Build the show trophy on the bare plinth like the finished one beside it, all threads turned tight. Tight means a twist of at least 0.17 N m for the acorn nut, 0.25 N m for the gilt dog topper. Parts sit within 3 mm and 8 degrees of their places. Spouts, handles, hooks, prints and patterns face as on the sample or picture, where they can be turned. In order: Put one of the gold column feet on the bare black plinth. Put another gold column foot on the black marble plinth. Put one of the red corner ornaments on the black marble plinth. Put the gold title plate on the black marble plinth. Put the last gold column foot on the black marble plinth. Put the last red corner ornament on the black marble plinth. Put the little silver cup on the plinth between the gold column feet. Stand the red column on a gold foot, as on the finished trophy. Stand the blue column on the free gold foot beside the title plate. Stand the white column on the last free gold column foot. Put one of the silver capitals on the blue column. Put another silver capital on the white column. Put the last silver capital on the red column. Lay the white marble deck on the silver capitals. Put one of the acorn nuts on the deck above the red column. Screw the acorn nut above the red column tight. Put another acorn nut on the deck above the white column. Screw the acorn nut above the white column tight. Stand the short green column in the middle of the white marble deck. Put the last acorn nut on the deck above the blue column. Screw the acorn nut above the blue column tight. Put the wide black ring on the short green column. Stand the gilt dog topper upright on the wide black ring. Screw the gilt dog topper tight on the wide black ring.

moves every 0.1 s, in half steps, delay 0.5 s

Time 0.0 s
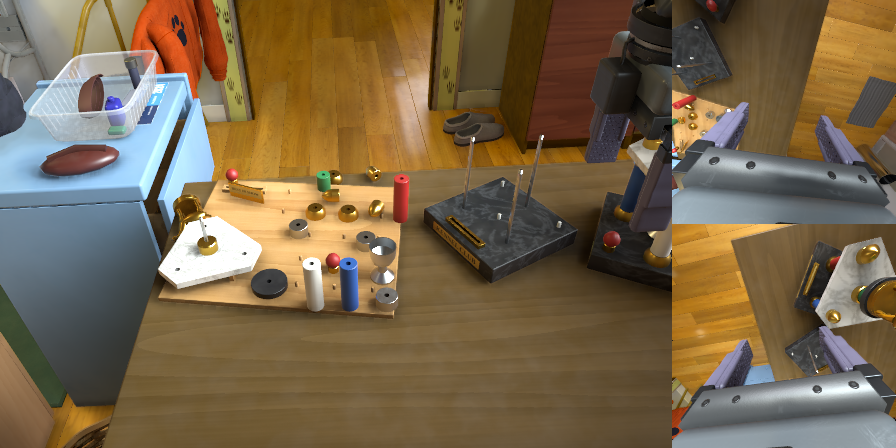C540 R617596458500600500502500400094e665497504 L562581355500600500502500400094e645551330

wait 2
L494494499498500504500
L487486499494498509500
L479476497491496516500
L472466497490494521500
L464454500489494527500
L460446505486494533500
L461440510485494539500
L463434517487494542500
L465432526487496545500
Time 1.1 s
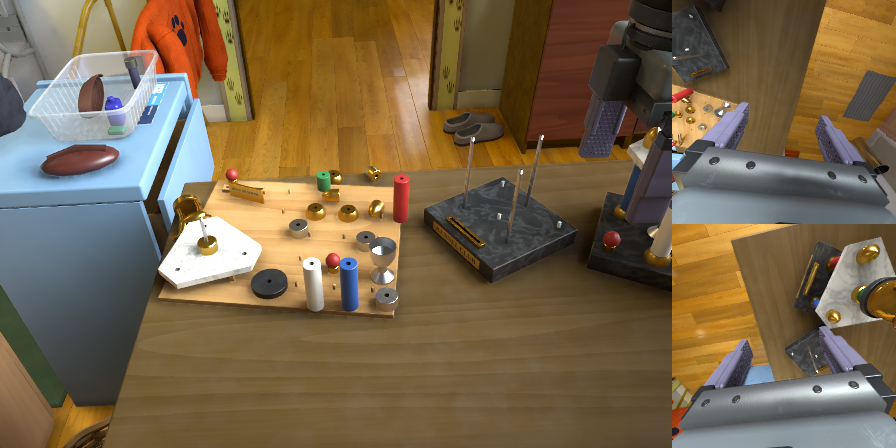C540 R617596459500600500502500400094e665497504 L559577355491599495504495400094e644550328

L470434535488502547500
L476440543489510548500e486482468
L483454550487522545500e484480462
L492472553484532540500e486482454
L499502549478544532500e490484442
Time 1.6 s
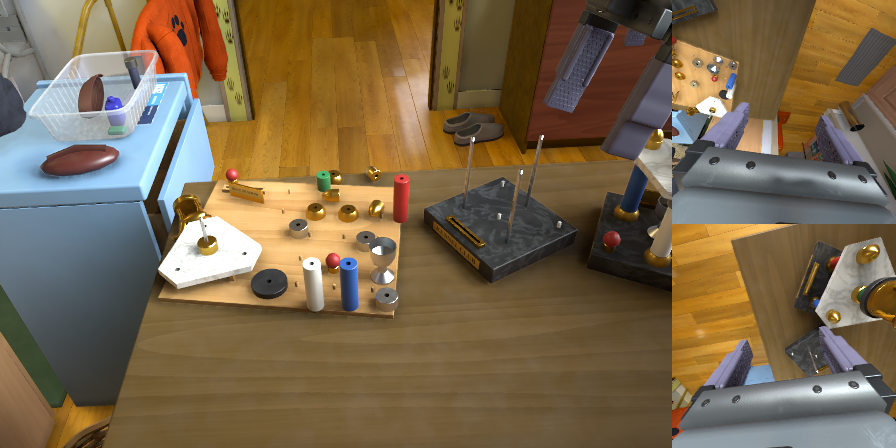C540 R617596458500600500502500400094e665497504 L549562357462591483512486402094e641548323

L495538525460560520500
L491572487442572507500
L494598448435572496500
L509616420435566489500e510470392
L525628397439562481500e516464391
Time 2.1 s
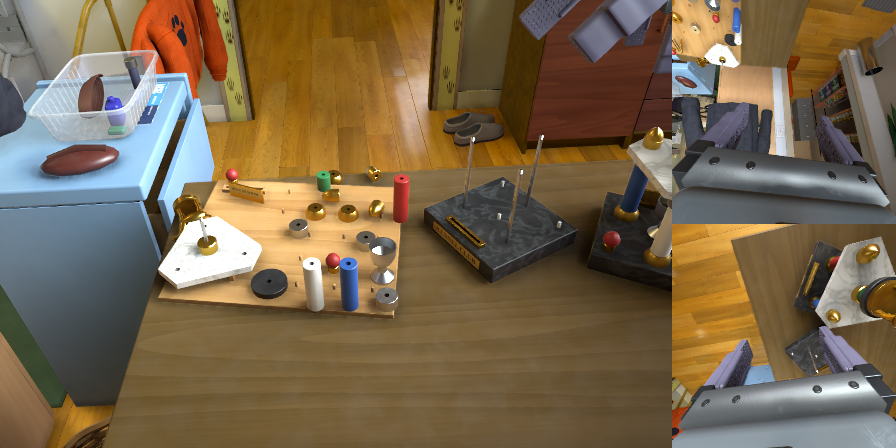C540 R617596459500600500502500400094e665497504 L544548371423561483503476403094e637541310

L542636376445556472500e523464395
L562640359451552466500e531466402
L583634348456548460500e537464408
L602626340463542455500e543466413
L615610341472534454500e545468424
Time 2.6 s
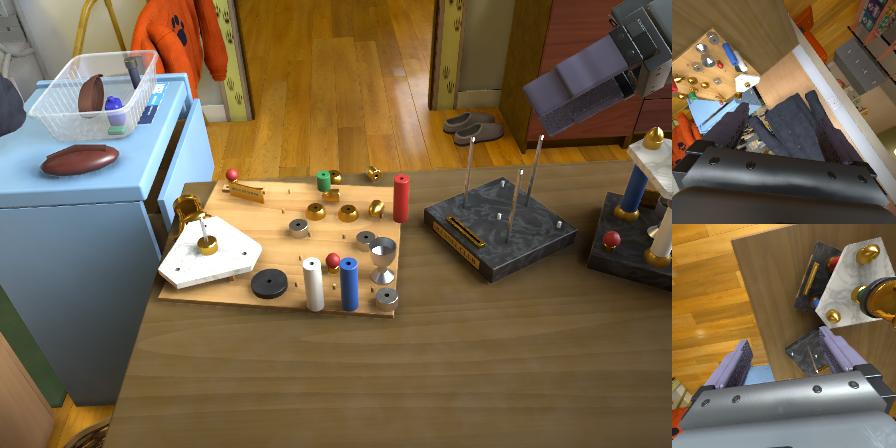C540 R617596459500600500502500400094e665497504 L544573360418558503450433445094e638534282

L623592345480524453500e549470429
L619568350487512456500e549468436
L613550364492502462500e545474448
L606534381494496466500e544472454
L599526400497494471500e541476460
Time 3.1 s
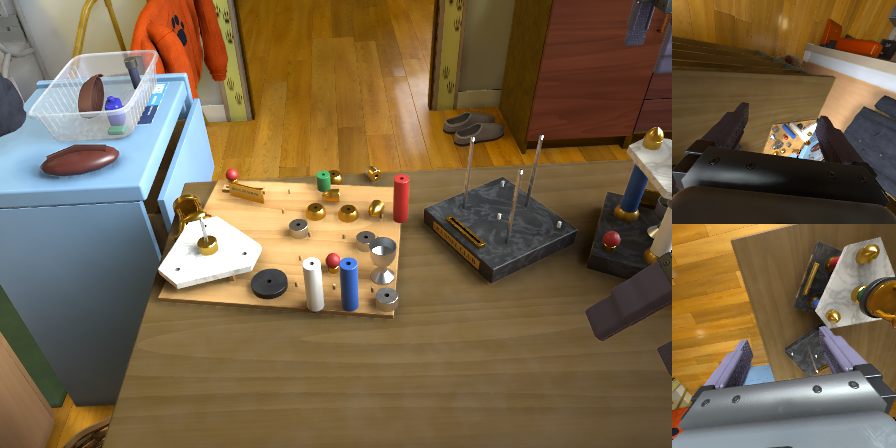C540 R617596458500600500502500400094e665497504 L566609319447585506415447504094e649525257

L588518416499494474500e536482468
L578512433502494477500e534490475
L561508452500496483500e522488483
L545506467501496487500e518494488
L530502480499496491500e510498493
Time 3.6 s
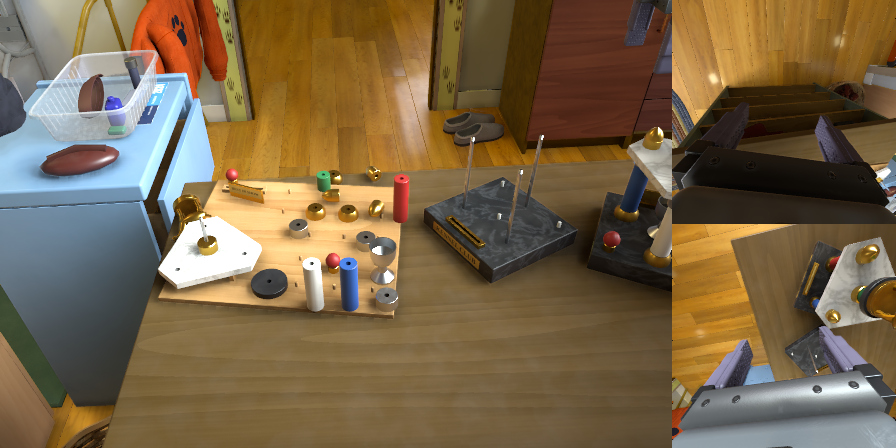C540 R617596459500600500502500400094e665497504 L598625282482598500403482514094e662517242

L515502490499498496500
hold
hold
hold
B501501498
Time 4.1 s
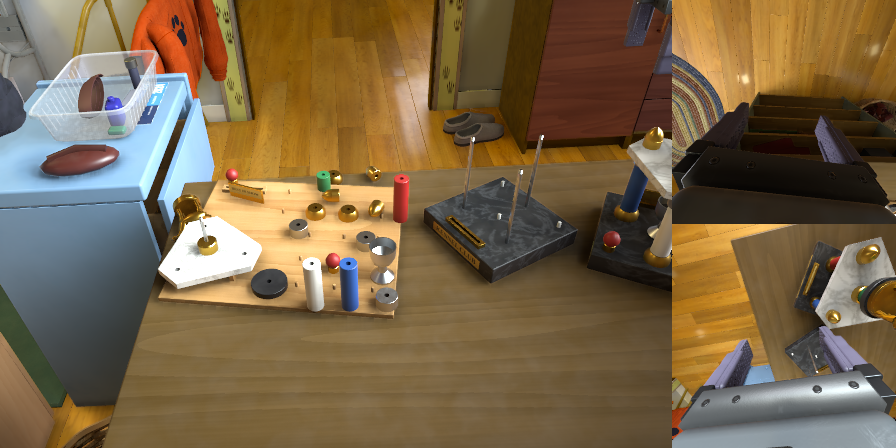C540 R617596458500600500502500400094e665497504 L616627267499600500400499509094e669515237

B504502493
L498500501 B507504486
B511507478
B515510471
B518512465
B521513459
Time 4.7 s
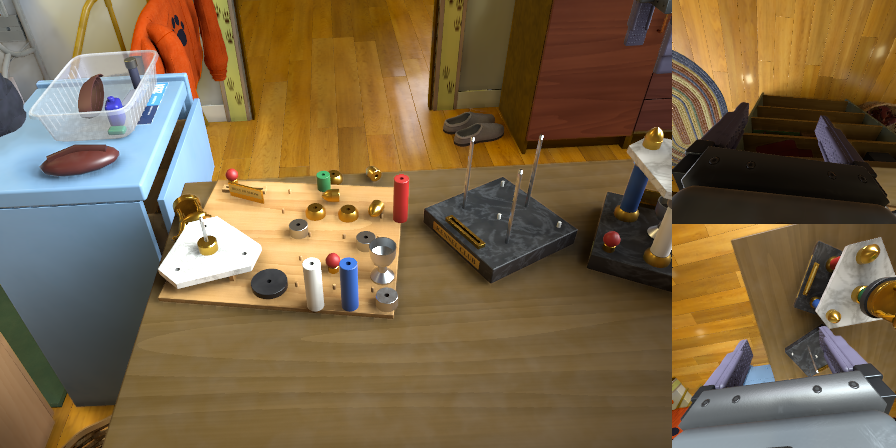C540 R617596459500600500501500400094e666497504 L616628267500600500400500509094e667515237

B525514452
B528516446
B531518441
B533520437
B535521432
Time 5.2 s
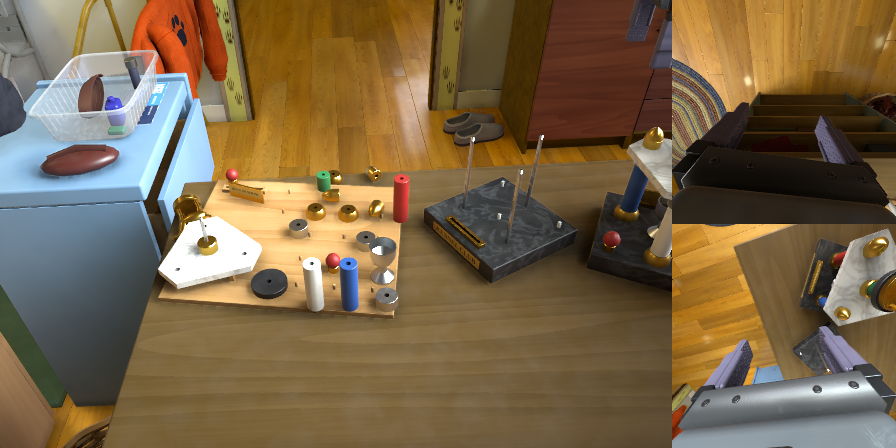C540 R618596463500600500492500400094e671497505 L601628272500600500402500518094e650515238

B537521428
B540522425
B541523423
B542524420
B543524418
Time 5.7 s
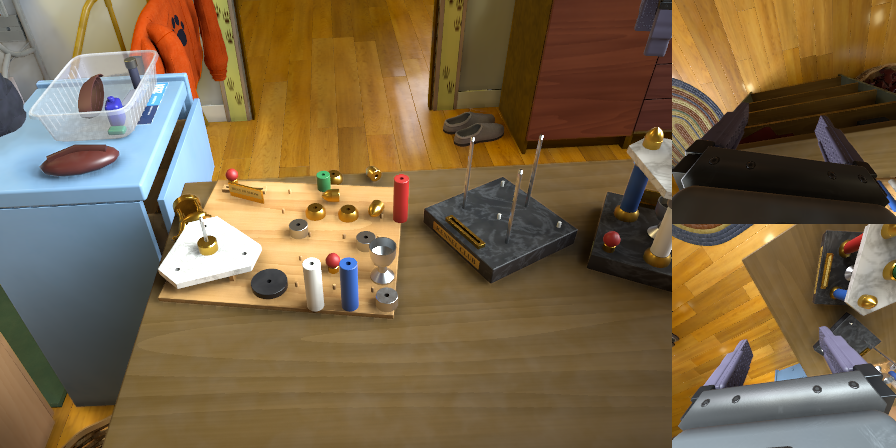C540 R625596476500600500469500405094e688497503 L563628294500600500409500541094e597515252

B544524417
B544524417
B543524418
B543524419
B542523420
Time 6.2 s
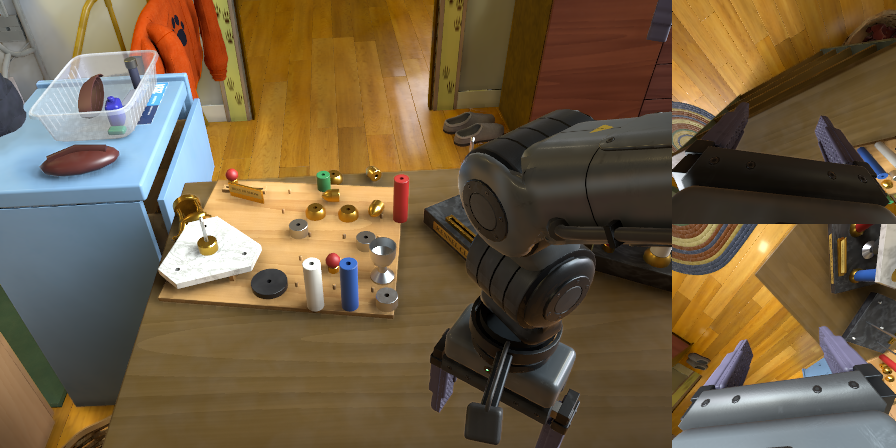C540 R635596487500600500445500417094e702497497 L528628328500600500423500563094e554515275

B541523422
B539522425
B537521429
B535520433
B533519436
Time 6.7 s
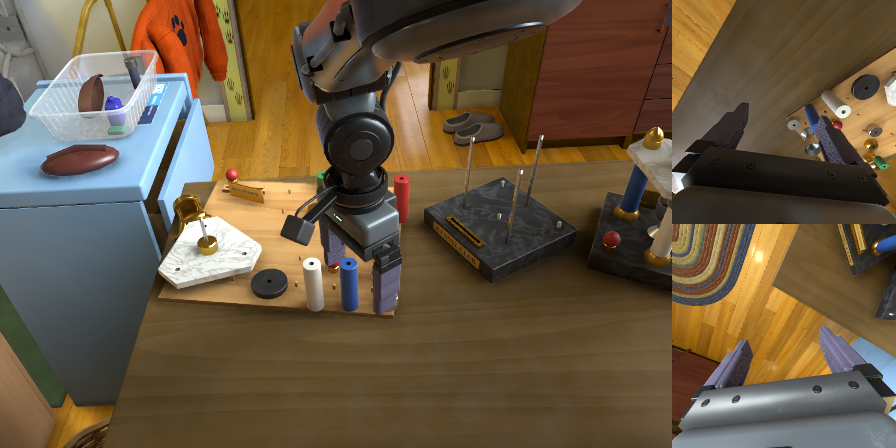C540 R653596497500600500420500441094e720497483 L497628385500600500449500586094e500515331

B531518441
B528517447
B524515453
B521513459
B518511465
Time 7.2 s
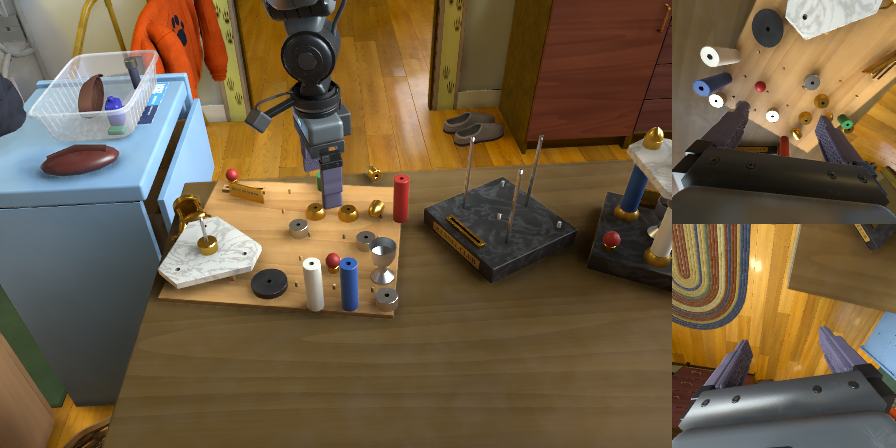C540 R668596501500600500407500463094e728497471 L489628431500600500472500596094e480515372

B514509472
B510506479
B507504486
B504502493
hold
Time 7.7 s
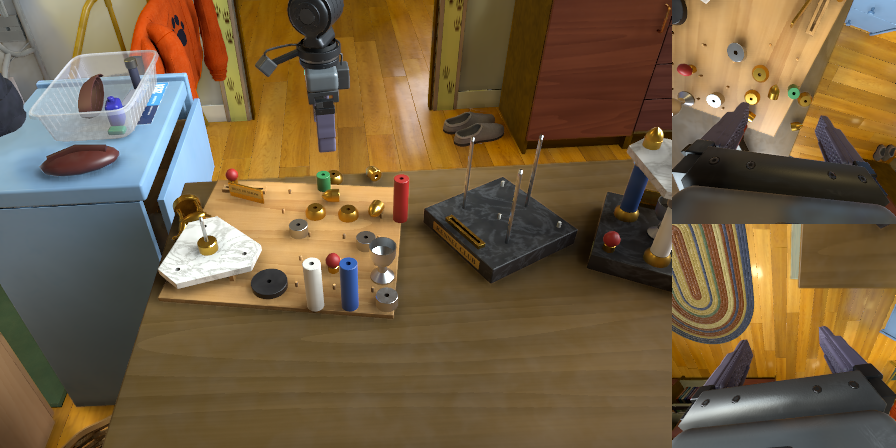C540 R680596500500600500401500483094e733497459 L491628470500600500493500600094e469515417

hold
hold
hold
L495508489497496507460
L489518473496492515460
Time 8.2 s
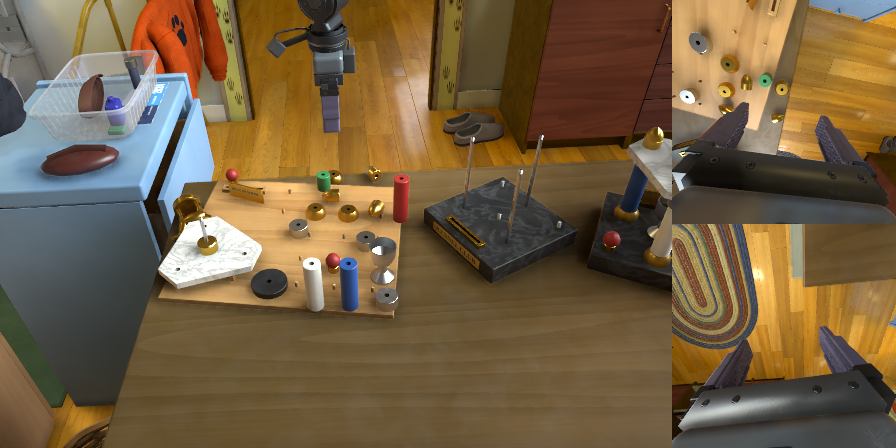C540 R683596500500600500401500489094e734497456 L493628481500600500499500600094e468515426

L487526458495488521460
L481532450493484526500
L480534448493482529466
L480534446492482532500
L482532445492484532500
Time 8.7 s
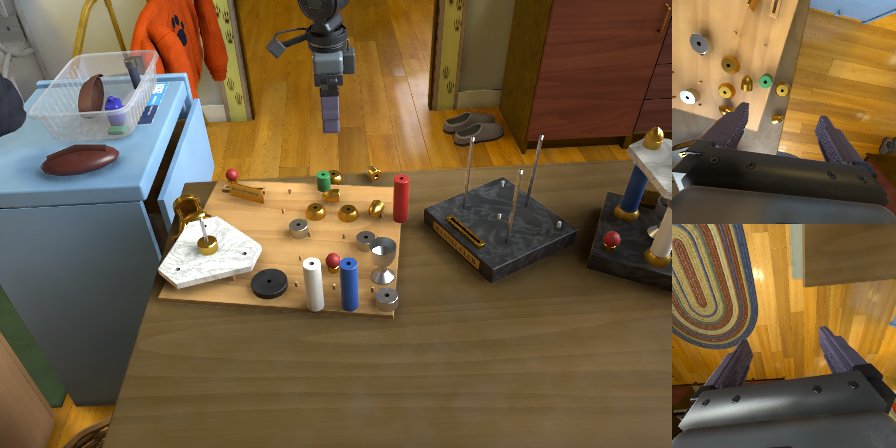C540 R683596500500600500401500489094e734497456 L492628480498600499497501600094e469515426

L480532446494484531500
L480532446495484532500
L481532447497484531500e533536531
L484528455498486526500
L487522466497490521500
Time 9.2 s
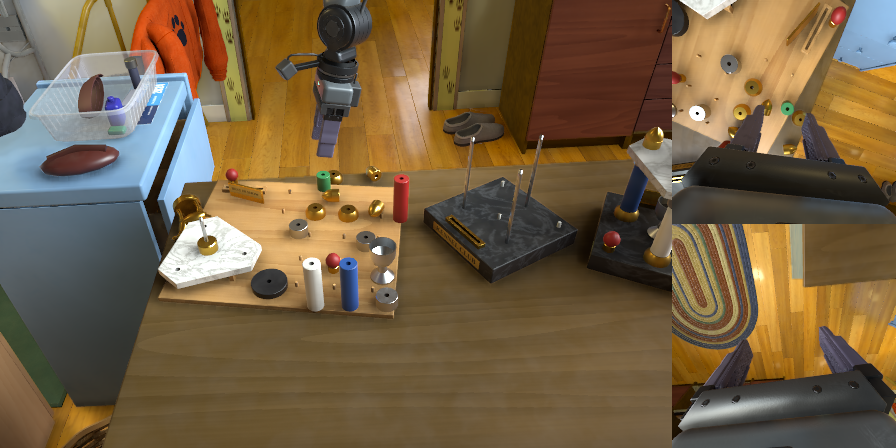C540 R683596500500600500401500489094e734497456 L487638465472595490480505598054e473522431

L493520478498494511500
L499520491498498504500
L499512498
L500506500500500500500
hold
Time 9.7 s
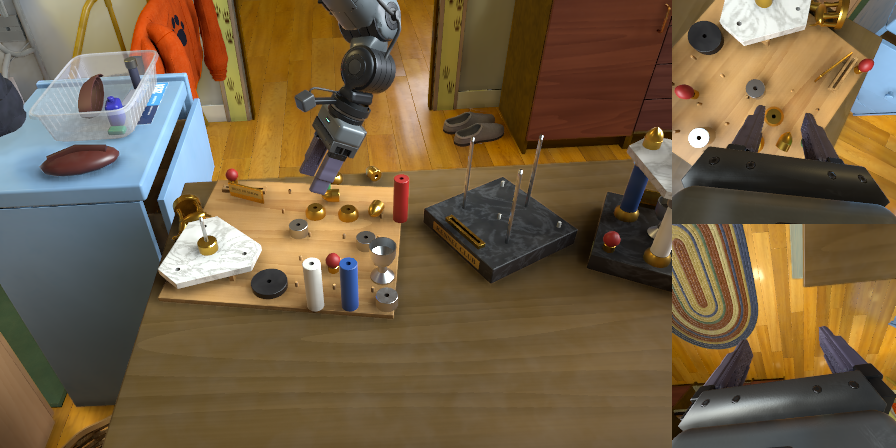C540 R683596500500600500401500489094e734497456 L482646452449584481466500594052e480532438

hold
hold
L502514499
L501530497
L501534497
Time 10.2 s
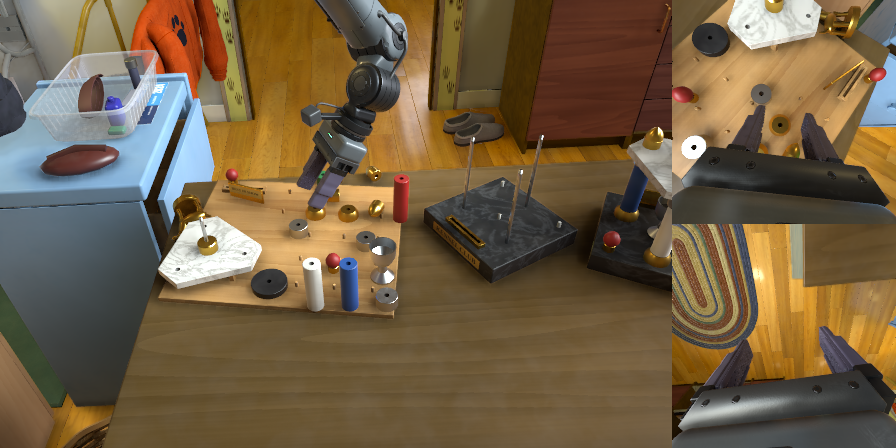C540 R683596500500600500401500489094e734497456 L481650450447582480464500593052e482534439

L502528499
L500514500
L500504500
hold
hold
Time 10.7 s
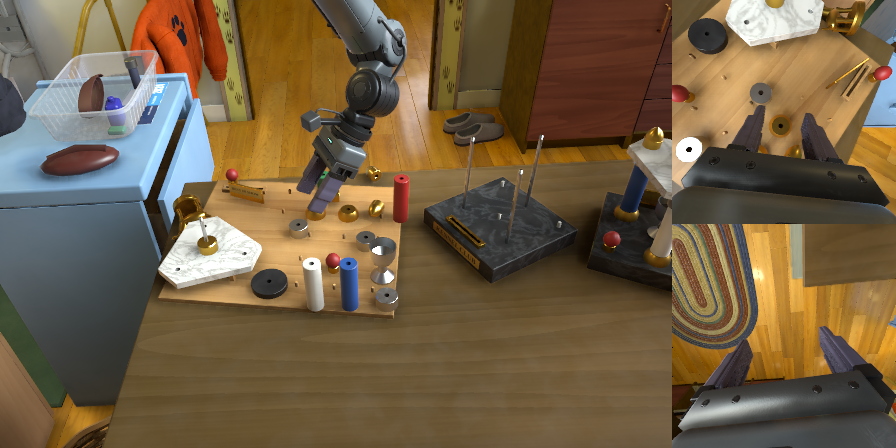C540 R683596500500600500401500489094e734497456 L481653449447582479464500593052e483536439

hold
L500506500501498502500
L500510500
L502512499
L500510500
L500500500
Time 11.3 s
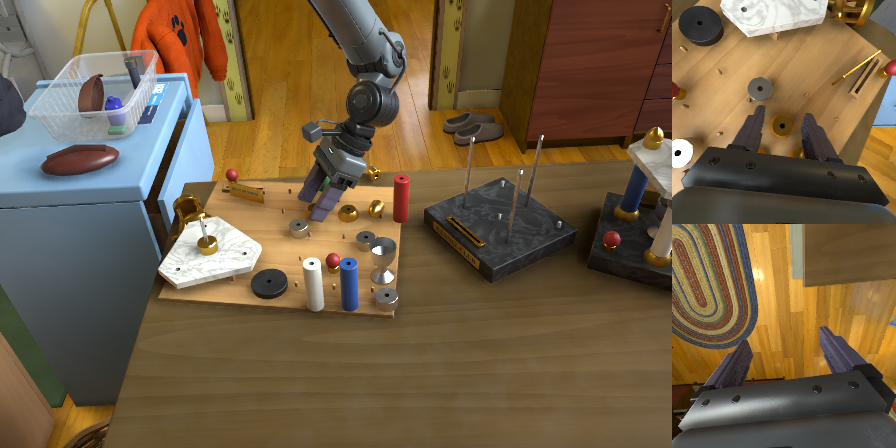C540 R683596500500600500401500489094e734497456 L481657449447582480464500593052e485538439

hold
hold
hold
hold
hold
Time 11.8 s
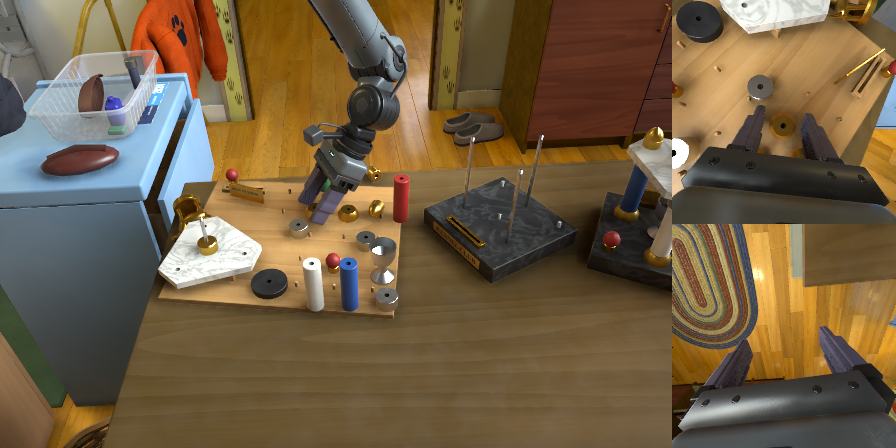C540 R683596500500600500401500489094e734497456 L481658449446582479464500593052e486540440

L500498500500500500460
L500496500500500500460
L500498500500500500460
hold
L500500500500500500461
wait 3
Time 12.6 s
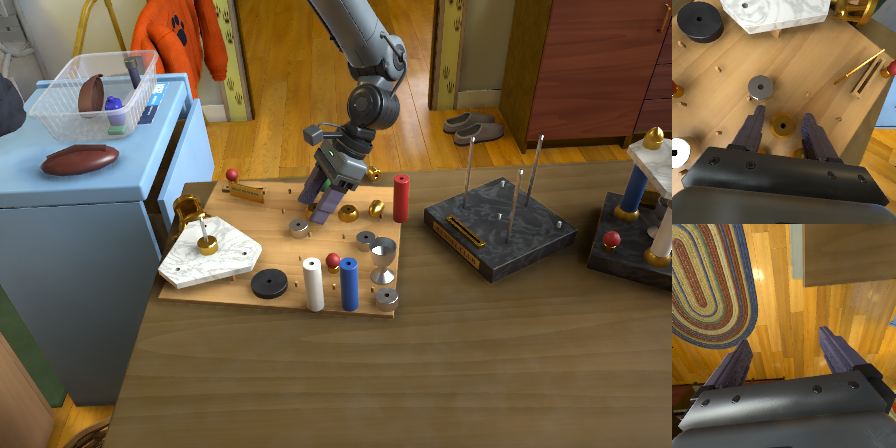C540 R683596500500600500401500489094e734497456 L481658449446582479463500593047e486539439

L500480500
L504460499
L525446498
L550440495500498500500
L567436496500496500500e516468538
L573434494498494501500e531452561
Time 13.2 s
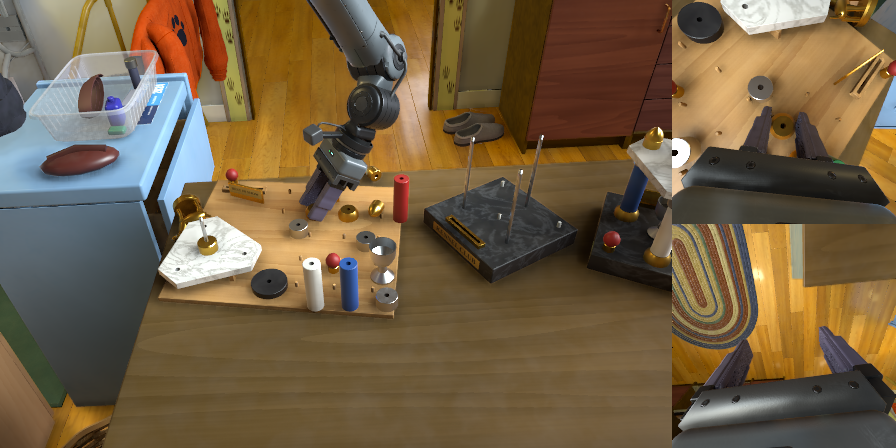C540 R684596500500600500401500489094e734497456 L481656449446582479463500593035e485538439

L575432493498494501500e541450564
L577434492498494501500e548448564
L577436492e555444564
L577436492497496499500e562444560
L579440492497494499500e570444557
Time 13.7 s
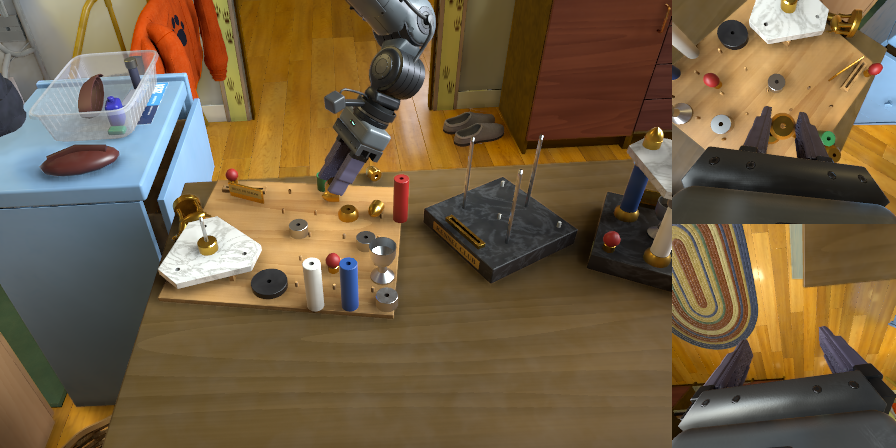C540 R683596500500600500401500489094e734497456 L493641448447582479462499593035e484532442

L584444492498494501500e581440556
L588452491500494500500e599442554
L593460491500494500500e607440548
Re499502498 L595470491499494498500e614450537
L597478490497496499500e605470523
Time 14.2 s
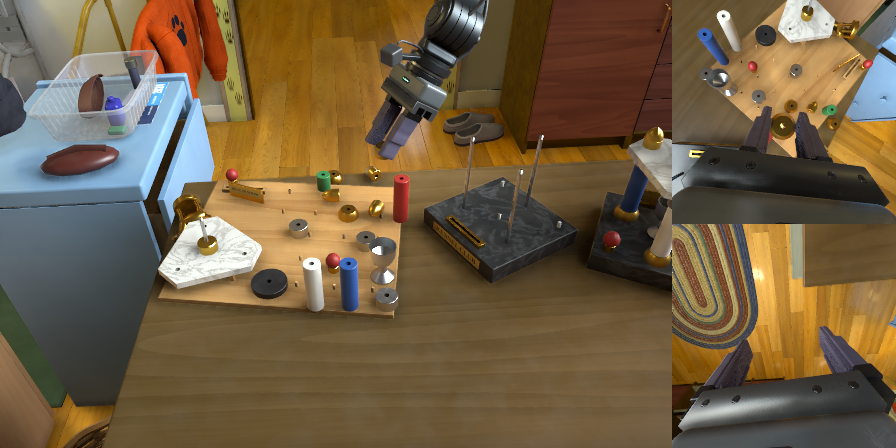C540 R683596500500600500401500489094e734497456 L516622446448582476458500591035e501514462

L600486491497496499500e600480517
L601494490500494500500e592496511
L603498491500494500500e581510506
L597500490500496500500e573518501
L585500494500496500500e564516498
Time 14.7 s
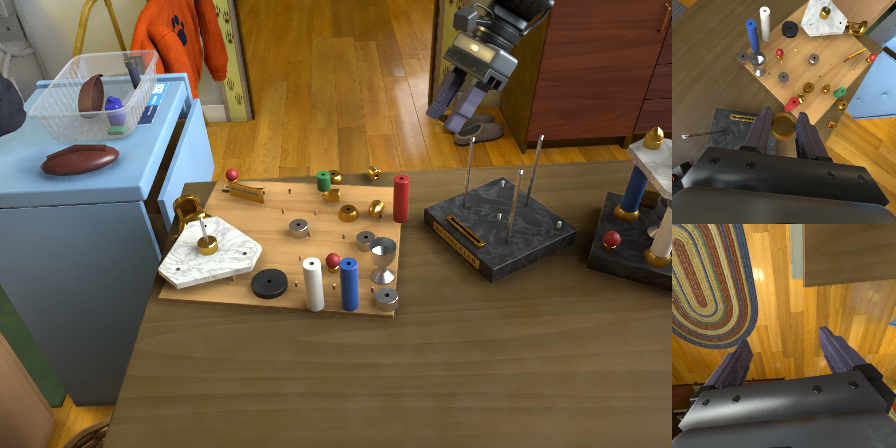C540 R683596500500600500401500489094e734497456 L539612444449582474454499589035e524502472

L568500493e553512496
L538508496
L516516499
L503512501
L500506500
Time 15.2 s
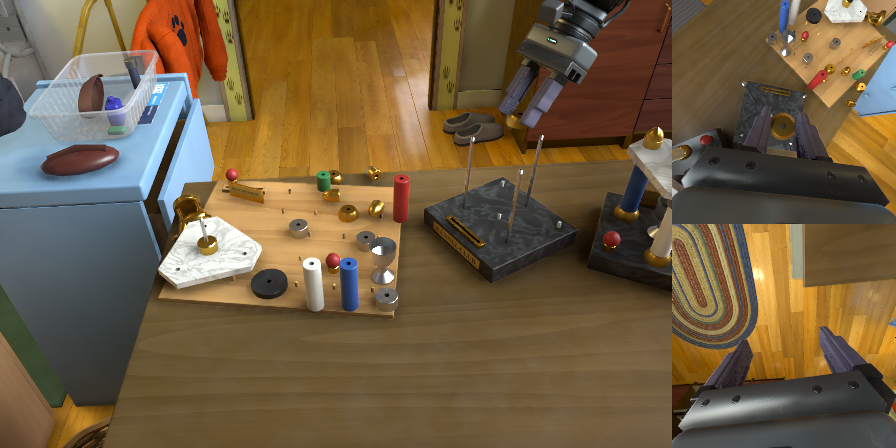C540 R684596500500600500401500489094e734497456 L568610441450581471449499586035e552502474

hold
hold
hold
L501502502502498499500
L501506502
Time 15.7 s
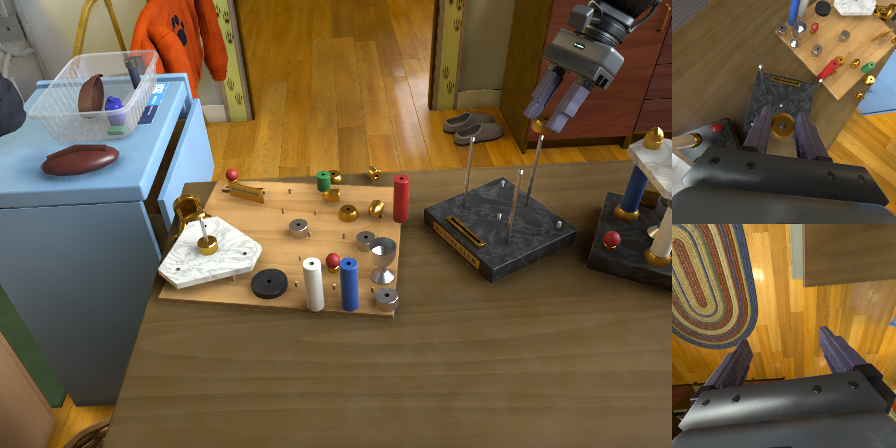C540 R683596500500600500401500489094e734497456 L574613440450581471449500586035e557505474

L501510502
L500512500499500498500
L500510500
L500510500
L501510502
L500510500
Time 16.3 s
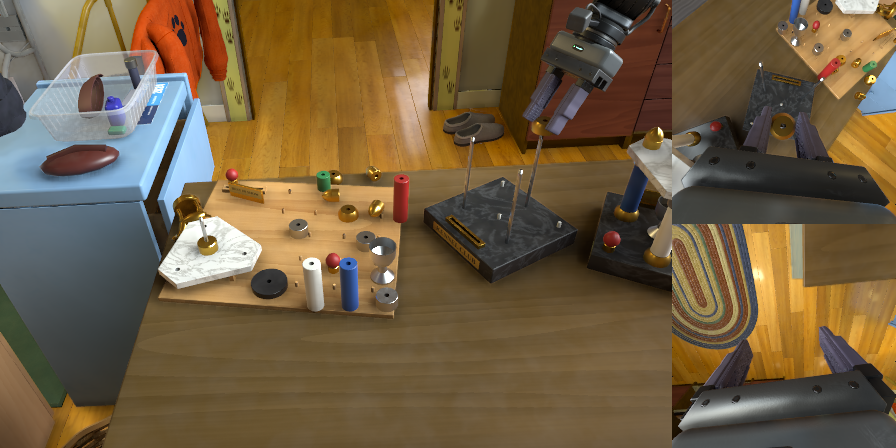C540 R683596500500600500401500489094e734497456 L574614441451582471448499586035e557506474

L500508500
hold
hold
L500522500
L500546500
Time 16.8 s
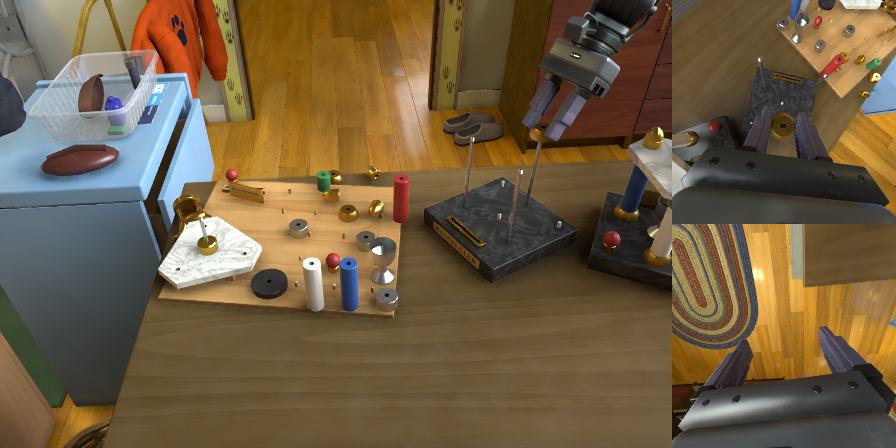C540 R683596500500600500401500489094e734497456 L574617441451582471448500586035e557508474

L500560500
L500566500
L500570500e513562487
L500570500503500501500e503566483
L500568500e504566481
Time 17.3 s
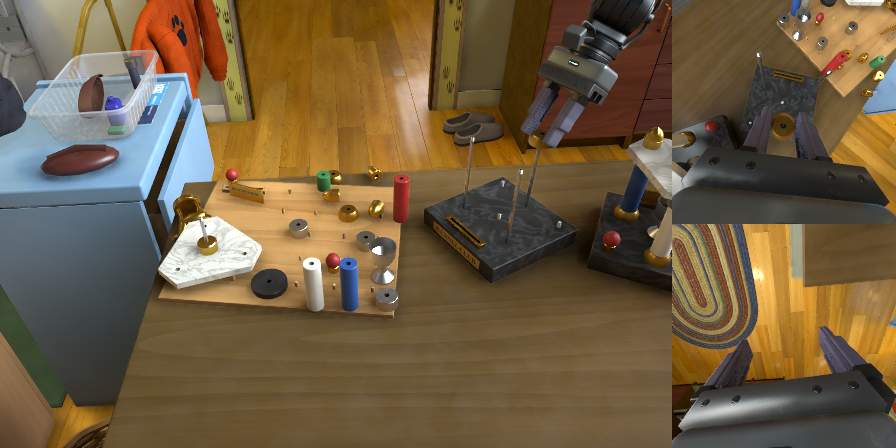C540 R683596500500600500401500489094e734497456 L574623441451582470448500586035e558513473

L500564500e503564479
L500550500e502548482
L500536500500500500500
L500524500
L500518500500500500510
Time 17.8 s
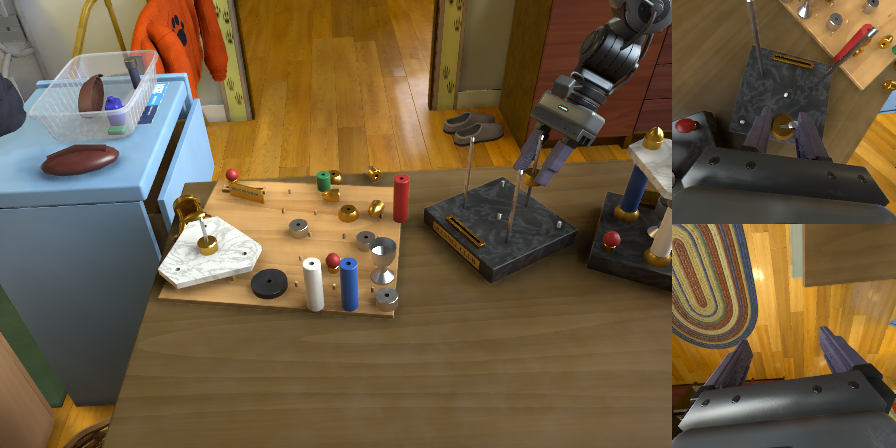C540 R683596500500600500401500489094e734497456 L574642441451582471448499585035e561529469

hold
L500502500
hold
L500500500
hold
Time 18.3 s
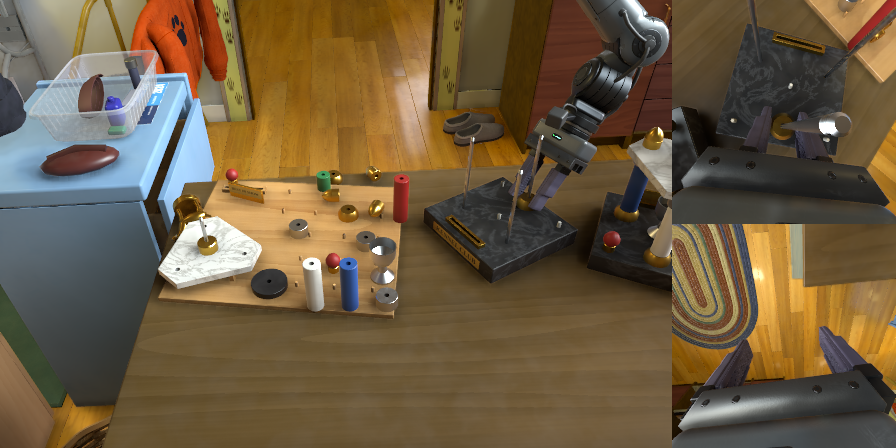C540 R683596500500600500401500489094e734497456 L574651441450582471448499585035e562537466

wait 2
L500478500499504498500
L500454500499510496500
L501430504499518491500
L501414504499526488500
L501404504498532487500e477416527
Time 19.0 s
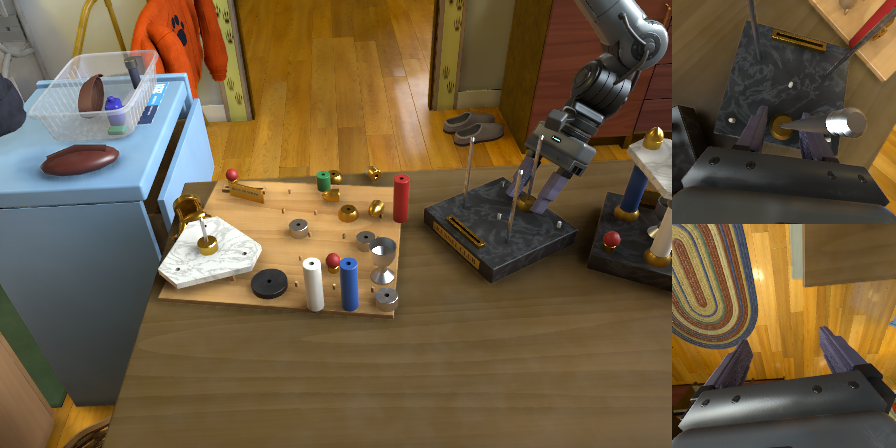C540 R683596500500600500401500489094e734497456 L574652441450582471448499585045e562538465

L501400502498532487500e481412522
L501400504498532487500e490398517
Re502500499 L499404506498534487507e492390510
L488416508498534487500e481402503
L476430511498534489500
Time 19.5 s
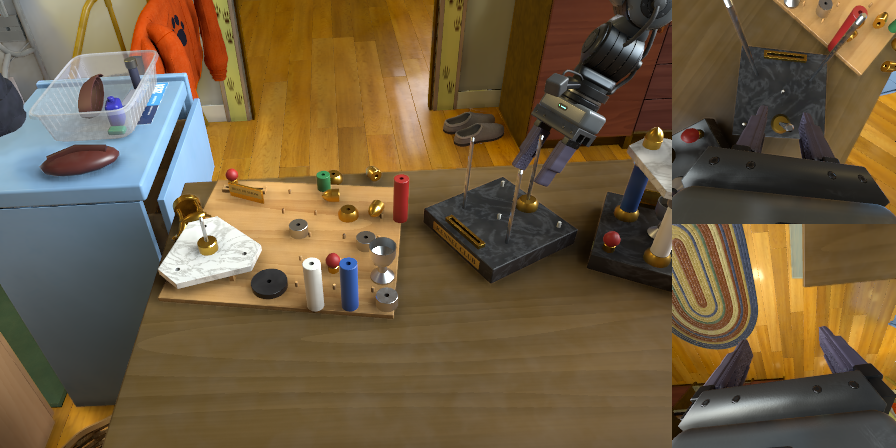C540 R683596500500600500401500489094e734497456 L574632441453586480466504594045e556522472

L463448520499534491500
L452464525501534490500
L440478529502536492500
L432488531503536493500
L429494534503536493500
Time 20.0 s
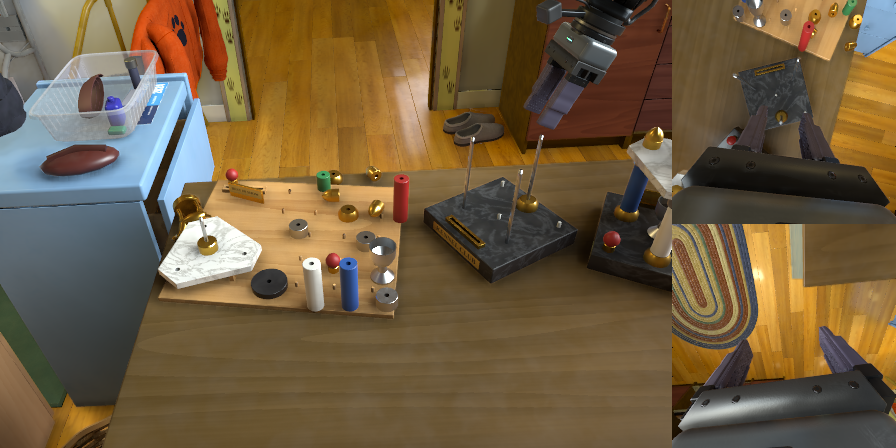C540 R683596500500600500401500489094e734496456 L571607444460591493498507600052e551495474

L427496535504536495500
L427502535504536495500e396498474
L430506532504536495500e371524462
L430512532505536497500e359540448
L432518531506536498500e359548431
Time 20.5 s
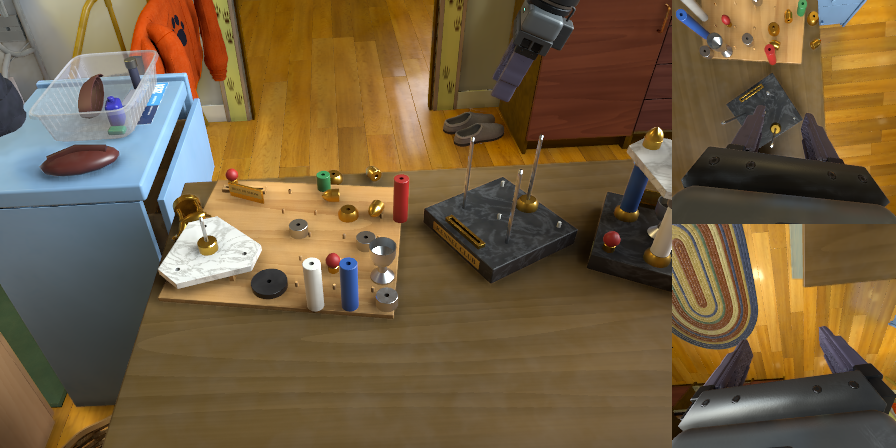C540 R684596500500600500401500489094e734496456 L555602452468594507533504594052e531485472

L435522532506536498500e364554413
L436528531507536500500e372560396
L436534531508536502500e388560383
L440540529508536502500e403560370
L442542529508538502500e421556365
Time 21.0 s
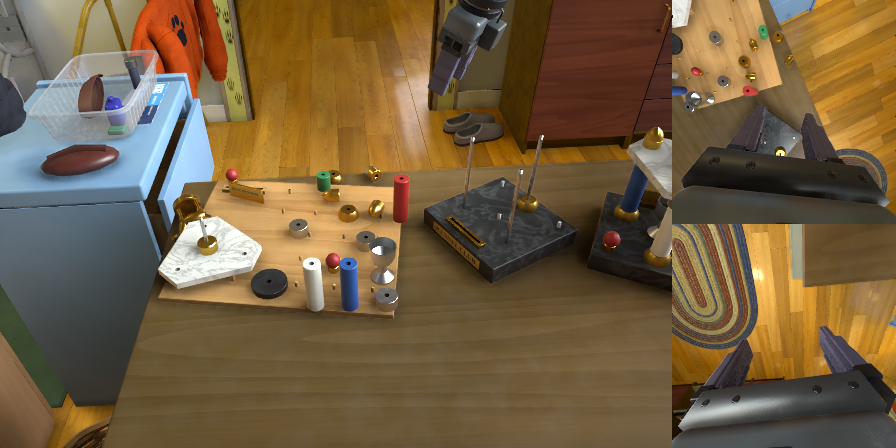C540 R683596500500600500401500489094e734497456 L536604461476595521562498578052e497491459

L442546529511538502500e442546370
L444550528511536502500e460538390
L444548528511536502500e476530410
L446548531513536501500e486524432
L446550531514536503500e493520457
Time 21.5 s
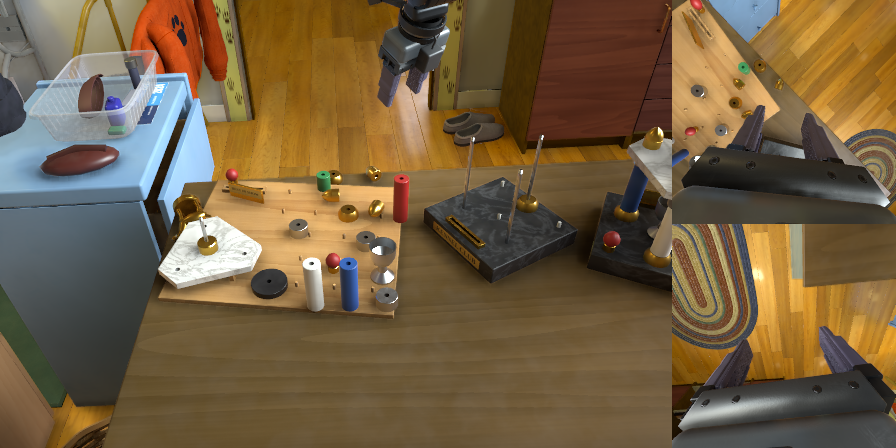C540 R683596500500600500401500489094e734496456 L518614469485593533585495552052e468507427

L448550530514536503500e498520475
L450550529511538502500e502520492
L459558525512538504500
L471568522514534503500
L489570512512528504500e515544526
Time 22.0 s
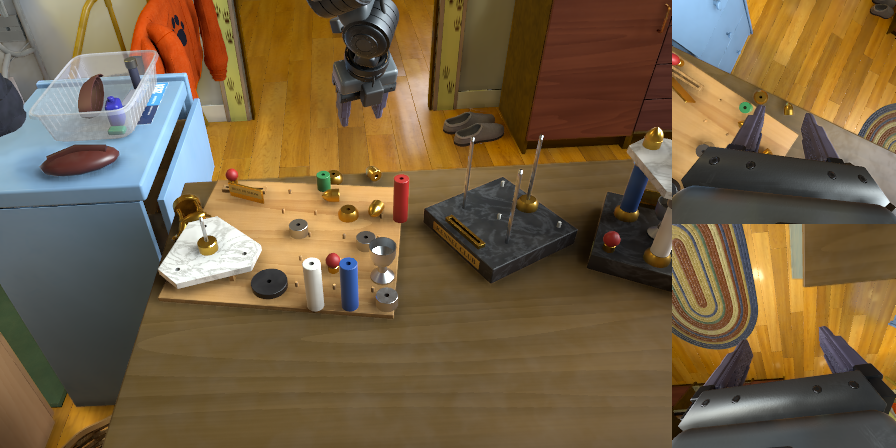C540 R683596500500600500401500489094e734496456 L502628476495589546598495522052e462515406

L500564507509522503500e517548522
L506548501506512501500
L503530501503504501500
L501514502
L502506499
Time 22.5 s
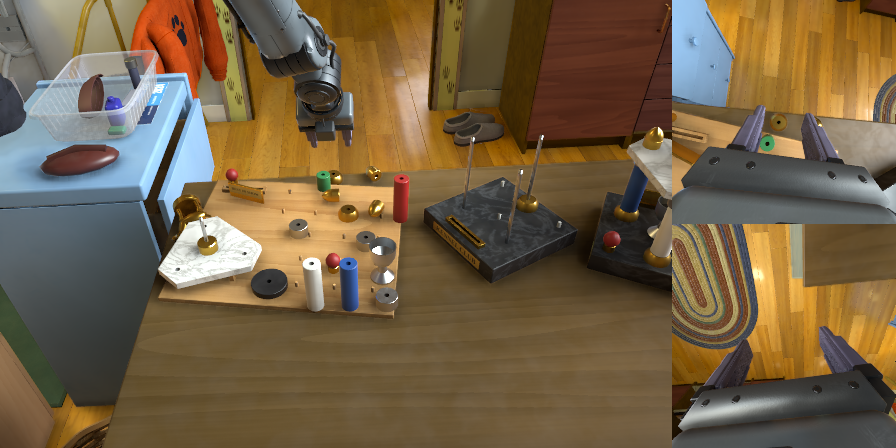C540 R683596500500600500401500489094e733496456 L491643482506584554600498492052e463520407

hold
hold
hold
L501512502
L503524501
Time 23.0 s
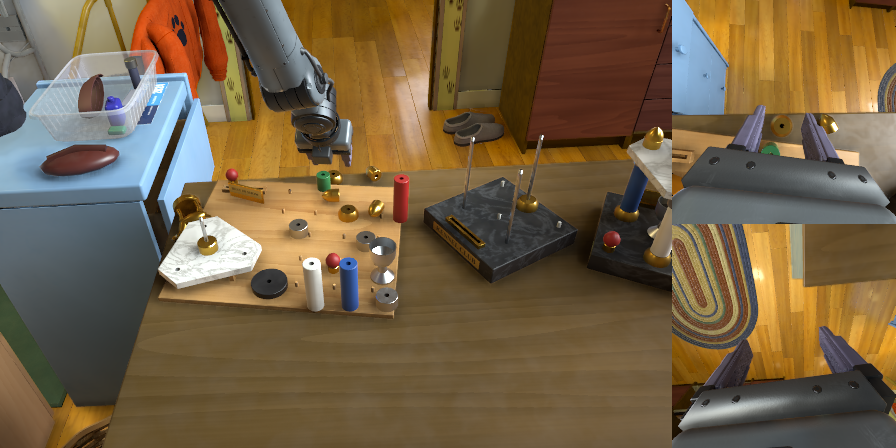C540 R683596500500600500401500489094e733496456 L492652482509582556599500484052e466528411

L504528499
L499528498500500500460
L499522498500500500460
L500516500500500500460
hold
L500502500501500502462
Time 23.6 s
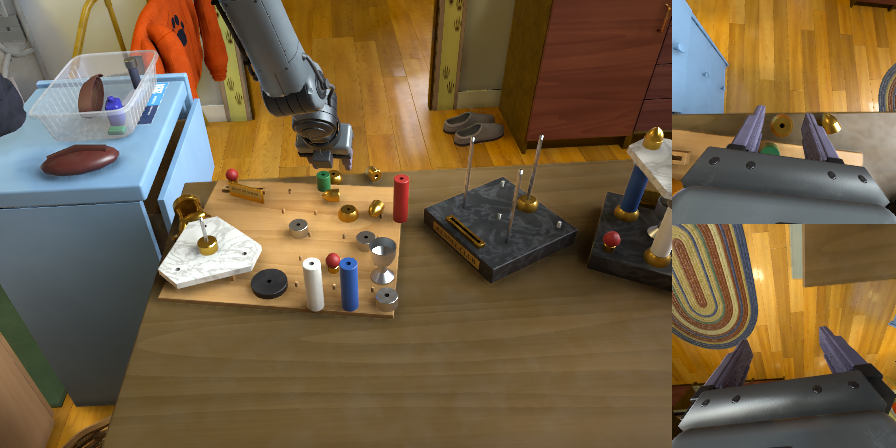C540 R684596500500600500401500489094e733496456 L492655482509582557599500484052e468532413

L500502500
hold
hold
hold
hold
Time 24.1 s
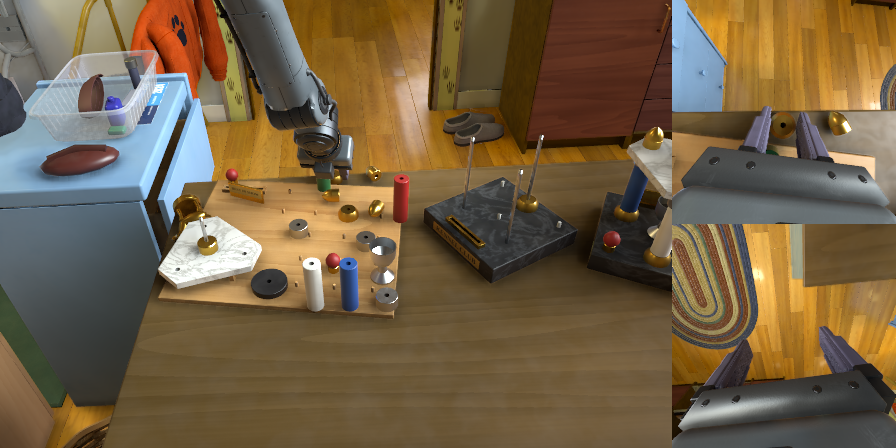C540 R683596500500600500401500489094e733496456 L492660482509582557599500484036e469534414

L502482499
L503460498500502500500
L517442489497512499500
L536434478497526499500
L548430470497534502500
L551430468497536502500
L552430470496536501500
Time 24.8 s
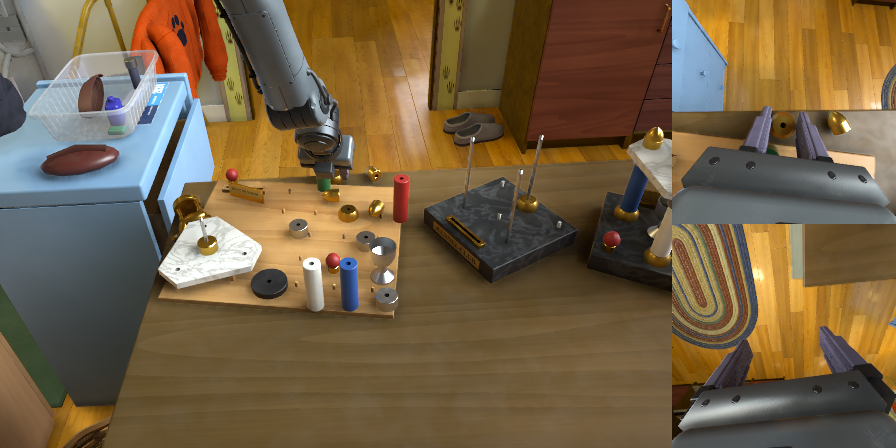C540 R684596500500600500401500489094e734496456 L493657482509582557599501484036e467531412

L551432468496538501500
L553432467496538501500
L553432467496536501500
L554436466497538499500
L556442462497538499500
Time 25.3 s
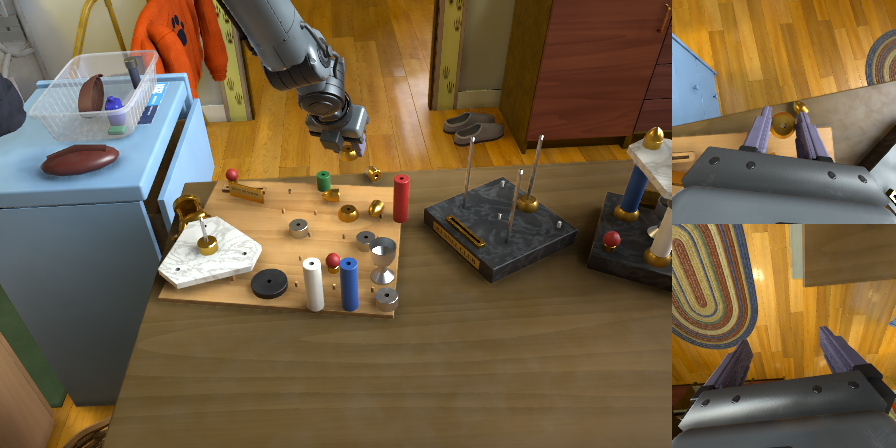C540 R683596500500600500401500489094e734496456 L503639475522584550591501458036e462518402

L563452460499538498500
L566462458499538498500
L569474456501536497500
L573482451501536494500
L576490449503536493500
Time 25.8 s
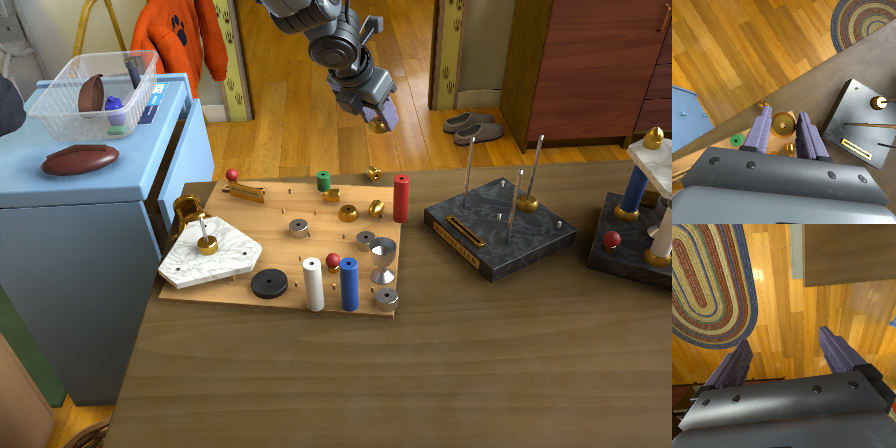C540 R683596500500600500401500489094e734496456 L518620465537585537571500429036e460511392

L576494451503536493500
L569496456501532494500e502508535
L555498463502526496500e505506535
L532506479503516498500
L513514491
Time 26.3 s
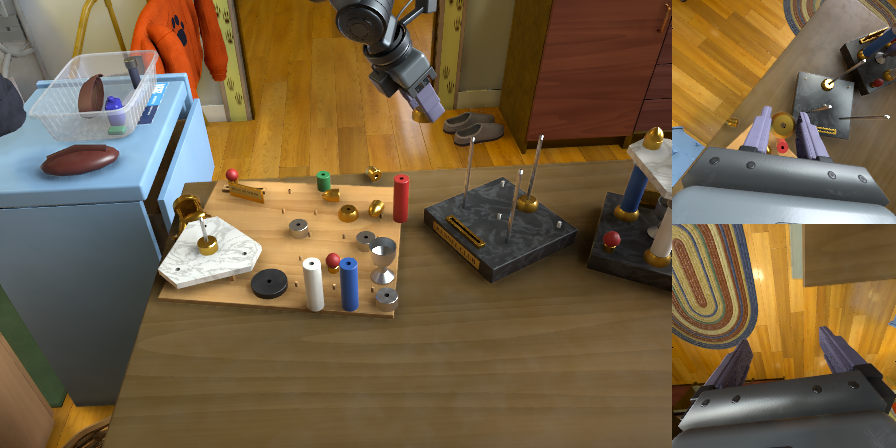C540 R683596500500600500401500489094e733496456 L537612453550584522542499409036e460511393

L503512498
hold
hold
hold
L500504500
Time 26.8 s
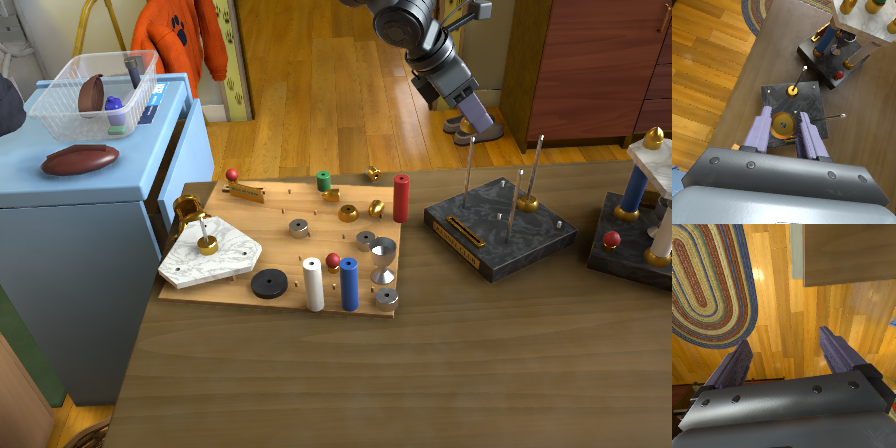C540 R683596500500600500401500489094e733496456 L551612443557582512519501402036e461513400

L500508500500502500500
L498510501
L498510501
L500510500
L500512500
L500510500
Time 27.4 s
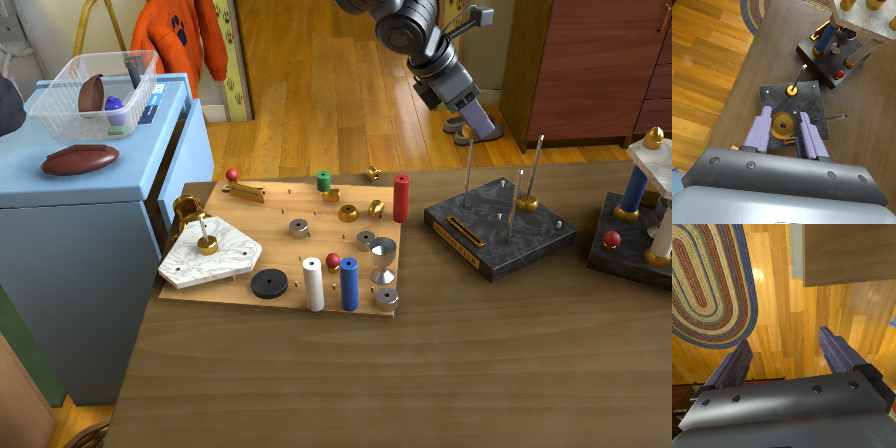C540 R683596500500600500401500489094e734496456 L552614443557582512519500402036e461514401

hold
hold
L499522498
L499546498
L500560500
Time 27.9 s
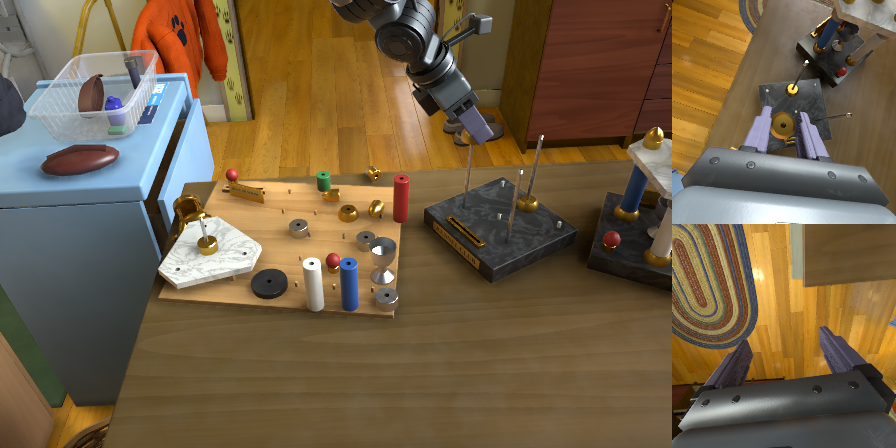C540 R683596500500600500401500489094e734496456 L552617443557582511519500402036e461515403

L500566500
L500568500
L500568500
L500568500e521536534
L499564498e521534532
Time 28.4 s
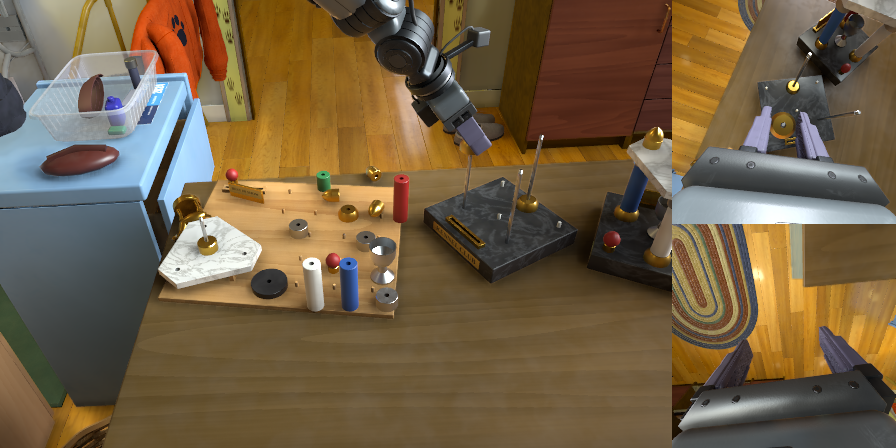C540 R683596500500600500401500489094e733496456 L551623443557582511519500402036e462517405

L500548500
L499534498498498501500
L499524498
L500518500500500500510
L500510500500500500509
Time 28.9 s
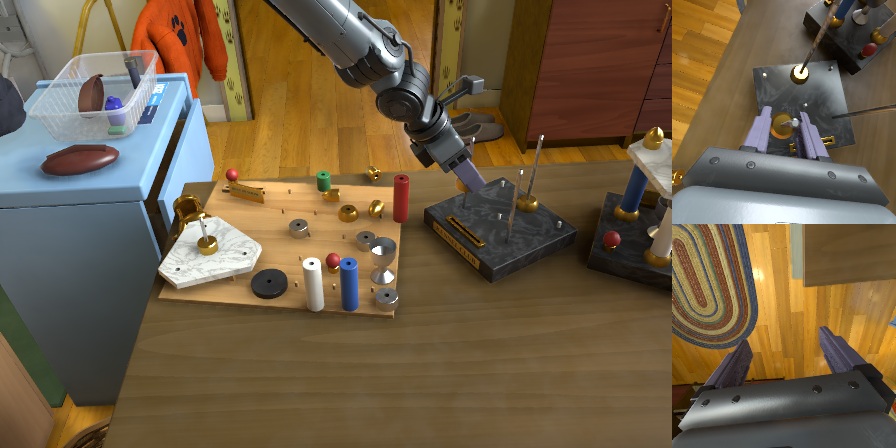C540 R683596500500600500401500489094e733496456 L552643443557582511519500402036e468529416

hold
hold
hold
hold
hold
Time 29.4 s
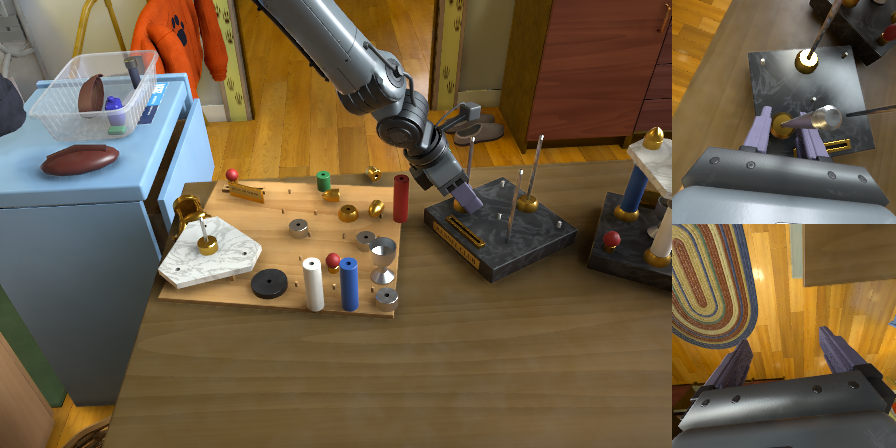C540 R683596500500600500401500489094e733496456 L552651443557582511519500402036e470533418

hold
L500478500
L500452500
L498424501
L496408501500500500495
L472412502495492503500
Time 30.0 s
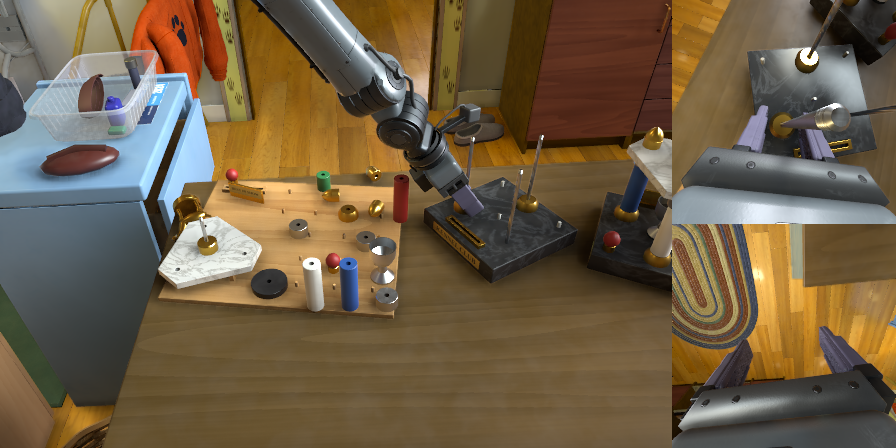C540 R683596500500600500401500489094e733496456 L552651443556582511520500402045e470533418

L448428501489482505500
L425464500486474507500
L412496501482470509500
L406514500481468508500
L405520501482468509500
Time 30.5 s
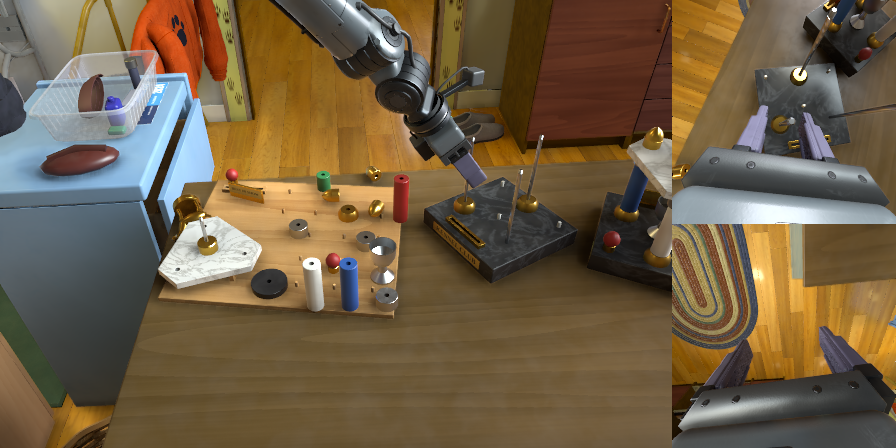C540 R684596500500600500401500489094e734496456 L549631443555583512522499402045e463521408

L406520500481468511500
L407520505482468509500
L407520509483468511500
L409520511483468511500
L412518516485468510500
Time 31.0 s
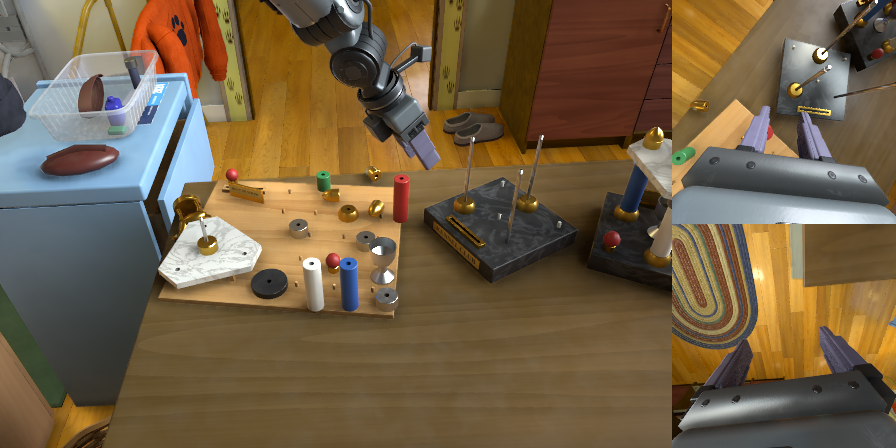C540 R683596500500600500401500489094e734496456 L525629443545588512549487414040e460513395

L412518520486466512500
L414518526486466512500
L415518531488466511500e501500531
L415518535489466512500
L416516540489466512500
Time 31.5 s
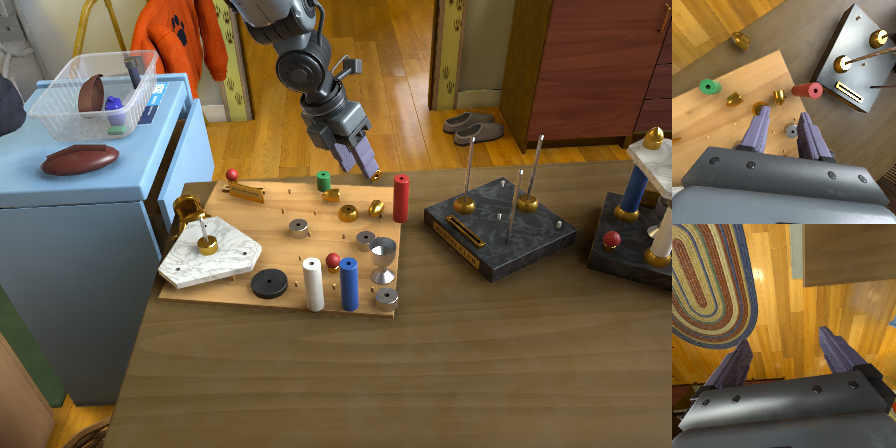C540 R683596500500600500401500489094e734496456 L500634446533594510574481436040e460512393

L421518544491466511500
L421518548492466513500
L423518550492464513500
L424518551492464513500
L422518552492466513500
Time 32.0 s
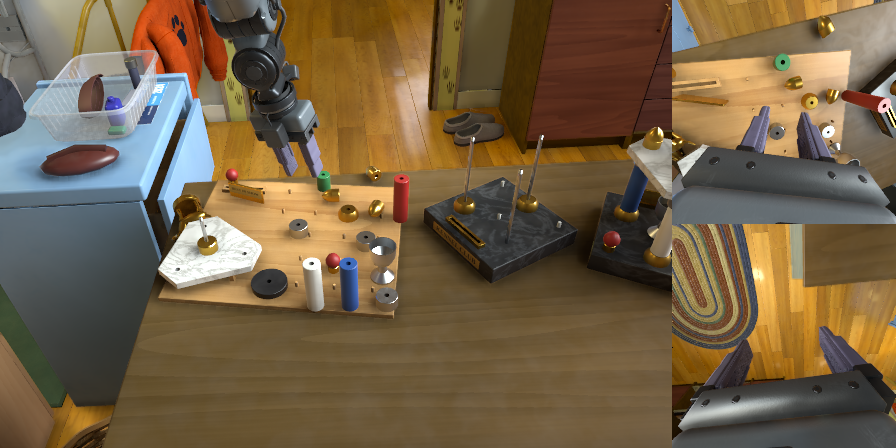C540 R683596500500600500401500489094e734497456 L476639455520598507593483466040e461514401

L425516553492466513500
L435514546493470512500
L447514536495476511500
L466516521497486507500
L486518507499494503500
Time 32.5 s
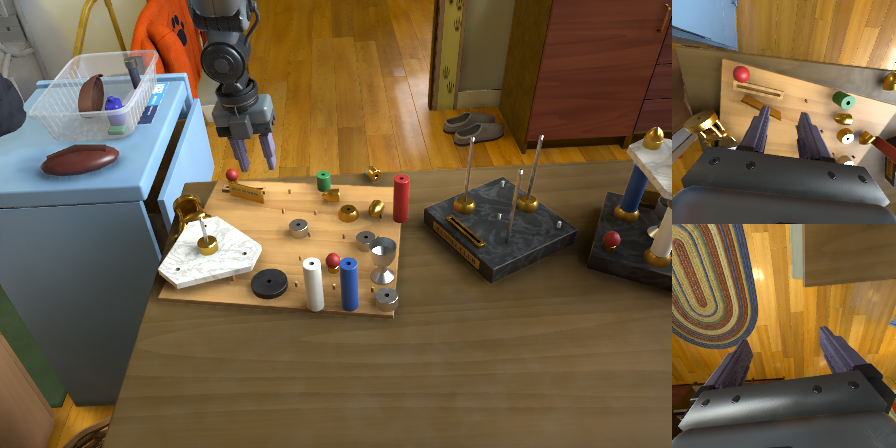C540 R683596500500600500401500489094e734497456 L454644468507600503600493500040e466520417

L496514501
hold
hold
L498500501
hold
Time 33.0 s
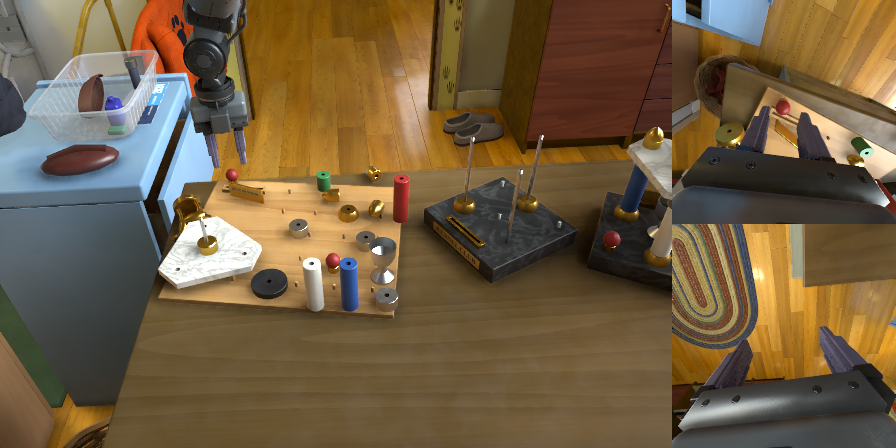C540 R683596500500600500401500489094e734497456 L443648477500600500598500519040e473528429

L500500500
L500502500
L500512500
L500522500
L502528499
L500526500500500500460
L500522500
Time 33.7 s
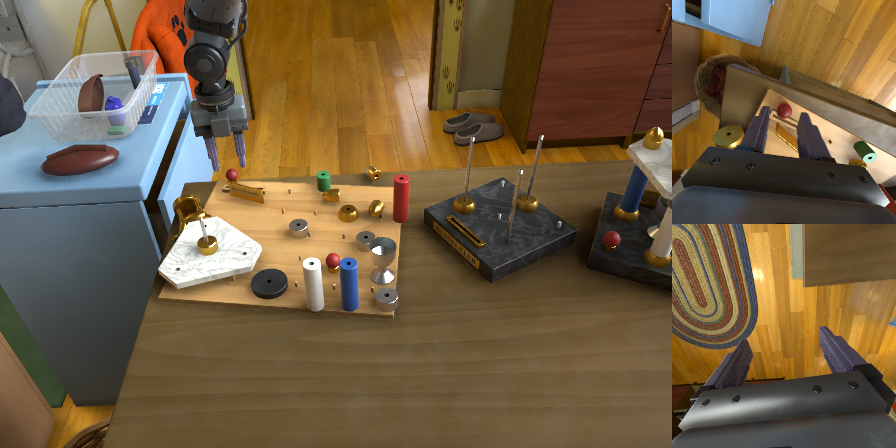C540 R683596500500600500401500489094e734497456 L442649477500600500598500519040e474529430

L500516500
L500508500
hold
hold
hold
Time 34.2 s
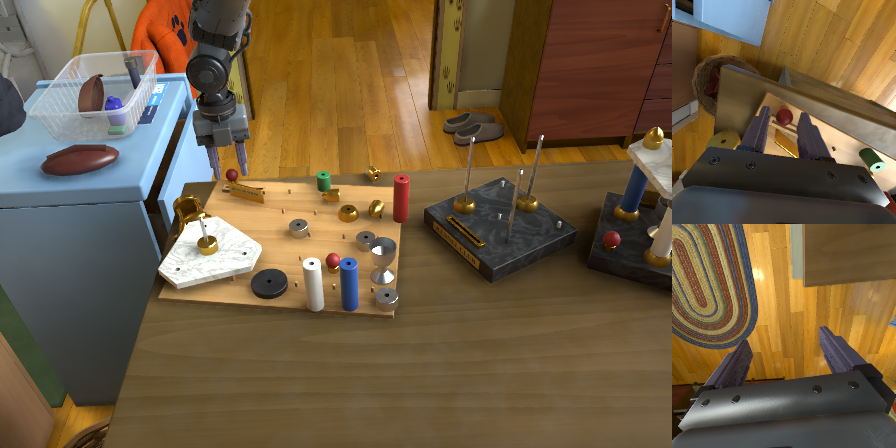C540 R683596500500600500401500489094e734497456 L442655477500600500598500519040e477534432

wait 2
L500482500
L504462499
L533460495
L568470490
L592478486
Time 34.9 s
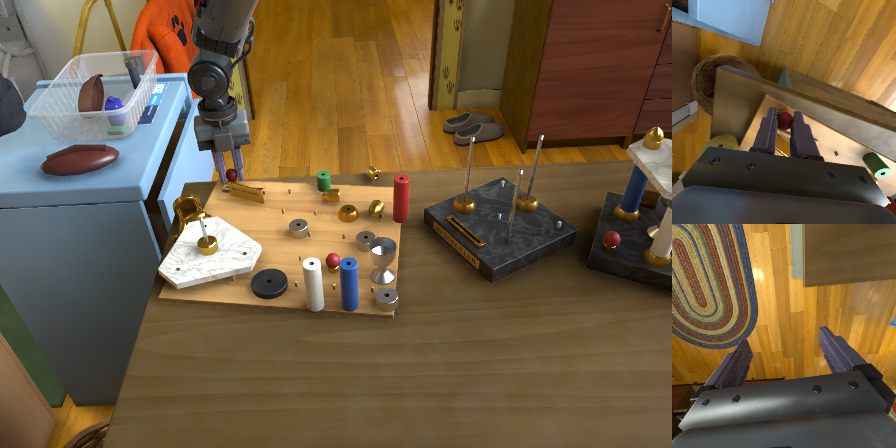C540 R683596500500600500401500489094e734497456 L442657477500600500598500519022e479536433

L598480487500498500500
L598482485e486476483
L599482486499500498500
L599484486
L601484485
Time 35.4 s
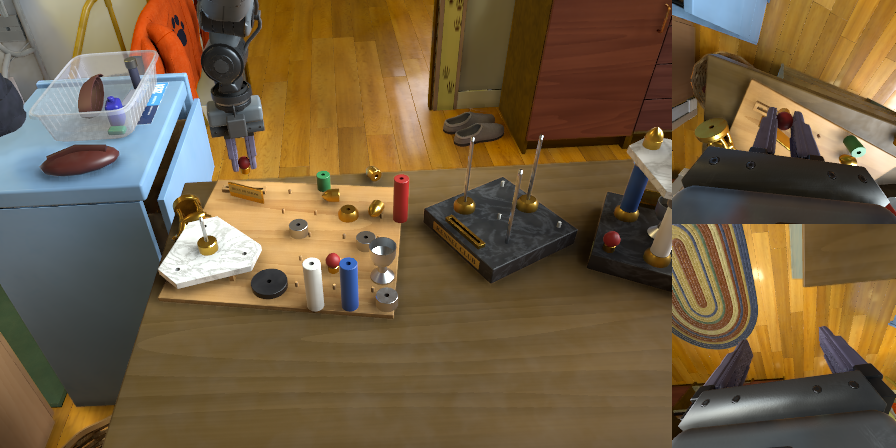C540 R683596500500600500401500489094e734497456 L455648475500600500598500519022e470525424

L600486484
L598488485
L599492486
L599492486
L601494485e519510535
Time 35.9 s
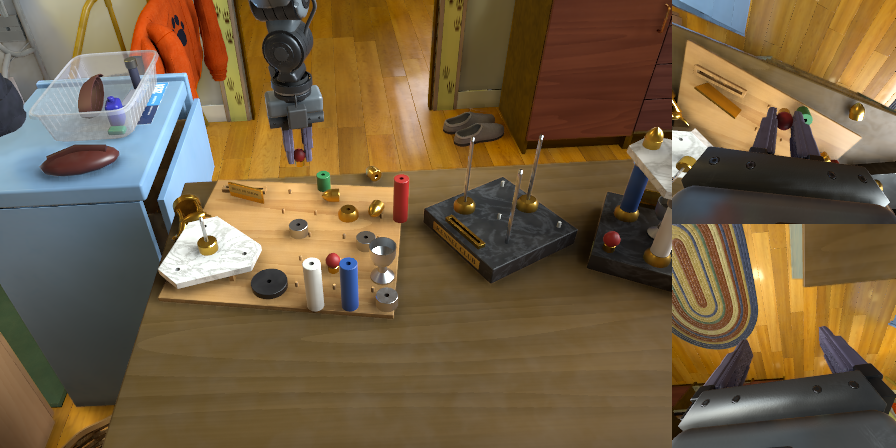C540 R683596500500600500401500489094e733496456 L482643471500600500598500519022e467521421

L600498484
L599500486
L599502486
L601504485
L601506485
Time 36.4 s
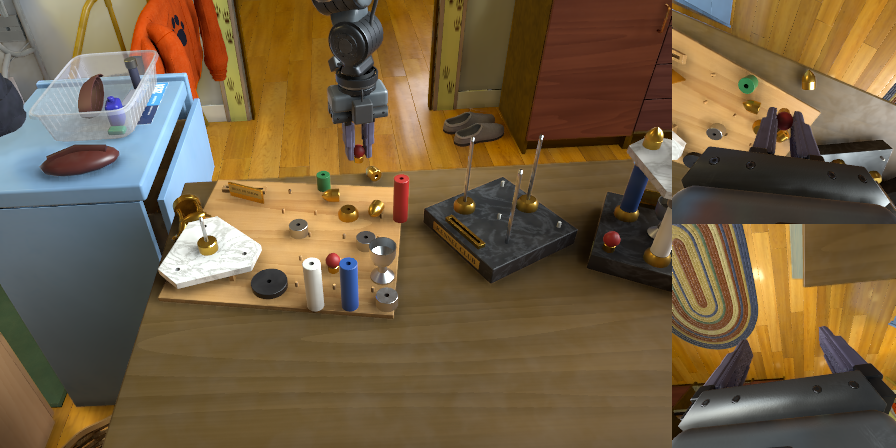C540 R683596500500600500401500489094e733496456 L510641467500600500598500519022e470523426

L599508486e556530554
L598510485
L599508486
L596508486
L585508486
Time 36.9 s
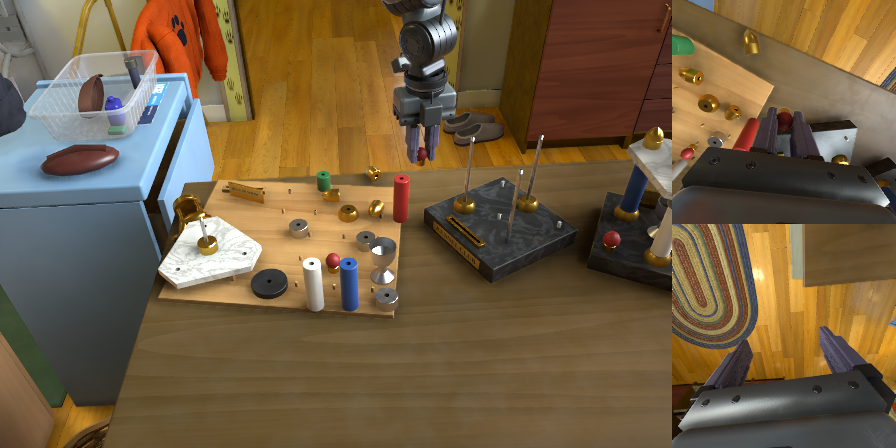C540 R683596500500600500401500489094e733496456 L538642463500600500598500520022e481531439

L568508490
L539512493
L513516498
L502512499
hold
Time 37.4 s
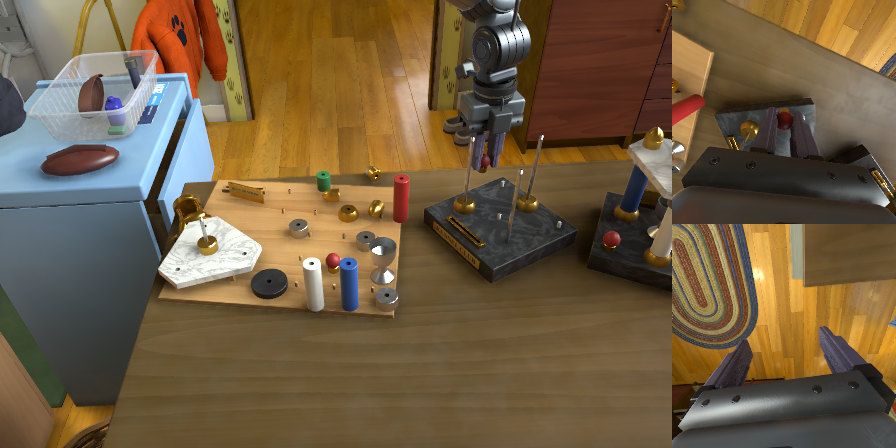C540 R684596500500600500401500489094e733496456 L564644459500600500598500519022e498540451

hold
L498500501
hold
hold
hold
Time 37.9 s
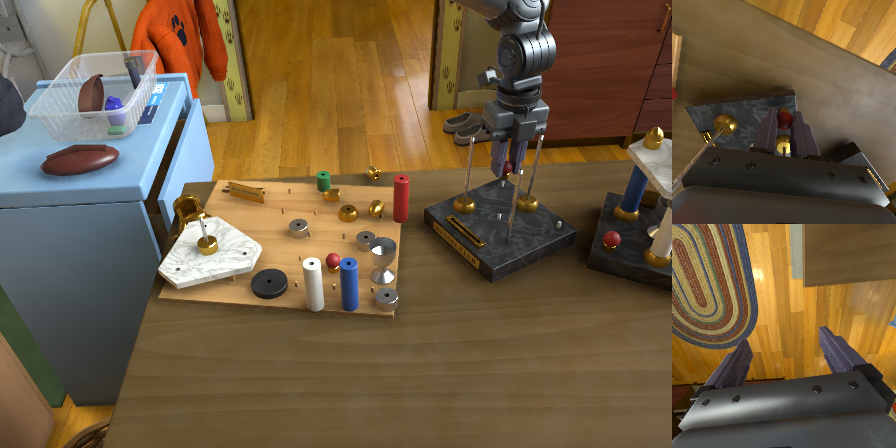C540 R683596500500600500401500489094e734496456 L569647458500600500598500519022e503543453

L499504498
L497508495
L498510494
L499510498
L501510502
L501510502
L500510500
L500508500500500500510
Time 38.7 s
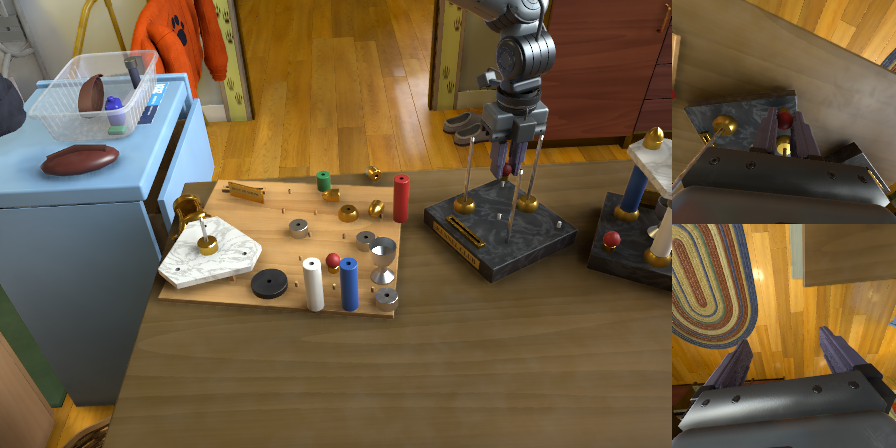C540 R683596500500600500401500489094e734496456 L569648458500600500598500519022e503544452

hold
hold
hold
hold
hold
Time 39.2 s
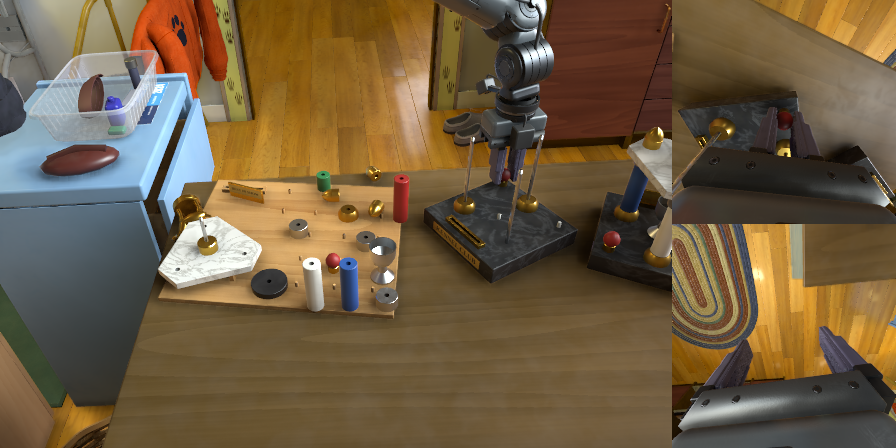C540 R683596500500600500401500489094e734496456 L569650458500600500598500519022e504545452

L500478500
L496456501501500502490e489474509
L472446502501494502500e469464501
L446448502500488500500e446460484
L418464504500482500500e426460465
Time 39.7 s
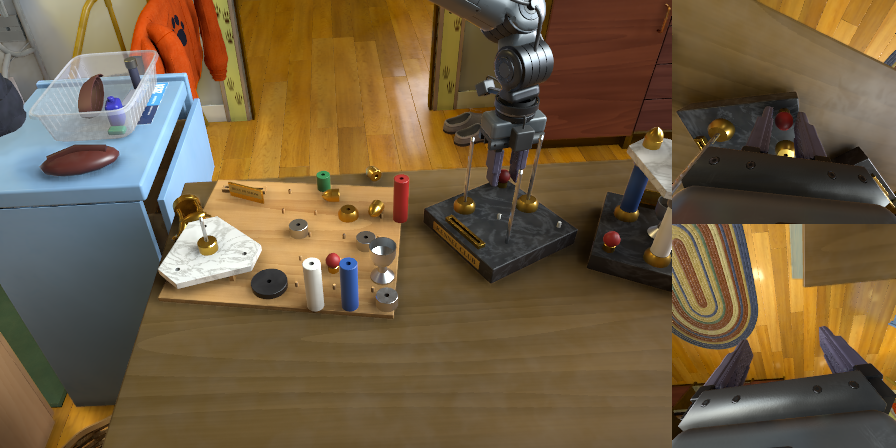C540 R683596500500600500401500489094e734496456 L569651458500600500598500519032e504545452

L402480505500478500500
L395488505498478501500
L395490505500478500500
L396492507500476500500
L395492505500476500500
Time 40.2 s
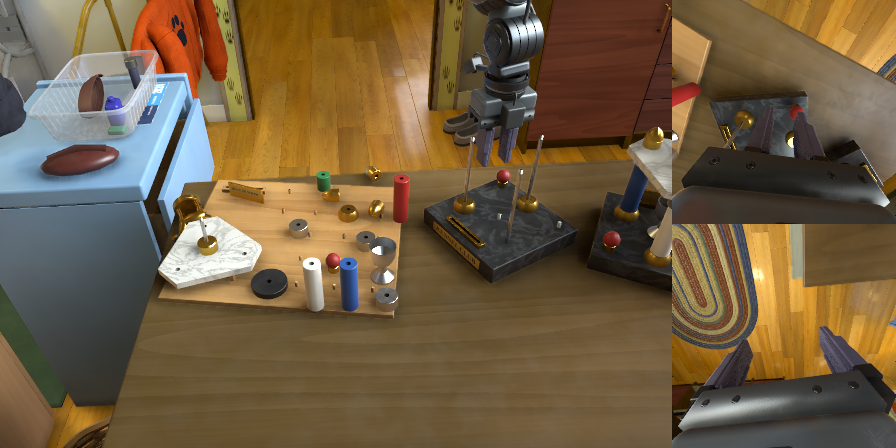C540 R683596500500600500401500489094e734496456 L558639458500600501596500528022e493536449

L396494507500476500500
L395498505500476500500
L395502505500478500500e468472445
L396504507500478500500e473470453
L396506507500476500500
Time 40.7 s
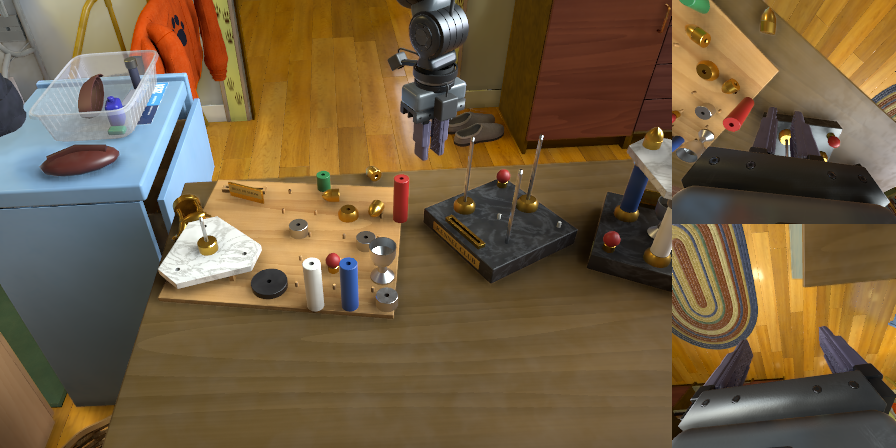C540 R683596500500600500401500489094e734496456 L529636460499600500588500548022e474527430

L396508507500476500500
L397512504500478500500
L396514507500478500500
L396518507501476502500
L398518506501476502500
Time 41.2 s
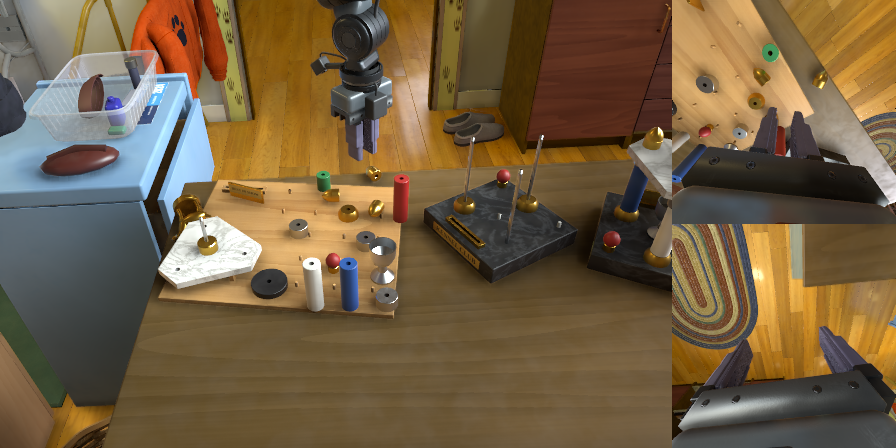C540 R683596500500600500401500489094e734496456 L503636461500600500576500565022e466521418

L398518506500476500500
L401518506500478500500
L411516504501480502500
L428514505501484502500
L458518502500490500500
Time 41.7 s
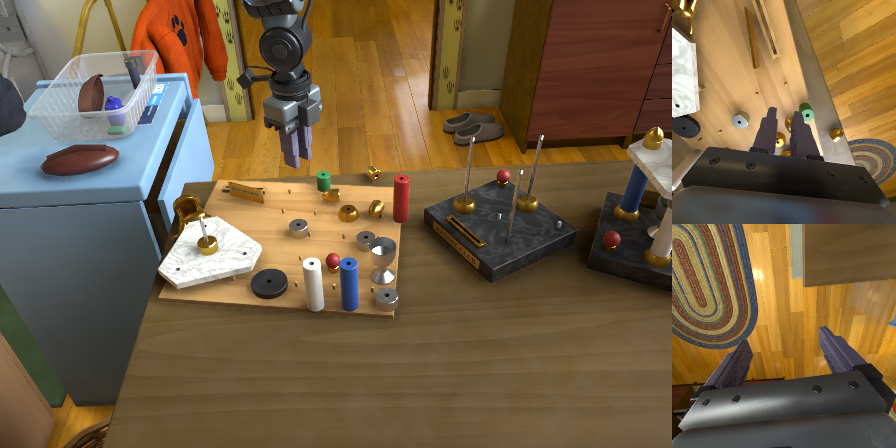C540 R683596500500600500401500489094e734496456 L471641463500600500558500582022e463519410

L484520501
L496514501
hold
hold
hold
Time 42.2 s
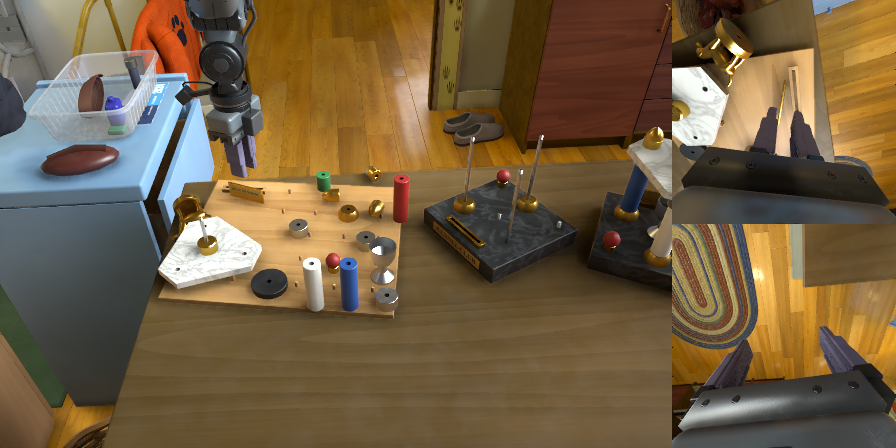C540 R683596500500600500401500489094e734496456 L451645464500600500544500590022e465522412

hold
L501514497e503502505
L501528494e507508514
L502536496500502500500e511516517
L500536500500502500478e513524513
L500528500e511522509
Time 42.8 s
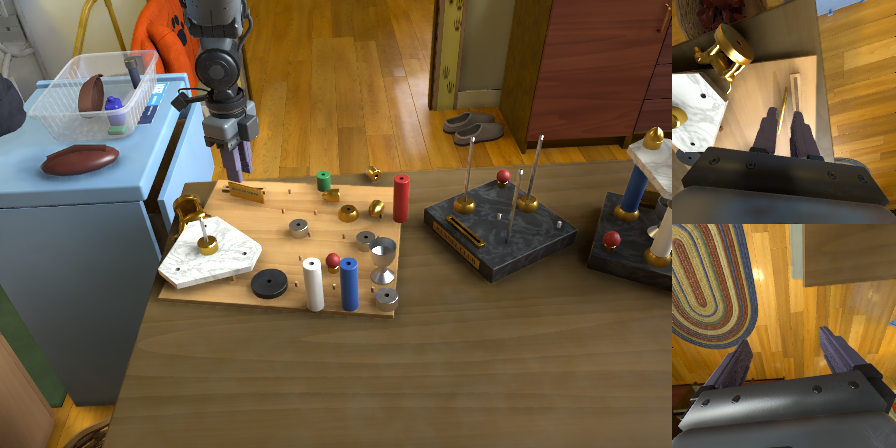C540 R683596500500600500401500489094e733496456 L450647464500600500543500590022e466524414

L500520500e508512509
Le504506502
hold
L499500498
hold
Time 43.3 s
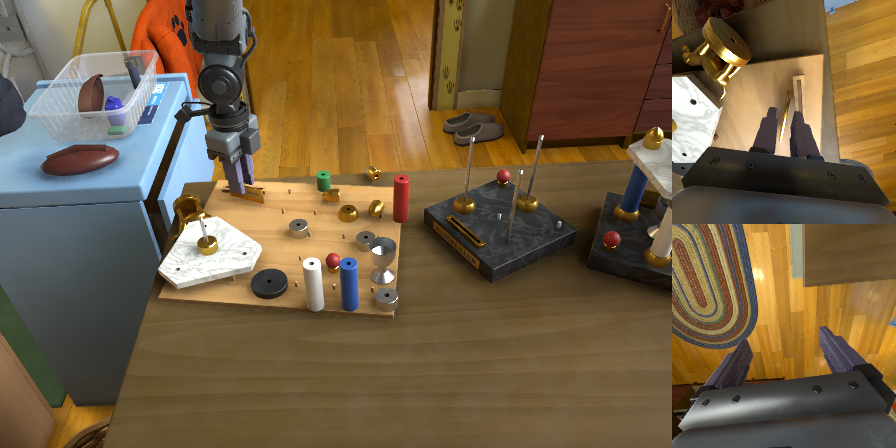C540 R683596500500600500401500489094e733496456 L450655464500600500544500590022e468529418

hold
hold
L500482500
L500460500
L498436501
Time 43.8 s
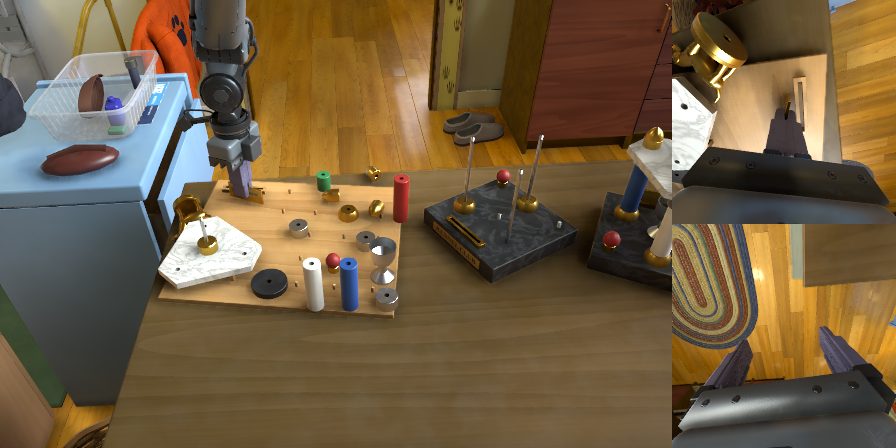C540 R683596500500600500401500489094e734496456 L450657464500600500544500590003e469530418

L500418500
L500408500
L499410498
L500428500
L502450499
L502476499
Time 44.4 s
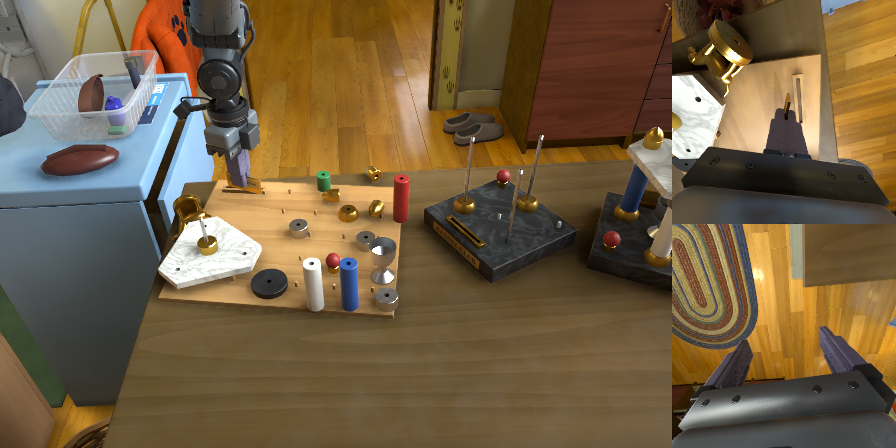C540 R683596500500600500401500489094e734496456 L450646464499600500544500590003e464522412

hold
hold
hold
hold
B496501505
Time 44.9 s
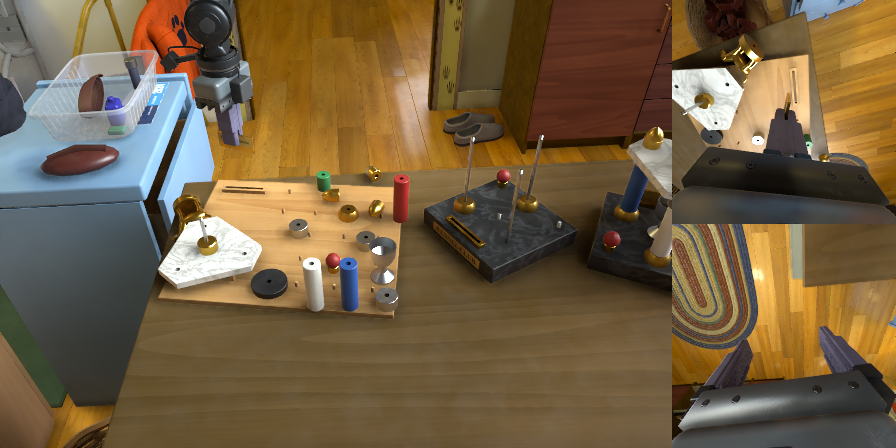C540 R683596500500600500401500489094e734496456 L450627464500600500544500590003e461514404

B484503518
B468506536
B456508550
B452508555
L500500500502500499500 B455508551
B466506539
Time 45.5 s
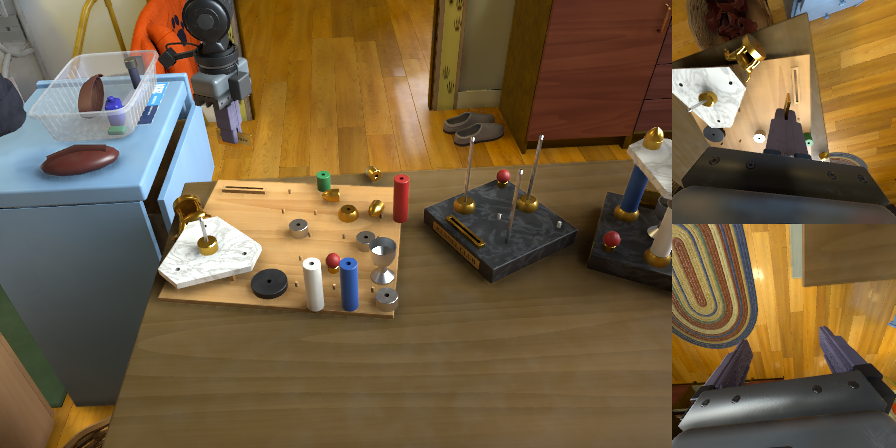C540 R681595500500600500401500486094e732496456 L448627458500600500542500591003e461514399

B482503521
hold
hold
hold
hold
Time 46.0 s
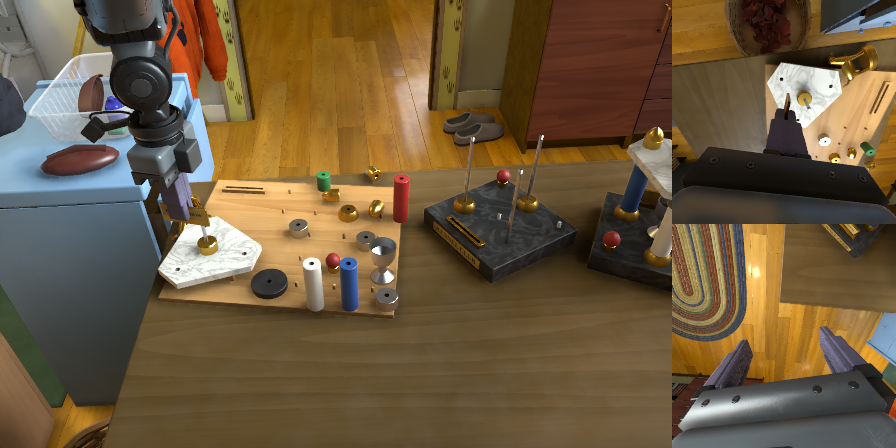C540 R658596486500600500405500469094e717496454 L437627403500600500525500597003e461514348

hold
hold
L523500506500504500500
L549498513500510500500
L573500519500516500500
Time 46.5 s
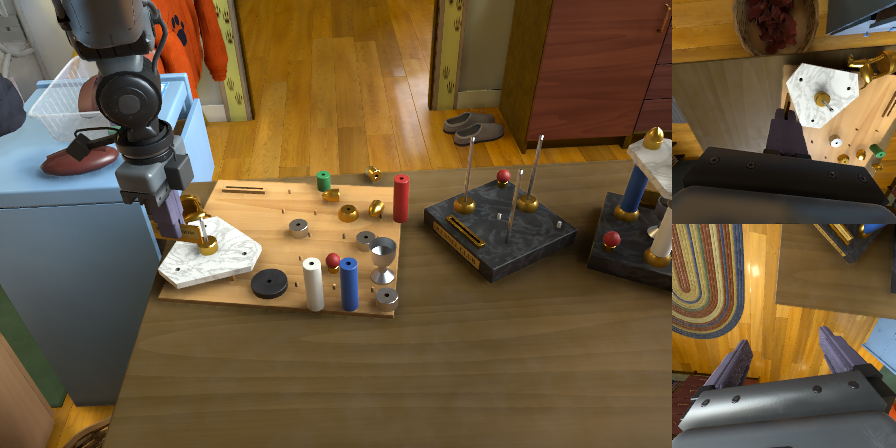C540 R658596486500600500405500468094e716496454 L437627401500600500524500597003e461514346

L588500520500520500500
L597498522500522500500
L598498523500522500500
L596500525499520498500
L598502523499520498500
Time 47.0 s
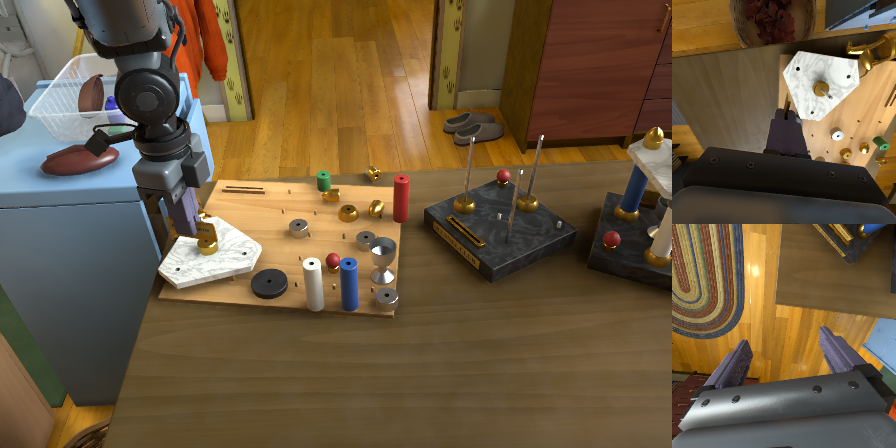C540 R658596486500600500405500468094e716496454 L444627403500600500529500596003e461514345

L598506523500520500500e502512539
L598508523500522500500e504510548
L596510525500522500500
L596514525500520500500
L597518522499520498500
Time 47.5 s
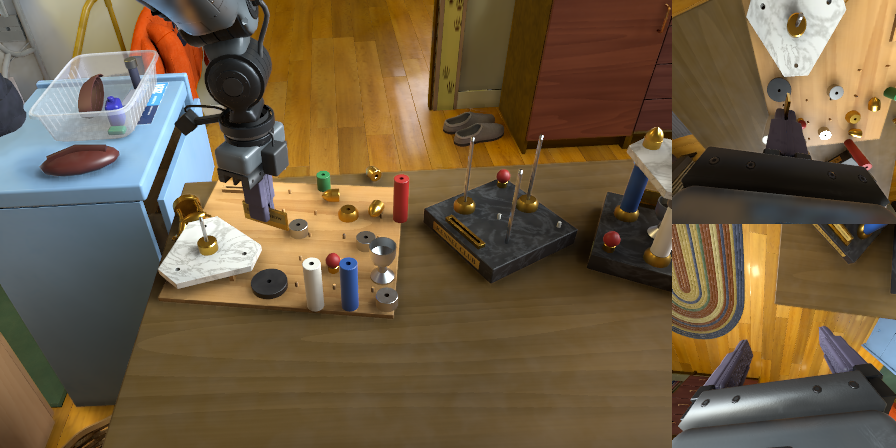C540 R658596486500600500405500468094e716496454 L473626410500600500549500587003e461516350

L595518523499522498500
L595522523500522500500
L595526523500522500500
L592528522500520500500e537532574
L592528522502520499500
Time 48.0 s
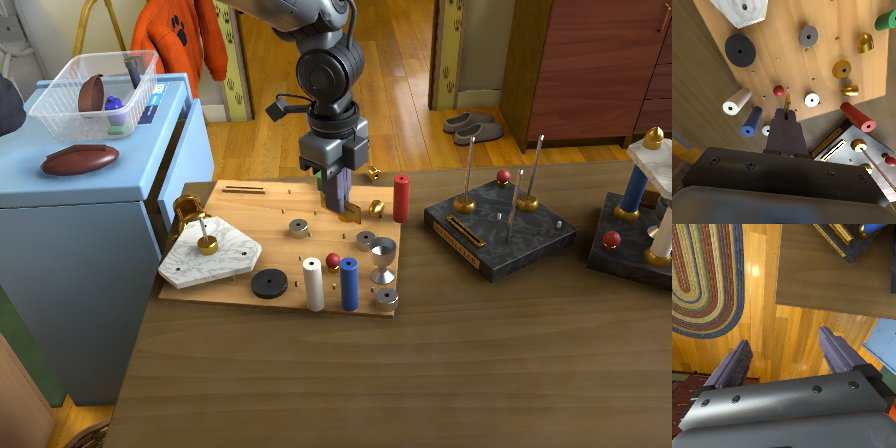C540 R658596486500600500405500468094e716496454 L500630416500600500566500575003e464522365

L593526524502520499500
L589528522500520500500
L577524518500518500500
L561520515500514500500
L536520507500508500500
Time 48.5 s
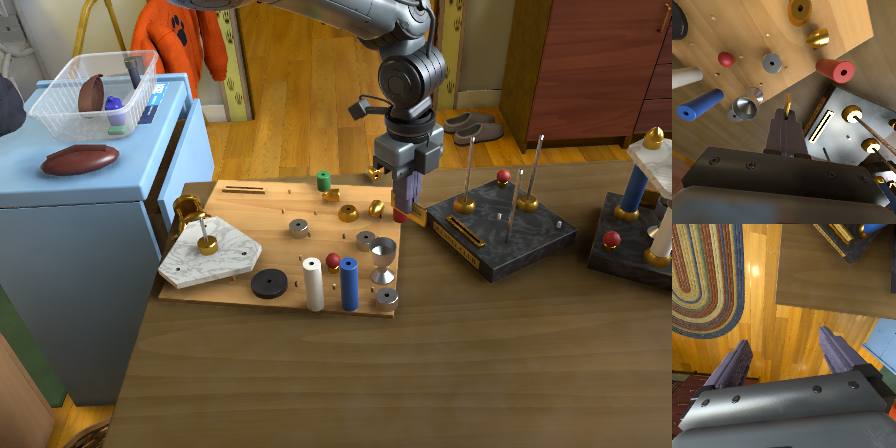C540 R658596486500600500405500468094e716496454 L526637423500600500580500560003e474531385

L514520503500504500500
L503512501
hold
L500500500
hold
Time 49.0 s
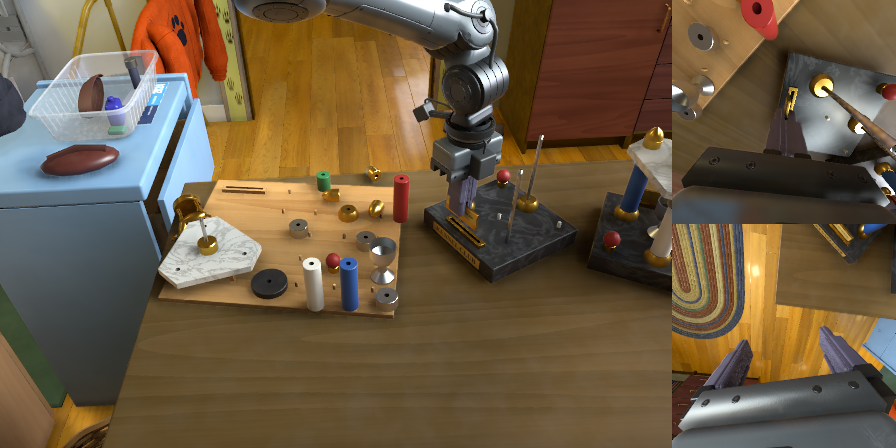C540 R658596486500600500405500468094e716496454 L544643427500600500587500549003e485539397

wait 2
L500502500
L500508500
L501510502
L501510502
L500510500
L500510500
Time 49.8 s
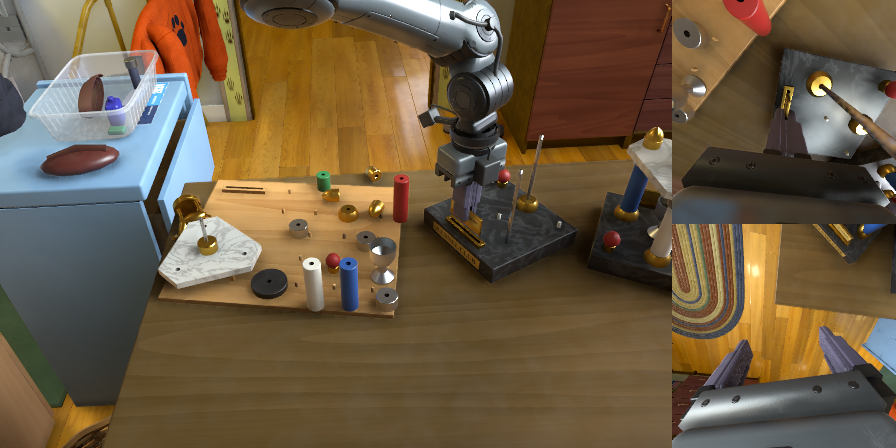C540 R658596486500600500405500468094e716496454 L545645427500600500588500548003e487541398

L500508500
L498508501
L498510501
L498510501
L498498501
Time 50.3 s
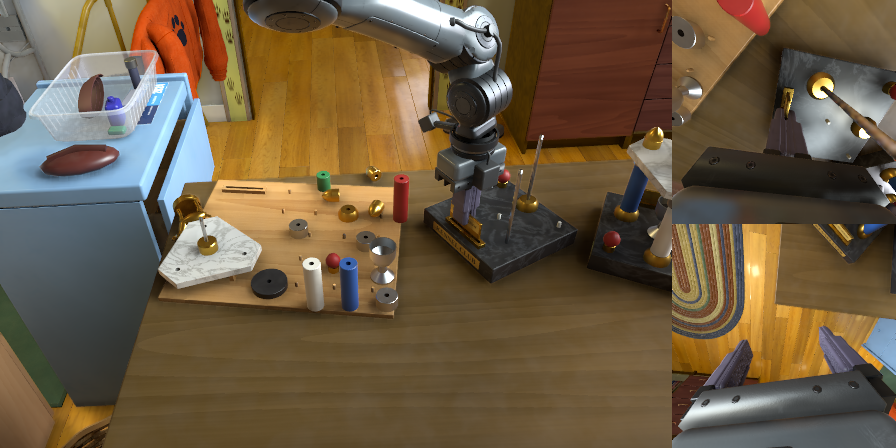C540 R658596486500600500405500468094e716496454 L545648427500600500588500548003e488542398

hold
hold
hold
hold
hold
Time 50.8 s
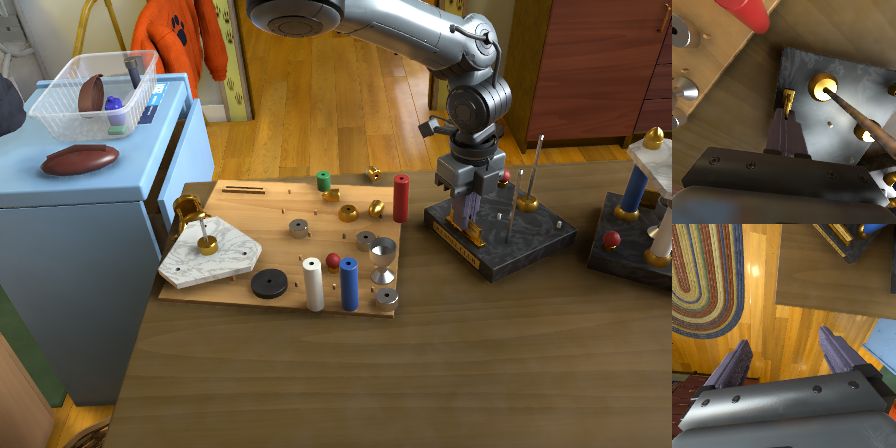C540 R658596486500600500405500468094e716496454 L545650427500600500588500548003e488543398

L501494502
L501490502
L500492500
hold
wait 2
L500504500
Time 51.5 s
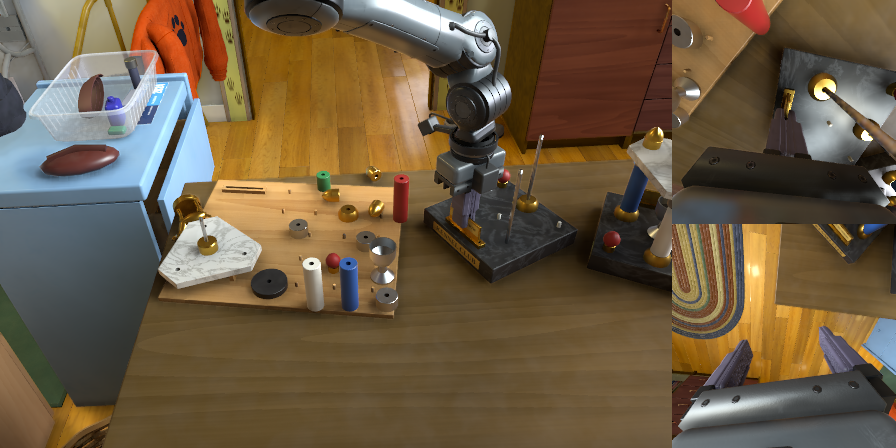C540 R658596486500600500405500468094e716496454 L545648428500600500588500548003e488542398

L502508499500498500500
L501510497
L499510498
L500510500
L500508500
L500504500
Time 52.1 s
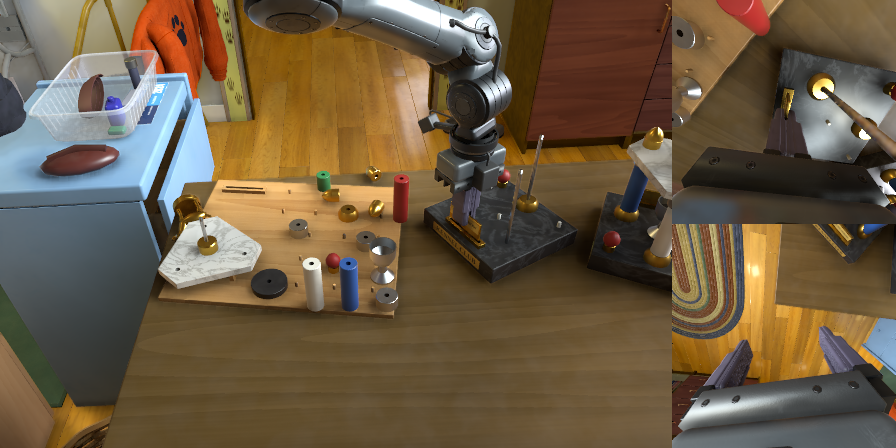C540 R658596486500600500405500468094e716496454 L545649427500600500588500548003e488542398

hold
hold
L500500500500500500511
hold
hold
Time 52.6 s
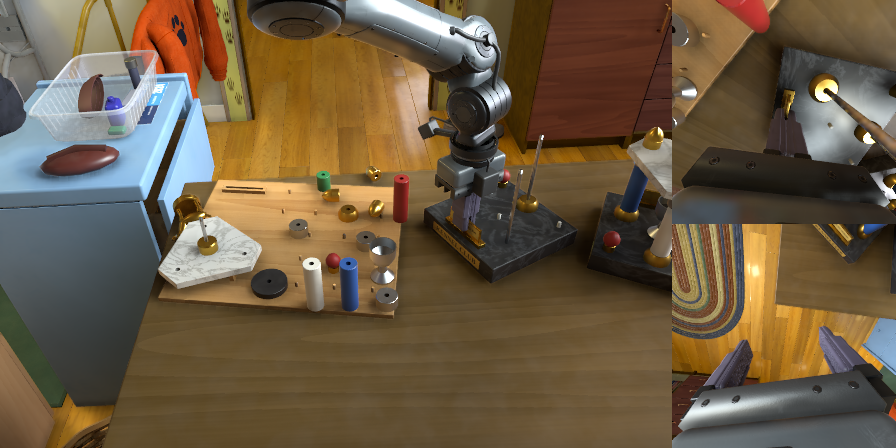C540 R658596486500600500405500468094e716496454 L546651427500600500587500548003e488543398

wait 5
L500480500500504500500
L500456500502510499500
L498436504506518494500
L496428505506526491532
L484440508509532492500
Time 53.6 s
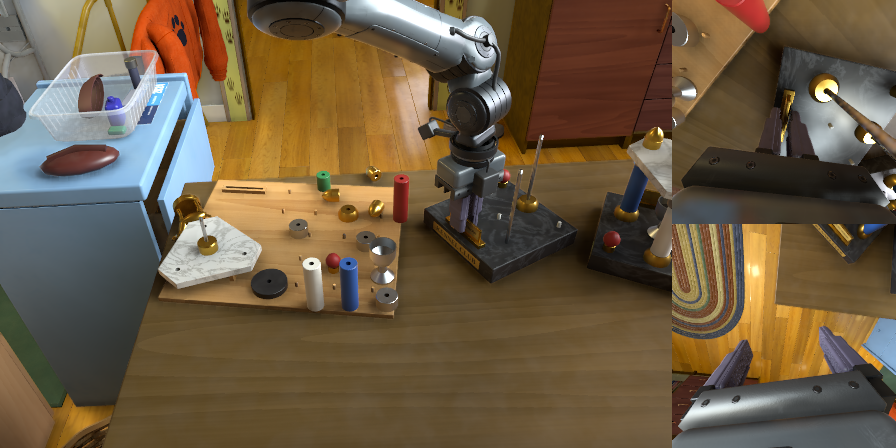C540 R658596486500600500405500468094e716496454 L546651427500600500587500548014e488543398

L475462512511534491500
L465482516511534491500
L458494521512534492500
L454500521512532492500
L453502520512532492500
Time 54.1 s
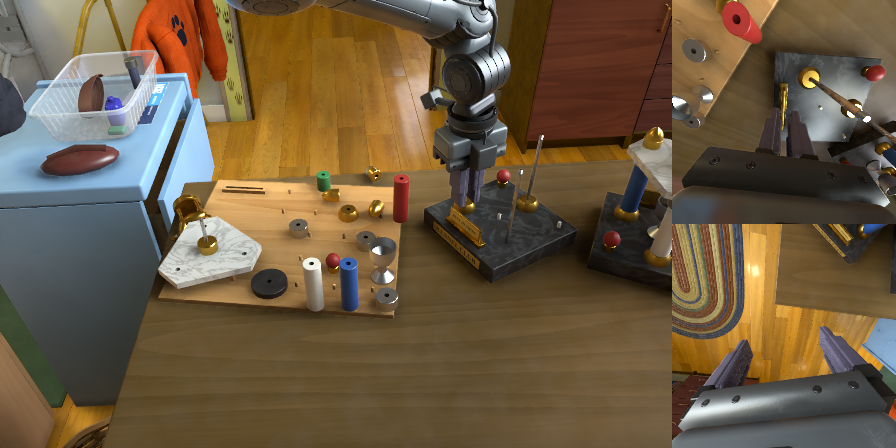C540 R658596486500600500405500468094e716496454 L544635429506600505595493530014e480534394

L454504521513534491500
L454504521514534493500
L454502521516532494500e485484474
L454502521516532494500e487480480
L454502521516532494500e489488481
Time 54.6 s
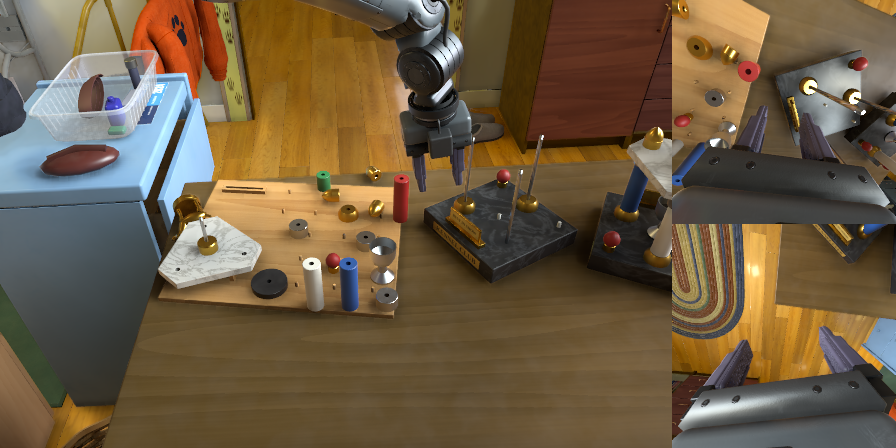C540 R658596486500600500405500468094e716496454 L533633434516598512599484498046e472528383

L454502521516532494500
L456504520516532494500
L456502520518530495500
L454502521519530497500
L455504518519532497500
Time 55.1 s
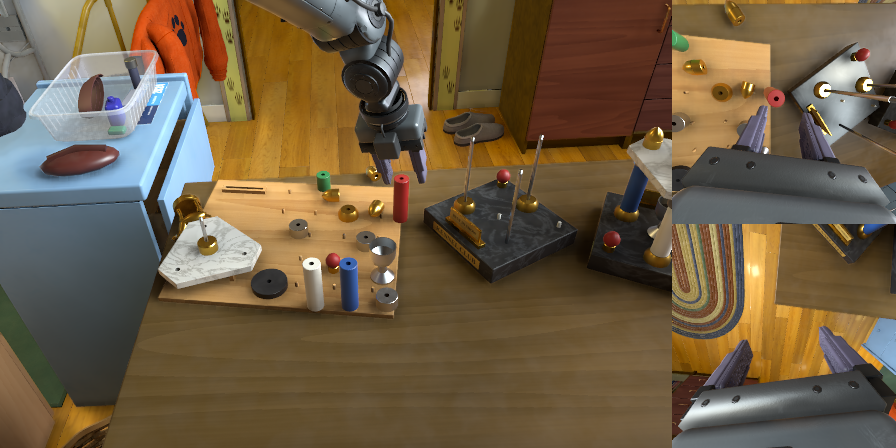C540 R658596486500600500405500468094e716496454 L520634440527594519592481465046e468524376

L457506519519532497500
L461512517519530497500
L471528515519528497500
L482542509519528497500
L493550504518524498500
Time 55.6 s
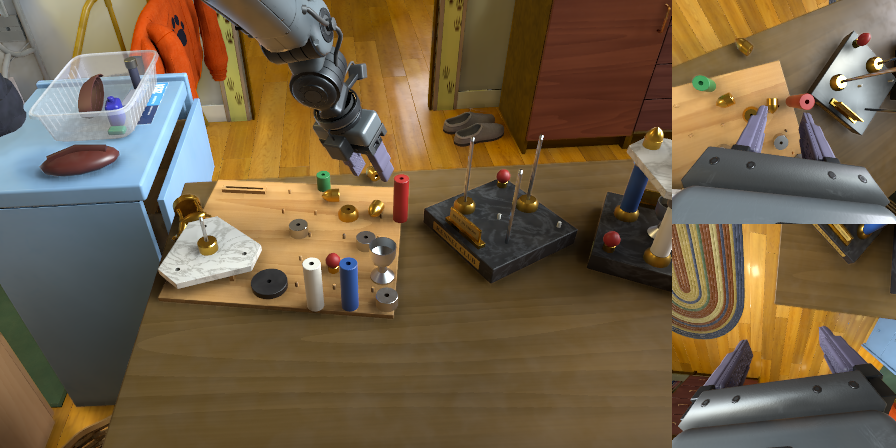C540 R658596486500600500405500468094e716496454 L508634445538589525576486436046e466523373

L498548501514518500500
L500538500507510500500
L500526500503504501500
L500514500
L500506500
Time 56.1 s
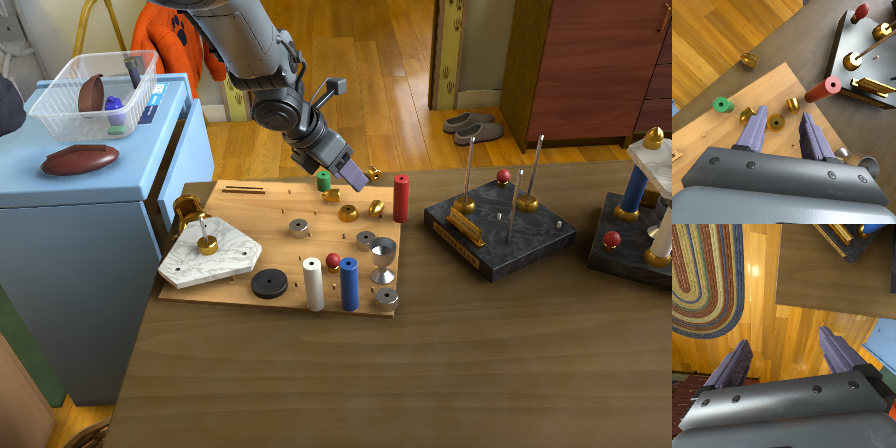C540 R658596486500600500405500468094e716496454 L501642448547584528557496418046e468527375

hold
hold
hold
L499512503
L501524504501498497500
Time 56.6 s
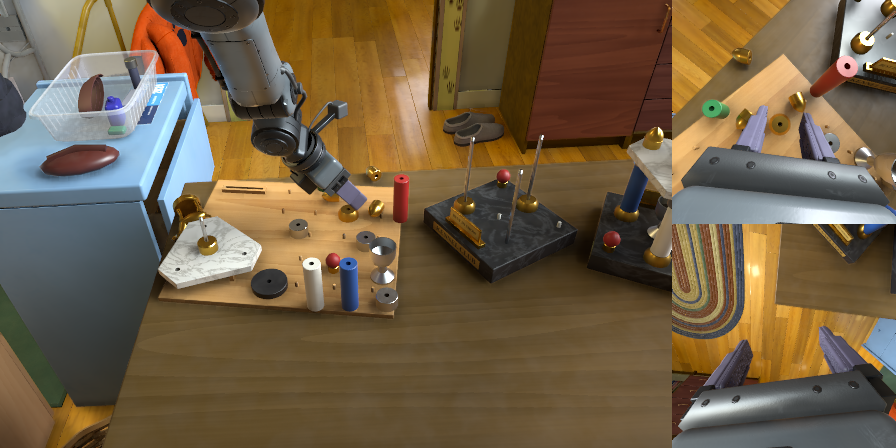C540 R658596486500600500405500468094e716496454 L501649448549582529551500414046e471533378

L502530503
L498530501500500500460
L499524503501500502460
L501516502501500502460
L499510498
hold
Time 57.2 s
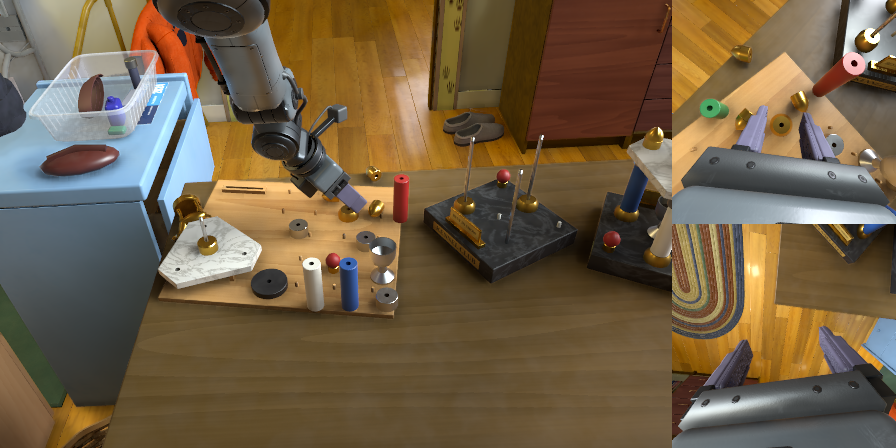C540 R658596486500600500405500468094e716496454 L501653449550582530552500415046e473536380

L500500500500500500462
hold
hold
hold
hold
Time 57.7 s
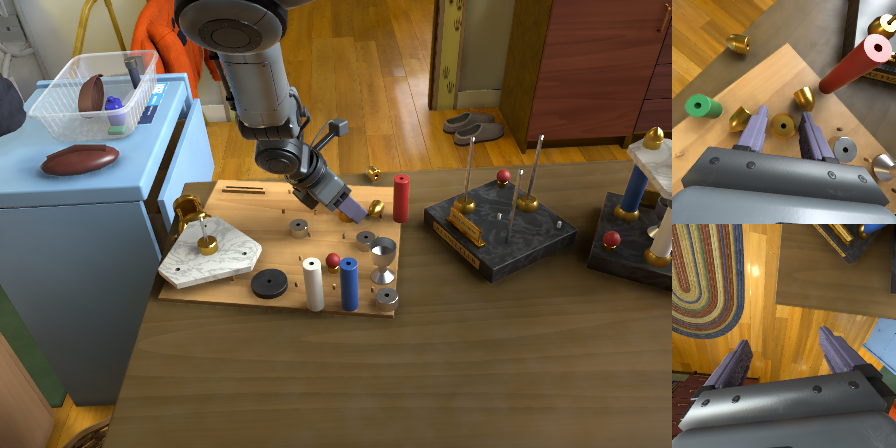C540 R658596486500600500405500468094e716496454 L501658449549582530552500414036e475539381

hold
L500478500
L500456500
L500432500
L508416497
L530412487499500498500
L554422476
L570434468e480460463
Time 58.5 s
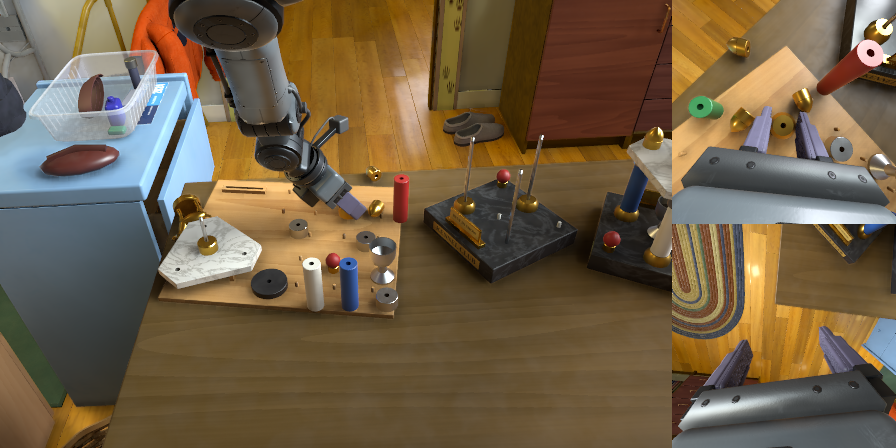C540 R658596486500600500405500468094e716496454 L501655449549582530552500414035e474538380

L576442466
L580444465
L584448463
L584452460
L587458461
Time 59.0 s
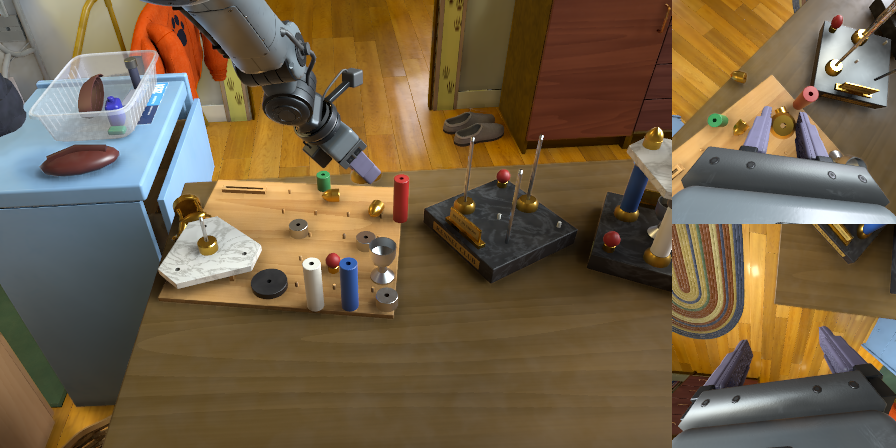C540 R658596486500600500405500468094e716496454 L511632444549582530552500415035e465522369

L589468460
L590474459
L593478459
L590484459e510512532
L581486463e511514534
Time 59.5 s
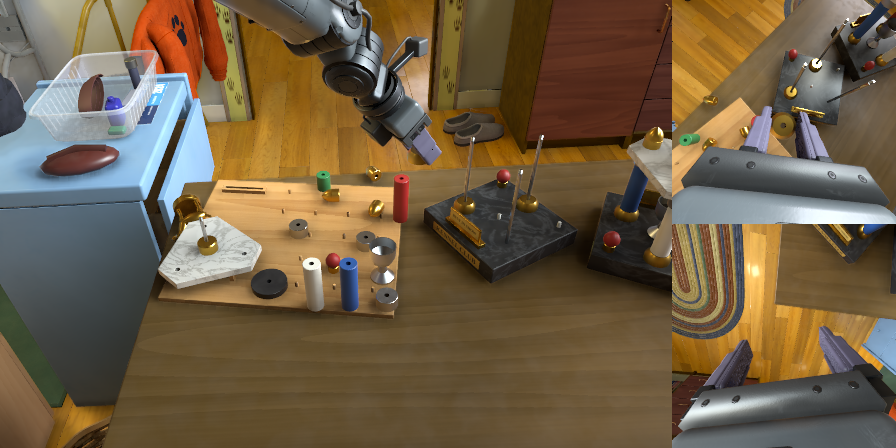C540 R658596486500600500405500468094e716496454 L532619435549582530552500415035e463519363

L565490471
L541504482
L517514493
L503510498
L499504498
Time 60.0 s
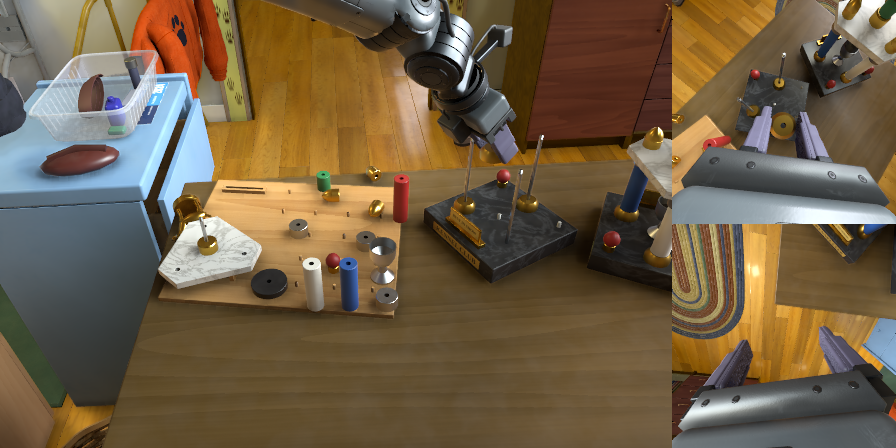C540 R658596486500600500405500468094e716496454 L556613424549582530552500414035e464521367

L500502500
hold
hold
hold
L500502500
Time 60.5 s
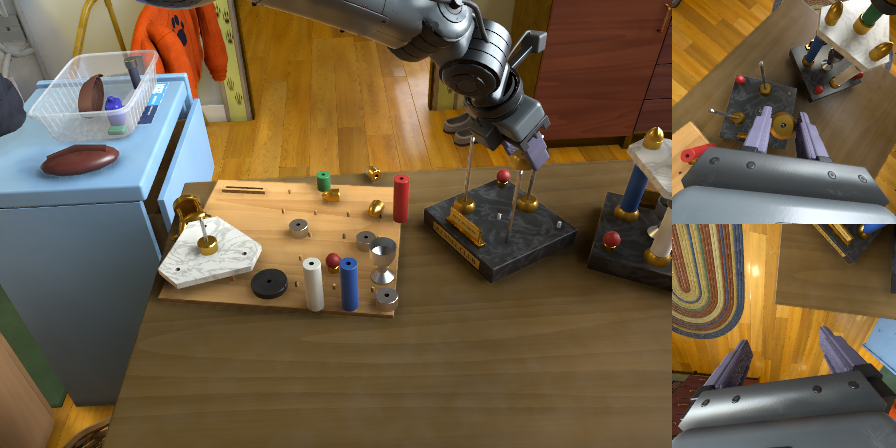C540 R658596486500600500405500468094e716496454 L564614421549582530552500414035e466525371

L500506500
L500510500501502502500
L500510500
L500508500
L500508500
L500508500
L500508500
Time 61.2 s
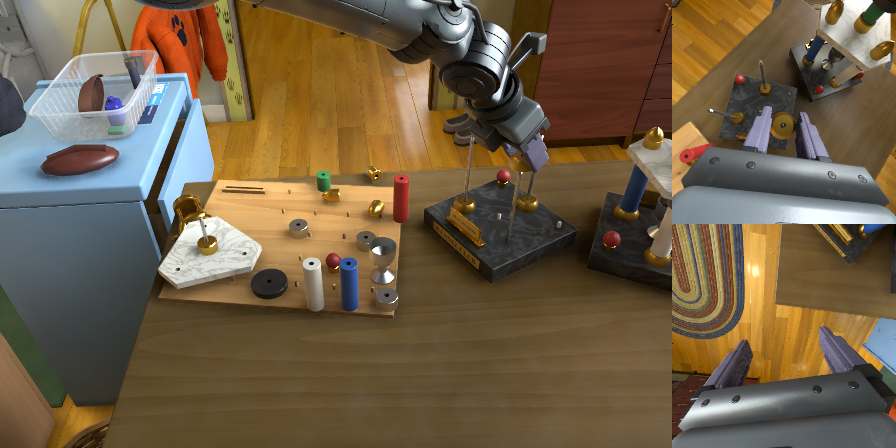C540 R658596486500600500405500468094e716496454 L564614421549582530552500414035e466525371

L500508500
hold
hold
hold
L500520500
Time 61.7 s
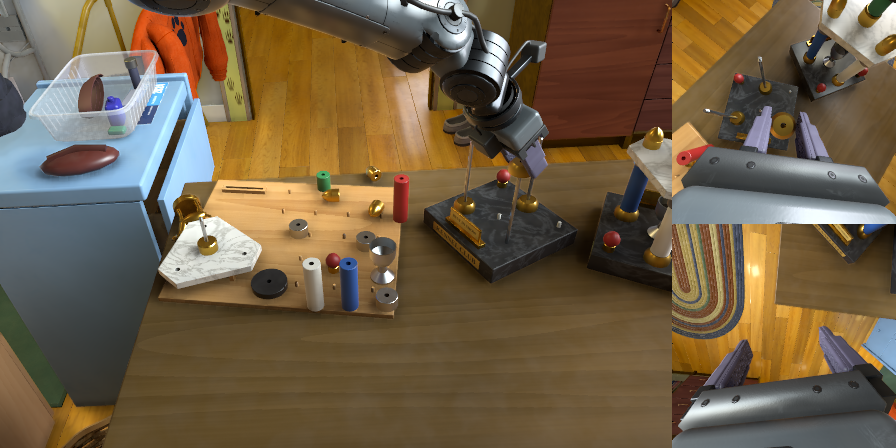C540 R658596486500600500405500468094e716496454 L564617421549582530551501414035e467527372

L500544500
L500560500
L500566500500498500500
L500568500
L500568500e519532514
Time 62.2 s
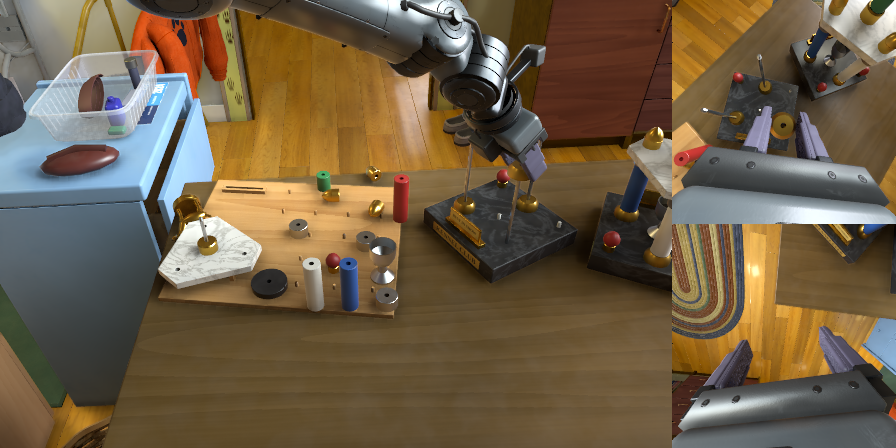C540 R658596486500600500405500468094e716496454 L564620421549582530551501414035e468528372

L499568498
L500564500
L500550500
L500534500
L499524498
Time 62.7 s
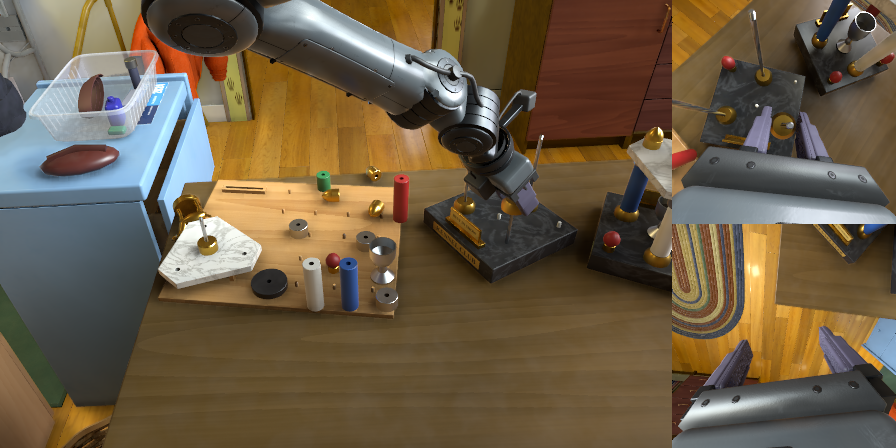C540 R658596486500600500405500468094e716496454 L564638421549582530552500414035e472538375

L500518500500500500510
hold
hold
L499500498
hold
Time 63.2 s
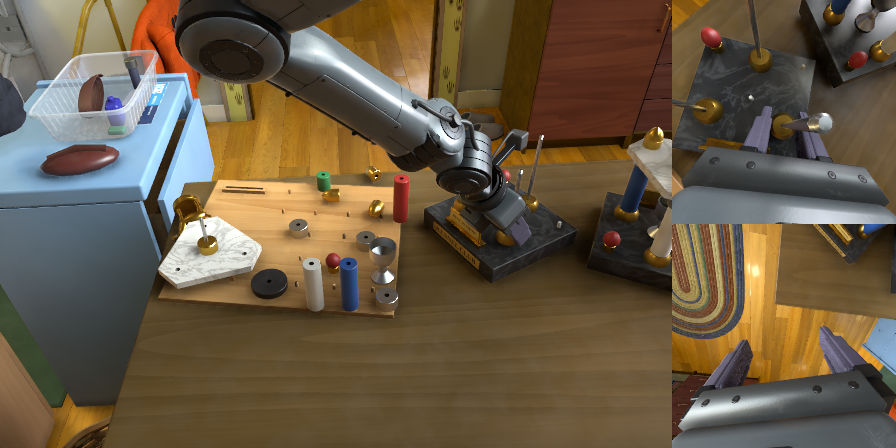C540 R658596486500600500405500468094e716496454 L564650421549582530552500414035e476544376

hold
hold
L500478500
L496454498500500500495
L474446486495496503500
L449448471491494508500
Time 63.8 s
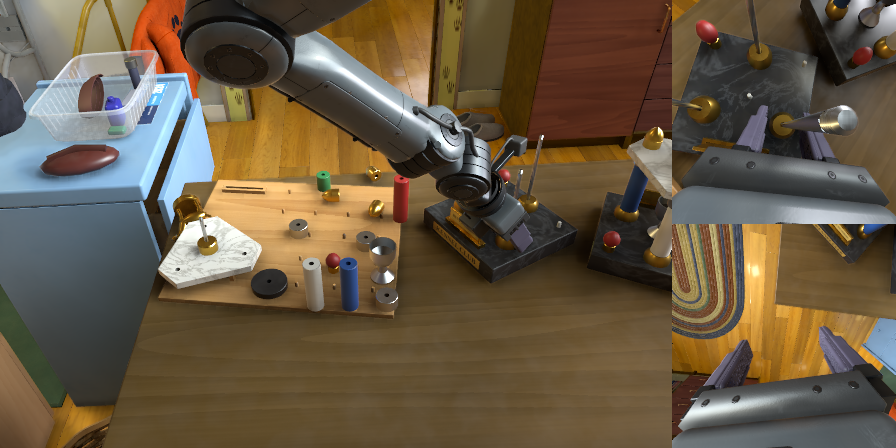C540 R658596486500600500405500468094e716496454 L564652421549582530552500414045e477545377

L428464457487492513500
L413482450484488516500e467448455
L406490450482488517500
L401490456481488518500
L396490467482486519500
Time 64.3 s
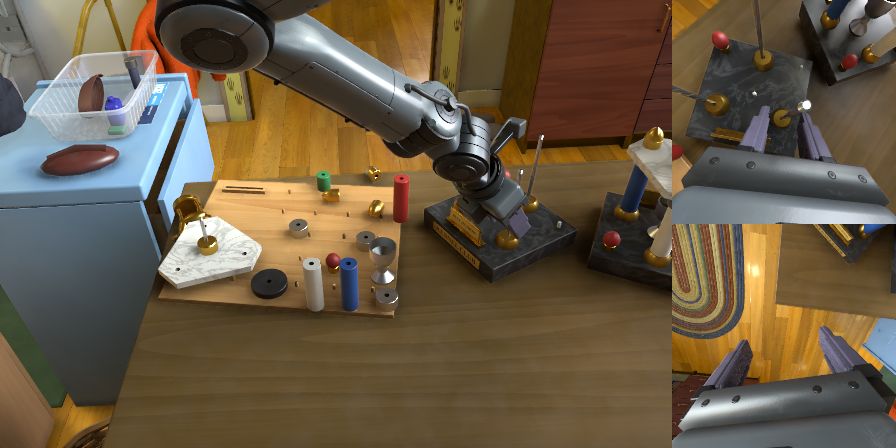C540 R658596486500600500405500468094e716496454 L560642418547584529553499415040e473540374

L394490482482486519500
L392490500482486519500
L393488516483486521500
L395488527483486521500
L398492535485486520500e500482532
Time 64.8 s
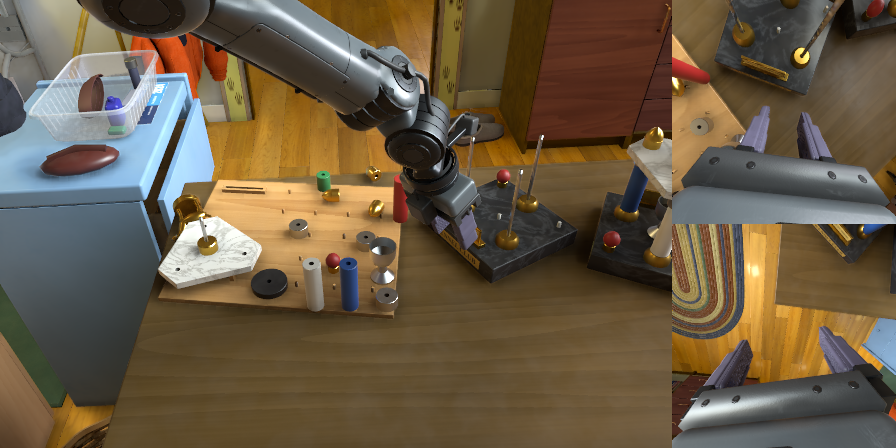C540 R658596486500600500405500468094e716496454 L535637406530593519563496422040e464526361

L405506538486488519500e504490545
L419522533488490518500
L453544520492494510500
L483560507
L499552498
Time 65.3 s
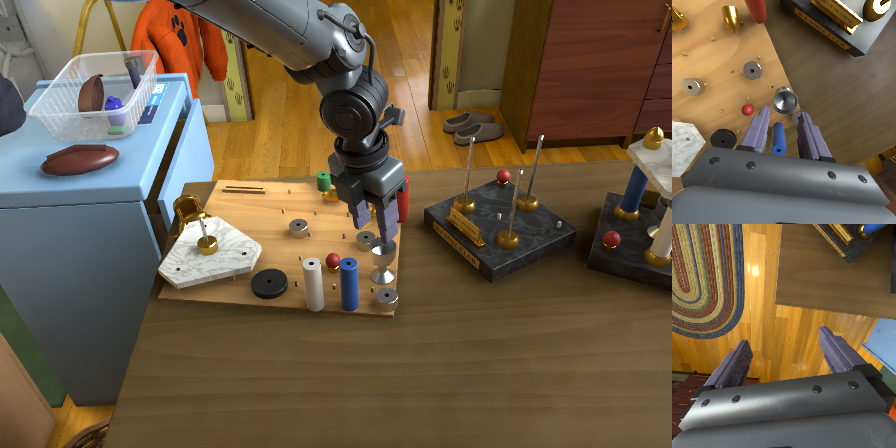C540 R658596486500600500405500468094e716496454 L503634409509599506574497433040e462517359

L502532499
L500514500
L500506500
hold
hold
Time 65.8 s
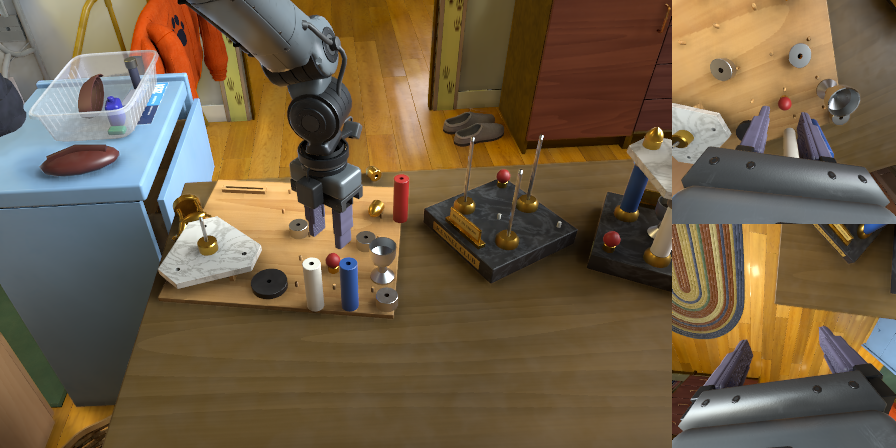C540 R658596486500600500405500468094e716496454 L491644414501600499578499437040e464521368

hold
L503514501
L503528501501500502500
L503536501
L500536500500500500460
L500528500
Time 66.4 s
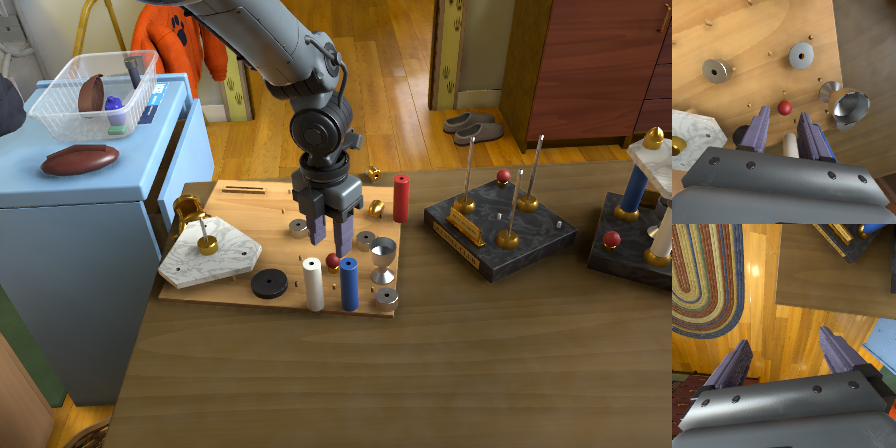C540 R658596486500600500405500468094e716496454 L492647414501600500578499437040e465523369

L500520500
hold
L500502500
hold
hold
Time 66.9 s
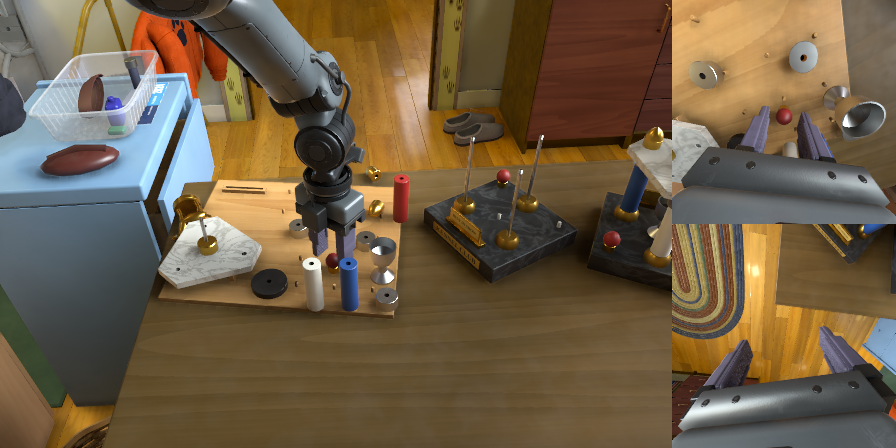C540 R658596486500600500405500468094e716496454 L492654414500600500578500437040e467528372

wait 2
L500482500
L500458500
L509438503
L524426503
L546424508e491464501
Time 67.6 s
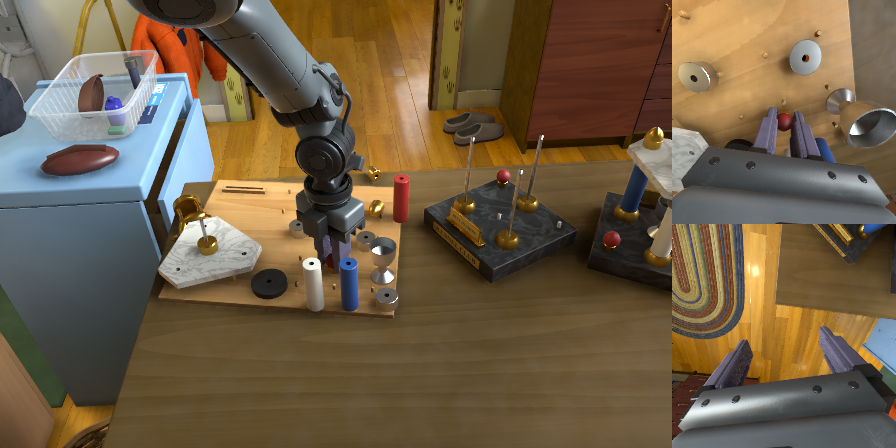C540 R658596486500600500405500468094e716496454 L492657414500600500578500437022e468529373

L563426511
L571430512
L570432511
L570430511
L570430511
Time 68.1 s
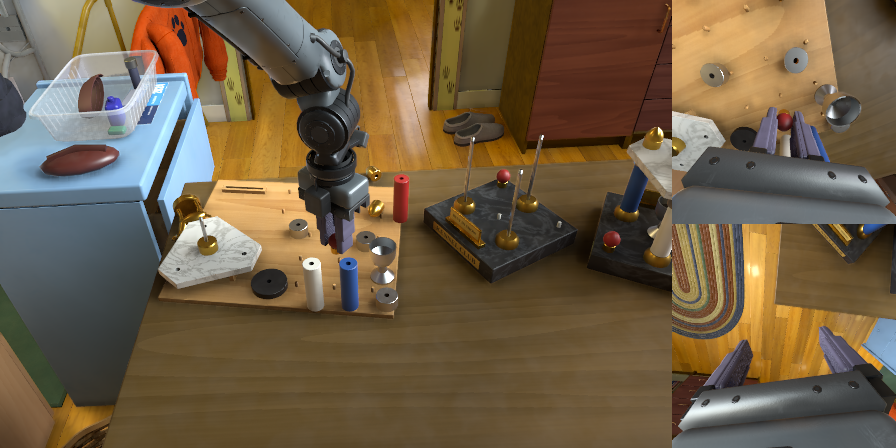C540 R658596486500600500405500468094e716496454 L496642414500600501578500437022e465521369

L572432510
L574436513
L579444514e533478574
L588454513e543468589
L594470514e560468600
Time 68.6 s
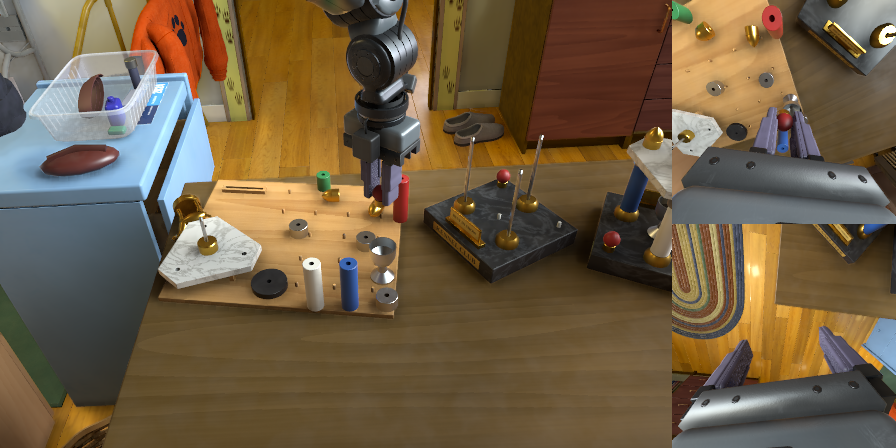C540 R658596486500600500405500468094e716496454 L515622417500600501578500437022e466516377

L595486513e571474599
L597502515e579488592
L595516516
L595530516
L594538514
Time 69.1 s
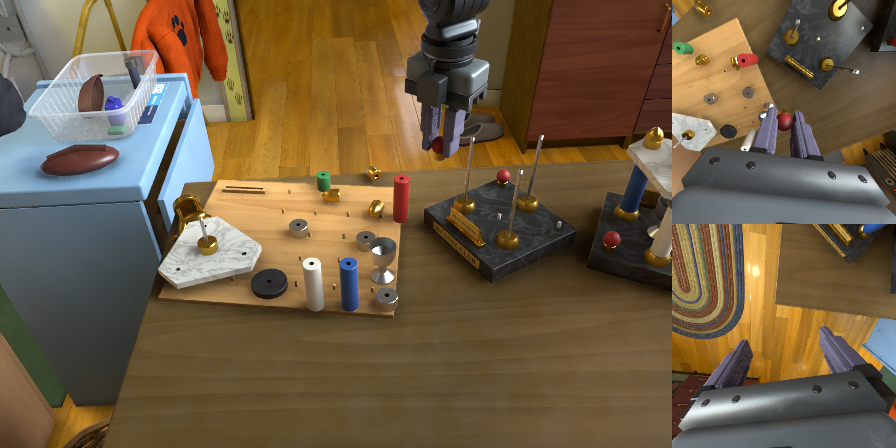C540 R658596486500600500405500468094e716496454 L535608420500600501578500437022e473511393

L591542514
L585546512
L575558512
L563570511
L541582507
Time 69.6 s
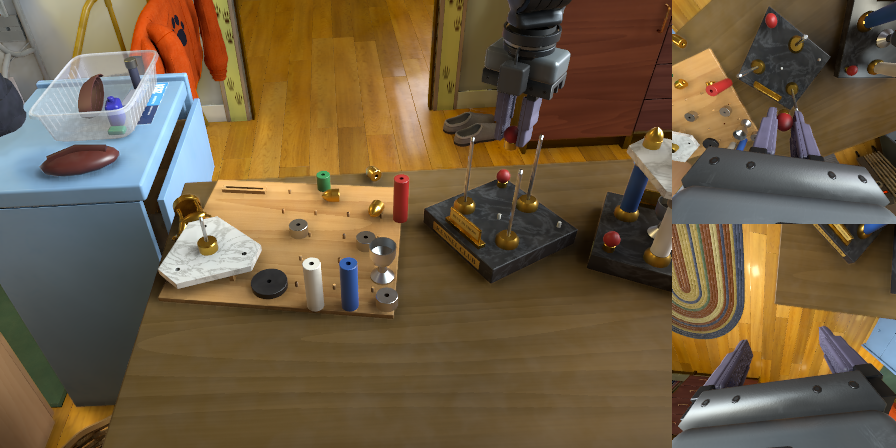C540 R658596486500600500405500468094e716496454 L563611425500600500578500437022e500513420

L518590502
L504582499
L500566500
L498544501
L497528499
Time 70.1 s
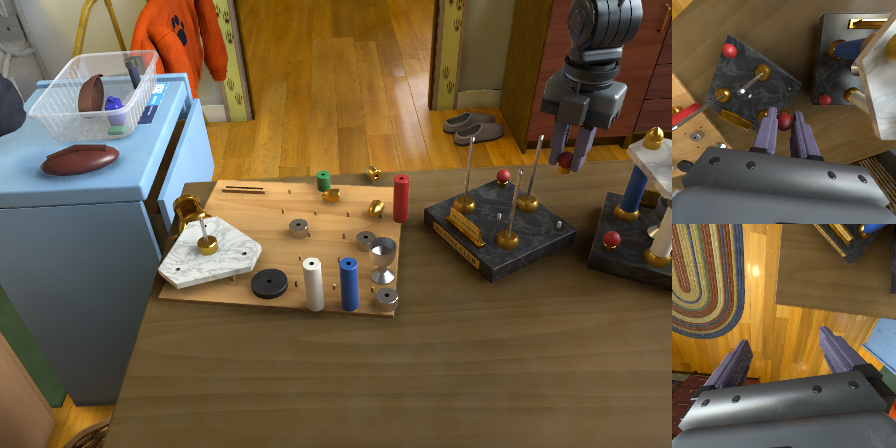C540 R658596486500600500405500468094e716496454 L584627428500600500578500437022e519527426

L498514501
hold
L500500500
hold
hold
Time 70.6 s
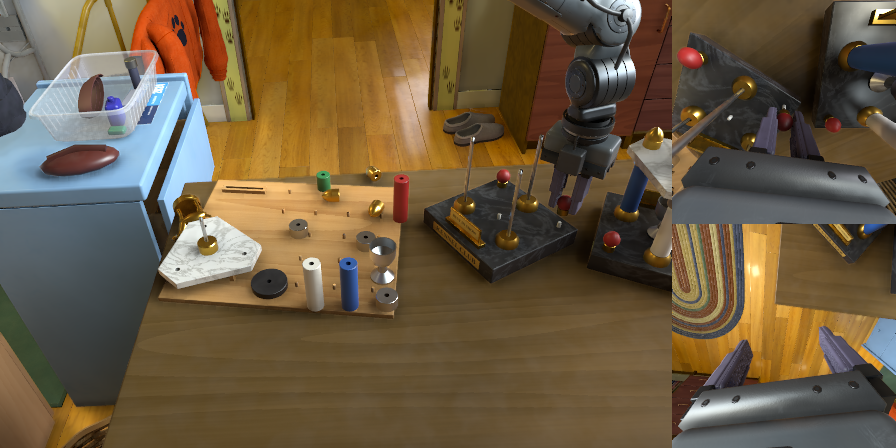C540 R658596486500600500405500468094e716496454 L586645428500600500578500437022e523537424

L499502498
L501506497
L501510497
L502510499
L500510500
L498510501
L500510500
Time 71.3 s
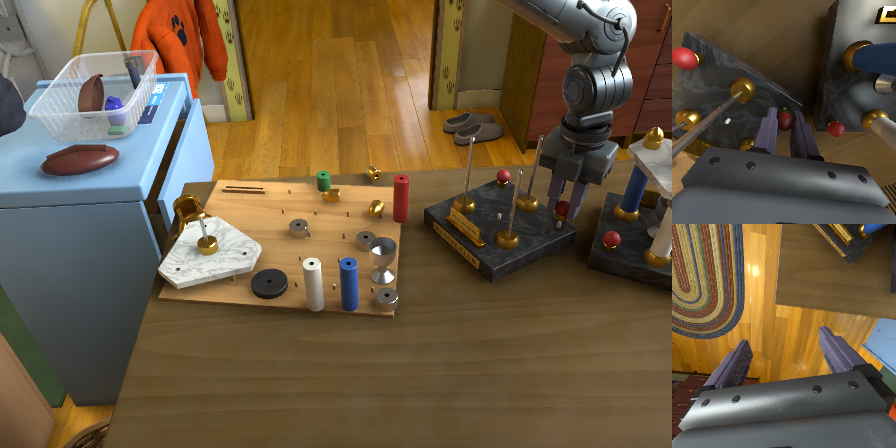C540 R658596486500600500405500468094e716496454 L585647428500600500578500437022e523538423

L500510500
L500508500498500501510
hold
hold
hold
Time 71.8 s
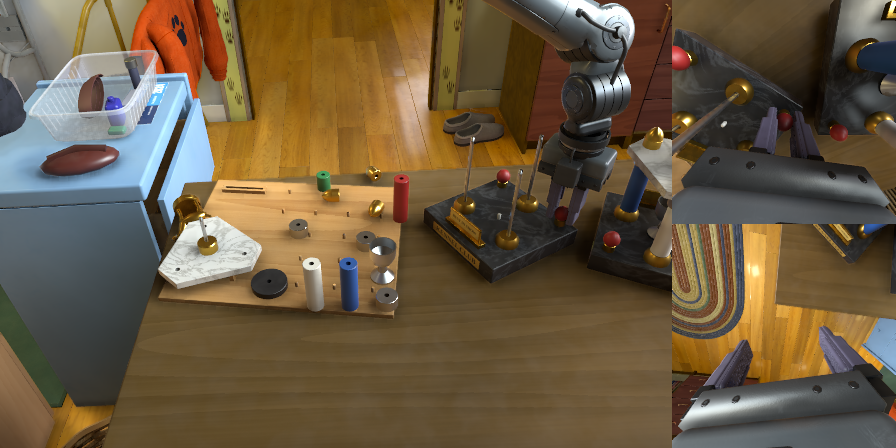C540 R658596486500600500405500468094e716496454 L585650428500600500578500437022e524539423

hold
hold
hold
hold
L500478500
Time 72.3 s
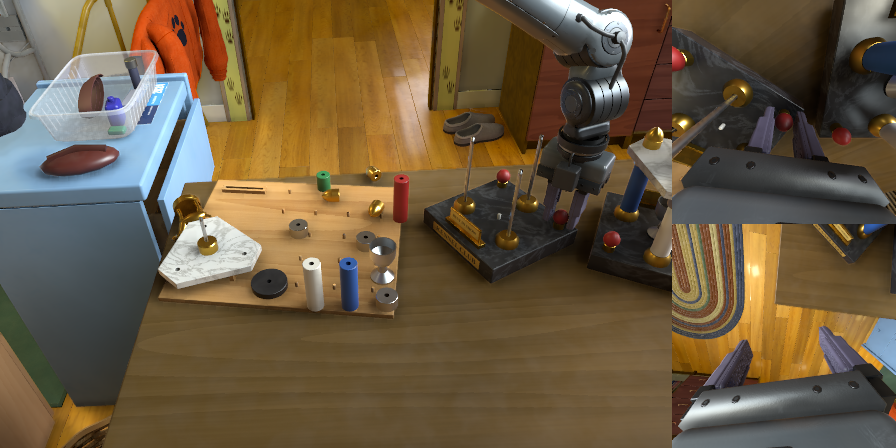C540 R658596486500600500405500468094e716496454 L585651428500600500578500437032e524540423

L499454498
L498430501
L497412499500500500526
L486406497
L468410492
L445424486
L424440481
L412452477
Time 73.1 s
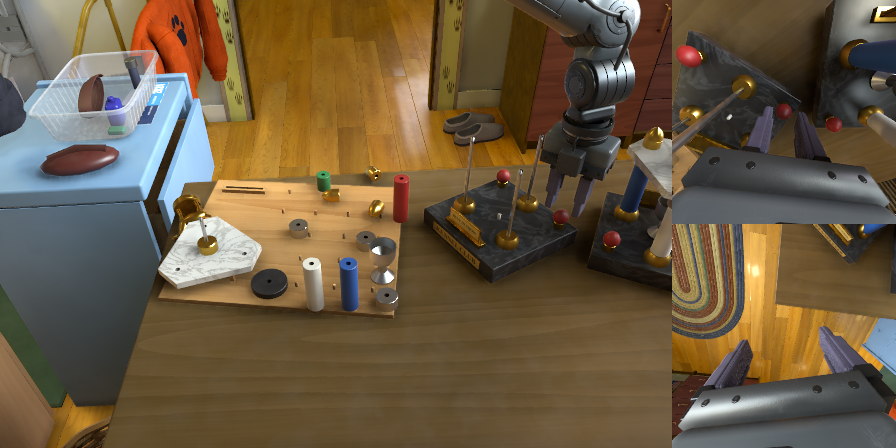C540 R658596486500600500405500468094e716496454 L585639428500600500578500437032e520532425

L408462475
L406474474
L403486474
L403502474
L404514475
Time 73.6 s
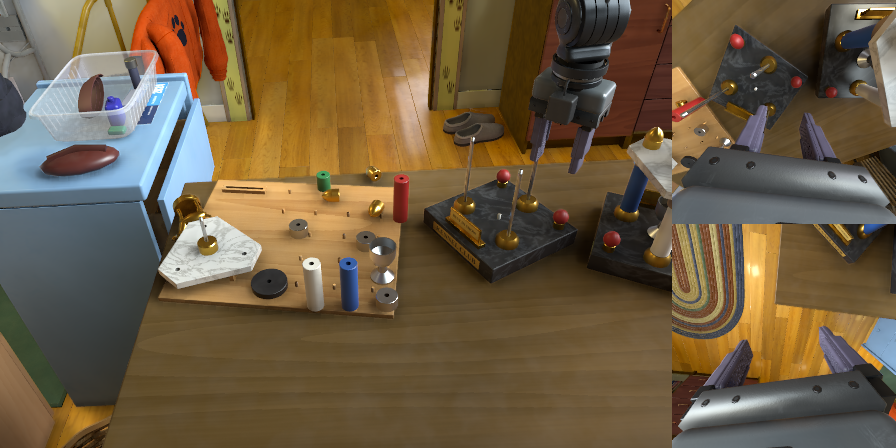C540 R658596486500600500405500468094e716496454 L572618424500600500578500437058e502519420

L407528476500500500500
L411542478
L413550479e458506422
L418554478
L418554478
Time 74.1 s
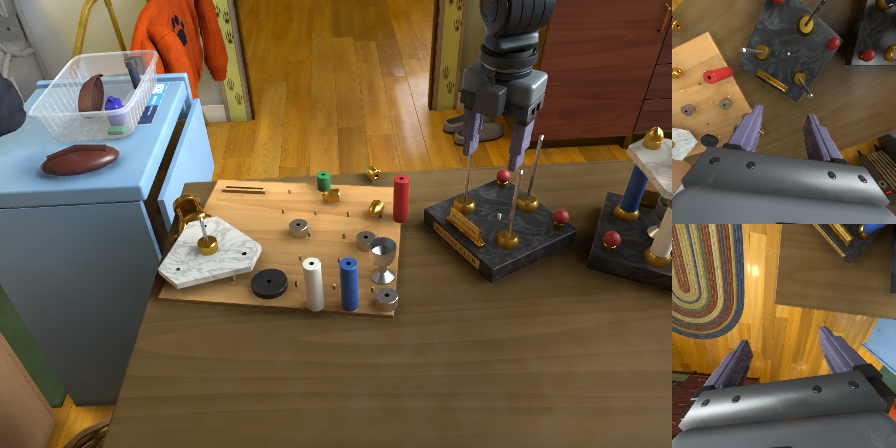C540 R658596486500600500405500468094e716496454 L545614417500600500578500437058e478513400

L423556479
L446558488
L475558495e499532481
L493544497e503532491
L499528498
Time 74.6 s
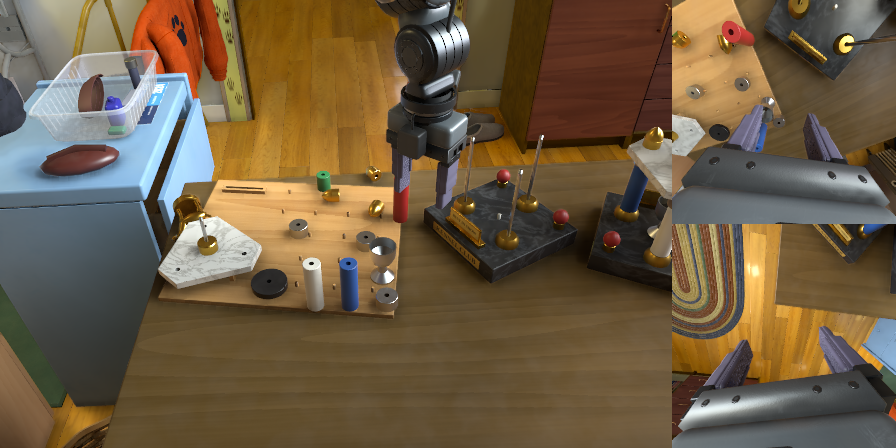C540 R658596486500600500405500468094e716496454 L521626411500600500578500437058e467516379

L498514501
hold
hold
hold
L501514502
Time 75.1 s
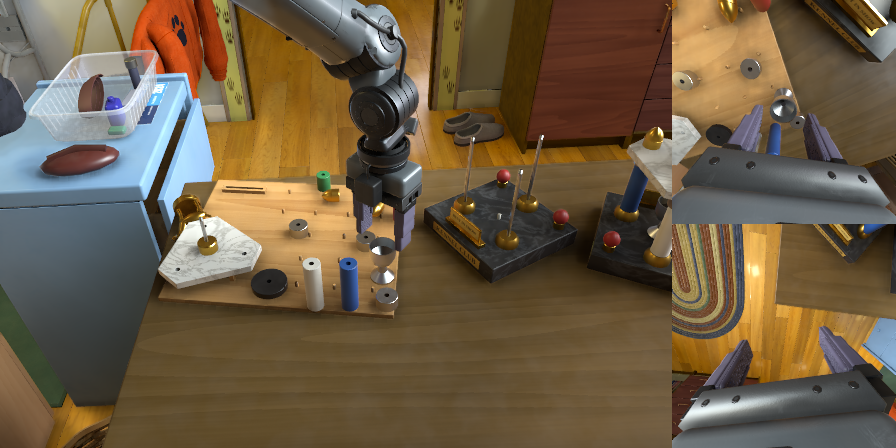C540 R658596486500600500405500468094e716496454 L511640408500600500578500437058e466522373

L501528504502500499460
L501528502500500500460
L500520500500500500460
L500512500
L500504500500502500460
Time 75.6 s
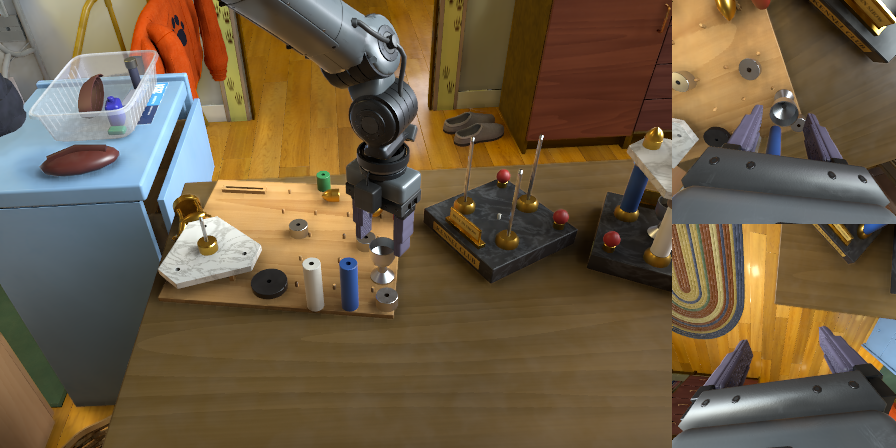C540 R658596486500600500405500468094e716496454 L511643409500600500578500437058e467523374

L500500500500500500490
L500500500500500500490
L500500500500500500490
hold
hold
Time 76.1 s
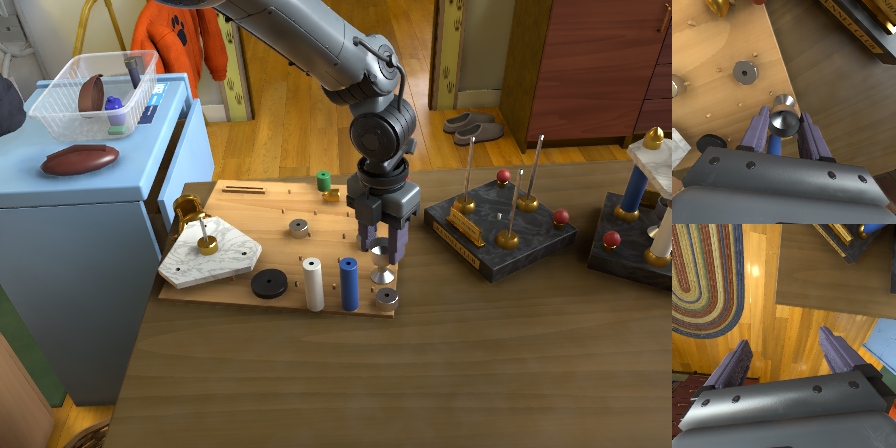C540 R658596486500600500405500468094e716496454 L511647409500600500577500437040e468526375

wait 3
L500480500
L505458504
L531448518
L560448532
L580450540
L584452542e532494577
L587458543e542494585
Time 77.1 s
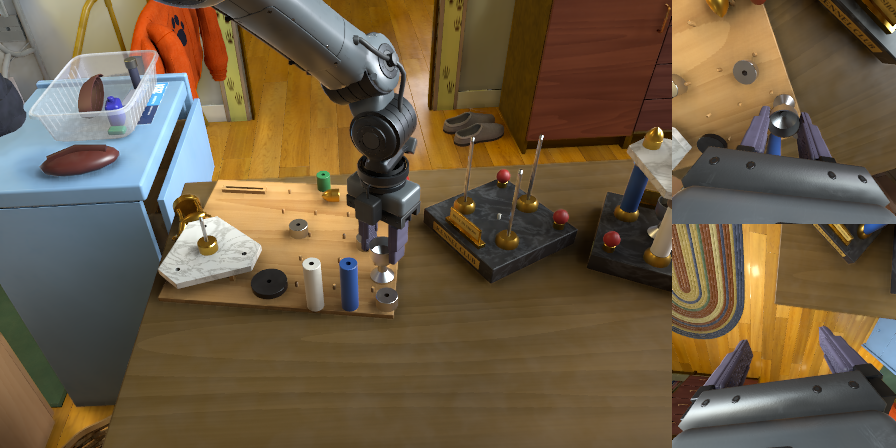C540 R658596486500600500405500468094e716496454 L511644409500600500578500437040e467524374

L589466546e552500585
L592480547e564510585
L594490547e571514580
L594500547e576516574
L589508546
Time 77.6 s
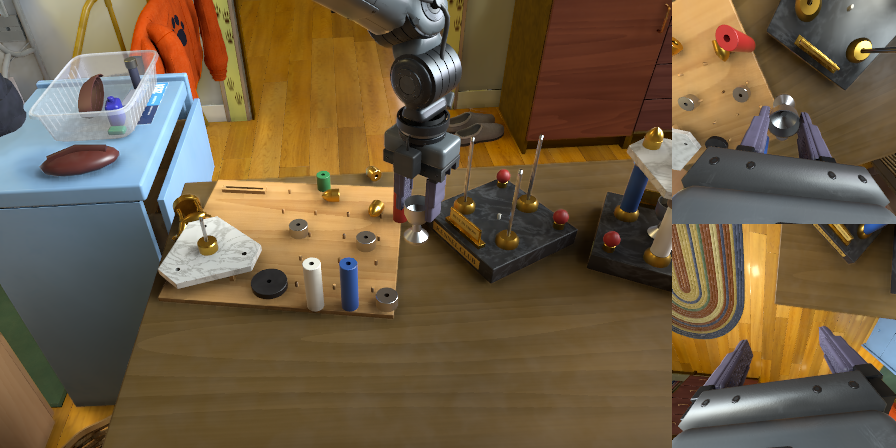C540 R658596486500600500405500468094e716496454 L530631418500600500578500437040e474522392

L566526533
L538542518
L513542505
L504530502
L498516501
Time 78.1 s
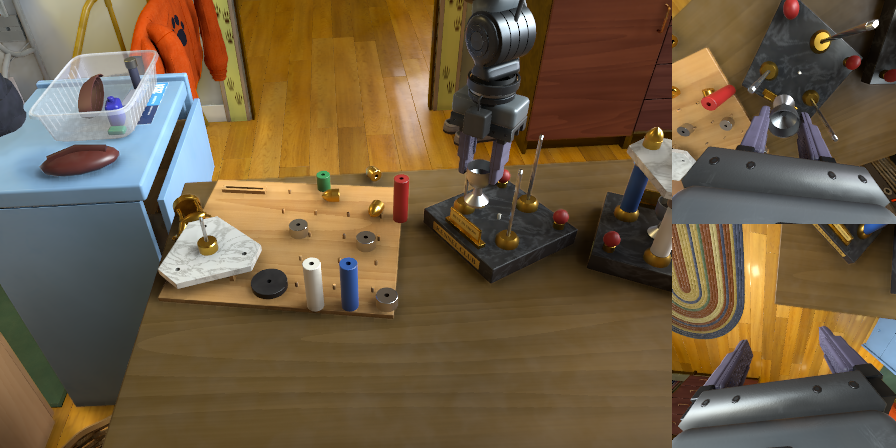C540 R658596486500600500405500468094e716496454 L555627432500600500578500437040e494526413

hold
hold
hold
L500500500
L500504500
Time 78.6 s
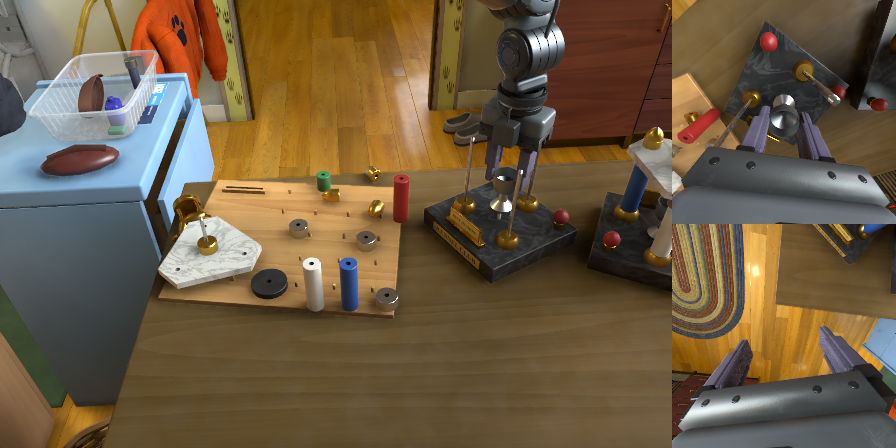C540 R658596486500600500405500468094e716496454 L563636435500600500578500437040e501532415

L497508499
L497510499
L497512499
L500512500
L502510499
L500510500
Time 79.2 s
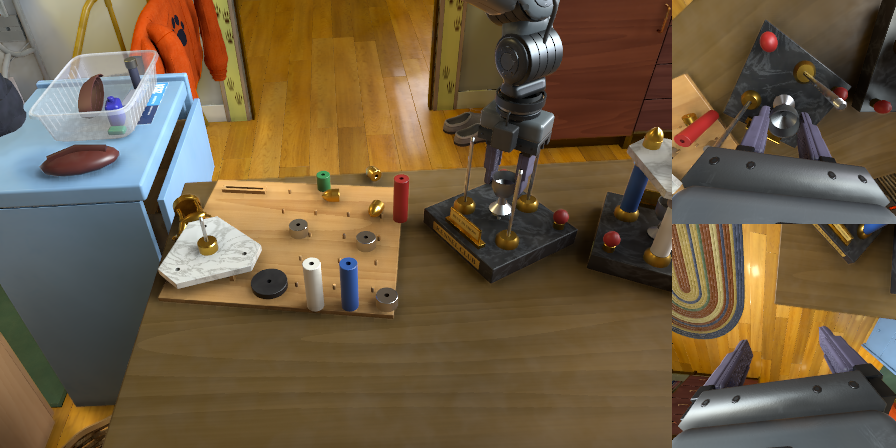C540 R658596486500600500405500468094e716496454 L562637435500600500578500437040e501533415

L500510500500498500510
L500506500
hold
hold
hold
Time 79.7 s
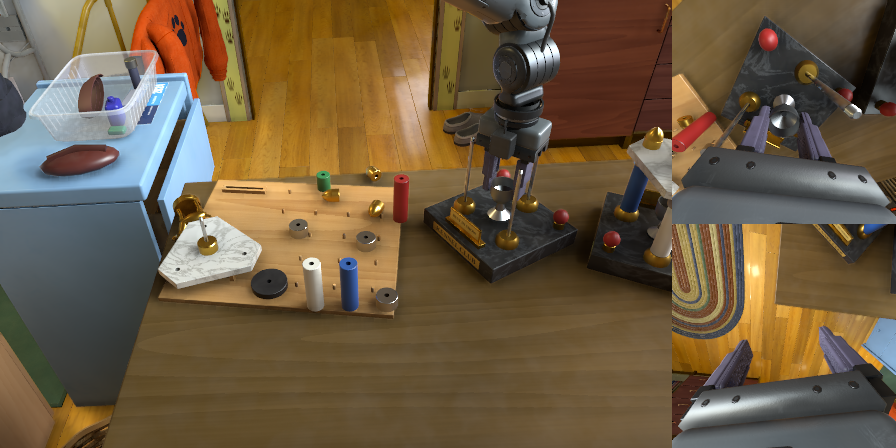C540 R658596486500600500405500468094e716496454 L562641435500600500578500437040e501534415

hold
L500478500
L500452500
L499426503
L498410501500500500492
L482408505e476436504
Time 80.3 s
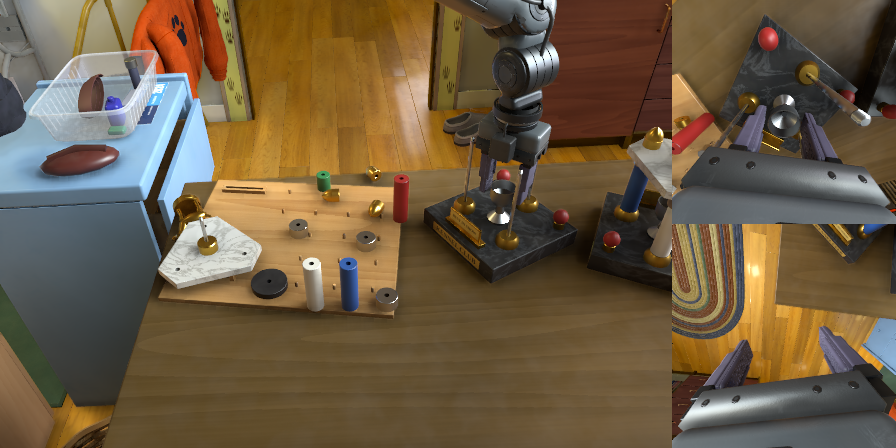C540 R658596486500600500405500468094e716496454 L562641435500600500578500438050e501535414

L458418509e467418498
L431452515e455434480
L411488521498502501500
L406520522
L410538524e457516454
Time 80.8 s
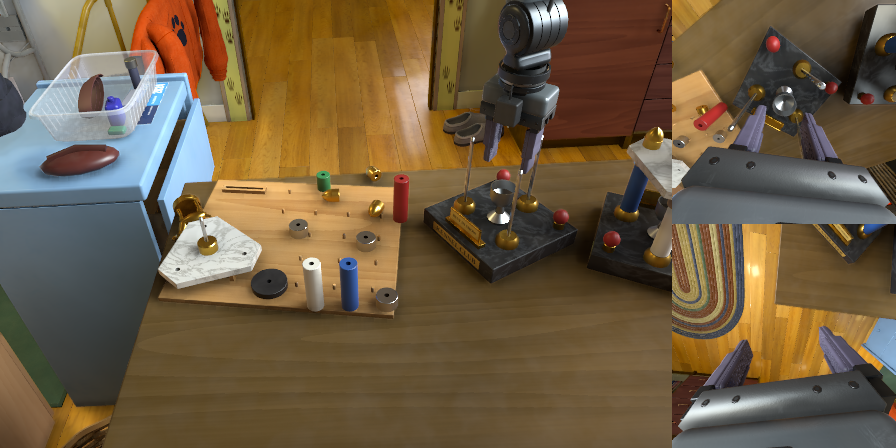C540 R658596486500600500405500468094e716496454 L561621436500600501578500438050e496523415

L415556521
L420564517
L433558516
L448548513
L470536508
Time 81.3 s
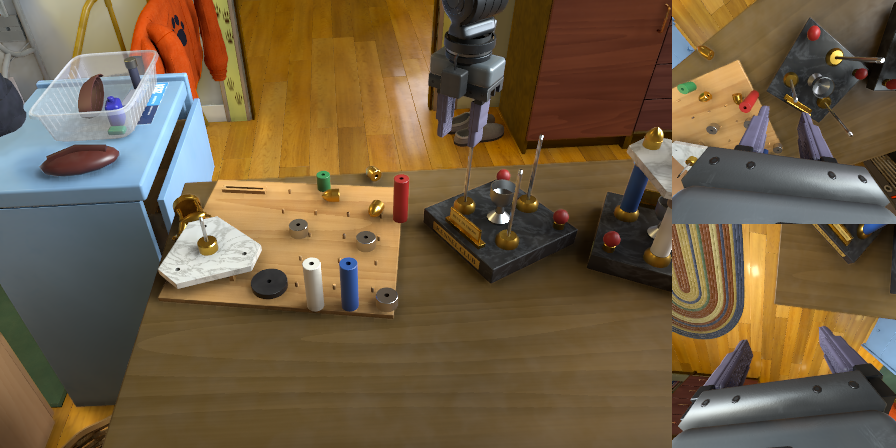C540 R658596486500600500405500468094e716496454 L538619441500600500578500437042e484515406

L488526503
L498514501
L500506500
hold
hold
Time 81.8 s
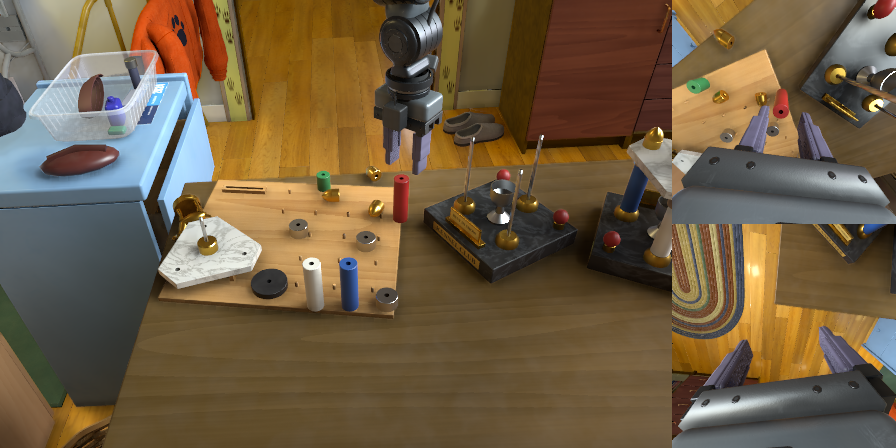C540 R658596486500600500405500468094e716496454 L522634445500600499578500437042e481521401

hold
L502514499
L502528496502500499500
L502534496
L499534498500500500460
L500528500500500500460
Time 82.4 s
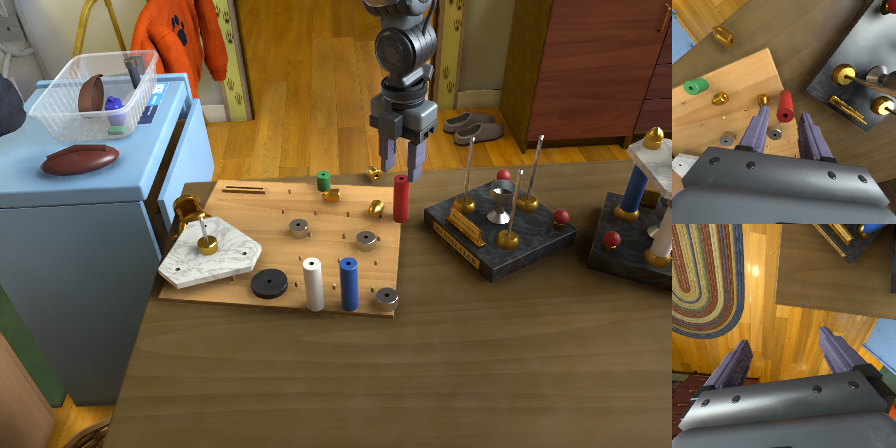C540 R658596486500600500405500468094e716496454 L521636445500600500578500437042e481522401

L500518500500500500460
L500510500
hold
L500500500500500500469
hold
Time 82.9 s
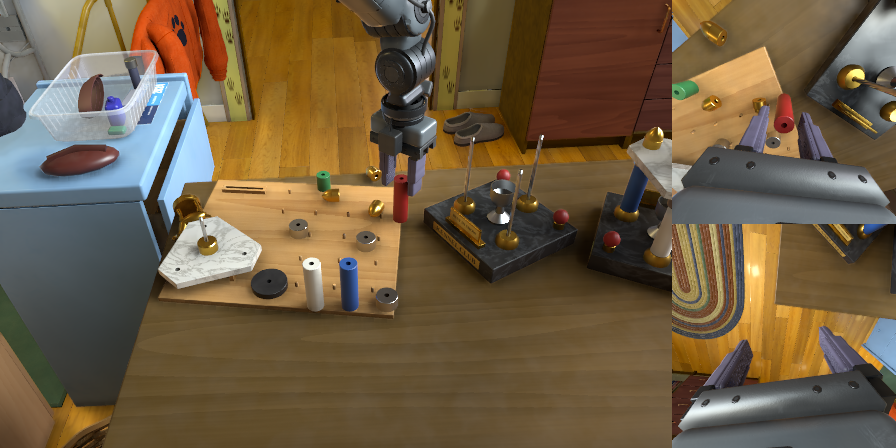C540 R658596486500600500405500468094e716496454 L522644444500600500578500437042e483527402

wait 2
L500478500
L502454499
L510430501
L523414499
L531404499
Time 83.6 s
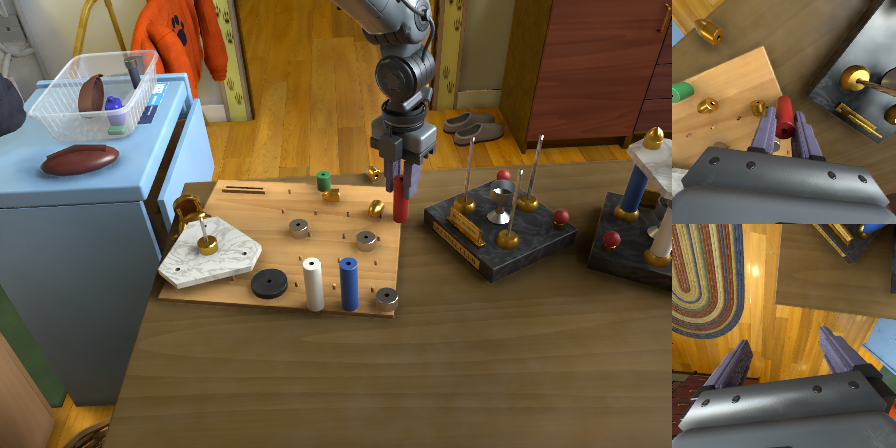C540 R658596486500600500405500468094e716496454 L522645445500600500578500437025e484528402

L535402498e497450509
L535402498e502448513
L538402499e504448514
L548412496e515454522
L563428496e526444535
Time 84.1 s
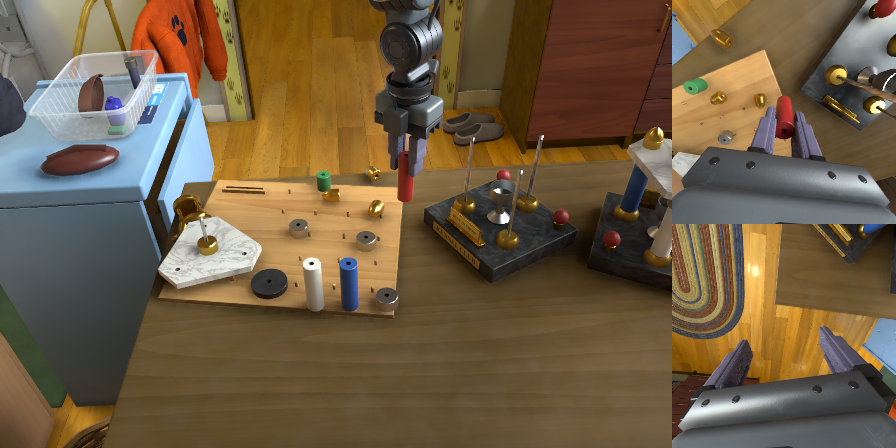C540 R658596486500600500405500468094e716496454 L525628444500600501578500437025e480518401

L570460496e539458544
L567488496
L547508498
L521516498
L506512498
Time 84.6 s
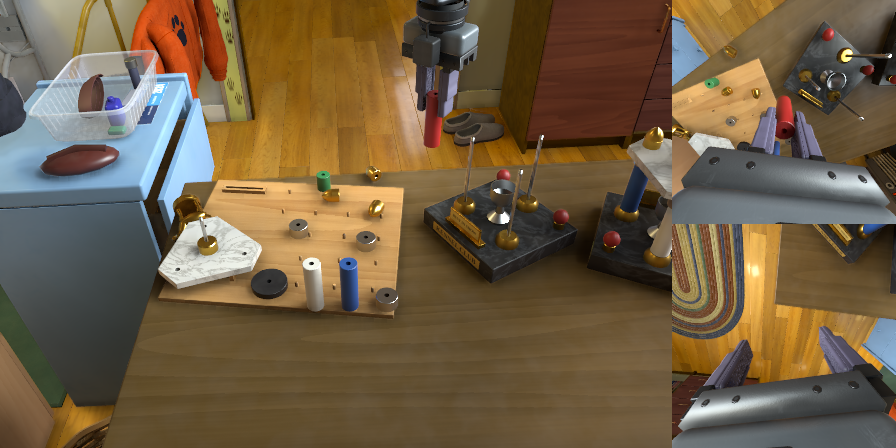C540 R658596486500600500405500468094e716496454 L537602443500600500578500437025e482503406

hold
L498502501
hold
L500500500
hold
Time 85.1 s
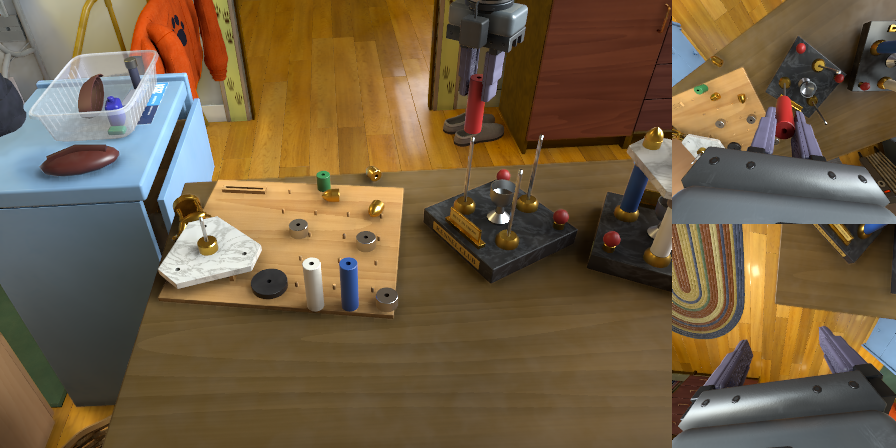C540 R658596486500600500405500468094e716496454 L549601443500600500578500437025e489503413

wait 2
L500502500
L500506500
L500510500
L500512500
L500512500
L500510500
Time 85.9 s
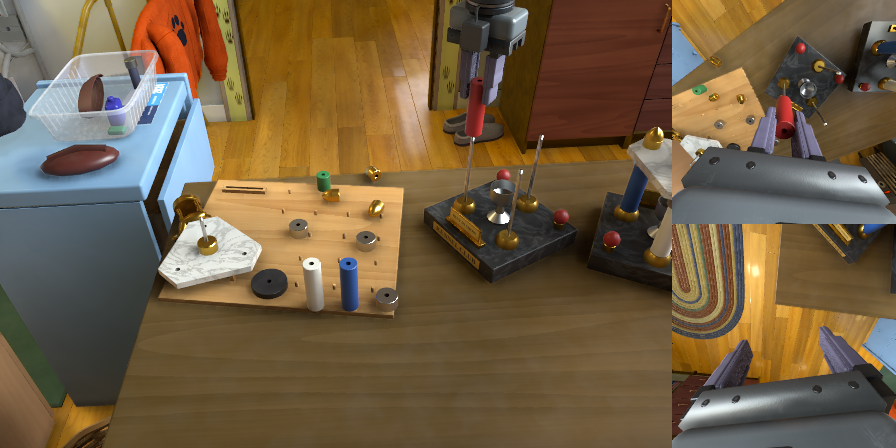C540 R658596486500600500405500468094e716496454 L549602443500600500578500437025e489504413

L500508500
hold
L500502500
hold
hold
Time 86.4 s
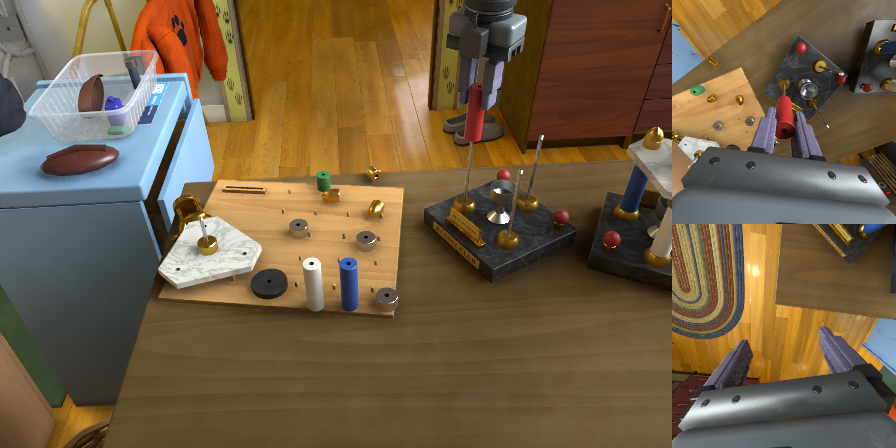C540 R658596486500600500405500468094e716496454 L549604443500600500578500437025e489506413

L500524500
L500550500
L502568499
L500572500501498502500
L500576500
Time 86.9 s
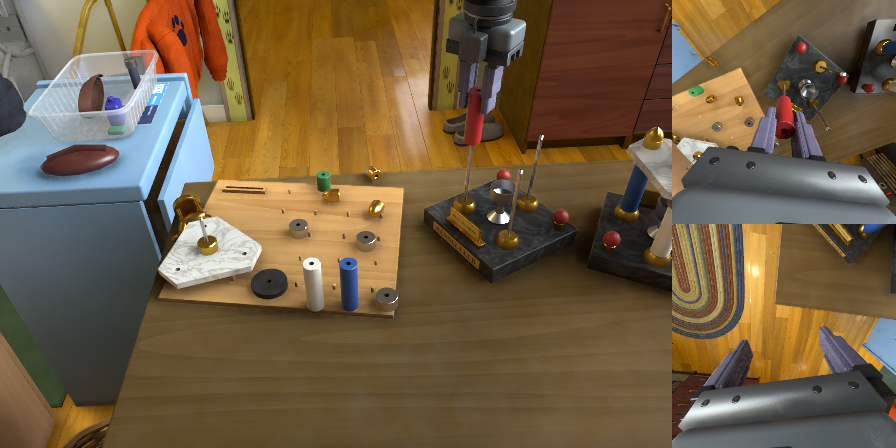C540 R658596486500600500405500468094e716496454 L549605443500600500578500437025e489506413

L500574500500500500500
L500558500
L500542500
L500530500
L500522500500500500510
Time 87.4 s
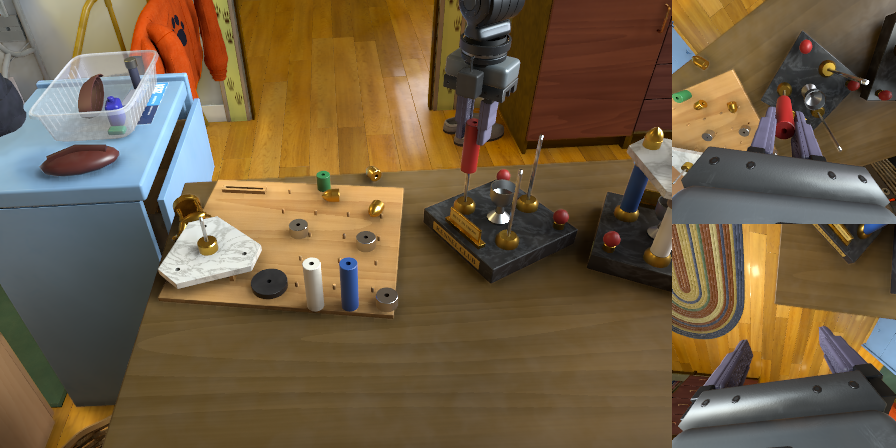C540 R658596486500600500405500468094e716496454 L549623443499600500578500438025e493517414

L498510501500500500509
L500502500
hold
hold
hold
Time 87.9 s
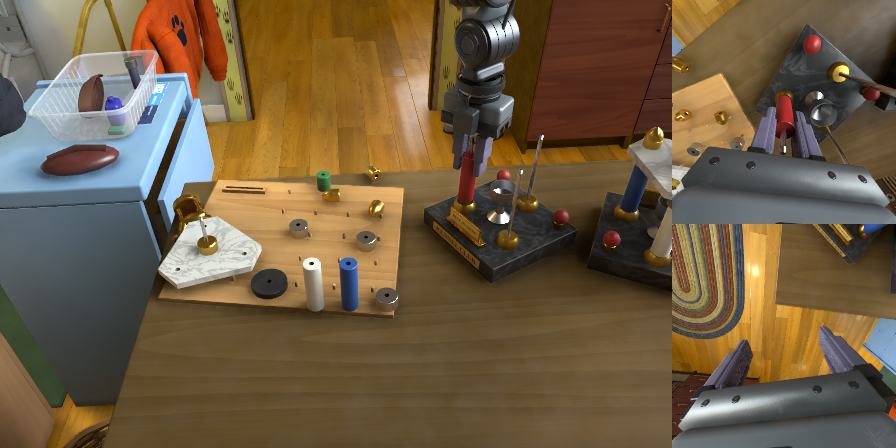C540 R658596486500600500405500468094e716496454 L549634443500600500578500437025e495524414

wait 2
L497480499500500500508
L491464494
L469474472500502500500e465474480
L448494448500506500500
L432500435500508500500
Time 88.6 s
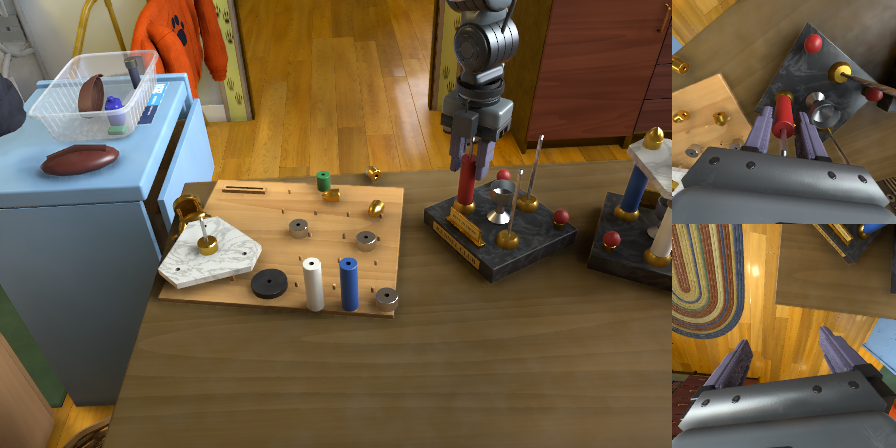C540 R658596486500600500405500468094e716496454 L549635443500600500578500437034e495524414

L429500434500508500500
L429502434500506500500
L431502433500506500500
L431500433499506498500
L431502433499508498500e451496405
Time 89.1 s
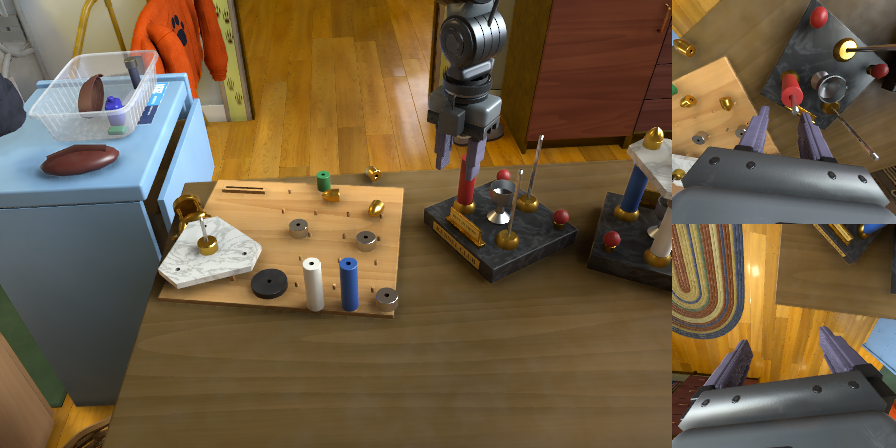C540 R658596486500600500405500468094e716496454 L541630435500600500576500435042e488520409

L428502433498508501500e455500398
L431502433500506500500e462496393
L430500436500506500500e470496388
L432500435500508500500e479490394
L442502445500506500500e487484417
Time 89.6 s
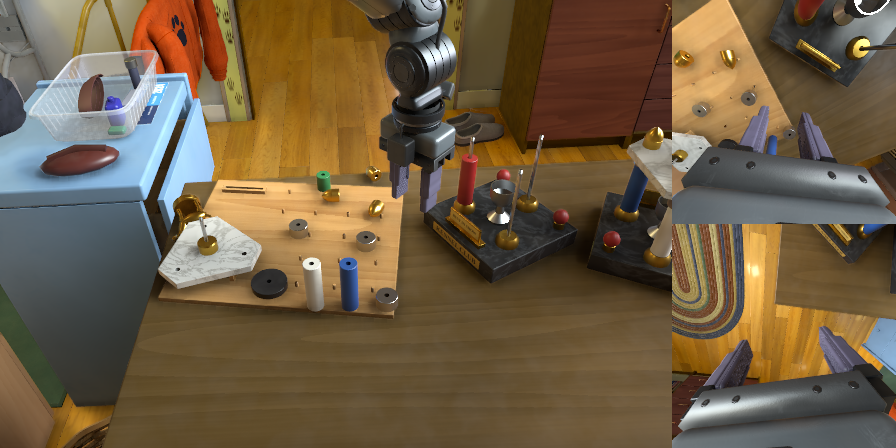C540 R658596486500600500405500468094e716496454 L519630415500600500571500430042e469516383

L455504458500504500500e494488437
L474510476e499500467
L489516491e501510487
L497512499e502510499
Le501506497
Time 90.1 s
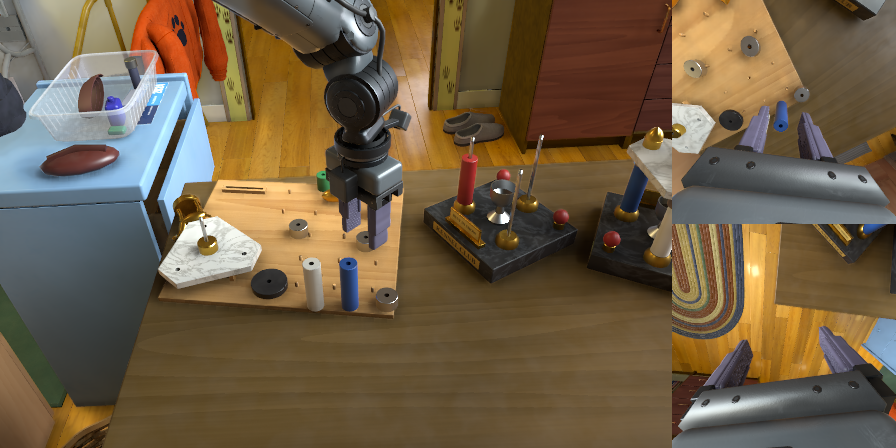C540 R658596486500600500405500468094e716496454 L501631397500600500567500425042e461514355

hold
hold
hold
L501518502
L503534501500502500500
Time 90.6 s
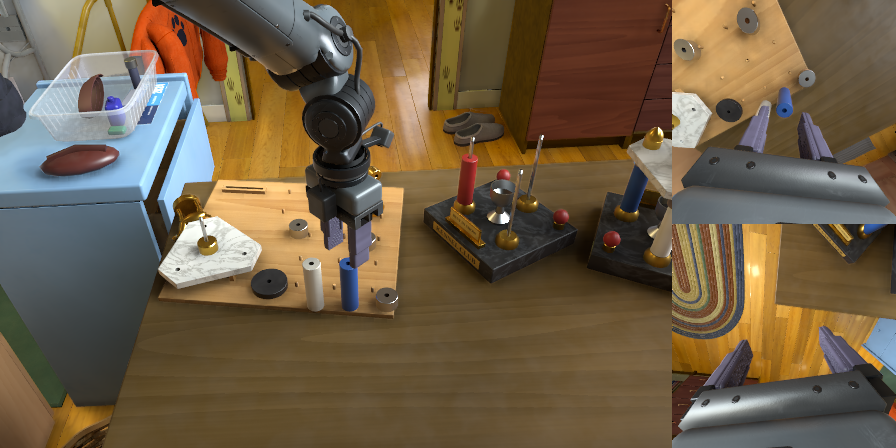C540 R658596486500600500405500468094e716496454 L498633394500600500566500425042e461515350

L503544501
L500544500501500502460
L500536500501500502460
L500524500500500500460
L500512500
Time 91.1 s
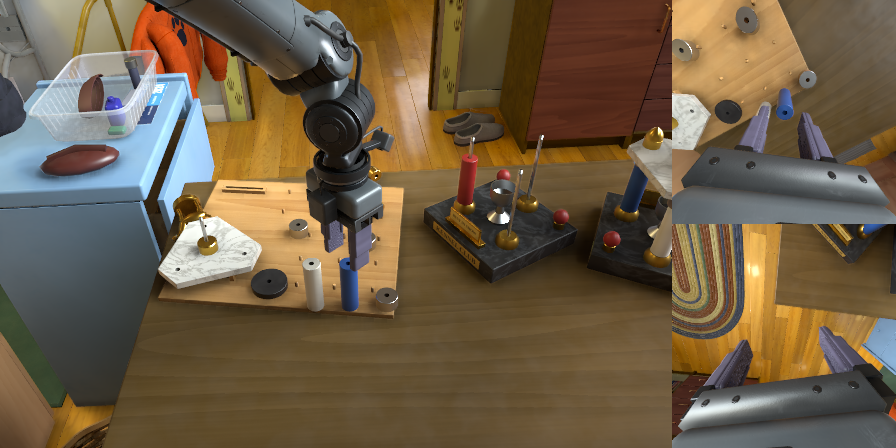C540 R658596486500600500405500468094e716496454 L498636394500600500566500425042e461516351

L500502500500500500470
hold
hold
hold
hold
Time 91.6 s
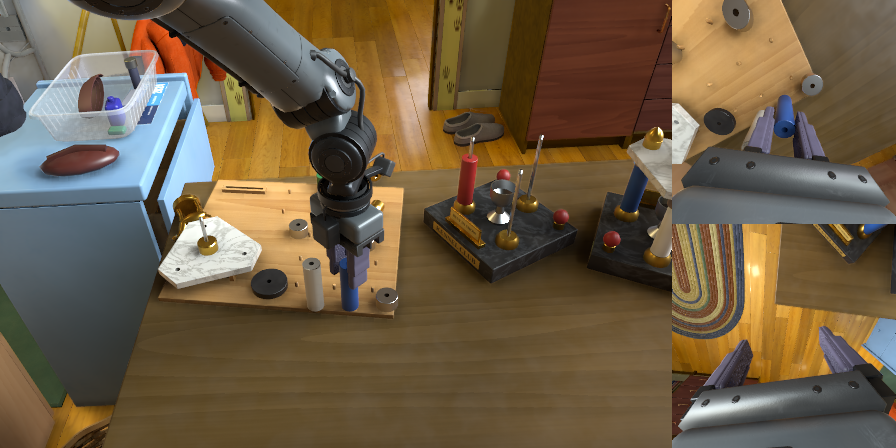C540 R658596486500600500405500468094e716496454 L498645394500600500565500424025e463521356

hold
L502482499
L504462499
L520448508
L544442519
L560440525
L567438527
L568438526e508490562
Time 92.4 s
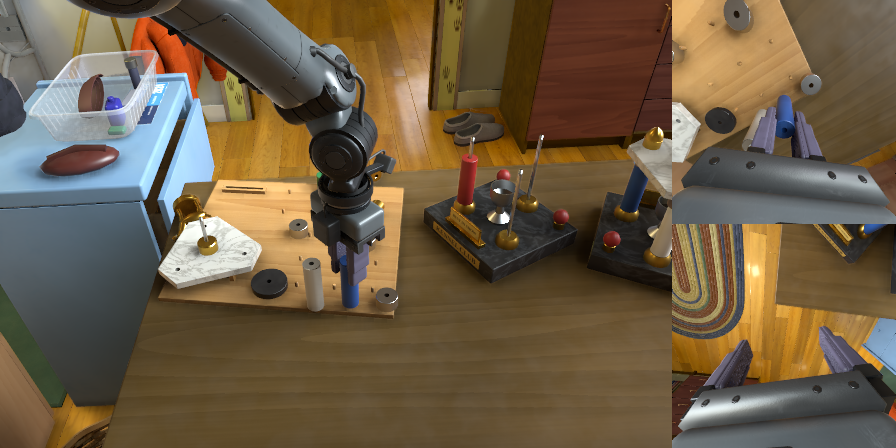C540 R658596486500600500405500468094e716496454 L498642394500600500565500424025e462520355

L569438528
L572442529
L574446527
L578450530499500498500
L579454531e541484600
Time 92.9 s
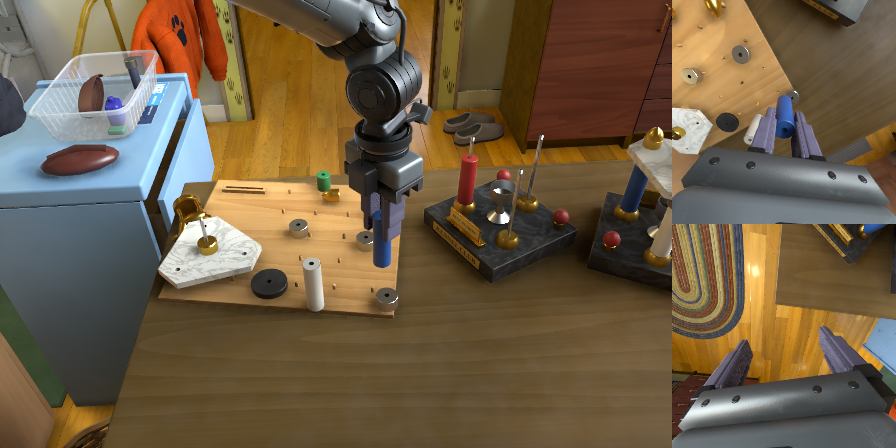C540 R658596486500600500405500468094e716496454 L514624401499600500565501424025e463516363

L582458532e553466611
L584462532e568450616
L584466532e575452604
L583470534e579456592
L574476527e575460572
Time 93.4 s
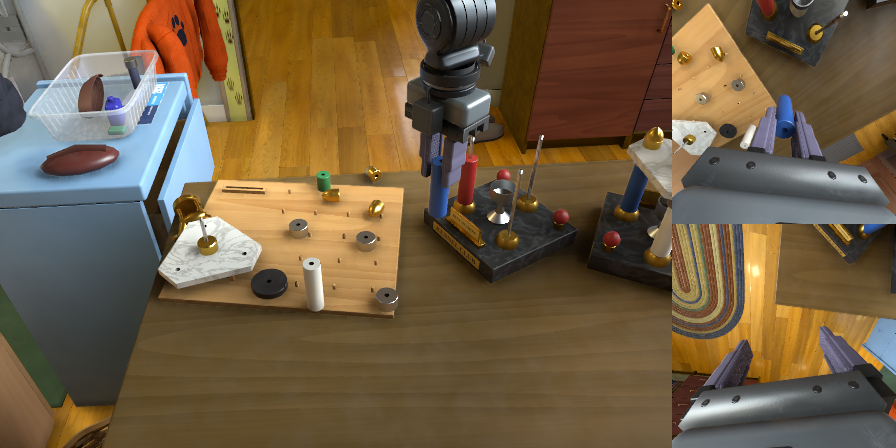C540 R658596486500600500405500468094e716496454 L535609409500600500565500424025e470514387

L558482521e557474549
L533496514e531492525
L513512505
L503512501
hold
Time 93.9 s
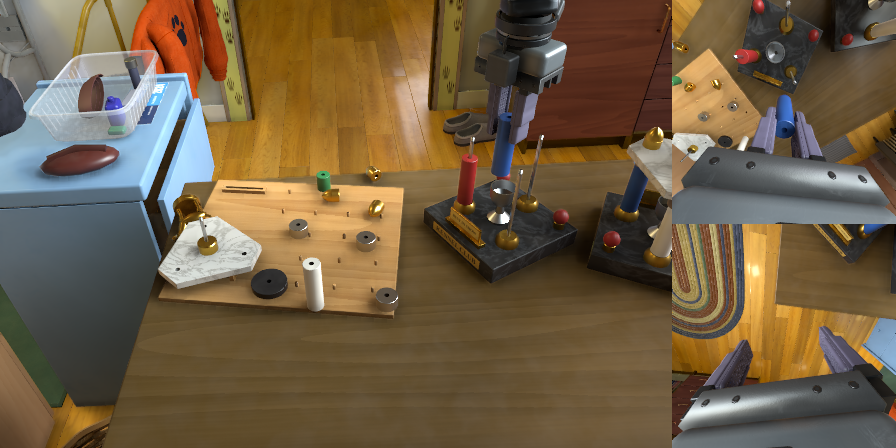C540 R658596486500600500405500468094e716496454 L555601417500600500565500424025e487504410

hold
L500500500
L501504502500498500500
L501510502
L501512502
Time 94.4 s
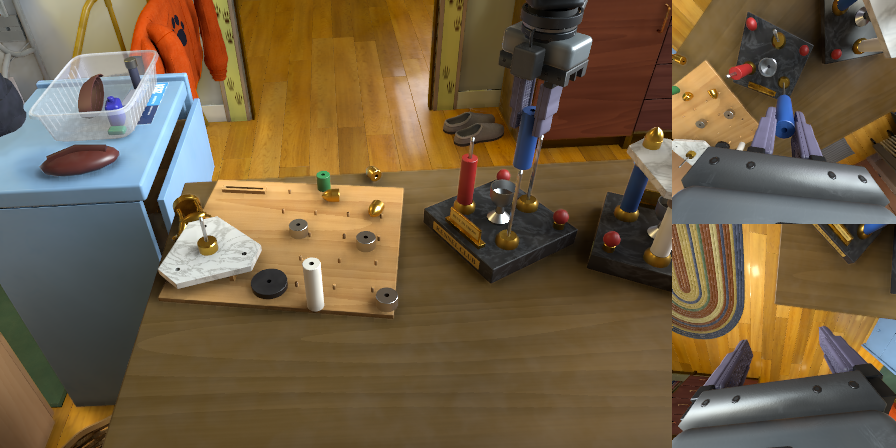C540 R658596486500600500405500468094e716496454 L562601419500600500565500424025e495502418

L500510500
L500510500
L500510500
L500508500
hold
hold
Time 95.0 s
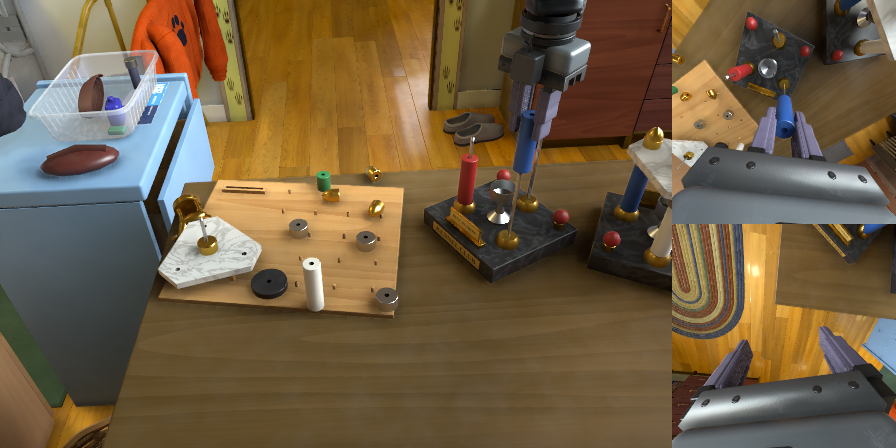C540 R658596486500600500405500468094e716496454 L562604419500600500566500425025e496503418

L501524502
L501550502
L502566499
L500572500
L500576500
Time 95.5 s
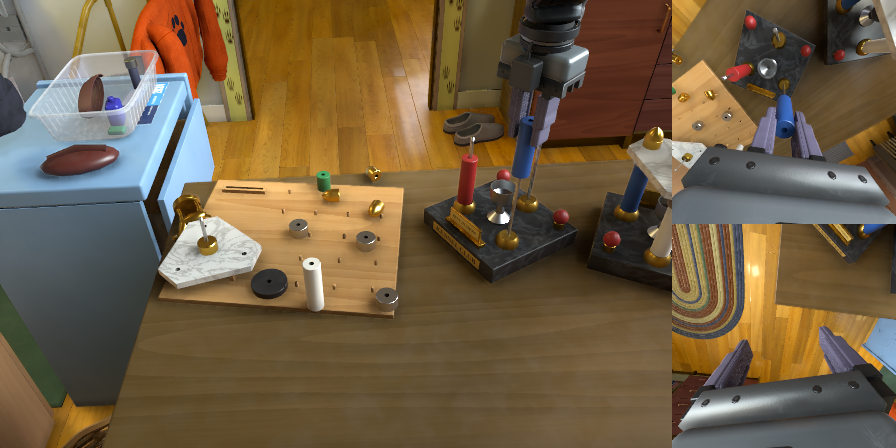C540 R658596486500600500405500468094e716496454 L562605419500600500566500425025e496505418

L500572500
L500558500
L500542500
L500530500
L500520500500502500510
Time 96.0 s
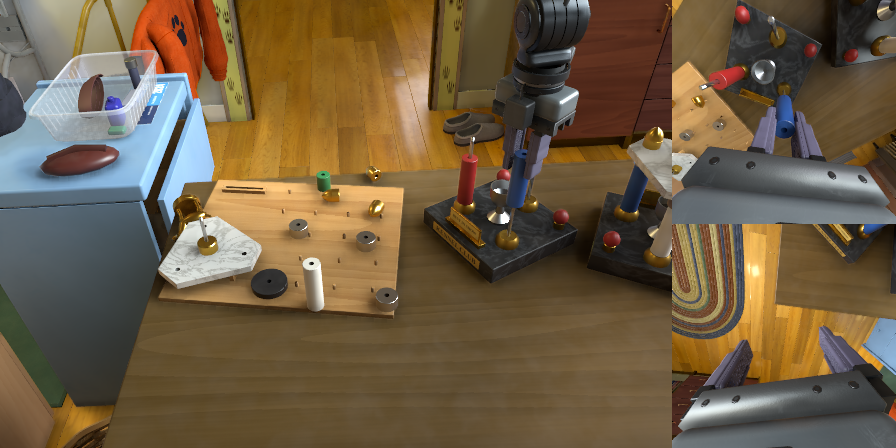C540 R658596486500600500405500468094e716496454 L562623419500600500566500425025e498517418

L500510500500502500509
Le503494505
hold
hold
hold
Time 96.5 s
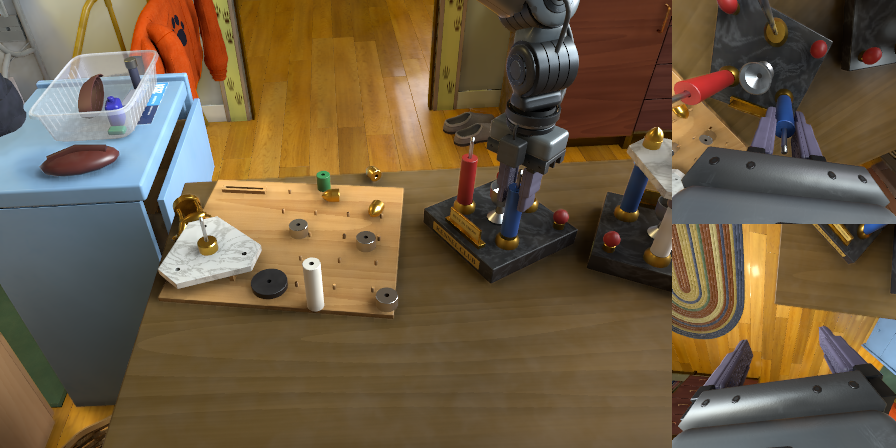C540 R658596486500600500405500468094e716496454 L562634419500600500566500425025e499524417

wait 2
L499480498500500500508
L492464491
L464474471
L438494448
L428502435500498500500e423504432
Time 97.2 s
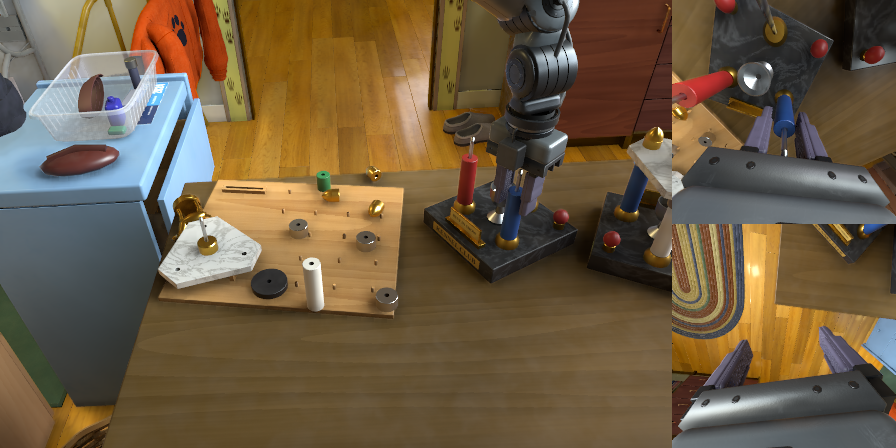C540 R658596486500600500405500468094e716496454 L562635419500600500565500424034e500524418

L425502435e414514408
L423502436e414516389
L419502441e420506380
L414502452e429498369
L408500460e441484369
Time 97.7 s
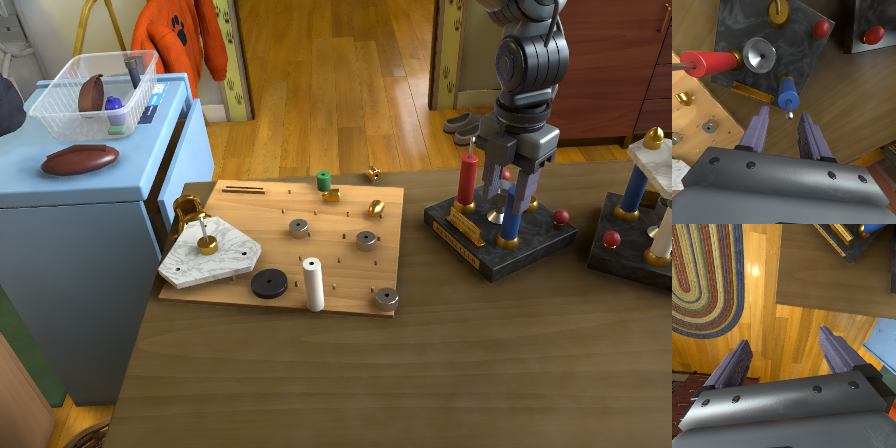C540 R658596486500600500405500468094e716496454 L553630411500600500565500424042e487521408

L405502470e455478371
L401502482e469478379
L402502494
L400500502
L400500509
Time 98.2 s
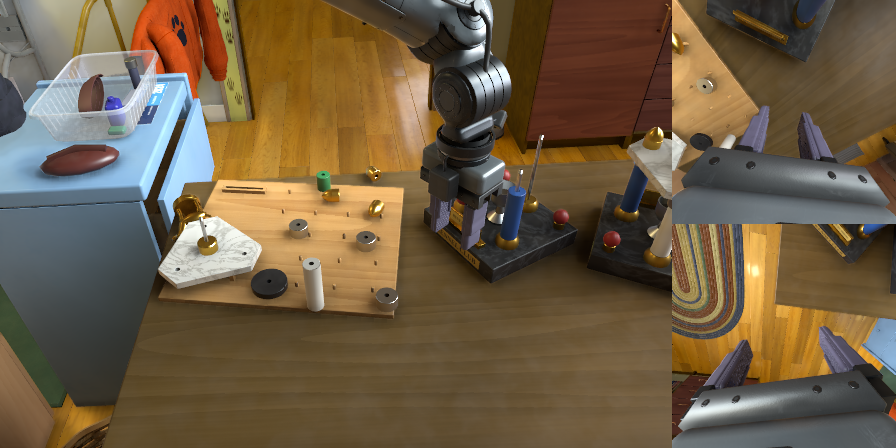C540 R658596486500600500405500468094e716496454 L530630396500600500566500425042e466521375

L403500510
L416502508
L433502509
L460508505
L484516501
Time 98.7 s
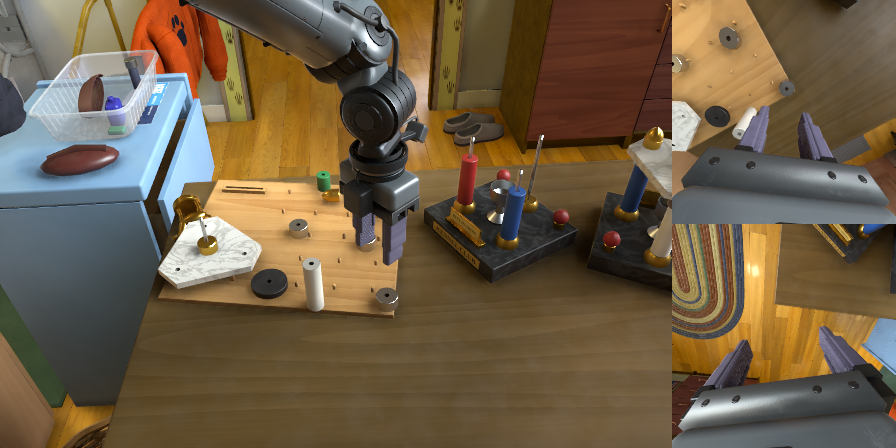C540 R658596486500600500405500468094e716496454 L503631393500600500566500425042e461515349

L497514499
hold
hold
hold
L500518500
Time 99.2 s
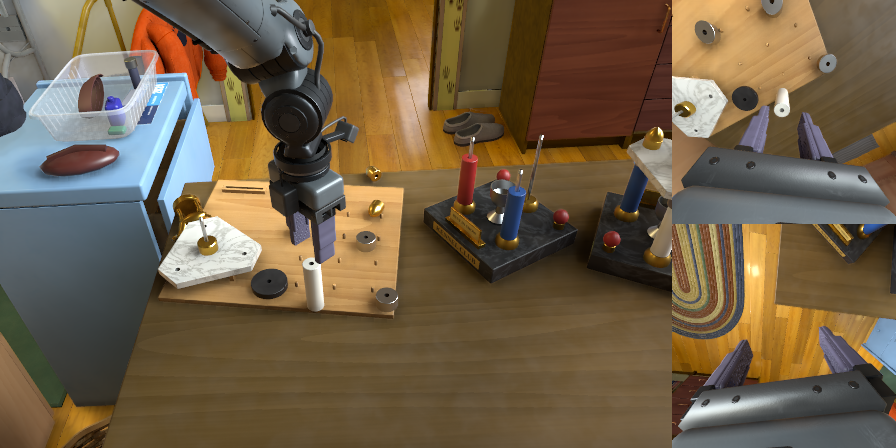C540 R658596486500600500405500468094e716496454 L485631395500600500566500425042e461513344

L498534501
L500544500
L499544503501500502460
L500536500501500502460
L500524500500500500460e501504519
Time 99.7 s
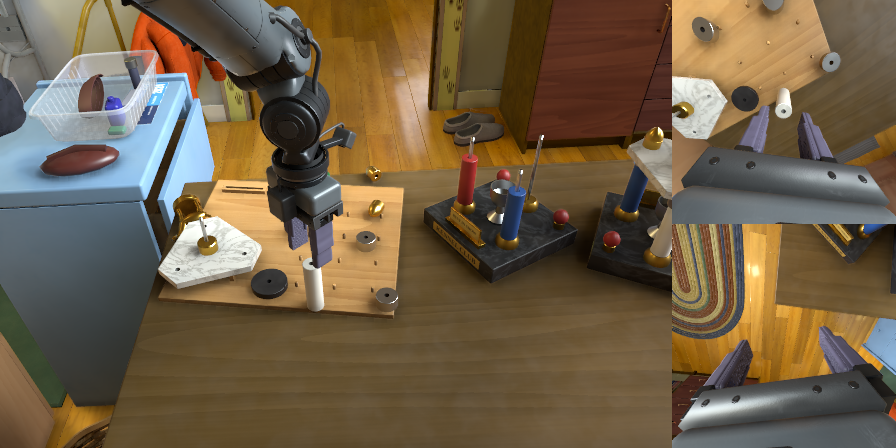C540 R658596486500600500405500468094e716496454 L485635395500600500566500425042e461514346

L499512498e501502512
L499502503500500500460e499500503
hold
hold
hold
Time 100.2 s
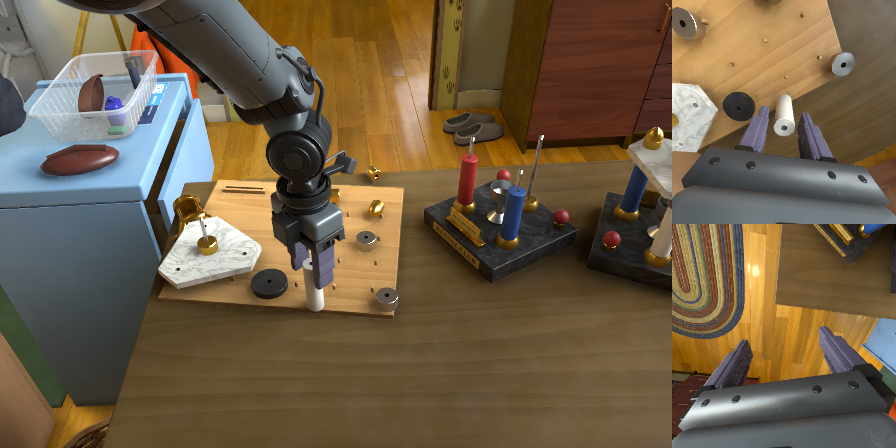C540 R658596486500600500405500468094e716496454 L485644395499600500566501425042e462518351

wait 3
L500480500
L506458501
L530448516
L556450530
L576450541
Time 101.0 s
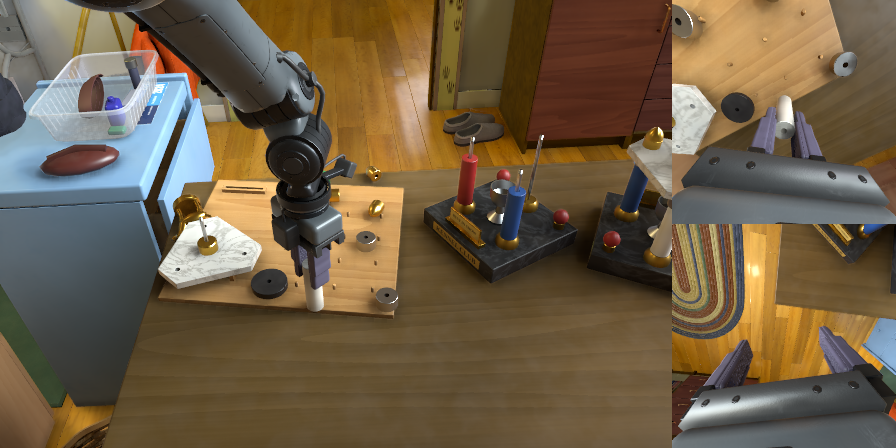C540 R658596486500600500405500468094e716496454 L485645395500600500566500425025e462518352

L580450540
L581448542
L581450542e511494577
L581452542
L582452544
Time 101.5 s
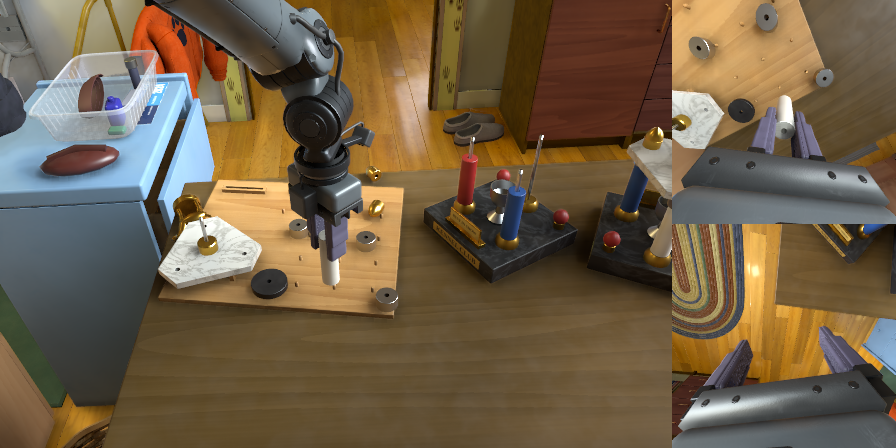C540 R658596486500600500405500468094e716496454 L496632401500600500566500425025e461515354

L584456542
L585458544
L585462544
L586464546e556476602
L589468546e564464602
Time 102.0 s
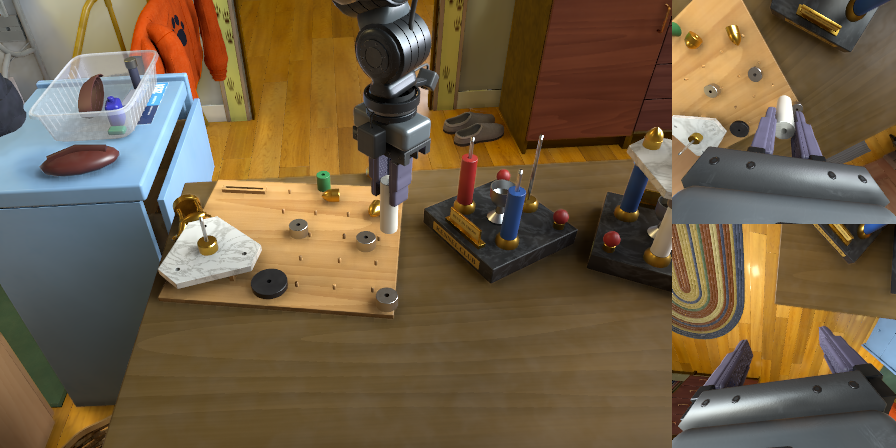C540 R658596486500600500405500468094e716496454 L516620411500600500566500425025e464515370

L590470548e572460596
L591474545499502498500e580464586
L589476546e578474573
L589476546502500499500e578484563
L589478543e584476557
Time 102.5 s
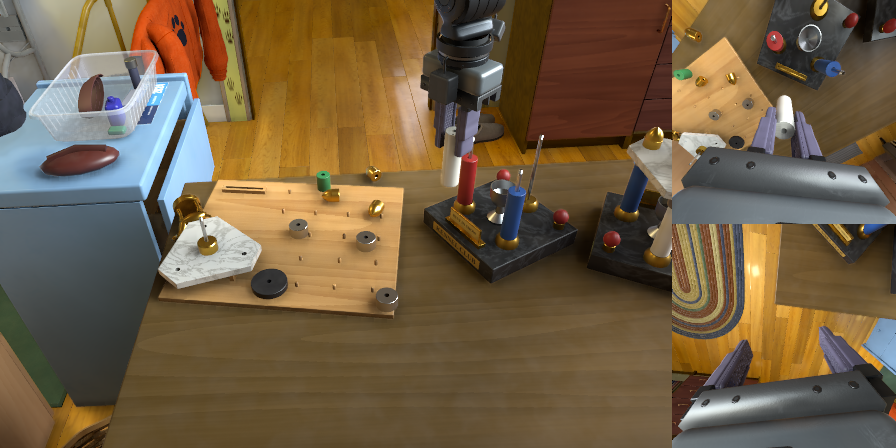C540 R658596486500600500405500468094e716496454 L539609423499600500566500425025e475512396

L579480539e577468547
L564484534e568478534
L538500520
L516512509
L504512502
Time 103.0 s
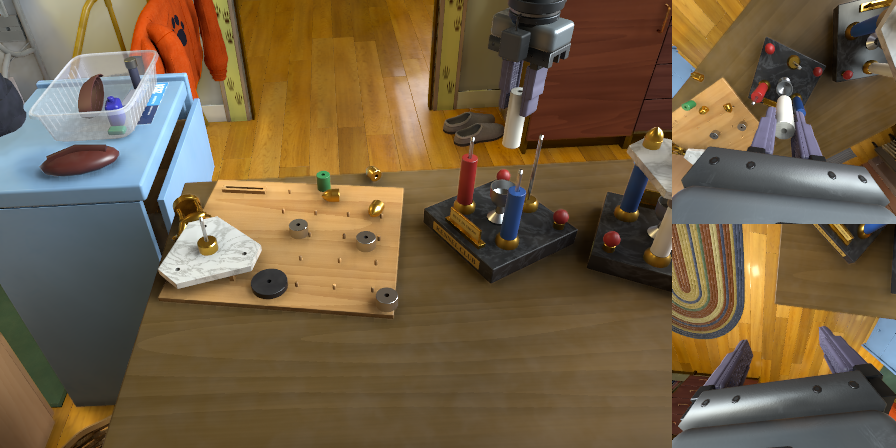C540 R658596486500600500405500468094e716497454 L567601437500600500566500424025e502503422

hold
hold
hold
L498502501
L497506502
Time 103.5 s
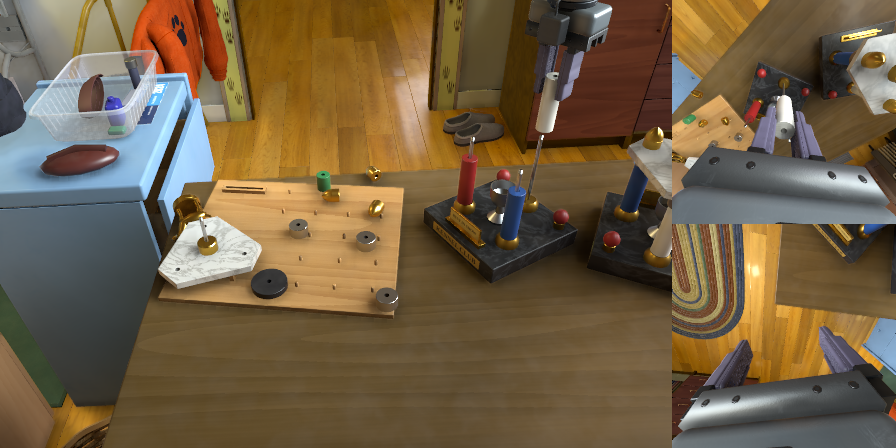C540 R658596486500600500405500468094e716497454 L576601442500600500566500424025e512501427

L497510502498500501500
L498512501
L500512500
L500510500
L500508500
hold
L500502500
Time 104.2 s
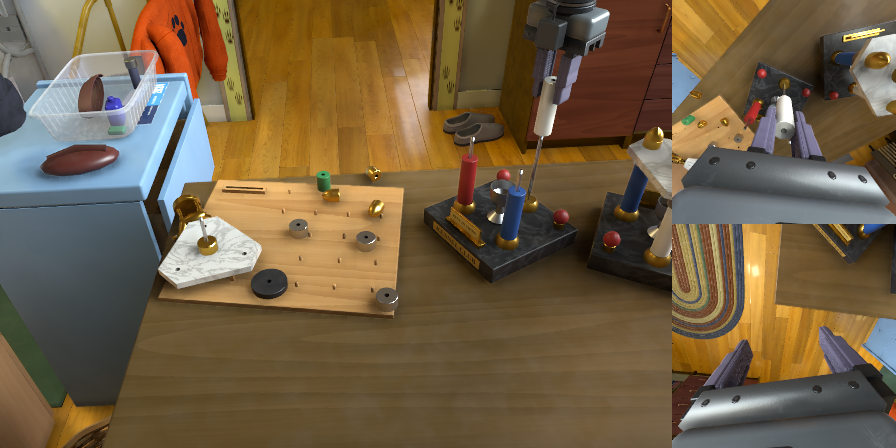C540 R658596486500600500405500468094e716497454 L576603442500600500566500424025e512502427

hold
hold
L500524500
L503550501
L502568499
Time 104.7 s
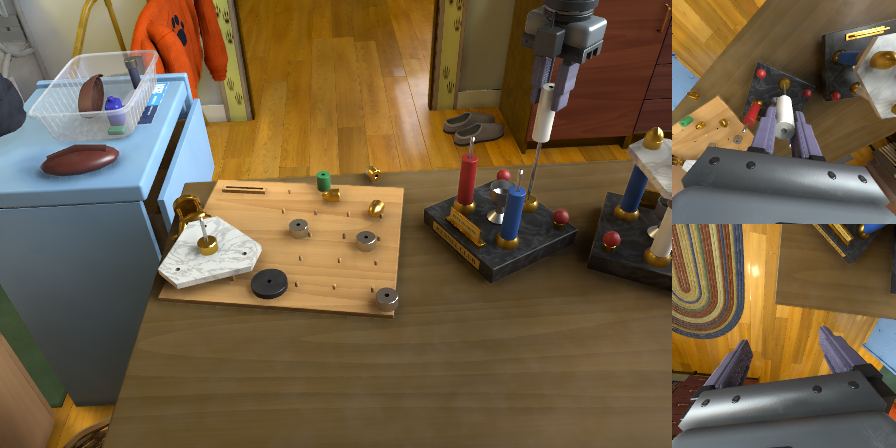C540 R658596486500600500405500468094e716497454 L576605442500600500565500424025e512504427

L500574500502500499500
L500576500
L503572501
L503558501
L501542502
L501530502
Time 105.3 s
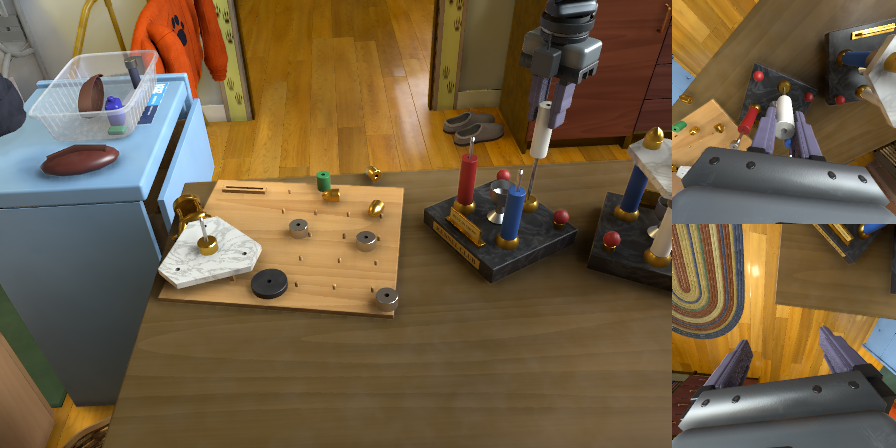C540 R658596486500600500405500468094e716497454 L576617442500600499565500424025e514513428

L500522500500500500510
L500510500500500500509
hold
hold
hold
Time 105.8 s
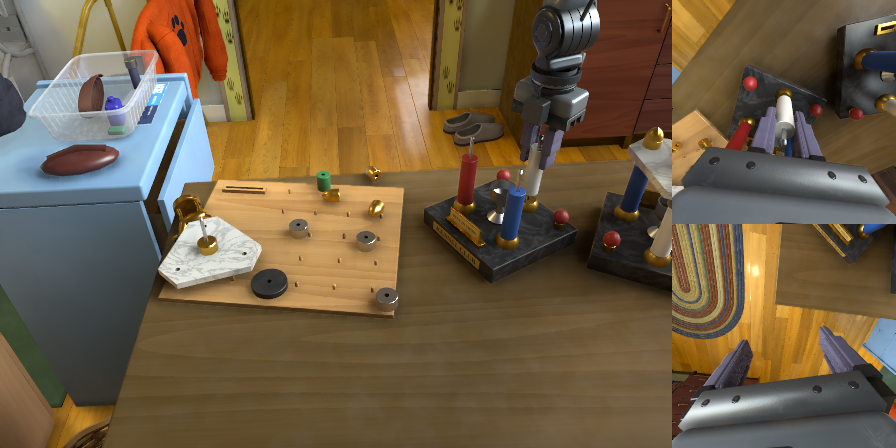C540 R658596486500600500405500468094e716497454 L576632442500600500566500424025e517521427

L500500500
hold
hold
L500480500
L500456500
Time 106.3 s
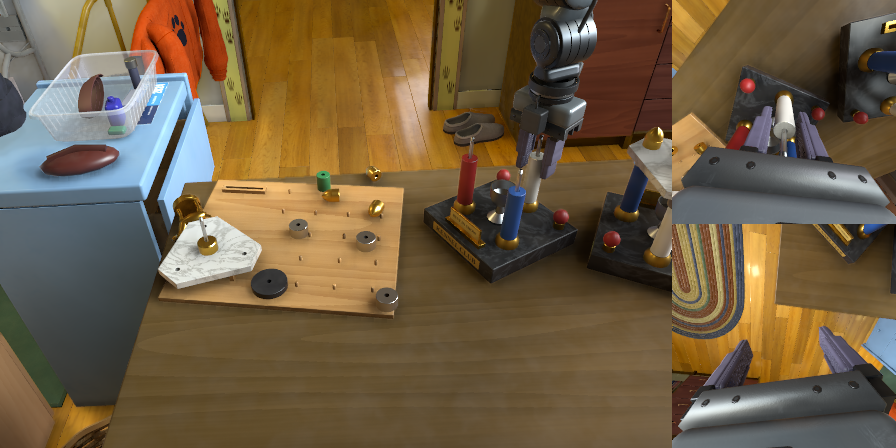C540 R658596486500600500405500468094e716497454 L576635442500600500565500424034e518523427

L497434499500498500500
L490422492500496500514e476444500
L467432476500492500500
L443454459500486500500
L427476445500482500500
L422490441500480500500
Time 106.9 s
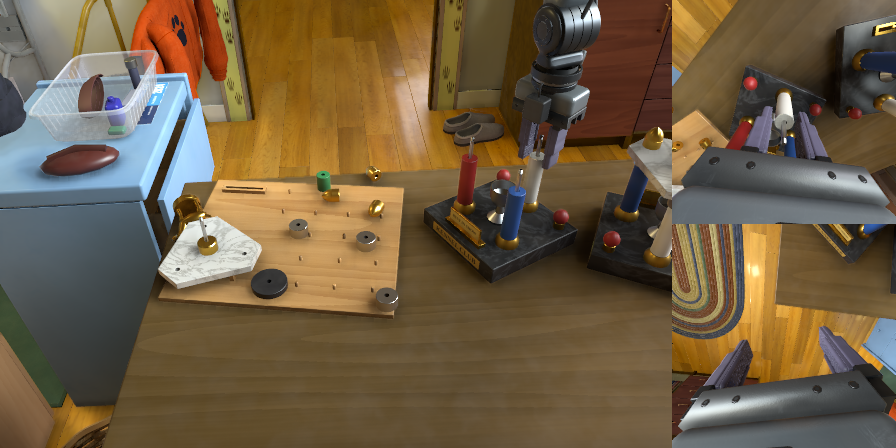C540 R658596486500600500405500468094e716497454 L576626442500600500566500425034e515518427

L422498441497478499500
L422506441497478499500
L423516443500478500500
L426526444500478500500e437506434
L430538446500478500500
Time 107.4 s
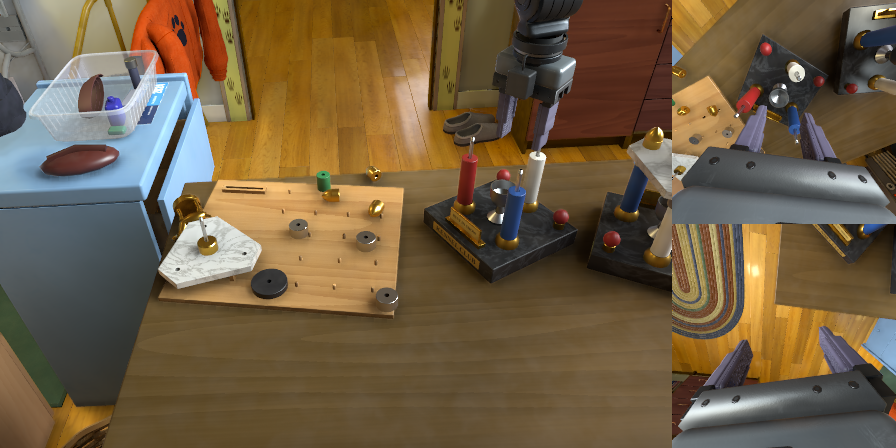C540 R658596486500600500405500468094e716496454 L561615431500600501575500434048e497510419

L432546449500478500500e445534419
L436556451498478501500e453548416
L441562455498480501500e460544419
L445566457500480500500e466544414
L442566457501478502500e474538419
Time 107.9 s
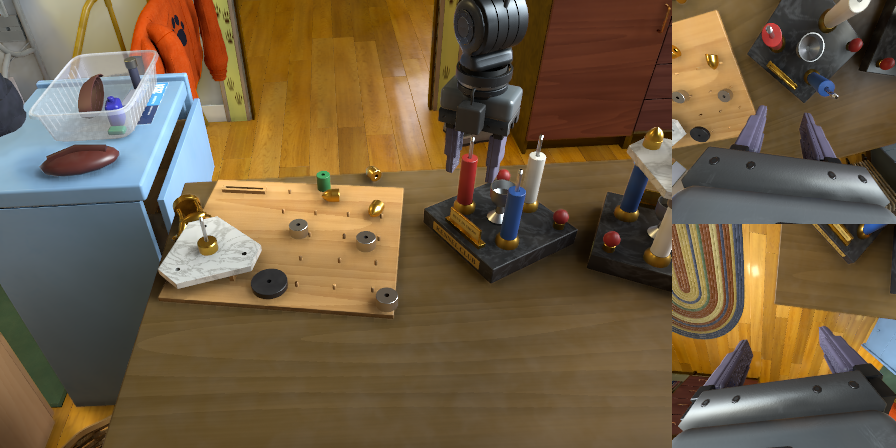C540 R658596486500600500405500468094e716496454 L540620416501600500588500452048e478511401

L441566455501480502500
L444562460502480499500e485524428
L452554465502482499500e490522439
L464544471500488500500
L479532487500494500500
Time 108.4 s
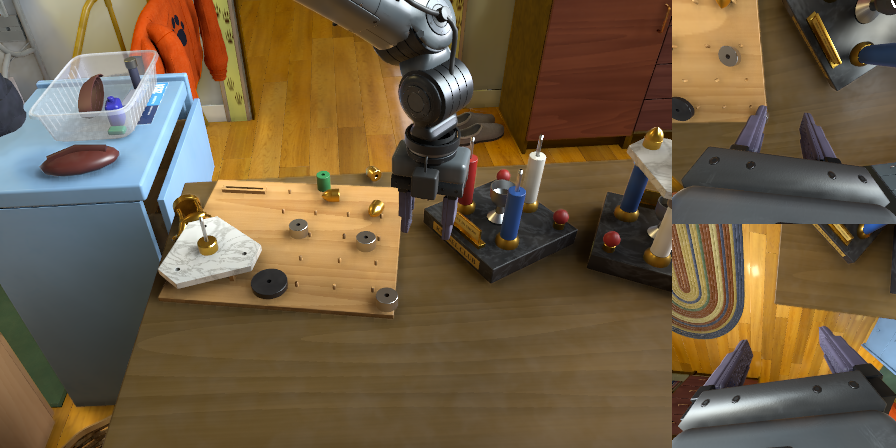C540 R658596486500600500405500468094e716496454 L523638403500600500596500471048e468524378

L492522496
L500514500
hold
hold
L500500500500498500500
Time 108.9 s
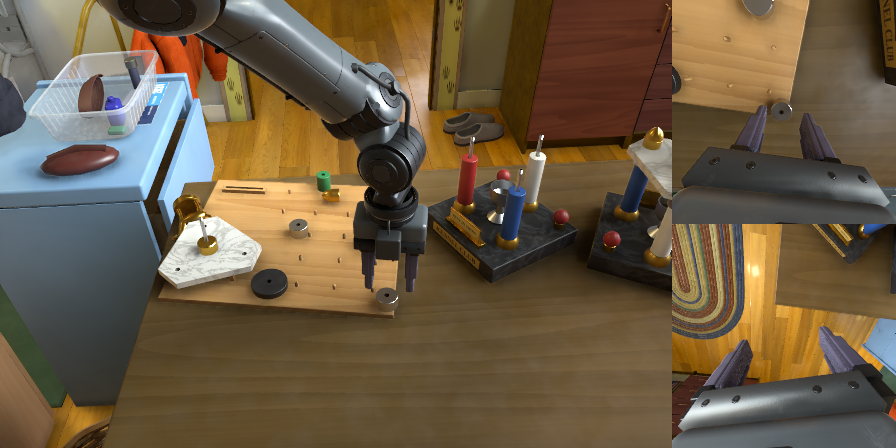C540 R658596486500600500405500468094e716496454 L512651394500600500599500484048e466528365

L500500500
hold
L500502500
L498514501
L497524499501502502460
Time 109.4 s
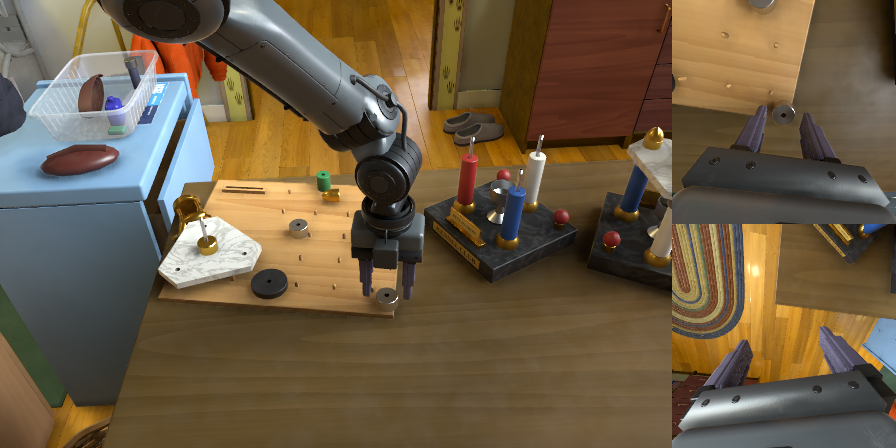C540 R658596486500600500405500468094e716496454 L512653394500600500599500484048e466529366

L499524498501502502460
L499520498500500500460
L500512500
L500504500500500500460
hold
hold
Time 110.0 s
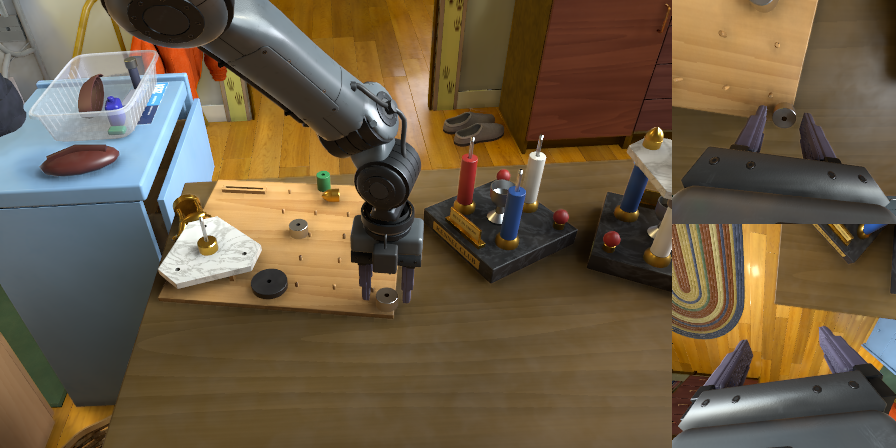C540 R658596486500600500405500468094e716496454 L512656394500600500599500484048e467531367

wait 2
L500480500
L504458502
L518438512
L537426519
L547420524
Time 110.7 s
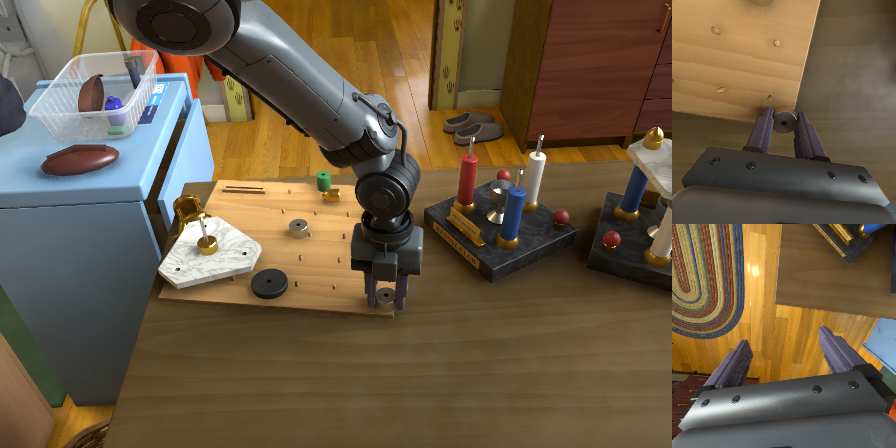C540 R658596486500600500405500468094e716496454 L512659394500600500599500484032e468532367

L551418526e504478538
L554416526e507476550
L554416526e512478557
L557422527e519480567
L562426531e525480577
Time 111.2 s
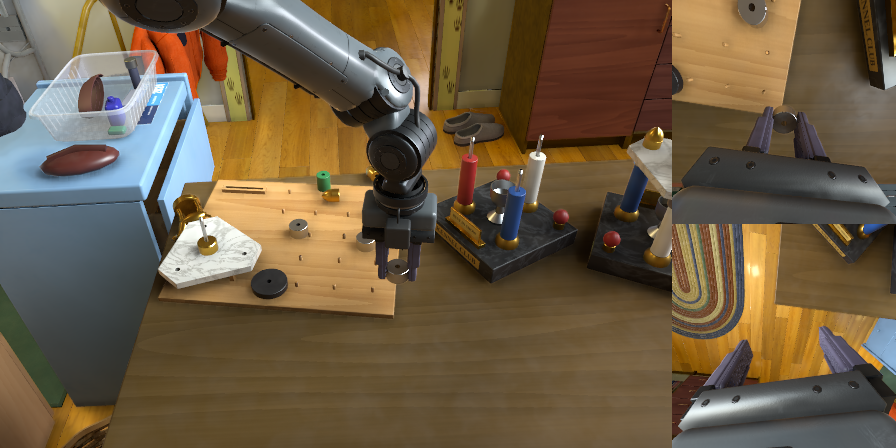C540 R658596486500600500405500468094e716496454 L518641398500600501599500484032e466526367

L571440537e543486592
L580456540e559480610
L589474543e575478616
L591488545e581478607
L579498539e580478586
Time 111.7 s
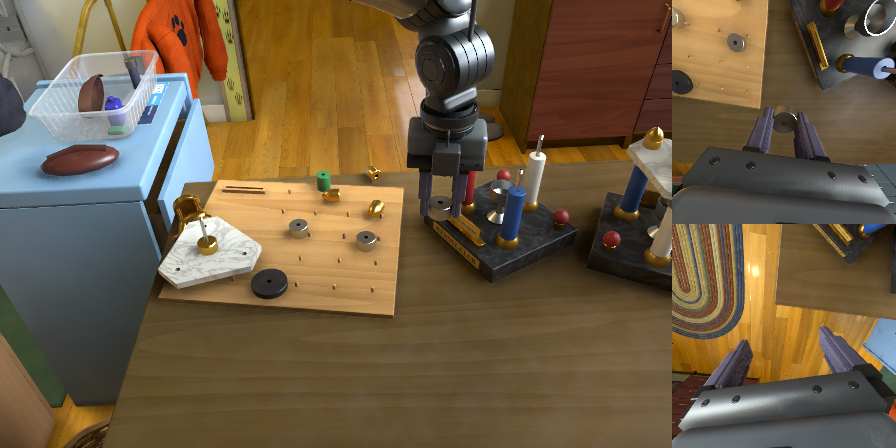C540 R658596486500600500405500468094e716496454 L532621404500600501599500484032e468521380

L563502532e565488560
L537510519
L516516506
L503512501
hold
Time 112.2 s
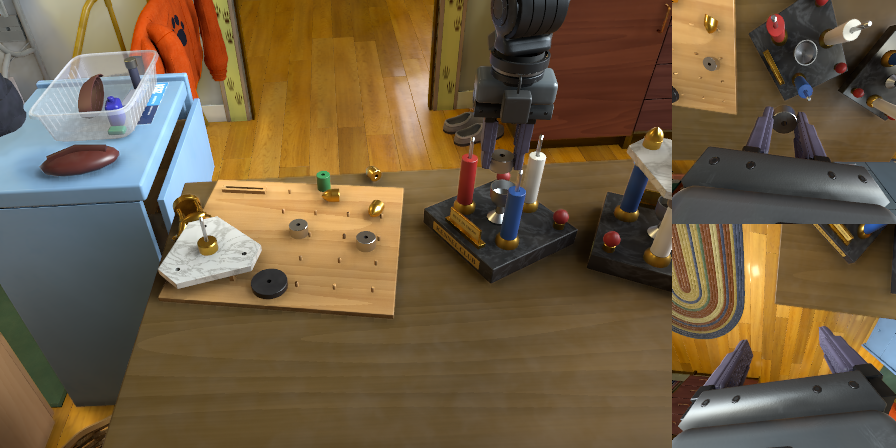C540 R658596486500600500405500468094e716496454 L557613417500600500599501484032e490515412

hold
L500500500
hold
hold
L500502500
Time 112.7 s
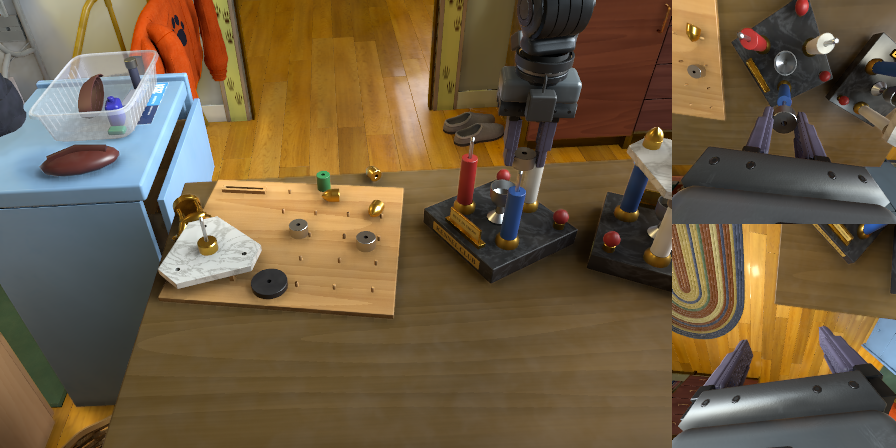C540 R658596486500600500405500468094e716496454 L562615419500600500599500484032e495516416

L500508500
L499512498
L499510498
L500510500
L500510500
L500508500
L500504500
hold
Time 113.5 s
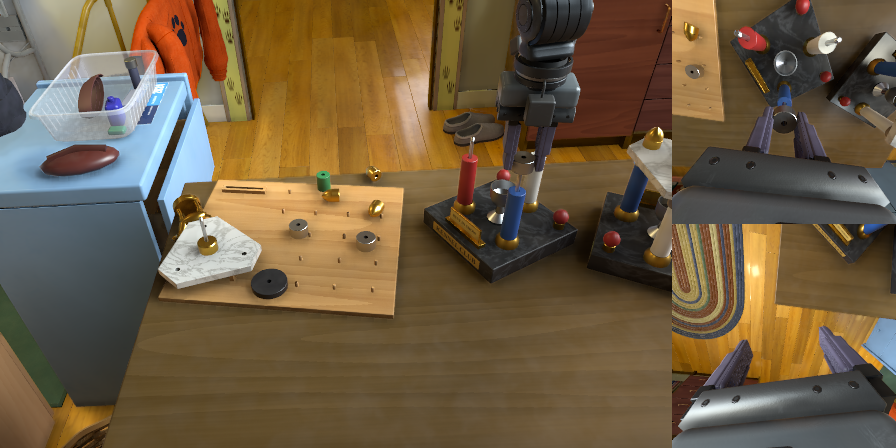C540 R658596486500600500405500468094e716496454 L562617419500600500599500484032e495518416

hold
L500516500499500498500
L500530500
L500528500
L500520500
L500518500
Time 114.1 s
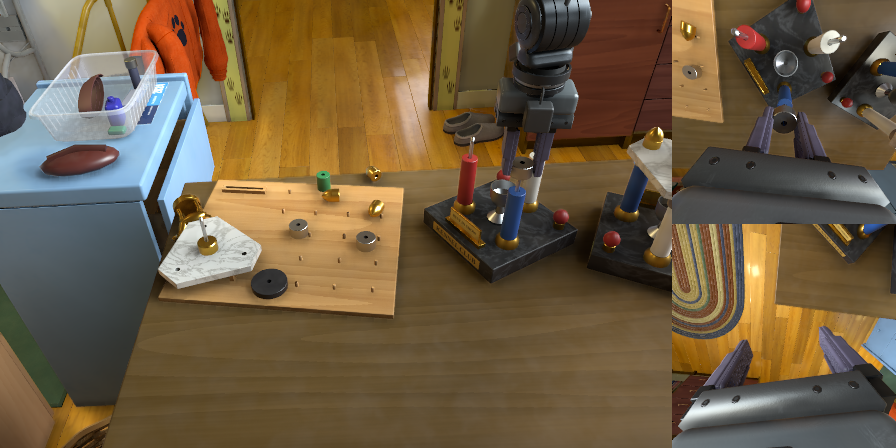C540 R658596486500600500405500468094e716496454 L562619419500600500599500484032e495519416

L500514500500500500510
L500508500
hold
hold
hold
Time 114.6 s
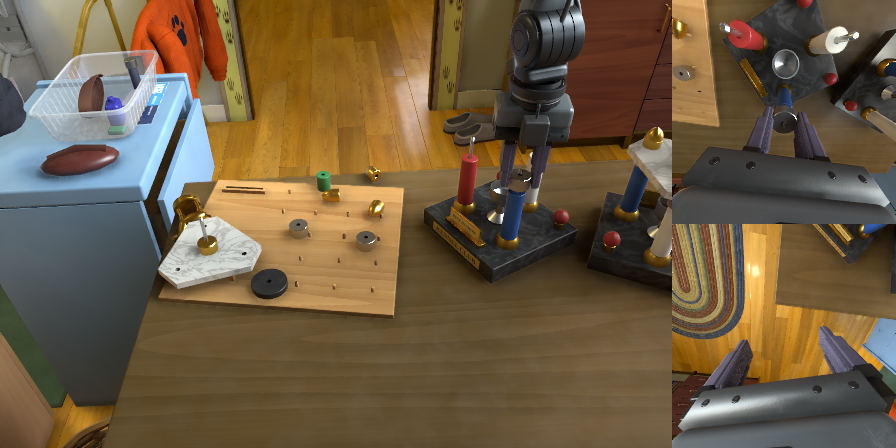C540 R658596486500600500405500468094e716496454 L562625419500600500599499484032e496523415

hold
hold
hold
L500478500
L496454501500500500506
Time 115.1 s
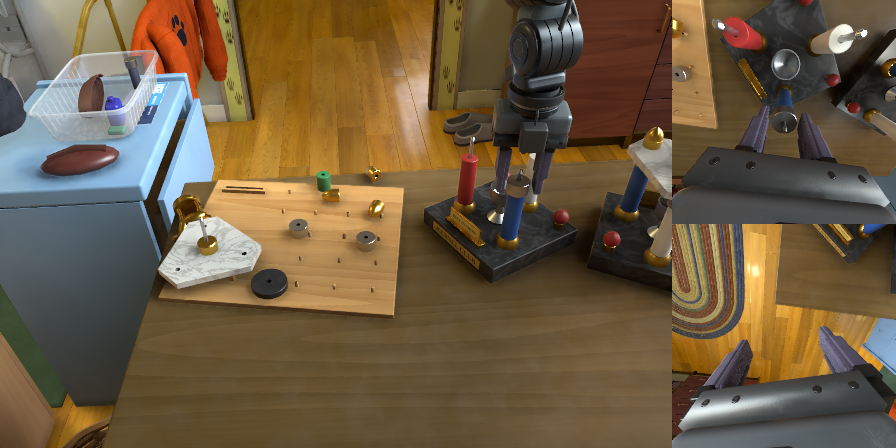C540 R658596486500600500405500468094e716496454 L562627419500600500599500484042e496524415

L472446505
L445450508500502500500
L420466513500506500500
L404486514500508500500e433462436
L400508512500508500500
L402526513500506500500
L411548511500506500500
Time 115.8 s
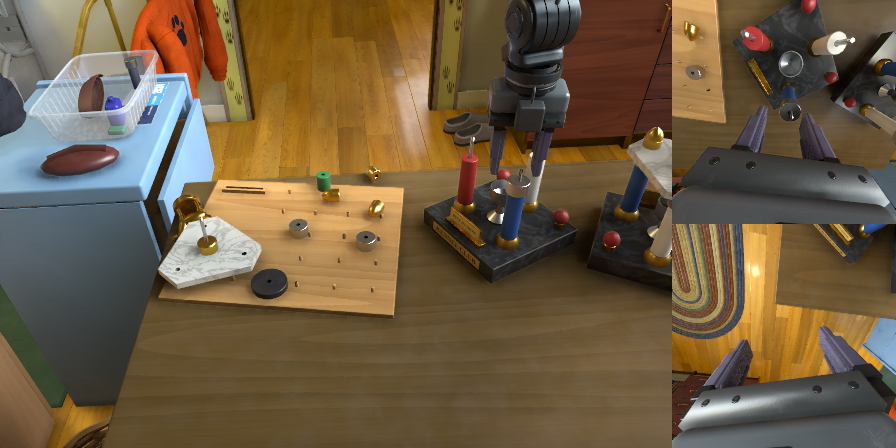C540 R658596486500600500405500468094e716496454 L556616420501600500599499484048e489516412

L421566512501508502500
L430576511501508502500
L436582509500506500500
L438582508500506500500
L438580508501508502500
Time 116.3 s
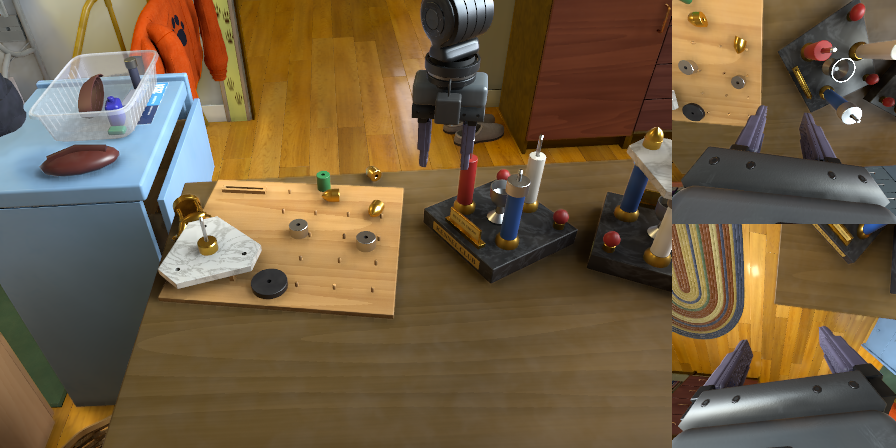C540 R658596486500600500405500468094e716496454 L530620423501600500597499477048e474512394

L445570508501506502500
L458558506500504500500e504536488
L476542504e504528492
L490528499
L498514501
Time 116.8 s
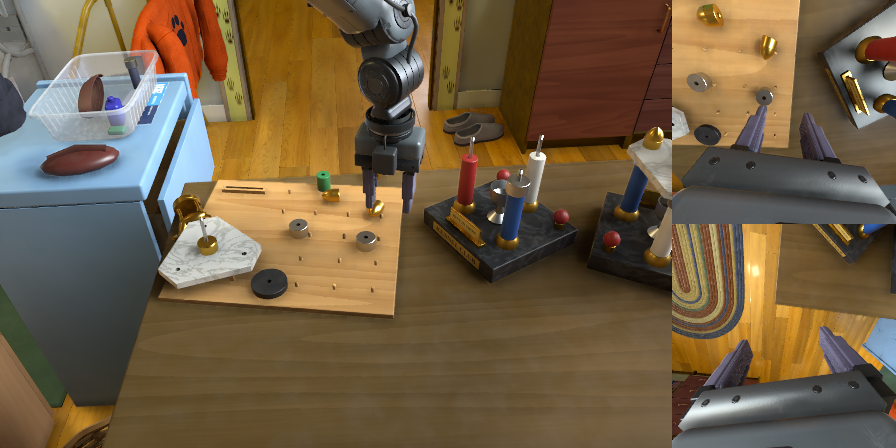C540 R658596486500600500405500468094e716496454 L511642426500600500595500470048e472521389

hold
hold
hold
L502514503502502499500
L502528506502502499460
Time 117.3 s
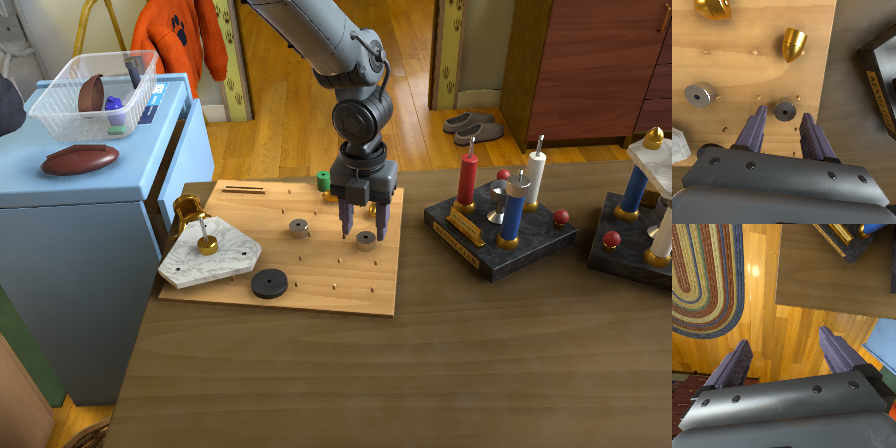C540 R658596486500600500405500468094e716496454 L505653427500600499595500468048e474528388

L502530503500502500460
L501522502501502502460
L500512500
L500504500500500500500
L500500500500498500463
hold
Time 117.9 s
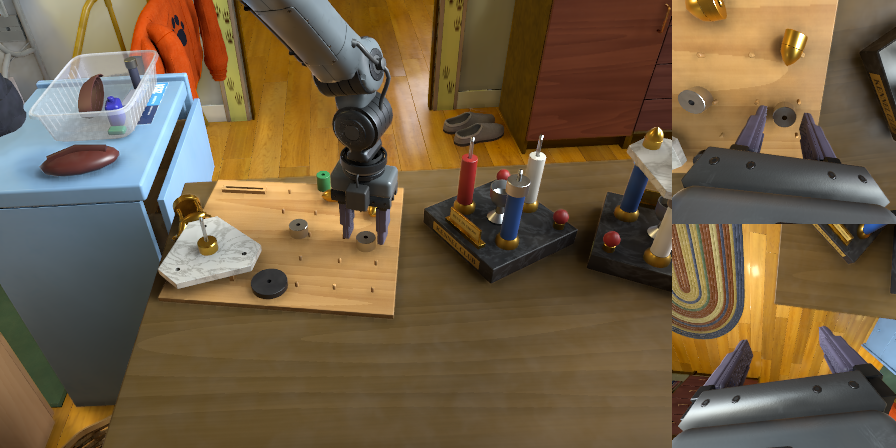C540 R658596486500600500405500468094e716496454 L506657428500600500595500467048e476531389

hold
hold
L500480500
L501460502
L507440503
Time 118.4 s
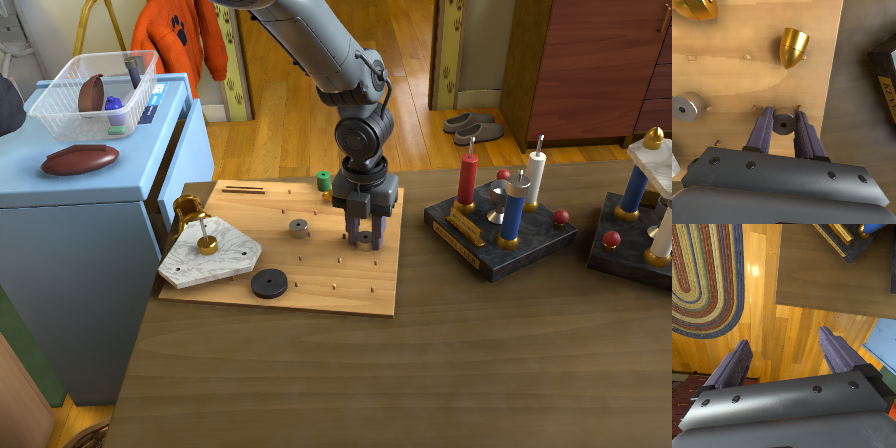C540 R658596486500600500405500468094e716496454 L506659428500600501595501467031e476532390

L519428504
L539424508
L557428513
L565430514
L568430515e515472536
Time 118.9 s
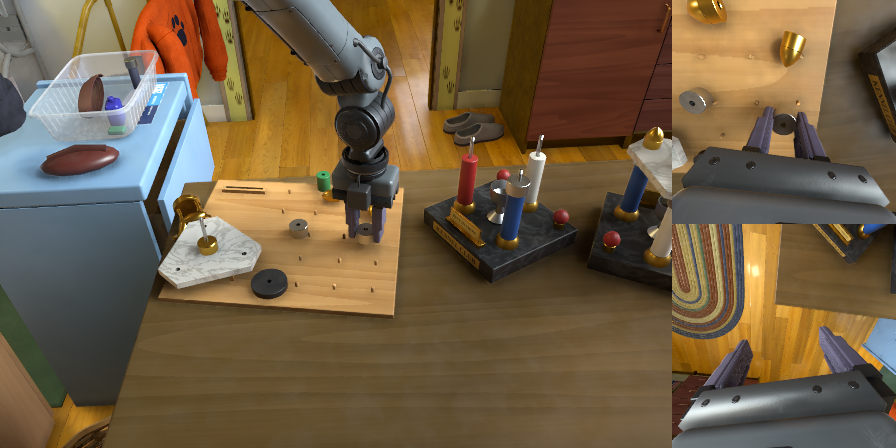C540 R658596486500600500405500468094e716496454 L506651428500600501595501467031e474527388

L567430513e517468539
L568432515499500498500
L571438515
L575444515
L582454515
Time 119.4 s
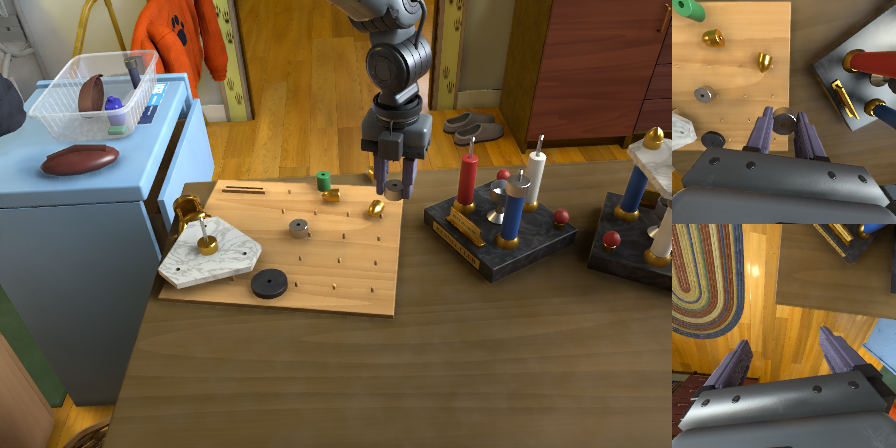C540 R658596486500600500405500468094e716496454 L521631431500600501595501467031e474519392

L587464519
L591478521
L593492520e574502564
L594500519e579502560
L592504518e584490557
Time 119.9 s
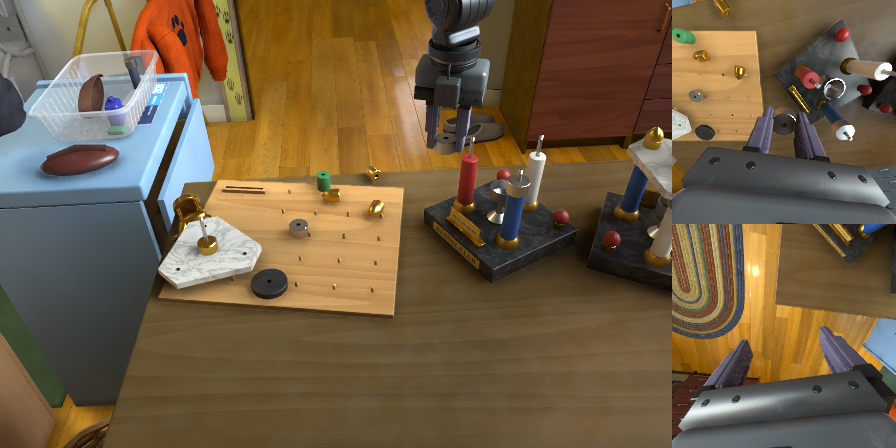C540 R658596486500600500405500468094e716496454 L539615435500600501595500468031e480514402

L579506514499502498500e576492545
L562506514e556500530
L534512508
L512516504
L500512500
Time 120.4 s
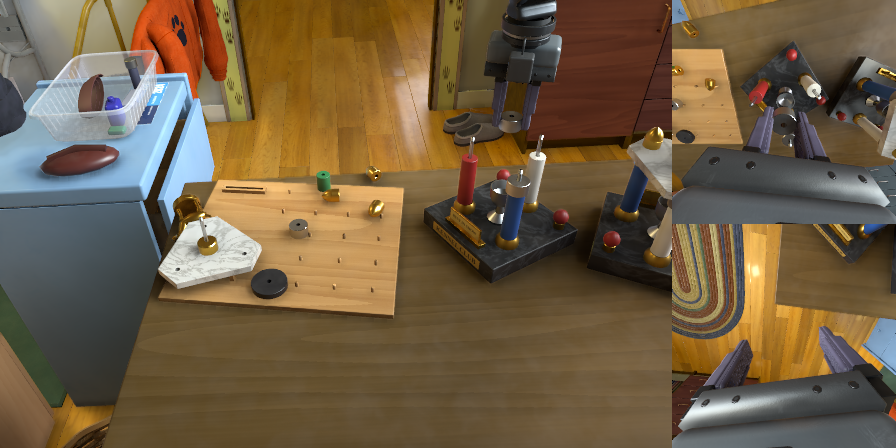C540 R658596486500600500405500468094e716496454 L567612440500600500595500467031e503513422

hold
L500500500
hold
hold
L500500500
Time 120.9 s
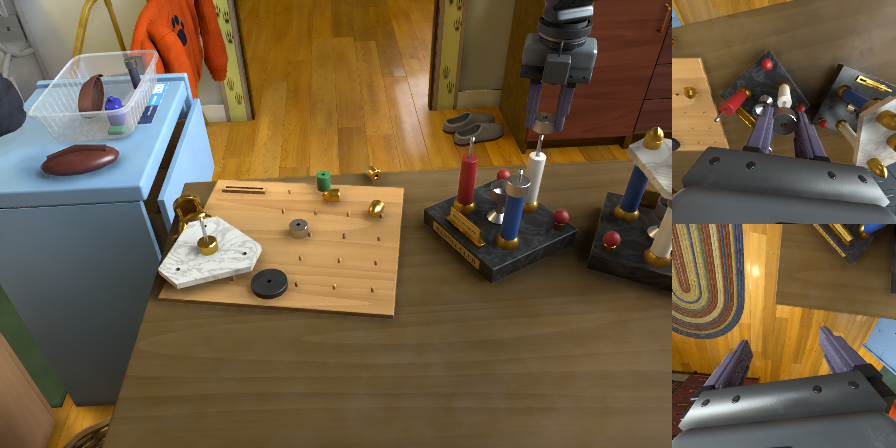C540 R658596486500600500405500468094e716496454 L576615442501600500594499467031e511514426

L500504500500498500500
L500510500
L500510500499498503500
L500508500
L500508500
L500508500
L500508500
L499510498
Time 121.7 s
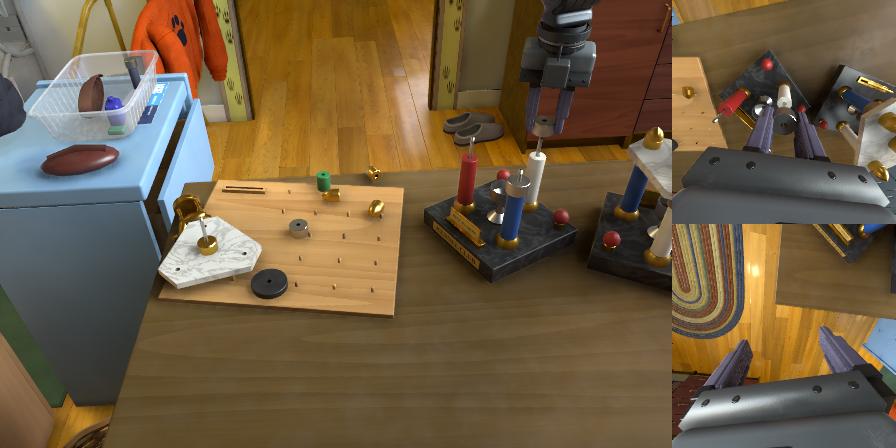C540 R658596486500600500405500468094e716496454 L576616442500600500595500468031e512515426

hold
hold
hold
L497516499
L497530499500502500500
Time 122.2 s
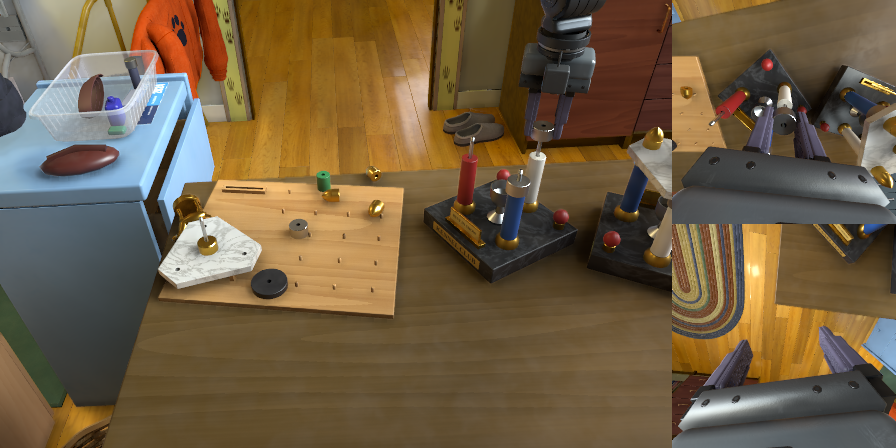C540 R658596486500600500405500468094e716496454 L576619442500600500595500468031e513517426

L497532499500502500500
L497524499
L497518499
L497516499500500500510
hold
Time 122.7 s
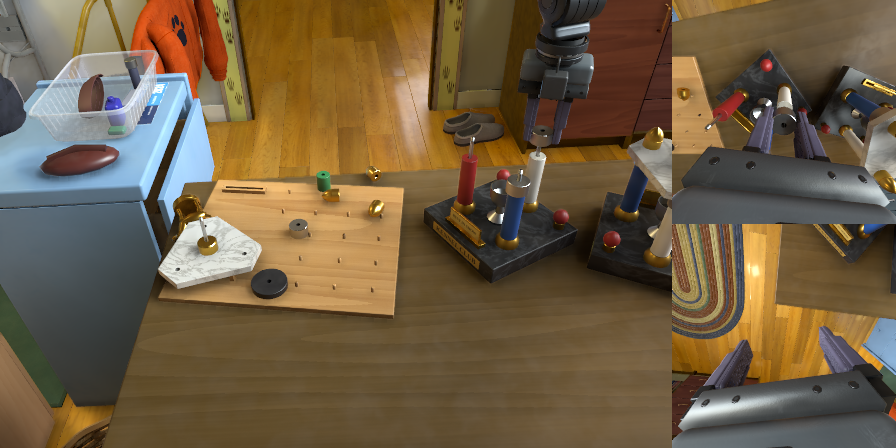C540 R658596486500600500405500468094e716496454 L576621442500600500595500468031e513518426

hold
hold
L497500499
hold
hold
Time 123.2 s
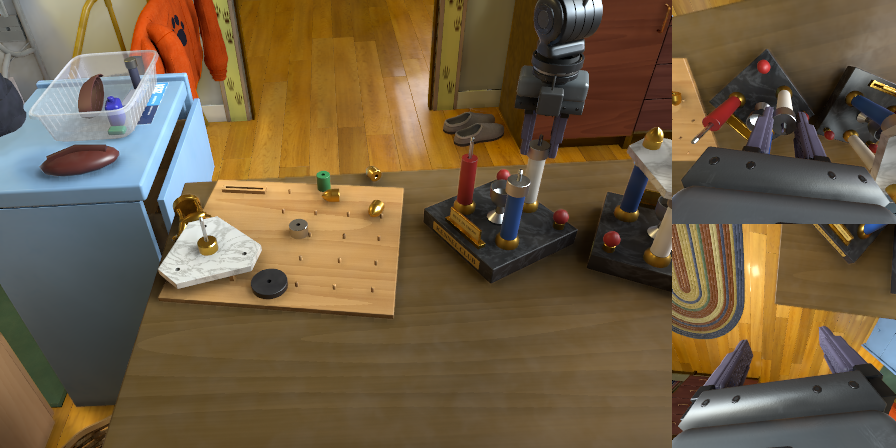C540 R658596486500600500405500468094e716496454 L576627442500600500594500467031e514522426

hold
L501480502
L497458499500500500507
L476446500500494500500
L453446498500488500500
L426462497500484500500
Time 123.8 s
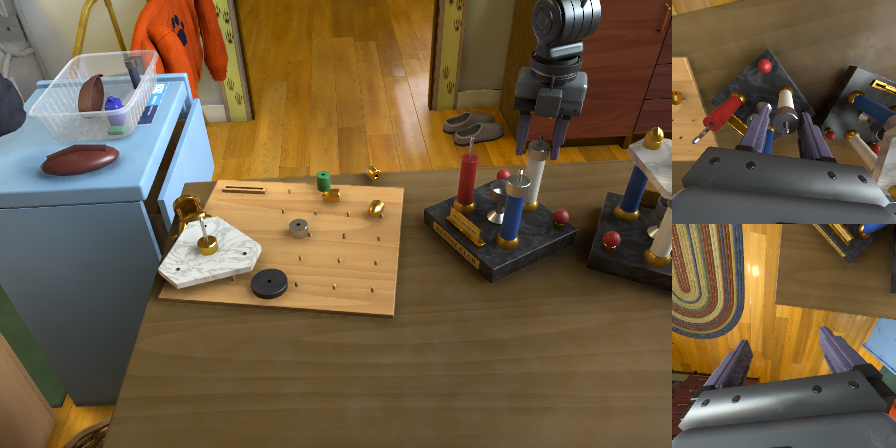C540 R658596486500600500405500468094e716496454 L575627442500600500594500467041e513522426

L410480495500480500500
L402488494498478501500
L400490495500476500500e427478445
L400494498500476500500
L400500495500476500500
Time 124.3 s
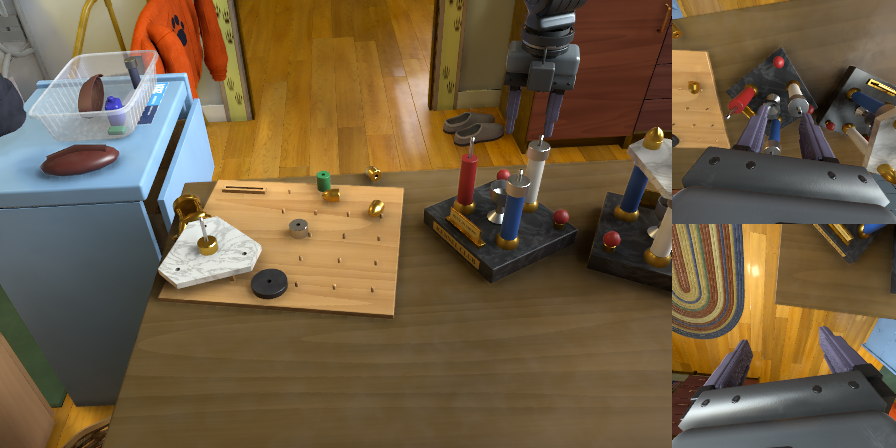C540 R658596486500600500405500468094e716496454 L566615442500600500597500475048e502514422

L402510494500476500500
L403518495500476500500
L404526497498476501500
L407534495498476501500
L410542495500476500500e475508459
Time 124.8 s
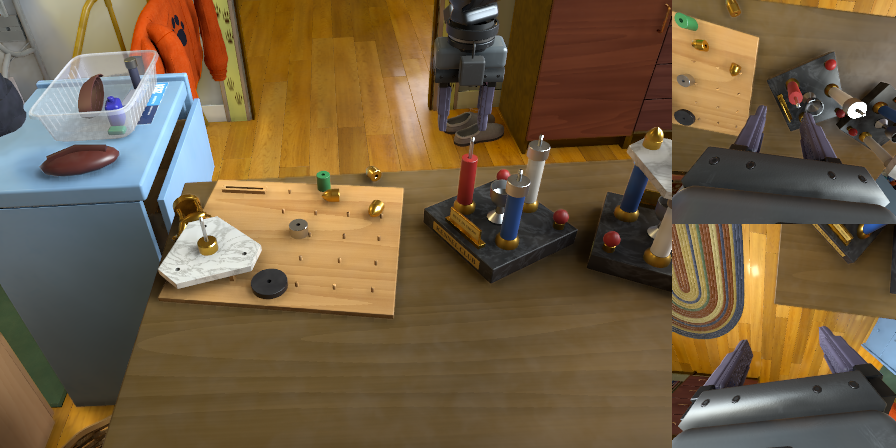C540 R658596486500600500405500468094e716496454 L541613441500600500600500495048e486510410

L413550496501476502500
L417552498501476502500
L417556495500478500500
L417556495500478500500
L417556495501476502500
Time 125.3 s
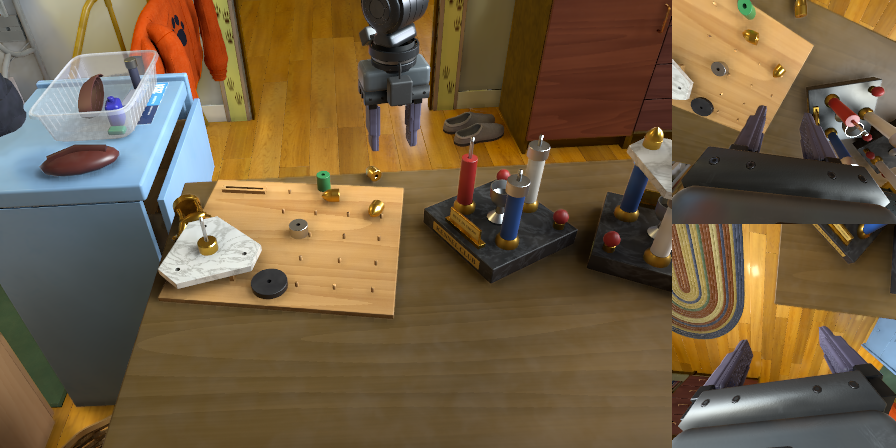C540 R658596486500600500405500468094e716496454 L512621439501600499598500520048e472512392

L420558496503478501500
L426558497502480499500
L450558497500486500500
L477556501501494502500
L496544501501498502500
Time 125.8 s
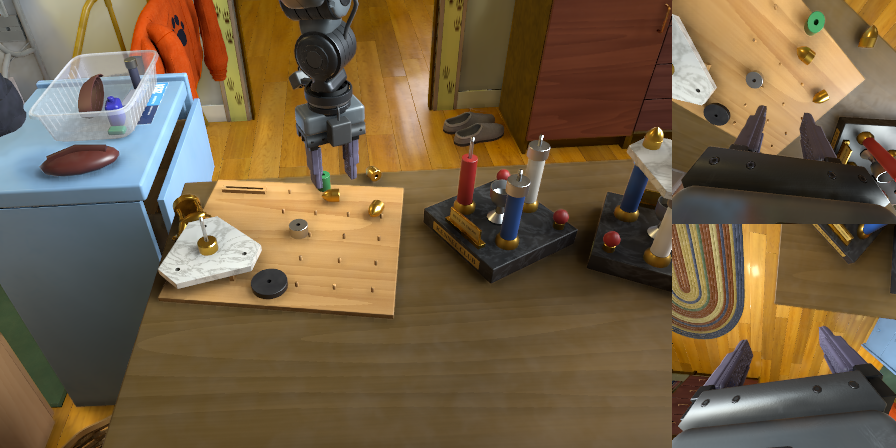C540 R658596486500600500405500468094e716496454 L491634438500600499592500539048e470517386

L500528500
L501514502
hold
L500500500
hold
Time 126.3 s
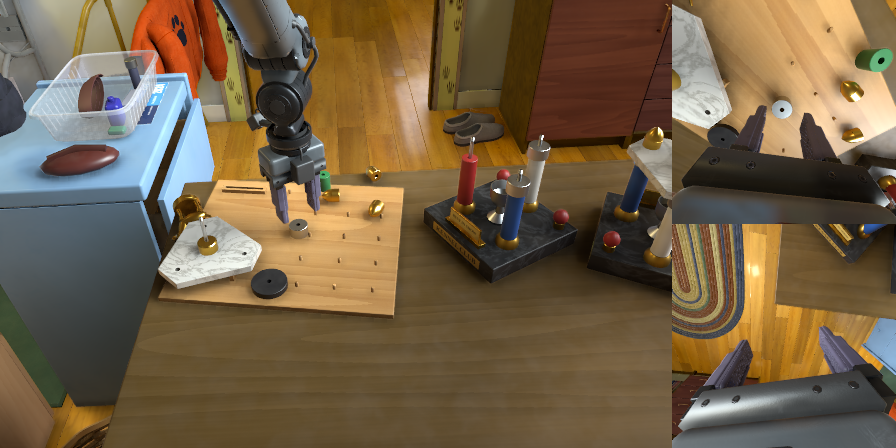C540 R658596486500600500405500468094e716496454 L477650438500600500586500551048e472526386

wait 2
L498514497
L497528495499498498460
L499530496499498498460
L500520500500500500460
L498510501
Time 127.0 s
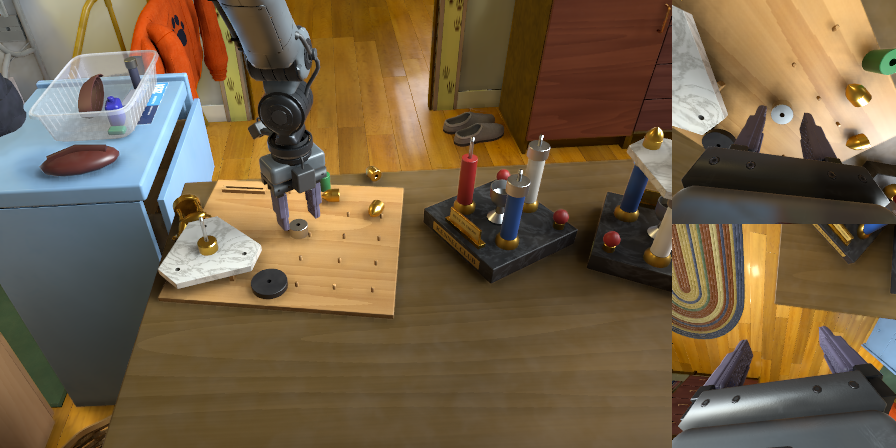C540 R658596486500600500405500468094e716496454 L477653438500600500586500551048e474528387

hold
L500500500500500500460
hold
hold
hold
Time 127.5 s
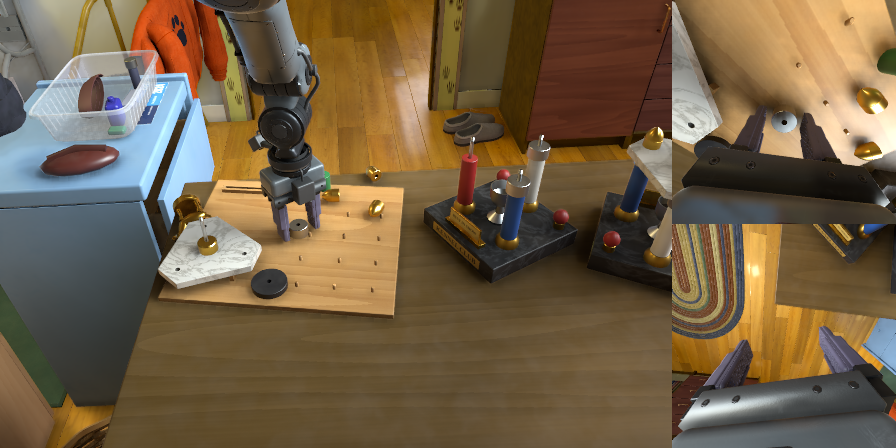C540 R658596486500600500405500468094e716496454 L477659437500600500586500552040e476532388

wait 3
L500480500e493480500
L503458501
L512436504
L532428500
L555430504
L574436506
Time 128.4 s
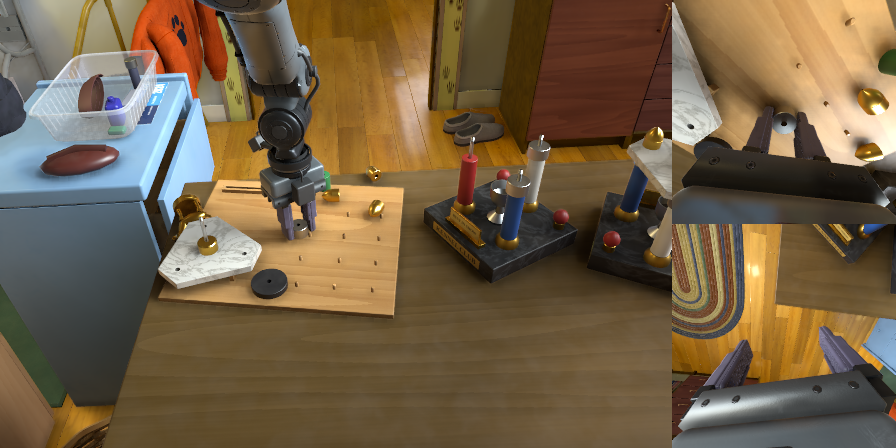C540 R658596486500600500405500468094e716496454 L477658437500600500586500552032e476532388

L582440507
L582440507
L584444506
L587446507e511482527
L591452506e517484537
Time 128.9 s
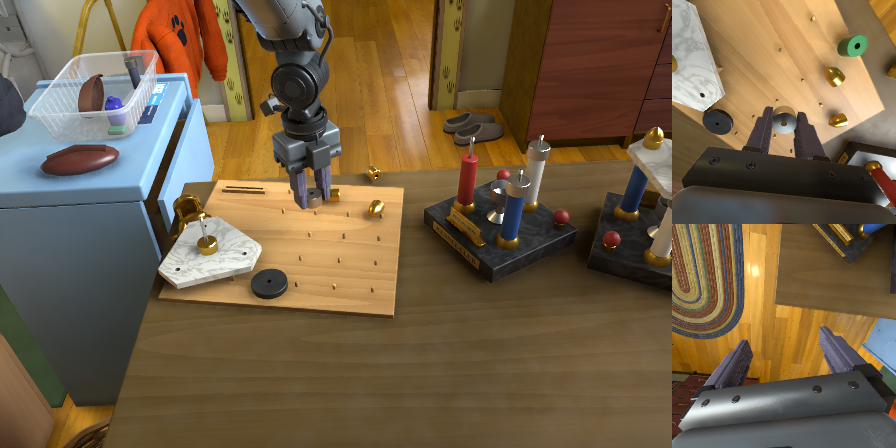C540 R658596486500600500405500468094e716496454 L486641438500600500586500552032e471522385

L592456508e525490544
L594464507e531494549
L597468507500500500500e536496553
L598472509e543500558
L597476507e548502557
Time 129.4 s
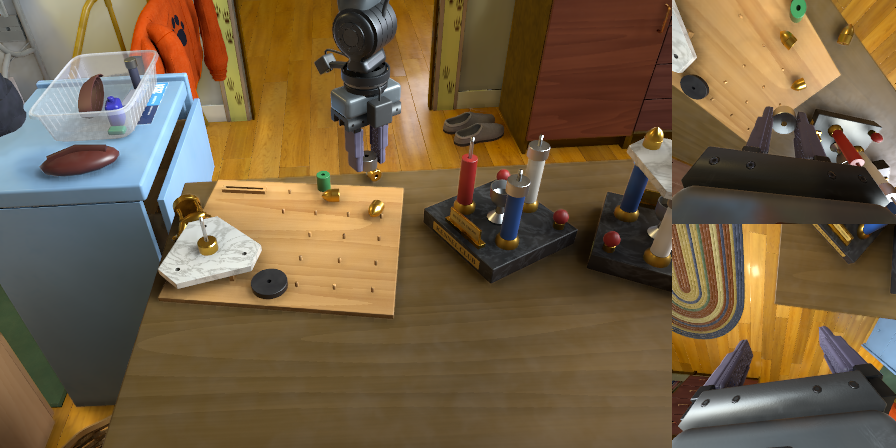C540 R658596486500600500405500468094e716496454 L512624440500600500586500552032e473515391

L585480505e546500551
L570486504
L541498504
L517510503
L503512501
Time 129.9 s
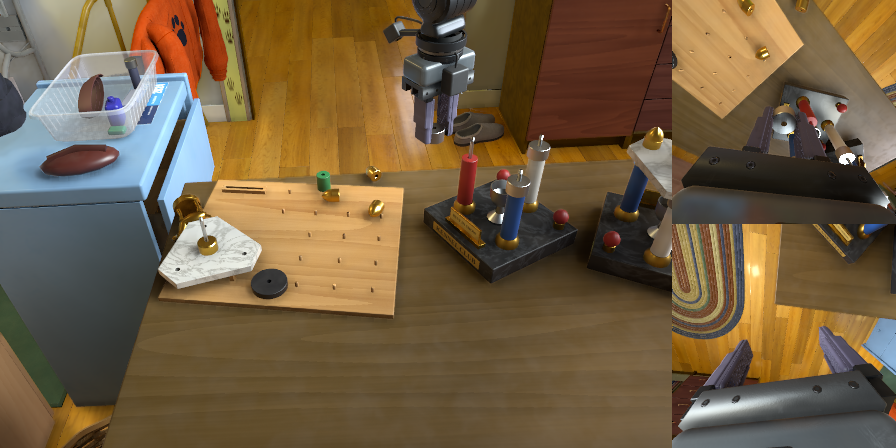C540 R658596486500600500405500468094e716496454 L536616442500600500586500552032e480515403

hold
hold
L500500500
hold
hold
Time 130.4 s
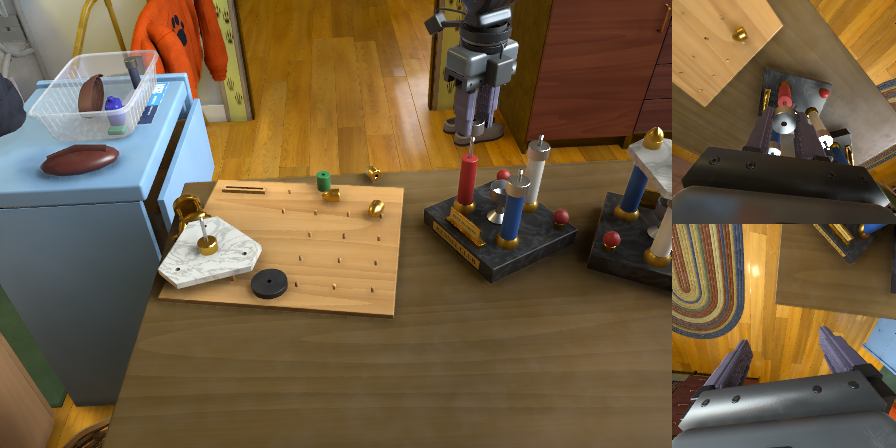C540 R658596486500600500405500468094e716496454 L549615443500600500586500552032e490516412

L501502502
L501506502
L503510501
L502510499
L500510500
L500512500
L500510500
hold
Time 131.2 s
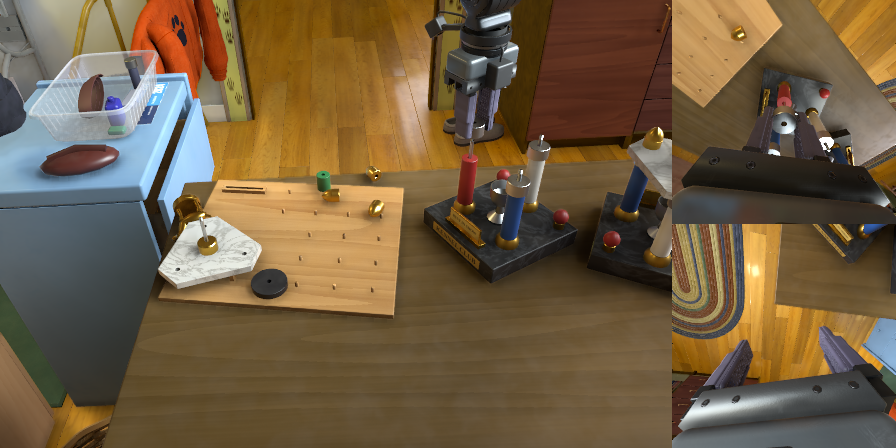C540 R658596486500600500405500468094e716496454 L549616443500600500586500552032e490517412

hold
L499516498
L499530498
L500530500
L500522500
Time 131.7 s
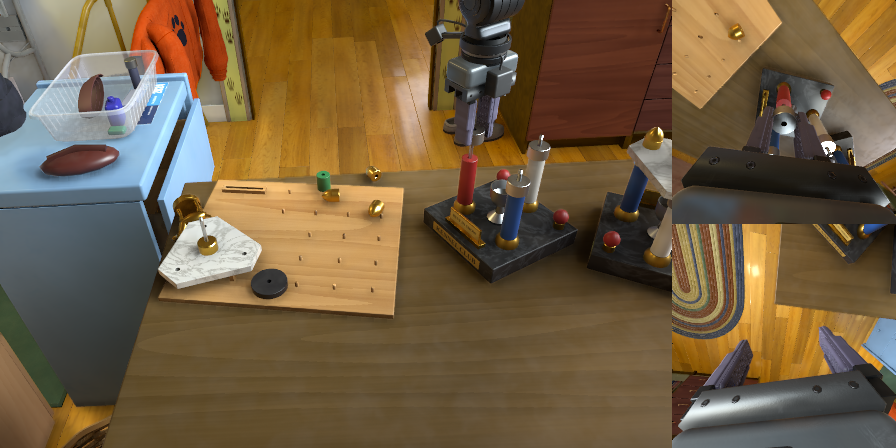C540 R658596486500600500405500468094e716496454 L549619443500600500586500552032e490518412

L500518500
L500514500500500500510
L500508500
hold
hold
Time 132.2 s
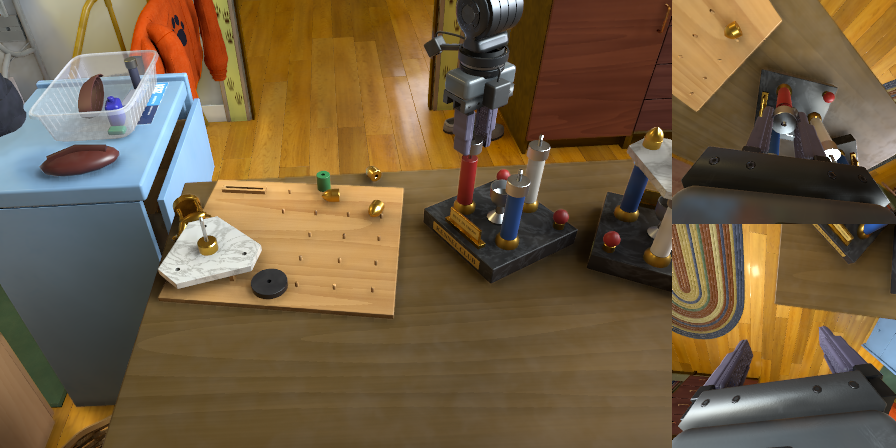C540 R658596486500600500405500468094e716496454 L549624443500600500586500552032e491522412

hold
hold
L500480500
L497458499500500500508
L479444497
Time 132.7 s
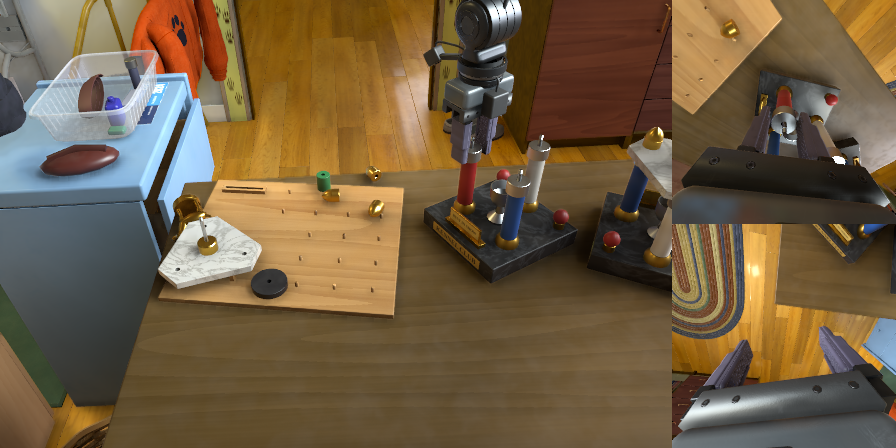C540 R658596486500600500405500468094e716496454 L549627443500600500586500552042e492523412

L457442493
L431456486e449460457
L414472483e442466443
L406478481e444476434
L406480481e450480433
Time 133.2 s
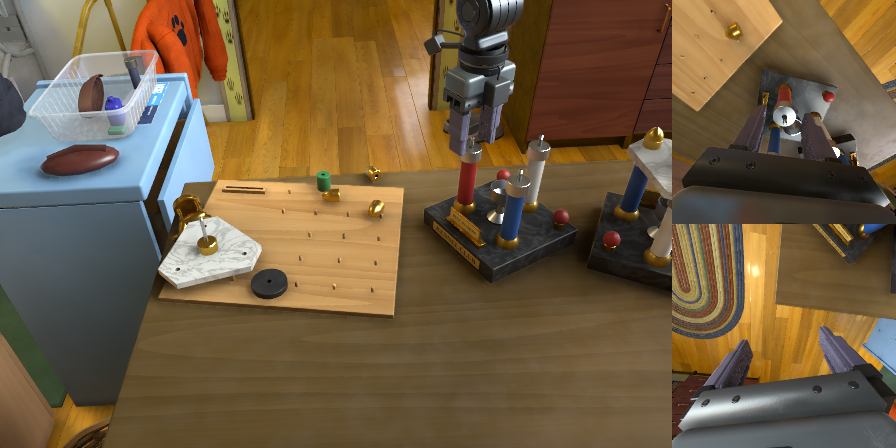C540 R658596486500600500405500468094e716496454 L548621443500600500586500552050e491521412

L405482484e452476429
L404486483
L403490481
L404496483
L404504483
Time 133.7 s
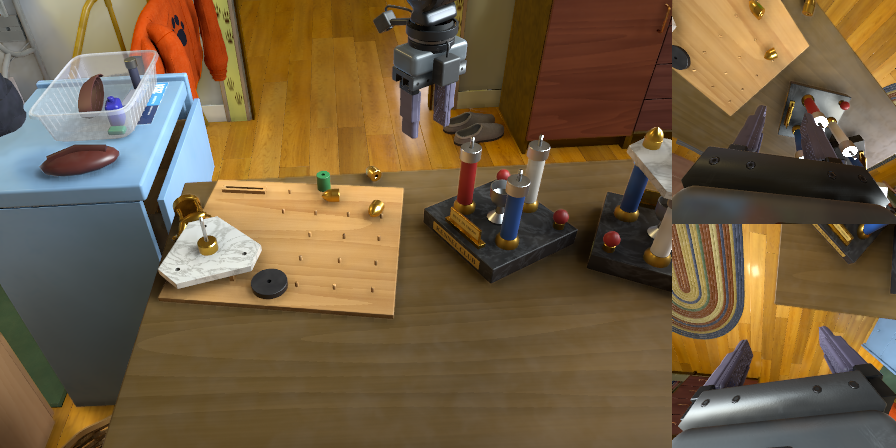C540 R658596486500600500405500468094e716496454 L527611438500600500586500552050e477511399

L404512483
L404520483
L406526481e489498459
L408532482
L411536485
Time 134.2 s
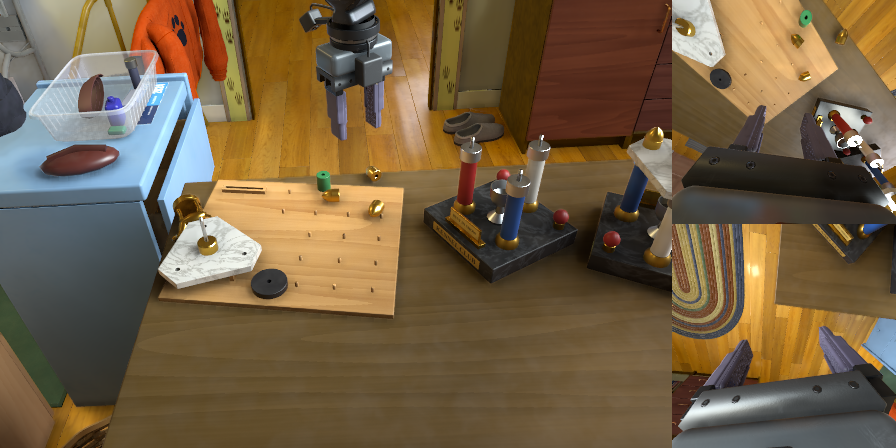C540 R658596486500600500405500468094e716496454 L500608434500600500586500552050e466507379

L412540484
L414542483
L412544484501500502500
L413544486
L416546486
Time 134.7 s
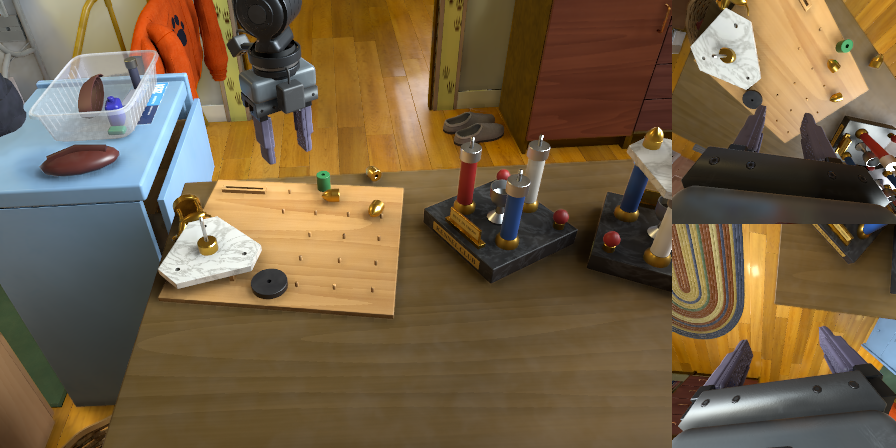C540 R658596486500600500405500468094e716496454 L474615429500600500586500552050e463508367

L422548485
L448550491e511522527
L475552495
L493542500
L500528500
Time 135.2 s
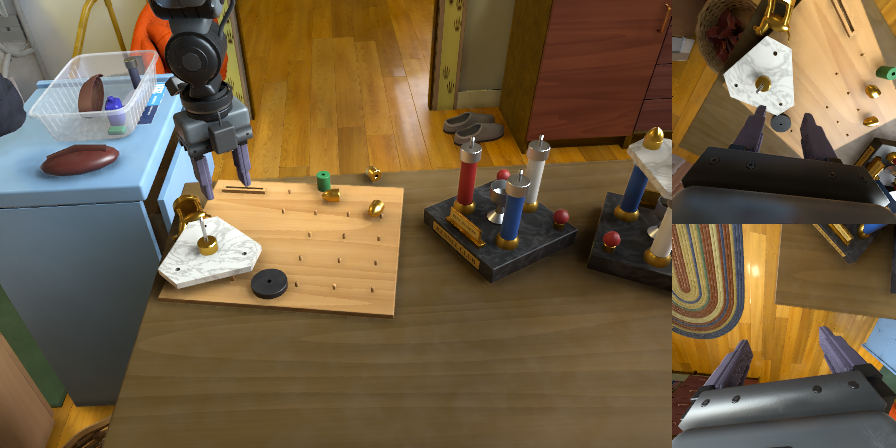C540 R658596486500600500405500468094e716496454 L448628424500600500586500552050e463514367

L501514502
hold
hold
hold
L501516497
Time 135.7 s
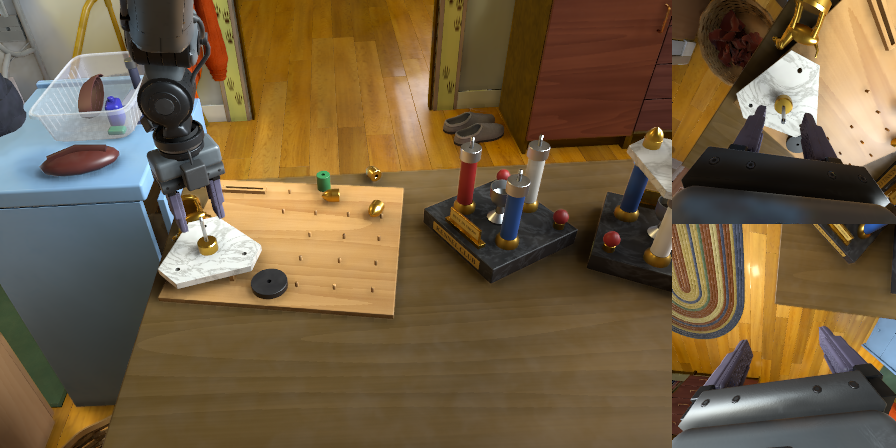C540 R658596486500600500405500468094e716496454 L440640423500600500586500551050e465519372

L501534494
L502546496
L500546500500502500460
L500536500500502500460
L500524500500500500460
L500512500500500500460
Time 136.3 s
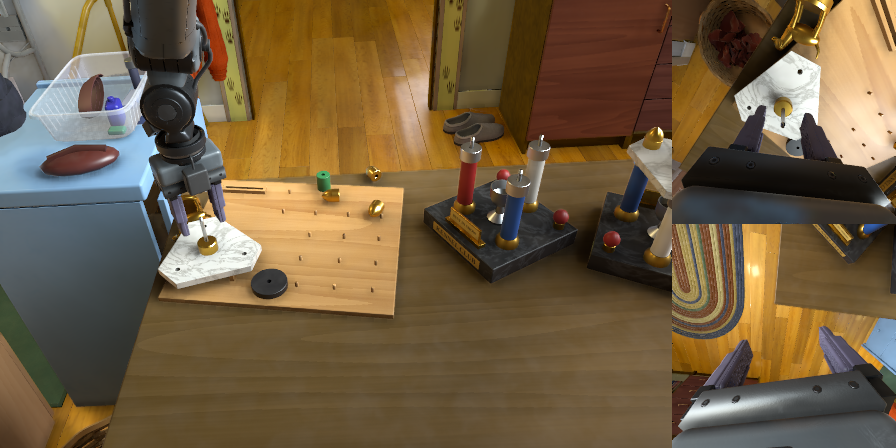C540 R658596486500600500405500468094e716496454 L441643422500600500586500552050e467523374

L500502500500500500469
L500502500
hold
hold
hold
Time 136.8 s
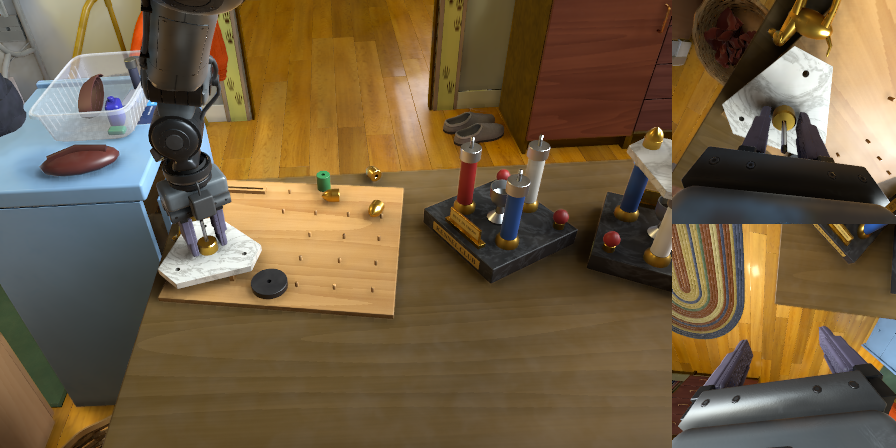C540 R658596486500600500405500468094e716496454 L441652422500600500586500551031e470529378

hold
L500482500
L506462501
L528444505501494502500
L556436508500488500500
L579438510500486500500
L584442511500484500500
L586444510501484497500
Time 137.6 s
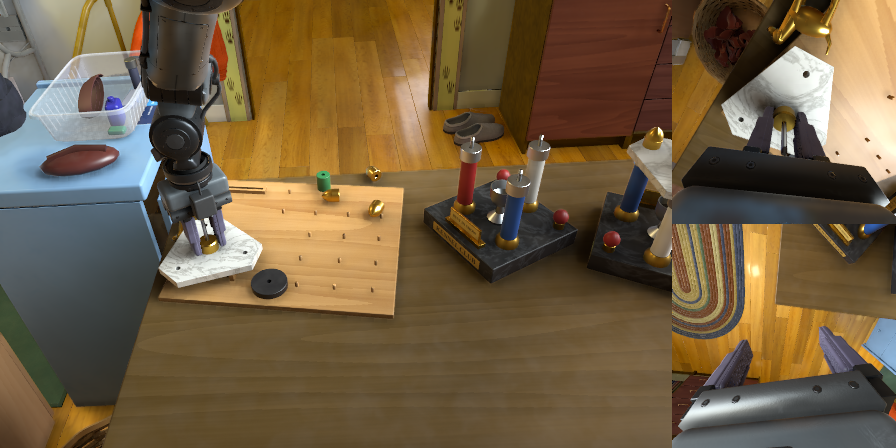C540 R658596486500600500405500468094e716496454 L442649422500600500586500551031e468526376

L584442511501484497500e493476486
L586442510500484500500e496478498
L586444510500484500500e499484506
L589448510500484500500e500488507
L589450510500484500500e503490519
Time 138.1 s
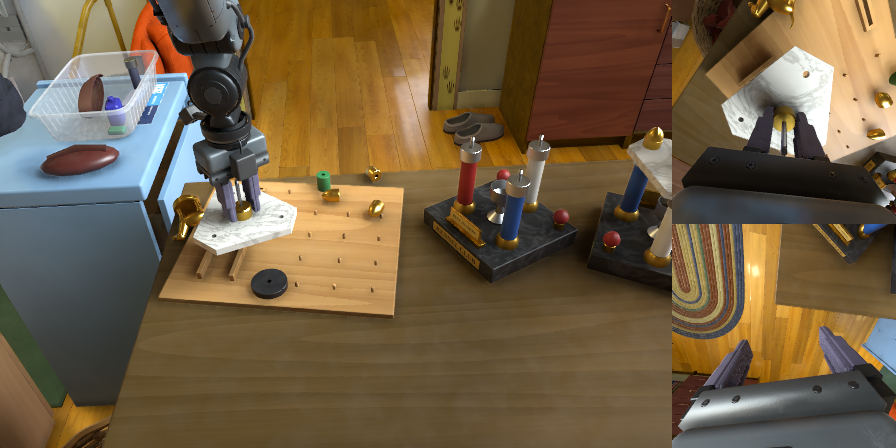C540 R658596486500600500405500468094e716496454 L459635424499600500579501561031e464518368

L592454511501484497500e506492527
L594460511501484497500e509494535
L596466510500484500500e512500543
L599470511500484500500e517500554
L600476510499484498500e522500562
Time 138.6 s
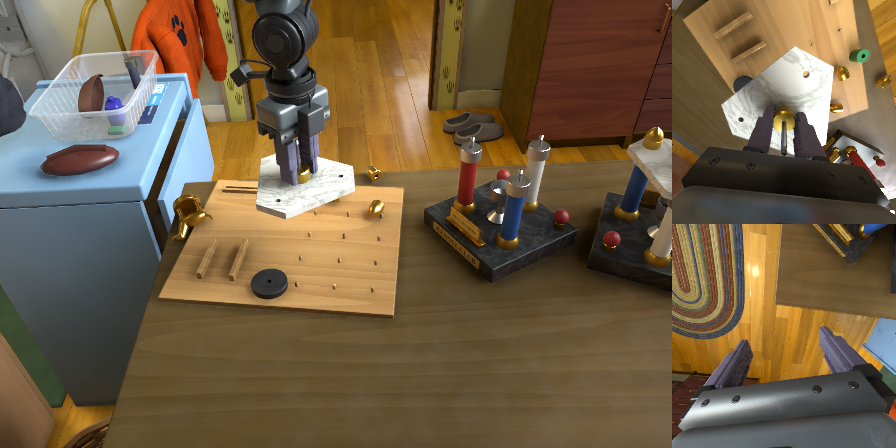C540 R658596486500600500405500468094e716496454 L486619427499600500567501574031e463512368

L599482511500484500500
L600488512500484500500
L602494511500482500500e545500581
L602496511500484500500e551494584
L603498513502484499500e562488586
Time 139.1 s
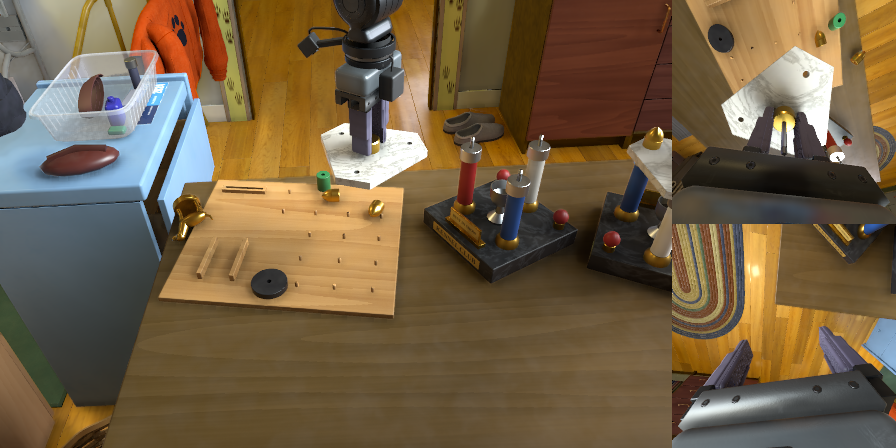C540 R658596486500600500405500468094e716496454 L513611429500600500555500583031e467512381

L602500511499484498500e571486585
L599500511499484498500e573502574
L586500510500486500500e566506559
L569500506502490499500e562486550
L541506507502494499500e540484531
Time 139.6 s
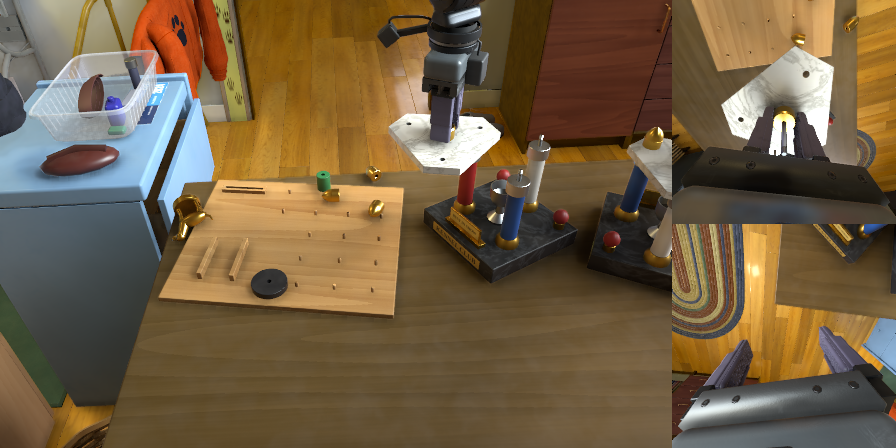C540 R658596486500600500405500468094e716496454 L541610432499600501541500591031e481512403

L515512504
L502510499
hold
hold
hold
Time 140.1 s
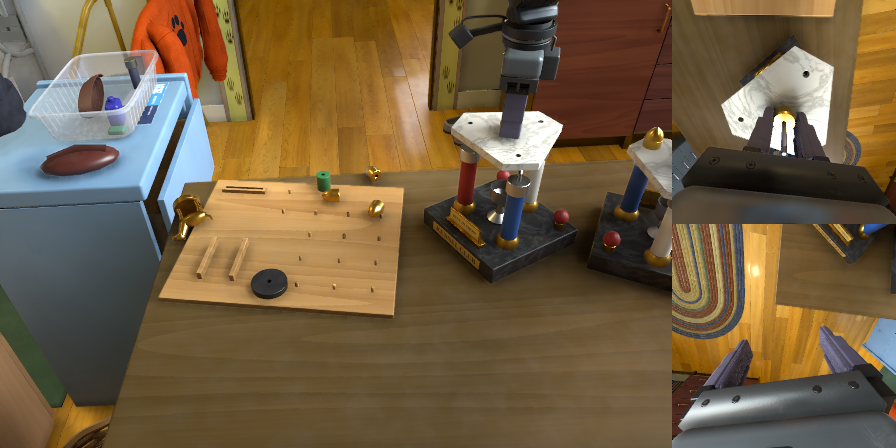C540 R658596486500600500405500468094e716496454 L562611435500600501531499595031e498510419

hold
L501502502498498501500
L501506502
L500508500
L497506499
L500506500
L500508500
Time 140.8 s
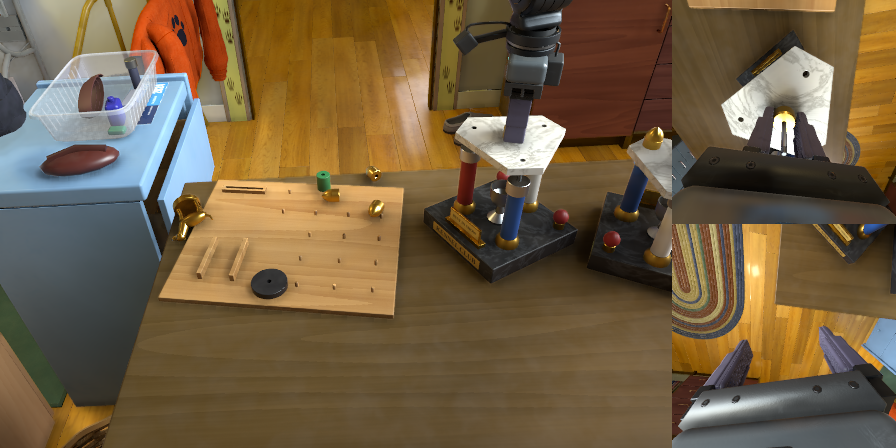C540 R658596486500600500405500468094e716496454 L562613435500600500530500595031e499512419

L500508500
L498506501
L500506500
L500510500500500500510
hold
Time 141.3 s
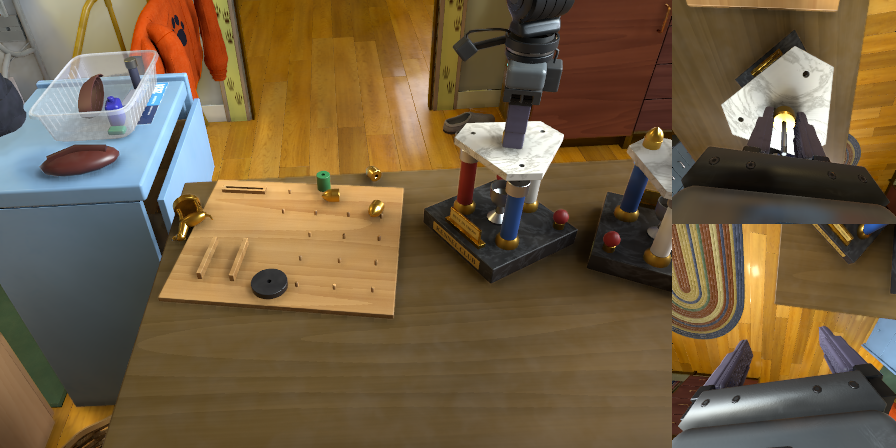C540 R658596486500600500405500468094e716496454 L563616435500600500530500595031e499514419

hold
hold
hold
hold
hold
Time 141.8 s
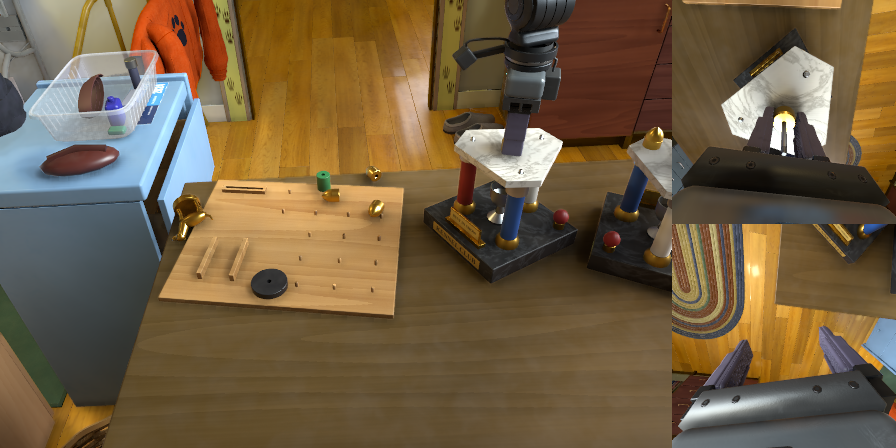C540 R658596486500600500405500468094e716496454 L562619435500600500530500595031e499516419

hold
L497482502500502500500
L491464508500504500500
L465464531500512500500
L442478553500522500500
L428484565500526500500
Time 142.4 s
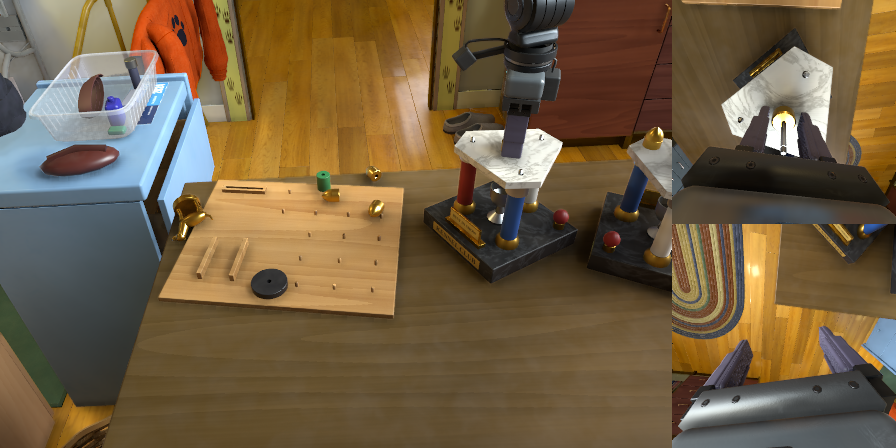C540 R658596486500600500405500468094e716496454 L562619435500600500530500595041e499516419

L426488566500526500500e478470486
L426498566500528500500
L426512566500530500500
L430530564500530500500
L434544559500530500500
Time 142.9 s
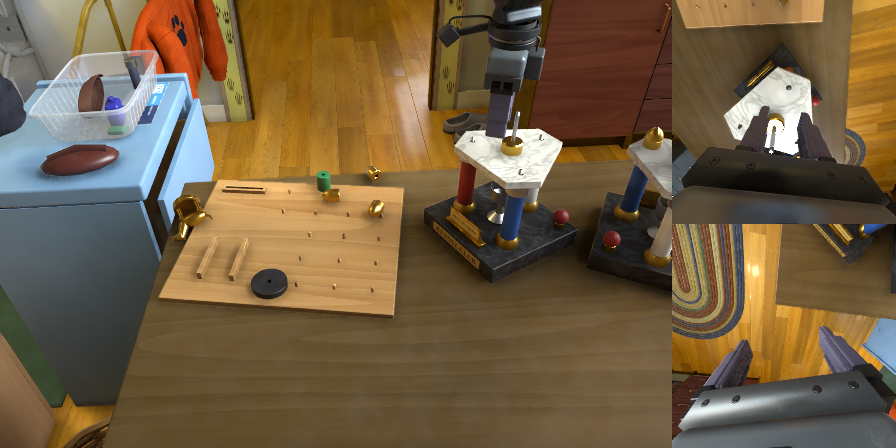C540 R658596486500600500405500468094e716496454 L555612441500600500539500592041e495510417

L442558553500530500500
L444568550502528499500
L447570547502528499500
L447572547501528502500e543540524
L450572548501526502500e549554523
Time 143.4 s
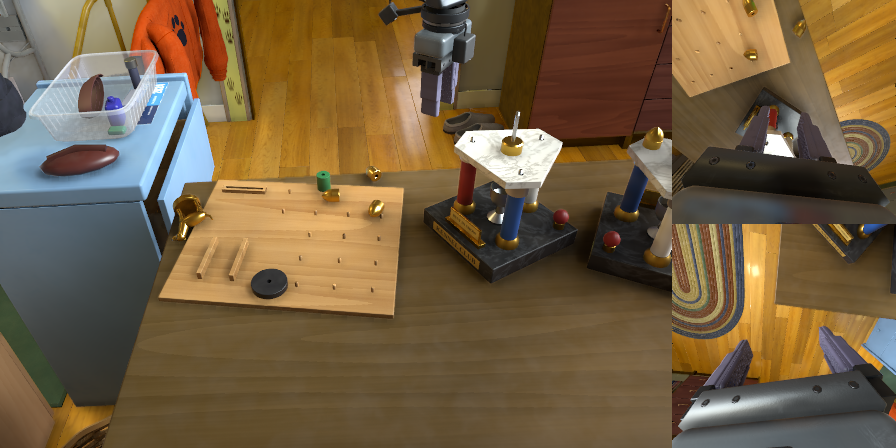C540 R658596486500600500405500468094e716496454 L533615461500600499564501577041e492507415

L454570546502524499500e548574511
L467568530502516499500e547576502
L486562512501508502500
L498548501501504502500
L500530500
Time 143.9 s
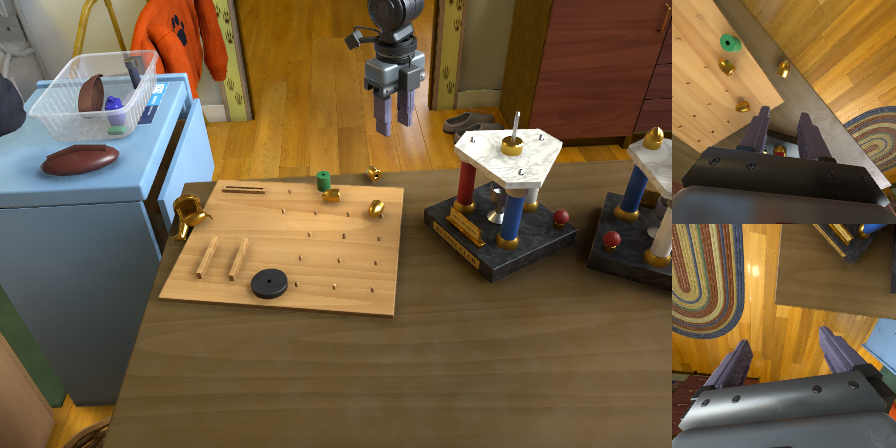C540 R658596486500600500405500468094e716496454 L519632473500600499581500559041e499516419

L498516501
hold
hold
hold
hold
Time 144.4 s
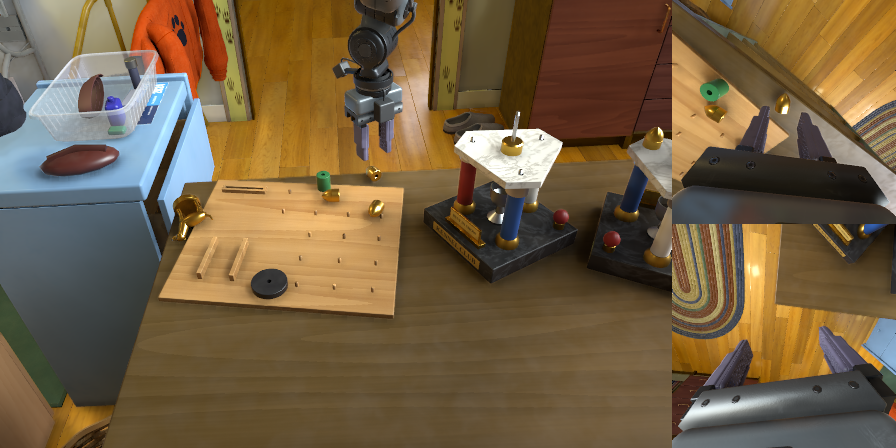C540 R658596486500600500405500468094e716496454 L512650480500600500588500547041e513534421

L500500500
L500502500
L497510499500506500500
L496520498500510500500
L498534497500508500500
L498544497500504500500
L501540497
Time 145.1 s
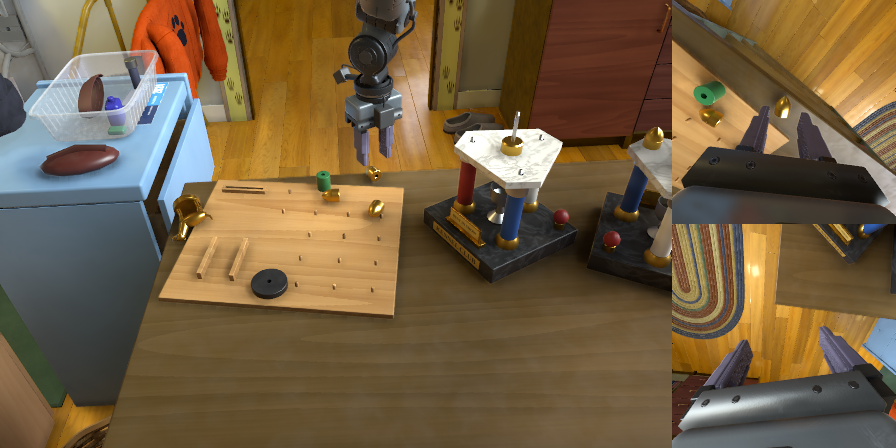C540 R658596486500600500405500468094e716496454 L512651480500600500588500548041e514535421

L501526502
hold
L501502502
hold
hold
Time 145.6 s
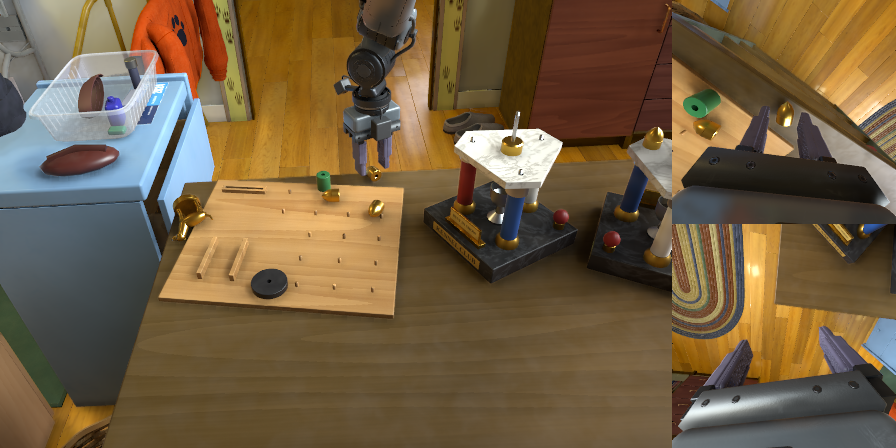C540 R658596486500600500405500468094e716496454 L511659480500600500591500542041e524544420

L500502500
L500506500
L502510499500502500500
L502512499
L500510500
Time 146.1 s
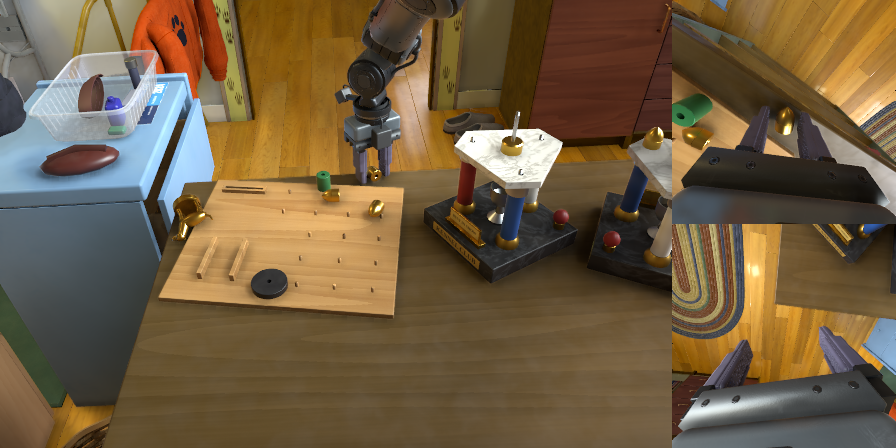C540 R658596486500600500405500468094e716496454 L511661480500600500590500543041e527547420

L500500500
hold
hold
hold
hold
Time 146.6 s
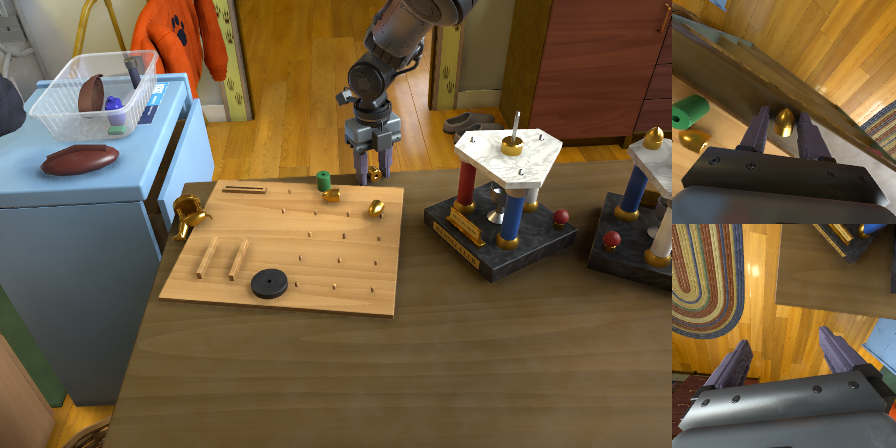C540 R658596486500600500405500468094e716496454 L512663480500600500591500542040e530549419

hold
L500500500500500500460
hold
hold
hold
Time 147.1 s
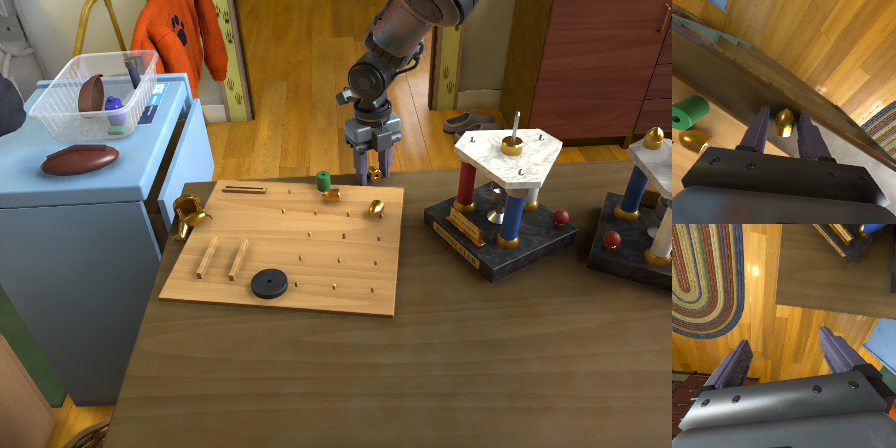C540 R658596486500600500405500468094e716496454 L512663480500600500591500542041e529549419

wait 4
L498484497502502499500e447464507
L501464497505504497500
L500442507512510492500
L506436508515516487500e385444472
L504428507520520484500
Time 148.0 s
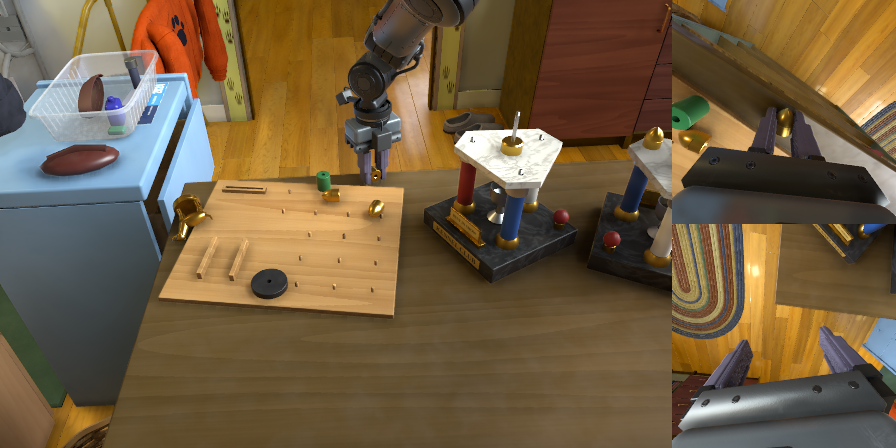C540 R658596486500600500405500468094e716496454 L512663480500600500591500542024e529549419

L504424507525522483500
L508424504525522483500
L510428501525522483500
L512432497525522483500
L516440492528520484500
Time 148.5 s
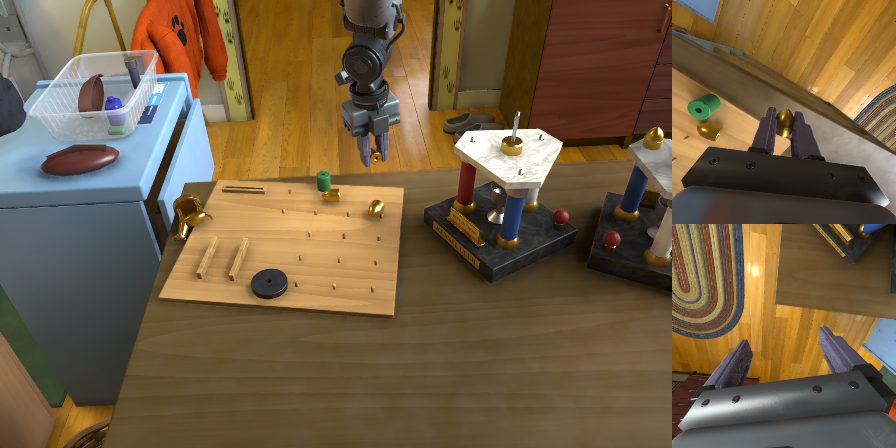C540 R658596486500600500405500468094e716496454 L512648481508599512595488531024e500533414

L523450487529520485500
L524456482528520488500
L527460479528518488500
L529464475531518489500
L532470472531518489500
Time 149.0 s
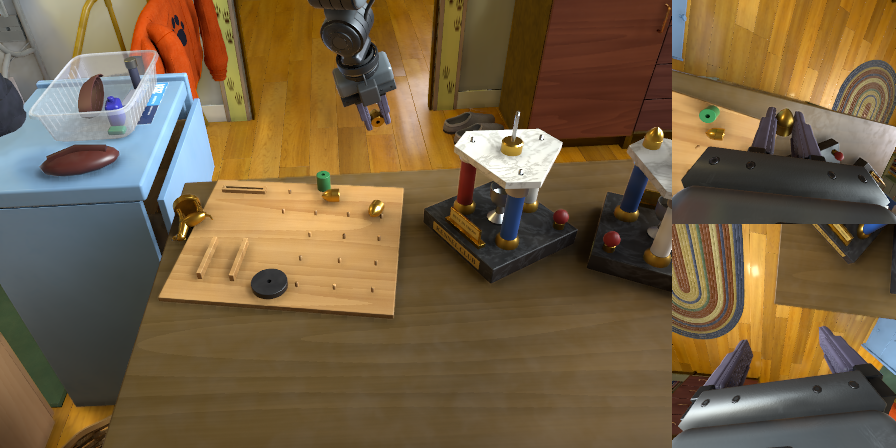C540 R658596486500600500405500468094e716496454 L514630481525592530595471508024e482523402

L532472469531516489500
L535474469532516490500
L534478468533516492500
L535482467533514492500
L534484465533514492500e495514467
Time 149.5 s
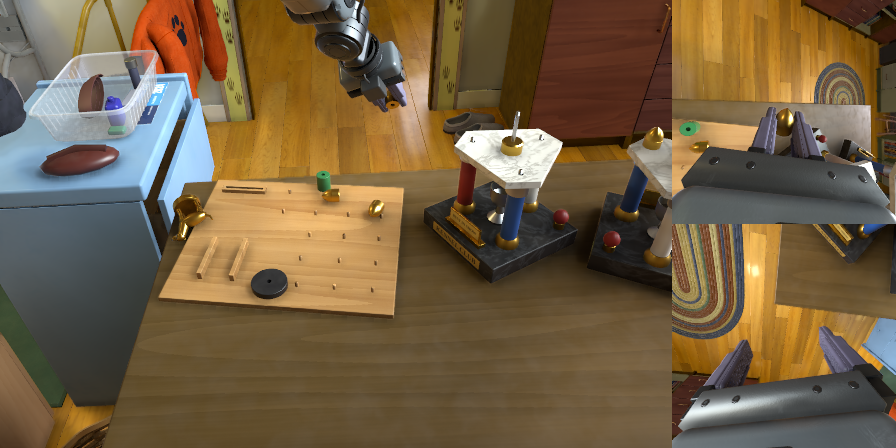C540 R658596486500600500405500468094e716496454 L523618474543576549590463479024e469521383

L534488465533512492500
L535490467534512494500
L536496464534510494500
L533496463536508493500
L533500463537508494500
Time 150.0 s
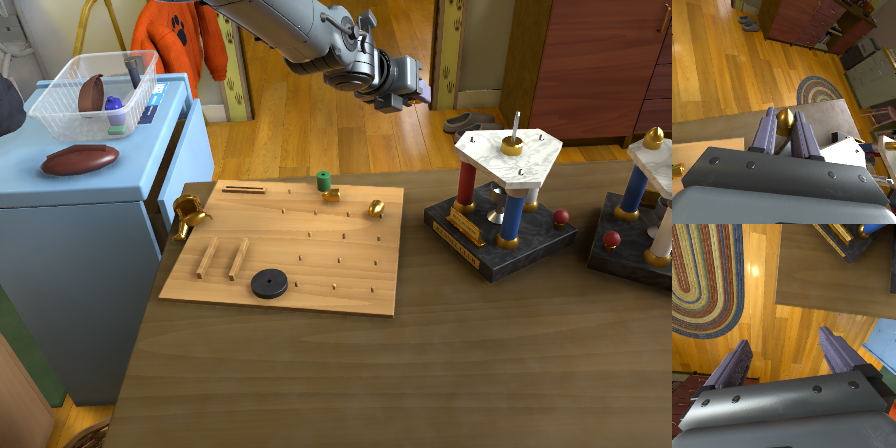C540 R658596486500600500405500468094e716496454 L531612466555557562584466457024e466524372

L536502464535506495500
L536502464535506495500
L533502463535506495500
L530502465533506495500
L525504473527504497500
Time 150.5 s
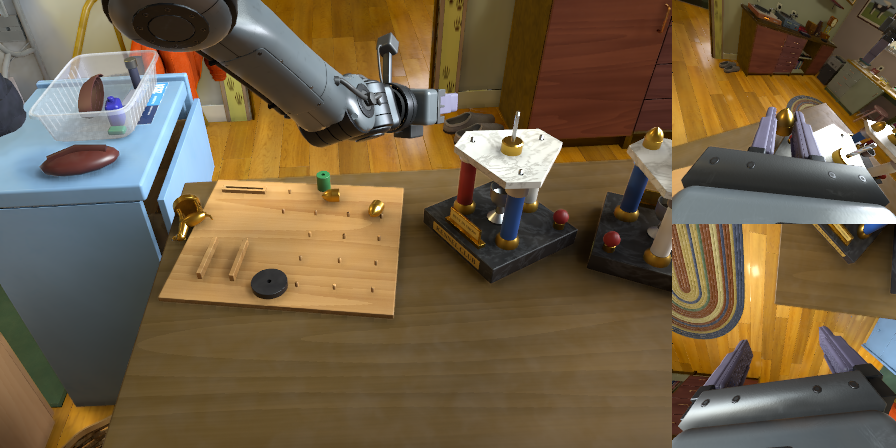C540 R658596486500600500405500468094e716496454 L542610455565528571576481438024e468533365

L516510484518502498500
L507516493
L502512496502502499500
L500506500
hold
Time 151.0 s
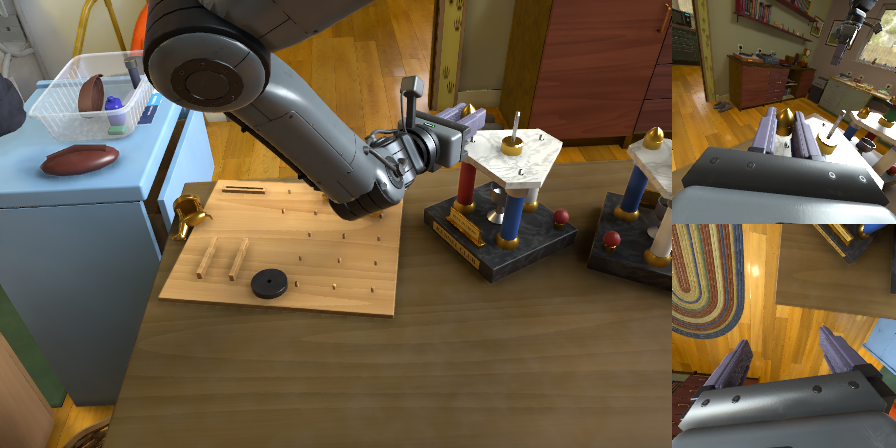C540 R658596486500600500405500468094e716496454 L550611447569505573573497431024e472543363

hold
hold
L500502500
L500504500
L498508501
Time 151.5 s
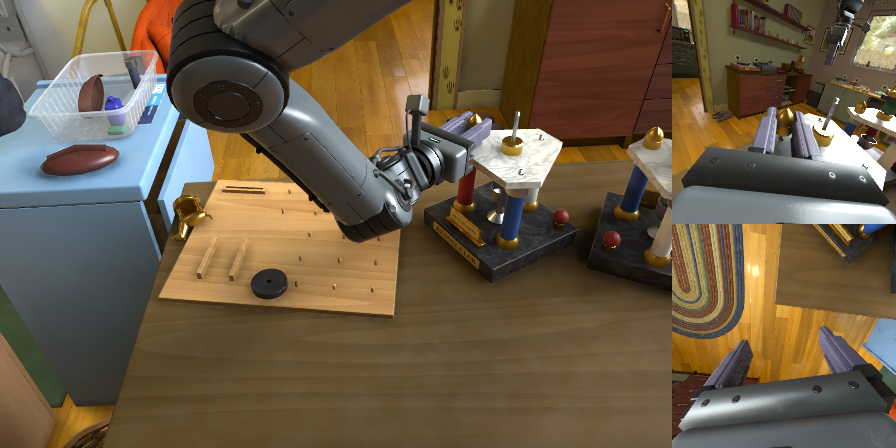C540 R658596486500600500405500468094e716496454 L551614445570500572572500430024e475549364

L498508501
L500508500
L500508500
L500506500
hold
hold
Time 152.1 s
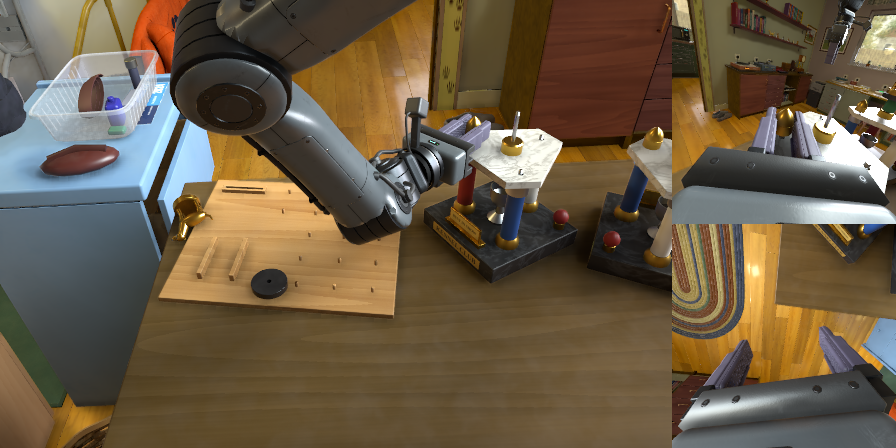C540 R658596486500600500405500468094e716496454 L551615445570500572572500430024e476549364

L500502500500498500510
hold
hold
hold
hold
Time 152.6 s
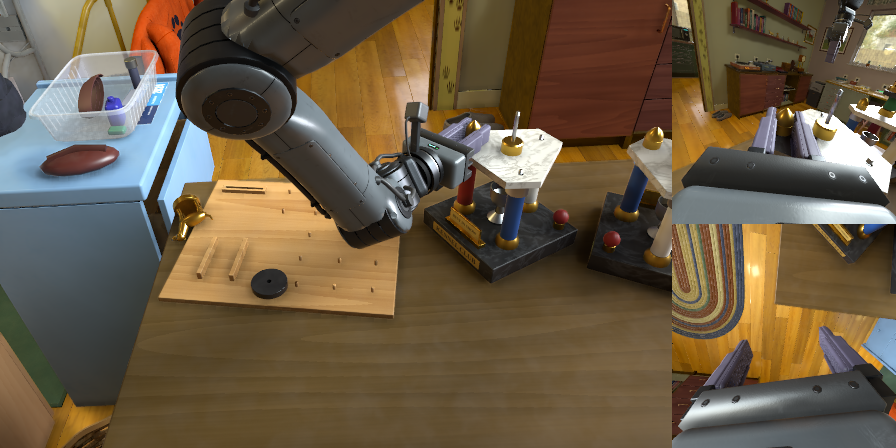C540 R658596486500600500405500468094e716496454 L551616445570500572572500430024e477551364

hold
L500500500498500504500
L500498500491500508500e484474508
L498496501486500514500
L498496501478500522500
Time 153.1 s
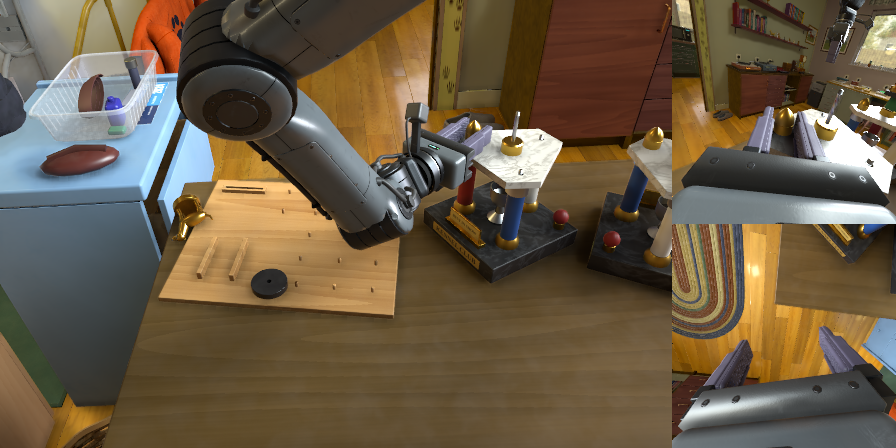C540 R658596486500600500405500468094e716496454 L551616445569500572572500431034e477551364

L499498498473500525500
L499500498473502525500
L499500498473502525500
L499500498472500526500
L499502498472500526500
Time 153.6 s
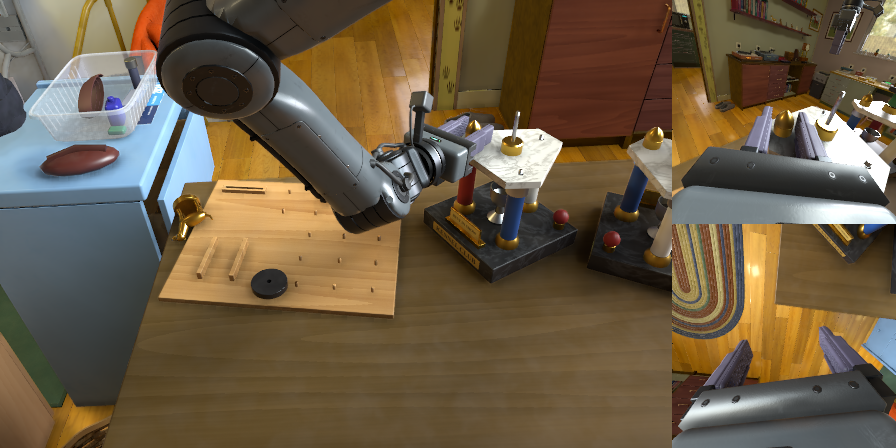C540 R658596486500600500405500468094e716496454 L551616445568515572573500431034e472543365

L499502498472500526500
L499502498472500526500
L499502498472500526500
L499504498473502525500e504468545
L498504497473502525500
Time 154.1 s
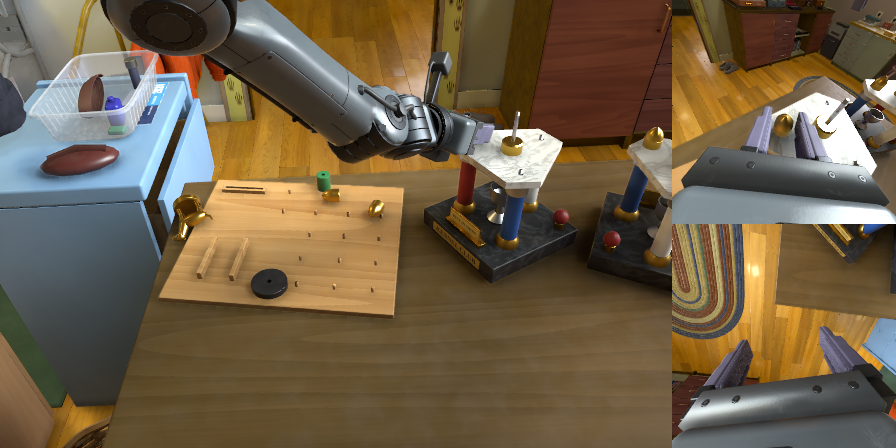C540 R658596486500600500405500468094e716496454 L551616445560549563572500431034e467530366

L496504498473500528500
L498504497473500528500
L499504498472500526500
L498504497472500526500
L498504497472500526500
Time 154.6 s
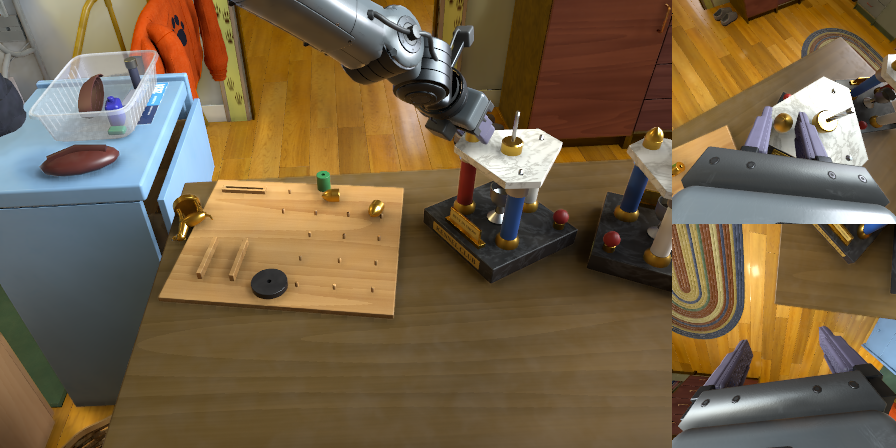C540 R658596486500600500405500468094e716496454 L550617444545576547572500431034e467521376

L499504498472500526500
L499504498472500526500e561476584
L499504498472500526500
L498504497475500524500
L501502497481500518500
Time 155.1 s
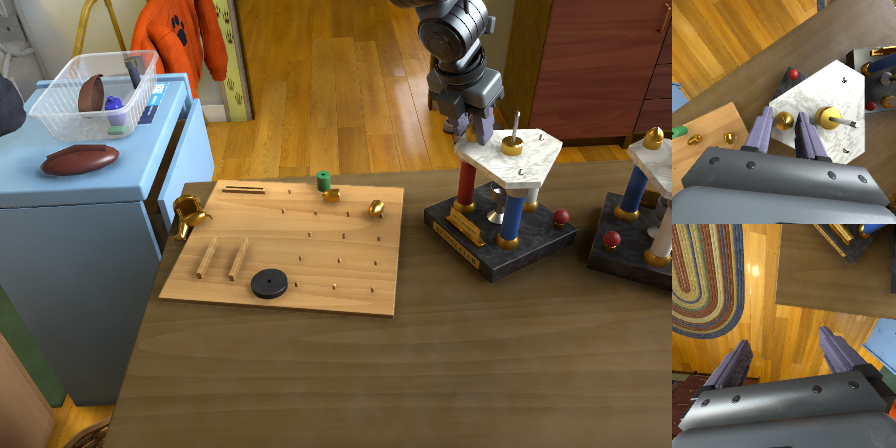C540 R658596486500600500405500468094e716496454 L549618443526593527572500431034e473516391

L501502497488484511500
L500500500493444504500
L499500498498412501500
L499500498500400500500
L500500500500398500500e494520492
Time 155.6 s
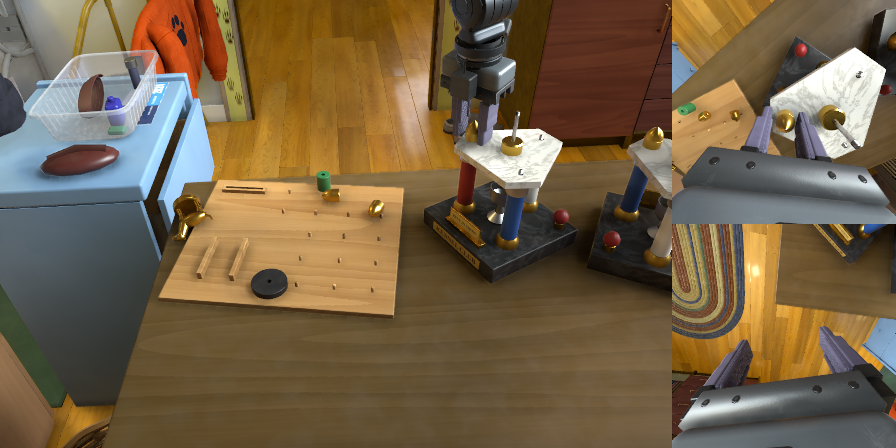C540 R658596486500600500405500468094e716496454 L549619443503600504572500431034e489511412

L501500502500396500500
L500502500501396502500
L500502500501398502500
L500500500500398500500e497518492
L500500500500398500500e497508495
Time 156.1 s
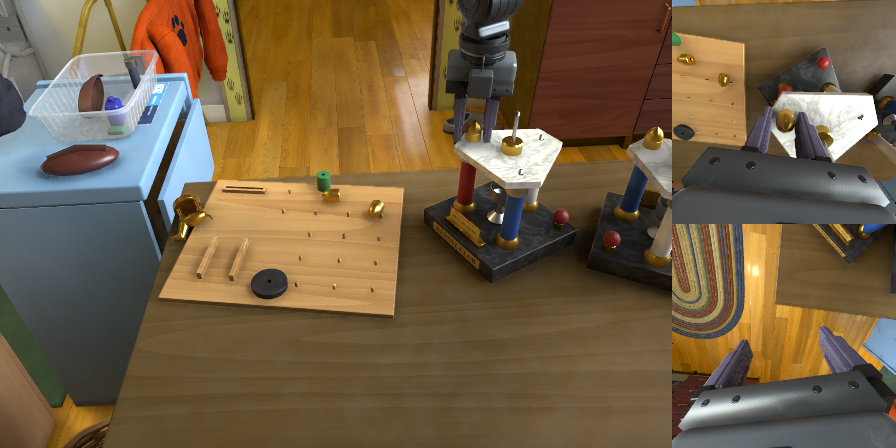C540 R658596486500600500405500468094e716496454 L549618443500600500600500500034e491516413

L500500500501398502500e501498502
L500500500501398502500
L501498502502398499500e500498500
L500500500502398499500e499490503
L500500500500396500500
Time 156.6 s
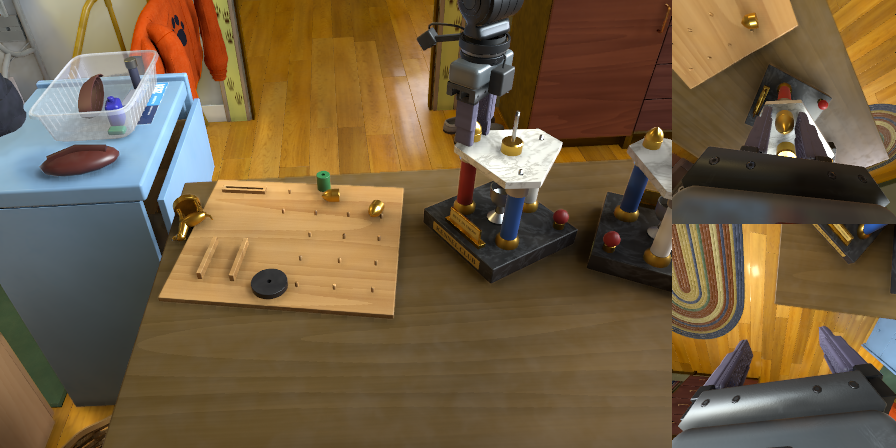C540 R658596486500600500405500468094e716496454 L549619443500600499556501583034e490521411

L502500499500398500500e501498502
L500500500500414500500e503490505
L498500501500454500500
L499502498500486500500
hold
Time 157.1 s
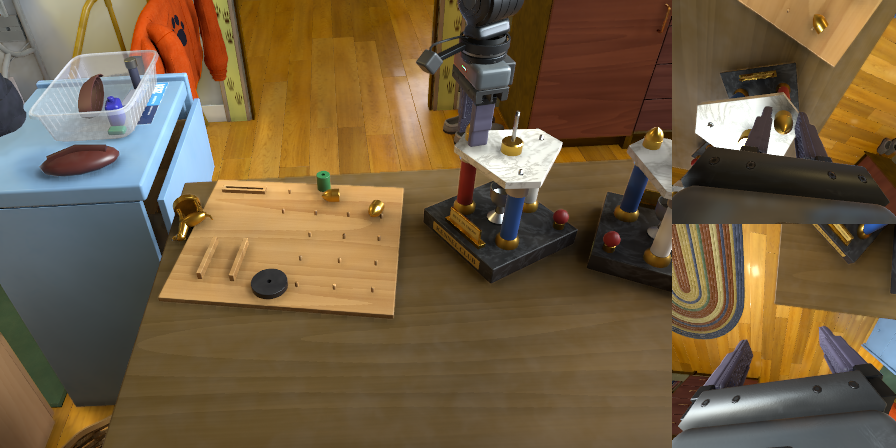C540 R658596486500600500405500468094e716496454 L549619443500600500462500593034e490521411

hold
hold
L503498501499500498466
hold
hold
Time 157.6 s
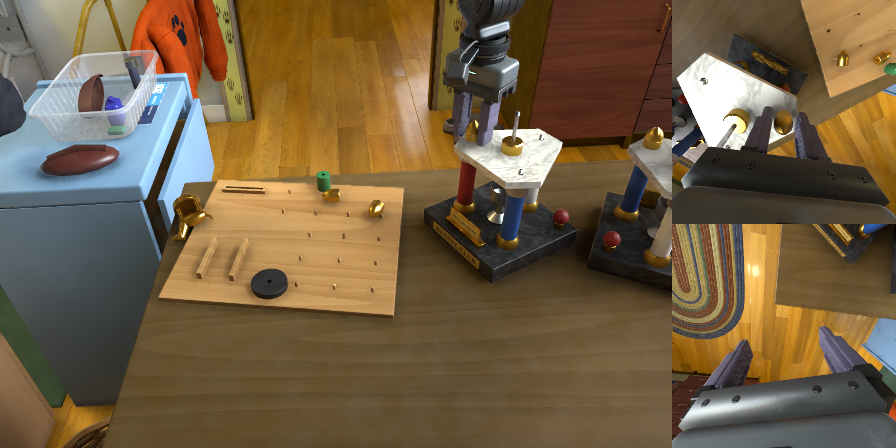C540 R658596486500600500405500468094e716496454 L549619443499600500429500570034e490520411

L502500499500508500500
L500500500500546500500
L500500500500588500500
L500500500500606500500e508476512
L500500500500608500500
L500500500500608500500
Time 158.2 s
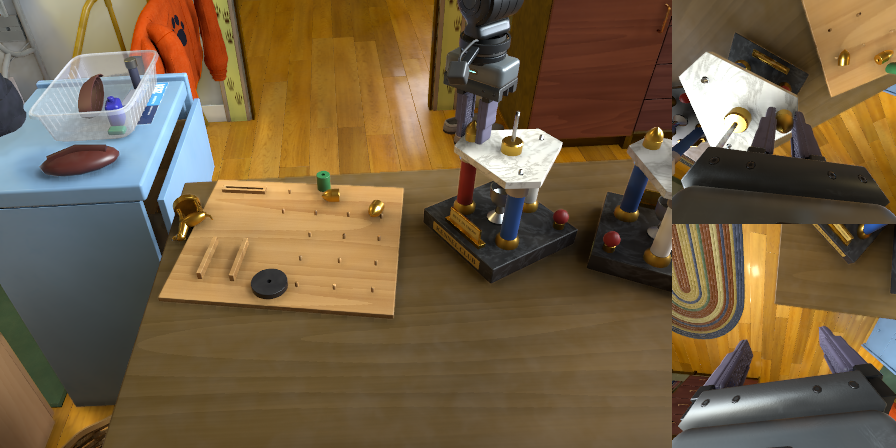C540 R658596486500600500405500468094e716496454 L549618443500600500430500572024e490520411

L502500499500608500500e508474512
L502500499500608500500
L502500499500608500500
L500500500499608498500e509470511
L502500499499608498500
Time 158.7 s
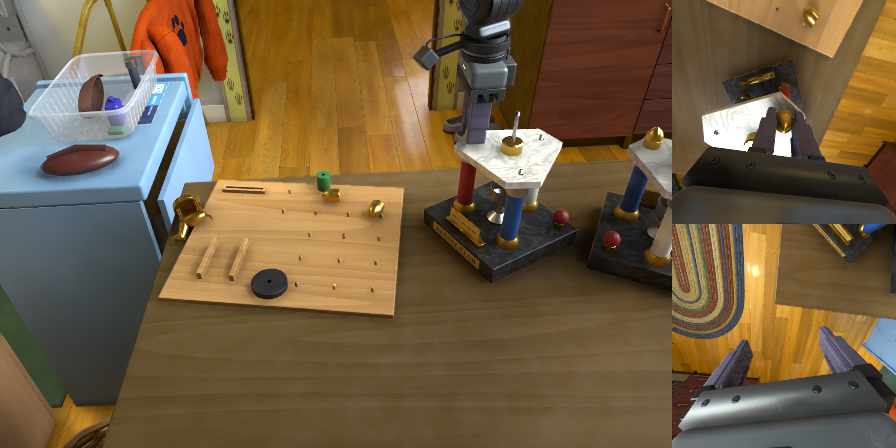C540 R658596486500600500405500468094e716496454 L549618443500600500517500599024e492514414

L500500500500608500500
L502500499500610500500
Re498500501 L500500500500610500500e505488504
L500500500499608498500
Re500502500 L500500500499608498500e496502498
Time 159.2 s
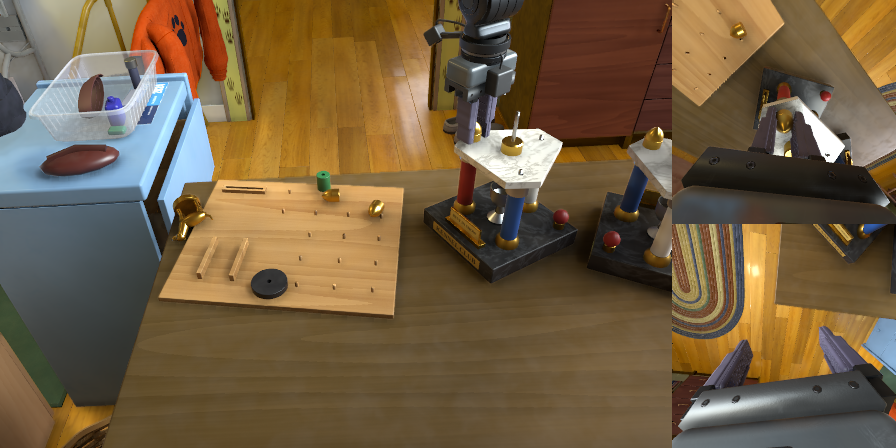C540 R658596486500600500405500468094e716496454 L549619443500600499593500536024e495507417

L500500500499608498500
Re500498500 L502500499499608498500e496504498
L500500500499608498500
Re500500500 L502500499499608498500e500500500
L500500500499608498500e498500501
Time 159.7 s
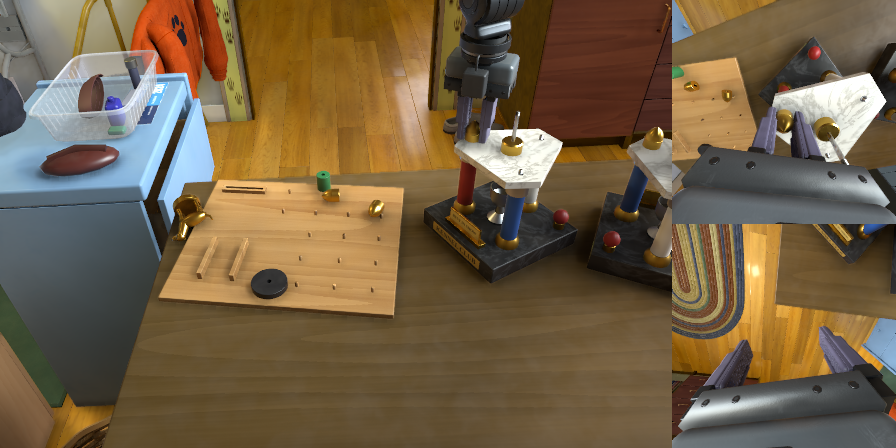C540 R658596486500600500405500468094e716496454 L549619443500600500579500438024e496504418

L500500500499608498500
L500500500500606500510
L500500500500586500500
L500500500500562500500
L500500500500534500500
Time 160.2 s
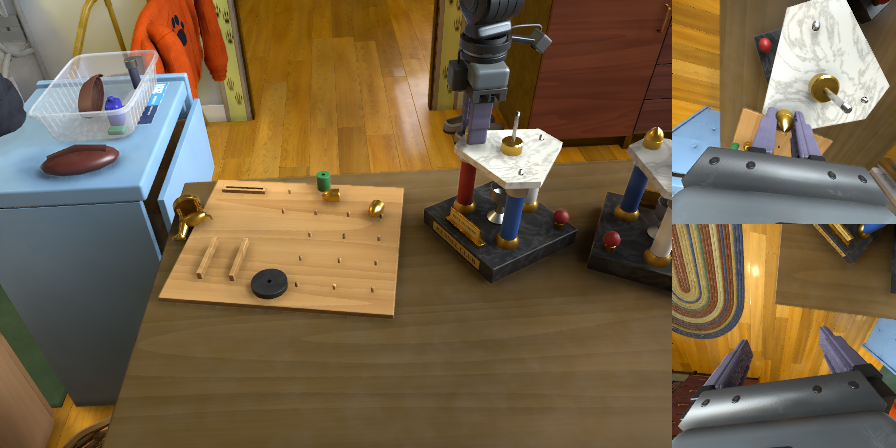C540 R658596486500600500405500468094e716497454 L549619443500600500488500401024e496504418

hold
hold
hold
hold
L500500500500454500500
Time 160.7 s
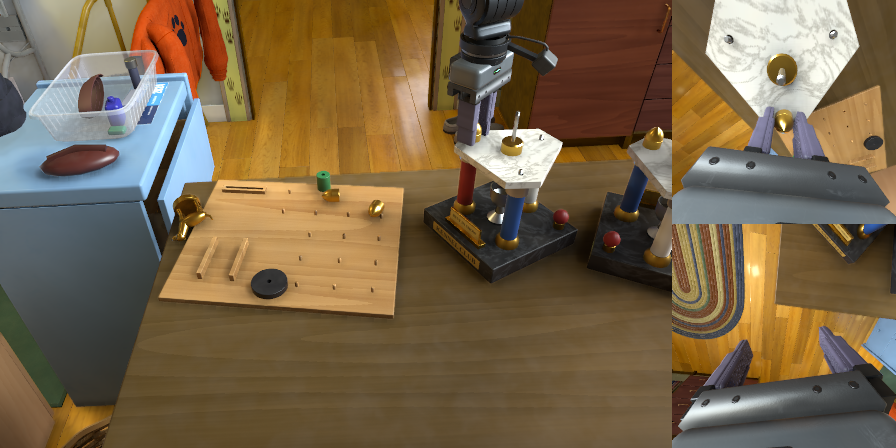C540 R658596486500600500405500468094e716497454 L549619443500600500428500431034e499499420

L500500500500408500500
L502500499500392500500
L500500500500390500500
L500500500500390500500
L500500500500390500500e489522491
L500500500500392500500
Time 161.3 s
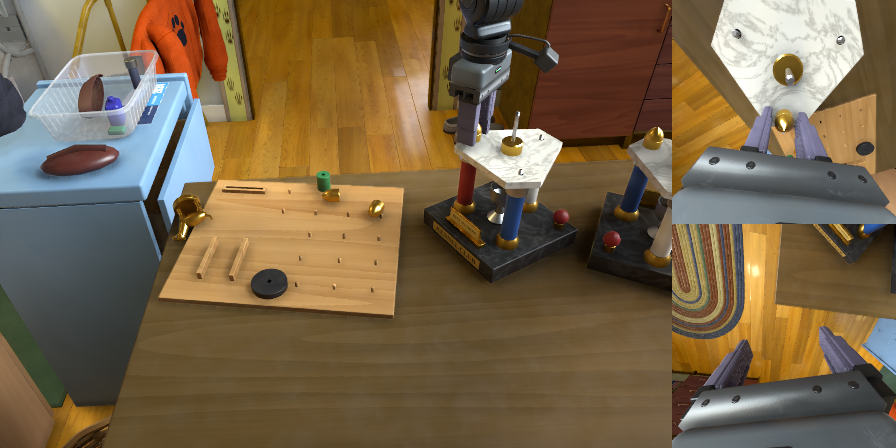C540 R658596486500600500405500468094e716497454 L549619443500600500454500411034e497502419

L498500501500392500500
L500502500498390501500
L500500500498390501500
L500500500501392502500
L500502500501392502500e494520492
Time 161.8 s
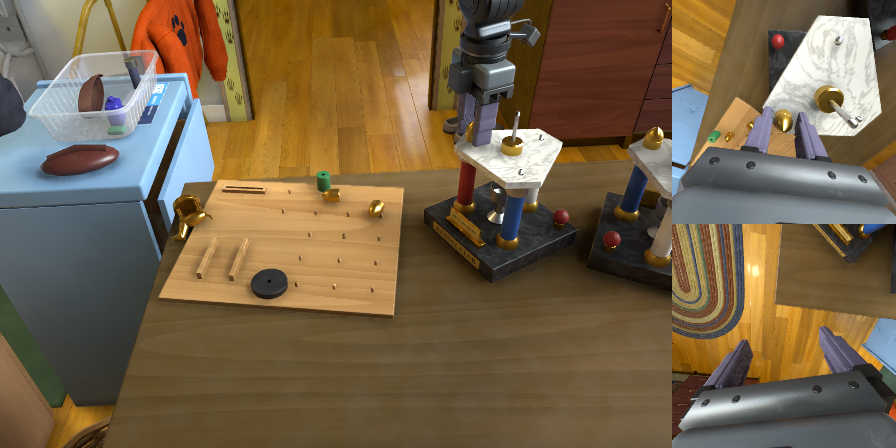C540 R658596486500600500405500468094e716496454 L549618443500600500553500415034e493509416

L502500499500390500500
L500500500500390500500
L500500500500390500500
L500500500500392500500e499512496
L500500500500392500500e502494503
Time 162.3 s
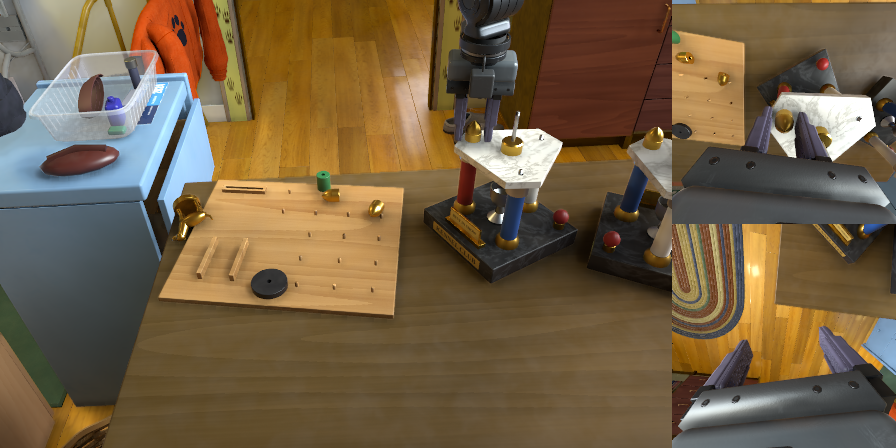C540 R658596486500600500405500468094e716496454 L549619443500600500600500503034e491517413

L500500500500390500500
L500500500498390501500e500502500
L500500500498390501500e502496503
L499500503501392502500
L500500500500392500500e501498502
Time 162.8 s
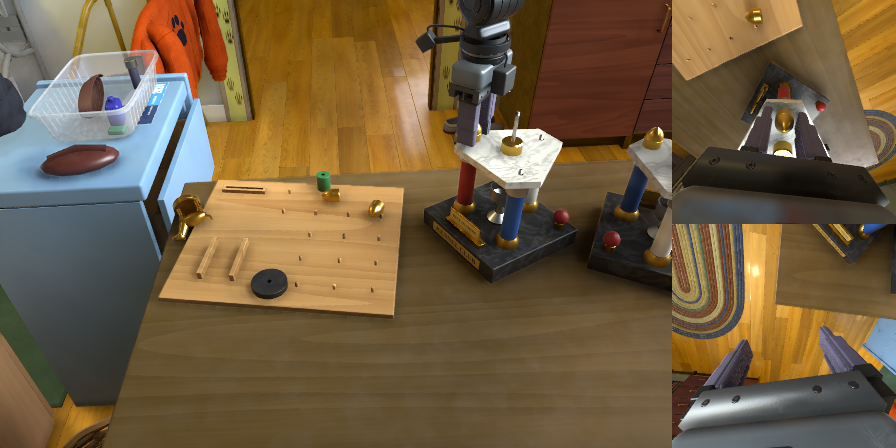C540 R658596486500600500405500468094e716496454 L549619443500600500548500588034e490520411

L501500497500390500500e502494503
L500498500500390500500e499502498
L500500500500390500500e500498500
L498502501500394500466
L501500502500414500500
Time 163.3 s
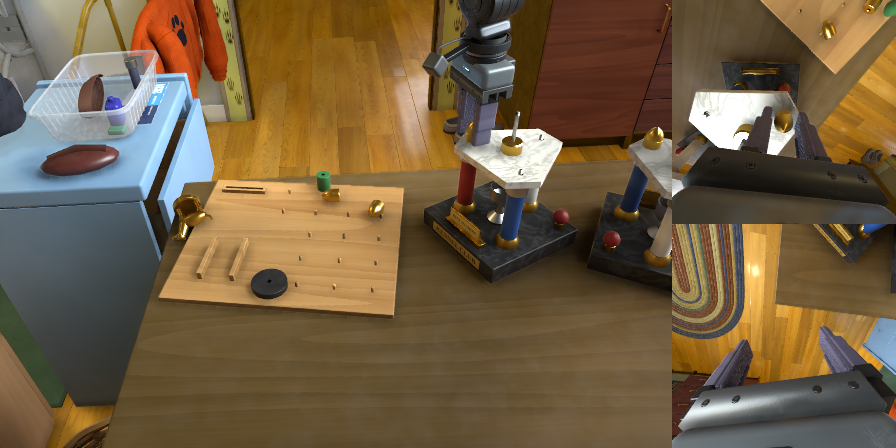C540 R658596486500600500405500468094e716496454 L549619443500600500448500585034e490521411

L502500499500438500500e498508497
L500500500500468500500
hold
hold
L500500500500500500500
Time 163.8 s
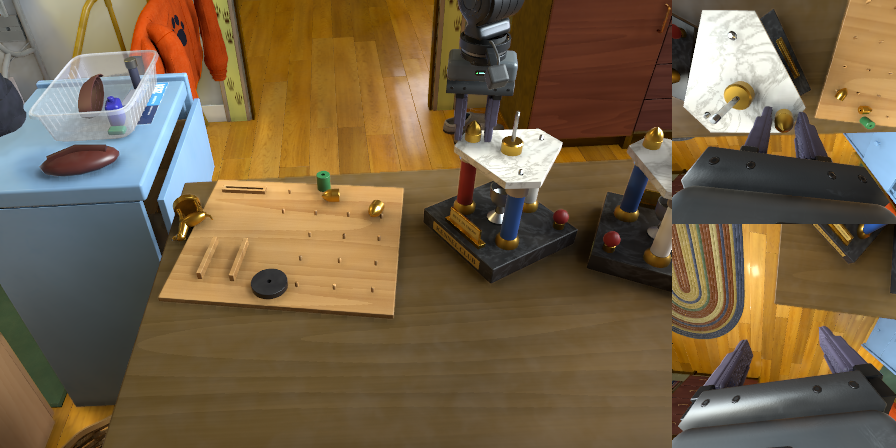C540 R658596486500600500405500468094e716496454 L549619443500600500401500512034e490521411

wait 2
L500500500500546500500
L500500500500592500500
L500500500500608500500e505476511
L500500500500610500500
L500500500500610500500
L500500500500608500500e508474512
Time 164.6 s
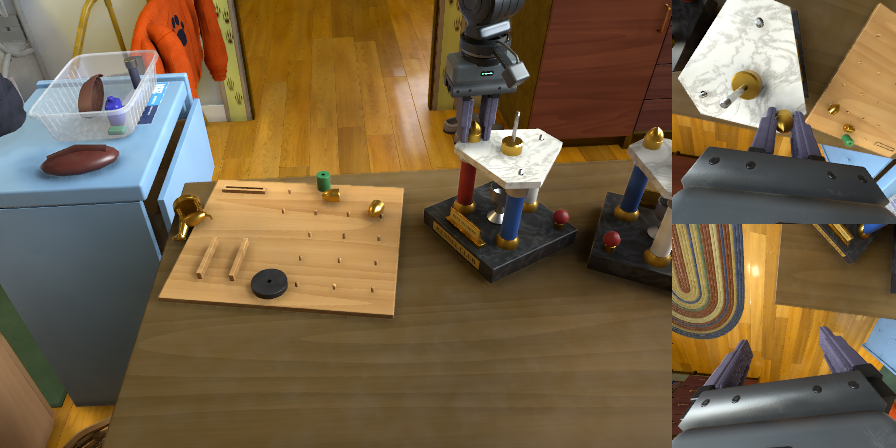C540 R658596486500600500405500468094e716496454 L549619443500600500400500491024e490522410

L502500499500608500500
L502500499500610500500
L502500499499610498500e511472512
L502500499499610498500
L502500499500610500500
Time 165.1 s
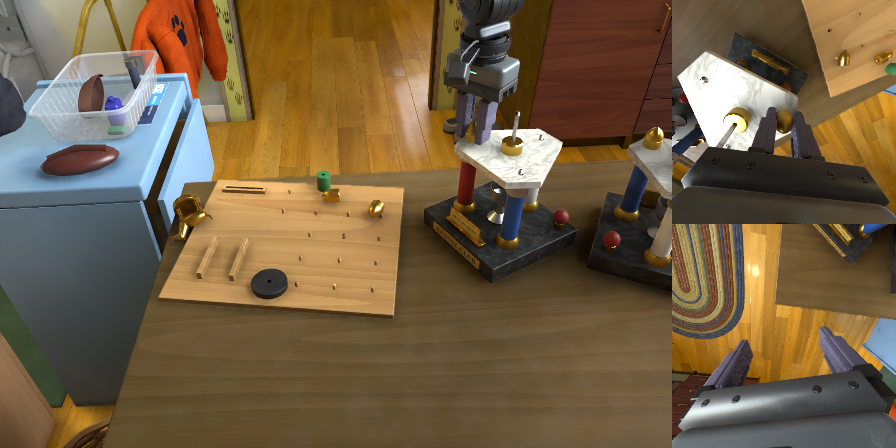C540 R658596486500600500405500468094e716496454 L549619443500600500436500577024e491517413

L502500499500610500500
L502500499500608500500e516470513
L502500499500608500500
Re500498500 L502500499500610500500e504494502
L502500499500610500500
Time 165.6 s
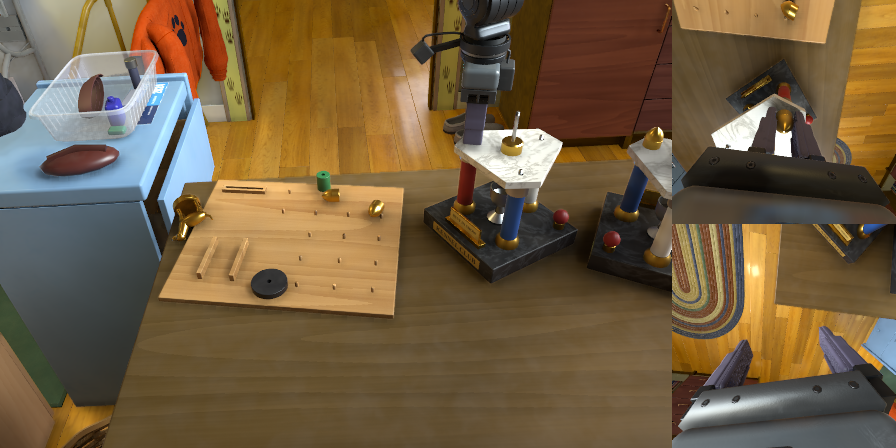C540 R658596486500600500405500468094e716496454 L549619443500600500534500594024e493510416

Re498498501 L502500499500610500500e500502500
L500500500500610500500
Re502500499 L500500500500608500500e499504498
L500500500500608500500
Re500498500 L500500500500610500500e499504498
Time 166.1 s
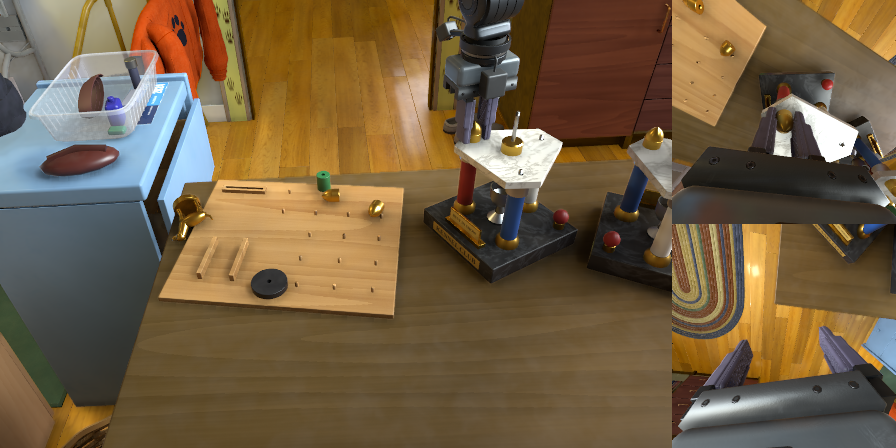C540 R658596486500600500405500468094e716496454 L549619443500600500600500508024e496504418

L500500500500610500500
Re498500501 L500500500500608500500e496504498
L500500500500608500500
L500500500500610500500
L500500500500606500510
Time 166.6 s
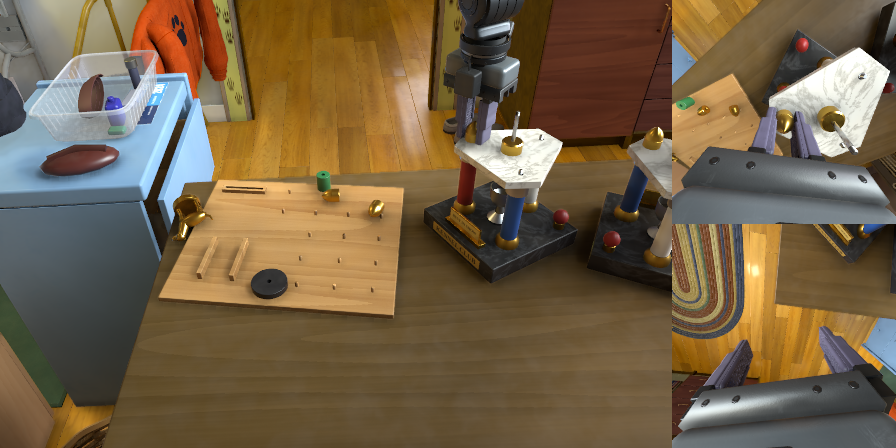C540 R658596486500600500405500468094e716496454 L549619443500600500557500418024e496504418

L500500500500586500500
L500500500500562500500
L500500500500534500500
hold
hold
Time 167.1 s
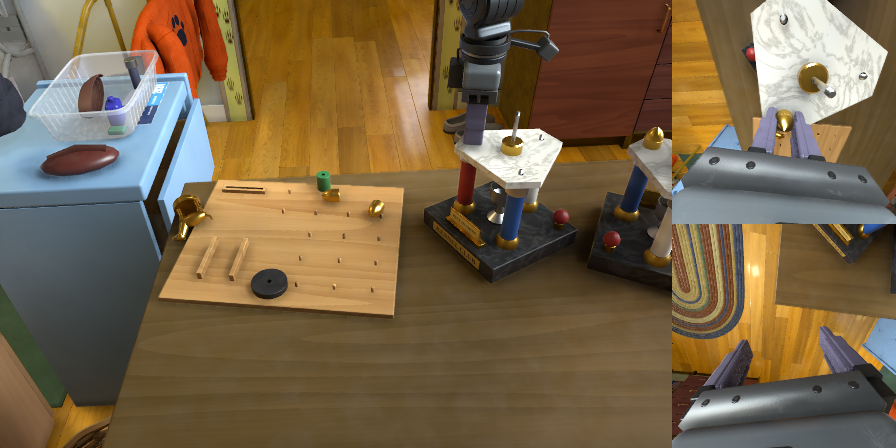C540 R658596486500600500405500468094e716496454 L549619443500600500468500405024e497502419

hold
hold
L500500500500454500500
L500500500500408500500
L500500500500392500500
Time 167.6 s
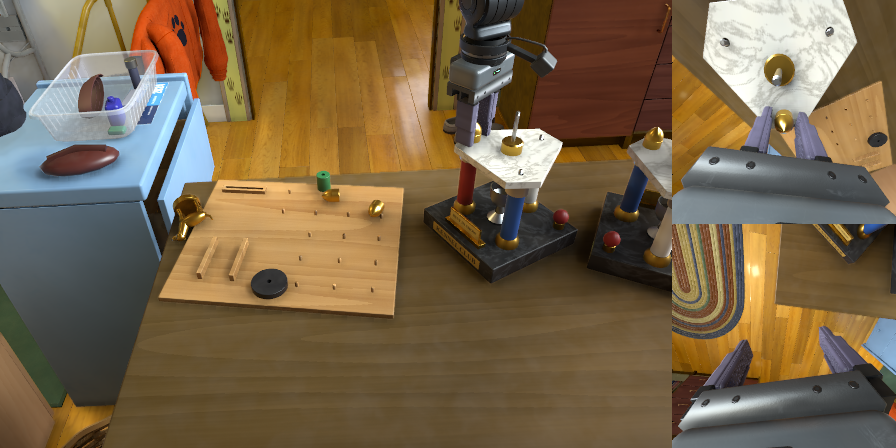C540 R658596486500600500405500468094e716496454 L549619443500600500427500432034e500499421

L500500500500390500500
L500500500500390500500
L500500500500392500500
L500500500500392500500
L500500500500390500500e492522491
L500500500500390500500
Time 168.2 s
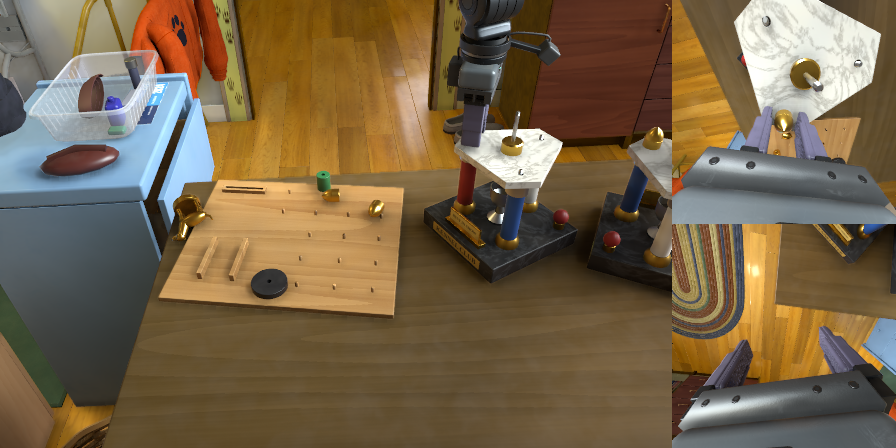C540 R658596486500600500405500468094e716496454 L549619443500600500484500401034e496505418

L500500500498392501500
L500502500498392501500
L501500502501390502500
L500500500501390502500e494518492
L499500498500390500500
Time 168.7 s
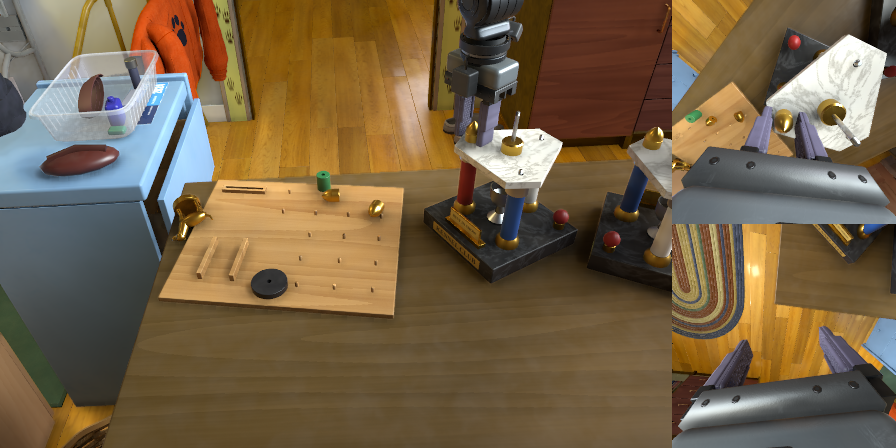C540 R658596486500600500405500468094e716496454 L549619443500600500577500436034e492512415

L500500500500390500500
L500500500500392500500
L500500500500392500500e503504501
L500500500498390501500e503494505
L501500502500390500500e501498502
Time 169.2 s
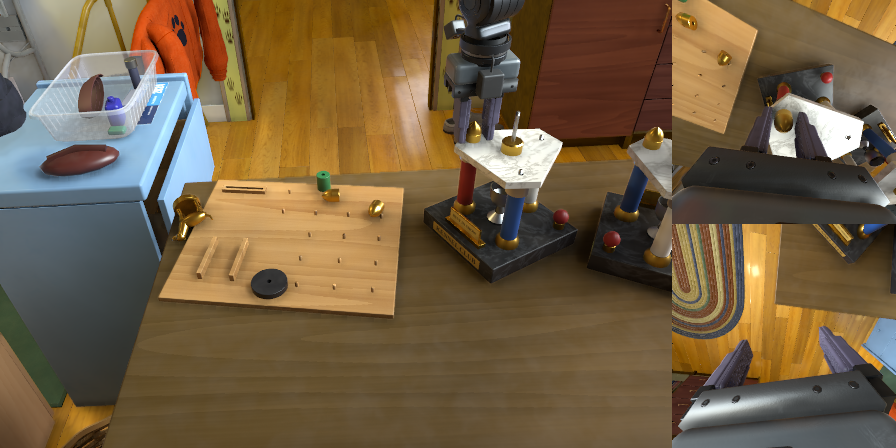C540 R658596486500600500405500468094e716496454 L549619443500600500594500534034e490519412

L500500500500392500500e501498502
L499500498500392500500
L500500500500390500500e504500502
L500502500498390501500e503492505
L501500502500392500500
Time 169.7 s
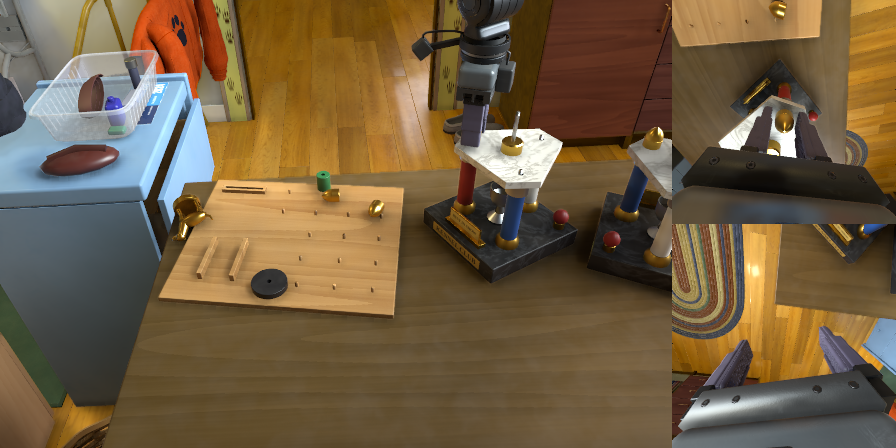C540 R658596486500600500405500468094e716496454 L549619443500600499518501598034e490521411

L502500499500392500500e500500500
L499500498500394500466
L499498503500412500500e499502498
L500500500500438500500
L500500500500468500500
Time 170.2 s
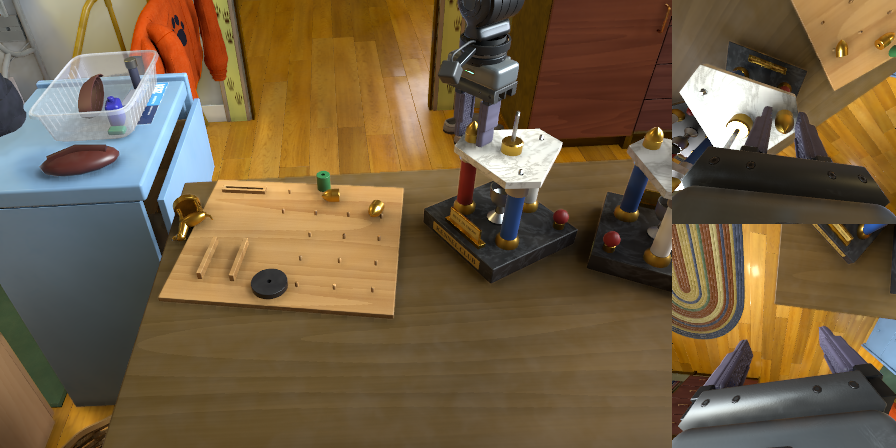C540 R658596486500600500405500468094e716496454 L549619443500600500431500573034e490521411

hold
L502502499500498500500
hold
hold
hold
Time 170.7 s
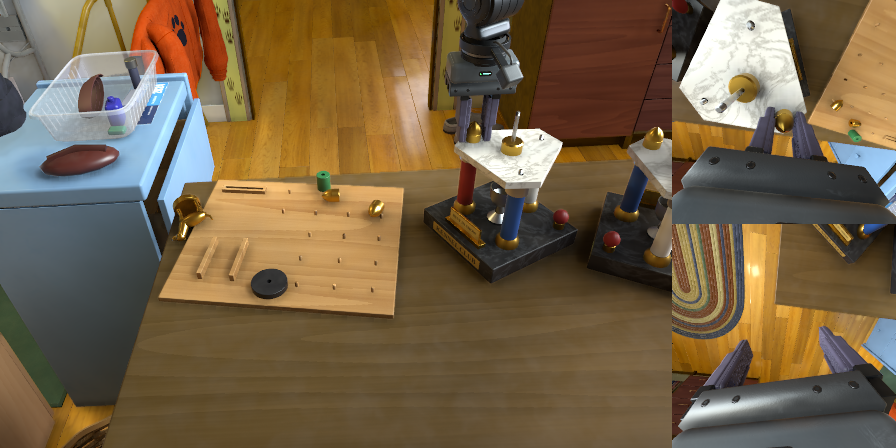C540 R658596486500600500405500468094e716496454 L549619443500600500400500496025e490522411

L502502499500548500500
L502502499500594500500
L502502499500608500500e505476511
L502502499500608500500
L500502500500610500500
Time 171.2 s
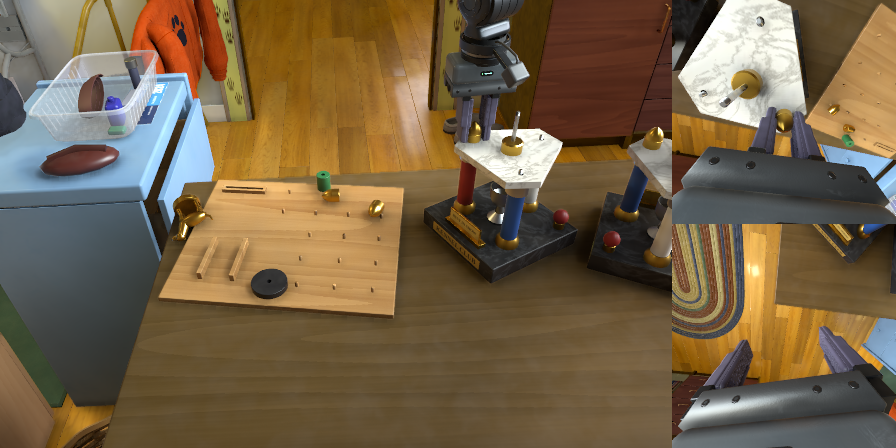C540 R658596486500600500405500468094e716496454 L549619443500600500400500491024e490522410

L500502500500610500500
L500502500500610500500e508474512
L500502500500610500500
L500502500500610500500
L500502500500608500500e511472512
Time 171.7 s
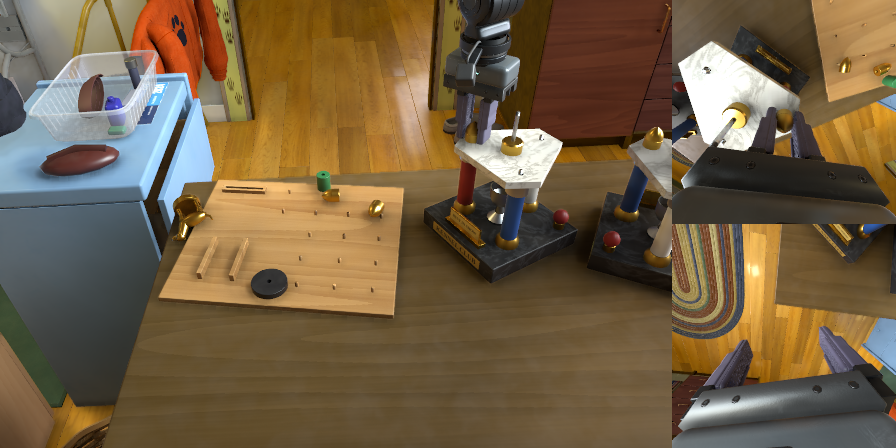C540 R658596486500600500405500468094e716496454 L549619443500600500428500570024e491518412

L500502500500608500500
L500502500500610500500
Re500498500 L500502500500610500500e515472512
L500502500500610500500
Re500502500 L500502500500608500500e505494504
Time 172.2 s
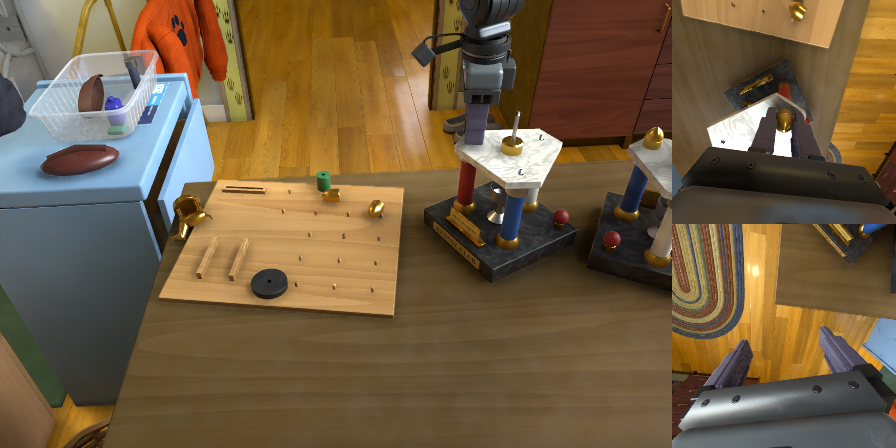C540 R658596486500600500405500468094e716496454 L549619443500600500534500594024e493510416

L500502500500608500500
Re502500499 L500502500500610500500e499504498
Re500496500 L500502500500610500500e499504498
Re500498500 L500502500500608500500e499506498
Re498500501 L500502500500610500500e500502500
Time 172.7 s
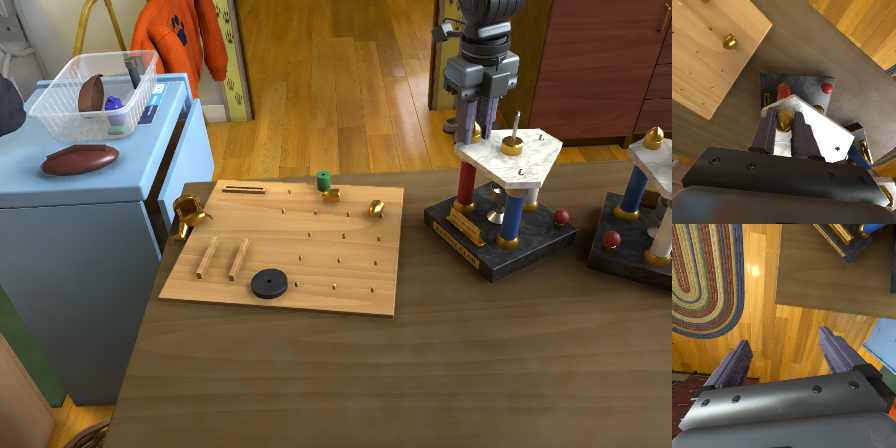C540 R658596486500600500405500468094e716496454 L549619443500600500598500518024e496504418

Re500502500 L500502500500610500500e499504498
Re500502500 L502502499499608498500e500500500
Re500500500 L502502499499608498500e500504500
Re500496500 L502502499500610500500e500502500
Re500496500 L502502499500610500500e499504498
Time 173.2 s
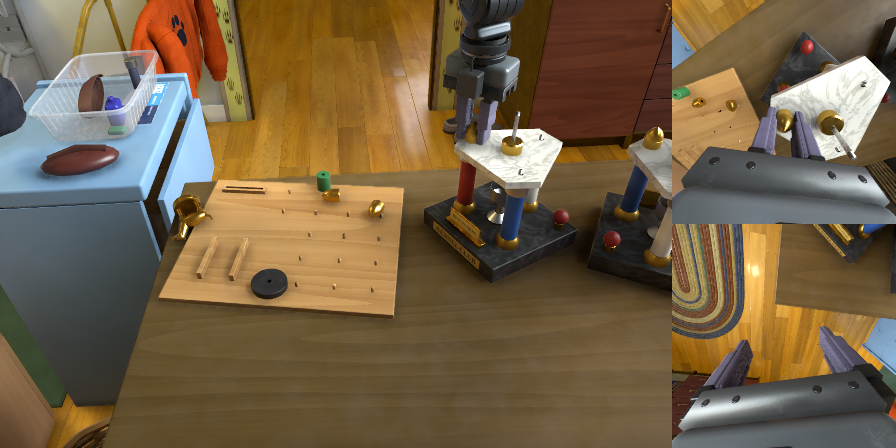C540 R658596486500600500405500468094e716496454 L549619443500600500565500424024e496504418

L502502499499606498510
L502502499499586498500
L502502499500562500500
L502502499500534500500
hold
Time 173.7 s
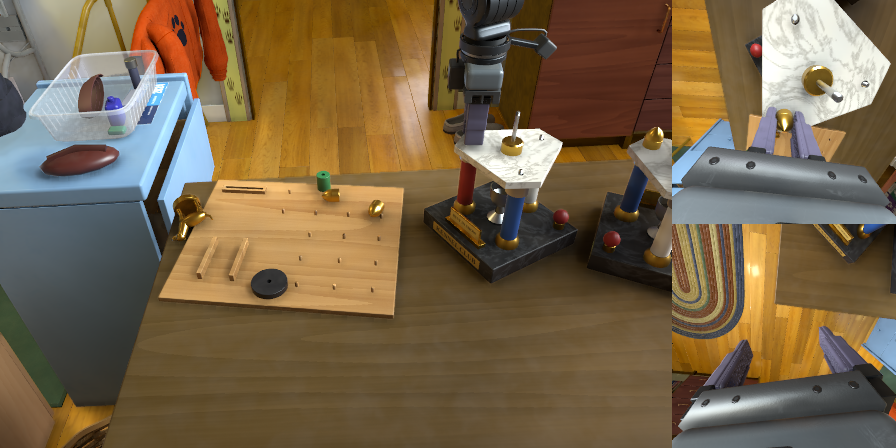C540 R658596486500600500405500468094e716496454 L549619443500600500468500405024e496504418

hold
hold
hold
hold
hold
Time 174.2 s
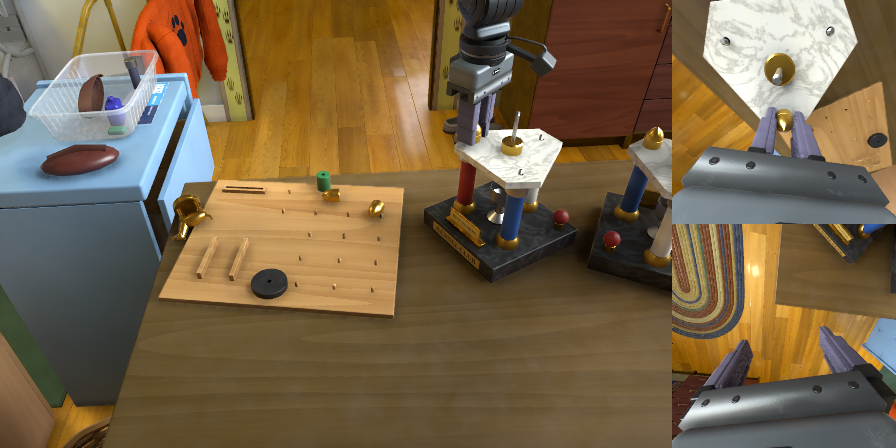C540 R658596486500600500405500468094e716496454 L549619443500600500427500432024e498501419

L500498500500454500500
L500498500500408500500
L500500500500392500500
L498502501500390500500
L500502500498390501500
L500500500498392501500
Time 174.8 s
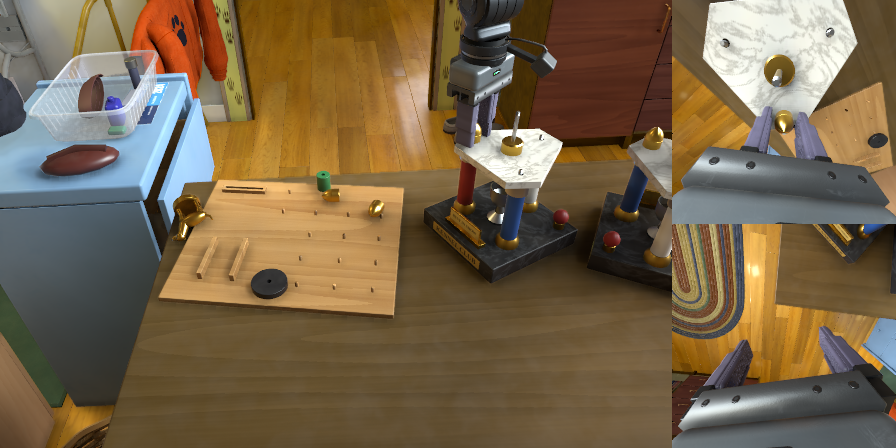C540 R658596486500600500405500468094e716496454 L549619443500600500437500422034e497503419

L500500500501392502500
L500500500501392502500e492520491
L500500500500390500500
L500500500500390500500
L499500498500390500500
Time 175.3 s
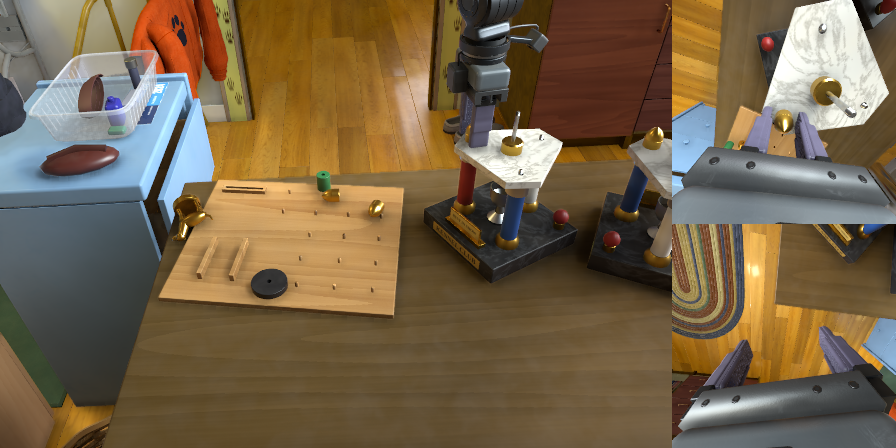C540 R658596486500600500405500468094e716496454 L549619443500600499525499403034e493509416

L500500500500392500500
L500500500500392500500e498516494
L500500500498390501500
L500500500500390500500e502508499
L500502500501390502500e501500502
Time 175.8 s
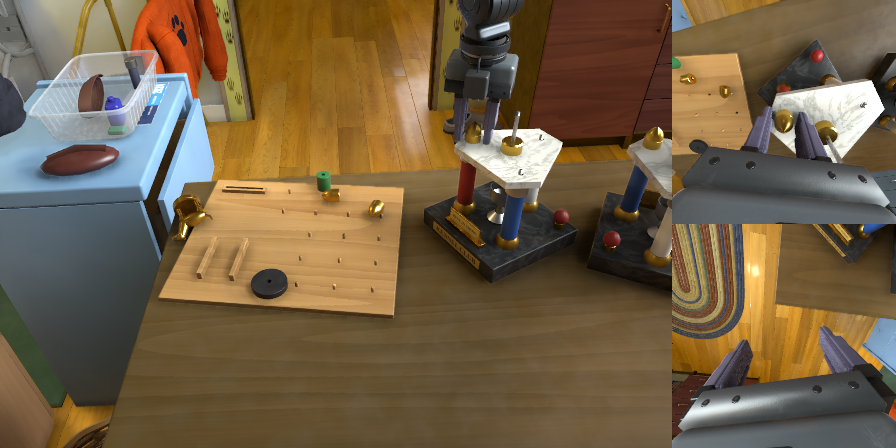C540 R658596486500600500405500468094e716496454 L549619443500600500596500473034e491516413

L500500500500392500500
L501500502500392500500e501496502
L500500500498390501500
L501500502500390500500e503504501
L499500498500390500500e501496502
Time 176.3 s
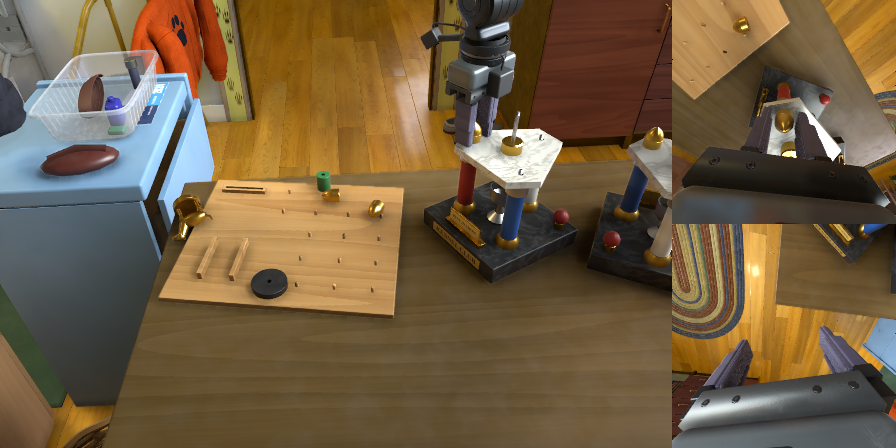C540 R658596486500600500405500468094e716496454 L549619443500600500572500569034e490521411

L499500498500392500500
L500500500500392500500e502494503
L502502499500390500500
L501498502500390500500e499504498
L500500500500394500466e498494501
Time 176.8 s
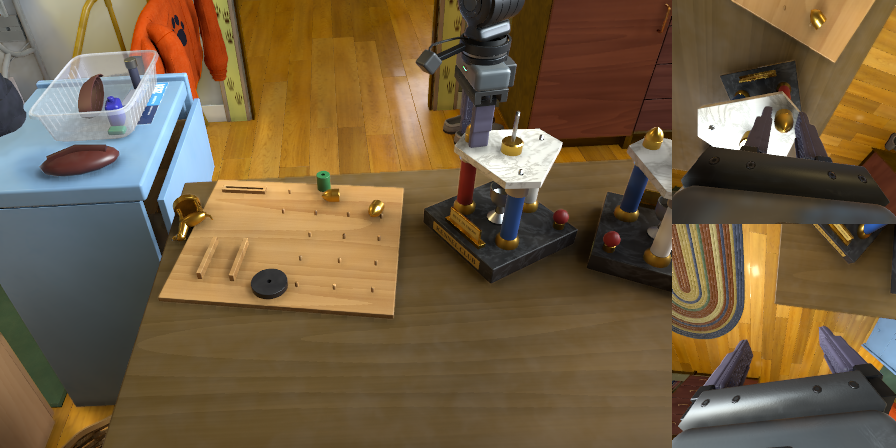C540 R658596486500600500405500468094e716496454 L549619443500600500467500594034e490521411

L500500500500414500500
L500500500500438500500
L499500498500468500500
L500500500500490500500
hold
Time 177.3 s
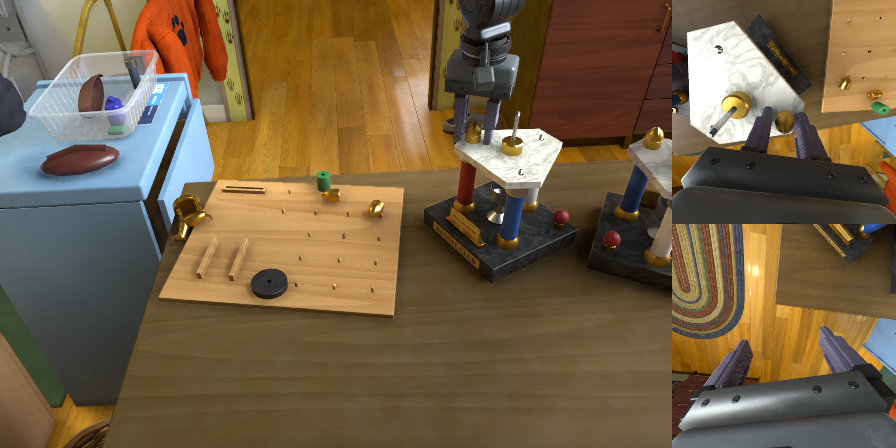C540 R658596486500600500405500468094e716496454 L549619443500600500402500520034e490521411

hold
hold
hold
L500500500499546498500e502484506
L500500500499592498500
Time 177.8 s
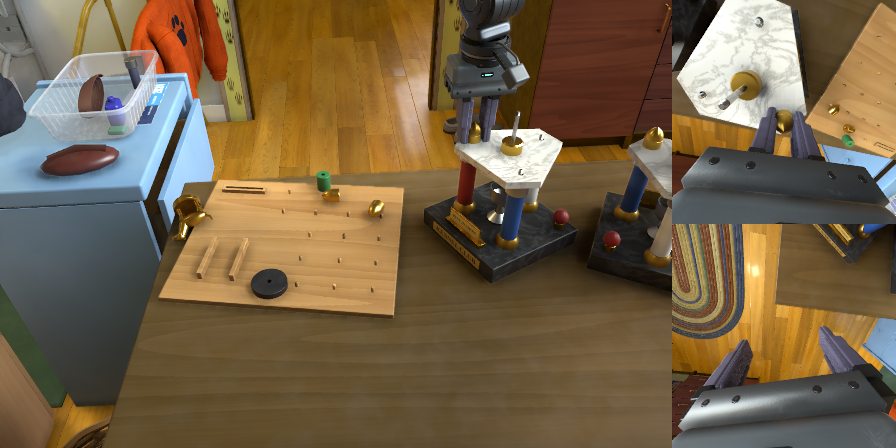C540 R658596486500600500405500468094e716496454 L549619443500600500400500491024e490522410

L500500500500608500500
L500500500500610500500e509474513
L500500500500610500500
L500500500500608500500
L502500499500608500500e507476510
L502500499500610500500
L502500499500610500500e511472512
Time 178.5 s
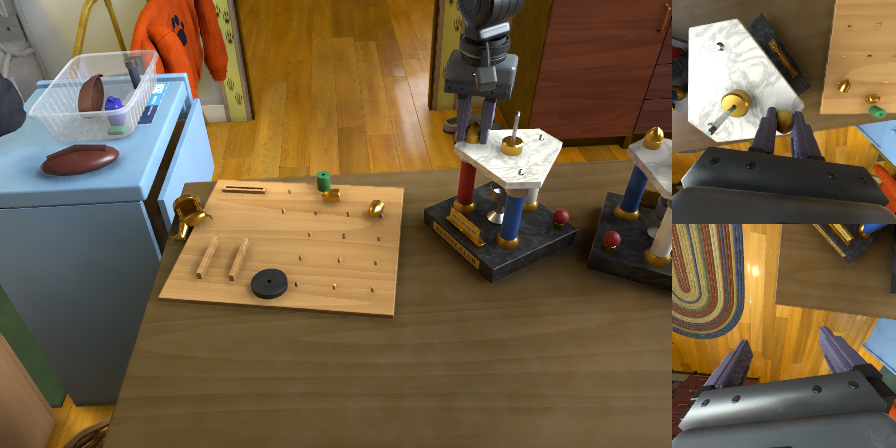C540 R658596486500600500405500468094e716496454 L549619443500600500415500553024e491517413

L502500499500610500500
L502500499500610500500
Re498500501 L502500499499610498500e513472513
L502500499499610498500
Re500498500 L502500499500608500500e505492504
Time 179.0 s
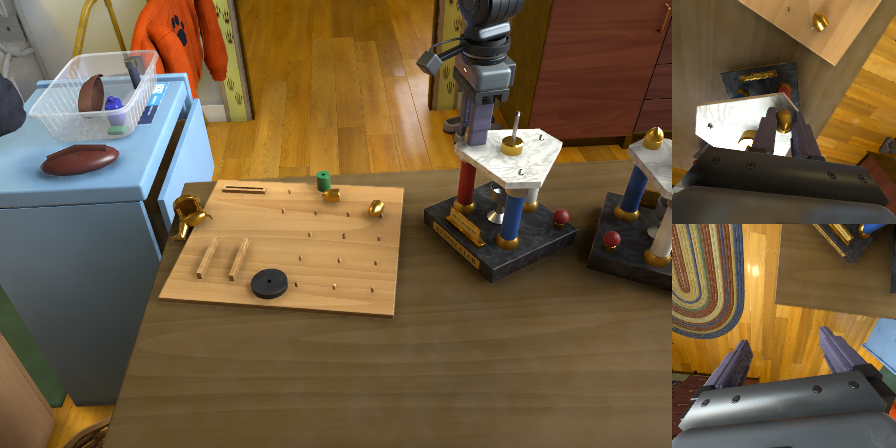C540 R658596486500600500405500468094e716496454 L549619443500600500503500600024e493510416

Re500496500 L502500499500608500500e500500500
Re502504499 L502500499500610500500e499504498
L502500499500610500500
Re500500500 L502500499500608500500e499502498
Re498494501 L502500499500608500500e496504498
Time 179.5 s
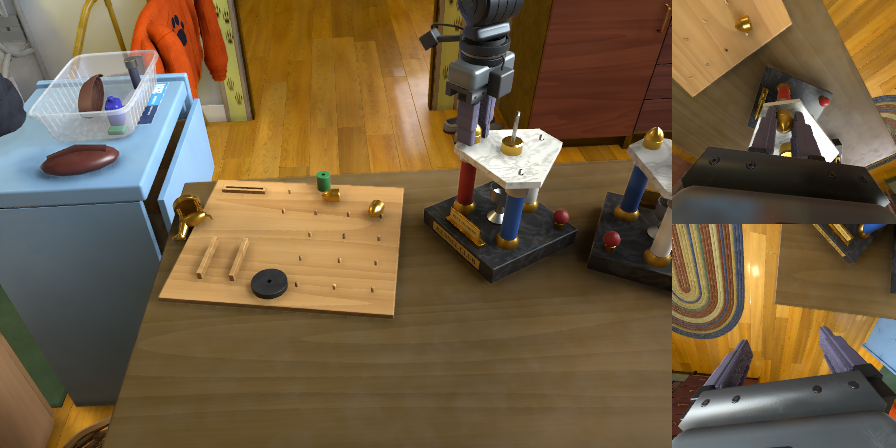C540 R658596487500600500405500468094e716496454 L549619443500600500588500547024e496505418

Re498494501 L500500500499610498500e496504498
Re500504500 L500500500499610498500
Re500506500 L500500500500608500500e500500500
L500500500500608500500
Re500502500 L500500500499610498500e497504499
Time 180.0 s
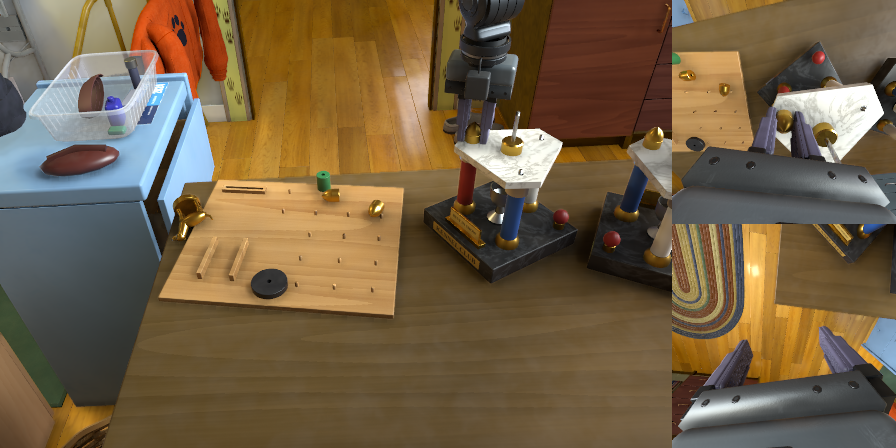C540 R658596486500600500405500468094e716495454 L549619443500600500586500448024e496505418

L500500500500610500500
L500500500500606500510
L500500500500586500500
L500500500500562500500
L500500500500534500500
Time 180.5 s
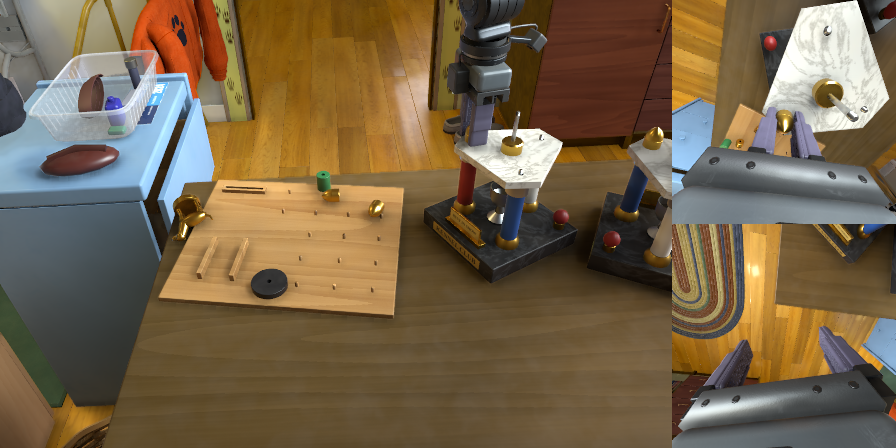C540 R658596486500600500405500468094e716496454 L549619443500600500499500400024e496504418

hold
hold
hold
hold
L500500500500454500500
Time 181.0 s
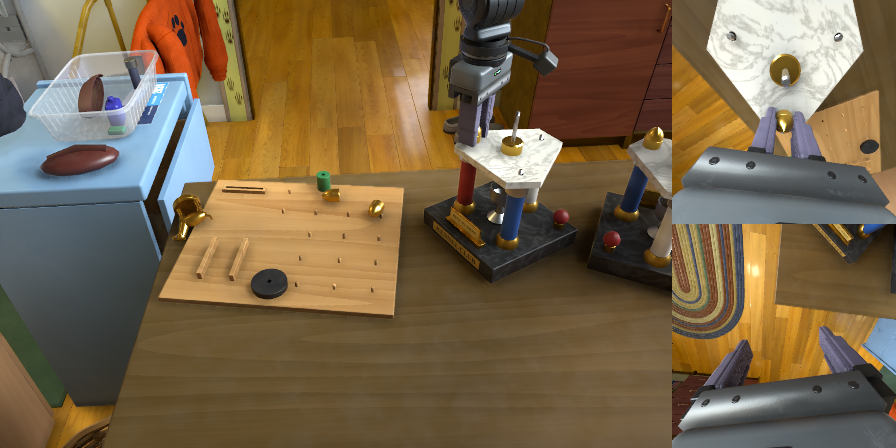C540 R658596486500600500405500468094e716496454 L549619443500600500428500430034e499500420

L500500500500408500500
L500500500500392500500
L500500500500390500500
L500500500500390500500
L500500500500390500500
L500500500500390500500
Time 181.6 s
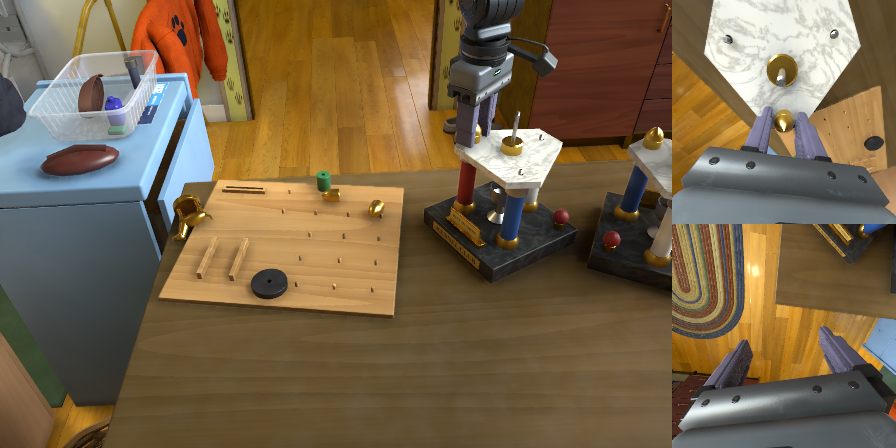C540 R658596486500600500405500468094e716496454 L549619443500600500445500416034e497503419

L500502500500392500500
L500502500500392500500e494522492
L500500500498390501500
L500500500500390500500
L500500500500390500500
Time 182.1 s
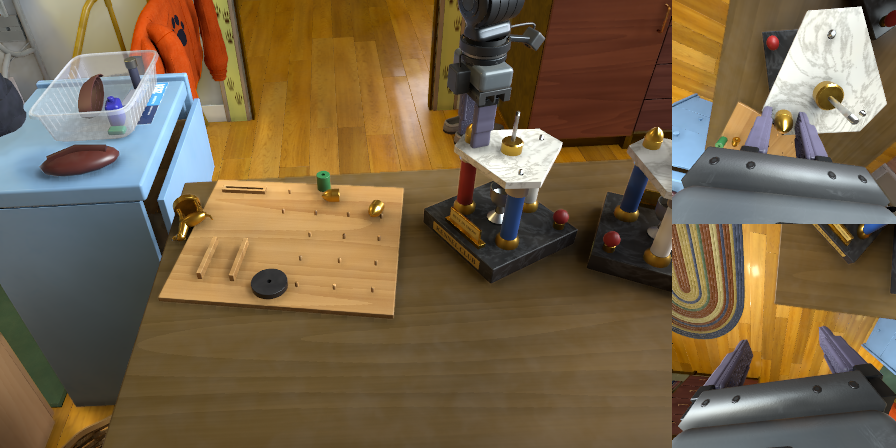C540 R658596486500600500405500468094e716496454 L549619443500600500535500406034e493510416

L500500500500392500500
L500500500500392500500e498518494
L500500500498390501500
L500500500498390501500e500502500
L500500500501390502500e501498502
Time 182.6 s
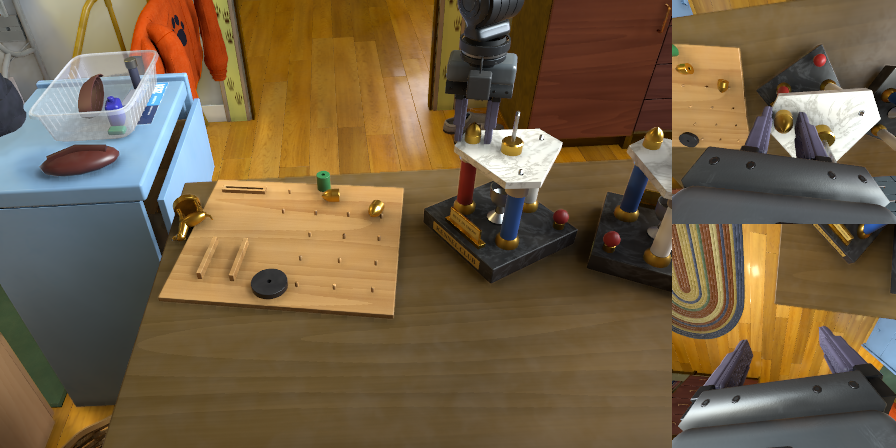C540 R658596486500600500405500468094e716496454 L549619443500600500599500483034e491517413

L500500500501392502500e499502498
L502500499500392500500e501496502
L500500500500390500500
L500500500500390500500e500502500
L500500500500390500500e501498502
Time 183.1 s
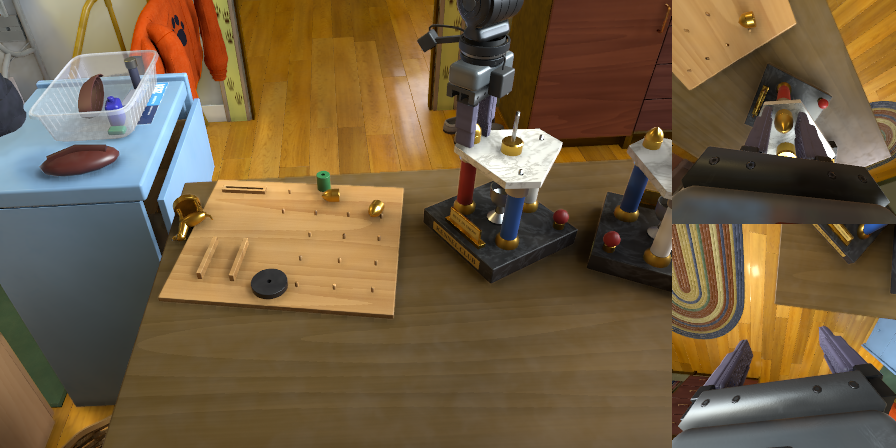C540 R658596486500600500405500468094e716496454 L549619443500600499564500576034e490521411

L500498500500392500500
L500500500500392500500e501496502
L499502498499390498500e502494503
L499498503500394500466
L500500500500414500500
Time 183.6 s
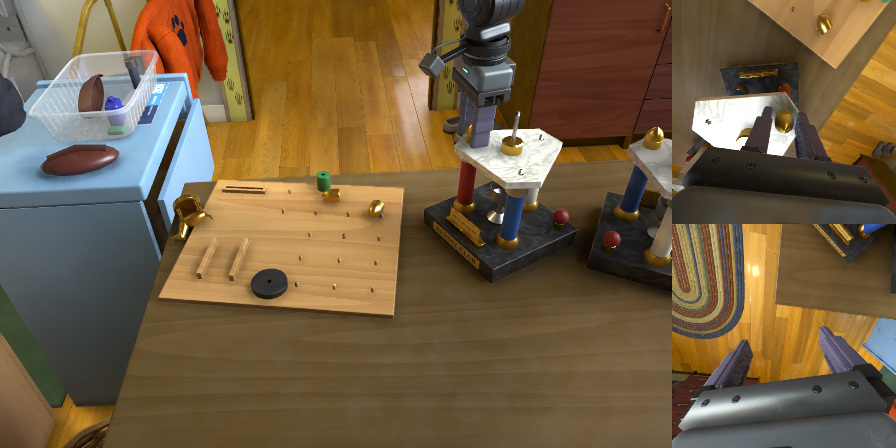C540 R658596486500600500405500468094e716496454 L549619443500600500457500590034e490521411

L502502499500438500500
L500500500500466500500
L500500500
hold
hold
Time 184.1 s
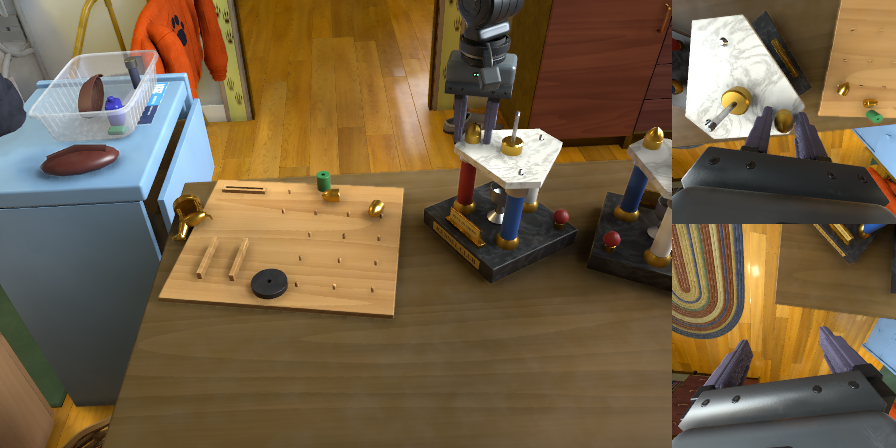C540 R658596486500600500405500468094e716496454 L549619443500600500401500512034e490523410

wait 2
L500500500500544500500e502486506
L500500500500588500500
L500500500500604500500
L500500500500604500500e505476511
L500500500500604500500
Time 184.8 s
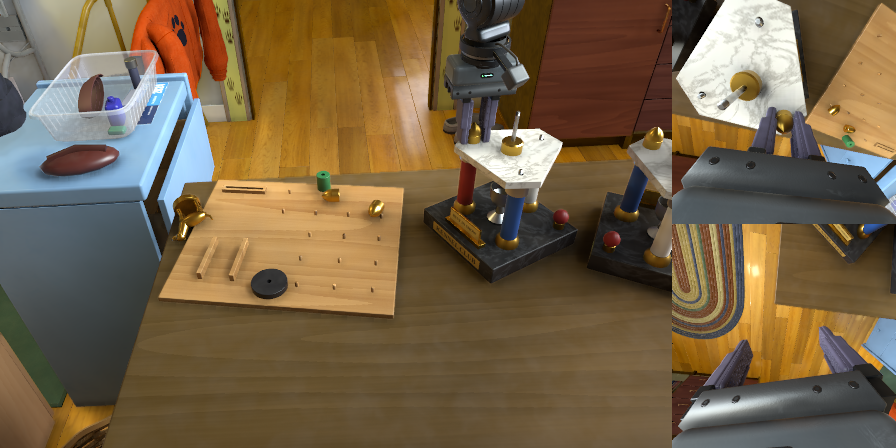C540 R658596486500600500405500468094e716496454 L549619443500600500400500491024e490525410

L500500500500604500500
L502500499499604498500
L502500499500604500500e508474512
L502500499500604500500
L502500499500604500500
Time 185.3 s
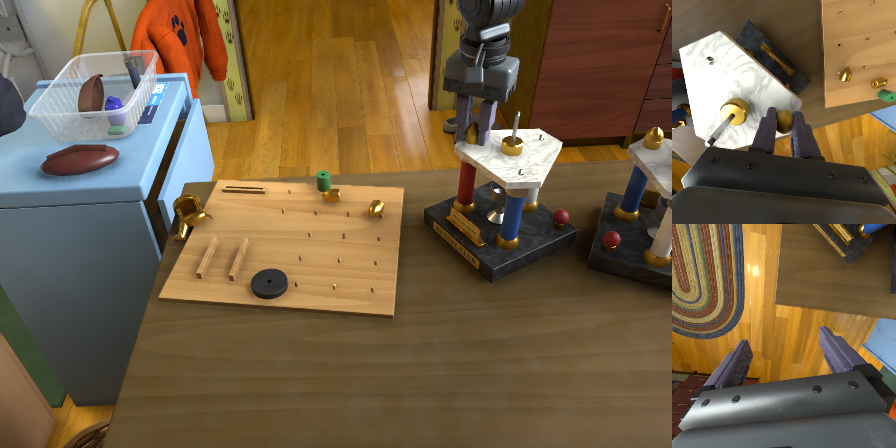C540 R658596486500600500405500468094e716496454 L549619443500600500426500567024e491519412

L502500499500604500500e511472512
L502500499500604500500
L502500499500604500500
L502500499500606500500
L502500499500606500500e516470513
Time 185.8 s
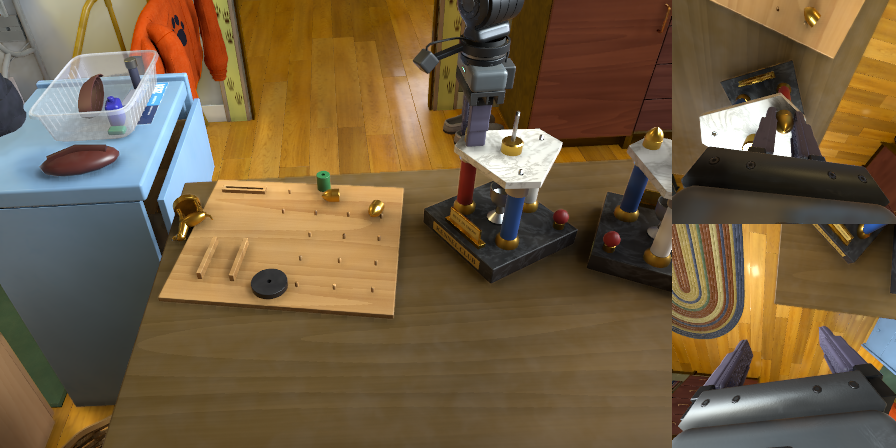C540 R658596486500600500405500468094e716496454 L549619443500600500505500600024e492514414

Re502506499 L502500499500604500500e510482508
Re500504500 L502500499500604500500e501496502
Re500502500 L502500499500604500500e499504498
Re500500500 L502500499500604500500e499502498
L502500499500604500500
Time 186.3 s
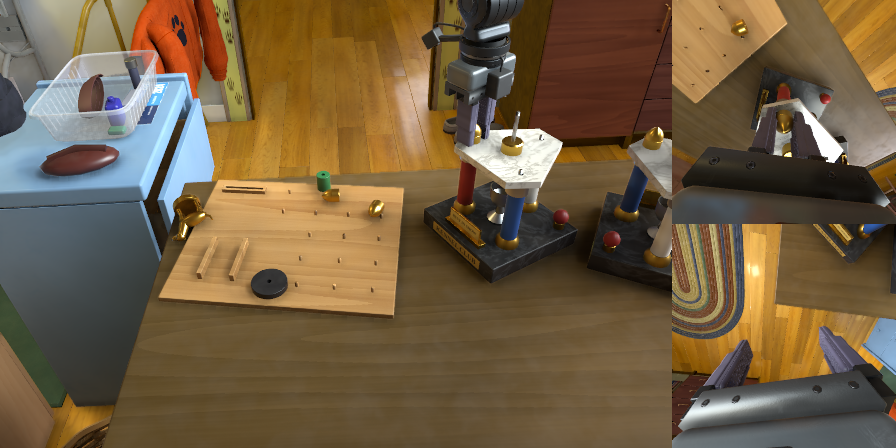C540 R658596486500600500405500468094e716496454 L549620443500600500587500550024e495507417

Re500502500 L500500500500604500500e500500500
Re498496501 L500500500500604500500e497506499
Re500494500 L500500500500606500500e496504498
Re500496500 L500500500500606500500e500498500
Re500496500 L500500500500606500500e499502498
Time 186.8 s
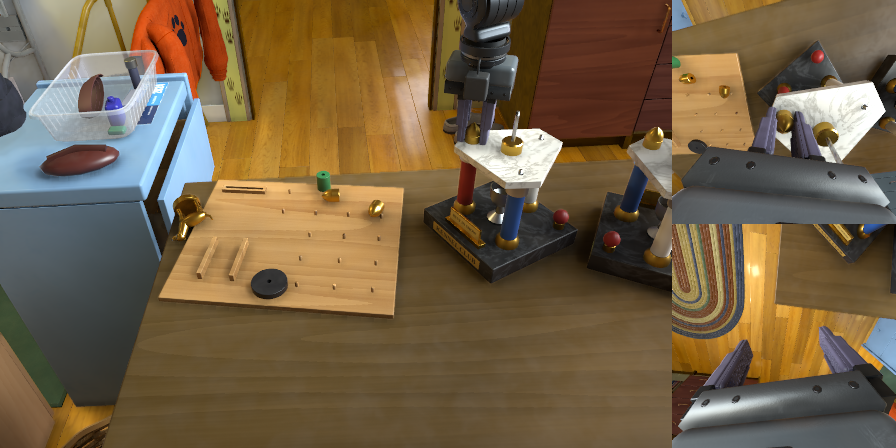C540 R658596486500600500405500468094e716497454 L549620443500600500589500455024e496505418

L500500500500604500500
L500500500500584500500
L500500500500560500500
L500500500500534500500
hold
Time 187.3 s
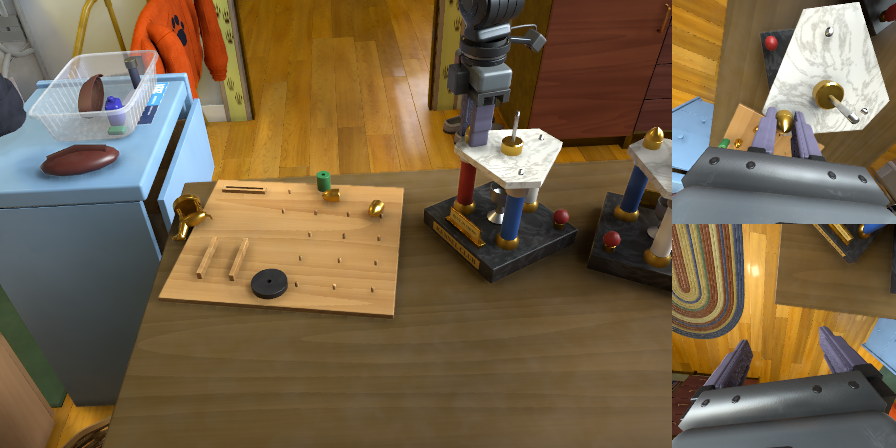C540 R658596486500600500405500468094e716496454 L549620443500600500502500400024e496505418

hold
L500500500500500500510
hold
hold
hold
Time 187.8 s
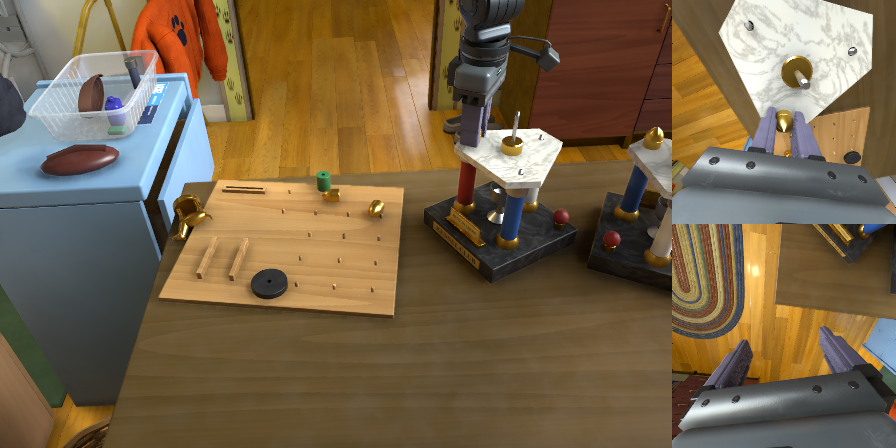C540 R658596486500600500405500468094e716496454 L549620443500600500448500414024e497502419

hold
hold
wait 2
L500478500500498500500
L498456501500494500500
L489452502500484500500
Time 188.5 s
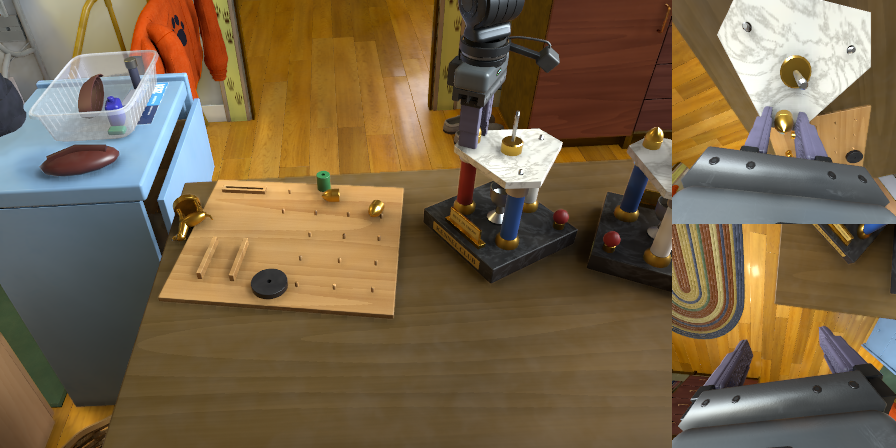C540 R658596486500600500405500468094e716496454 L549620443500600500448500415034e497502419

L479462505500472500500
L471484507500466500500
L465506509498464501500
L462516508498464501500
L461516510500464500500
L462516511502462499500
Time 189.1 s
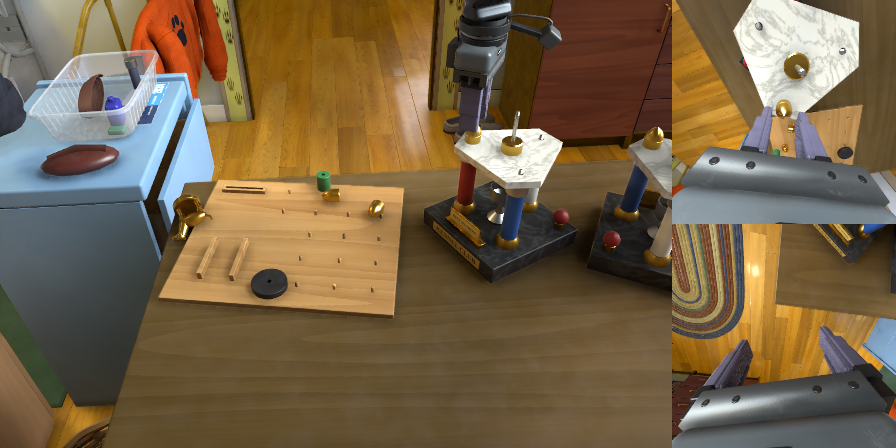C540 R658596486500600500405500468094e716496454 L548611443500600500455500410034e495498417

L462516508500462500500
L462516508500464500500
L462516511500464500500
L461516510500464500500
L462516508500464500500
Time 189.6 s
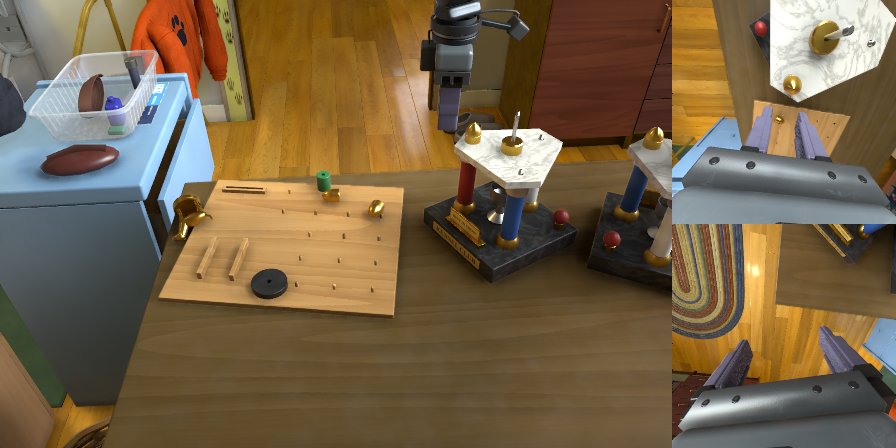C540 R658596486500600500405500468094e716496454 L537614446500600500493500400034e488500412

L462516508500464500500
L461516510501464502500
L463518510501464502500
L467522508500464500500
L470528506500464500500
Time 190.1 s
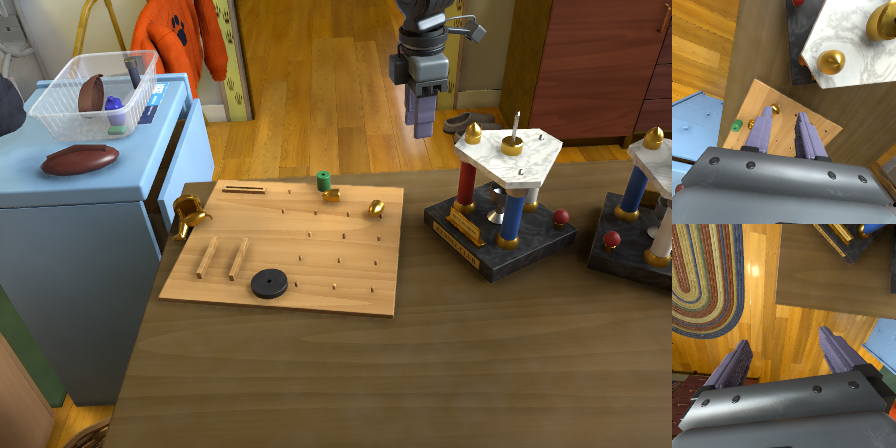C540 R658596486500600500405500468094e716496454 L526618448500600499527499404034e483505407

L473534506500462500500
L479542505500464500500
L486550504500464500500e508532504
L492562503501464502500e514540507
L497568499501464502500e516546506
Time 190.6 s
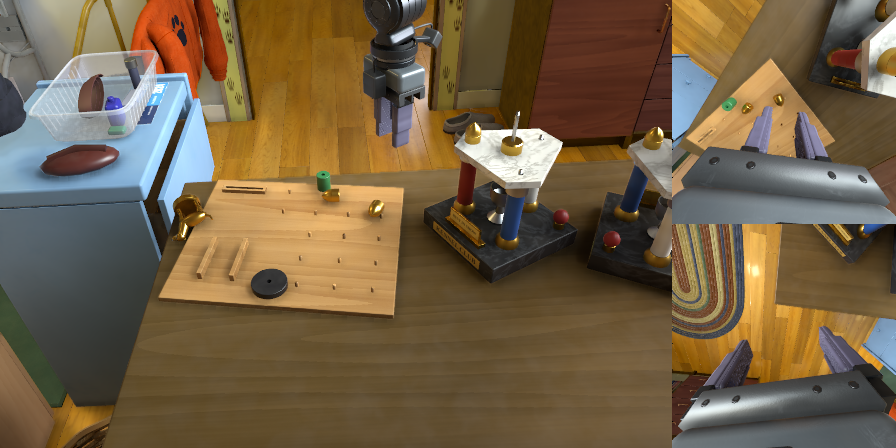C540 R658596486500600500405500468094e716496454 L516624451500600500559500419034e481510404

L502560499500470500500
L500550500500476500500
L500536500502486499500
L500526500
L500514500
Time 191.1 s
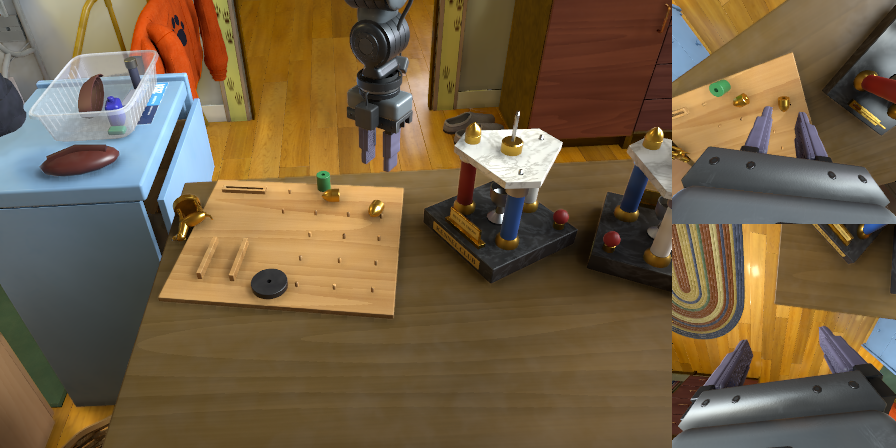C540 R658596486500600500405500468094e716496454 L513639452500600499583500445034e484520405

L500506500500500500500
hold
hold
hold
L498514501501498502500
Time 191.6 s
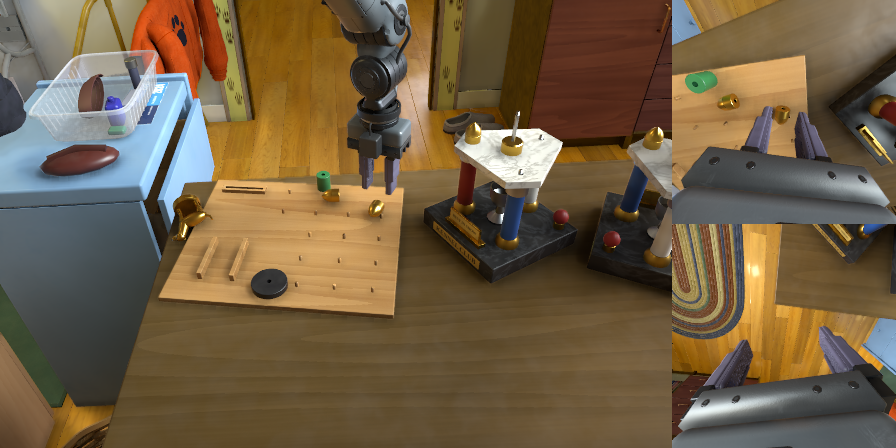C540 R658596486500600500405500468094e716496454 L513648452501600500589499455034e486526405

L497530502501494502500
L500542500
L500542500500498500466
L500534500
L500522500
L499510498
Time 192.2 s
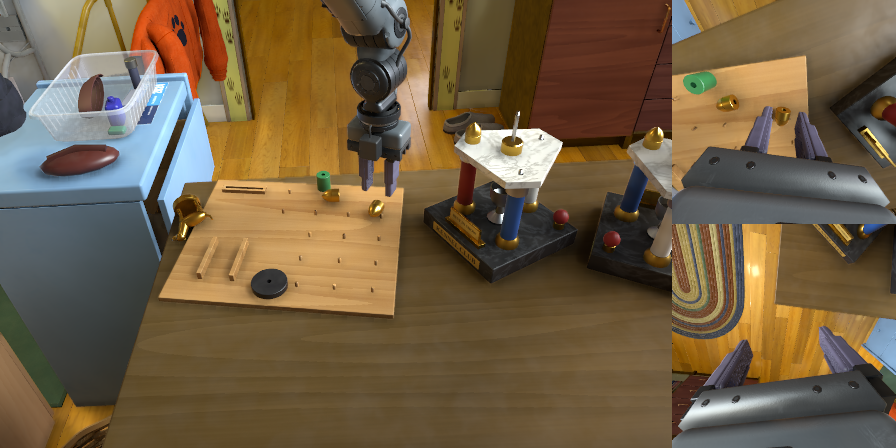C540 R658596486500600500405500468094e716496454 L512650452500600500590500455034e487528405

hold
hold
hold
hold
L499482503
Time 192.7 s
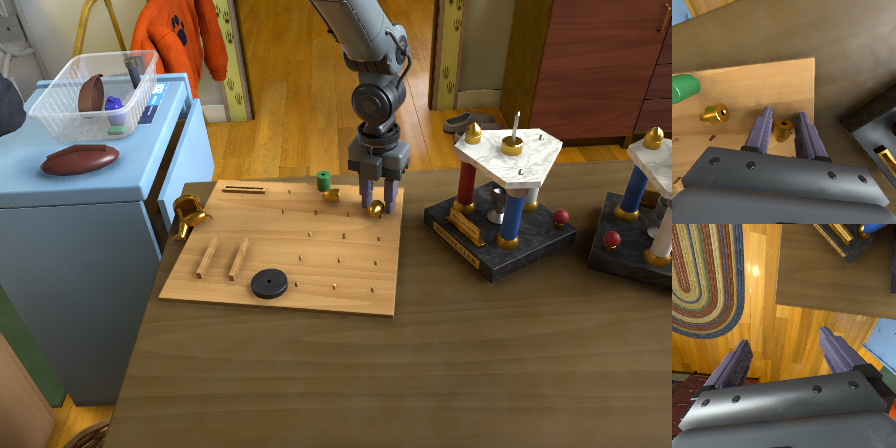C540 R658596486500600500405500468094e716496454 L512659452500600500591500458025e491535406

L502466503500502500500
L512474518500508500500
L523494530500512500500
L521510527500508500500
L508518512500504500500
L501514502
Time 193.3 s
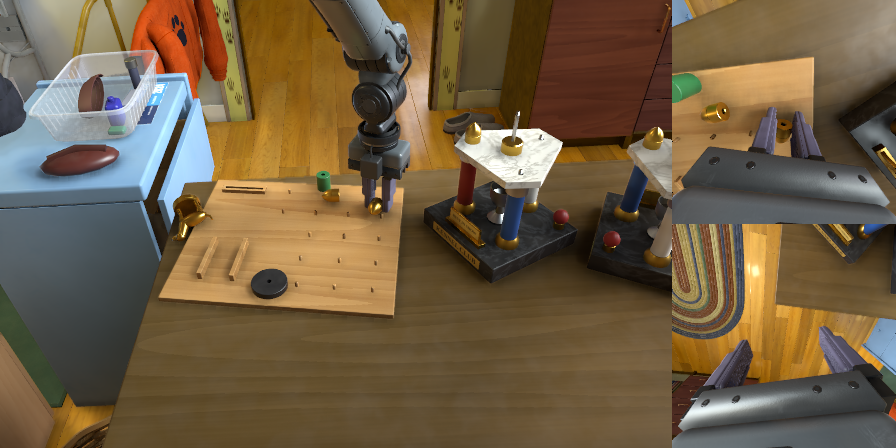C540 R658596486500600500405500468094e716496454 L513656452500600500590500457024e489532406

L500506500
hold
hold
hold
L500502500
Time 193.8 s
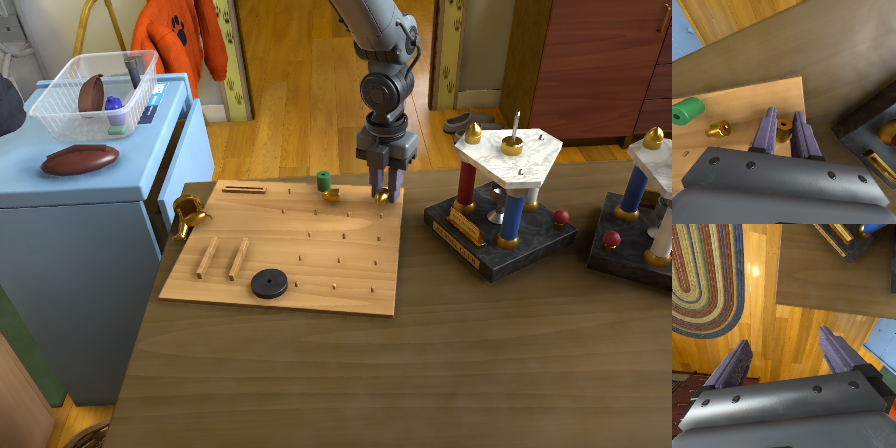C540 R658596486500600500405500468094e716496454 L516657457500600500587500451024e495534410

L500504500
L502506499
L502508499
L500508500
L500508500
hold
L500500500
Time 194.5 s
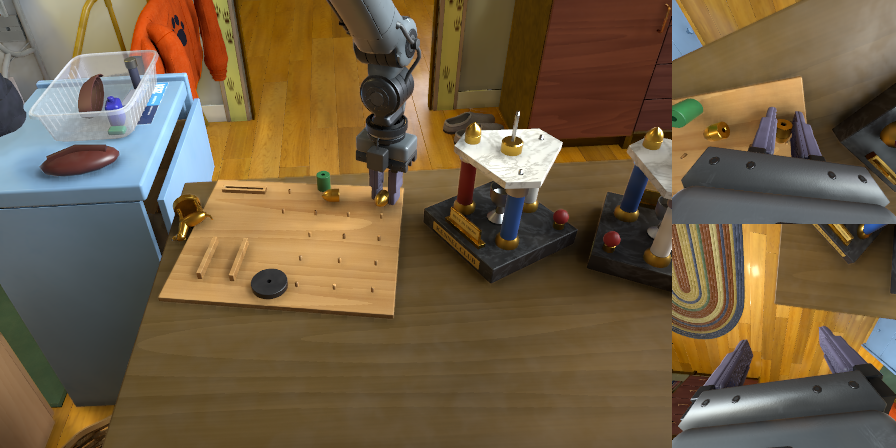C540 R658596486500600500405500468094e716496454 L516658457500600500587500451024e495535410

hold
hold
hold
hold
hold
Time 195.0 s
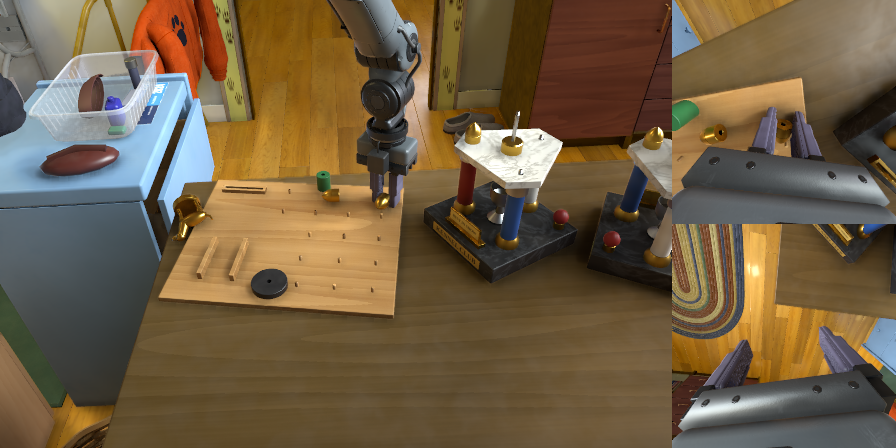C540 R658596486500600500405500468094e716496454 L516660457500600500587500451024e496535410

L500500500500500500516
hold
hold
hold
hold
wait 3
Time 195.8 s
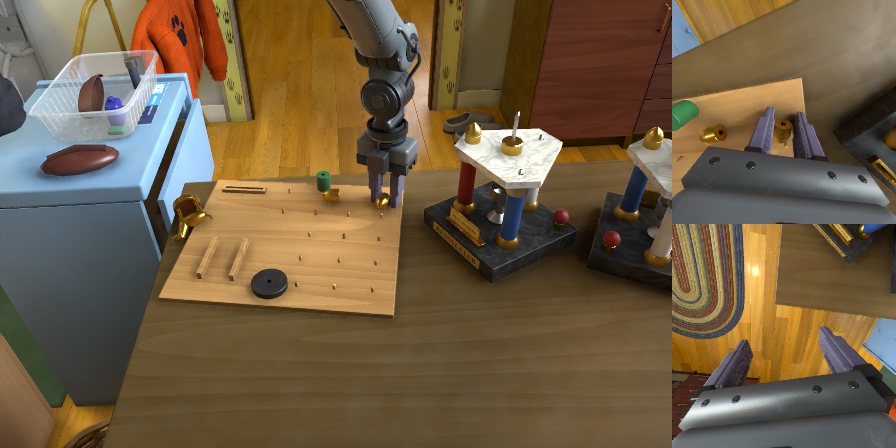C540 R658596486500600500405500468094e716496454 L516660457500600500587500451036e496535410

L500482500503500498500
L499462503508500494500
L499446506516500492500
L503438505524500486500
L503440505528500484500
L502448503529500483500
L502470499531500482500
L497492492531500482500
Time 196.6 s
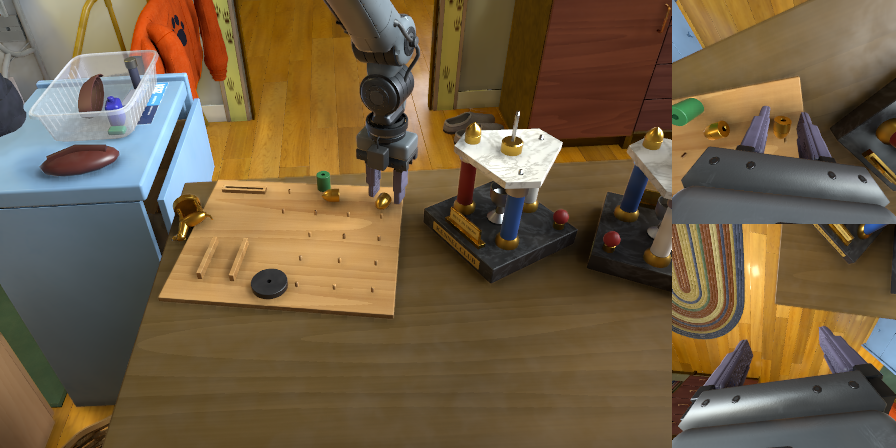C540 R658596486500600500405500468094e716496454 L516654457503600505587500451040e488530406

L495506489531500482500
L494508492531500482500
L493508490531500482500
L493506490530500484500
L493506490527500487500
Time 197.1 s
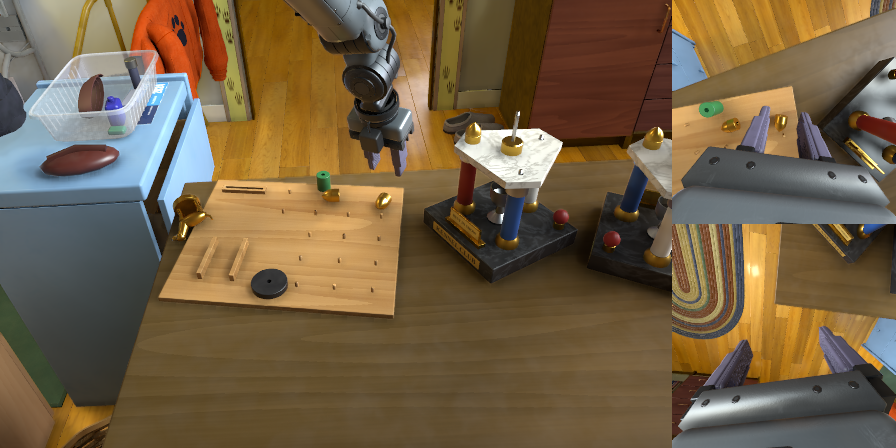C540 R658596486500600500405500468094e716496454 L517641458517593532587500451040e473526387

L494506492523500487500
L497512495513500491500
L501516497507500496500
L501510502
L500506500
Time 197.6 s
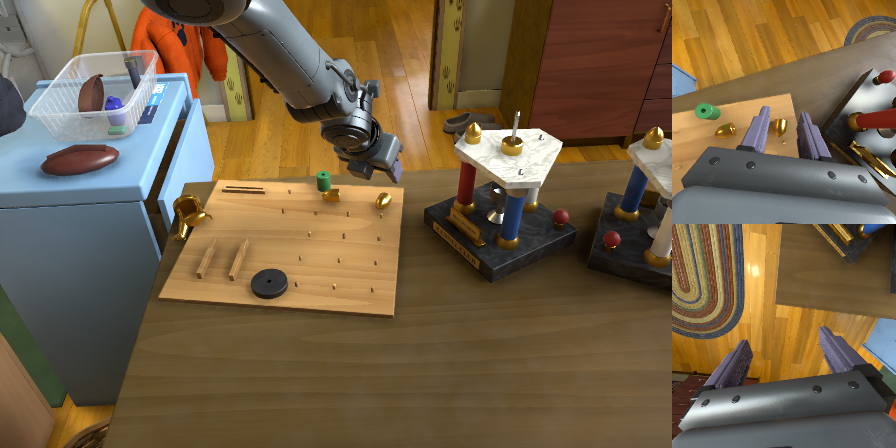C540 R658596486500600500405500468094e716496454 L515643455531577556587500451040e469532373

hold
hold
hold
L500514500
L501528502
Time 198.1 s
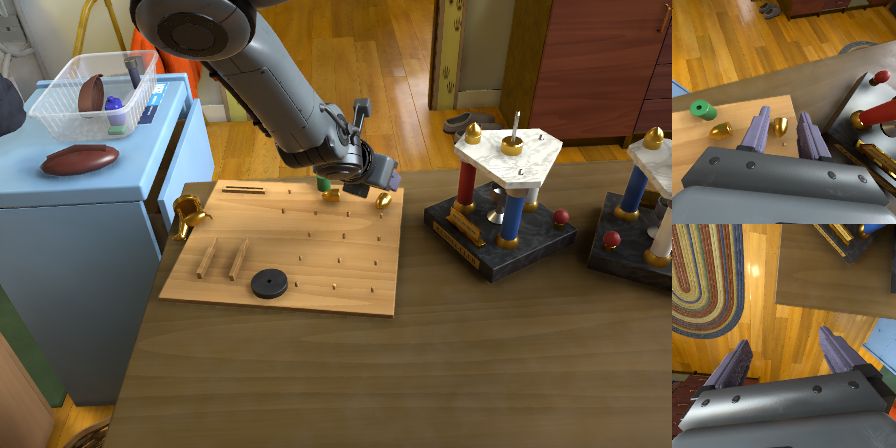C540 R658596486500600500405500468094e716496454 L515646454535570563587500451040e470536371

L503536501
L503538501
L500534500
L500526500
hold
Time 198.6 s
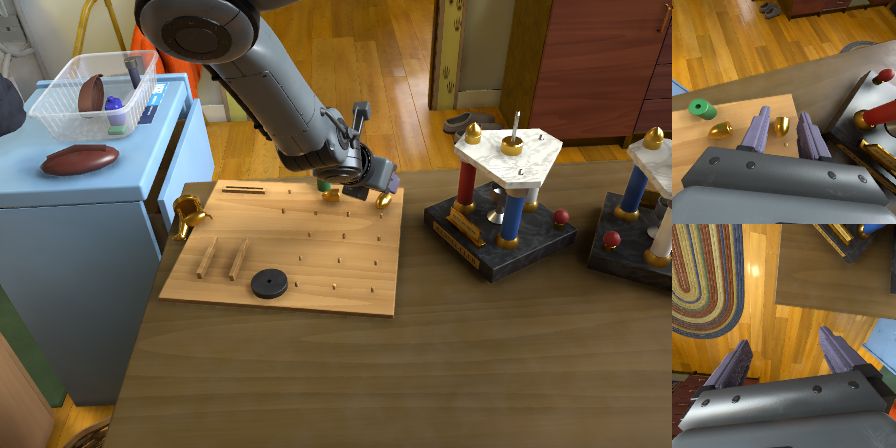C540 R658596486500600500405500468094e716496454 L515649454535570563587500451040e471538372

L500502500
L500500500
hold
hold
L500504500
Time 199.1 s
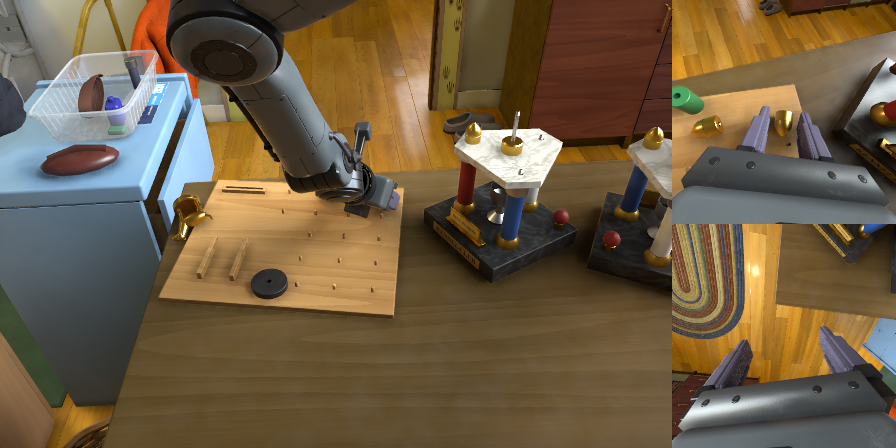C540 R658596486500600500405500468094e716496454 L515657454535570563587500451040e475543374

L500510500501502502500
L500512500
L499510498500500500500
L501500497
L501500494
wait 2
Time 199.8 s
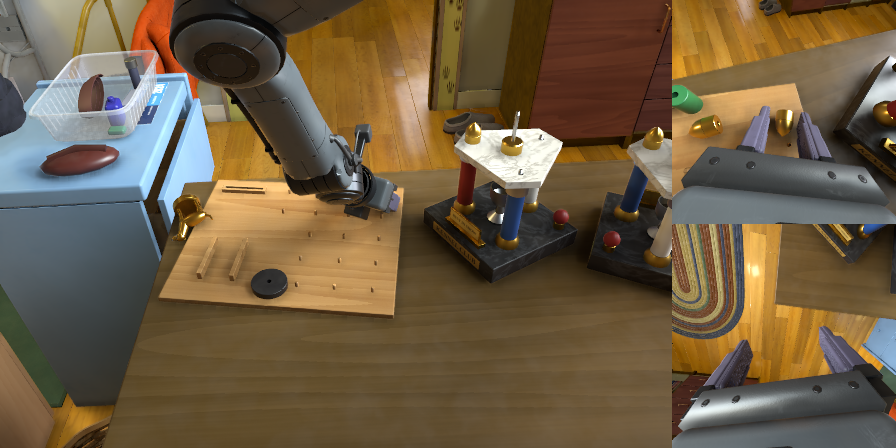C540 R658596486500600500405500468094e716496454 L515657455535569563587500451040e475544375

hold
hold
L499500498500500500460
hold
hold
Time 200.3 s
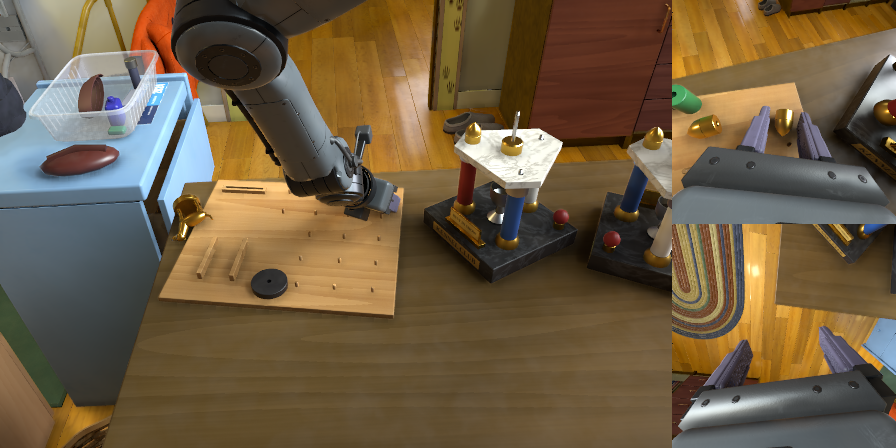C540 R658596486500600500405500468094e716496454 L515658454535569563587500451040e475544375

hold
hold
hold
hold
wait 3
L500482500497498499500
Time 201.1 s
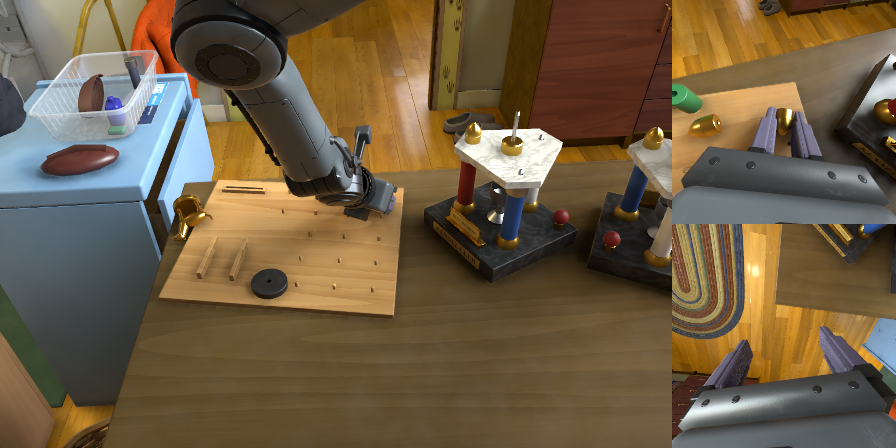C540 R658596486500600500405500468094e716496454 L515658454535569563587500451024e475544374

L500460500493498497500
L500440500487496492500
L502428499478492486500
L502420496473490485500
L502416496470488484500
L507420496469488482500
L514424496470488484500
L523434494468488485500e492458510
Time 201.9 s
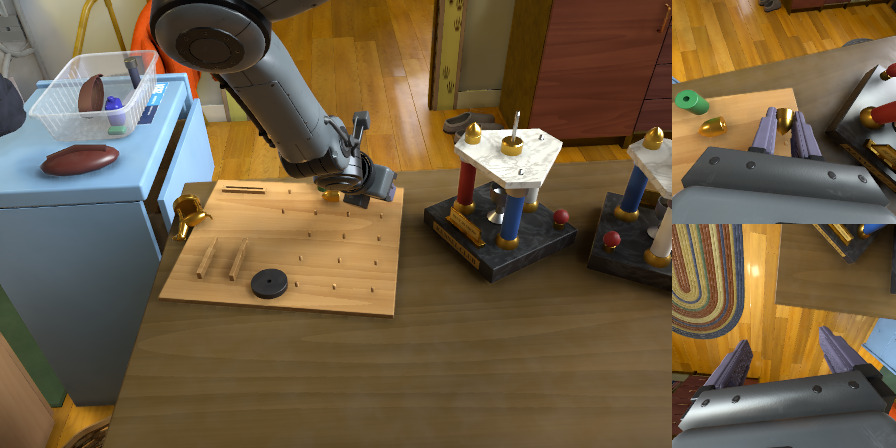C540 R658596486500600500405500468094e716496454 L515650454536572560588495453024e471538373

L530442494468486488500
L534450494468486488500
L540456492469486490500
L548462492467486491500
L550466493467486491500
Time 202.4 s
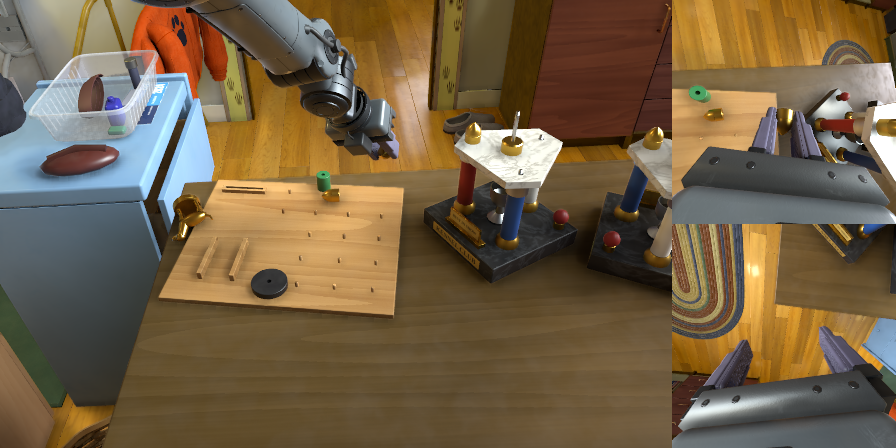C540 R658596486500600500405500468094e716496454 L517626453542581542590469470024e465521370

L550466493468486492500
L551470490467486493500
L552472491467486493500
L553474493468486495500
L555476492468486495500
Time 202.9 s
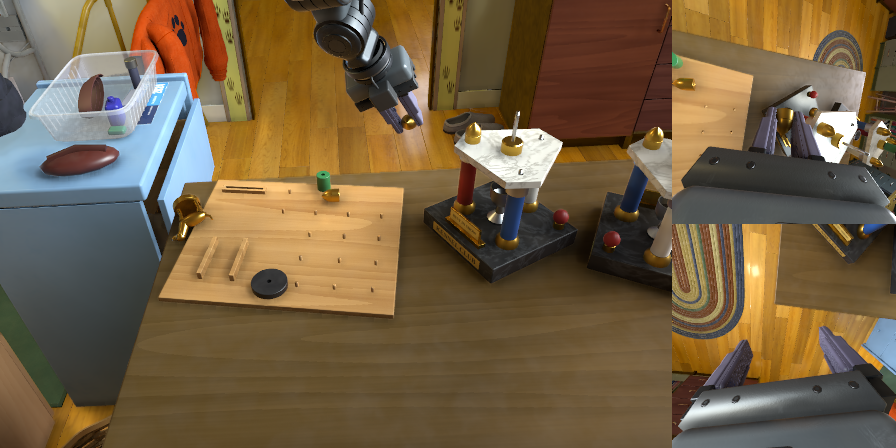C540 R658596486500600500405500468094e716496454 L526615451545586524589455492024e466516376

L557480491467486498500e528494549
L557482491467486498500e531494549
L558484493468486500500
L558488490467486501500
L558492490466486503500
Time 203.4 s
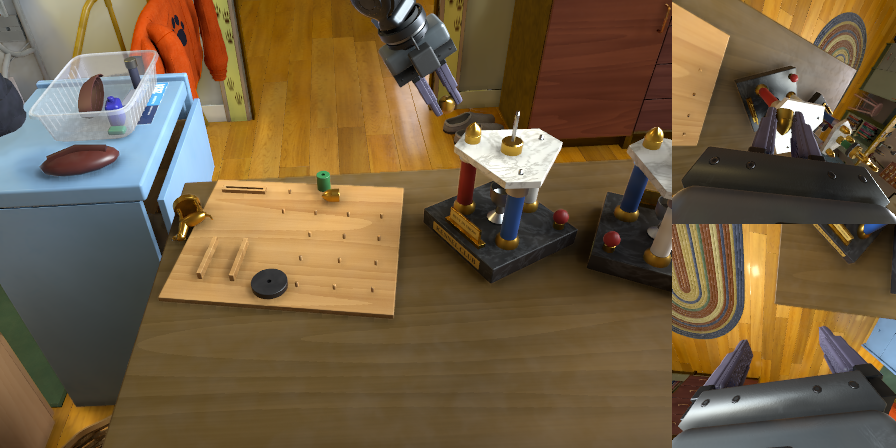C540 R658596486500600500405500468094e716496454 L542606448549587502585451521024e472515390

L559494491466486503500
L559494491468488502500
L557498491469488504500
L554502490467486505500
L543520493468486507500
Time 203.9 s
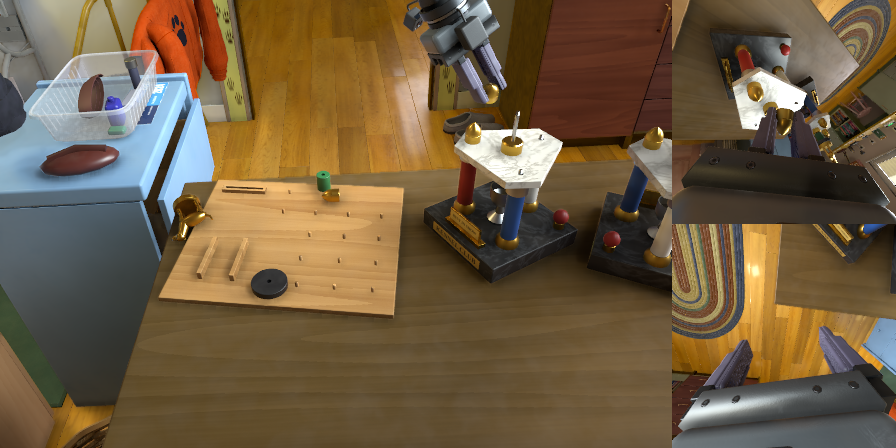C540 R658596486500600500405500468094e716496454 L556602446551585484580460544024e479515401

L530538494468488507500
L516548494473490506500
L505550497480494506500
L499540498489496505500
L497528499
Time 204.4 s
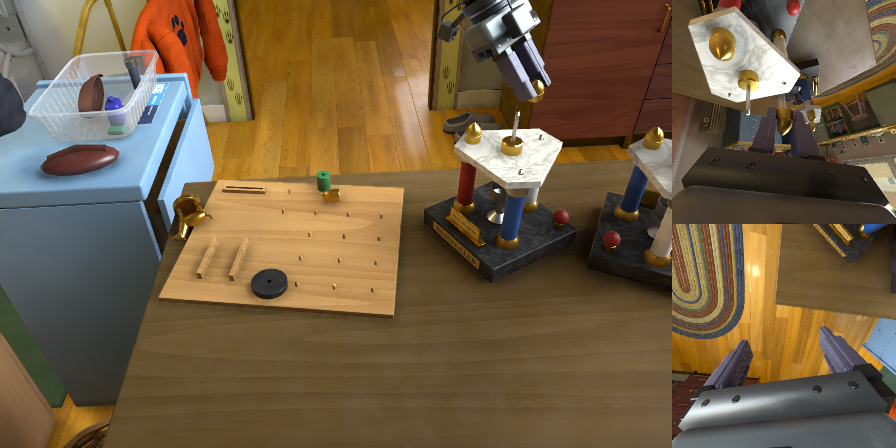C540 R658596486500600500405500468094e716496454 L574601443551578463574483566024e495520416

L497516499
hold
hold
hold
hold
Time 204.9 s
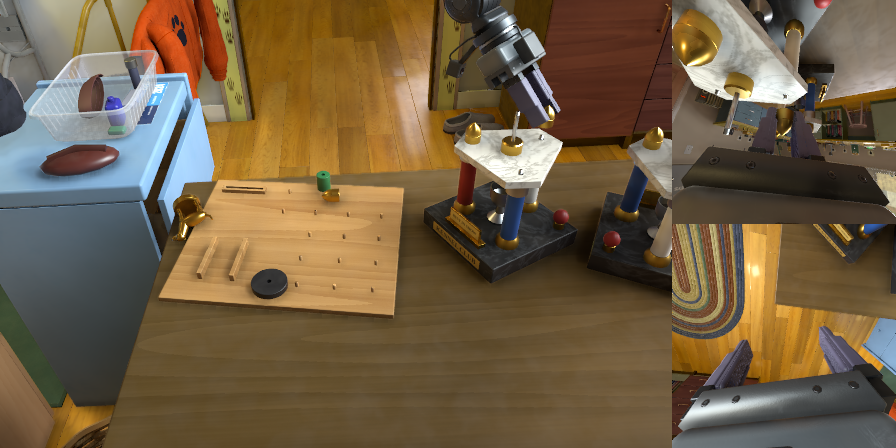C540 R658596486500600500405500468094e716496454 L577613442550572452569500572024e505527420

L500502500
L500504500499500498500
L502508499
L502508499
L500508500500502500500
L500508500
L500506500
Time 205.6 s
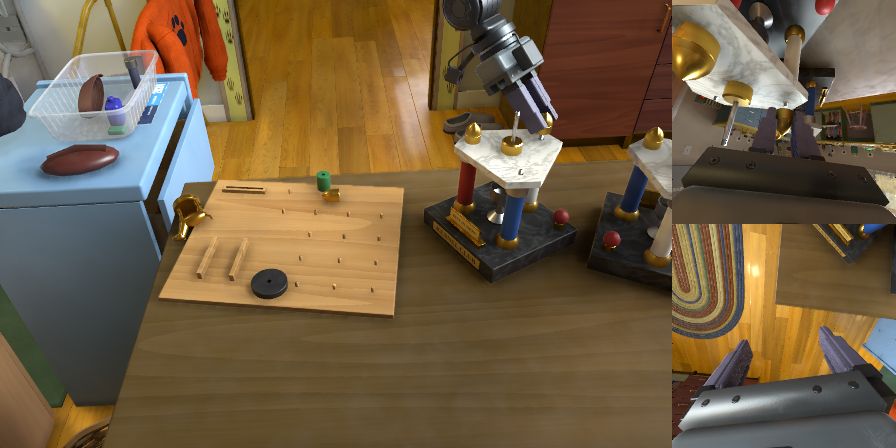C540 R658596486500600500405500468094e716496454 L576615442550572452569500572024e506528420

hold
hold
L500500500
hold
hold
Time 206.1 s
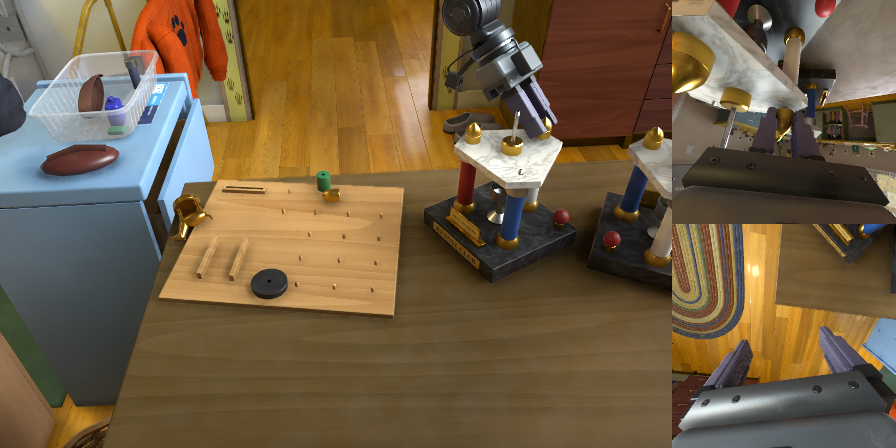C540 R658596486500600500405500468094e716496454 L576617442550572451570500572024e507528421

hold
L500500500500500500510
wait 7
L500500500501500502500
L500502500507500507500
L502502499514500514500
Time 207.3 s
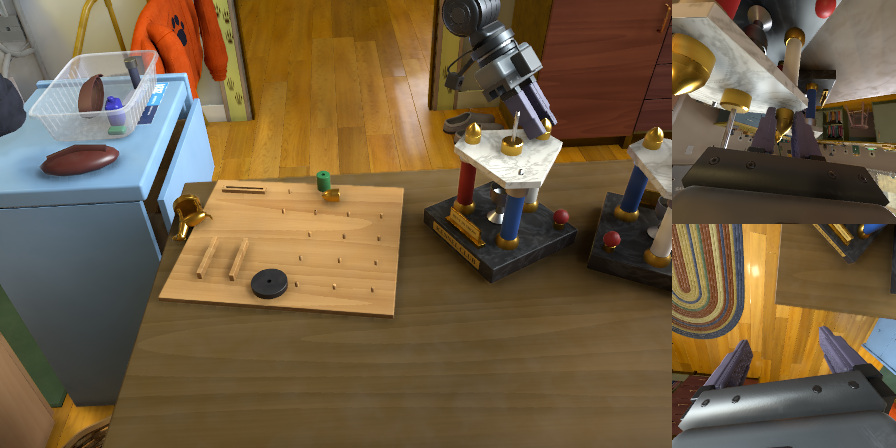C540 R658596486500600500405500468094e716496454 L576617442550572451570500572034e507528421

L502502499518500519500
L500502500521500524500
L501502502524500525500
L501502502526500524500
L500504500526500524500
L500504500524500525500
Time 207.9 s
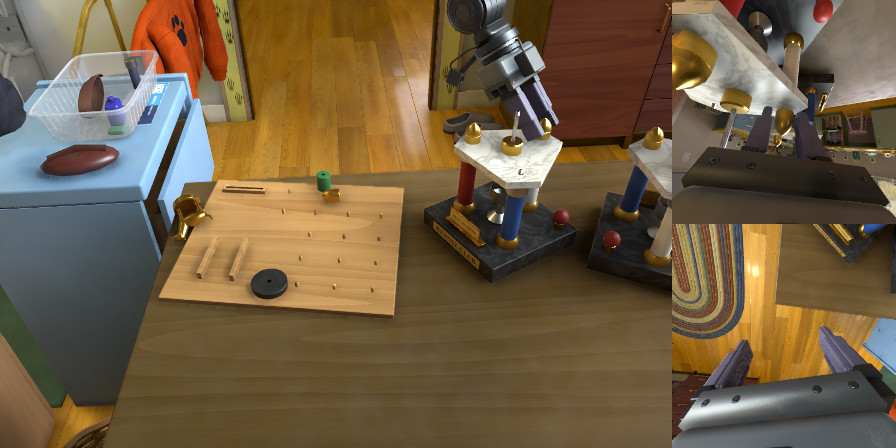C540 R658596486500600500405500468094e716496454 L576617442544579457570500572034e505527420

L500504500524500525500
L498504501524500525500
L498504501521500524500
L499500503519500521500
L498500501516500516500
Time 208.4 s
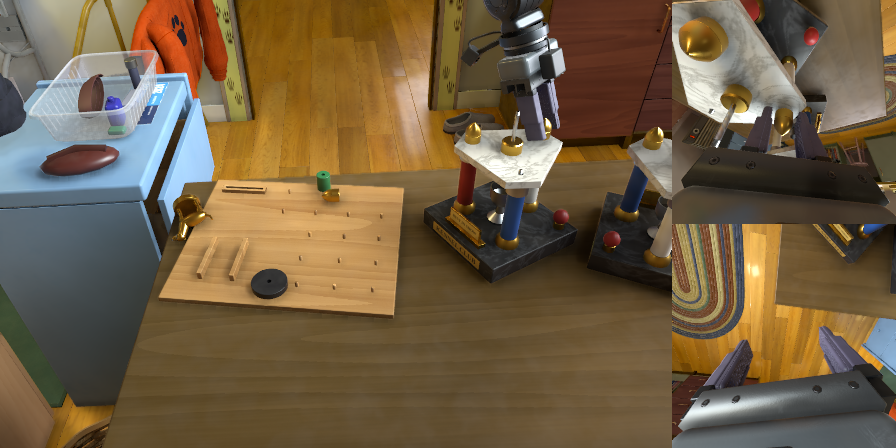C540 R658596486500600500405500468094e716496454 L576618442524594477570500572034e504523421

L498502501509488511500
L502502499503456505500e513490508
L500500500501428502500e506488506
L497498499500420500500
L500500500500420500500e501494502
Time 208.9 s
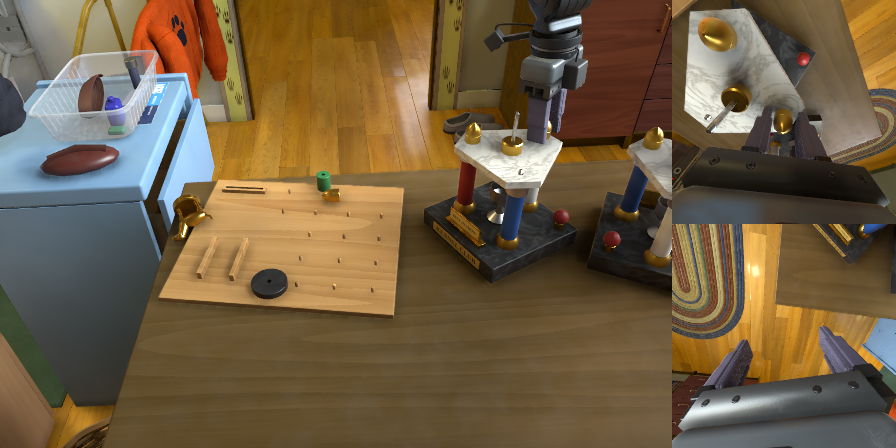C540 R658596486500600500405500468094e716496454 L576619442503600497570500572034e511521424

L500502500500418500500
L501500502500418500500e499506498
L499500498500418500500e500500500
L500500500500432500500e502490503
L500500500500464500500
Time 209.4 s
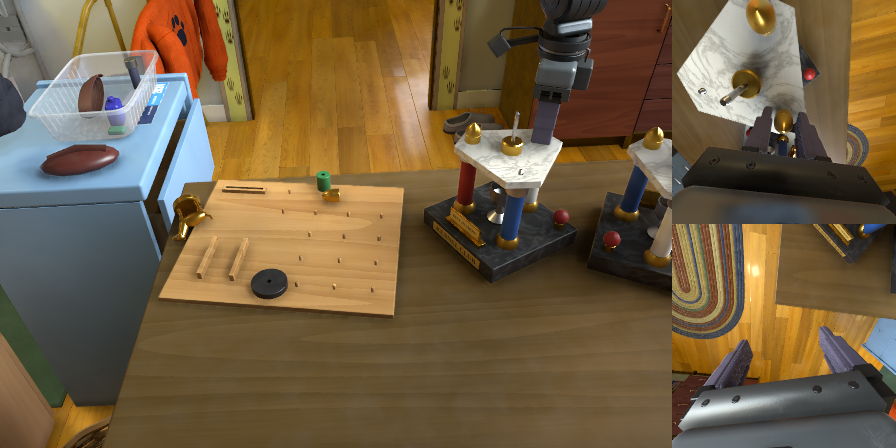C540 R658596486500600500405500468094e716496454 L576619442500600500523500597034e512520425

hold
hold
hold
hold
L500498500500500500466
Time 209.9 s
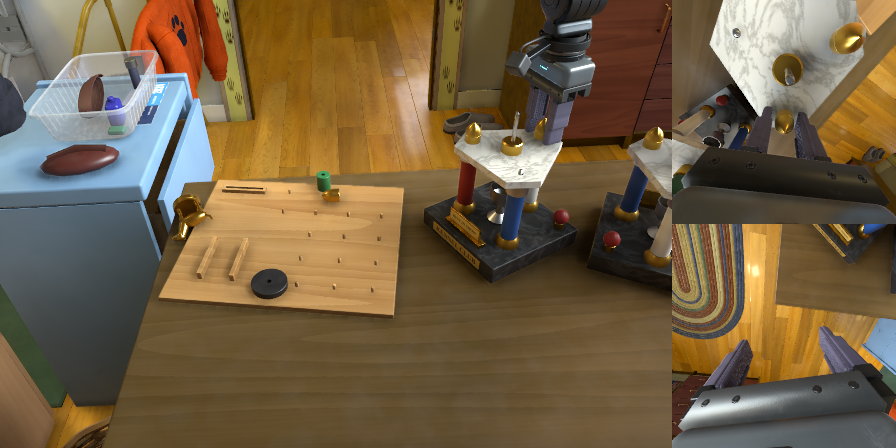C540 R658596486500600500405500468094e716496454 L576619442500600500459500591034e512519426

L500496500501500497500
hold
L498500501500508500500
L500500500500546500500
L500500500500586500500
L500500500500602500500e515468512
L500500500500606500500
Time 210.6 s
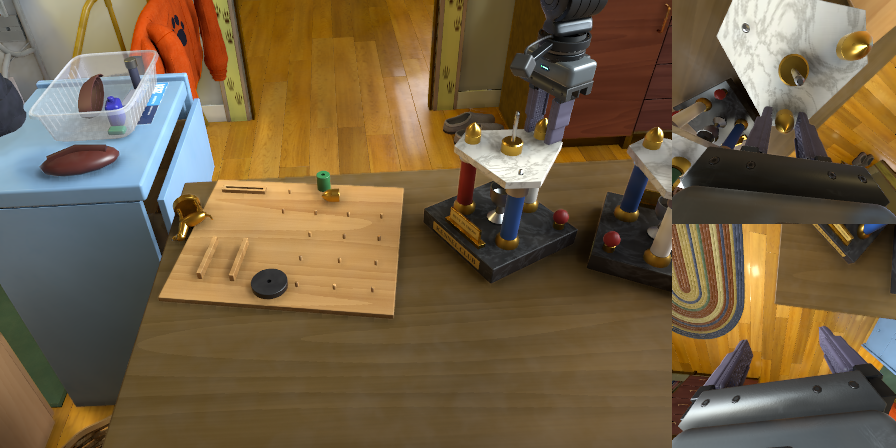C540 R658596486500600500405500468094e716496454 L576618442501600500455500589034e511519425

L500500500501608502500
L500500500501606502500
L500500500500606500500e518468509
L500500500500606500500
L500500500502606499500
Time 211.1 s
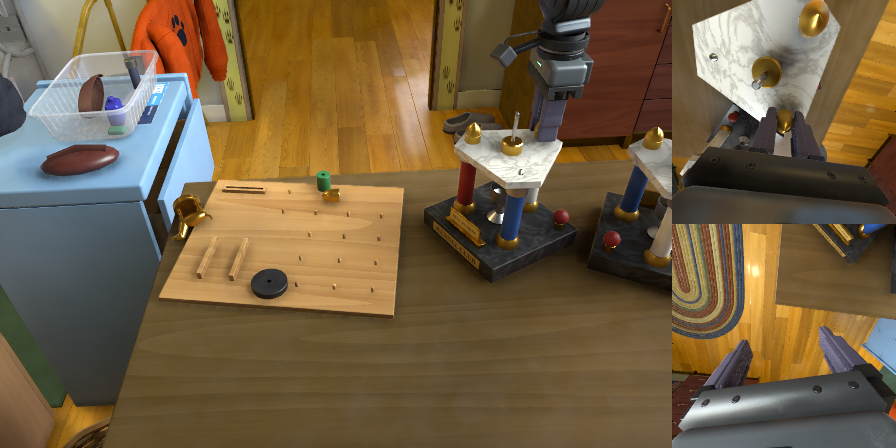C540 R658596486500600500405500468094e716496454 L576618442501600500517500599024e513513427

L500500500502608499500e522466507
L500500500500608500500
L500500500500606500500e507486503
L500500500500606500500
L500500500500606500500e503500501
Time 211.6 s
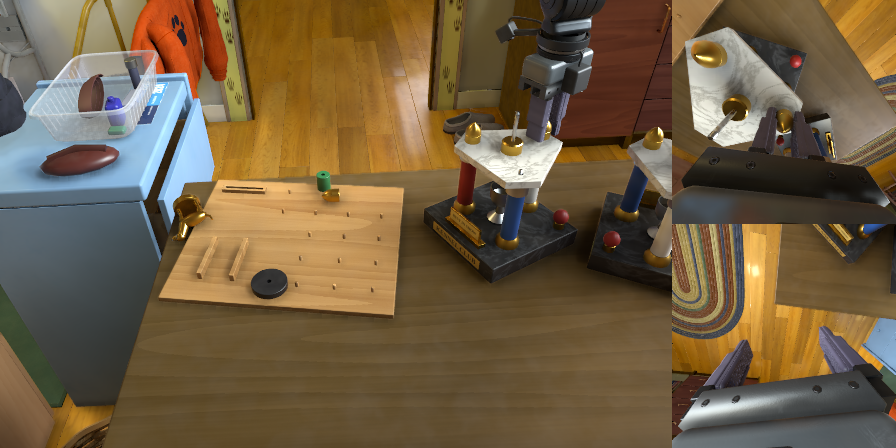C540 R658596486500600500405500468094e716496454 L576619442500600500593500538024e518505429

L502500499502606499500e497500499
L502500499500608500500e497504499
L502500499500608500500e497502499
L502500499500606500500e500500500
L502500499500606500500e503500501
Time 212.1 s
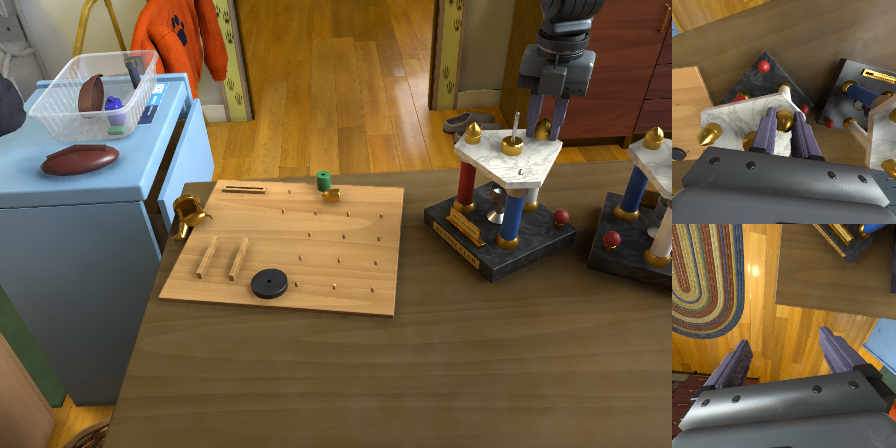C540 R658596486500600500405500468094e716496454 L576619442500600500586500449024e521500431

L502500499500608500500e503496501
L502500499500608500500
L502500499500604500510
L502500499500584500500
L502500499500560500500
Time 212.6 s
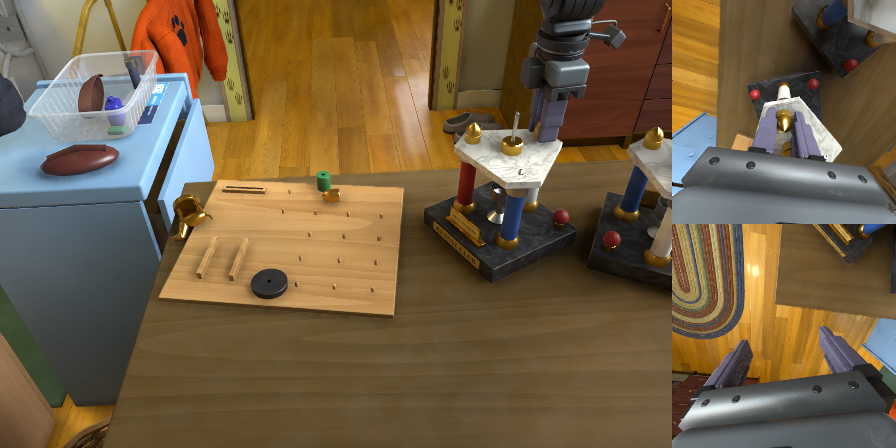C540 R658596486500600500405500468094e716496454 L576619442500600500502500400024e521500430

L502500499500532500500
hold
hold
hold
hold
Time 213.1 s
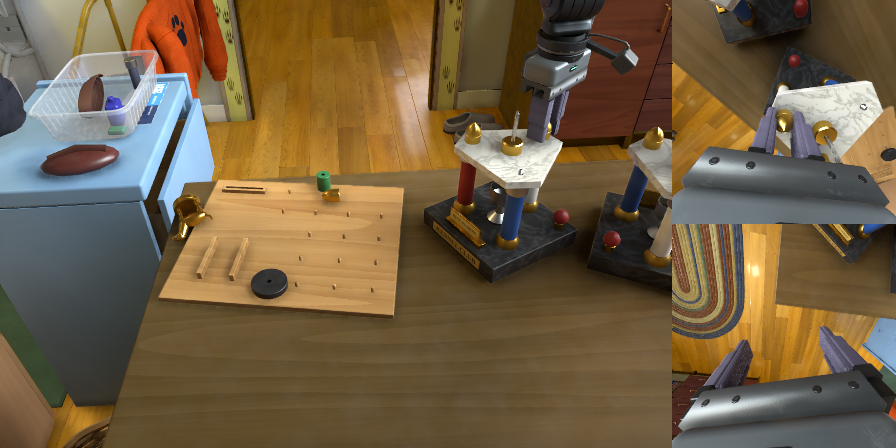C540 R658596486500600500405500468094e716497454 L576619442500600500420500440024e525496431

L500500500500454500500
L500500500500408500500
L500500500500392500500
L498500501500390500500
L498500501500390500500
L500500500500392500500
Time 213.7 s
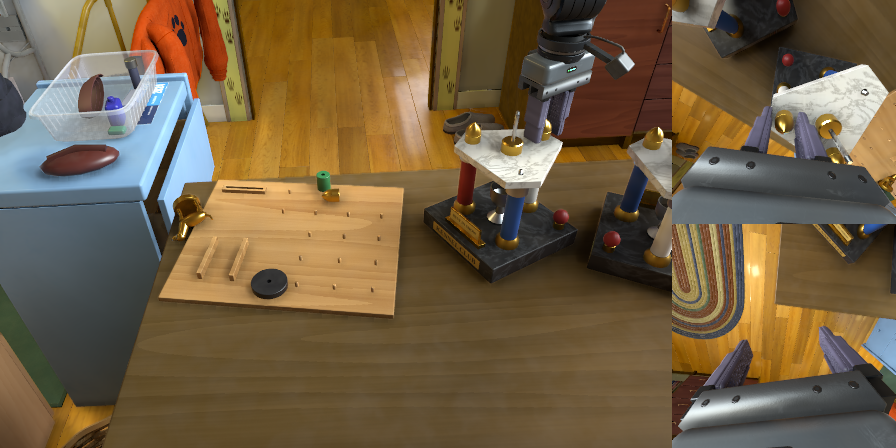C540 R658596486500600500405500468094e716497454 L576619442500600500415500448034e525496431

L502500499500392500500
L500502500500390500500e483530492
L500500500500392500500
L501500502500392500500
L500502500500390500500
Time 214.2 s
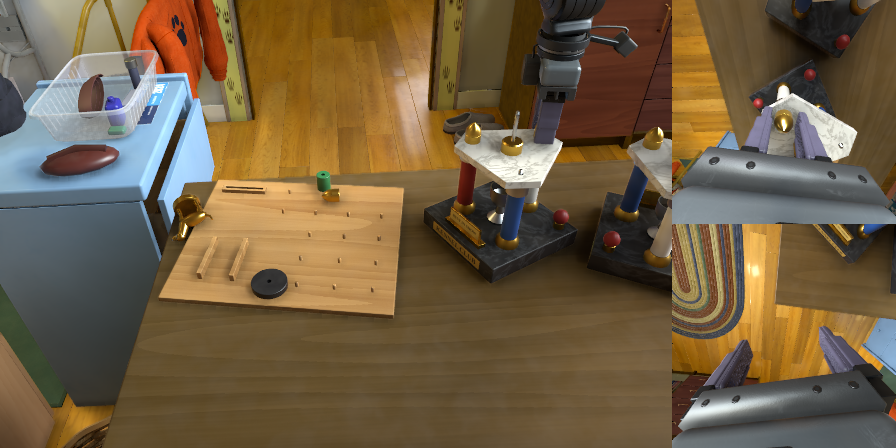C540 R658596486500600500405500468094e716497454 L576619442500600500500500400034e517506429

L500500500500390500500
L500500500500390500500e490524492
L500500500500392500500
L500500500500392500500e497520495
L500500500498390501500e500504500
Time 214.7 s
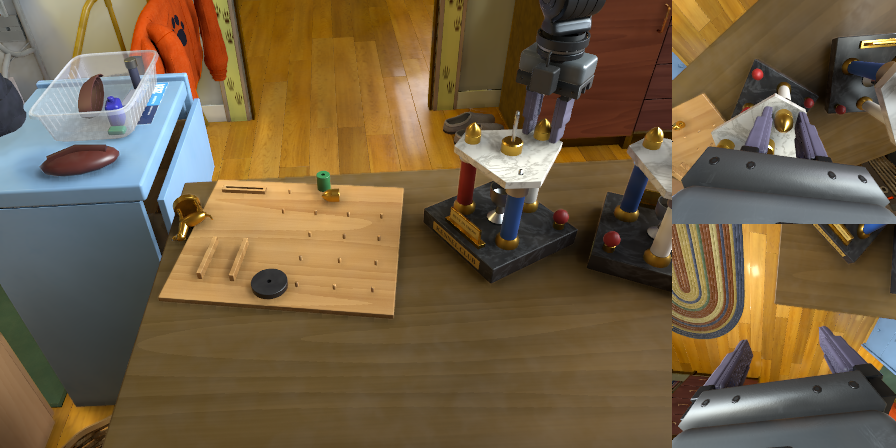C540 R658596486500600500405500468094e716496454 L576619442500600500580500441034e514513427

L500500500498390501500
L500500500500390500500e500498500
L499502498500392500500e500498500
L500498500500392500500e501494502
L500500500500390500500e500500500
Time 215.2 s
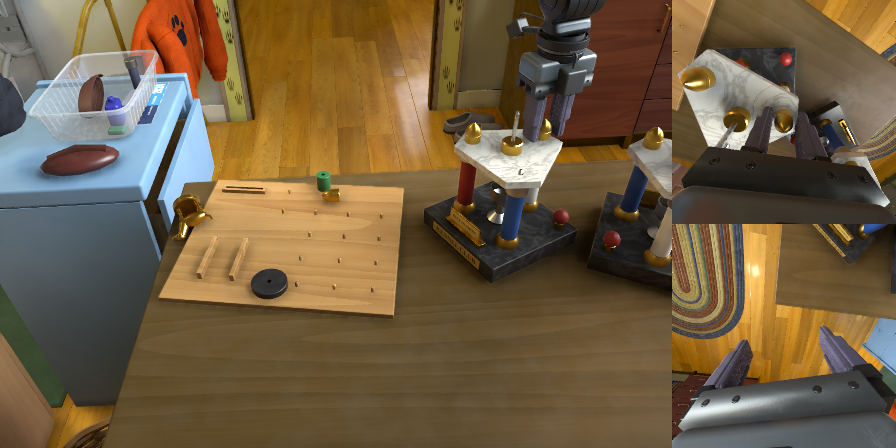C540 R658596486500600500405500468094e716497454 L576619442500600500587500549034e511520425

L500500500500390500500e500500500
L500502500500390500500e500500500
L500500500498392501500e500502500
L500500500499392498500e500500500
L500500500500394500466
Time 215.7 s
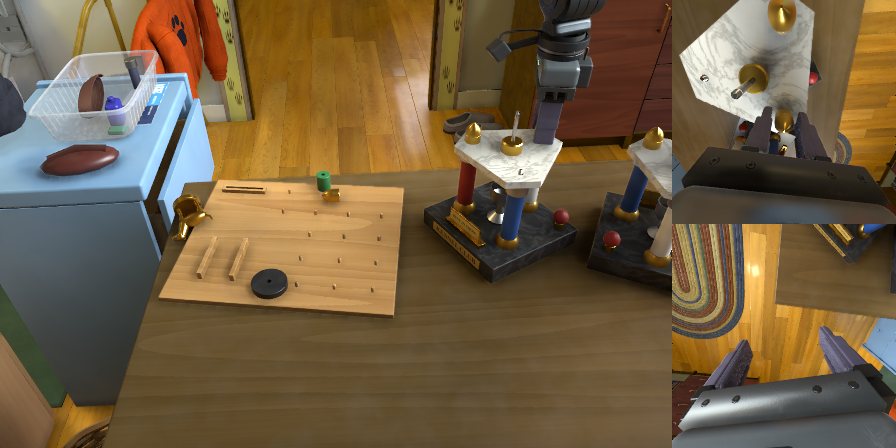C540 R658596486500600500405500468094e716497454 L576619442500600500502500600034e511520425

L498498501500414500500e497514495
L500500500500438500500
L500500500500466500500
hold
hold
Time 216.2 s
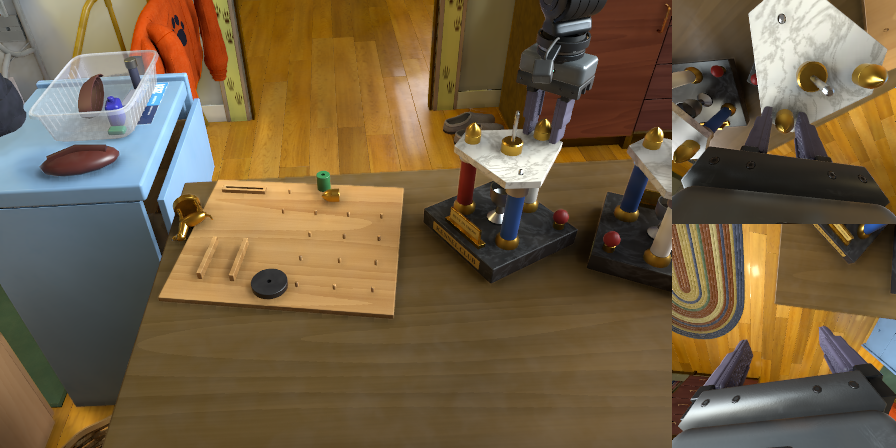C540 R658596486500600500405500468094e716497454 L576619442500600500415500553034e511521425

hold
hold
hold
hold
hold
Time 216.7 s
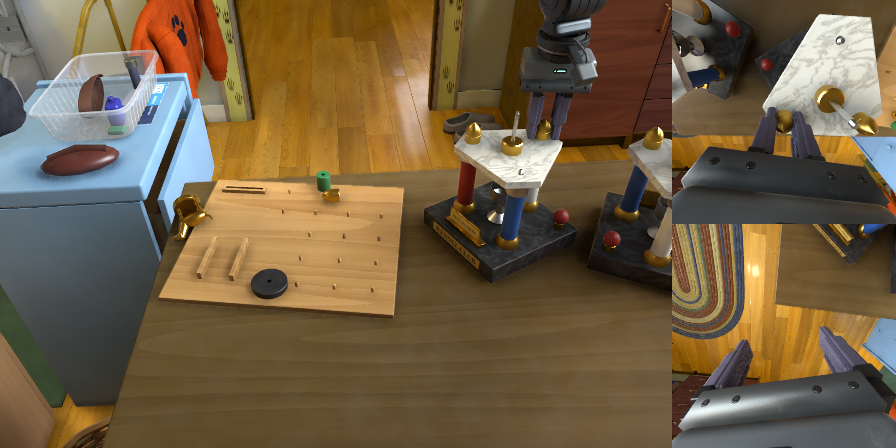C540 R658596486500600500405500468094e716497454 L576619442500600500401500516024e510523424

hold
L501498502500546500500
L501498502500592500500e507470510
L501498502500608500500
L501498502500610500500
L503498501500610500500e511470509
L503498501500610500500
L503498501500610500500e514466510
L503498501500610500500
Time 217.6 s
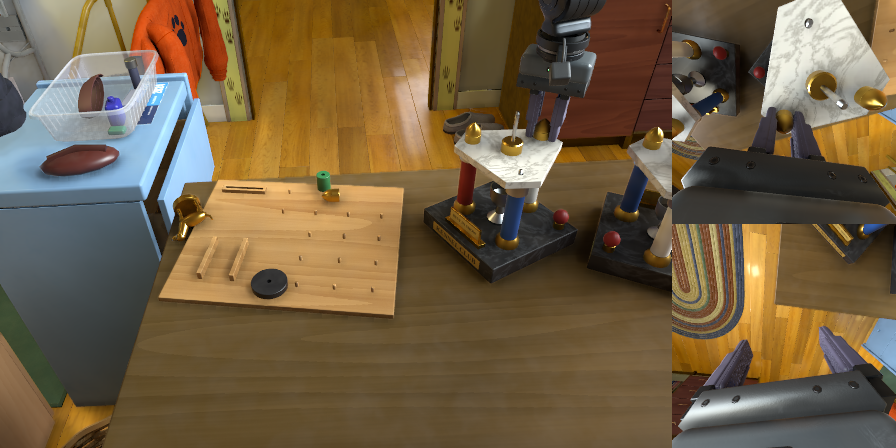C540 R658596486500600500405500468094e716497454 L576619442500600500418500557024e511520425

L503498501500610500500e516462509
L503498501500608500500
L503498501500608500500
L503498501500610500500e520462508
L503498501500610500500
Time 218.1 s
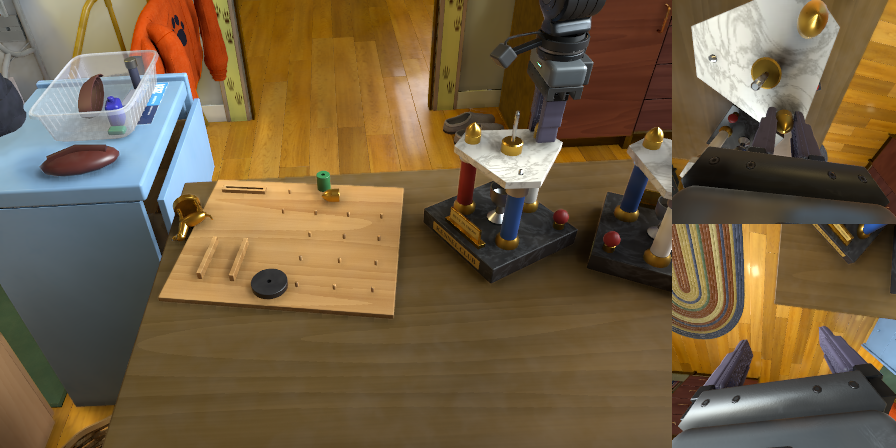C540 R658596486500600500405500468094e716497454 L576619442500600500508500600024e514512428

L503498501500610500500e507484503
L503498501500608500500
L503498501500608500500e503498501
L503498501499610498500e497496499
L503498501499610498500e494500499
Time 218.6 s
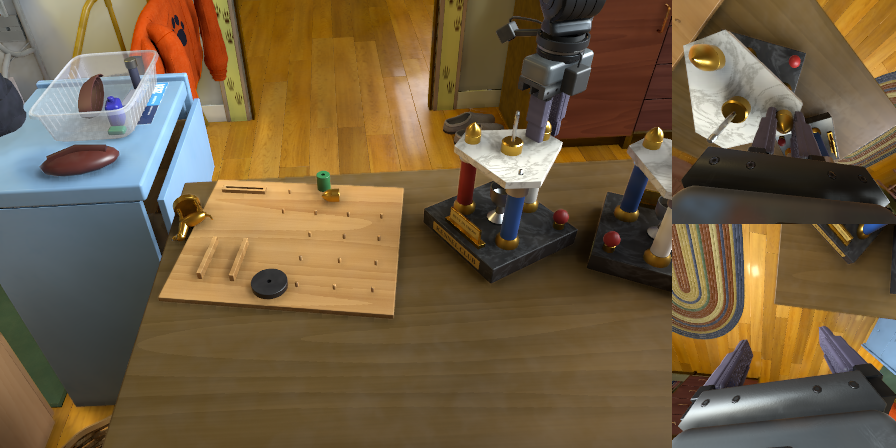C540 R658596486500600500405500468094e716496454 L576619442500600500594500534024e521501430

L501498502500610500500e497502499
L501498502500608500500e500498500
L501498502500608500500e500496500
L501498502500610500500e503494501
L501498502500610500500e497502499
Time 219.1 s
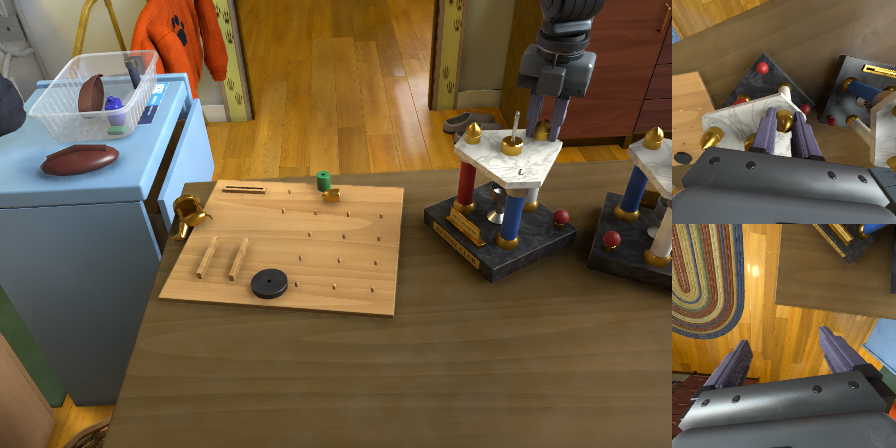C540 R658596486500600500405500468094e716496454 L576619442500600500577500436024e521500430

L501498502500610500500e500500500
L501498502499610498500e497496499
L501498502499604498510
L501498502500586500500
L501498502500562500500
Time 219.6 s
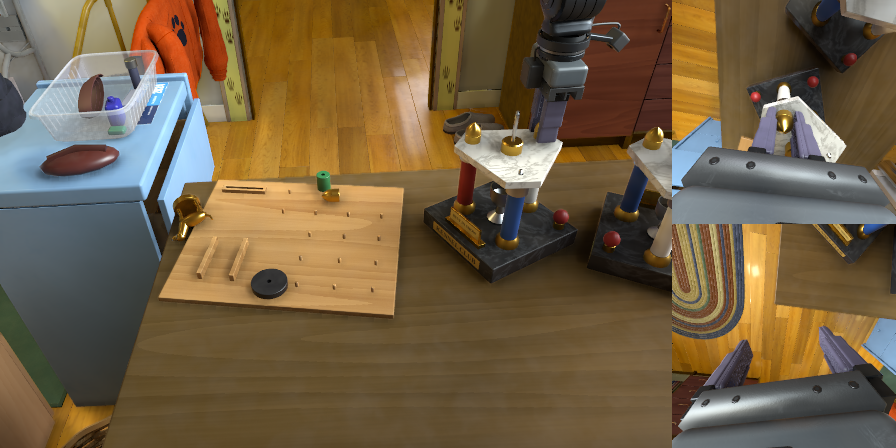C540 R658596486500600500405500468094e716497454 L576619442500600500484500401024e522500431

L501498502500532500500
L499500498500510500500
hold
hold
hold
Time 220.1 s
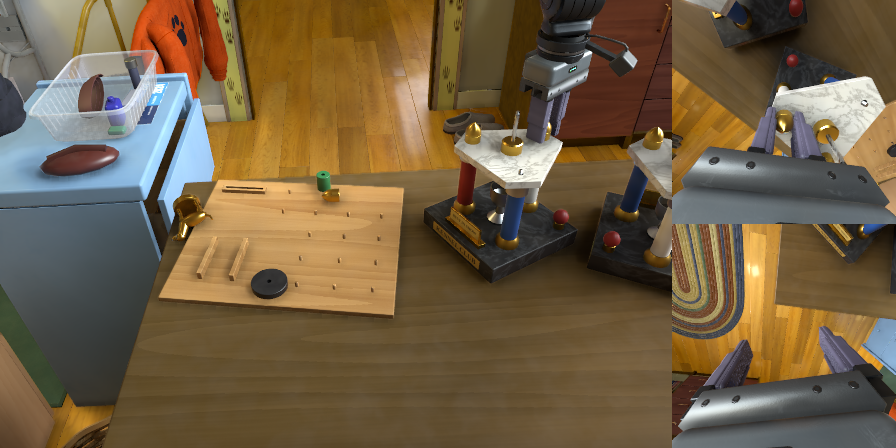C540 R658596486500600500405500468094e716497454 L576619442500600500415500448034e524497431

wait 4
L499502498
hold
L500500500
hold
L498500501500492500500
L500500500500454500500
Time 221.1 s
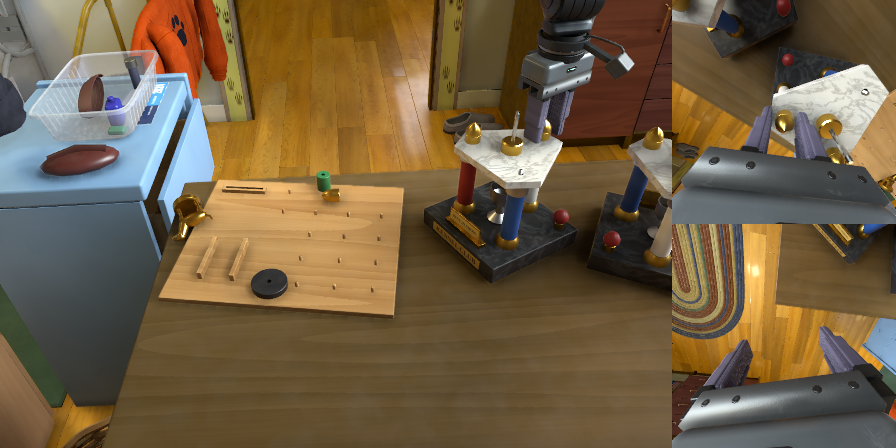C540 R658596486500600500405500468094e716497454 L576619442500600500412500452034e524497431

L500500500500414500500
L500500500500396500500
L500500500500390500500
L500500500500390500500
L500500500500392500500
L500500500500392500500
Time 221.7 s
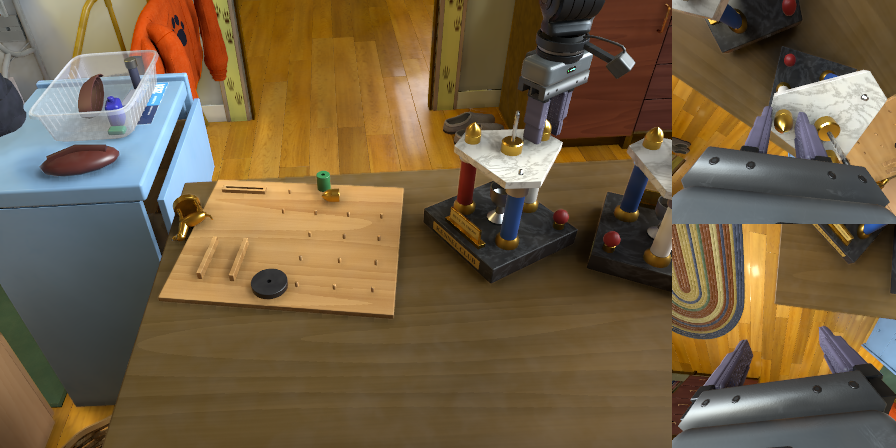C540 R658596486500600500405500468094e716497454 L576619442500600500427500432034e522500431

L500500500500390500500
L500500500500390500500
L500502500500392500500
L500502500500392500500e493528493
L500500500498390501500
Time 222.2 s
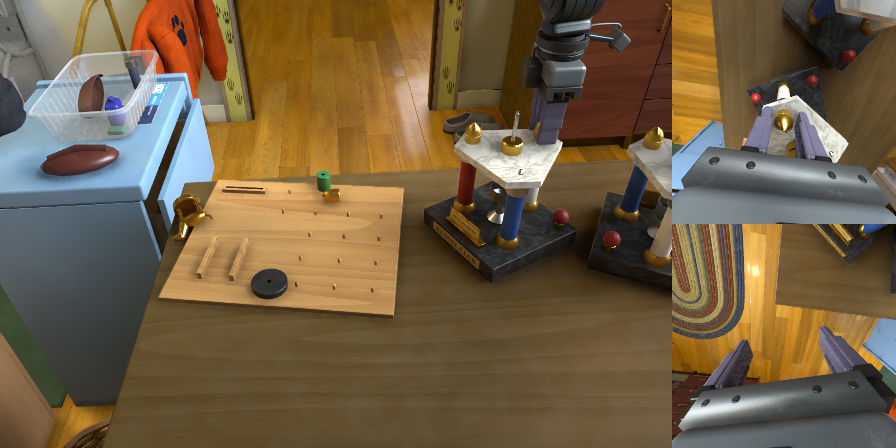C540 R658596486500600500405500468094e716497454 L576619442500600500510500401034e516508429

L500498500500390500500
L502500499500390500500e493520493
L500502500500390500500e500502500
L501500502500392500500e504498502
L500500500500392500500e501494502
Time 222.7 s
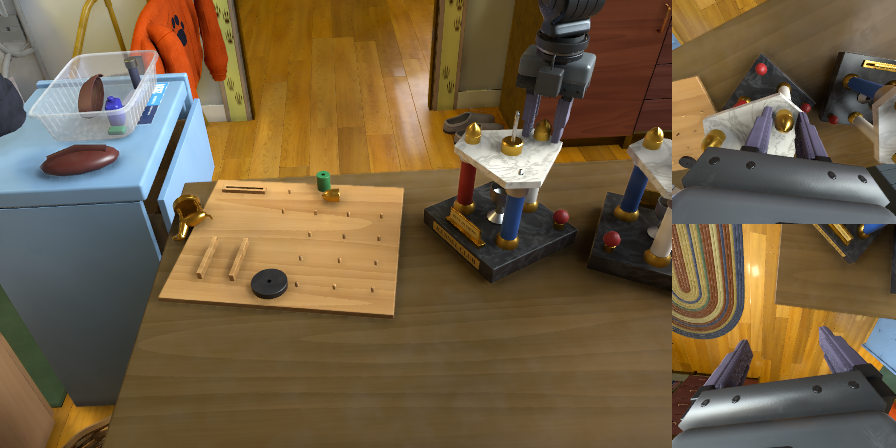C540 R658596486500600500405500468094e716497454 L576619442500600500595500468034e512518426

L500500500500390500500
L500500500498390501500e501496502
L499500498497392499500
L498498501500392500500e500498500
L499502498500390500500e500500500
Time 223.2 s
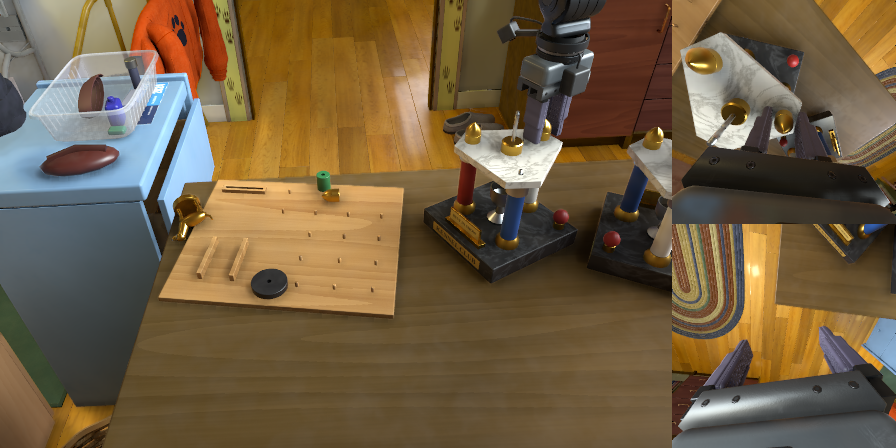C540 R658596486500600500405500468094e716497454 L576619442500600500582500558034e511520425

L501500502500390500500e501496502
L500500500500390500500e501496502
L500498500500392500500e500500500
L502500499500396500466e500500500
L500500500500414500500
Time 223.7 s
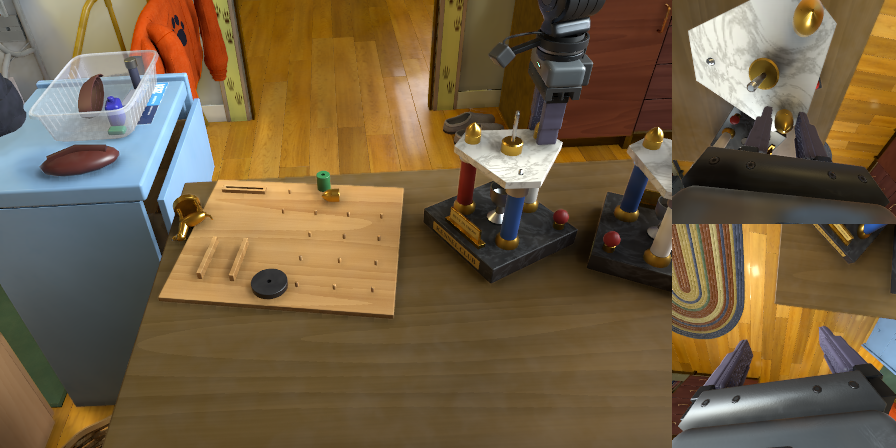C540 R658596486500600500405500468094e716496454 L576619442500600500491500600034e511521425

L500500500500438500500e499506498
L499502498499466498500
hold
hold
hold
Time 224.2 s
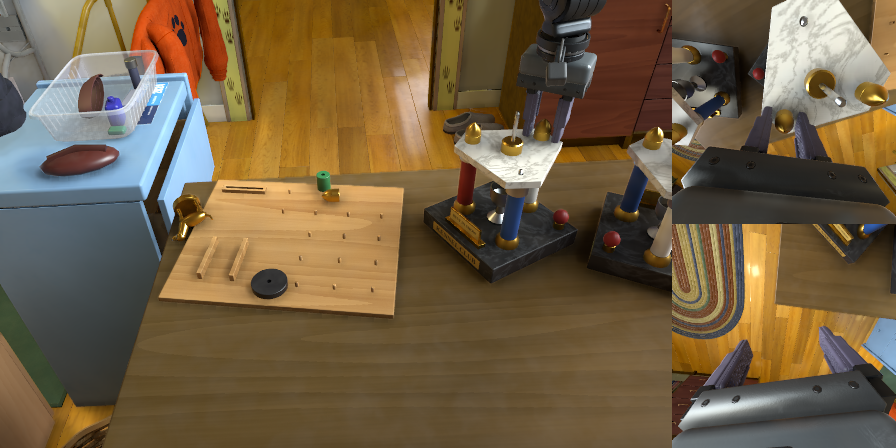C540 R658596486500600500405500468094e716497454 L576619442500600500410500544034e511520425

hold
L502500499498546501500
L502500499500592500500
L500500500500610500500e509466511
L499500498500610500500
L499500498500608500500
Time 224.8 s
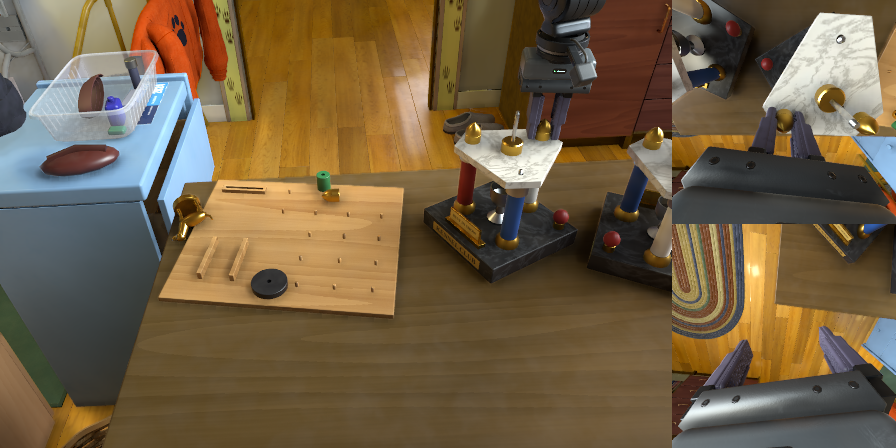C540 R658596486500600500405500468094e716497454 L576619442500600500401500516024e511521425

L500500500500608500500e513470508
L500500500500610500500
L500502500500610500500e518468509
L500500500500610500500
L500500500502610499500e520464508
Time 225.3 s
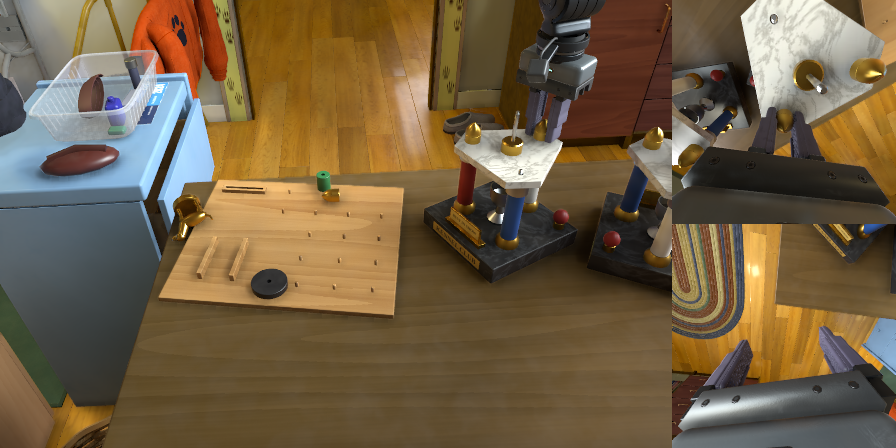C540 R658596486500600500405500468094e716497454 L576619442501600500440500580024e513515427

L500500500502608499500
L500500500502608499500
L500500500502610499500e511488502
L500500500502610499500e506492501
L500500500502610499500e497500499
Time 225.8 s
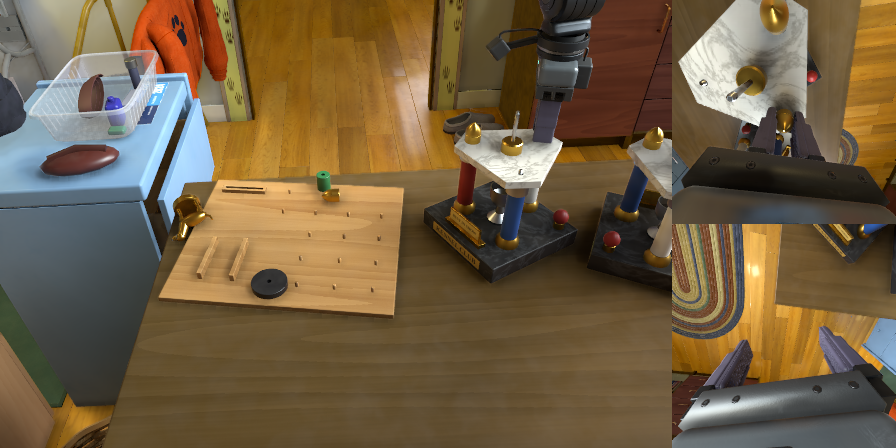C540 R658596486500600500405500468094e716496454 L576619442500600499547500588024e518505430

L500500500502610499500e494504499
L500500500502610499500e497500499
L500500500500608500500e500500500
L500500500500608500500e503496501
L500500500500610500500e497502499
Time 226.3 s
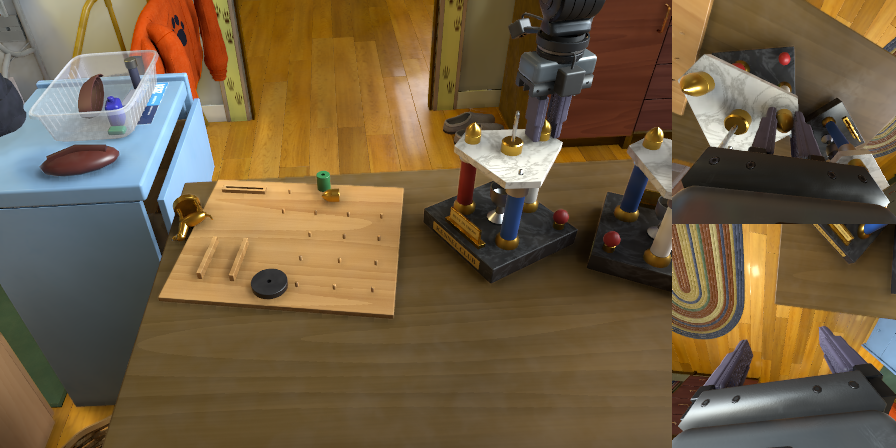C540 R658596486500600500405500468094e716497454 L576619442500600500599500514024e521500430

L500500500500610500500e500502500
L502500499500610500500e503500501
L502500499500610500500e497504499
L502500499500610500500e503500501
L502500499500610500500
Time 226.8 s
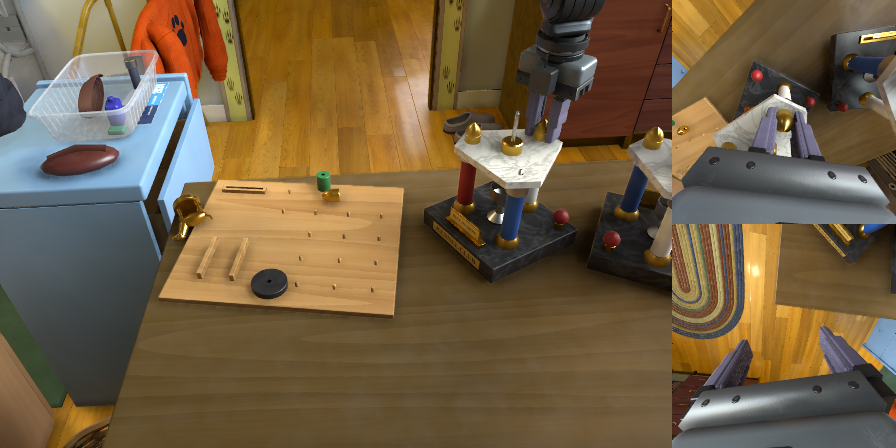C540 R658596486500600500405500468094e716497454 L576619442500600500554500416024e521501430

L502500499500606500510
L502500499500586500500
L502500499500560500500
L502500499500532500500
hold
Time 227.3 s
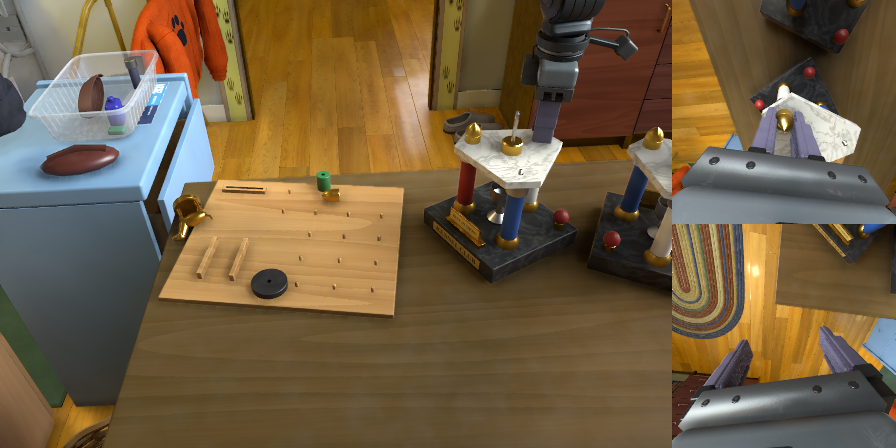C540 R658596486500600500405500468094e716497454 L576619442500600500454500411024e522499431

L498500501500502500500
hold
hold
L500500500
hold
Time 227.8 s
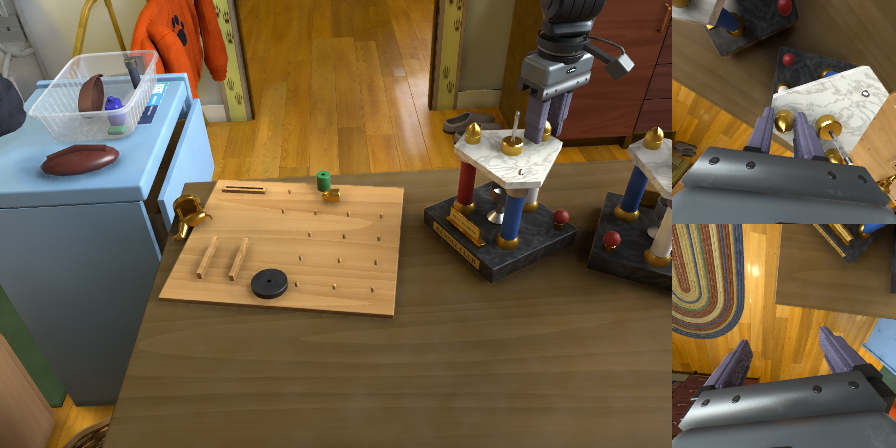C540 R658596486500600500405500468094e716497454 L576619442500600500412500452034e526495431

hold
L500500500500454500500
L500500500500408500500
L500500500500392500500
L500500500500390500500
L500500500500390500500
L500500500500392500500
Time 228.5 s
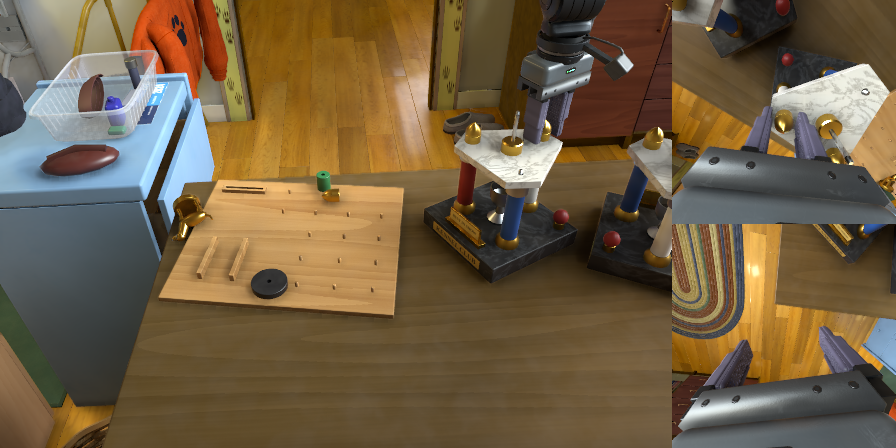C540 R658596486500600500405500468094e716497454 L576619442500600500414500448034e525496431

L500500500500390500500e484526494
L500502500500390500500
L501502502500390500500
L500502500500392500500
L500498500500392500500
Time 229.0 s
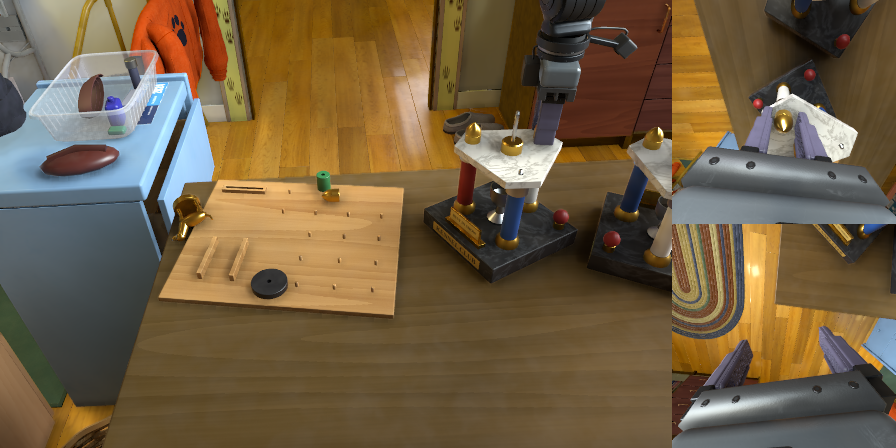C540 R658596486500600500405500468094e716497454 L576619442500600500500500400034e517506429

L500500500500390500500
L500500500500390500500
L500500500500392500500e493524493
L500500500500392500500e498514497
L500500500498390501500e500502500
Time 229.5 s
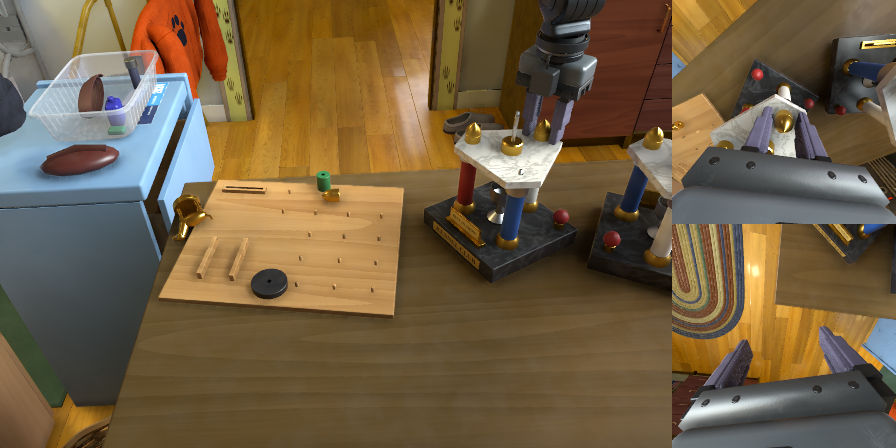C540 R658596486500600500405500468094e716496454 L576619442500600500586500449034e513515427

L500500500498390501500
L500500500500392500500e500500500
L499500498500392500500e500498500
L500500500500392500500e500500500
L500502500500390500500e500500500
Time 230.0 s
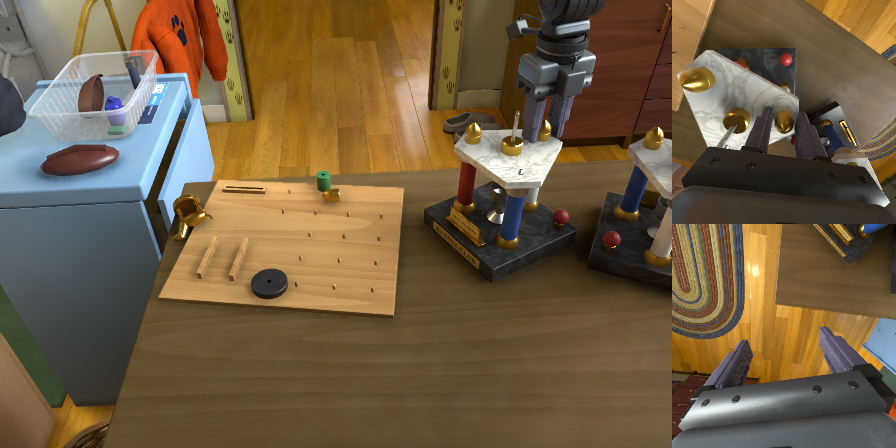C540 R658596486500600500405500468094e716497454 L576619442501600500587499549034e511520425

L500500500500390500500e505492504
L501498502500390500500e501496502
L500500500500390500500e499506498
L499500498499392498500e500498500
L500500500499396498466
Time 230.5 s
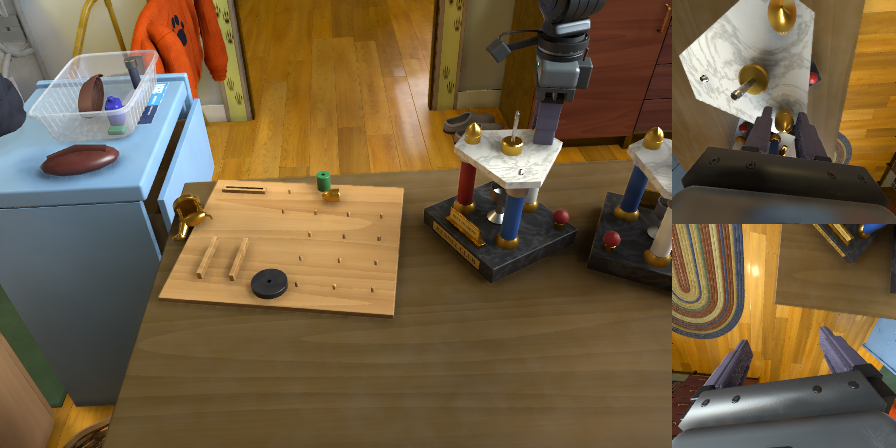C540 R658596486500600500405500468094e716496454 L576619442500600500512500599034e511521425

L501500502500414500500
L502502499498438501500
L500500500500466500500
hold
hold
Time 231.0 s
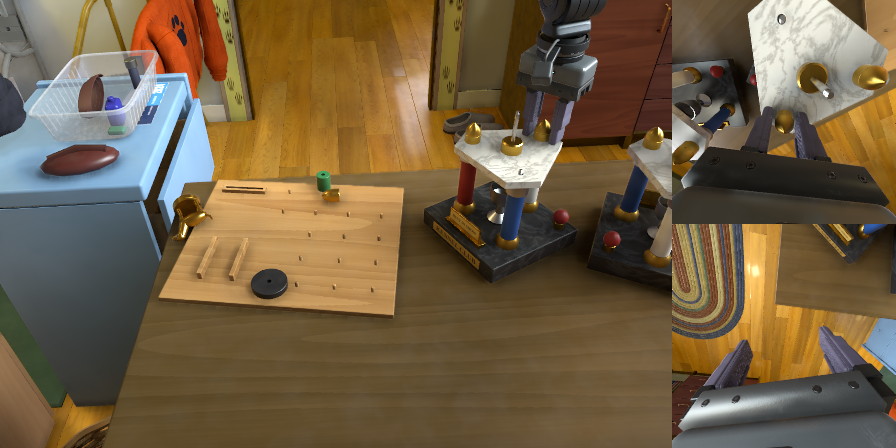C540 R658596486500600500405500468094e716497454 L576619442500600500415500553034e511521425

hold
hold
hold
hold
L500500500500546500500e504482507
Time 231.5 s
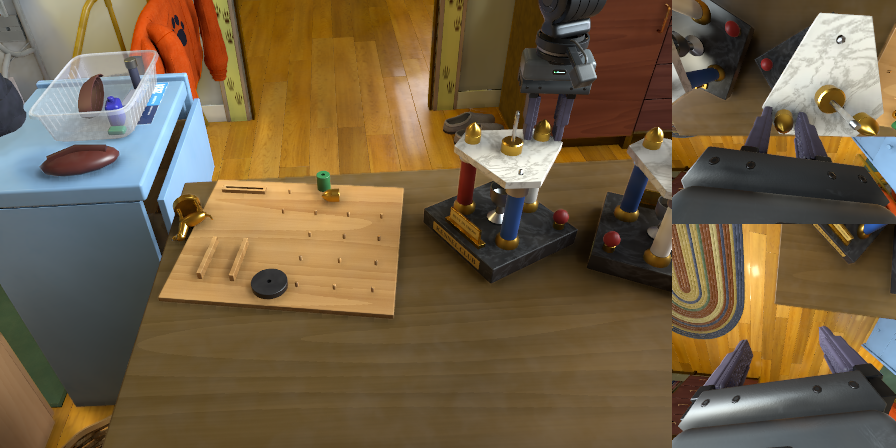C540 R658596486500600500405500468094e716497454 L576619442500600500401500516034e510524424

L500500500500592500500
L500500500500608500500
L500500500500608500500e512468511
L500500500500610500500
L500500500500610500500
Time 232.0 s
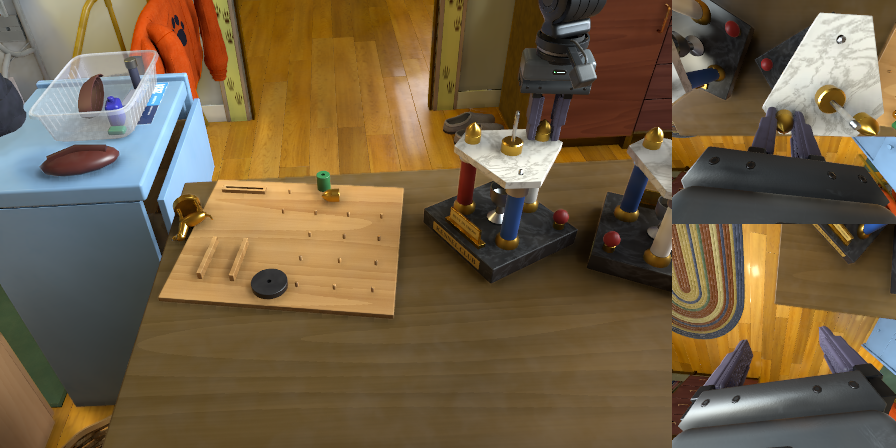C540 R658596486500600500405500468094e716497454 L576619442500600500402500521024e511522424

L500500500500608500500
L500500500500608500500e519466511
L500500500500610500500
L500500500500610500500
L500500500502610499500e521468510
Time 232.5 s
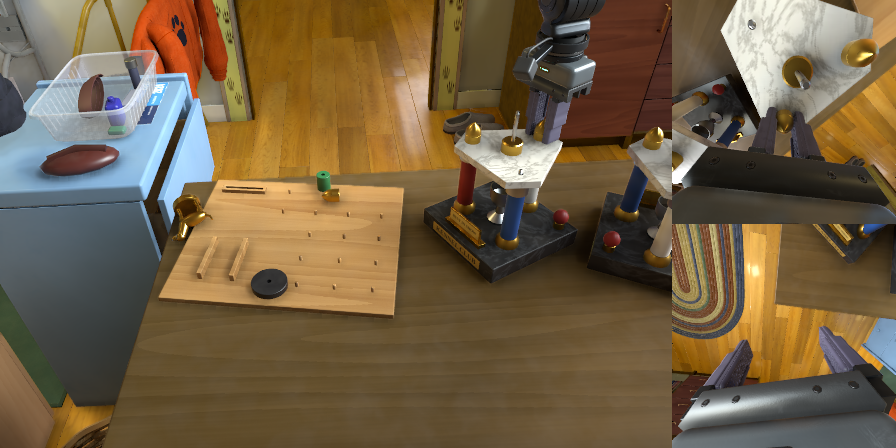C540 R658596486500600500405500468094e716496454 L576619442501600500457500590024e513516427

L500500500502610499500
L500500500502608499500
L500500500502608499500e511486502
L500500500502608499500e506492501
L500500500502610499500e500498500
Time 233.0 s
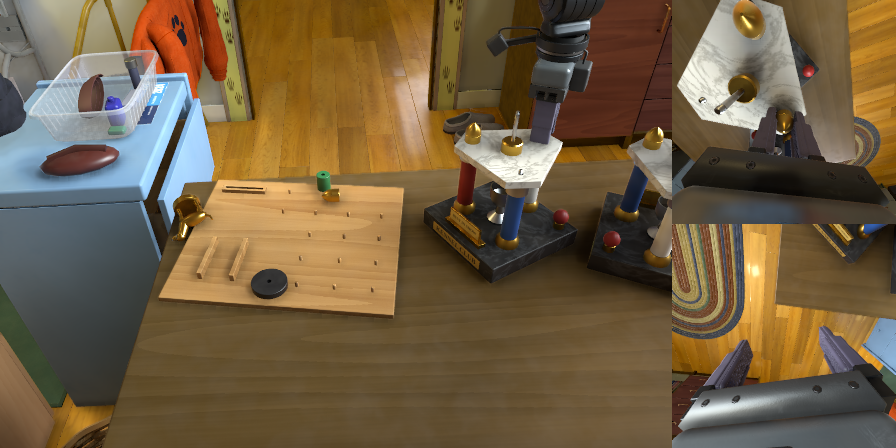C540 R658596486500600500405500468094e716496454 L576619442500600499565500576024e518505429

L500500500502610499500e500498500
L500500500502608499500e497500499
L500500500500608500500e497504499
L500500500500610500500e500500500
L500500500500610500500e497504499
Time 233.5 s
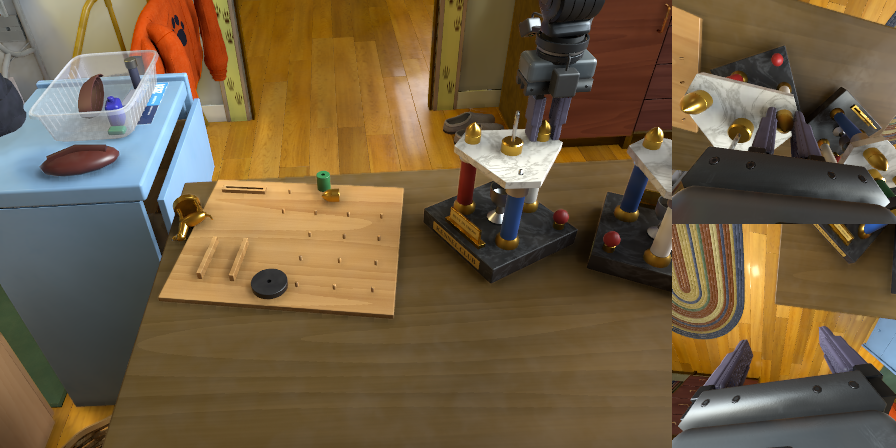C540 R658596486500600500405500468094e716497454 L576619442500600500600500493024e521501430

L500500500500610500500e500502500
L500500500500610500500e500502500
L500500500500610500500
L500500500500608500500e503498501
L500500500500606500510
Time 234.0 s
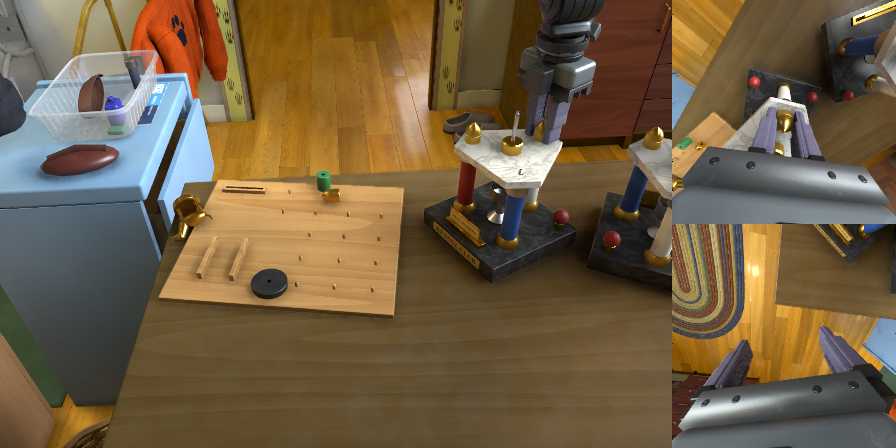C540 R658596486500600500405500468094e716497454 L576619442500600500535500406024e521501430

L500500500500586500500
L500500500502562499500
L500500500500534500500
hold
hold
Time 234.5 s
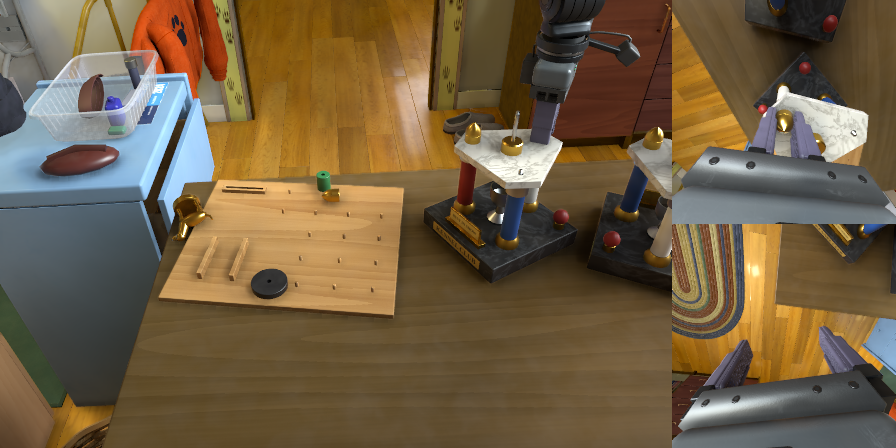C540 R658596486500600500405500468094e716497454 L576619442500600500438500422024e522500431

hold
hold
hold
L500500500500454500500
L500500500500408500500
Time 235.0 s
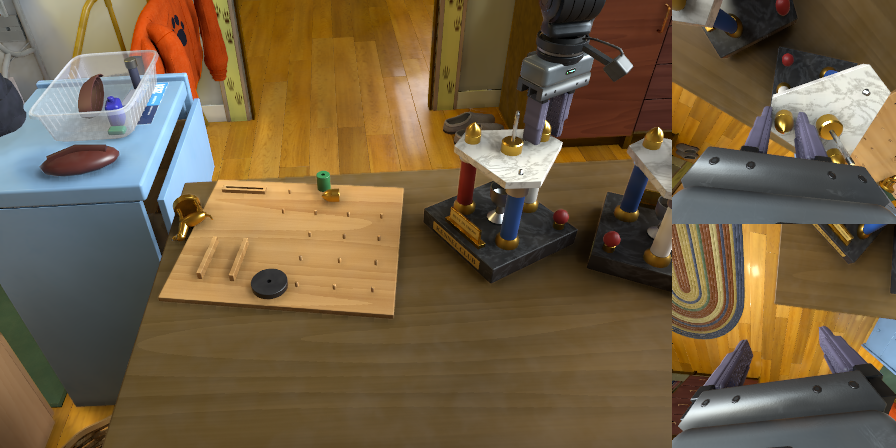C540 R658596486500600500405500468094e716497454 L576619442500600500412500452034e524497431

L500500500500392500500
L500500500500390500500
L500500500500390500500
L500500500500390500500
L500500500500392500500
L502500499500392500500
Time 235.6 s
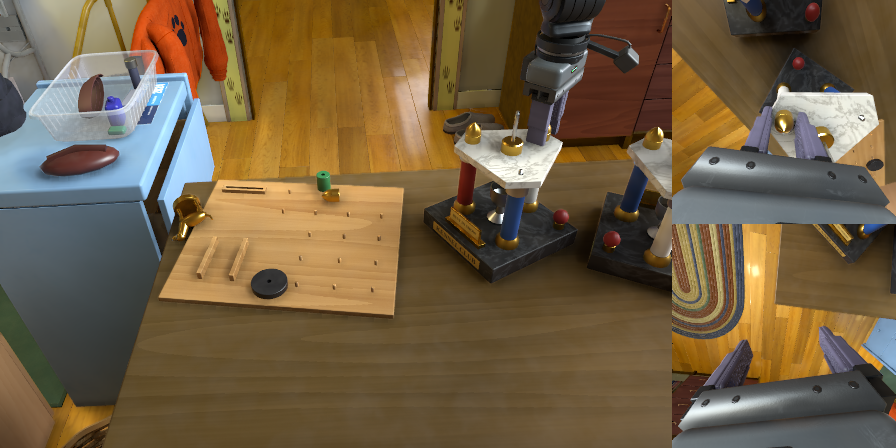C540 R658596486500600500405500468094e716497454 L576619442500600500450500413034e520502430

L500500500500390500500e487528492
L500500500500390500500
L500502500500392500500
L499502498500392500500
L500500500500392500500
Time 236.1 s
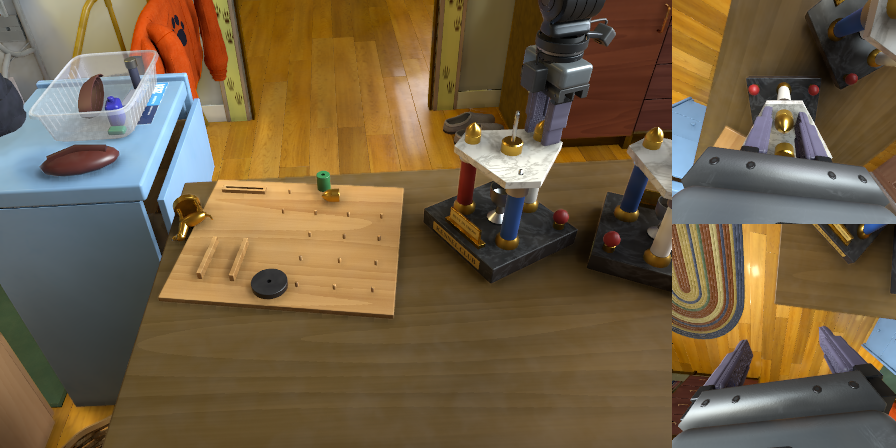C540 R658596486500600500405500468094e716497454 L576619442500600500550500413034e514512428

L501500502498392501500e497518495
L500500500498390501500e504498502
L500500500500390500500
L500500500500390500500e500500500
L500500500500390500500e501496502
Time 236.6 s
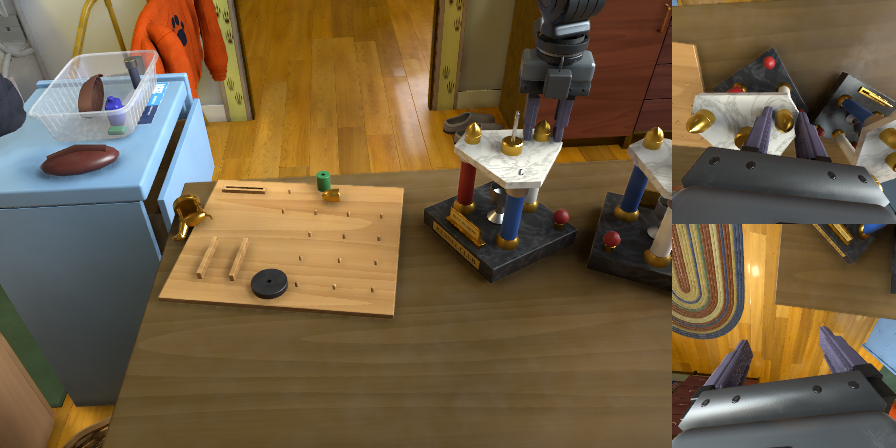C540 R658596486500600500405500468094e716497454 L576619442501600500600499499034e511521425

L501498502500392500500e505490504
L499500498498392501500e500500500
L500500500500390500500e500500500
L500502500500390500500e500500500
L500500500500392500500e499504498
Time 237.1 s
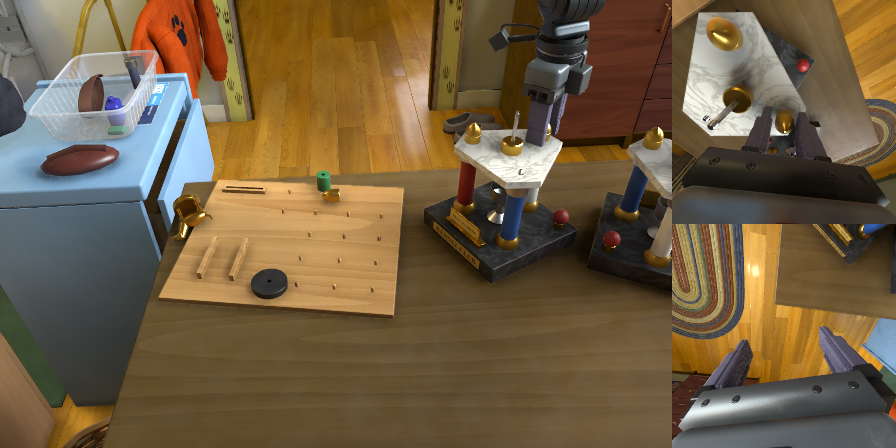C540 R658596486500600500405500468094e716497454 L576619442500600500551500586034e511521425

L500500500500390500500e500500500
L500500500500390500500e500500500
L500500500499396498466e501494502
L500500500499414498500
L500498500500438500500
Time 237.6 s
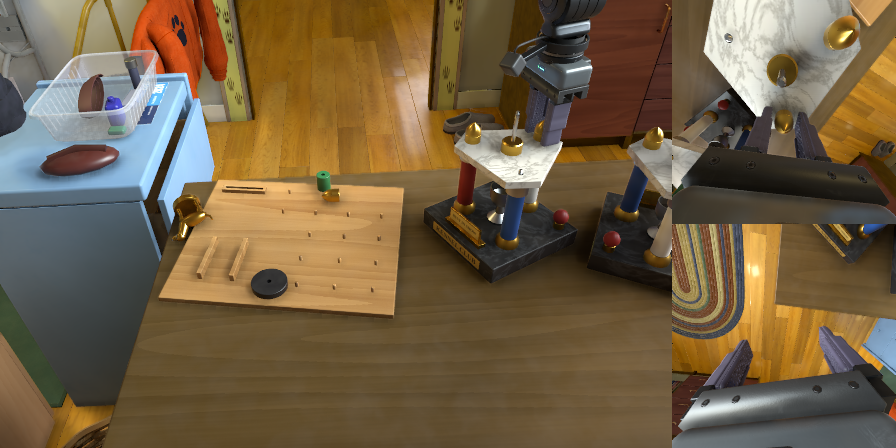C540 R658596486500600500405500468094e716496454 L576619442500600500452500588034e511521425

L502500499500466500500
hold
hold
hold
hold
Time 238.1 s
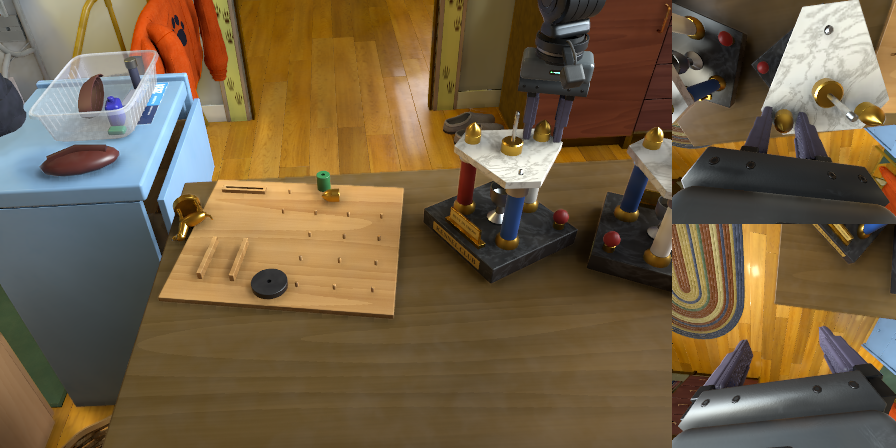C540 R658596486500600500405500468094e716496454 L576619442500600500402500520030e511522425

L500502500500546500500e503486505
L500502500500590500500
L500502500500604500500e512470511
L500502500500606500500
L500502500500606500500
L500502500500604500500e514468510
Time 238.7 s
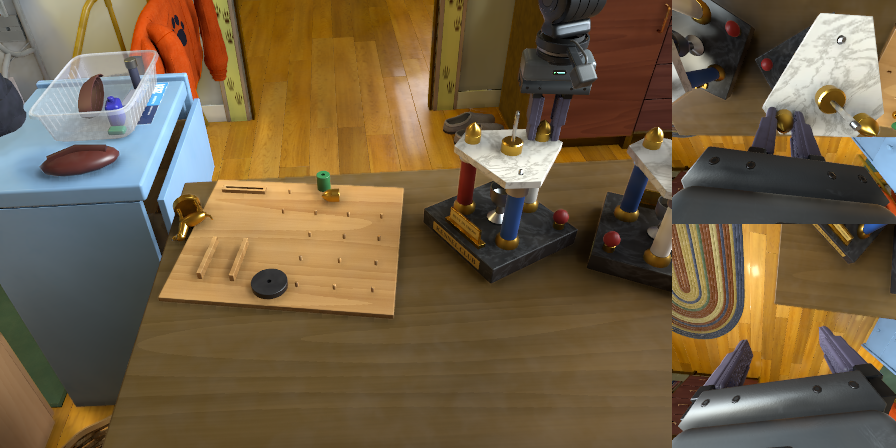C540 R658596486500600500405500468094e716496454 L576619442500600500404500529023e511521425

L500502500500606500500
L500502500500606500500
L500502500500604500500e517470508
L500502500500606500500
L500502500502606499500
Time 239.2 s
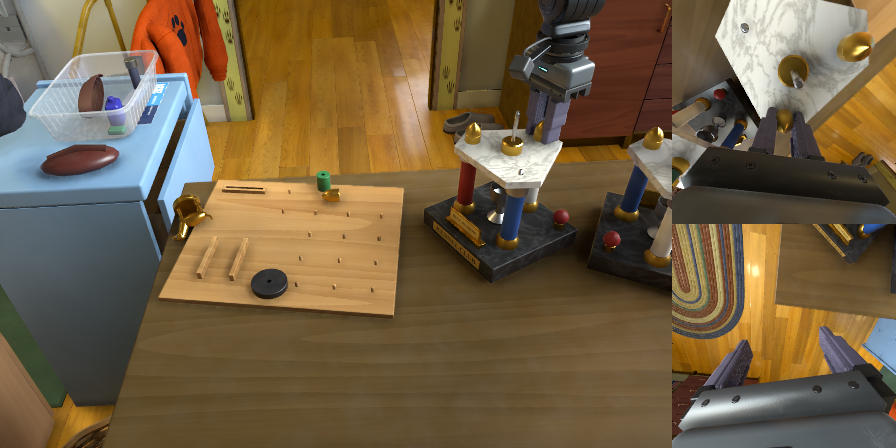C540 R658596486500600500405500468094e716497454 L576619442500600500463500593023e513515427

L500502500502604499500e522464507
L500500500500606500500e518480505
L500500500501606502500
L500500500502606499500e500500500
L500500500502606499500e500500500
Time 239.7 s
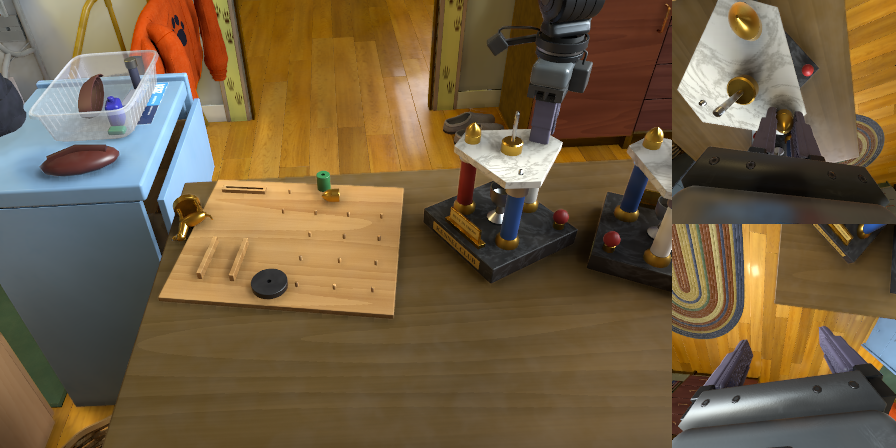C540 R658596486500600500405500468094e716496454 L576619442500600500567500575023e518504430

L500500500500606500500e497504499
L500502500500606500500e497504499
L500500500502606499500e497500499
L500500500500606500500e503498501
L500500500500606500500e500500500
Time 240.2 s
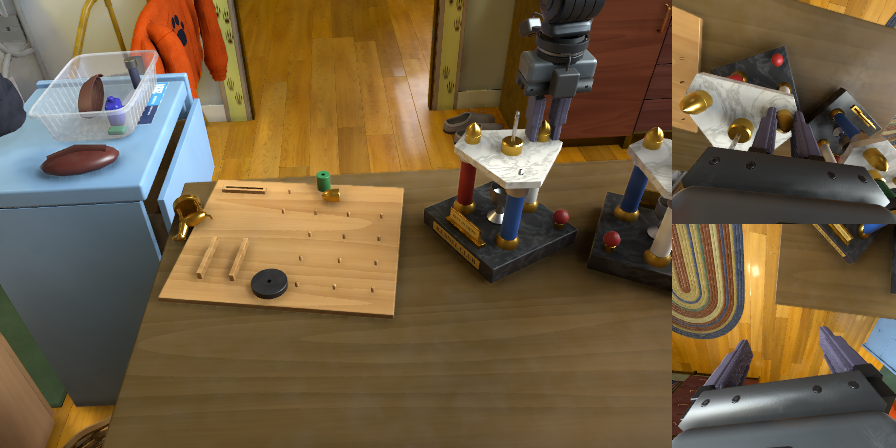C540 R658596486500600500405500468094e716496454 L576619442500600500599500484023e521501431

L500500500500606500500e494504499
L500502500500606500500e503500501
L500502500500606500500e497504499
L500500500500608500500
L500500500500604500500
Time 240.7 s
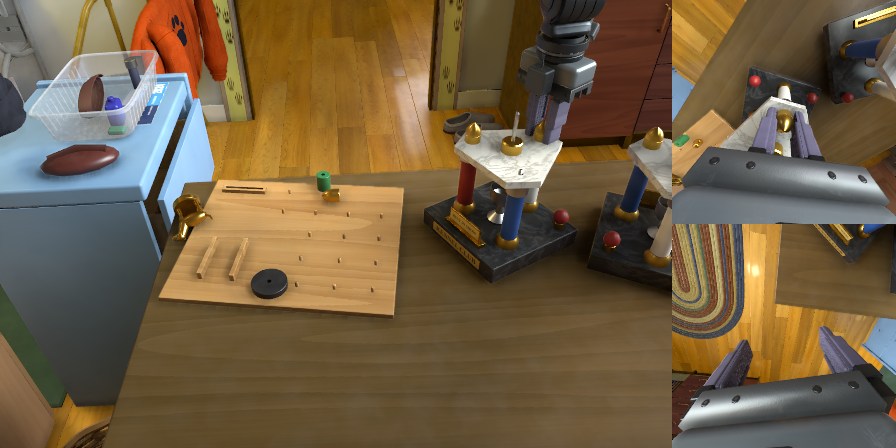C540 R658596486500600500405500468094e716497454 L576619442500600500539500408023e521501430

L502500499500586500500
L500500500500562500500
L500500500500534500500
L500500500500512500500
hold
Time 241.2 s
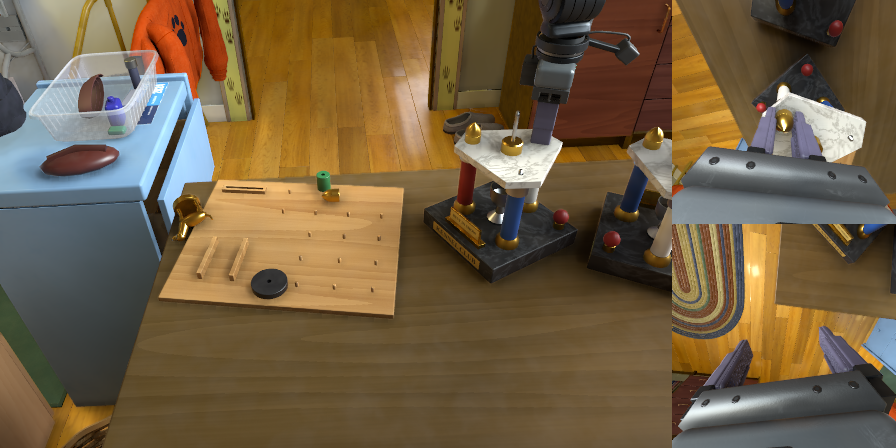C540 R658596486500600500405500468094e716497454 L576620442500600500445500416024e523499431

hold
L500500500500500500510
hold
hold
hold
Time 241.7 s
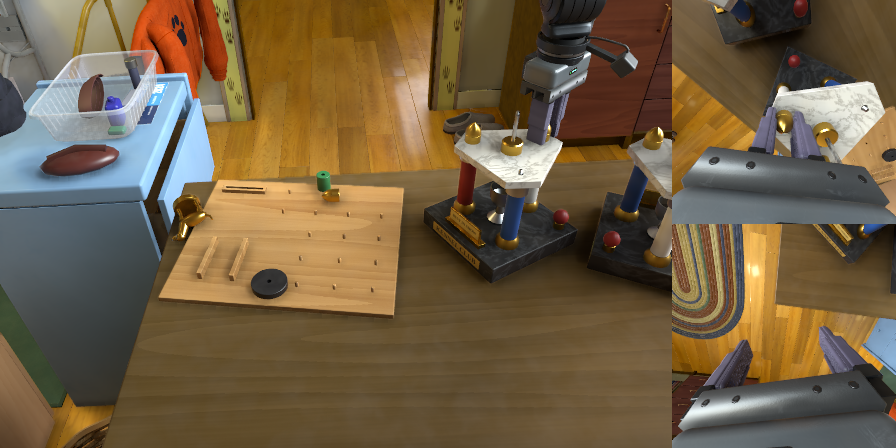C540 R658596486500600500405500468094e716497454 L576620442500600500423500436024e525497431

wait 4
L500478500500496500500
L500452500500490500500
L498428501500482500500
L498414501500472500508
L489420505499466498500
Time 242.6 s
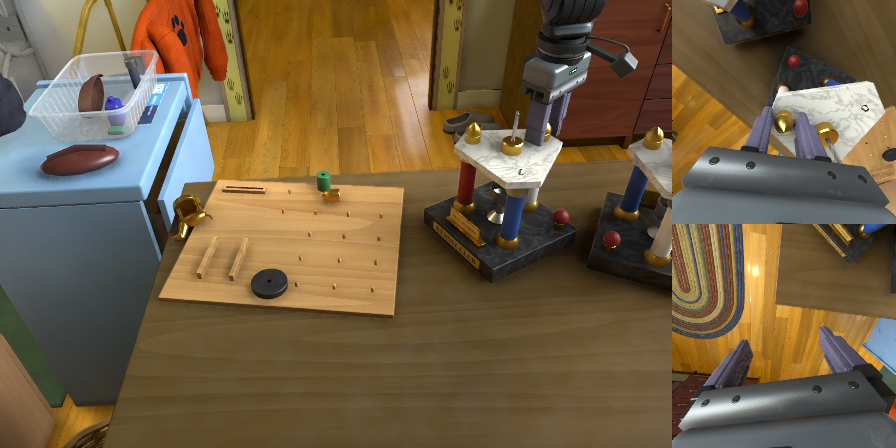C540 R658596486500600500405500468094e716497454 L576620442500600500423500436034e525497431

L478438507499464498500
L463464510500462500500
L454488514500462500500
L443508519498464501500
L435522522498464501500
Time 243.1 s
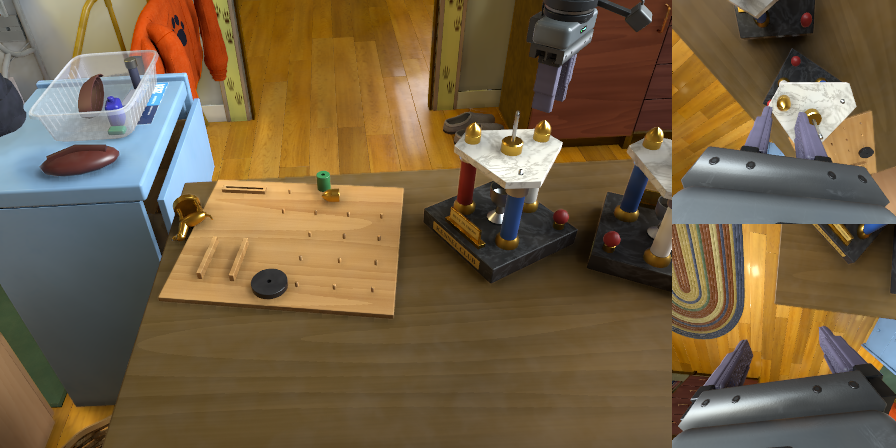C540 R658596486500600500405500468094e716497454 L575601443500600500438500421036e519485427

L432528521500464500500
L431530522500464500500
L432530521500464500500
L432532521501462502500
L434534520501462502500
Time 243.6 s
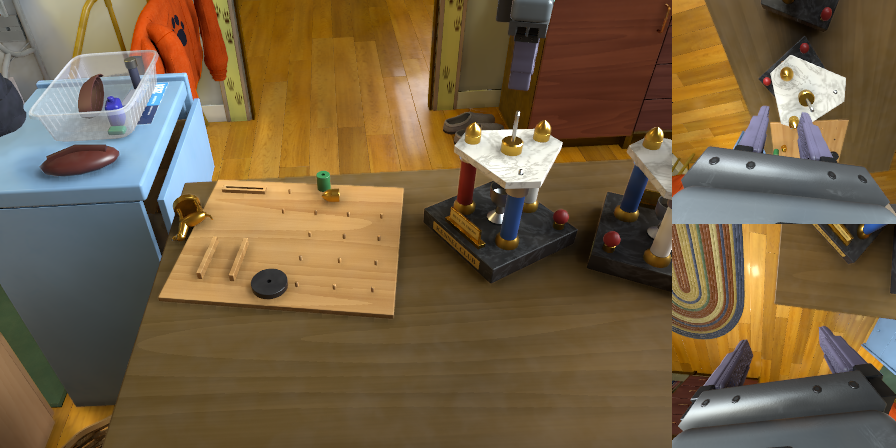C540 R658596486500600500405500468094e716497454 L563597446500600500466500406042e509483423

L435534522500464500500e458540477
L437534521500464500500e461546478
L436538519500464500500e471536481
L437540521500464500500
L439540520500464500500
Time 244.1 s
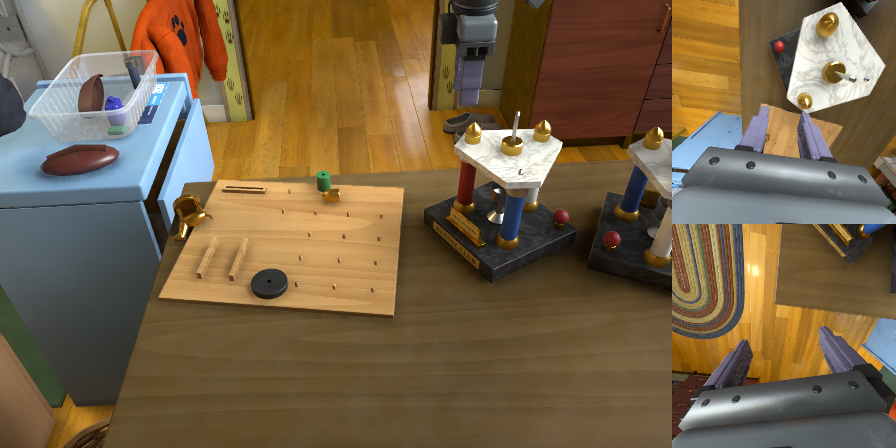C540 R658596486500600500405500468094e716497454 L544606452500600500501500400042e498490418

L441540520501464502500
L440542519501462502500
L440544519500462500500
L440546519500464500500
L443546519500464500500
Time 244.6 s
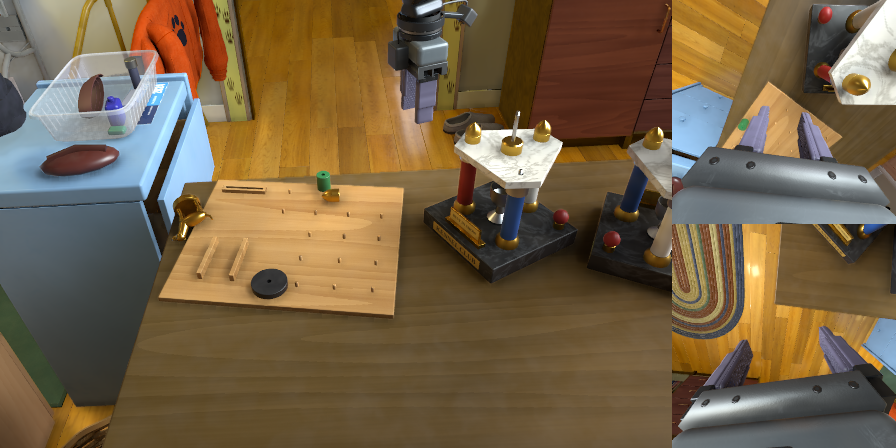C540 R658596486500600500405500468094e716497454 L527616458501600499536499407042e490500413

L443546519503464501500
L443548519503464501500
L443548519500462500500
L443546519500464500500
L445544518501466502500
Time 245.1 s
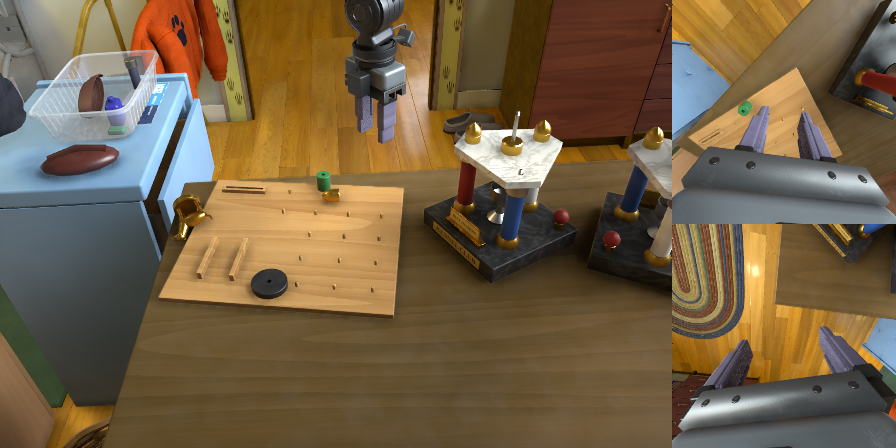C540 R658596486500600500405500468094e716497454 L509630464500600499569499427042e488512411

L452540515501468502500
L463534513500474500500
L477528508500486500500
L491522504
L498514501
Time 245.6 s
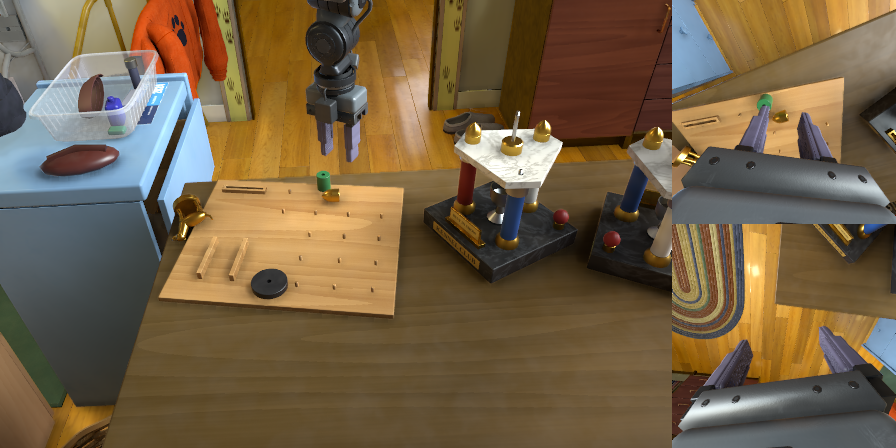C540 R658596486500600500405500468094e716497454 L493643469500600500589500455042e492525412

L501506502
hold
L499500498500498500500
hold
hold
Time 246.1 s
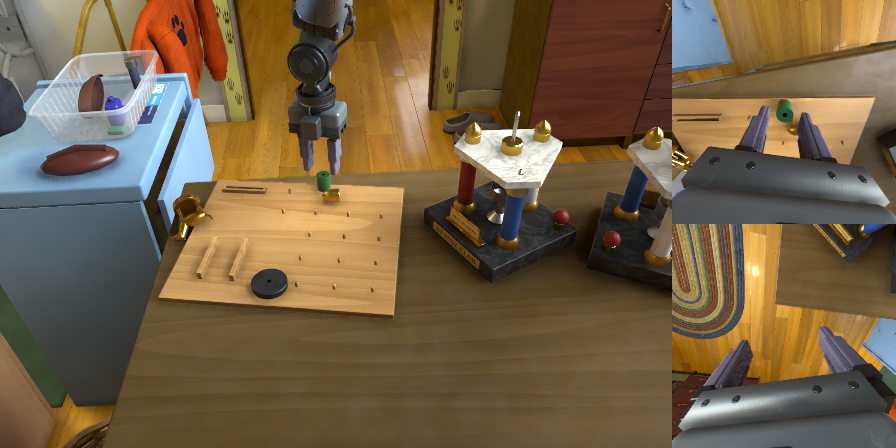C540 R658596486500600500405500468094e716497454 L487650470501600500594499467042e497532413

L501518497
L501534494501500502460
L503534493501500502460
L502524499500502500460
L498512501500502500464
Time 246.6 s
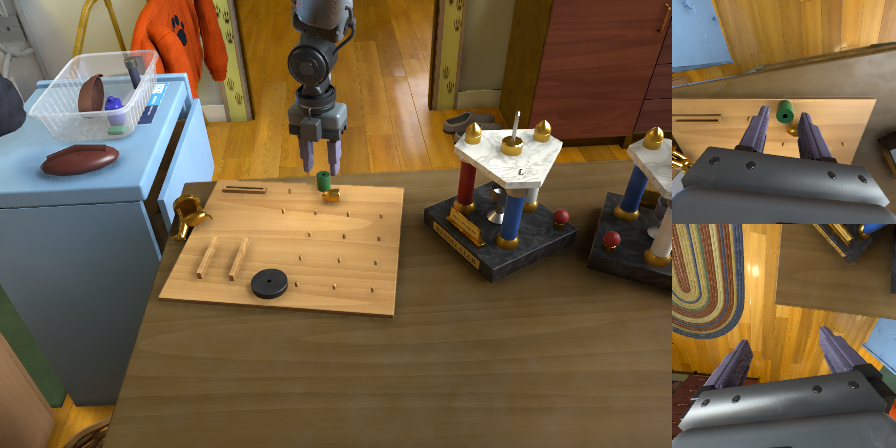C540 R658596486500600500405500468094e716497454 L487650470500600500595500467042e497533413

hold
hold
hold
hold
hold
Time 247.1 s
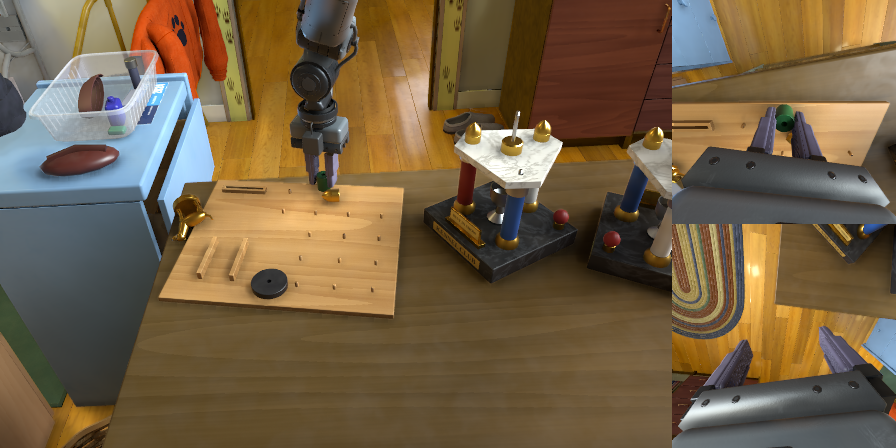C540 R658596486500600500405500468094e716496454 L487656470500600500594500467025e502538414

L501486497
L505466497
L516444492500498500500
L537434483
L551428475
L559426473
L560426471
L560426471
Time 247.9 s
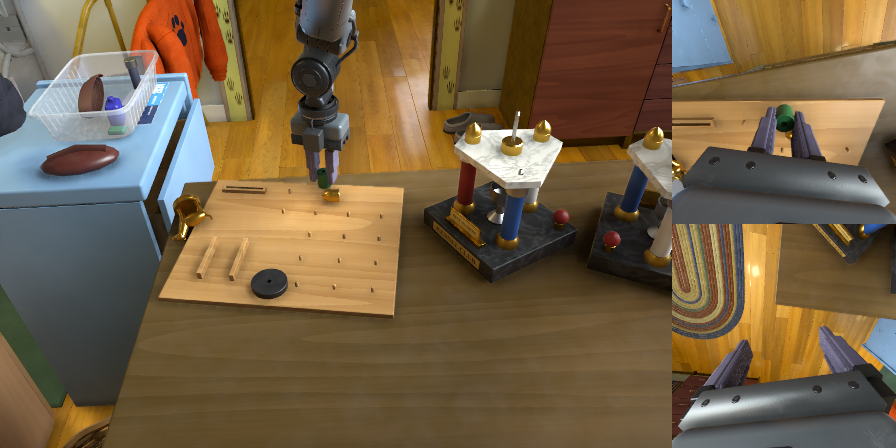C540 R658596486500600500405500468094e716497454 L488652469500600500594501467025e495531412

L560426471
L559426473
L560430471
L564432469
L570438468
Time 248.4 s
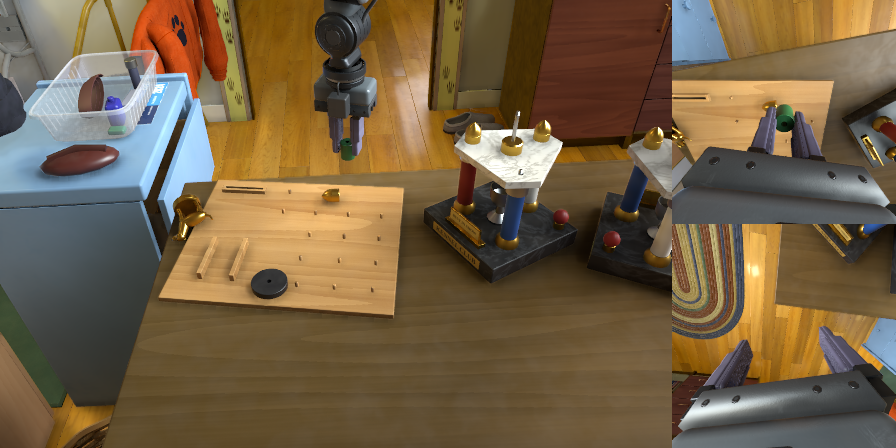C540 R658596486500600500405500468094e716497454 L501633463500600501595501467025e484519406

L574446467
L578454465
L581460463
Re500498500 L584468460e527482530
L589476460e538470539
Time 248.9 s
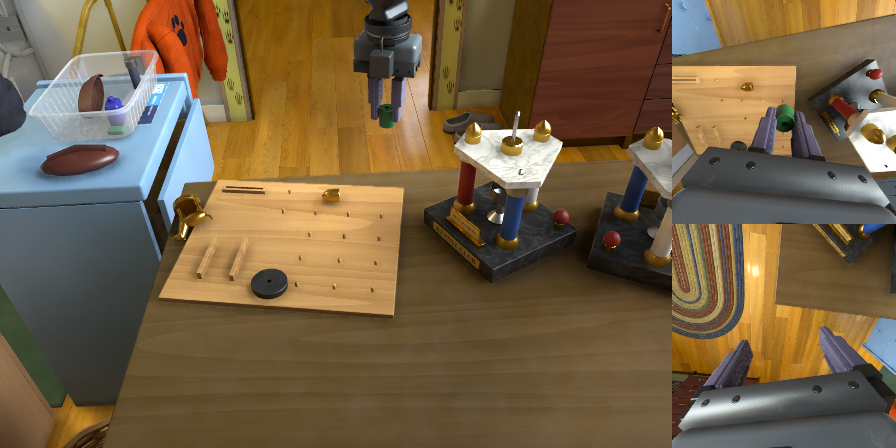C540 R658596486500600500405500468094e716497454 L520611454500600501595500468025e480507403

L587482458e545474542
L584482460e550486541
L573486465e546486536
L559490473e548476533
L535502484e531486520
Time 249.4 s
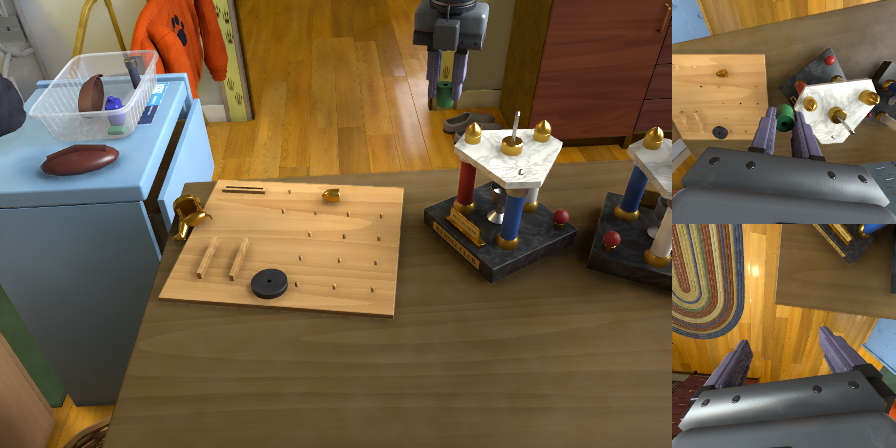C540 R658596486500600500405500468094e716496454 L542600444500600501595500468025e486501410

L514512493e513504508
L503512498e508508504
hold
hold
L499502498
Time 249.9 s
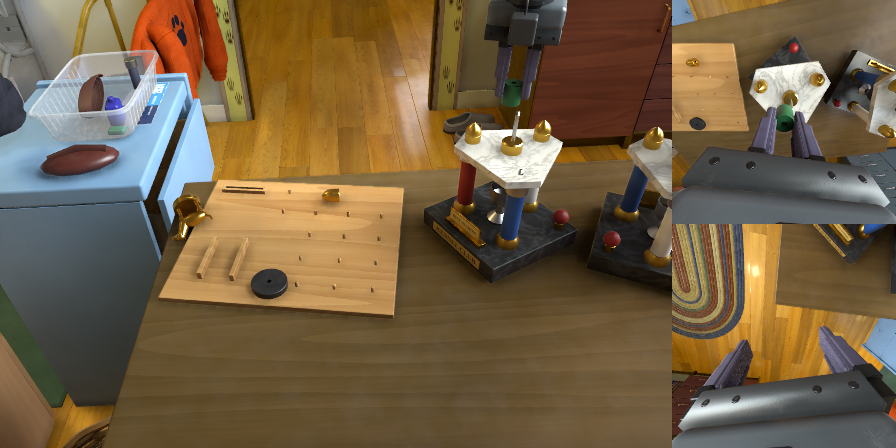C540 R658596486500600500405500468094e716496454 L562597435500600500595501467025e498497419

hold
hold
hold
L498504501
L497506499
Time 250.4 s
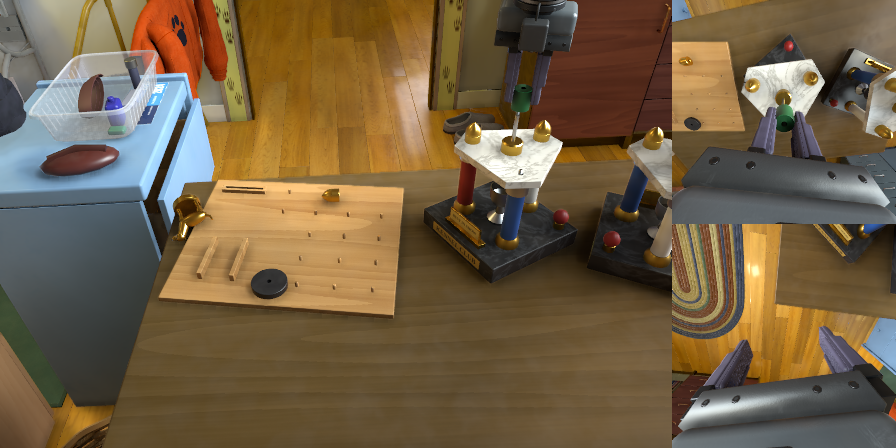C540 R658596486500600500405500468094e716496454 L563599434500600500595500467025e498497420

L497508499
L500508500
L500508500
L500508500
hold
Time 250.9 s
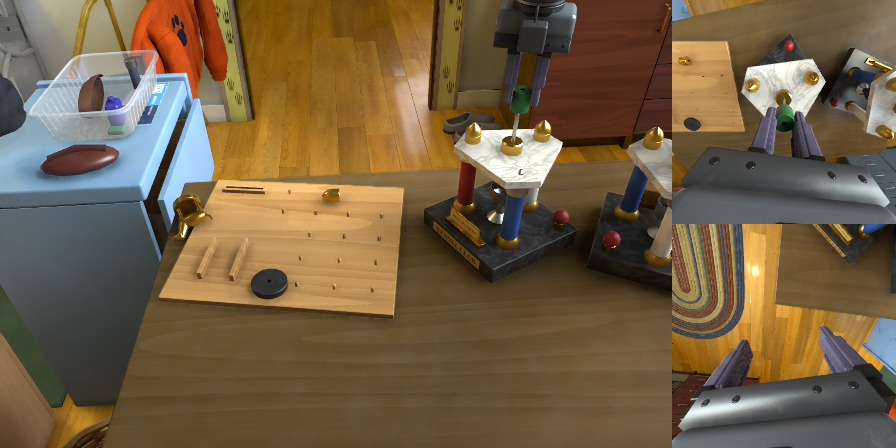C540 R658596486500600500405500468094e716496454 L562599434500600500595500467025e498498419

hold
L500500500
hold
L500504500
L500520500
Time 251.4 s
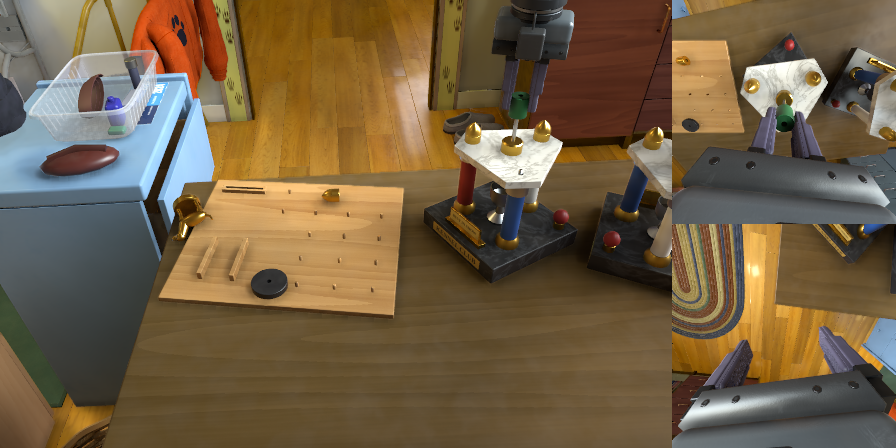C540 R658596486500600500405500468094e716496454 L562601434500600500595500467025e498499420

L500538500
L499540498
L499532498
L500524500
L500518500498500501510
L500510500
hold
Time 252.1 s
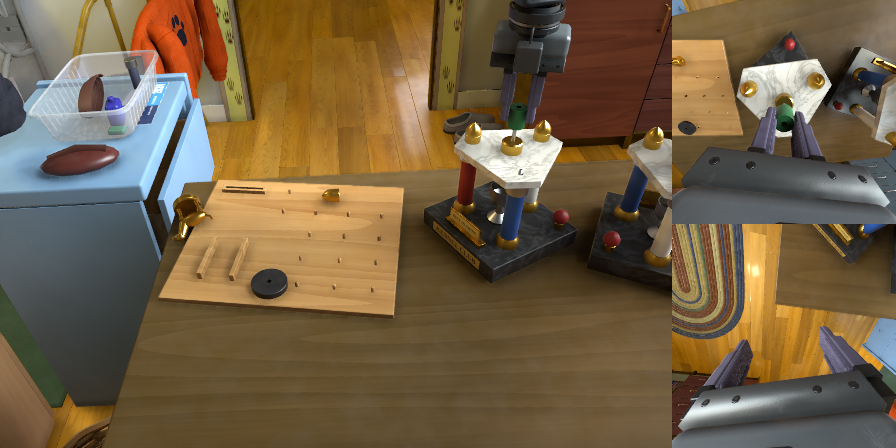C540 R658596486500600500405500468094e716496454 L562608434500600500595500467025e499504420

hold
hold
hold
hold
hold
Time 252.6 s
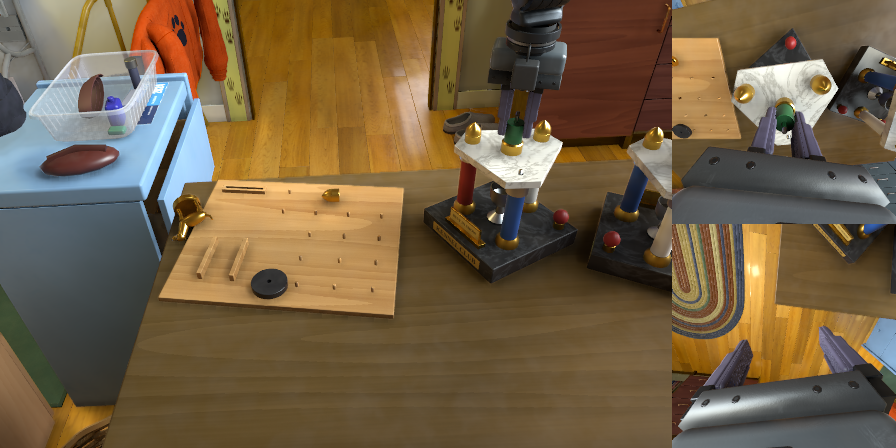C540 R658596486500600500405500468094e716496454 L562612434500600499595500468028e500507421

L500480500502496499500
L500456500501490497500
L496434501499482496500
L492426503498474494506
L478448507498468494500
L466480513496466493500e462486468
L453508517494464492500
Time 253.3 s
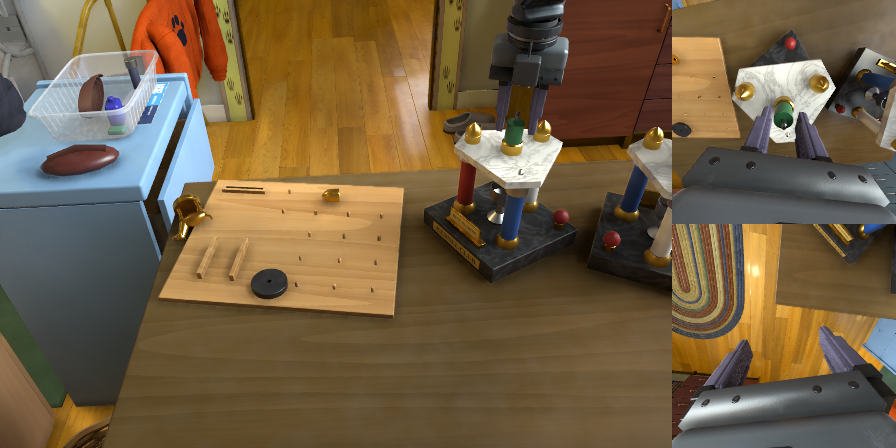C540 R658596486500600500405500468094e716496454 L562607434501600500596499471035e498504420

L446522520496464493500
L443530519496464493500
L443532519497466492500
L443530519496466493500
L444530521496464493500
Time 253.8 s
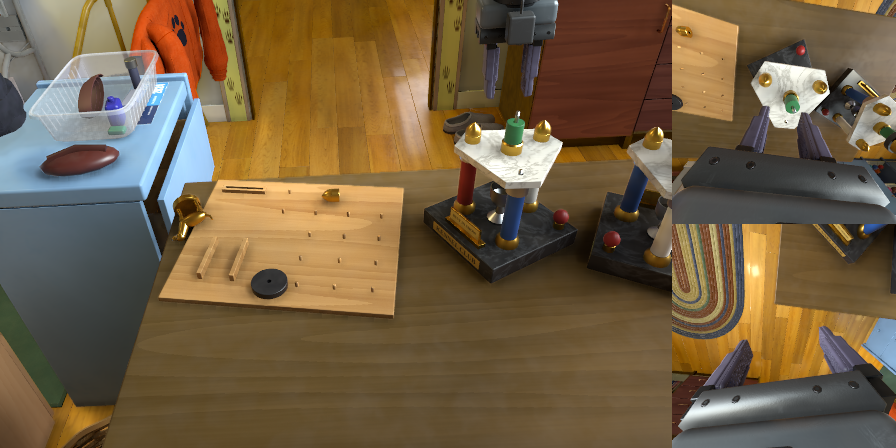C540 R658596486500600500405500468094e716496454 L555597437507600498600493501041e488499411

L446532520496464493500
L445534518494466492500
L447536519493466493500
L448538520493466493500
L450538519493466493500
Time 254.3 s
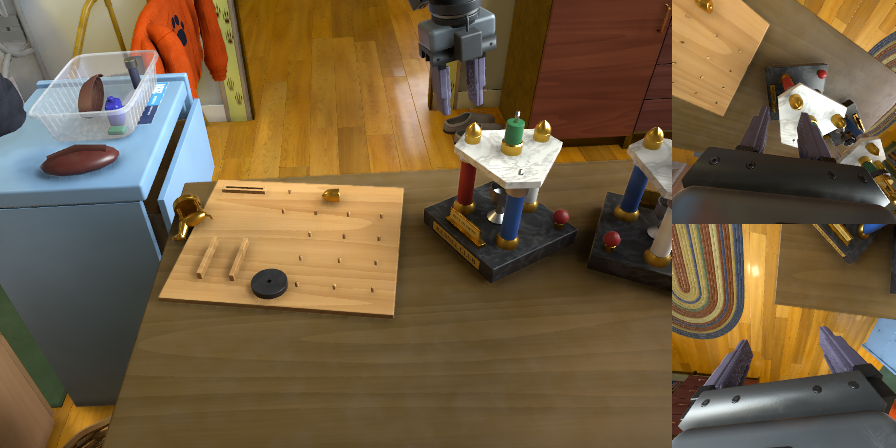C540 R658596486500600500405500468094e716496454 L539605442515599498593487534041e478505401

L449538517493464493500
L451540516491466494500
L453542517491466494500
L455544518491466494500e506522506
L453546517491466494500
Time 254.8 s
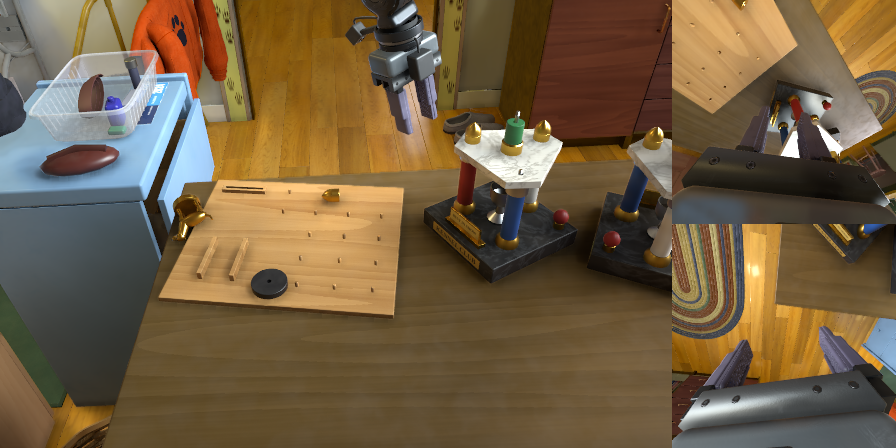C540 R658596486500600500405500468094e716496454 L525616447523597497576484563041e474512395

L453546517490466492500
L455546516488466493500
L453546517489466495500
L455546518491468494500
L453546517490468492500
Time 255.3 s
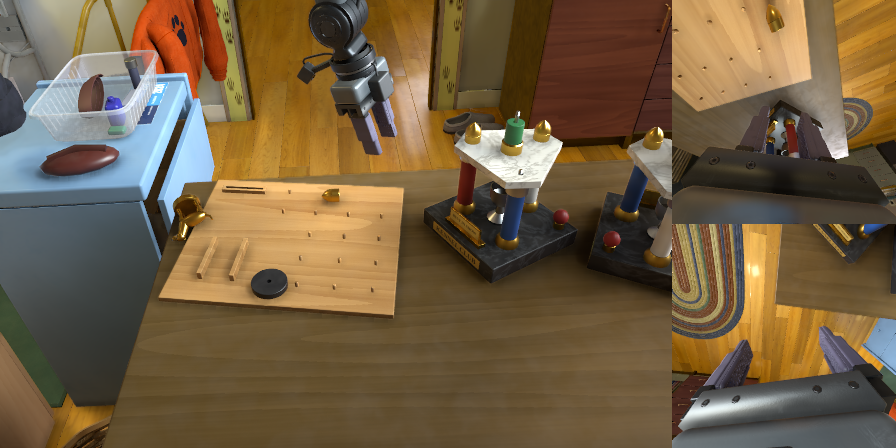C540 R658596486500600500405500468094e716496454 L513626452529596497553487584041e474517394

L456544517490466492500
L461538514491470494500
L469532511493478497500
L481526508496488501500
L492522503498496501500
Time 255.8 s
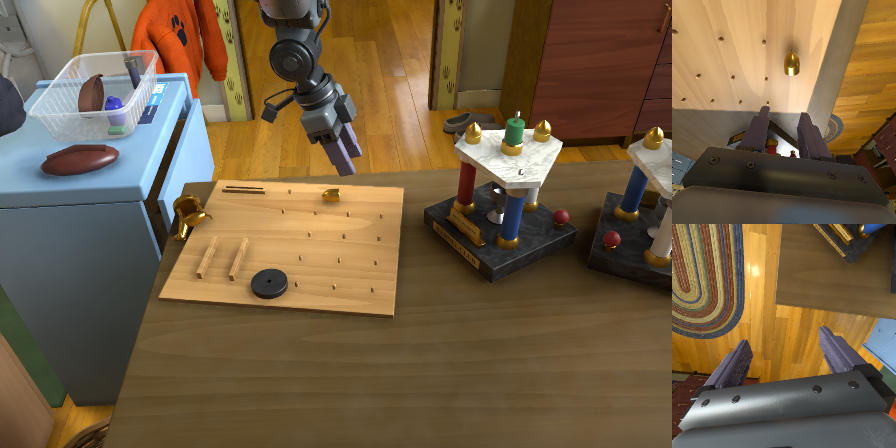C540 R658596486500600500405500468094e716496454 L500639456537593498522493597041e479527397

L498514501500498500500
L500508500
L500502500
hold
hold
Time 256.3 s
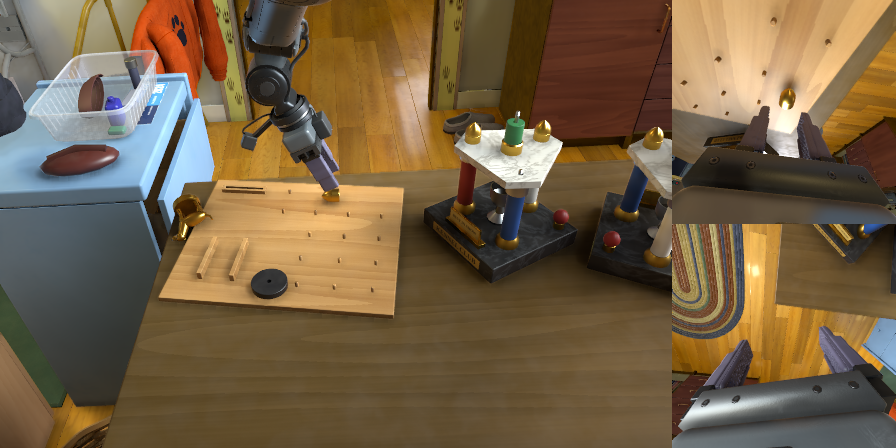C540 R658596486500600500405500468094e716496454 L492648459541591499502500600041e489537404

hold
L502518503500502500500
L505536504500504500500
L508538502
L501530502
L497518502
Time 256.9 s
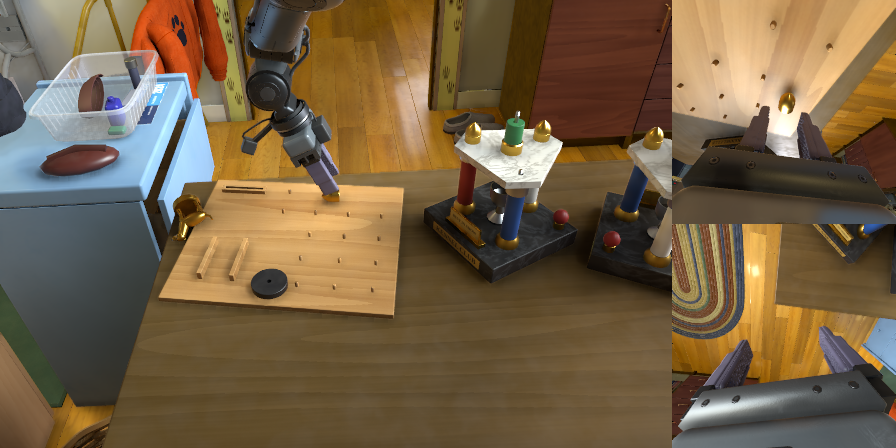C540 R658596486500600500405500468094e716496454 L492650459541591500501500600041e491538404

hold
hold
hold
hold
L499504498
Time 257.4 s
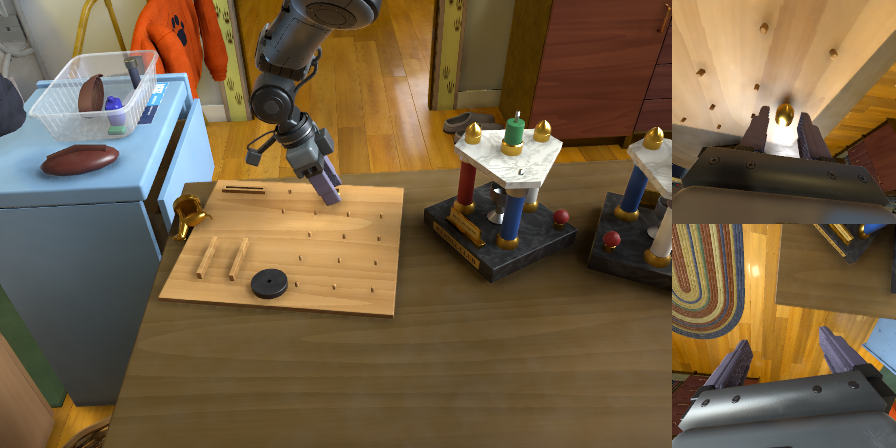C540 R658596486500600500405500468094e716496454 L492657460541591499503500600041e502547408

L499508498
L501510497
L502510499
L500500500
hold
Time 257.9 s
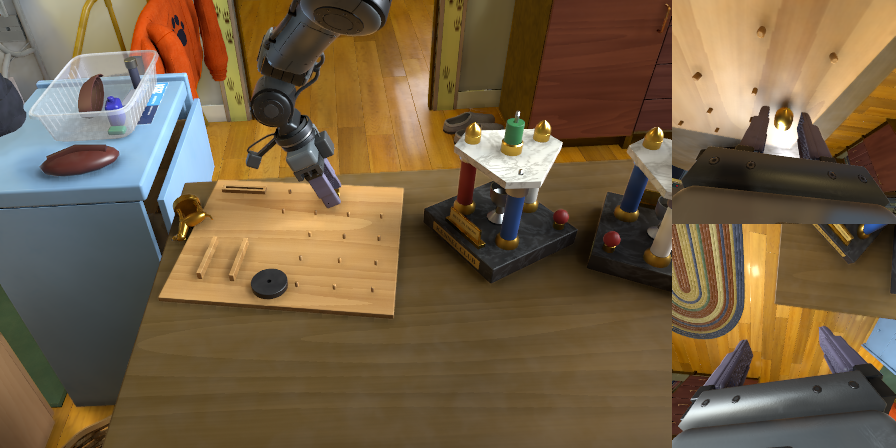C540 R658596486500600500405500468094e716496454 L492658460541591499503500600041e502547408

hold
hold
hold
hold
L500500500500500500460
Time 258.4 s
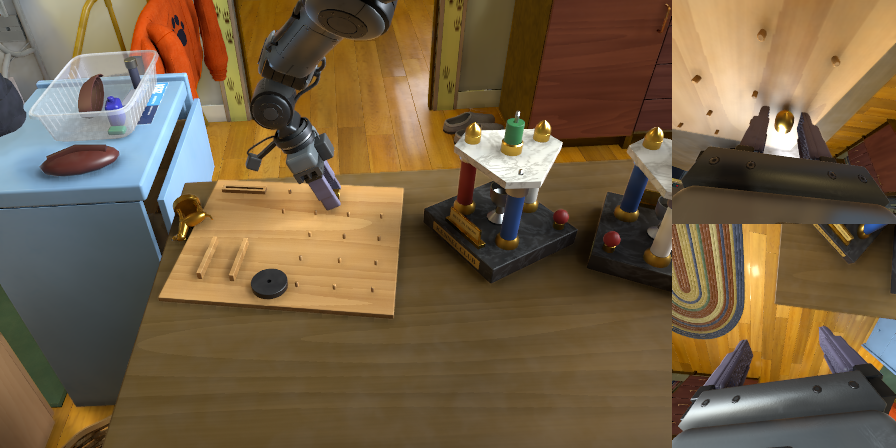C540 R658596486500600500405500468094e716497454 L492659459541591499503500600041e503548408

hold
hold
hold
hold
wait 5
L500482500503502501500
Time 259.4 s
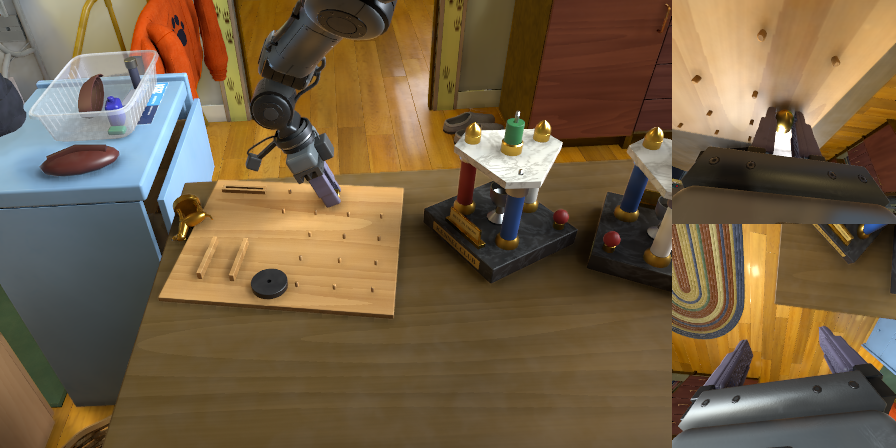C540 R658596486500600500405500468094e716496454 L492659459541591499503500600024e503548408

L500460500504506499500
L497438502513514498500
L499428503522520497500
L499420503526524499500
L502418503528526498500
L507422503528526498500
L509428499529524500500
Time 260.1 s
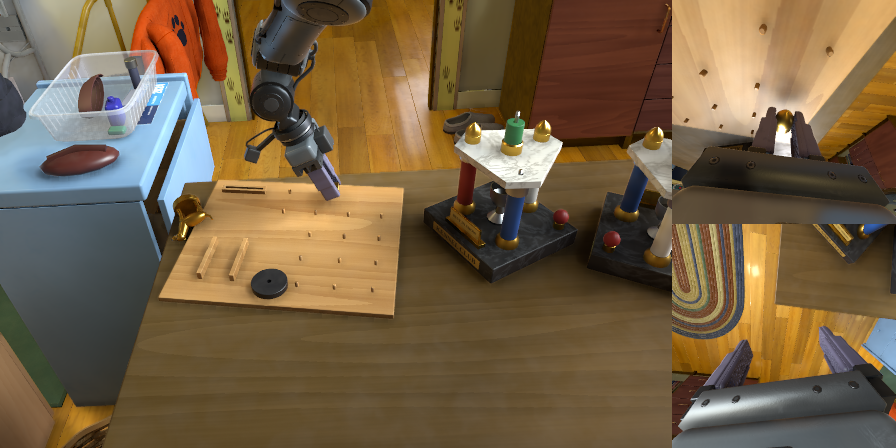C540 R658596487500600500405500468094e716496454 L492651460541591501508495600024e491540404

L518438495529524500500
L524448489528524503500
L529456485529524504500
L534464482528524505500
L539470479528524505500
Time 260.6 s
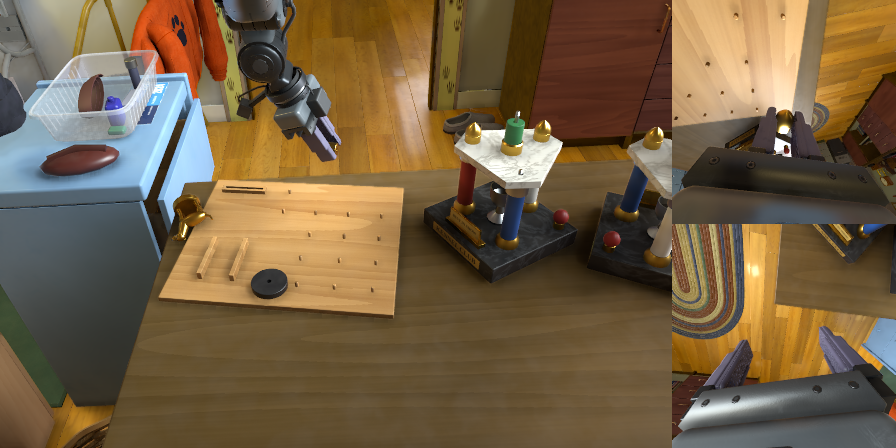C540 R658596486500600500405500468094e716496454 L493630460543589516531469590024e472526386

L543476478529522507500
L545480474530522509500e487488451
L547482473530522509500
L547484473529522507500
L549486472527522508500
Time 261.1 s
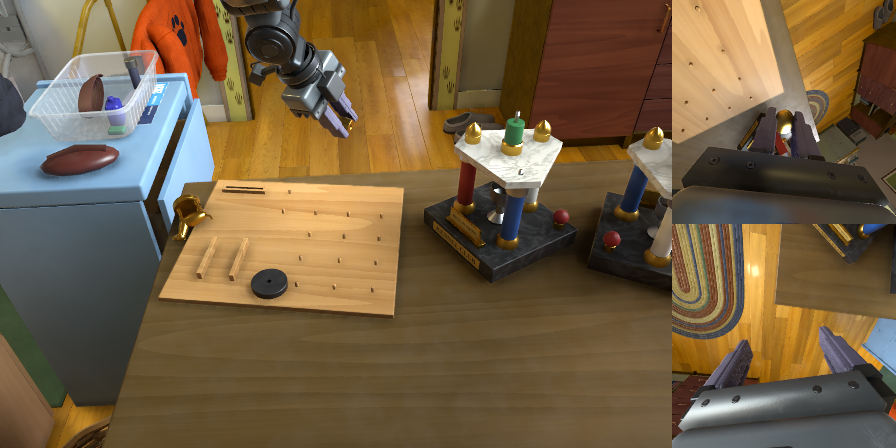C540 R658596486500600500405500468094e716496454 L501618456544585529552450569024e465521370

L549486472528522510500
L547486473529522512500
L548490470529520512500
L549490472531520513500
L549492472529520514500
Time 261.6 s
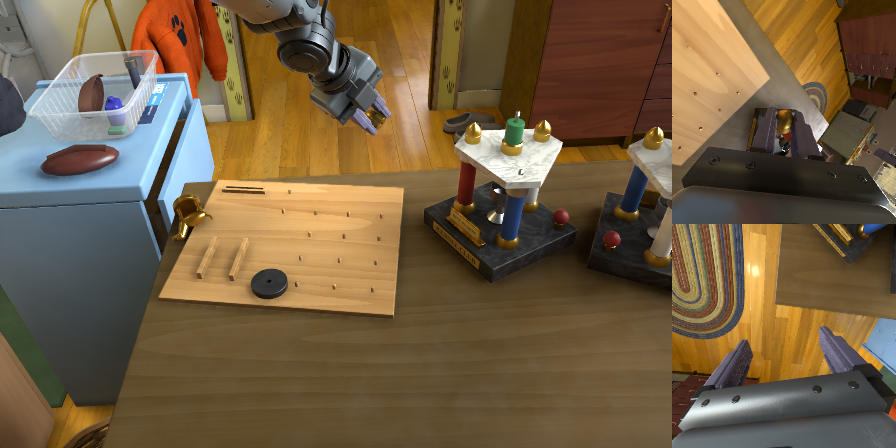C540 R658596486500600500405500468094e716497454 L515613449544579543568439541024e462519358

L549494472529518514500
L547496473530518516500
L548498470530518516500
L548500470528516517500
L549502472529516519500
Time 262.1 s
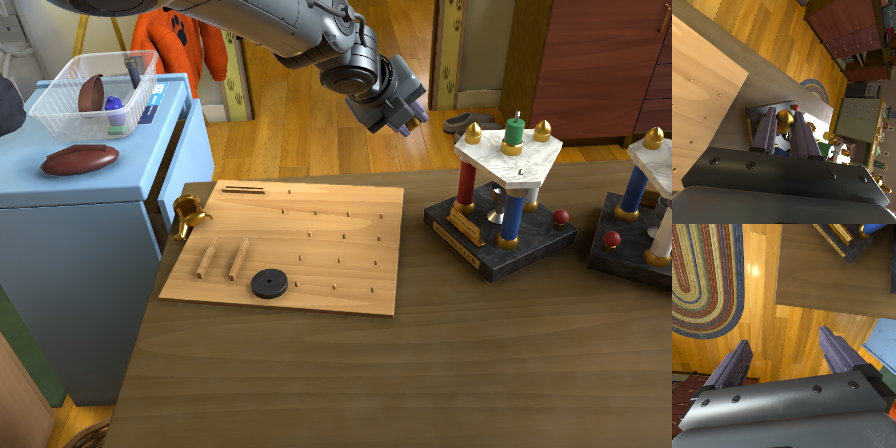C540 R658596486500600500405500468094e716496454 L528610441544570555581442509024e462520349

L550502471529516519500e506526506
L548504470529514519500
L547504473529514519500
L549506472529514519500
L550506471531514520500
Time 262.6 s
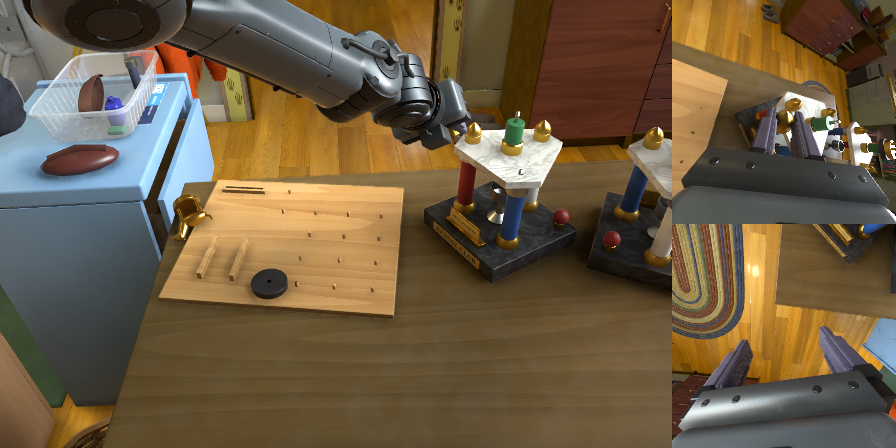C540 R658596486500600500405500468094e716496454 L541610433544561566589458480024e463524346

L548504470531514520500
L543504474526512517500
L533504480521510513500
L521510488513506508500
L511516495506502506500
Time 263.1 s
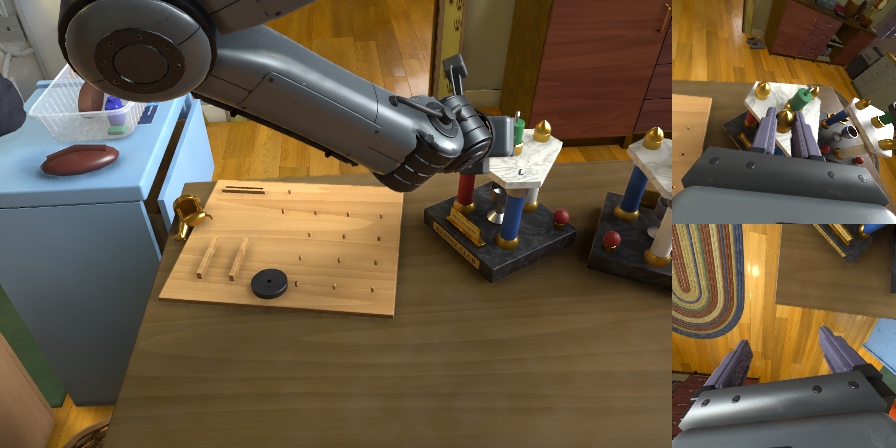C540 R658596486500600500405500468094e716497454 L555611425543549576590483460024e466535349

L503514498
hold
hold
L498500501
hold
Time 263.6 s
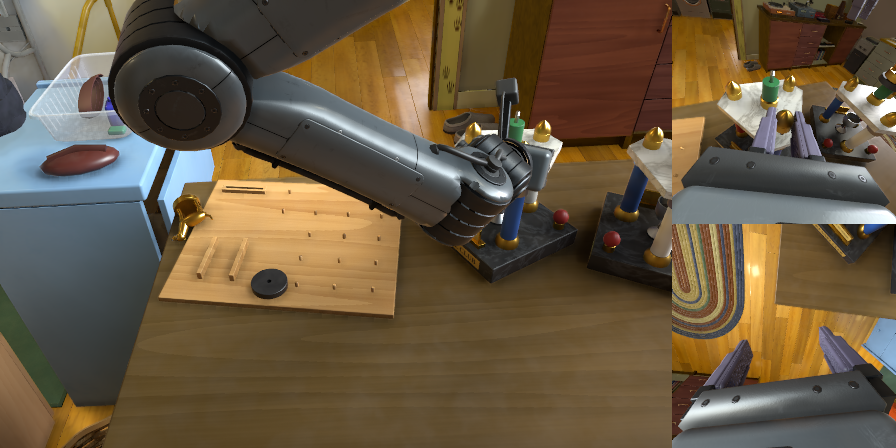C540 R658596486500600500405500468094e716497454 L563613420544541580588500452024e471545350

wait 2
L500502500
L501504502
L502508503
L501508502
L500508500
L500508500
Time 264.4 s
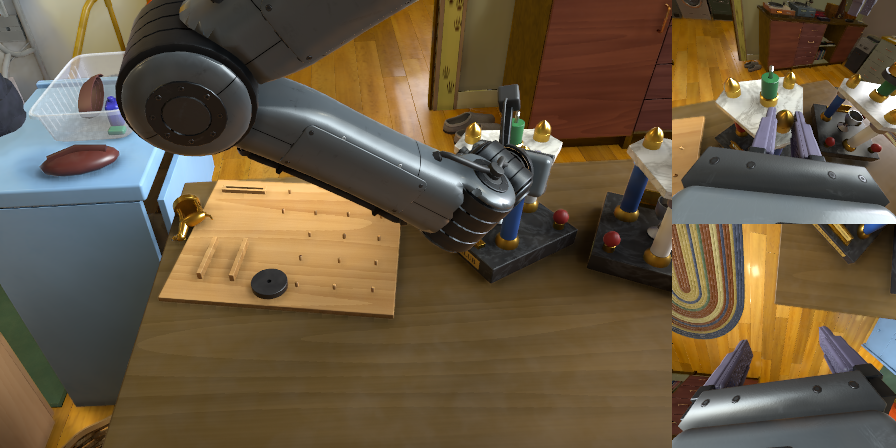C540 R658596486500600500405500468094e716497454 L562614421544541580588500452024e471545350

L501506502
hold
L499502503500502500500
hold
hold
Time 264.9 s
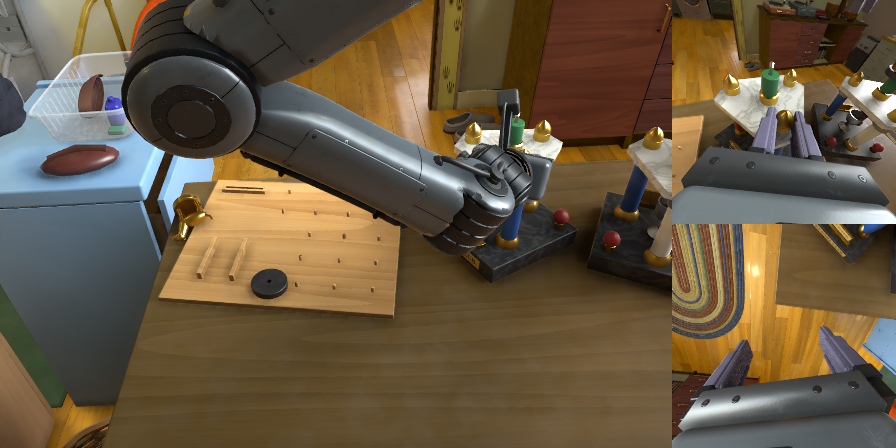C540 R658596486500600500405500468094e716497454 L563616421544541580588500452024e472547351

L500500500
hold
hold
hold
L500500500500500500510
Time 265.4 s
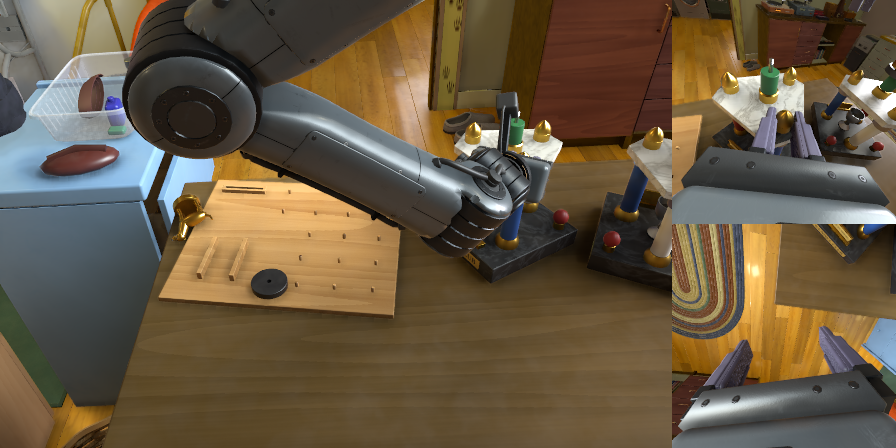C540 R658596486500600500405500468094e716497454 L563617421545541580587500451024e471546351

hold
hold
hold
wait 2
L501500502497500502500
L501500502489500505500
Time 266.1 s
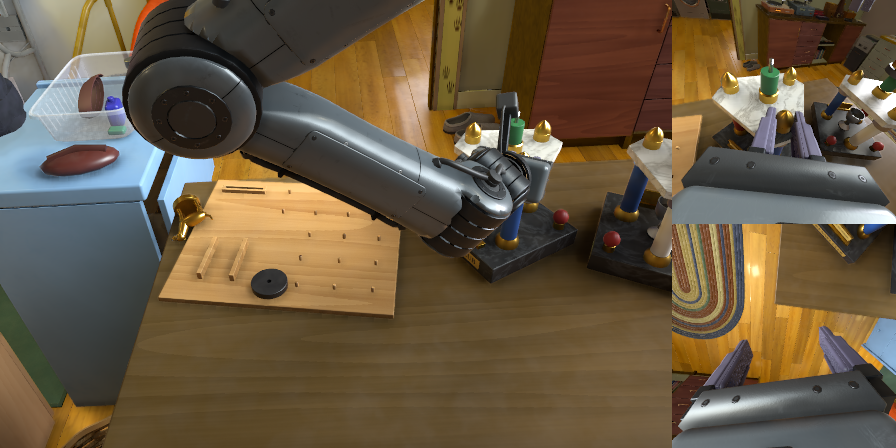C540 R658596486500600500405500468094e716497454 L563617421545541580587500451034e471546351

L498498501482500509500
L498498501476500514500
L500498500468500517500
L500500500466500518500
L500502500466500518500
L502502499466500518500
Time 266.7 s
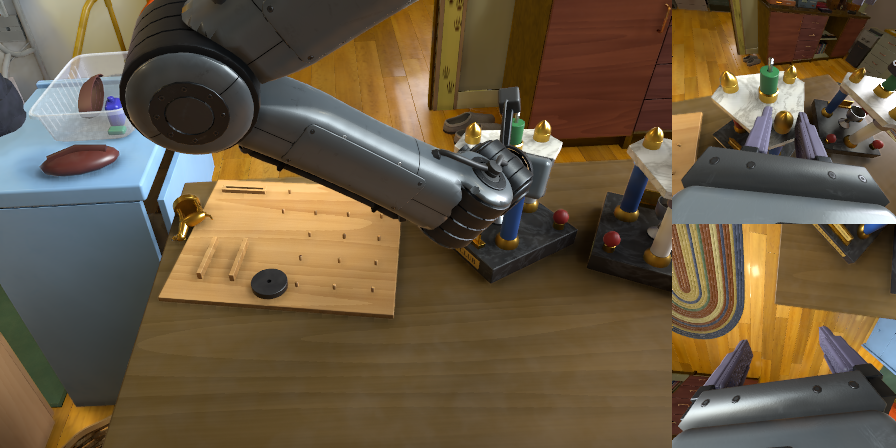C540 R658596486500600500405500468094e716497454 L563617421543548576587500451034e470544351

L502502499467500520500e500474575
L501504497469502518500e511464606
L501504497468502517500e524456633
L496506498466500518500e545456646
L494506499466500521500
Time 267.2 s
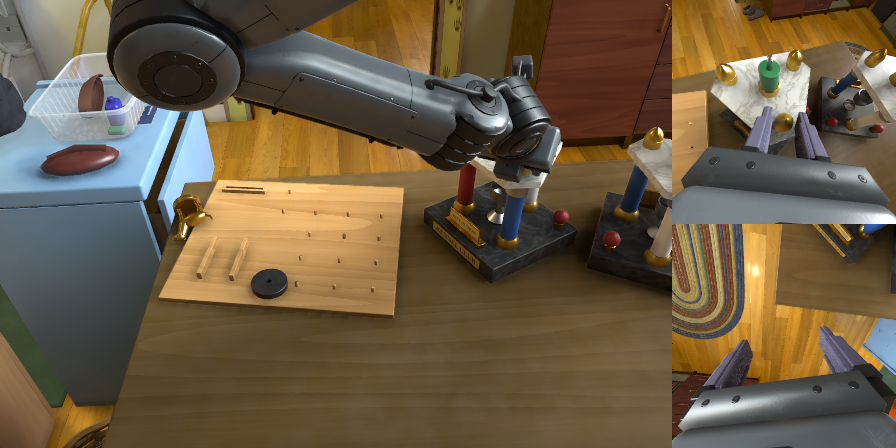C540 R658596486500600500405500468094e716497454 L563617421533575557587499451034e468538360

L494506499464500522500
L497506495463498520500
L498506494465498519500
L499504496468500517500
L499502496473500513500e548480550
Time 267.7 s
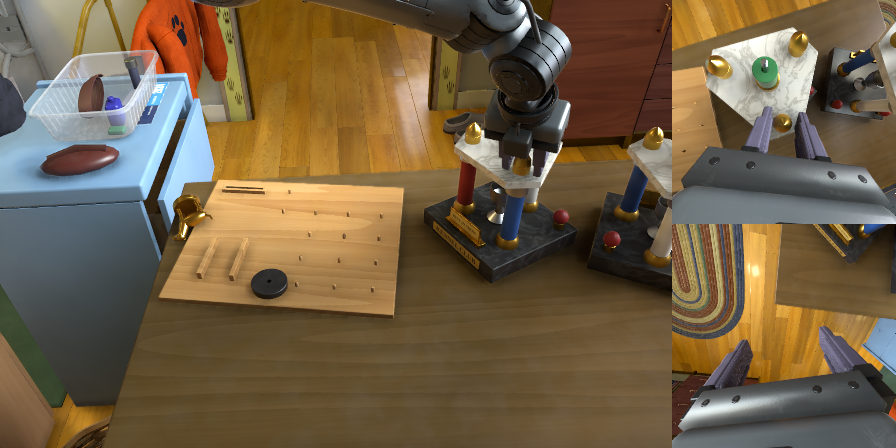C540 R658596486500600500405500468094e716497454 L563618421520591535587500451034e473530386

L501502497482492509500e537472540
L501502497491458504500e522482522
L501500497496422501500
L499500498500408500500e505494504
L500500500500406500500e503490505
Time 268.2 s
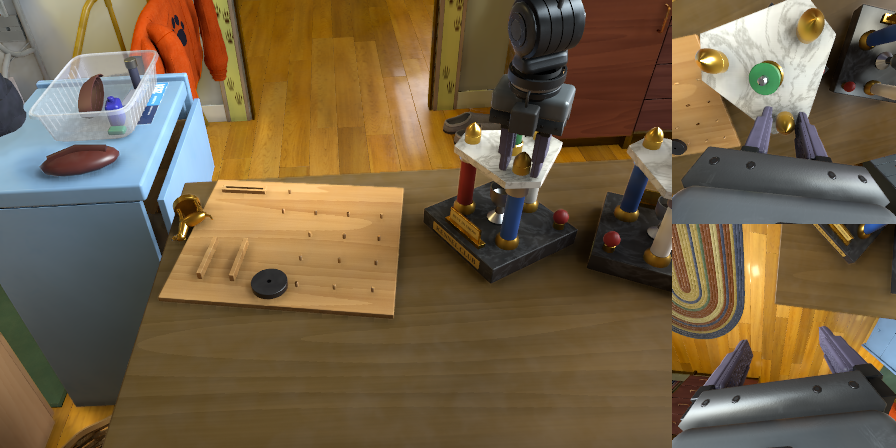C540 R658596486500600500405500468094e716497454 L562619420503600504588500452034e492524412

L501500502500406500500
L502500499500406500500e497512495
L500500500500406500500e502494503
L500500500500406500500e504488507
L500500500500406500500
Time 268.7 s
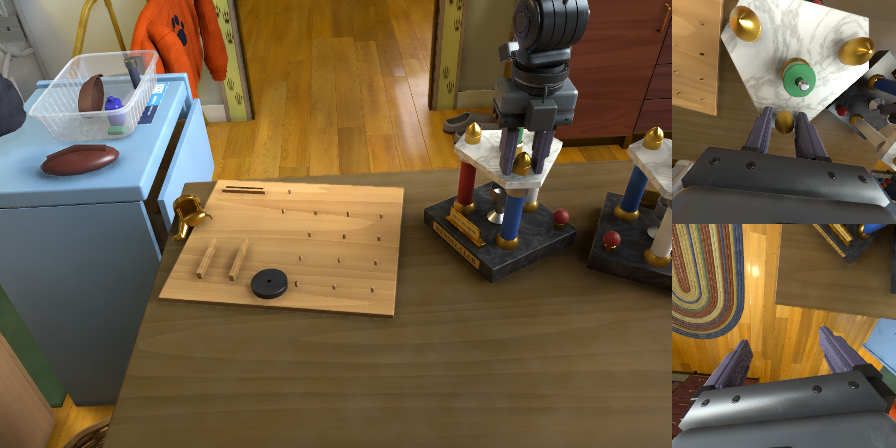C540 R658596486500600500405500468094e716497454 L562619420500600500599500516034e494521415

L502500499500406500500e499506498
L500500500500404500500e501490504
L498500501500406500500
L500500500500406500500
L502500499499414498500e496512493
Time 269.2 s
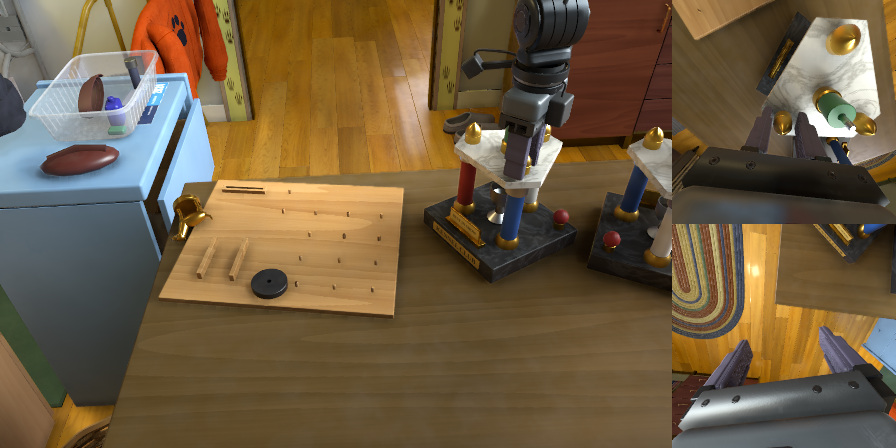C540 R658596486500600500405500468094e716497454 L562619420500600500557500582034e495521415

L500500500500450500500
L498500501500484500500
hold
L500500500
hold
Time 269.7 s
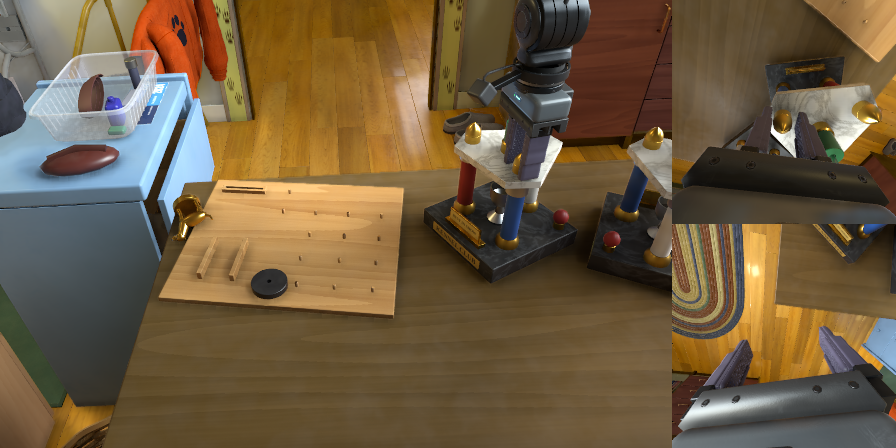C540 R658596486500600500405500468094e716497454 L562619420500600500464500593034e494522414

hold
L502498499500500500466e503490505
L502498496e508484509
Le503490505
L499500498500508500500
L500500500500546500500e509480511
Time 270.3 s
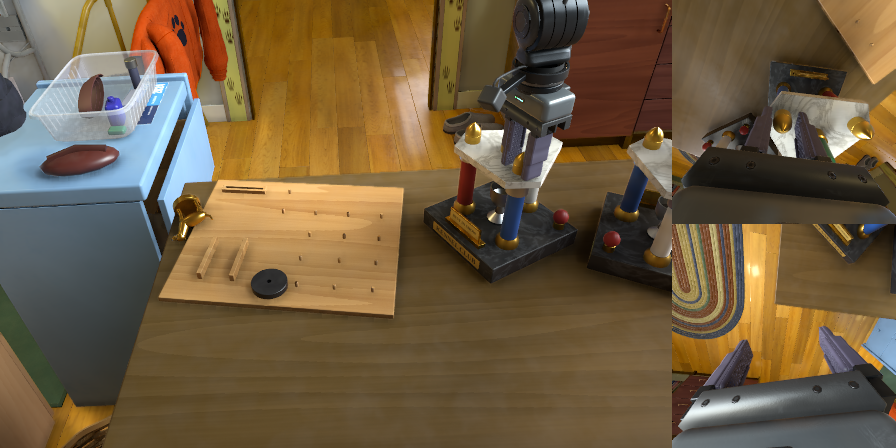C540 R658596486500600500405500468094e716497454 L562619420500600500458500591034e494522414

L500500500500586500500
L500500500500604500500
L500500500500608500500
L500500500500608500500
L500500500500608500500
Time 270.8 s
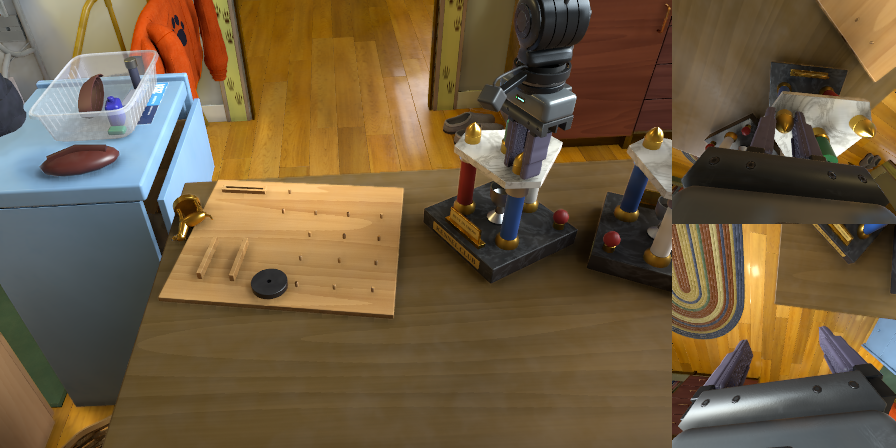C540 R658596486500600500405500468094e716497454 L562619419500600500472500596024e495519416

L500500500500608500500
L500500500500608500500
L500500500500608500500
L500500500500608500500e515474512
L500500500500608500500
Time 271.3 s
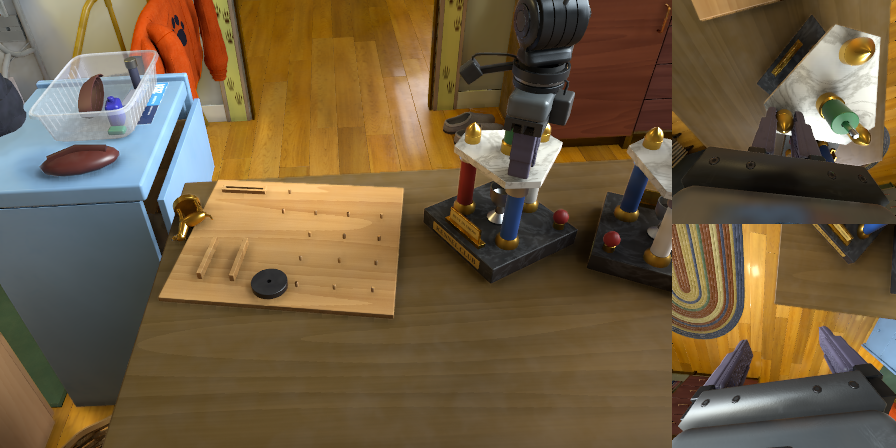C540 R658596486500600500405500468094e716497454 L562619419500600500566500575024e497514418

L500500500500608500500
L500500500500608500500
L500500500500608500500
L500500500500608500500
L500500500500608500500
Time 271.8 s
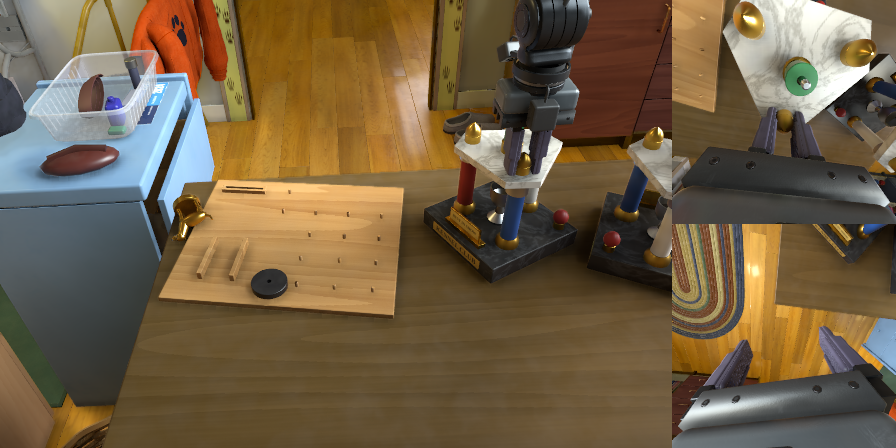C540 R658596486500600500405500468094e716496454 L562619419500600500598500482024e500508421

Re502500499 L502500499500608500500e497504499
L502500499500608500500
Re502500499 L502500499500608500500e501496502
Re502500499 L502500499500608500500e496504498
L502500499500608500500
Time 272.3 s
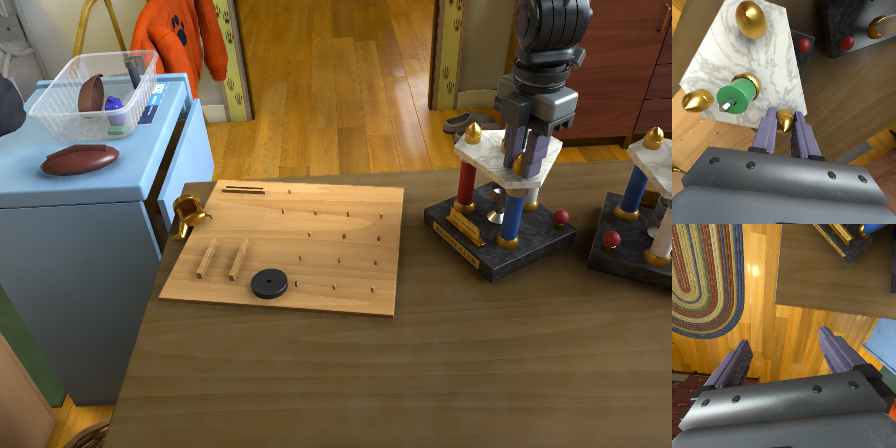C540 R658596486500600500405500468094e716496454 L562619419500600500535500406024e504503423

L502500499500604500510
L502500499500586500500
L502500499500562500500
L500500500500532500500
L498500501500510500500
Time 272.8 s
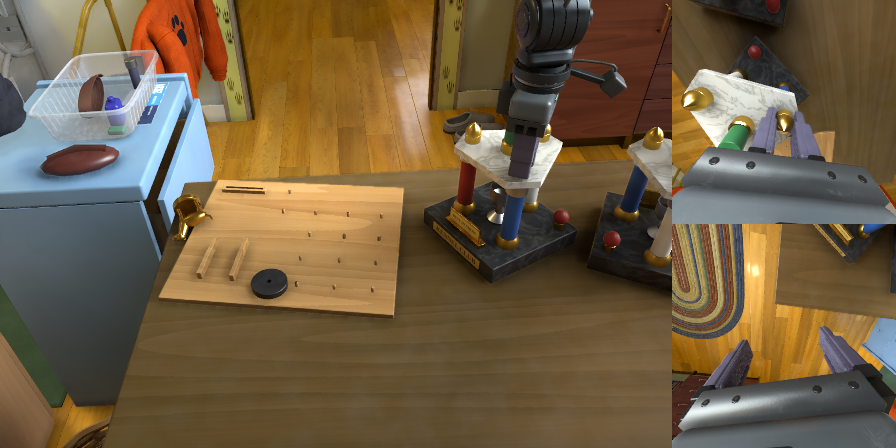C540 R658596486500600500405500468094e716497454 L562619419500600500438500421024e504504423

hold
hold
hold
hold
L500500500500454500500
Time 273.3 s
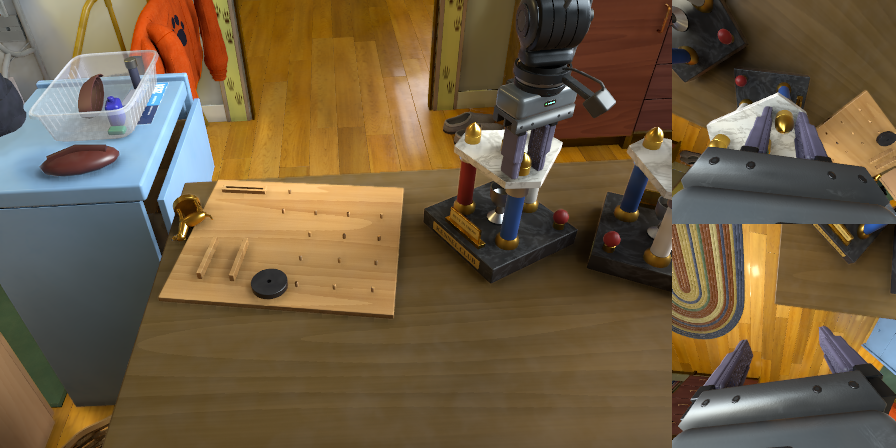C540 R658596486500600500405500468094e716497454 L562619419500600500409500459034e506501424

L500500500500408500500
L500500500500392500500
L500500500500392500500
L500500500500390500500
L500500500500390500500e487520492
L500500500500392500500
L500500500500392500500
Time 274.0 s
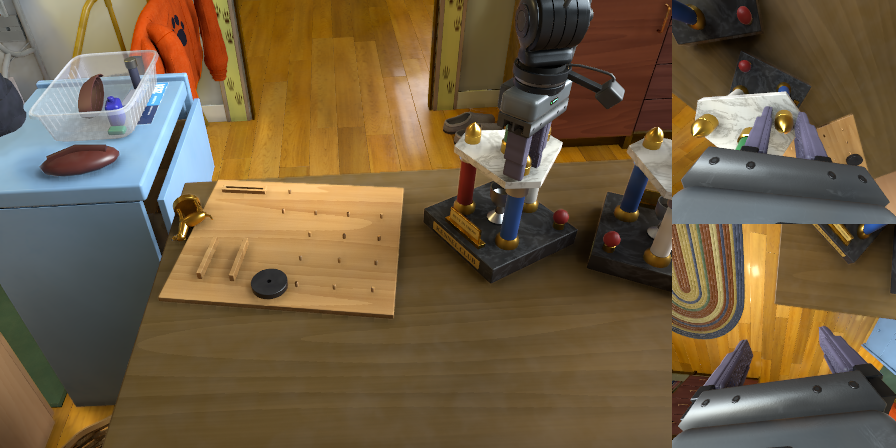C540 R658596486500600500405500468094e716497454 L562619419500600500435500424034e504503423

L500500500500390500500
L500500500500390500500e492518491
L500500500501390502500
L500500500501390502500
L500500500500392500500
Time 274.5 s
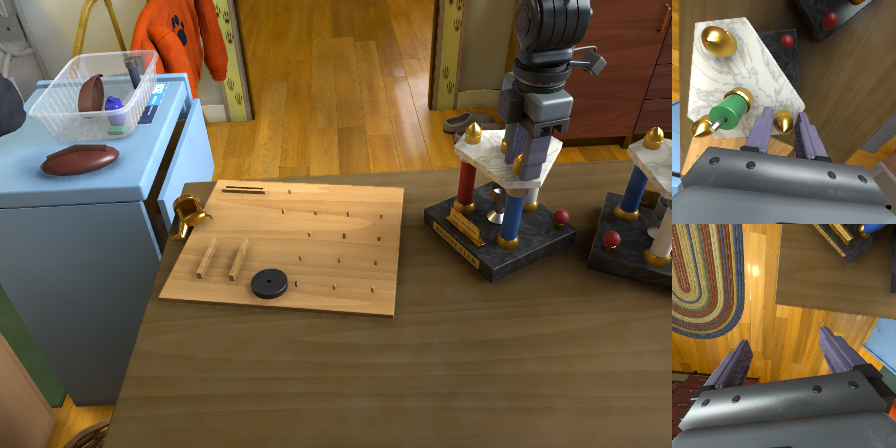C540 R658596486500600500405500468094e716497454 L562619419500600500542500409034e499511420

L500500500500392500500
L500500500500390500500e494518492
L500500500500390500500
L500500500500392500500
L502500499500392500500e501498502
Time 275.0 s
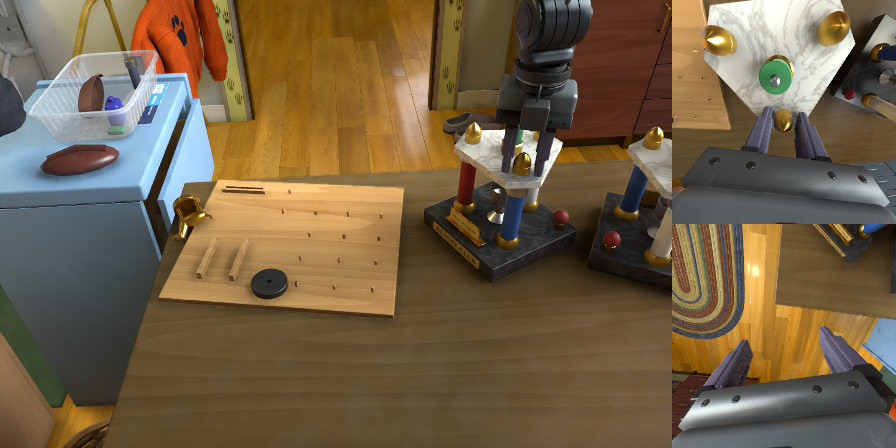C540 R658596486500600500405500468094e716496454 L562619419500600500598500481034e497516418

L500500500500392500500e504486507
L498500501501390502500
L500500500500390500500e500500500
L502500499500392500500e503492505
L498500501500390500500
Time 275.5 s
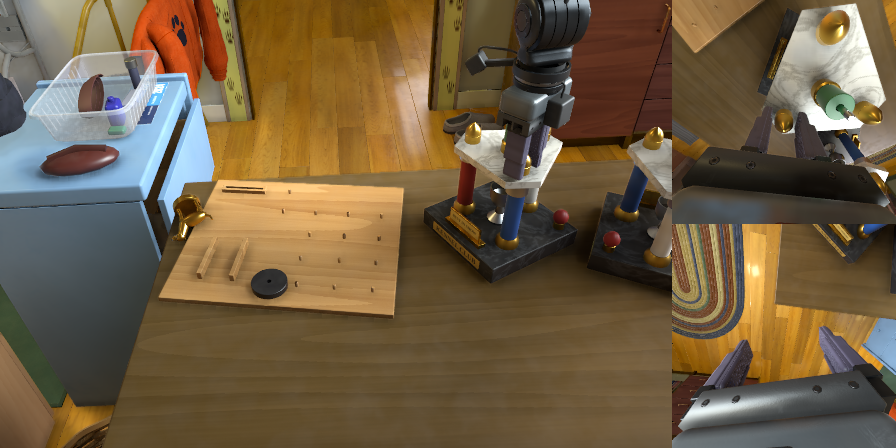C540 R658596486500600500405500468094e716497454 L562619419500600500558500581034e495521415

L500500500500390500500e496514493
L500500500500392500500e502494503
L500500500500396500466e503490505
L500500500500414500500
L502500499500436500500
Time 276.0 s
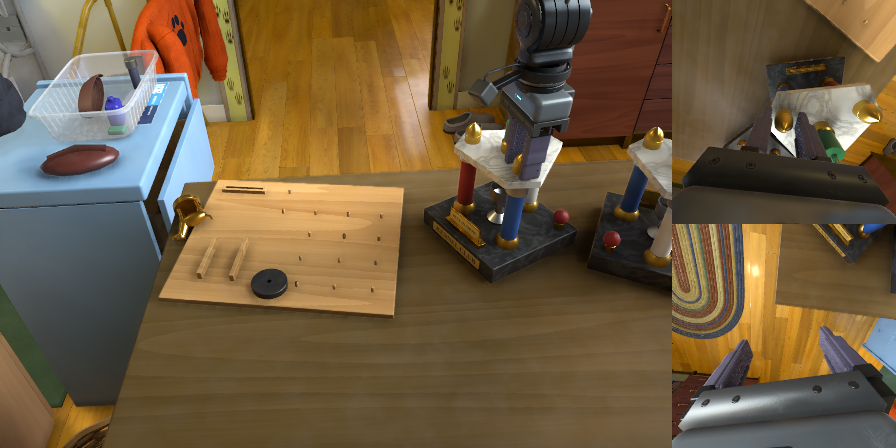C540 R658596486500600500405500468094e716497454 L562619419500600500459500591034e495521415

L500500500500466500500
hold
hold
hold
hold
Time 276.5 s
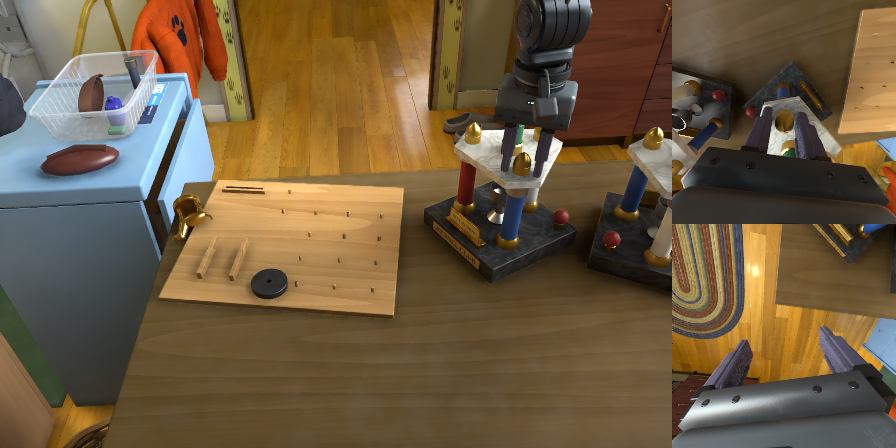C540 R658596486500600500405500468094e716497454 L562619419499600500404499529024e495522415

L502500499500546500500e504488507
L502500499500592500500
L500500500499608498500
L500500500500610500500e508480509
L500500500500610500500
L500500500500608500500e509476511
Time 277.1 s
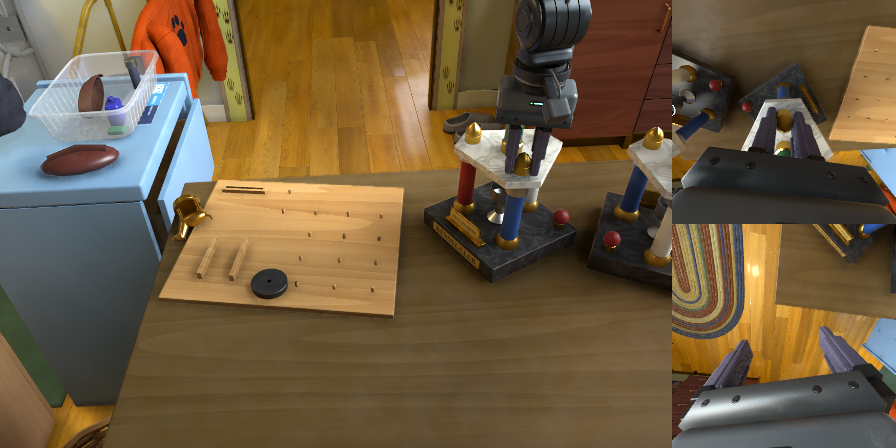C540 R658596486500600500405500468094e716497454 L562619419500600500407499537024e495521415

L500500500500610500500
L500500500500610500500
L500500500500610500500e514478510
L500500500500608500500
L500500500500608500500
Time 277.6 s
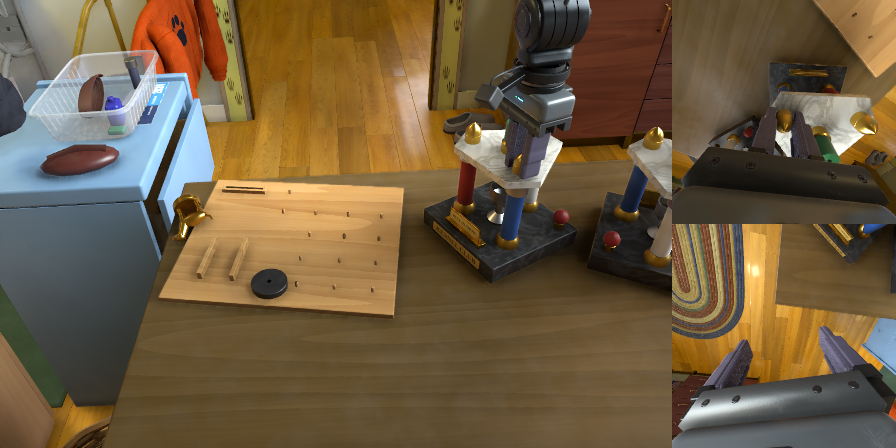C540 R658596486500600500405500468094e716497454 L562619419500600500475500597024e496517417

L500500500500610500500e517474510
L500500500500610500500
L500500500500610500500
L500500500500610500500
Re502500499 L500500500500610500500e505496504
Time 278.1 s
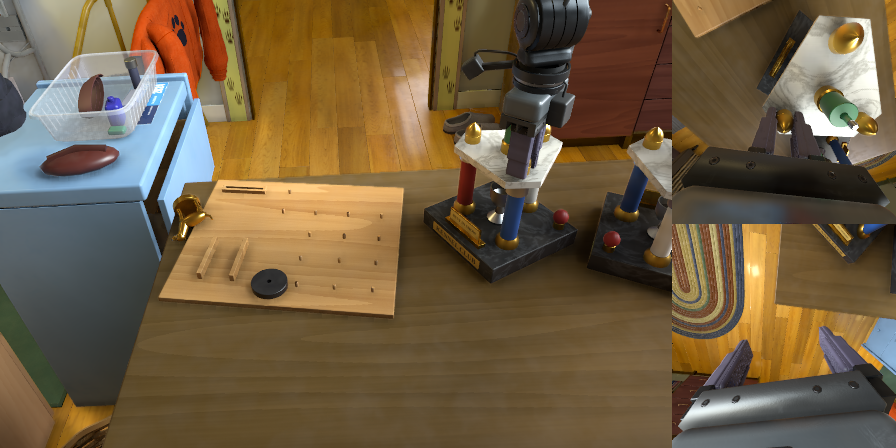C540 R658596486500600500405500468094e716496454 L562619419500600500577500563024e499510420

L500500500500608500500
L500500500500608500500e505494504
L500500500500610500500e497504499
L500500500500610500500
L502500499500610500500e501500502
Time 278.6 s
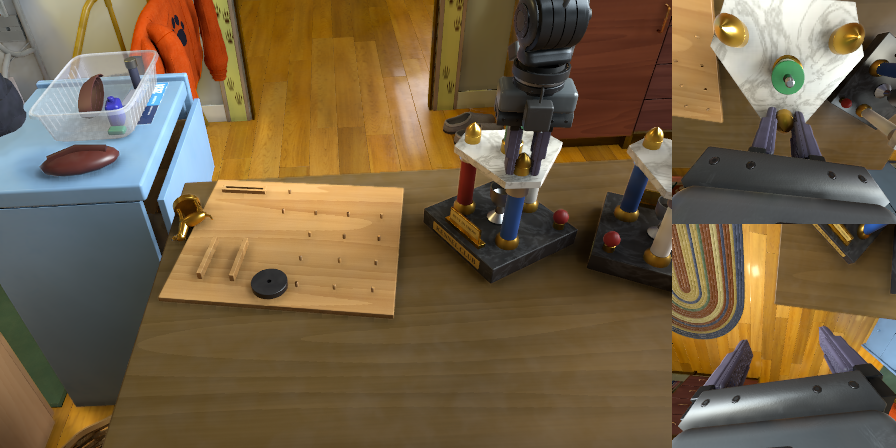C540 R658596486500600500405500468094e716496454 L562619419500600500597500474024e503505422

L502500499500610500500e497506499
L502500499500608500500
L502500499500608500500e498502501
L500500500500610500500
L502500499500606500510
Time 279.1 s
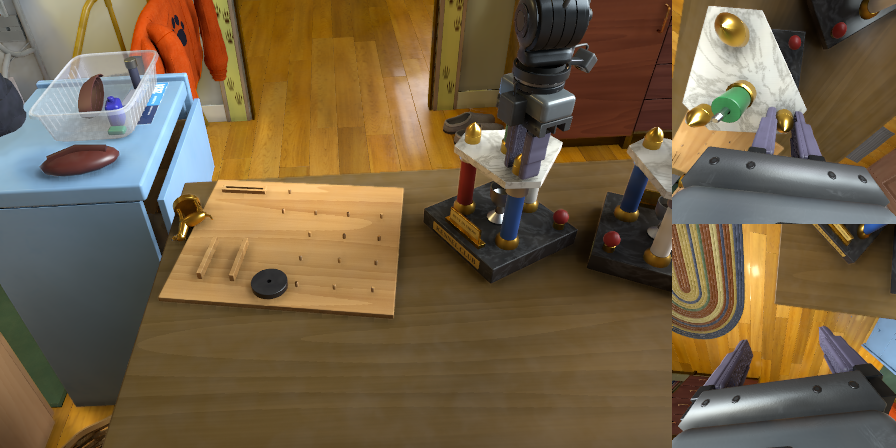C540 R658596486500600500405500468094e716496454 L562619419500600500517500401024e503504423

L502500499500586500500
L502500499500562500500
L502500499500534500500
hold
hold
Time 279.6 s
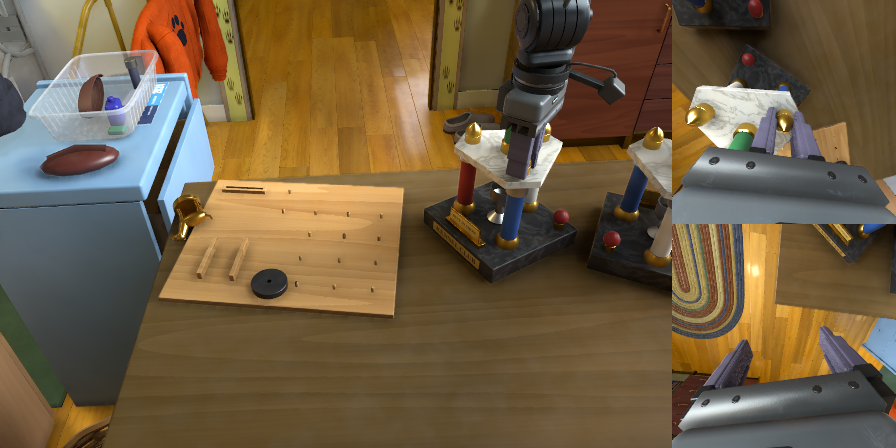C540 R658596486500600500405500468094e716496454 L562619419500600500431500428024e503504423

hold
hold
hold
L500500500500454500500
L500500500500408500500
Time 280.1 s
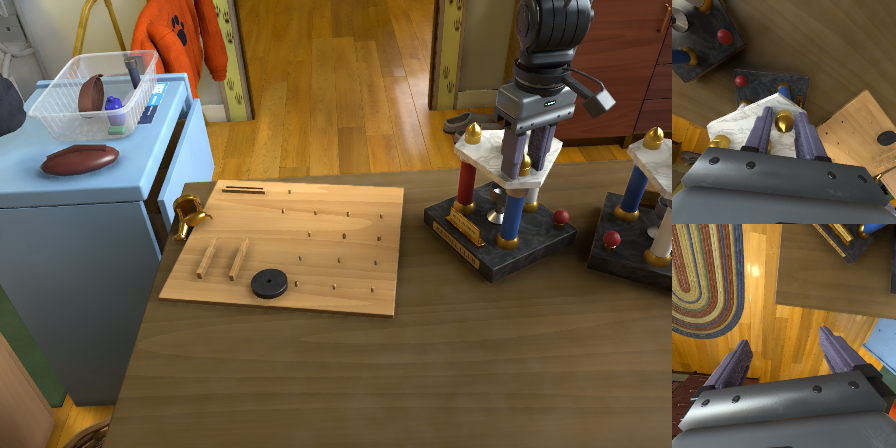C540 R658596486500600500405500468094e716496454 L562619419500600500409500459034e506501424

L498500501500392500500
L498500501500392500500
L500500500500390500500
L500500500500390500500
L500500500500390500500
L500500500500390500500e492520491
L500500500500392500500
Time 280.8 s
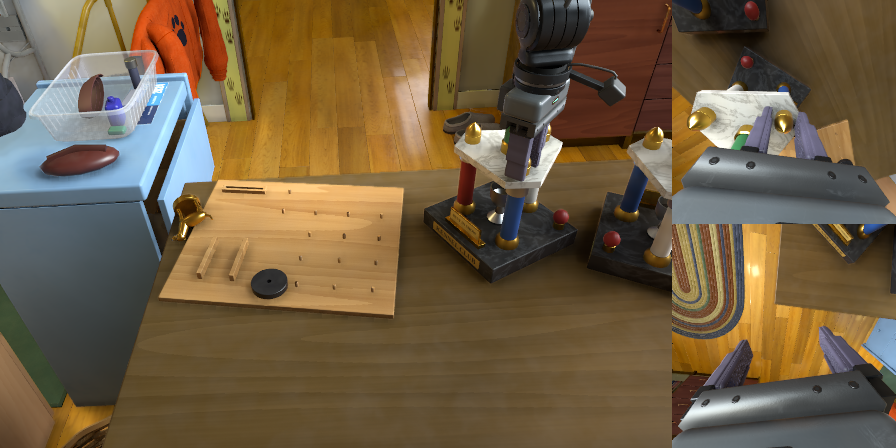C540 R658596486500600500405500468094e716496454 L562619419500600500452500412034e501507422

L500500500501392502500
L500502500500390500500
L501500502500390500500e492520491
L500500500500392500500
L502500499500392500500
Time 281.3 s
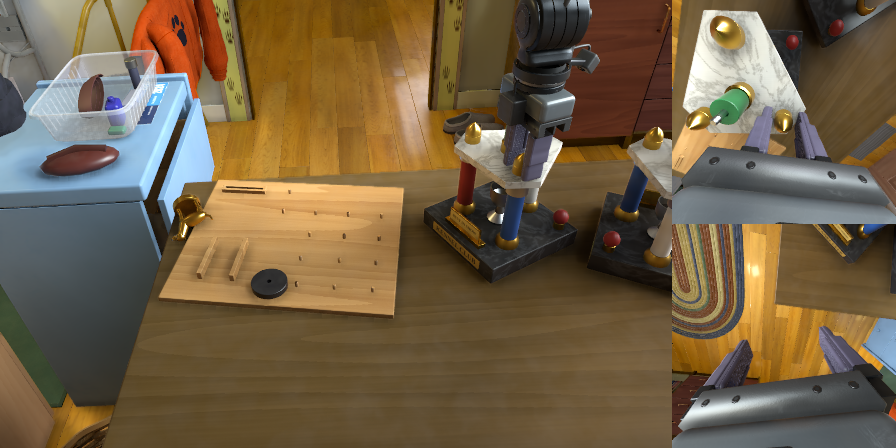C540 R658596486500600500405500468094e716496454 L562619419500600500543500410034e498512419

L499500498500390500500e494516492
L498500501501390502500
L500500500500392500500e499512496
L502500499500390500500e502494503
L500500500500390500500
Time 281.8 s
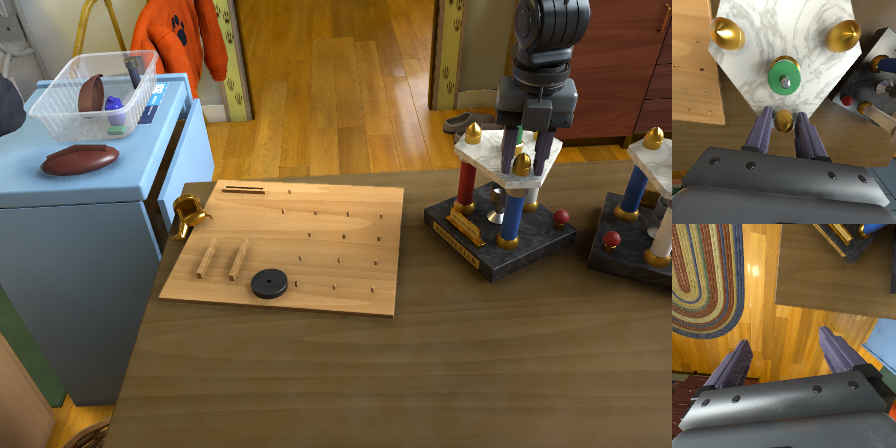C540 R658596486500600500405500468094e716496454 L562619419500600500600500491034e496518417

L501500502500392500500e498508497
L500500500500390500500e503492505
L500500500500390500500e503490505
L500500500500392500500
L499500498500392500500e500500500
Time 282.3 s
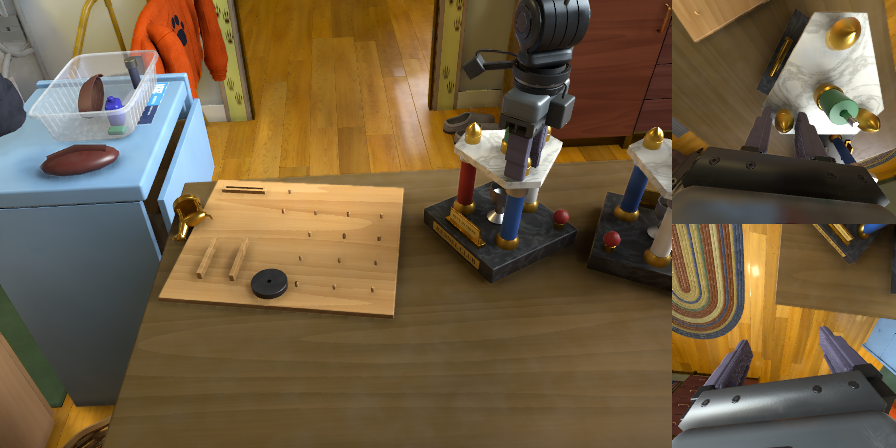C540 R658596486500600500405500468094e716496454 L562619419500600500549500587034e495521415

L500500500500390500500e503492505
L501500502500394500466
L500500500500414500500
L500500500500438500500e495506496
L500500500500466500500
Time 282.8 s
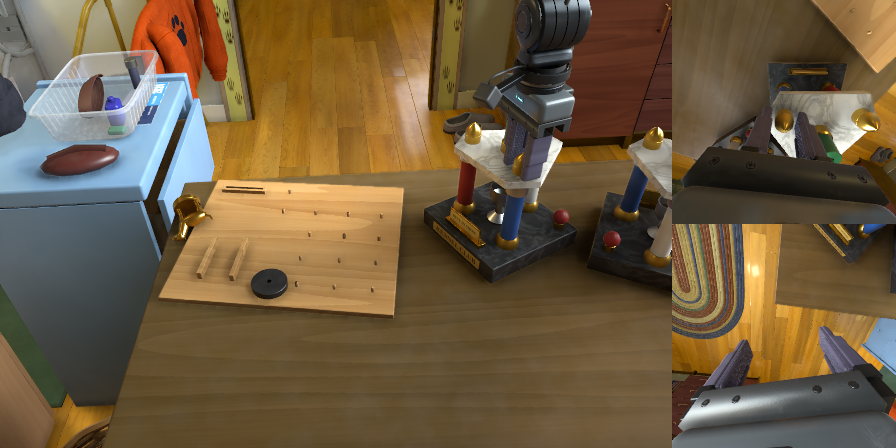C540 R658596486500600500405500468094e716496454 L562619419500600500450500587034e495521415

hold
hold
hold
hold
hold
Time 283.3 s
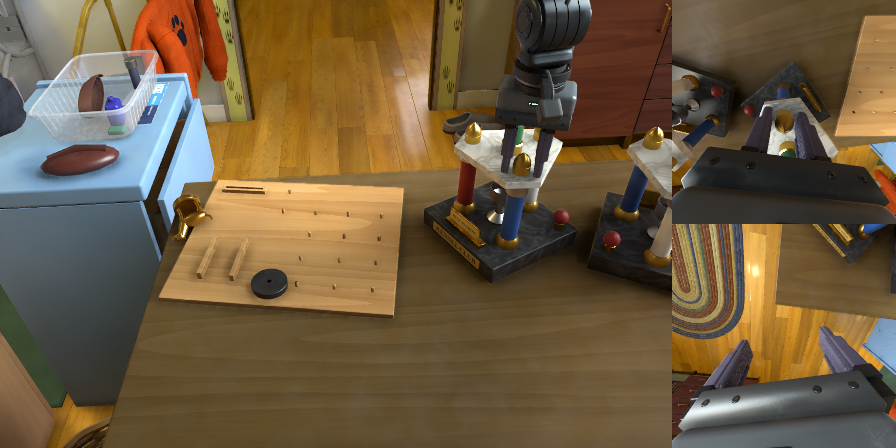C540 R658596486500600500405500468094e716496454 L562619419500600500403500526031e495522415

L502500499500546500500
L502500499500592500500
L502500499500608500500e507480510
L500500500500610500500
L500500500500610500500
L500500500498610501500e508476512
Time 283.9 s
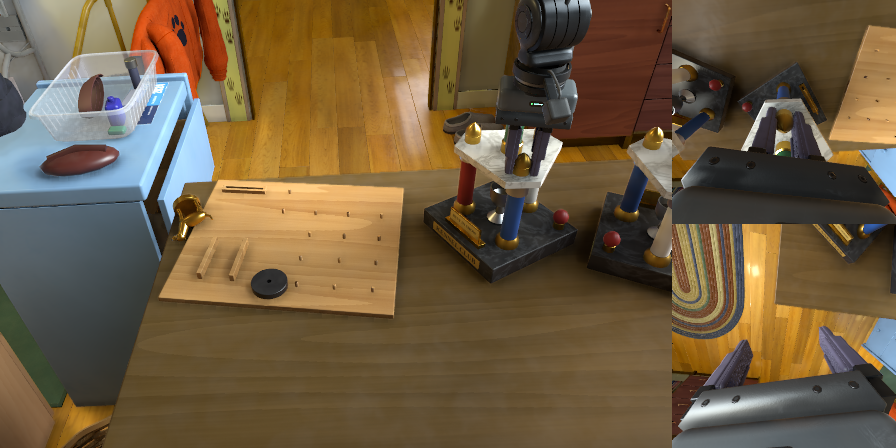C540 R658596486500600500405500468094e716496454 L562619419500600500407500537024e495522415

L500500500498610501500
L500500500500610500500
L500500500500608500500e514478510
L500500500500608500500
L500500500500610500500
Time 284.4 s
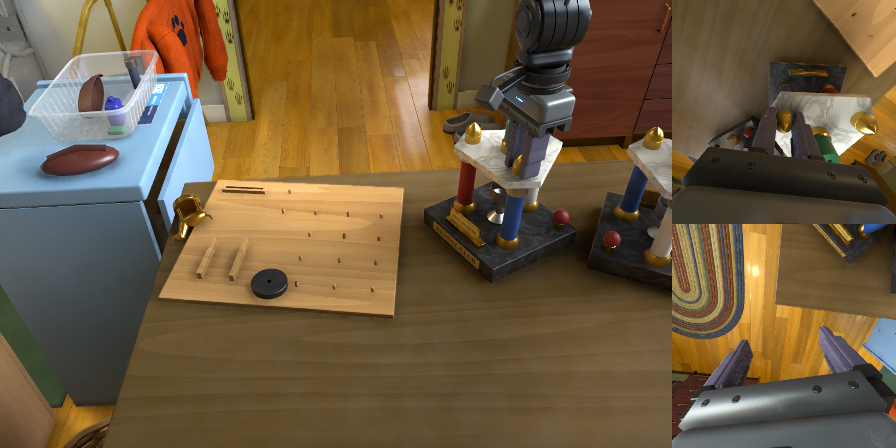C540 R658596486500600500405500468094e716496454 L562619419500600500475500597024e496518417

L500500500500610500500e514476510
L500500500500610500500
L500500500500610500500
Re498500501 L500500500500608500500e521474513
Re498500501 L500500500500610500500e513486508
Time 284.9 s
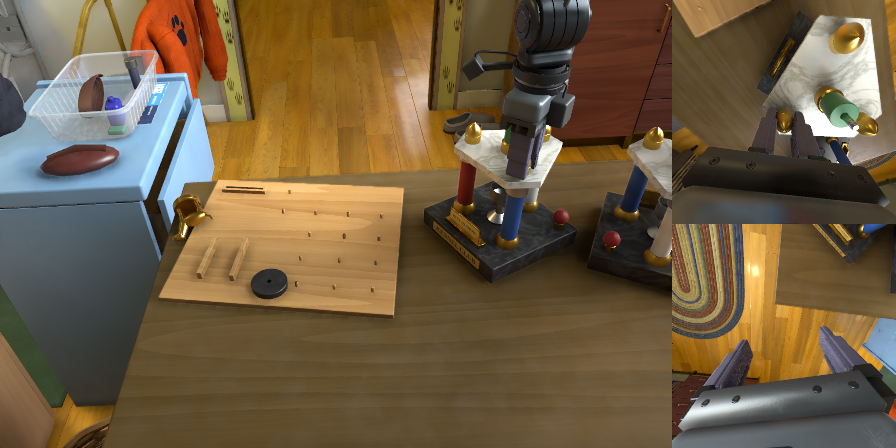C540 R658596486500600500405500468094e716496454 L562619419500600500570500571024e499512420

Re498500501 L500500500500610500500e503502501
L500500500500608500500
Re498500501 L500500500500608500500e501504502
L500500500500610500500
L502500499500610500500e505496504
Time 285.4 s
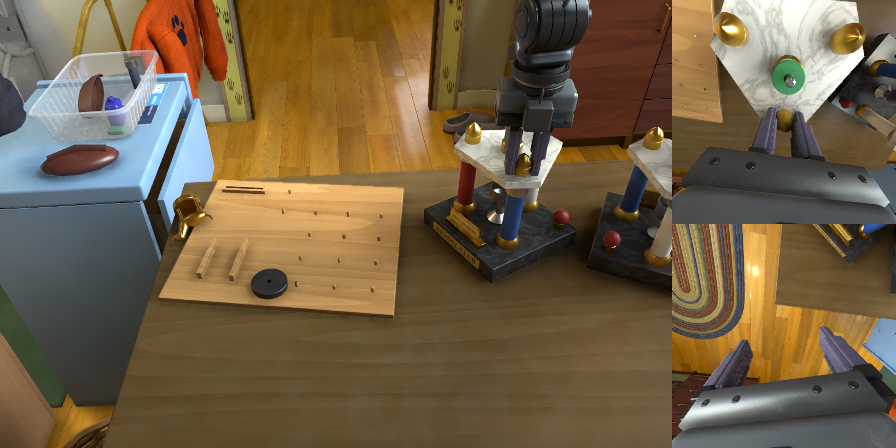C540 R658596487500600500405500468094e716496454 L562619419500600500594500465024e503505422

L502500499500610500500e497506499
L502500499500610500500
L502500499500610500500e501500502
Re502506499 L502500499500608500500e496504498
L502500499500606500510
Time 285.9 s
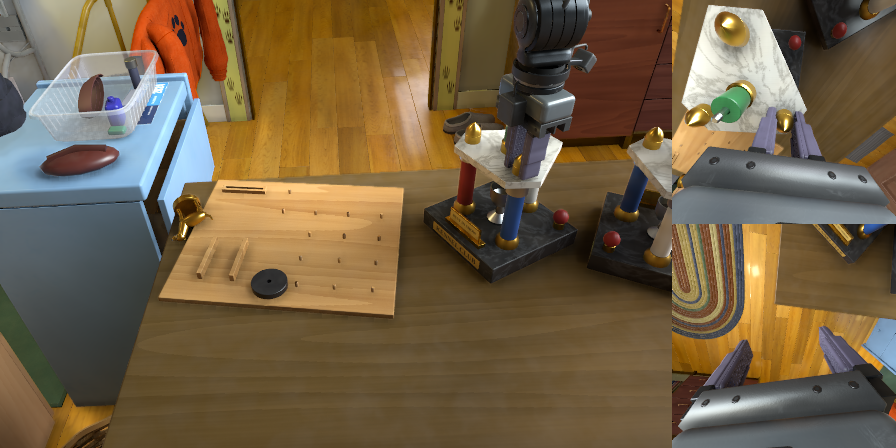C540 R658596486500600500405500468094e716496454 L562619419500600500517500401024e503504423

L502500499500588500500
L502500499500562500500
L502500499500532500500
L498500501500510500500
L498500501
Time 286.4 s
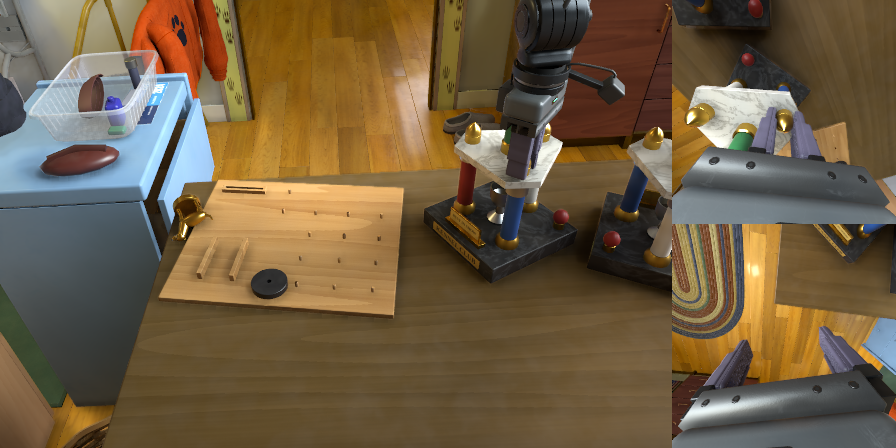C540 R658596486500600500405500468094e716496454 L562619419500600500431500427024e503505423

hold
hold
hold
L500500500500454500500
L500500500500408500500
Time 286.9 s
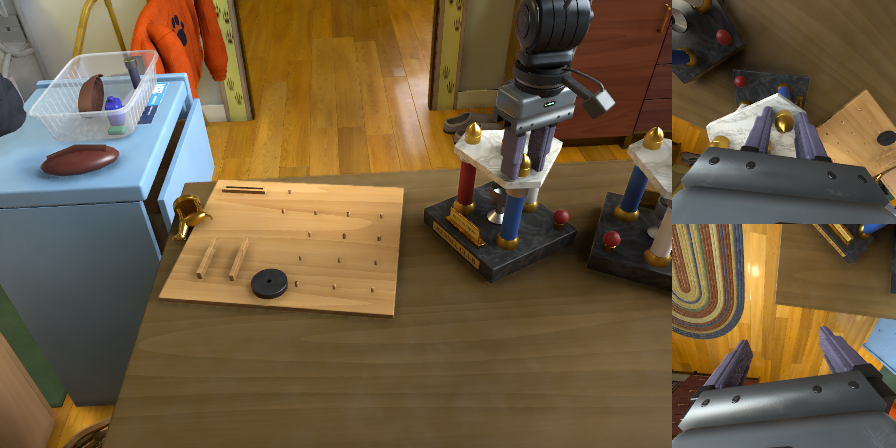C540 R658596486500600500405500468094e716497454 L562619419500600500409500460034e505503424

L500500500500392500500
L500500500502390499500
L500500500500390500500e487518492
L500500500500392500500
L501500502500392500500
L499502498500390500500
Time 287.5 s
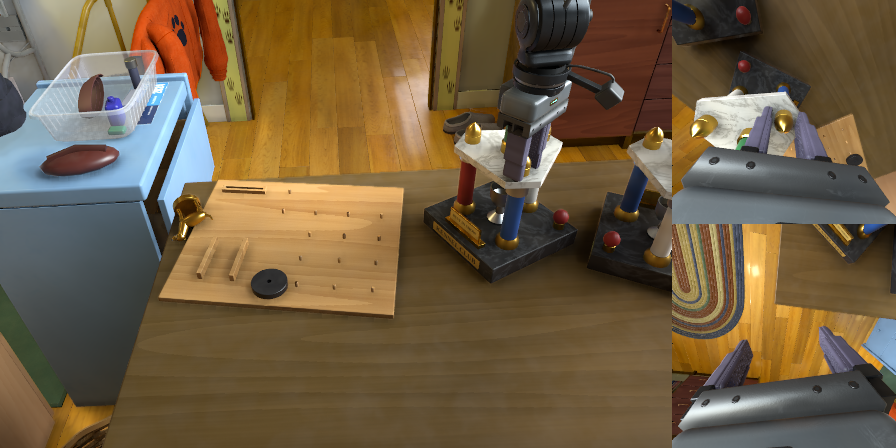C540 R658596486500600500405500468094e716497454 L562619419500600500443500418034e502506422

L500500500500390500500
L500500500500390500500e493516493
L500500500500392500500
L500500500500392500500
L500500500500390500500
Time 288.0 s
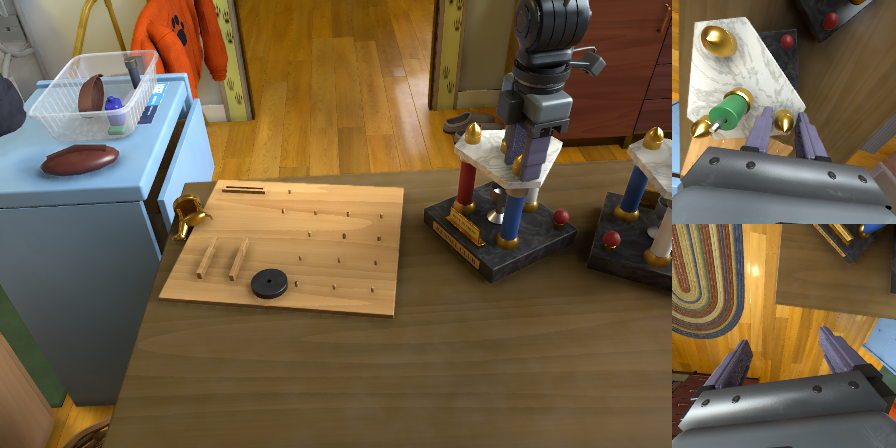C540 R658596486500600500405500468094e716496454 L562619419500600500533500405034e499511420

L500500500501390502500
L500500500498392501500
L500500500500392500500e496514493
L500500500500390500500e501496502
L502500499500390500500e503492505
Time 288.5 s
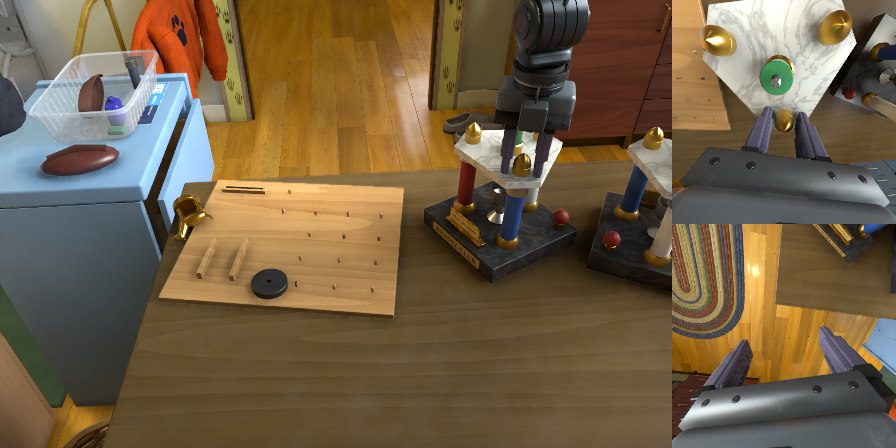C540 R658596486500600500405500468094e716497454 L562619419500600500598500481034e496517417

L500500500500390500500
L500500500500390500500e498508497
L500500500500390500500e503490505
L500500500500392500500
L500500500500392500500e497510495
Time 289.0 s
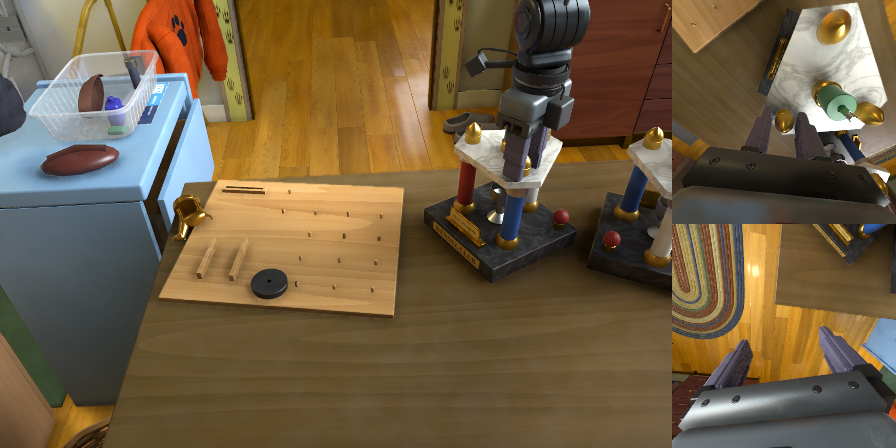C540 R658596486500600500405500468094e716497454 L562619419500600500566500575034e495521415

L500500500500390500500e502494503
L500500500500390500500e506492506
L500500500500394500466
L500500500500414500500
L500500500500440500500
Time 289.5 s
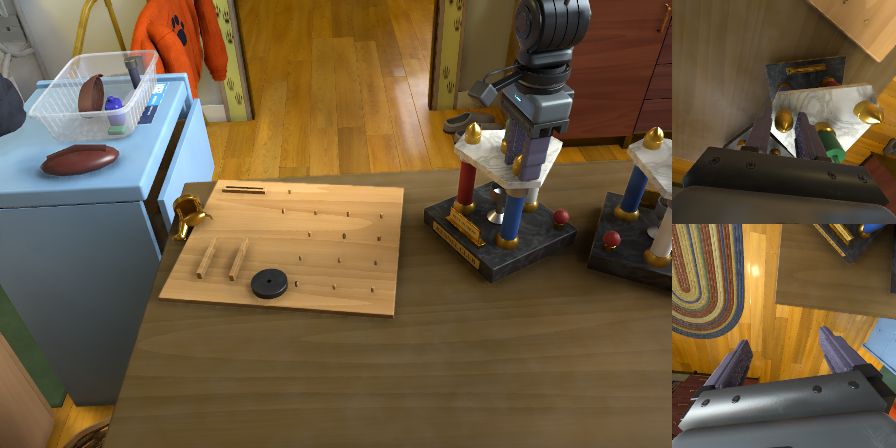C540 R658596486500600500405500468094e716497454 L562619419500600500469500595034e495521415

L500500500500468500500
hold
L500500500500498500500
hold
hold
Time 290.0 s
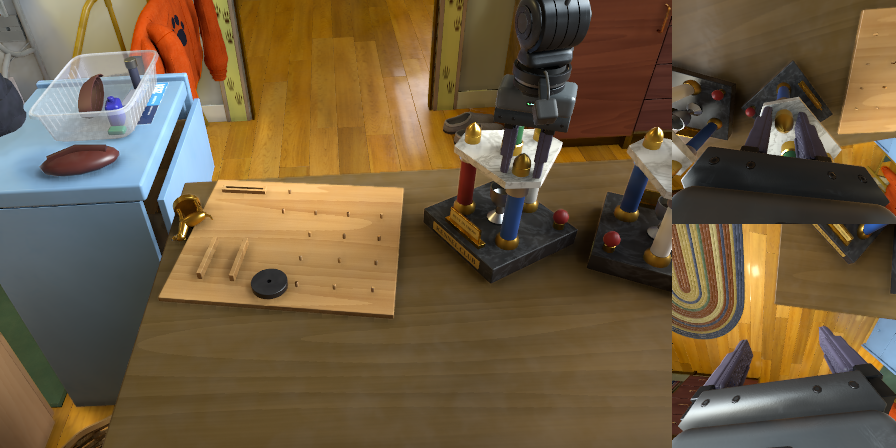C540 R658596486500600500405500468094e716497454 L562619419500600500404500529030e494523414

hold
L502500499500546500500e503484508
L502500499500594500500
L502500499500610500500
L500500500500608500500
L500500500498608501500e508478512
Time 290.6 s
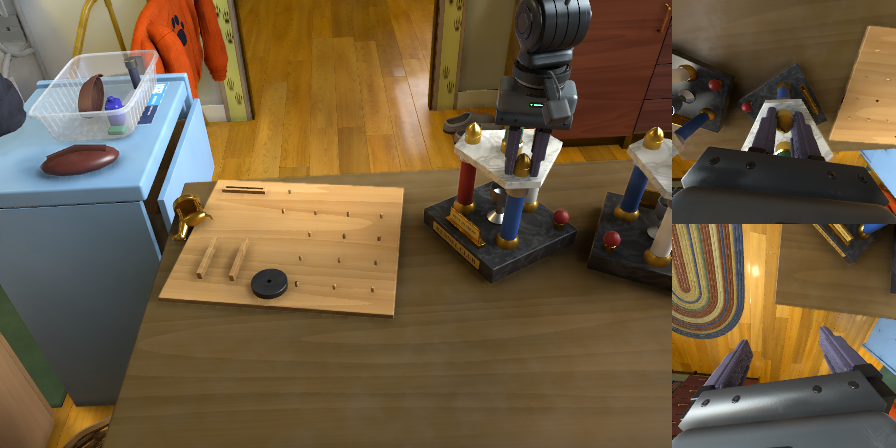C540 R658596486500600500405500468094e716497454 L562619419500600500403500524024e494524414

L500500500498610501500
L500500500500610500500e509476511
L500500500500610500500
L500500500500608500500
L500500500500608500500e514478510
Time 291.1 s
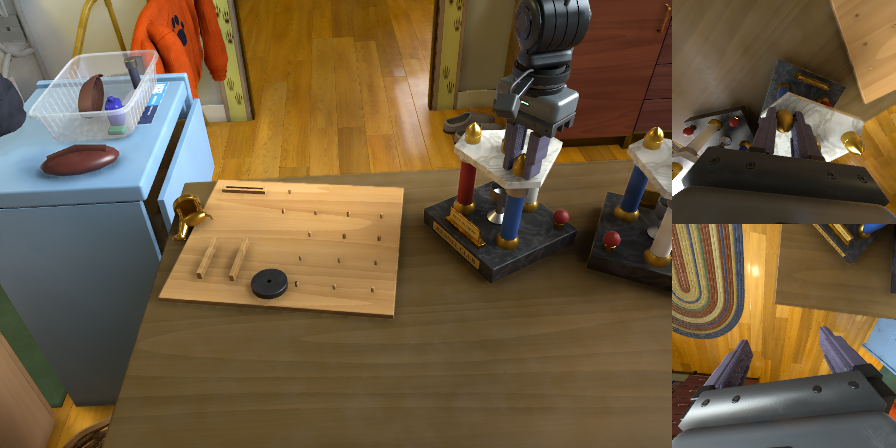C540 R658596486500600500405500468094e716497454 L562619419500600500455500589024e496518417

L500500500500610500500
L500500500500610500500
L500500500500610500500e515474512
Re500500500 L500500500500610500500
L500500500500608500500
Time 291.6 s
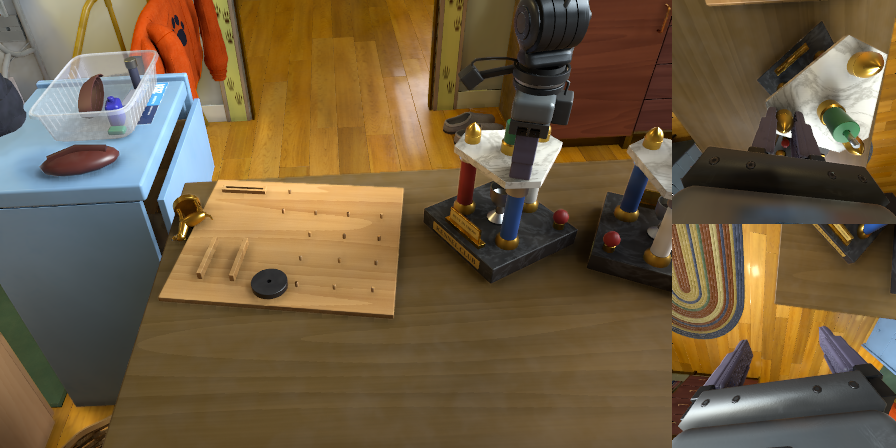C540 R658596486500600500405500468094e716496454 L562619419500600500554500584024e498512419

L500500500500608500500
L500500500500610500500e501498502
L500500500500610500500
L500500500500610500500e497504499
Re498498501 L500500500500610500500e496508498
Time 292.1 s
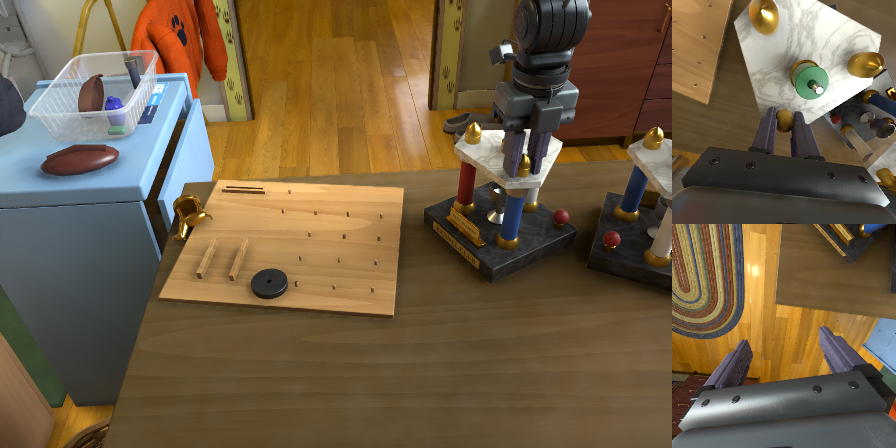C540 R658596486500600500405500468094e716497454 L562619419500600500600500505024e501507422

L500500500500608500500
Re498500501 L500500500500608500500e500504500
L500500500500610500500
L502500499500610500500e505496504
L500500500500610500500e497504499
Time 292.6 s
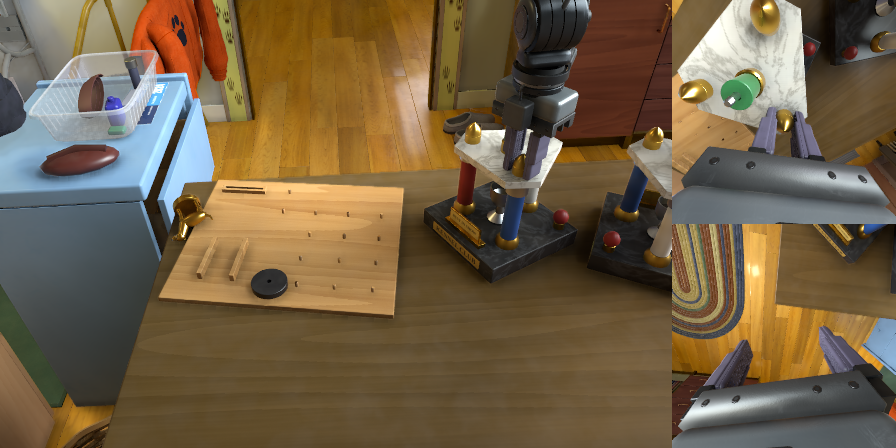C540 R658596486500600500405500468094e716497454 L562619419500600500546500411024e502505422

L502500499500606500510
L500500500500586500500
L500500500500562500500
L500500500500532500500
L500500500500510500500
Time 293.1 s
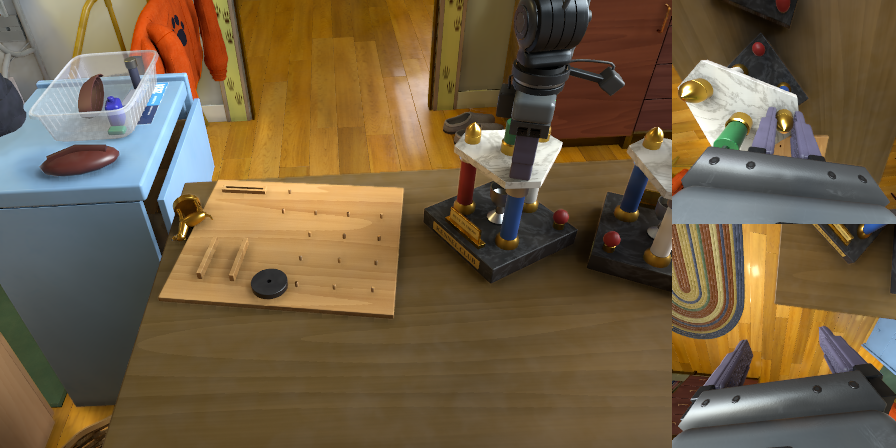C540 R658596486500600500405500468094e716497454 L562619419500600500447500415024e503505423

hold
hold
hold
hold
L500500500500454500500
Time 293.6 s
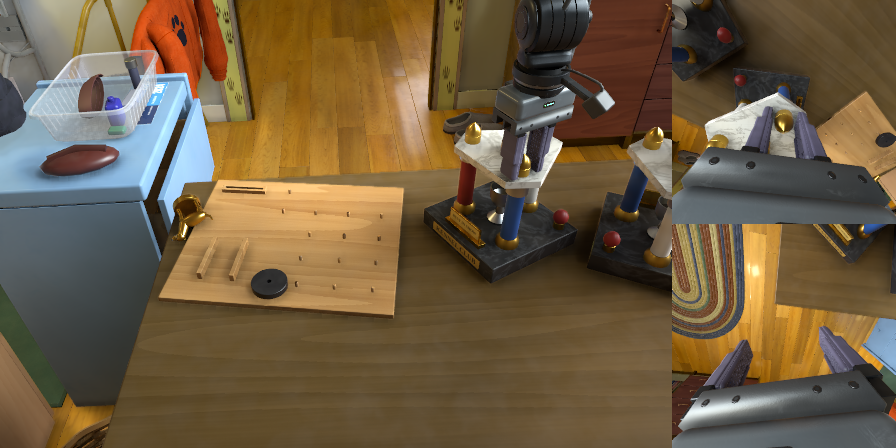C540 R658596486500600500405500468094e716497454 L562619419500600500409500459034e504503423

L500500500500408500500
L500500500500392500500
L500500500500390500500
L500500500500390500500
L500500500500392500500
L500502500500392500500
L500502500501390502500e491518494
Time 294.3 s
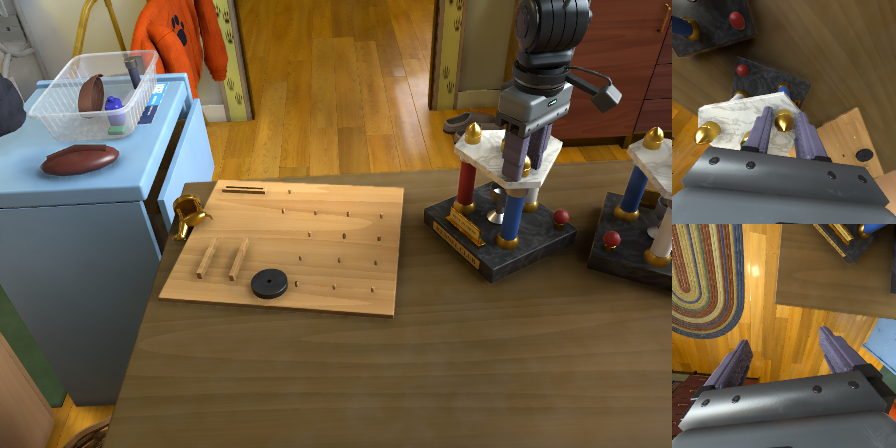C540 R658596486500600500405500468094e716497454 L562619419500600500435500424034e502507422

L500500500501390502500
L503500501500392500500
L501500497500390500500
L499500498500390500500
L500500500500392500500e494516492
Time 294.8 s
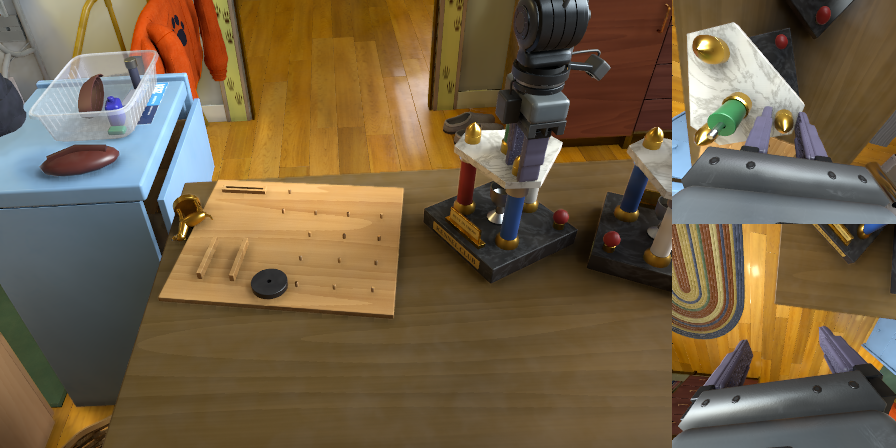C540 R658596486500600500405500468094e716497454 L562619419500600500533500406034e498513419

L500500500500392500500
L501500502500390500500
L500500500500390500500
L500500500501392502500e503494505
L500500500500392500500e506484508
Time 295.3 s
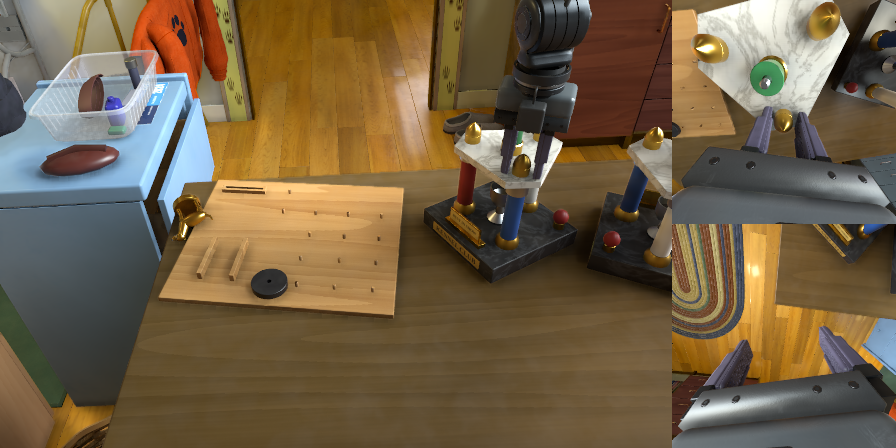C540 R658596486500600500405500468094e716496454 L562619419500600500598500481034e495519416

L499500503500390500500
L500500500500390500500e500502500
L500500500500390500500e505494504
L500500500500392500500
L500500500500392500500e498508497
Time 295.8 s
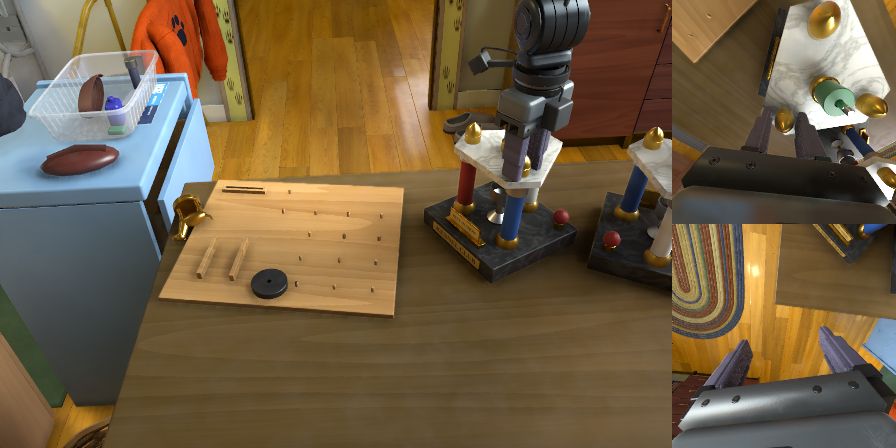C540 R658596486500600500405500468094e716496454 L562619419500600500574500567034e495522415

L499500498500390500500e503490505
L500500500500390500500
L500500500500394500466
L500500500500414500500e496512493
L500500500500438500500
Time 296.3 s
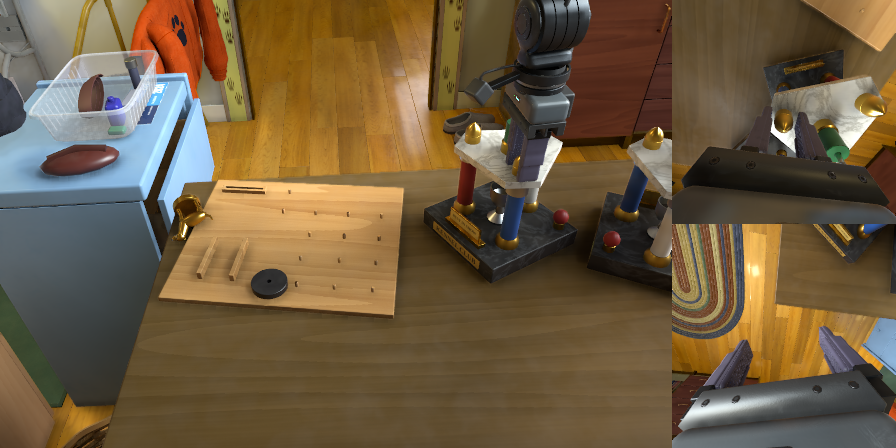C540 R658596486500600500405500468094e716496454 L562619419500600500469500595034e495522415

L501500502500466500500
hold
hold
hold
hold
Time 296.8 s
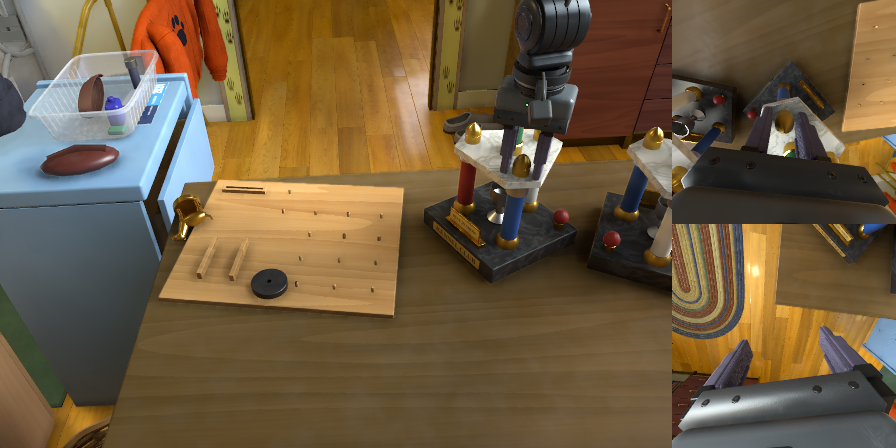C540 R658596486500600500405500468094e716496454 L562619419500600500408500538034e494523414

L502500499500544500500
L502500499500588500500e504482509
L502500499500604500500
L500500500500604500500
L500500500500604500500e506480508
L500500500498604501500
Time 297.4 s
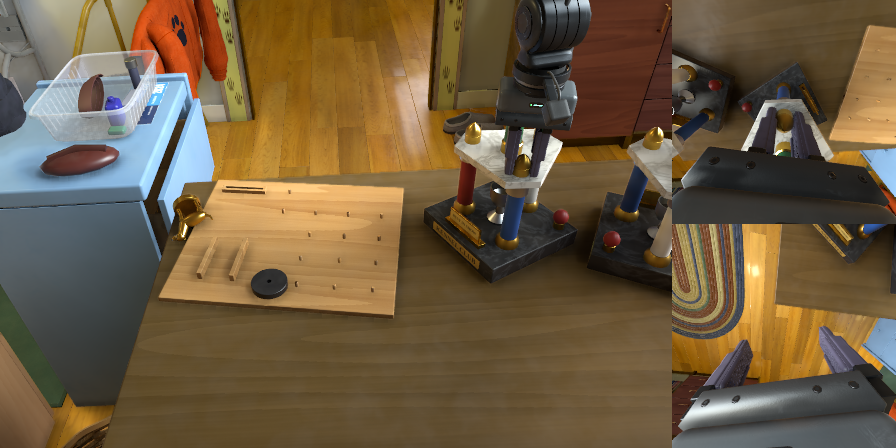C540 R658596486500600500405500468094e716496454 L562619419500600500407500537024e494523414

L500500500498604501500
L500500500500604500500e509476511
L500500500500606500500
L500500500500606500500
L500500500500604500500
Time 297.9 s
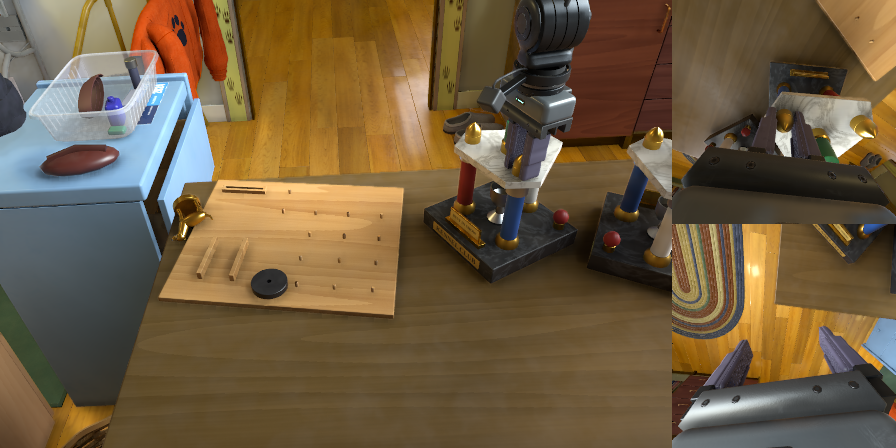C540 R658596486500600500405500468094e716496454 L562619419500600500480500598024e496518417

L500500500500604500500e511478509
L500500500500604500500
L500500500500604500500
L500500500500606500500e518476512
Re502502499 L500500500500606500500
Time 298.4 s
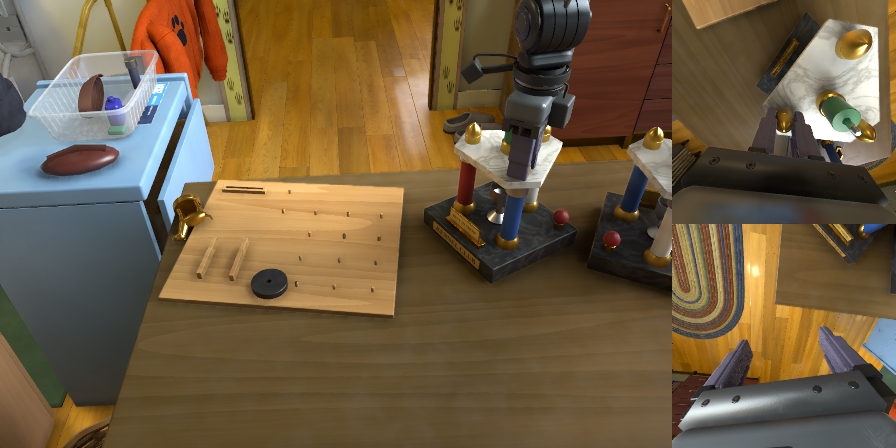C540 R658596486500600500405500468094e716496454 L562619419500600500564500577024e498514419

L500500500500604500500
Re499494503 L500500500500604500500e504500502
L500500500500604500500
Re498500501 L500500500500604500500e504498502
Re498500501 L502500499500604500500e499508498
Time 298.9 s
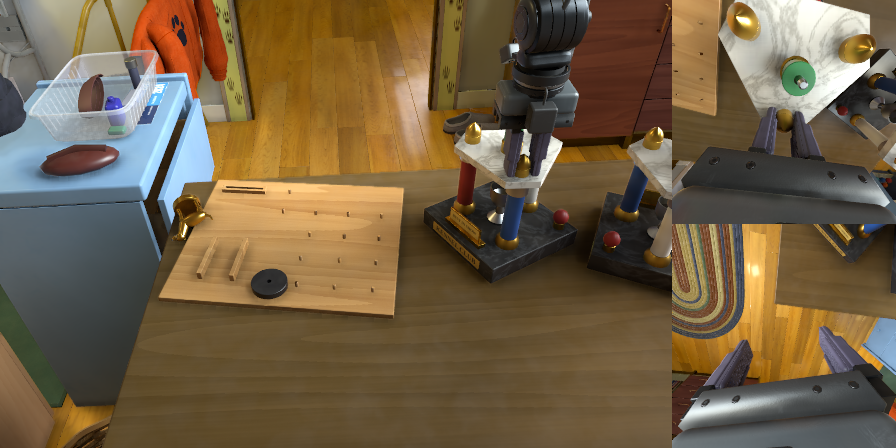C540 R658596486500600500405500468094e716497454 L562619419500600500599500488024e501507422

L502500499500606500500
L502500499500606500500e500502500
L502500499500606500500e497504499
L500500500500606500500
L500502500500602500500
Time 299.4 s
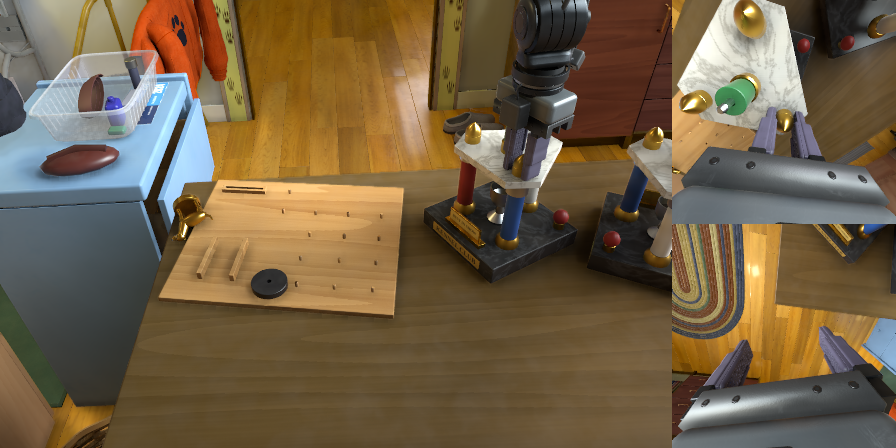C540 R658596486500600500405500468094e716497454 L562619419500600500536500407024e502505422

L500502500500584500500
L500500500500562500500
L500500500500534500500
L500500500500512500500
hold
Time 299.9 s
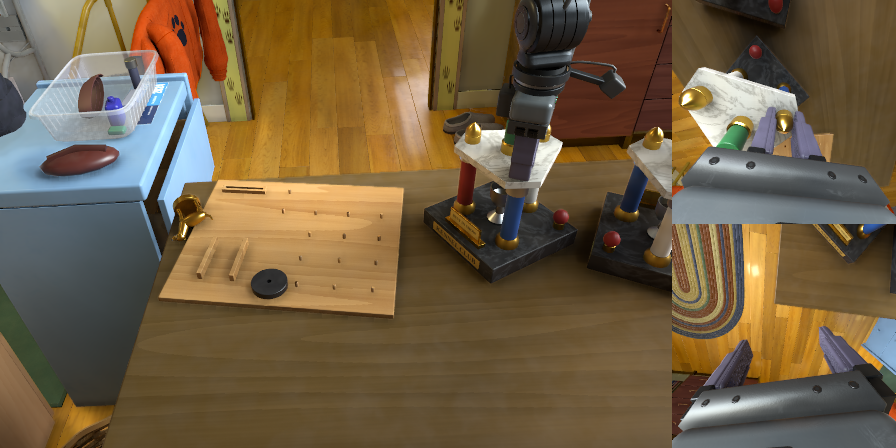C540 R658596486500600500405500468094e716496454 L562619419500600500442500418024e504504423

hold
L500500500500502500510
hold
hold
hold
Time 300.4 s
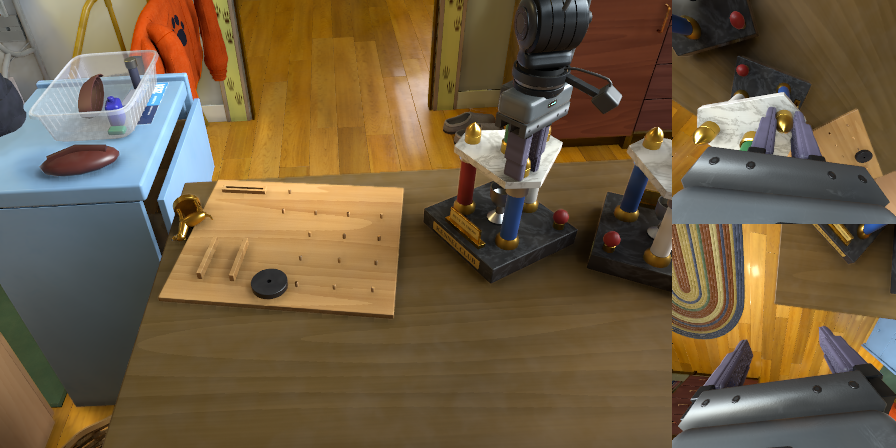C540 R658596486500600500405500468094e716496454 L562619419500600500421500438024e505502424

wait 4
L500478500
L496456501500498500539
L473450496500490500500
L449456493500480500500
L426474490500472500500e410498435
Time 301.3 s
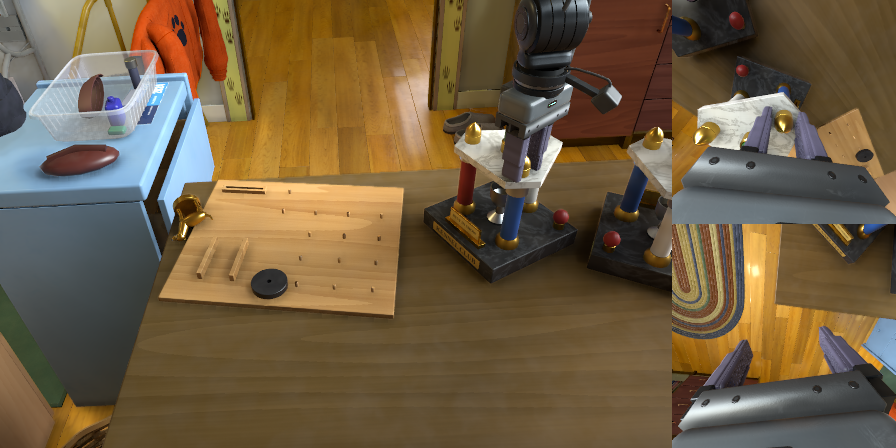C540 R658596486500600500405500468094e716496454 L562619419500600500421500439034e505502424

L409494486500466500500e389534411
L402506484498464501500e394536400
L402508486500464500500e411534396
L405512487500464500500e424530394
Re498500501 L405516484500464500500e437532393
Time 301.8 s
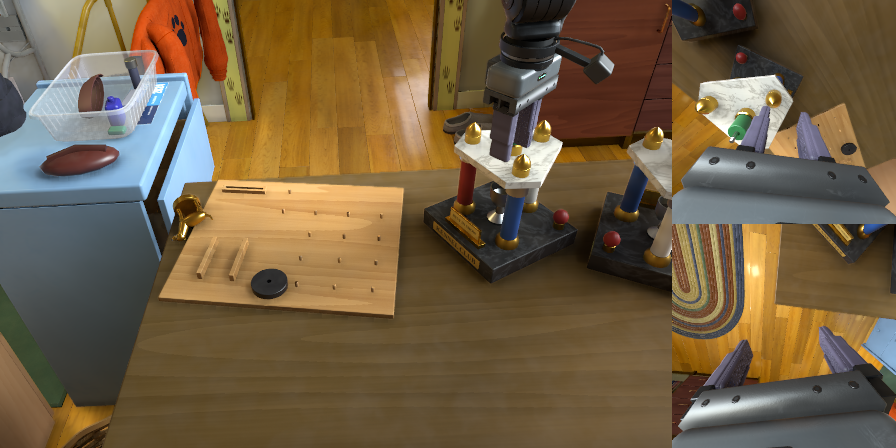C540 R658596487500600500405500468094e716497454 L552609418500600500430500428054e492495415

L409522486501464502500e453524401
L412530487501464502500e468516416
L416536489500462500500
L419542487500462500500e482524430
L420550489500464500500e488530438
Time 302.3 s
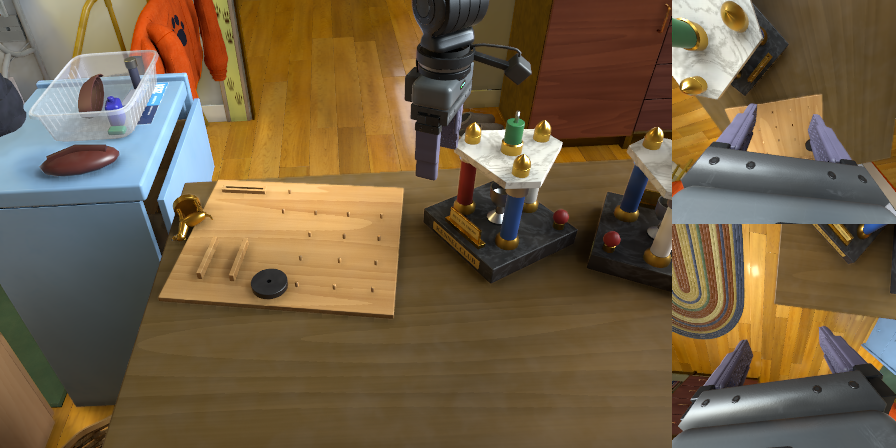C540 R658596486500600500405500468094e716496454 L525611414500600500459500409073e469504385

L423556489500464500500e493526454
L424560491500464500500
L427562491501464502500
L427564489501464502500
L427564489500464500500
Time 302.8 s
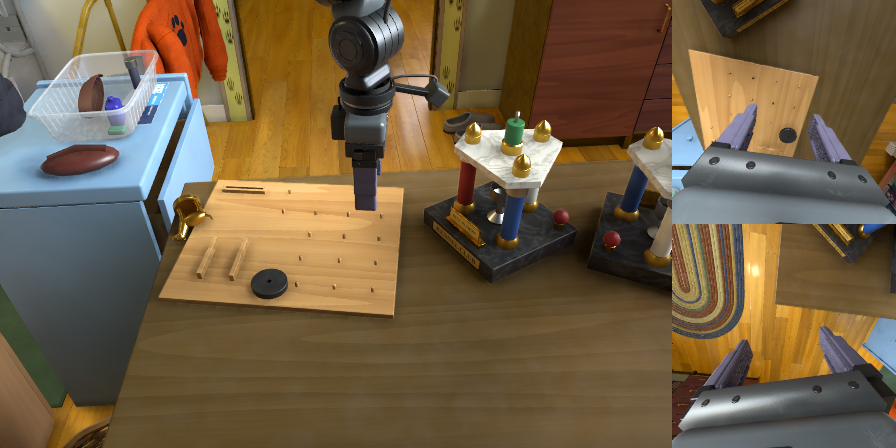C540 R658596486500600500405500468094e716496454 L502622411500600500493500400073e462510365

L426564490500464500500
L430562492501464502500
L440554492501470502500
L452542494500476500500
L471532496500486500500
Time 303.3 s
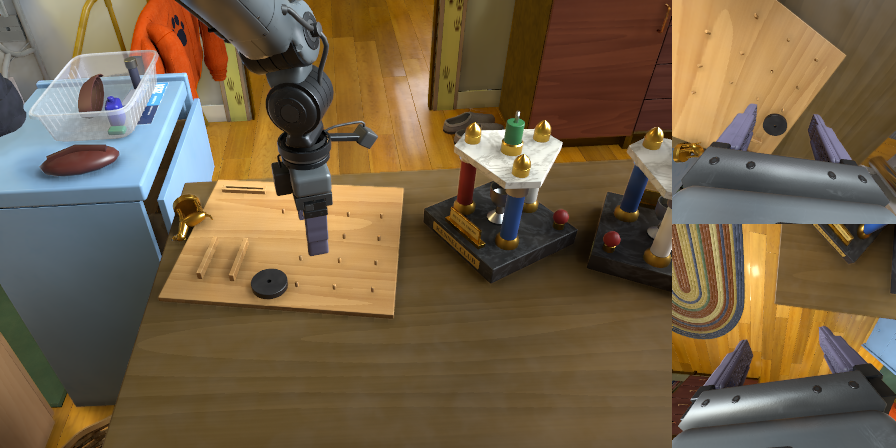C540 R658596486500600500405500468094e716496454 L483638408500600500524500403073e462515360

L489524498
L498514501
L500506500
hold
hold
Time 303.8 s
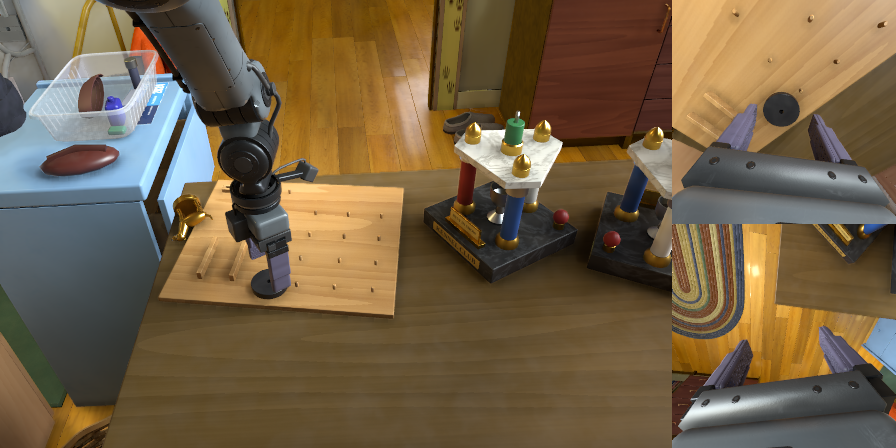C540 R658596486500600500405500468094e716496454 L467652406500600499551499414073e463522361

L502510503502498499500
L503520505502498499460
L502520503500500500460
L500516500501500502460
hold
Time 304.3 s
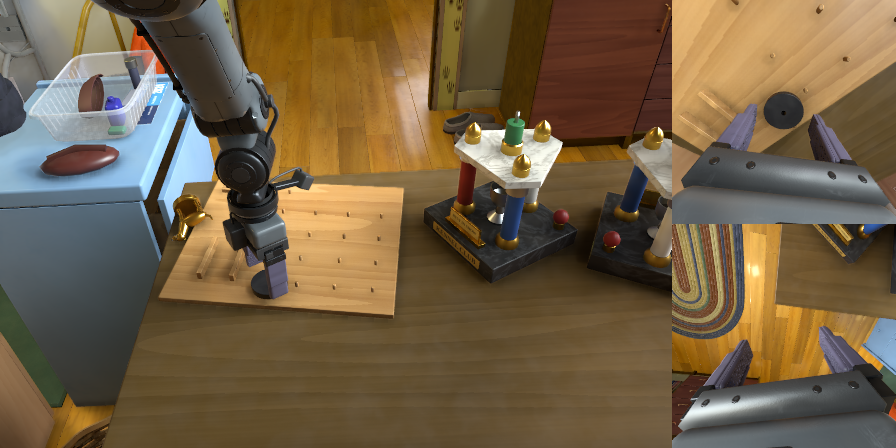C540 R658596486500600500405500468094e716496454 L466655405500600500551500414073e464524363

hold
L500500500500500500460
L500500500500500500490
L500500500500500500490
L500500500500500500490
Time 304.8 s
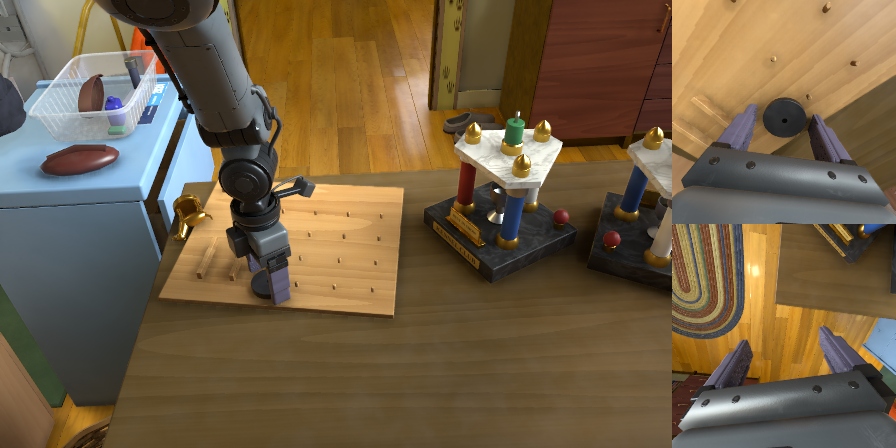C540 R658596486500600500405500468094e716496454 L466659406500600501552501414062e465527365

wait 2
L500480500
L503458501
L511436505
L527424508
L549424515499500498500e492464488
L565428521
L573430523
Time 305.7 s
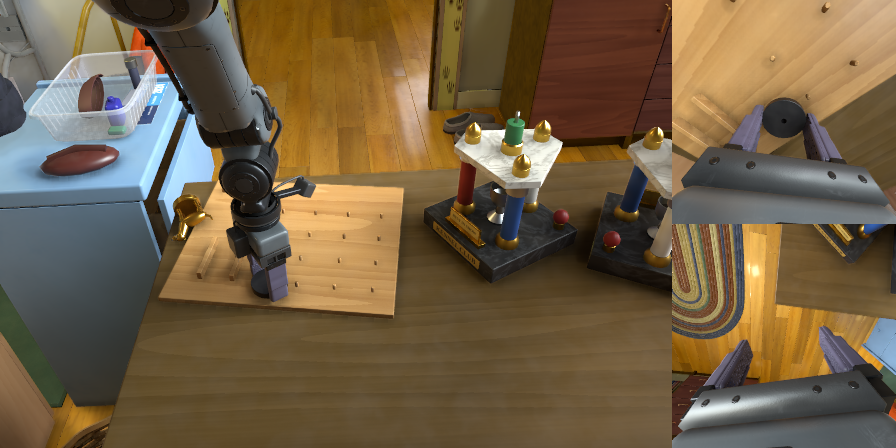C540 R658596486500600500405500468094e716496454 L467656406500600501552501414056e464524362

L574432520
L572434521
L573432523
L574432525
L576436524
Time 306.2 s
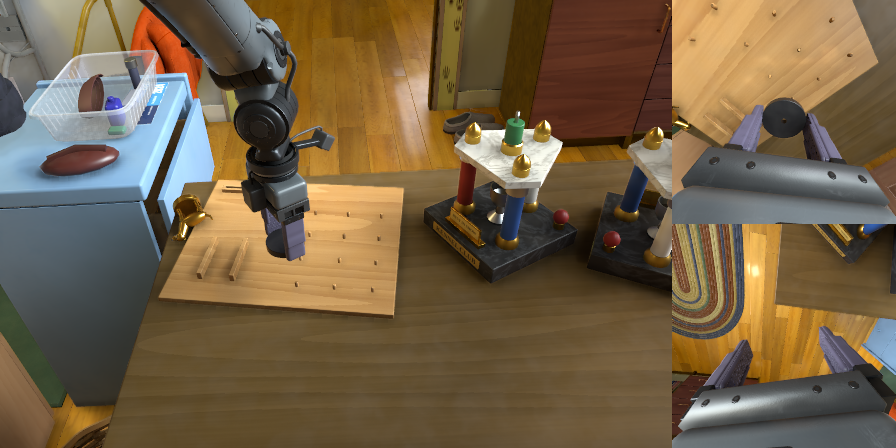C540 R658596486500600500405500468094e716496454 L477638409500600501552501414056e462516358

L579440524e513480559
L582446525
L586452527
L590460526497500499500
L594466528
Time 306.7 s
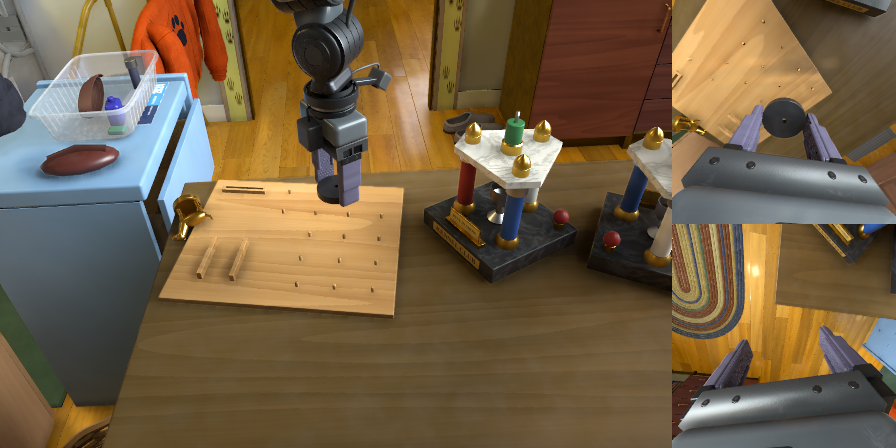C540 R658596486500600500405500468094e716496454 L499617416500600501552501414056e462511365

Re502500499 L597472529e549476597
L596480527e559466598
Re502504499 L596486527e564476592
L598488531e569490584
L597490529e578480580
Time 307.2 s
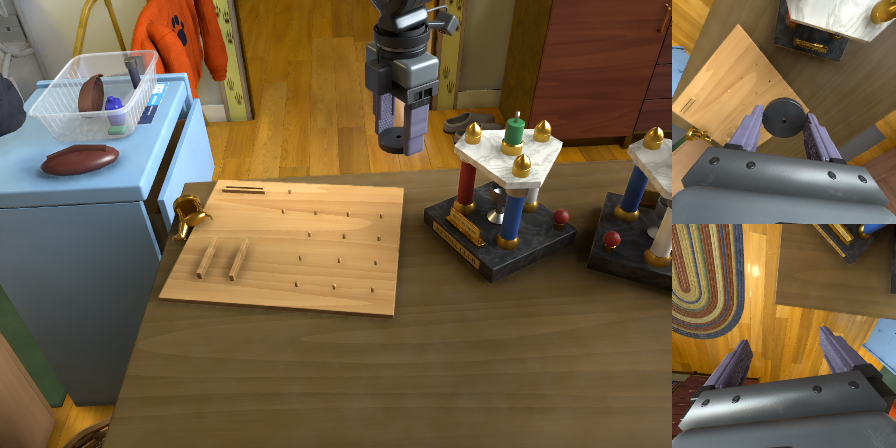C540 R658596486500600500405500468094e716496454 L523604423500600500552500414056e469507387

L586490527e573478566
L567494520e561490548
L541504511
L518514505
L503512501
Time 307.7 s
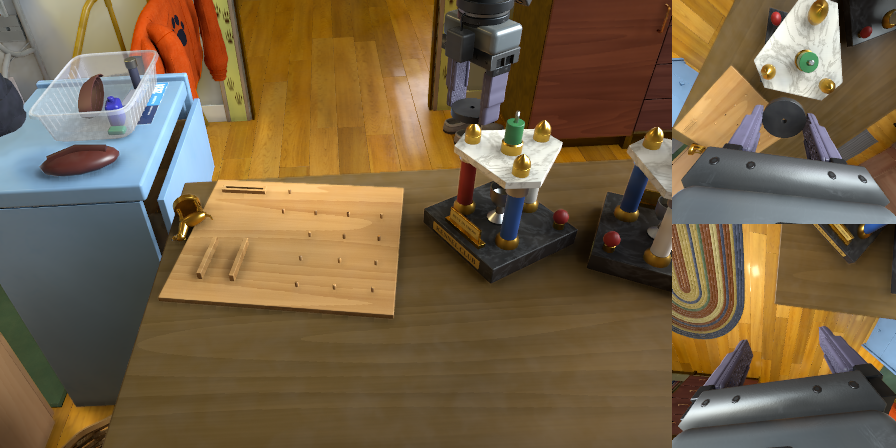C540 R658596486500600500405500468094e716497454 L547600430500600500552500414056e484502407

L500504500
hold
hold
hold
L500504500
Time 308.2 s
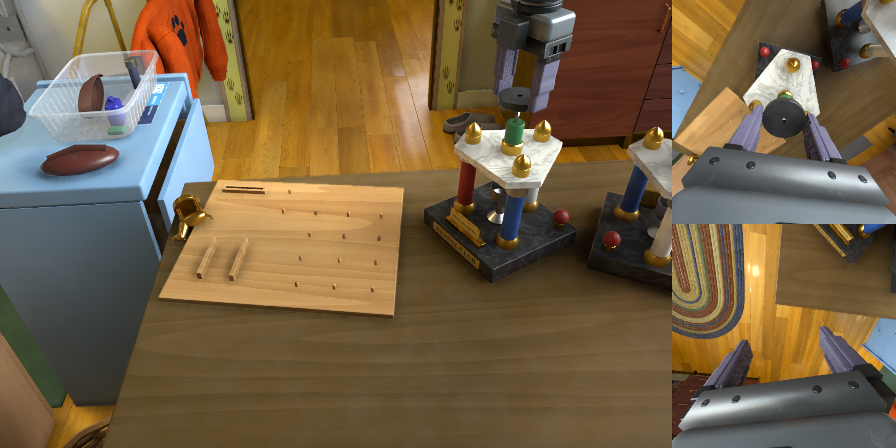C540 R658596486500600500405500468094e716496454 L562600435500600500552500415056e498500419

L500510500
L500512500
L500510500
L500510500
L500510500
L500510500
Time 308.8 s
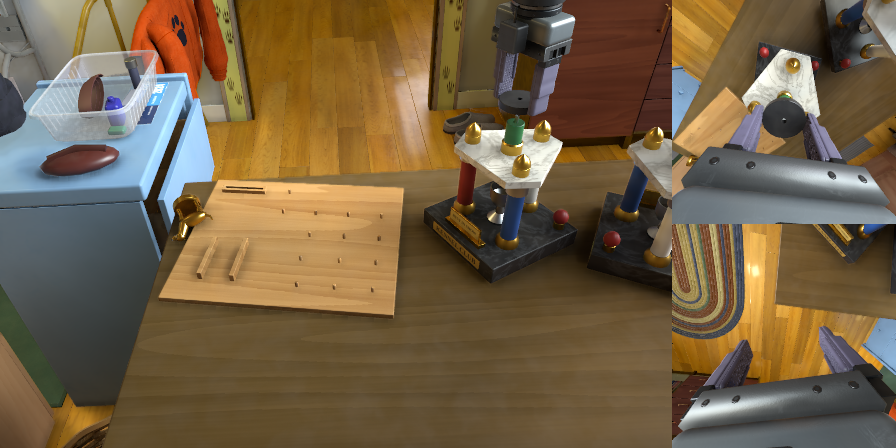C540 R658596486500600500405500468094e716496454 L562601435500600500552500414056e498501419

L500510500
L500508500
L500508500
L500510500
L500510500500502500510
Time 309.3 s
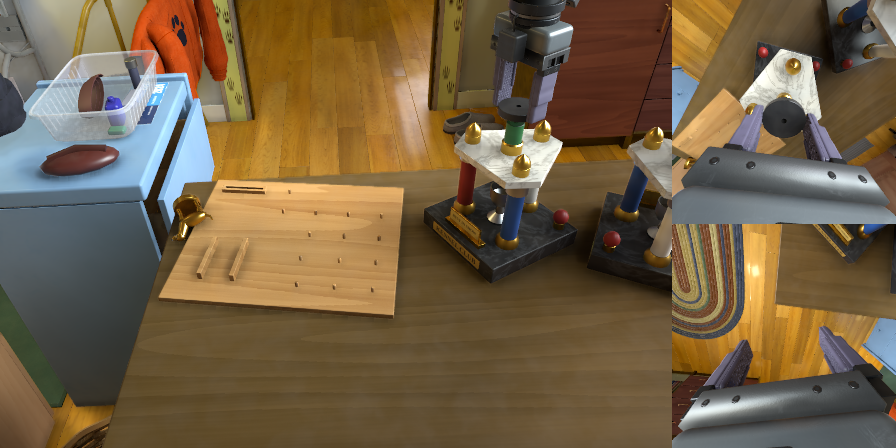C540 R658596486500600500405500468094e716496454 L562604435500600500552500414056e498503420

hold
hold
hold
hold
hold
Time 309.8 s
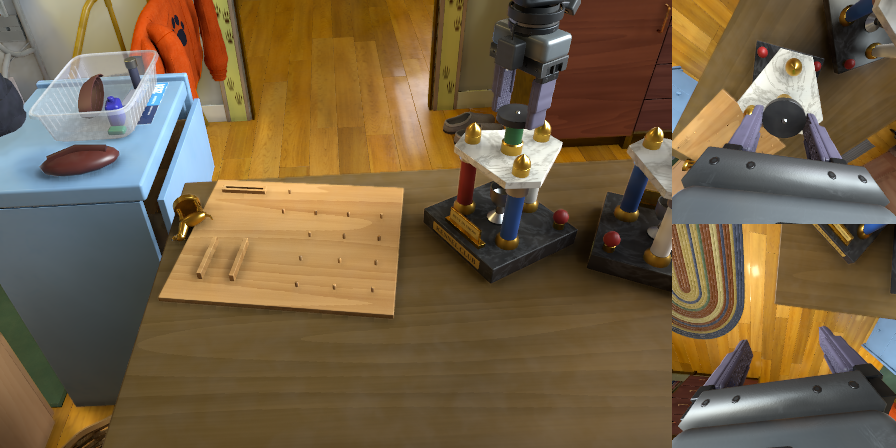C540 R658596486500600500405500468094e716496454 L562607435500600500552500414056e498505420

hold
hold
L500478500
L496456501502498499512
L470456506506490501500
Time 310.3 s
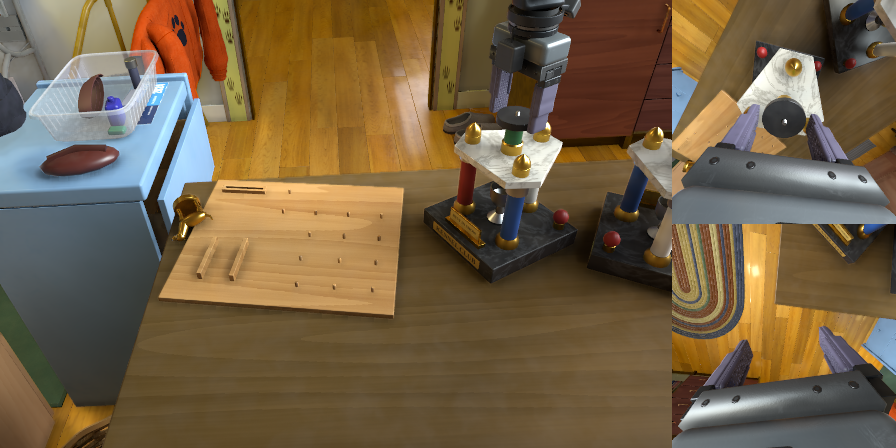C540 R658596486500600500405500468094e716496454 L562607435500600500551500414066e498505420

L441468509508484502500
L416492511513476501500
L402514513517472500500
L398524513517472500500e432510428
L396524514517470500500e438510426
L395524515517470500500e441516419
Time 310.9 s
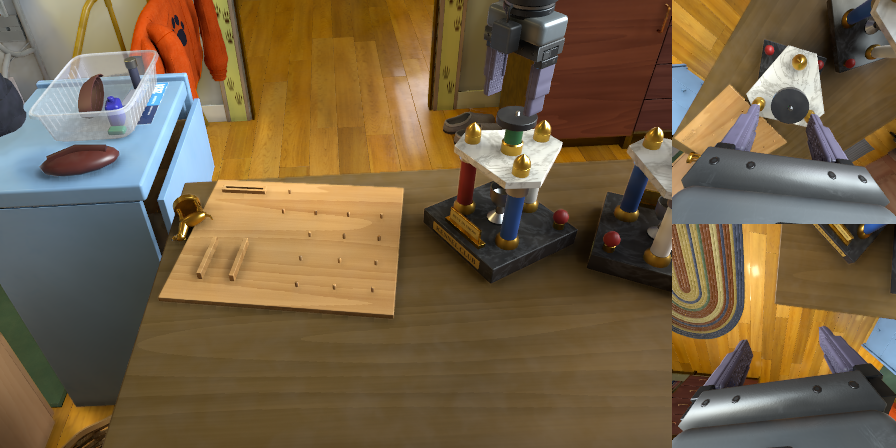C540 R658596486500600500405500468094e716496454 L556598436500600504557503418078e492499415

L395526513517472500500e447516418
L398526513517472500500
L399526515519470499500
L398528513519470499500
L400530512518472498500
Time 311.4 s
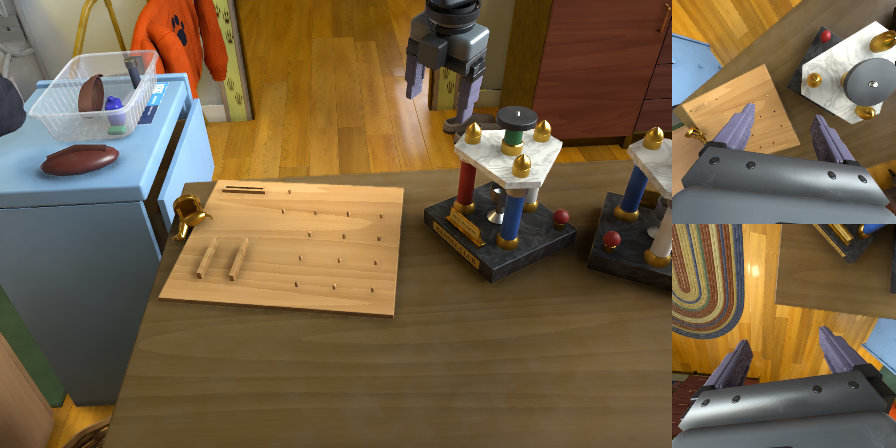C540 R658596486500600500405500468094e716497454 L528604440496598519577515438078e473502394

L399532515519474497500
L399534515521474495500
L400536512520472494500
L402538513520472494500e494514463
L404538514522474493500e499514477
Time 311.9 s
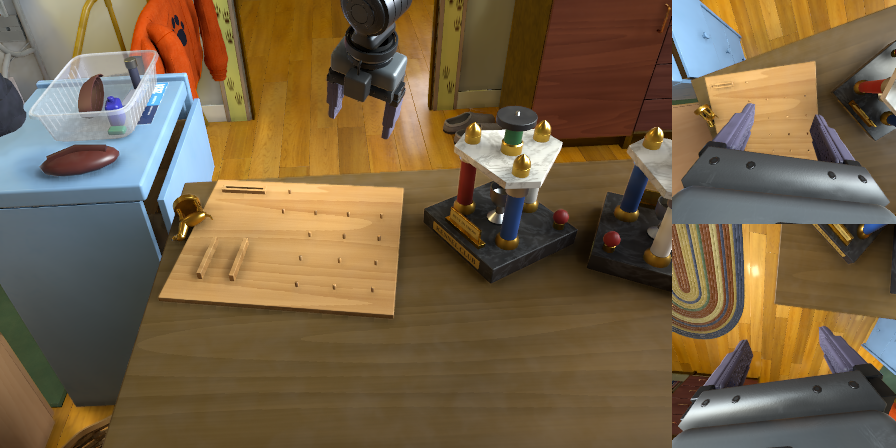C540 R658596486500600500405500468094e716497454 L502610443490594532590522462078e465506376

L406540515523476492500
L406542515522476490500
L408544514522476490500
L407542516522476490500
L408544514522474490500
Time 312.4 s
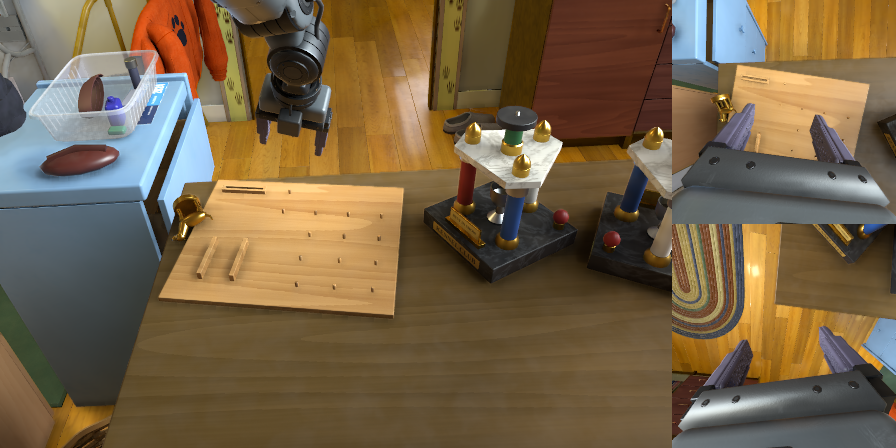C540 R658596486500600500405500468094e716497454 L472622447484587547598521494078e461512359

L409544515522474490500
L411544514522476490500
L421538515519480492500
L438534512516484494500
L466528511511488495500
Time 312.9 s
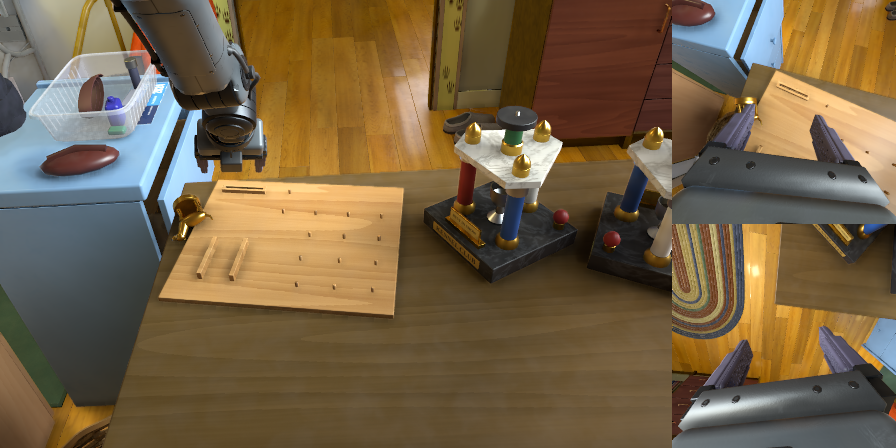C540 R658596486500600500405500468094e716496454 L447632450480579558598512518078e462519359

L490524507
L501516504
hold
hold
hold
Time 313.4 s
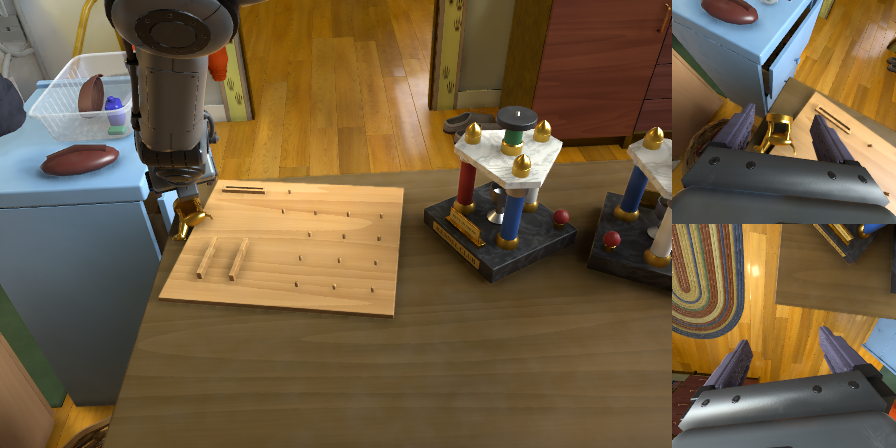C540 R658596486500600500405500468094e716496454 L425643453472570566592500538078e468535367

hold
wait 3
L503516501500502500500
L502534503500504500500
L504544502
L500542500500502500460
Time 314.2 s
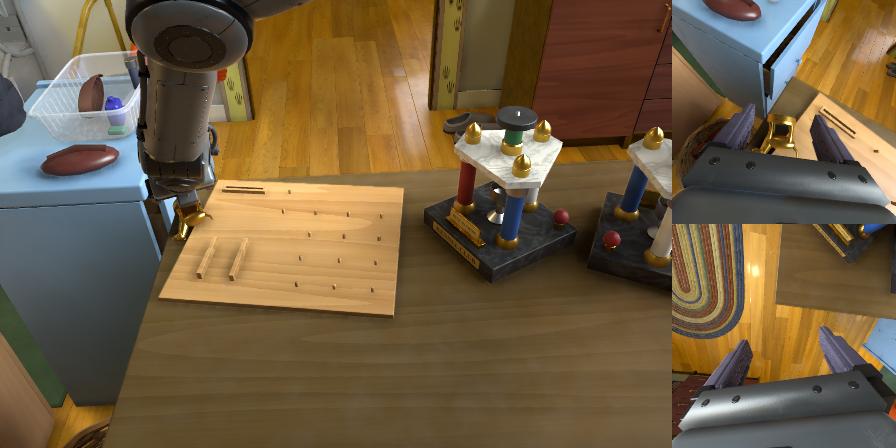C540 R658596486500600500405500468094e716496454 L425645453472569566592500539078e469537368

L499532498500500500460
L502522499500500500460
L500510500
L500504500
hold
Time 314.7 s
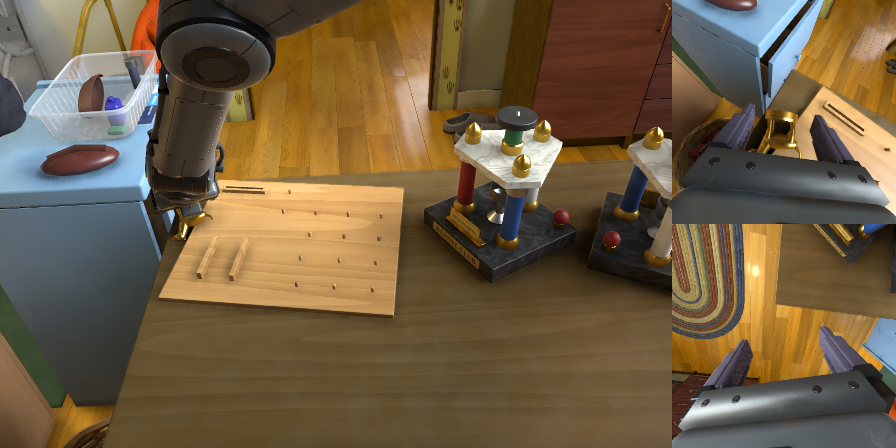C540 R658596486500600500405500468094e716496454 L425654454474569567593500536078e475545372

hold
hold
hold
L500500500500500500460
L500500500500500500490
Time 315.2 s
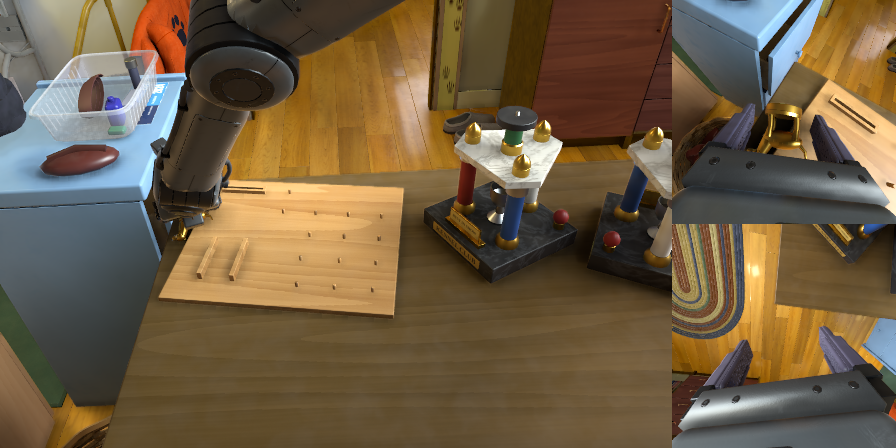C540 R658596486500600500405500468094e716496454 L426657453474569567593500536078e477549373

L500500500500500500490
L500500500500500500490
hold
hold
hold
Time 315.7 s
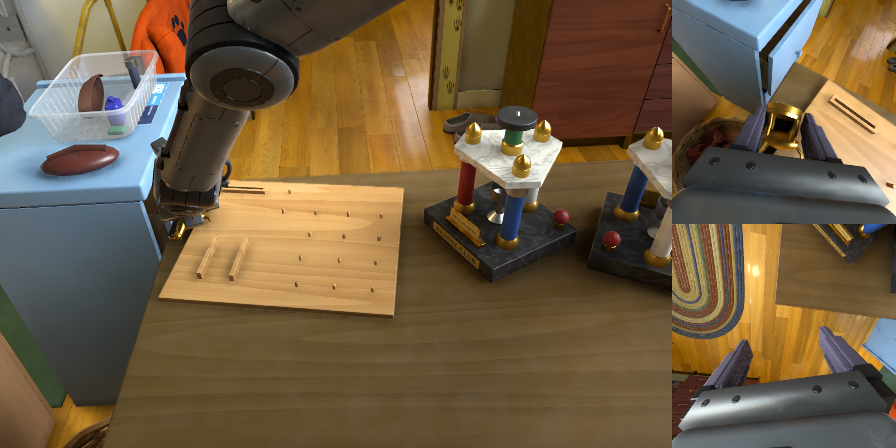C540 R658596486500600500405500468094e716496454 L426657454474569567593500536050e477549373

L497500499
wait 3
L500480500501498497500
L500460500501496494500
L498444501502494484500e461438481
L503440501501490473500
L506436501502488467500
L508436502504488466500
L514446500503486464500
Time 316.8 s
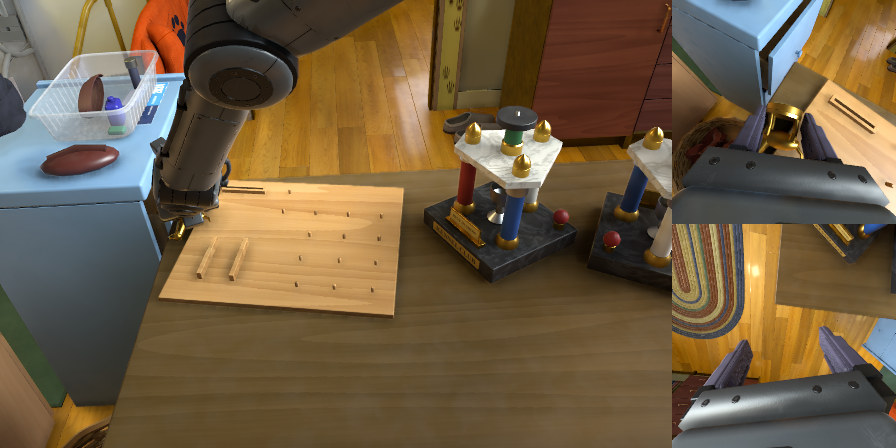C540 R658596486500600500405500468094e716496454 L426655453474570567593499537050e476547372

L521460503501486466500
L527474504499486467500
L532484505497486466500
L537494504495484467500
L539500505495484467500
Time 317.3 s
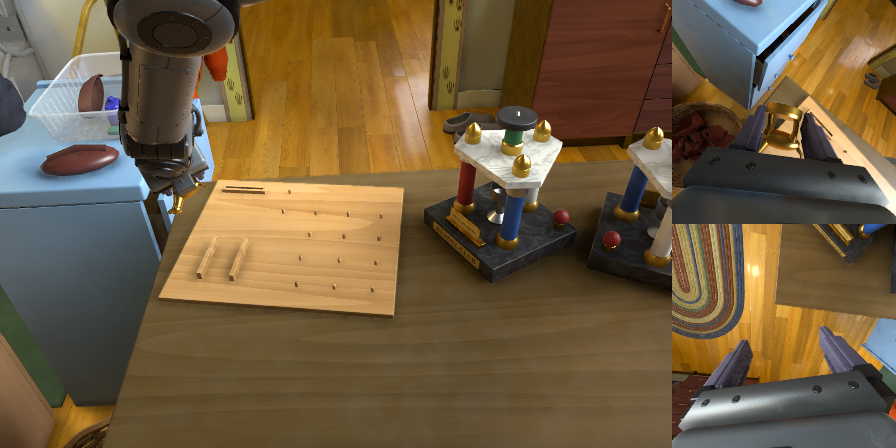C540 R658596486500600500405500468094e716497454 L427639453485573567586477545050e466531365

L544506504495486467500
L545510506495486467500
L546512508495486467500
L547512505492486467500
L545512503492484467500
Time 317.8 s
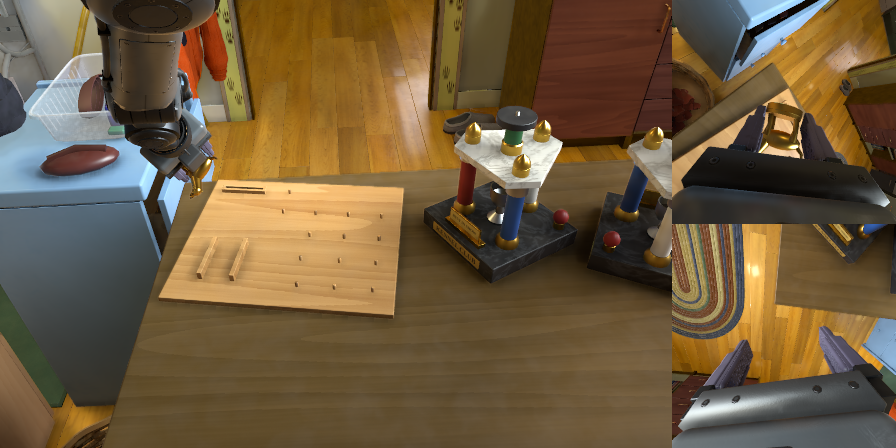C540 R658596486500600500405500468094e716497454 L436633454501577564564451559050e464527362

L547512505493484468500
L548512506490486468500
L545512506489486469500
L545510506489484469500
L547512505487484470500
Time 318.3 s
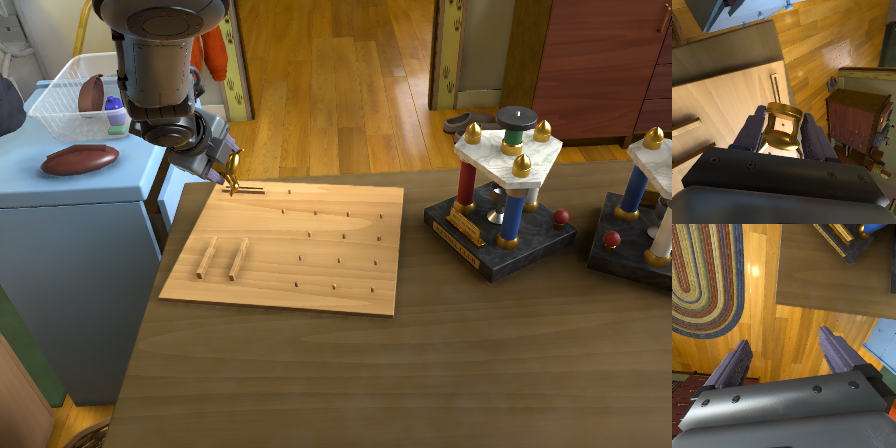C540 R658596486500600500405500468094e716497454 L448635456517578560537438569050e466530364

L547512505487486470500
L548510506487486470500
L545512503484486470500
L544510504483486471500e511512524
L545510506483486471500e511512524
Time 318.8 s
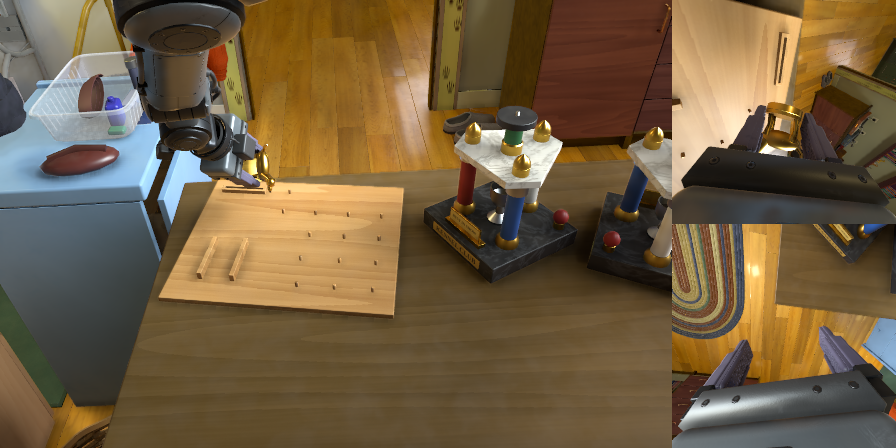C540 R658596486500600500405500468094e716497454 L460639457530576557510438578050e467533367

L547510505483488471500
L545510503483488471500
L545510506481486472500
L545510506481488472500
L545510506483488471500
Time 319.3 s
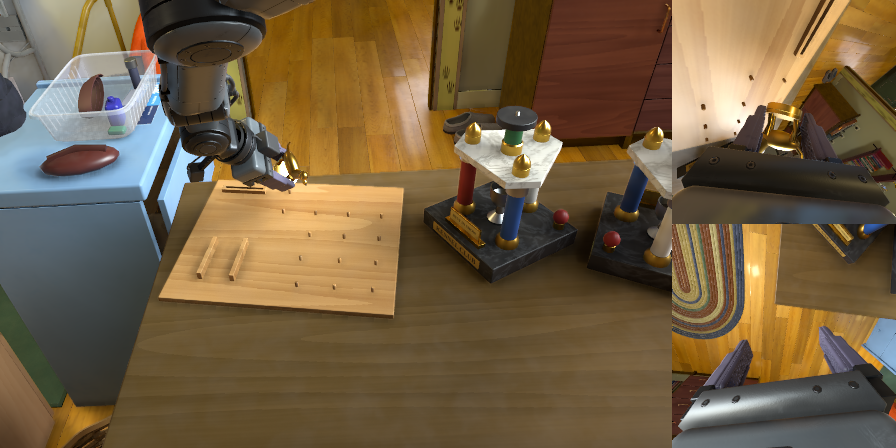C540 R658596486500600500405500468094e716496454 L473642458544574551482451585050e470538371

L541514504481488472500
L537520502479488473500
L523528502483490478500
L510536501486492483500
L502534499491496489500
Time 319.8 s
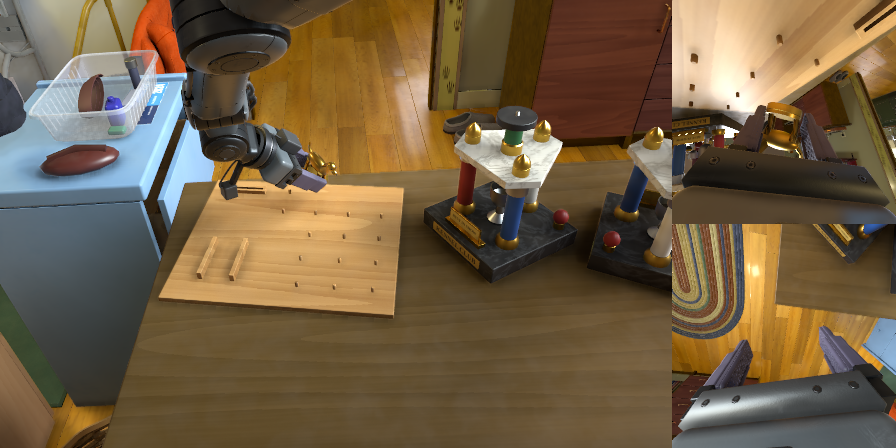C540 R658596486500600500405500468094e716497454 L487645460559567545459477588050e476545378

L501524502
L498512501
L497506499
hold
L500500500
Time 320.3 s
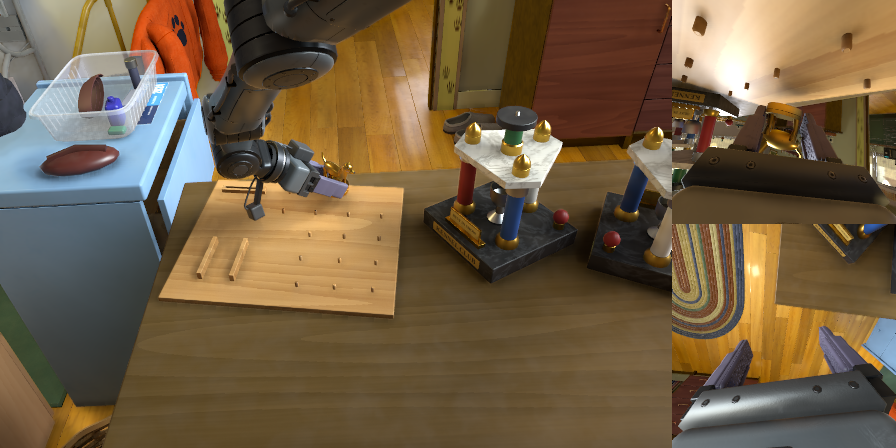C540 R658596486500600500405500468094e716497454 L493653461569560541448501586050e490554390

hold
hold
hold
L500504500
L499508498
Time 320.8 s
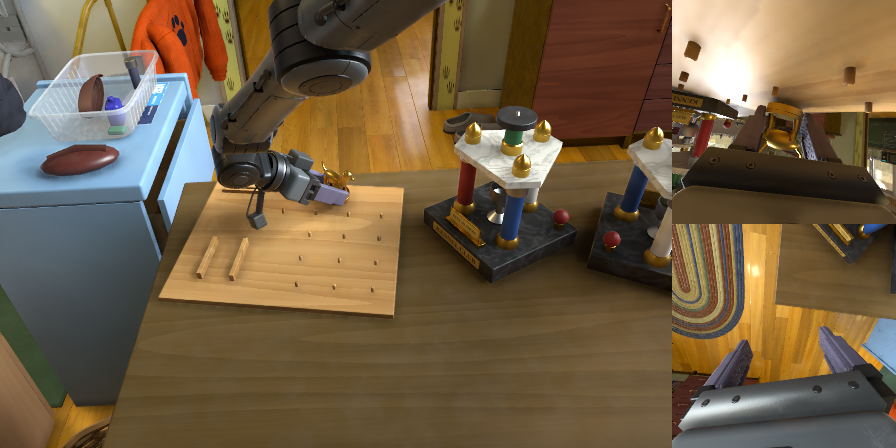C540 R658596486500600500405500468094e716497454 L493655461569560540448502586050e493556392

L501512497499500498500
L500510500
L501498502e487492495
Le474486491
L500498500
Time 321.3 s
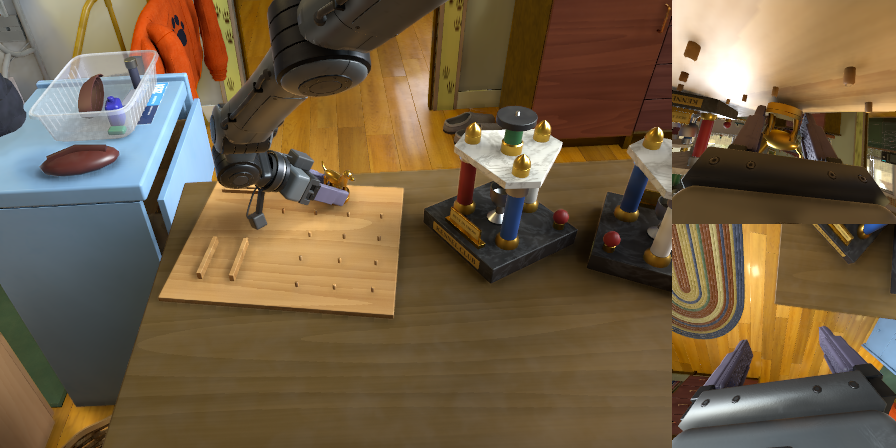C540 R658596486500600500405500468094e716497454 L493655461569560541448502586050e494557392

hold
hold
hold
L501500502500500500536
hold
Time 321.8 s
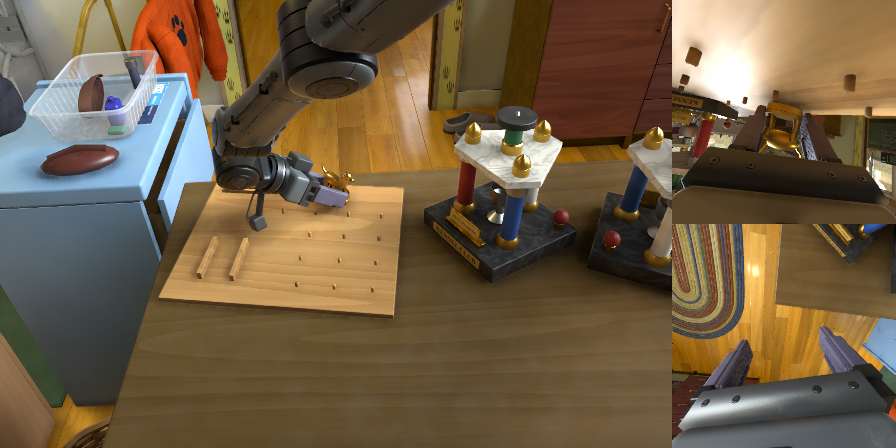C540 R658596486500600500405500468094e716497454 L493656460569560540448502586050e495558392

hold
hold
hold
hold
hold
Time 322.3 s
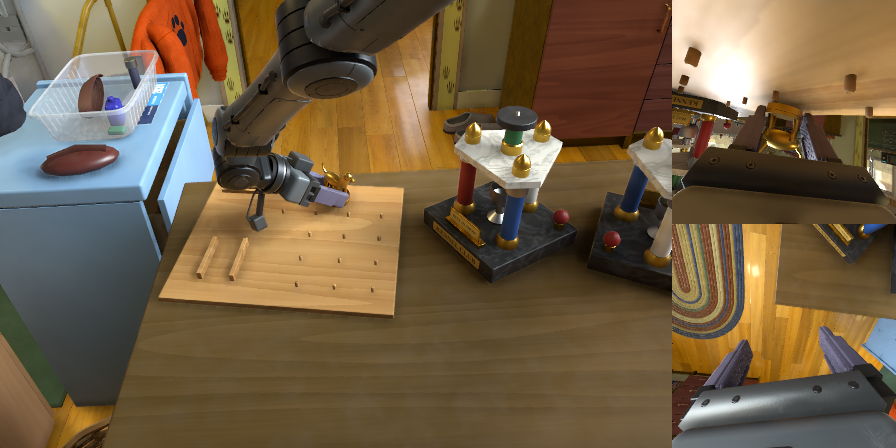C540 R658596486500600500405500468094e716497454 L493656461569560540448502586050e495558392

hold
hold
hold
hold
L487490492
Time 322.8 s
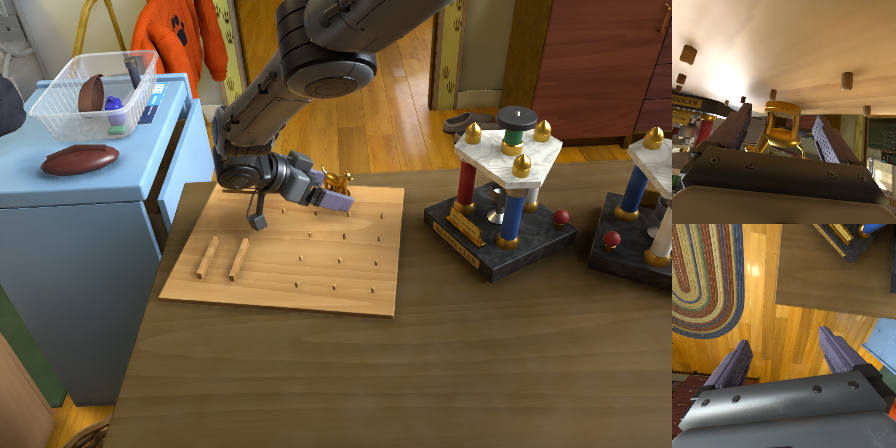C540 R658596486500600500405500468094e716497454 L493656461569560540448502586086e495558392

L474480483
L465472480
L468470481
L473474485
L477480487
L487488492
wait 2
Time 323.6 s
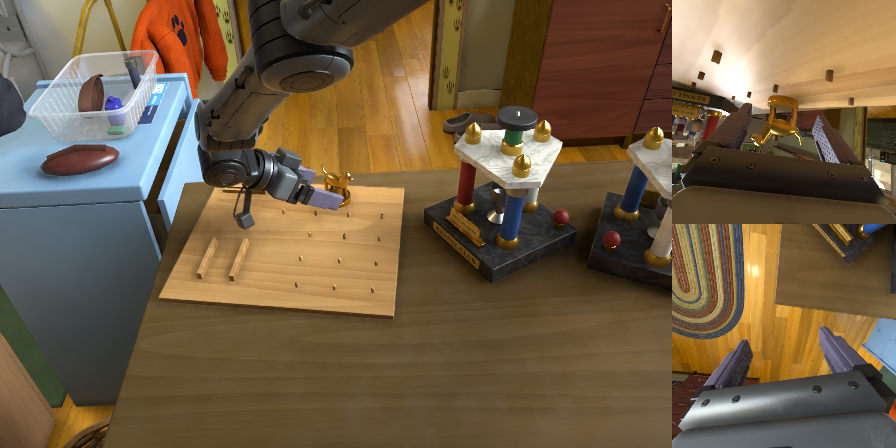C540 R658596486500600500405500468094e716497454 L488652457569560540448502585086e489554389

hold
L500486500497496499500
L498468501491492501500
L494458499483488504500
L497454499477484506500
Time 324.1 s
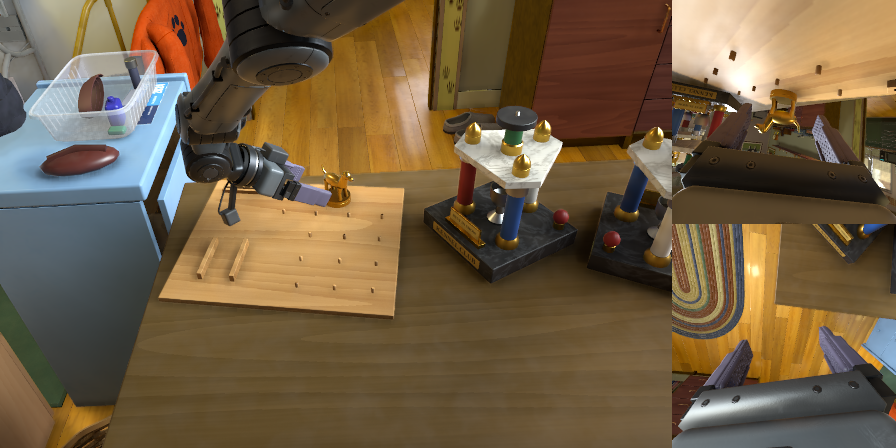C540 R658596486500600500405500468094e716497454 L484648455569560540448502586086e484550386

L498452497473480506500
L496450498473478506500
L496450498473478506500
L499452498471478507500
L500458500473478506500
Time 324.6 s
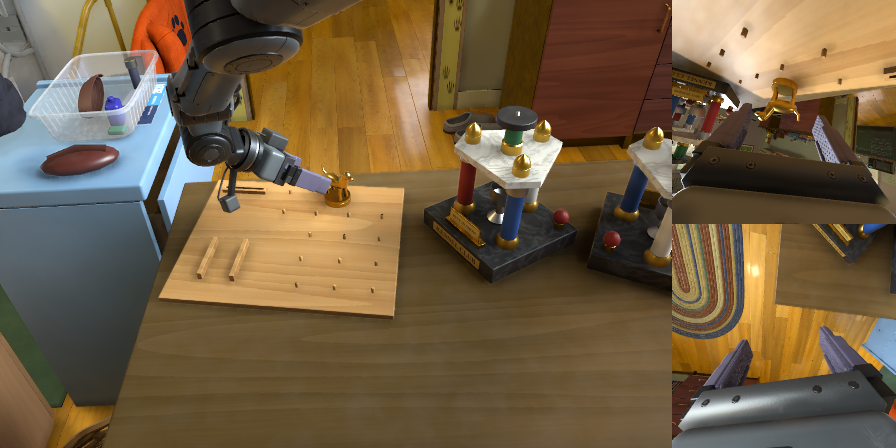C540 R658596486500600500405500468094e716497454 L483640455564566539440511580086e474542377

L501464502473478506480
L506478501474476508500
L509490506477474508500
L514500507477474508500
L517504510478474510500
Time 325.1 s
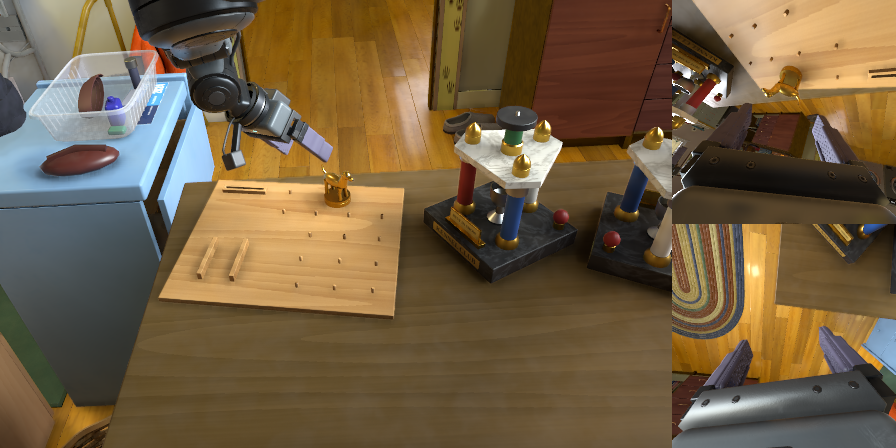C540 R658596486500600500405500468094e716497454 L483627454551580532424525560086e468532369

L517506510478474510500
L516508509481472511500
L516508509482472512500
L517508508482472512500
L517506510482472512500
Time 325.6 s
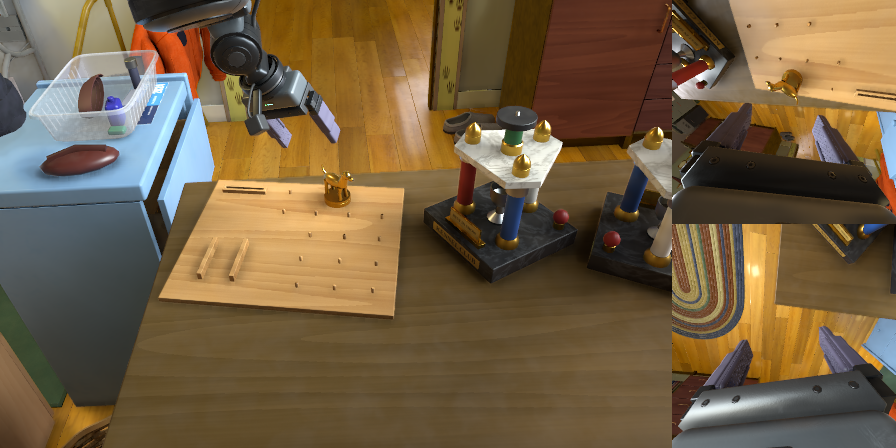C540 R658596486500600500405500468094e716497454 L485624456539589525411529536086e467531371

L516508509482470512500
L516508509483470514500
L514510507486472514500
L512516507486472514500
L509522503486470514500
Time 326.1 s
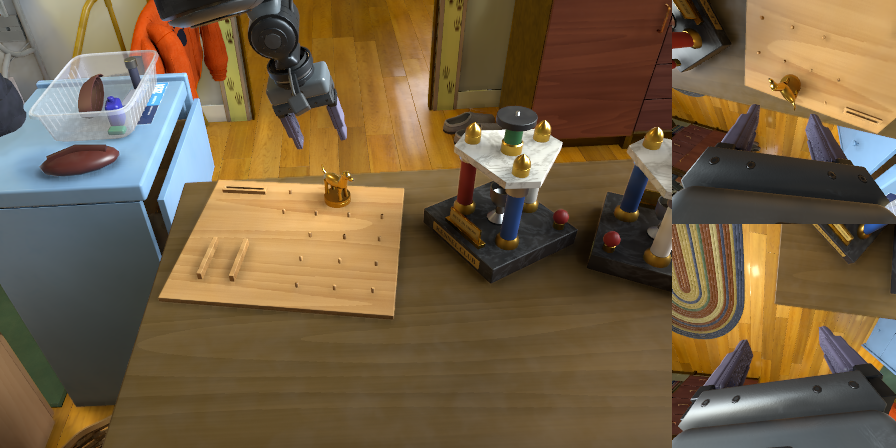C540 R658596486500600500405500468094e716497454 L490626458522597515402521502066e471533380

L504526502489474512500
L499530498492480510500
L499528498494488506500
L500524500
L500514500
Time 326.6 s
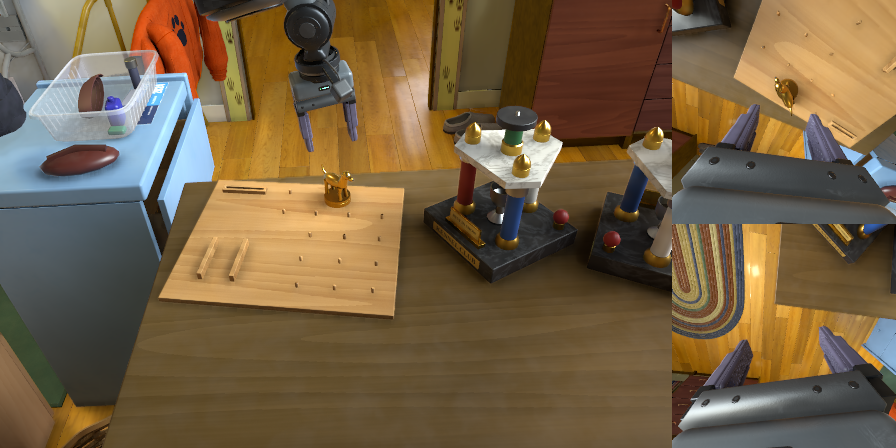C540 R658596486500600500405500468094e716497454 L493630460506600504404507472066e478536390

L500506500
L500502500501500502500
L500500500
hold
hold
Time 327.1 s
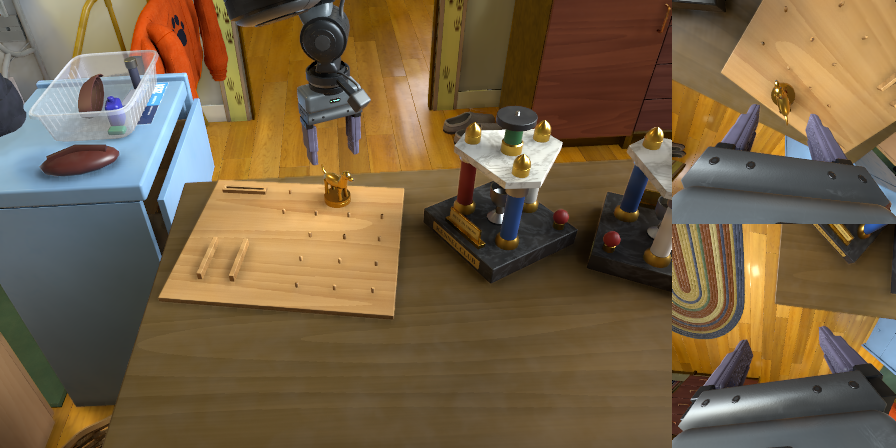C540 R658596486500600500405500468094e716497454 L493636460501600500407501463066e482539394

L503518501499502498500
L506538501497504499500
L504554499
L501562502e525520512
L499566498e526522514
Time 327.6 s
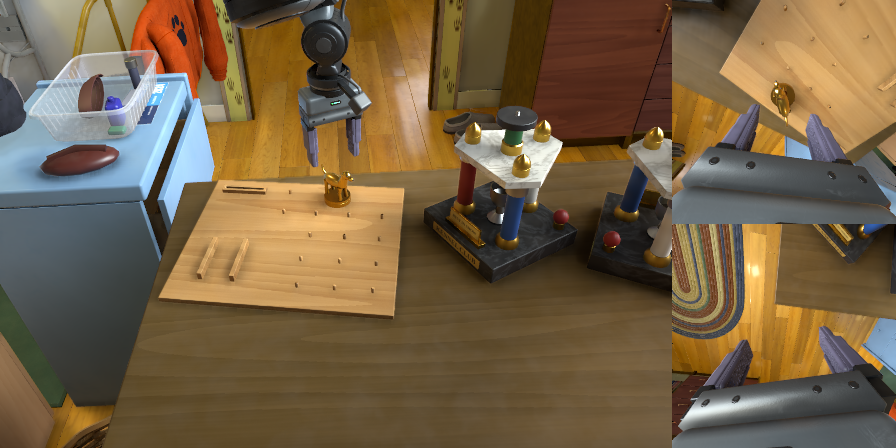C540 R658596486500600500405500468094e716497454 L493636460500600501407500463066e482539394

L500562500
L502548499
L500532500
L498516501
hold
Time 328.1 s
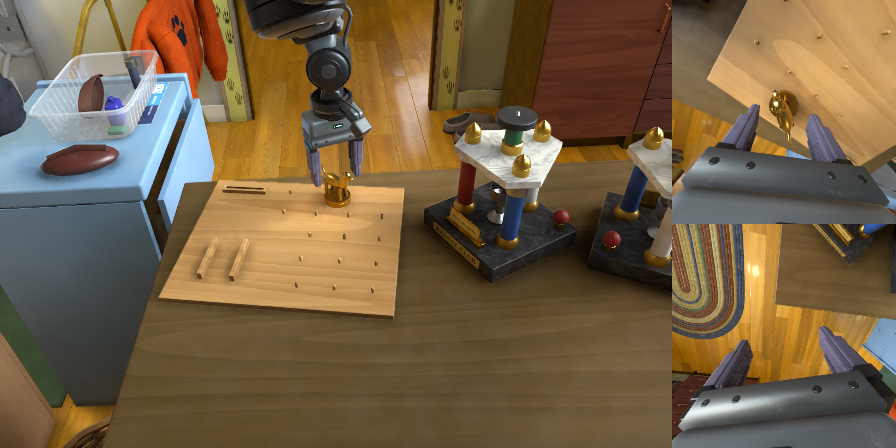C540 R658596486500600500405500468094e716497454 L494651460500600499407500464066e488544398

L500500500
hold
hold
L500504500503500501500
L500510500
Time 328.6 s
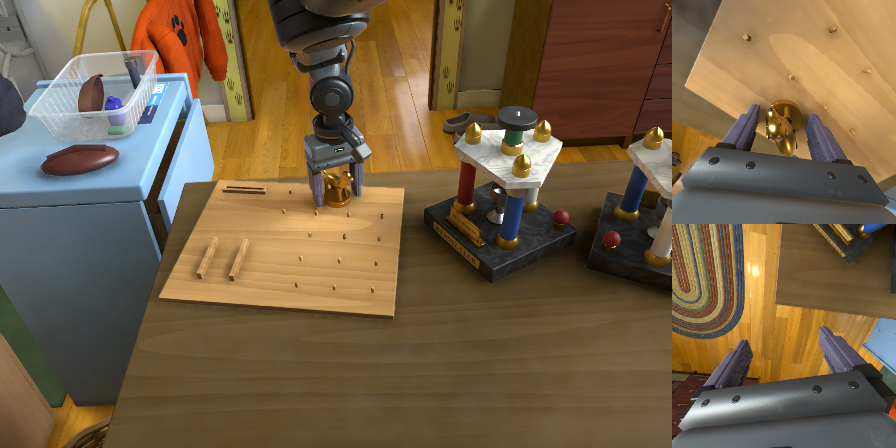C540 R658596486500600500405500468094e716497454 L494659460500600499407500464066e493548400

L500512500
L501510502
L501500502
hold
hold
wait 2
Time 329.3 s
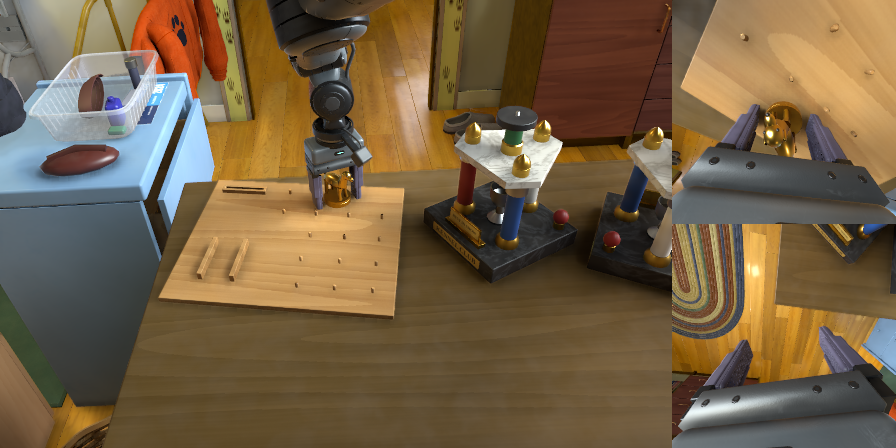C540 R658596486500600500405500468094e716497454 L494660460500600500407500464066e493549399

hold
L500502500500500500460
L500500500500500500460
L500500500500500500460
hold
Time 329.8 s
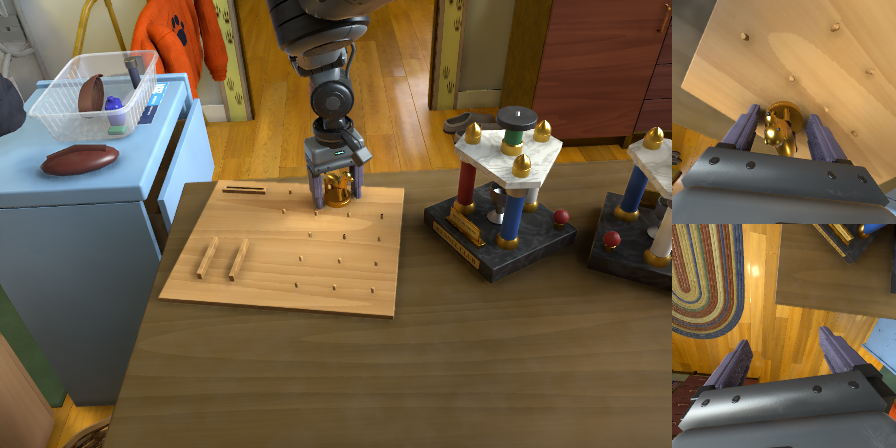C540 R658596486500600500405500468094e716497454 L494660460500600500407500464066e493549399

hold
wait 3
L500500500500500500460
L500500500500500500490
L500500500500500500490
L500500500500500500490
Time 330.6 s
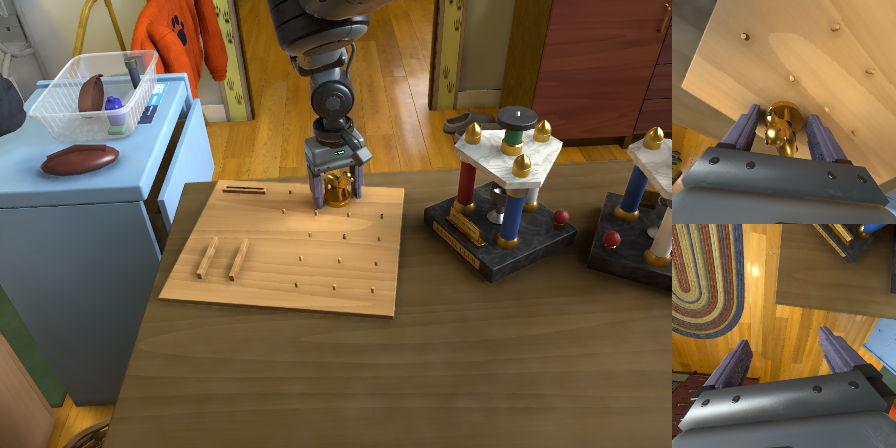C540 R658596486500600500405500468094e716497454 L494660460500600500407500464052e493549399

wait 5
L500482500500504500500
L500462500500510500500
L498448501500520500500
L500442500500530500500
L500436500500534500500
L500436500500536500500
L500436500499538498500
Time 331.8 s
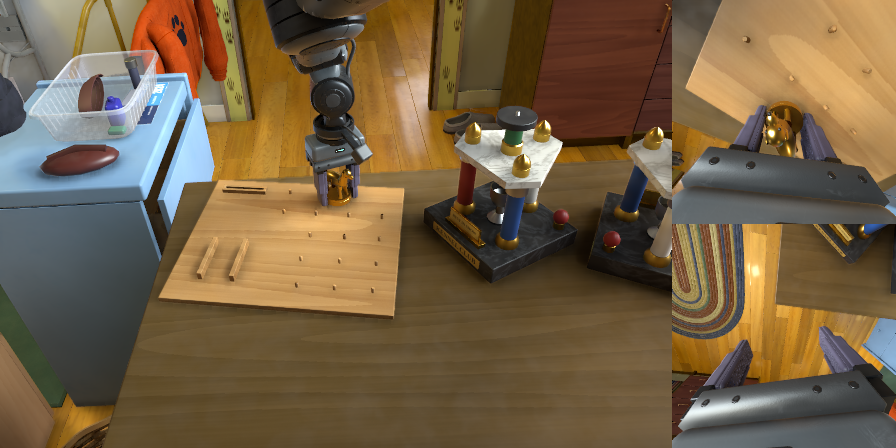C540 R658596486500600500405500468094e716497454 L494656460500600501405500468049e490547398

L500436500497538499500
L498436501498538501500
L500436500500538500500e479460495
L499434498500538500500e481458496
L500434500500538500500e483460497
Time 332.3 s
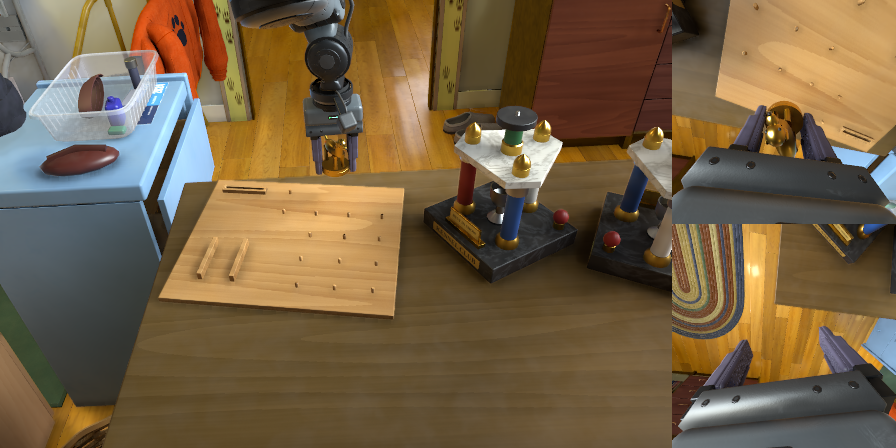C540 R658596486500600500405500468094e716497454 L494639460500600501400500500049e482538395

L501436502500538500500e486452504
L501436502500536500500e487440506
L500436500500536500500e488436503
L502438499500538500500e491436504
L508446497497538499500e497438502
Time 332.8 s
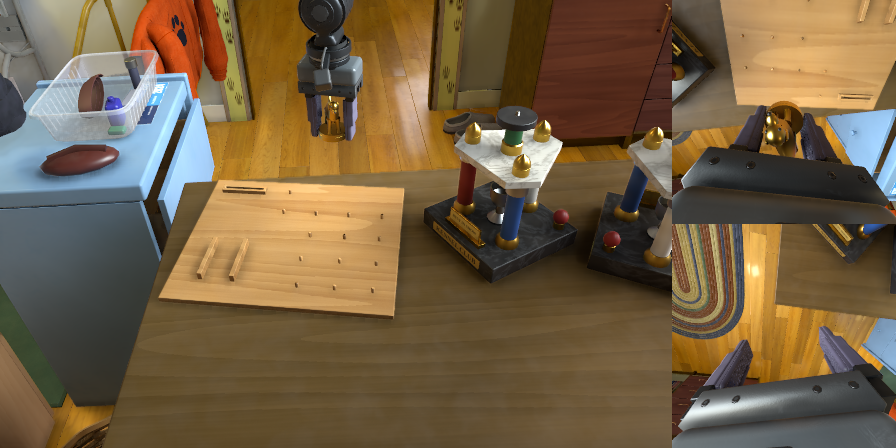C540 R658596486500600500405500468094e716497454 L494621460500600501407500536049e477527394

L512452497497538499500e502440506
L518462495500538500500e499450503
L523470492500536500500e497464499
L529478485500538500500
L532480490500538500500
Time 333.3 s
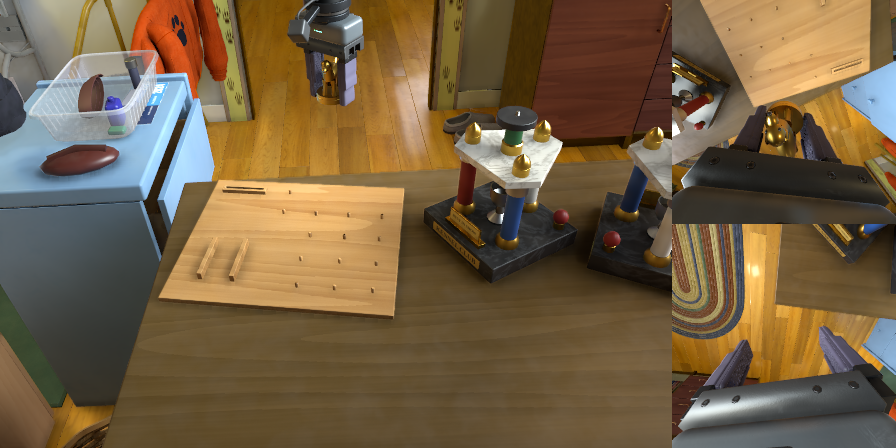C540 R658596486500600500405500468094e716497454 L494606460500600501423499564049e474514394

L537488487500538500500
L542492487500538500500
L542498484500536500500
L542500484500534500500
L527500489500522500500
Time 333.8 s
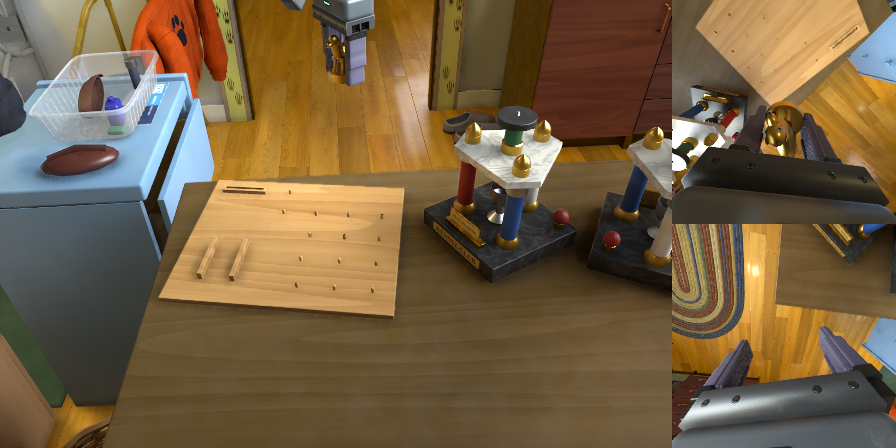C540 R658596486500600500405500468094e716497454 L501597457500600500454500589049e474502395

hold
hold
hold
L500500500
L511500498500508500500
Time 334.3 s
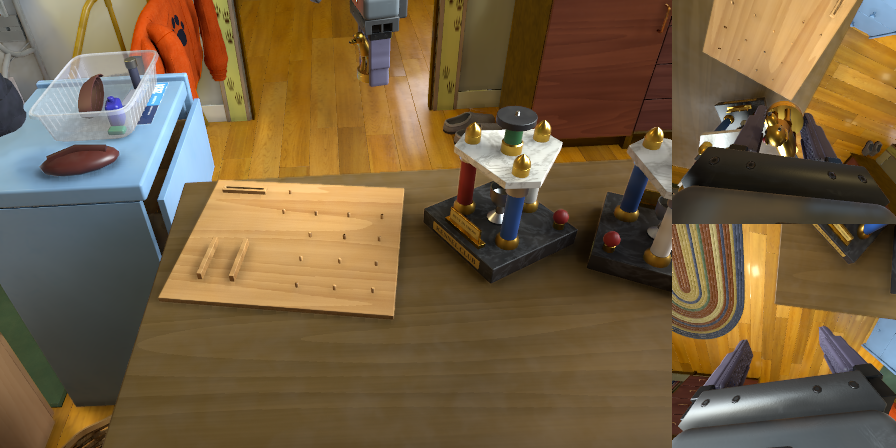C540 R658596486500600500405500468094e716497454 L512596453500600501484499599049e475501396

L529502490497524499500
L545502484497534499500e511490517
L548502482500538500500
L547502483500538500500
L547502483500538500500
L548500485500538500500
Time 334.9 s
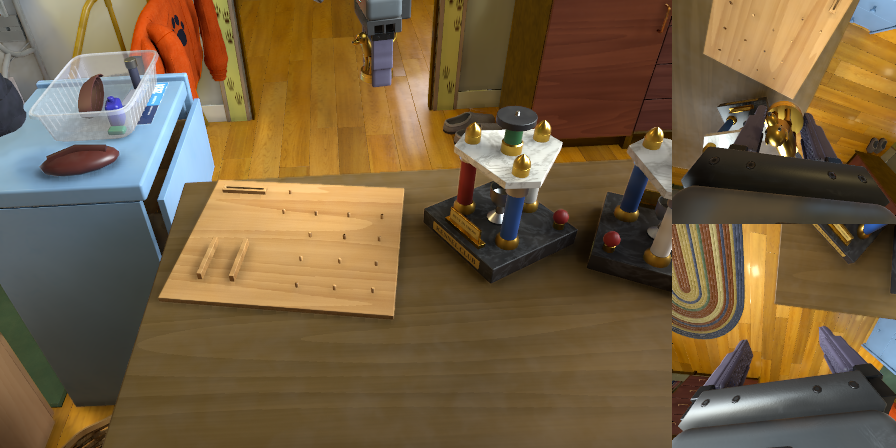C540 R658596486500600500405500468094e716497454 L513596453500600501486499599049e475501396

L547500483500538500500
L547502483499538498500
L547502483499536498500
L548502482502536499500
L545502482502538499500e524492522
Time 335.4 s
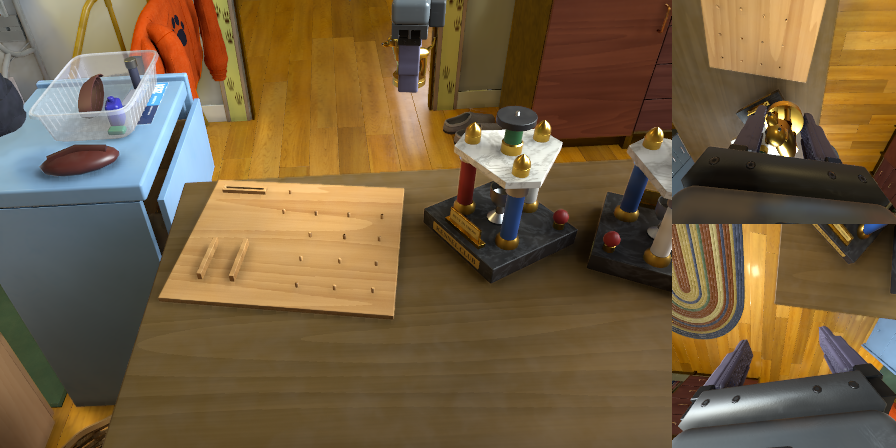C540 R658596486500600500405500468094e716496454 L526597448500600500525500597049e479499402

L545502482500538500500e523494523
L547500483500538500500e527498525
L548500485500538500500
L547502483500538500500
L547502483499538498500
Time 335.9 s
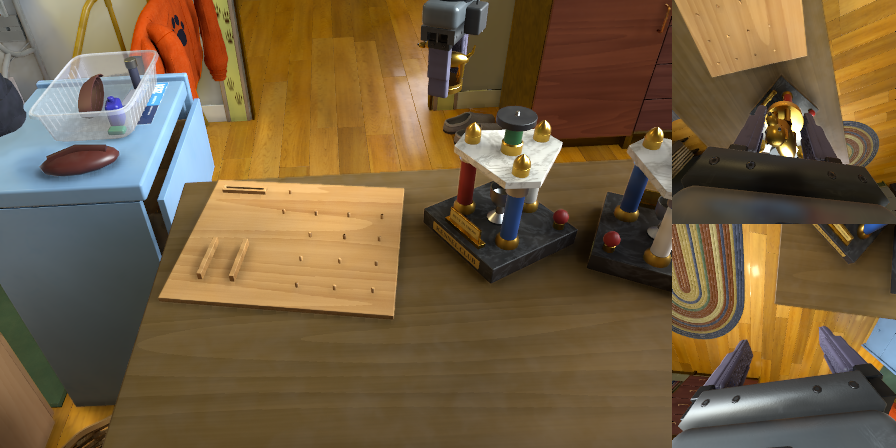C540 R658596486500600500405500468094e716497454 L540598443500600500557500582049e484499407

L547500483499536498500
L542500484500534500500
L539502486500530500500
L528506491500522500500
L514514496500512500500
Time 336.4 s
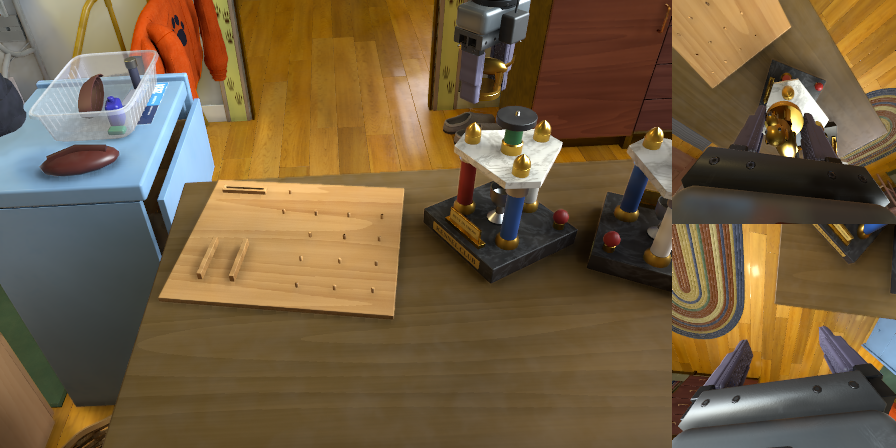C540 R658596486500600500405500468094e716497454 L552598439500600500583500556049e491499414

L503514498
L502508499
hold
hold
hold
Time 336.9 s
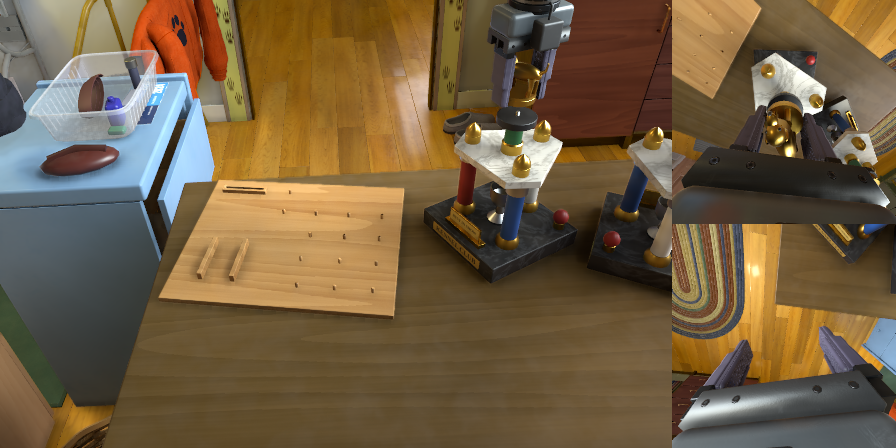C540 R658596486500600500405500468094e716497454 L562599435500600499595500532049e497499419

hold
L500500500500502500500
L497504499
L497506499503502501500
L499508498
L499508498
L500508500
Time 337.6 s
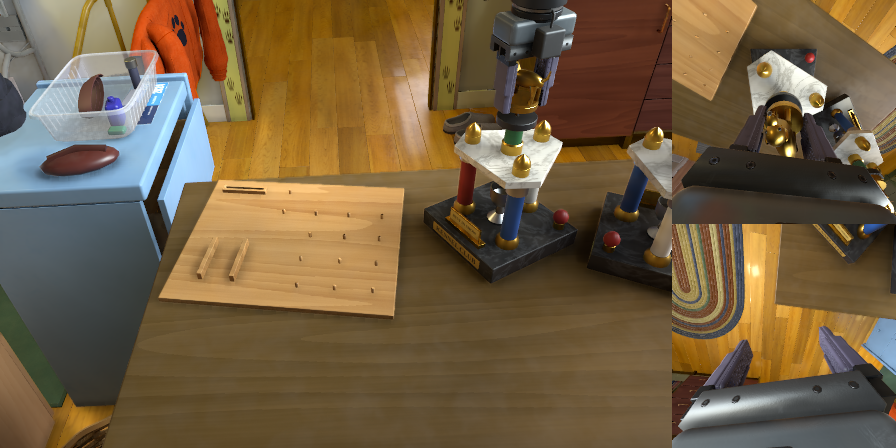C540 R658596486500600500405500468094e716497454 L563601435500600499595500531049e498501420

L500506500
hold
hold
L500500500500544500500e504484502
L500500500500590500500
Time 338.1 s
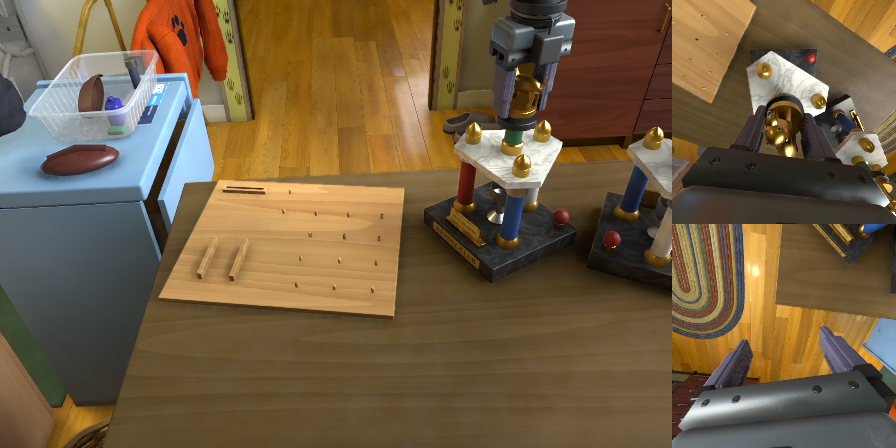C540 R658596486500600500405500468094e716497454 L562603435500600501596500529049e498502420

L500500500500604500500
L500500500500604500500
L500500500500604500500e513474505
L500500500500604500500
L500500500500604500500
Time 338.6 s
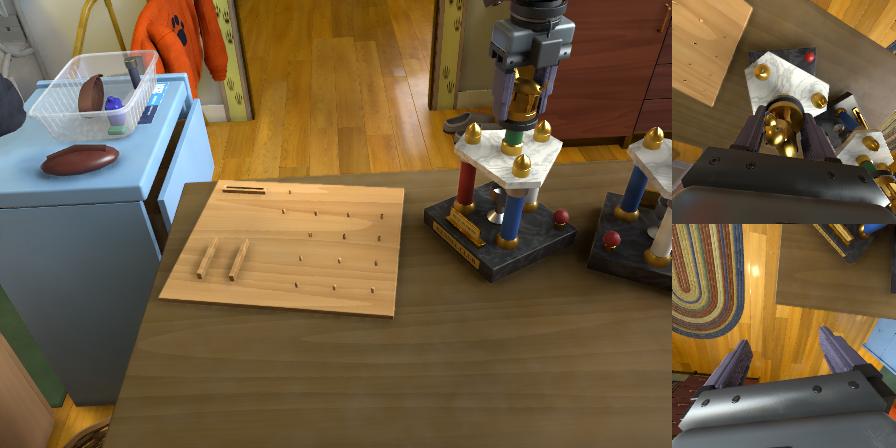C540 R658596486500600500405500468094e716497454 L562604435500600501600500506049e499500420

L500500500501604502500
L500500500501604502500
L500500500501604502500e515474504
L500500500501604502500
L500500500501604502500
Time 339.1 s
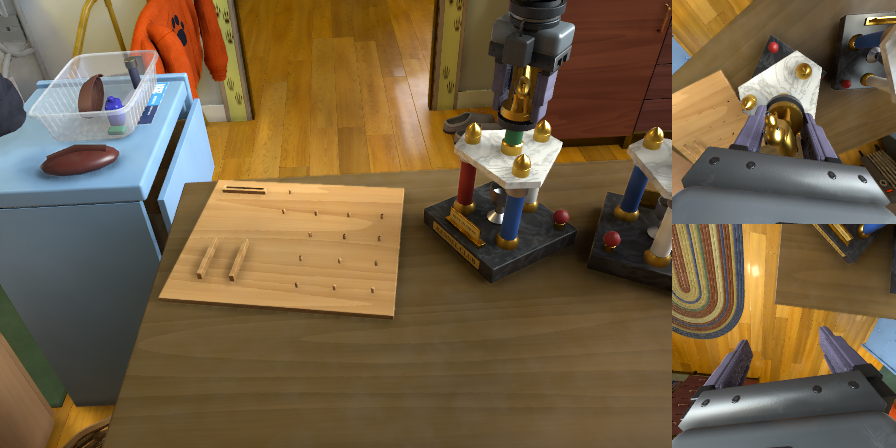C540 R658596486500600500405500468094e716497454 L562604435501600500560500420049e502494421

L500500500501604502500
L500500500500600500540e519474504
L500500500500582500540
L500500500500560500540
L500500500500532500540
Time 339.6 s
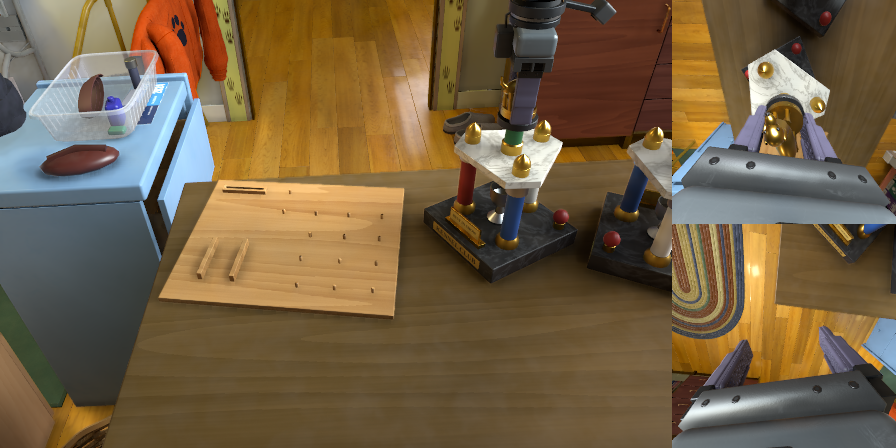C540 R658596486500600500405500468094e716497454 L562604435500600500466500406049e506488422

L500500500500510500540
L500500500500502500540
L500500500500500500540
L500500500500498500527
hold
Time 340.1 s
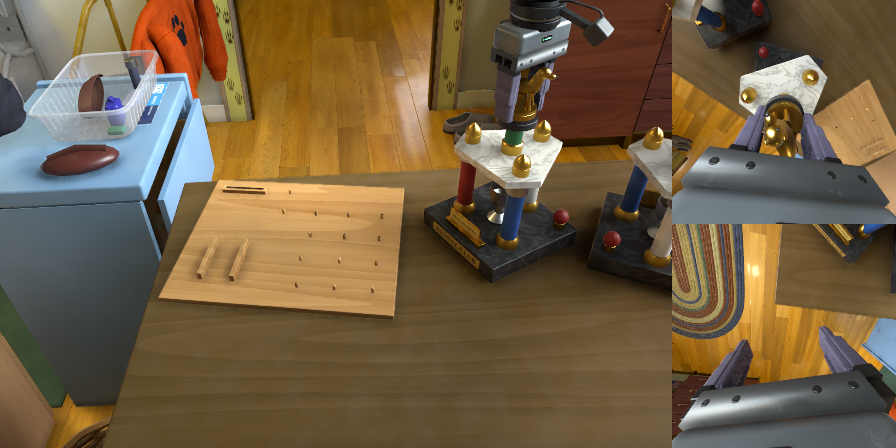C540 R658596486500600500405500468094e716497454 L562604435500600500411500454049e509484423

hold
L500500500500456500500
L500500500500410500500
L498500501500394500500
L500500500500394500500e486520497
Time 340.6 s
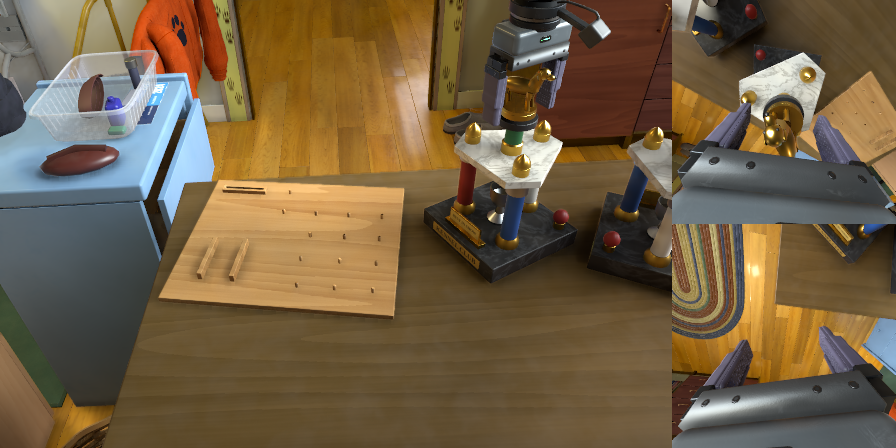C540 R658596486500600500405500468094e716497454 L562604435500600500410500456089e509484423

L500500500500394500500
L500500500501394502500
L500498500501394502500
L500500500502394499500
L498500501502394499500e484518494
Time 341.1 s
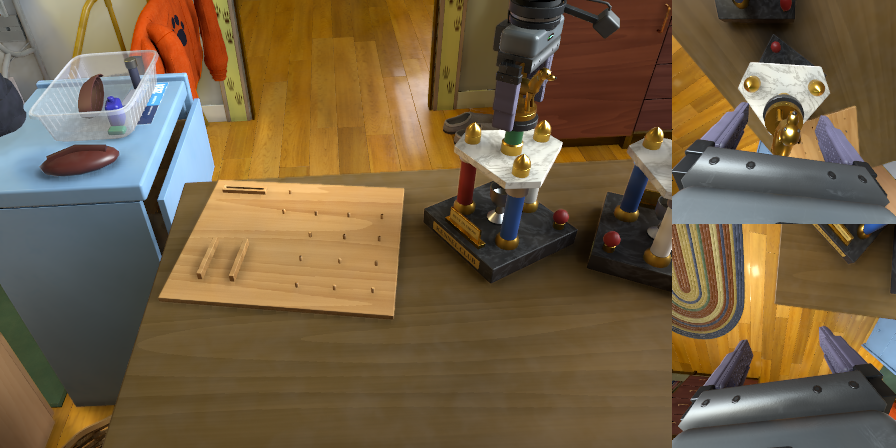C540 R658596486500600500405500468094e716497454 L562604435500600500454500411094e505489422

L500500500500394500500
L502500499500394500500
L500500500500394500500
L500500500500394500500e491518497
L500498500500394500500
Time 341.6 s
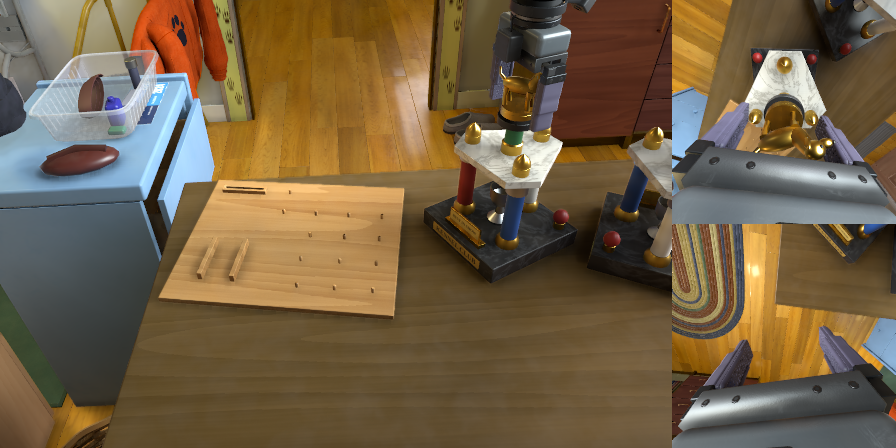C540 R658596486500600500405500468094e716497454 L562604435500600501551501414094e501495421

L500498500500394500500
L500500500500392500500e494518494
L500500500502394499500
L500500500500398500460
L500500500500416500460
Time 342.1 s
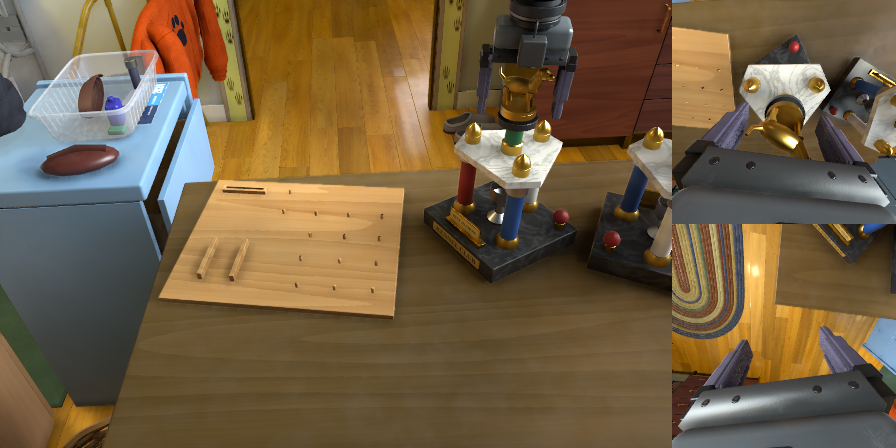C540 R658596486500600500405500468094e716497454 L562604435500600500600500498094e499501420

L500500500500440500460e501496502
L502500499500468500500
L501500502
L499502498500500500460
L500498500500500500460
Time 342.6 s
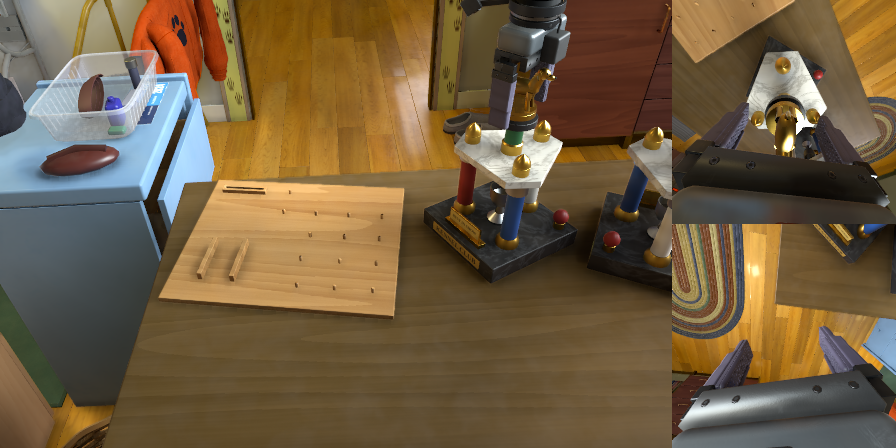C540 R658596486500600500405500468094e716497454 L562603435500600500557500582094e497506419

L500498500500500500460
L500498500500500500490
L500498500500500500490
L500498500500500500490
hold
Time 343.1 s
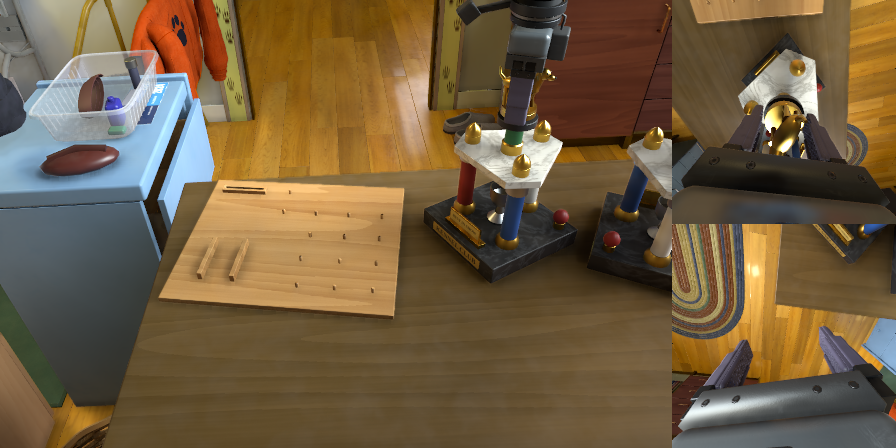C540 R658596486500600500405500468094e716497454 L562604435500600501539500592050e497505419

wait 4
L500496500
hold
hold
L500496500500546500500e504486502
L500496500500592500500
L500496500500608500500
L500496500498608501500e512472507
L500496500498608501500
L500496500500608500500
L499496498501608502500
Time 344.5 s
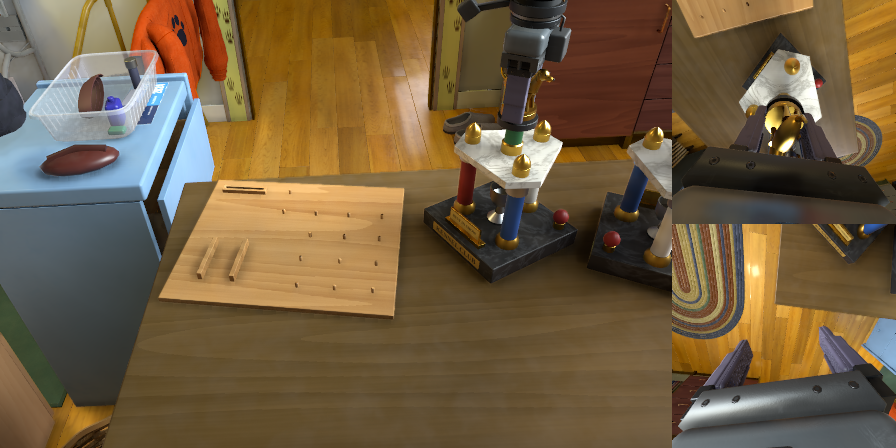C540 R658596486500600500405500468094e716497454 L562604435500600501560500580049e498504419

L499496498501608502500e516472506
L499496498498608501500
L499496498499608503500
L499496498501608502500
L499498498501608502500e518470505
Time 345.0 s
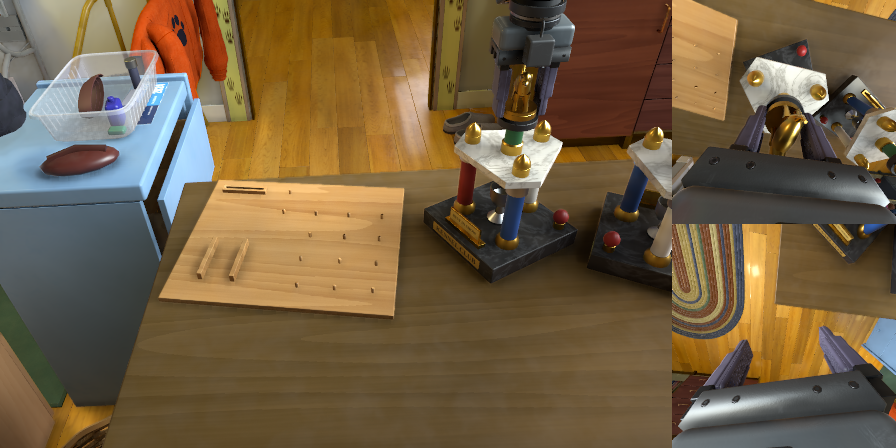C540 R658596486500600500405500468094e716497454 L562604435500600501598500480049e500498420

L499498498501608502500
L499498498501608502500
L498498501501608502500
L498496501501608502500
L498496501501608502500
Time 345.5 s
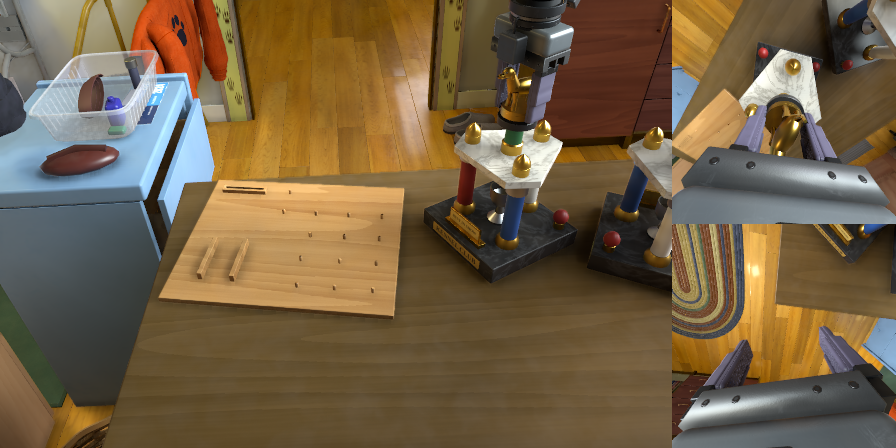C540 R658596486500600500405500468094e716497454 L562604435501600500544500410049e502493421

L498498501501604502540e521468503
L498496501500584500540
L498496501500560500540
L498496501501532502540
L498496501501510502540
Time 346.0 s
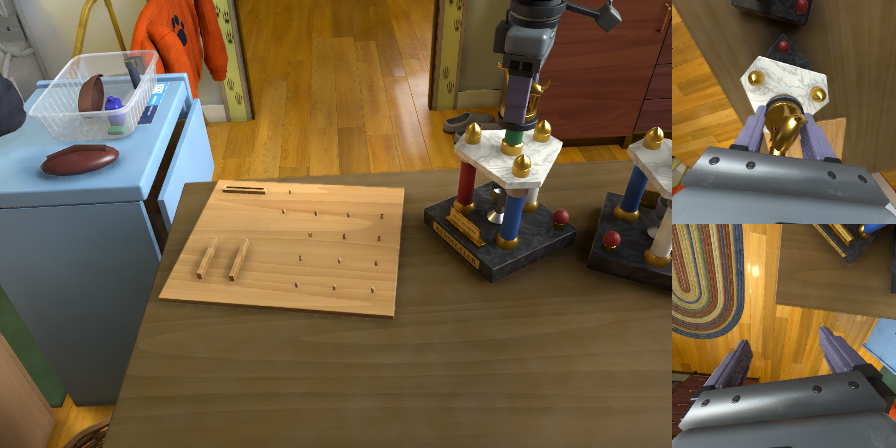C540 R658596486500600500405500468094e716497454 L562604435500600500445500416049e507486422

L500498500500502500536
hold
hold
hold
hold
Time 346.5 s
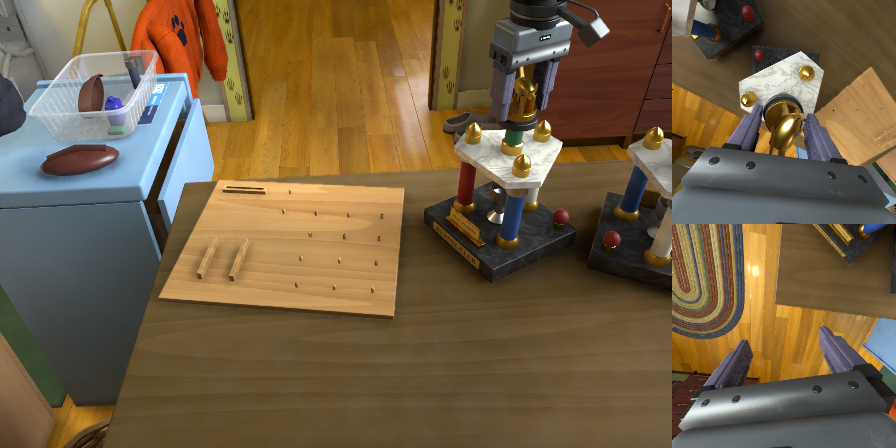C540 R658596486500600500405500468094e716497454 L562603435499600500408500460073e511481423

hold
hold
hold
hold
L500502500
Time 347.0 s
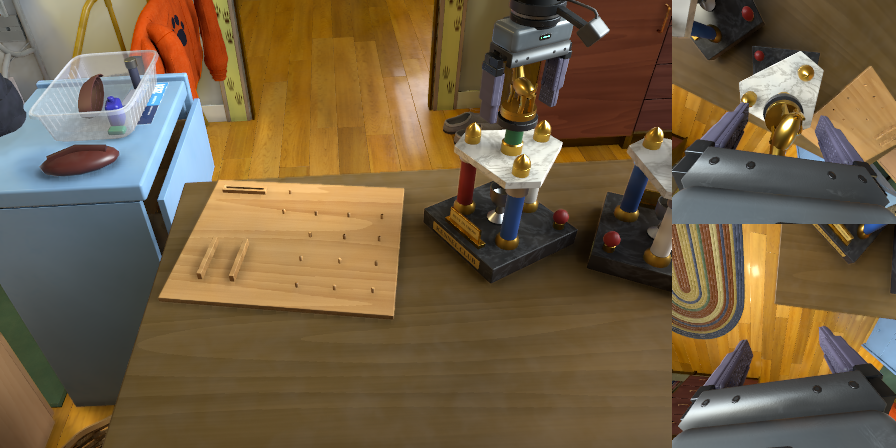C540 R658596486500600500405500468094e716497454 L562603435500600500408500461094e511481423

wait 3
L500500500502456499500
L502500499502412499500
L501500497500396500500
L500500500500396500500
L498500501500396500500e486520497
L500500500500396500500
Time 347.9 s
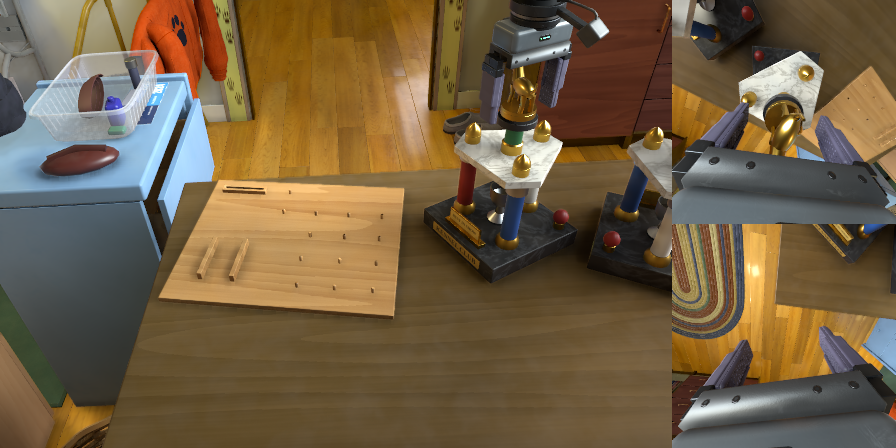C540 R658596486500600500405500468094e716497454 L562603435500600501414500449094e510482423

L501500502500396500500
L500502500500394500500
L500500500502394499500e485520496
L500500500502396499500
L500500500500396500500
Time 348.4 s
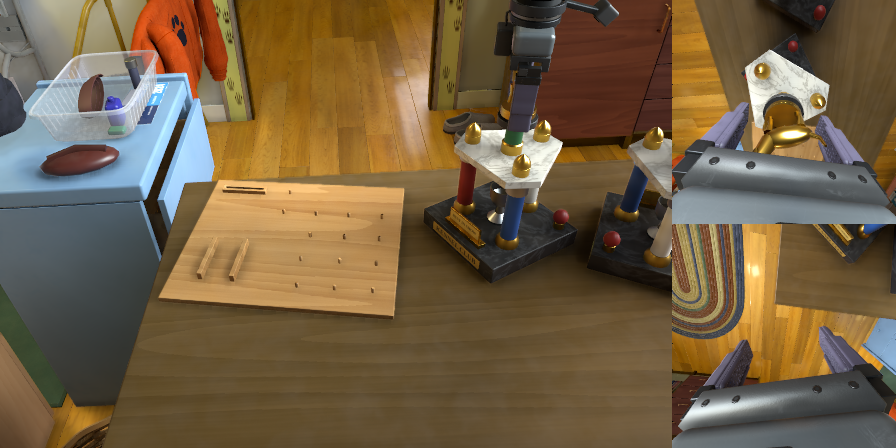C540 R658596486500600500405500468094e716497454 L562603435500600500486500401094e506487422

L500500500500396500500e488520496
L500500500500396500500
L500500500500396500500
L500500500500396500500e493520497
L500500500500396500500
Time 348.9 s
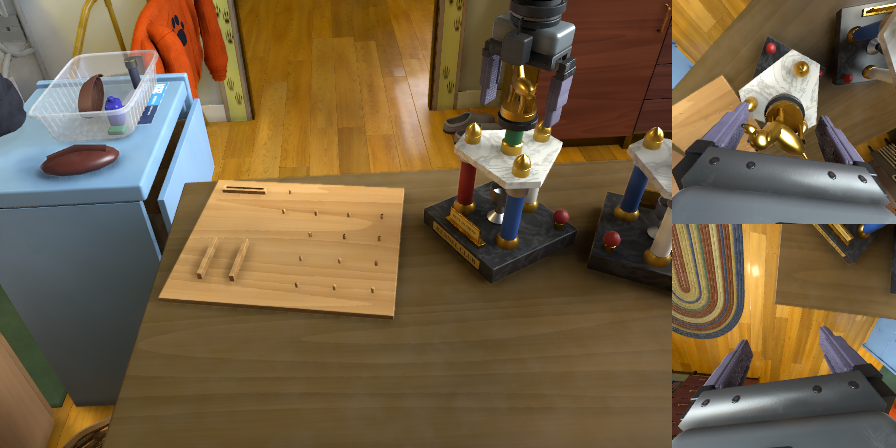C540 R658596486500600500405500468094e716497454 L562604435500600500582500443094e501495421

L500500500500394500500
L499502498500394500500e492516496
L500500500502396499500
L500500500500398500500
L502500499500396500500e497510499
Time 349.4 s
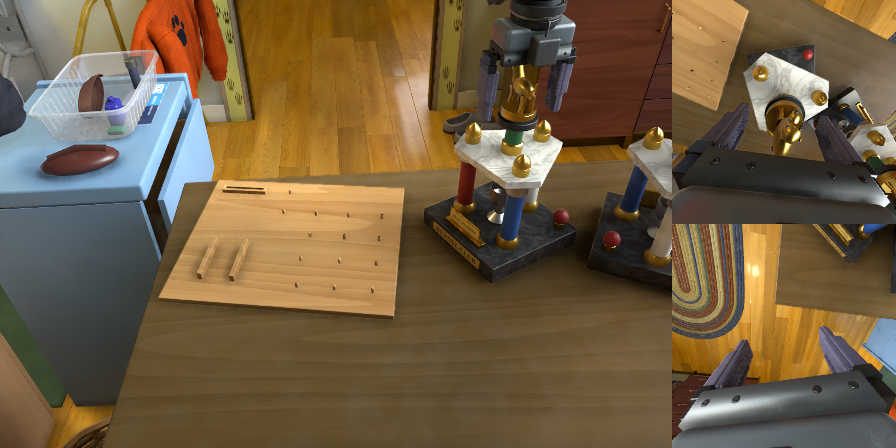C540 R658596486500600500405500468094e716497454 L562603435500600500593500537094e499501420

L500500500500394500500e502490503
L500500500500396500500
L500500500500396500500e497508499
L501502497499396498500e498498501
Re500498500 L500498500500396500500e501488502
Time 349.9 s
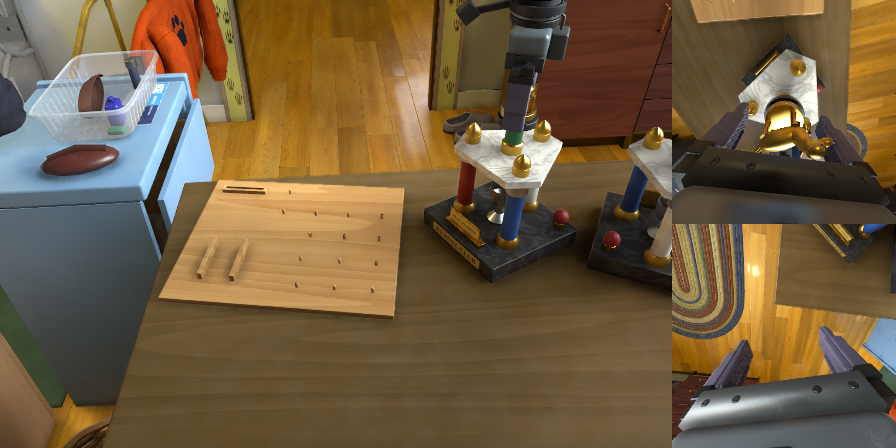C540 R658596486500600500405500468094e716497454 L562604434500600500529500596094e497505419

L499498503500396500500
L500502500500398500460e496514498
L499500498500418500460
L501498502500442500460
L500500500500468500500
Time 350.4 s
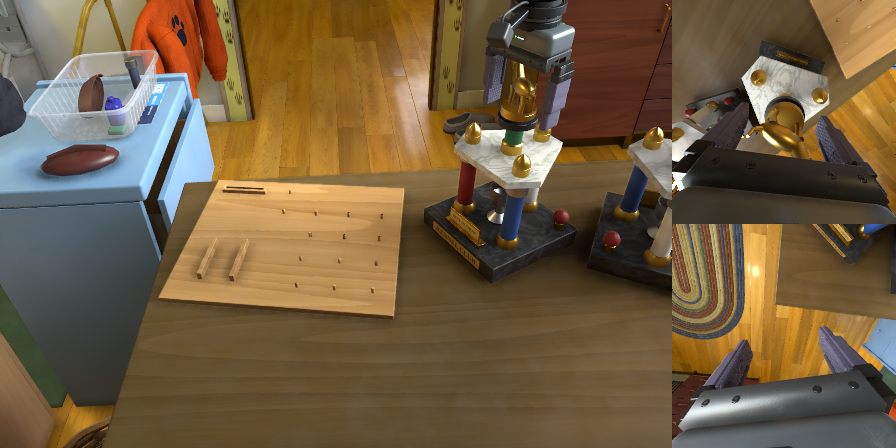C540 R658596486500600500405500468094e716497454 L562603434500600500435500576094e497505419

L500502500500490500460
L500500500500500500460
L500500500500500500460
L500500500500500500490
L500500500500500500490
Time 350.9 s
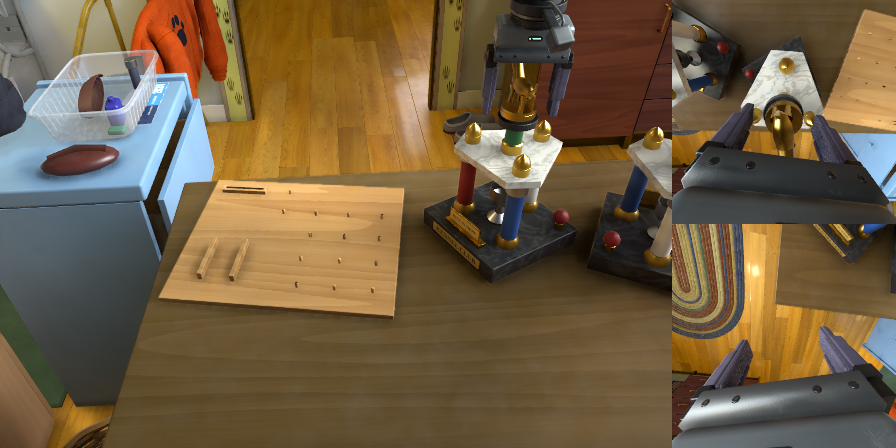C540 R658596486500600500405500468094e716497454 L562603435500600500401500511074e497507419

L500500500500500500490
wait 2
L500500500500544500500
L500500500500590500500e503480505
L500500500500604500500
L500500500500604500500
L500500500500606500500e508480504
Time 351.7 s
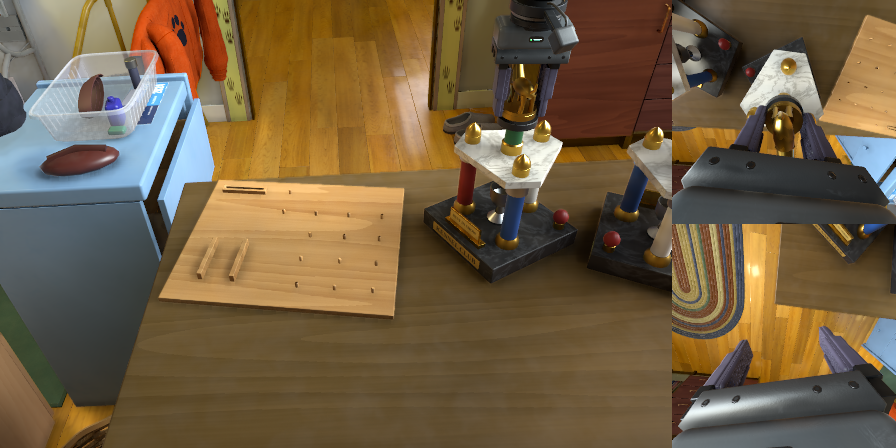C540 R658596486500600500405500468094e716497454 L562604435500600500400500509049e497508419

L500500500500606500500
L500500500500604500500
L500500500500604500500e511474505
L500500500500604500500
L500500500501606502500
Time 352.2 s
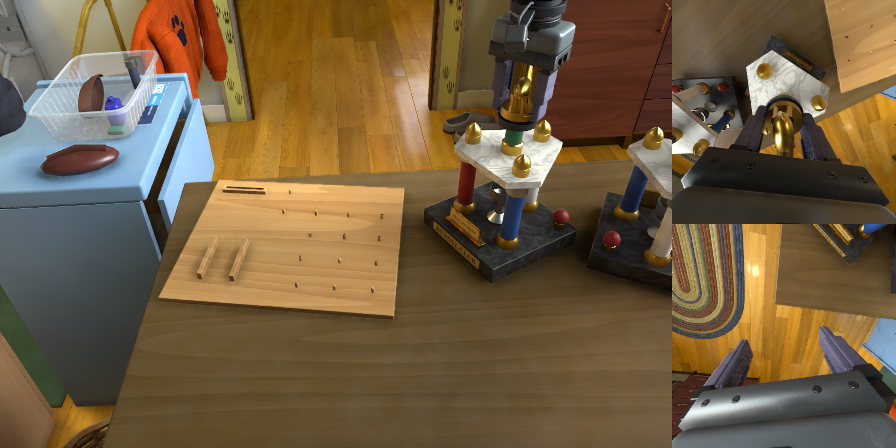C540 R658596486500600500405500468094e716497454 L562604435500600500440500580049e498503420

L500500500501606502500
L500500500500604500500e512476504
L500500500500604500500
L499500498500604500500
L499500498500604500500
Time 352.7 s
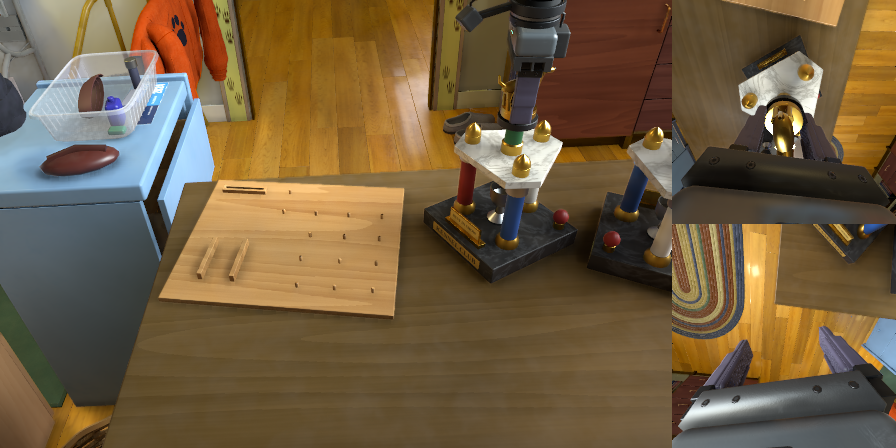C540 R658596486500600500405500468094e716497454 L562604435500600500525500597049e500498420

L499500498500606500500e521474505
L499500498501606502500
L499500498501604502500
L499500498499604503500
L499500498499606503500e507496503
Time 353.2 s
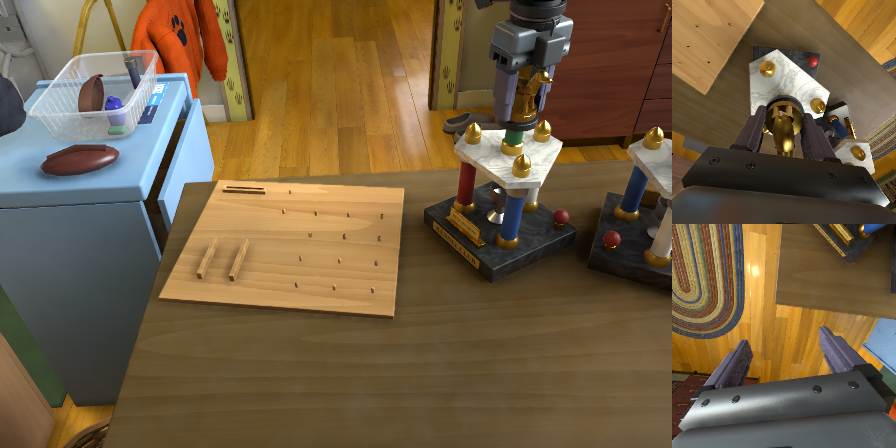C540 R658596486500600500405500468094e716497454 L562604435500600500598500522049e503491422

L499500498501606502500
L499500498501606502500e506494501
L499500498501604502500e500504500
L499500498501604502500
L499500498501606502500e501500502
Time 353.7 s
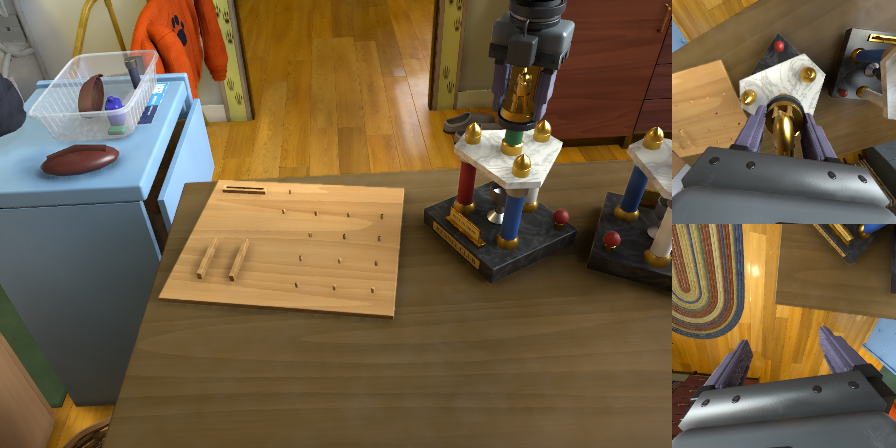C540 R658596486500600500405500468094e716497454 L562604435500600500571500430049e507486422

L499500498500606500500e497504499
L500500500500604500500
L500500500500602500540
L500500500500584500540
L500500500500558500540
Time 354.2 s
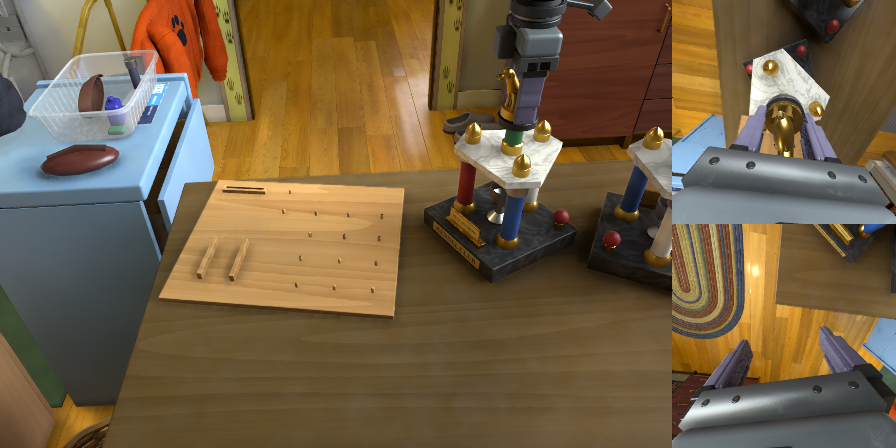C540 R658596486500600500405500468094e716497454 L562604435500600500490500401049e508486423

L500500500500530500540
L500500500500510500533
hold
hold
hold
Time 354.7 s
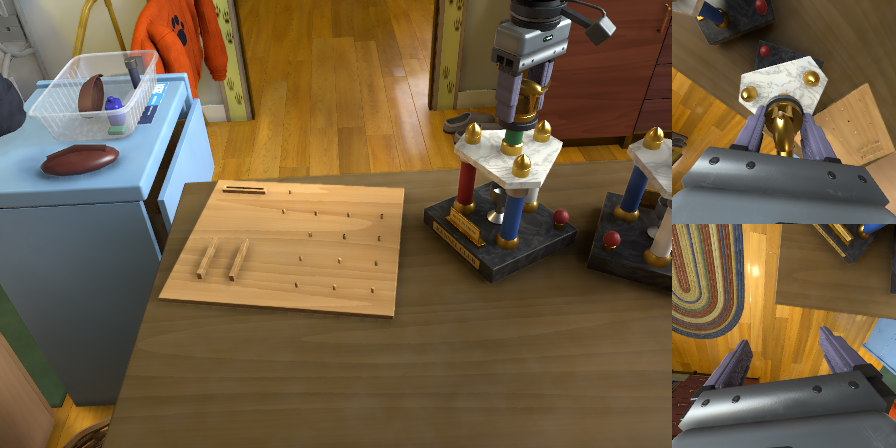C540 R658596486500600500405500468094e716497454 L562604435500600500411500454054e510483423

hold
hold
hold
L500500500500460500500
L500500500500418500500
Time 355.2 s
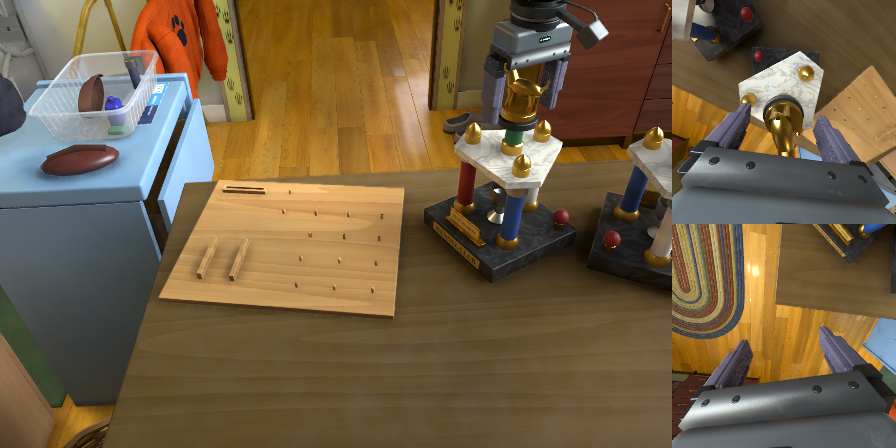C540 R658596486500600500405500468094e716497454 L562604435500600500408500462094e510483423

L500500500500402500500
L498500501500402500500e486518497
L500500500500402500500
L500498500502402499500
L500500500500402500500
L500500500500402500500
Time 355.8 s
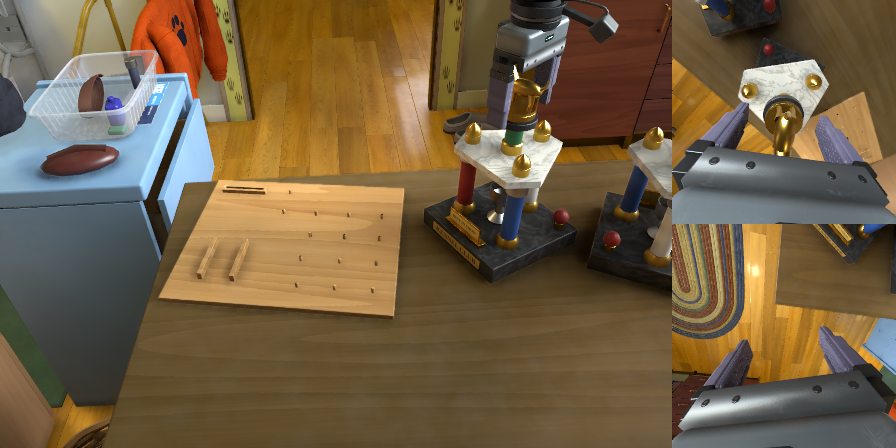C540 R658596486500600500405500468094e716497454 L562604435500600500437500422094e507486423

L500500500500402500500e491516497
L500500500500402500500
L500500500500402500500
L500500500500404500500
L500500500500402500500
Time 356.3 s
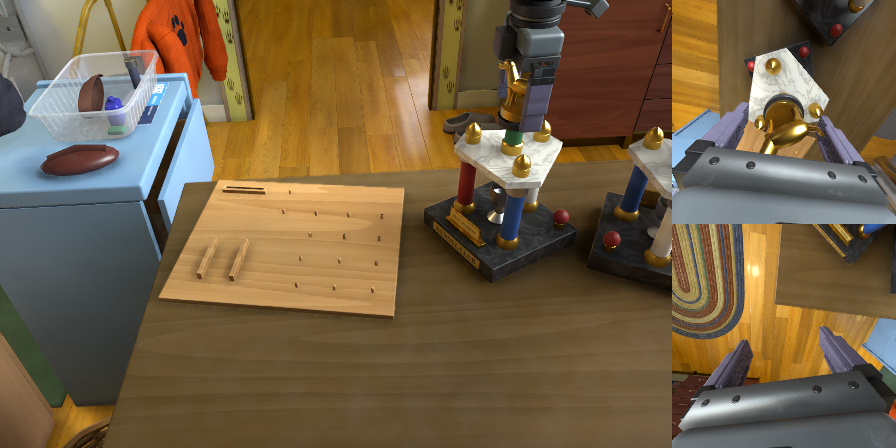C540 R658596486500600500405500468094e716497454 L562604435500600500525500403094e503492422

L500500500500402500500e493518497
L500502500500402500500
L500502500500402500500
L500500500500402500500e499516498
L500500500500406500460
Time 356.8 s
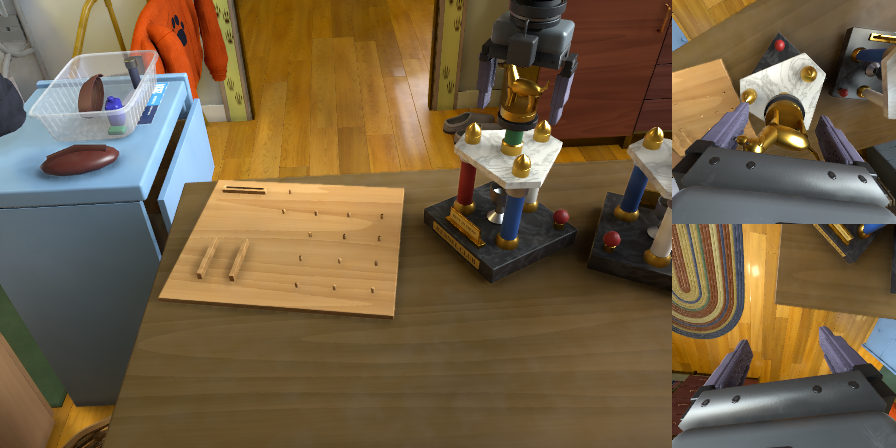C540 R658596486500600500405500468094e716497454 L562604434500600500589500454094e500497421

L500500500500424500460
L500500500500446500460
L500500500500472500500
L500500500500490500460
L500500500500498500460
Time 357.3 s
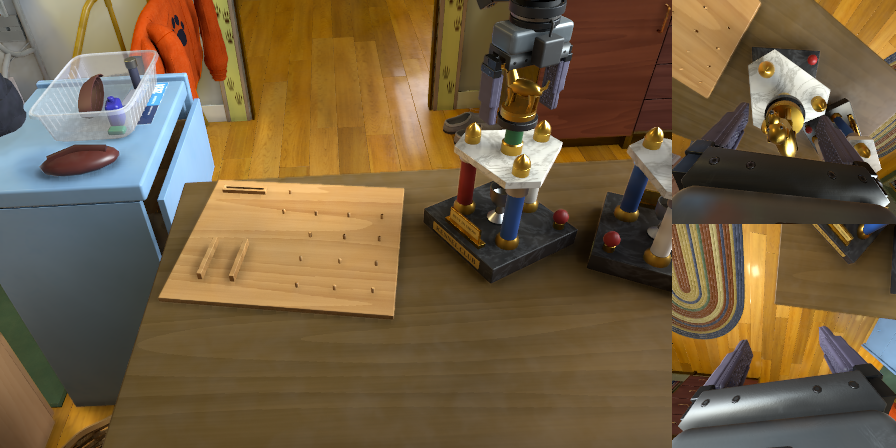C540 R658596486500600500405500468094e716497454 L562604435500600500590500544094e498502420

L500500500500500500460
L499500498500500500490
L499500498500500500490
L500500500500502500490
hold
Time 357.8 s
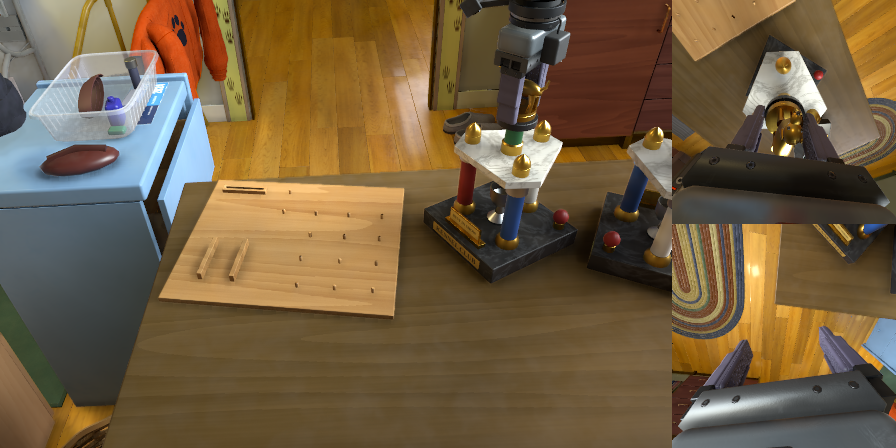C540 R658596486500600500405500468094e716497454 L562604435500600500569500572050e497504419

hold
L499500498500546500500
L499500498500592500500e511478505
L499500498500608500500
L499500498501610502500
L499500498501610502500
L499500498499610503500e514478507
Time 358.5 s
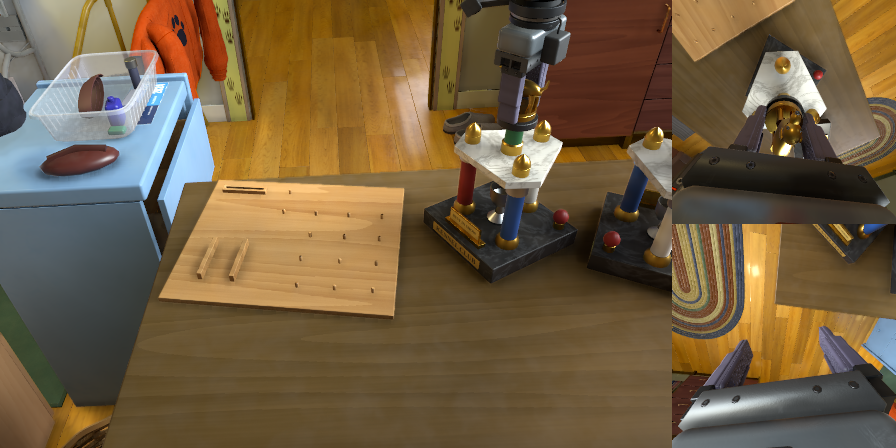C540 R658596486500600500405500468094e716497454 L562604435500600500573500568049e497504419

L499500498499610503500
L499500498499608503500e517472508
L499500498501610502500
L499500498501610502500
L499500498501610502500
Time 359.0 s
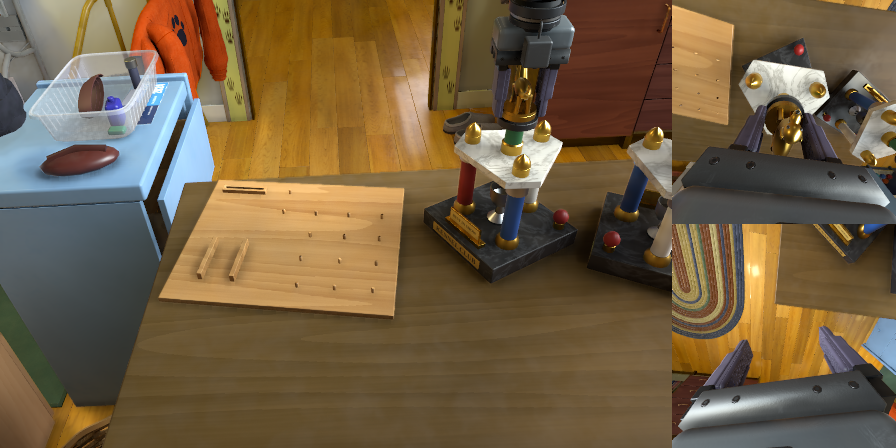C540 R658596486500600500405500468094e716497454 L562604435501600501599500483049e499499420

L499500498501608502500e518472505
L499500498501610502500
L499500498501610502500
L500500500503610501500
L500500500503606501540e519472504
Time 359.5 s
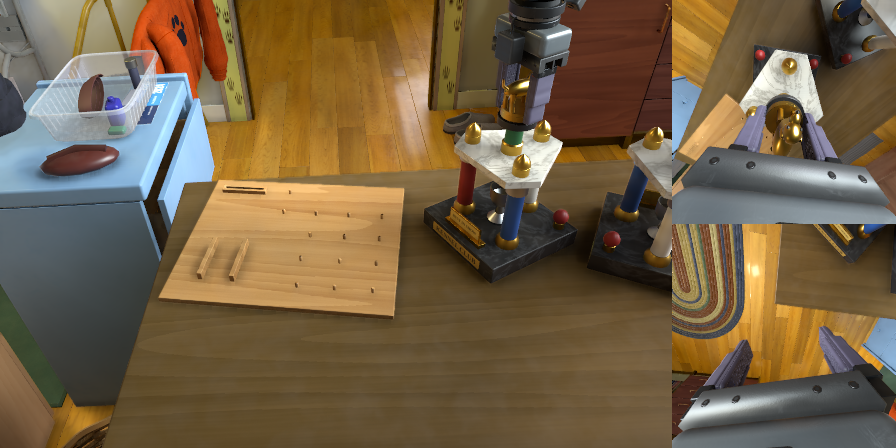C540 R658596486500600500405500468094e716497454 L562604435501600500525500403049e503492421

L500500500503586501540
L500500500500562500540
L500500500500534500539
hold
hold
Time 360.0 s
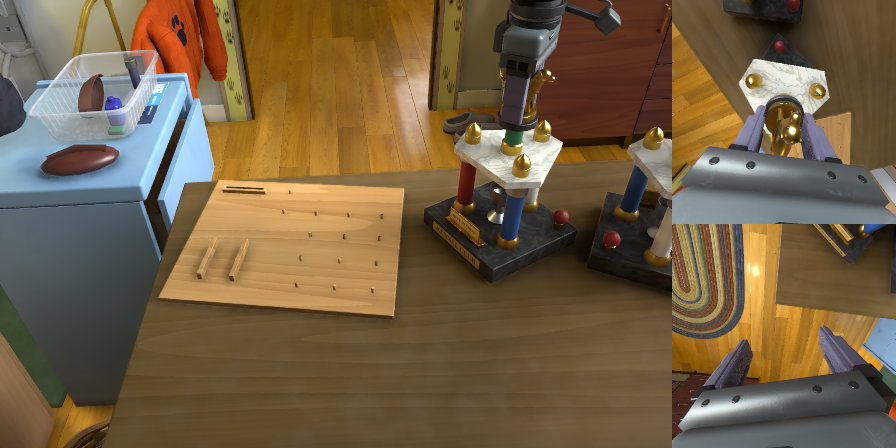C540 R658596486500600500405500468094e716497454 L562604435500600500437500422049e507486422

hold
hold
hold
L500500500500454500500
L500500500500408500500
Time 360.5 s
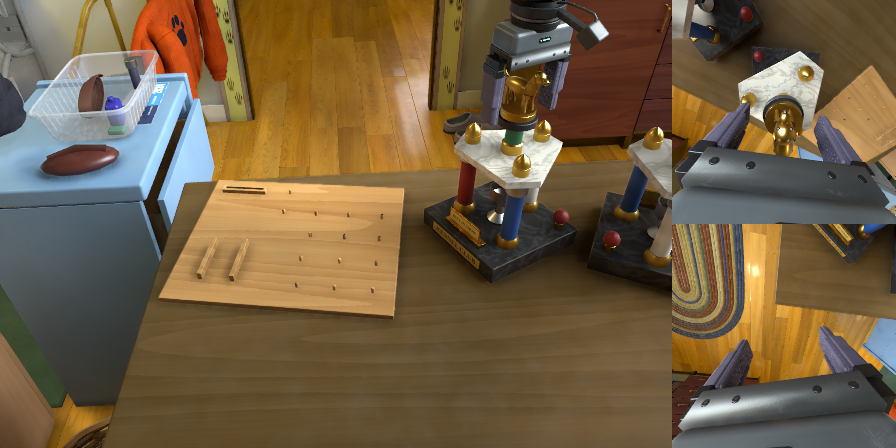C540 R658596486500600500405500468094e716497454 L562604435500600500408500461094e510483423

L500500500502394499500
L500500500502394499500e483520497
L500500500500392500500
L501500502500392500500
L498500501500392500500
L500500500500392500500
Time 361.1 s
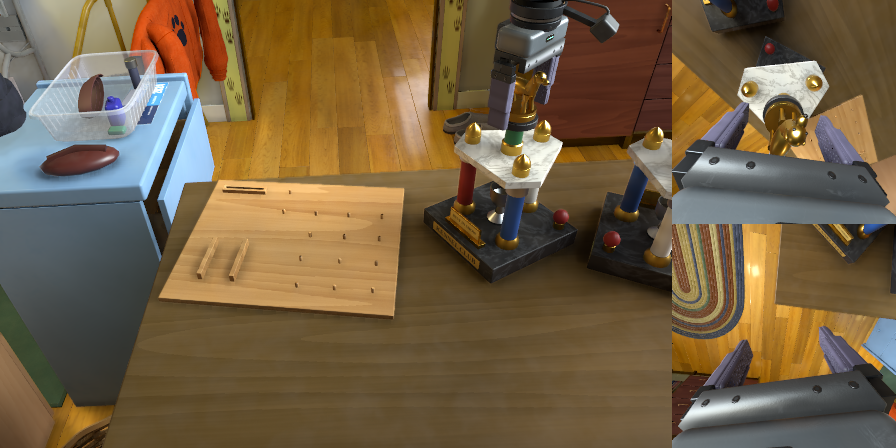C540 R658596486500600500405500468094e716497454 L562604435500600501441500419094e507487422

L500500500500392500500e488518496
L500500500500392500500
L500500500502394499500
L500500500502394499500
L500500500500392500500e493518497
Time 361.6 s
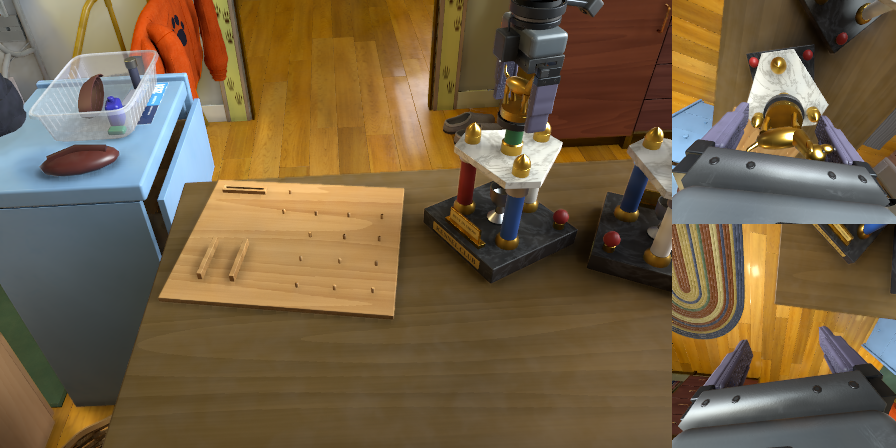C540 R658596486500600500405500468094e716496454 L562604435500600500539500408094e503493422

L500500500500392500500
L500500500500392500500
L499500498500396500460
L500500500500414500460e493512497
L500500500500440500460
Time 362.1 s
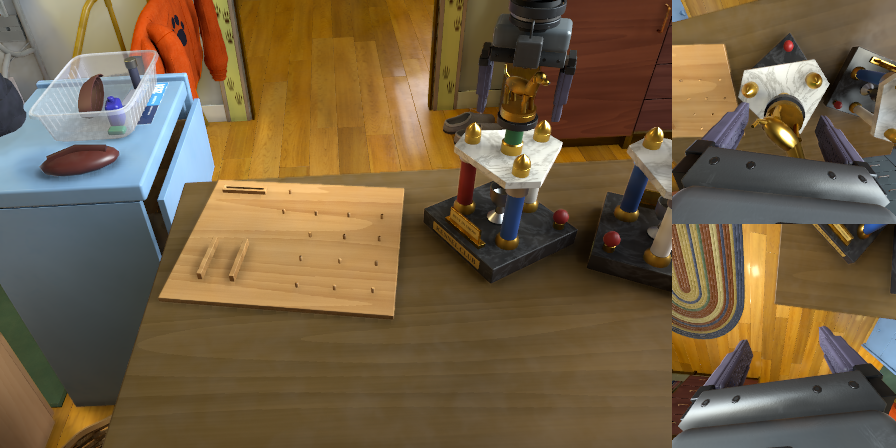C540 R658596486500600500405500468094e716497454 L562604435500600501599500485094e499499420

L500500500500468500500
hold
L500500500500498500460
L500500500500500500460
L500500500500502500460
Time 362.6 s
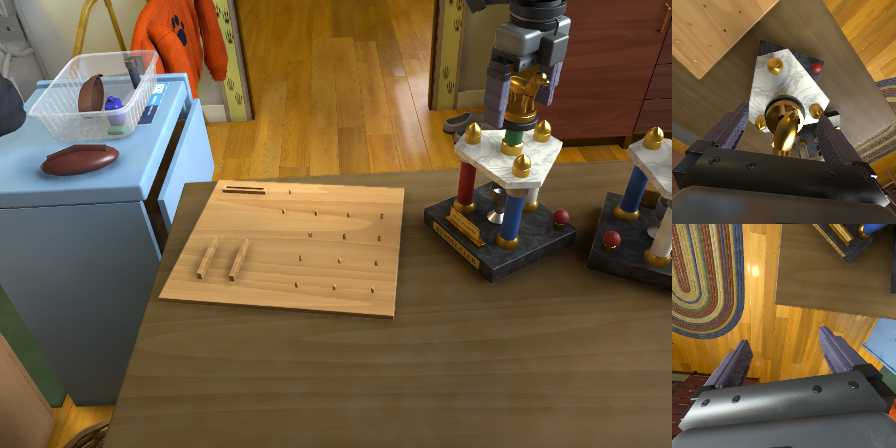C540 R658596486500600500405500468094e716496454 L562604435500600501576500565094e498504419

L499500498500502500490
L500500500500500500490
L500500500500500500490
hold
L499500498500508500500
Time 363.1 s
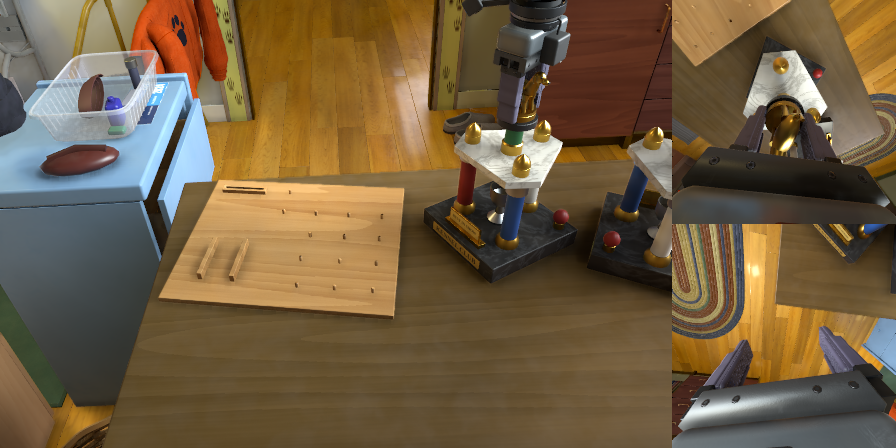C540 R658596486500600500405500468094e716496454 L562604435500600501573500568049e498504419

L499500498500546500500
L499500498500586500500
L499500498500604500500e511474505
L499500498498608501500
L499500498498608501500
L499500498501608502500
L499500498501608502500
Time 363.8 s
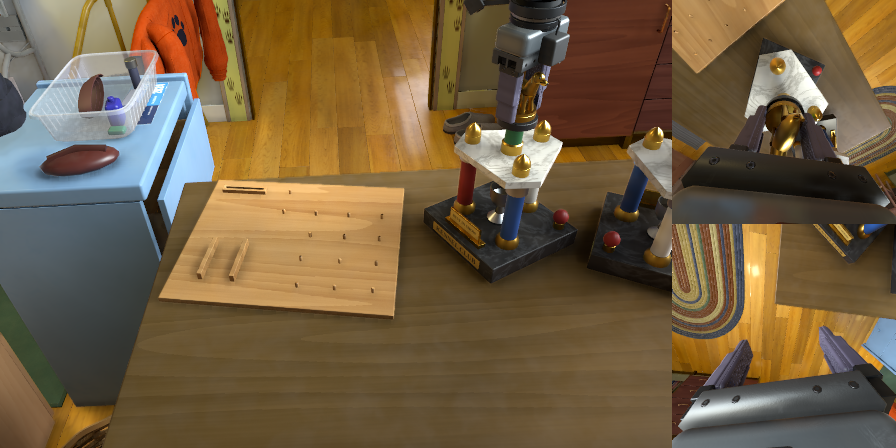C540 R658596486500600500405500468094e716496454 L562604435500600501587500549049e498503420

L499500498501608502500e516476506
L499500498499608503500
L499500498501608502500
L499500498501608502500
L499500498501608502500e518472505
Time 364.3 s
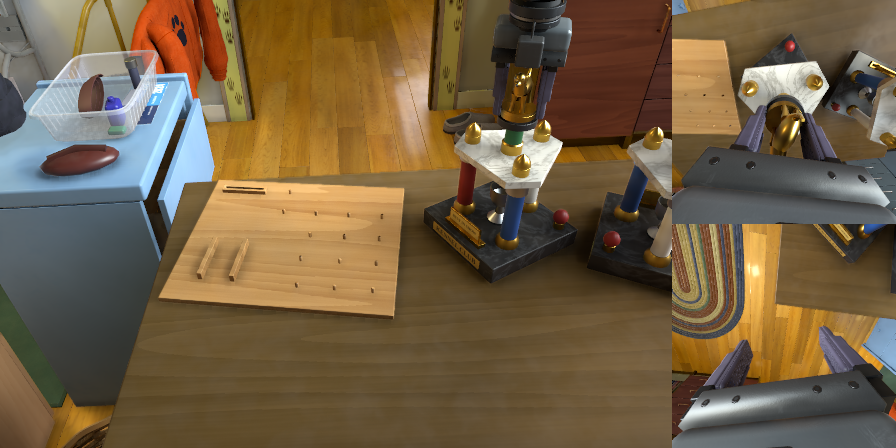C540 R658596487500600500405500468094e716496454 L562604435501600501587500451049e500497421

L499500498501608502500
L499500498501608502500
L500500500501608502500
L500500500501604502540e521476505
L500500500500584500540
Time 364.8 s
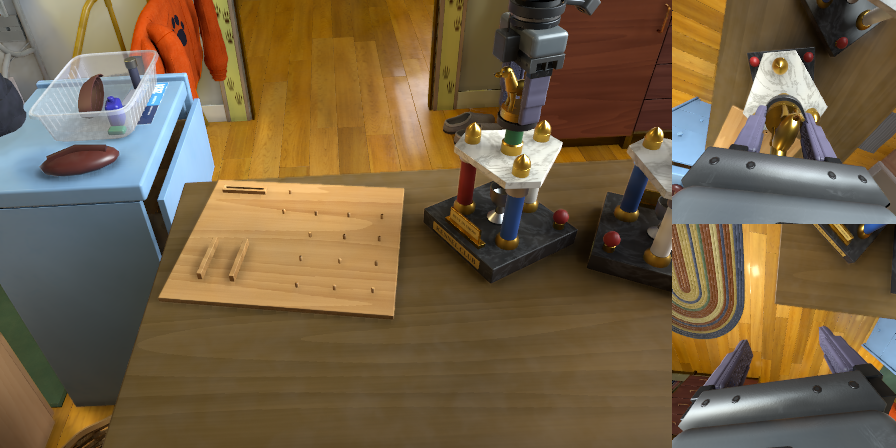C540 R658596487500600500405500468094e716497454 L562604435501600500503500400049e504490422

L500500500500560500540
L500500500500532500540
L500500500500510500540
L500500500500502500537
hold
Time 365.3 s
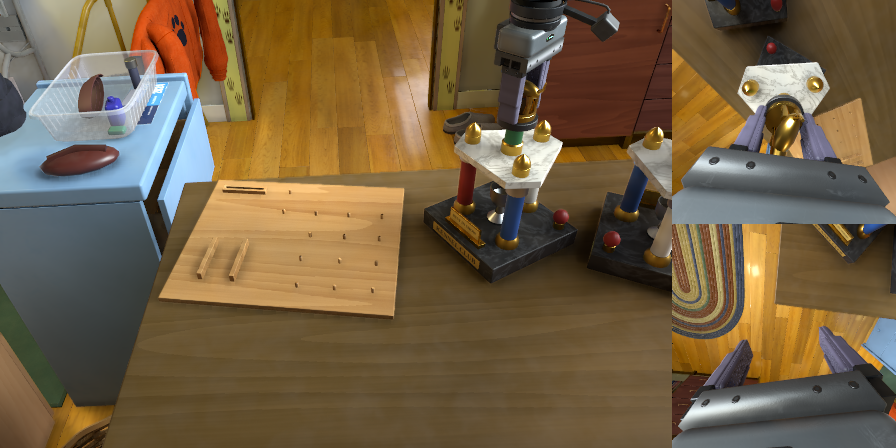C540 R658596486500600500405500468094e716497454 L562604435500600500418500443049e509484423

hold
hold
hold
hold
hold
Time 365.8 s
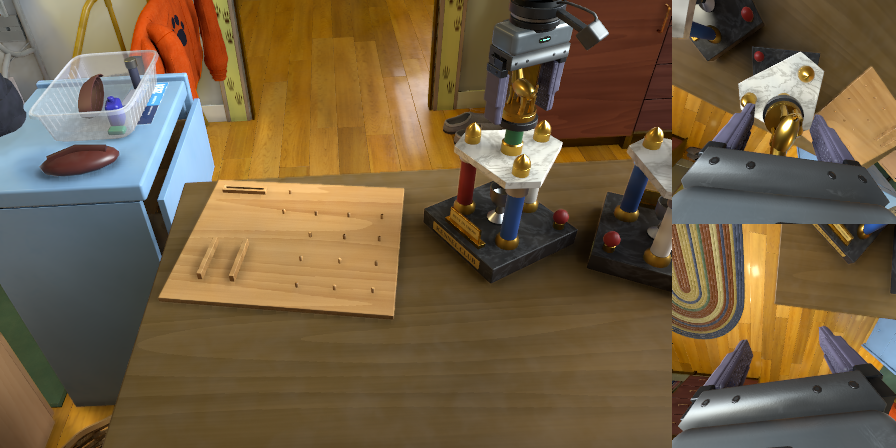C540 R658596486500600500405500468094e716497454 L562604434500600500408500461089e509483423

hold
L500500500500456500500e494504499
L500500500502410499500
L500500500502396499500
L498500501500396500500
L498500501500394500500
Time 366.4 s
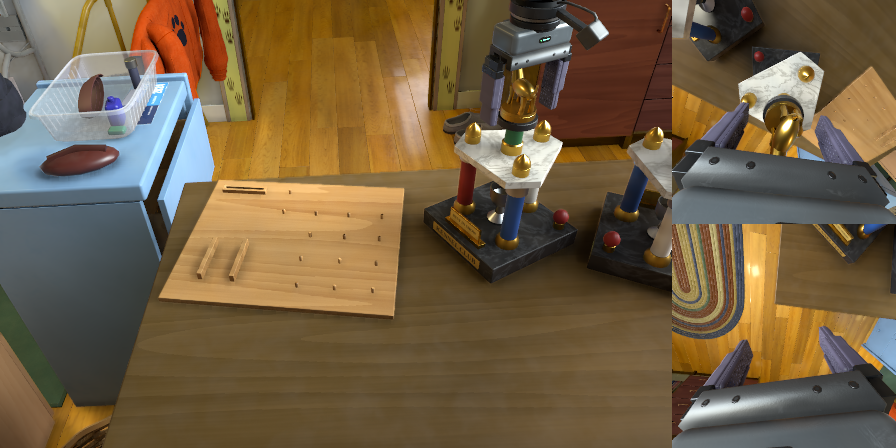C540 R658596486500600500405500468094e716497454 L562604434500600500408500461094e509484423

L500500500500394500500e489520498
L500500500500396500500
L500500500500396500500
L500500500500394500500
L500502500500396500500e488520496
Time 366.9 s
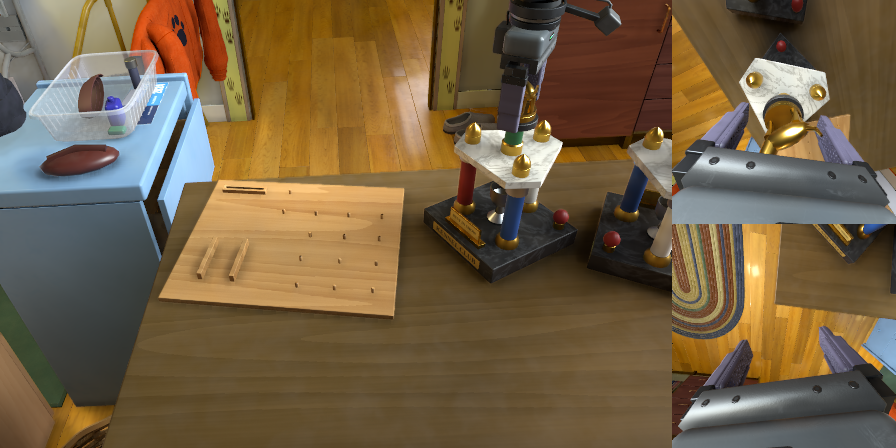C540 R658596486500600500405500468094e716497454 L562604435500600500457500410094e506488422

L500500500500396500500
L500500500500396500500
L501500502500396500500
L500500500500394500500e493518497
L500500500500394500500
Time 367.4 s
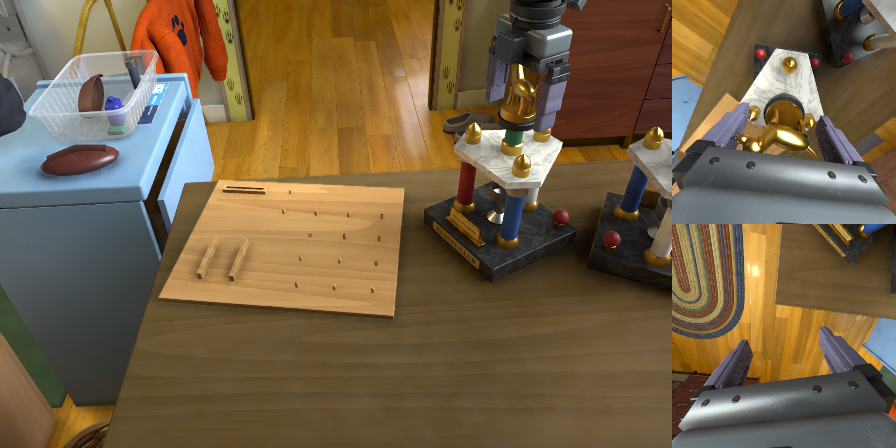C540 R658596486500600500405500468094e716497454 L562604435500600500562500421094e501495421

L500500500500396500500
Re502500499 L499502498500396500500e493518497
L502500499502396499500
L500500500500396500500
L500500500500396500500e501504502
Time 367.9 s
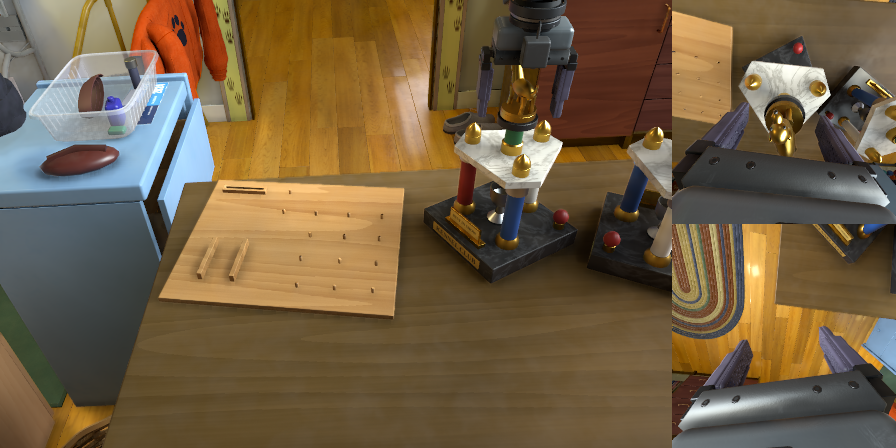C540 R658596486500600500405500468094e716497454 L562604435500600500600500509094e499501420

L500500500500394500500e505490504
L500500500500394500500
L500500500500394500500e496512498
L500500500500396500500e502494503
L500500500500396500500e502488503
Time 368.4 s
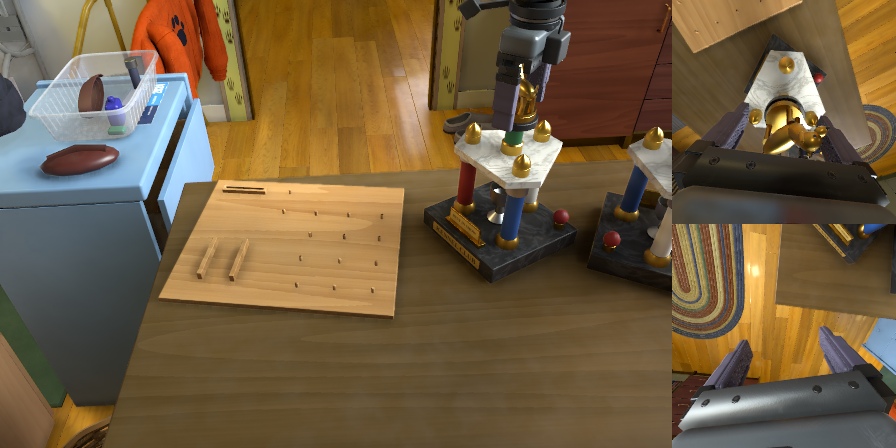C540 R658596486500600500405500468094e716497454 L562604434500600500546500589094e497506419

L500500500500396500500
L502500499499396498500
L500500500500398500460e496510498
L498500501500416500460e501488502
L500500500500440500460e503482505
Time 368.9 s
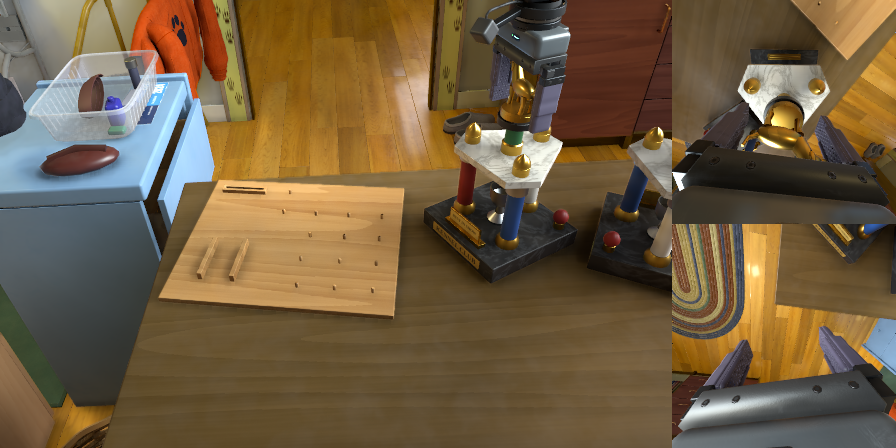C540 R658596486500600500405500468094e716497454 L562604434500600501459499591094e497505419

L500500500500468500500
hold
L500500500500500500460
L500500500500500500460
L500500500500500500460
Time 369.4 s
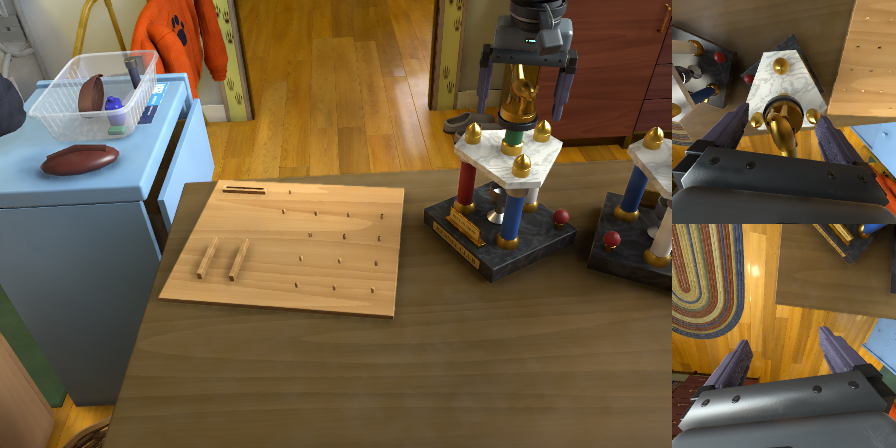C540 R658596486500600500405500468094e716497454 L562604435500600500402500522094e497506419

L500500500500500500490
L500500500500500500490
L500500500500500500490
hold
L500500500500508500500
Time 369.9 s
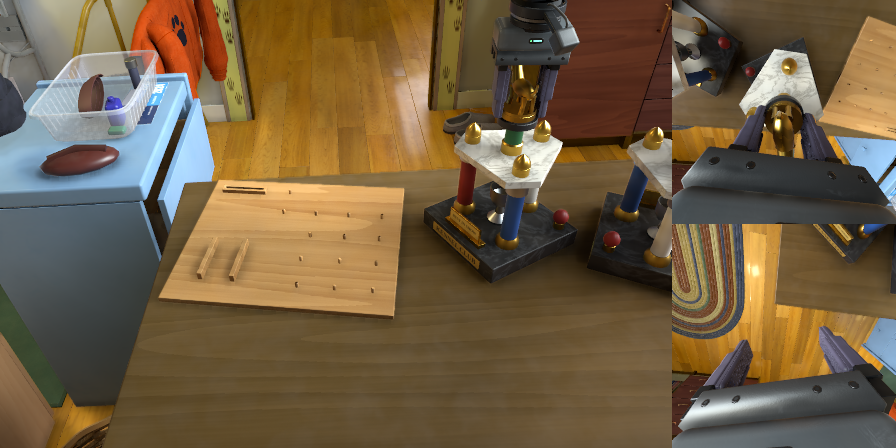C540 R658596486500600500405500468094e716497454 L562604435500600500400500507049e497505419

L500500500500544500500
L500500500500582500500
L500500500500600500500e505478504
L500500500500602500500
L500500500500602500500
L500500500500602500500e511476505
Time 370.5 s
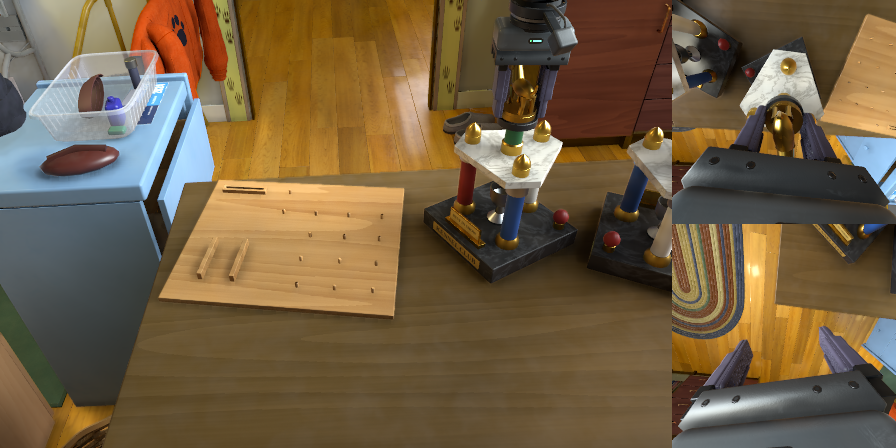C540 R658596486500600500405500468094e716497454 L562604435500600500401500514049e497505419

L500500500500604500500
L500500500500604500500
L500500500501602502500
L500500500501602502500e513476505
L500500500500602500500
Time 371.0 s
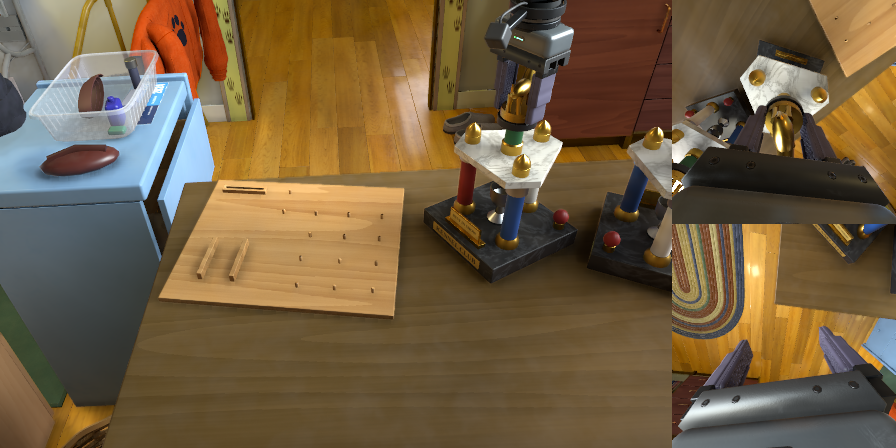C540 R658596486500600500405500468094e716497454 L562604435500600500462500593049e500499420

L500500500500602500500
L500500500500604500500e515474504
L499500498500604500500
L499500498500602500500
L499500498501602502500e518476505
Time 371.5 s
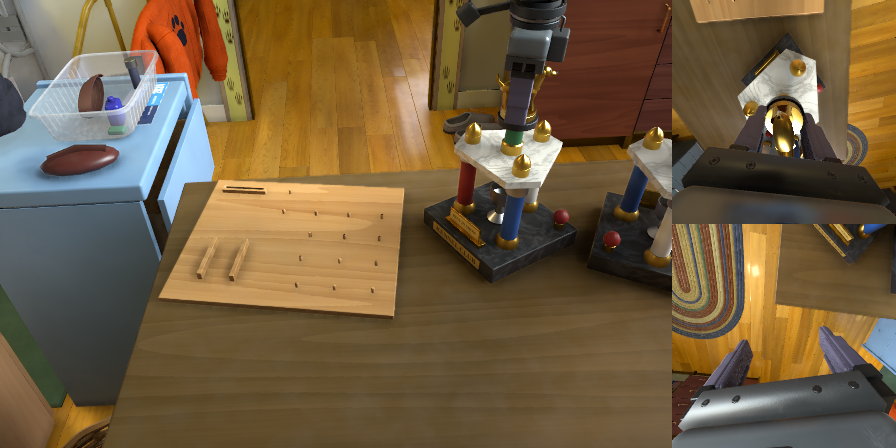C540 R658596486500600500405500468094e716497454 L562604435500600500547500588049e502495421

L500500500501602502500
L499500498500602500500e499500498
L499500498500604500500
L499500498501604502500
L499500498501602502500e501502502
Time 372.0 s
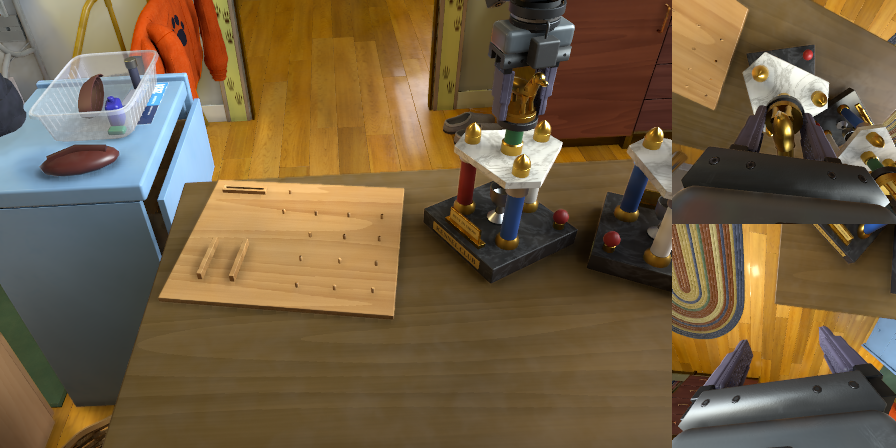C540 R658596486500600500405500468094e716497454 L562604435500600500599500510049e505489422

L499500498501602502500
L500500500501602502500e501502502
L500500500501604502500e500502500
L500500500501604502500
L500500500501604502500e501502502
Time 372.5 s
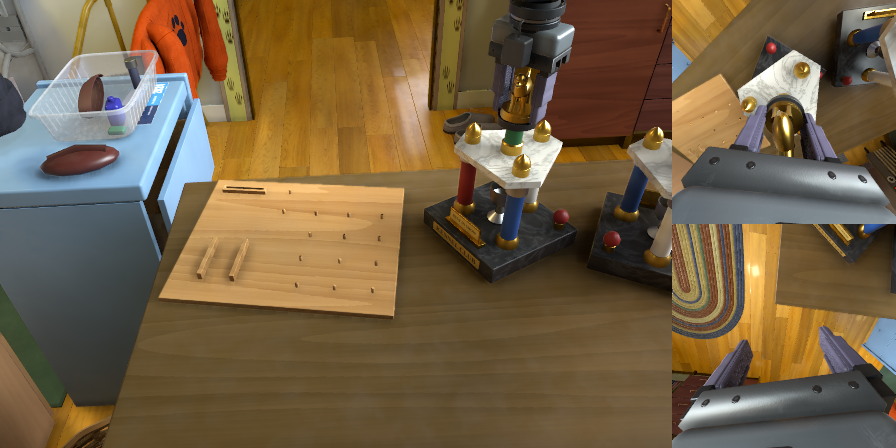C540 R658596486500600500405500468094e716496454 L562604435501600500556500417049e507486422

L500500500500602500500
L499500498500598500540
L499500498500580500540
L499500498500558500540
L500500500500532500540
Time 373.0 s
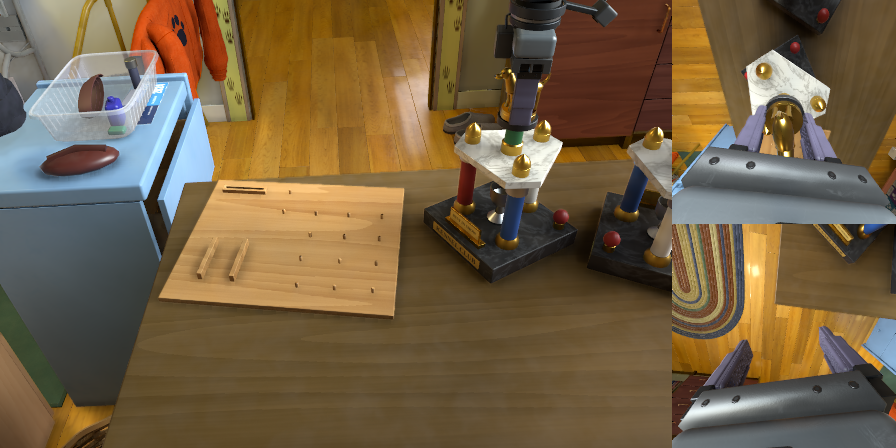C540 R658596486500600500405500468094e716496454 L562604435500600500462500407049e507486423

L501500502500510500536
hold
hold
hold
hold
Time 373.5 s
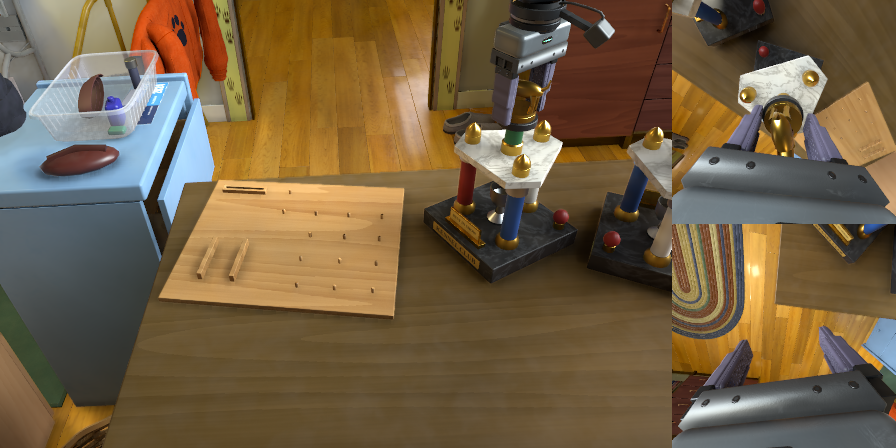C540 R658596486500600500405500468094e716496454 L562604434500600500414500449073e510484423

hold
hold
L500498500500458500500
L500498500500414500500
L500500500502398499500
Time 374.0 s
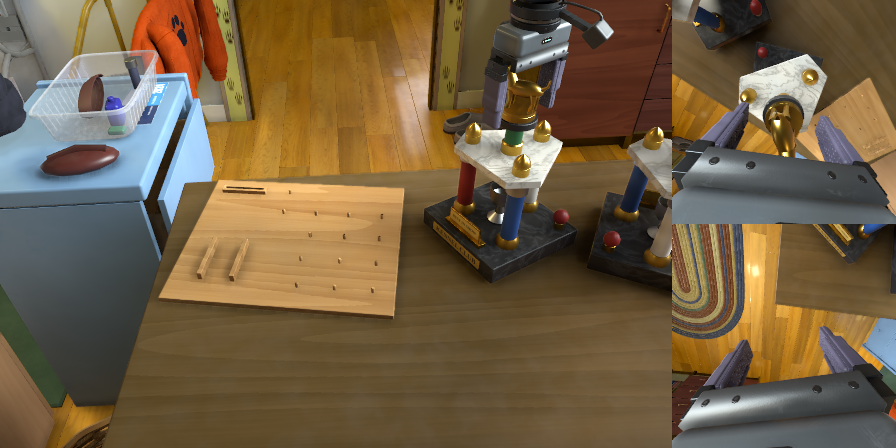C540 R658596486500600500405500468094e716496454 L562604435500600500414500449094e510484423

L500502500502396499500
L500500500500398500500
L500500500500398500500
L500500500500398500500e485520496
L500500500500398500500
L500500500500398500500
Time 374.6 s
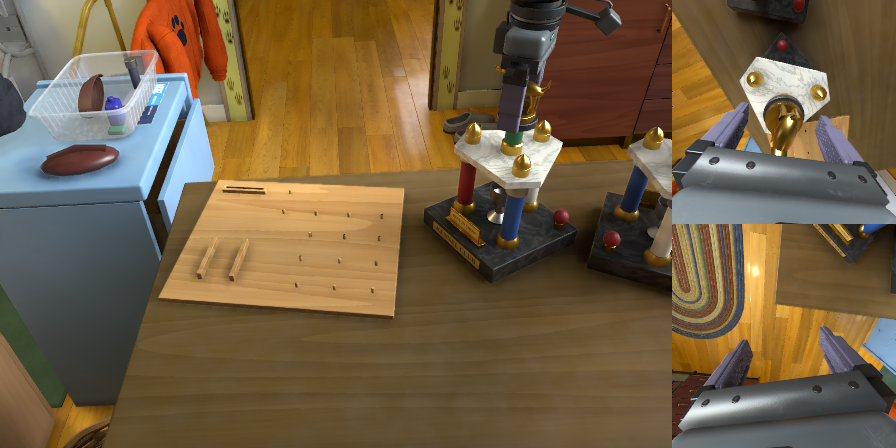C540 R658596486500600500405500468094e716496454 L562604435500600501468501405094e505489422

L500500500500398500500e488520496
L500502500500398500500
L500500500502398499500
L500500500500398500500e493516497
L500500500500398500500
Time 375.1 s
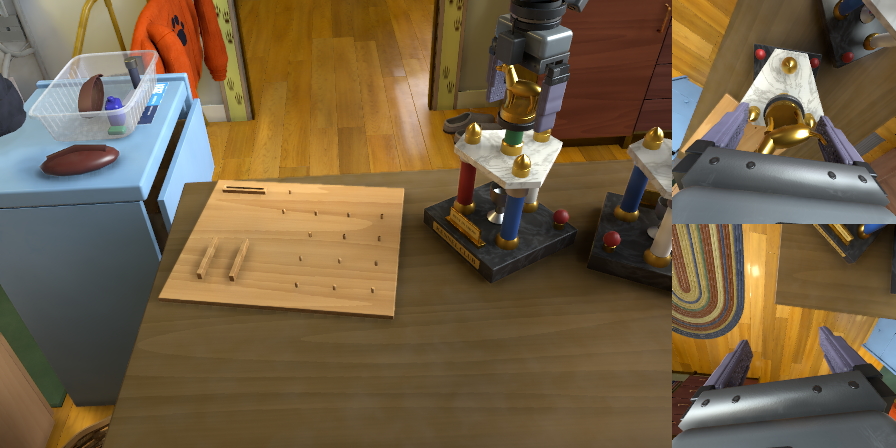C540 R658596486500600500405500468094e716497454 L562604435500600500560500420094e502495421

L500500500500398500500
L499500498500398500500
L500500500500398500500e493518497
L501500502500400500460
L500500500500418500460
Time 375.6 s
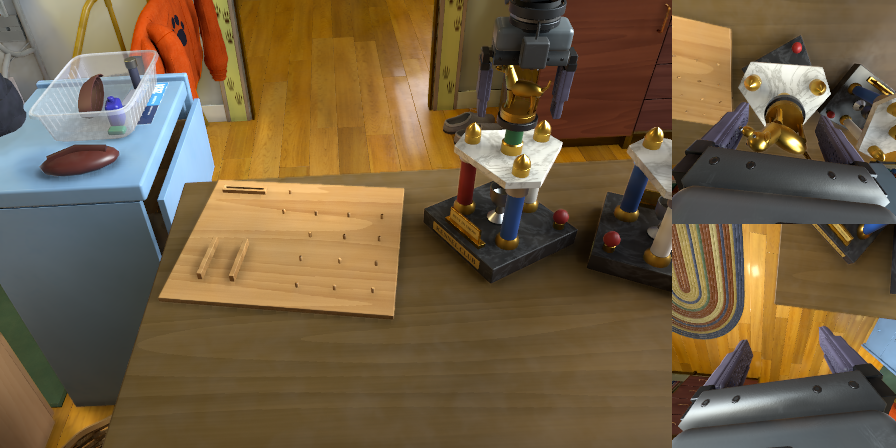C540 R658596486500600500405500468094e716496454 L562604435500600500600500496094e499500420

L500502500500442500460
L500500500500470500460
L500500500500490500460
L500500500500500500460
L500500500500502500460
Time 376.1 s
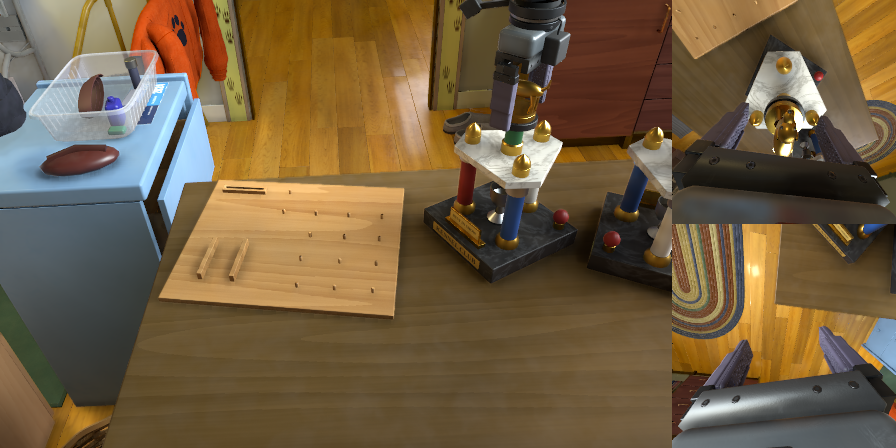C540 R658596486500600500405500468094e716496454 L562604435500600500557500582089e497506419

L500500500500500500490
L500500500500500500490
L500500500500500500490
hold
hold
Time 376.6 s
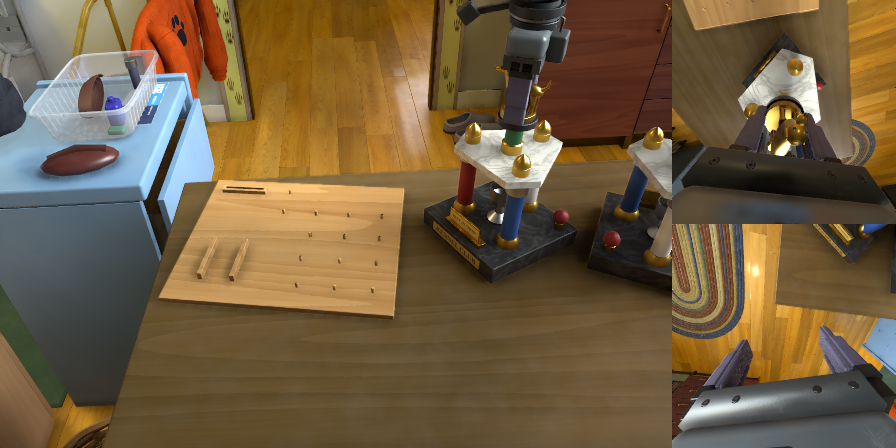C540 R658596486500600500405500468094e716496454 L562604435500600500545500589049e497507419

L500500500500546500500e505486504
L500500500500592500500
L500500500500608500500
L499500498500606500500e508478504
L499500498501590502500
L499500498500566500500
L501500497500536500500
L499500498500516500500
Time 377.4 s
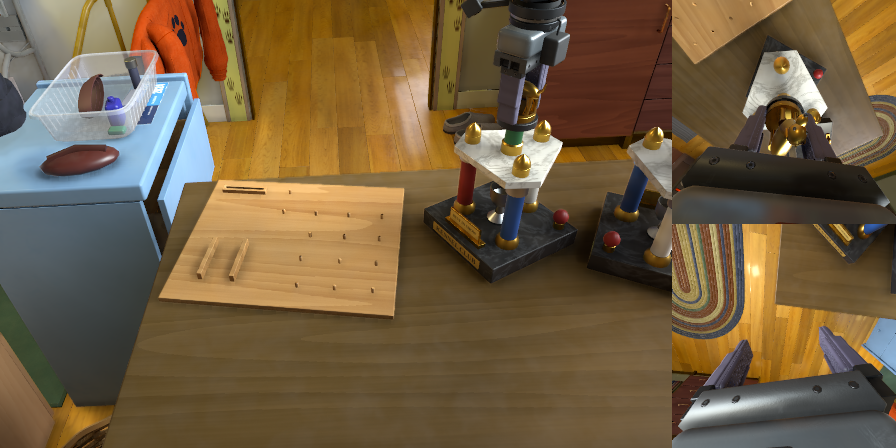C540 R658596486500600500405500468094e716497454 L562604435500600500578500563049e497505419

hold
hold
L500500500500504500517
hold
hold
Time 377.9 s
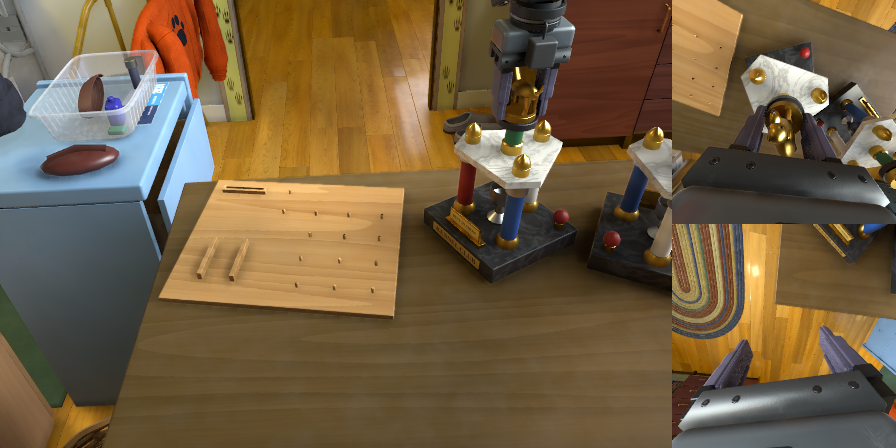C540 R658596486500600500405500468094e716496454 L562604435500600501600500509049e499501420

hold
hold
L500500500
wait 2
L500476500500500500514
L500448500
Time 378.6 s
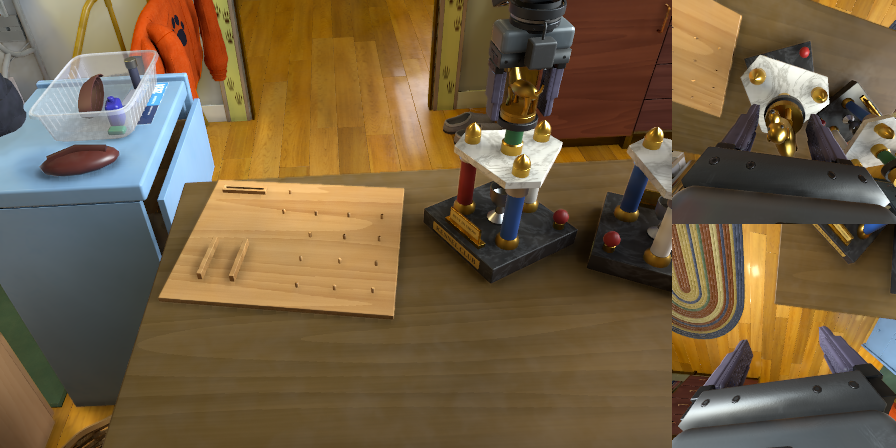C540 R658596486500600500405500468094e716496454 L562604435500600500600500508066e499501420

L498422501
L498408501e493428483
L489406509e499410477
L478412522e490416468
L461432538
L448454552
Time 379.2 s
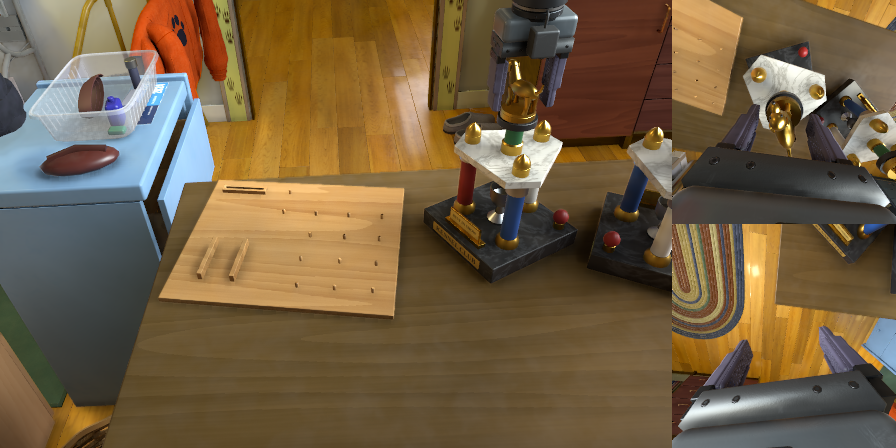C540 R658596486500600500405500468094e716496454 L562599435500600501600500507066e498498419

L454470546
L466480532
L482492517
hold
hold
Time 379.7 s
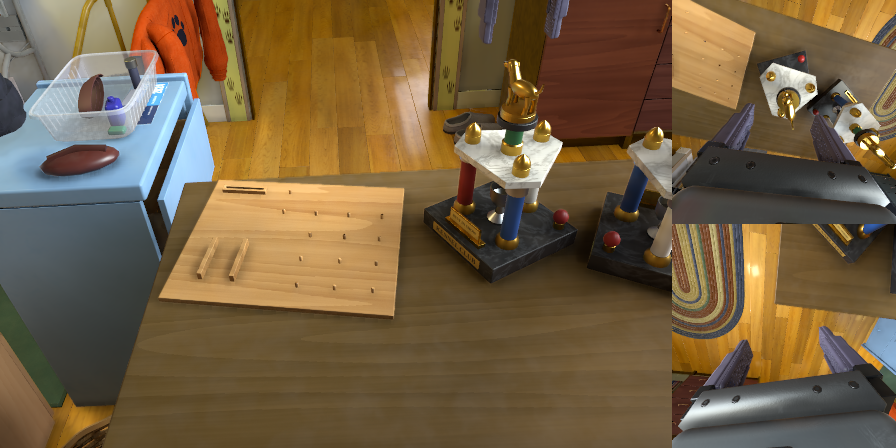C540 R658596486500600500405500468094e716497454 L557575439500600501600500507080e495478412

hold
hold
hold
hold
hold
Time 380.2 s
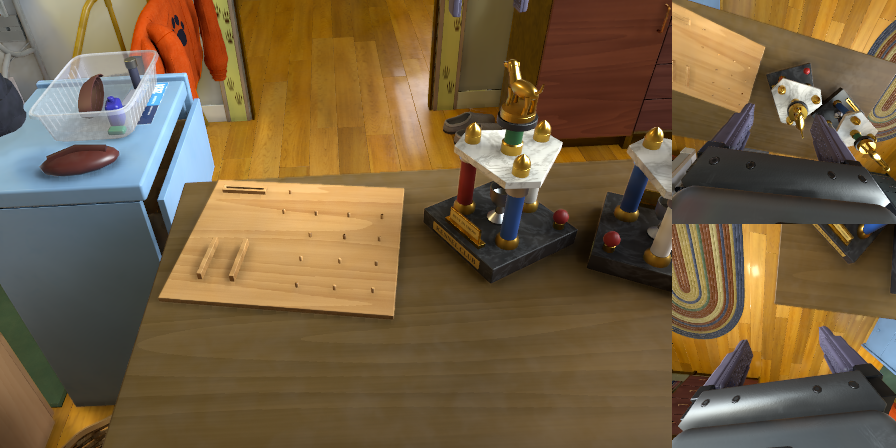C540 R658596486500600500405500468094e716497454 L550571447500600500600500507080e492476408

hold
hold
hold
hold
hold
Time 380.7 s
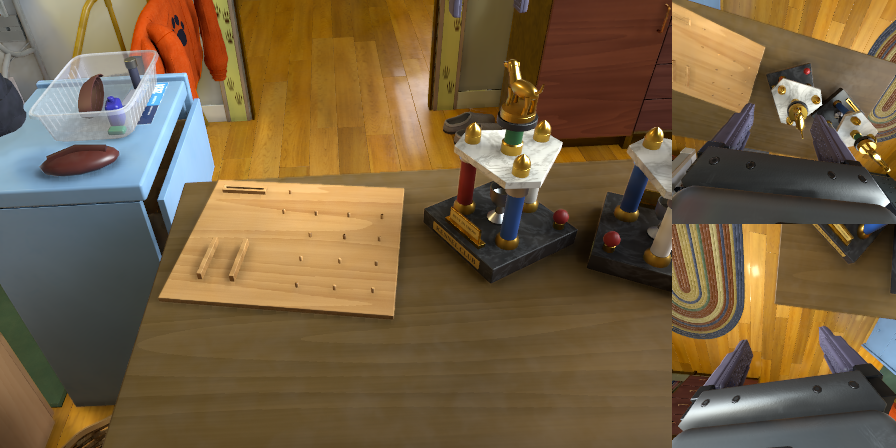C540 R658596486500600500405500468094e716497454 L550571447500600500600500507080e492476408

hold
hold
hold
hold
hold
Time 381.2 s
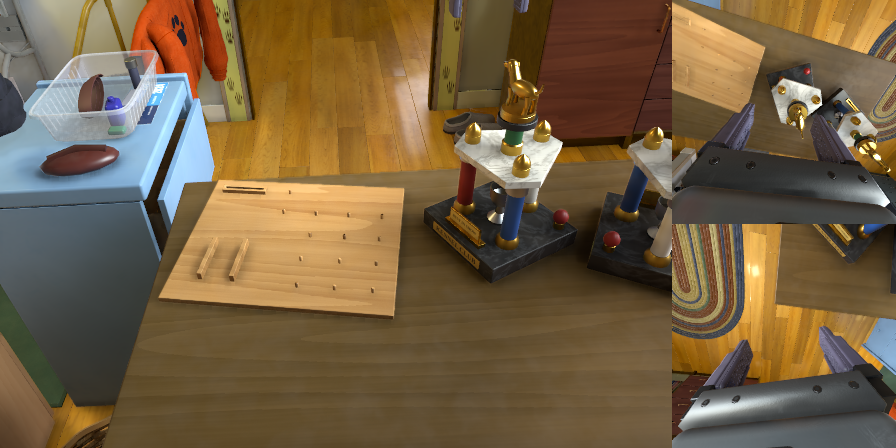C540 R658596486500600500405500468094e716497454 L550571447500600500600500507080e492476408

done
